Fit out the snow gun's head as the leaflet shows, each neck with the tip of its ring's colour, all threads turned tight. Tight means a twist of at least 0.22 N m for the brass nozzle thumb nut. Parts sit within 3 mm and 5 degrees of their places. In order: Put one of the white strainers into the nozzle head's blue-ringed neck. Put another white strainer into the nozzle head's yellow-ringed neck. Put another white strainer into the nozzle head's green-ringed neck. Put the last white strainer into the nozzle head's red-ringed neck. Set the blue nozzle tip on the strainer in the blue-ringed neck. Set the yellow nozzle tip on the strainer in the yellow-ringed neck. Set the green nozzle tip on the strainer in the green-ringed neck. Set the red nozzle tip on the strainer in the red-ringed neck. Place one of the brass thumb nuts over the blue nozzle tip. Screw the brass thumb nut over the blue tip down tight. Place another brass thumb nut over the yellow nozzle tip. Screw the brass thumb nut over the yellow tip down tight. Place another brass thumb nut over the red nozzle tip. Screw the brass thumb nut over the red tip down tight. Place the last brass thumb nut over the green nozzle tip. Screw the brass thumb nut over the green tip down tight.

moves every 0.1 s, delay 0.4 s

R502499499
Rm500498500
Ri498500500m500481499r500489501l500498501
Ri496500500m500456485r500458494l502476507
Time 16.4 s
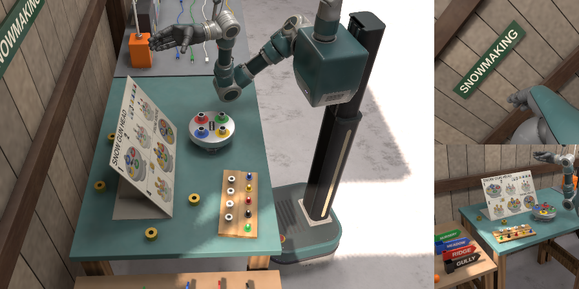C546 R467670514452508412412501548096t515488623i521606624m504606625r487607622l472604602e516747563

R501500499i495500500m502444462r502436467l506446496
Rm502458456r503448447l507439468
Ri498500500m502482468r502476456l504462454
Rl502488463
Rm500499494l500500483
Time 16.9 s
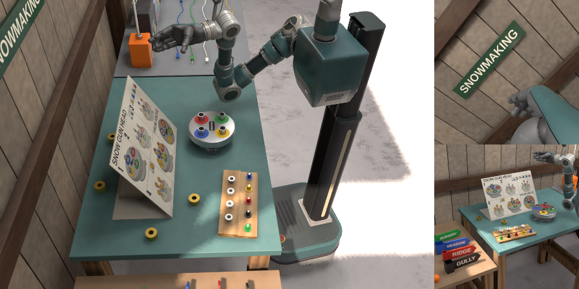C546 R467670514452508412412501548081t515488623i517606624m504562610r488564614l474578609e516747563

Rm500500496r500501495l501500494
R502497499r500501496l500500498
R502492499m500500498e500493501
R502485499e501486501
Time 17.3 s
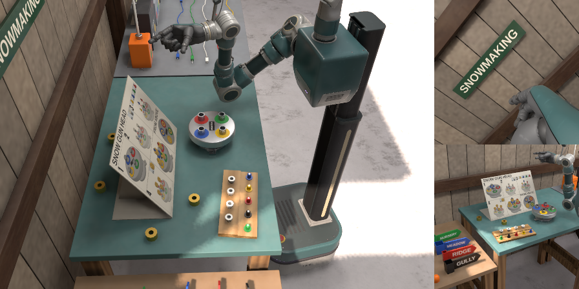C546 R467670514452508412412501548072t515488623i516605624m506544578r490540570l478539562e516747563

R502478499e501479501
R502473499e498475499
R501471499e497473498
R501473499e498475499
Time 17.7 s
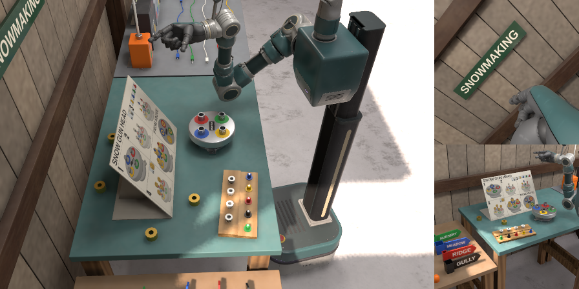C546 R467667514452508412412501548072t515488623i516605624m506544574r490540567l478539560e515744563

R501476499e500477501
R502478499e501479502
R502477499e501478501
R502476499e501478500
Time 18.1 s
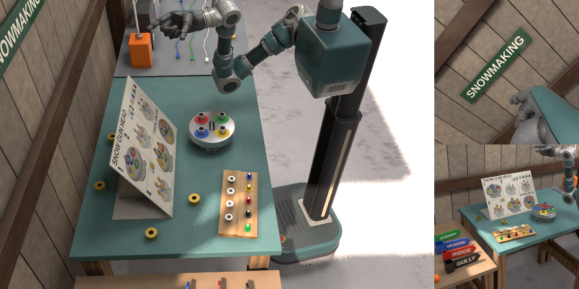C546 R467656514452508412412501548072t515488623i516605624m506544574r490540567l478539560e514734563

R502475499e500477500
R502477499e500478501
R502478499e501479501
R501481499e503482502
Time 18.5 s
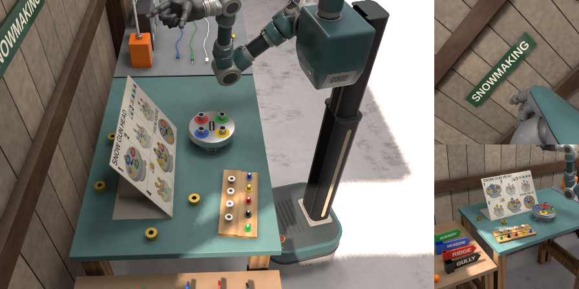C546 R467646514452508412412501548072t515488623i516605624m506544574r490540567l478539560e514724563

R501486499e505487503
hold
hold
hold
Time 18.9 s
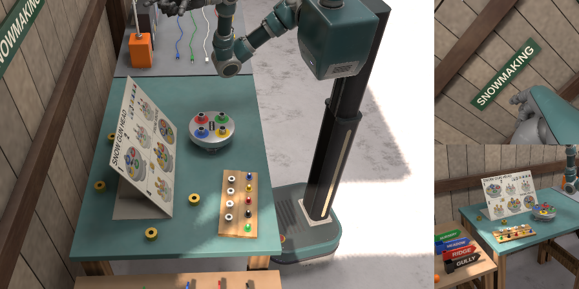C546 R467638514452508412412501548072t515488623i516605624m506544574r490540567l478539560e515715563

hold
hold
hold
R503498497
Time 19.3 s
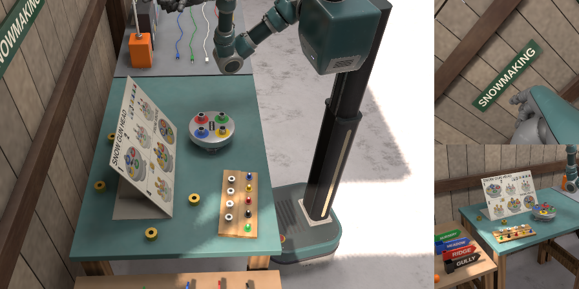C546 R467637514452508412412501548072t515488623i516605624m506544574r490540567l478539560e516714563

R506498492501498502500e498498504
R509497485503497503500e496496508
R513497478504495504500e493493511
R516497471505494505500e491490513
R520502465507492506500e489488516
R523506461508490506500e488486519
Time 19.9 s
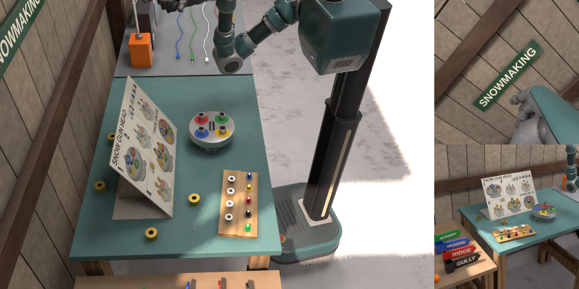C546 R468636512454508412411499546072t515488623i516605624m506544574r490540567l478539560e515713565

R525514459510489506500e488484522
R526522459511489505500e488481524
R526532461512489503500e488479526
R524541465513489501500e489478528
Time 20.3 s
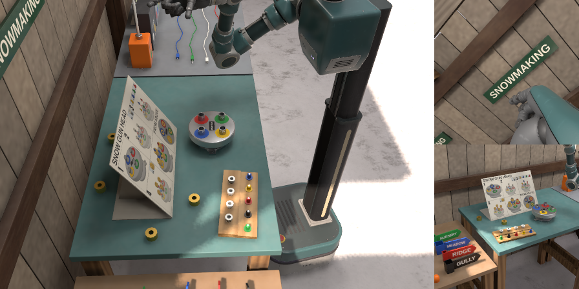C546 R475636500461512409408489538072t515488623i516605624m506544574r490540567l478539560e511708570

R521550471514489500500e490476531
R518557479515490498500e492476531
R514562488515492496500e494477530
R511564496514494494500e496477529
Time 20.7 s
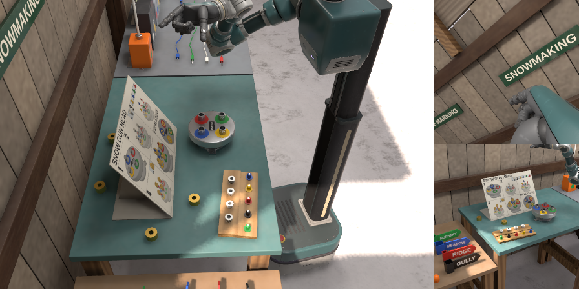C546 R485647484474524407405479522072t515488623i516605624m506544574r490540567l478539560e506700579

R508565504514496492500e498477529
R505562511513498492500e499477528
R503557516512499492500e501480525
R501551518511500492500e501482522
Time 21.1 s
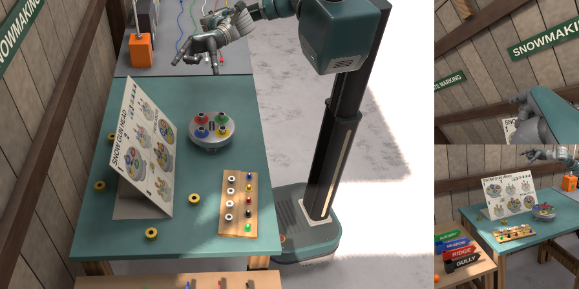C546 R491671477486543411402480506072t515488623i516605624m506544574r490540567l478539560e503691591

R501543519509501492500e502485519
R501535517507501494500e502487517
R501526514506501495500e502491512
R501517510504501497500e502494508
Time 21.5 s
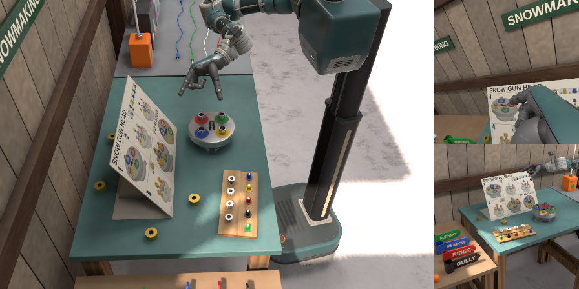C546 R493696482494558419400491501072t515488623i516605624m506544574r490540567l478539560e504684601

R501509505502501498500e501496505
Re501499502
hold
hold
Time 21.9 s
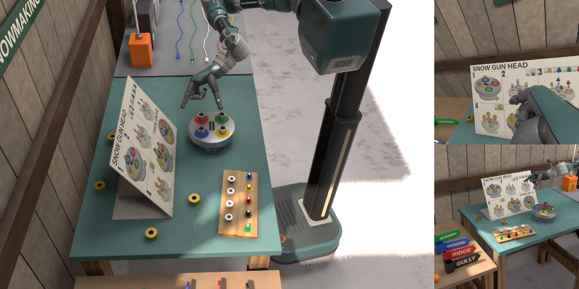C546 R492710489498566425400499502072t515488623i516605624m506544574r490540567l478539560e504680606

hold
hold
hold
R503499498
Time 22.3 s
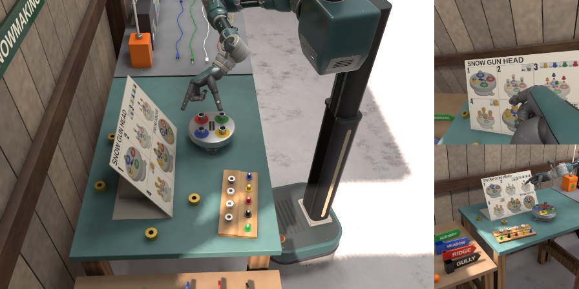C546 R492711490498567425400500503072t515488623i516605624m506544574r490540567l478539560e505680606

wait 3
B500503499
B498511494
B496525487
B494540479
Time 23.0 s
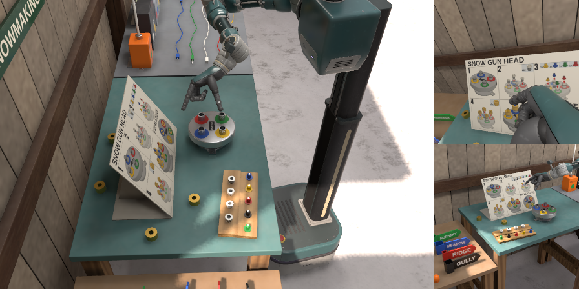C546 R493711490498567425400500503072t515488623i516605624m506544574r490540567l478539560e504680605

B493552473
B492560468
B491565466
B491566465
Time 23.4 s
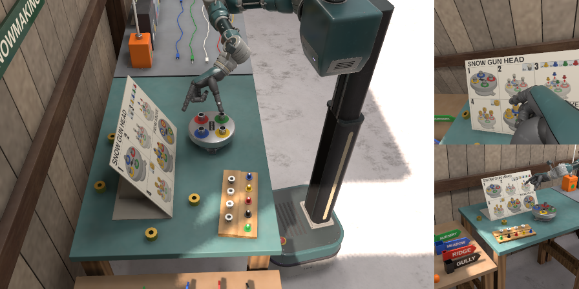C546 R494711486496566425400500506072t515488623i516605624m506544574r490540567l478539560e509680600

B491563467
B492557470
B494548475
B496536481
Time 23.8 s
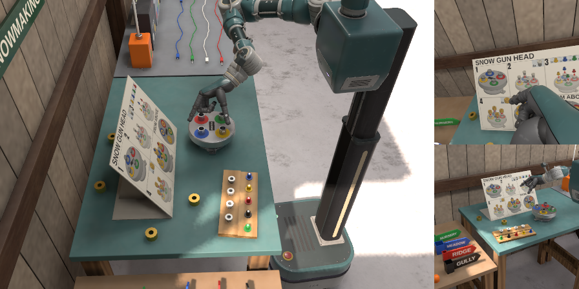C546 R500711471489567426401500515072t515488623i516605624m506544574r490540567l478539560e525680585

B497521488
hold
hold
hold
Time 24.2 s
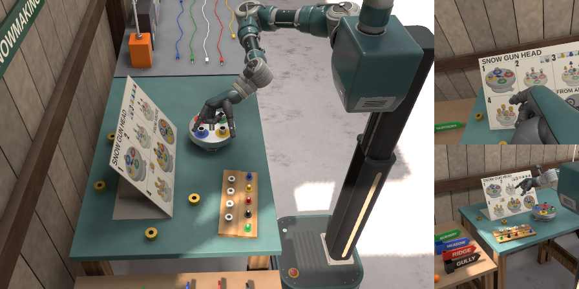C546 R502711460483567427403500522072t515488623i516605624m506544574r490540567l478539560e537680572

hold
hold
hold
hold
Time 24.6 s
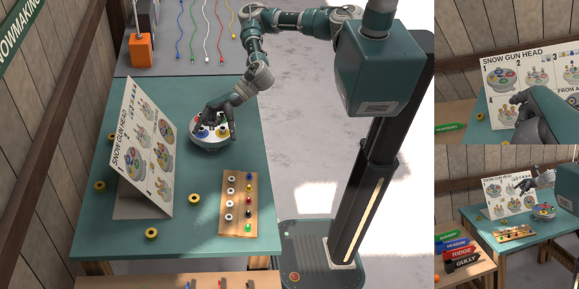C546 R502711460483567427403500523072t515488623i516605624m506544574r490540567l478539560e538680571

hold
hold
hold
R504510500t500501500i500499500
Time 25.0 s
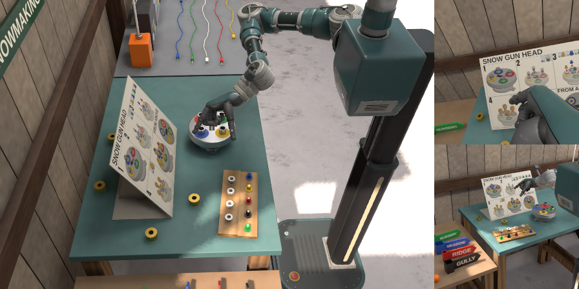C546 R503711459483567427403500523072t515488623i516605624m506544574r490540567l478539560e538680571

R508522500t500506502i500494502
R512535502t500511501i500489501
R514543503t500515501i500485501e513524503
R516550504i500488500e515526503
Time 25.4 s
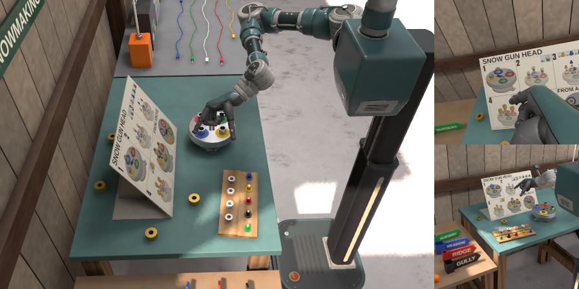C546 R503712460483567427403500523071t515488623i516605624m506544574r490540567l478539560e538681571

R518553503t500510500i500490500e517528502
R518555504t500512500i500488500e519530501
R518554504t500512500i500488500e519528500
R516550504t500501500i499500500e518525499
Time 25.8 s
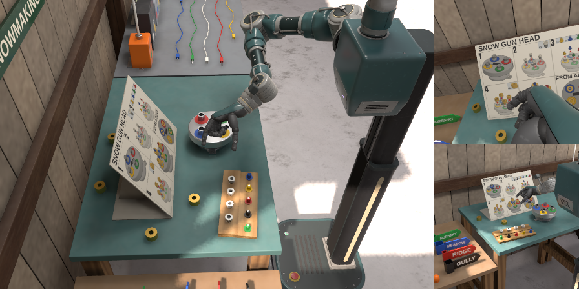C546 R508729461483567427403500523049t515503625i516590625m506544574r490540567l478539560e543690572

R514543503t500509499i500491499m500500499r500500498l501500499e515521498
R511532501t500499500i500497500m501500500r500500499l501500500e512516498
R508523501t500503500e508511498
R505512500t500506499i500494499l500501500
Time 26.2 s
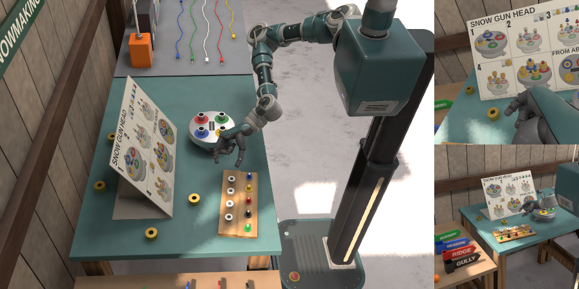C546 R514750463483567427403500523032t515514625i515578626m506544574r490540567l478539560e550702572

Rt501518497i502483496m500500497r500500497l500500498
Rt500501500i499500500m499500500r500500501l500501500
R500499499i499508501r500500501l500500501
hold
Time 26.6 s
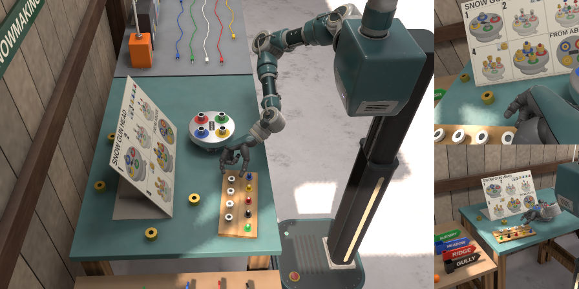C546 R517761464483567427403500523027t515517624i515574625m507544574r490540566l479539560e554707571

Rm500500501
Rt500499500i500501500
R500500500
hold
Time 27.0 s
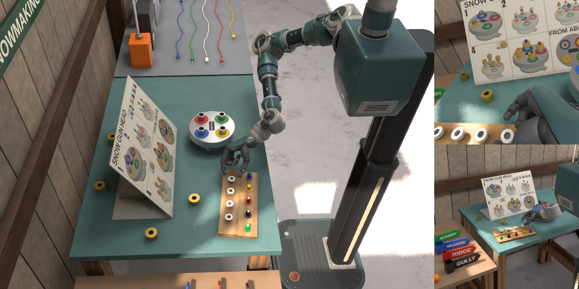C546 R517761463483567427403500523025t515519624i515574625m506544574r490540566l478539560e554707571

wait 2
R500506499t500503500i500498500
R500512500501501500500t500505500i500496500
R500515500t500505500i500496500
R501513500t500504500i500496500
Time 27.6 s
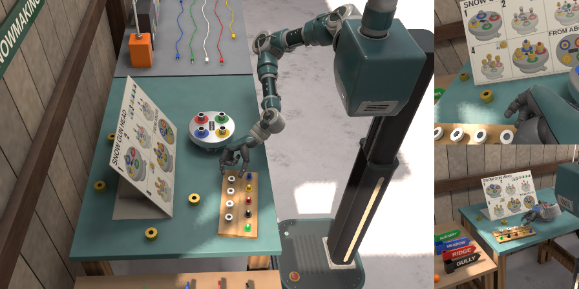C546 R517761464483567427403500523026t515518624i515575625m506543574r490540566l478539560e554707571

R501510499t500504500i500496500
R501507499t500504500i500496500
Rt500504500i500496500
Rt500504500i500496500
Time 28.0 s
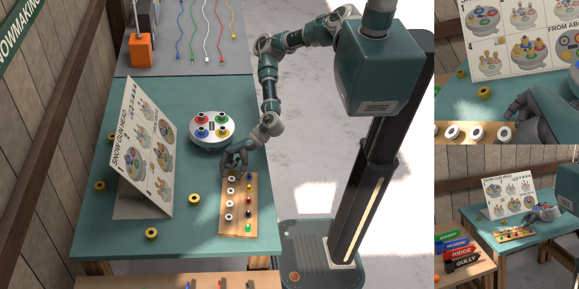C546 R517766464482567428403500524019t515523624i515572625m506543574r490540566l478539560e555709570

Rt500504500i500496500
Rt500504500i500496500
Rt500499500i500495500
R501499499t500502499i500498499
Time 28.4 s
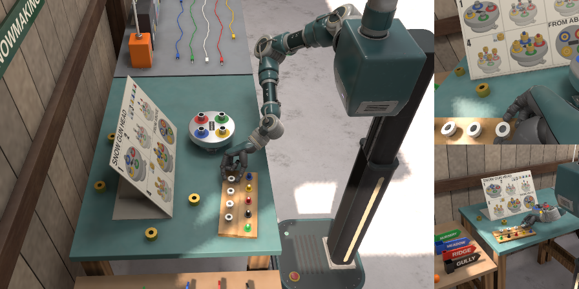C546 R517768464482567428403500524013t515528624i515567625m506543574r490540566l478539560e556710570

R501492499t500509497i501492497m500500498r500500498l501500498e497494502
R500482500t501517495i502487496m500500497r500500497e495490504
R499470501500501500500t501518495i502485495l501500497e494486507
R498462505500503500500t502516495m500500497r500500497l501500497e494485509
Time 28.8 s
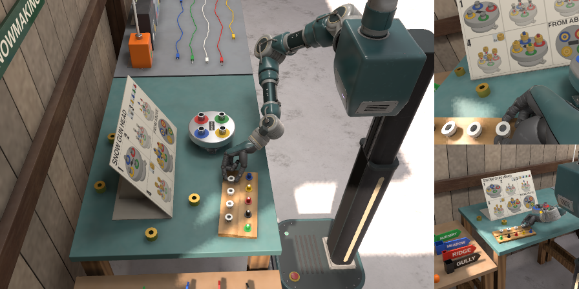C546 R517768464482567428403500524011t515528625i515564626m506543574r490540566l478539560e556710570

R494457513500507501500i502484495m500500497r500500497e496481513
R489457522500509501500m500500497r500500497l500500498e499479517
R482465532500511500500m500500497r500500497l500500498e504476523
R477476540500511500500e510477526
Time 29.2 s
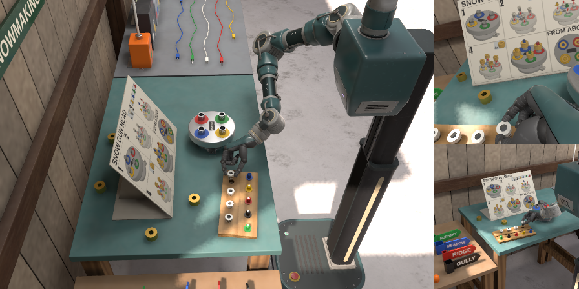C546 R516757465481567428403500526007t515531624i515563625m506544571r490540563l479539557e553705572

R475486545500511500500m500500497r500501497l500501498e515478527
R475492547500511500500e517479525
R474496547500511500500m500500497r500501498l500501498e517480523
R474497546501511500500e516482519
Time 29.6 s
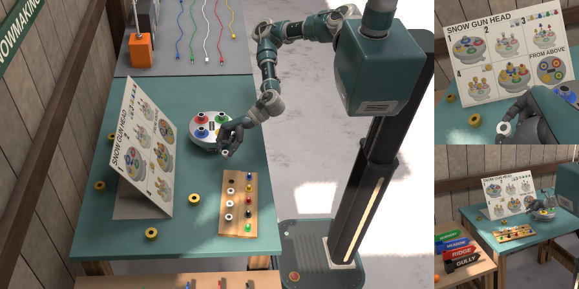C546 R508742480469567432409500541007t515532624i515564625m506544567r490540560l479540554e555696580

R477497542501509500500m500501498r500501498l500501498e515484516
R480497536500507501500e514486514
R486502525500504501500
R492505515m500501499r499502499
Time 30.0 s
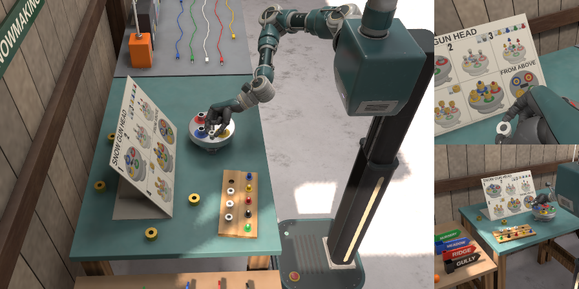C546 R498741497461567437415500553007t515532624i515564625m506544564r490541557l478541552e561689589

R497505506
hold
hold
hold
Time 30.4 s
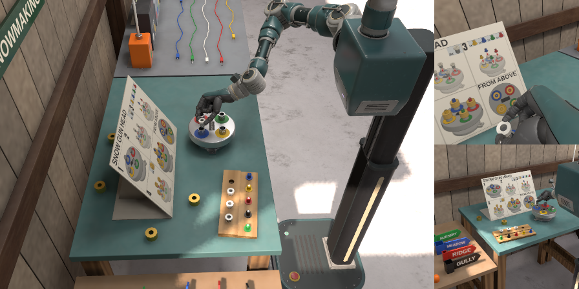C546 R491741509457567440419500558008t515532624i515564625m506545563r490542556l478542551e565685593

hold
hold
R502499498
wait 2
R501500499
hold
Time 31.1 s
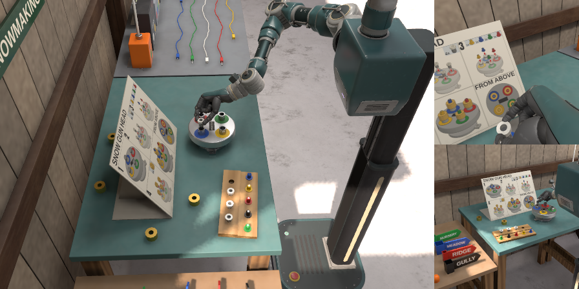C546 R491742509456567440419499558008t515532624i515564625m506546563r490543555l478542551e566685593

hold
R501500499500500501500
R501502497499500503500
R501504497
R501506498500500502500
R500505499
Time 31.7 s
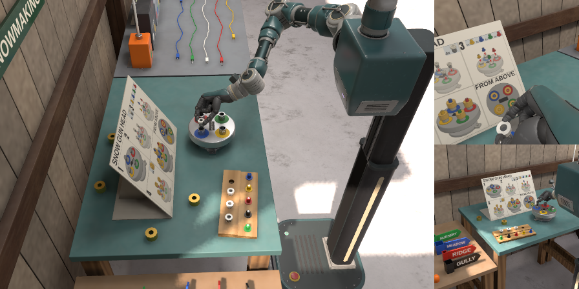C546 R491742509456567440419499558008t515532624i515564625m506546563r490543555l478542551e566685593

R501506499
R501505499
R501505499t503514496
R501505499
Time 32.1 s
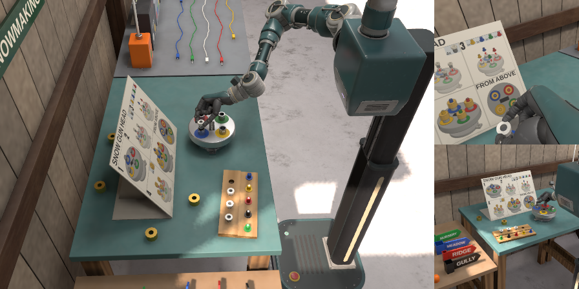C546 R491744508454565440419497558008t515532624i515564625m506546563r490543555l478542551e566687593

R501505499
R501506499
R501506499
R501506499
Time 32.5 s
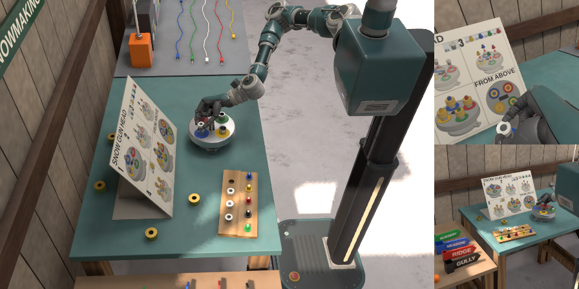C546 R491747508454565440419497558008t516531624i515563625m506546563r490543555l478542551e566689592

R501505499
R501503499
hold
R501500499
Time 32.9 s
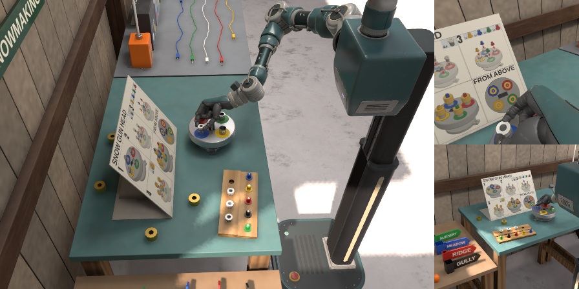C546 R491749508454565440419497558008t516531624i515563625m506546563r490543555l478542551e566690592

hold
hold
hold
hold
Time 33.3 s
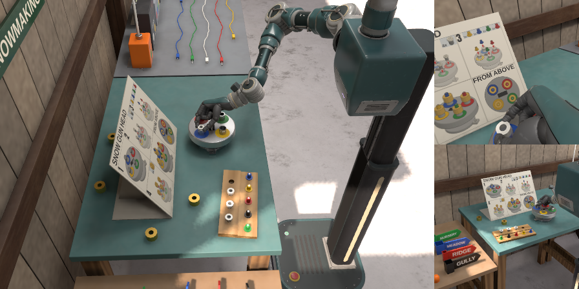C546 R491750508454565439419497558008t516531624i515563625m506546563r490543555l478542551e566690591

Rt500515496
Rt500511497i502489496
Rt500503499i500497499
Rt500499500i500501500
Rt500499500i500501500
Rt500498500i500502500
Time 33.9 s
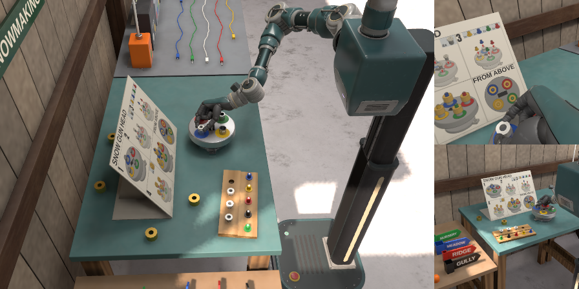C546 R491750508454565440419497558009t516531624i515563625m506546563r490543555l478542551e566690591

Rt500498500i500502500
R501499499t500493500i500506500m500499502r500499502l500499501
Rt500490500i500509500m500499505r500498504l500499504
Rt499492500m500499506r501496505l501498506
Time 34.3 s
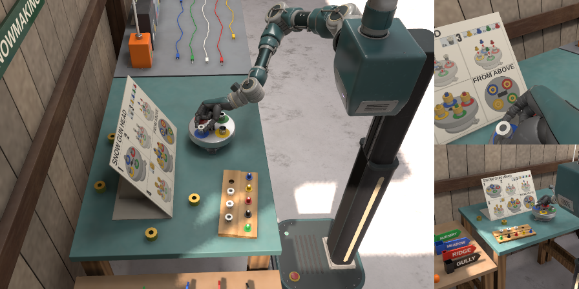C546 R491750508454565440419497558011t516529624i515565625m506546563r490543555l478542551e566690591

Rm500500506r500498506
Rm500500506l501500502
Rm500499505l500500502
R501497499r500500502
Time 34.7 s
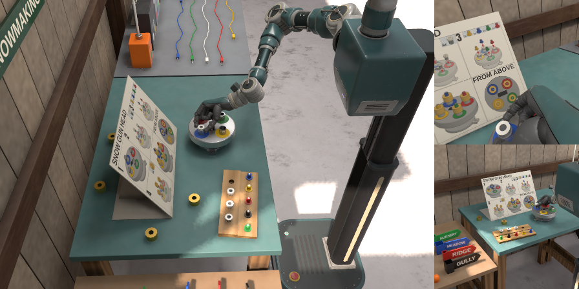C546 R491750508454565440419497558022t516521624i515572625m506544566r490542558l478540553e566690591

R501488498r500500502l500500502
R503481493500499500500m500500501r500500502
R509484479500496500500r500500502l501500501
R516494464501492499500
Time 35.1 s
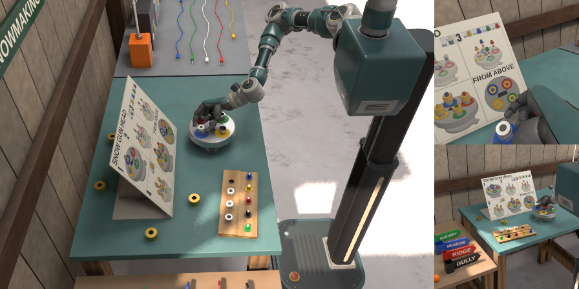C546 R491750508454565440419497558026t515519624i515575625m506544573r490540563l478540557e566690591

R520503453501489499500e484512484
R522507449501487499500l500500501e482513481
R522509448501486499500e482514480
R522510448501485498500e482515478
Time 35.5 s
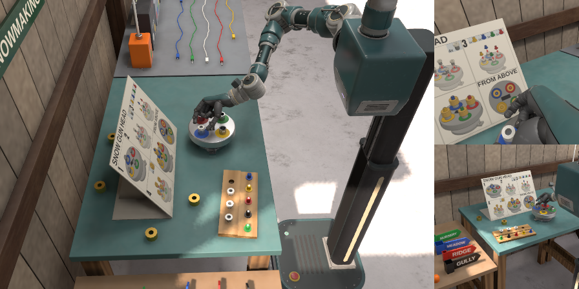C546 R493744504457565438417497555026t515519624i515575625m506543574r490540566l478540559e564690590

R522509448501485498500e482514476
R522509448501485499500e481513473
R522509448501486499500e481513471
R521511451501486499500e483513470
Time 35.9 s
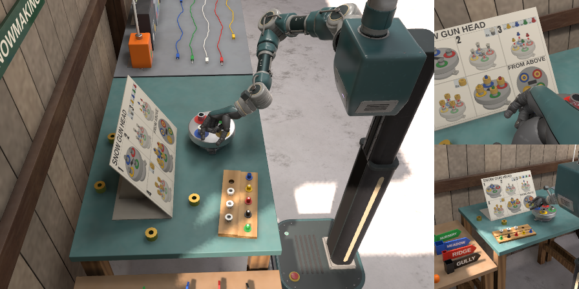C546 R502747483469567432408498540026t515519624i515575625m506543574r490540566l478539560e556696582

R519514458501489499500e487513472
R515519468501492499500
R509521481
R504519492500498500500
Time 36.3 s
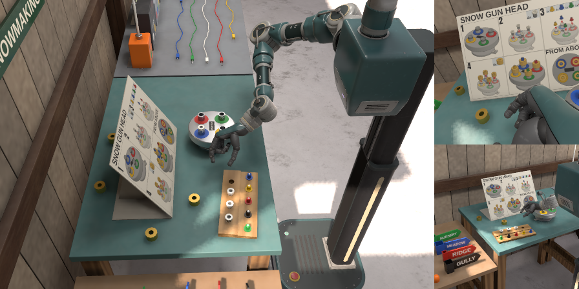C546 R511751462485569429402500520026t515519624i515575625m506543574r490540566l478539560e549702570

R502511498
hold
R501500499
hold
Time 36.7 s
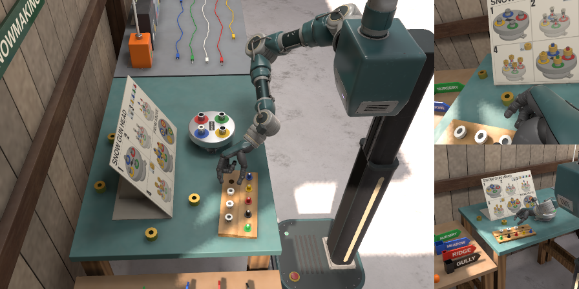C546 R516759451493569428401501511026t515519624i515575625m506543574r490540566l478539560e548707563

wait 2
R500506499t500503500i500498500
R500512499t500505500i500496500
R500515499e502504497
R501512499t500504500i500496500
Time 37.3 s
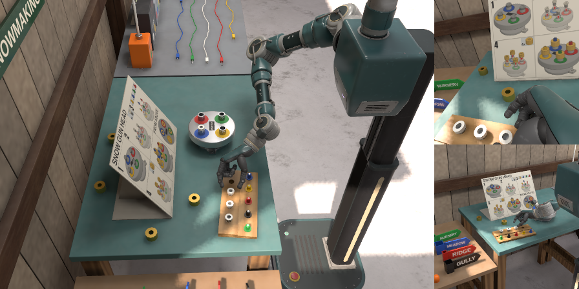C546 R516761451493569428401500510026t515519624i515575625m506543574r490540566l478539560e548708562

R501510499t500503500i500496500
R501507499t500503500i500496500
R501504499t500503500i500496500
R501501499t500504500i500496500
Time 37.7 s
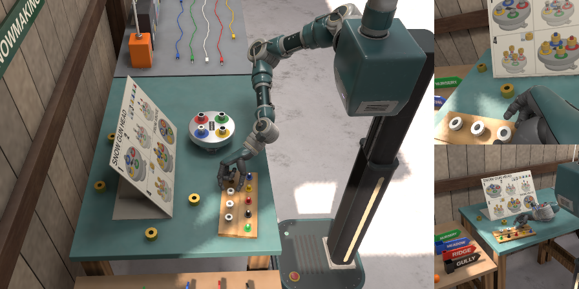C546 R515766451493569428401500510019t515523624i515571625m507543574r490540566l478539560e549710561

Ri500496500
Rt500504500i500496500
Rt500499500i500496500
R501498500t500503499i500497499
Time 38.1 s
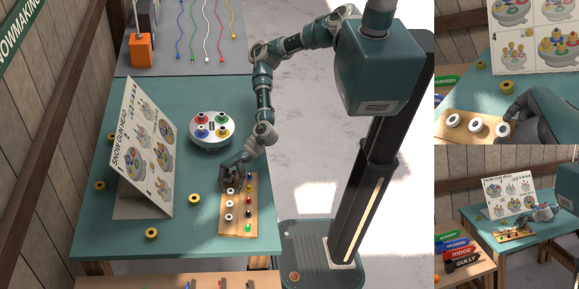C546 R516768451493569428401500510013t515527624i515566625m507543574r490540566l478539560e550711561

R501491500t500509498i501492498m500500498r500501498l501500498
R500482500t501516496i502488496m500500497r500500497
R500471505501501501500i502487496m500500497l501500497e493486509
R500465512500504500500t501515496i502486496m500500497r500500497e495482515
R499467528500508500500t501509498i501491498m500500497r500500497l501500498e503481525
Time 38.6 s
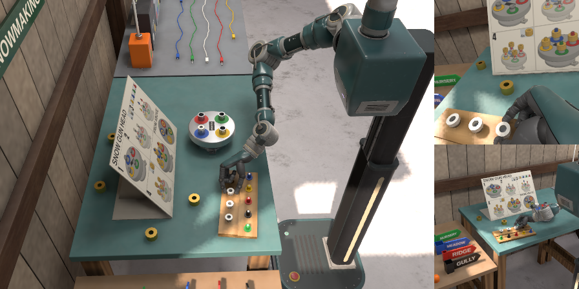C546 R516767451493569428401500510011t515528624i515564625m507543574r490540566l478539560e549710561

R497475543500511500500t501511497i501489497m500500497r500500497l500500498e514482533
R497482552500513500500t501513496i502487496m500500497r500500497l500500498e521483538
R497485554500513500500t501515495i502486495m500500497l500500498e524482538
R497487554500513500500t502516495i503484494m500500497r500501497l500501498e526481536
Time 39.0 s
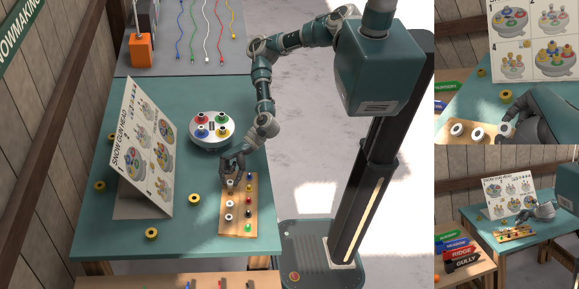C546 R515756455490569429401500514008t515530624i516563625m507544570r490540563l479540557e548704567

R496487554500513500500t501513496i502487495m500500497l500501498e528478535
R496487553500513500500t501508498i501492498m500500497r500501498l500501498e529476533
R496487552500513500500t501506499i501494499m500501498r500501498l500501498e529475530
R496488548500511500500e528475526
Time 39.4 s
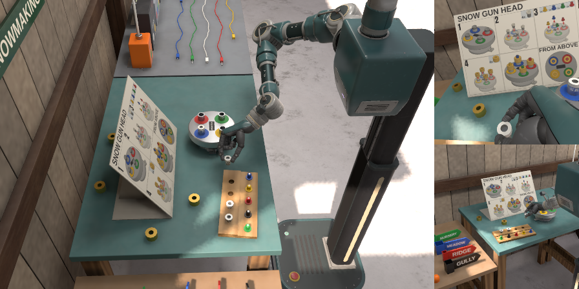C546 R513748476478570432405500531007t515531624i515563625m507544567r490540560l479540554e558697582

R497490542501508500500r499502499e526476522
R498496530501504501500e520482516
R499502518
R500504507500501500500
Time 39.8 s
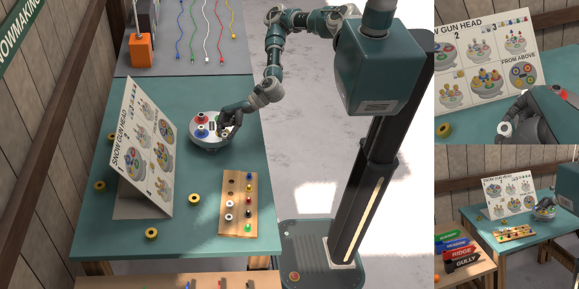C546 R511743498466569436412500548009t515530624i516564625m507544563r490541557l478541552e569687594

hold
hold
hold
hold
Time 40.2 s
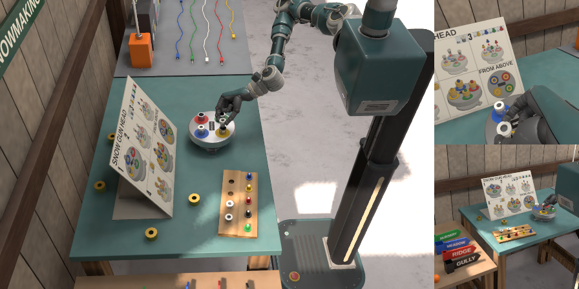C546 R510742510462569439415500552009t515530624i516564625m507545563r490543556l478542551e575683598

R501500499
R501502497
R501504497
R501505497
R501505499
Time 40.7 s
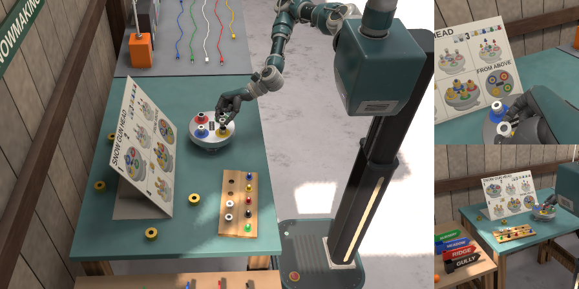C546 R510743510462570439415500553009t515530624i516564625m507545563r490543556l478542551e574683598

R501506499
R501506499
R501505499
R501504499
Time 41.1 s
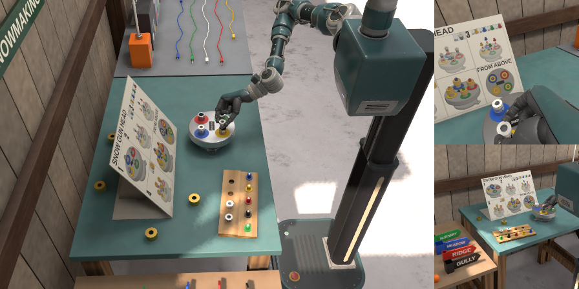C546 R510744509462570439415500553009t515530624i516563625m507545563r490543556l478542551e574684598

R501505499
R501505498
R501505499
R501505499
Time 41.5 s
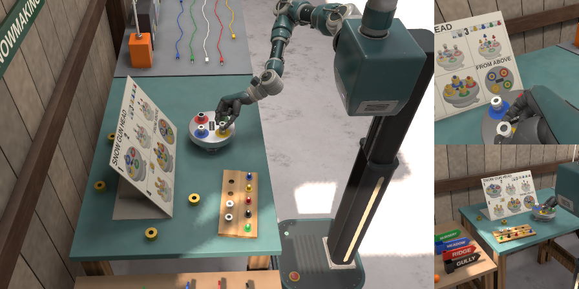C546 R510747509462570439415500553009t516530624i516563625m507545563r490543556l478542551e574685597

R501505499
R501504499
hold
Rt501508498i500492498
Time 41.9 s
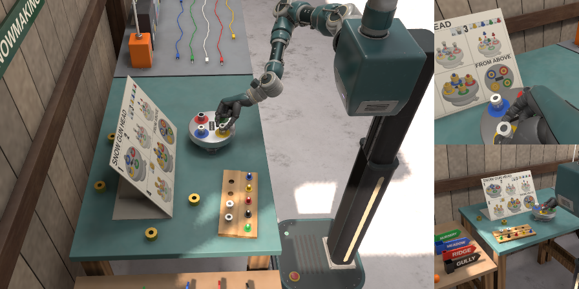C546 R510749509462570439415500553009t516530624i516563625m507545563r490543556l478542551e574686597

Rt501510497i501491497
Rt501511497i501489497
Rt500509497i501491497
Rt500503499i500497499
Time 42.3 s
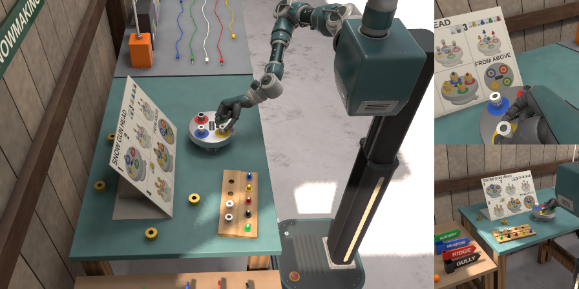C546 R510750509462569439415500553009t516530624i516563625m507545563r490543556l478542551e574687597

Rt500499500i500501500
Rt500498500i500502500
Rt500498500i500502500
Rt500497500i500502500
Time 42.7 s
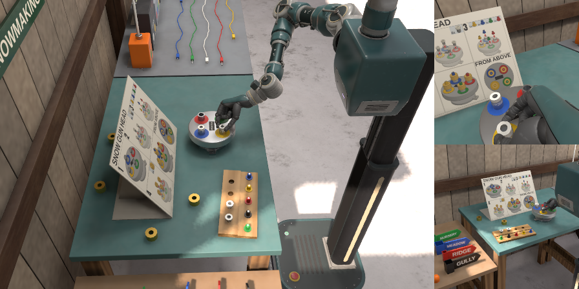C546 R510750509462570439415500553009t517530624i515563625m507545563r490543556l478542551e574687597

Rt499494500i500506500m500500502r500499501l500499501
Rt499490500i500510500m500499505r500498504l500499504
Rt499492500m500498507r500499503l500499503
Rm499499507r500499507l501499505
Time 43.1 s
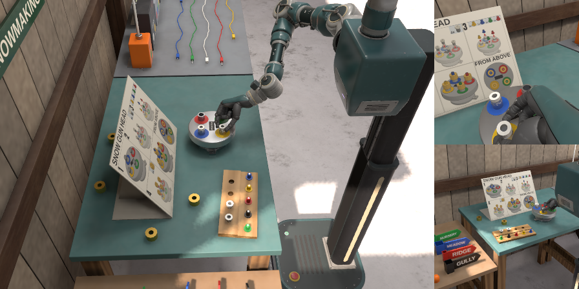C546 R510750509462570439415500553013t517527624i515566625m507545563r490543556l478542551e574687597

Rm499500506l501499504
Rl501499504
R501497499r500500502
R501489498r500500502
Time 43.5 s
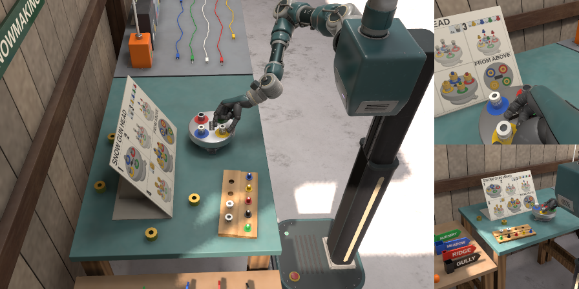C546 R510750509462570439415500553026t516518624i515575625m507543570r490541560l478540555e574687597

R501479496500499501500l500500501
R502475484500497501500
R503478471501494500500e484499493
R503491457501491500500l501500500e475510484
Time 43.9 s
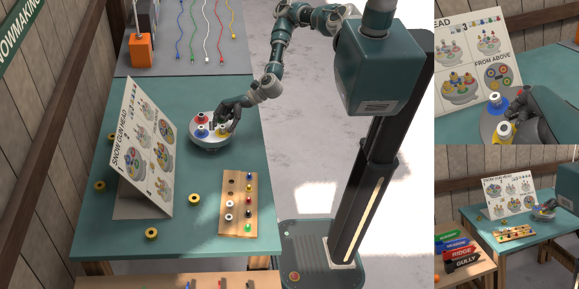C546 R510749509462570439415500553027t515518624i515576625m506543574r490540565l478539559e574686597

R503505449500489500500e471518477
R504514446500488500500e472524473
R505514445500487500500e473523470
R505514446500487500500e474520469
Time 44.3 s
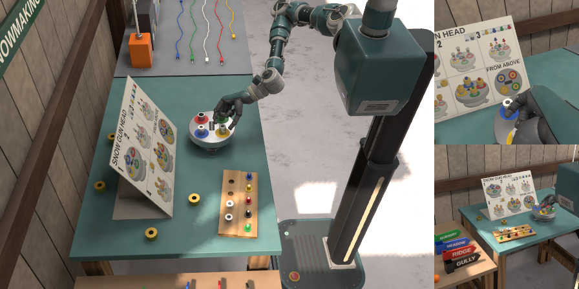C546 R510741499466570437411499546027t515518624i515576625m506543574r490540566l478539559e568687594

R505515446500487500500e475519466
R504515446500488500500e476518465
R504515445500488500500e477516463
R504514446500488500500e479513462
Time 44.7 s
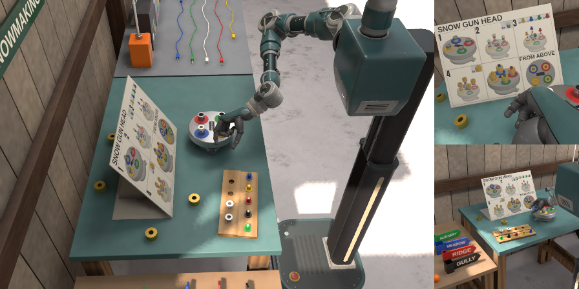C546 R512747477478570432405499530027t515518624i515576625m506543574r490540566l479539559e556696582

R504514447500488500500e481512462
R505514452500490500500e485511463
R504514459500493500500e489511467
R503514474
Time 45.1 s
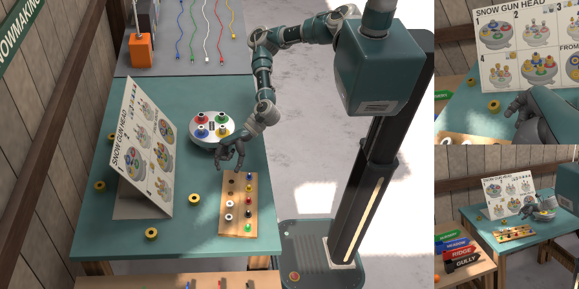C546 R514753455490570429401500513027t515518624i515576625m506543574r490540566l479539559e547703566

R502515487
R502510496500500500500
R501504498
hold
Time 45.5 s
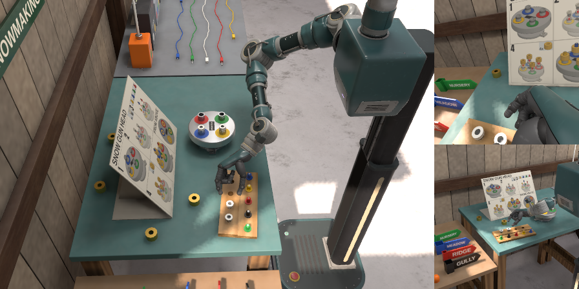C546 R515759439498570428400500503027t515518624i515576625m506543574r490540566l479539559e542708553

hold
hold
R500505500t500505500i500496500
R500511500
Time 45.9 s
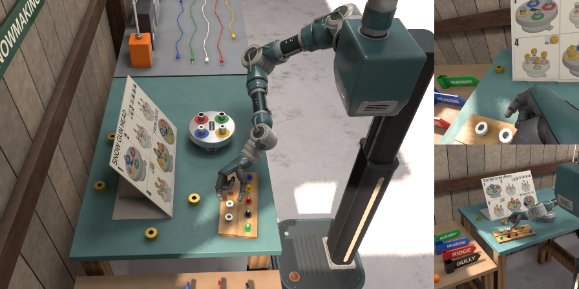C546 R515761438498570428400500503027t515518624i515576625m506543574r490540566l479539559e543710552

R500514500i500496500
R500512499t499504500i499496500e502503498
R500509499i499496500
R500507499t500504500i500496500
Rt500504500i500495500
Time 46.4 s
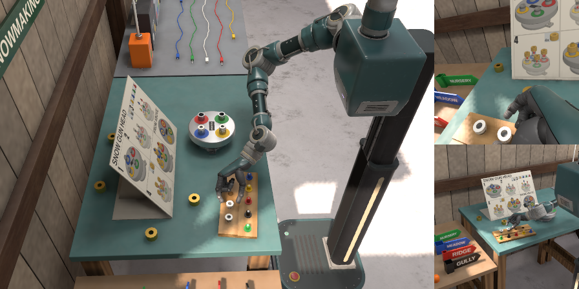C546 R515765438498570428400500503021t516522624i516572625m506543574r490540566l479539559e544711551

Rt500504500i500495500
Rt500504500i500495500
Rt500504500i500495500
Rt500499500i500495500
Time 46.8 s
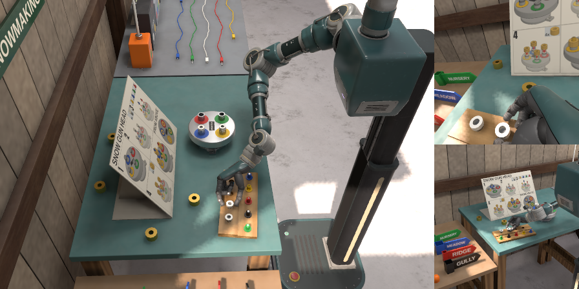C546 R514768438498570428400500503015t515526624i515568625m506543574r490540566l479539559e545712551

R501499499t500503499i500496499
R501491499t501510497i502490497m500500498r500500498l500500498
R501481500t502518495i503486495m500500497r500500497
R500468504500501500500t501518495i502486495l501500497e491485509
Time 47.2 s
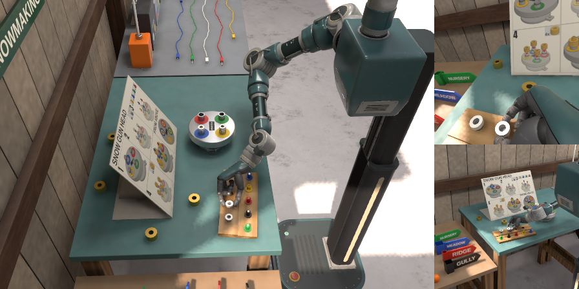C546 R514768438498570428400500503011t515528625i515564626m506543574r490540566l479539559e545712551

R500461510500503500500t501518495i502485495m500500497r500500497e491480514
R500459524500505500500m500500497r500500497l501501497e496478524
R499465538500508500500m500500497e505480535
R499475550500509500500m500500497r500500497l500500498e514482543
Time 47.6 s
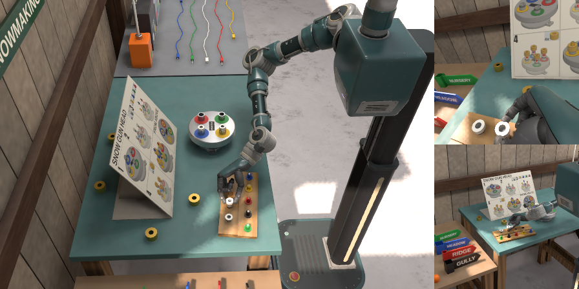C546 R514761439498570428400500503008t515529624i516562625m506544571r490540564l479539557e543709552

R499483555500510500500m500500497l500500498e521483545
R498488557500510500500t502517495m500500497r500501497l500500498e525482545
R498489556500510500500e528480544
R498490556500510500500m500501497r500501498l500501498e531479542
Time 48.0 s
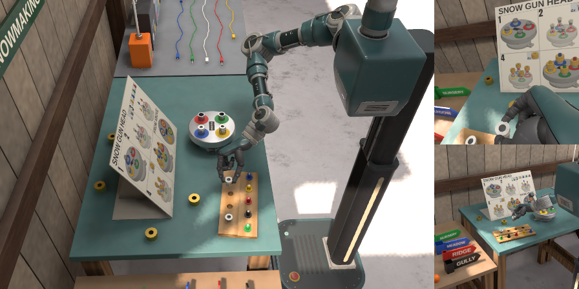C546 R513747453491570429401500513008t515530624i516562625m506544568r490540561l479540554e544701565

R499490556500510500500e534476540
R499490557500510500500e537474538
R498489557500510500500r500501499l500501499e538471535
R498489557500511500500e539470531
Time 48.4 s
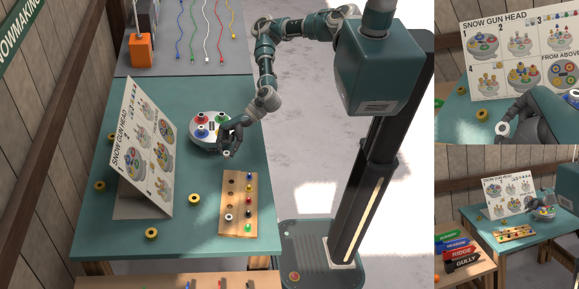C546 R512742476481569431404500527008t515530624i516562625m506544565r490541558l479540552e556693583

R498489556500511501500e540469528
R498489556501510500500
R498491555501509500500
R498500549500507500500
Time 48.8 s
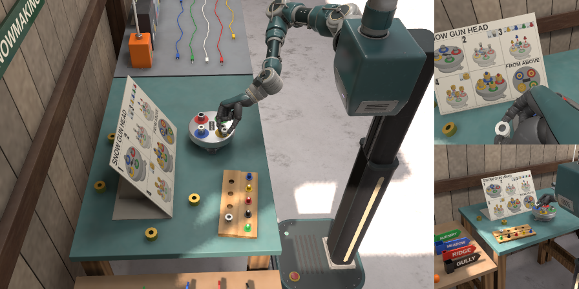C546 R511738500471569434409500540009t516530624i516562625m506545563r490542556l478541551e570682597

R499512539500505500500
R500519522500503500500
R500520509
R501513500
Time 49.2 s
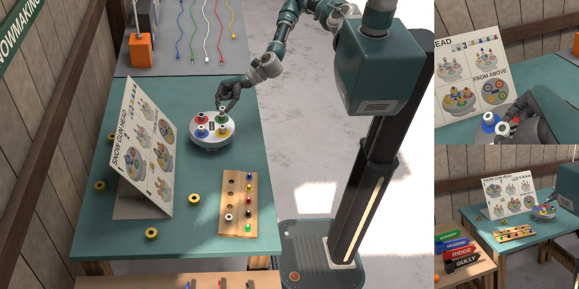C546 R510735522463570439414500552009t516530624i516562625m506545563r490542556l478542551e586671605

hold
hold
hold
R501501500
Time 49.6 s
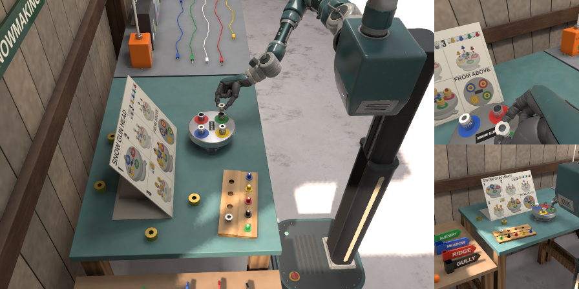C546 R509742529461569439416500554009t516530624i516562625m506545563r490542556l478542551e588671605

R501502500
R501504499
R501504499
R501505499
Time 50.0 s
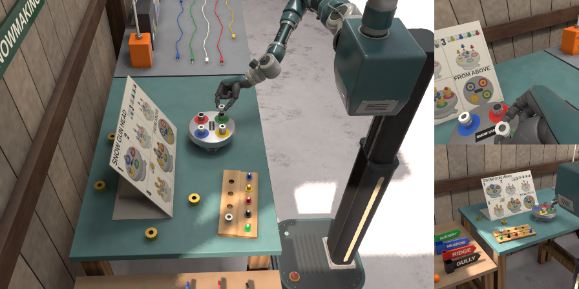C546 R509743529461569439416500554009t516530624i516562625m506545563r490542556l478542551e588671605

R501505499
R501505498
R501504499
R501505499
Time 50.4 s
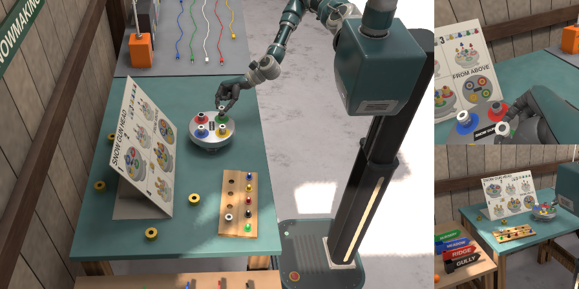C546 R509744529461570439416500554009t516530624i516562625m506545563r490542556l478542551e587672605

R501505499
R501505498
R501504499
R501504499
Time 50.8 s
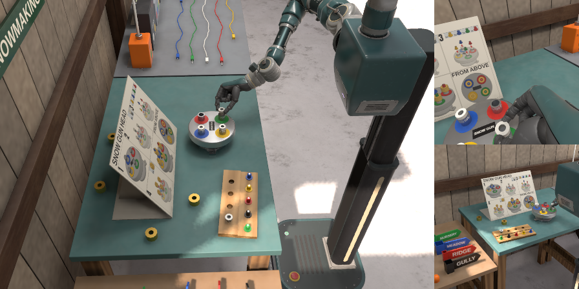C546 R509747529461569439416500554009t516530624i516562625m506545563r490542556l478542551e587673604

R501505499
R501504499
hold
hold
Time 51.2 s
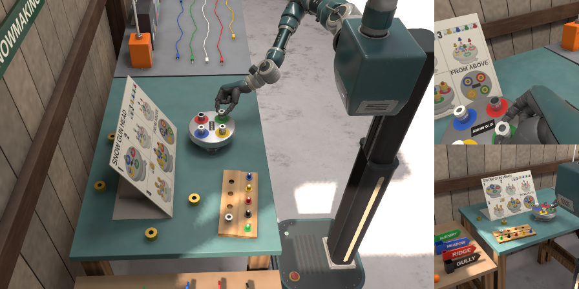C546 R509749529461570439416500554009t516530624i516562625m506545563r490542556l478542551e586675604

Rt501513496i501489496r500501499
Rt500504499i500496499r500501500
Rt500499500i500501500r500499500
Rt499499500r500499500
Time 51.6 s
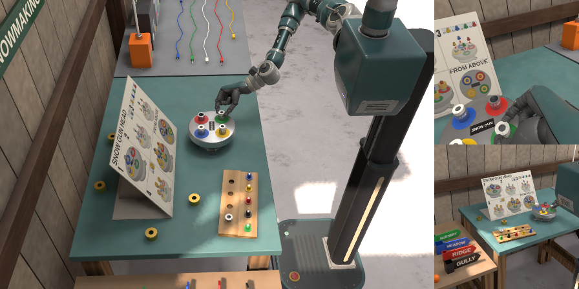C546 R509750529461569439416500554009t516530624i516562625m506545563r490542556l478542551e586675604

Rt499498500i500502500
Rt499498500i500502500
Rt499494500i500506500m500500502r500500502l500499501
Rt499489500i500511500r500500504l500499503
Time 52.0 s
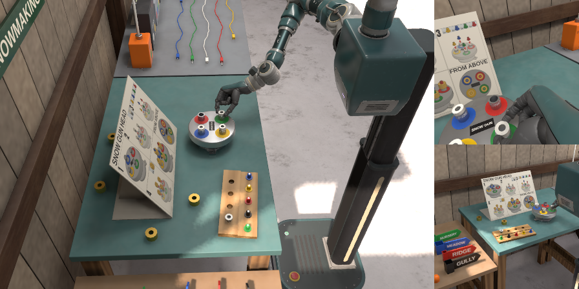C546 R509750529461569439416500554011t517528624i516564625m506545563r490542556l478542550e586675604

Rt499492500m500498507r499501505l501498506
Ri499505500m500498508r500499506l500500504
Rm500499507r500500504l500500502
Rm500501505l500500502
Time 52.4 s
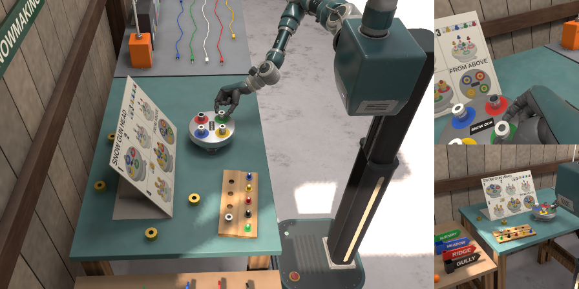C546 R509750529461570439416500554020t516522624i516570625m506545564r490542558l478541552e586675604

R501498499r500500502
R501489499
R501478497l500500502
R501467489501498500500r500499501
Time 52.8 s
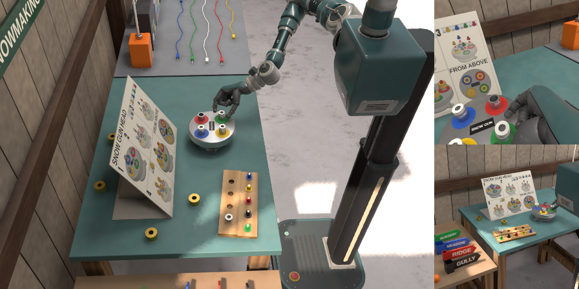C546 R509750529461570439416500554026t515518624i515575625m506543573r490542563l478540556e586675604

R501464479501496500500
R502476463500494500500r500499501l501500501e485502496
R502492451500492500500l501499501e471515490
R502505444500490500500e464525484
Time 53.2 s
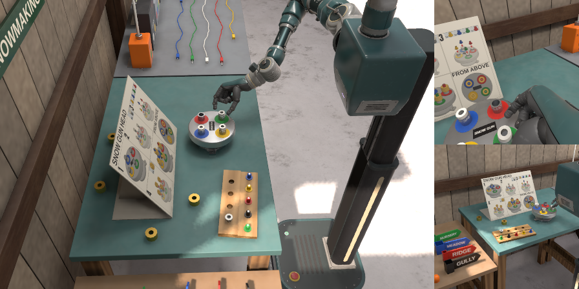C546 R510743527462570439415500553027t515518624i515575625m506544574r490541565l478540558e587672605

R502511444500490500500e464528480
R503513444500490500500e464528477
R504513444500490501500e464527473
R503513444500490501500
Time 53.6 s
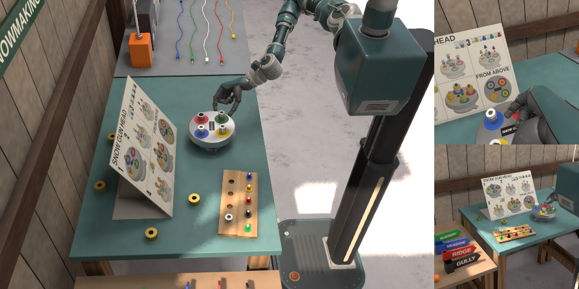C546 R510737510468570436410500544027t515518624i515575625m506544574r490540566l479539560e577677601

R503513444500490500500
R503513444500490500500e470523466
R503513445500489500500e471520464
R503513445500489500500e473518462
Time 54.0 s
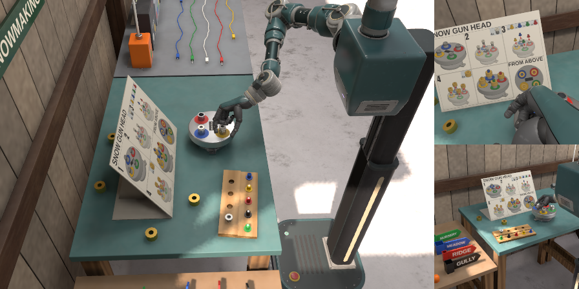C546 R511743485479570432404499529027t515518624i515575625m506544574r490540566l479539560e562689590

R503513445500490500500e475517460
R503512444500490500500e477515458
R503513444500490500500e479513457
R503513444500490500500e481511456
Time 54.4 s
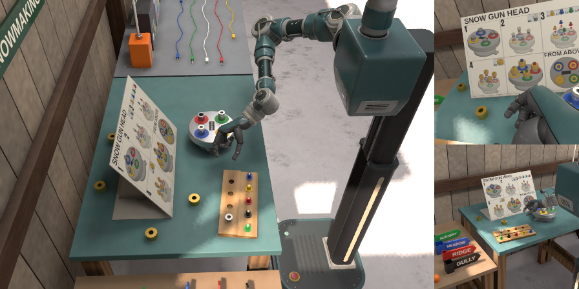C546 R512748465488570430401500517027t515518624i515575625m506544574r490540566l479539560e550698575

R503513446500491500500e484510455
R503512451500494500500e488510458
R503512459500496500500e493510463
R502514473
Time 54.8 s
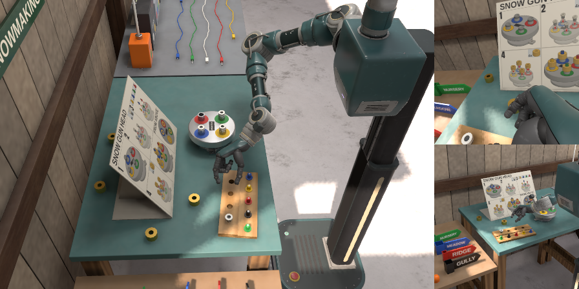C546 R513754443498570428400500503027t515518624i515575625m506544574r490540566l479539560e541704557

R501515486
R501511495
hold
R501500500
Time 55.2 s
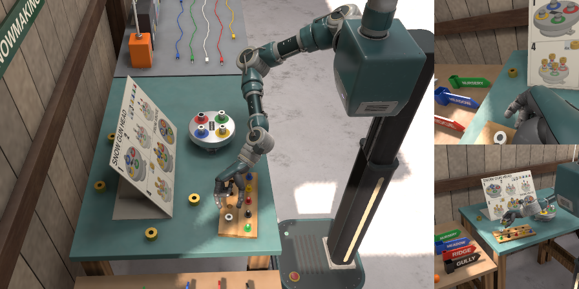C546 R514759426503570429400500496027t515518624i515575625m506544574r490540566l479539560e538708542

hold
hold
hold
hold
R500500500
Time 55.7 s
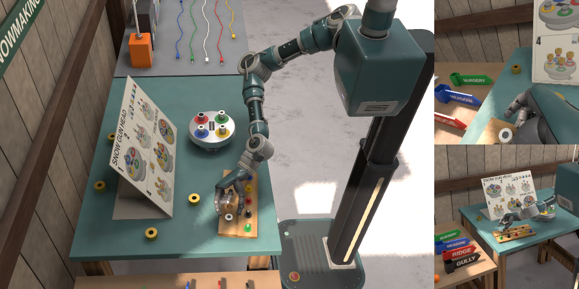C546 R514762425503570428400500496027t515518624i515575625m506544574r490540566l479539560e539710541

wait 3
R501506499t500503500i500497500
R500511498t500505500i500495500
R500513498t500505500i500495500
R500511498500499501500t500505500i500495500e502503498
R501509499t500504500i500495500e501502498
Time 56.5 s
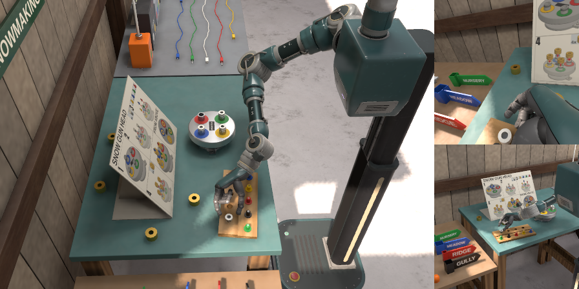C546 R513762425503570428400500496026t515518624i515575625m506544574r490540566l479539560e539710541

R501506499t500504500i500495500e501501499
R501503499t500504500i500495500
Rt500505500i500494500
Rt499505500i500494500
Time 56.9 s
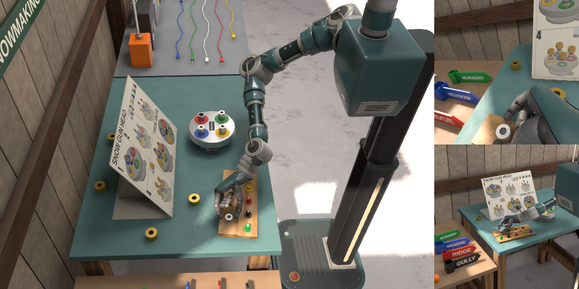C546 R513767425503570428400499495017t515524625i515569626m506544574r490540566l479539560e541712540

Rt500502500i501494500
Rt500504499i501495499
R501499500t501511496i502489496m500500497r500500498l500500498
R501491500t501518494i502484494r500500497l501500497
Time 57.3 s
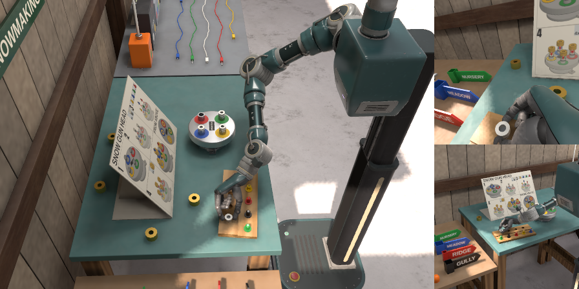C546 R513768425503570428400500495011t515528625i515563626m506544574r490540566l479539560e541712540

R501481501t501518494m500500497
R499470506500501500500t502518494i503484494m500500497r500500497l501501497e490484510
R497465515500502500500t502518495m500500497r500500497e490480517
R493468531500505500500m500500497l500500498e496480530
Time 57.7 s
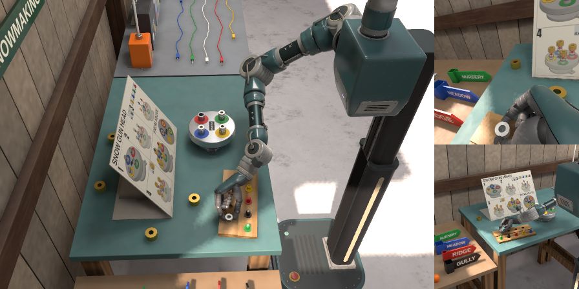C546 R513767425503570428400500495009t515529624i516561625m506544572r490540564l479539558e541712540

R491476545500507500500m500500497r500500497l500500498e504483540
R489483554500509500500e511485546
R489487555500510500500m500500497r500501497l500501498e514485546
R489489555500510500500e518485544
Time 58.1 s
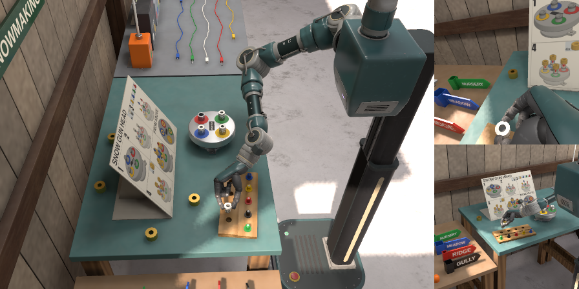C546 R512754431501570428400500498008t515529624i516561625m506544569r491540561l479540555e538705547

R489488555500510500500m500500497l500501498e520483543
R488488555500510500500r499501498e522482542
R488488555500510500500e523480540
R489488555500510500500e525478538
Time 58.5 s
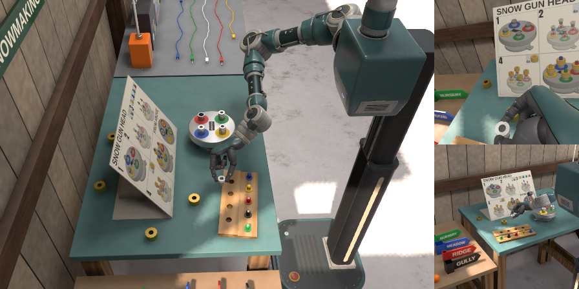C546 R507749454491570429401500512008t515529624i517561625m506544565r491540558l479540553e543699565

R489487555500510500500m500501499r500502499l500501499e527478535
R489488555500510500500e529478533
R488488555500510500500e530477530
R488488555500510500500e530476527
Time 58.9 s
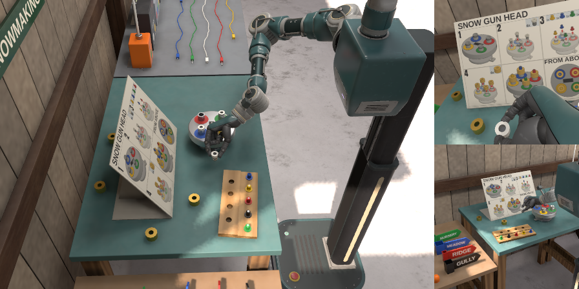C546 R501744477481570431403500526008t515529624i517561625m506544564r490541556l479541551e553691581

R488488555501510500500e530477524
R489488555501510501500e531478522
R489489553500509501500e529479518
R490499547500507500500
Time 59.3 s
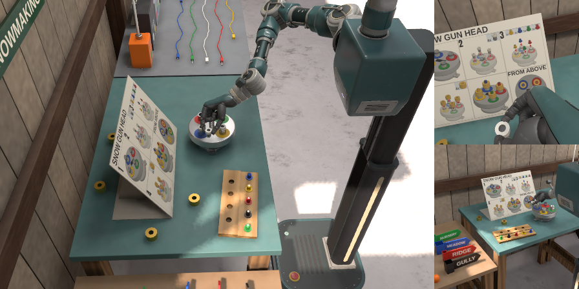C546 R496739500472569434408500539009t515529624i517561625m506545563r490543556l478542551e564682594

R492510538500505500500t503518495
R496518522
R499520509
R500513500
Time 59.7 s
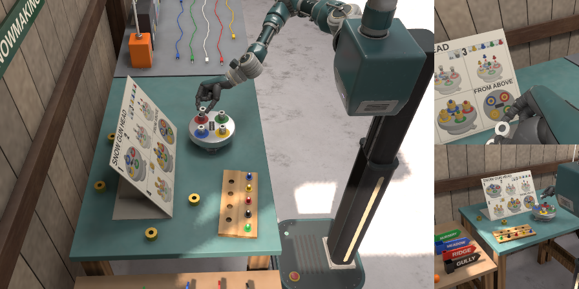C546 R491735522464569438413500550009t515529624i517561625m506545563r490543556l478542551e576674601

hold
hold
R502499499
hold
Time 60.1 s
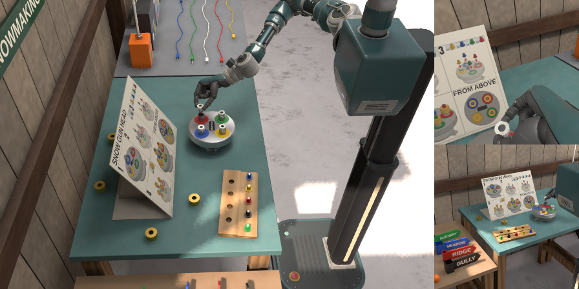C546 R490742528462569438414500552009t517530624i517561625m506545563r490543556l478542551e577676601

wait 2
R502501500501500500500
R503503500502500500500
R503504500
R502505499
R501505499
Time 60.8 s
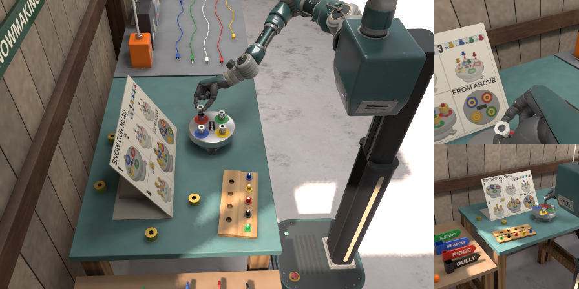C546 R490742528462569439415500552009t517530624i517561625m506545563r490543556l478542551e577676601

R501505499
R501504499501500501500
R501505499
R501505499
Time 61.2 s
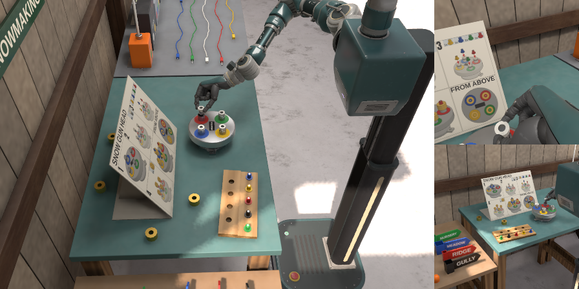C546 R490745528462570440415499552009t517530624i517561625m506545563r490543556l478542551e577677601

R501505499
R501505499
R501505499
R501505499
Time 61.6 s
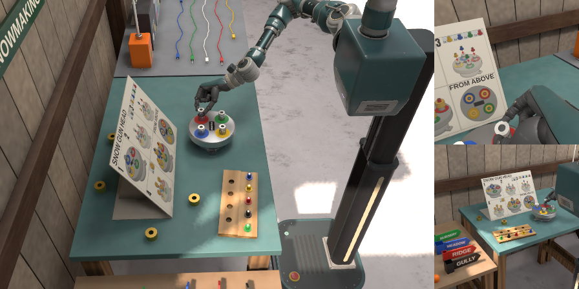C546 R490747528462571440415498552009t517530624i517561625m506545563r490543556l478542551e577678601

R502505499
hold
hold
R501499499
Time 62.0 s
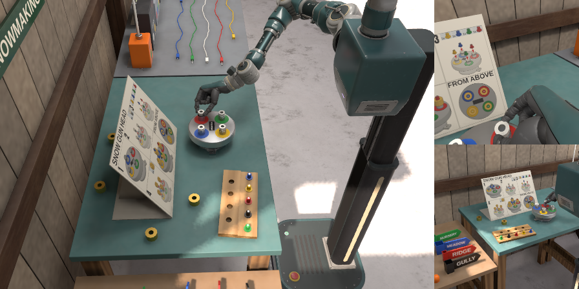C546 R490749528462571440415498552009t517530624i517561625m506545563r490543556l478542551e576679600

hold
hold
hold
Rt499517494
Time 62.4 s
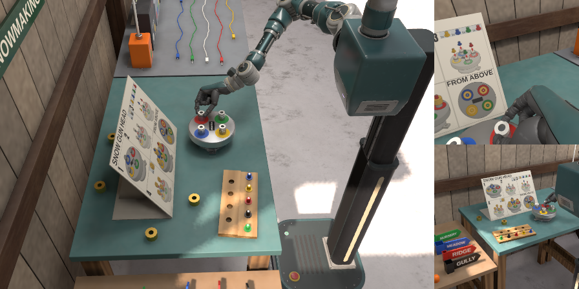C546 R490750528462570440415498552009t518530624i517561625m506545563r490543556l478542551e576679600

hold
Rt500510497i501491497
Rt501501500i500499500
R501500499t501499500i500501500
Rt500498500i500501500
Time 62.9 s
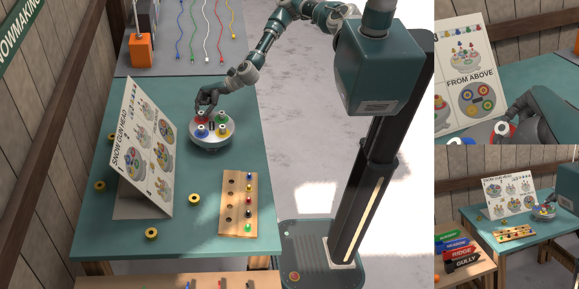C546 R490750528462571440415498552009t517530624i517561625m506545563r490543556l478542551e576679600

Rt500498500i500502500
Rt500498500i500502500
Rt499495500i500507500m500499504r500499502l500499501
Rt498496500i499506500m500498507r500498506l501498505
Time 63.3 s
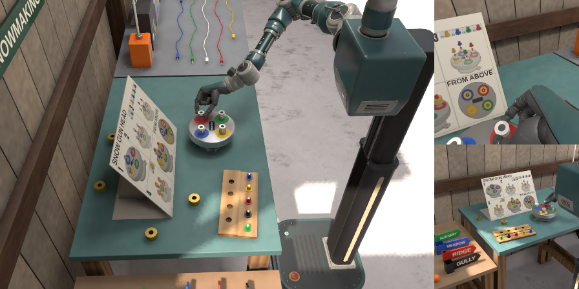C546 R490750528462571440415498552011t518528625i516563626m506545563r490543556l478542551e576679600

Rm500498507r500499505l500498504
Rt498499500m500500506r500499503l501498504
R501495499m500500505r500500502l500499505
R502485498m500500502r500500502
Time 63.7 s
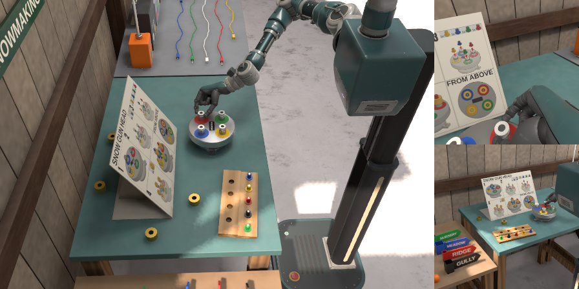C546 R490750528462571440415498552017t517524624i516568626m506544565r490542557l478541551e576679600

R506479492500499500500m500500502r500500502
R515481480500497500500r500500502
R523487468499493500500r500500502
R528492459499489500500r500500502
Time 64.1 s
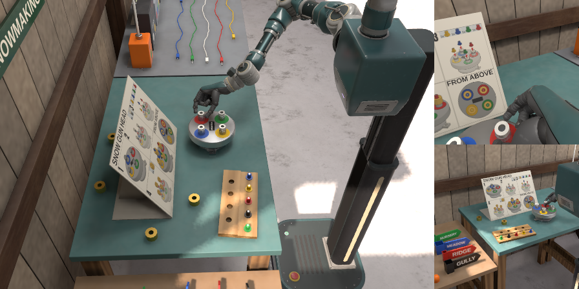C546 R490749528462571440415498552019t515523624i515571626m506543573r490541562l478539557e577678601

R530496456499487500500
R531498455499486500500r500499501e492507495
R532498455498486499500r500499501e490507494
R532497455498486500500e488508492
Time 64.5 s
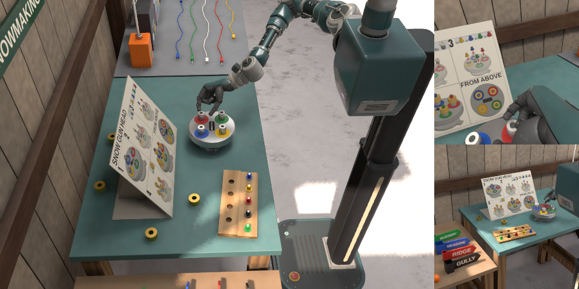C546 R497742520466570437411498546019t515523624i515571626m506543574r490541564l478539559e577678601

R532497455499486500500
R531497456499486500500
R531500455499486499500
R531505456499486499500
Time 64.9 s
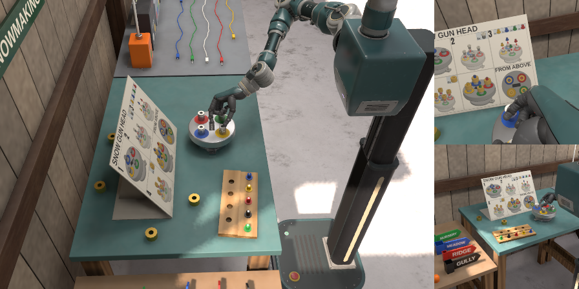C546 R509741501479569431404500529019t515523624i515571626m506543574r490540566l478539559e573682598

R529514458499486500500e483520482
R525526464498486500500e487522482
R519535472498488500500e493523484
R513538483499492500500e500522488
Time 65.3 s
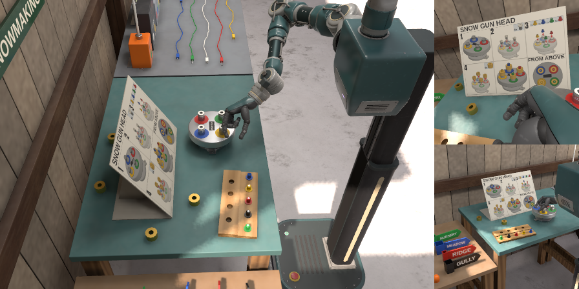C546 R522741484493568427400500510019t515523624i515571626m506543574r490540566l478539559e566688592

R507534492500495500500
R503528497
R501518499
R501508499
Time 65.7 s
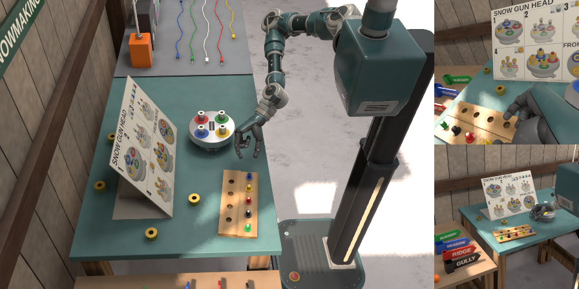C546 R531752470506567426400500492020t515523624i515571626m506543574r490540566l478539559e562698585

hold
hold
R499506499t500503500i500497500
R498512499t500505500i500494500
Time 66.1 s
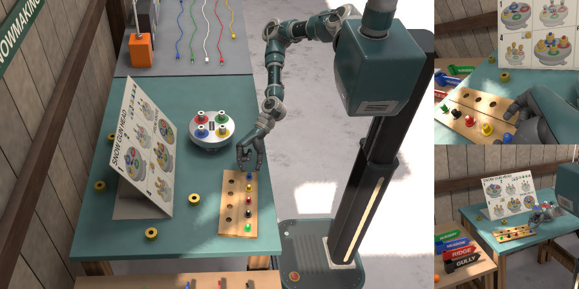C546 R533762469508567426401500489019t515523624i515571626m506543574r490540566l478539559e564702584

R498514499t500505500
R500513500t500505500i500494500
R500510500t500504500i500494500
R501507499t500504500i500494500
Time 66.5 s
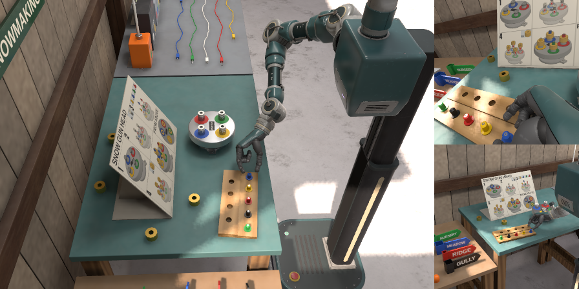C546 R532764469508567426401500489016t515525624i516568626m506543574r490540566l478539559e564703583

R501503499t499504500i500494500
R501501499t500505500i501494500
Rt500505500i501493500
Rt500504499i501495498
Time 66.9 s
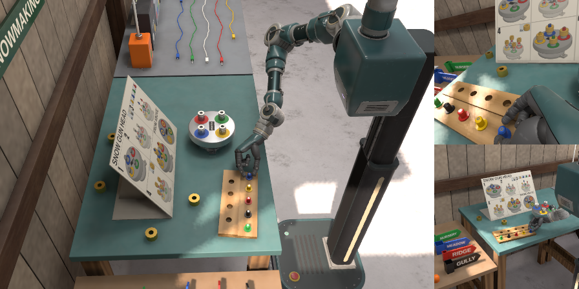C546 R532768469508567426401500489007t515530624i516561626m506543574r490540566l478539559e566706582

Rt501510496i502489495m500500498r500501498l501500498
R501499499t502516494i503484492m500500497r500500497
R501492499t502518494i503483493m500500497l501501497
R500483499m500500497r500500497e494488504
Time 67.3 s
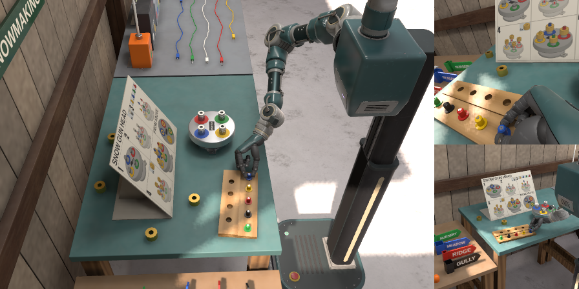C546 R532769469508567426401500489003t515532625i516557627m506543574r490540566l478539559e566706582

R499472500500502501500m500500497r500500497l501500498e492483507
R498465503500505500500m500500497r500500497l500500498
R494458508500509500500m500500497r500500497l500500498
R488455513500512500500
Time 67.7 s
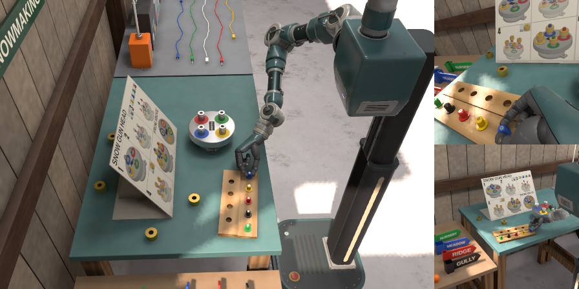C546 R532766469508567426401500489002t515533624i517557625m507543570r490540563l479540556e565704583

R480459520500514500500m500500497r500501497l500501498e502478514
R473467526500514500500e503476515
R467478532500514500500e507478515
R465487535500515500500m500501498r499501498l500501498e510482514
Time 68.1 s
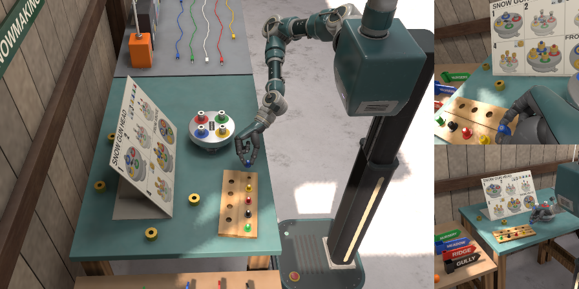C546 R528750473500567426400500501002t515534624i517557626m507543567r491540559l479540554e564697587

R464494536500515500500e510486511
R464498536501515501500e507488508
R464500535501514501500t503517494m500501499r500502499
R465500534500514500500
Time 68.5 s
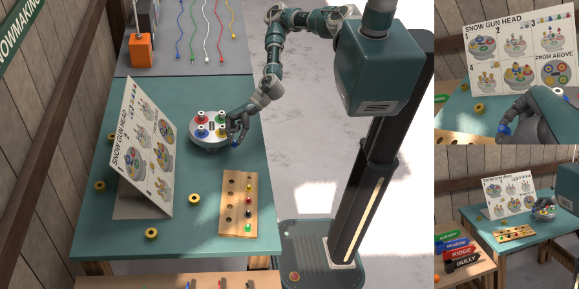C546 R515740485485567427402500520002t515534624i517557626m507544564r490541557l479541552e566688592

R468500531500511500500
R473500527500508500500
R481503519
R489506511
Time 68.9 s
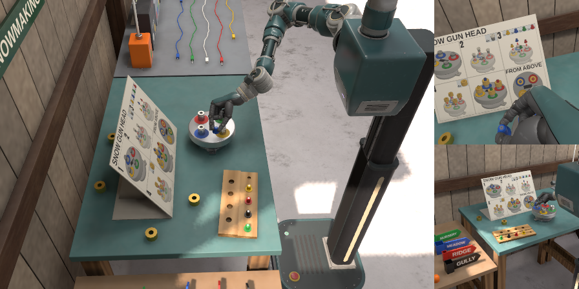C546 R500739500471567432408500539002t516534624i517557626m507545563r490543556l478542551e568685595

R496505504
R500502500501501501500
hold
hold
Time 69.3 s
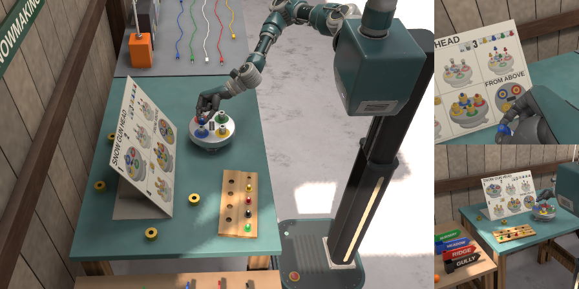C546 R491741509466567434411500546002t516534624i517557626m507545563r490543556l478542551e569683596

R501500499500500500500
R501501499500500498500
R501502499500500496500
R501503498499500496500
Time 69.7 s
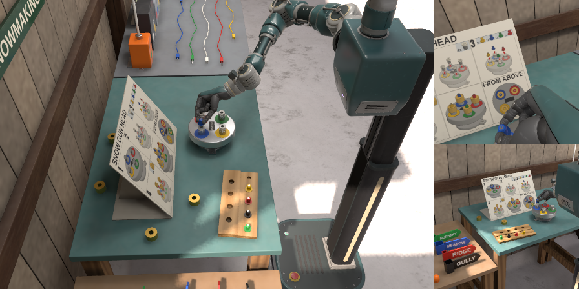C546 R491741509465567434411499546002t516534624i517557626m507545563r490543556l478542551e569684596

R501504498
R502505499500500499500
R501505499t504516494
R501504499
R501504499
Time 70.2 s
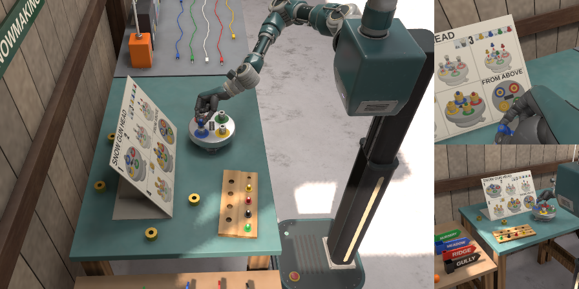C546 R491743509468568434412504546002t516534624i517557626m507545563r490543556l478542551e569684596

R501503499
R501502499
hold
hold
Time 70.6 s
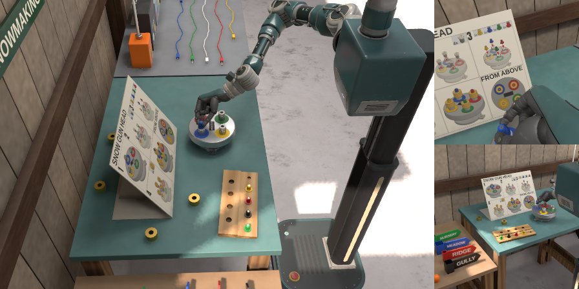C546 R491745509469568434412504546002t517534624i517557626m507545563r490543556l478542551e568684595

Rt501508498i501491497
Rt500499500i500499500
Ri500501500
Rt500499500i500502500
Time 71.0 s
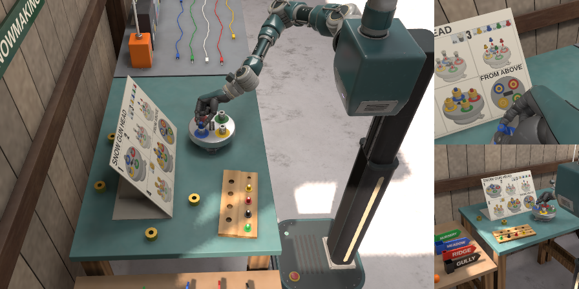C546 R491745509468568434412504546002t518534624i517557626m507545563r490543556l478542551e568685595

Rt501499500i500502500
Rt501498500i500503500
Rt499492500i499510500m500499504r500498504l500499503
Rt498491500i498511499m500498507
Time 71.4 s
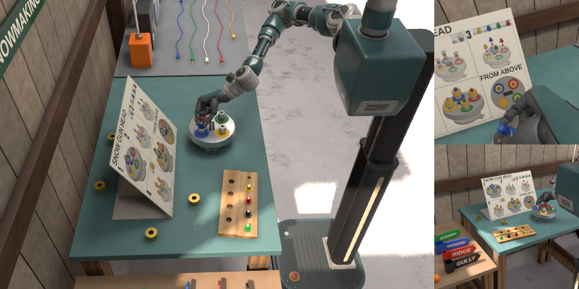C546 R491745509469568434412504546005t517532624i517558626m507545563r490543556l478542551e568685595

Rt498494500m500498507r500498507l501498506
Rm500499507r500500504
Rt499500500i499501500r500500503l500500503
Rt499500500m500501503r500500502l500500502
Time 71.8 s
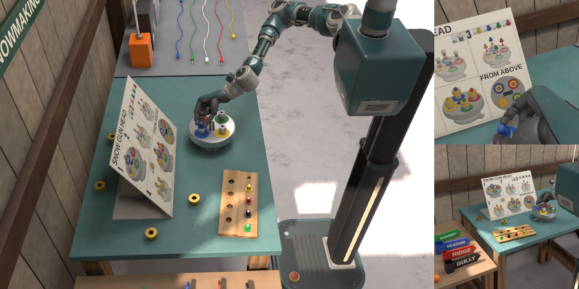C546 R491746509469568434412504546013t517527624i517565626m507545565r490542557l478541552e568685595

R502494499r500500502l500500502
R502484498m500500501r500500502e500489504
R506476493500498500500r500500502e499486504
R513475483500496501500
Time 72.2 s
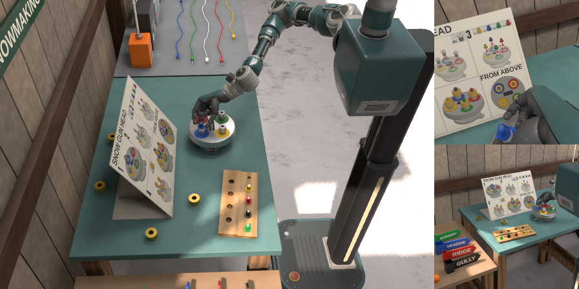C546 R491746509469568434412504546019t516523624i515571625m507543573r490541563l478540557e568685595

R522485472500494501500r500499501
R528500463500492501500
R531512458500490501500
R533517457500489501500l500500501e489520486
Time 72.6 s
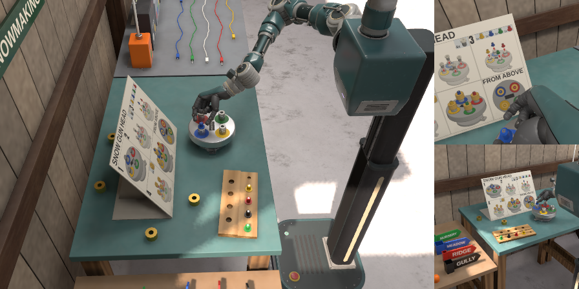C546 R492739507470568433411504545019t515523624i515571625m507543574r490541565l478539559e568681596

R533516457500489501500e489521484
R533517458500490501500e489523482
R534517458500490501500e491525481
R534517458499490501500e491525479
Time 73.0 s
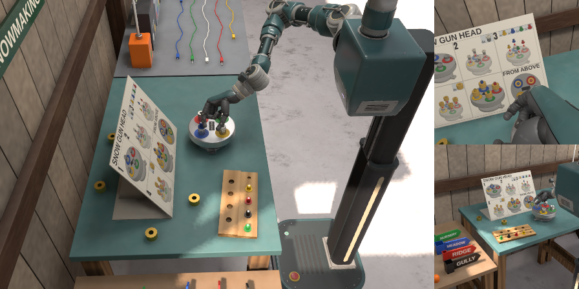C546 R503740493477568430406503534019t515523624i515571625m507543574r490540566l478539559e564688592

R533516458499489501500
R533517458500489501500
R529519462500491501500
R524523469500493501500e497522477
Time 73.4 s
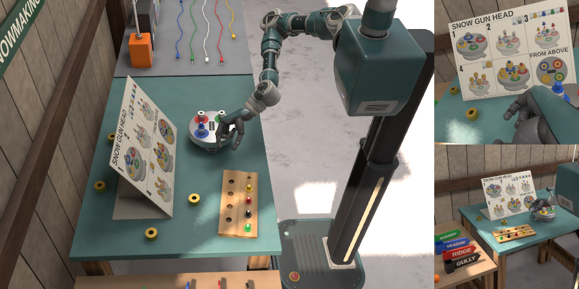C546 R517746476486567428402501521019t515523624i515571625m507543574r490540566l478539560e560698583

R516524479
R509522489500498500500
R504516497
hold
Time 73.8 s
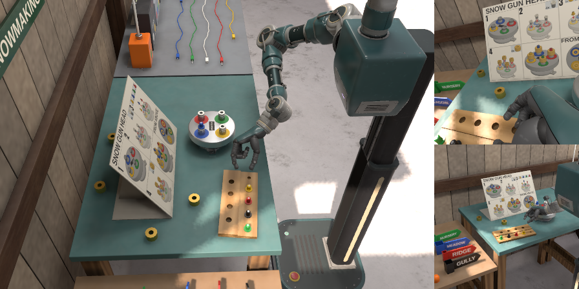C546 R529754460495567426400500507019t515523624i515571625m507543574r490540566l478539560e558708573

R500501500
R500500499
hold
R501501499t500502500i500498500
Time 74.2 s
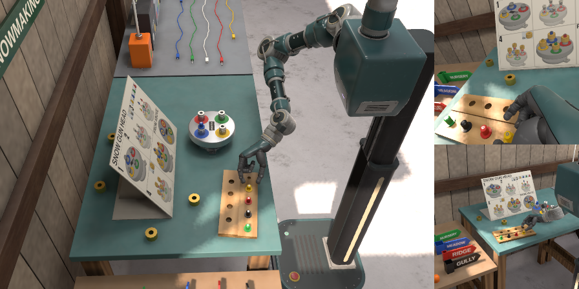C546 R532762456497567426400500504019t515523624i515571625m507543574r490540566l478539560e559712571

R499505499t500505500i500496500
R497511499500500501500i500496500
R497513499t500504500i500496500
R499513500t500504500i500496500e501503498
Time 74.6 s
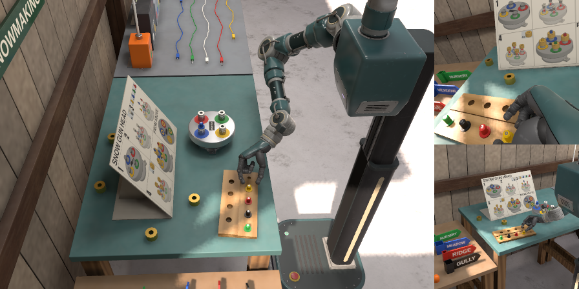C546 R532762456497567426400500504019t515523624i515571625m507543574r490540566l478539560e559712571

R500509500i500496500
R500507499t499504500i500495500
Ri500495500
R501501499t500504500i501495500
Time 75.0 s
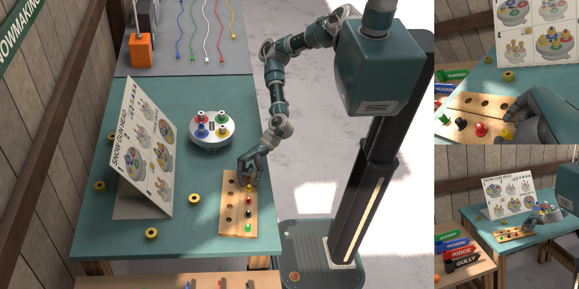C546 R531767456496567426400500504011t515529624i515566625m507543574r490540566l478539560e560714570

Rt500499500i500495500
Ri500495500
Rt500503499i500498499
R501499499t501512497i501493497m500500498r500500498l501500498
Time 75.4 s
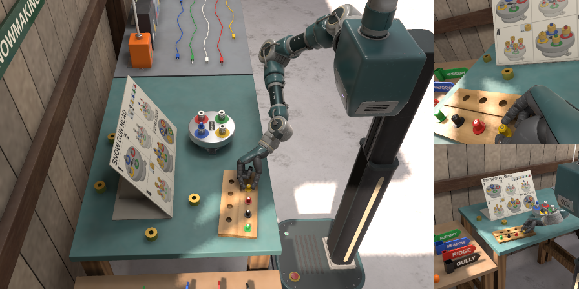C546 R531769456496567426400500504005t515532624i516560625m507543574r490540566l478539560e560714569

R501492499t502518495i502488495m500500497r500500497
R500483502501501500500t502518494i503485494m500500497l501500497
R496476511501503500500m500500497r500500497
R492474523500505500500i503484494m500500497r500500497l501500498e501480521
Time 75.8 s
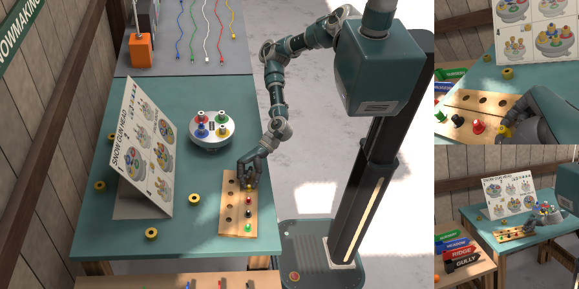C546 R531769456496567426400500504003t515533624i516558625m507543574r490540566l478539560e560714569

R488474535500508500500m500500497r500500497l500500498e507475529
R485475543500510500500t502513496i501486495m500500497r500500497l500500498e512473532
R483476546500512500500t501507498i500491497m500500497r500500497l500500498e516473533
R483476546500512500500t501506499i500493498m500500497l500501498e517472531
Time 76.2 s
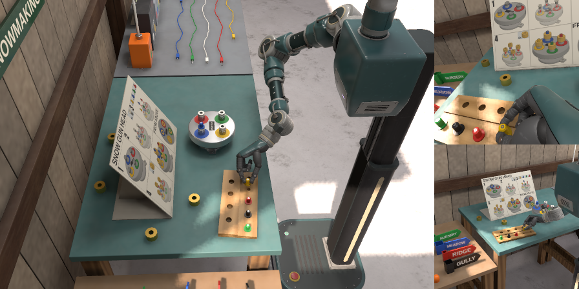C546 R529761461494567426400500508001t515535624i517558625m507543570r490540562l479539556e560710574

R483476546500512501500t502507498i501492497m500500497r500501498l500501498e519470529
R483476546500512500500t502507498i501493498m500501498l500501498e520469528
R483476546500512500500e521468526
R483477545500511500500r499501499l500501499e522468523
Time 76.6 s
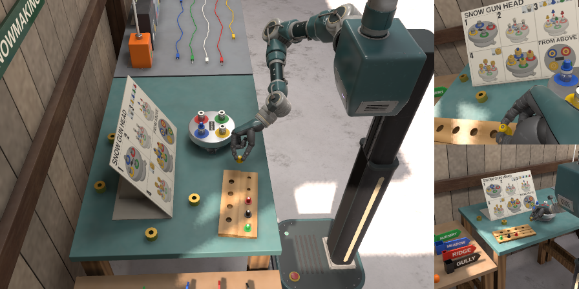C546 R522751479483567428403500523002t514534624i516558625m507543566r491540559l479540554e565699587

R485481541500509501500e522471519
R486488535500507501500e519477515
R492501523500504500500r500502500
R496510511
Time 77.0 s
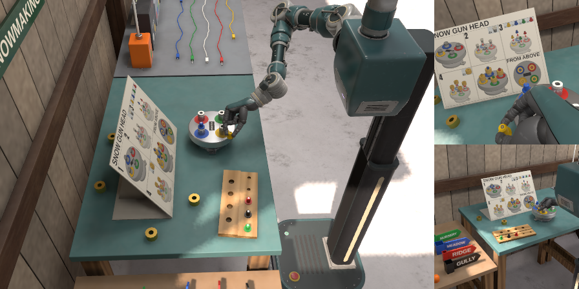C546 R514741498471567432408500539003t515534624i516558625m507544564r490541557l478541552e574686597

R499510502
hold
hold
R502500499
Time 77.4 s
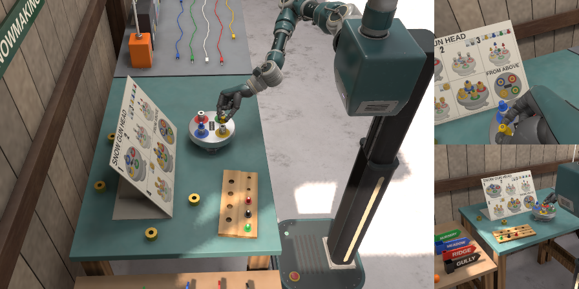C546 R510740509466567434411500545003t515534624i516558625m507544564r490543557l478542552e579681601

hold
hold
R501500499501500501500
R501502499502500502500
R501504499502500503500
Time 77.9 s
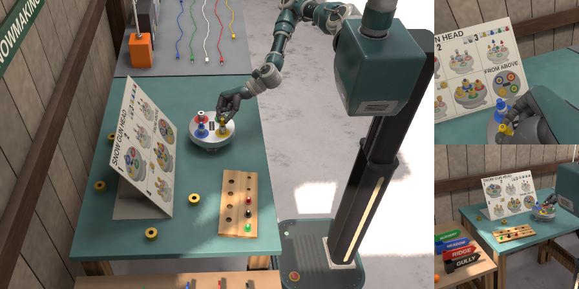C546 R510741509467567434411500545003t515534624i516558625m507544564r490543557l478542552e579682600

R501505500
R502505499
R502505499
R501505498
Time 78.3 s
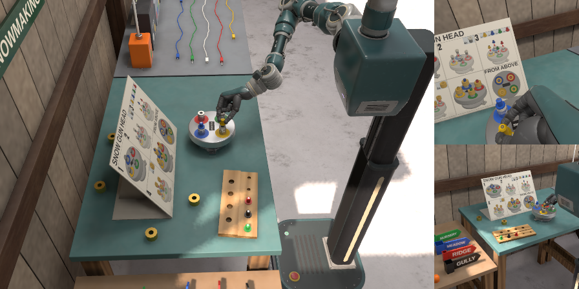C546 R510742509465567435411497545003t515534624i516558625m507544564r490543557l478542552e579682600

R501505499
R501503499
hold
R501500499
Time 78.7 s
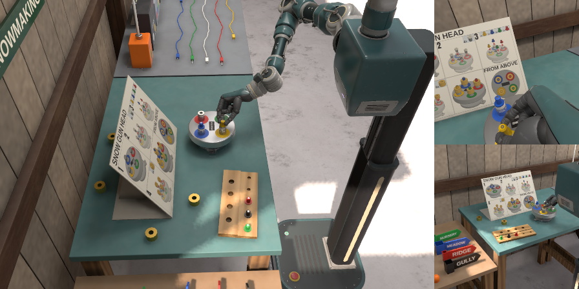C546 R510745510465567435411496545003t515534624i516558625m507544564r490543557l478542552e579684600

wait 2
Rt500503499i501496499
Rt499500500i500500501
Rt500499500i500501500
Rt500498500i499502500
Rt500498500i499502499
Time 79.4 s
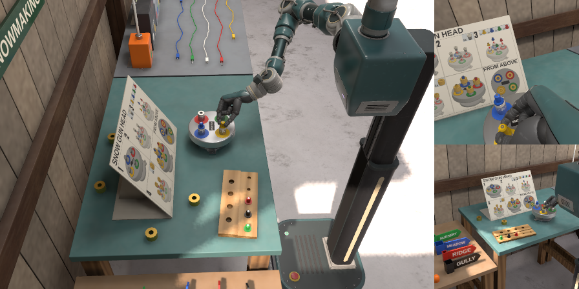C546 R510745509465567435411496545003t515534624i516558625m507544564r490543557l478542552e578684599

Rt500497500i499503500
Rt500492500i500509500m500500502r500500502l500499501
Rt500492500i500509500m500500504r500497504l500500503
Rm500499504r500497504l500499503
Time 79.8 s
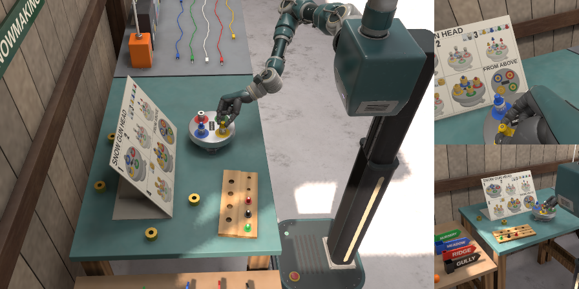C546 R510745510465567435411496545006t515532624i516560626m507544564r490543557l478542552e578684599

Rm500497505r500499503l501497504
Rm499500506r500500502l501498504
Ri500501500r500500502
R501494499m500501503r500500502
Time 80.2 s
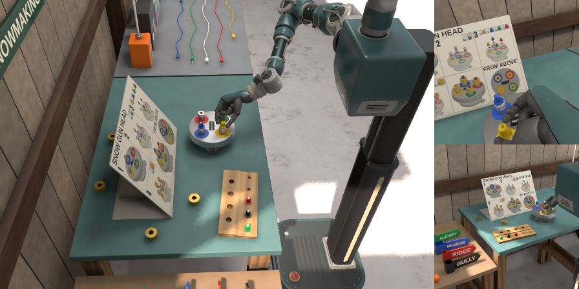C546 R510746510465567435411496545017t515524624i515569626m507544567r490541560l478541553e578684599

R501484498m500500502r500500502l500500502
R502477492500499500500r500500502
R504475479500497500500r500500502
R507484465501493500500e482505492
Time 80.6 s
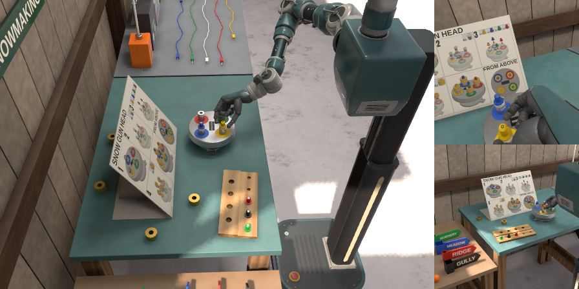C546 R510745509465567435411496545019t515523624i515571626m506544573r490540563l479539558e578684600

R508499454501489499500e474514484
R509511449501486499500e472521479
R510516447501485499500e472524476
R511516447501485500500e472522474
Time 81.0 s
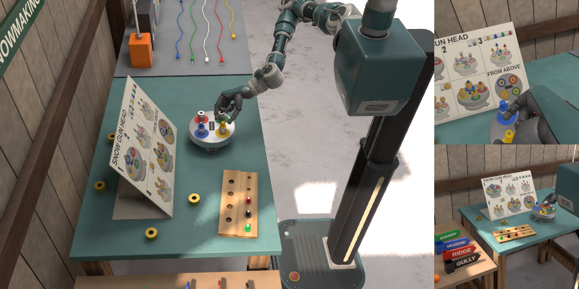C546 R511737505466567434410496542019t515523624i515571626m506543574r490541565l478539559e575684598

R511516447501485500500
R510516448502485499500
R510516448502485499500e472516467
R509515448501485499500e472513465
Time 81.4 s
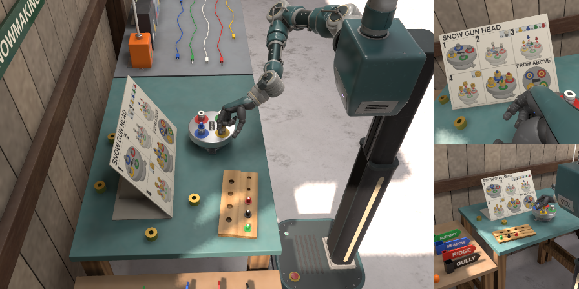C546 R515741484480569430403497524019t515523624i515571626m506543574r490541566l478539559e563693589

R510516447501485499500e473512463
R510516447501485499500e475510460
R510516447501485500500e475507458
R510515448501486500500
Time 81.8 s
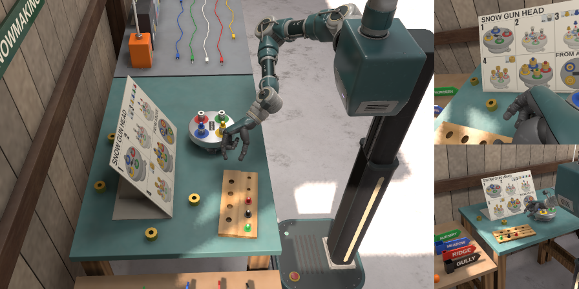C546 R519748463496570429400498504019t515523624i515571626m506543574r490541566l478539559e552700575

R510515448502486499500
R510514451502488499500e482503455
R508513456501491500500e487504458
R508511464e494506466
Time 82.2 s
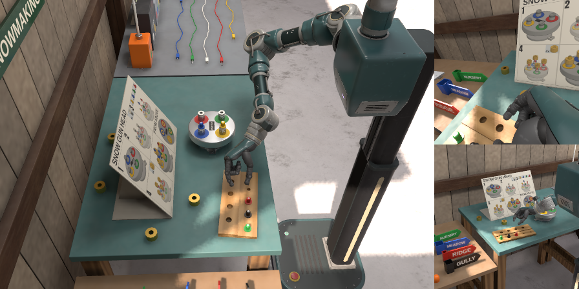C546 R523755442511571430402499483019t515523624i515571626m506543574r490541566l478539559e542704558

R506508473500498500500e498507475
R505505484e500505484
R502502493
hold
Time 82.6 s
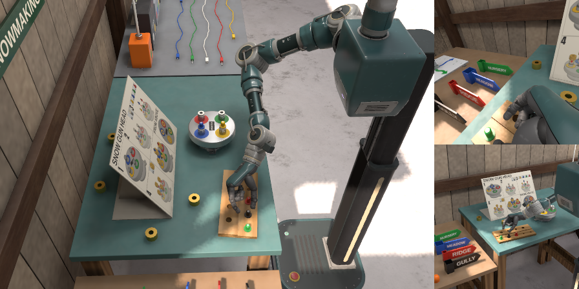C546 R527760423522572434405500468019t515523624i515571626m506543574r490541566l478539559e536706541

hold
R501500499
R501501499t500502500i500497500
R501506499t500505500i500494500
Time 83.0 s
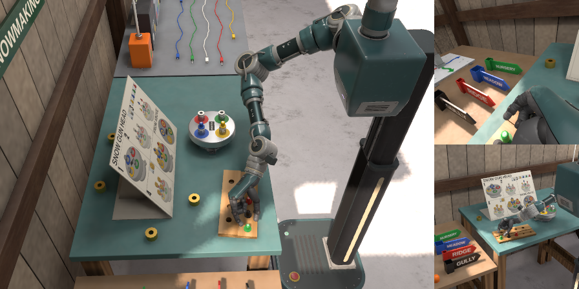C546 R528762418523572435406500467019t515523624i515571626m506543574r490541566l478539559e536707537

R500511498
R500513498t500504500i500494500
R500512498t500504500i500494500
R501509499i500494500
R501507499t500504500i500494500
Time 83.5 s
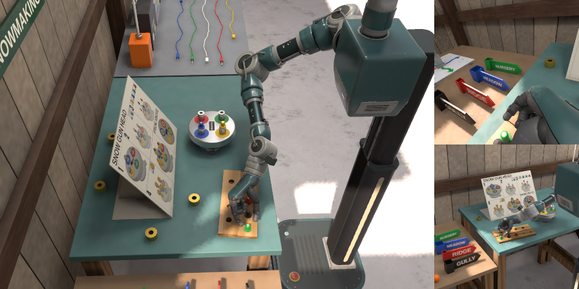C546 R528764418523572434406500467015t515526624i516568626m506543574r490541566l478539559e537708537

Rt500504500i501494500
Rt500504500i501494500
Rt500501500i501497499
Rt500507498i501492497m500500499r500500499l500500499
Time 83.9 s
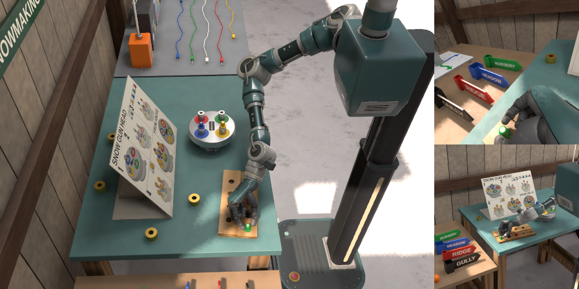C546 R527768417523572434406500467007t515530624i516561626m506543574r490541566l478539559e539711536

Rt501513495i502486494m500500497r500500497l501500497
R501499500t502518494i503483493
R501491500t502517494m500500497r500500497l501501497
R500482501m500500497r500500497l501501497e492488504
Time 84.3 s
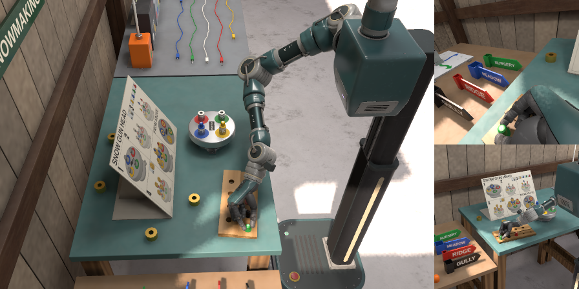C546 R527769417523572434406500467004t515531625i516557626m506543574r490541566l478539559e539711536

R499471508500502500500i501483493m500500497e489482511
R498466519500504500500m500500497r500500497l500500498e491480521
R496469535500506500500t502511497i500488496m500500497l500500498e498483535
R494476547500509500500t502513496i502487495m500500497r500501497l500500498e507487545
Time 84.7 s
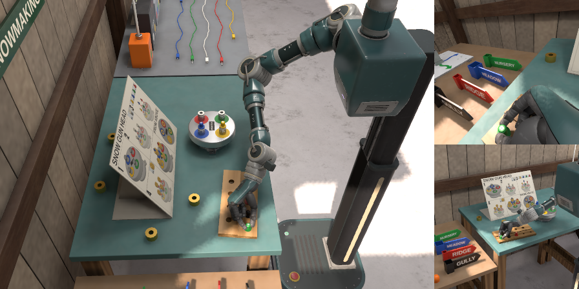C546 R527766417523572434406500467002t515533624i518556626m506543571r490541562l479539556e538709537

R492482554500511500500t503515495i503485494m500500497l500501498e514490550
R493484556500512500500t503517495i503483493m500500497e518489550
R493485555500512500500r499501499e521488549
R493485555500512500500m500501498r499501499l500501499e524486547
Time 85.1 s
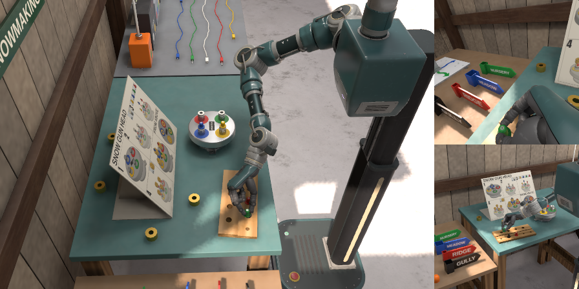C546 R526754427519572433404500473002t515533624i516556626m506544567r490540559l479540553e537703549

R493485554500512500500e526483546
R493485555500513500500e528480544
R493484555500513500500
R493484555501513500500
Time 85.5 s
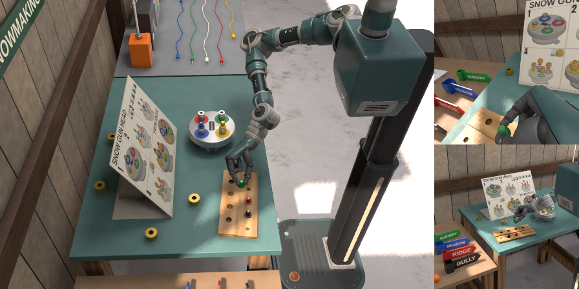C546 R522748450507572431401500490002t515533624i516556625m506544564r490542557l479541552e545698569

R493484554501512500500
R493484554500512500500e536471534
R493485554500512500500e538469532
R492484555500512500500e540469527
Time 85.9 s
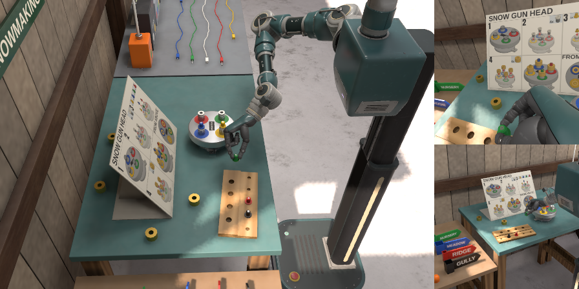C546 R519741473495572430400500508003t516533624i516556625m506545563r490542556l478541551e558690586

R492484554500513500500e541470524
R493485554500513500500
R493490554500512500500
R493497553501511500500
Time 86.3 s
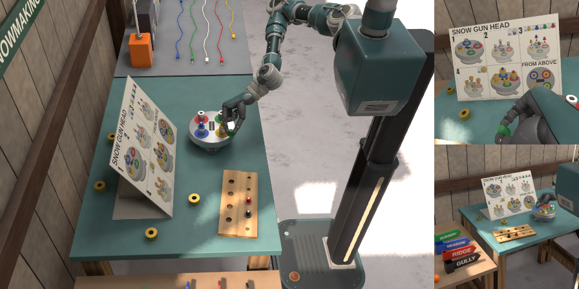C546 R515735496483572433403500525003t516533624i516556625m506545563r490542556l478541551e573678599

R494512542501508500500
R497526528500505500500
R499530513
R500524504
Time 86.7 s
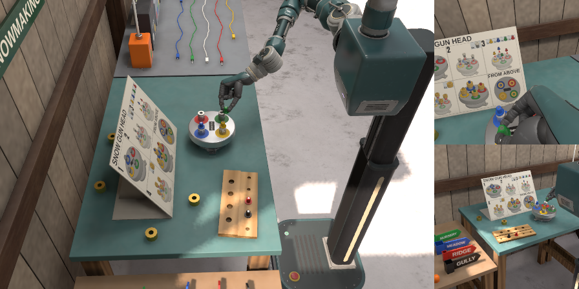C546 R511730518472572436409500541003t516533624i516556625m506545563r490542556l478541551e589668606

R501513499
hold
R501500499
hold
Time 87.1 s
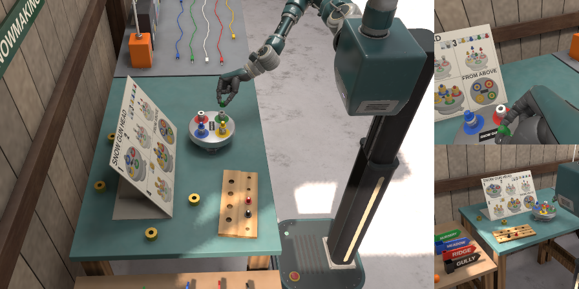C546 R510739529468572438411500546003t516533624i516556625m506545563r490542556l478541551e590669606

hold
R500500499
R499502499
R499504498
R500504498
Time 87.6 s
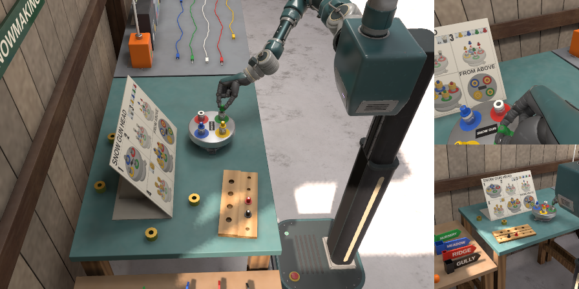C546 R510742529468572438411500546003t516533624i516556625m506545563r490542556l478541551e589669606

R500504499
R501504500
R501504499
R501504499
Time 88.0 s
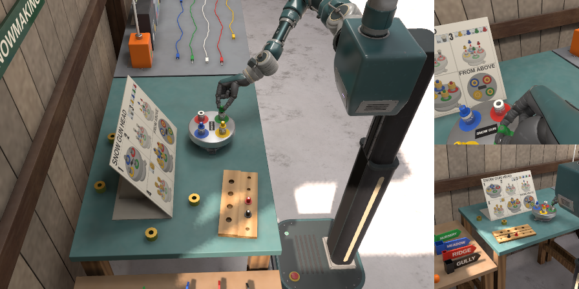C546 R509743529468572438411500546003t516533624i516556625m506545563r490542556l478541551e588670605

R501503498
hold
R501500499
hold
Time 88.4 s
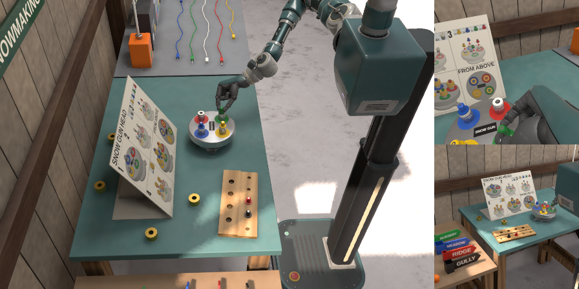C546 R509745529468572438411500546003t516533624i516556625m506545563r490542556l478541551e588671605

hold
Rt501509497i501492497
Rt499500500i500500501
Rt500499500i500501500
Rt500498500i500501500
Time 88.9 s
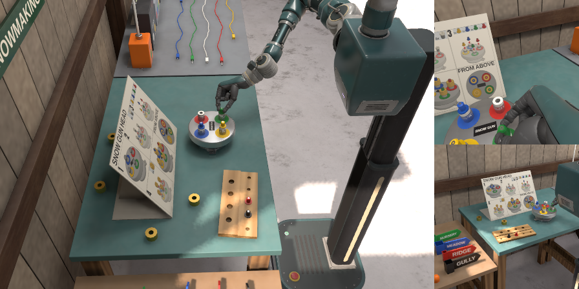C546 R509745529468572438411500546003t516533624i516556625m506545563r490542556l478541551e588671605

Rt500498500i500502499
Rt500498500i500503500
Rt500492500i499511500m500500503r500500502l500500502
Rt500492500i499512500m500500505r500498506l500499503
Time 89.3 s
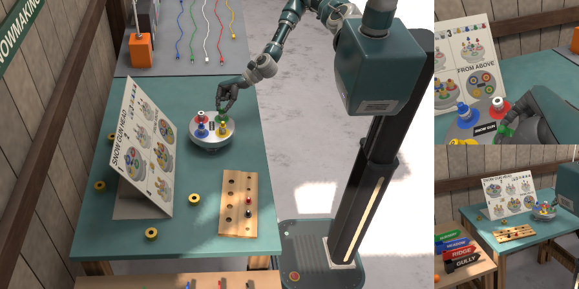C546 R509745529468572438411500547006t516531624i516558626m506545563r490542556l478541551e588671605

Rt499495500m500497506l501498506
Rm500499506r500499503l501498505
Rm500501504r500500502l500500503
Rm500501504r500500502l500500502
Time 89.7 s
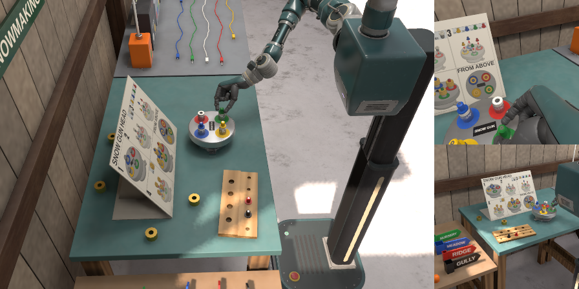C546 R509745529468572438411500547016t516524624i515567626m506545566r490541559l478541553e588671605

R501494499l500500502
R501484498r500500502
R502473494m500500501r500500502
R504466486500498501500m500500501l501500501
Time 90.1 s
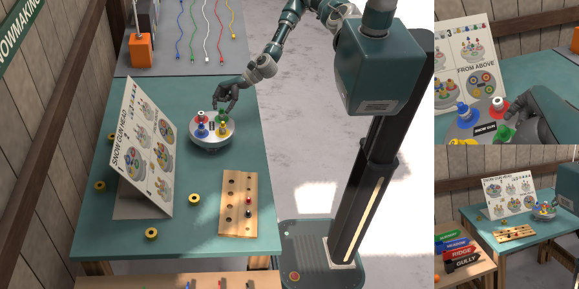C546 R509745529468572438411500546020t515523624i515571626m506544572r490540563l478540557e588671605

R507472473500496501500
R510487459499494501500r500500501e482508495
R513504449499493500500
R513513447499492500500
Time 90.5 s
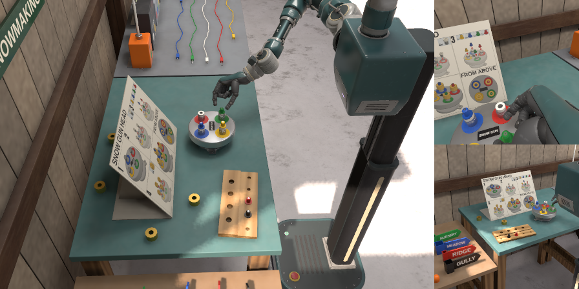C546 R510737527468572438411500546020t515523624i515571626m507543574r490540565l478539559e590668606

R514517447499491500500
R513518449498492501500
R514518449498492501500e469532476
R514518448499492500500e469531473
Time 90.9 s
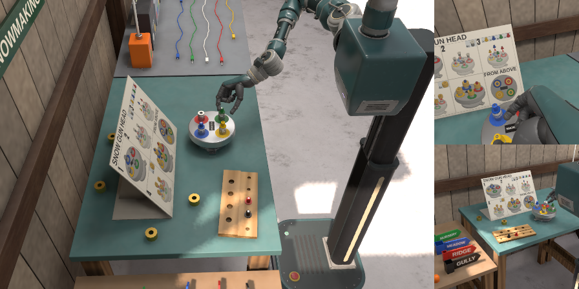C546 R514736509474571435407500537019t515523624i515571626m507543574r490540566l479539560e579675602

R513517448499492500500e471530470
R513518448499492500500e475531468
R514518449499492501500e478531466
R514518449499492501500e480529465
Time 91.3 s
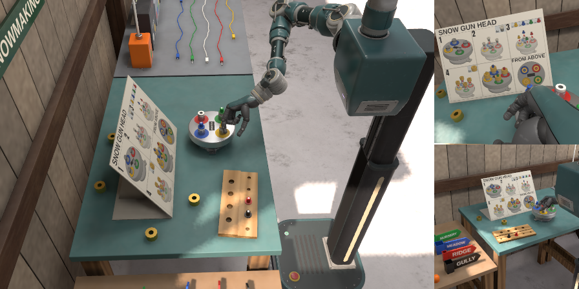C546 R519743488481569431404500526019t515523624i515571626m507543574r490540566l479539560e566689592

R514518449499492501500e482527463
R513518449499492500500e485526461
R512517452499493500500e488524462
R511516457499495500500e492521465
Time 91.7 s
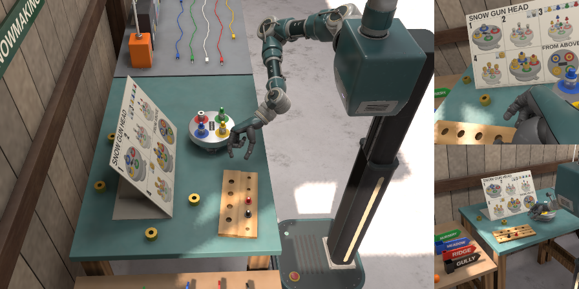C546 R524750467489568428401500515019t515523624i515571626m507543574r490540566l479539560e557702578

R509515469e496517472
R506516482500499500500e501512483
R503514493e503507493
hold
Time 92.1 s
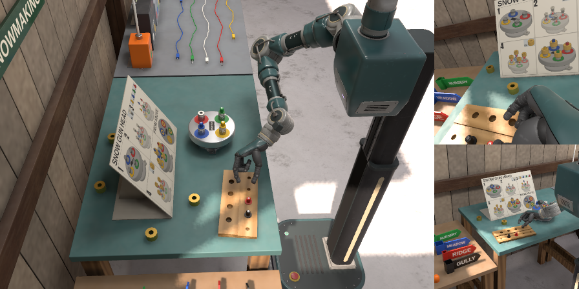C546 R529757448496567426400500506019t515523624i515571626m507543574r490540566l479539560e551712563

hold
R501500499
hold
R501501499t500503500i500496500
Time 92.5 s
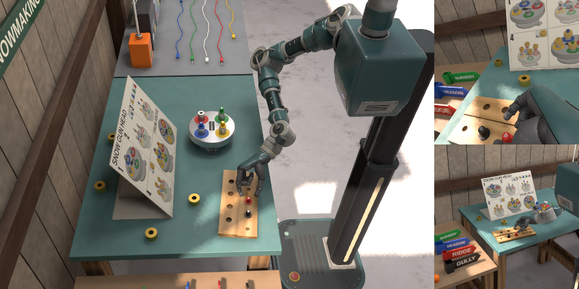C546 R530762443496567426400500505019t515523624i515571626m507543574r490540566l479539560e552715558

R500505499t500505500i500494500
R499511499t500505500i500494500
R499513499t500505500i500494500
R500512499t500505500i500494500
R501509499t500504500i501494500
R501507499t500504500i501493500
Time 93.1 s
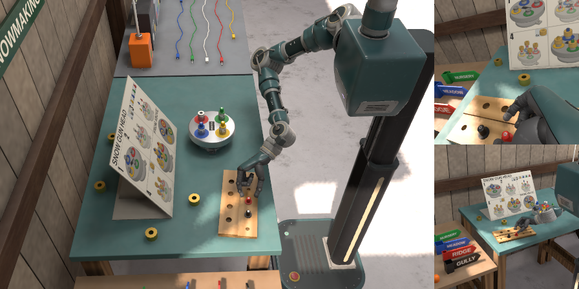C546 R530764443496567426400500505014t515526624i515567626m507543574r490540566l479539560e552716558

Rt500505500i501494500
Rt500503500i501493500
Rt500506498i501493497r500500499l500500499
Rt501512495i502487494m500500497r500500497l500500497
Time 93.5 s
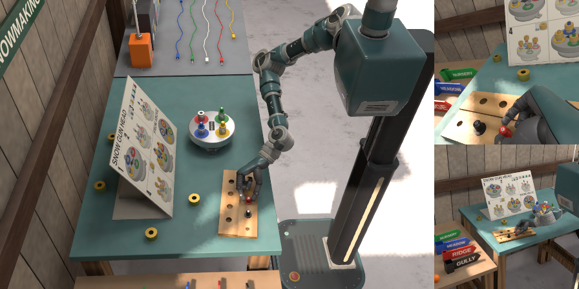C546 R530768443496567426400500505005t515531625i516560626m507543574r490540566l479539560e554718557

Rt502519493i503483492
R501499499t502518494i503484493m500500497r500500497
R501491500m500500497r500500497l501501498e494495502
R500481500m500500497l501501498e492491504
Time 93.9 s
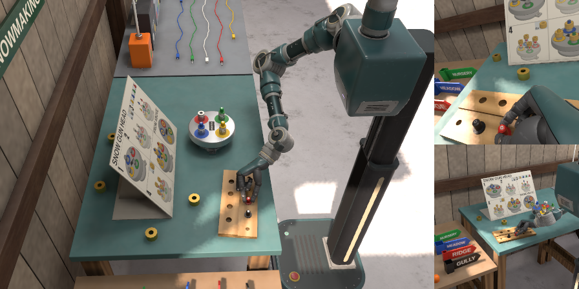C546 R530769443496567426400500505003t515532625i516556626m506543574r490540566l479539559e554718557

R499469502m500500497r500500497l501501498e490487506
R499461504500502500500m500500497r500500497l500500498e490485508
R495454512500505500500e491482513
R491453521500507500500m500500497r500501497l500500498e493478519
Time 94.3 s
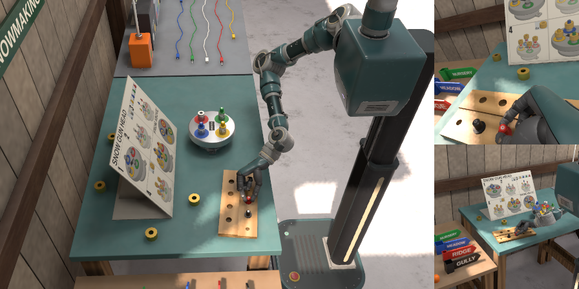C546 R530767443496567426400500505001t515534624i517556625m507544570r490540562l479540556e552716558

R487458531500508500500e498475527
R483467539500508501500e505474534
R480477545500508500500t503517494m500501498r500501499l500501498e512473539
R478485548500508500500e517473540
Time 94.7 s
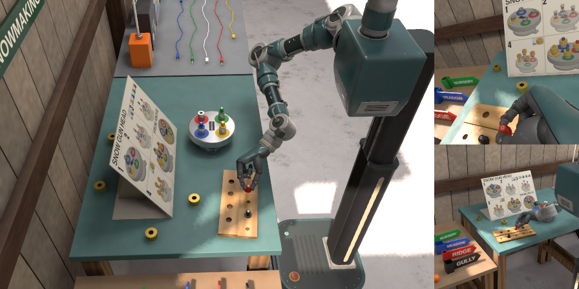C546 R528751447493567426400500509001t515534624i517556625m507544566r490540559l479540554e549709563

R478491550500509500500e522474539
R477494551500509501500r500501499e525473537
R477495550500508500500e526473533
R477495550500508500500e527473531
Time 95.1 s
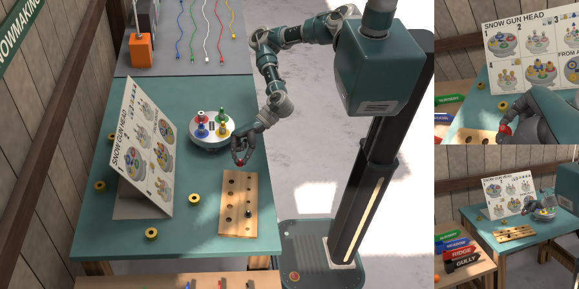C546 R520738464485567427402500520001t515534624i517556625m507544564r490541557l478541552e553698577

R477495551500509500500e527474527
R477495551501509500500e527475524
R477495550501509500500e526477521
R477495550500509501500e525478518
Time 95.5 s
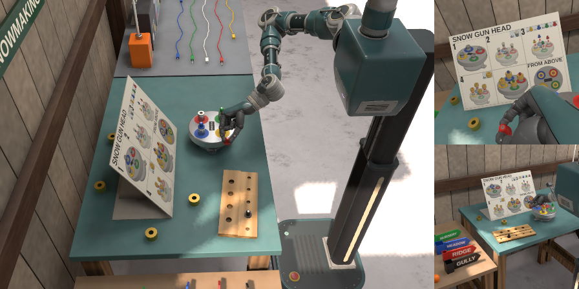C546 R511736485476567430405500532001t515534624i517557625m507545563r490542556l478541551e563688591

R477495550500508501500t504516495r499501500
R478497549500508500500
R481506542500506500500
R486516532500504500500
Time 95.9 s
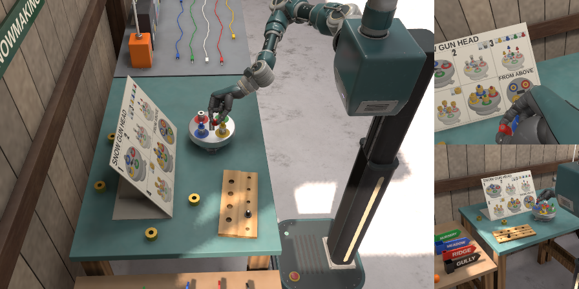C546 R501734506468567433410500543001t515534624i517557625m507545563r490542556l478541551e573679599

R492521518
R497519507
R501512500
hold
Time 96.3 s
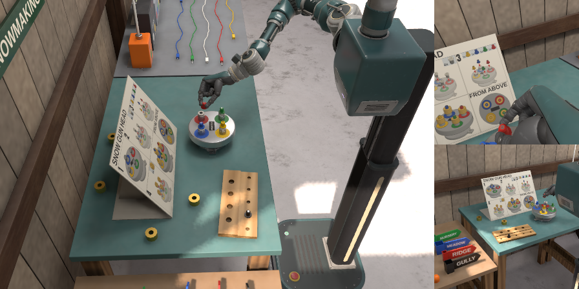C546 R492735525461567436414500552002t516534624i517556625m507545563r490543556l478541551e580674602

R501500499
hold
hold
R501500498501500499500
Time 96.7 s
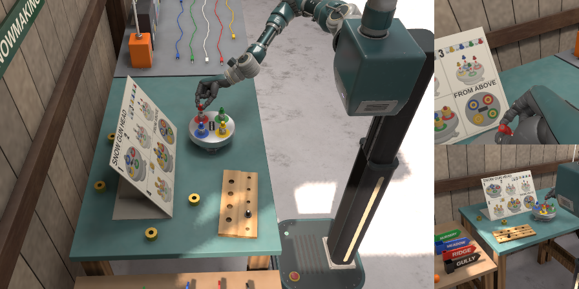C546 R490741528461567437415500552002t516534624i517556625m507545563r490543556l478541551e579676602

R501502498502500496500
R502503497502500495500
R501504498502500497500
R501504499
R501505500
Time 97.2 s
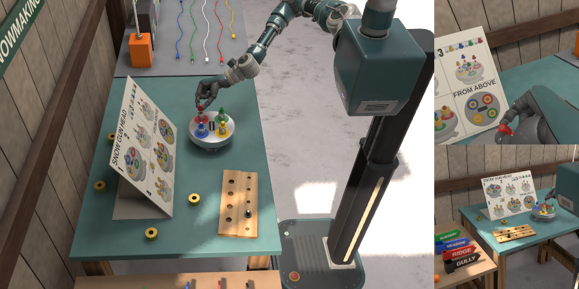C546 R490742528461568437415500552002t516534624i517556625m507545563r490543556l478541551e579676602

R502505499
R502505499
R501503499
hold
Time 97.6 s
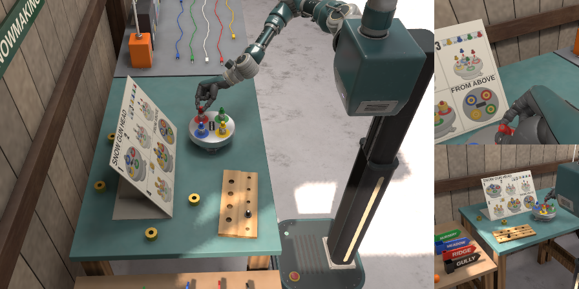C546 R490744528464570439415503552002t516534624i517556625m507545563r490543556l478541551e578677601

hold
hold
Rt502508498i501492497
Rt500499500i500499500
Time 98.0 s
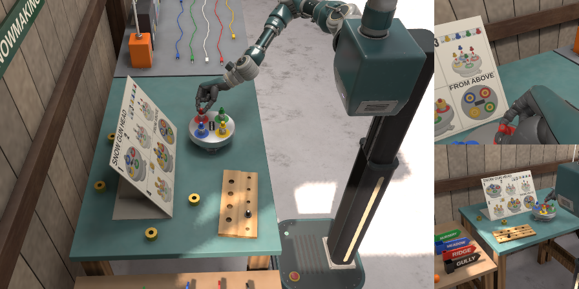C546 R490745528464570438415503552002t516534624i517556625m507545563r490543556l478541551e577678601

Ri500501500
Rt500499500i500501500
Rt500499500i500502500
Rt500498500i500503500
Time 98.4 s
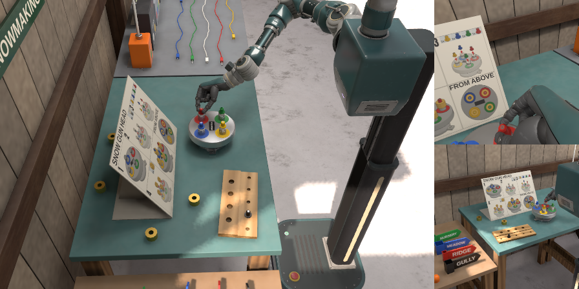C546 R490745528464570438415503552003t517533624i518557626m507545563r490543556l478541551e577678601

Rt500491500i499510500m500499504r500498503l500500502
Rt499487500i498515500m500500506r500497504l500499503
Rt499483500i498518500m500500506r500498507l501498506
Rt499486500i499515500m500500506l500499503
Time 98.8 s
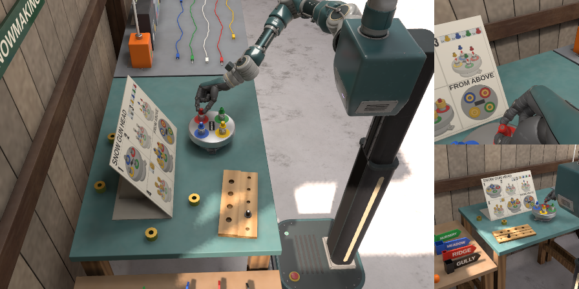C546 R490745528464570439415502552007t516531624i518560626m507545563r490543556l478541551e577678601

Rt499492500m500499505r500500504
Rt500497500l500500502
Rm500500502r500500502
Rr500500502
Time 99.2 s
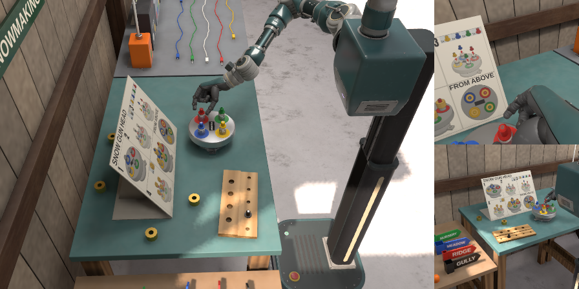C546 R490745528464570439415502552032t515515625i516579626m507544570r490540563l478540556e577678601

R501494498i499500500l501500502
R501484498e501489503
R500475492
R500470480500498500500
R499477465500497500500
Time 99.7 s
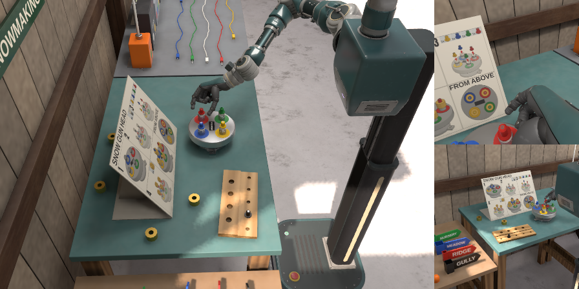C546 R490745528464570439415503552037t515511624i516582626m507544574r490540565l478540558e577677601

R497489453500495501500
R497500445500494501500
R497504443500493501500e464518476
R498504443500494501500e463516473
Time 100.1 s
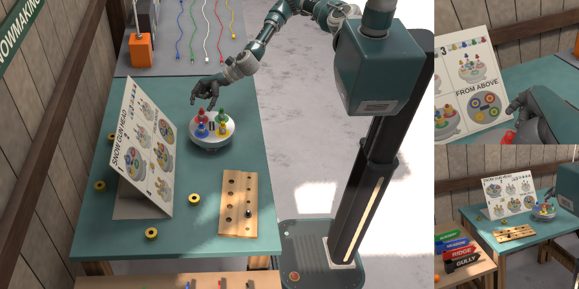C546 R490735521465570438414502551037t515512624i515582626m507544574r490540566l479540559e574675601

R498504444500494501500
R498505444500494500500
R498504444500493500500
R498504444500493501500e471515464
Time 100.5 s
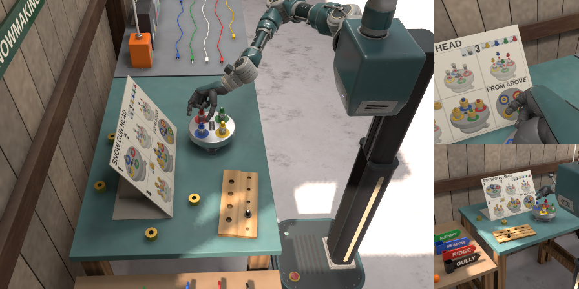C546 R489736502470570435410502544037t515511624i515582626m507544574r490540566l479540559e560682591

R498505444500494501500e471512462
R498507444500494501500e474512460
R498512445500493501500e479515459
R498521451500493501500e485517461
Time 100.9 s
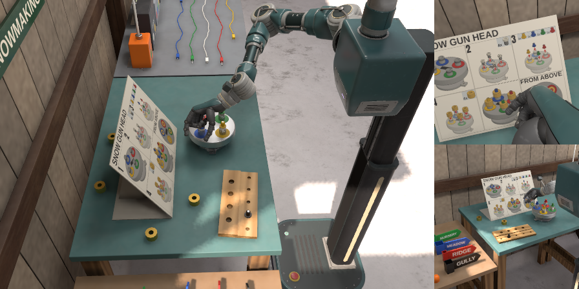C546 R487737479476570433407501535037t515511624i515582626m507544574r490540566l479540559e547690577

R499532458500494500500e491521464
R500539469500495500500e498522471
R500540481e504522479
R501535491500498501500e507519487
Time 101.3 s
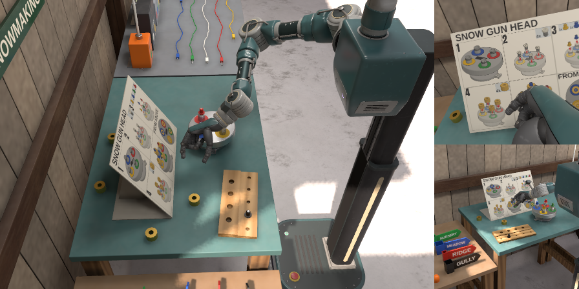C546 R486741457481569431404500527037t515511624i515582626m507544574r490540566l479540559e538695561

R501528497e507515492
R501517499
R501508500
hold
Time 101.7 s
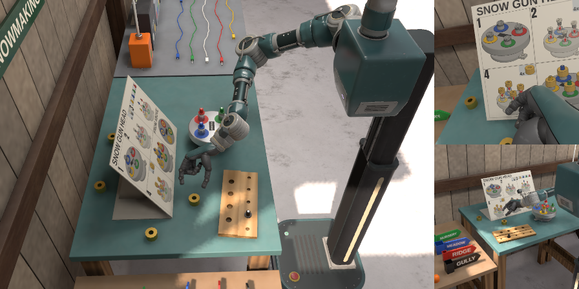C546 R485757446485569430402500521037t515512624i515582626m507544574r490540566l479540559e538704551

hold
hold
hold
R500507499t500502500i500498500
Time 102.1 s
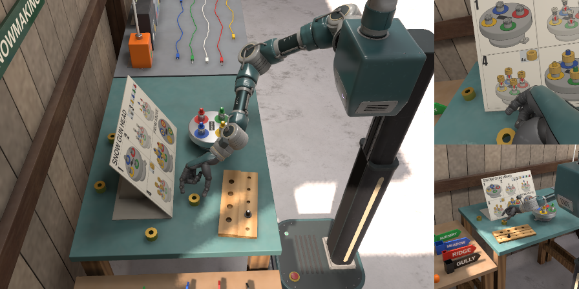C546 R486763446485569429402500520037t515511624i515582626m507544574r490540566l479540559e540707550

R500514500t500505500i500496500
R501518500
R501515500t500504500i500495500
R501512499t500504500i500494500
R501509499t500504500i500494500e500502496
Rt500504500i500493500
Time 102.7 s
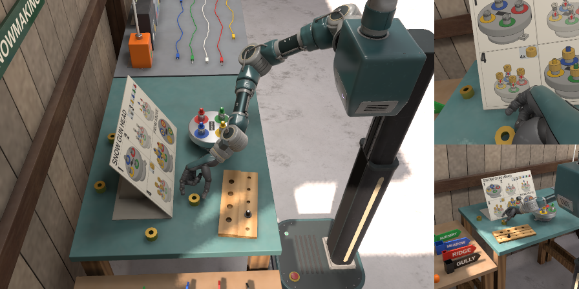C546 R485767446485569430402500520033t515514625i515580626m507544574r490540566l479540559e541709549

Rt500504500i500493500
Rt500504500i500492500
Rt500505500i501492500
Rt500505499i501493498
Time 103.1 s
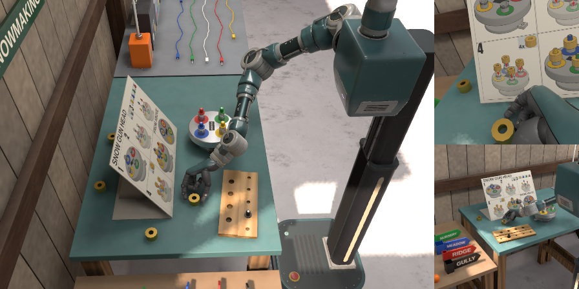C546 R485771446485569429402500520025t515519625i515573626m507544574r490540566l479540559e542710548

R501499499t501514497i502485495m500500498r500500497l500500498
R501491499t501523494i503478492m500500497
R501481500500501500500t502525493i503478492m500500497l501500497
R501468504500503500500t502526493i504477492m500500497r500500497
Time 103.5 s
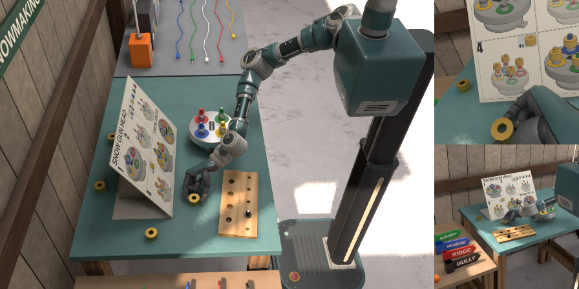C546 R485771446485569429402500520020t515520625i515568627m507544574r490540566l479540559e542710548

R502459509500505500500m500500497l501501498e492481515
R503454520500507500500t502524493m500500497r500500497l500500498e494477523
R504456531501509500500m500500497r500500497l500500498e500478530
R505463543500510500500e508482536
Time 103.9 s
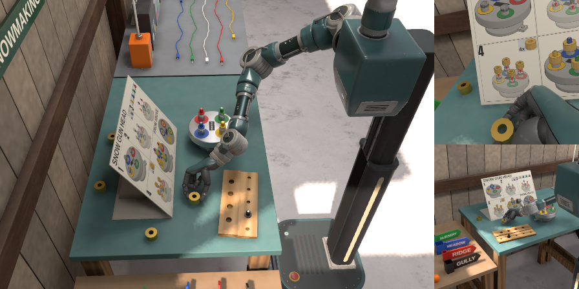C546 R485767446485569430402500521019t515522624i515566625m507544571r490540563l479540556e541708550

R506471549500511500500m500500497r500501497l500501498e514484539
R506479554500511500500e519485541
R506482554500511500500m500500497r500501498l500501498e522484540
R506484555500510500500e525484539
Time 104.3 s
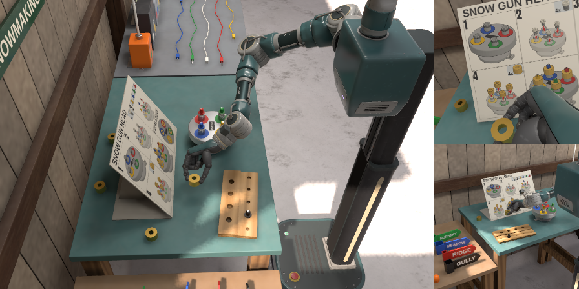C546 R486749456477570432405500532019t515522624i515566625m507544567r490540560l479540554e541700561

R507484555500510500500e527482538
R507485556500511500500m500501499r500501499l500501499e529480536
R506486554500511500500e530480533
R505497547500508500500e528484526
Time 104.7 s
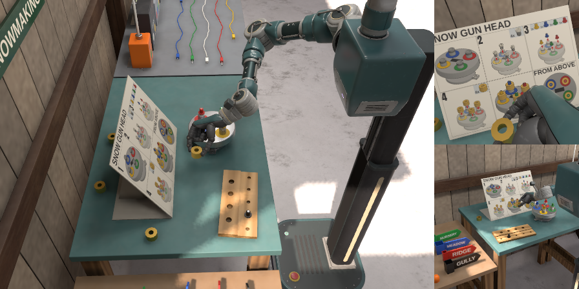C546 R488741478467569436411500546019t515522624i515566625m507544564r490541557l478541552e549693577

R505510537501506500500t503524493r500502499
R503519521
R502520508
R501513501
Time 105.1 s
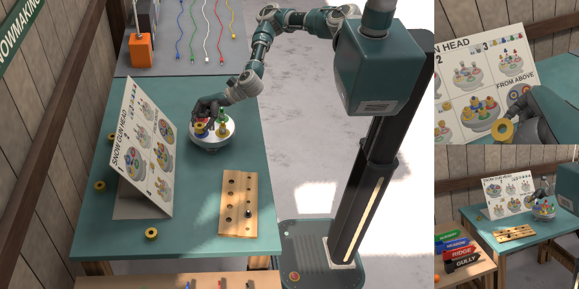C546 R490735501458569441419500558019t515522624i515566625m507545563r490542556l478542551e561686590

R501505499
hold
hold
hold
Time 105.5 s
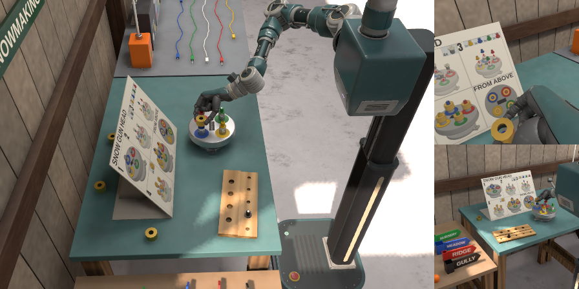C546 R491742509456570443421500561019t516522624i515566625m507545563r490543556l478542551e565687592

R502500499499500500500
R502501500498500501500
R502503501
R501504500499500501500
R501504499
R501504499
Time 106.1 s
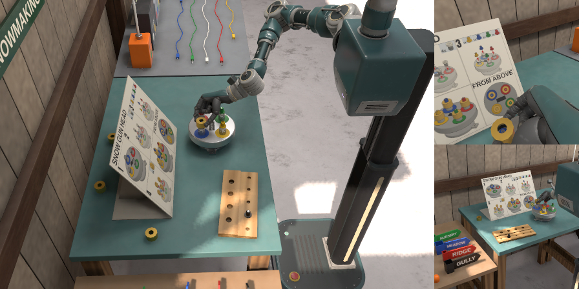C546 R491743509456569443421501561019t516522624i515566625m507545563r490544556l478542551e565688592

R501504499
R501505499
R501505499
R501505499
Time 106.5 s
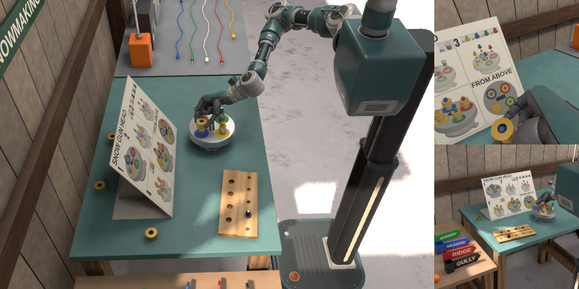C546 R491745509456568442421501561019t516522624i515566625m507545563r490544556l478542551e566688592

R501503499
hold
R502500499
hold
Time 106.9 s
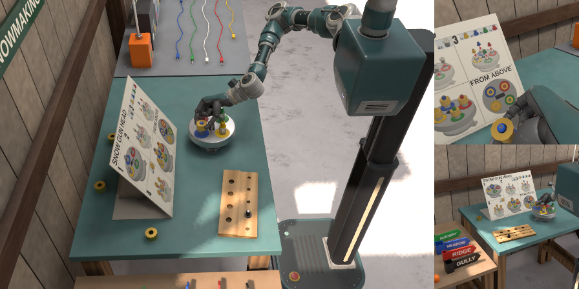C546 R491747509455568442421501561019t516522624i515566625m507545563r490544556l478542551e566690592

hold
R501500498502500498500t500512498i501488497
R501500497505500496500t499500500i500499500
R500499497509499493500t500499500i500501500
R499499497512497491500t500498500i500501500e484489495
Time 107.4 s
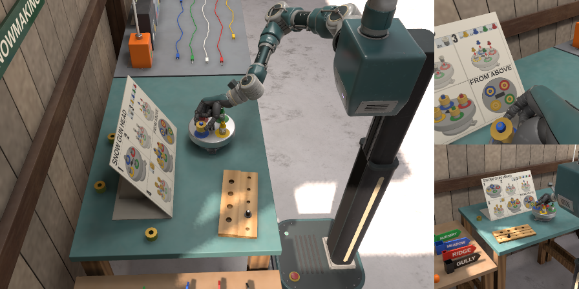C546 R491748509455568442421500561019t516522624i515567625m507545563r490544556l478542551e566690592

R499498497515495490500t500498500i500501500
R499497497516495489500t500497500i500502500
R499497496516495489500t500493500i501511500m500499504r500498504l501498503
R499497496515495490500i501511499m500499506l500499503
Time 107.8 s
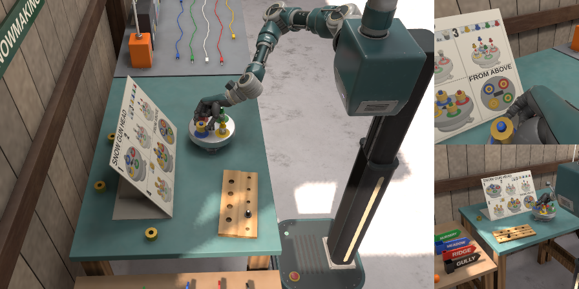C546 R491748509462577449420501560022t516520624i515569626m507545563r490544556l478542551e562688590

R499497497516495490500t499496500i500508499r500498507l501498506
R499498497516495490500t499499500m499500506r500500504l500499503
R499498496516494491500m499500506r500500504e478490483
R499499496516495491500t500501500l500500502
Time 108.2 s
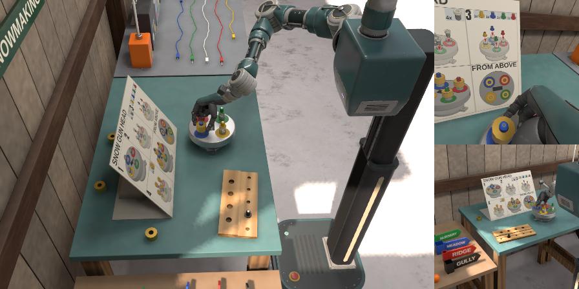C546 R491747508478591465416500554032t516514624i515578626m507544566r490542558l478541553e554684586

R499498496517495491500r500500502
R499499496516494492500r500500502
R500499497511489496500l500500502
R501499498504482499500r500499501
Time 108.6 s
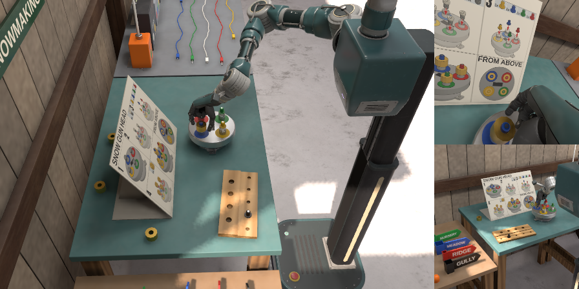C546 R490747508492599485412500548034t515513624i515580625m506544573r490541563l478540556e545681579

R502500500500467500500e516487523
R501500500499453500500r500499501l501499501
R501499500500447500500
R501500499500447500500e517478521
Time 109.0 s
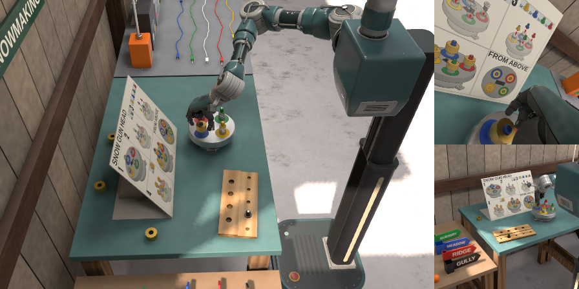C546 R490747508500600500406500534033t515514624i515580625m506544574r490541565l478540559e541679576

R500499498499454500500e507471512
R500499498498462500500
R501498498499467500500
R501499499499469500500
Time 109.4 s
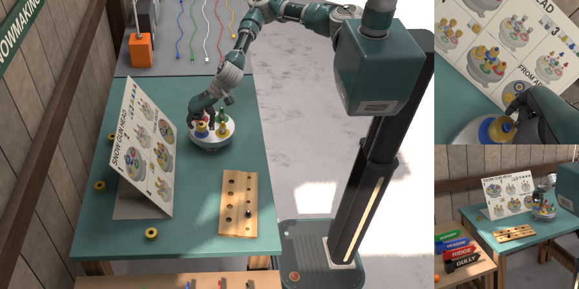C546 R491748508501600501405501467033t515514624i515580625m506544574r490540566l479539560e549671586

R500499499499472500500
R500499500500474500500e497500497
R502499499500475500500
R503500499500473500500
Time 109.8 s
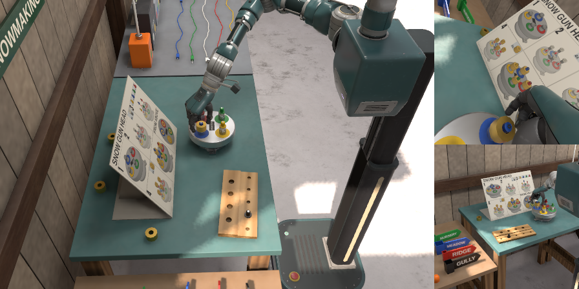C546 R490747508501600500432501426033t515514624i515580625m506544574r490540566l479539560e548662586

R502500498499468500500
R502499497499461500500
R502499498499456500500
R502499498500450500500
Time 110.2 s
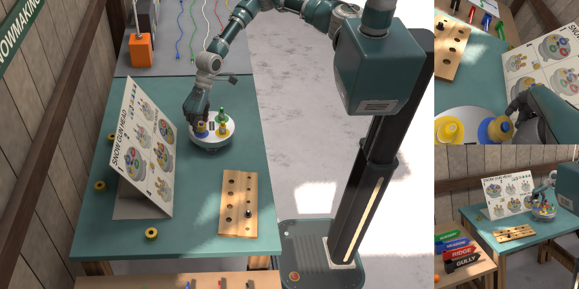C546 R490747508501600501462501408033t515514624i515580625m506544574r490540566l479539560e547664585

R501500499500446500500e472511464
R501500498500443500500
R501499499500443500500e470502454
R501498499500443500500
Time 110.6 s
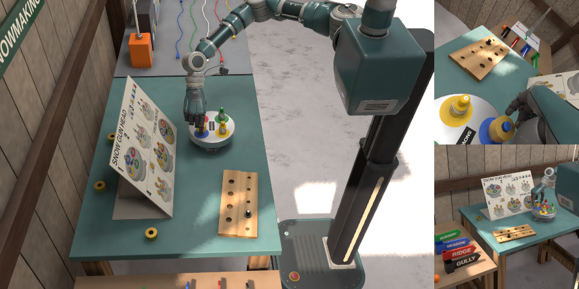C546 R490747508501600500520500402033t515514624i515580625m506544574r490540566l479539560e542672578

R501499500500444500500
R502500500501444500500e481497457
R502500501501444501500
R500499500501443501500e489490469
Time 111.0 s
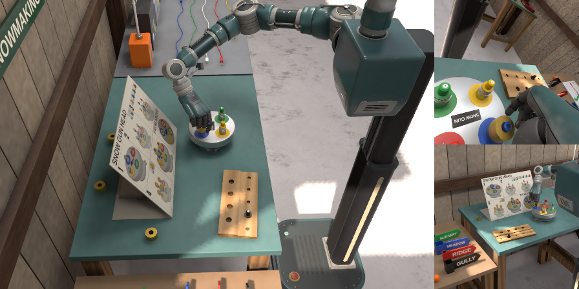C546 R490747507500600499583499445033t515514624i515580625m506544574r490540566l479539560e530673561

R500499500501451501500
R500499500501471501500
hold
R501500501501499500500
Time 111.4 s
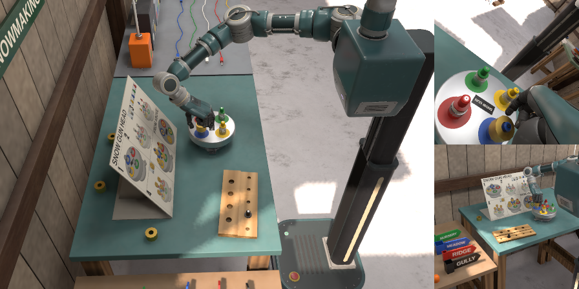C546 R490747508501600499598500519033t515514624i515580625m506544574r490540566l479539560e524672547

hold
Rt500502500i500498500
R502499498t500505500i500495500
R503500499
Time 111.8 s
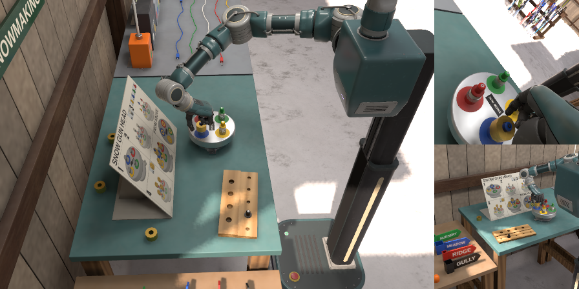C546 R490747508500600499590500543033t515514624i515580625m506544574r490540566l479539560e523670545

R504500499t500504500i500495500
R504500500t500504500i500496500
Rt500504500i500496500
Rt500504500i500496500
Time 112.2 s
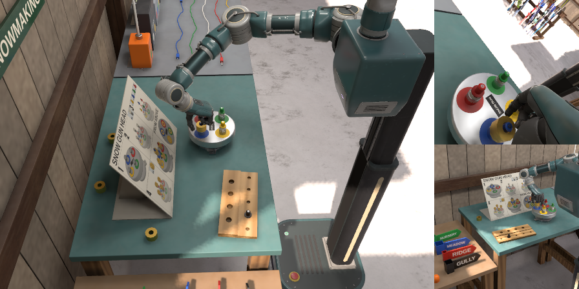C546 R490747508501600500590499543028t515517624i515577625m506544574r490540566l479539560e523670545

R501498499t500499500i500496500
hold
R502499499500506500500i500496501
R502500499500515500500i500497500
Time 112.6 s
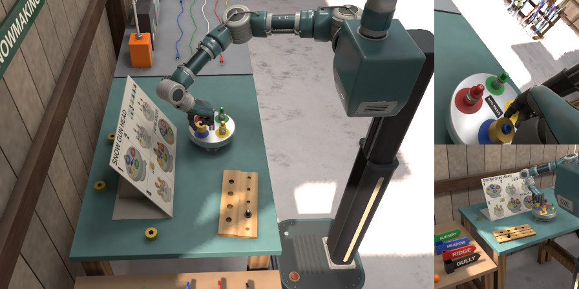C546 R491747508501600500590500543023t515520625i515572625m506544574r490540566l479539560e523670545

R501500499500532500500i500495500e504505509
R501500499500547501500
R501500499500557501500t500507499i500493499r500500499l500500499e510506529
R501501500500559500500t501514498i501487497m500500497r500500497l500500498
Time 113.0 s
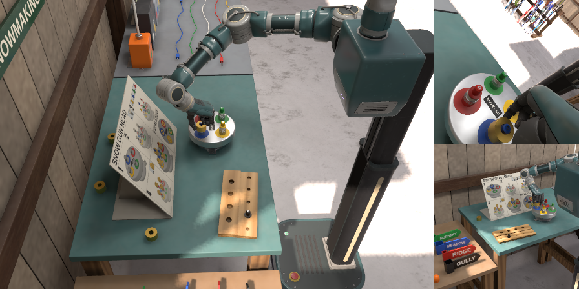C546 R491747508501600500594499535022t515519625i515569626m506544574r490540566l479539560e524671546

R500499499500559500500t501519496i502483495l501500497
R501499499500559500500t503517496m500500497r500500497e526501546
R501499499500560501500t503518496i503481494m500500497r500500497l501501497
R501499500501560501500m500500497e531492545
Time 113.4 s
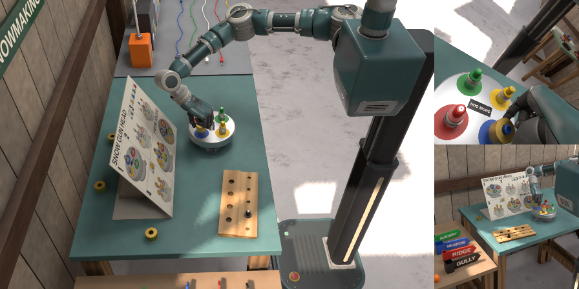C546 R491747508500600500593500464020t514521624i515567626m506544573r490540565l479539559e528673557

R501499500500558501500m500500497r500500497l500500498
R501499500500556501500m500500497r500500497l500500498e525482532
R502499500500548501500
R502499500500536501500t504517496m500500497r499501497l500501498
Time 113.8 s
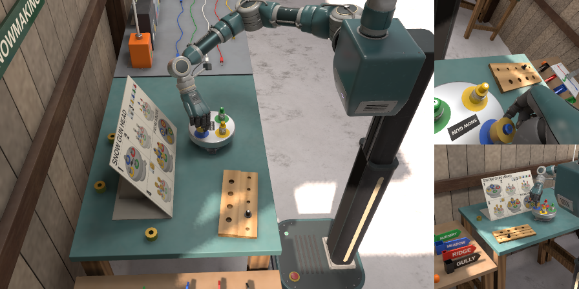C546 R491747507501600500537500407019t513522624i515567626m506544569r491540562l479539555e539672575

R502500500500527501500e505483506
R502500501501524500500i502481494m500500497l500501498
R502499500501523500500e495476497
R503499500501523500500t503515496m500501498r500501499l500501499
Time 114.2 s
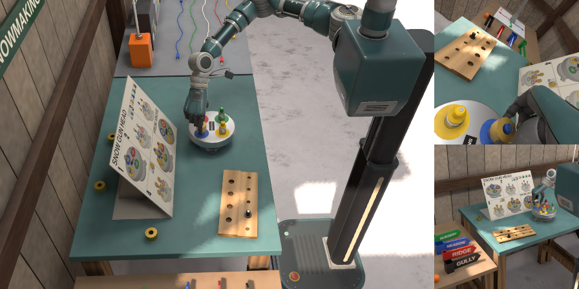C546 R491747507501600500472500404018t513523624i516568626m506544566r490540559l479540553e547666585

R503499500501522501500
R503499500501522501500e503504503
R503499500501522500500t503515497r500502499
R503499500501522500500
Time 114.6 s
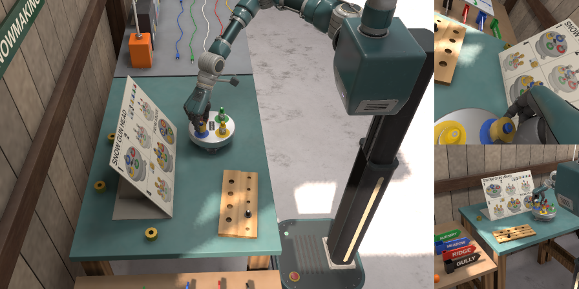C546 R491747508501600499442500418018t515523624i515568626m506544563r490541557l478541551e546657584

R503499500502527500500
R503499500502538500500
R503499499502549500500e489523487
R503499499501556501500t500514497
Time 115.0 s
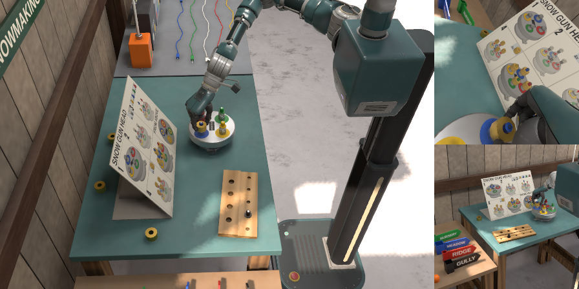C546 R491748508501600499420500440018t515524624i514569626m506545562r490543556l478541551e548661586

R503499499502559501500e473520467
R503499499502560500500
R503499499502560500500e471519455
R503499499502560500500
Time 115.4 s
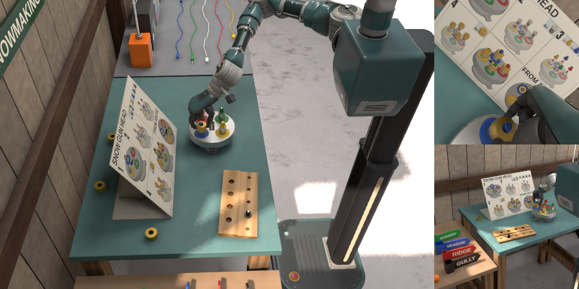C546 R491748508501600499400501498018t516524624i514569626m506545562r490543556l478541551e545671582

R503499499502560500500e480520457
R504499498501559499500e481508459
R504499498501554499500e481492464
R503498498501534499500e487489477
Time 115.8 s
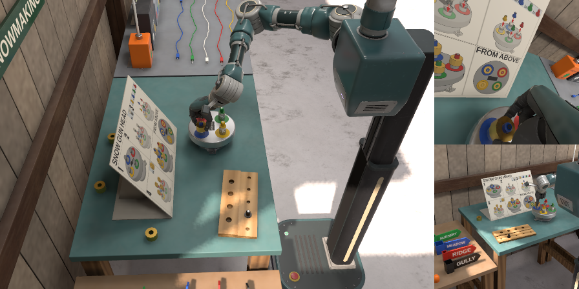C546 R491748508500600499439501579019t516523625i515568626m506545562r490543556l478541551e534679566

R503498498501514499500t498515496i503480494
hold
hold
Ri503481495
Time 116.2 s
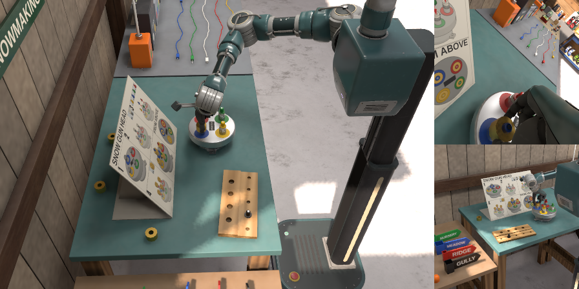C546 R491748508500600499494501600019t516523625i515568626m506545562r490543556l478541551e528679553

R502498498t499507499i501491498
R502498499501498500500t500499500i500501500
R502498499501496500500
R502499499500495500500t500499500i500502500
R501499499500491500500t500498500i500502500
R500499499500485500500t500497500i500503500
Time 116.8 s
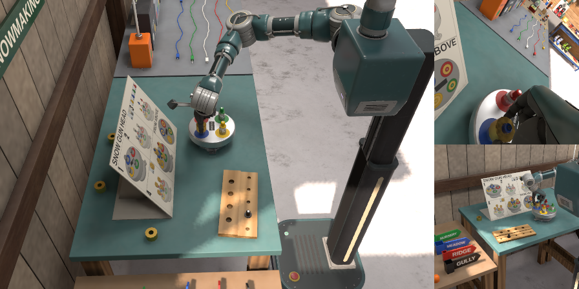C546 R491748508500600499497501600020t516522625i515568626m506545562r490543556l478541551e528678553

R500499499500468500500t499493500i500508500m500499505r500499502l500499503
R500500499500452500500t499495500m500499506r500498506e508481527
R501499500500442500500t499497500m500500506r500499504l501498504
R502499500500441500500m500500506r500497504l501499504e517478537
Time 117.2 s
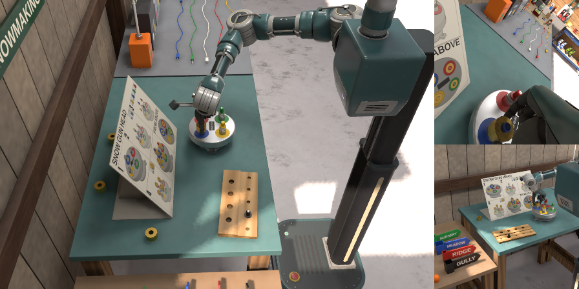C546 R491747508500600500487500599023t516520625i515571626m506545562r490543556l478541551e528677554

R502499499499441500500m500500506r500498504l500500503
R501499498499440500500l500500503e527482541
R501499498499440500500
R501499499499441500500r500500502e526481531
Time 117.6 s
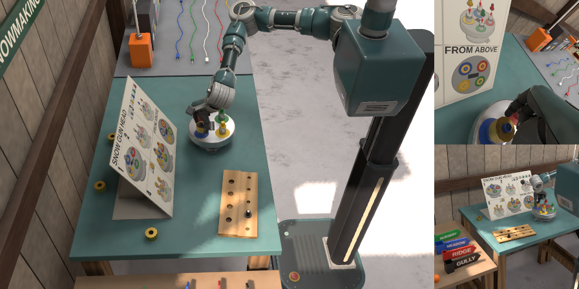C546 R491747508501600500429500570032t515515625i515578626m506544568r490541561l478540555e533670567

R501500499499444500500r500501501l500500501e518477521
R501500499499447500500r500501501
R500499499499459500500r500501501e499469498
R498498499498475501500
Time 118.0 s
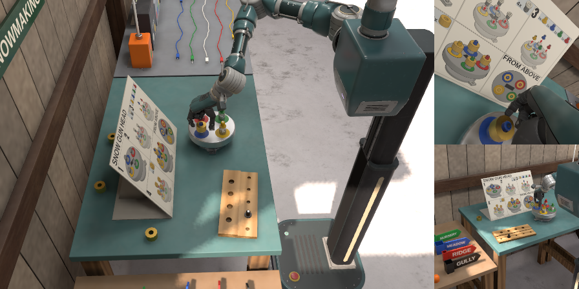C546 R491748508501600500400501495032t515515625i515579626m506544574r490539564l478539558e543663581

R499499498499487500500e492479489
R501500499500490500500t500501500
R501499499500490500500
R501499499500490500500e490478483
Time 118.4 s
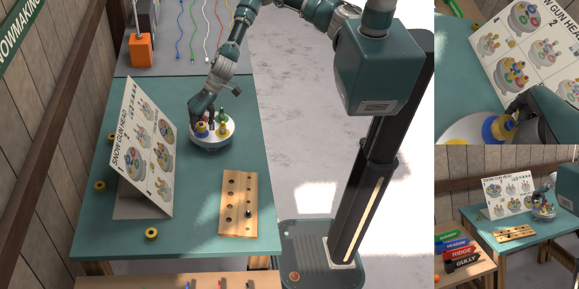C546 R491748508501600501424501435032t515515625i515579626m506544574r490540566l478539559e544652582

R501499500500491500500e493486488
R501500499500491500500e498498497
R501500499500490500500
R503500498500489500500
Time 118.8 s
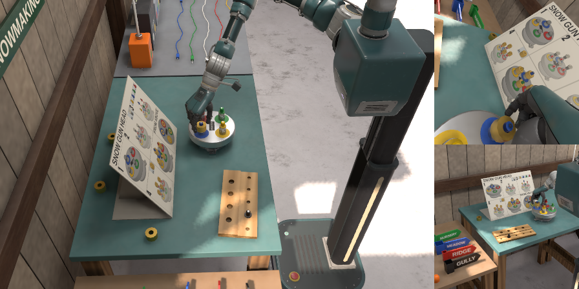C546 R491748508501600500434500425031t515515625i515579626m506544574r490540566l478539559e540644576

R503499498500489500500
R503500498500488500500
R502500498500481500500e510539514
R501500499500472500500
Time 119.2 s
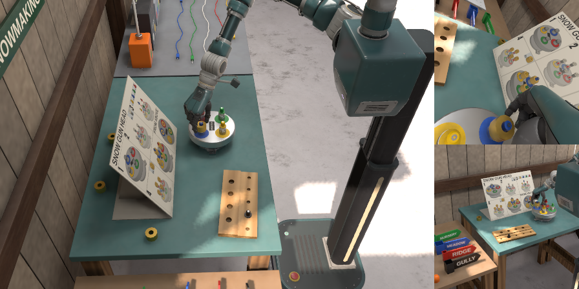C546 R490747508501600500445500417031t515515625i515579626m506544574r490540566l478539559e541647578

R501500500500466500500
R501499499499458500500
R502499498499449500500e481520476
R502499498499443500500
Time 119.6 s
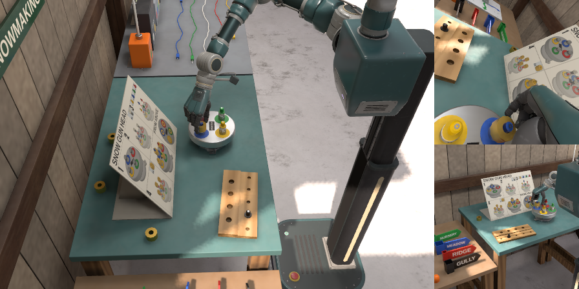C546 R491748508501600500464500407031t515515625i515579626m506544574r490540566l478539559e545660583

R501499498500440500500e469509456
R502501498500440500500
R501499499500440500500e473502451
R502499500501440501500
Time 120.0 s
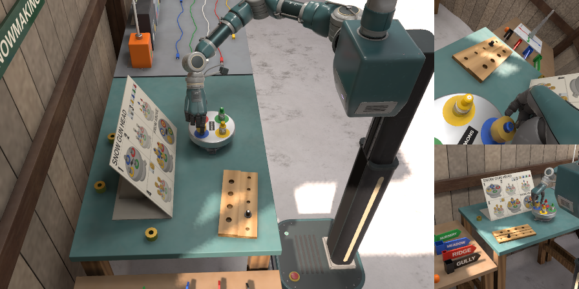C546 R491747508501600500525499403031t515515625i515579626m506544574r490540566l478539559e538669575

R501499500501440501500e480495454
R501499500501440501500
R500499501501440501500
R501500501502454501500e493493479
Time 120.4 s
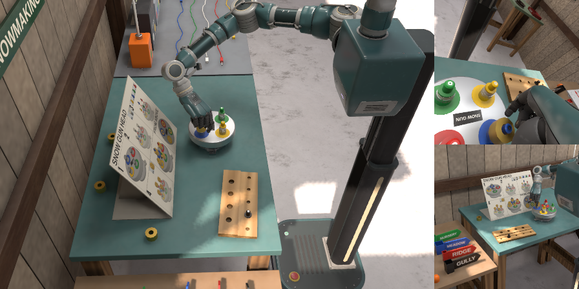C546 R491748508501600498588498452031t515515625i515579626m506544574r490540566l478539559e528671557

R500499501502476501500
hold
hold
R501500499
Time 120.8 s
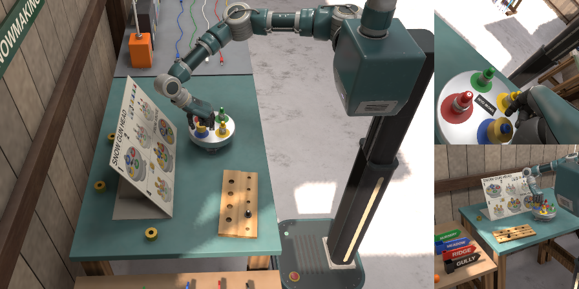C546 R491748507501600498595500532031t515515625i515579626m506544574r490540566l478539559e523668545

Rt499504500i500496500
R501500499500500500500t499505500i500494500
Rt500505500i500494500
Rt500505500i500493500
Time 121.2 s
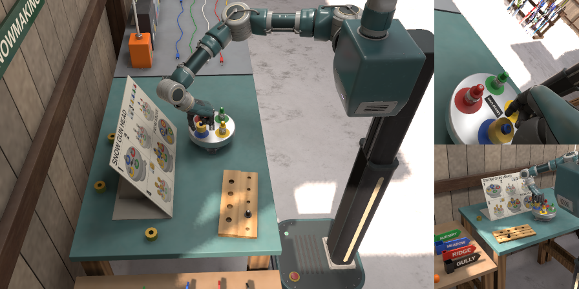C546 R491747508500600500591500542031t515515625i515579626m506544574r490540566l478539559e523667544

R502500499t500505500i500493500
Rt500500499i500493500
hold
Rt501509498i501492498r500500499l501500500
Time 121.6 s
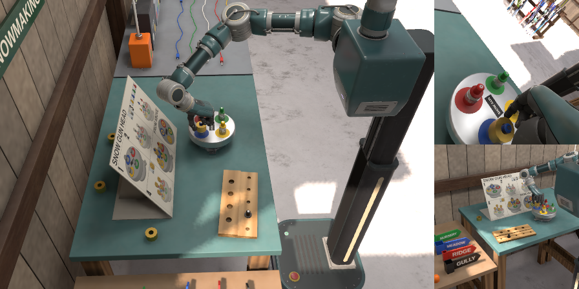C546 R491748508501600500591500542024t515520625i515573626m506544574r490540566l478539559e523668544

Rt501516497i502487496m500500497r500500497l501500498
hold
Rm500500497r500500497l501500497
Rm500500497r500500497
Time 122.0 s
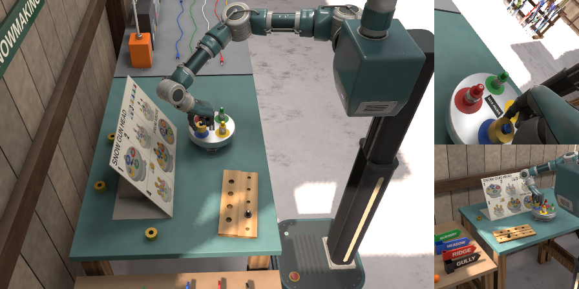C546 R491748508500600500591500542021t515520624i515568626m506544574r490540566l478539559e523668544

Rm500500497r500500497l500500498
Rm500500497r500500497l500500498
hold
Rm500500497r500500497l500501498
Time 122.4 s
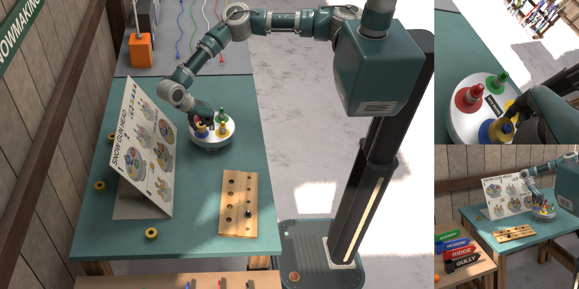C546 R491748508500600500591500542019t515522624i515568625m506544570r490540562l479540556e523668544

R501499499500502500500
R501499499500508500500m500500497r500501498l500501498
R501499499500519500500
R501499499501536500500t502514498m500501498r499501499l500501498e504506511
R502499499501550500500
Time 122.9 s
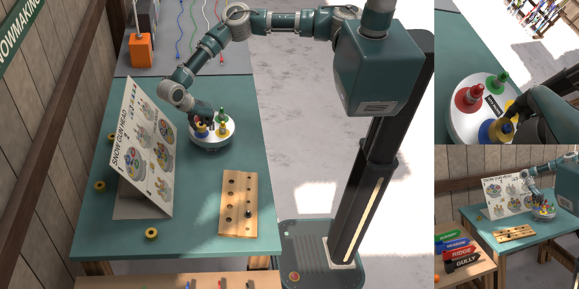C546 R491748508500600500591500542019t515522624i515568625m506544566r491540558l479540553e523668544

R501499499500558500500e512505532
R501500500500560501500t502515497i501486496r500501499
R502499500500560500500t503517496i502484496
R502499500500560500500t503518496i502482495r500502499e524499546
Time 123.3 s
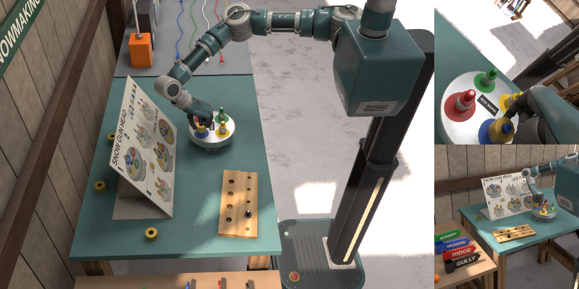C546 R491748508500600500600500499020t514522624i515568625m506545563r490541557l478541551e525670549

R502500500500560500500
R502500500501559501500t504518496i503482495
R502499500500557501500e528488537
R502499500500554501500
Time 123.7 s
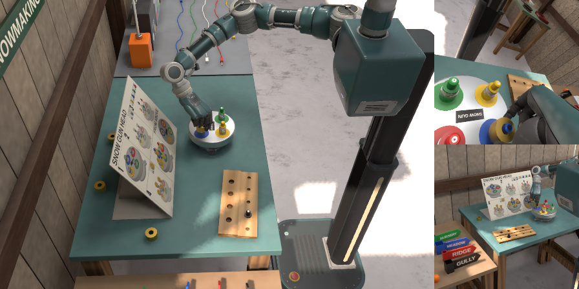C546 R491748508501600500567500426019t514522624i515568626m506545563r490542556l478542551e533670567

R502500500500543500500
R502500500500531500500
R503500500500523501500e501480503
R503500500501521501500
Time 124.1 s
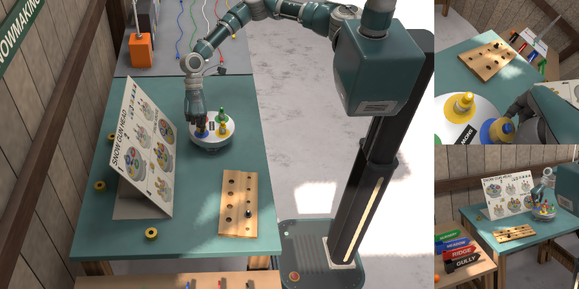C546 R490748508501600500494501400019t514523624i515569626m506545563r490543556l478542551e543665581

R503500500501521501500
R503500500501520500500e497482496
R504500500501520500500e502496502
R504500499501520500500e507514508
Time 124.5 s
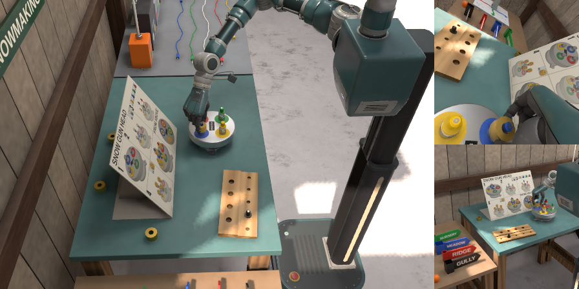C546 R490748508500600500457500410019t514524624i515569626m506545563r490543556l478542551e545657583

R504500499500520500500e510524512
R503500499500520500500
R503500500501520500500
R503500499502525500500
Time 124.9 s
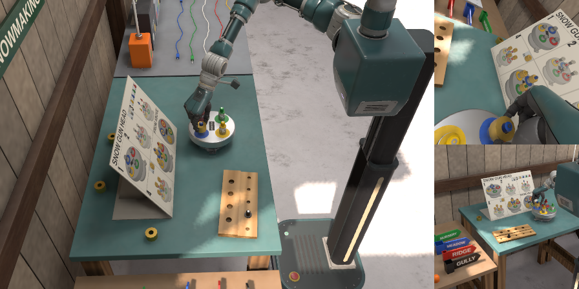C546 R490748508501600500434500425018t514524624i515569626m506545563r490543556l478542551e545655583

R503500499502536500500
R502499499501547501500
R502499499501554501500
R502499499501558501500e475521469
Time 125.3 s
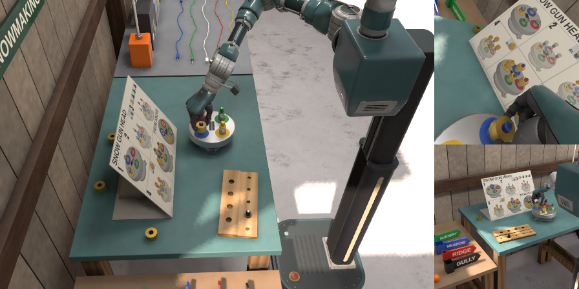C546 R491748508501600499415501448018t515524624i515570626m506545563r490543556l478542551e548664586

R502499499501559500500
R502499499502560500500e472519458
R502499499502560500500
R502499499502560500500e480521457
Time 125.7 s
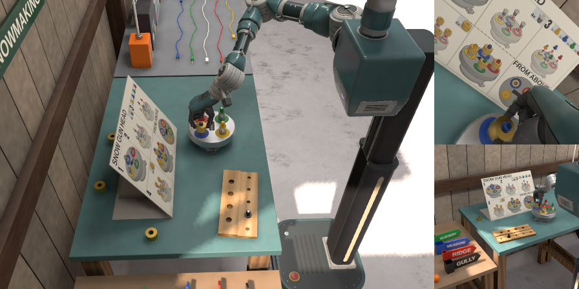C546 R491748508501600499401501516018t516524624i515569626m506545563r490543556l478542551e543673579

R502499499501560499500e481509459
R502499499501556499500e480492463
R501499499502536500500
R501498499501515500500
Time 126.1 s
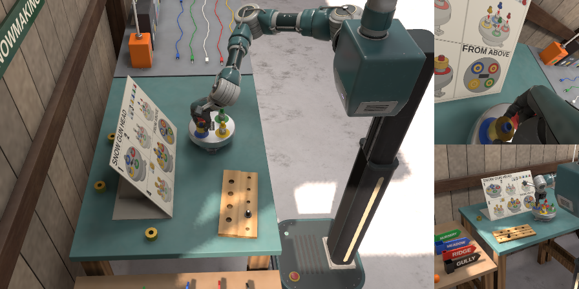C546 R491748508500600499445501584019t516523625i515569626m506545563r490543556l478542551e533682563

hold
hold
hold
R501499499t501509498i501491498
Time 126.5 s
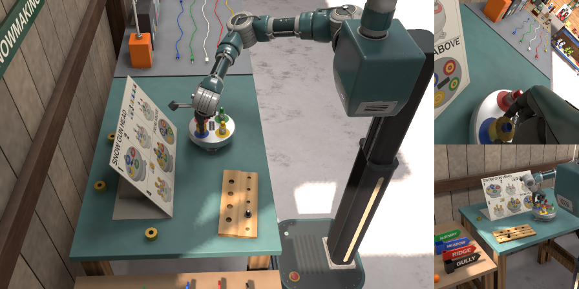C546 R491748508501600500495500600019t516523625i515569626m506545563r490543556l478542551e528680553

R501499499500499501500t500501500i500500501
R501499499500498501500t500499500i500501500
R501499500500496500500t500499500i500501500
R501499499500492500500t500498500i500502499e499493502
R501499499500485500500t500498500i500503500
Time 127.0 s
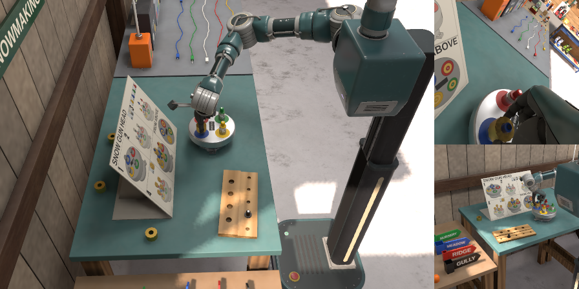C546 R491748508501600500495500600020t516522625i515569626m506545563r490543556l478542551e528680553

R501499499500468500500t499492500i500508500m500499504r500498504l500499503
R501500500500452500500t499495500i500507500m500500506r500499504
R501499500500443500500m500500506r500498507l501498506e513480534
R502500499500441500500m500500506
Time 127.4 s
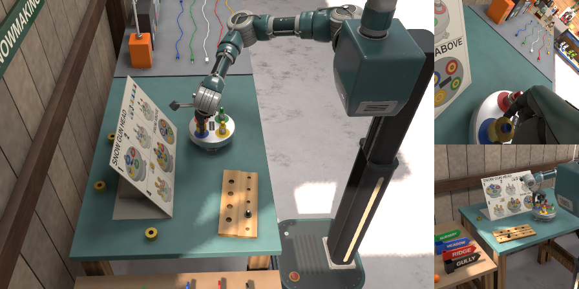C546 R491748508500600500479500598024t516519625i515572626m506545563r490543556l478542551e528678555

R501499498499441500500m500499505r500500503l500500503e522479540
R501500498499441500500m500499504r500500502l500500502
R501499499499441500500r500500502l500500502e528480538
R501500499499441500500
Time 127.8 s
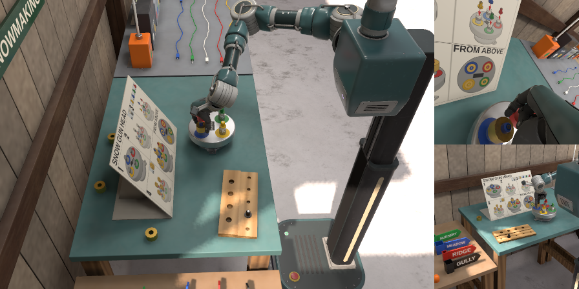C546 R491748508501600500422500563032t515515625i515578626m506545570r490541563l479539556e533671567

R501499499499444500500r500500502e519477522
R501500499499447500500
R500499498499460500500e499469499
R499498498499476501500
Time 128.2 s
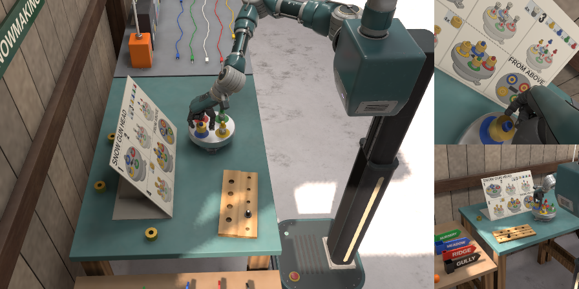C546 R491748508501600501401501486031t515515625i515579626m506544574r490541565l478539559e543663581

R500499498499486500500
R501500500499489499500
R501499499499490500500
R501499500500490500500
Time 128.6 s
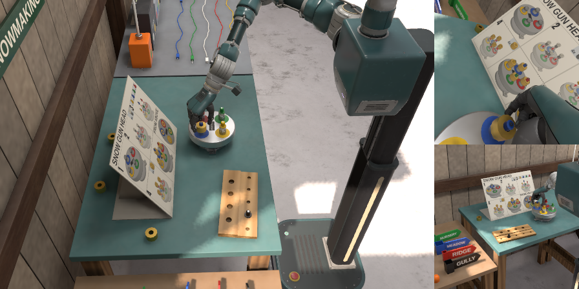C546 R491748508500600500425500434031t515515625i515579626m506544574r490541566l478539559e544653582

R502500499501490500500e490481483
R499499499501490500500e495492491
R501501499500490500500
R502499498500489500500e507519513
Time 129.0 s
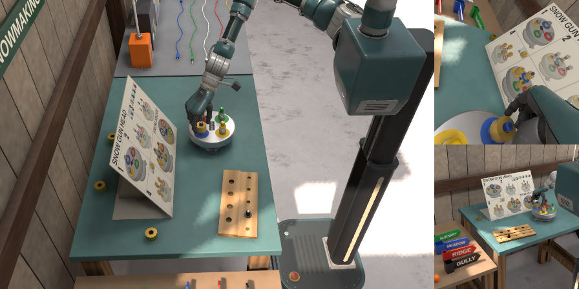C546 R491748508501600499435500424031t515515625i515579626m506544574r490541566l478539559e541645577

R504500498500489500500
R503499498500484500500
R502500499500475500500
R501500500500468500500
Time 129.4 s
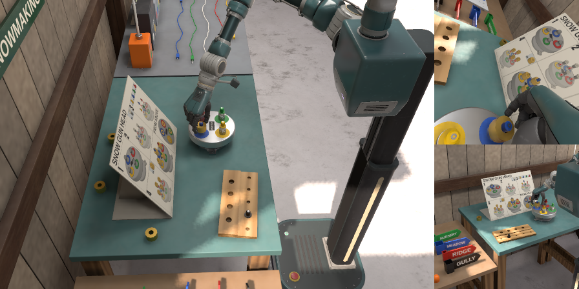C546 R490748508501600500447500416031t515515625i515579626m506544574r490541566l478539559e541647578

R501499499499464500500e497529496
R501499498499455500500
R502499497499446500500e478519472
R502500498499441500500
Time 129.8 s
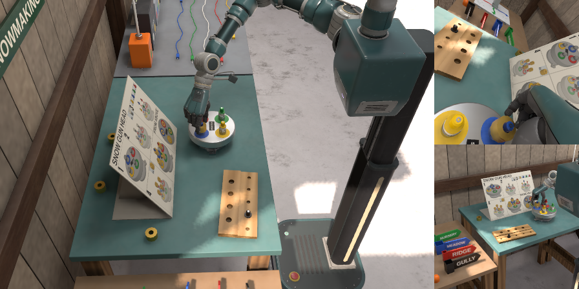C546 R491748508501600501475501403031t515515625i515579626m506544574r490541566l478539559e544660582

R501499498500440500500e470508455
R502500499500440500500
R502499499501440501500e474501451
R502499500501441500500
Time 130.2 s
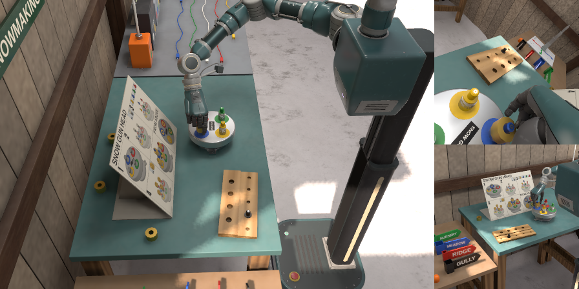C546 R491748508500600499542499409031t515515625i515579626m506544574r490541566l478539559e537668573

R501499500501441501500e482494456
R501500500501440501500
R500499500501445501500
R501499500502465500500
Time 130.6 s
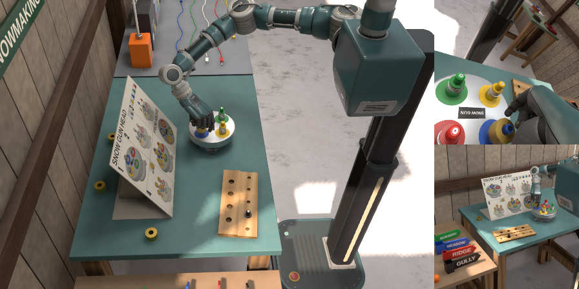C546 R491748507500600498595499469031t515515625i515579626m506544574r490541566l478539559e527669555

hold
hold
R500499500500500501500
hold
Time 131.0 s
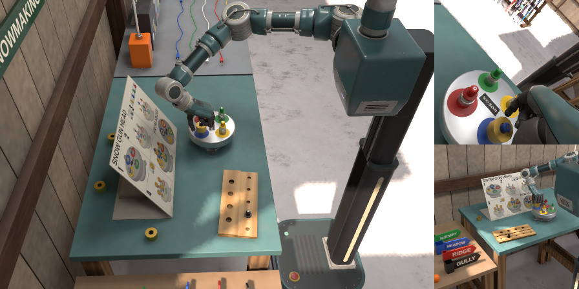C546 R491748507501600499593499538031t515515625i515579626m506544574r490541566l478539559e523667544

Rt500501500i500499500
R501500499t500505500i500494500
hold
Rt500505500i500494500
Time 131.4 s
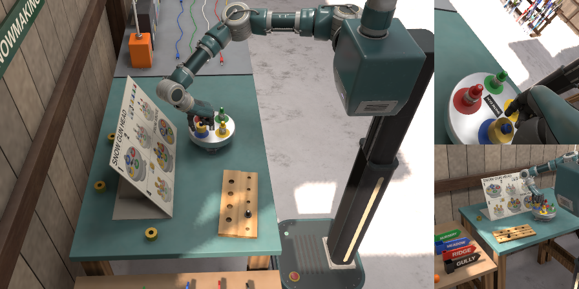C546 R491748508500600500592500540031t515515625i515579626m506544574r490541566l478539559e523667544

Rt500505500i500494500
Rt500505500i500493500
Rt500500499i500493500
Rt500505499i500495499
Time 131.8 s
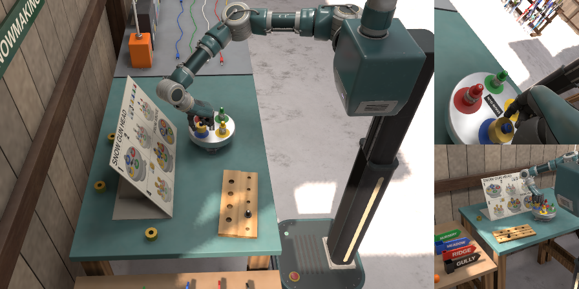C546 R491748508500600500592500540024t515519625i515573626m506544574r490541566l478539559e523667544

Rt501512498i501489497m500500498r500500498l501500499
Rt501519496i502484495m500500497r500500497l501500497
Rt502520496i503483495m500500497
Rt502520495i503482494m500500497r500500497
Rm500500497r500500497l500500498
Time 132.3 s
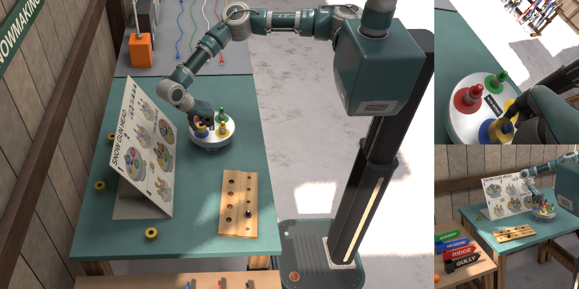C546 R491748508500600500592500540020t515521625i515568626m506544573r490541566l479539559e523667544

Rm500500497l500500498
Ri502482495m500500497r500500497l500501498
hold
Rt501516497i502484496m500500497r500501497l500501498
R501499499500505500500m500500497l500501498
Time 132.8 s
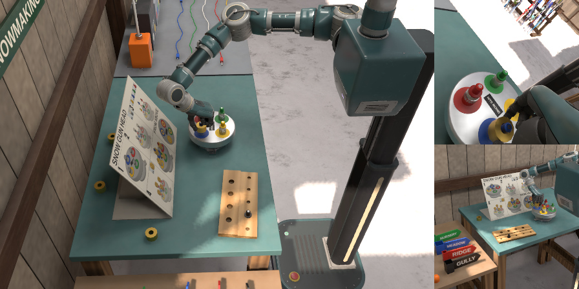C546 R491748508500600500592500540019t515522624i515568625m507544569r490541562l479540555e523667544

R501499499500512500500r500501497e500502501
R501499499500527500500m500501498l500501498
R501499499501544500500e506504517
R501499499500556500500t503517496r499501499
R502499499500559500500
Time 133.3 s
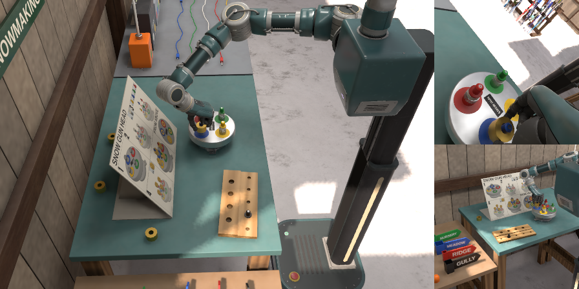C546 R491748508500600500593500536019t514522625i515568626m507544564r490541558l478541552e523668545

R502499500500559500500t504519495i503481494e520503544
R502500500500559500500r500501500
R502499500500559500500i503482495e526495546
R502499500500560501500
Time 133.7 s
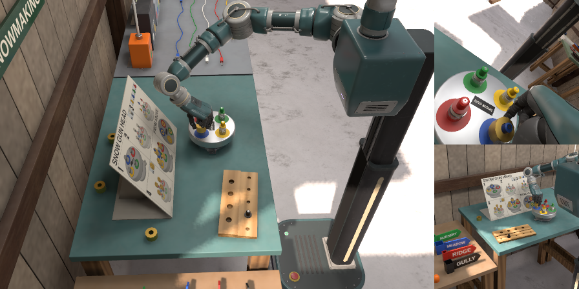C546 R491748507500600500597500475019t514522625i515568626m507545563r490542556l478542551e527670555

R502499500501558501500e529489540
R502499501500556500500e524483531
R502499500500548500500
R503499500500534501500
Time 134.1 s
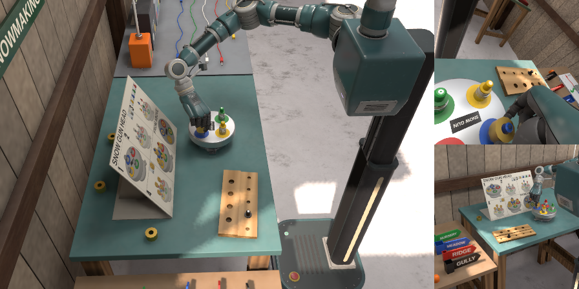C546 R491748508501600500548500412019t513522624i515568626m507545563r490543556l478542551e537668573

R503499499500522501500
R503499500500516501500
R503499500501515500500
R503500499501515500500t505517496e492475490
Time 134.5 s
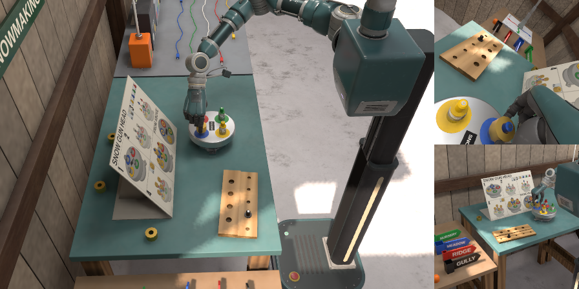C546 R490748508501600500479500402019t513523624i515569626m507545563r490543556l478542551e544660582

R502500499501516500500e489469485
R503499499501515501500e488467481
R504499500501514500500
R504499499501512500500e498495496
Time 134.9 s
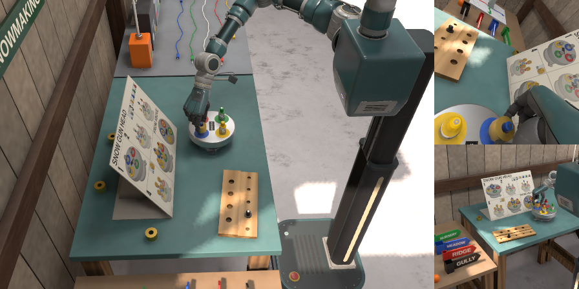C546 R490748508501600499456500410019t513524624i515569626m507545563r490543556l478542551e543653581

R504500498501512500500e507515512
R504500499501512500500
R503499499501512500500
R503499499501512500500
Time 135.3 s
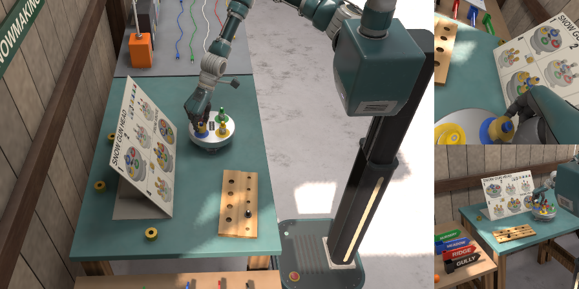C546 R490748508501600499437500422019t515523624i515569626m507545563r490543556l478542551e541645577

R503499499501512500500
R503499499501512500500
R503499499501511501500
R503499498501515501500
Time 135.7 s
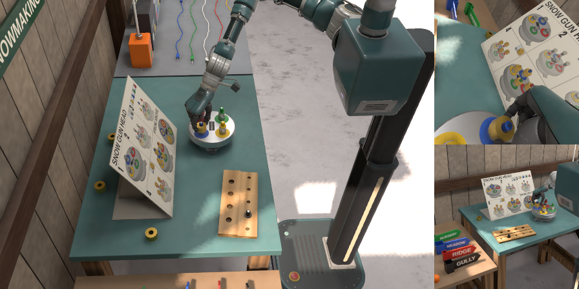C546 R490748508501600499426500433019t515524624i515570626m507545563r490543556l478542551e545653583

R503500498501531500500
R503499499501548500500e490525488
R502499499501558500500
R502499498501560501500e473519467
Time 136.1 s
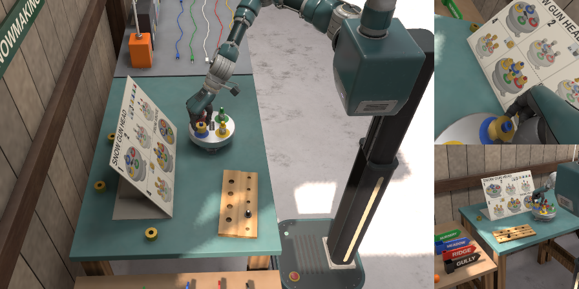C546 R490748508500600500416500446019t515524624i515570626m507545563r490543556l478542551e546659584

R502499498501559500500i503479494
R501499498501559500500e473518458
R501499499501559500500
R502499498502560500500e481520459
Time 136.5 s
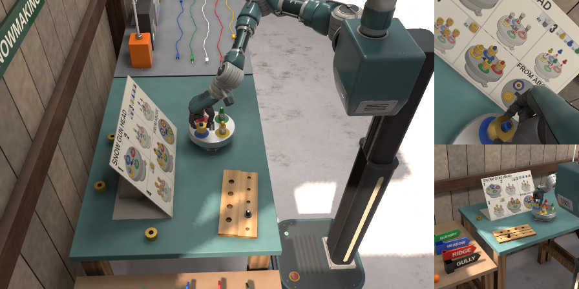C546 R491748508501600499400501509019t516524624i515569626m507545563r490543556l478542551e540669577

R502499498502560499500i502482495
R501499498502554499500e488513467
R501499499501534500500
R501498499
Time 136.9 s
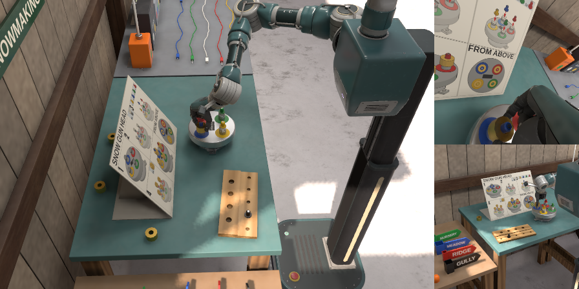C546 R491748509500600499438501579019t515522624i516568626m507545563r490543556l478542551e531676562

R501498499500502500500
hold
hold
Rt501509499i501491498
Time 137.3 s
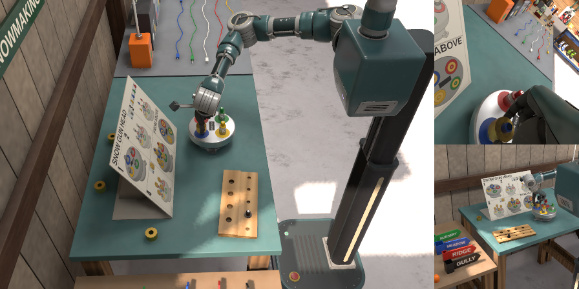C546 R491748508500600500495500600019t515522624i515568626m507545563r490543556l478542551e528680553

Rt500499500i501500500
R501499499500498500500i500501500
R501499499500497500500t500499500i500502500
R501499499500494500500t500498500i500502500
R501499499500489500500t500497500i500503500
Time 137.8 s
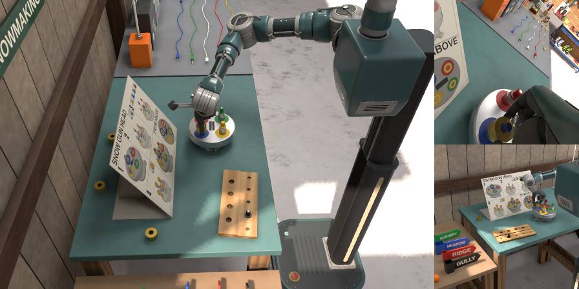C546 R491748508501600500495500600021t515521625i515569626m507545563r490543556l478542551e528680553

R501500499500475500500t500493500i500508500m500499505r500500503l500499501
R501500499500458500500t500495500m500500506r500499504l501498505e506484522
R501499500500446501500t500498500m500500506r500496505l500498504
R502499499499442501500m500500506r500498505l501498504e516479537
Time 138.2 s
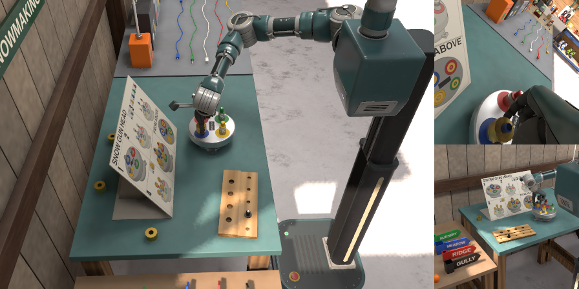C546 R491748508501600500486500599025t515519625i515572626m507545563r490543556l478542551e528679554

R502499499499442500500m500499505r500500504l500499505
R501500498500442500500r500501503e524481540
R501500499500441500500r500500502
R501500499499441500500m500500501r500500502l501500501e527481534
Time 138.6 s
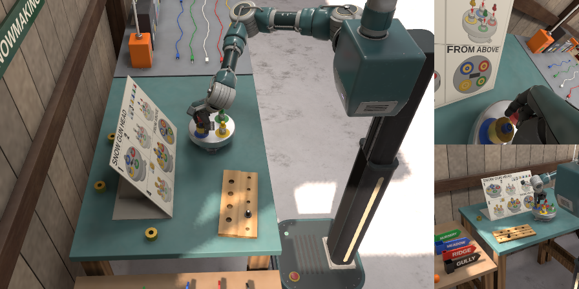C546 R491748508500600500428500569032t515515625i515579626m507544570r490540561l478539555e532672565

R501499499499443500500
R501499498499446500500r500500501e512473515
R500499498499454500500
R499498499499470500500
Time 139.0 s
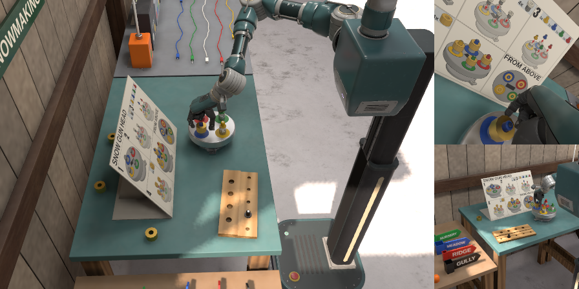C546 R491748508501600501400501495031t515515625i515579626m507543574r490541565l478539559e542665580

R499499499499483500500
R501499499499489500500
R501500499499490500500
R501500499500490500500
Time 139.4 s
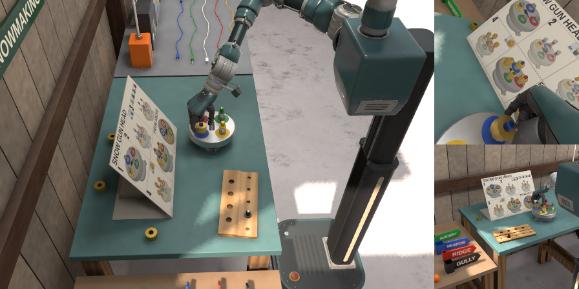C546 R491748508500600501422501437031t515515625i515579626m507543574r490541566l479539560e545655583

R501500499500490499500e488476481
R501499499500490500500e489477481
R500499500501490501500
R502499499501490501500e500503501
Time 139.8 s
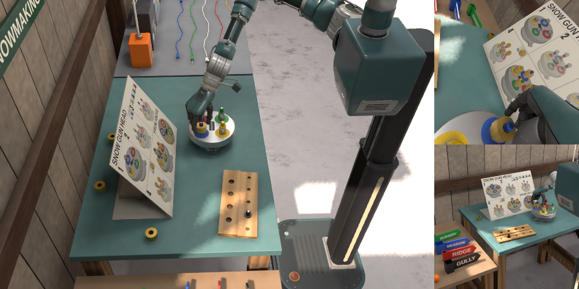C546 R491748508500600500433500426031t515515625i515579626m507543574r490541566l479539560e542648579

R503500497500489500500e505519511
R503501497500486499500
R502500499500478499500
R502500500500471500500
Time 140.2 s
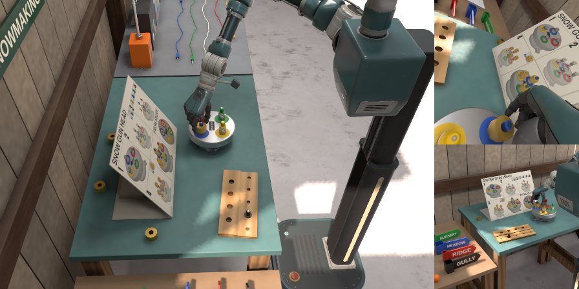C546 R490748508500600500444500417031t515515625i515579626m507543574r490541566l479539560e539643575

R502499500499467500500e502535503
R502499498499459500500
R501499497499450500500e481522477
R501499497499443500500
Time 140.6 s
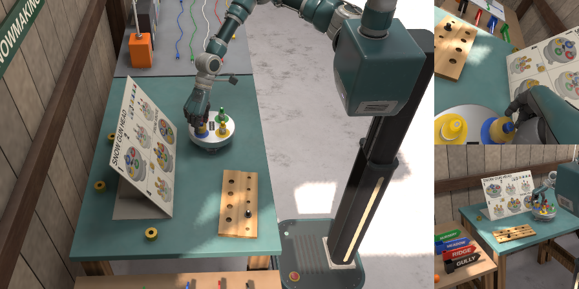C546 R491748508501600501469501405031t515515625i515579626m507543574r490541566l479539560e544658582

R501499498499441500500e472512459
R502500499500441500500
R502499499500441501500e472505451
R502500500501441501500
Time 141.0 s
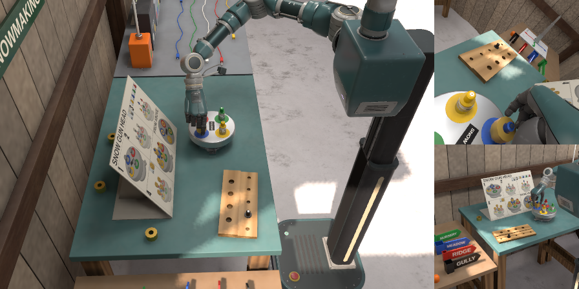C546 R491748508501600500532499405031t515515625i515579626m507543574r490541566l479539560e538667575

R502499500501440501500e480497454
R502500500501440500500
R501499500501441500500e488493465
R500500500502457501500
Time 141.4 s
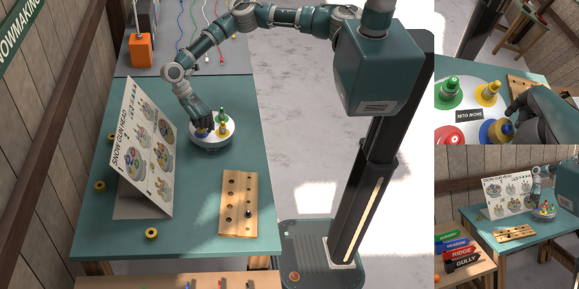C546 R491748507500600498591499458031t515515625i515579626m507543574r490541566l479539560e528669557

R500499500502479501500
R500499501
hold
hold
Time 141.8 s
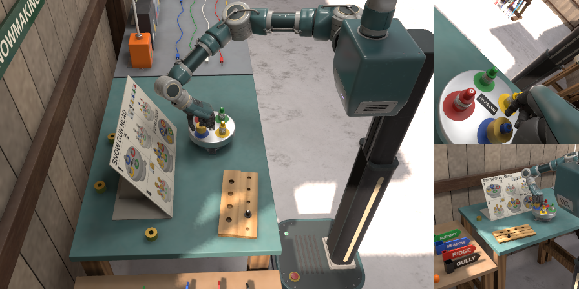C546 R491748507501600499595499532031t515515625i515579626m507543574r490541566l479539560e523667544

R501500499t500504500i500495500
R501500500t500506500i500494500
Ri500493500
R501500501t500505500i500493500
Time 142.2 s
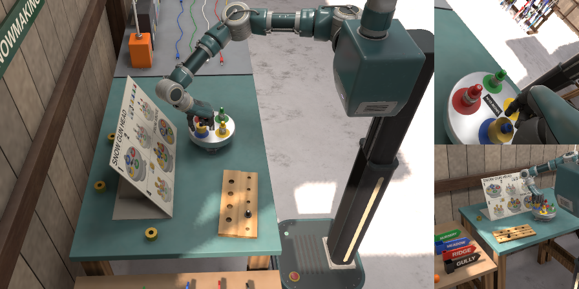C546 R491748508501600500593499536031t515515625i515579626m507543574r490541566l479539560e523667544

Rt500505500i500493500
Rt500500499i500492500
Rt500502499i500496499
R502499499500501500500t501515497i502485496m500500499r500500499l500500499
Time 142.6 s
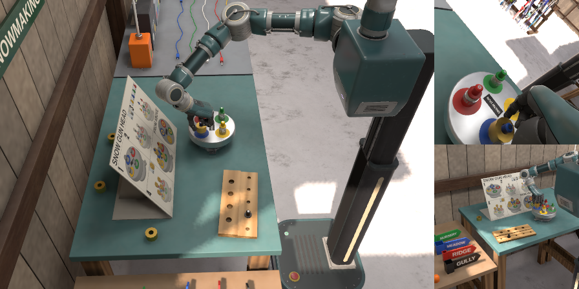C546 R491748508501600500593499536022t515520625i515571626m507543574r490541566l479539560e523667544

R501499498500508500500t503529492i505473490m500500497r500500497l500500497
R501498498500517500500t504538487i506466485l501500497
R501499499500534501500t504536487i505466484m500500497r500500497e504503513
R501499499500548501500t505536487i504465484m500500497r500500497l501501497
R502499499500556500500m500500497
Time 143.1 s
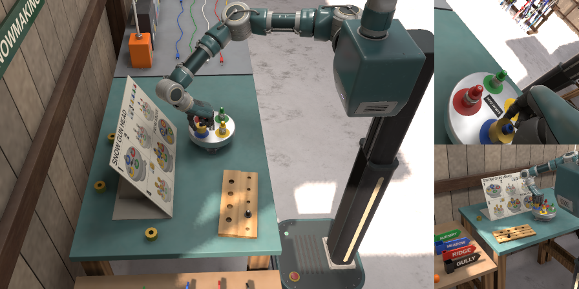C546 R491748508501600500595499533018t514522624i516567626m507543573r490541565l479539558e523667544

R501499499500557500500t507536487m500500497r500500497e516504539
R501499499500557500500m500500497r500500497l500500498
R501499499501558501500e525496546
R501499500501558501500t506536486m500500497r500501497l500501498
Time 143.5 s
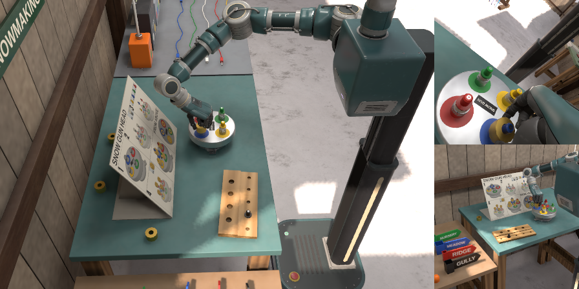C546 R491748508500600500599500484017t513523624i516567626m507544570r490541561l479539555e526669553

R501499500500558501500e527490541
R501499501500557501500
R501499501500554501500m500501498r499501499l500501499e521480527
R501499501500543501500
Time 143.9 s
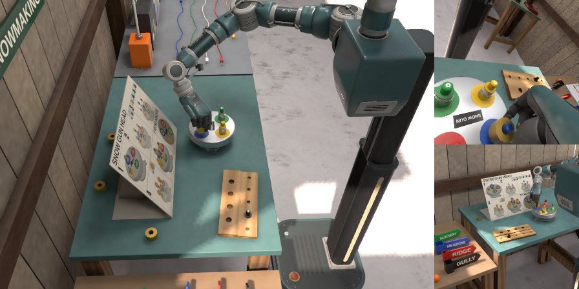C546 R491748508500600501558500418017t514523624i515567626m507544566r490541558l479540553e535668571

R502499500500531501500
R502499500501523500500
R502499500501521500500e494471492
R502499500501521501500
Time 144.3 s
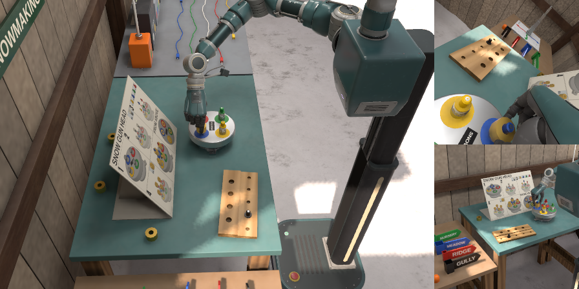C546 R491748508501600500485500401017t514524624i515568626m507544564r490542557l479541551e544661582

R503499501501518501500e486459477
R503499501501514500500e493478487
R503499500501511499500
R503499500501510500500
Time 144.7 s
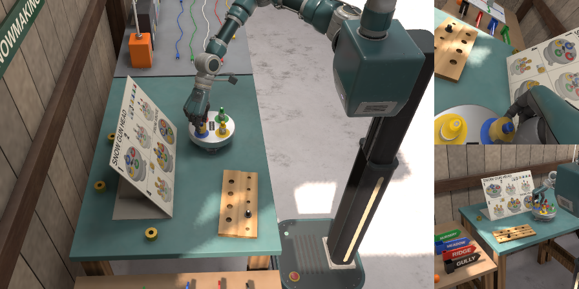C546 R490748508501600499453500412017t514524624i515568626m507545563r490542556l478541551e542649579

R503499500501510501500
R503499500502510501500
R503499500502510500500
R502499500502510500500t505534487r500501499
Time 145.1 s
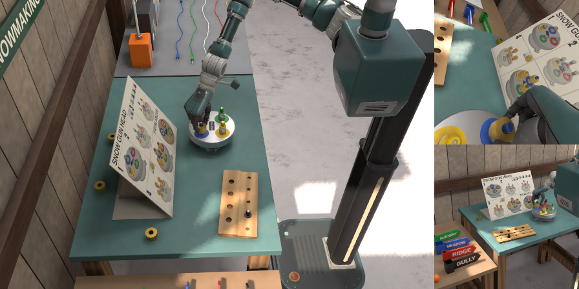C546 R490748508501600499436500423017t515524624i515568626m507545563r490542556l478541551e542648579

R502499500501510500500
R502499500501510501500
R502499500501510501500
R503499500502515500500
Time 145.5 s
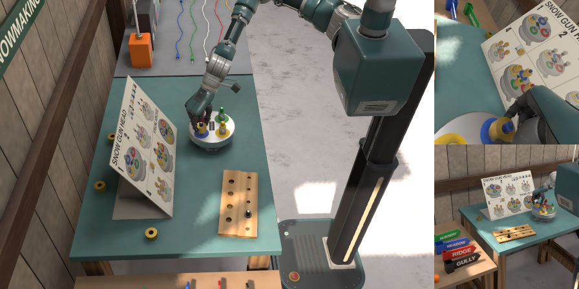C546 R491748508501600499426500433017t515524624i515568626m507545563r490542556l478541551e545655583

R503499500502530500500
R502499500502543500500
R502498500501541501500
R502498500501532500500
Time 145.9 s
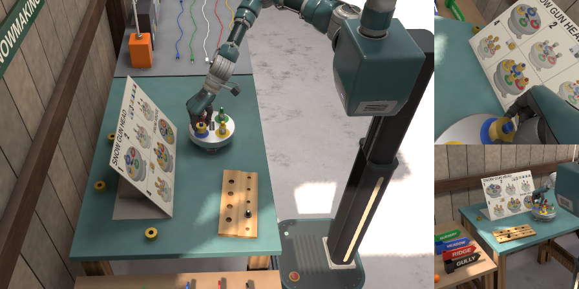C546 R490748508500600499417500444017t515524624i515568626m507545563r490543556l478541551e547660585

R502499500501526500500e488508486
R503498500502525500500
R503498500502525500500
R502498499501525500500t502534487
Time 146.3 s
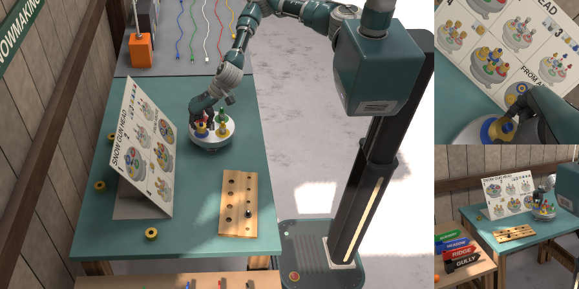C546 R490748508500600499400500492017t516524624i515568626m507545563r490543556l478541551e544669582

R502498499501525500500e487506482
R502498499501525500500
R502498499502525499500
R502498499502525499500e488506481
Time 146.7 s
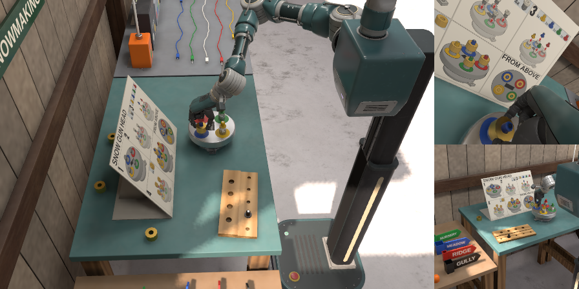C546 R490749508500600499404500527017t517524624i515568626m507545563r490543556l478541551e540672576

R502498499501525499500e487501479
R502498499501525500500
R502498500501525500500
R503498500501523500500
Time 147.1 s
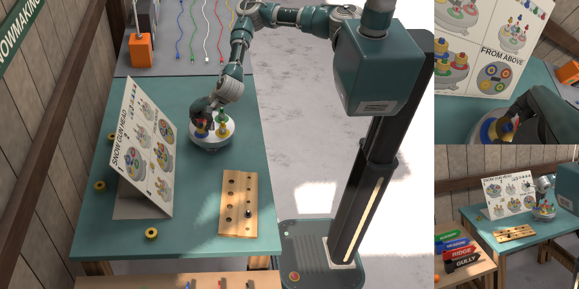C546 R491749508500600499419501558017t516524624i515568626m507545563r490543556l478541551e535675568

R502498500501514500500
hold
R503498500500501499500
hold
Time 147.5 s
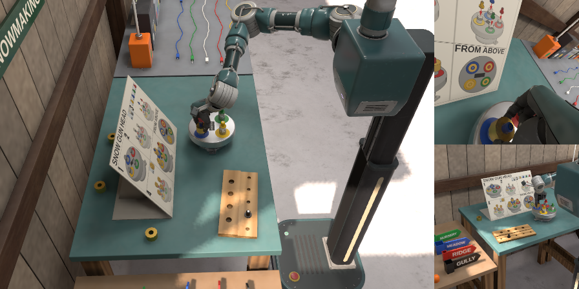C546 R491749508500600499443500582017t515524624i515568626m507545563r490543556l478541551e531678562

hold
R502498499501501500500
R502498499501507500500
R501498500500514500500e496502491
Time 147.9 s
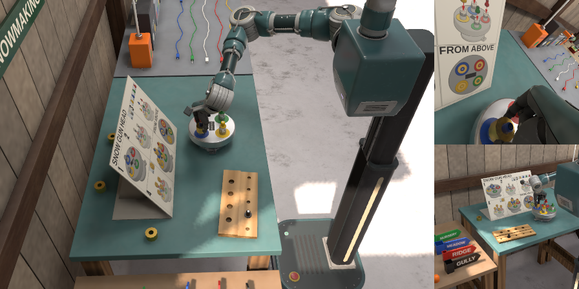C546 R491749508500600499451501587017t514524624i515568626m507545563r490543556l478541551e531678561

R501498500500518500500
R502498500500519500500
R502498500501519499500
R502498500501518499500e496502489
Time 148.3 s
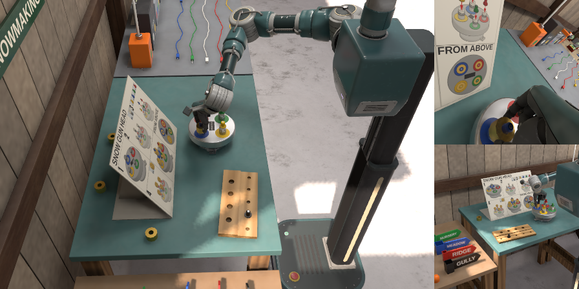C546 R490749508500600500456500590017t514524624i515568626m507545563r490543556l478541551e530679559

R503498499501512499500
Rt511535488
hold
hold
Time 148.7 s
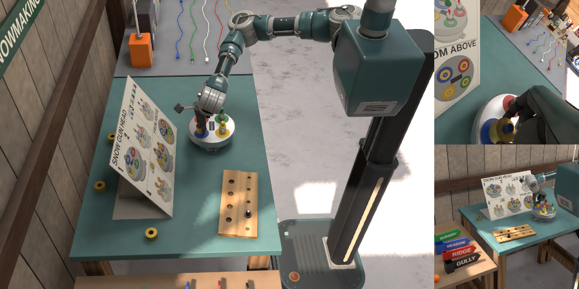C546 R490749508500600500480500598017t510523624i516567626m507545563r490543556l478541551e529681555

R503498499500507500500t512536487e497494496
R503498499500513500500e495491493
R503498499500512500500
Rt513536486
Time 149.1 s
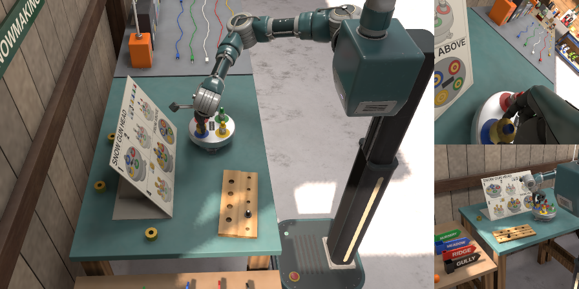C546 R490749508500600500488500599018t509523624i516566626m507545563r490543556l478541551e529681554

hold
Rt515536486
hold
R501499499500500500500
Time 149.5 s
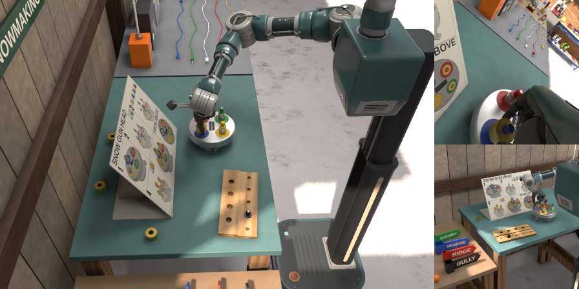C546 R490749508500600500500500600017t509523624i516566626m507545563r490543556l478541551e527679552

Rt516536486
hold
hold
R501499499t510523494i502479493
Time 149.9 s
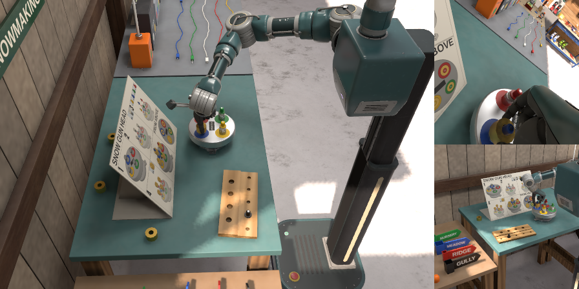C546 R490749508500600500500500600018t510523624i516566626m507545563r490543556l478541551e527679552

Rt502504499i500496499
Rt500499500i500501500
Rt500499500i500501500
Rt501499500i500502500
Rt501498500i500502500
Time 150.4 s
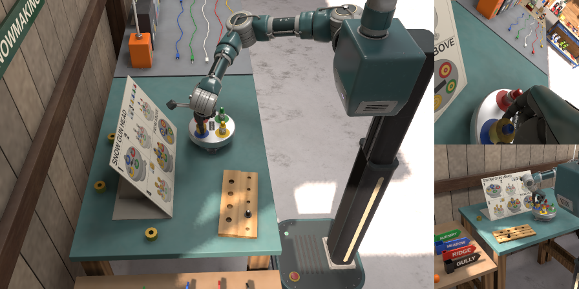C546 R490749509500600500500500600019t510522624i516567626m507545563r490543556l478541551e527679552

Rt503495500i500507500m500499503r500499502l500499502
Rt504491500i499512499m500499507r500499504l500499503
Rt504492500i499511499m500498507r500497505l501497504
Rm499500506r500499506l501499505
Rm499500505
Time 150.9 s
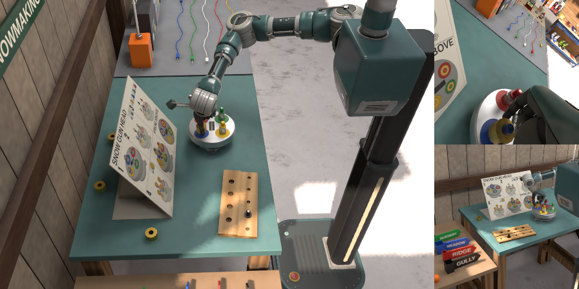C546 R490749508500600500500500600023t510519624i516570626m507545563r490543556l478541551e527679552

Rt501500500r500500504l500500503
R502498499500499500500r500500502
R502496499500495500500r500500502l500500502
R502493499500490499500
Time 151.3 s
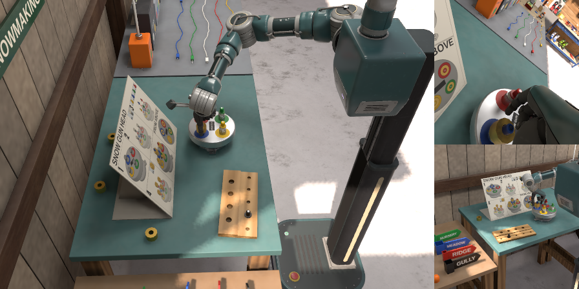C546 R490749508500600500501500600037t514511624i515582625m506543571r490540562l479539556e527679552

R502489499500485499500
R501484499500485501500
R501478500500491503500e500482509
R501476501499498506500e499478507
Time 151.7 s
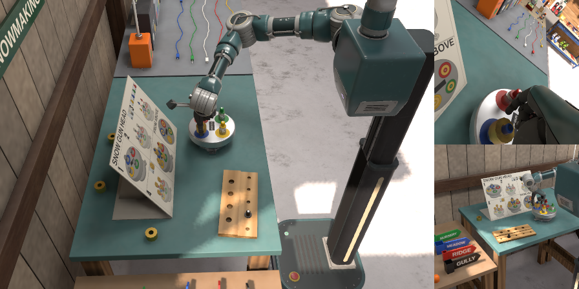C546 R491748508500600500496500600037t515511624i515582625m506543574r490541565l478539559e528678553

R500477504498501512500e501477510
R500482507498502517500
R500486511498503519500
R498489513497504520500
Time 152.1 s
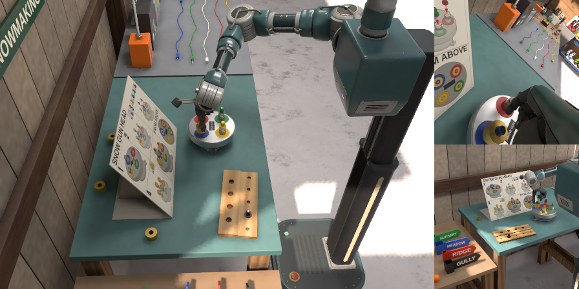C546 R491741509498600499480500598037t515511624i515582625m506543574r490541566l478539559e528671557

R497492515497503520500
R496495515497503520500
R496497515497503520500e516518521
R496497515497503520500e521532522
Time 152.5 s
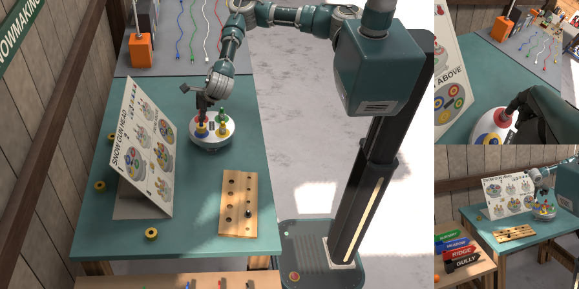C546 R489734512475597497483499599037t515511624i515582625m506543574r490541566l478539559e531667564

R497498516498503519500e526541523
R497497517498503518500e526536519
R496497517498502515500e523525516
R495496514499502512500e517514513
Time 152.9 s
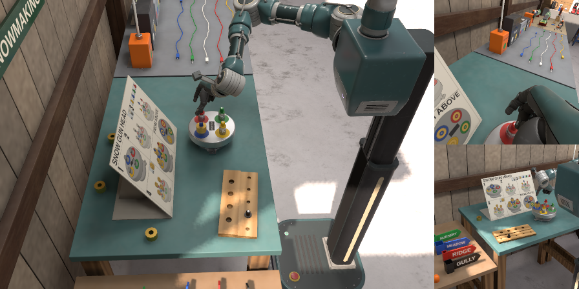C546 R486732518450586494488500599037t515511624i515582625m506543574r490541566l478539559e537674572

Re509507507
R500499501
hold
hold
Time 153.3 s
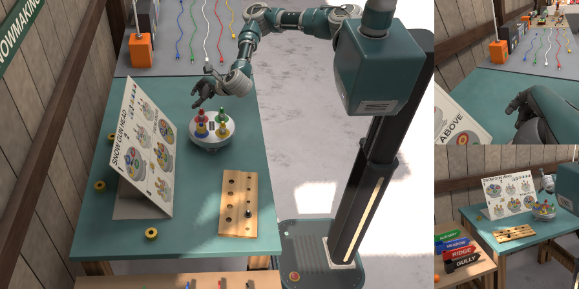C546 R484730526431572494491500600037t515511624i515582625m506543574r490541566l478539559e546685578

hold
hold
B501502505
B502508515
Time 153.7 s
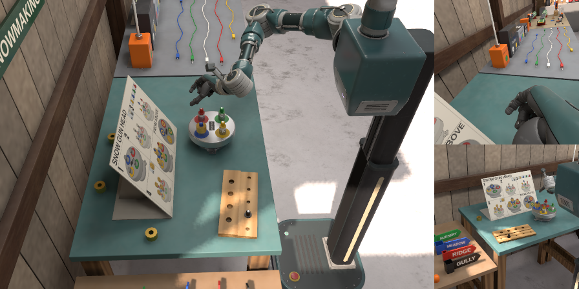C546 R483730527429570495492500600037t515511624i515582625m506543574r490541566l478539559e546685578

B504516529
B505523542
R500499496 B506529554
B507534564
B508539572
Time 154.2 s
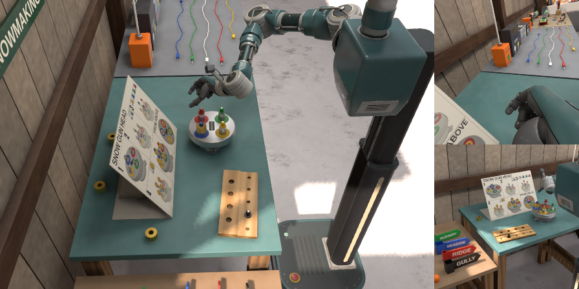C546 R481730520429570492489500599037t515511624i515582625m506543574r490541566l478539559e542685573

B508542578
B508544581
B508544582
B508543581
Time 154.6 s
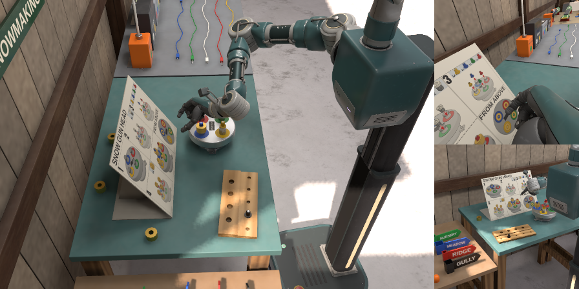C546 R474730481432570480472500596037t515511624i515582625m506543574r490541566l478539559e526685545

B507541578
B507538572
B507534563
B506528554
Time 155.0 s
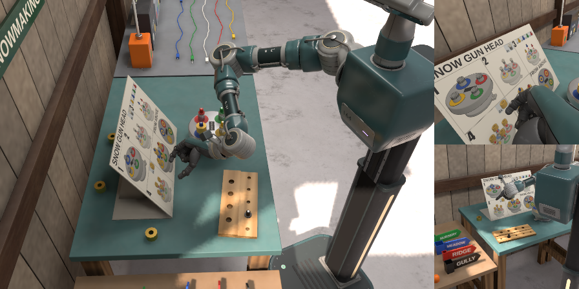C546 R476730430438570465451500587037t515511624i515582625m506543574r490541566l478539559e512685504

B505522543
B503516530
B502509516
hold
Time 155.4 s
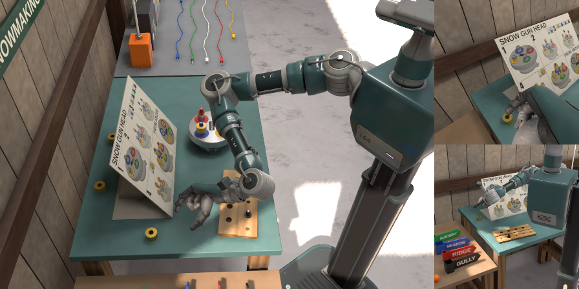C546 R486730390445570454436500577037t515511624i515582625m506543574r490541566l478539559e508685469

hold
hold
hold
hold
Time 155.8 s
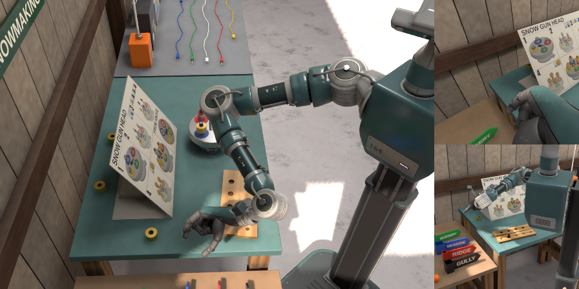C546 R491730378448570451431500573037t515511624i515582625m506543574r490541566l478539559e508685458

R496505505500502500500
R489511512500504500500e504507511
R484516517500510500500e507517512
R483517518500515500500e511526506
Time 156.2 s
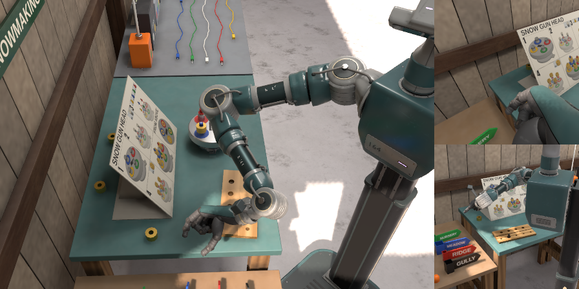C546 R491730378448570451431500573037t515511624i515582625m506543574r490541566l478539559e508685458

R482518518500518501500e513530502
R482519518500519501500e515530500
R482519518500519501500e515529498
R481518518500519501500e515527496
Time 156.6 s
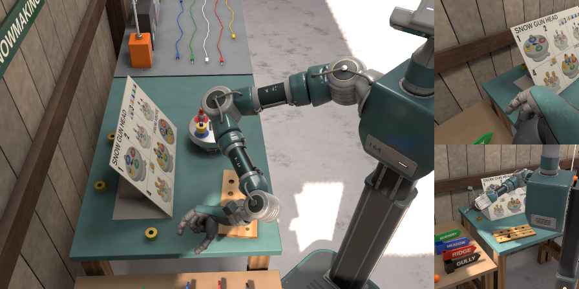C546 R485735384443570458441500581037t515511624i515582625m506543574r490541566l478539559e511691461

R481518518500519501500e515526493
R481518517500520500500e516524491
R482518517500519500500e515523488
R482517516500519501500e522529485
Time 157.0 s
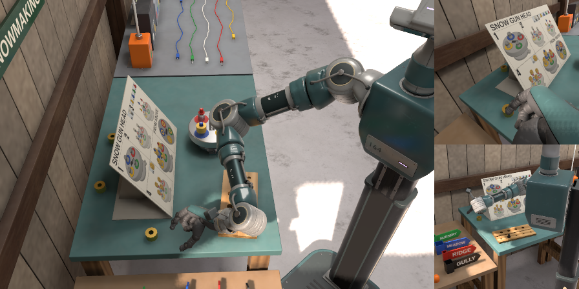C546 R476743392433570474464500593037t515511624i515582625m506543574r490541566l478539559e516703461

R482518517500519501500e525530482
R482519518500519501500e523525478
R480519518500517501500e516516477
R479520517500514501500e513511477
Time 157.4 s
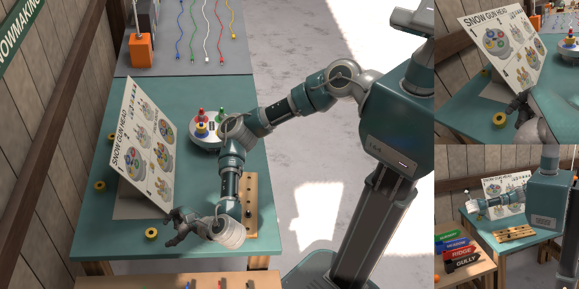C546 R468750400429570493490500599037t515511624i515582625m506543574r490541566l478539559e523713456

R481517514500509500500e510508482
R486514510e507506489
R493507506e504503495
hold
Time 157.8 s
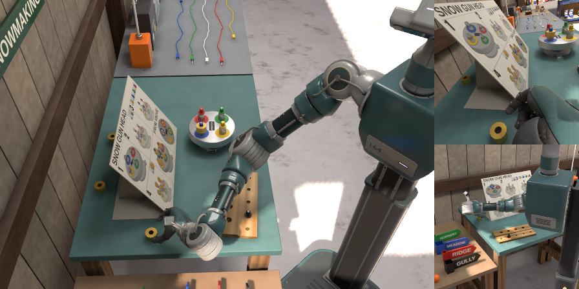C546 R459759408429569510514500599037t515511624i515582625m506543574r490541566l478539559e531721447

hold
hold
R501499499
R501502500t500505500i499495500
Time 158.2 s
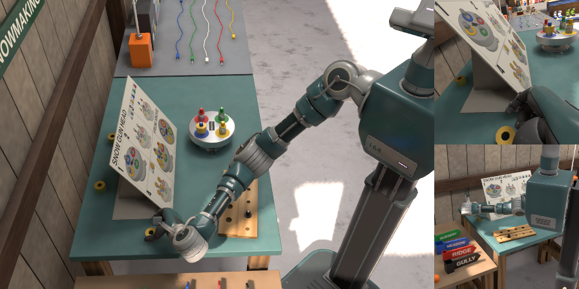C546 R455763411429570513517500598037t515511624i515582625m506543574r490541566l478539559e533723445

R501510501500500501500e506505494
R501516502i500495500e511509491
R502517501t500504500i500495500e512509489
R501514501e510506490
R501511501t500504500i500496500e508504492
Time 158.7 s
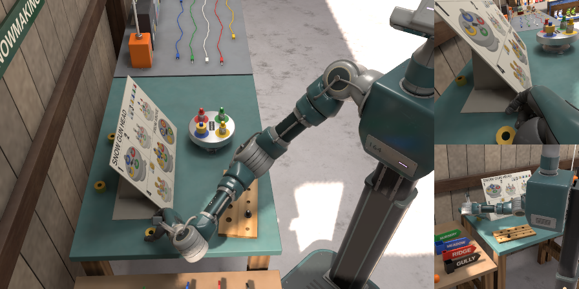C546 R455764411429570512517500599033t515513624i515580625m506543574r490541566l478539559e534723444

R502507500t500503500i500496500e505503494
R502502500t500504500i500496500
Ri500496500
Rt500504500i500496500
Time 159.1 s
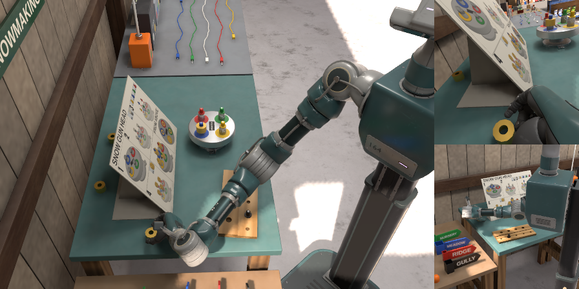C546 R455770411429569512517500599026t515518624i515575625m506543574r490541566l478539559e539726440

Ri500496500
Ri500497500
R501495500t501511498i501489498m500501498r500500498l501500498
R501488499t502519495i503481494m500500497r500500497e503502498
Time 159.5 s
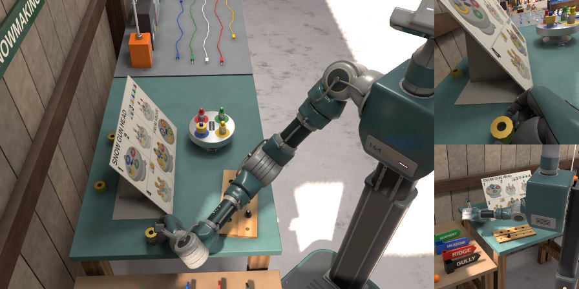C546 R455772411429569512517500599020t515522624i515571625m506543574r490541566l478539559e539727440

R506480498t502522494i503478493m500500497l501500497e509506497
R518474495t502523494i503477493m500500497r500500497e517510496
R529472492501498500500m500500497r500500497l501500498e525515498
R537473490501494500500m500500497l500500498e531518503
R538476492500490500500m500500497r500500497l500500498
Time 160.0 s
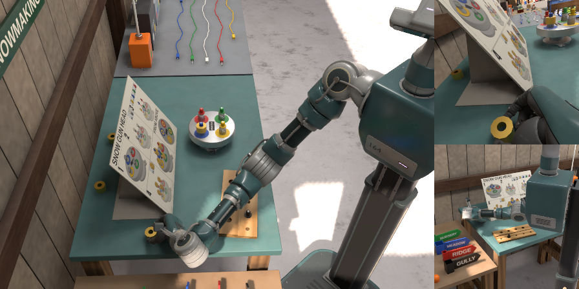C546 R455769411429569512517500599018t515523624i516569625m506543571r490541564l479539558e541728440

R533479496500485501500
R527482499500482501500m500500497r500501497l500501498e523512527
R525483500500481500500e527512524
R526483500500482500500e529511522
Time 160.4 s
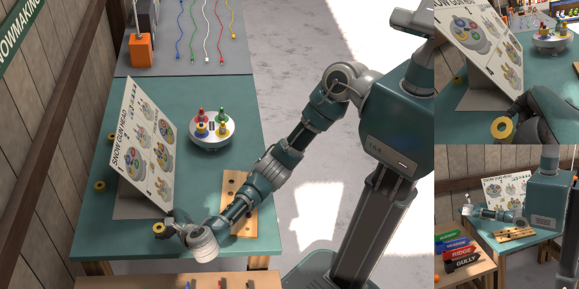C546 R466758408429570509512500599017t514524624i515569625m506543568r490540561l479539555e552735442

R526482501500482501500m500501498r500501498l500501498e525508525
R525482501500481501500e519504529
R524482502501481500500e512500533
R524482502501481500500m500501499r499501499l500501499e508497534
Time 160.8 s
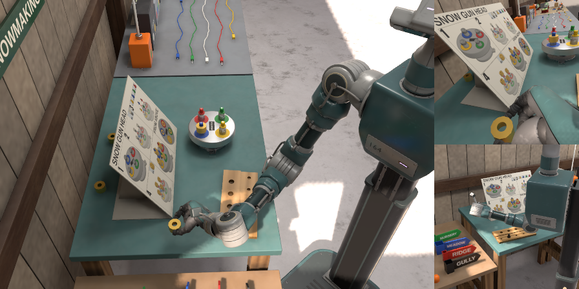C546 R477751407429570490487500599017t514524624i515569625m506543564r490541558l479540553e562740452

R525483501500481500500e507495535
R525482501500482500500e506494535
R524482501500482500500
R524482501500482500500
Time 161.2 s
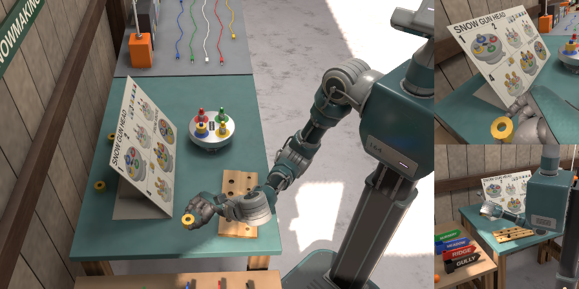C546 R487744407433570473462499592018t514524624i515569625m506544563r490542556l478541551e569740465

R525481501500482500500
R525482500500485500500
R521485500500491500500e501493518
R515489499499496500500e500496509
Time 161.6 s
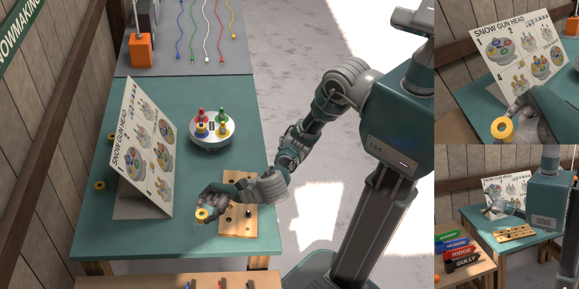C546 R497737406443570457439499580018t514524624i515569625m506545562r490543556l478542551e571737478

R508494499e499499504
R503499500500499500500e500500502
R501500500e500500502
Re500499501
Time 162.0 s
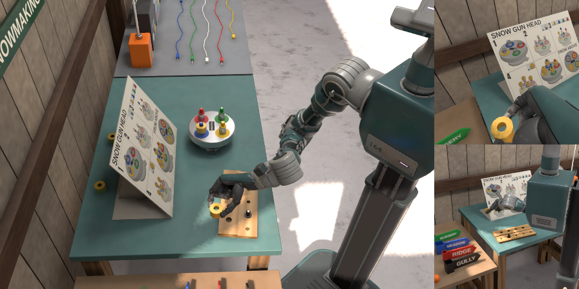C546 R506731406451569447426499568018t514524624i515569625m506545562r490543556l478542551e572734485

hold
hold
Re491495505
Re473486513
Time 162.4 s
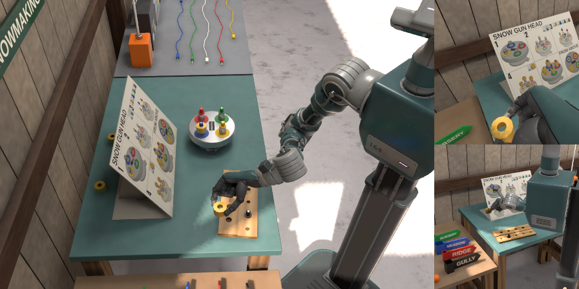C546 R507730406452569446426500567018t514524624i515569625m506545562r490543556l478542551e572735486

R501499499e458478518
Re453473517
Re454470514
Re457469511
Re459468508
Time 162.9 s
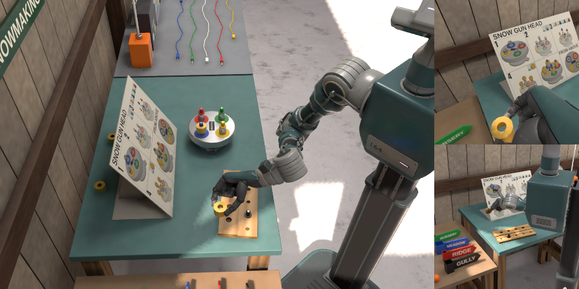C546 R507730406452569447426500567018t514524624i515569625m506545562r490543556l478542551e563730489

R502499500500500500500e462468505
Re465468503
Re468469500
Re471470499
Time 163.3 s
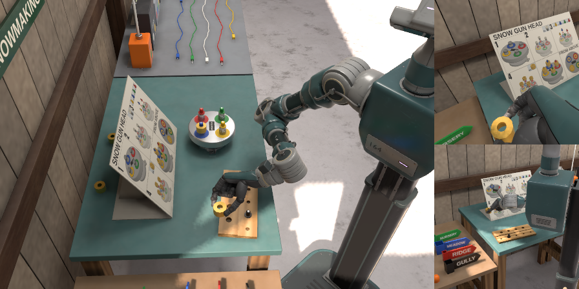C546 R507730406452569447426500567018t514524624i515569625m506545562r490543556l478542551e545719493

Re474471497
Re476472496
Re478473495
Re480474495
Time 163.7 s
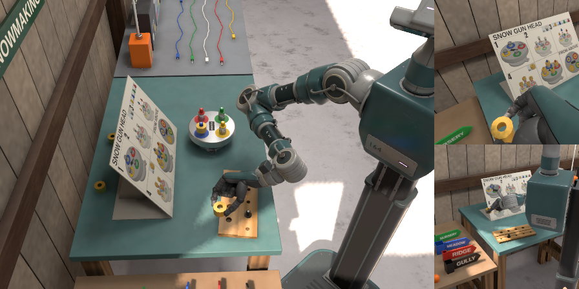C546 R507730406451569447426500567018t514524624i515569625m506545562r490543556l478542551e532707493

Re484476495
hold
hold
hold
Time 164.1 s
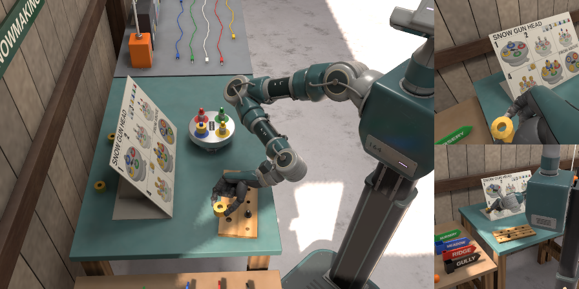C546 R507730406451569447426500567018t514524624i515569625m506545562r490543556l478542551e523697490

hold
B499498499
B495494495
R501499500 B489487490
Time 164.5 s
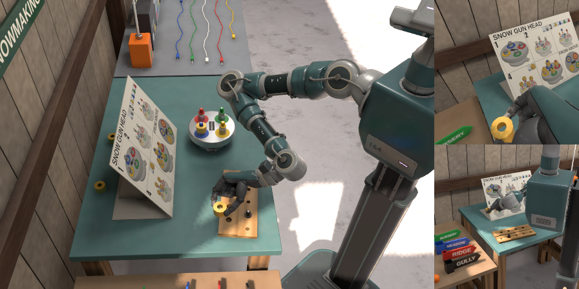C546 R507730406452569447426500567018t514524624i515569625m506545562r490543556l478542551e521694489

B483479484
B476470479
B471463474
B466458470
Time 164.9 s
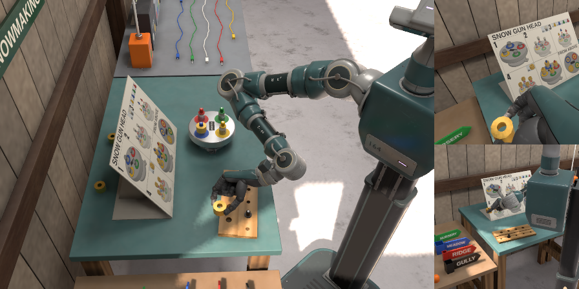C546 R507730409451570448427500568018t514524624i515569625m506545562r490543556l478542551e522694494

B462454467
B459451465
B458450463
B457449462
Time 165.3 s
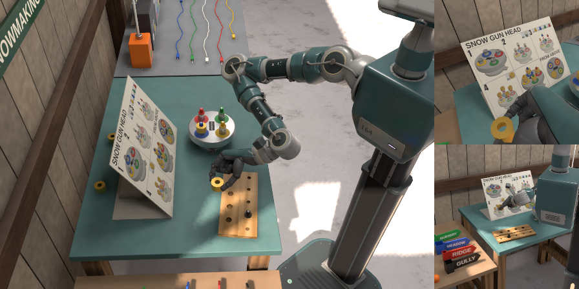C546 R505730436448569451431500573018t514524624i515569625m506545562r490543556l478542551e526693519

B458450463
B459451465
B463455467
B466459470
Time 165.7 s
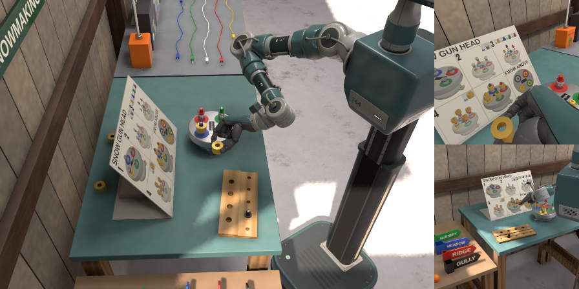C546 R507730475443569456439500579018t514524624i515569625m506545562r490543556l478542551e535694554

B471465474
B476471479
B483478485
B489486490
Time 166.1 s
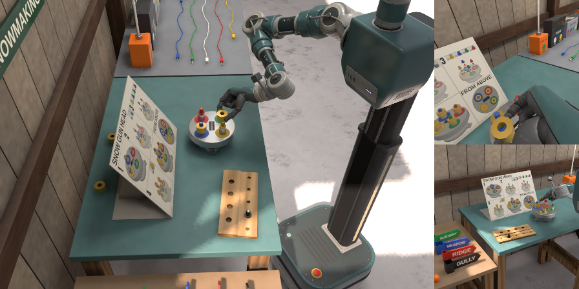C546 R511730511439569462447500585018t514524624i515569625m506545562r490543556l478542551e547694586

hold
hold
hold
hold
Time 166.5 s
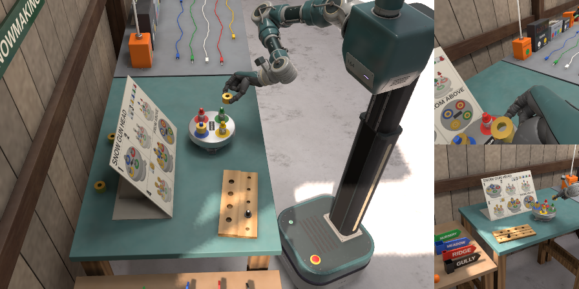C546 R515730528437569465451500587018t514524624i515569625m506545562r490543556l478542551e555694602

hold
hold
hold
hold
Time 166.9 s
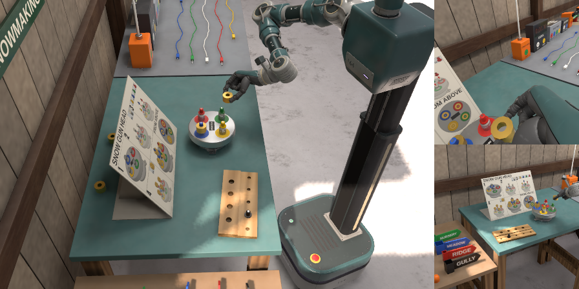C546 R515730527437570465451500587018t514524624i515569625m506545562r490543556l478542551e555694602

hold
R499503490500497500500e502506498
R497506480500493500500e503514494
R494510470500488500500e505518492
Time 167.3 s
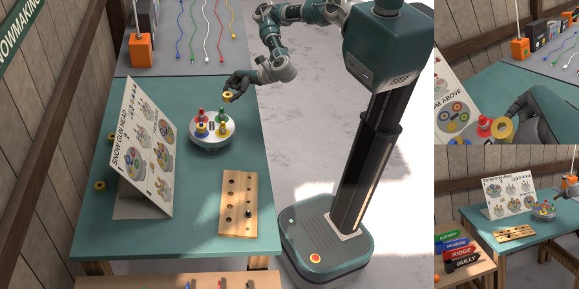C546 R515730528437569465451500587018t514524624i515569625m506545562r490543556l478542551e555694603

R492513466500484500500e504514494
R492517467500482500500
R493520471500483500500
R496520482500488501500
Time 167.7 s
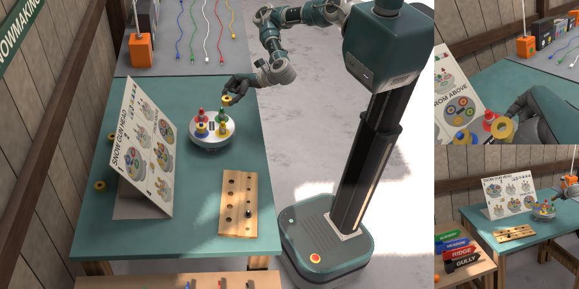C546 R514732522441570460444500583018t514524624i515569625m506545562r490543556l478542551e556699600

R499518491500494501500
R502512498
R502505499500499500500
hold
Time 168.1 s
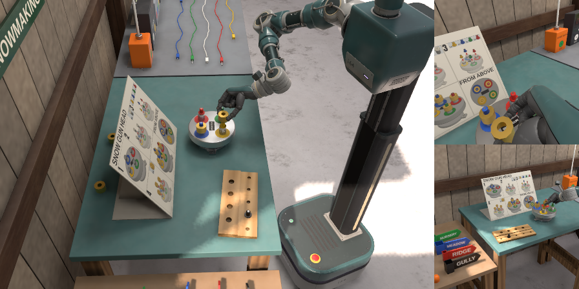C546 R510740510451570448427500569018t514524624i515569625m506545562r490543556l478542551e556702598

hold
hold
hold
hold
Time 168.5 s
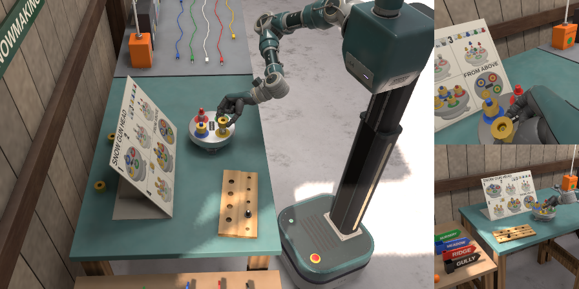C546 R511744509452570447426499567018t514524624i515569625m506545562r490543556l478542551e557703599

R501498499
hold
hold
R502499499
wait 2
R501500500
R501501500499500500500
R500503500
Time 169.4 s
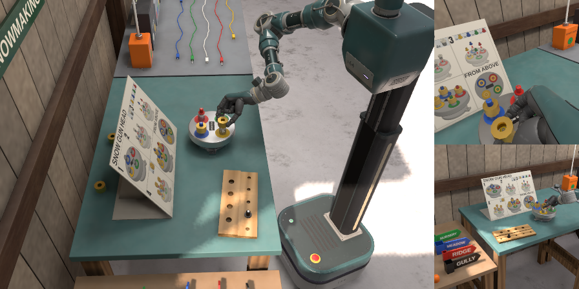C546 R511743509451570447426499567018t514524624i515569625m506545562r490543556l478542551e557703598

R501504500
R501505500
R502505499
R501505499
R501505499
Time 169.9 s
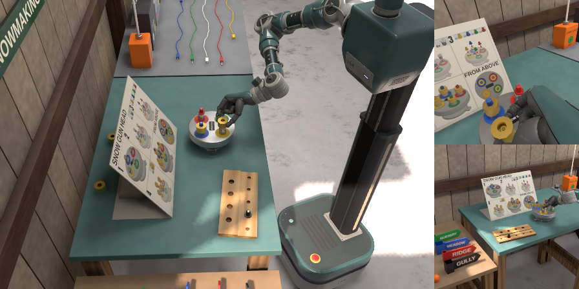C546 R510744509452569446426500567018t514524624i515569625m506545562r490543556l478542551e557703599

R501505500
R502505500t504523493
R502503500
hold
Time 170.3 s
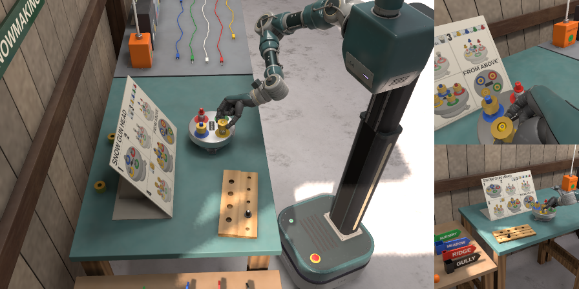C546 R510746509452569446426500567018t514524624i515569625m506545562r490543556l478542551e558704598

hold
R500499499502500498500t502517496i503483496
R500498499504500496500t501506499i501494499
R499497498508498493500t500499500i500501500e490493495
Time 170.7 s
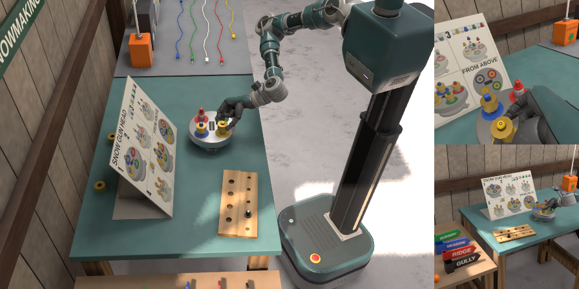C546 R510748509451569446426500567018t515524624i515569625m506545562r490543556l478542551e558704598

R498497498512496491500t500499500i499501500
R498497498514495489500t500499500i499502500
R499497497514495488500t500499500i500502500
R499497497515495489500t500496500i500506500m500499502r500499502l500499501
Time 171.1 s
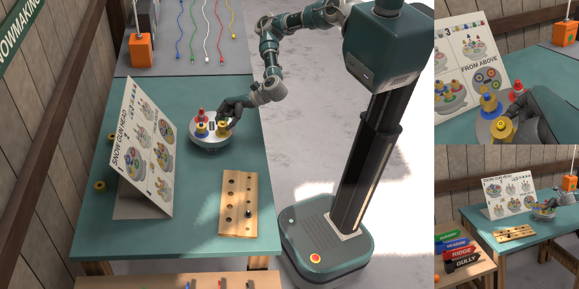C546 R510748509456574450425500566020t515522624i516569626m506545562r490543556l478542551e556703597

R499498497515495489500t500492500i500508500m500499506r501497503l501497503
R499498497515495489500t500493500i500507500m500500507r500500505l500499504
R499498497515495489500t500496500m500500506r500499504l501498504
R499498497515495490500m500500506r500500506l501499506e484495482
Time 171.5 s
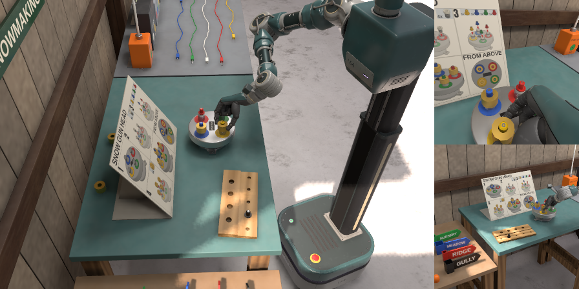C546 R510747509471589463421500561024t515520624i515573626m506545562r490542556l478542551e551701593

R500498496515495490500m500499505r500499505l501499504
R500498497516495491500t500501500r500500504l500500503
R500499497515494491500
R501500498510490495500r500500501
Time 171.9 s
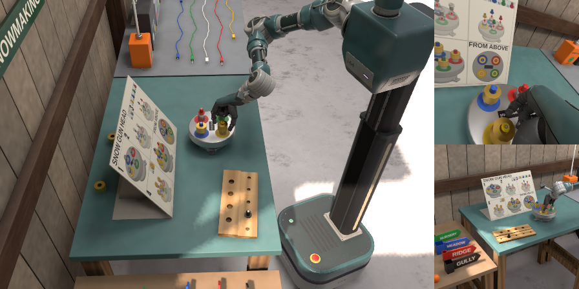C546 R509747509488597481417500555034t515513624i515579625m506544571r490540562l478539556e545700586

R502500499504482498500l501500501
R503500501500467500500
R503499501499453500500e511471543
R502499501500446500500
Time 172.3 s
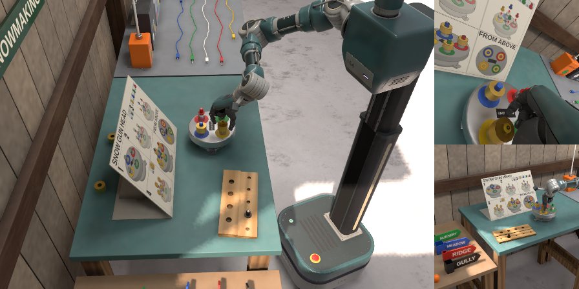C546 R509747508500600500412500547033t515514624i515579625m506543574r490540566l478539559e540699579

R502499499500444500500
R502500498499444500500
R502499499499445499500e511466527
R501498499499451499500e502463517
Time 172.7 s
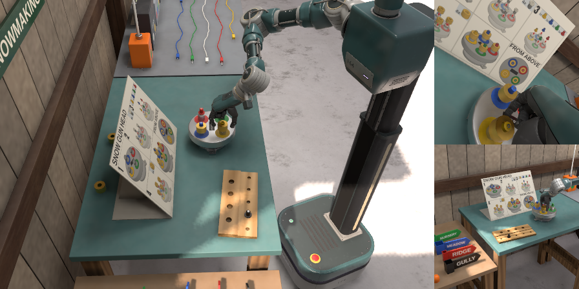C546 R510747509500600501400500492033t515514624i515579625m506543574r490540566l479539560e544690593

R500498499498457500500e495464506
R501499499498462500500e491467499
R500499500499465500500
R500499500500467500500
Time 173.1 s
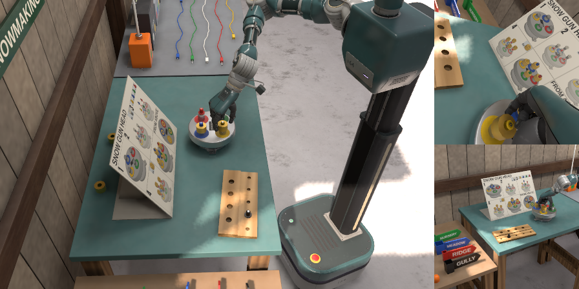C546 R511747509501600502432502426033t515514624i515579625m506543574r490540566l479539560e547677603

R501499499500468500500
R502499499500465500500
R502499498499460499500e488507484
R502499498499456499500
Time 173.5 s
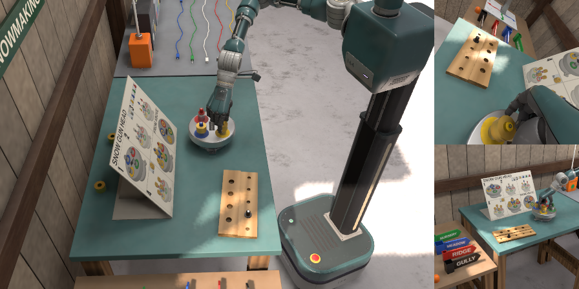C546 R510747509500600501476501403033t515514624i515579625m506543574r490540566l479539560e544668602

R502499498499451499500
R503500499500447500500e478509464
R502499499500444500500
R502499499500444500500
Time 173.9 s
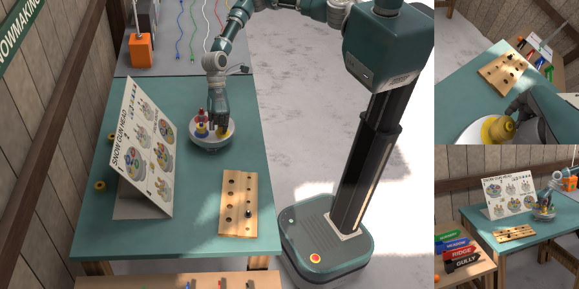C546 R510747509500600500528500404033t515514624i515579625m506543574r490540566l479539560e539670596

R502499499500444500500e479502452
R502500500501444500500
R501499500501443501500
R501500500501443500500e489496460
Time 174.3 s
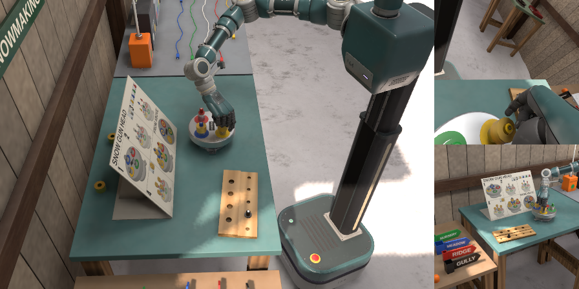C546 R510747508500600499586500449033t515514624i515579625m506543574r490540566l479539560e531674581

R501499500501444501500
R501499500501448501500
R501500500501465501500
R501500500501485500500
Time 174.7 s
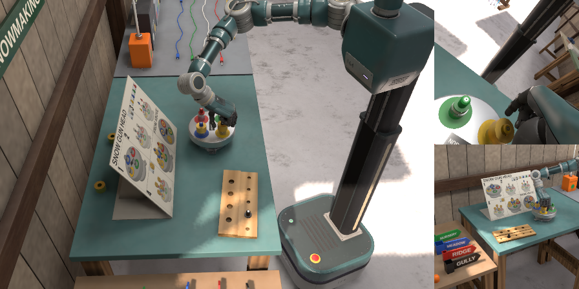C546 R510747508501600499597500524033t515514624i515579625m506543574r490540566l479539560e525673564

hold
hold
hold
Rt500505500i500495500
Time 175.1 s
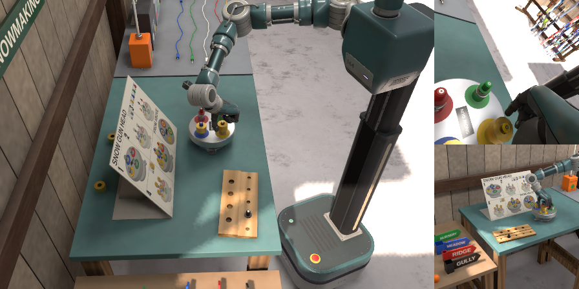C546 R510747508500600500573500568033t515514624i515579625m506543574r490540566l479539560e523671557

R501500500
Rt500505500i500495500
Rt500504500i500494500
Rt500504500
Rt500504500i500494500
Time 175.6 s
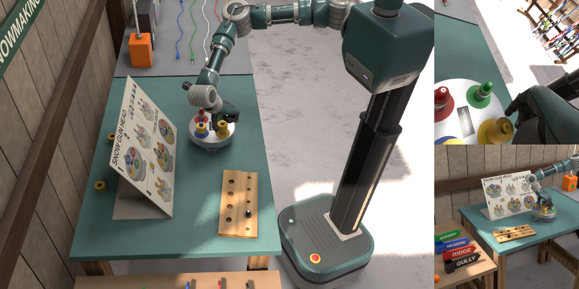C546 R510747508500600500574500568029t515516624i515577626m506543574r490540566l479539560e523671557

Rt500499500i500494500
Ri500494500
Rt500504499i500497499
Rt500511498i501491497m500500498r500500498l500500498
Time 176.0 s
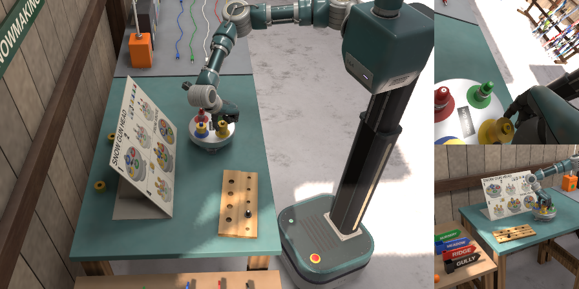C546 R510747509500600500574500568022t515520625i515571626m506543574r490540566l479539560e523671557

Rt501517496i502485495m500500497r500500497l500500497
Rt501519496i502483495m500500497l501500497
Rm500500497r500500497l501501497
Rt501517496m500500497r500500497
R501499500i503483495m500500497l500500498
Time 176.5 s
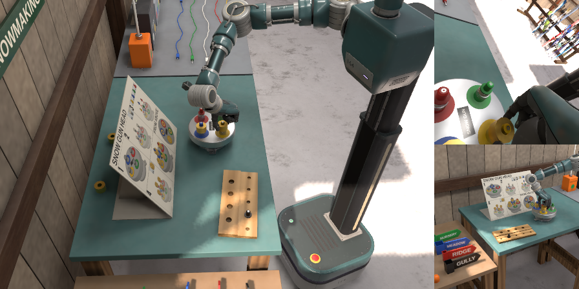C546 R510747509500600500574500568019t515521624i515567625m506543572r490540564l479539558e523671557

Rm500500497r500500497l500500498
hold
Rm500500497r500501497l500501498
R501498499500504500500
R502498499500512501500t502517496m500500497r500501498l500501498
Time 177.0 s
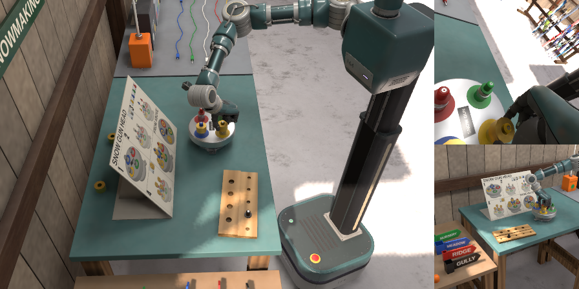C546 R510747509500600500574500568018t515522624i515567625m506544568r490540561l479540555e523671557

R502499499500526501500e502500510
R502499499500542501500
R501499500500554500500m500501499r499501499l500501499
R501499500500559500500e510507536
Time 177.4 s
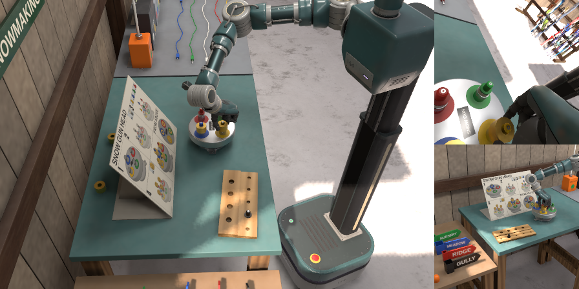C546 R510747509500600500578500563018t514522624i516567625m506544565r490541558l479541552e524672558

R501499500500560500500
R502499500500560501500e517499547
R502500501499560501500
R502500501499560501500e522494547
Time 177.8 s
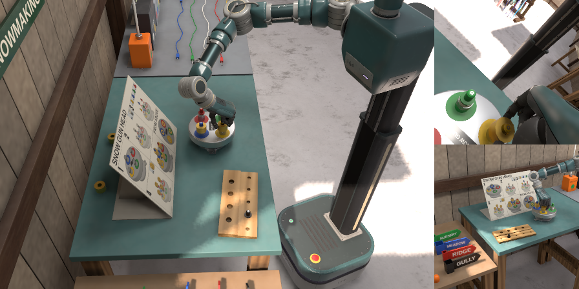C546 R510747508500600501599500490019t514522624i516567625m506544563r490542556l478542551e526674568

R501500501500558501500t505517496i502484495r500501499
R501500501500556501500
R502500501500552501500e519486530
R502500501500543501500
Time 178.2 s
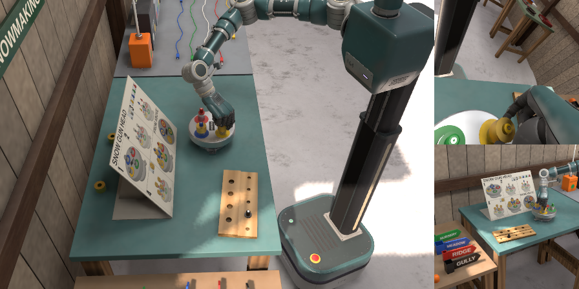C546 R510747508500600500567500426019t513522624i515567625m506545563r490542556l478542551e534673587

R503500501500536501500t504514497
R503500501500532501500
R504500501500531501500
R504500501501531501500e507508506
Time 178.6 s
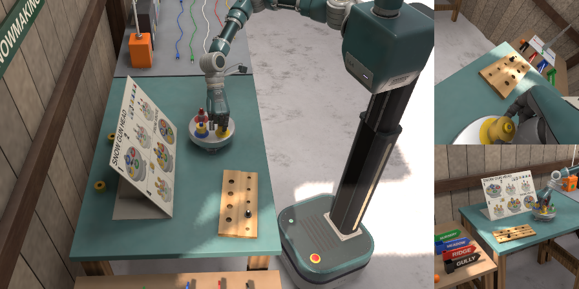C546 R510747508500600501503501400018t514524624i515569625m506545563r490543556l478542551e541668599

R504500501501532500500
R503500500501533500500
R503500500501537501500
R503500500501543501500
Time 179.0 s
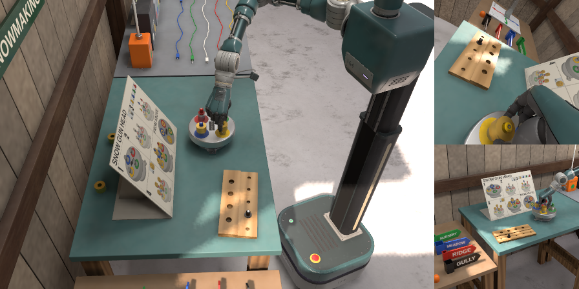C546 R510747508500600500460500408018t515524624i515569625m506545563r490543556l478542551e544667602

R503500500501548501500
R503500500501554501500e483523471
R503499500501558501500
R503499499501560501500e478525454
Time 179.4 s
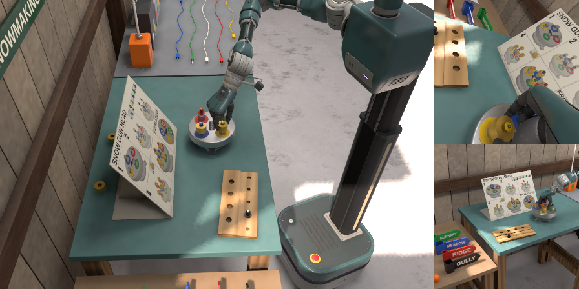C546 R510748509501600500420501440018t516524624i515570625m506545563r490543556l478542551e545674601

R503500499501560501500
R503499499502559500500
R503500500502559500500t500515497i503481495e486516452
R503500499501560500500e480492454
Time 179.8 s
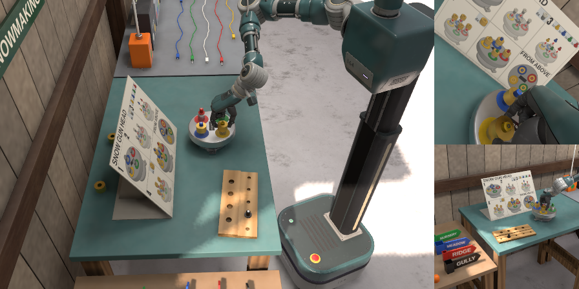C546 R510748509501600499401501514018t517524624i515569625m506545563r490543556l478542551e537683588

R502499499501551500500e480478463
R502499499501530500500t500516496i501483495e488483479
R502499500501511500500
hold
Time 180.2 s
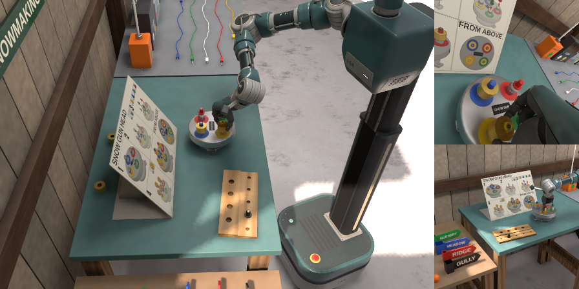C546 R510748509500600499443501582018t516523624i516568625m506545563r490543556l478542551e531688569

hold
R502499500500499500500t501514497i502485496
R501499500500498500500t501506499i501494499e498493500
R501499500500497500500t500499500i500501500e497490500
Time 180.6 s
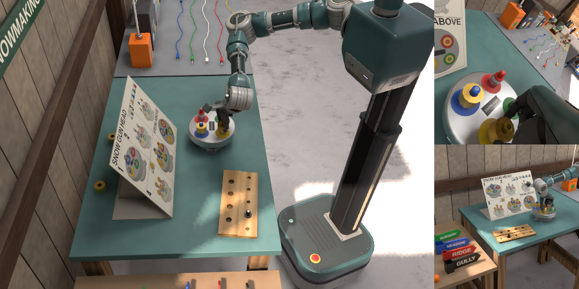C546 R510748509500600500467500594019t515522624i515568625m506545563r490543556l478542551e528684564

R501499500500496500500t500499500e497490500
R501500500500492500500t500499500i500502500e498492501
R501499499500485500500t499498500i500502500
R501499499500468500500t499496500i500505500m500500501r500500501
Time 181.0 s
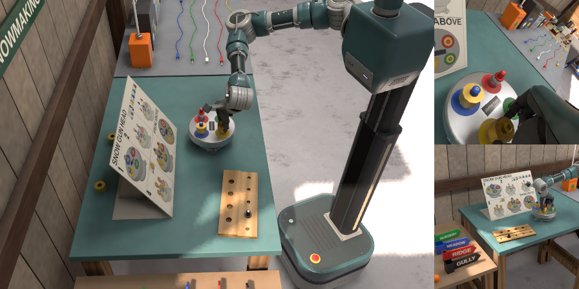C546 R510748509500600500465500594020t516521625i515568625m506545563r490543556l478542551e527682564

R501499500500452500500t499494500i500508500m500499505r500499502l500499501
R501499500500443500500t499496500m500500506r500498506l501498505e507479537
R502500500500441500500t500498500m500500506r500499504l500498504
R502499499500440500500m500500506r500499507l501499506
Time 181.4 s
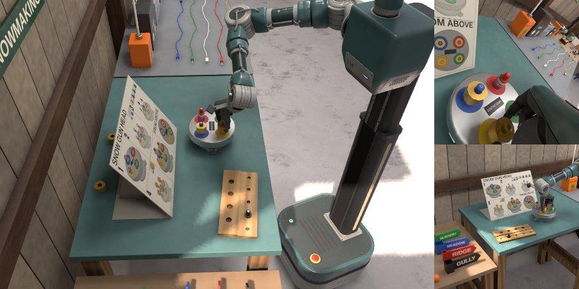C546 R510748509500600500445500583024t516519625i515571625m506545563r490543556l478542551e527679566

R502500499500440500500m500499505
R501499499499440500500r500499504l501499504
R501500499499441500500m500500502r500500502l500500502e524482539
R501499499499446500500l500500501
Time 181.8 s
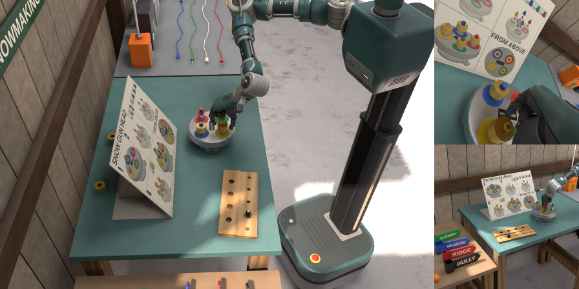C546 R510748509500600501402500517031t515515625i515578625m506544570r490541561l478540555e531671582

R501499499499452499500
R501499499499459499500e502478505
R500499499499469500500
R500499498499477500500
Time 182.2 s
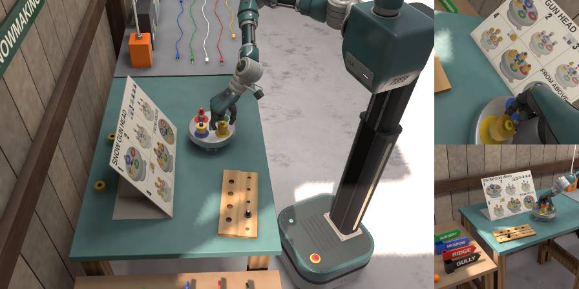C546 R510748509500600501425501434031t515515625i515578625m506544574r490540566l478539559e540664598

R501499499500481500500
R501499500500482500500e492480487
R501499500500482500500e495489492
R501500499500481500500
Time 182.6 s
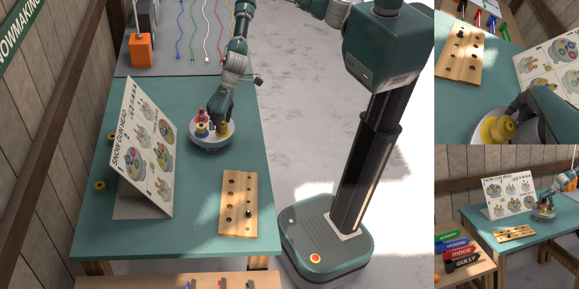C546 R510748509500600500455500411031t515515625i515578625m506544574r490540566l478539559e540656597

R502500498500476500500e502523505
R503500498500472500500
R503499500500470500500
R502498499500468500500e500530498
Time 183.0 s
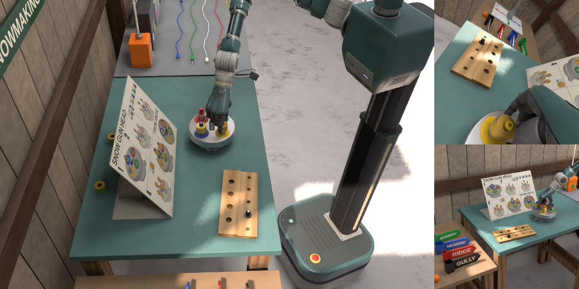C546 R509748509500600500478500402031t515515625i515578625m506544574r490540566l478539559e537651594

R502499498500459500500
R502501500500448499500
R501499498499441499500e477511458
R502499498500440500500
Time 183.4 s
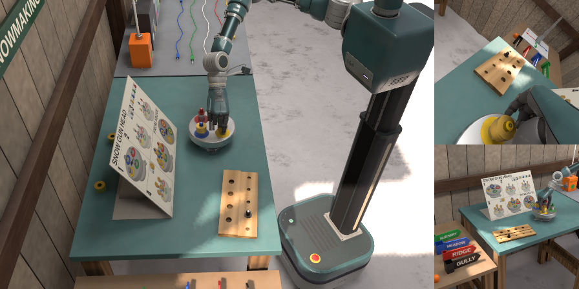C546 R510747509500600501518501402031t515515625i515578625m506544574r490540566l478539559e537662595

R502498498500440500500e479501451
R502499500501440500500
R501499500501440500500e485498452
R501499500501440501500e488493455
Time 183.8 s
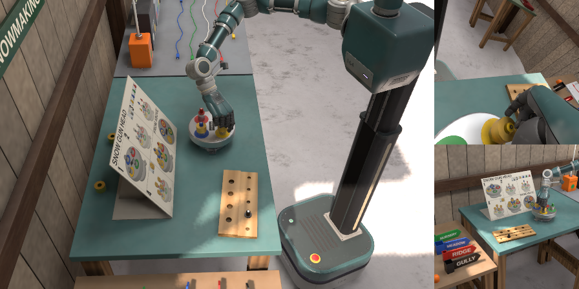C546 R510748508500600500581500441031t515515625i515578625m506544574r490540566l478539559e530669581

R500499500501440501500e491488460
R500499500501444501500
R500499500501463501500
R500499501501484501500
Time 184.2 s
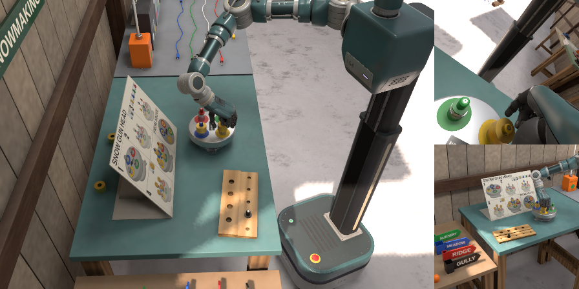C546 R510748508500600499598500520031t515515625i515578625m506544574r490540566l478539559e524668563

R500499501
hold
hold
Rt500505500i500495500
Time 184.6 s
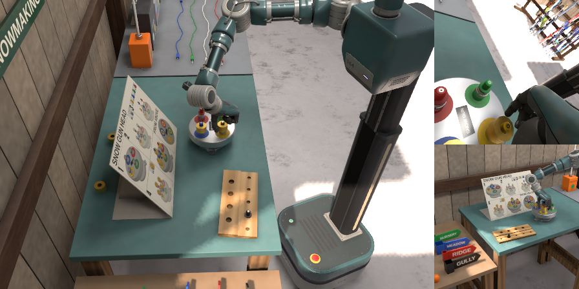C546 R510748508500600500574500567031t515515625i515578625m506544574r490540566l478539559e522665555

hold
R502500500t500505500i500495500
Rt500505500i500495500
Rt500504500i500495500
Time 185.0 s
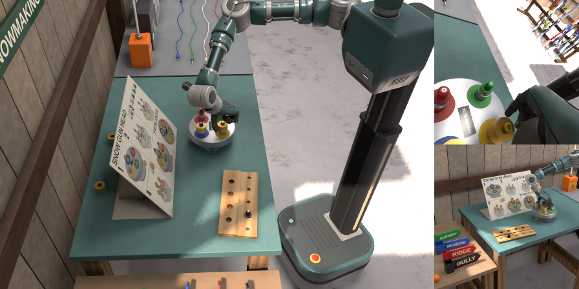C546 R510748508500600500574500567030t515515625i515577625m506544574r490540566l478539559e522665555

Rt500499500i500495500
Rt500499500i500495500
Rt500502500i500499500
Rt500510498i501494498m500500499r500500499
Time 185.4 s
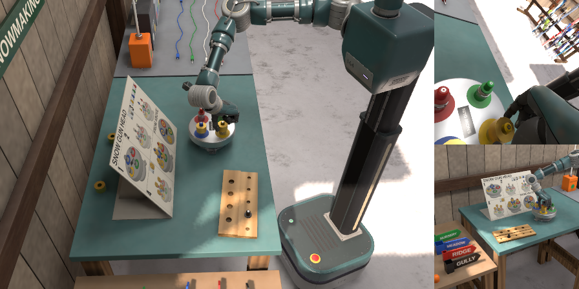C546 R510748509500600500574500567022t515520625i515571625m506544574r490540566l478539559e522665555

R501499499t501516497i502488497m500500497r500500497l501500497
Rt501519495i502483495
Rm500500497r500500497
Rm500500497r500500497l501500498
Rm500500497l500500498
R502498500m500500497r500500497l500500498
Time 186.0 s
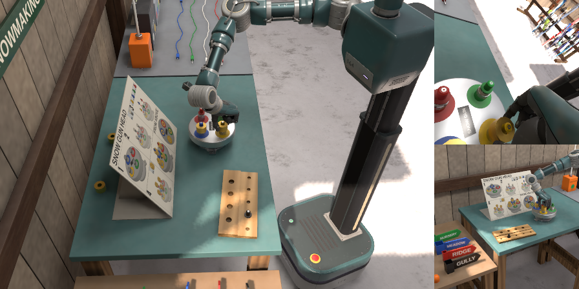C546 R510748508500600500574500567019t515522624i515568625m506544572r490540563l479539557e522665555

Rm500500497l500500498
Rt502518496m500500497r500501497l500501498
hold
R502498500500504500500m500500497r500501498l500501498
R502499500500512500500
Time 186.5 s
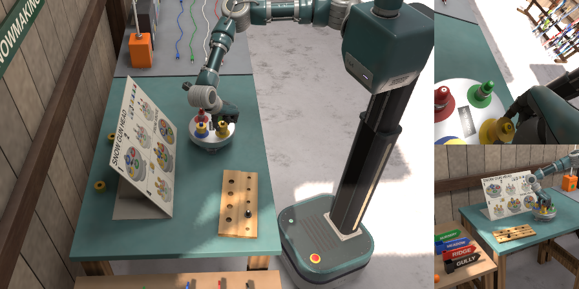C546 R510748509500600500574500567019t515522624i515568625m507544568r490540560l479539554e522665555

R502500500500526500500e501503508
R502500500500543500500m500501499r500501499l500501499
R502500500500554501500e506505530
R501500500500559501500
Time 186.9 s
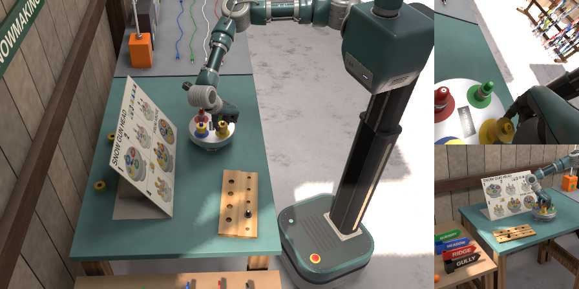C546 R510748509500600500576500565019t515522624i515567625m507544564r490541557l478541552e523666556

R501500500500560501500t503518496r499501499e512502543
R501500501499561500500
R501500501499560500500e520497550
R501500501500560500500
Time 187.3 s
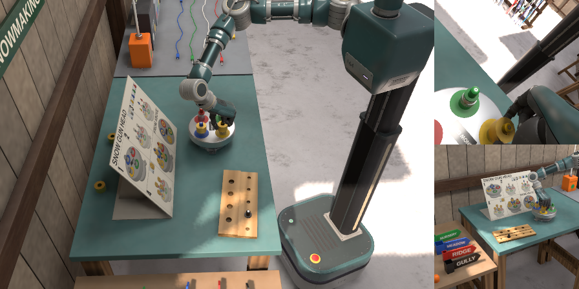C546 R510748508500600501599500510019t514522624i515567625m507545563r490542556l478542551e525667566

R501500501500558501500e523491544
R502500501500555501500
R502500502500550501500e516485526
R502500501500540500500
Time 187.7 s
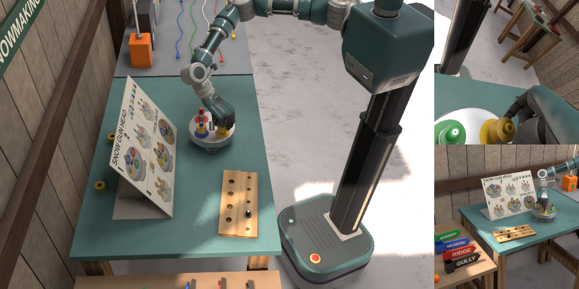C546 R510748508500600500575500434019t513523624i515568625m507545563r490543556l478542551e532667585

R502500501500530501500e505483508
R502500501500525501500t504515497
R502500501500524501500
R503500501500525500500e505501507
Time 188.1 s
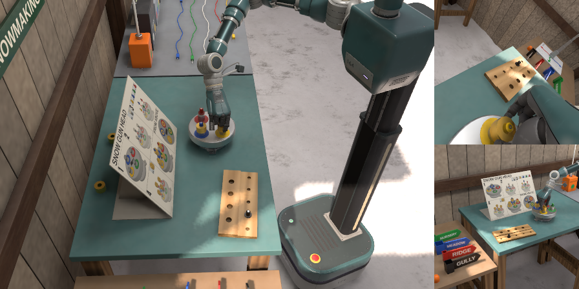C546 R510748508500600501512501401018t514524624i514570625m507545563r490543556l478542551e538661596

R503500501501526500500
R503500501501527500500
R503500501501527501500
R503500500500528501500
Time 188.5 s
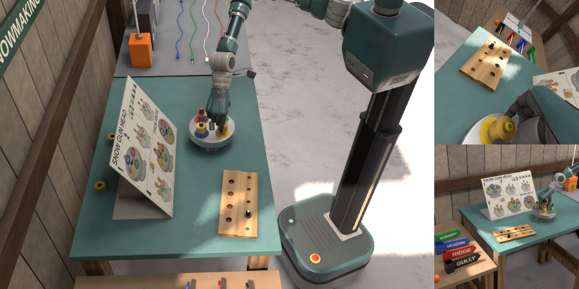C546 R510748508500600500477500403018t516524624i514570625m507545563r490543556l478542551e539657597

R502500500500534501500t501514496
R502500500500543500500
R502500500501550501500
R502500500501556501500
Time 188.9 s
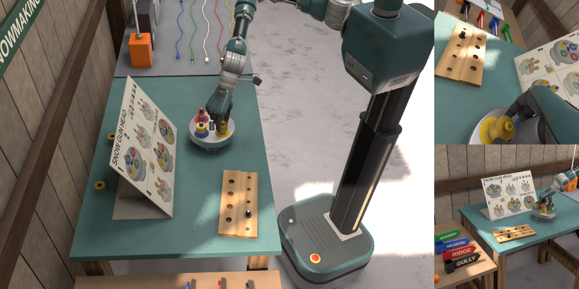C546 R510748509500600500443500418018t516525624i514570625m507545563r490543556l478542551e542664601

R502500500501559501500e478522460
R501499500500560501500
R501499500501560501500t499515496e481522453
R502499500501560500500
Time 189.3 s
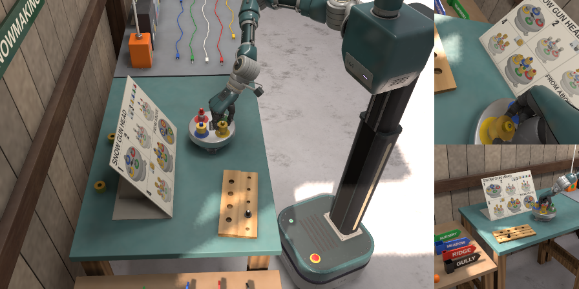C546 R510748509500600500403500474018t517524624i514570625m507545563r490543556l478542551e538672594

R502499500501559500500e490522457
R502500500501559500500e490509461
R502499500501549500500e489494468
R501499500501528500500
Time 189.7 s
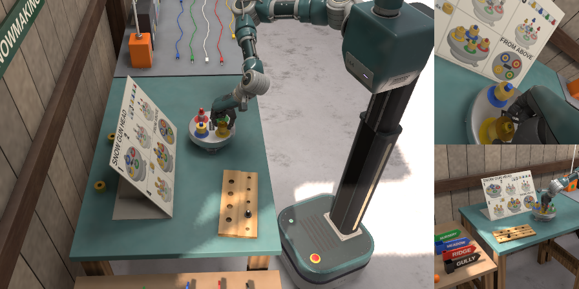C546 R510748509500600499411500545019t516523624i515568625m507545563r490543556l478542551e531682576

hold
R502499501
hold
Rt501514497i502486497
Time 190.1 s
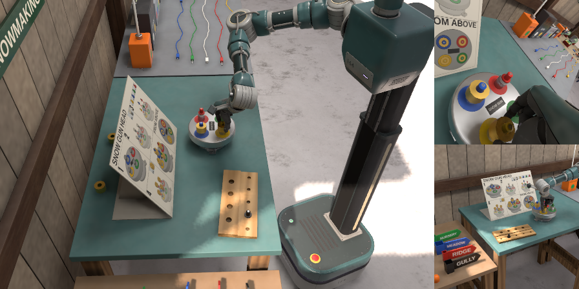C546 R510748509500600500464500593019t515523624i515568625m507545563r490543556l478542551e527683564

Rt500505499i501495499
R502499500500499501500t499500500i500501500e498493500
R501499500500498501500t500499500i500501500e497490500
R501499500500496500500t500499500i500502500e497490500
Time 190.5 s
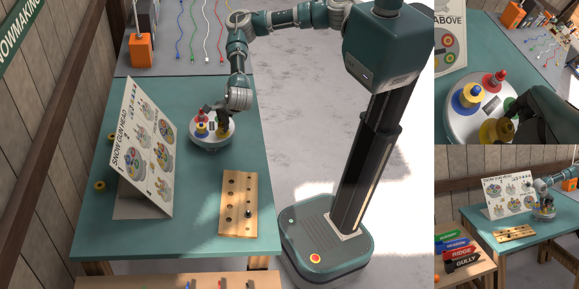C546 R510748509500600500466500594019t515522624i515568625m507545563r490543556l478542551e527683564

R501500500500492500500t500498500i500502500e498491502
R501500500500486500500t500496500i500506500m500500501r500500501l500500501
R501499500500470500500t500494500i500507500m500499505r500500503l500499504
R502499499500454500500t500496500i500506500m500498507r500499504l500499503
R502499499500444500500t500499500m500499507r500498507l501498505
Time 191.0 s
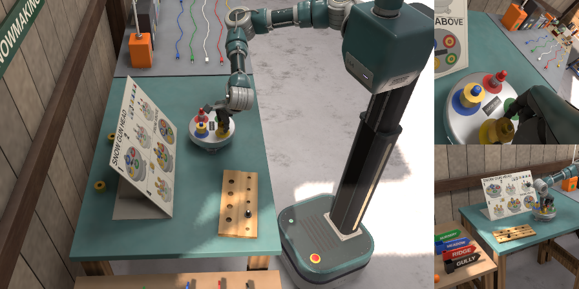C546 R510748509500600500463500593023t515520624i515570625m507545563r490543556l478542551e526679564

R502500499500441500500i500502500m500500506r500499504l500500503
R501499499500441500500m500501504r500501503l500500503
R501499499500441500500r500500502l501500502e521481550
R501499499500441500500r500499503l501500501
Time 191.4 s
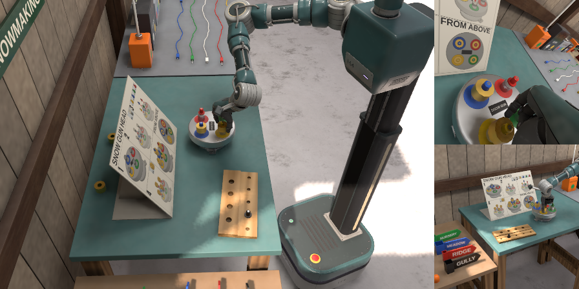C546 R510748509500600500424500566031t515515624i515577625m507543569r490542559l478541554e528674572

R501499499500441499500m500500501l501500501e524480542
R501499500499445499500l500500501
R501500499499450499500e511477518
R501500499499459500500l500499501
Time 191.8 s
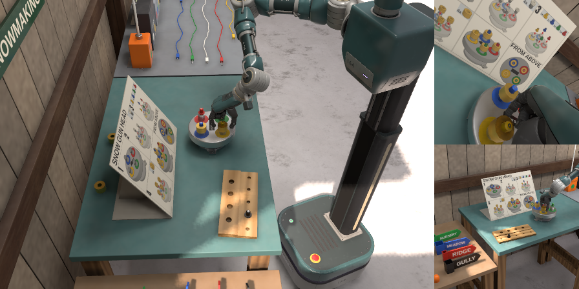C546 R510748509500600501401500489031t515515624i515578625m507544573r490541564l478540558e535667590

R500498498499471500500
R500499499499481500500
R501499499499485500500
R502500500500486500500e492476487
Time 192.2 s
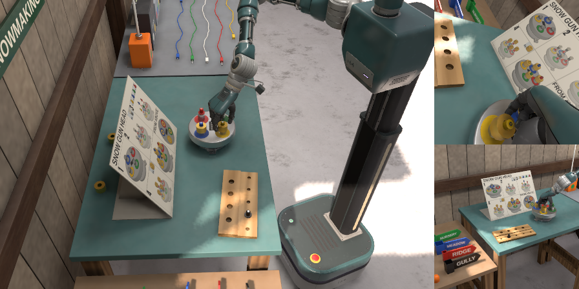C546 R510749509500600501434501425031t515515624i515578625m507544574r490540566l478540559e540659598

R502499499500486500500e489473479
R501500500501487500500e491478482
R500500500501487500500e495491490
R501500500500486500500
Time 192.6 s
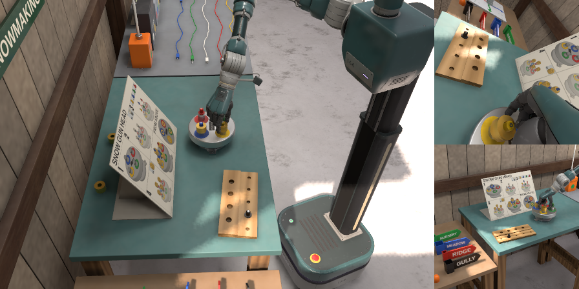C546 R510748509500600500457500409031t515515624i515578625m507544574r490540566l478539559e538652595

R503500498500481500500
R504500498500475500500e507540516
R503499499500471500500
R502499500499470499500
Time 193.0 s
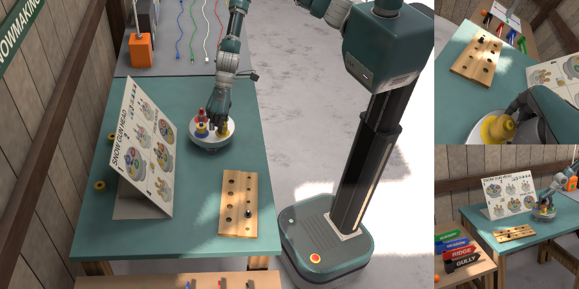C546 R509748509500600501475501403031t515515624i515578625m507544574r490540566l478539559e536647591

R502499499500461499500e495527491
R502500499500450500500
R502500499500442500500e481517465
R501498498499440500500
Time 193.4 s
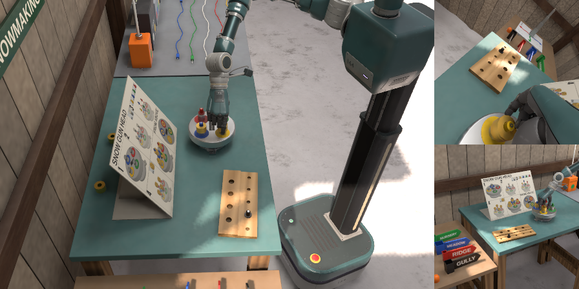C546 R510748509500600501509501400031t515515624i515578625m507544574r490540566l478539559e537660594

R502498498500440500500e479504452
R502499500501441500500
R501499500501441500500e484499451
R501500500501440500500
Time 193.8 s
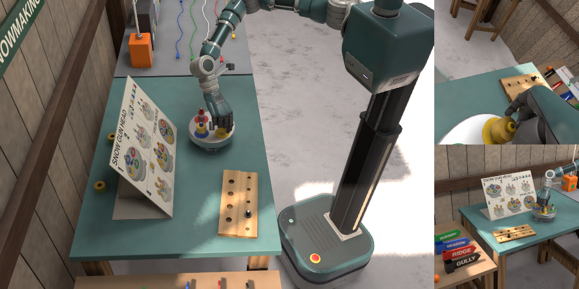C546 R510748509500600500570500429031t515515624i515578625m507544574r490540566l478539559e531667582

R501499500501440501500e490494458
R501499500501442501500
R500498500501459501500
R500499500501481501500
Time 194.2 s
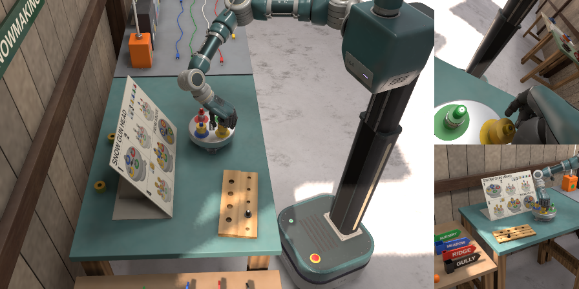C546 R510748508501600499600499502031t515515624i515578625m507544574r490540566l478539559e524668564

R500499501
hold
hold
Rt500505500i500496500
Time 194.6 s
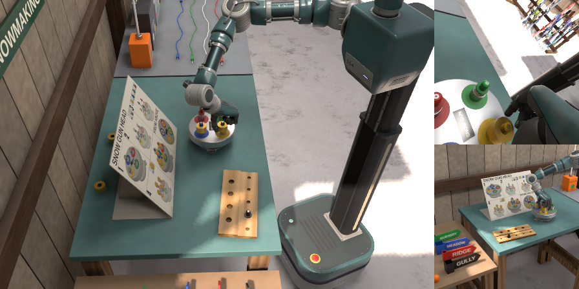C546 R511748508501600500577500564031t515515624i515578625m507544574r490540566l478539559e523666555

Ri500495500
Rt500505500
Rt500505500i500495500
Rt500499500i500495500
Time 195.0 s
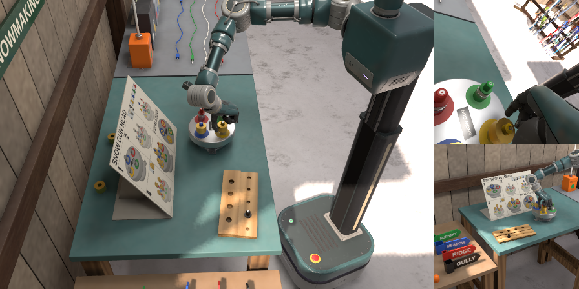C546 R510748509500600500576500565031t515515624i515578625m507544574r490540566l478539559e523666555

hold
Ri500495500
Ri500495500
Ri500495500
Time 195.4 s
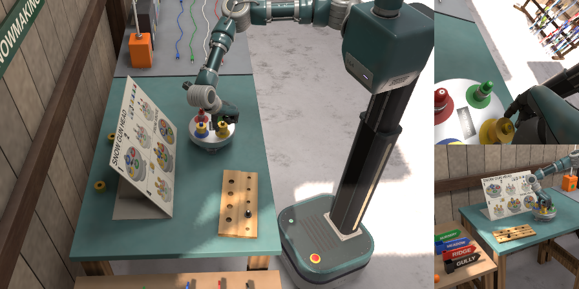C546 R510748509500600500576500565023t515520625i515572625m507544574r490540566l478539559e523666555

Rt501507499i501495499l501500500
Rt501513498i502490497m500500497r500500497l501500498
Rt501514498i502489497
Rt501514498i502487497m500500497l501500497
Rm500500497r500500497
Rm500500497l501501498
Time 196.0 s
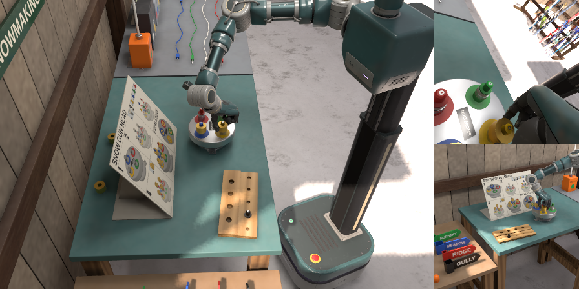C546 R510748509500600500576500564021t515520624i515568625m507544574r490540565l479539559e523666555

R501499500m500500497r500500497l500500498
R501499500500499500500
Rm500500497r500501497l500500498
R501499499500503500500t501511498i501488497m500500497l500501498
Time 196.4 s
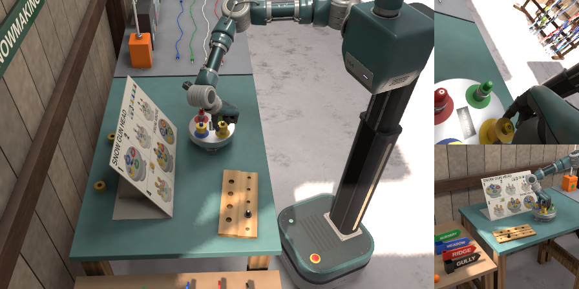C546 R510748509500600500576500564020t515521625i516568626m507544569r490540562l479539556e523666555

R501500499500510500500t500507499i500491498m500500497r500501497l500501498
R501500500500522500500m500501497r500501498e501502507
R502500500500539501500t501508499l500501499
R502500500500552501500r500501499l500501499e505504528
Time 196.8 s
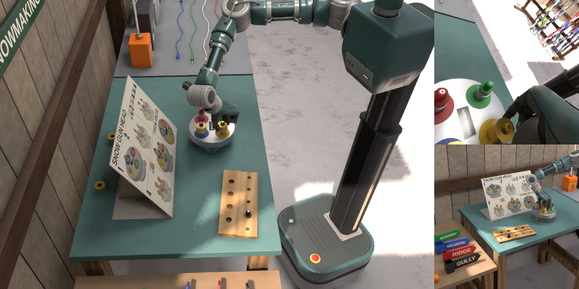C546 R510748509500600500577500564020t515521625i516568626m507544566r490541559l478540553e523666555

R501500500500558500500t503509498i502490497r500502499
R501500500500559500500t503511498i502489497e511502541
R501500500500560500500t503513497i502487496
R501500500500560501500t504514497i502485496
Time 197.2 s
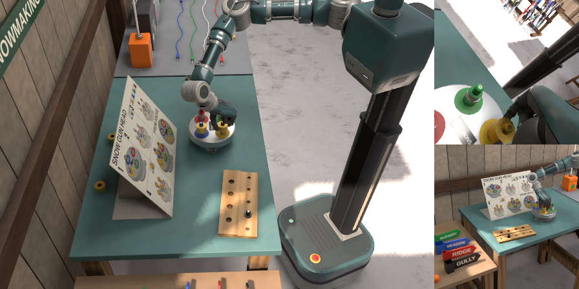C546 R510748509499600500598500521021t514520625i515568626m507545563r490542557l478541552e524667562

R501500501500559501500t503515497i502483495e521496547
R501500501499557501500t504516497i503481495
R501500501499554501500i502483495e521489537
R501500502500550501500
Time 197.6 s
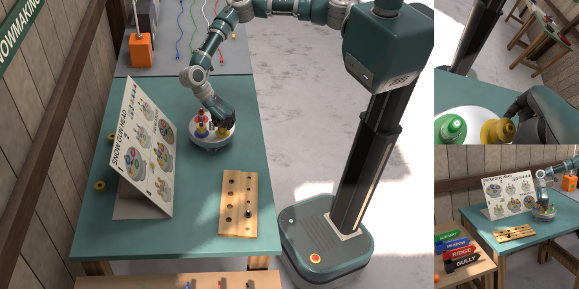C546 R510748508500600501582500443020t514522624i515568625m507545563r490543556l478541551e529668580

R501500502500540501500e511482518
R501500501500531501500
R501500501501525501500t502513497i503481495
R502500501501524501500
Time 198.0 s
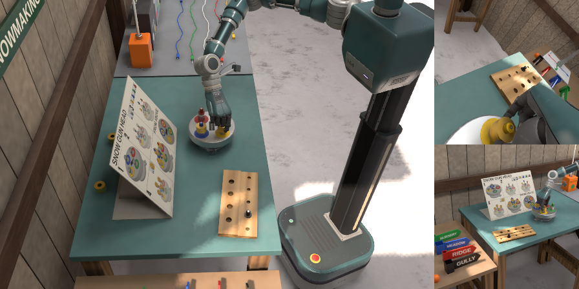C546 R510748508500600501521500402019t514524624i515569625m507545563r490543556l478541551e537663594

R502500501500523501500e503496504
R503500501500524500500
R503500502501526500500
R502500501501527501500e510523510
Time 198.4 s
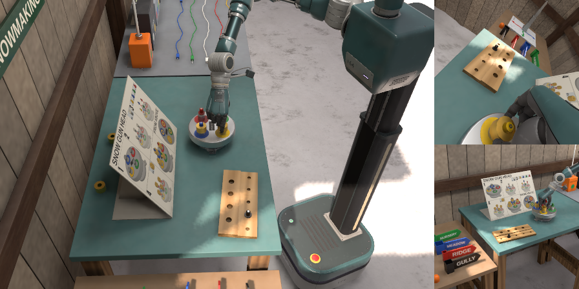C546 R510748508500600500481500402019t516524624i515569625m507545563r490543556l478541551e539657596

R502500502501528501500
R502500502501533501500
R502500501501542501500
R502500501501550501500e489519484
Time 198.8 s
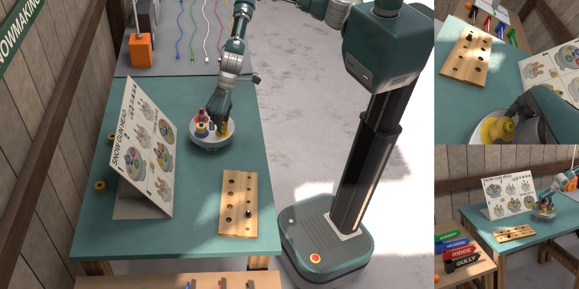C546 R510748508501600500449500414019t515524624i515569625m507545563r490543556l478541551e542662600

R501500501501555501500
R501500501501558501500
R502500501501559501500t499513497i503480495e478523455
R502500501501560500500t498510498i502483496
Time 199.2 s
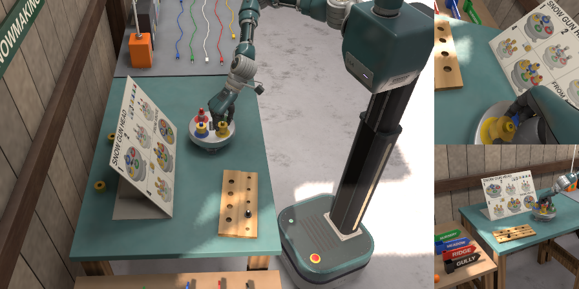C546 R510748509501600499412500453018t516524624i515570626m507545563r490543556l478541551e541670598

R502499501501559500500t498506498i501488497e484521453
R503500501501559500500t499508498i501488497
R503500501502559500500i501489497e490512459
R503499500501553500500t500508499i501492498e489498465
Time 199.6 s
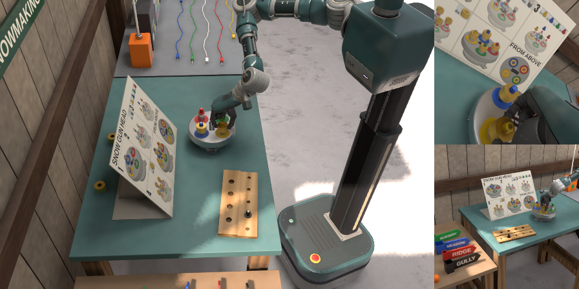C546 R509749509500600499405500532019t516522624i515568626m507545563r490543556l478541551e533679582

R502498500501532500500i501491498
R502499500i501492498
hold
hold
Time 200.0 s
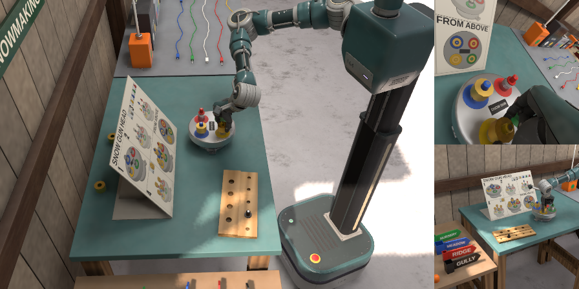C546 R510749509500600500456500590020t515521624i515567625m507545563r490543556l478541551e528684566

Re498494498
R501499499500499500500t500504499i500496499
R501499499500497500500t500499500i500501500e497490499
R502499500500496500500i500501500e498492501
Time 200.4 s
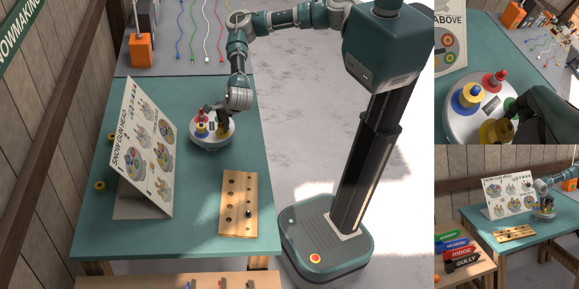C546 R510749509500600500466500594021t515520624i515567625m507545563r490543556l478541551e528683564

R502499500500492501500t500498500i500501500e498491501
R501500499500485500500t500498500i500502500
R500499499500468500500t500496500i500504500
R501499499500452500500t500495500i500509500m500499505r500498503l500499501
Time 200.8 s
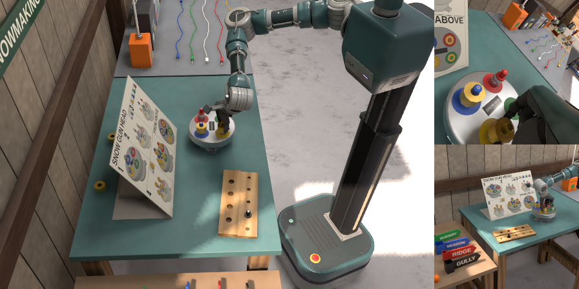C546 R510749509500600500463500593023t515519624i515568625m507545563r490543556l478541551e527680564

R502499500500444500500t500497500m500498507r500499503l501498505
R502500500500442500500t500499500m500498508r500498507l500499504
R501499499500441500500t500501500m499500506r500500504l500499503
R501499499500441500500m499501504r500500504l500500502e521481549
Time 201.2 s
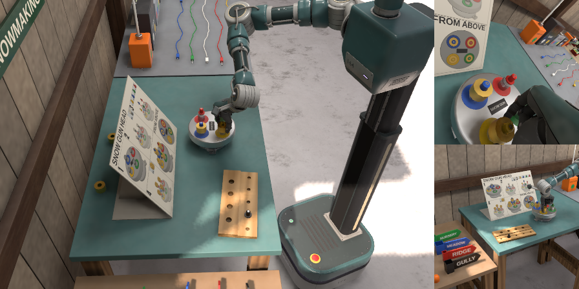C546 R510749509500600500429500571028t515516624i515573625m507545564r490543557l478541551e527676569

R501499499499441500500r500500502
R501500499499442500500l501500502e523479540
R501500500499446500500m500500501r500500502
R501499499499450499500r500500502l500500502
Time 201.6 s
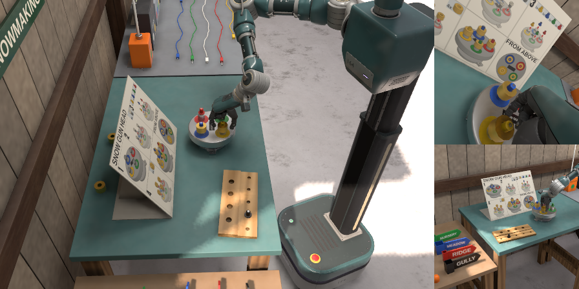C546 R510749509500600501401500487031t515515624i515578625m506544573r490541563l478540556e533669586

R501499499499460499500r500499501l500500502
R499498498499473500500r500499501
R500499499499482500500e495480492
R501499499500485500500
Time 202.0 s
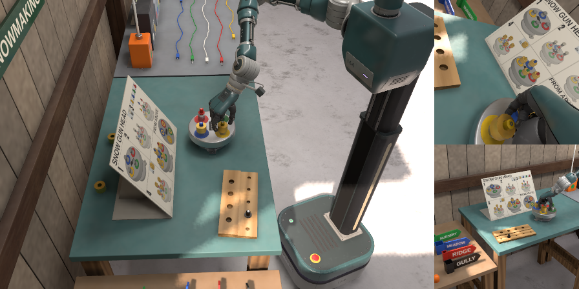C546 R510749509500600501429501429031t515515624i515578625m506544574r490541565l479539558e540661598

R502499499500486500500
R502500499500486500500
R501500500500486500500e492480484
R500500500501487500500e496493492
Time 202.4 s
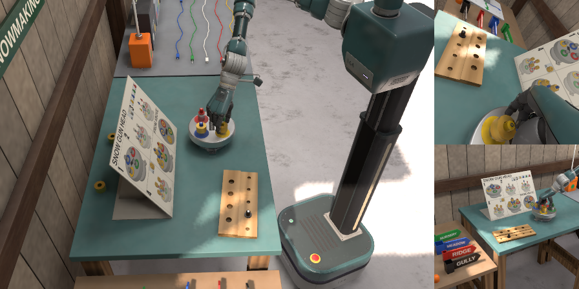C546 R510749509500600500455500411031t515515624i515578625m506544574r490540566l478539560e538653596

R502500499501485500500
R503500499500480500500
R504499499499475500500e508540518
R503499500500473500500
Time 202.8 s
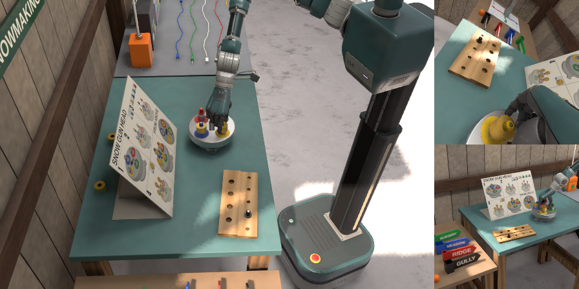C546 R509749509500600500473500404031t515515624i515578625m506544574r490540566l478539560e536646590

R502499499500471500500
R502500498500462500500e493527488
R502500499500452499500
R502500499500445499500
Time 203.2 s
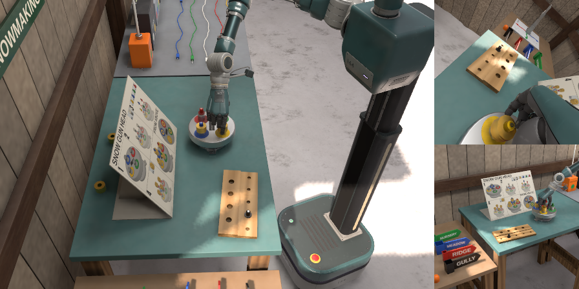C546 R510749509500600501503501400031t515515624i515578625m506544574r490540566l478539560e537658595

R501498499499442500500e478508457
R502499499500441500500
R502499500500441500500e481501451
R502500500501441500500
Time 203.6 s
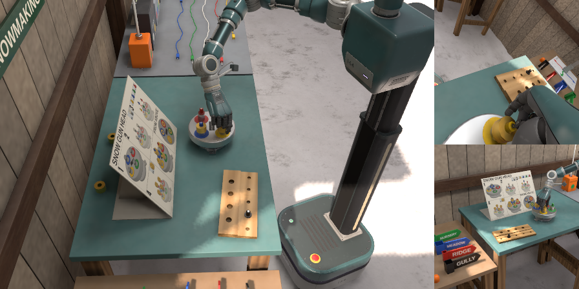C546 R510749509500600500560500420031t515515624i515578625m506544574r490540566l478539560e533666587

R501499500501441501500e487497454
R501499500501440501500
R501499500501442501500e493494465
R501499500501459501500
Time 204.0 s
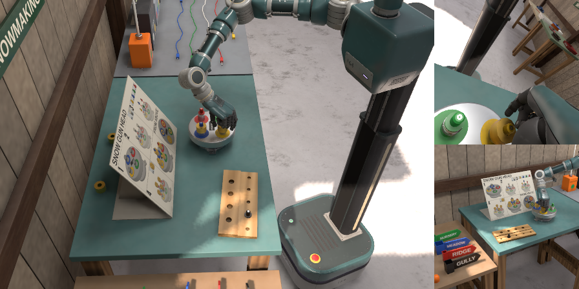C546 R510749509500600499599499489031t515515624i515578625m506544574r490540566l478539560e525668569

R500499500501481501500
hold
hold
hold
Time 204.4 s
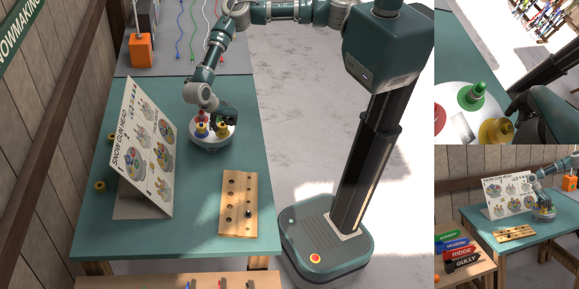C546 R511749508500600499581500559031t515515624i515578625m506544574r490540566l478539560e523666556

Rt500504500i500496500
Rt500505500i500495500
R501500500t500505500i500495500
Rt500504500i500495500
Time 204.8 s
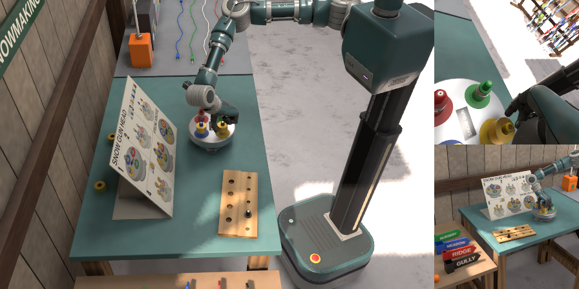C546 R510749509500600500579500562031t515515624i515578625m506544574r490540566l478539560e523666555

Rt500504500i500495500
R502499500t500499500i500495500
Ri500495500
Ri500495500
Ri500495500
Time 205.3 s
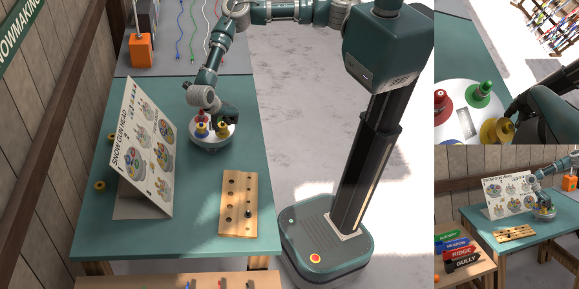C546 R510749509500600500579500562023t515520624i515573625m506544574r490540566l478539560e522666555

Rt501511498i501490497m500500499r500500499l500500499
Rt502525494i503478492m500500497r500500497l500500498
Rt503536488i505468485l501500497
Rt504535488i506468486m500500497r500500497
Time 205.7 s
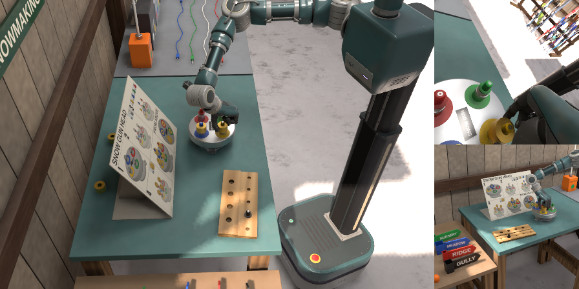C546 R510749509500600500579500562021t515519624i515567626m506544574r490540566l478539559e523666556

R501499500t504535488i505467485m500500497r500500497l501501498
Rm500500497l501500498
Rm500500497r500500497l500500498
hold
Rm500500497r500500497l500500498
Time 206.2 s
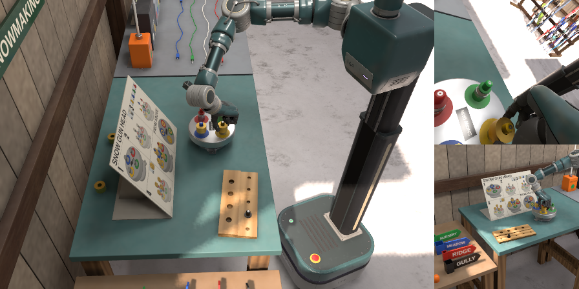C546 R510749509500600500579500562018t515522624i515566625m506544570r491540562l479540556e523666556

R501499500500503500500
R501499499500510500500m500500497r499501498l500501498
R501499499500522500500
R501500499500538500500e503505517
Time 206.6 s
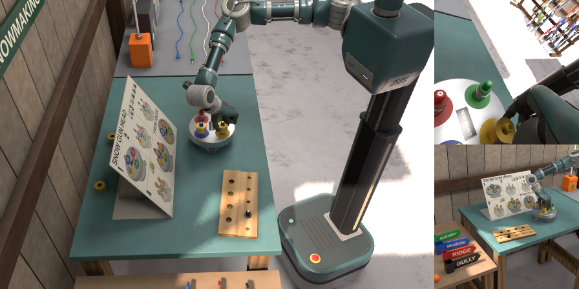C546 R510749509500600500579500562018t515522624i516566625m506544567r491540559l479540554e523666556

R501500500500551501500t506535488m500501498r500501499l500501499
R501500500500556501500e509502537
R501500500500558500500
R501500501500558500500t507535488r500501499e515499545
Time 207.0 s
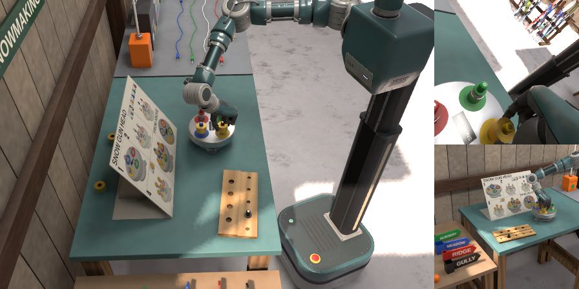C546 R510749509500600500593500537018t513522624i517566625m506544564r490541557l478541552e523667559

R501500501500558500500
R501500501500558501500e521495547
R501500502500557501500
R501500502500554501500t508534488i504467486r500501500l500500499e521490537
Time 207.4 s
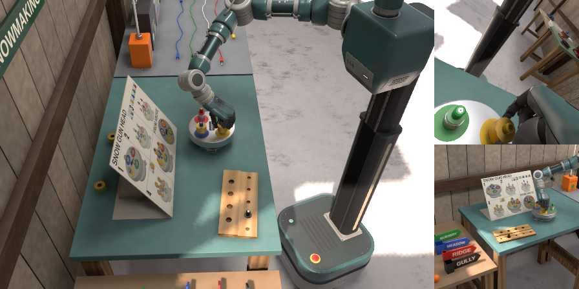C546 R510749508500600500592500460018t513522624i517566625m506545562r490542557l478542552e528668575

R501500502500550500500
R502500502500541501500e511483518
R503500502500531501500
R503500502500525501500
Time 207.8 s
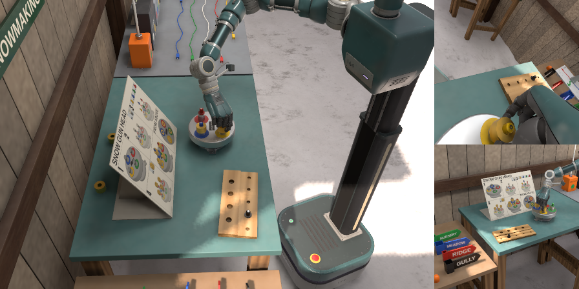C546 R510749508500600501537501407018t513523624i516568625m506545562r490542556l478542551e536665592

R503500502500523500500
R504500502501523500500
R504500502501523500500
R504500501501523500500
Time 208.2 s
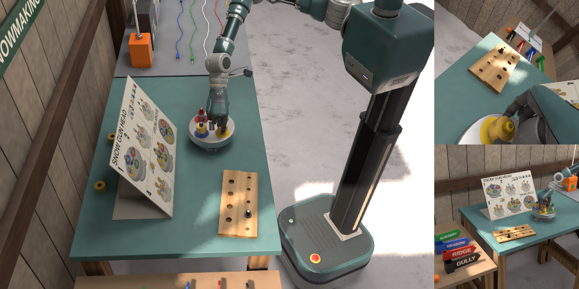C546 R509749508500600500490500400018t516524624i517568626m506545562r490543556l478542551e539659597

R504500501501524500500
R504500501501524500500
R504501501501527500500
R503501501501536500500
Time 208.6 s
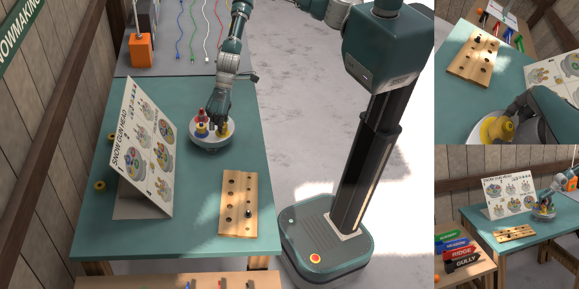C546 R509749508500600500460500408017t516524624i517569626m506545562r490543556l478542551e540658598

R503500501501544501500
R503500500501541501500e490516485
R503500500500533501500
R503500500500527500500
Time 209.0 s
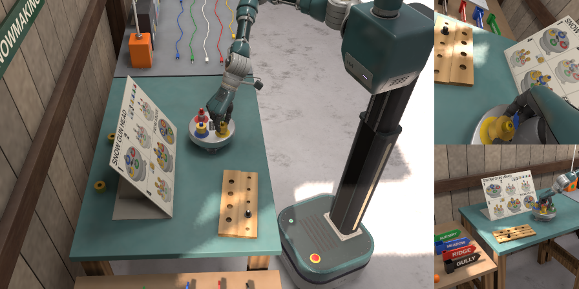C546 R509749509500600500428500431017t517525624i517569626m506545562r490543556l478542551e542666600

R503500500501526500500t502531489i504464484
R503499500501525500500e489508480
R503499500501525500500
R502499500501525500500
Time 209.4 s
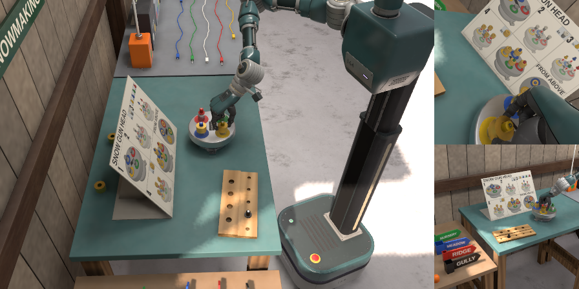C546 R509749509499600499404499473017t518524624i517568626m506545562r490543556l478542551e538671594

R502499500501525499500
R502499500500525500500e491507479
R502499500500525500500
R502499500501525500500
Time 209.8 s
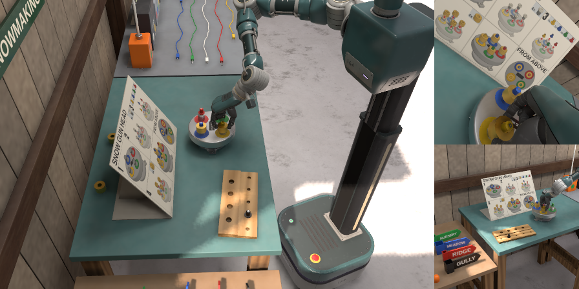C546 R510749509499600500400499508018t518524624i516568626m506545562r490543556l478542551e534675586

R502499500501525500500
R502499500500525500500t505533488i504466485
R502499500500524500500
R502499501500517500500
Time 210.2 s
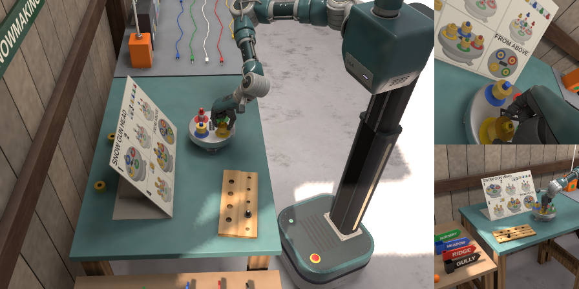C546 R510749509500600500409500541018t516523624i517568626m506545562r490543556l478542551e531679578

hold
R503499501t511533488
hold
hold
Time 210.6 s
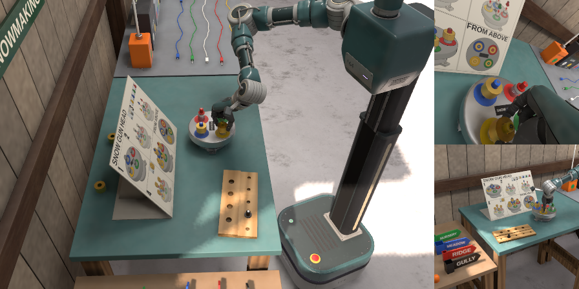C546 R509749509499600500426500567018t511523624i517568626m506545562r490543556l478542551e530683572

R501499499500500500500
hold
hold
hold
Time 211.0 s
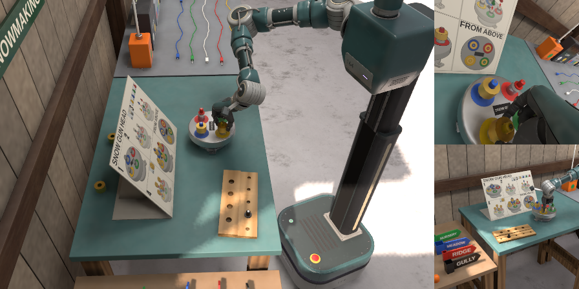C546 R510749509499600500427500568018t514523624i516567625m506545562r490543556l478542551e530683572

R501500499500500500500
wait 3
Rt507526492i504474490
Rt503509498i501491498
Rt500499500i499500500
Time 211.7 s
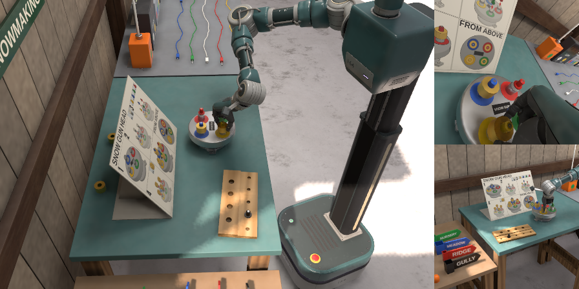C546 R510749509500600500426500568018t515523624i517567626m506545562r490543556l478542551e530683572

Rt500499500i499501500
Rt500499500i500501500
Rt501498500i500502500
Rt501495500i500505500m500500502r500499501l500499501
Rt501490500i499511500m500499506r500498504
Ri500512499m500499509l500499504
Ri500508499m500499507r500499507
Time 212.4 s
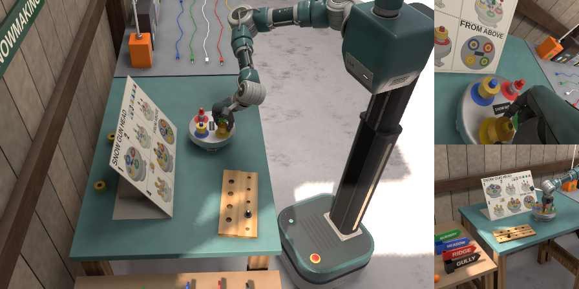C546 R510749509500600500426500568022t514520624i516570626m506545562r490543556l478542551e530683572

Ri500503500m500500506l501499506
Rt501500500r500499504
Rr500500502l501499504
R501497499500497500500r500500502
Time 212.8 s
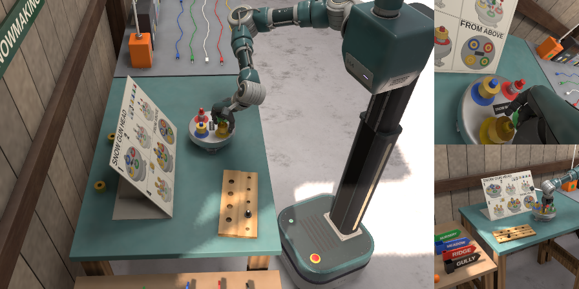C546 R510749509500600500426500568037t514511624i515582625m506543571r490541561l478540554e530683572

R501494499500492500500
R501490499500487500500
R502486499500484500500
R501480499500488500500
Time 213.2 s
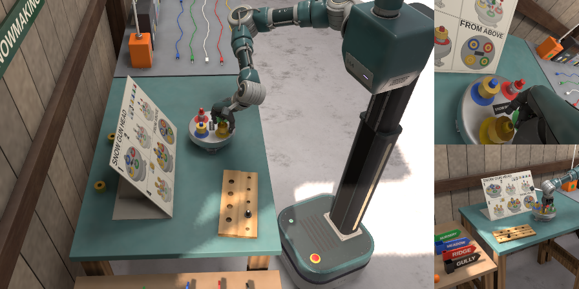C546 R510749509500600500426500567037t515511624i515583626m506544574r490540565l479539559e530683572

R500475500500494500500
R494467504499495500500e501479513
R487461509498492501500
R476461518496488502500
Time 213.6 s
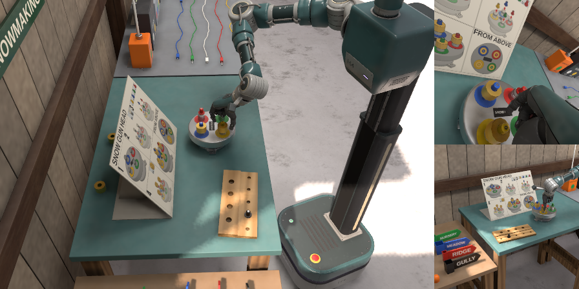C546 R510744509500600500415500552037t515511624i515583626m506544574r490540566l479539559e530679576

R467466525494484502500
R460471530492483503500
R458473531489484503500
R456478532487486503500
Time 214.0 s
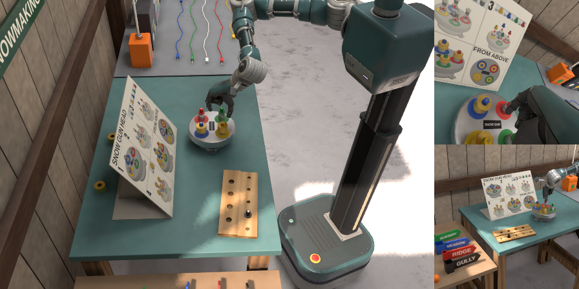C546 R503728514499600496408500540037t515511624i515583626m506544574r490540566l479539559e532670585

R455482533485488503500
R454489534483490503500
R453495535481492503500
R453502536481494502500
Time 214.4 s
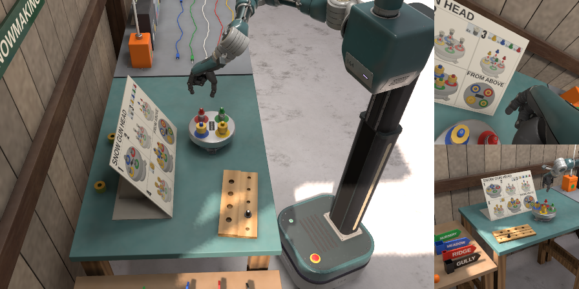C546 R487719525498599483402501521037t515511624i515583626m506544574r490540566l479539559e546664604

R454507536481495502500e506500505
R457510532484497502500
R462509528487499502500
R472508519492500501500
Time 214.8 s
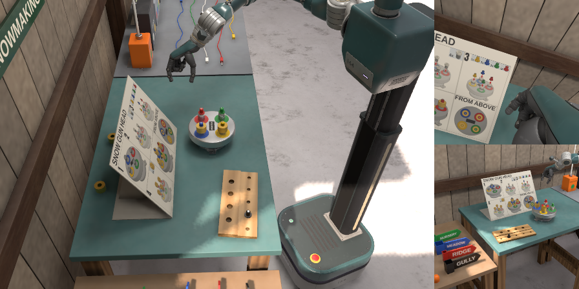C546 R468716538498591460400502508037t515511624i515583626m506544574r490540566l479539559e555663612

R481505514
R492503506
R498500502
hold
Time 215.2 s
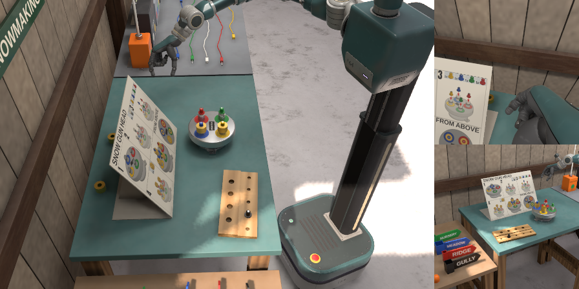C546 R452719549498582443400501505037t515511624i515583626m506544574r490540566l479539559e552665610

hold
hold
hold
hold
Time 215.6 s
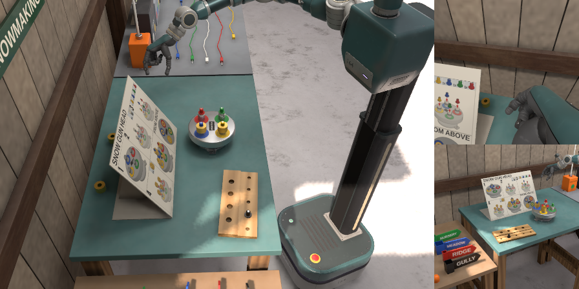C546 R450720551497582443400501505037t515511624i515583626m506544574r490540566l479539559e551666609

R503499499
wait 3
R502500499
R502504499e499505499
R502511499e499512499
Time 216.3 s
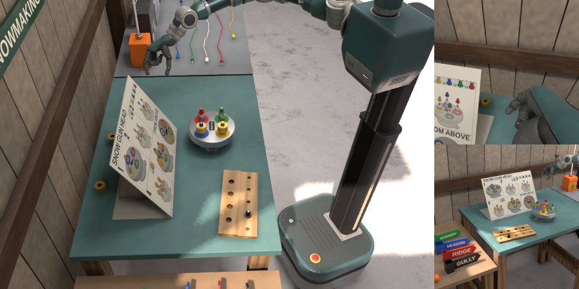C546 R450720551497582443400501505037t515511624i515583626m506544574r490540566l479539559e551666609

R502519499e499520499
R502525499e499524499
R502527499e498525499
R502526499e499526499
R502523499e499526499
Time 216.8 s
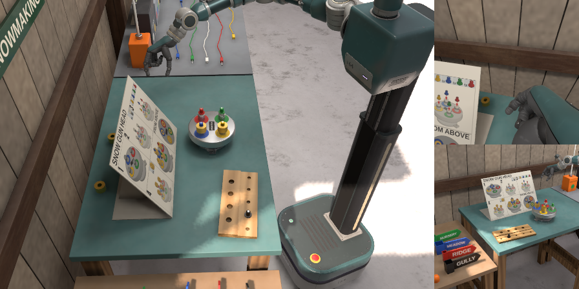C546 R450723551498582443400501505037t515511624i515583626m506544574r490540566l479539559e551670609

R502521499e499525499
R502519499e499523499
R502515499e500520500
R502508499e500514500
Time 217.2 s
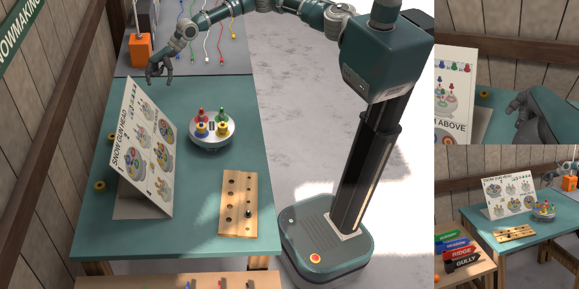C546 R450734551497582443400501505037t515511624i515583626m506544574r490540566l479539559e551680609

hold
hold
hold
hold
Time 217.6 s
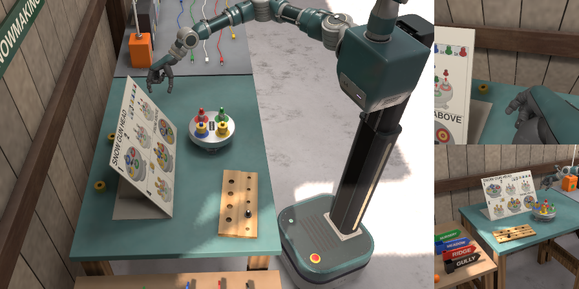C546 R450742551497582443400501505037t515511624i515583626m506544574r490540566l479539559e551687609

hold
R501499499 B505497499
B514491499
B527483499
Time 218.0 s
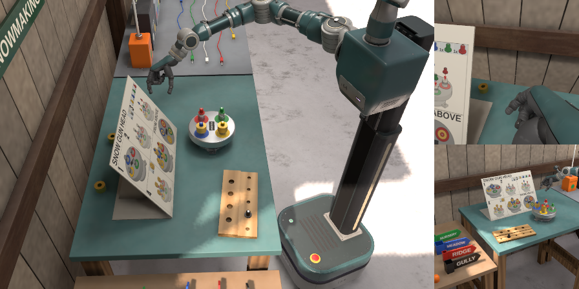C546 R450742551497582443400501505037t515511624i515583626m506544574r490540566l479539559e551687609

B538477500
B546472499
B550469499
B552468499
B551469499
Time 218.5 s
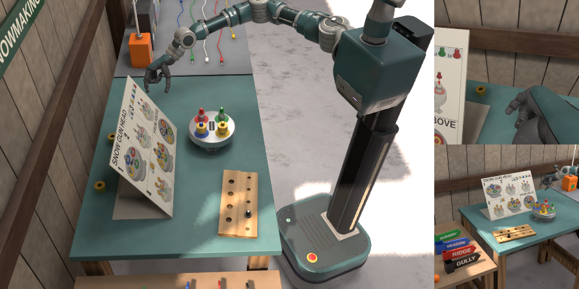C546 R443741553497582443400500506037t515511624i515583626m506544574r490540566l479539559e541688611

B547471499
B540475499
B531481499
B520488499
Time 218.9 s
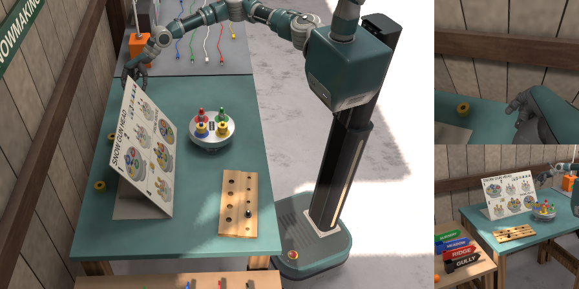C546 R419742557497582443400501506037t515511624i515583626m506544574r490540566l479539559e517688615

hold
hold
hold
hold
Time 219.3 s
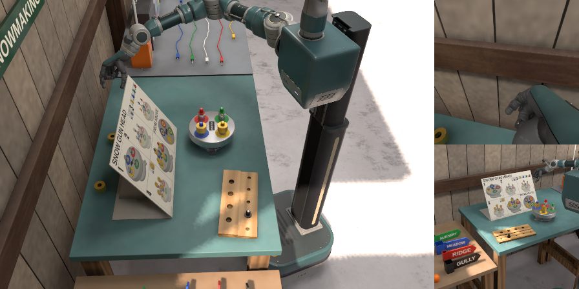C546 R401742561497582443400501506037t515511624i515583626m506544574r490540566l479539559e502687619

hold
hold
hold
hold
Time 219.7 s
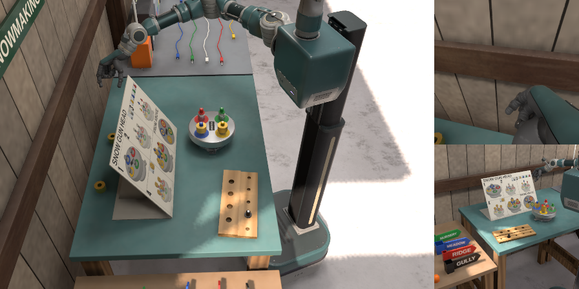C546 R401741561497582443400500506037t515511624i515583626m506544574r490540566l479539559e502687619

hold
hold
hold
R502504490499498500500
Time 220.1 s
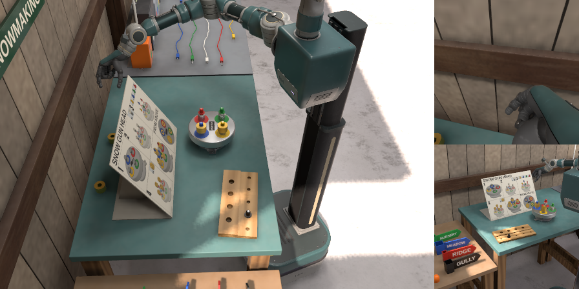C546 R400742561497582443400501506037t515511624i515583626m506544574r490540566l479539559e502688619

R504509480498496500500
R504516468496491499500
R504519462495486499500
R504522458493482499500
R505522457492481499500
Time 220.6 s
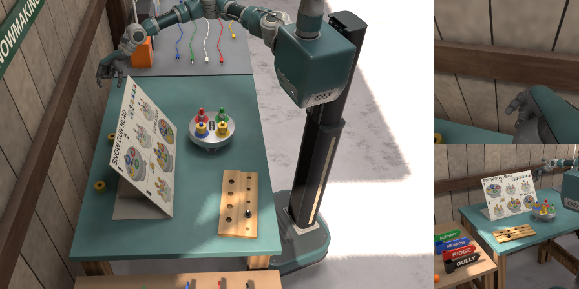C546 R400743559498582442400501504037t515511624i515583626m506544574r490540566l479539559e501689617

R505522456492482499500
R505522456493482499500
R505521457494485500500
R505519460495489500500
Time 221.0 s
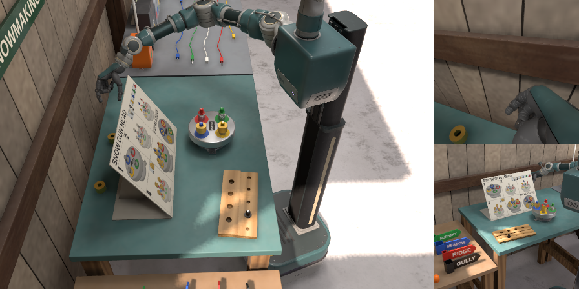C546 R402751544511577437401502484037t515511624i515583626m506544574r490540566l479539559e494698609

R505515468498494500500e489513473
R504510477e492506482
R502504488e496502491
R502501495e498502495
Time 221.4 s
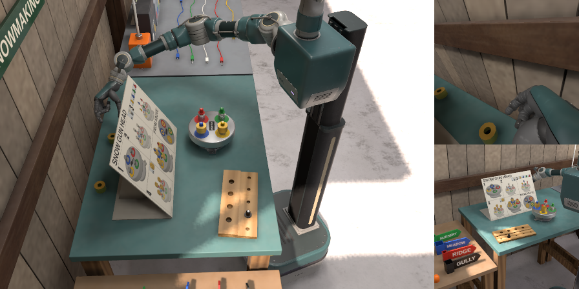C546 R403760526527570434407500462037t515511624i515583626m506544574r490540566l479539559e487709594

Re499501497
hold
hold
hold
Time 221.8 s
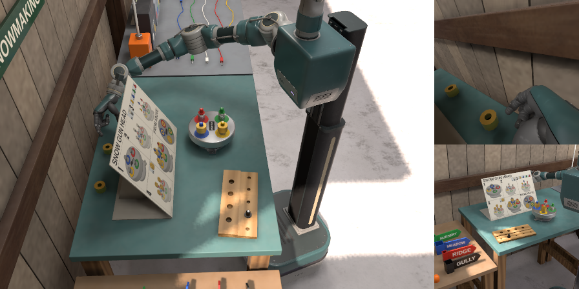C546 R404764518530570435409500459037t515511624i515583626m506544574r490540566l479539559e486710590

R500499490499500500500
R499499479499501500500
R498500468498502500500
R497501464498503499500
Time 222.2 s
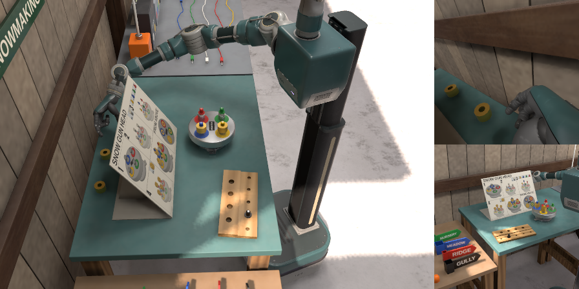C546 R404764518529570435409500459037t515511624i515583626m506544574r490540566l479539559e486710590

R498502468
R499502475
R500501487
hold
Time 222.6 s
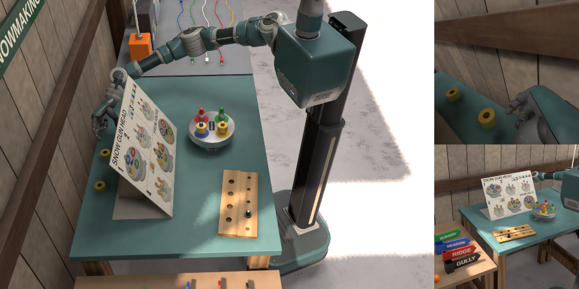C546 R403764509529568433408500461037t515511624i515583626m506544574r490540566l479539559e483712584

hold
hold
hold
R501502493
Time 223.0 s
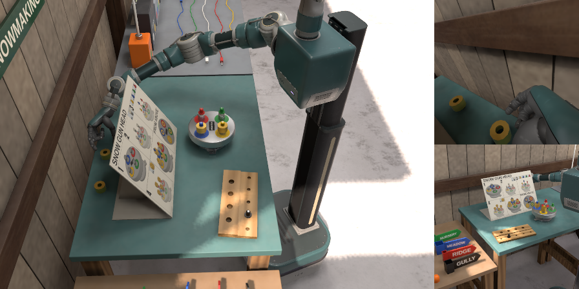C546 R402765501528567432408500462037t515511624i515583626m506544574r490540566l479539559e482712579

R501506488
R501511488
R501513494500501501500
R501512498
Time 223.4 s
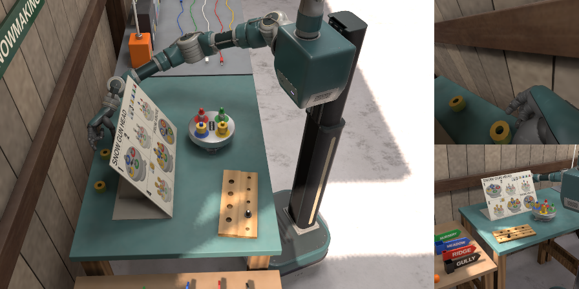C546 R402765501528567432408500462037t515511624i515583626m506544574r490540566l479539559e482713578

R502508500
hold
R502500499
hold
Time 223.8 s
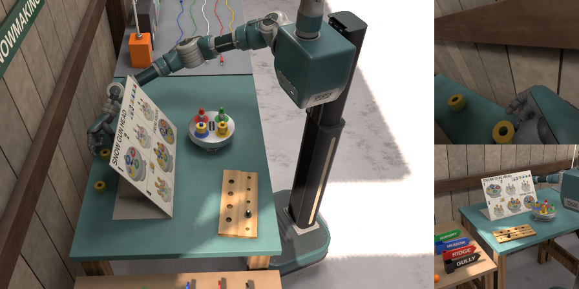C546 R401770497527568432407500462037t515511624i515583626m506544574r490540566l479539559e482716574

hold
Rt500505500i500496500
hold
Ri500496500
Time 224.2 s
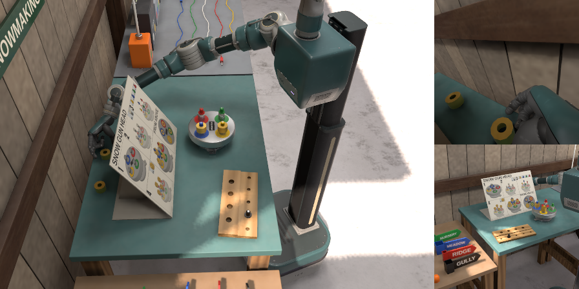C546 R401771497527568432407499462037t515511624i515583626m506544574r490540566l479539559e482716573

Rt500504500i500495500
Ri500495500
R502499500t500504500i500494500
Rt500504500i500494500
Rt500504500i500494500
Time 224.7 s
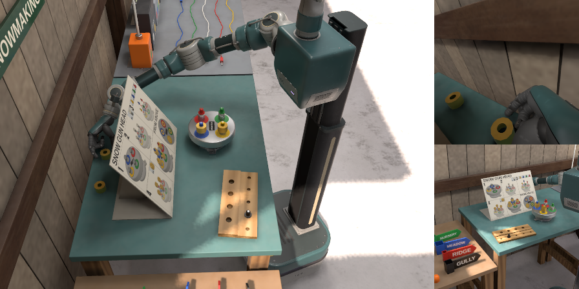C546 R401771497527568432407499462030t515516624i515578626m506544574r490540566l479539559e482716573

Rt500504500i500494500
Rt500504500i500494500
Ri500495499
Rt500512497i501487496m500500498r500500498l500500499
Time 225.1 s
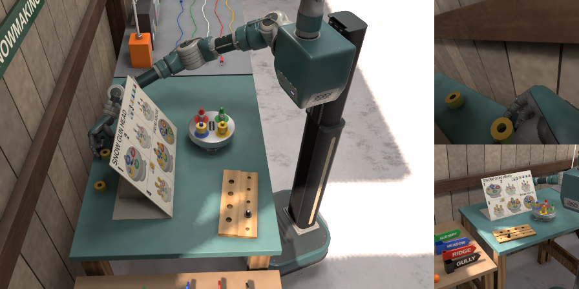C546 R401771497527568432407499462022t516520624i515571626m506544574r490540566l479539559e482716573

Rt501521495i503479493m500500497r500500497l501500497
Rt501523493i503478492m500500497
R502495501t502524493i504477492m500500497r500500497e497495501
R501487503m500500497r500500497l500500498
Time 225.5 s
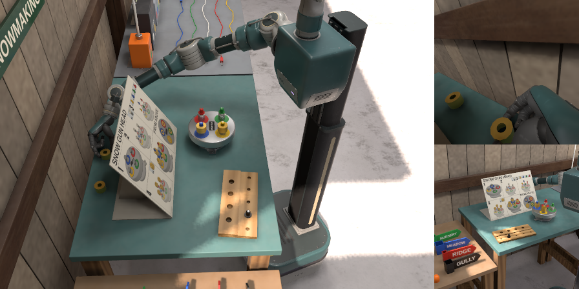C546 R401771497527568431407499462020t515521625i515568626m506544573r490540566l479539559e482716573

R500482513m500500497l500500498
R500484527m500500497r500500497l500500498
R499487542m500500497l500501498
R499488550t503523494m500500497r500500497l500501498
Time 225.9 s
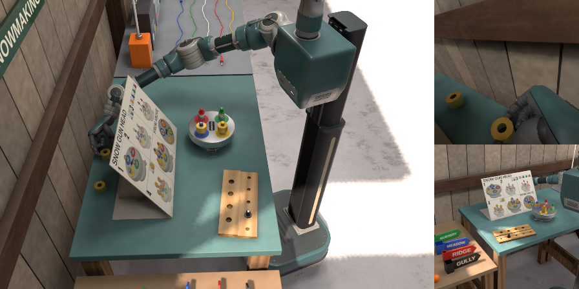C546 R401770498527568431407499463018t515523624i517567625m506544569r490540562l479539556e482714575

R500487554500502500500
R502486555502506500500m500501497r499501498l500501498e513488536
R509482553503510501500e519480548
R520478548504512501500
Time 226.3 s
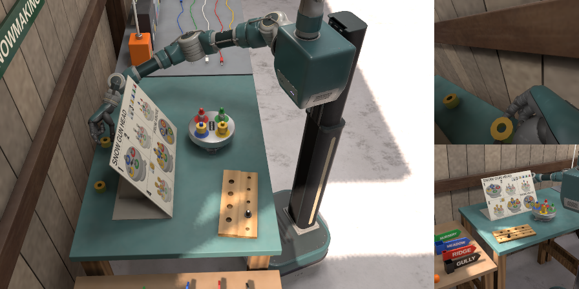C546 R400764513527568432407499463018t515523624i517567625m506544566r491540559l479540553e484712585

R530476537504513501500r500501499l500501499
R535475523504512501500
R534479511502509501500
R528484504501506500500t504524493r500502499
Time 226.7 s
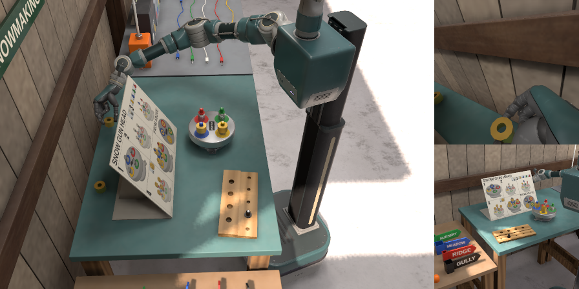C546 R403758534518570431403500474019t515523624i517567625m506545563r490541557l478541551e492704604

R518491501
R508495499
hold
hold
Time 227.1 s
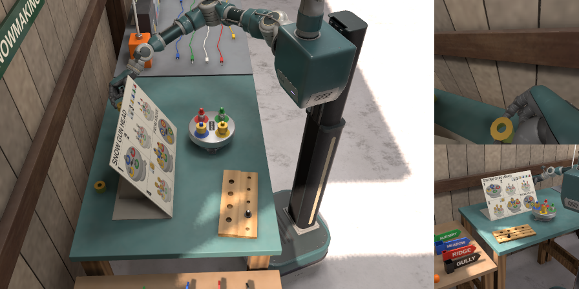C546 R416750541508573432401499488019t515523624i517567625m506545563r490542556l478542551e503693619

hold
hold
R502498498
hold
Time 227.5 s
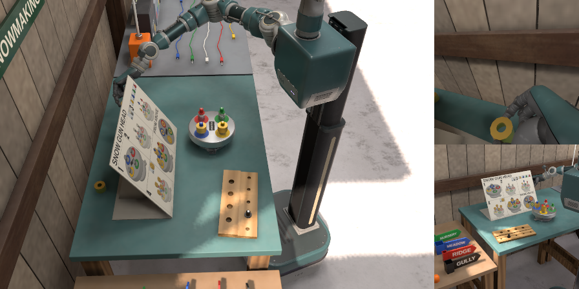C546 R417749541508573432401500488018t516523624i517567625m506545563r490543556l478542551e504692620

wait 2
B499500500
B492502499
B479504496
Rt504524493i501477492 B463507493
B450509491
B441511490
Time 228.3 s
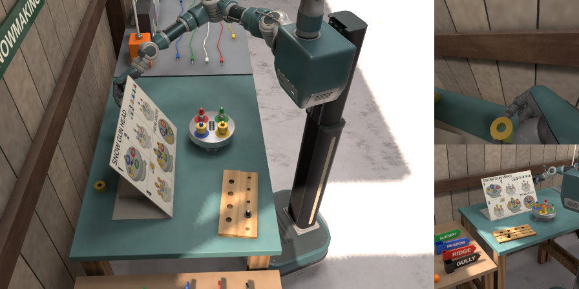C546 R418749541508573432401500488018t516523624i517567625m506545563r490543556l478542551e505692620

B437512489
B439512489
Rt501524494i504478493 B445511490
B455509492
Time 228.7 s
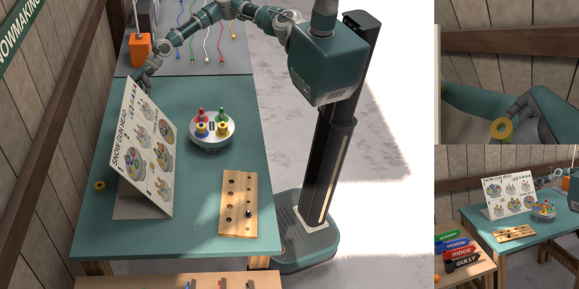C546 R437749549506573432400500490018t518523624i515567625m506545563r490543556l478542551e526691626

Rt500524494 B467506494
B483503497
hold
hold
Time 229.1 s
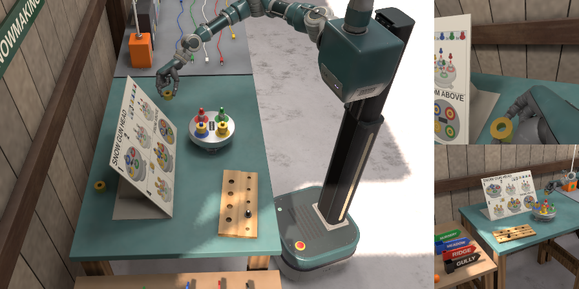C546 R461749557504573432400500493018t518523624i515567625m506545563r490543556l478542551e551692631

hold
hold
hold
Rt500523493i503477492
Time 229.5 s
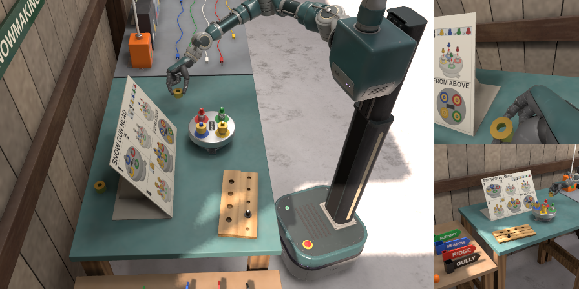C546 R465749559504573432400500494018t517523625i515567625m506545563r490543556l478542551e556692632

hold
hold
hold
hold
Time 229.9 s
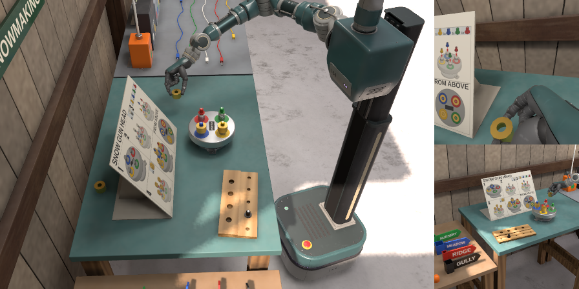C546 R465749559504573432400500494018t517523625i515567625m506545563r490543556l478542551e556691633

R507492493
R513485486499501500500
R519477478499502500500
R523475473498503500500
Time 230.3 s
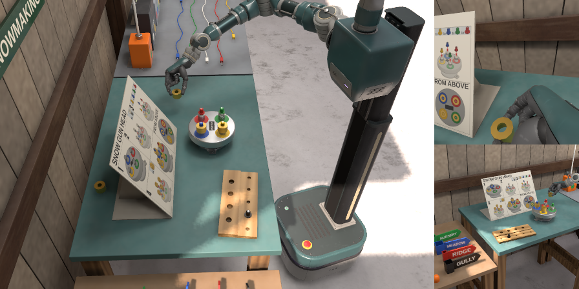C546 R465749559504573432400500494018t516523624i515567625m506545563r490543556l478542551e556692632

R526474469498504500500
R528476466497504500500
R530482465497504500500
R530487464497504500500
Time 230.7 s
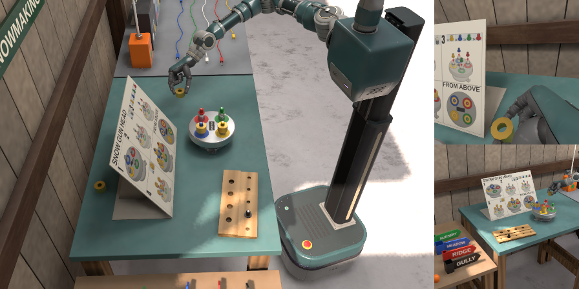C546 R471742551502572431400500496018t516523624i515567625m506545563r490543556l478542551e558688634

R530495464497504499500
R528501466497503500500
R520509476
R511513487
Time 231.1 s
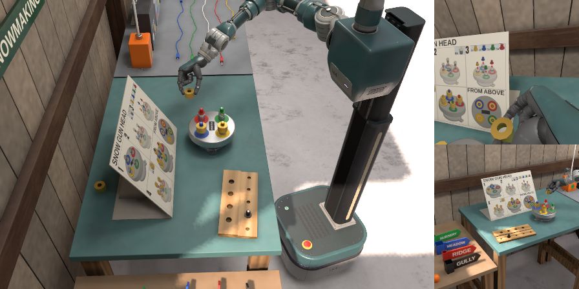C546 R482734538499569428400500502018t516523624i515567625m506545563r490543556l478542551e559688635

R504510496t500523493
hold
R502500500
hold
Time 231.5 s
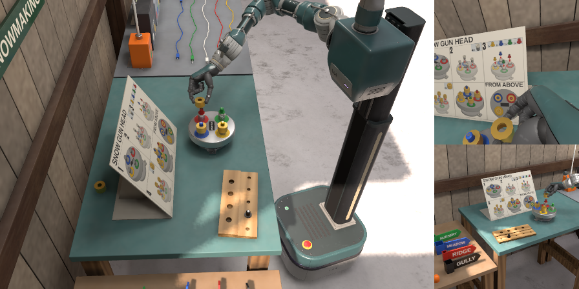C546 R489737528497567426400500504018t516523624i515567625m506545563r490543556l478542551e557691633

hold
R501501500
R501503500
R501505500
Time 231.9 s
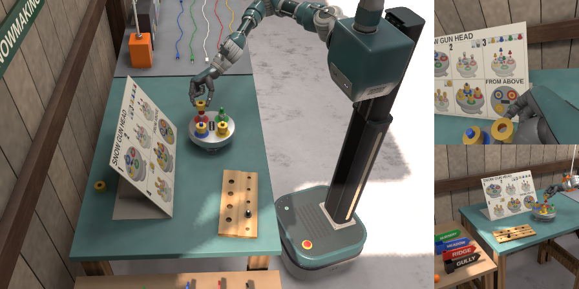C546 R490738528497567426400500504018t514523624i515567625m506545563r490543556l478542551e557692633

R502505499
R502506500
R502505500500501500500
R501505500
R502505499
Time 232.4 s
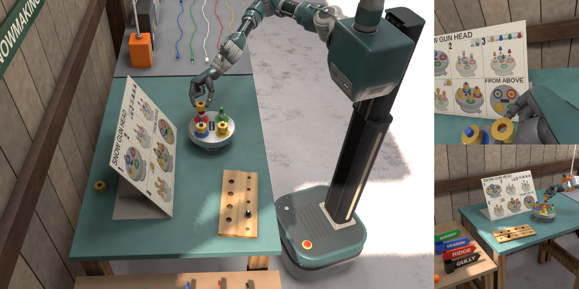C546 R490740528497567426400500504018t514523624i515567625m506545563r490543556l478542551e557693633

R502506500
R502505500
R501505500
R501505499
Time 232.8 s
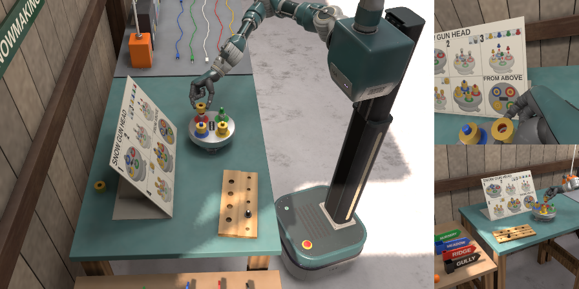C546 R490742528496567426400500505018t514523624i515567625m506545563r490543556l478542551e557694632

R501505499
R501504499
R501504499
R502505499
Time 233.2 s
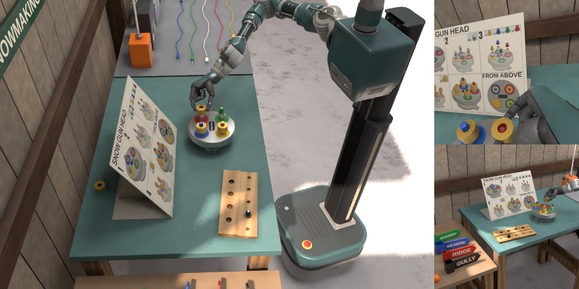C546 R490745528496567426400500505018t514523624i515567625m506545563r490543556l478542551e557695632

R502504500
hold
hold
R501500499503500500500t501512497i502488497e497496499
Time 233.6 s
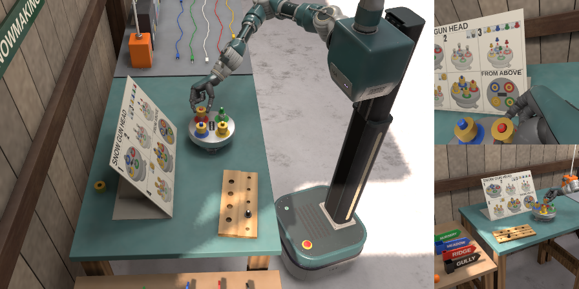C546 R490747528496567426400500505018t514523624i515567625m506545563r490543556l478542551e556696632

R501500498506499500500t499500500i500499500e494494497
R500499497510496500500t500499500i500501500
R500499497513493500500t500499500i500502500
R500498497516491500500t500499500i500502500
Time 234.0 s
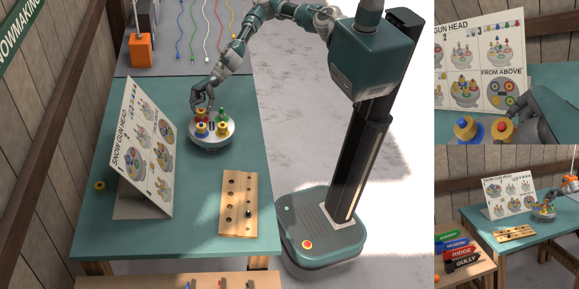C546 R490747528496567426400500505018t515523624i515568625m506545563r490543556l478542551e556695632

R500498496517490501500t499498500i500503500
R501497496516489501500t499492500i500509500m500499504r500498504l500499503
R501497497516490502500t500490500i500509500m500499506
R501497497516490503500t500495500m500500507r500498507l501498506
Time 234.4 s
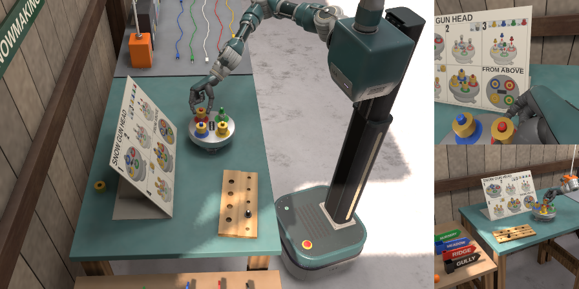C546 R490748528501577437400500499022t515520624i515570626m506545563r490543556l478542551e552692629

R501498496516490503500m500500506r500500504l500499503
R501498496516490503500t500502500m500500505r500500504
R501498496516490504500m500499504l500500502
R502498496516490505500r500500502
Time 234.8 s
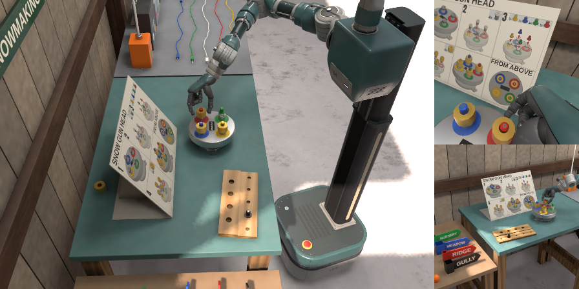C546 R489747527507590456401500484034t514512624i515579626m506544567r490541559l478541553e547690625

R503499496515490506500m500500501r500500502e488492487
R502499496515490506500l501500502e489494488
R502499497514490506500r500499501e491495490
R503500498509486504500r500499501
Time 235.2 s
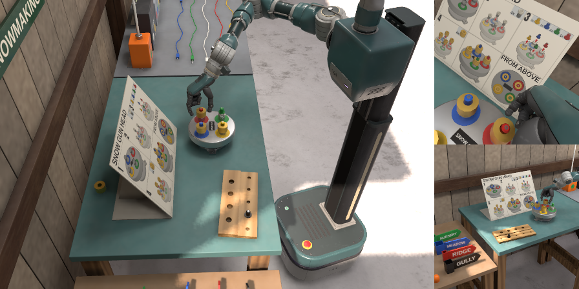C546 R489747527506598481405500469033t515514624i515580626m506543574r490541564l478540557e542689620

R503500500504481502500
R503500501501473500500e507492510
R502500501500466500500
R502499500499461500500
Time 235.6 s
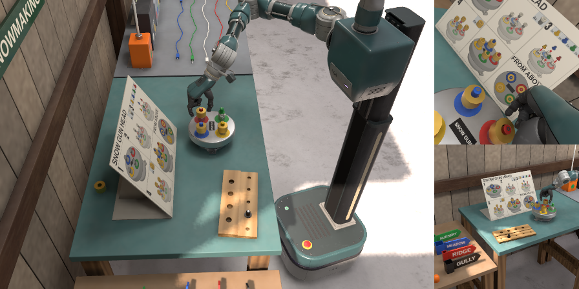C546 R489747527500600499410500457033t515514624i515580626m506543574r490541566l479540559e538686616

R501499499499461500500
R501499499499461500500
R502499498500459500500
R502500499500456500500e490520485
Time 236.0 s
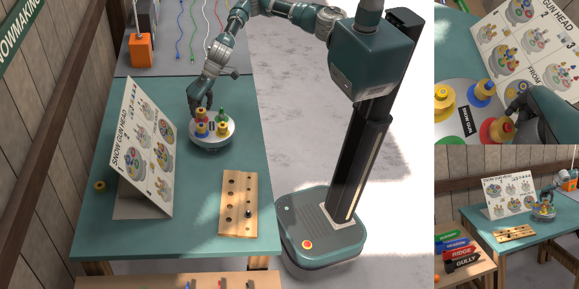C546 R490747527500600501434501425033t515514624i515580626m506543574r490540566l479540559e540684619

R502499498500453500500
R503501499500449500500
R502499498500446500500
R502499498500445500500
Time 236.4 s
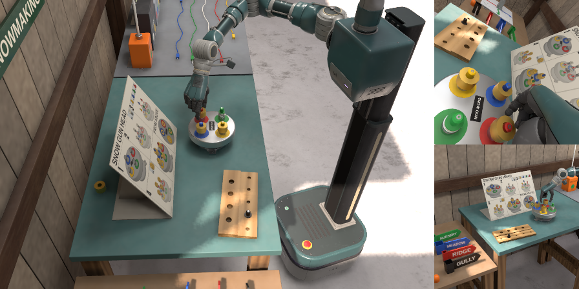C546 R490747527500600500483500401033t515514624i515580626m506543574r490540566l479540559e538687615

R502499499500446500500e477501452
R503499500500446500500e479492452
R502499500501446500500
R502499500501445500500
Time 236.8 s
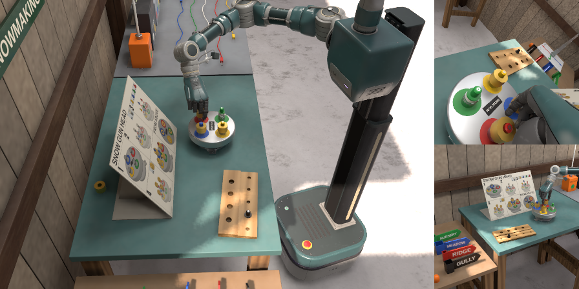C546 R490747527500600500551500414033t515514624i515580626m506543574r490540566l479540559e529693601

R501500499501445500500e490489456
R501499500501446501500e492478463
R501498500501452501500e494477470
R502499501501470501500
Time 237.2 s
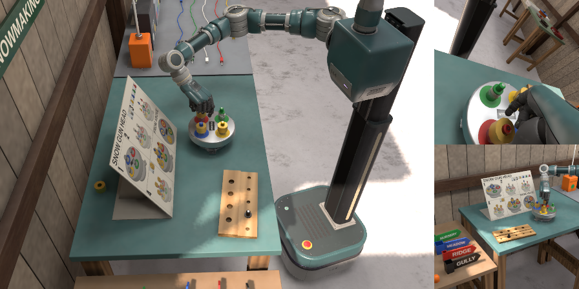C546 R491747526500600499596500472033t515514624i515580626m506543574r490540566l479540559e523691583

hold
R500500501
hold
Rt500501500i500499500
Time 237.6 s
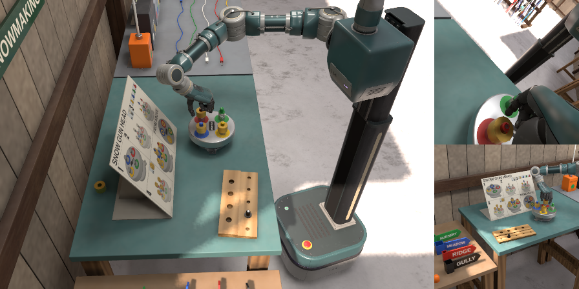C546 R491747526500600499592500540033t515514624i515580626m506543574r490540566l479540559e520683572

Rt500505500i500495500
R502500500
Rt500505500i500494500
Rt500504500i500494500
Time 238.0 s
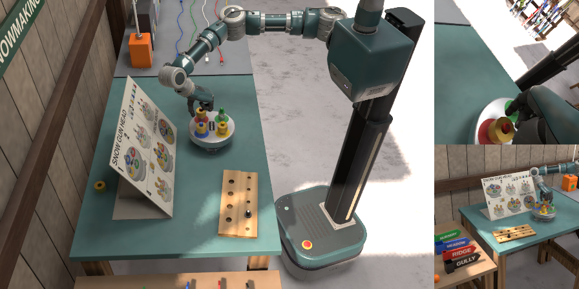C546 R490747527500600500590500543033t515514624i515580626m506543574r490540566l479540559e520683572

Rt500504500i500494500
Rt500504500i500494500
Rt500504500i500494500
Rt500499500i500494500
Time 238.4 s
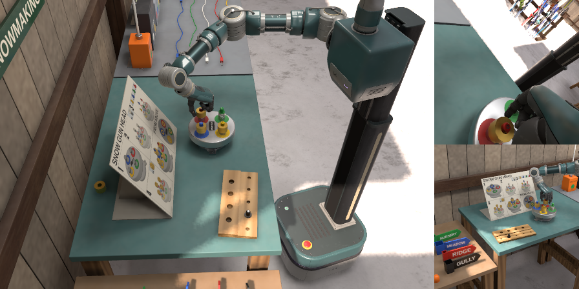C546 R491747527500600500590500543025t515519624i515574626m506543574r490540566l479540559e520684572

Rt501505499i501494498r500500499
Rt501512497i502488496m500500497r500500497l500500498
Rt502519495i503483494
Rt501518496m500500497r500500497l501500497
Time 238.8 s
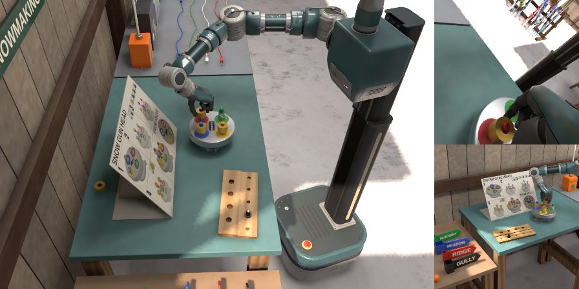C546 R491747527500600500590500543021t515520625i515568626m506543574r490540566l479540559e520684572

R501498500m500500497r500500497
Ri502483495m500500497r500500497l501500498
Rm500500497r500500497l500500498
hold
Rm500500497r500500497l500500498
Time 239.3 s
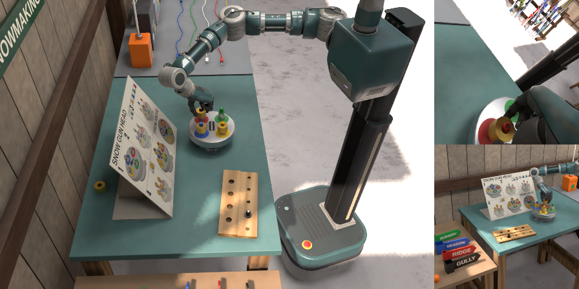C546 R491747527500600500590500543018t515522624i515568625m506544570r490540562l479540556e520684572

hold
R501498500500505500500t502517496m500500497r500501498l500501498
R502499499500514500500
R502499499500530500500e502503512
R501499500500546500500m500501498r499501499l500501499
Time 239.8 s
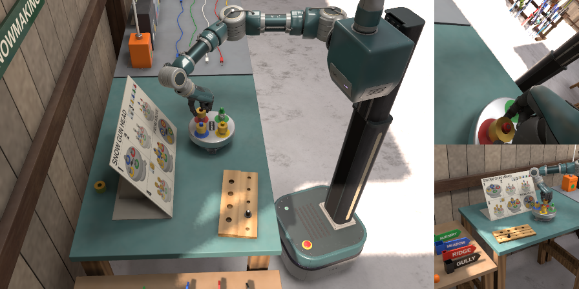C546 R491747527500600500590500543018t515522624i515568625m507544566r491540559l479540553e520684573

R501499500500556500500e507504535
R501499500500559500500
R501499500500560501500r500501499e515501550
R501499500500560501500
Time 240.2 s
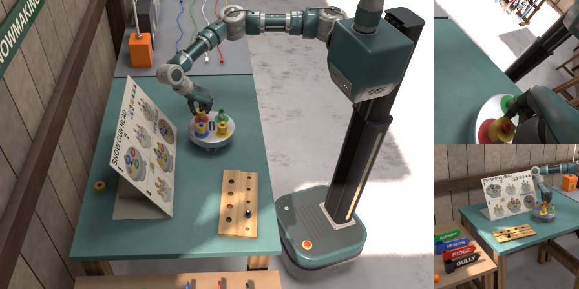C546 R490747527500600500600500507018t514522624i515568625m507544564r490541557l479541552e521685578

R501499501500560501500e523496553
R501499501499560500500
R501499501499556501500e524491542
R501499501500551501500e520485532
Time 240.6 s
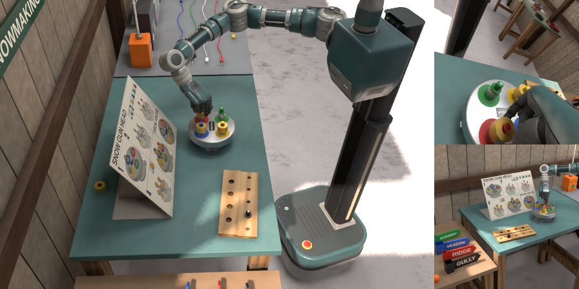C546 R490747526500600501573501432019t513523624i515568625m507545563r490542556l478542552e526685596

R502499501500546501500t505515496r500501499l500500499
R502499501500541501500e511482514
R502499501500537501500
R503499500500535501500
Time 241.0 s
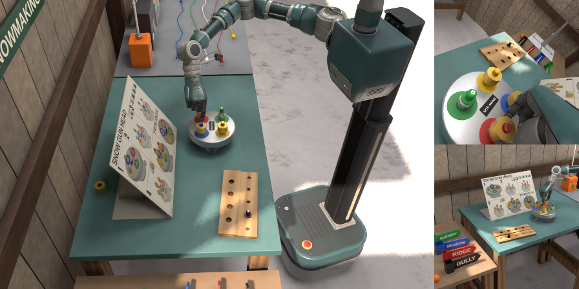C546 R490747527500600501504501400018t513524624i515569625m507545563r490542556l478542551e535681613

R503499500500535501500e504501505
R503499500501536500500
R503499500501537500500
R502499499501540501500t501514497
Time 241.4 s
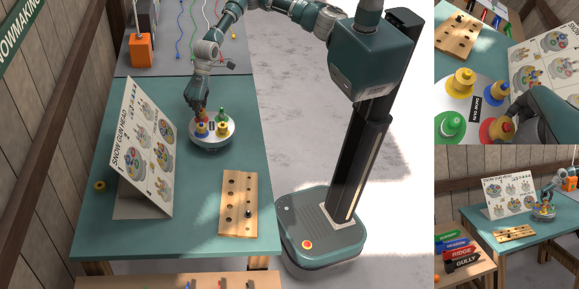C546 R490748527500600500452500412018t516524624i515569625m507545563r490543555l478542551e539675617

R502499499501546501500
R502499499501553501500
R501499499501557501500e475505462
R501499499501559501500
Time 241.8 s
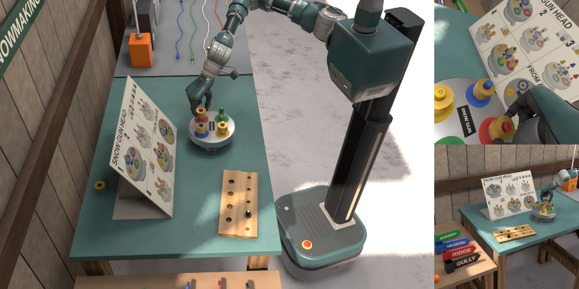C546 R490748527501600500411500454018t516524624i515569625m507545563r490543555l478542551e538678616

R501499499501560501500e475504450
R501499499501560500500
R502498499502560500500e483505451
R502499499502560500500
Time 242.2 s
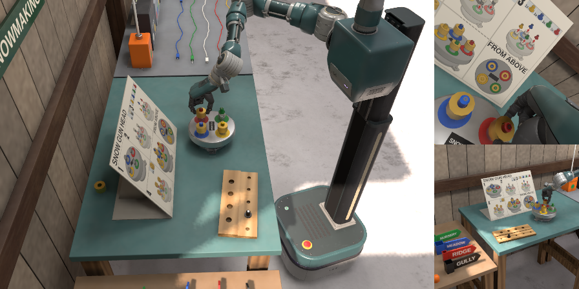C546 R490748527500600499402501520019t516523624i515568625m507545563r490543555l478542551e529680603

R502499499502560500500
R502499499501553500500
R501498499501532500500
R501498499501512500500
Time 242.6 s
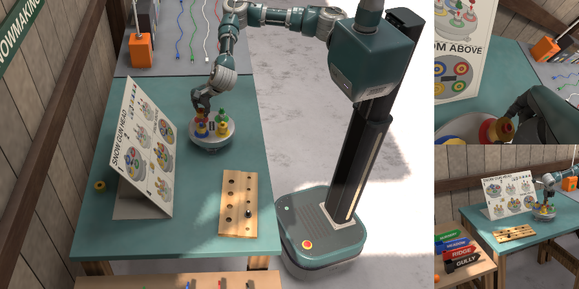C546 R490748527500600499449501586019t514522624i515567625m507545563r490543555l478542551e522683584

hold
Rt504517496
Rt503515497i502485496e499493497
Rt501507499i501493499
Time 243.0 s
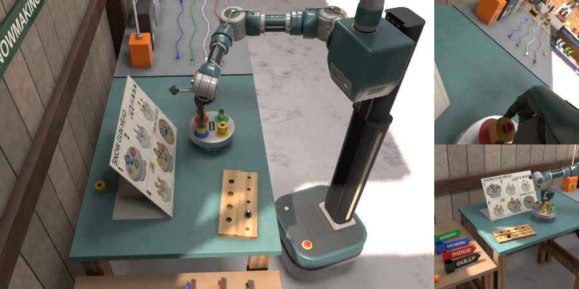C546 R490748527500600500495500600019t514522624i515568625m507545563r490543555l478542551e521686576

R502498499t500499500i500501500
R502498500500498501500e500496501
R502499500500497501500t500498500i500501500e500496501
R502499500500493500500t500498500i500501500e500494502
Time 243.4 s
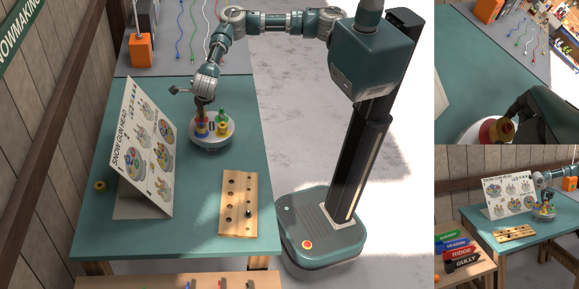C546 R490748527500600500495500600019t514522624i515568625m507545563r490543555l478542551e521684576

R502500499500488500500t500496500i500504500
R501499499500474500500t500494500i500508500m500499505r500498504l500499503
R501499499500457500500t501496500m500498507r500499503
R501499500500445500500m500499509r500498507l501498506e507487532
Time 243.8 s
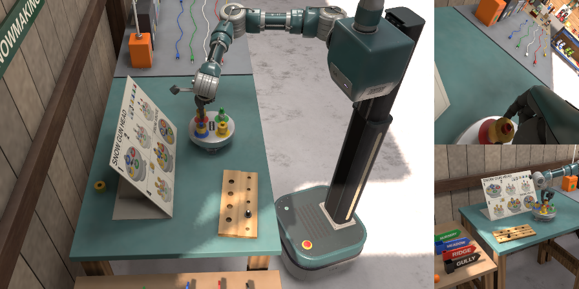C546 R490748527500600500491500600023t514520624i515570625m507545563r490543555l478542551e521683576

R502500500500441500500m500500506r500499504l501499503
R502499500500440500500m500501504
R502501499500440499500m500500502r500500502l500500502e519491547
R501499499500441500500m500500502
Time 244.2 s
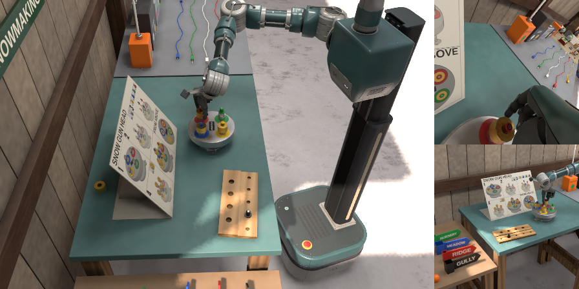C546 R490748527500600500442500581030t514515624i515577625m507543569r490541559l478540554e522679585

R501499499500441500500r500500502
R501499500500444500500r500500502l500500502e525498541
R501499500499448500500r500500502
R501499499499453499500
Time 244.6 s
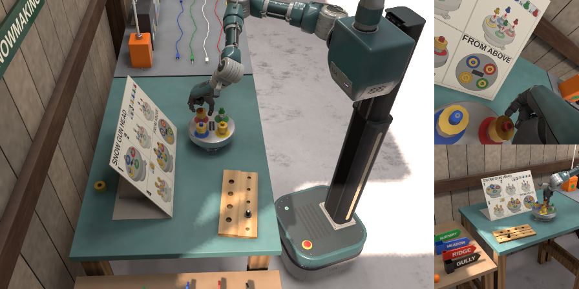C546 R490748527500600500401500512031t514515624i515578625m507543574r490540563l478539557e529675603

R500499499499460499500l501500501e509494511
R499500499499465500500
R500499499499468500500
R501499500500468500500e498499497
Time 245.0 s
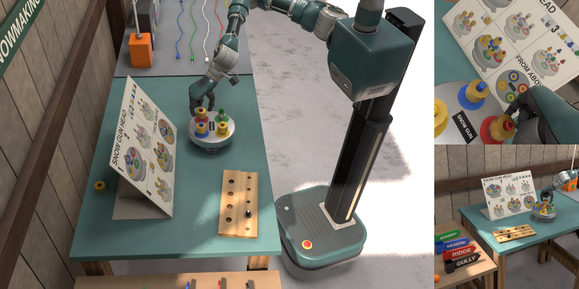C546 R491748527500600501418501442031t514515624i515578625m507543574r490540565l478539559e538674616

R501499500500468500500
R501500499500468500500
R502500498499467500500
R502499498499462500500
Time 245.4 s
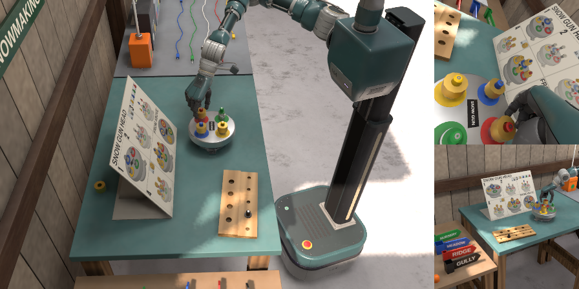C546 R490748527500600501453501412031t514515624i515578625m507543574r490540566l479539560e538672616

R502499499500455500500e485514478
R502500499500449500500
R502499498500445500500e476509458
R502499499500442500500
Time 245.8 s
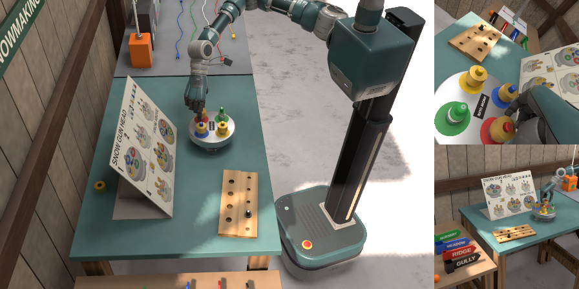C546 R490748527500600500498500400031t514515624i515578625m507543574r490540566l479539560e536678613

R502499499500440500500
R502500500501440500500e480503444
R502499499501440500500
R501499500501440500500e489495450
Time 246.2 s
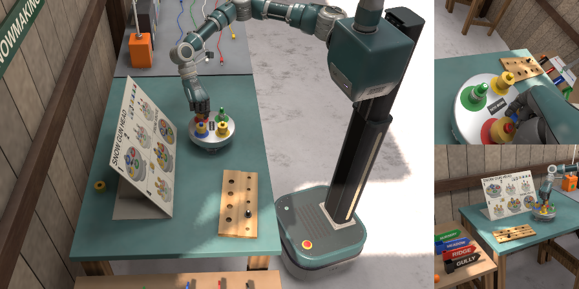C546 R490747527499600500566500425031t514515624i515578625m507543574r490540566l479539560e527681599

R501500500501440500500
R501499500501451501500
R501499500501472501500
hold
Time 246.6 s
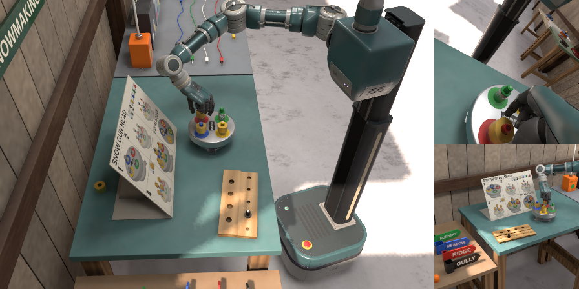C546 R491748526500600499600500498031t514515624i515578625m507543574r490540566l479539560e521682579

hold
hold
hold
hold
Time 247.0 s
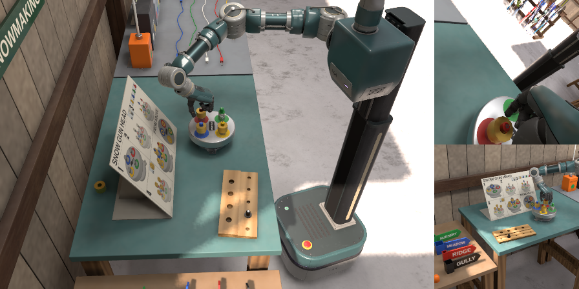C546 R491747527500600499591500542031t514515624i515578625m507543574r490540566l479539560e520681572

hold
R501500500
hold
hold
hold
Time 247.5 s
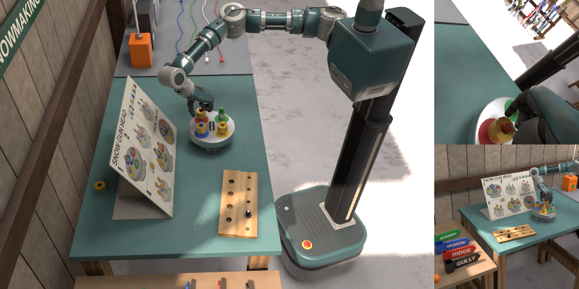C546 R490748527500600500591500542031t514515624i515578625m507543574r490540566l479539560e520681572

Rt500505500i500495500
hold
Rt500505500i500495500
Rt500504500i500494500
Rt500504500i500494500
Rt500504500i500494500
Rt501502499i501497499
R502500500t501508499i501491498m500500498r500500499l500500498
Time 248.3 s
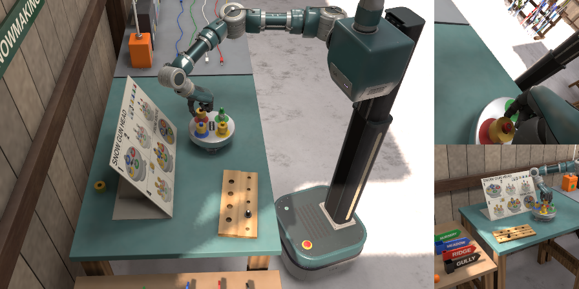C546 R490748527500600500591500542024t515520624i515573625m507543574r490540566l479539560e520681572

Rt501515497i502485496m500500497r500500497
Rt501517496i502483495m500500497l501500497
Rt502518496i503483495m500500497r500500497
R502499499t502518496m500500497r500500497l501500497
Rm500500497
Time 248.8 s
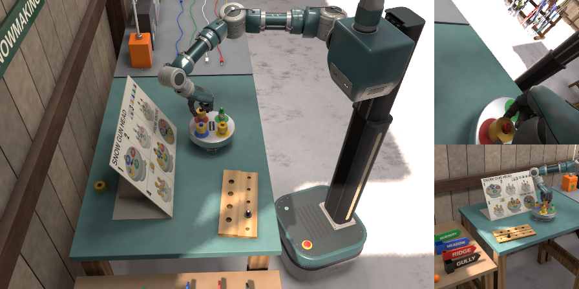C546 R490748527500600500591500542019t515522624i515568625m507543573r490540565l479539558e520681572

Rm500500497r500500497l500500498
Rm500500497r500500497l500500498
R502498500
R502498500500503500500t502518496m500500497r499501498l500501498
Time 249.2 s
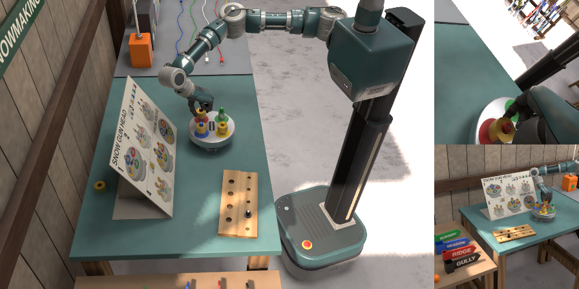C546 R491748527500600500591500542019t515522624i516568625m507543569r491540561l479539555e520681572

R501499500500511500500
R501499499500524500500
R501499500500541501500t503518496m500501498r500501499l500501499e501503518
R501500500500553501500
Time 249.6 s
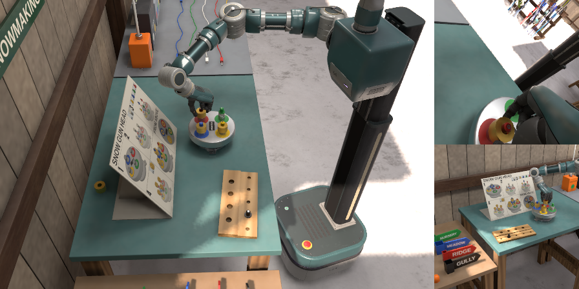C546 R491748527500600500591500541019t515522624i516568625m507544566r491540558l479540553e520681572

R501499500500559500500e509502542
R501499501500560500500r500501499l500501499
R501500501500560500500e517498551
R501500501500560501500
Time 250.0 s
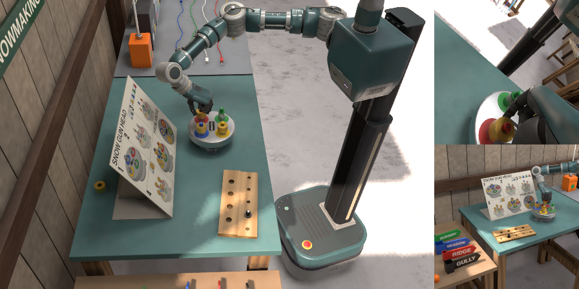C546 R490748527499600500600501492019t514522624i516568625m507544563r490541557l478541552e521682580

R501500501500560501500e523492550
R502500501499557501500
R502499501499551501500t505517496i501482495r500501500e521486533
R502500501500547501500
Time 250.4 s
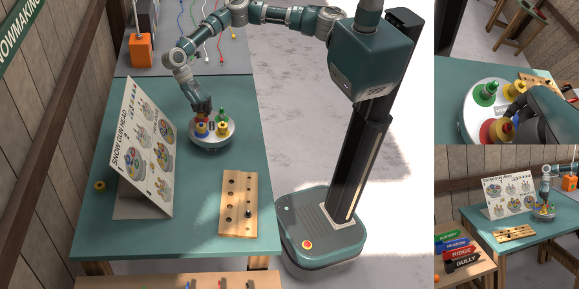C546 R490748527500600501562501421019t514523624i516569625m507545563r490542556l478542551e528681599

R502500501500541500500e512478515
R502499501500535500500
R503500501500531501500
R503500500501531501500e503491502
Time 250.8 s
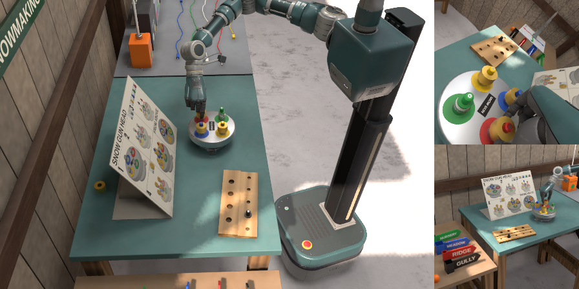C546 R490748527500600500493500400018t515524624i515569625m507545563r490543556l478542551e536676613

R504500500501532500500e502505503
R503500500501534500500e501519504
R503500500501535501500t501515496
R502499500501538501500
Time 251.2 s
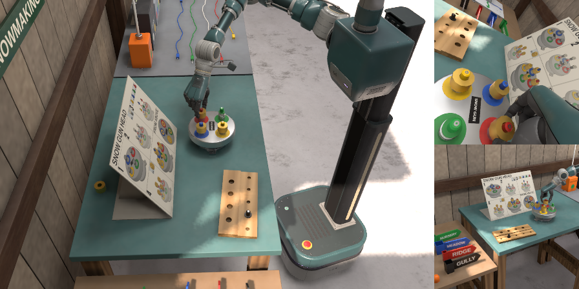C546 R490748527500600500449500414018t516524624i514570625m507545563r490543556l478542551e538669615

R502499500501545501500
R502499500501552501500
R502499500501557501500
R502499500501559501500e474505453
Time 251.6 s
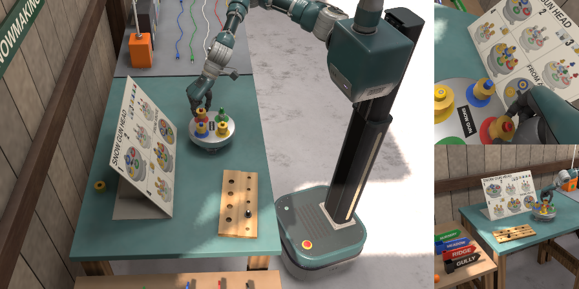C546 R490748527501600500415500447018t517524624i514570625m507545563r490543556l478542551e537675615

R502499500501560501500
R502499500501559501500t499516496i503481495e479508451
R502499500501559500500e484510453
R502499500501559500500
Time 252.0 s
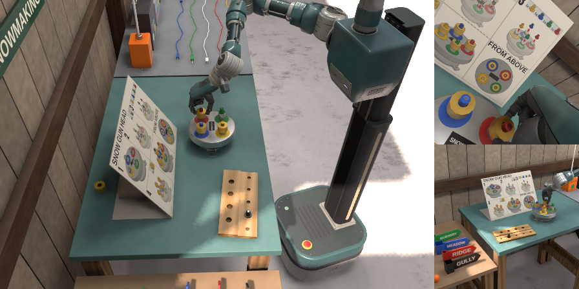C546 R490748527500600499402501520018t517524624i514569625m507545563r490543556l478542551e529677602

R502499500501559500500
R502499500500553500500
R501499500500532500500
R501499500500512501500
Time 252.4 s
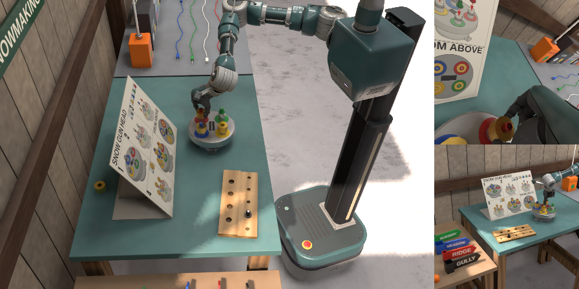C546 R490748527500600500457500590019t516523624i515568625m507545563r490543556l478542551e522681584

hold
hold
R501499500500499500500t500516496i502485496e499491498
Rt500507499i501493499e499490498
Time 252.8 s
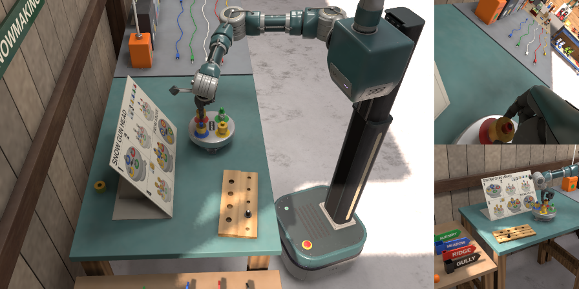C546 R490748527500600500495500600019t515522624i515568625m507545563r490543556l478542551e521686577

R501499500500498500500t500499500i500501500
R501499500500496500500
R501499500500491500500t500499500i500502500
R501499499500485500500t500499500i500502500
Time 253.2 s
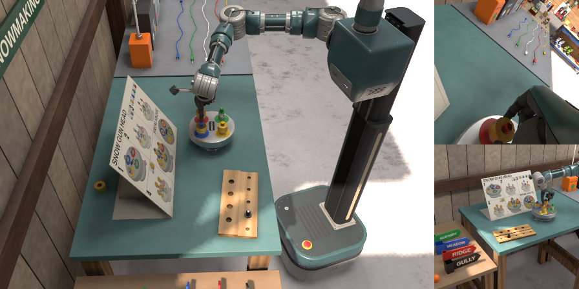C546 R490748527500600500494500600020t515522624i515568625m507545563r490543556l478542551e521684576

R502499499500469500500t500497500i500504500
R502499500500452500500t500494500i500508500m500499505r500498503l501498502e505487526
R502499500500443500500t500496500m500498507r500497504l500499503
R501499500500441500500m500498507r500499505l501498506e512485540
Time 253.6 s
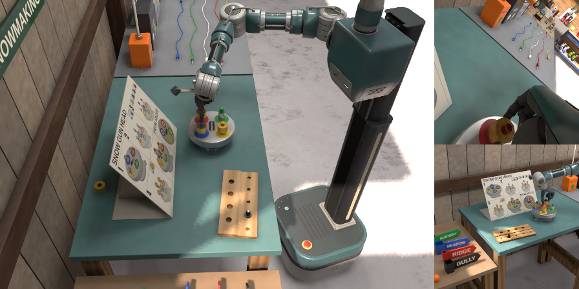C546 R490748527500600500483500599023t515519625i515570625m507545563r490543556l478542551e521683578

R501500499500441500500m500500506r500499503l500499503
R501499499500441500500m499501505e520491547
R501499499500441500500r500500502l500500502
R501499499500441500500r500500502l500500503
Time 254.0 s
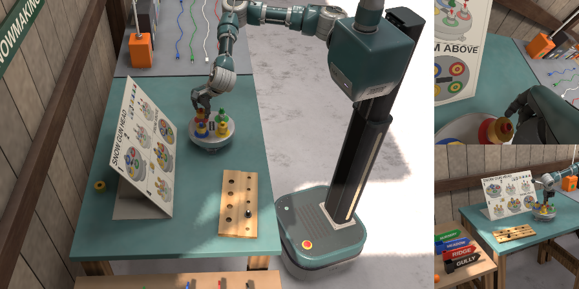C546 R490748528500600500422500563030t515515625i515578625m507543569r490541560l478540554e524678590

R502500499499445500500l500500502e524497538
R501500499499450500500r500500502l500500502
R501500499499456500500r500500502
R500500499499462500500
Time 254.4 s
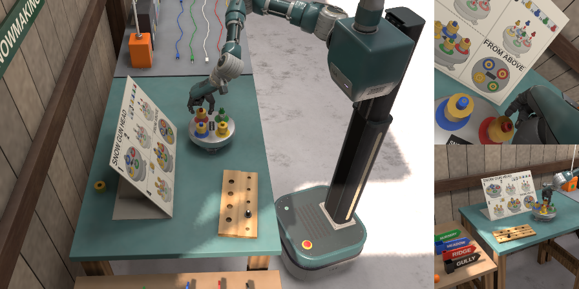C546 R490748527500600501401501485031t515515625i515578625m506543574r490541563l478540557e533675609

R500499500499466499500r500500502l501499501
R500499500500468500500
R500499499500468500500e498498497
R501499499500468500500
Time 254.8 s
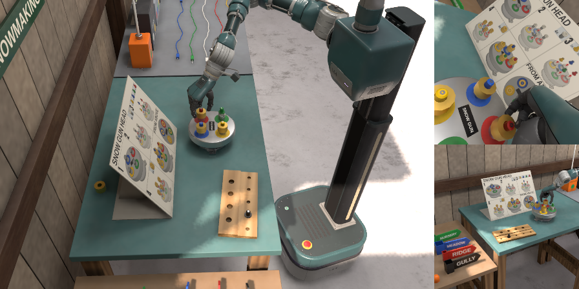C546 R491748527500600500429500430031t515515625i515578625m506543574r490540565l478540559e538673616

R501499498500468500500
R502499499500466500500
R503500499500460500500
R502499499499454500500e484514476
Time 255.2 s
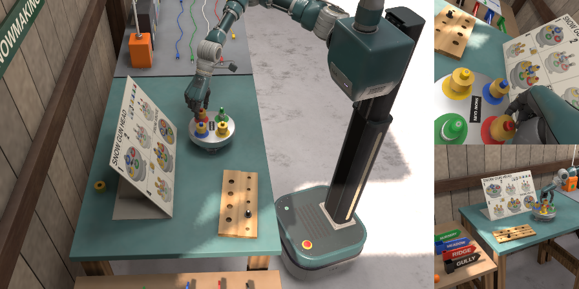C546 R490748527500600501466501406031t515515625i515578625m506543574r490540566l479539560e538673615

R502500498499448499500
R501499498500444500500
R502500498500441500500e476507449
R502499499500440500500
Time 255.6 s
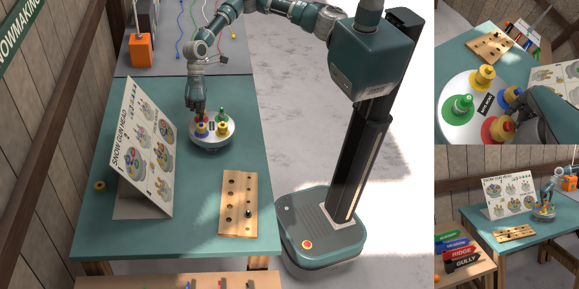C546 R490748527500600500519500402031t515515625i515578625m506543574r490540566l479539560e533679610

R502499499501440500500
R502500500501440500500e487500448
R502499500501441501500
R501499500501441501500
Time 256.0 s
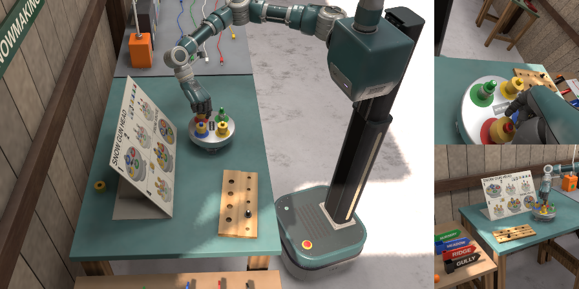C546 R490748527500600499589499454031t515515625i515578625m506543574r490540566l479539560e524682592

R501499500502457501500e497495474
R501499501502479501500
R500499501
hold
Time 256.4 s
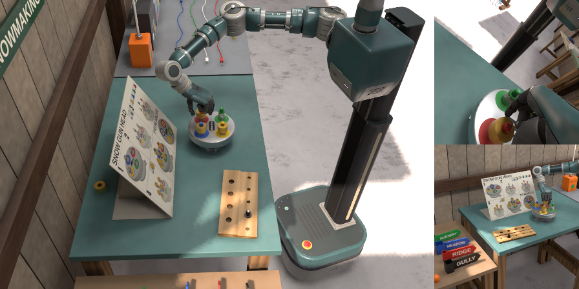C546 R491748526500600498597500523031t515515625i515578625m506543574r490540566l479539560e520682575

hold
Rt500504500i500496500
R501500500500500500500t500505500i500495500
Rt500505500i500495500
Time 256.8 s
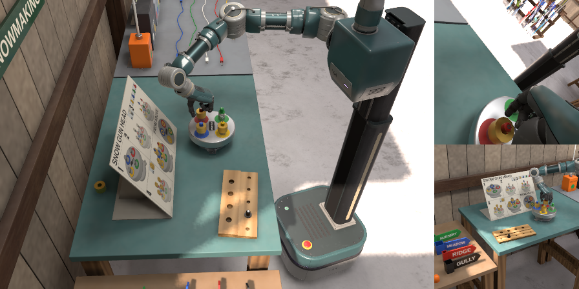C546 R490748527500600500591500540031t515515625i515578625m506543574r490540566l479539560e520681572

Rt500505500i500494500
Rt500504500i500494500
Rt500504500i500494500
Rt500499500i500494500
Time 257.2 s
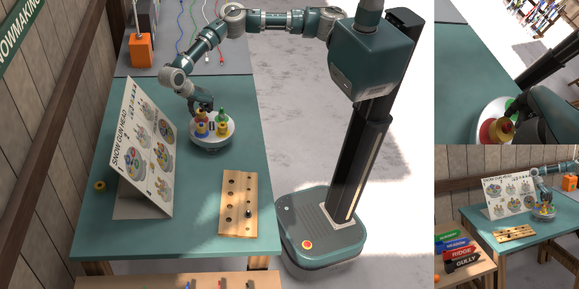C546 R490748527500600500591500540025t515519625i515574626m506543574r490540566l479539560e520681572

Rt500505499i501494499r500500499l500500499
Rt500512497i501488497m500500497r500500497l500500498
Rt501519496i502483495l501500497
Rt501518496m501500497r500500497
Rt501519496i503482495m501500497r500500497l501501497
Rm500500497
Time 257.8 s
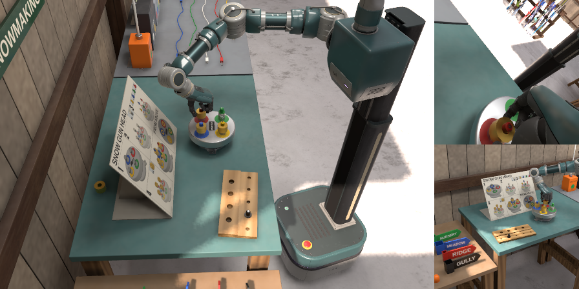C546 R490748527500600500591500540020t515521625i515569626m506543574r490540566l479539560e520681572

Rm500500497r499500497l500500498
Rm500500497r499500497l500500498
R502498500
R502498500500502500500m500500497r500501497l500501498
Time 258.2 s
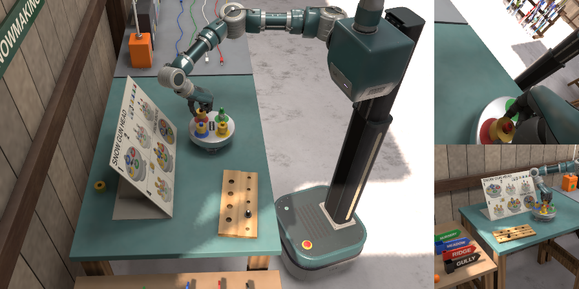C546 R490748527500600500592500540019t516523624i515569626m507544570r491540562l480539556e520681572

R501499500500509500500
R501499500500520500500
R502499500500537501500m500501498r500501499l500501498e501504517
R502499500500551501500
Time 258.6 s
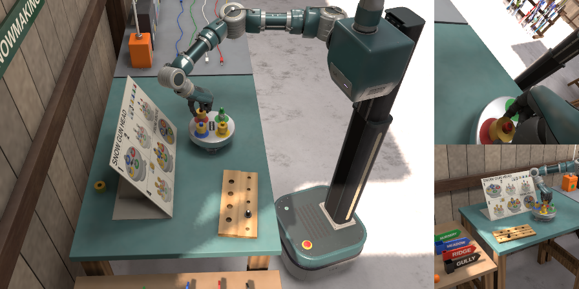C546 R490748527500600500592500540019t515523625i515569626m507544566r490540559l479540554e520681572

R501499500500558501500e509503542
R501500500500560500500t505518496m500501499r500501499l500501499
R501500500500560500500e516500550
R501500500499560501500
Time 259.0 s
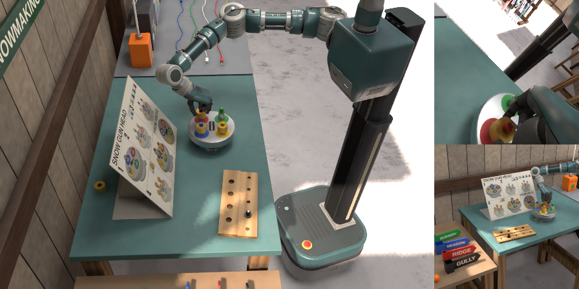C546 R490748527500600500600500505019t513523624i516569626m507544564r490541557l478541552e521682579

R501500500499559501500e523492551
R501500501499558501500
R501500501500552501500
R501500501500547501500e516481523
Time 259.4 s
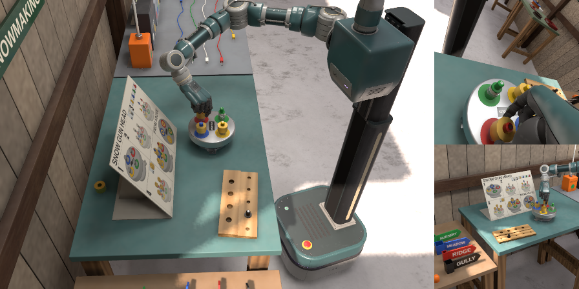C546 R490748527500600501572500430019t514523624i516569626m507545562r490542556l478542550e527682599

R501500501500542501500
R502500501500536501500
R502500501500531501500
R502500501501529500500
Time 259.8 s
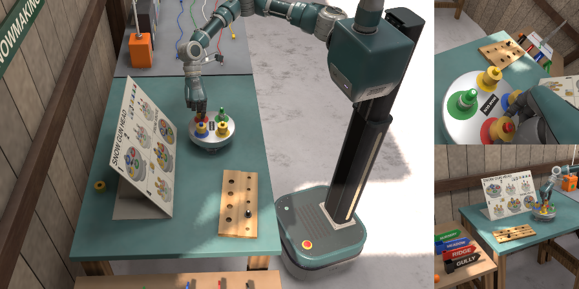C546 R490748527500600500496500400019t515524624i516570626m507545562r490542556l478542550e535677613

R502500500501530500500e502500503
R502500500501533501500e502516506
R502500501501535501500e500522504
R502500501501537501500
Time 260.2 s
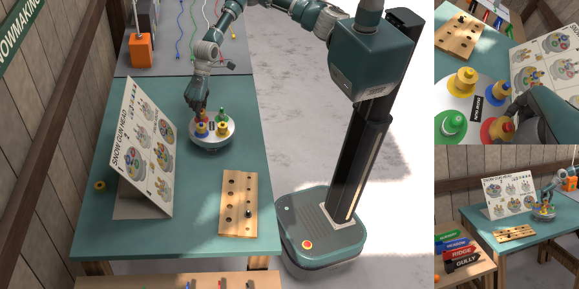C546 R490748527500600499456500410019t516524625i516570626m507545562r490542556l478542550e538669615

R502500500501543501500
R502500500501550501500
R501500500501555501500e477505465
R501500500501558501500
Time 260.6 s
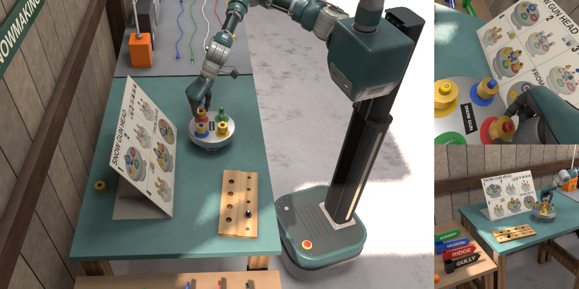C546 R490748527501600500421500439018t516524625i516570626m507545562r490542556l478542550e538675616

R501499500501560501500e475504450
R501500500501560500500
R501499500501559500500e483509453
R502500501501559500500e486502455
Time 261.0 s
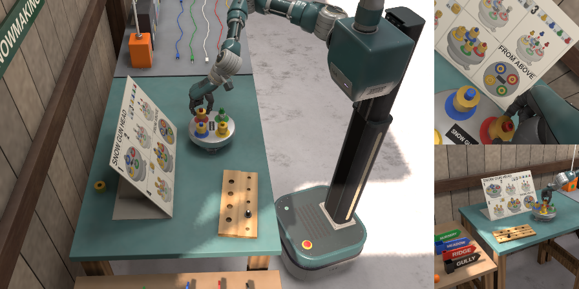C546 R490748527500600499400500504019t517524625i516570626m507545562r490542556l478542550e530678603

R502500501501559500500
R502500501501557500500
R501500500500539500500
R501499500500517501500
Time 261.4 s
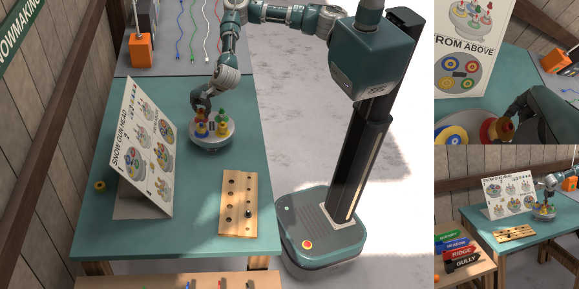C546 R490749527500600499435501576019t516523625i516569626m507545562r490542556l478542550e522680585

hold
hold
hold
Rt501511498i500491498
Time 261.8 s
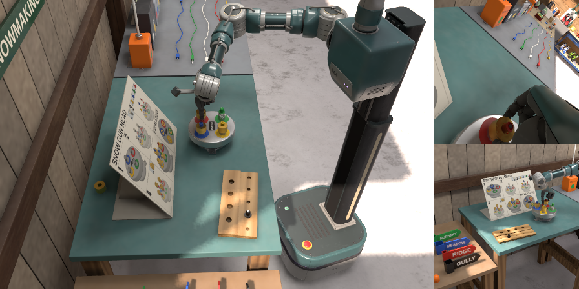C546 R490749527500600500494500600019t516523625i516568626m507545562r490542556l478542550e521684576

R501500501500498500500t500501500i500499500e500496500
R501500501500497500500t500499500i500501500e499494498
R501500500500496500500t500499500i500502500
R502500500500492500500t500499500i500503500
R501498500500484500500t500499500
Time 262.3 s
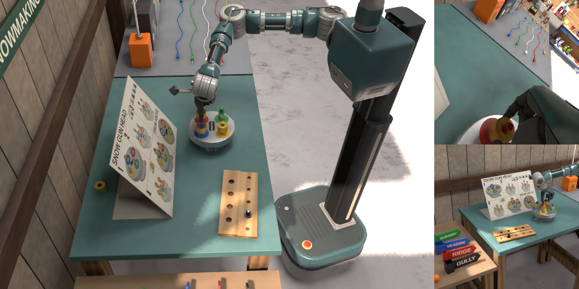C546 R490749527500600500495500600020t516522625i515568626m507545562r490542556l478542550e521684576

R501499499500468500500t499494499i500508500m500499504r500498502l500499501
R501499499500452501500t499494499m500499506r500498506l501498505e505486525
R501499499500443501500t499497500l500498504
R501499499500442500500m500500506l501498506
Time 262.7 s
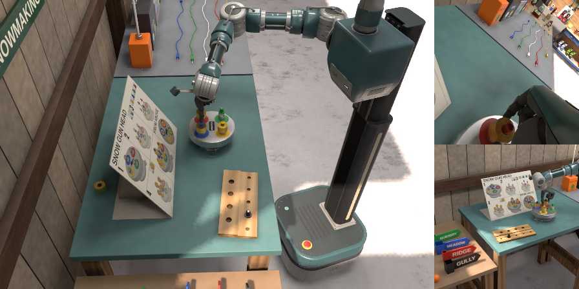C546 R490749528500600500487500599025t516518625i515571626m507545562r490542556l478542550e521682578

R501500499500442500500t500502500m500500505r500500502e515490543
R501500499500441500500m500499505r500500502l501500504
R502499499500441500500r500500502l500500502
R502500499500442500500r500500502
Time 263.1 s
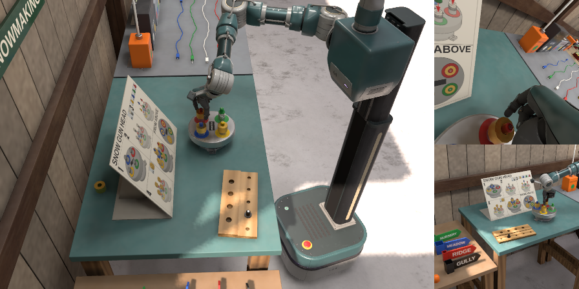C546 R490749528500600500429500570033t515513625i515578626m507544568r490540561l478540555e524677590

R501499499499446500500r500500502l500500501e524497538
R500499500499450500500r500500502
R500499499499456500500
R500498499499463500500e508490509
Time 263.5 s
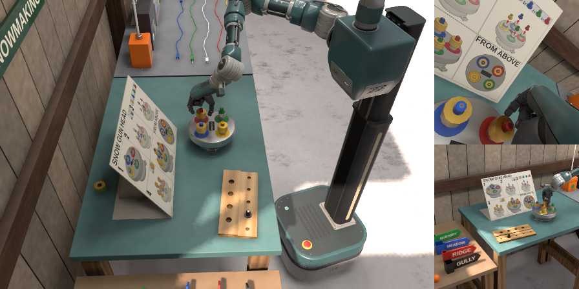C546 R490749528500600501400500497030t515515624i515578626m507543574r490540564l479539559e532675608

R500499499500468500500
R500499499500469500500
R501499500500469500500
R500499500500469500500
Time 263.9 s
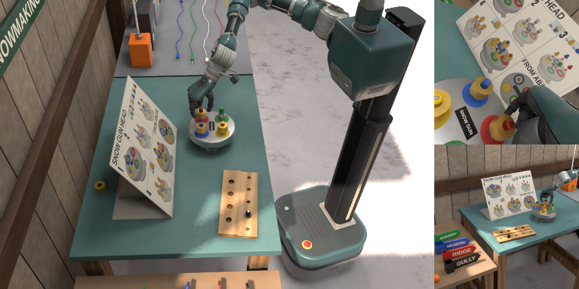C546 R490749527500600501424500435030t515515624i515578626m507543574r490540566l479539560e538672616

R501499500500469500500
R502500498500468499500e494515494
R503500498500461499500
R502499498500454500500
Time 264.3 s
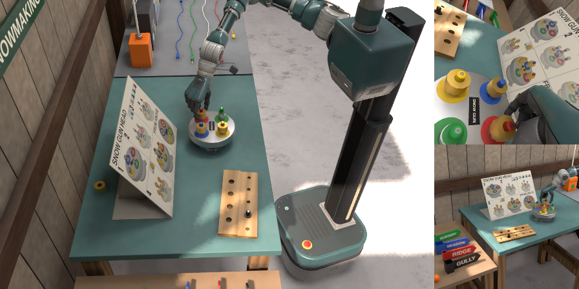C546 R490748527500600500458500409030t515515624i515578626m507543574r490540566l479539560e538671615

R502499498499448500500e480515469
R502499499499444500500
R502499499500441500500e477507452
R502499499500440500500
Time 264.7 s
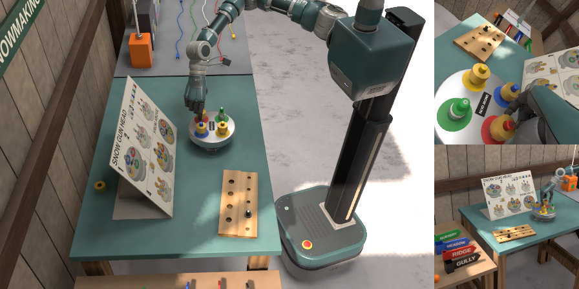C546 R490749527500600501505501400030t515515624i515578626m507543574r490540566l479539560e534678610

R502499499501441500500e481502445
R502499499501441500500
R501499500501441501500e488497450
R501499500501441501500
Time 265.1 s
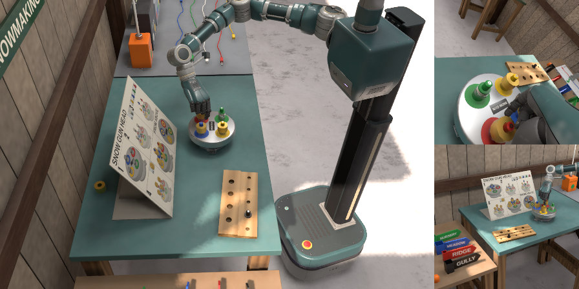C546 R490749527500600499574500432030t515515624i515578626m507543574r490540566l479539560e525682593

R500499501502455501500
R501499500502477500500
hold
hold
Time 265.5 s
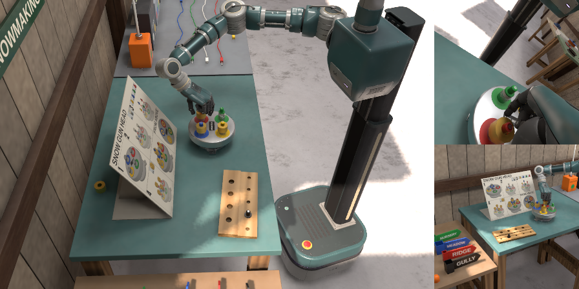C546 R490748527500600498598500517030t515515624i515578626m507543574r490540566l479539560e520681575

R501500500500500501500
hold
hold
Rt500503500i500496500
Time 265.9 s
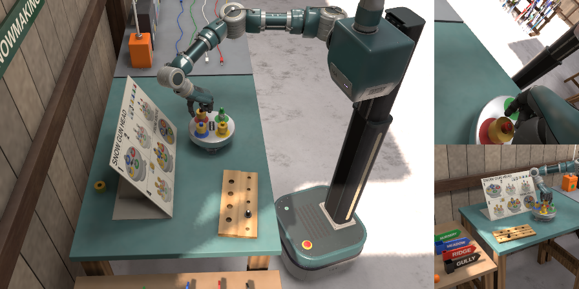C546 R490748527501600500593499537030t515515624i515578626m507543574r490540566l479539560e520681572

R502499499t500505500i500495500
Ri500495500
R502498499t499504500i499494500
Rt499504500i499494500
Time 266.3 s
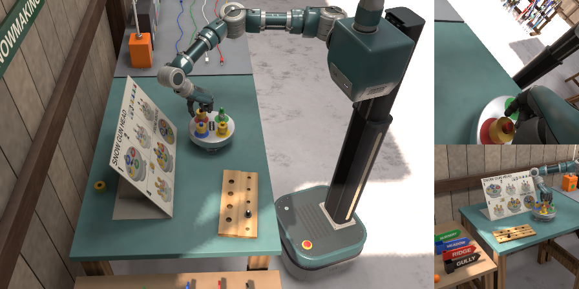C546 R490748527500600500593500537030t516516624i515577626m507543574r490540566l479539560e520681572

Rt500504500i500494500
R502499500t500501500i500493500
R502499500500501500500t501512497i502486496m500500499r500500499l500500499
R501500500500507500500t502525493i504475491m500500497r500500497l500500497
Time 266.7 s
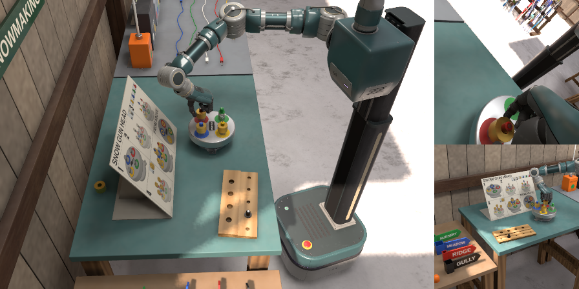C546 R490748527500600500593500537021t515521625i515570626m507543574r490540566l479539560e520681572

R501501499500517500500t504536487i506466485l501500497e501501505
R501501500500534501500m500500497r500500497
R501500500500548501500t505536487i506466485m500500497r500500497l501501497
R501501500500556500500i505466485m500500497e508503539
R501501501500558500500m500500497r500500497
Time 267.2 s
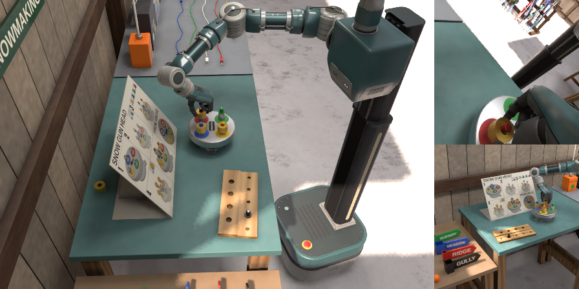C546 R491748527500600500595500531018t514522624i515567625m507543572r490540564l478539558e520681573

R501501500500558500500m500500497r500500497l500500498
R501501501500558500500e519498551
R501501501500558501500m500500497r499501497l500500498
R501501501500558501500
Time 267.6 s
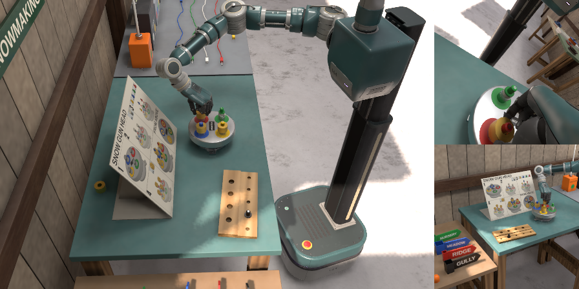C546 R490748527500600500594500467017t514523624i515567625m507543568r491540561l479540555e523681587

R501501502500555501500e523489538
R501501502500551501500t507535487m500501499r500501499l500501499e519480528
R502501502500544501500e512475515
R502501501500537501500
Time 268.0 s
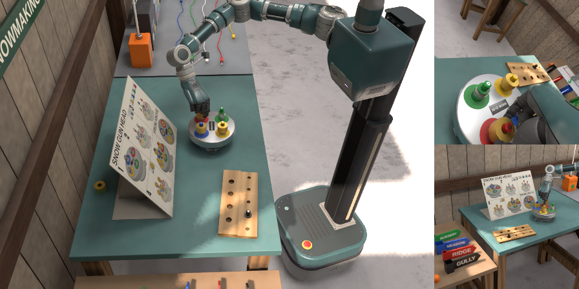C546 R490748526500600501542501409017t513523624i515567625m507543565r490541558l479540552e531680607

R503501501500531500500m500501499r500502499l500501499
R503501501500529500500e502488500
R503501501501529500500
R503501501501530500500
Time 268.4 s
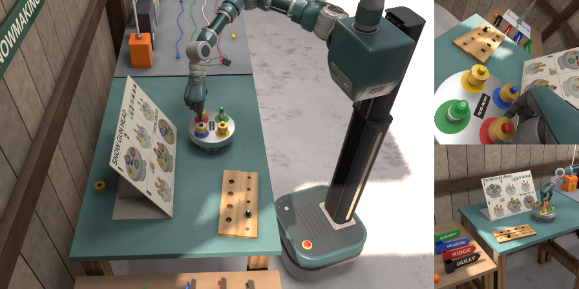C546 R490748527500600500476500403017t515524624i515568626m507544563r490542556l478541551e537671614

R503501501501530501500
R503501501501531501500
R503501501501537500500
R503501500501546500500t503533488
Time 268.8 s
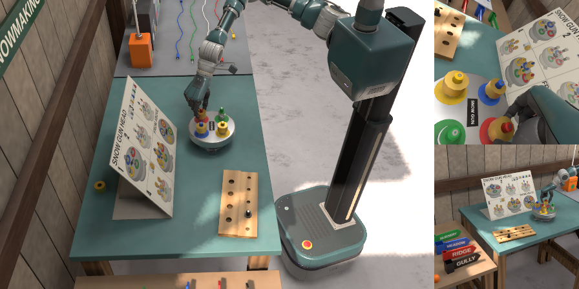C546 R490748527500600500440500420018t516524624i515568626m507545563r490543556l478542551e538667614

R503501500501545501500
R503501500501536501500e485502476
R503500500501528500500
R502500500501526500500
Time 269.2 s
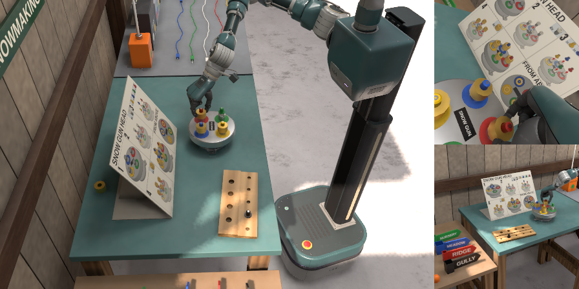C546 R490748527500600499410500457017t517524624i515568626m507545563r490543556l478542551e535670611

R502501500501525500500
R502500500500525500500
R502500500500525500500e491501479
R502500500501525500500
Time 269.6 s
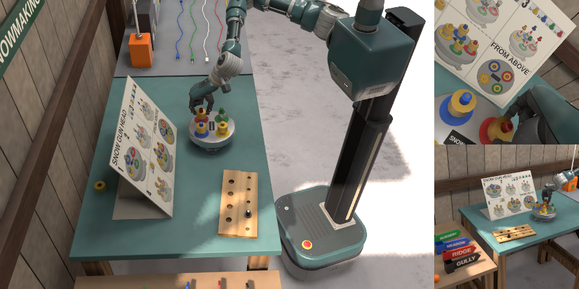C546 R490749527500600500400500504018t517524624i515568626m507545563r490543556l478542551e530671602

R502500500501525500500
R502500500501525500500
R502500500500525500500
R502500500500525500500e494504481
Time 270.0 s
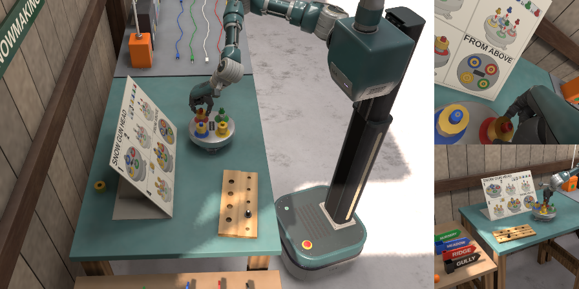C546 R490749528500600499408500538018t516524624i515568626m507545563r490543556l478542551e526672594

R502500501500525500500
R502500501501525500500t508534487
R502500501500520500500
hold
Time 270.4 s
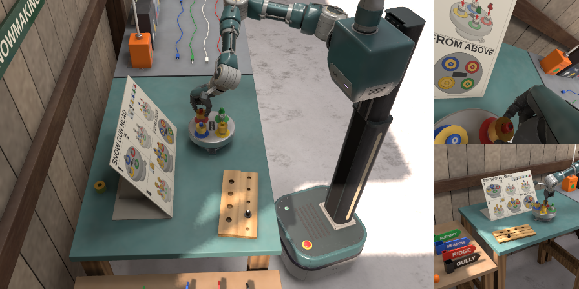C546 R490749527499600500429500570018t512524624i516568626m507545563r490543556l478542551e523674587

R503500501t513535487
hold
hold
R502499499500500500500t515536487
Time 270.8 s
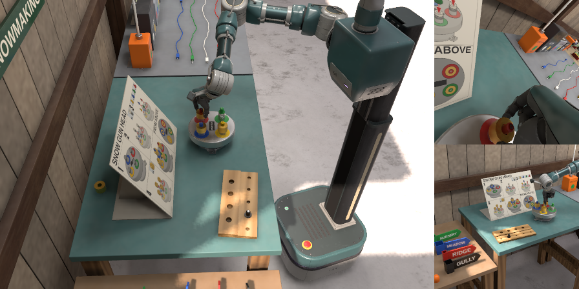C546 R490749527499600500449500586017t509524624i517567626m507545563r490543556l478542551e522676582

hold
hold
hold
R501499499500500500500t515536486i504467485
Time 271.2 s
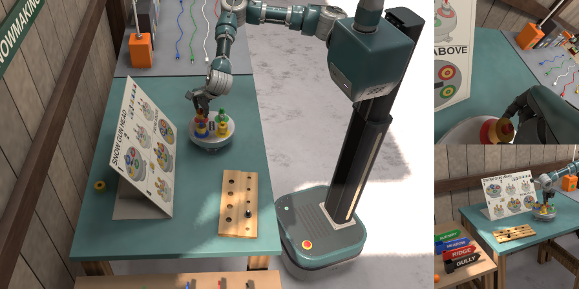C546 R490749527499600500449500586018t509523624i517567626m507545563r490543556l478542551e522676582

hold
Rt516536486
hold
Rt514532489i504469487
Rt507516497i501486496
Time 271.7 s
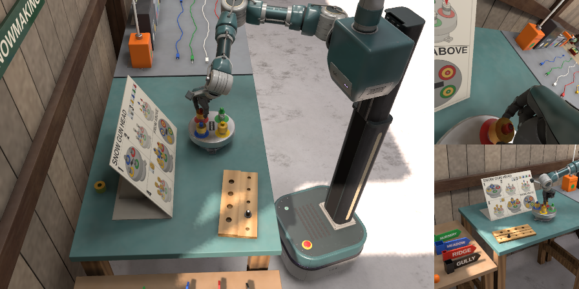C546 R490749527499600500449500586018t510523624i517567626m507545563r490543556l478542551e522676582

Rt499500500i501500500
Rt500499500i500501500
Rt501499500i500501500
Rt501498500i499502500
Rt501497500i500503500
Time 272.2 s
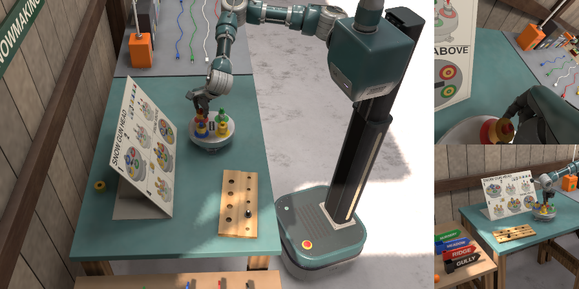C546 R490749527499600499448500585019t510522624i516567626m507545563r490543556l478542551e522676582

Rt503492500i499510500m500499505r500498504l500498504
Rt504490500i499513500m500498507l500499503
Rt504493500i499509499m500499508r500498507l501498506
Rm499500506r500500504l501499502
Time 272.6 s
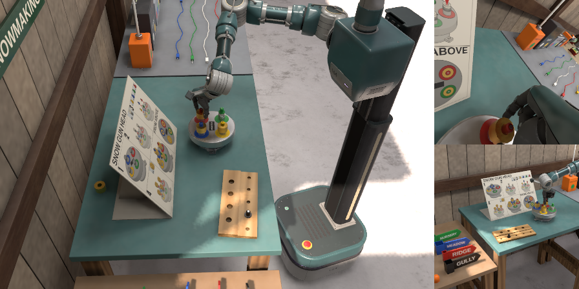C546 R490748527499600499449500586023t510520624i516571626m507545563r490543556l478542551e522676582

Rm499500505r500500502l500500502
Rr500500502l500500502
R502499500500498500500
R503497501501494499500t500501500r500500502
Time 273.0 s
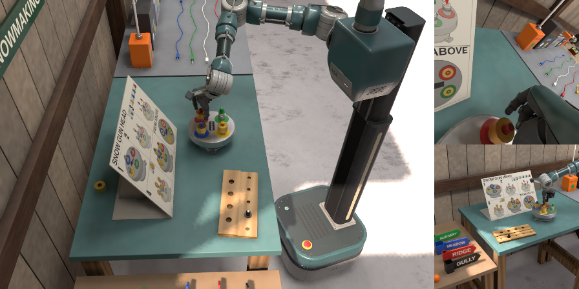C546 R490748527499600499449500586037t514511624i515582625m507544571r490541562l479540556e522676582

R502493501501489499500r500500502l500500502
R501488500500484500500
R501482499499486500500
R502477499499492500500r500499501l501500501
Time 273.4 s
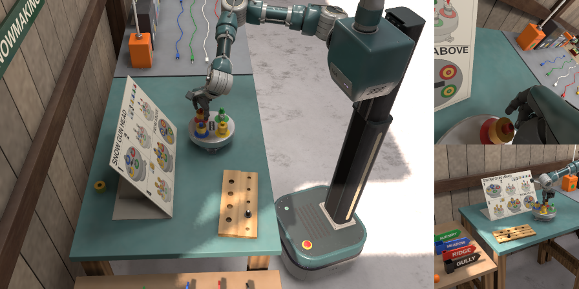C546 R490748527500600500446500584037t515511624i515582625m506543574r490541564l478540558e522675582

R500471500498493502500
R499469503496489504500e509484521
R497469507494485506500
R495472509492483506500
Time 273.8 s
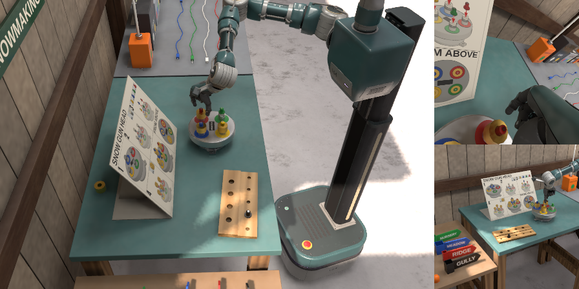C546 R490742528500600499432501574036t515511624i515582625m506543574r490541566l478540559e523672587

R492475511491483506500
R490477513490484506500
R490479515489485506500
R489479515488485506500
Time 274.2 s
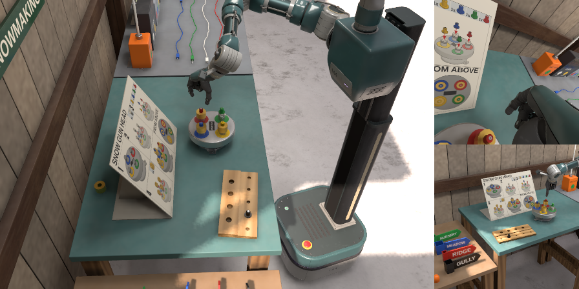C546 R488730530494599491420501560036t515511624i515582625m506543574r490540566l479539560e528666598

R489481516487485505500
R487482518487486505500
R486485519486487504500
R485487520485488504500
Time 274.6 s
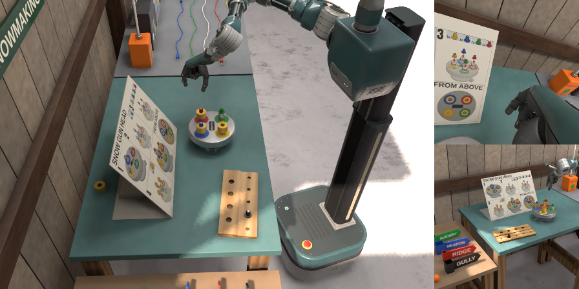C546 R484721535490596475409501541036t515511624i515582625m506543574r490540566l479539560e538668616

R484489521484489503500
R483490522484489503500
R484491521487492503500
R485492518491495502500
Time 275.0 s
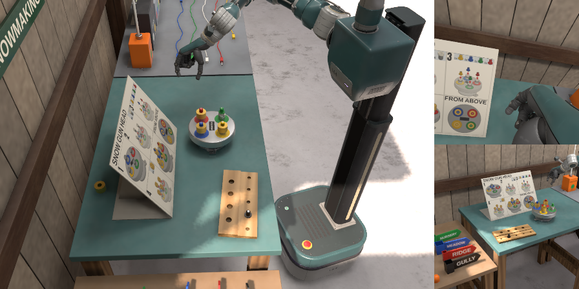C546 R478715542491589455403501522036t515511624i515582625m506543574r490540566l479539560e551672629

R491495511
hold
hold
hold
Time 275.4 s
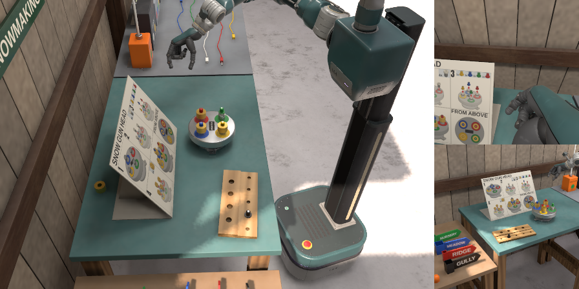C546 R471711550494579439401501511036t515511624i515582625m506543574r490540566l479539560e558676635

hold
R501500499
R501504499e501502500
R502510499e501508501
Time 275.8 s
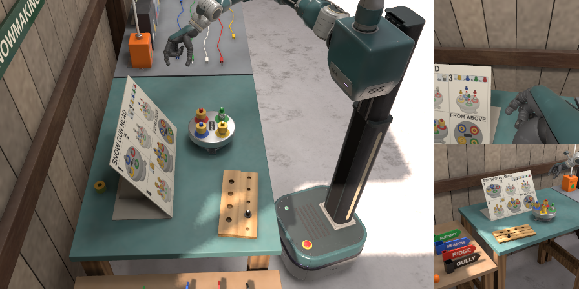C546 R470710551495578438401501510036t515511624i515582625m506543574r490540566l479539560e559676635

R502516499e501516501
R502522500e501519501
R501523499e501519501
R501519499e501517500
R502519499e501520500
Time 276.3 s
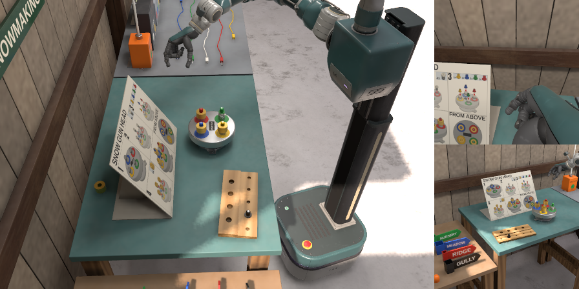C546 R470713551495578438401501510036t515511624i515582625m506543574r490540566l479539560e559679635

R502521499e501524501
R502521499e501524501
R501521499e501522500
R501521499e501522501
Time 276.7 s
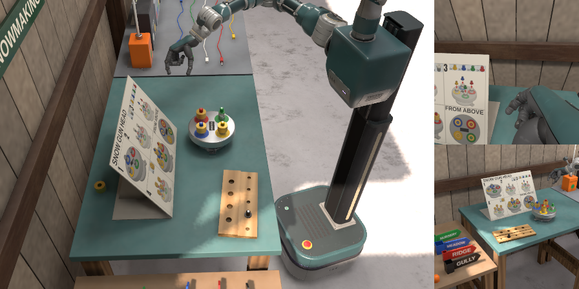C546 R470722551495578438401501510036t515511624i515582625m506543574r490540566l479539560e559686635

R501522499e501523501
R502521499e501522501
R502519500e501520500
R502519499e501522501
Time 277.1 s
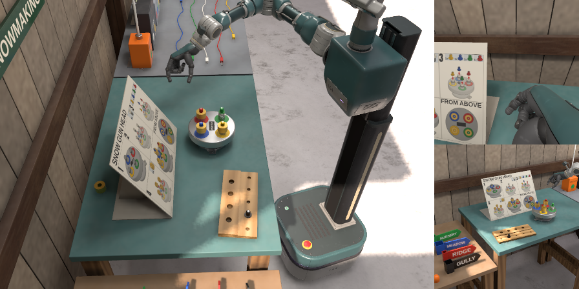C546 R470731551495578438401501510036t515511624i515582625m506543574r490540566l479539560e559696635

R501521499e501523500
R501524499e500524500
R501521499e501524501
R501516499e501523501
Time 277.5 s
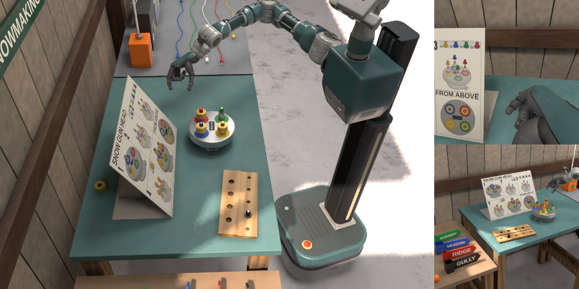C546 R470740551495578438401501510036t515511624i515582625m506543574r490540566l479539560e559704635

R502509500e501516501
hold
R502500499
hold
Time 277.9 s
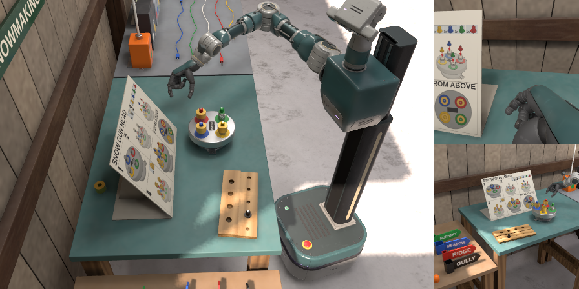C546 R470749551494578438401501510036t515511624i515582625m506543574r490540566l479539560e559714635

hold
hold
hold
B504498500
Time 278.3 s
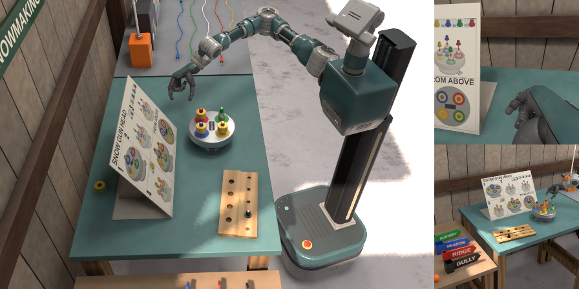C546 R470750551494578438401501510036t515511624i515582625m506543574r490540566l479539560e559715635

B511494502
B522488504
B532483507
B541478508
R499501499 B547474510
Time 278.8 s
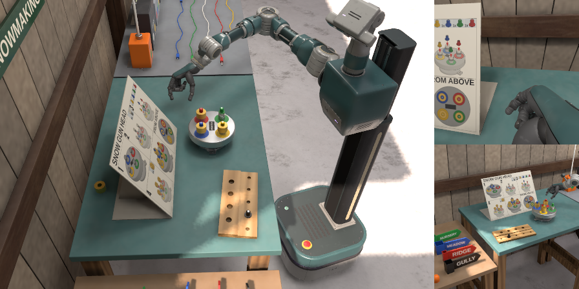C546 R469750551494578438401501510036t515511624i515582625m506543574r490540566l479539560e557715635

B553471511
B557469512
B559469512
B559469512
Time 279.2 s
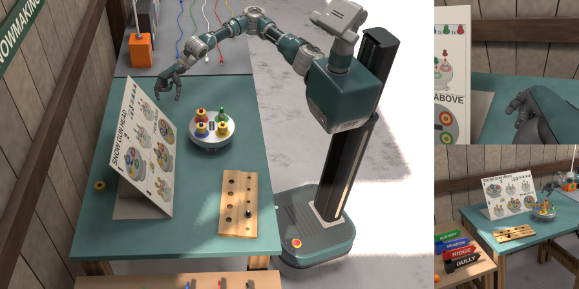C546 R451750551496578438400501508036t515511624i515582625m506543574r490540566l479539560e538715636

B558469512
B555470511
B550473510
B544477509
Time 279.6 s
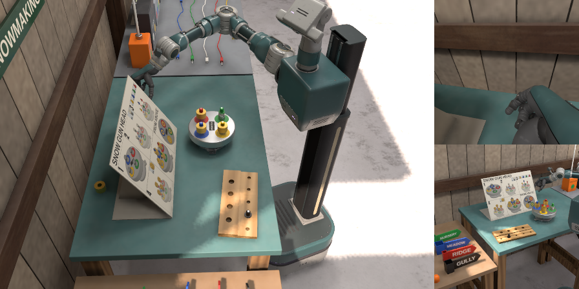C546 R420751549498578438400501504036t515511624i515582625m506543574r490540566l479539560e508715637

B536481507
B527485505
B516491503
B507496502
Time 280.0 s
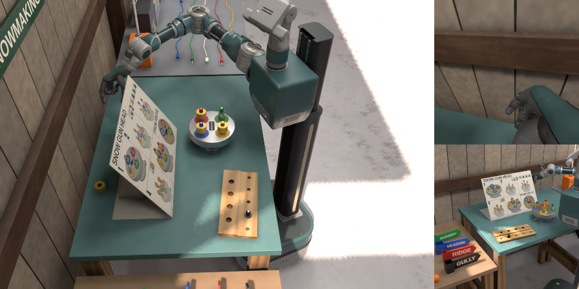C546 R400751547500578438400501502036t515511624i515582625m506543574r490540566l479539560e481715638

hold
hold
hold
hold
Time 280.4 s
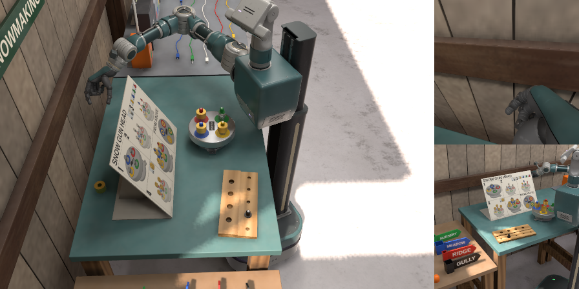C546 R391751546501578438400501500036t515511624i515582625m506543574r490540566l479539560e471715638

hold
hold
hold
R503504491500499500500
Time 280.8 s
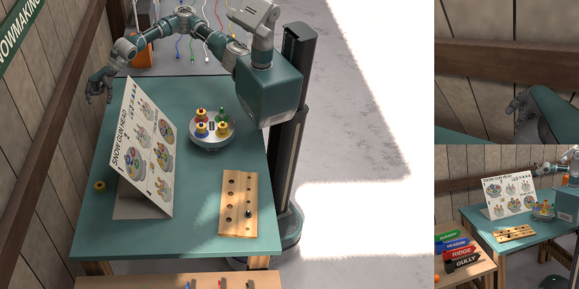C546 R391750546501578438400501500036t515511624i515582625m506543574r490540566l479539560e471715638

R504509481500498500500
R505516468499494501500
R506519461498490501500
R506520456498486501500
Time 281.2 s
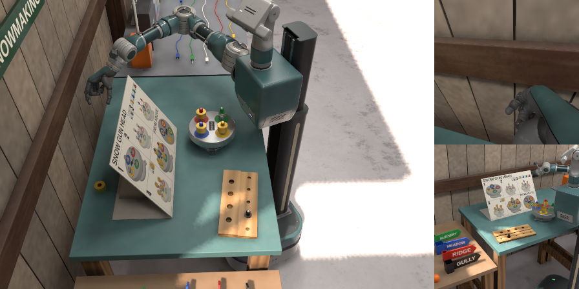C546 R391751545501578438400501500036t515511624i515582625m506543574r490540566l479539560e471715637

R507518453497483500500
R508515450497482500500e475502471
R508512449497483499500e475503468
R508509449497483499500e475508465
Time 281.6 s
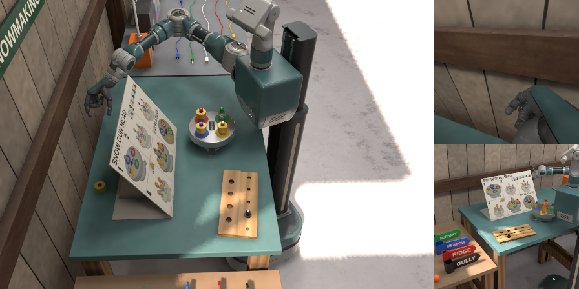C546 R393758530508577437401500487036t515511624i515582625m506543574r490540566l479539560e463716630

R509507449496483499500e477515463
R509504448495483499500e479517462
R510502448495483498500
R509501448496483497500
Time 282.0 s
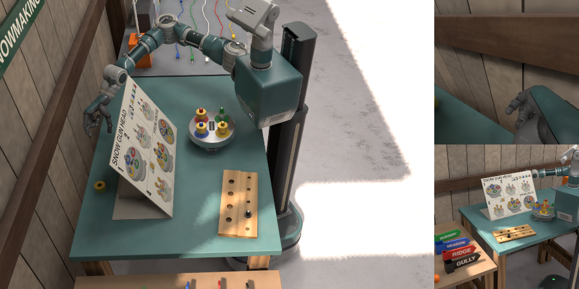C546 R396764510525574438407501463036t515511624i515582625m506543574r490540566l479539560e453718617

R510501448496484497500
R510501447496489498500
R510501448497493499500
R508500452e492502456
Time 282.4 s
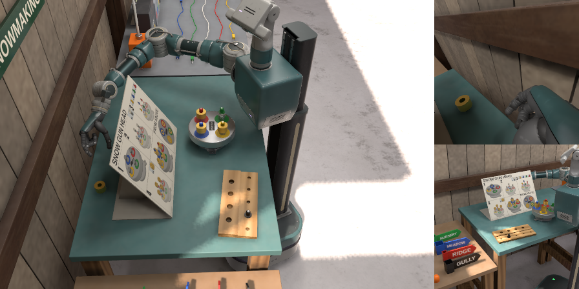C546 R400765490542570442418500442036t515511624i515582625m506543574r490540566l479539560e445725601

R506501456500499500500
R503500465
R503501475
R501500488
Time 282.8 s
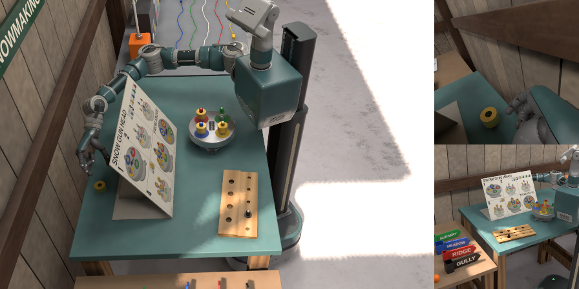C546 R403765469550566445426500433036t515511624i515582625m506543574r490540566l479539560e440730582

R501500496
hold
hold
hold
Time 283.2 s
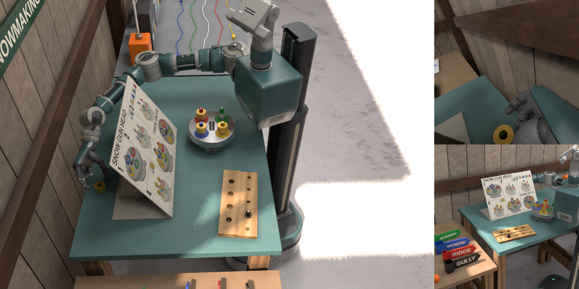C546 R404766458551566445426500433036t515511624i515582625m506543574r490540566l479539560e440730572

R503504500t500505500i499495500
R503509501
R503512502i500495500
R502510501t500504500i500495500
R502507500
R502505499t500504500i500496500
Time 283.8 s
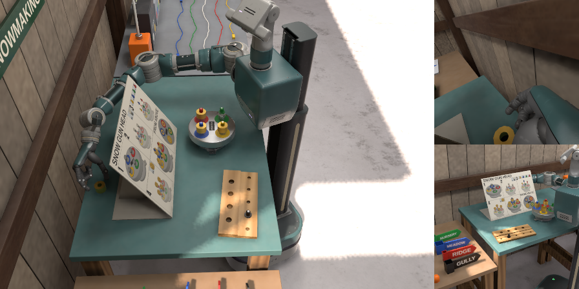C546 R404767458550567445426500433033t515514624i515580625m506543574r490540566l479539560e440731573

Rt500504500i500496500
Rt500504500i500496500
Rt500500501i500496500
Rt500498500i500496500
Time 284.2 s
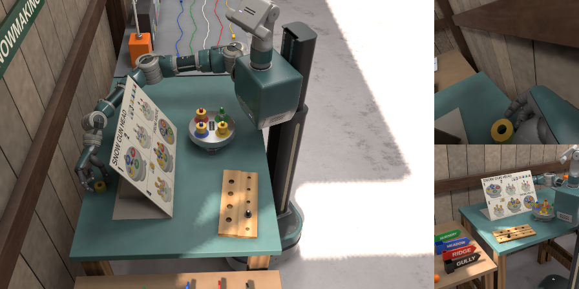C546 R404771459550566445426500433026t515518624i515575625m506543574r490540566l479539560e440733573

Ri500496500
R501498501i500496500
R501492503i500496500
R500485509i500496500
R498486523t500502500i500499500
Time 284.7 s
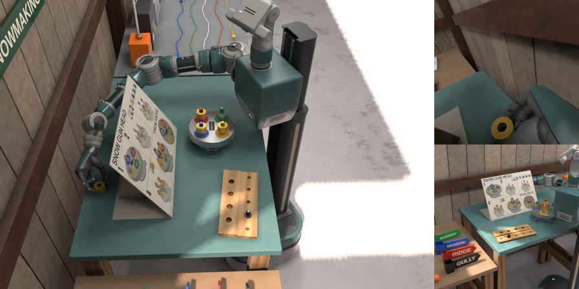C546 R404771459550566445426500433022t515519624i515570625m506543574r490540566l479539560e440733573

R495491538500501500500t501511499i501492498m500500499r500500498l500500499e502496532
R492496551500503500500t501520496i502483495m501500497r500500497l500500497e506495545
R492495557500507500500t502524494i503479493
R493495560500512500500t500499501i499502502m500500502r500500501l500500501
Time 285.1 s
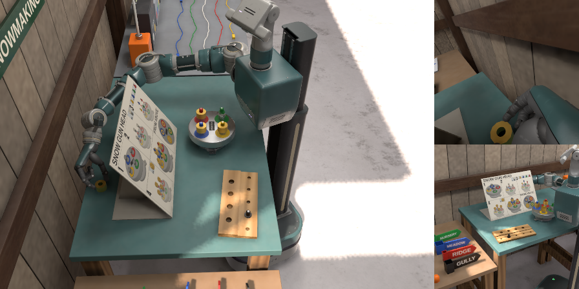C546 R404767463550567445426500433021t515519624i515566625m506543574r490540566l479539560e440731577

R494495559501517500500t499494503i498508504
R494496559501520500500t499494503i499507504e520479553
R494495558501520500500t500502501i500499501e523478549
R494494558501520500500t500505500i500496500e525480546
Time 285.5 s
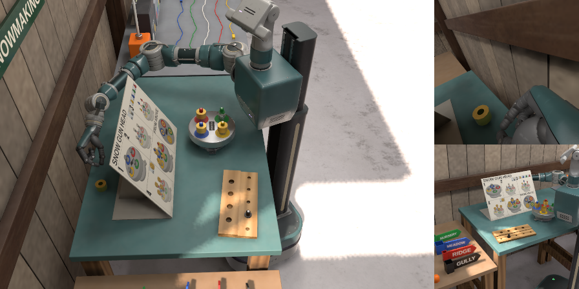C546 R400766485544566440420500440000t516537621i517551621m507543572r490540564l479539558e444728597

R494493557501520501500t500505500i500495500e528483541
R494493557502520501500t500505500i501495500
R494492556502520500500t500504500i501495500
R495491552503517500500t500504500
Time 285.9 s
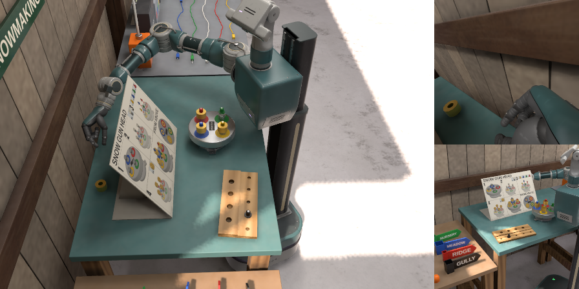C546 R396764509526567431406500465002t515533624i516557625m506543575r490540566l479540560e453720618

R495491546503514500500t500504500
R496492535503509500500t500504500
R497495524i500497499
R499497512t501510497i502488496m500500498r500500499l500500499
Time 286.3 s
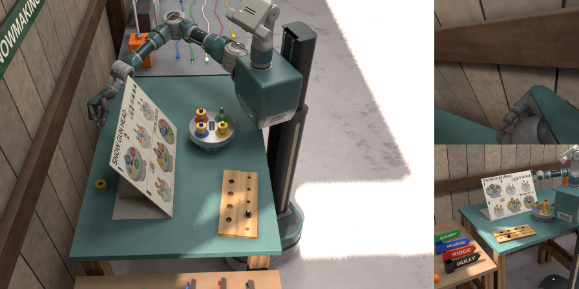C546 R393761531506569428400500491000t515538624i517552626m506543575r490540566l479540560e465717633

Rt500505498i501494498m500500497r500500497l500500497
Rm500500497
Rt500503499i500498499m500500497r500500497
R502499499t500503499i499500500m500500499r500501499
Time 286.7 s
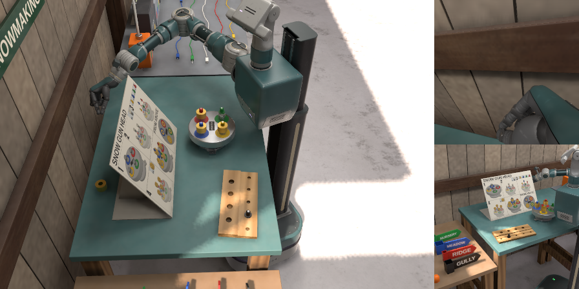C546 R391759543501571429400500499000t515540625i517551626m506543574r490540566l479540559e471717638

Rr500501501l500500501
Rm500500502r500500502
R502499499t500506498i501496498m500501500r500500501l501500500
Rm500500499r500500499l501500499
Rm500500497r499501498l500500498
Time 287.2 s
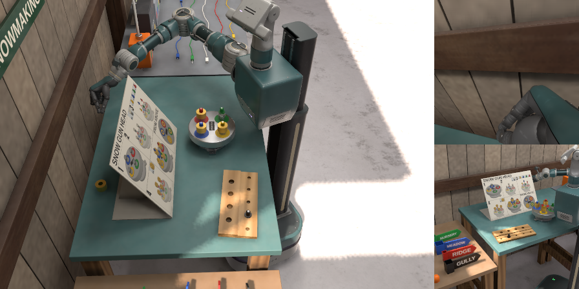C546 R391759543501571429400500499000t515538625i517550625m506543571r490540562l478540557e471717638

Ri501496499r499501498
hold
Rr500500499
R503501494t500501499i500499499
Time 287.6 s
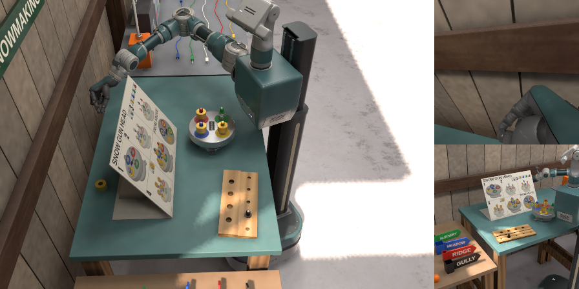C546 R391759543501571429400500499000t515540624i517551625m506544571r491541563l479540557e471717638

R504503484500499500500t500488501i498513502m500500502r500500502l501500501
R506505471499495500500t500473501i498527501m500500505r500499503l501499503
R507506460499490500500t500471500i498527500m500500505r500499505l501499504e479495480
R508508452499485500500i499521498m500500502r500499503l500500502
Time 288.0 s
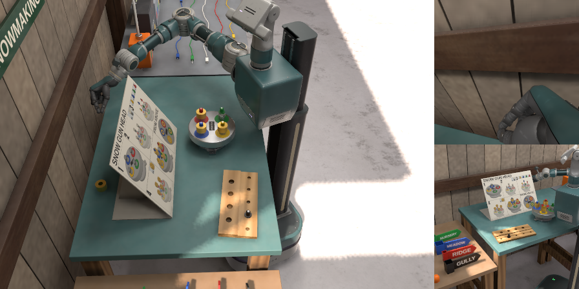C546 R391759543501571429400500499000t515540624i517552626m506543569r490541561l478540556e471717638

R509506448499482500500m500500501l500500501
R510507447499481500500
R510504447498481500500
R510503446498481500500
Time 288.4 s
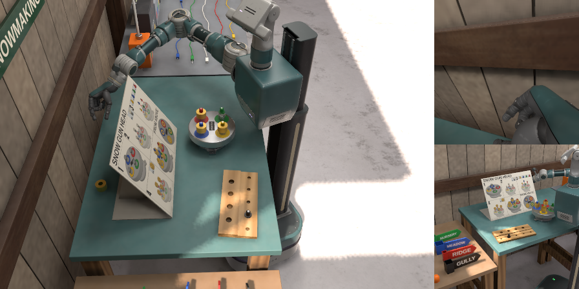C546 R393761530508570429401500490030t515515625i515577626m506543574r490540565l479539559e463716630

R511502446498481500500t500501500i500499500
R511501446498480499500
R511501446498480499500e480521452
R511500446499483500500e483515451
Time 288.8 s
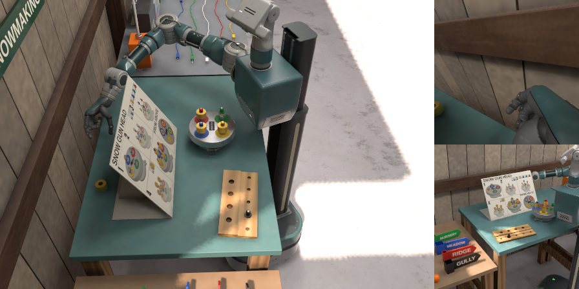C546 R397764509526569432407500464039t514509624i515584625m506543574r490540566l479539559e452719616

R512501446499488500500e486511451
R511501448499493500500e489508453
R508501451e492502457
R505501458
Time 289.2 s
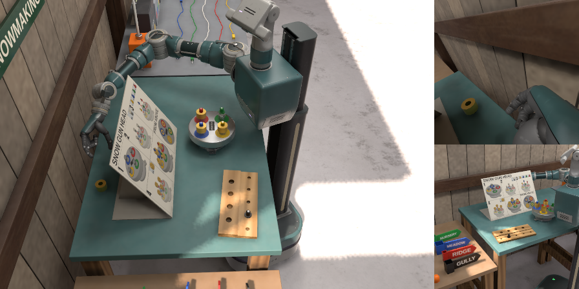C546 R401764488545567440420500440038t514510624i515583625m506543574r490540566l479539559e444726597

R503501468
R502501481
R502499492
R501499498
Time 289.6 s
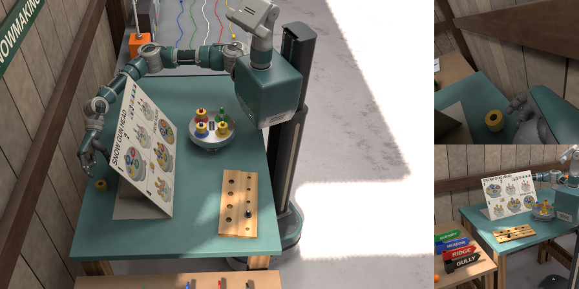C546 R405765467550566444426500433038t514510624i515583625m506543574r490540566l479539559e440728580

hold
hold
R502505499501499500500
R501511500
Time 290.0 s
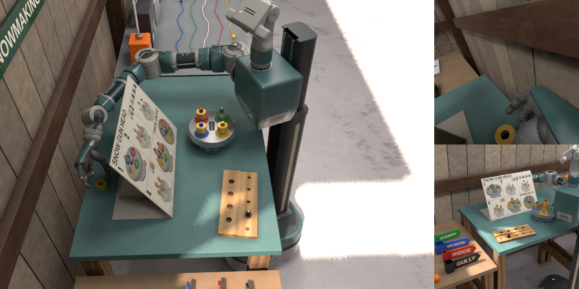C546 R405765460550566444426500433038t514510624i515583625m506543574r490540566l479539559e440728576

R501513500
R501512500
R501508499
R501506500
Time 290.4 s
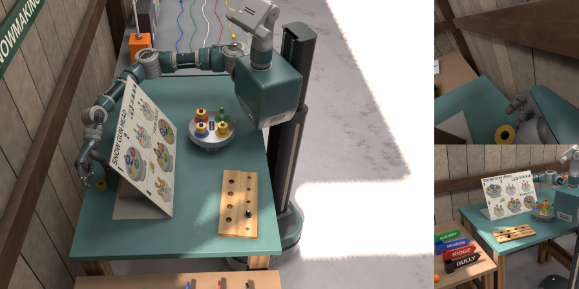C546 R405767460550566445426500433038t514510624i515583625m506543574r490540566l479539559e440729575

R501502500
hold
hold
Rt500503500i500497500
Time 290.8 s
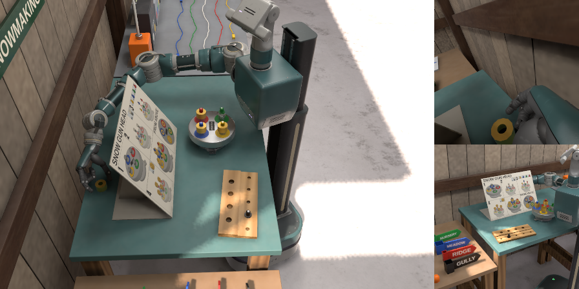C546 R405771460551566445426500433038t514510624i515583625m506543574r490540566l479539559e440732574

Rt500505500i500495500
Ri500495500
Rt500504500i500495500
Rt500504500i500495500
Ri500495500
Rt500504500i500495500
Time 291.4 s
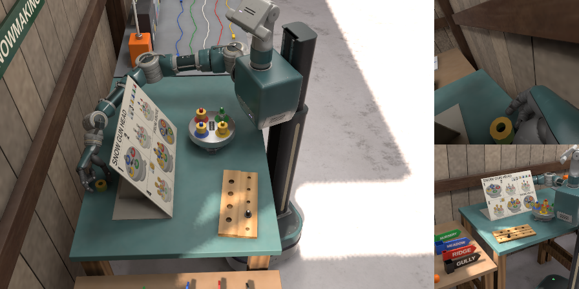C546 R405772460551566445426500433033t515513624i515580625m506543574r490540566l479539559e440732574

Ri500495500
Rt500504500i500495500
Ri500495500
Rt500504500i500495500
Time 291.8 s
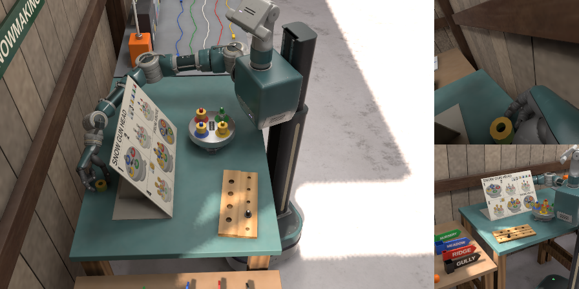C546 R405772460551566445426500433026t514518624i515574625m506543574r490540566l479539559e440732574

Rt501502500i501497499
Rt501511498i501489497m500500498r500501498l500501499
Rt502520495i503481494m500500497r500500497l501500497
Rt502523494i503479493m500500497
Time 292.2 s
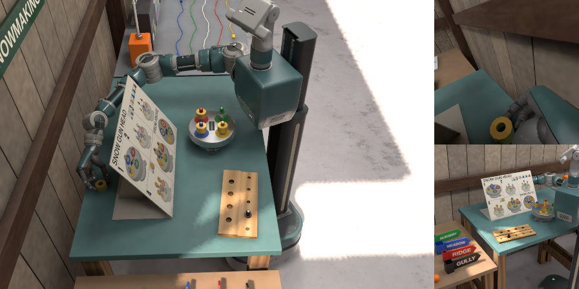C546 R405772460551566445426500433021t514521624i515569626m506543574r490540566l479539559e440732574

R502498499t502523494i503478493m500500497r500500497l501501497
R502497499m500500497r500500497l501501497
R501495500m500500497
R501493500m500500497r500500497l500500498
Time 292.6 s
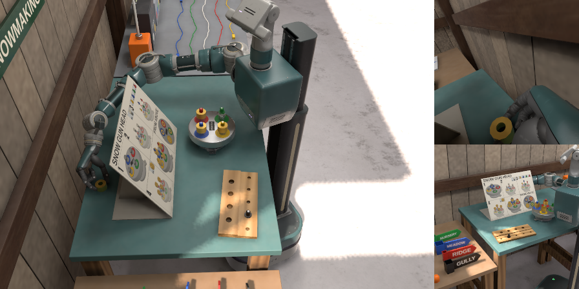C546 R405772460551566445426500433018t515522624i516568625m506543571r490540563l479539557e440732574

R501491500
R502492500m500500497r500501497l500500498
R501495500500501500500
hold
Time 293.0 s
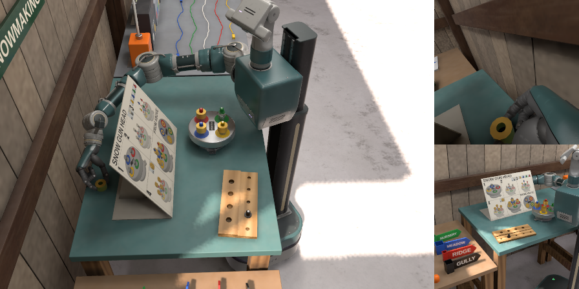C546 R404770460551566445426500433018t515522624i515567625m506543568r490540560l479540554e440731574

Rm500501498r500501499l500501499
hold
hold
R500498509m500501499r499501499l500501499
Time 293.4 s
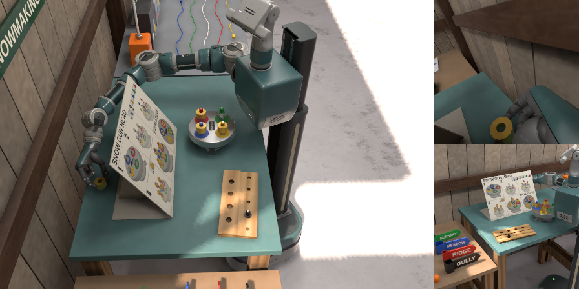C546 R404768460550566445426500433018t515522624i515567625m506544564r490541557l479540552e440730575

R498497520
R495496534e503499528
R494496542500501500500e505498535
R493495550500505500500e507495543
R493495554500510500500e511492550
R493494556500515501500e515487553
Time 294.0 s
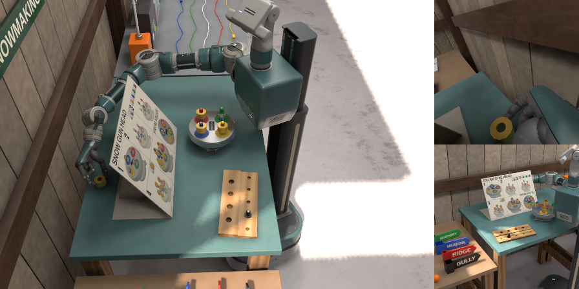C546 R404768465550566444426500433019t515522624i515567625m506545563r490542556l478542551e440730581

R494494556500518501500e518483551
R494494555501519500500e521481548
R494495555501519500500e522481544
R493494554501519500500e525482540
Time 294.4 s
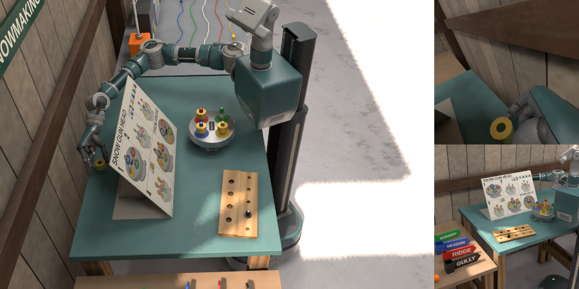C546 R400766486544566440419500441019t515522624i515567625m506545563r490542556l478542551e445726601

R493493554501519501500e527485538
R494492553502519500500e528490535
R495491553502518500500
R495491548503516500500
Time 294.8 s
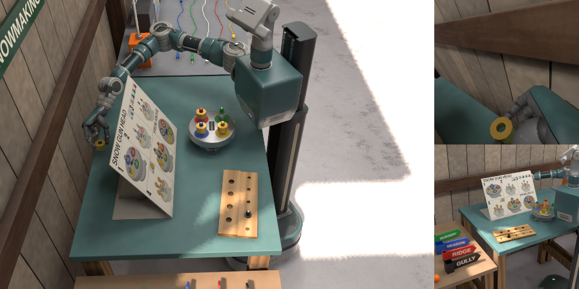C546 R396764508526567431407499464019t515522624i515567625m506545563r490542556l478542551e454718620

R495492542503512500500
R496493531502507500500
R497495522501504500500
R499497511
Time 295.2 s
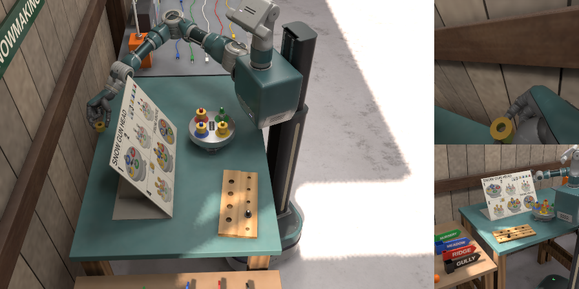C546 R393761530508568427401500489019t515522624i515567625m506545563r490542556l478542551e466716633

hold
hold
hold
R502497500
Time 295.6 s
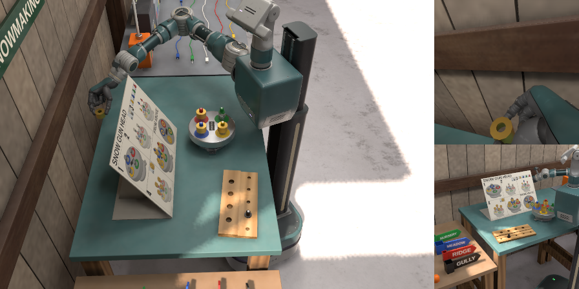C546 R391759542501570429400500499019t515522624i515567625m506545563r490542556l478542551e471717638

R502493500e500492500
R502486499e500485500
R502479498e499478499
R502475499e500476500
R501469499e500474500
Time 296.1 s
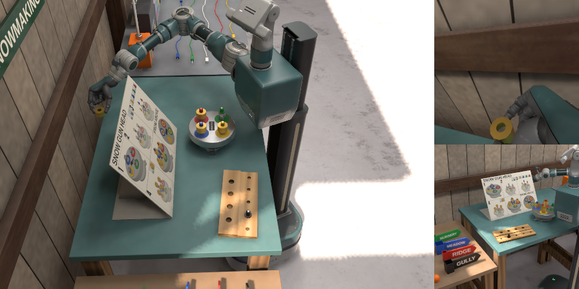C546 R391759543501570429400500499019t515522624i515567625m506545563r490542556l478542551e471716638

R501469500e500474500
R501471499e500475500
R502475500e500476500
R502476499e500477500
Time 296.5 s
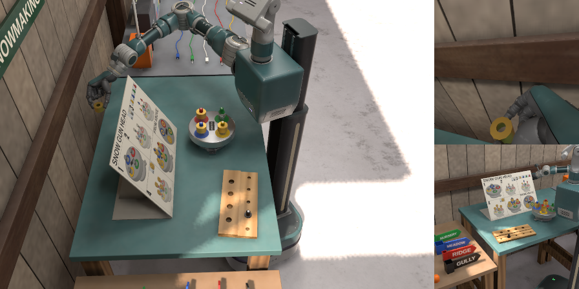C546 R391750543501570429400500499019t515522624i515567625m506545563r490542556l478542551e471706638

R502476499e500477500
R502477499e500477500
R501476499e500477500
R502477499e500478500
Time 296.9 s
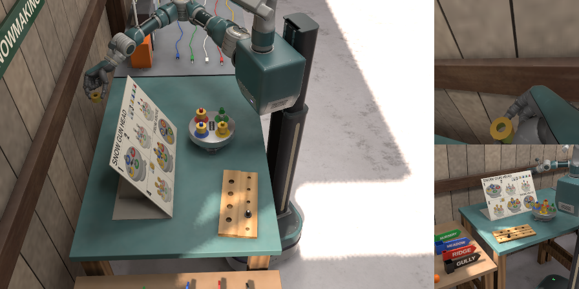C546 R391739543501570429400500499019t515522624i515567625m506545563r490542556l478542551e471696638

R502478499e500479500
R502479500e500479500
R501482500e500479500
R501488499e499484500
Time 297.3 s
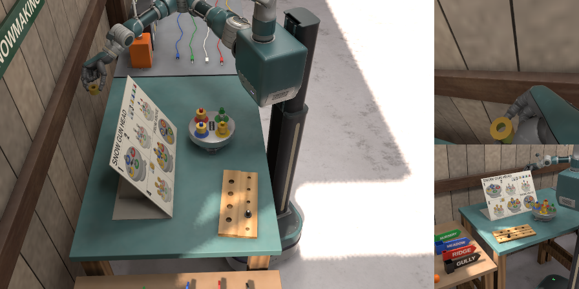C546 R390729543501570429400500499019t515522624i515567625m506545563r490542556l478542551e471687638

hold
R502499499
hold
hold
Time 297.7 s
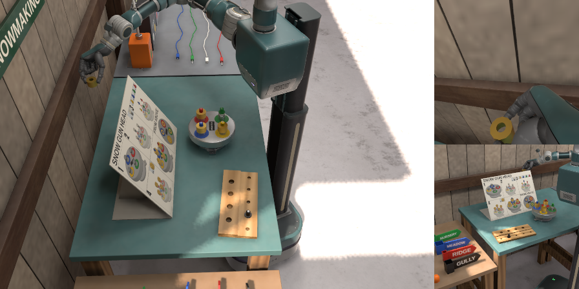C546 R390722543501570429400500499019t515522624i515567625m506545563r490542556l478542551e471679638

hold
hold
Rt501523494r500501499 B496502499
B487506497
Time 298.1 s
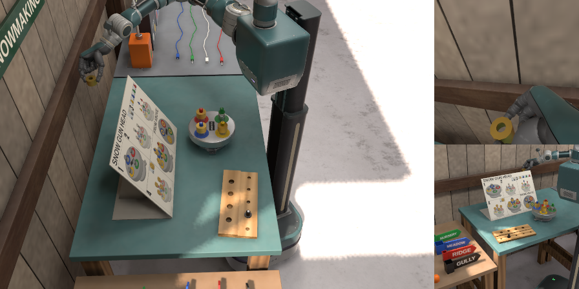C546 R390722543501570429400500499019t515522624i515567625m506545563r490542556l478542551e471679638

B476512494
B465517491
B456522489
B449525487
B443529486
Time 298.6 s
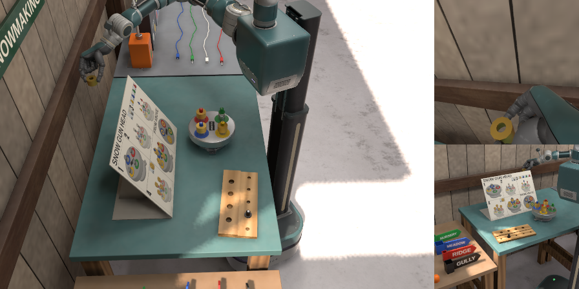C546 R393722543501570429400500499019t513522624i515567625m506545563r490543556l478542551e477679638

B439531484
B436532484
B436532483
B438531484
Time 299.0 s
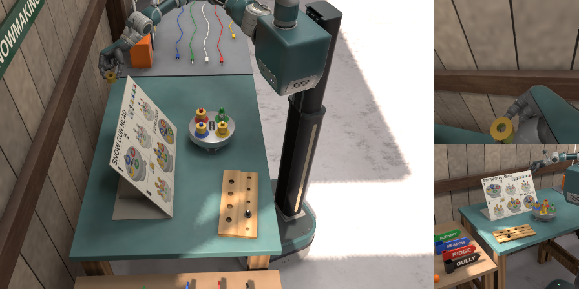C546 R414721548498570429400500503019t513522624i515567625m506545563r490543556l478542551e502679640

B442529485
B447526487
B454523488
B462519490
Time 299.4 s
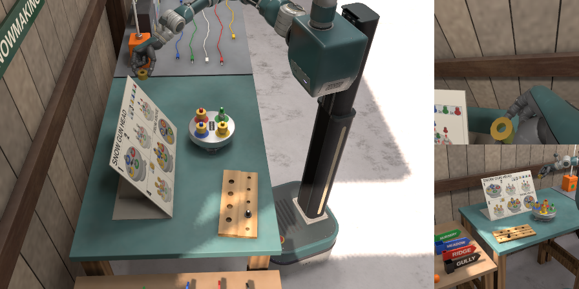C546 R443721552495570429400500507019t513523624i515567625m506545563r490543556l478542551e535679640

Rt504523494i504479494 B472514492
B483508496
B493503498
hold
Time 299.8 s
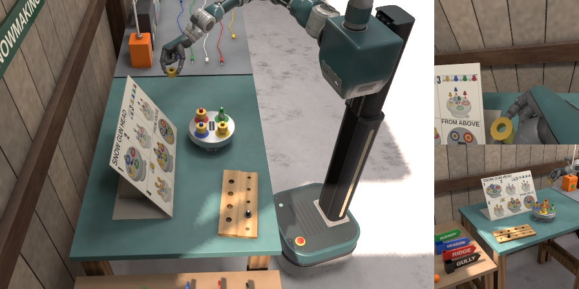C546 R467721555492570429401500511019t513522624i515567625m506545563r490543556l478542551e560679640

hold
hold
hold
hold
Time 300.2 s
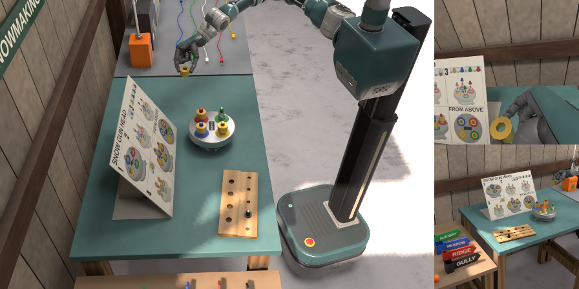C546 R475721556491570429401500512018t514523624i517568626m506545563r490543556l478542551e566679640

hold
hold
R502499498t505522494i502478493
R509499493
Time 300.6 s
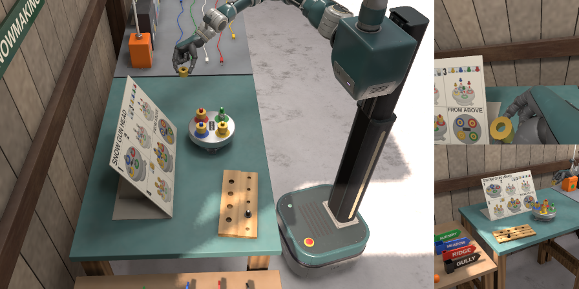C546 R474721556491570429401500512018t514523624i517568626m506545563r490543556l478542551e566679640

R517499488
R526500481499501500500
R531500476
R537503470498502500500
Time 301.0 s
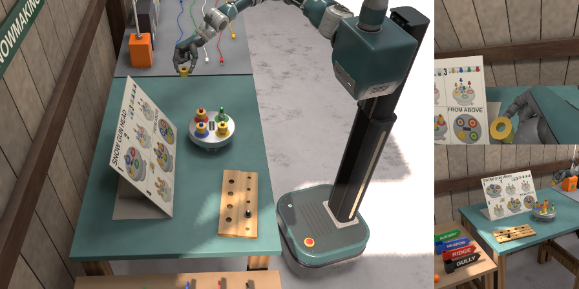C546 R474721556491570429401500512019t515523624i516568626m506545563r490543556l478542551e567679640

R541506468498502500500
R543512467498502500500
R541515468498502501500
R539520469498502501500
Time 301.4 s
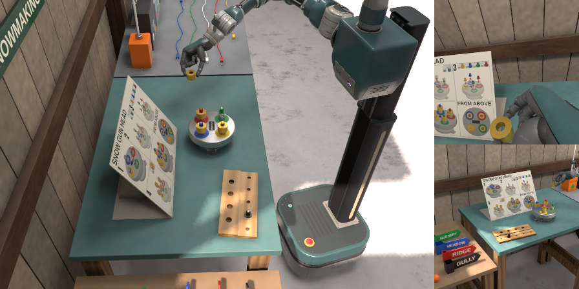C546 R484722548490569429401500513019t516523624i516568625m506545563r490543556l478542551e568680641

R536524472498502500500
R526529480e486509490
R515531489499501500500e489509491
R506528496
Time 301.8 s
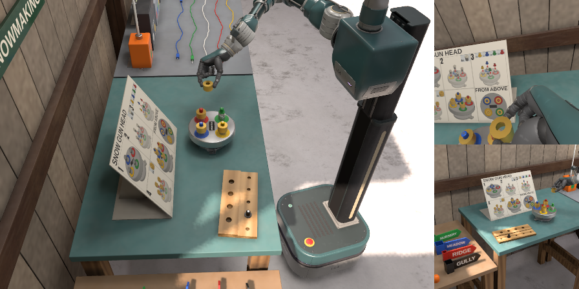C546 R500727536488568427401500517019t516523624i516568625m506545563r490543556l478542551e566683639

R502521499
R501511499
hold
Rt501522494
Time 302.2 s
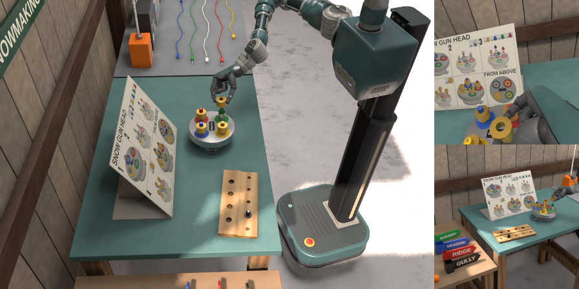C546 R509739529486566426402500519019t516523624i516568625m506545563r490543556l478542551e561687636

R501499500
hold
hold
hold
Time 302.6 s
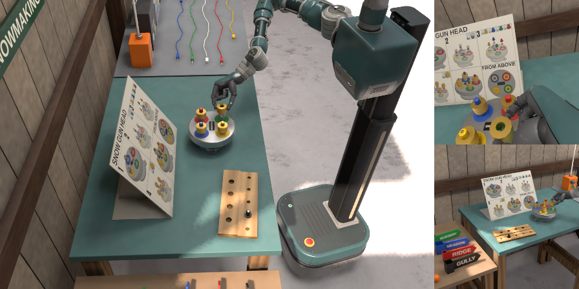C546 R509743528486566426402500519019t516523624i516568625m506545563r490543556l478542551e560688635

R500499500
hold
R500499500
hold
hold
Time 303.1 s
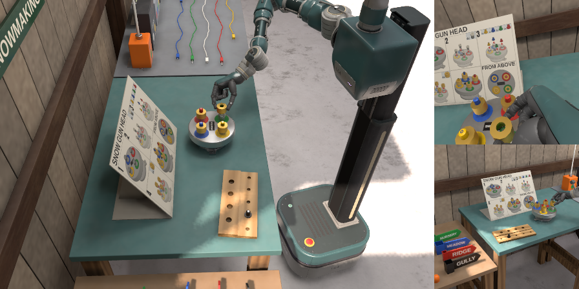C546 R509743529486566426402500519019t515523624i516568625m506545563r490543556l478542551e560688635

hold
R502501499
R502502500
R502504500
R502504500
R502505499
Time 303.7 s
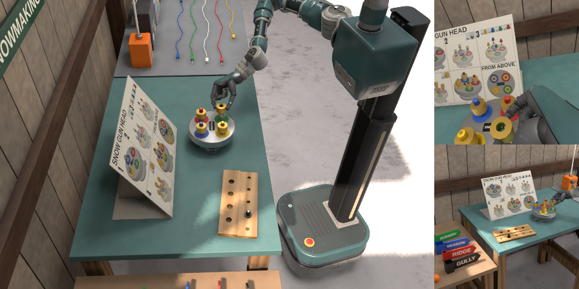C546 R509743529486566426402500519019t515523624i516568626m506545563r490543556l478542551e560688635

R501505499
R501505499
R502504499
R502504499
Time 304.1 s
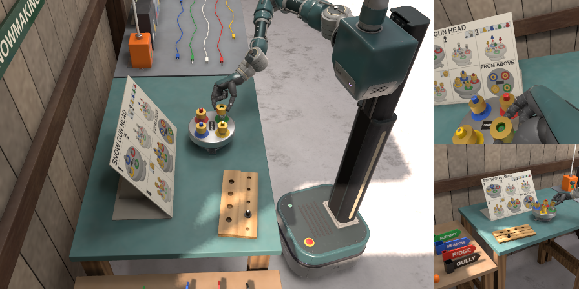C546 R509745529486566426402500519019t515523624i516568626m506545563r490543556l478542551e560689635

R501505499
R501504499
hold
hold
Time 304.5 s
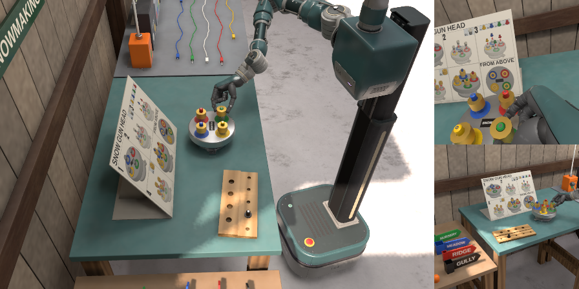C546 R509747529486566426402500519019t515523624i516568626m506545563r490543556l478542551e560690635

R500499499503500500500t502517496i501484495
R499498498506501499500t501506499i501494499
R499497497511503498500t500499500i500501500
R500497497515506497500i501502500
R500497496518507496500t500499500i500503500e475490478
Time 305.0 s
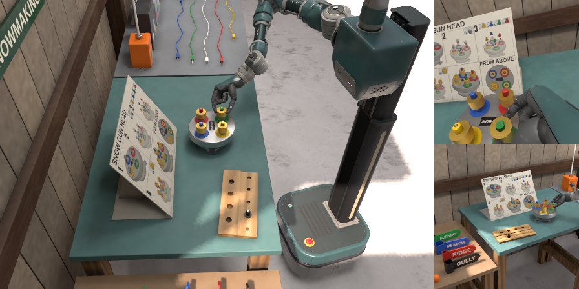C546 R509748529486566426402500518019t515523624i516568625m506545563r490543556l478542551e559690635

R501497496519507495500i500503500e472486473
R501497496520507495500t501496500i500507500m500499502r500499501l500499501e472487472
R501497496520508495500t501492500i500509500m500499505r500499502e472489469
R501497496519508494500m500498507r500500505l500499504
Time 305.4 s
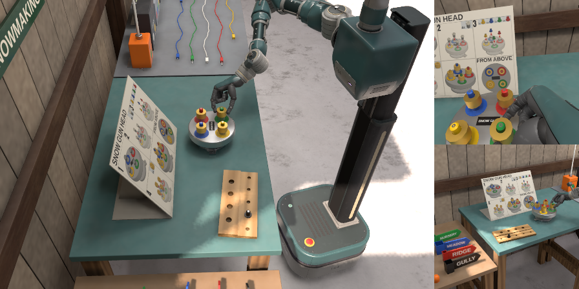C546 R509748529485580441403500525023t515519624i516569625m506545563r490543556l478542551e552688629

R501498495518508493500t500497500i499504500m500499507r500499504l501499504
R501497495518507493500t499501500m500500506r500498507l501499506
R501499496518507492500t500502500r500499505
R500498496518507492500m500500503r500499505l501499504
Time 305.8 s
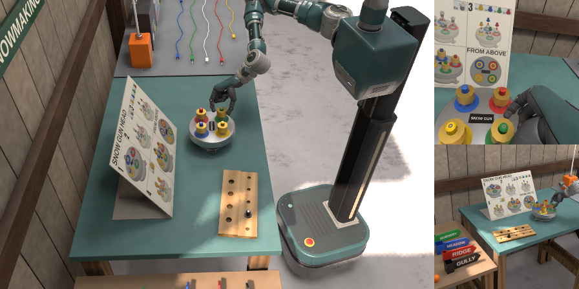C546 R508747528487592463406500533032t515514624i516577625m506544566r490542557l478541551e541683616

R500499496517506492500r500500502l500500502
R501499498511497496500m500500501
R501500501505485499500e503494507
R502500503501468500500
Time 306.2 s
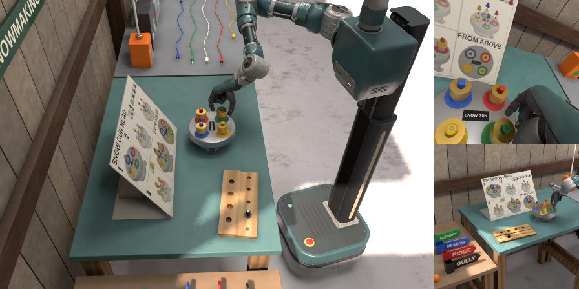C546 R509747528495599487410501543033t515513624i515579625m506544573r490540564l479540558e533680602

R502500502500454500500e520492541
R502500501499447500500
R502500500499445500500
R502500499500446500500
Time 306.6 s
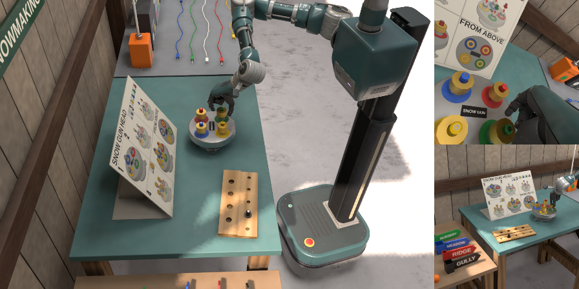C546 R508747528500600501406500533033t515513624i515579625m506543574r490540566l478539559e533677602

R502500499500448500500e521490526
R502500499499455500500
R501498498498463500500
R501499499499467499500e503489502
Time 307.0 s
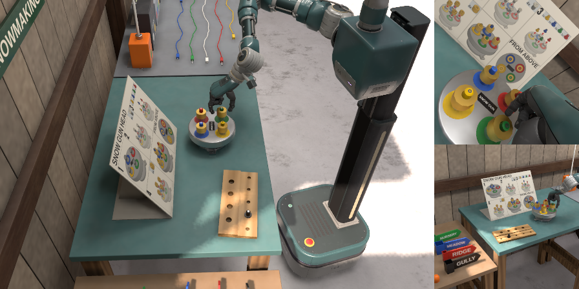C546 R509748529500600501411501455033t515513624i515579625m506543574r490540566l478539559e543676619

R500499499500468500500
R500499498500468500500e499510501
R502500498499468500500e498526501
R503500499499467500500e497533500
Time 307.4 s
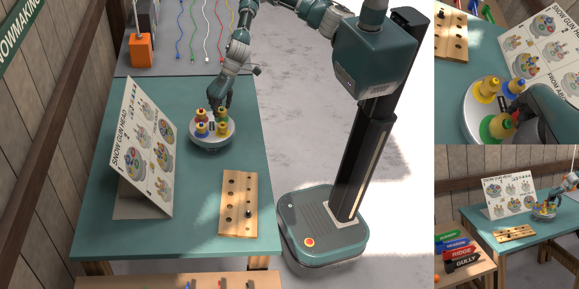C546 R509747529500600500444500417033t515513624i515579625m506543574r490540566l478539559e546671622

R502499499499460500500
R502499499500453500500
R502499498500448500500
R502499497500446500500
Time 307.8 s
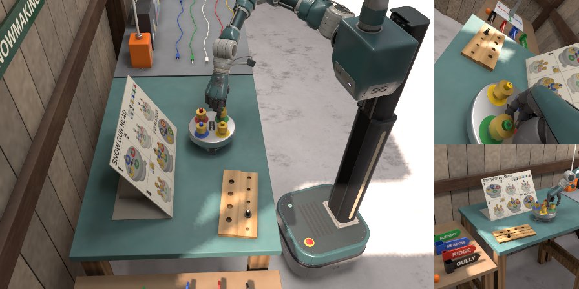C546 R509748528500600500484500401033t515513624i515579625m506543574r490540566l478539559e545677622

R502500498500445500500
R502500499500444500500e477505455
R502500499500444500500
R502499499501445500500e482494453
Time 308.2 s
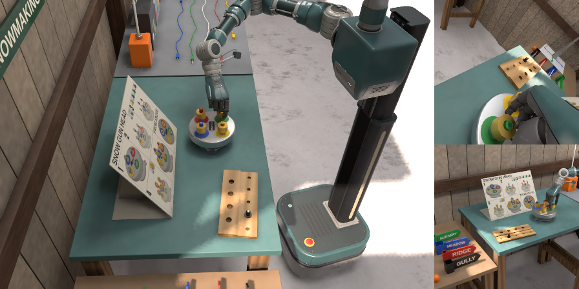C546 R509747528500600500547500412033t515513624i515579625m506543574r490540566l478539559e538684612

R502499499501445500500
R501499500501445501500e489490459
R501499500501445501500
R501499500501446501500
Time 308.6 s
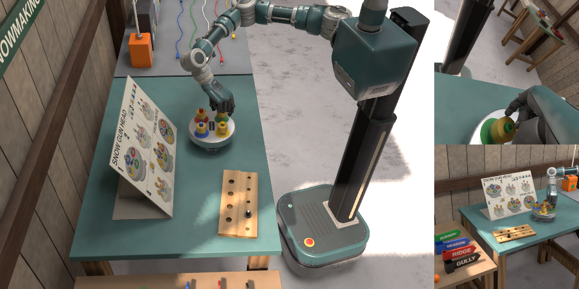C546 R509748528500600499598499478033t515513624i515579625m506543574r490540566l478539559e530685594

R501501500501462501500
R500500500501482501500
hold
R501499500
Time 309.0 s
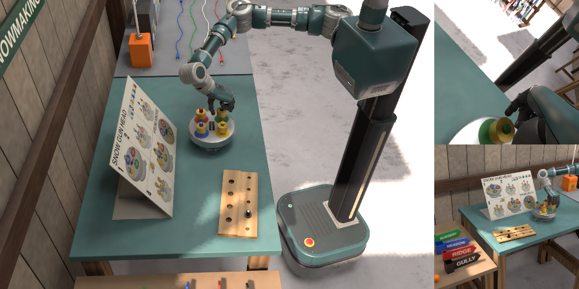C546 R509747528500600499590500543033t515513624i515579625m506543574r490540566l478539559e526682581

R501499499500501500500
hold
hold
Rt500505500i500495500
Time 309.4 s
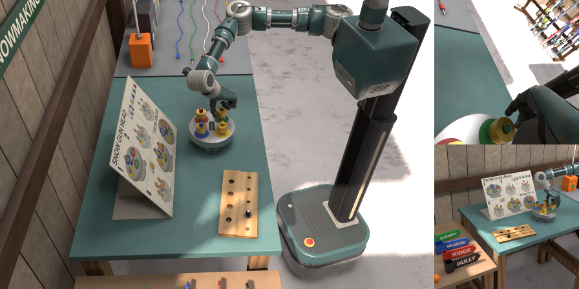C546 R509747528500600500576500564033t515513624i515579625m506543574r490540566l478539559e526682579

R503499499e499494498
Rt500505500i500495500e499492497
Rt500504500i500494500
Rt500504500i500494500
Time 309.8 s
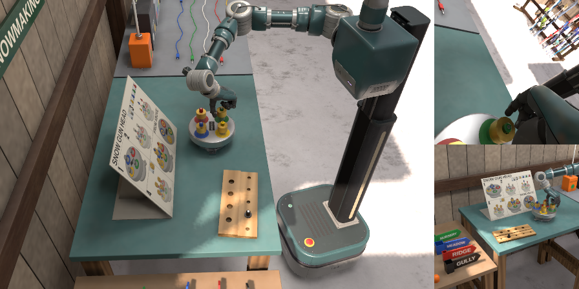C546 R509747528500600500577500564033t515514624i515579625m506543574r490540566l478539559e526682579

Rt500504500i500494500
Rt500504500i500494500
R502499499500501500500t500502499i500496499
R501499500500508500500t500509498i501491497m500500498r500500499l501500499e500499502
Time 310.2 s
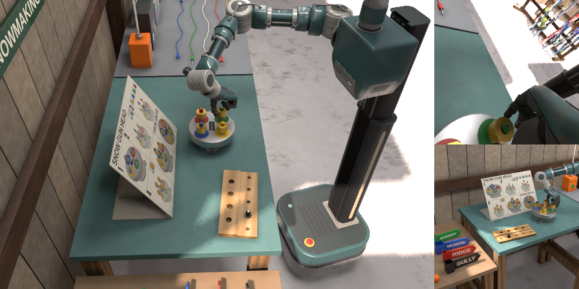C546 R510747527500600500577500564023t515519624i515572626m506543574r490540566l478539559e526680578

R500500500500517500500t501515497i502485496m500500497r500500497l501500497
R500500500500534501500t501518496i502483495m500500497
R500500501500549501500t503517496m500500497r500500497e504505525
R500500501500558500500i503482495m500500497r500500497l501500498
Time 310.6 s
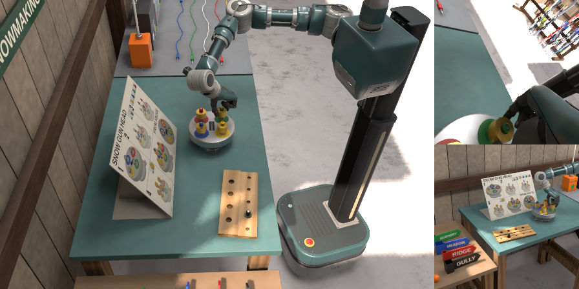C546 R510747528500600500579500561020t515521624i515569625m506543574r490540566l478539559e526680579

R500500501500560500500m500500497l501501498
R501500501500561500500m500500497r500500497l500500498
R501500502500561501500t504516497i502482495m500500497r500501497l500500498
R501500502500560501500e522499549
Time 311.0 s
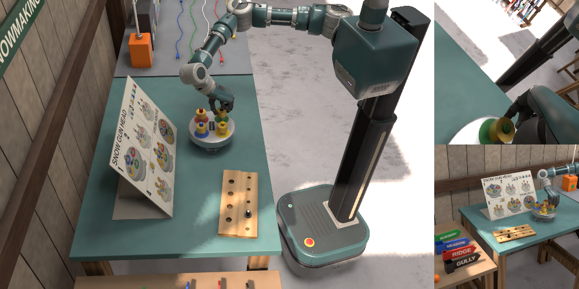C546 R509747528500600500600500506018t513523624i515569625m507544570r490540562l479540556e528681587

R500500502500560501500t505515497m500500497r500501498l500501498
R500501502500559500500e526491543
R501501503500557501500
R501501503500549501500m500501498r500501499l500501499
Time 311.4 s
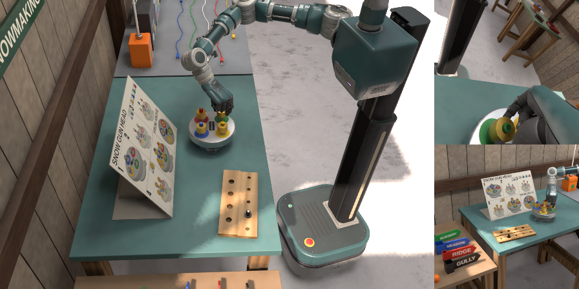C546 R509747527500600500572500430018t513524624i515569625m507544566r490541559l479540553e535683606

R501501503500540501500e513473515
R501501502500534501500
R502501502501532501500t502512497r499501499
R503501502501532500500
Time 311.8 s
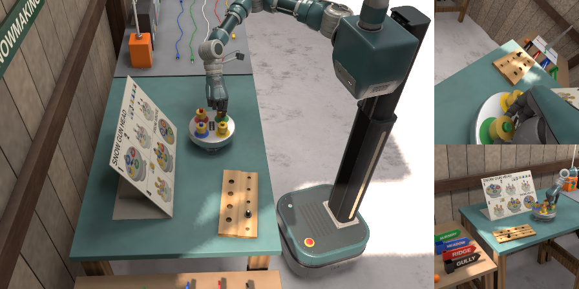C546 R509747528500600500503500400017t515525624i515571626m507544564r490541557l478541552e544679620

R502501502501532500500
R502501502501532500500t499512497r500501499l500500499
R502501502501534501500e496504496
R502501502501540501500
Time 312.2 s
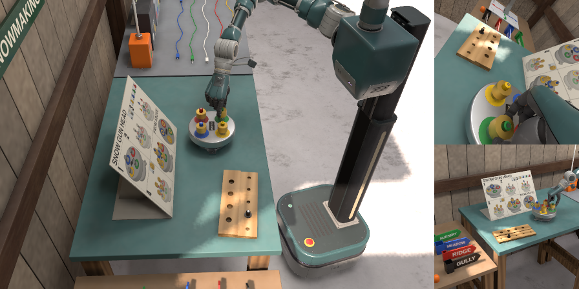C546 R509747528500600500458500409018t517525624i515571626m507545563r490542556l478542551e546670622

R501500502501546501500
R501500502501553501500e478508471
R501501502501557501500
R501500501501560501500e471505452
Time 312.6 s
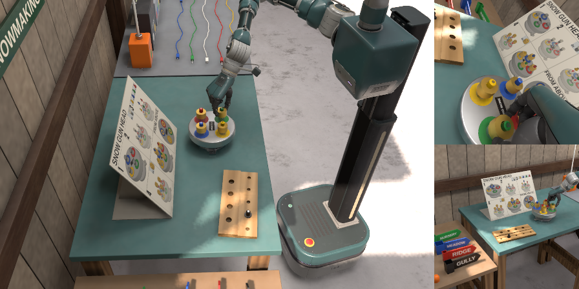C546 R509747528500600500421500438018t518525624i515571626m507545563r490543556l478542551e545672621

R501500501501560500500t497515496
R501500500501560500500e478508449
R501500500501560500500t500518496i502486496e483507451
R501500501502560500500e487489453
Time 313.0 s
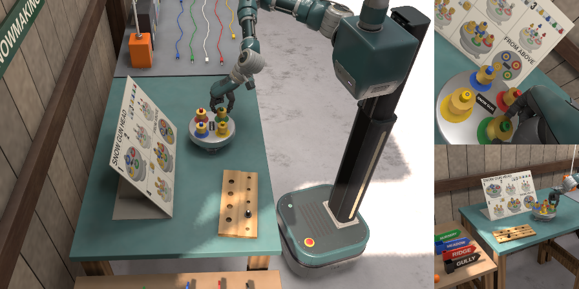C546 R509748529500600499401500510018t517523624i515567625m507545563r490543556l478542551e535675607

R501500501502557500500t504518496e491477454
R500499501501539501500e496478470
R499500501500518501500
Rt507519496
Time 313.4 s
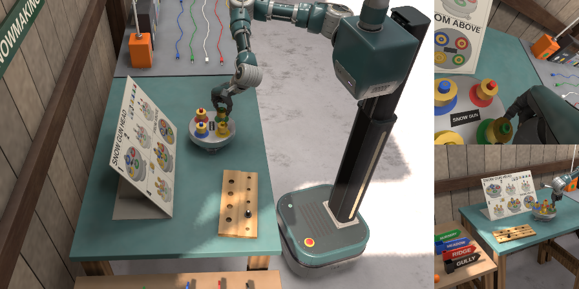C546 R509748529501600499440501580019t512521624i516565625m507545563r490543556l478542551e528676587

hold
hold
R499500500501499500500t504511498i500494498
R499500499t500501500i500499500
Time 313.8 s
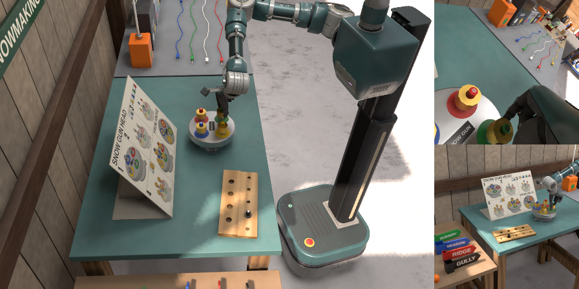C546 R510748529500600500472500596020t511520624i516564625m507545563r490543556l478542551e527671580

R499500498500497500500t499499500i500501500
R500500498500496500500t500499500i501501500
R501500498500491501500t501498500i501502500
R501500498500484501500t501498500i500502500
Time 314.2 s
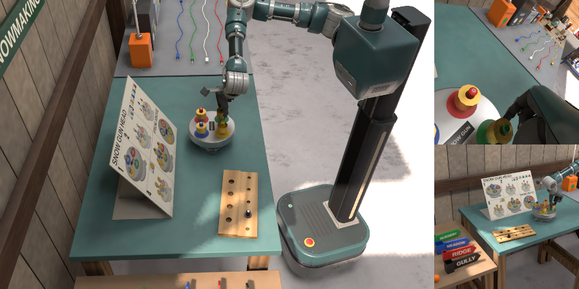C546 R509748529500600500471500596021t512519624i515565625m507545563r490543556l478542551e527671579

R501499499499468500500t502494500i500511500m500499504r500499502l500499501e504490514
R501499499500452500500t502496500i499512500m500499506r500498506l501498505
R502499500500443500500t503499500i500508500m500500507r500499505l501499504e510487535
R502499499500441500500t502502500i499503500m500500506r500497505l500500505
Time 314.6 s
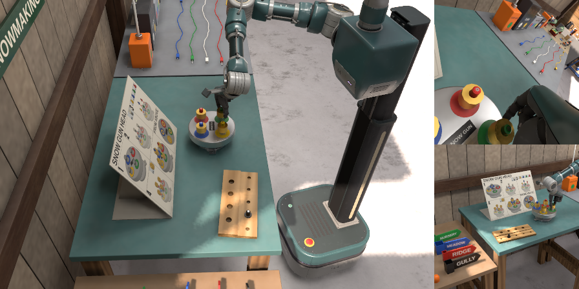C546 R509748529500600500460500592025t511517624i516568625m507545563r490543556l478542551e527670580

R501499499500441500500m500500505r500498504l500499504e518491548
R501500499500440500500m500500504l501499504e524504558
R501500499500440500500r500500502
R501500500499442500500r500500502
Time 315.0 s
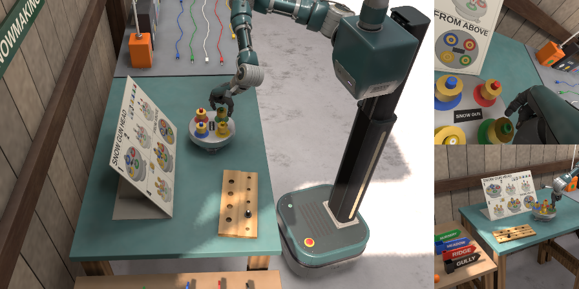C546 R509748529500600500409500542032t514514624i515578625m507544570r490541561l478540555e531665593

R501499499499448500500r500501501l500500501e523496535
R501499499499454499500r500501501
R501499498500459499500
R500499499499466500500e504480497
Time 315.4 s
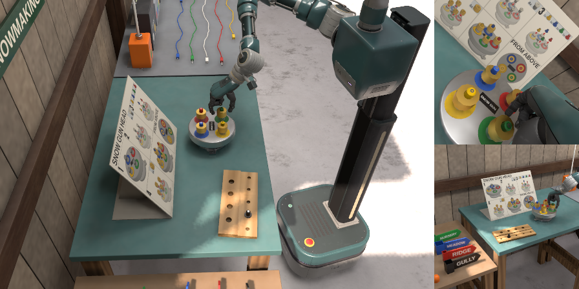C546 R509748529500600501408500462031t514515624i515579625m507544574r490539565l479539559e540666613

R500499499499473500500e501483495
R500499500500476500500e500498499
R501500499500476500500e500517507
R501500499500474500500e500533512
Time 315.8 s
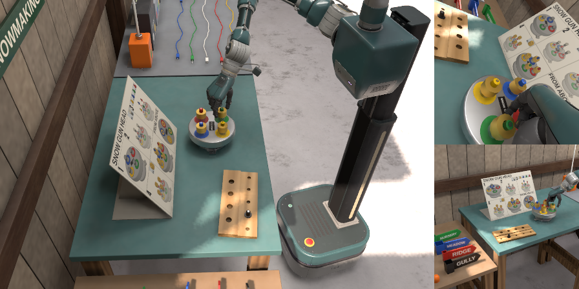C546 R509748528501600501444501417031t514515624i515579625m507544574r490540566l478539560e544660617

R502500500500469500500
R502500500500464500500
R503499498499459500500
R502499498499452500500e484519480
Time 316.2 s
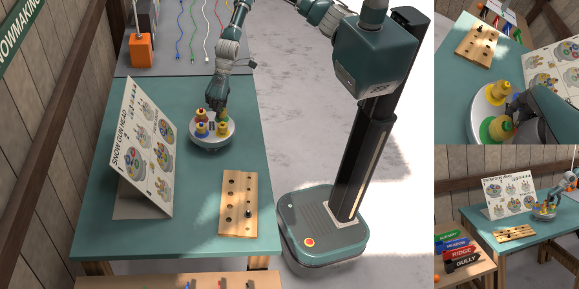C546 R509748528500600501474501403031t514515624i515579625m507544574r490540566l478539560e544664618

R502499498500445500500
R502499498500441500500e475511458
R502500498500440499500
R502499499500440500500e478504450
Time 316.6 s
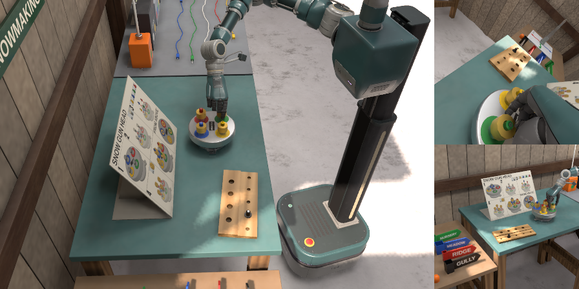C546 R509748528500600500529500404031t514515624i515579625m507544574r490540566l478539560e540674615

R502500500500440500500
R501499500501440501500e485498451
R501500500501440501500
R500499499501440501500e492492459
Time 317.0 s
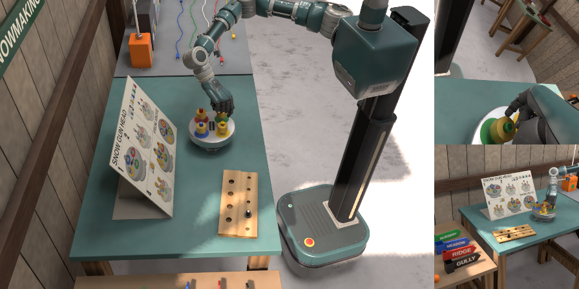C546 R509748528500600499590499456031t514515624i515579625m507544574r490540566l478539560e531678598

R501500500501445501500
R500499500502465501500
R501499501
R500500501501498501500
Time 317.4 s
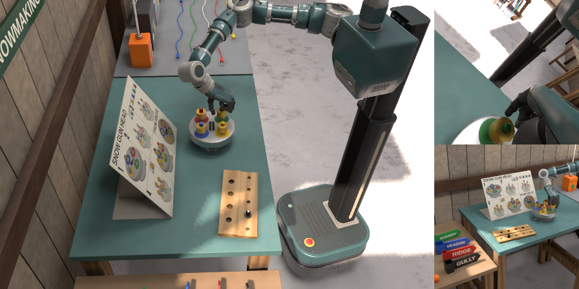C546 R510748527501600499593500536031t514515624i515579625m507544574r490540566l478539560e526677581

R501500500
hold
R502499499500500500500
Rt500503500i500497500
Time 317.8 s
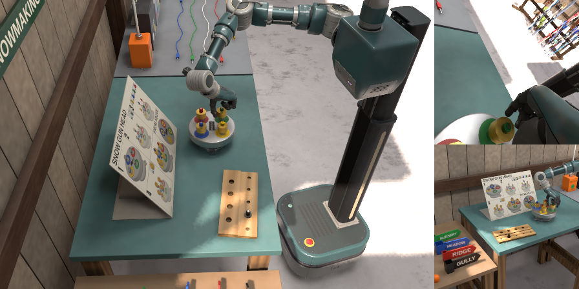C546 R509748528500600500578500563031t514515624i515579625m507544574r490540566l478539560e526676577

Rt500505500i500495500
R502500499
R503500499t500504500i500495500
Rt500504500i500496500
R502499499i500496500
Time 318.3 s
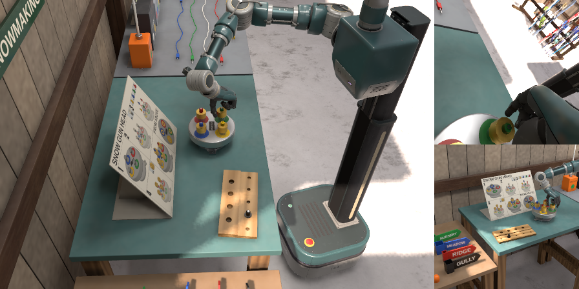C546 R509748528500600500578500563028t515517624i515576625m507544574r490540566l478539560e526676577

Rt500499500i500496500
Ri500496500
R502499499500502500500i500496500
R501500500500508500500t500501500i500499500
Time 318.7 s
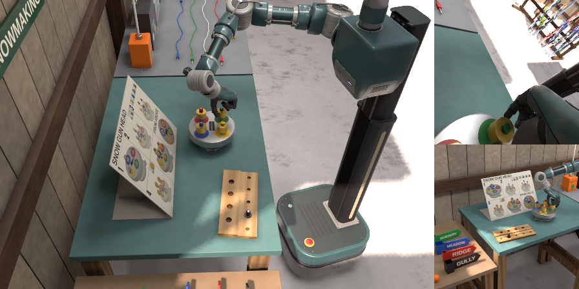C546 R510748528500600500578500563023t515520624i515572625m507544574r490540566l478539560e526676577

R500500500500519500500t501508499i501494499m500500499r500500499l500500499
R500501500500536501500t501515498i502488497m500500497r500500497l501500497e502504515
R500501500500550501500t502518496i502484495
R500500501500558501500i502484495m500500497r500500497e507503535
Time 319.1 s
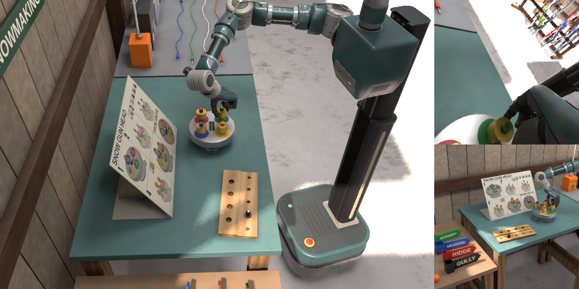C546 R510747528500600500580500560022t515519624i515568625m507544574r490540566l478539560e526676578

R500500501500560500500t503517496i502482495m500500497r500500497l501500497
R501500500500560500500m500500497e515501547
R501500501500560500500i502483495m500500497r500500497
R501500501500560501500m500500497r500501497l500500498e522496549
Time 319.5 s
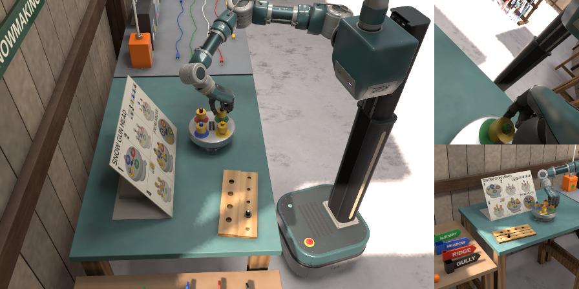C546 R509748528500600500600500503019t513522624i515568625m507544571r490540563l479539557e528678587

R500501501500559501500
R501501501500558501500t505516497i503482495m500500497r500501498l500501498e525487541
R501501502500555501500
R501500502500546501500t504514497m500500497r499501498
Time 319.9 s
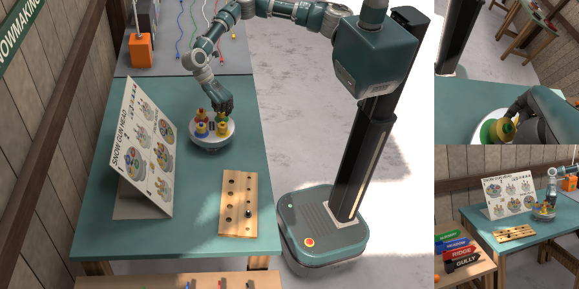C546 R509748527500600501570500428018t513523624i515569625m507544567r490540559l479539554e534677605

R501501501500536501500e511482512
R502501501500530501500t502513497m500501499l500501499
R502501501500528501500
R503501501501528500500r500502499l500501499e504491503
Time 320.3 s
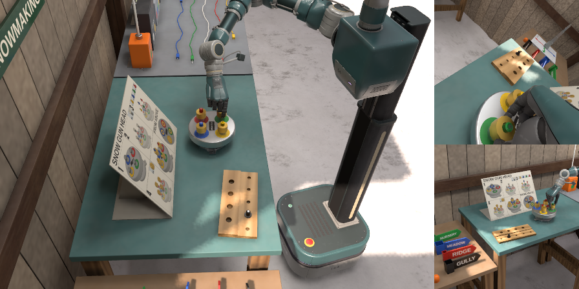C546 R509748528500600500503500400017t515525624i515570625m507544564r490541557l479540552e543672618

R503501501501528500500e504506507
R502501501501528500500e503518508
R502501501501528501500
R502501501501533501500
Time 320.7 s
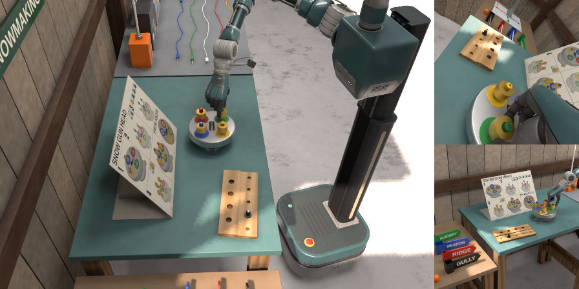C546 R509748528500600500463500407018t516524624i515570625m507545563r490542556l478541551e545665619

R502501501501540501500
R501501501501546501500t500513497
R501500501501552501500e477506468
R501500501501557500500
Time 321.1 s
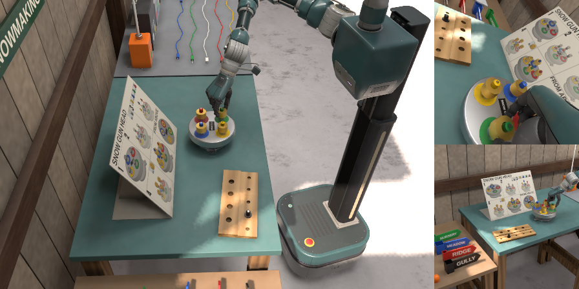C546 R509748528501600500429500429018t516524624i515570625m507545563r490543556l478542551e545671621

R501501500501560501500e471506449
R502501500501560501500t499515496i503481495
R502500500501559500500
R502501501501559500500
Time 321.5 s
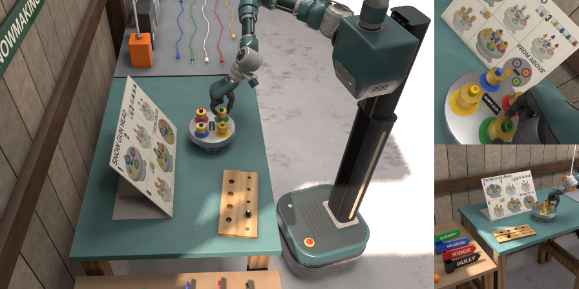C546 R509748528501600499400501502019t516523624i515568625m507545563r490543556l478542551e537674610

R502501500501559500500
R502500500501556500500t501519496i501484495
R502500500501537500500
R501500500
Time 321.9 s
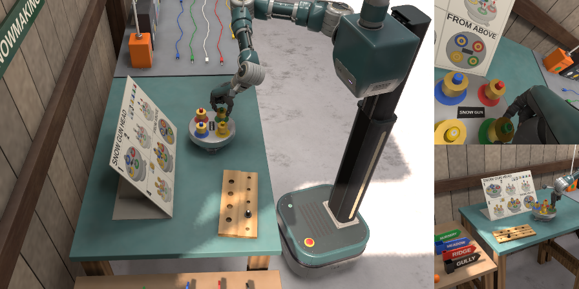C546 R509748528500600499426501567020t514521624i517566625m507545563r490543556l478542551e529680591

R501500500500503500500
Rt503519496
hold
hold
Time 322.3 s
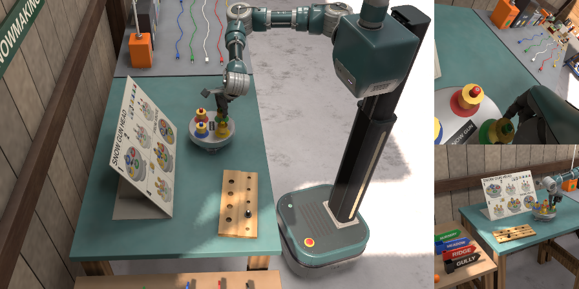C546 R509748528500600500471500596020t513521624i516566625m507545563r490543556l478542551e527686583

hold
hold
Rt502510498i501492498e499491499
R501500500500499500500t501500500i500499500
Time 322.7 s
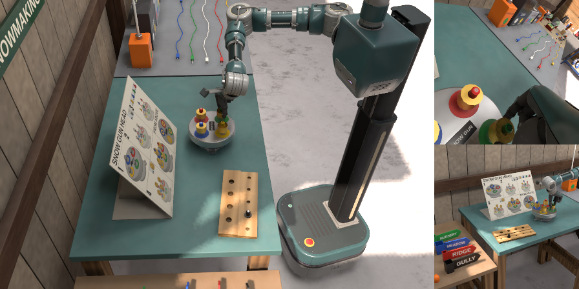C546 R509748528500600500471500596020t514521624i515566625m507545563r490543556l478542551e527686583

R501500499500497500500t500499500i500501500
R501500499500496500500t500499500i500502500
R501499499500492500500t500499500i500502500
R501499499500485500500t500498500i500503500
R501499499500468501500t500493500i500509500m500499504r500498504l500500502e503489516
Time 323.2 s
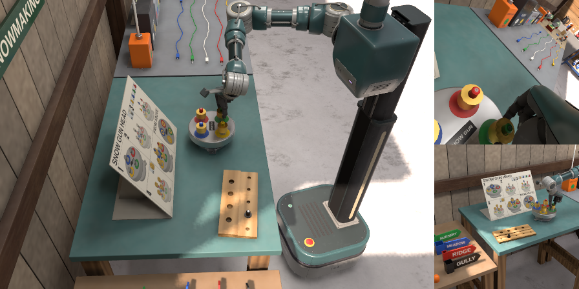C546 R509748529500600500469500595022t514519624i515567625m507545563r490543556l478542551e527684583

R501500500500453501500t501495500m500498507l500499503
R501499500500443500500t501498500m500498508r500498507l501498506
R502500500500441500500t501501500m499500506r500500504e515484544
R501499499500441500500i500501500m499501504r500500504l500500503
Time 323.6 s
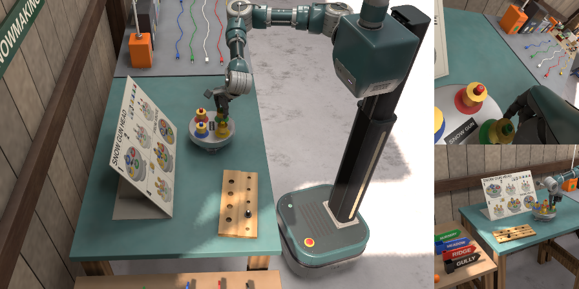C546 R509748528500600500448500586027t514516624i515572625m507545564r490543556l478541551e527682586

R502499498500441500500r500500502l500500502e524489550
R501498498500441500500t500501500m500500502r500500502l500500502
R501499499499442500500r500500502l501499502e529492546
R501500500499448499500
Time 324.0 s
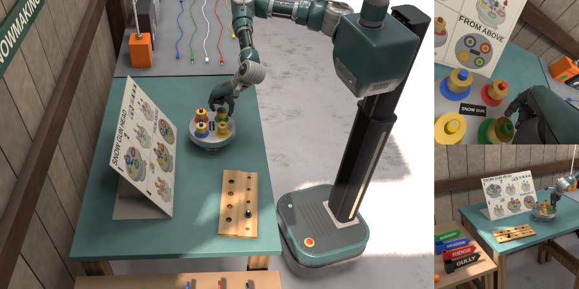C546 R509749528500600501401500512031t515514624i515578625m506544573r490541563l478540557e533676602

R501499500499454499500r500499501
R501499499499459499500e510486511
R500499498499464500500
R500499499499469500500
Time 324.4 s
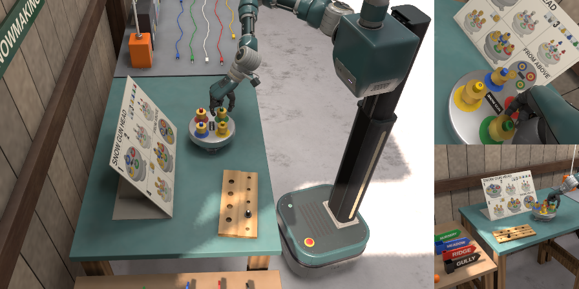C546 R509749528500600501416501447031t515515624i515578625m506543574r490541565l479539559e543673619

R501500499500471500500e499498498
R500499499500470501500e499511501
R502500499500467500500
R502500500500465500500
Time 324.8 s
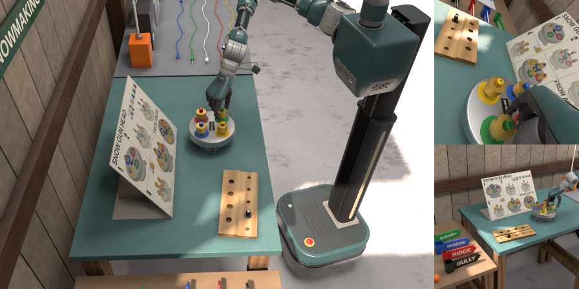C546 R509748528501600500453501412031t515515624i515578625m506543574r490540566l479539559e545667621

R503499499499463500500
R502499498499456500500
R502499498500448499500e480515470
R502500498500442500500
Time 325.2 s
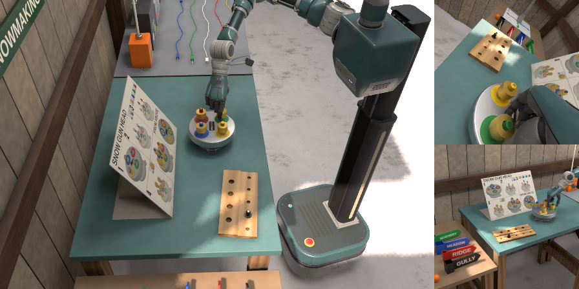C546 R509748528500600501495501400031t515515624i515578625m506543574r490540566l479539559e544672620

R502499498500440500500e475505454
R502499499500440500500
R502499500501440500500e480501449
R502500500501441500500
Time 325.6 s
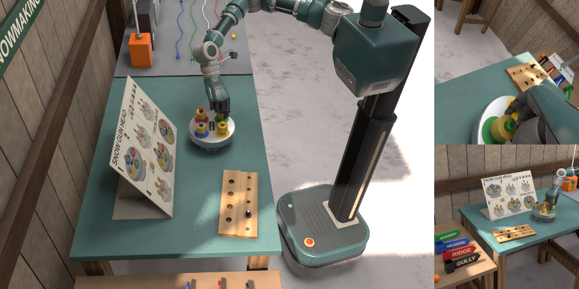C546 R509748528500600500559500419031t515515624i515578625m506543574r490540566l479539559e536679609

R501500500501441500500e487497453
R501500500501440501500
R501499500501441501500e494491466
R501499500501459501500
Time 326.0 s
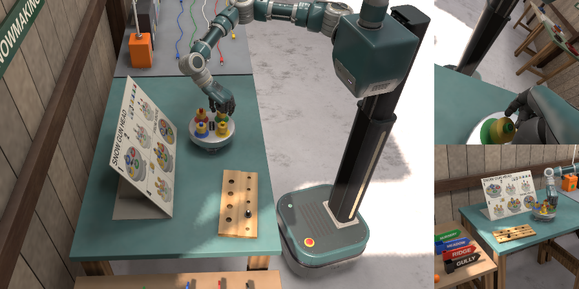C546 R509748528500600499599500488031t515515624i515578625m506543574r490540566l479539559e529680591

R500499500501481501500
hold
hold
hold
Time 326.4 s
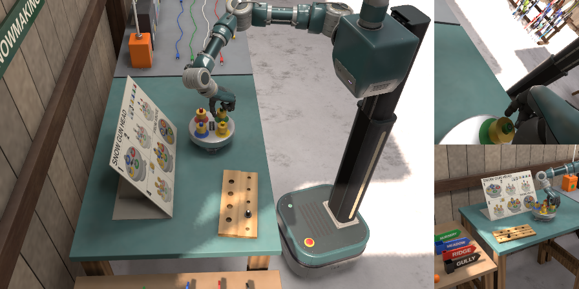C546 R510748527501600499581500558031t515515624i515578625m506543574r490540566l479539559e526677578

Rt500505500i500496500
R502499499i500495500
Rt500505500
Rt500504500i500496500
Rt500504500i500496500
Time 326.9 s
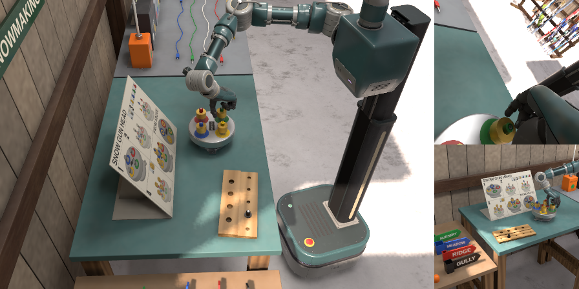C546 R509748528500600500579500561031t515515624i515578625m506543574r490540566l479539559e526677577

Rt500499500i500496500
Ri500496500
Ri500496500
Rt500507499i500496499
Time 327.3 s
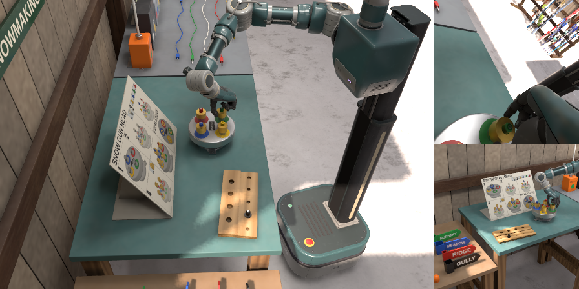C546 R509748528500600500579500561023t515520625i515572625m506543574r490540566l479539559e526677578

Rt501514497i501490497m500500497r500500497l500500498
Rt502520496i502484496
Rt501518496i502484496m500500497r500500497l501500497
Rm500500497r500500497l501501497
R502499500m500500497r500500497
Rm500500497r500500497l500500498
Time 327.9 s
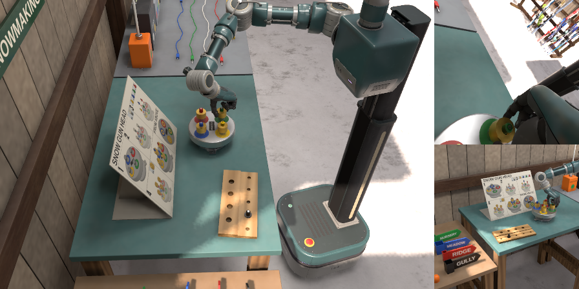C546 R509748528500600500579500561020t515522624i515569625m506543573r490540564l479539558e526677578

Rm500500497r500500497l500500498
hold
Rm500500497r500501497l500501498
R502499499500503500500
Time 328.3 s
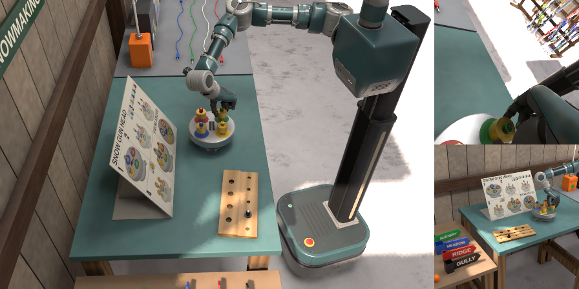C546 R509748528500600500579500561019t515522624i515568625m506544569r490540561l479540555e526677578

R501499500500510500500m500500497l500501498
R501500500500522500500
R501500500500539500500m500501498r499501499l500501499e502505517
R501500500500552501500
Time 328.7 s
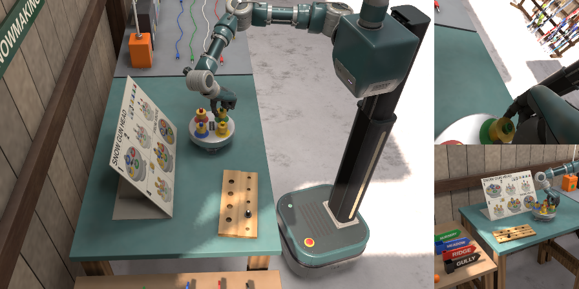C546 R509748528500600500580500560019t515522624i515568625m506544565r490541557l479540552e526677578

R500500500500558501500
R500500500500559500500t505517496m500501500r500502499e512505543
R500500500500560500500
R500500500500560501500e520496550
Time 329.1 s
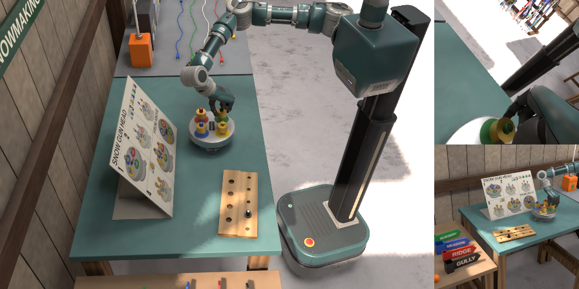C546 R509748528500600500599500517019t513522624i516568625m506544563r490541556l478541551e527679585

R500500501500560501500
R500500501500559501500e525492546
R500500501500558501500
R500500501500554502500e522480531
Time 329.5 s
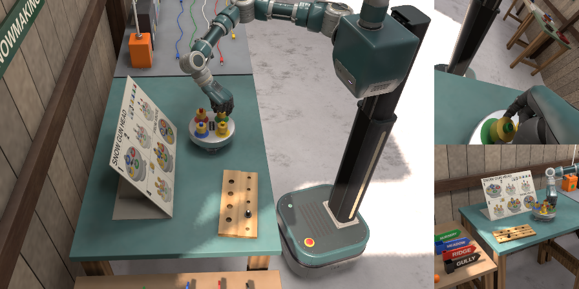C546 R509748528500600501579500439019t513523624i516569625m506545563r490543556l478542551e533679602

R501500501500545502500t504514497
R501500501500535501500e509478509
R500500501500530501500
R501500501501529501500e504487503
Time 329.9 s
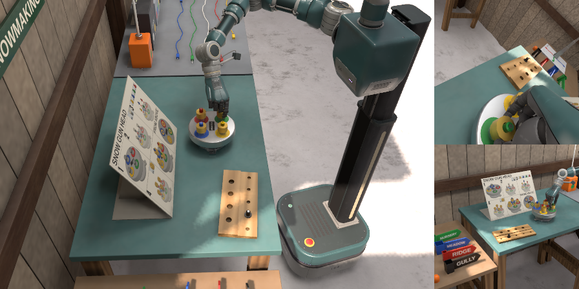C546 R509748528501600501512501401018t515524624i515570625m506545563r490543556l478542551e542675618

R502500501501530501500e504504505
R502500501501530501500t500514497e504517507
R501500501501531501500
R501500501501533501500
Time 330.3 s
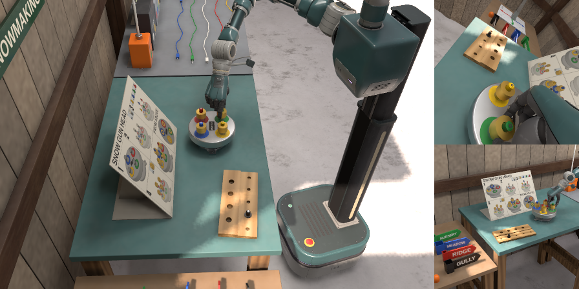C546 R509748528501600500467500406019t517524624i515570625m506545563r490543556l478542551e545667620

R501500501501540501500
R500500501501547501500e485510482
R500500501501553501500
R500500500501557501500i502481495e472507458
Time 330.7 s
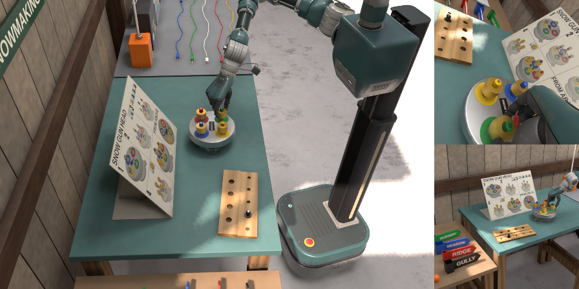C546 R509748528501600500430501428018t516524624i516570625m506545563r490543556l478542551e545673622

R500500500501559501500
R500499500501560501500e474507448
R501499501501560501500t500517496i501485496
R501499501502559500500e483502451
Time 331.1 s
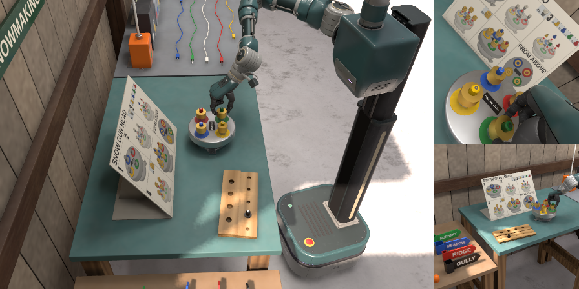C546 R509749528501600499400501490019t516524624i516569625m506545563r490543556l478542551e538677611

R501500500501559500500
R501499500501557500500
R501499501501539500500
R501499501501517500500t504518496
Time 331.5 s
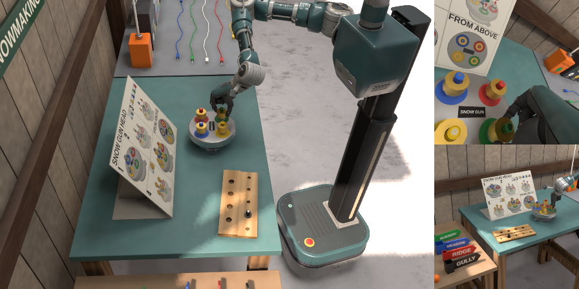C546 R509749528500600499425501566020t515521625i515567625m506545563r490543556l478542551e529680591

hold
hold
hold
Rt501511498i501492498
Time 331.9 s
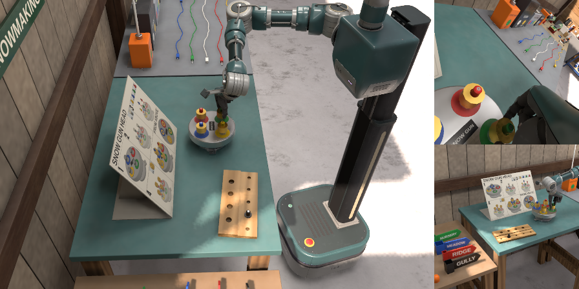C546 R509749528500600500471500596020t513521624i515567625m506545563r490543556l478542551e527684583

R501499500500499500500t500501500i500499500e500494501
R501499500500497500500t500499500i500501500e499492500
R501499500500495501500t500499500i500502500
R501500500500491501500t500499500i500502500
R501498500500485500500t500498500i500503500
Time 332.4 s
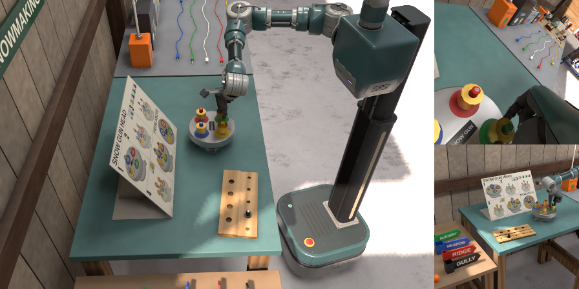C546 R509749528500600500471500596020t514521625i515567625m506545563r490543556l478542551e527684582

R501499499500469500500t500494499i500509500m500499504r500499502l500499501
R501499499500453500500m500499506r500498506l501498505e506486527
R501500499500443500500t500498500m500500506r500498504l500499504
R501499499500441500500t500501500m500500506r500497504l500499503e515485545
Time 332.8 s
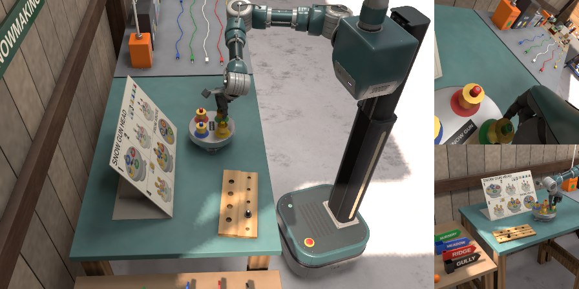C546 R509748529500600500463500593025t515518625i515569625m506545563r490543556l478542551e527682584

R502501499500441500500m500499505r500498504l500500502e519488549
R501499499500442500500m500499504
R501498499499442500500l501500502
R502501499499442499500m500500501r500500502e529494546
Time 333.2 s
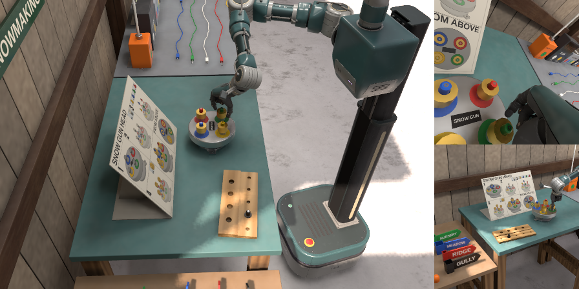C546 R509748528500600500414500552033t514513624i515578625m506545569r490541560l478540555e531676597

R501499499499447500500m500500501l500500502
R501499499499454500500r500501501l500500502
R501499499499459499500r500501501
R500499499499464499500e505485504
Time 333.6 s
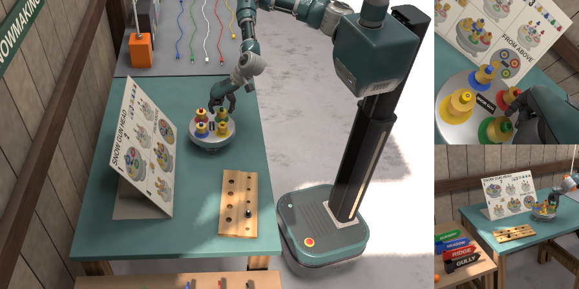C546 R509749528500600501404500473031t515515624i515578625m506543573r490539564l478540557e540673615

R500499499499468500500
R500499499500470501500
R501500499500470501500e499512501
R501500499500469500500
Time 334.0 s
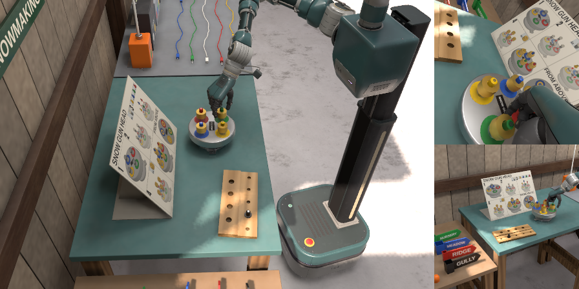C546 R509749528501600501438501421031t515515624i515578625m506543574r490540566l478540559e545668621

R502501500500467499500
R502499499500466500500
R503499498500459500500
R503499499500450500500e481513473
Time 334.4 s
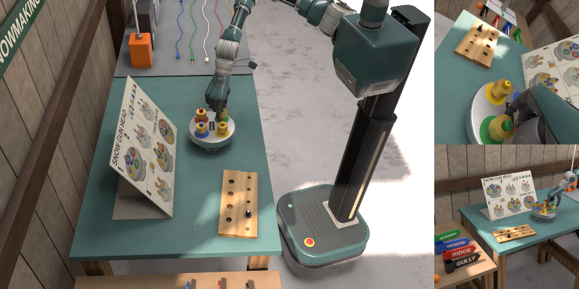C546 R509748528500600500476500403031t515515624i515578625m506543574r490540566l478540559e544670620

R502499498499443499500
R501499498499441499500e475508456
R502500499500440500500
R502500500500441500500e479501451
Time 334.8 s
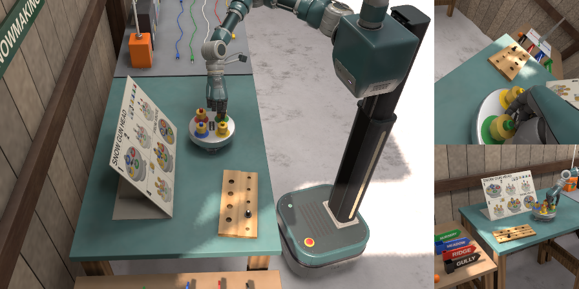C546 R509748528500600501527501404031t515515624i515578625m506543574r490540566l478540559e539677614

R502500500501441500500
R501499500501441501500
R501499500501441501500e490497458
R501499500501442501500
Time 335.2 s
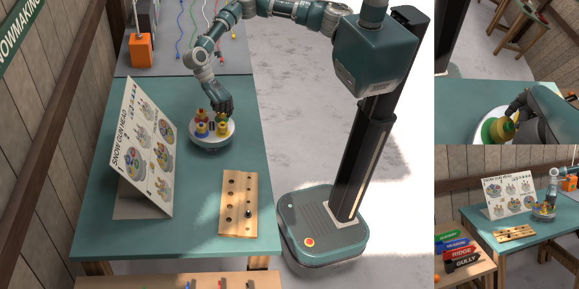C546 R509748528500600499589500454031t515515624i515578625m506543574r490540566l478540559e530679596

R500499500501457501500
R501500500501479501500
hold
R500500500501499501500
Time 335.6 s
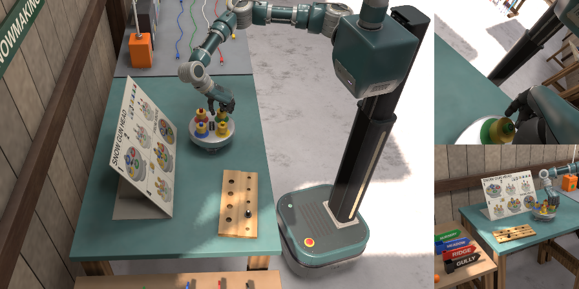C546 R509748528501600499595500532031t515515624i515578625m506543574r490540566l478540559e526678581

hold
R501499499
Rt500504500i500496500
R502500499t500505500i500495500
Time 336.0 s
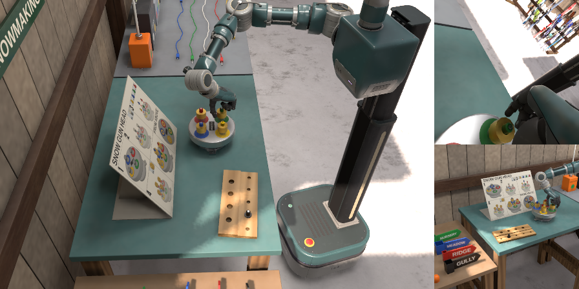C546 R509748528500600500582500557031t515515624i515578625m506543574r490540566l478540559e526678578

R502500499
R502500498t500504500i500495500
R502499498t500504500i500495500
hold
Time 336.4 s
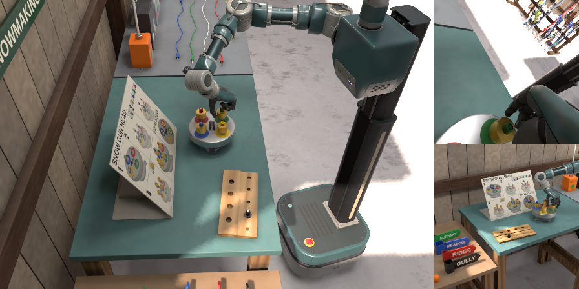C546 R509748528500600500581500558029t515516624i515576625m506543574r490540566l478540559e526678578

Rt500504500i500495500
R502499500t500502500i500498500
R502499500500503500500t501515497i502485496m500500498r500500498l501500499e500497499
R501500500500510500500t503528491i504473490m500500497r500500497l501500497
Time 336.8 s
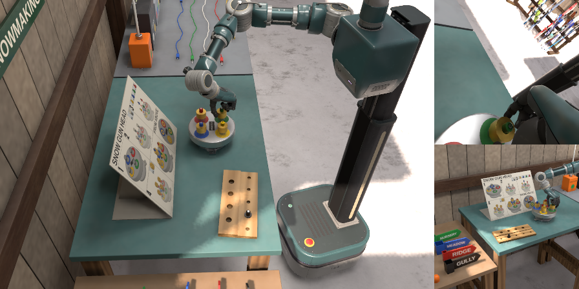C546 R509748527500600500582500558021t515521624i515571625m506543574r490540566l478540559e526678578

R500500500500520500500t504535487i506468486m500500497
R500500500500536500500i505469487m500500497r500500497
R500500501500550500500t504534487i506467486m500500497r500500497l500500498e505505529
R500500501500557501500m500500497l500500498
R501500501500558501500m500500497r500500497l500501498e511501542
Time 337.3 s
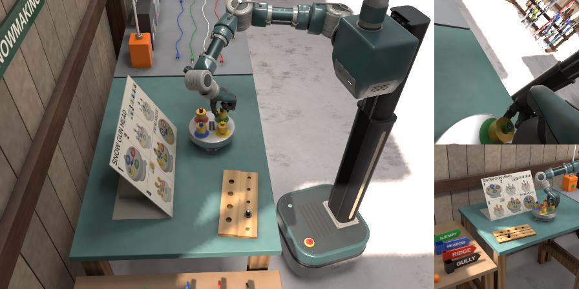C546 R509749528500600500586500551018t514523624i515568625m506543572r490540564l479540557e526678579

R501500501500558501500
R500500501500558500500t508534488m500500497r500501497l500501498e518499547
R500500501500558501500
R500500501500558501500t509533488m500500497l500501498
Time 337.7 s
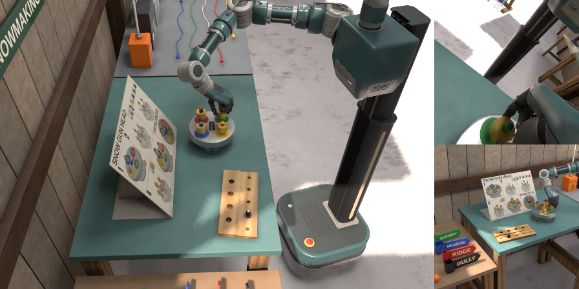C546 R509749527500600500599500486017t512524624i517568625m506544568r490540561l479540555e529679593

R501500502500556501500m500501498r500501499l500501498e525488540
R501500502500553501500
R501500501500544501500e515477519
R501500501500536501500m500501499r499501499
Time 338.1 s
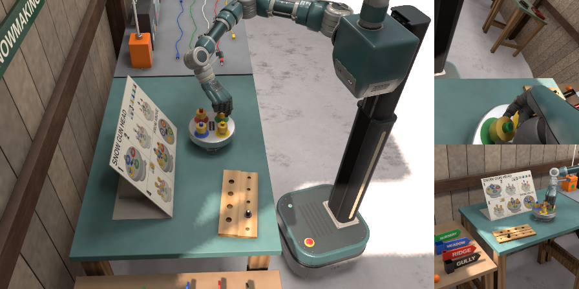C546 R509748527500600501559501419017t513525624i517568625m506544565r490541558l478541553e537678611

R502500502500531501500
R502500502500530501500e505486503
R503500501501529500500e504495505
R503500501501529500500
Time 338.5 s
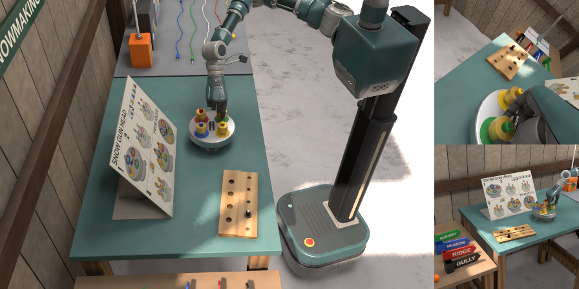C546 R509748527500600500496500400017t515525624i516569625m506545563r490541557l478542551e543670619

R502500501501530501500
R502500501501532501500
R502500501501537501500
R502500500500543501500e489512488
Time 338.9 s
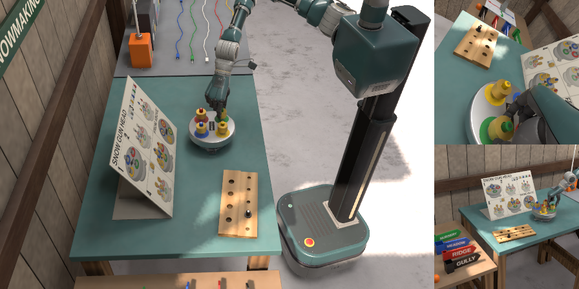C546 R509749528501600500456500410017t516525624i516569625m506545563r490542556l478542551e545668621

R502500500500540501500
R502499500500533501500
R501499499501527500500e486501479
R501499499501525500500
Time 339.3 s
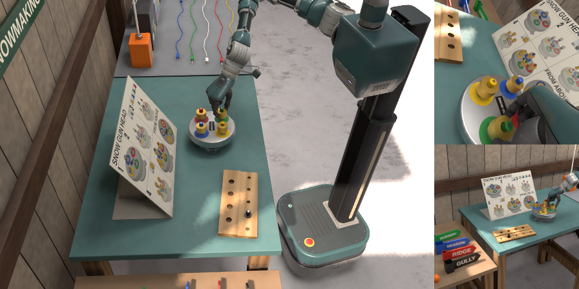C546 R509749528500600500420500440017t517525624i516569625m506545563r490542556l478542551e543672619

R501499499501525500500
R501499500500525501500
R501499500500525500500e490502480
R501499500500525500500
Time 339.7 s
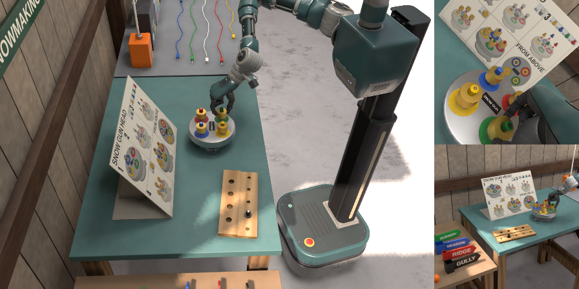C546 R509749528500600500402500481018t517524624i516568625m506545563r490542556l478542551e538673611

R500499499501525500500
R500499499501525500500
R500499499500525500500
R501499500500525500500e493504480
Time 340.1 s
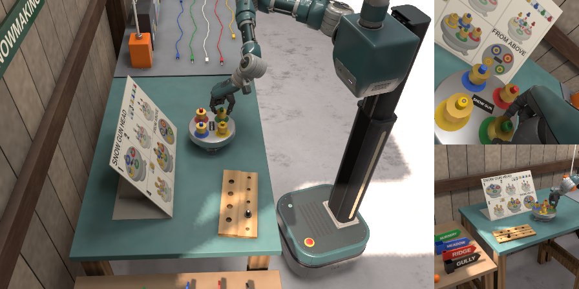C546 R509749528500600499401500516018t517524624i516568625m506545563r490542556l478542551e533675603

R500499500500525500500
R500499500501525500500
R501499500500519501500
hold
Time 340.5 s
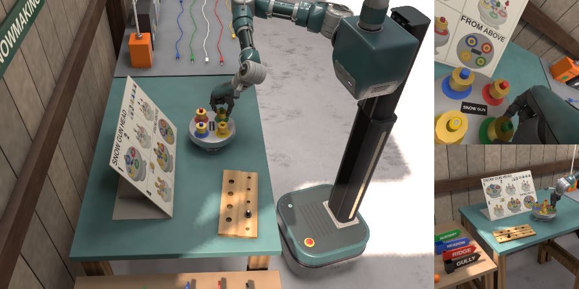C546 R509749528500600500413500548018t516523624i516568625m506545563r490542556l478542551e530677594

R501499500500502500500
hold
Rt508535487r500501499
R500499500500502500500
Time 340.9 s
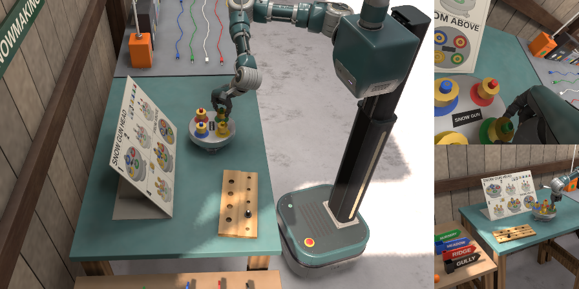C546 R509749528500600500430500572018t513523624i517567625m506545563r490542556l478542551e528679589

R500499500500508500500e498498495
R499499500500514500500
R499499500500518500500
R499499500500519500500t510535487i504468487
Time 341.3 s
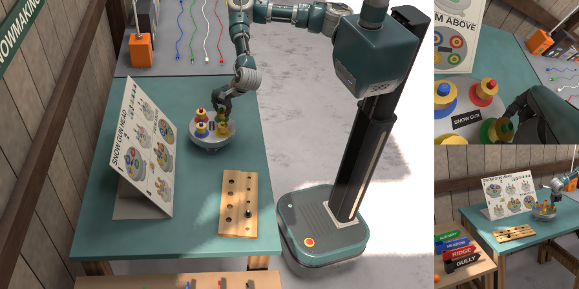C546 R509749528500600500431500572018t513523624i517567625m506545563r490543556l478542551e528679589

R500499500500518500500
R500499500500516500500t513536486i504469487
R501499501500510500500
Re498466487
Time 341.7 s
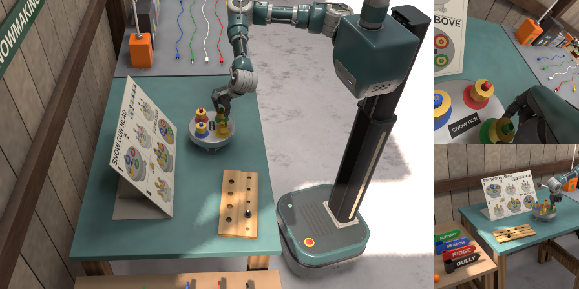C546 R509749528500600500448500585018t511523624i516567625m506545563r490543556l478542551e527681585

R500499500
hold
Rt515536486
R500499500500506500500e499496496
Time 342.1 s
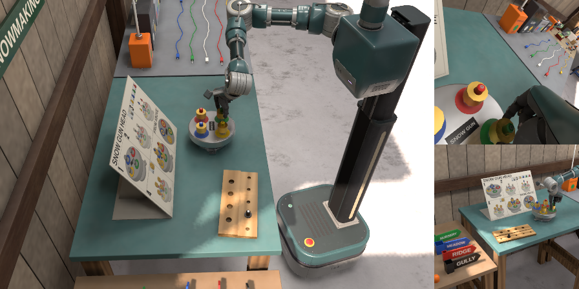C546 R509749528500600500460500592018t510523624i517567625m506545563r490543556l478542551e527682584

R501499500500512500500e498492492
R501499500500512500500t516537486i504470487
R501499500500507500500
hold
Rt516537485i506471488
hold
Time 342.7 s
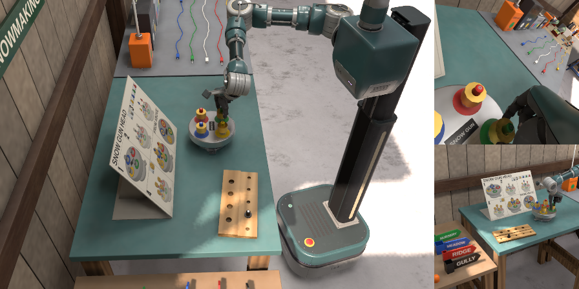C546 R509749528500600500469500595018t510523624i517566625m506545563r490543556l478542551e526680581

R498499499500502501500
R498499500500507501500
R498499500500511500500
R498500500500513500500
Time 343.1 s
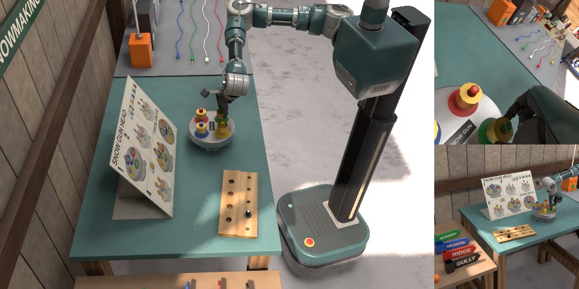C546 R510749528500600500472500596018t513523624i515566625m506545562r490543556l478542551e526680581

R497499499500512501500
R497499499500509501500
hold
R498499500
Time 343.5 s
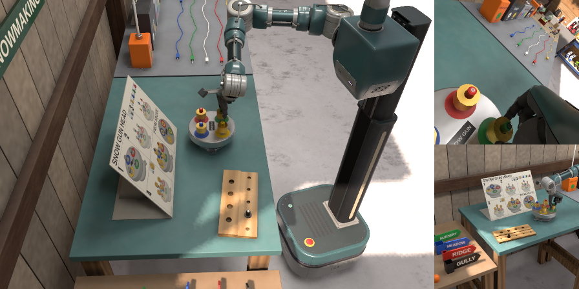C546 R510749528501600500482500598018t512523624i515566625m506545562r490543556l478542551e526682580

Rt519537486i505472489
R501500499500500500500
hold
Rt517536485i500468485
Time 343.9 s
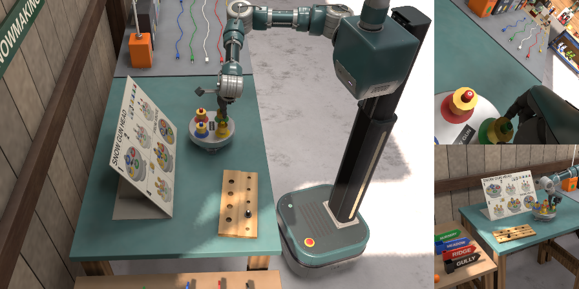C546 R510749528500600501489499599017t510523624i515566625m506545562r490543556l478542551e526682579

Ri499467484
hold
Rt517536485i503470488
Ri505472489
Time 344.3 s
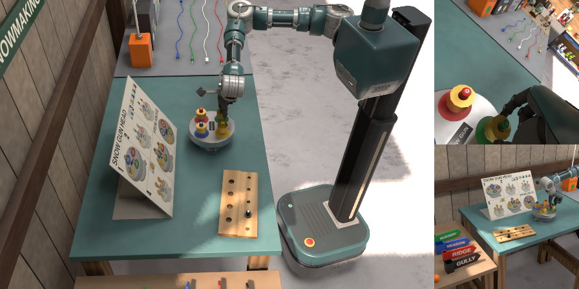C546 R511749528501600501488499599017t515524624i522566625m506545562r490543556l478542551e526682579

hold
Rt509519495i500484495
Rt498500500i496498499
Rt498499500i496500500
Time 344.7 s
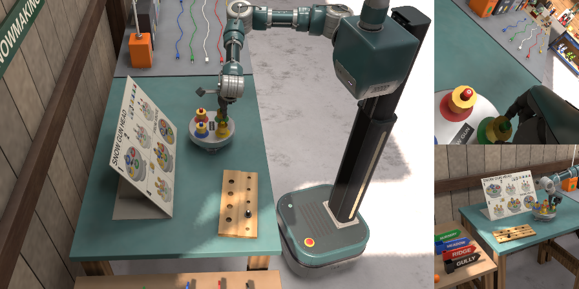C546 R511749528501600501488499599017t514524624i517567625m506545562r490543556l478542551e526682579

Rt501498500i499501500
Rt503499500i500502500
Rt503499500i500502500
Rt503493500i500509500m500499504r500499504l500499503
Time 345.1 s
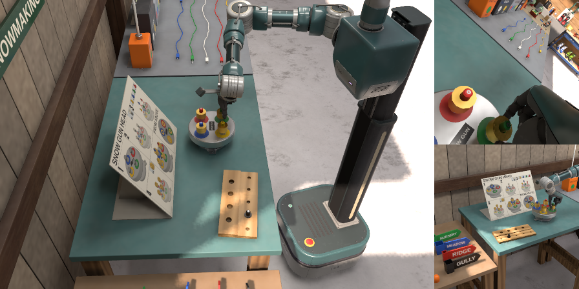C546 R510749528501600501489499599020t511522624i515568625m506545562r490543556l478542551e526682579

Rt503488500i500514500m500498507r500499503
Rt502488500i500513500m500499508r500498507l501498506
Rt500494500i500507500m500500507r500499504l500499503
Rt500499500m500500505l500500503
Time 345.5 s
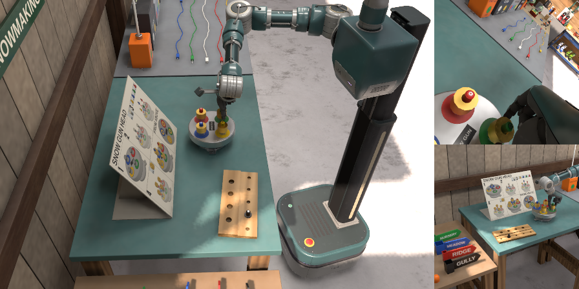C546 R510749528500600501489499599025t514518624i515572625m506545563r490542556l478542551e526682579

Rr500500502l500500502
R500498500500498500500t500501500r500500502
R499496500500495501500r500500502e500492502
R498492500499490501500r500500502l501500501
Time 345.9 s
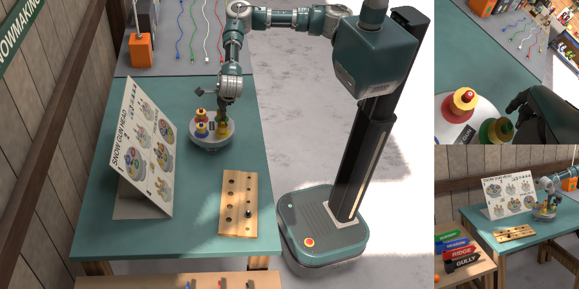C546 R510749528500600501489499599041t515508624i515584625m506544573r490541562l478540556e526682580

R500488499499485501500e501476502
R501483500499484501500e502473504
R502478500498488502500l500499501e503477507
R502478501496490503500e504486514
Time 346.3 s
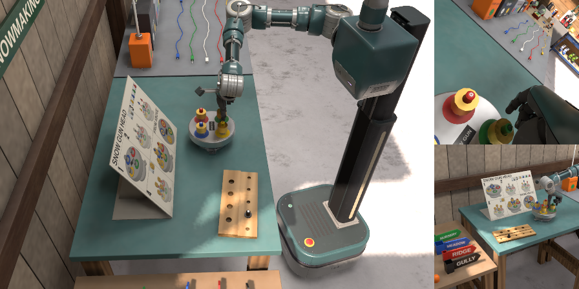C546 R509748528500600500482500598040t515509624i515584625m506543574r490541565l478540558e526680580

R503483502493488504500e506489521
R504487502492485505500
R504490502491484506500
R503489501491484507500
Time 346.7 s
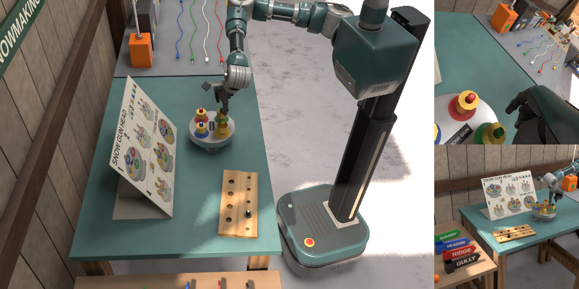C546 R509740529497600497464502593040t515509624i515584625m506543574r490541566l478539559e527671584

R503490501490484507500
R504490501490484507500
R504490502491484506500
R504490502491484506500
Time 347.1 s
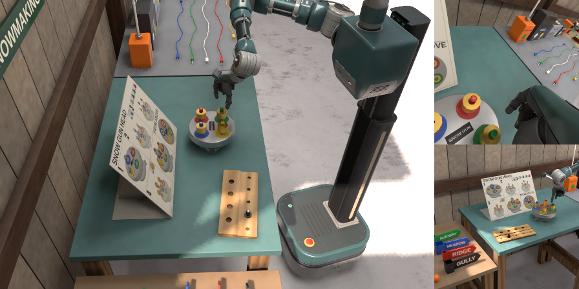C546 R510735529491598484445509583040t515509624i515584625m506543574r490541566l478539559e531668595

R504491502491485507500
R504491502490485507500
R504491502490484506500e524505535
R504491502491484506500
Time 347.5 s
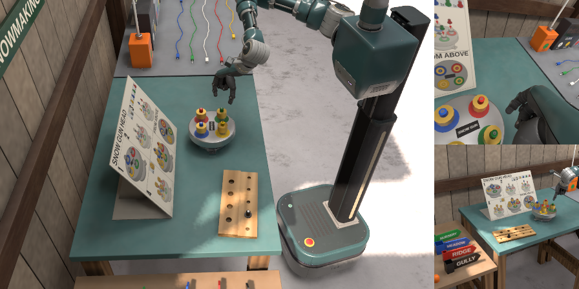C546 R510731529488594469427513567040t515509624i515584625m506543574r490541566l478539559e536668608

R505491502491484507500
R505492502491484507500
R505492503490484506500
R505492503490484506500
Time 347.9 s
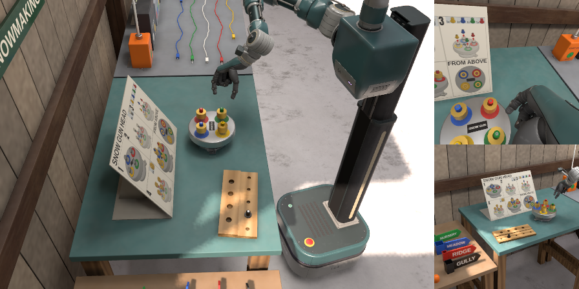C546 R511728530488588454413513547040t515509624i515584625m506543574r490541566l478539559e545670621

R504491503491484507500
R504491502491484507500
R504491501490484506500
R505491502491486506500
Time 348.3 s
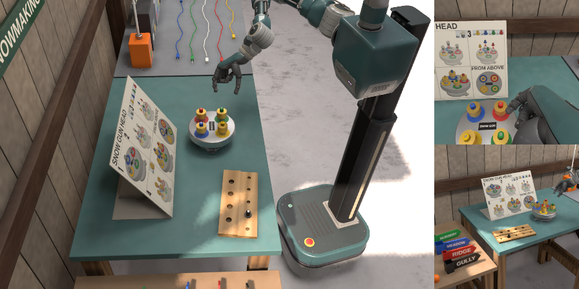C546 R513724531493580441404510525040t515509624i515584625m506543574r490541566l478539559e557675633

R506489502493488505500
R505490502496492503500
hold
hold
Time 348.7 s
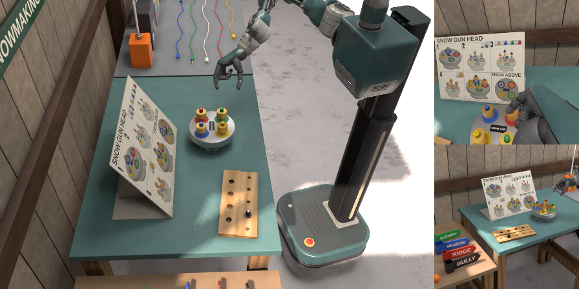C546 R515720531500572430400502503040t515509624i515584625m506543574r490541566l478539559e569678641

R502500498499500500500
hold
hold
hold
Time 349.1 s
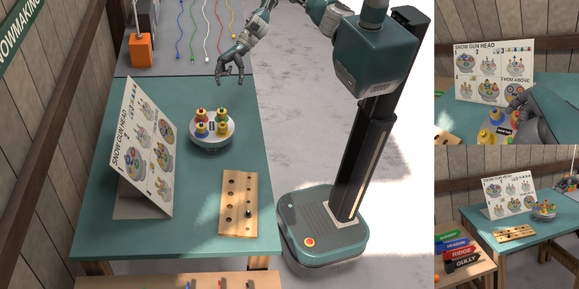C546 R516718532503569428400499496040t515509624i515584625m506543574r490541566l478539559e572678643

hold
hold
R502501498
hold
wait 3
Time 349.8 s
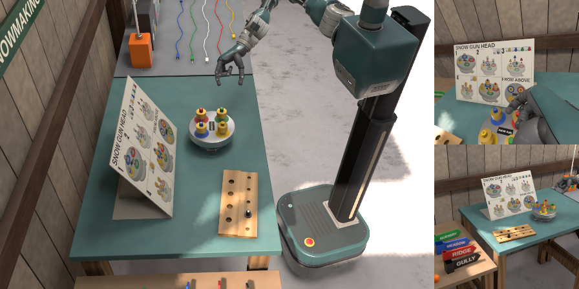C546 R516718532503569427400499496040t515509624i515584625m506543574r490541566l478539559e572679643

hold
hold
hold
hold
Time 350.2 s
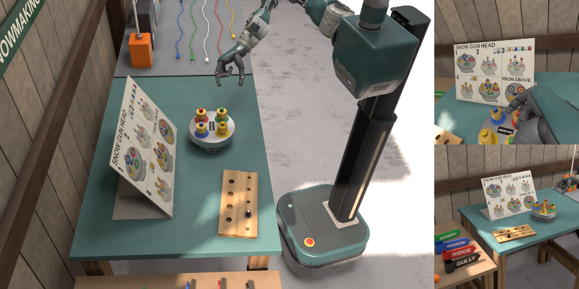C546 R516718532503569427400499496040t515509624i515584625m506543574r490541566l478539559e572679643

hold
hold
hold
hold
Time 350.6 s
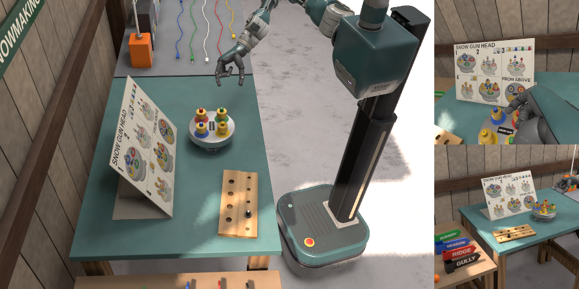C546 R516718532503569427400499496040t515509624i515584625m506543574r490541566l478539559e572679643

hold
hold
hold
hold
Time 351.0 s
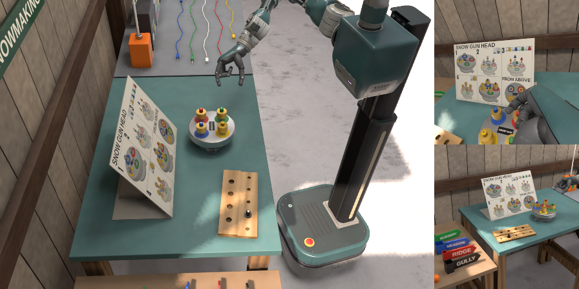C546 R516718532503569427400499496040t515509624i515584625m506543574r490541566l478539559e572679643

done
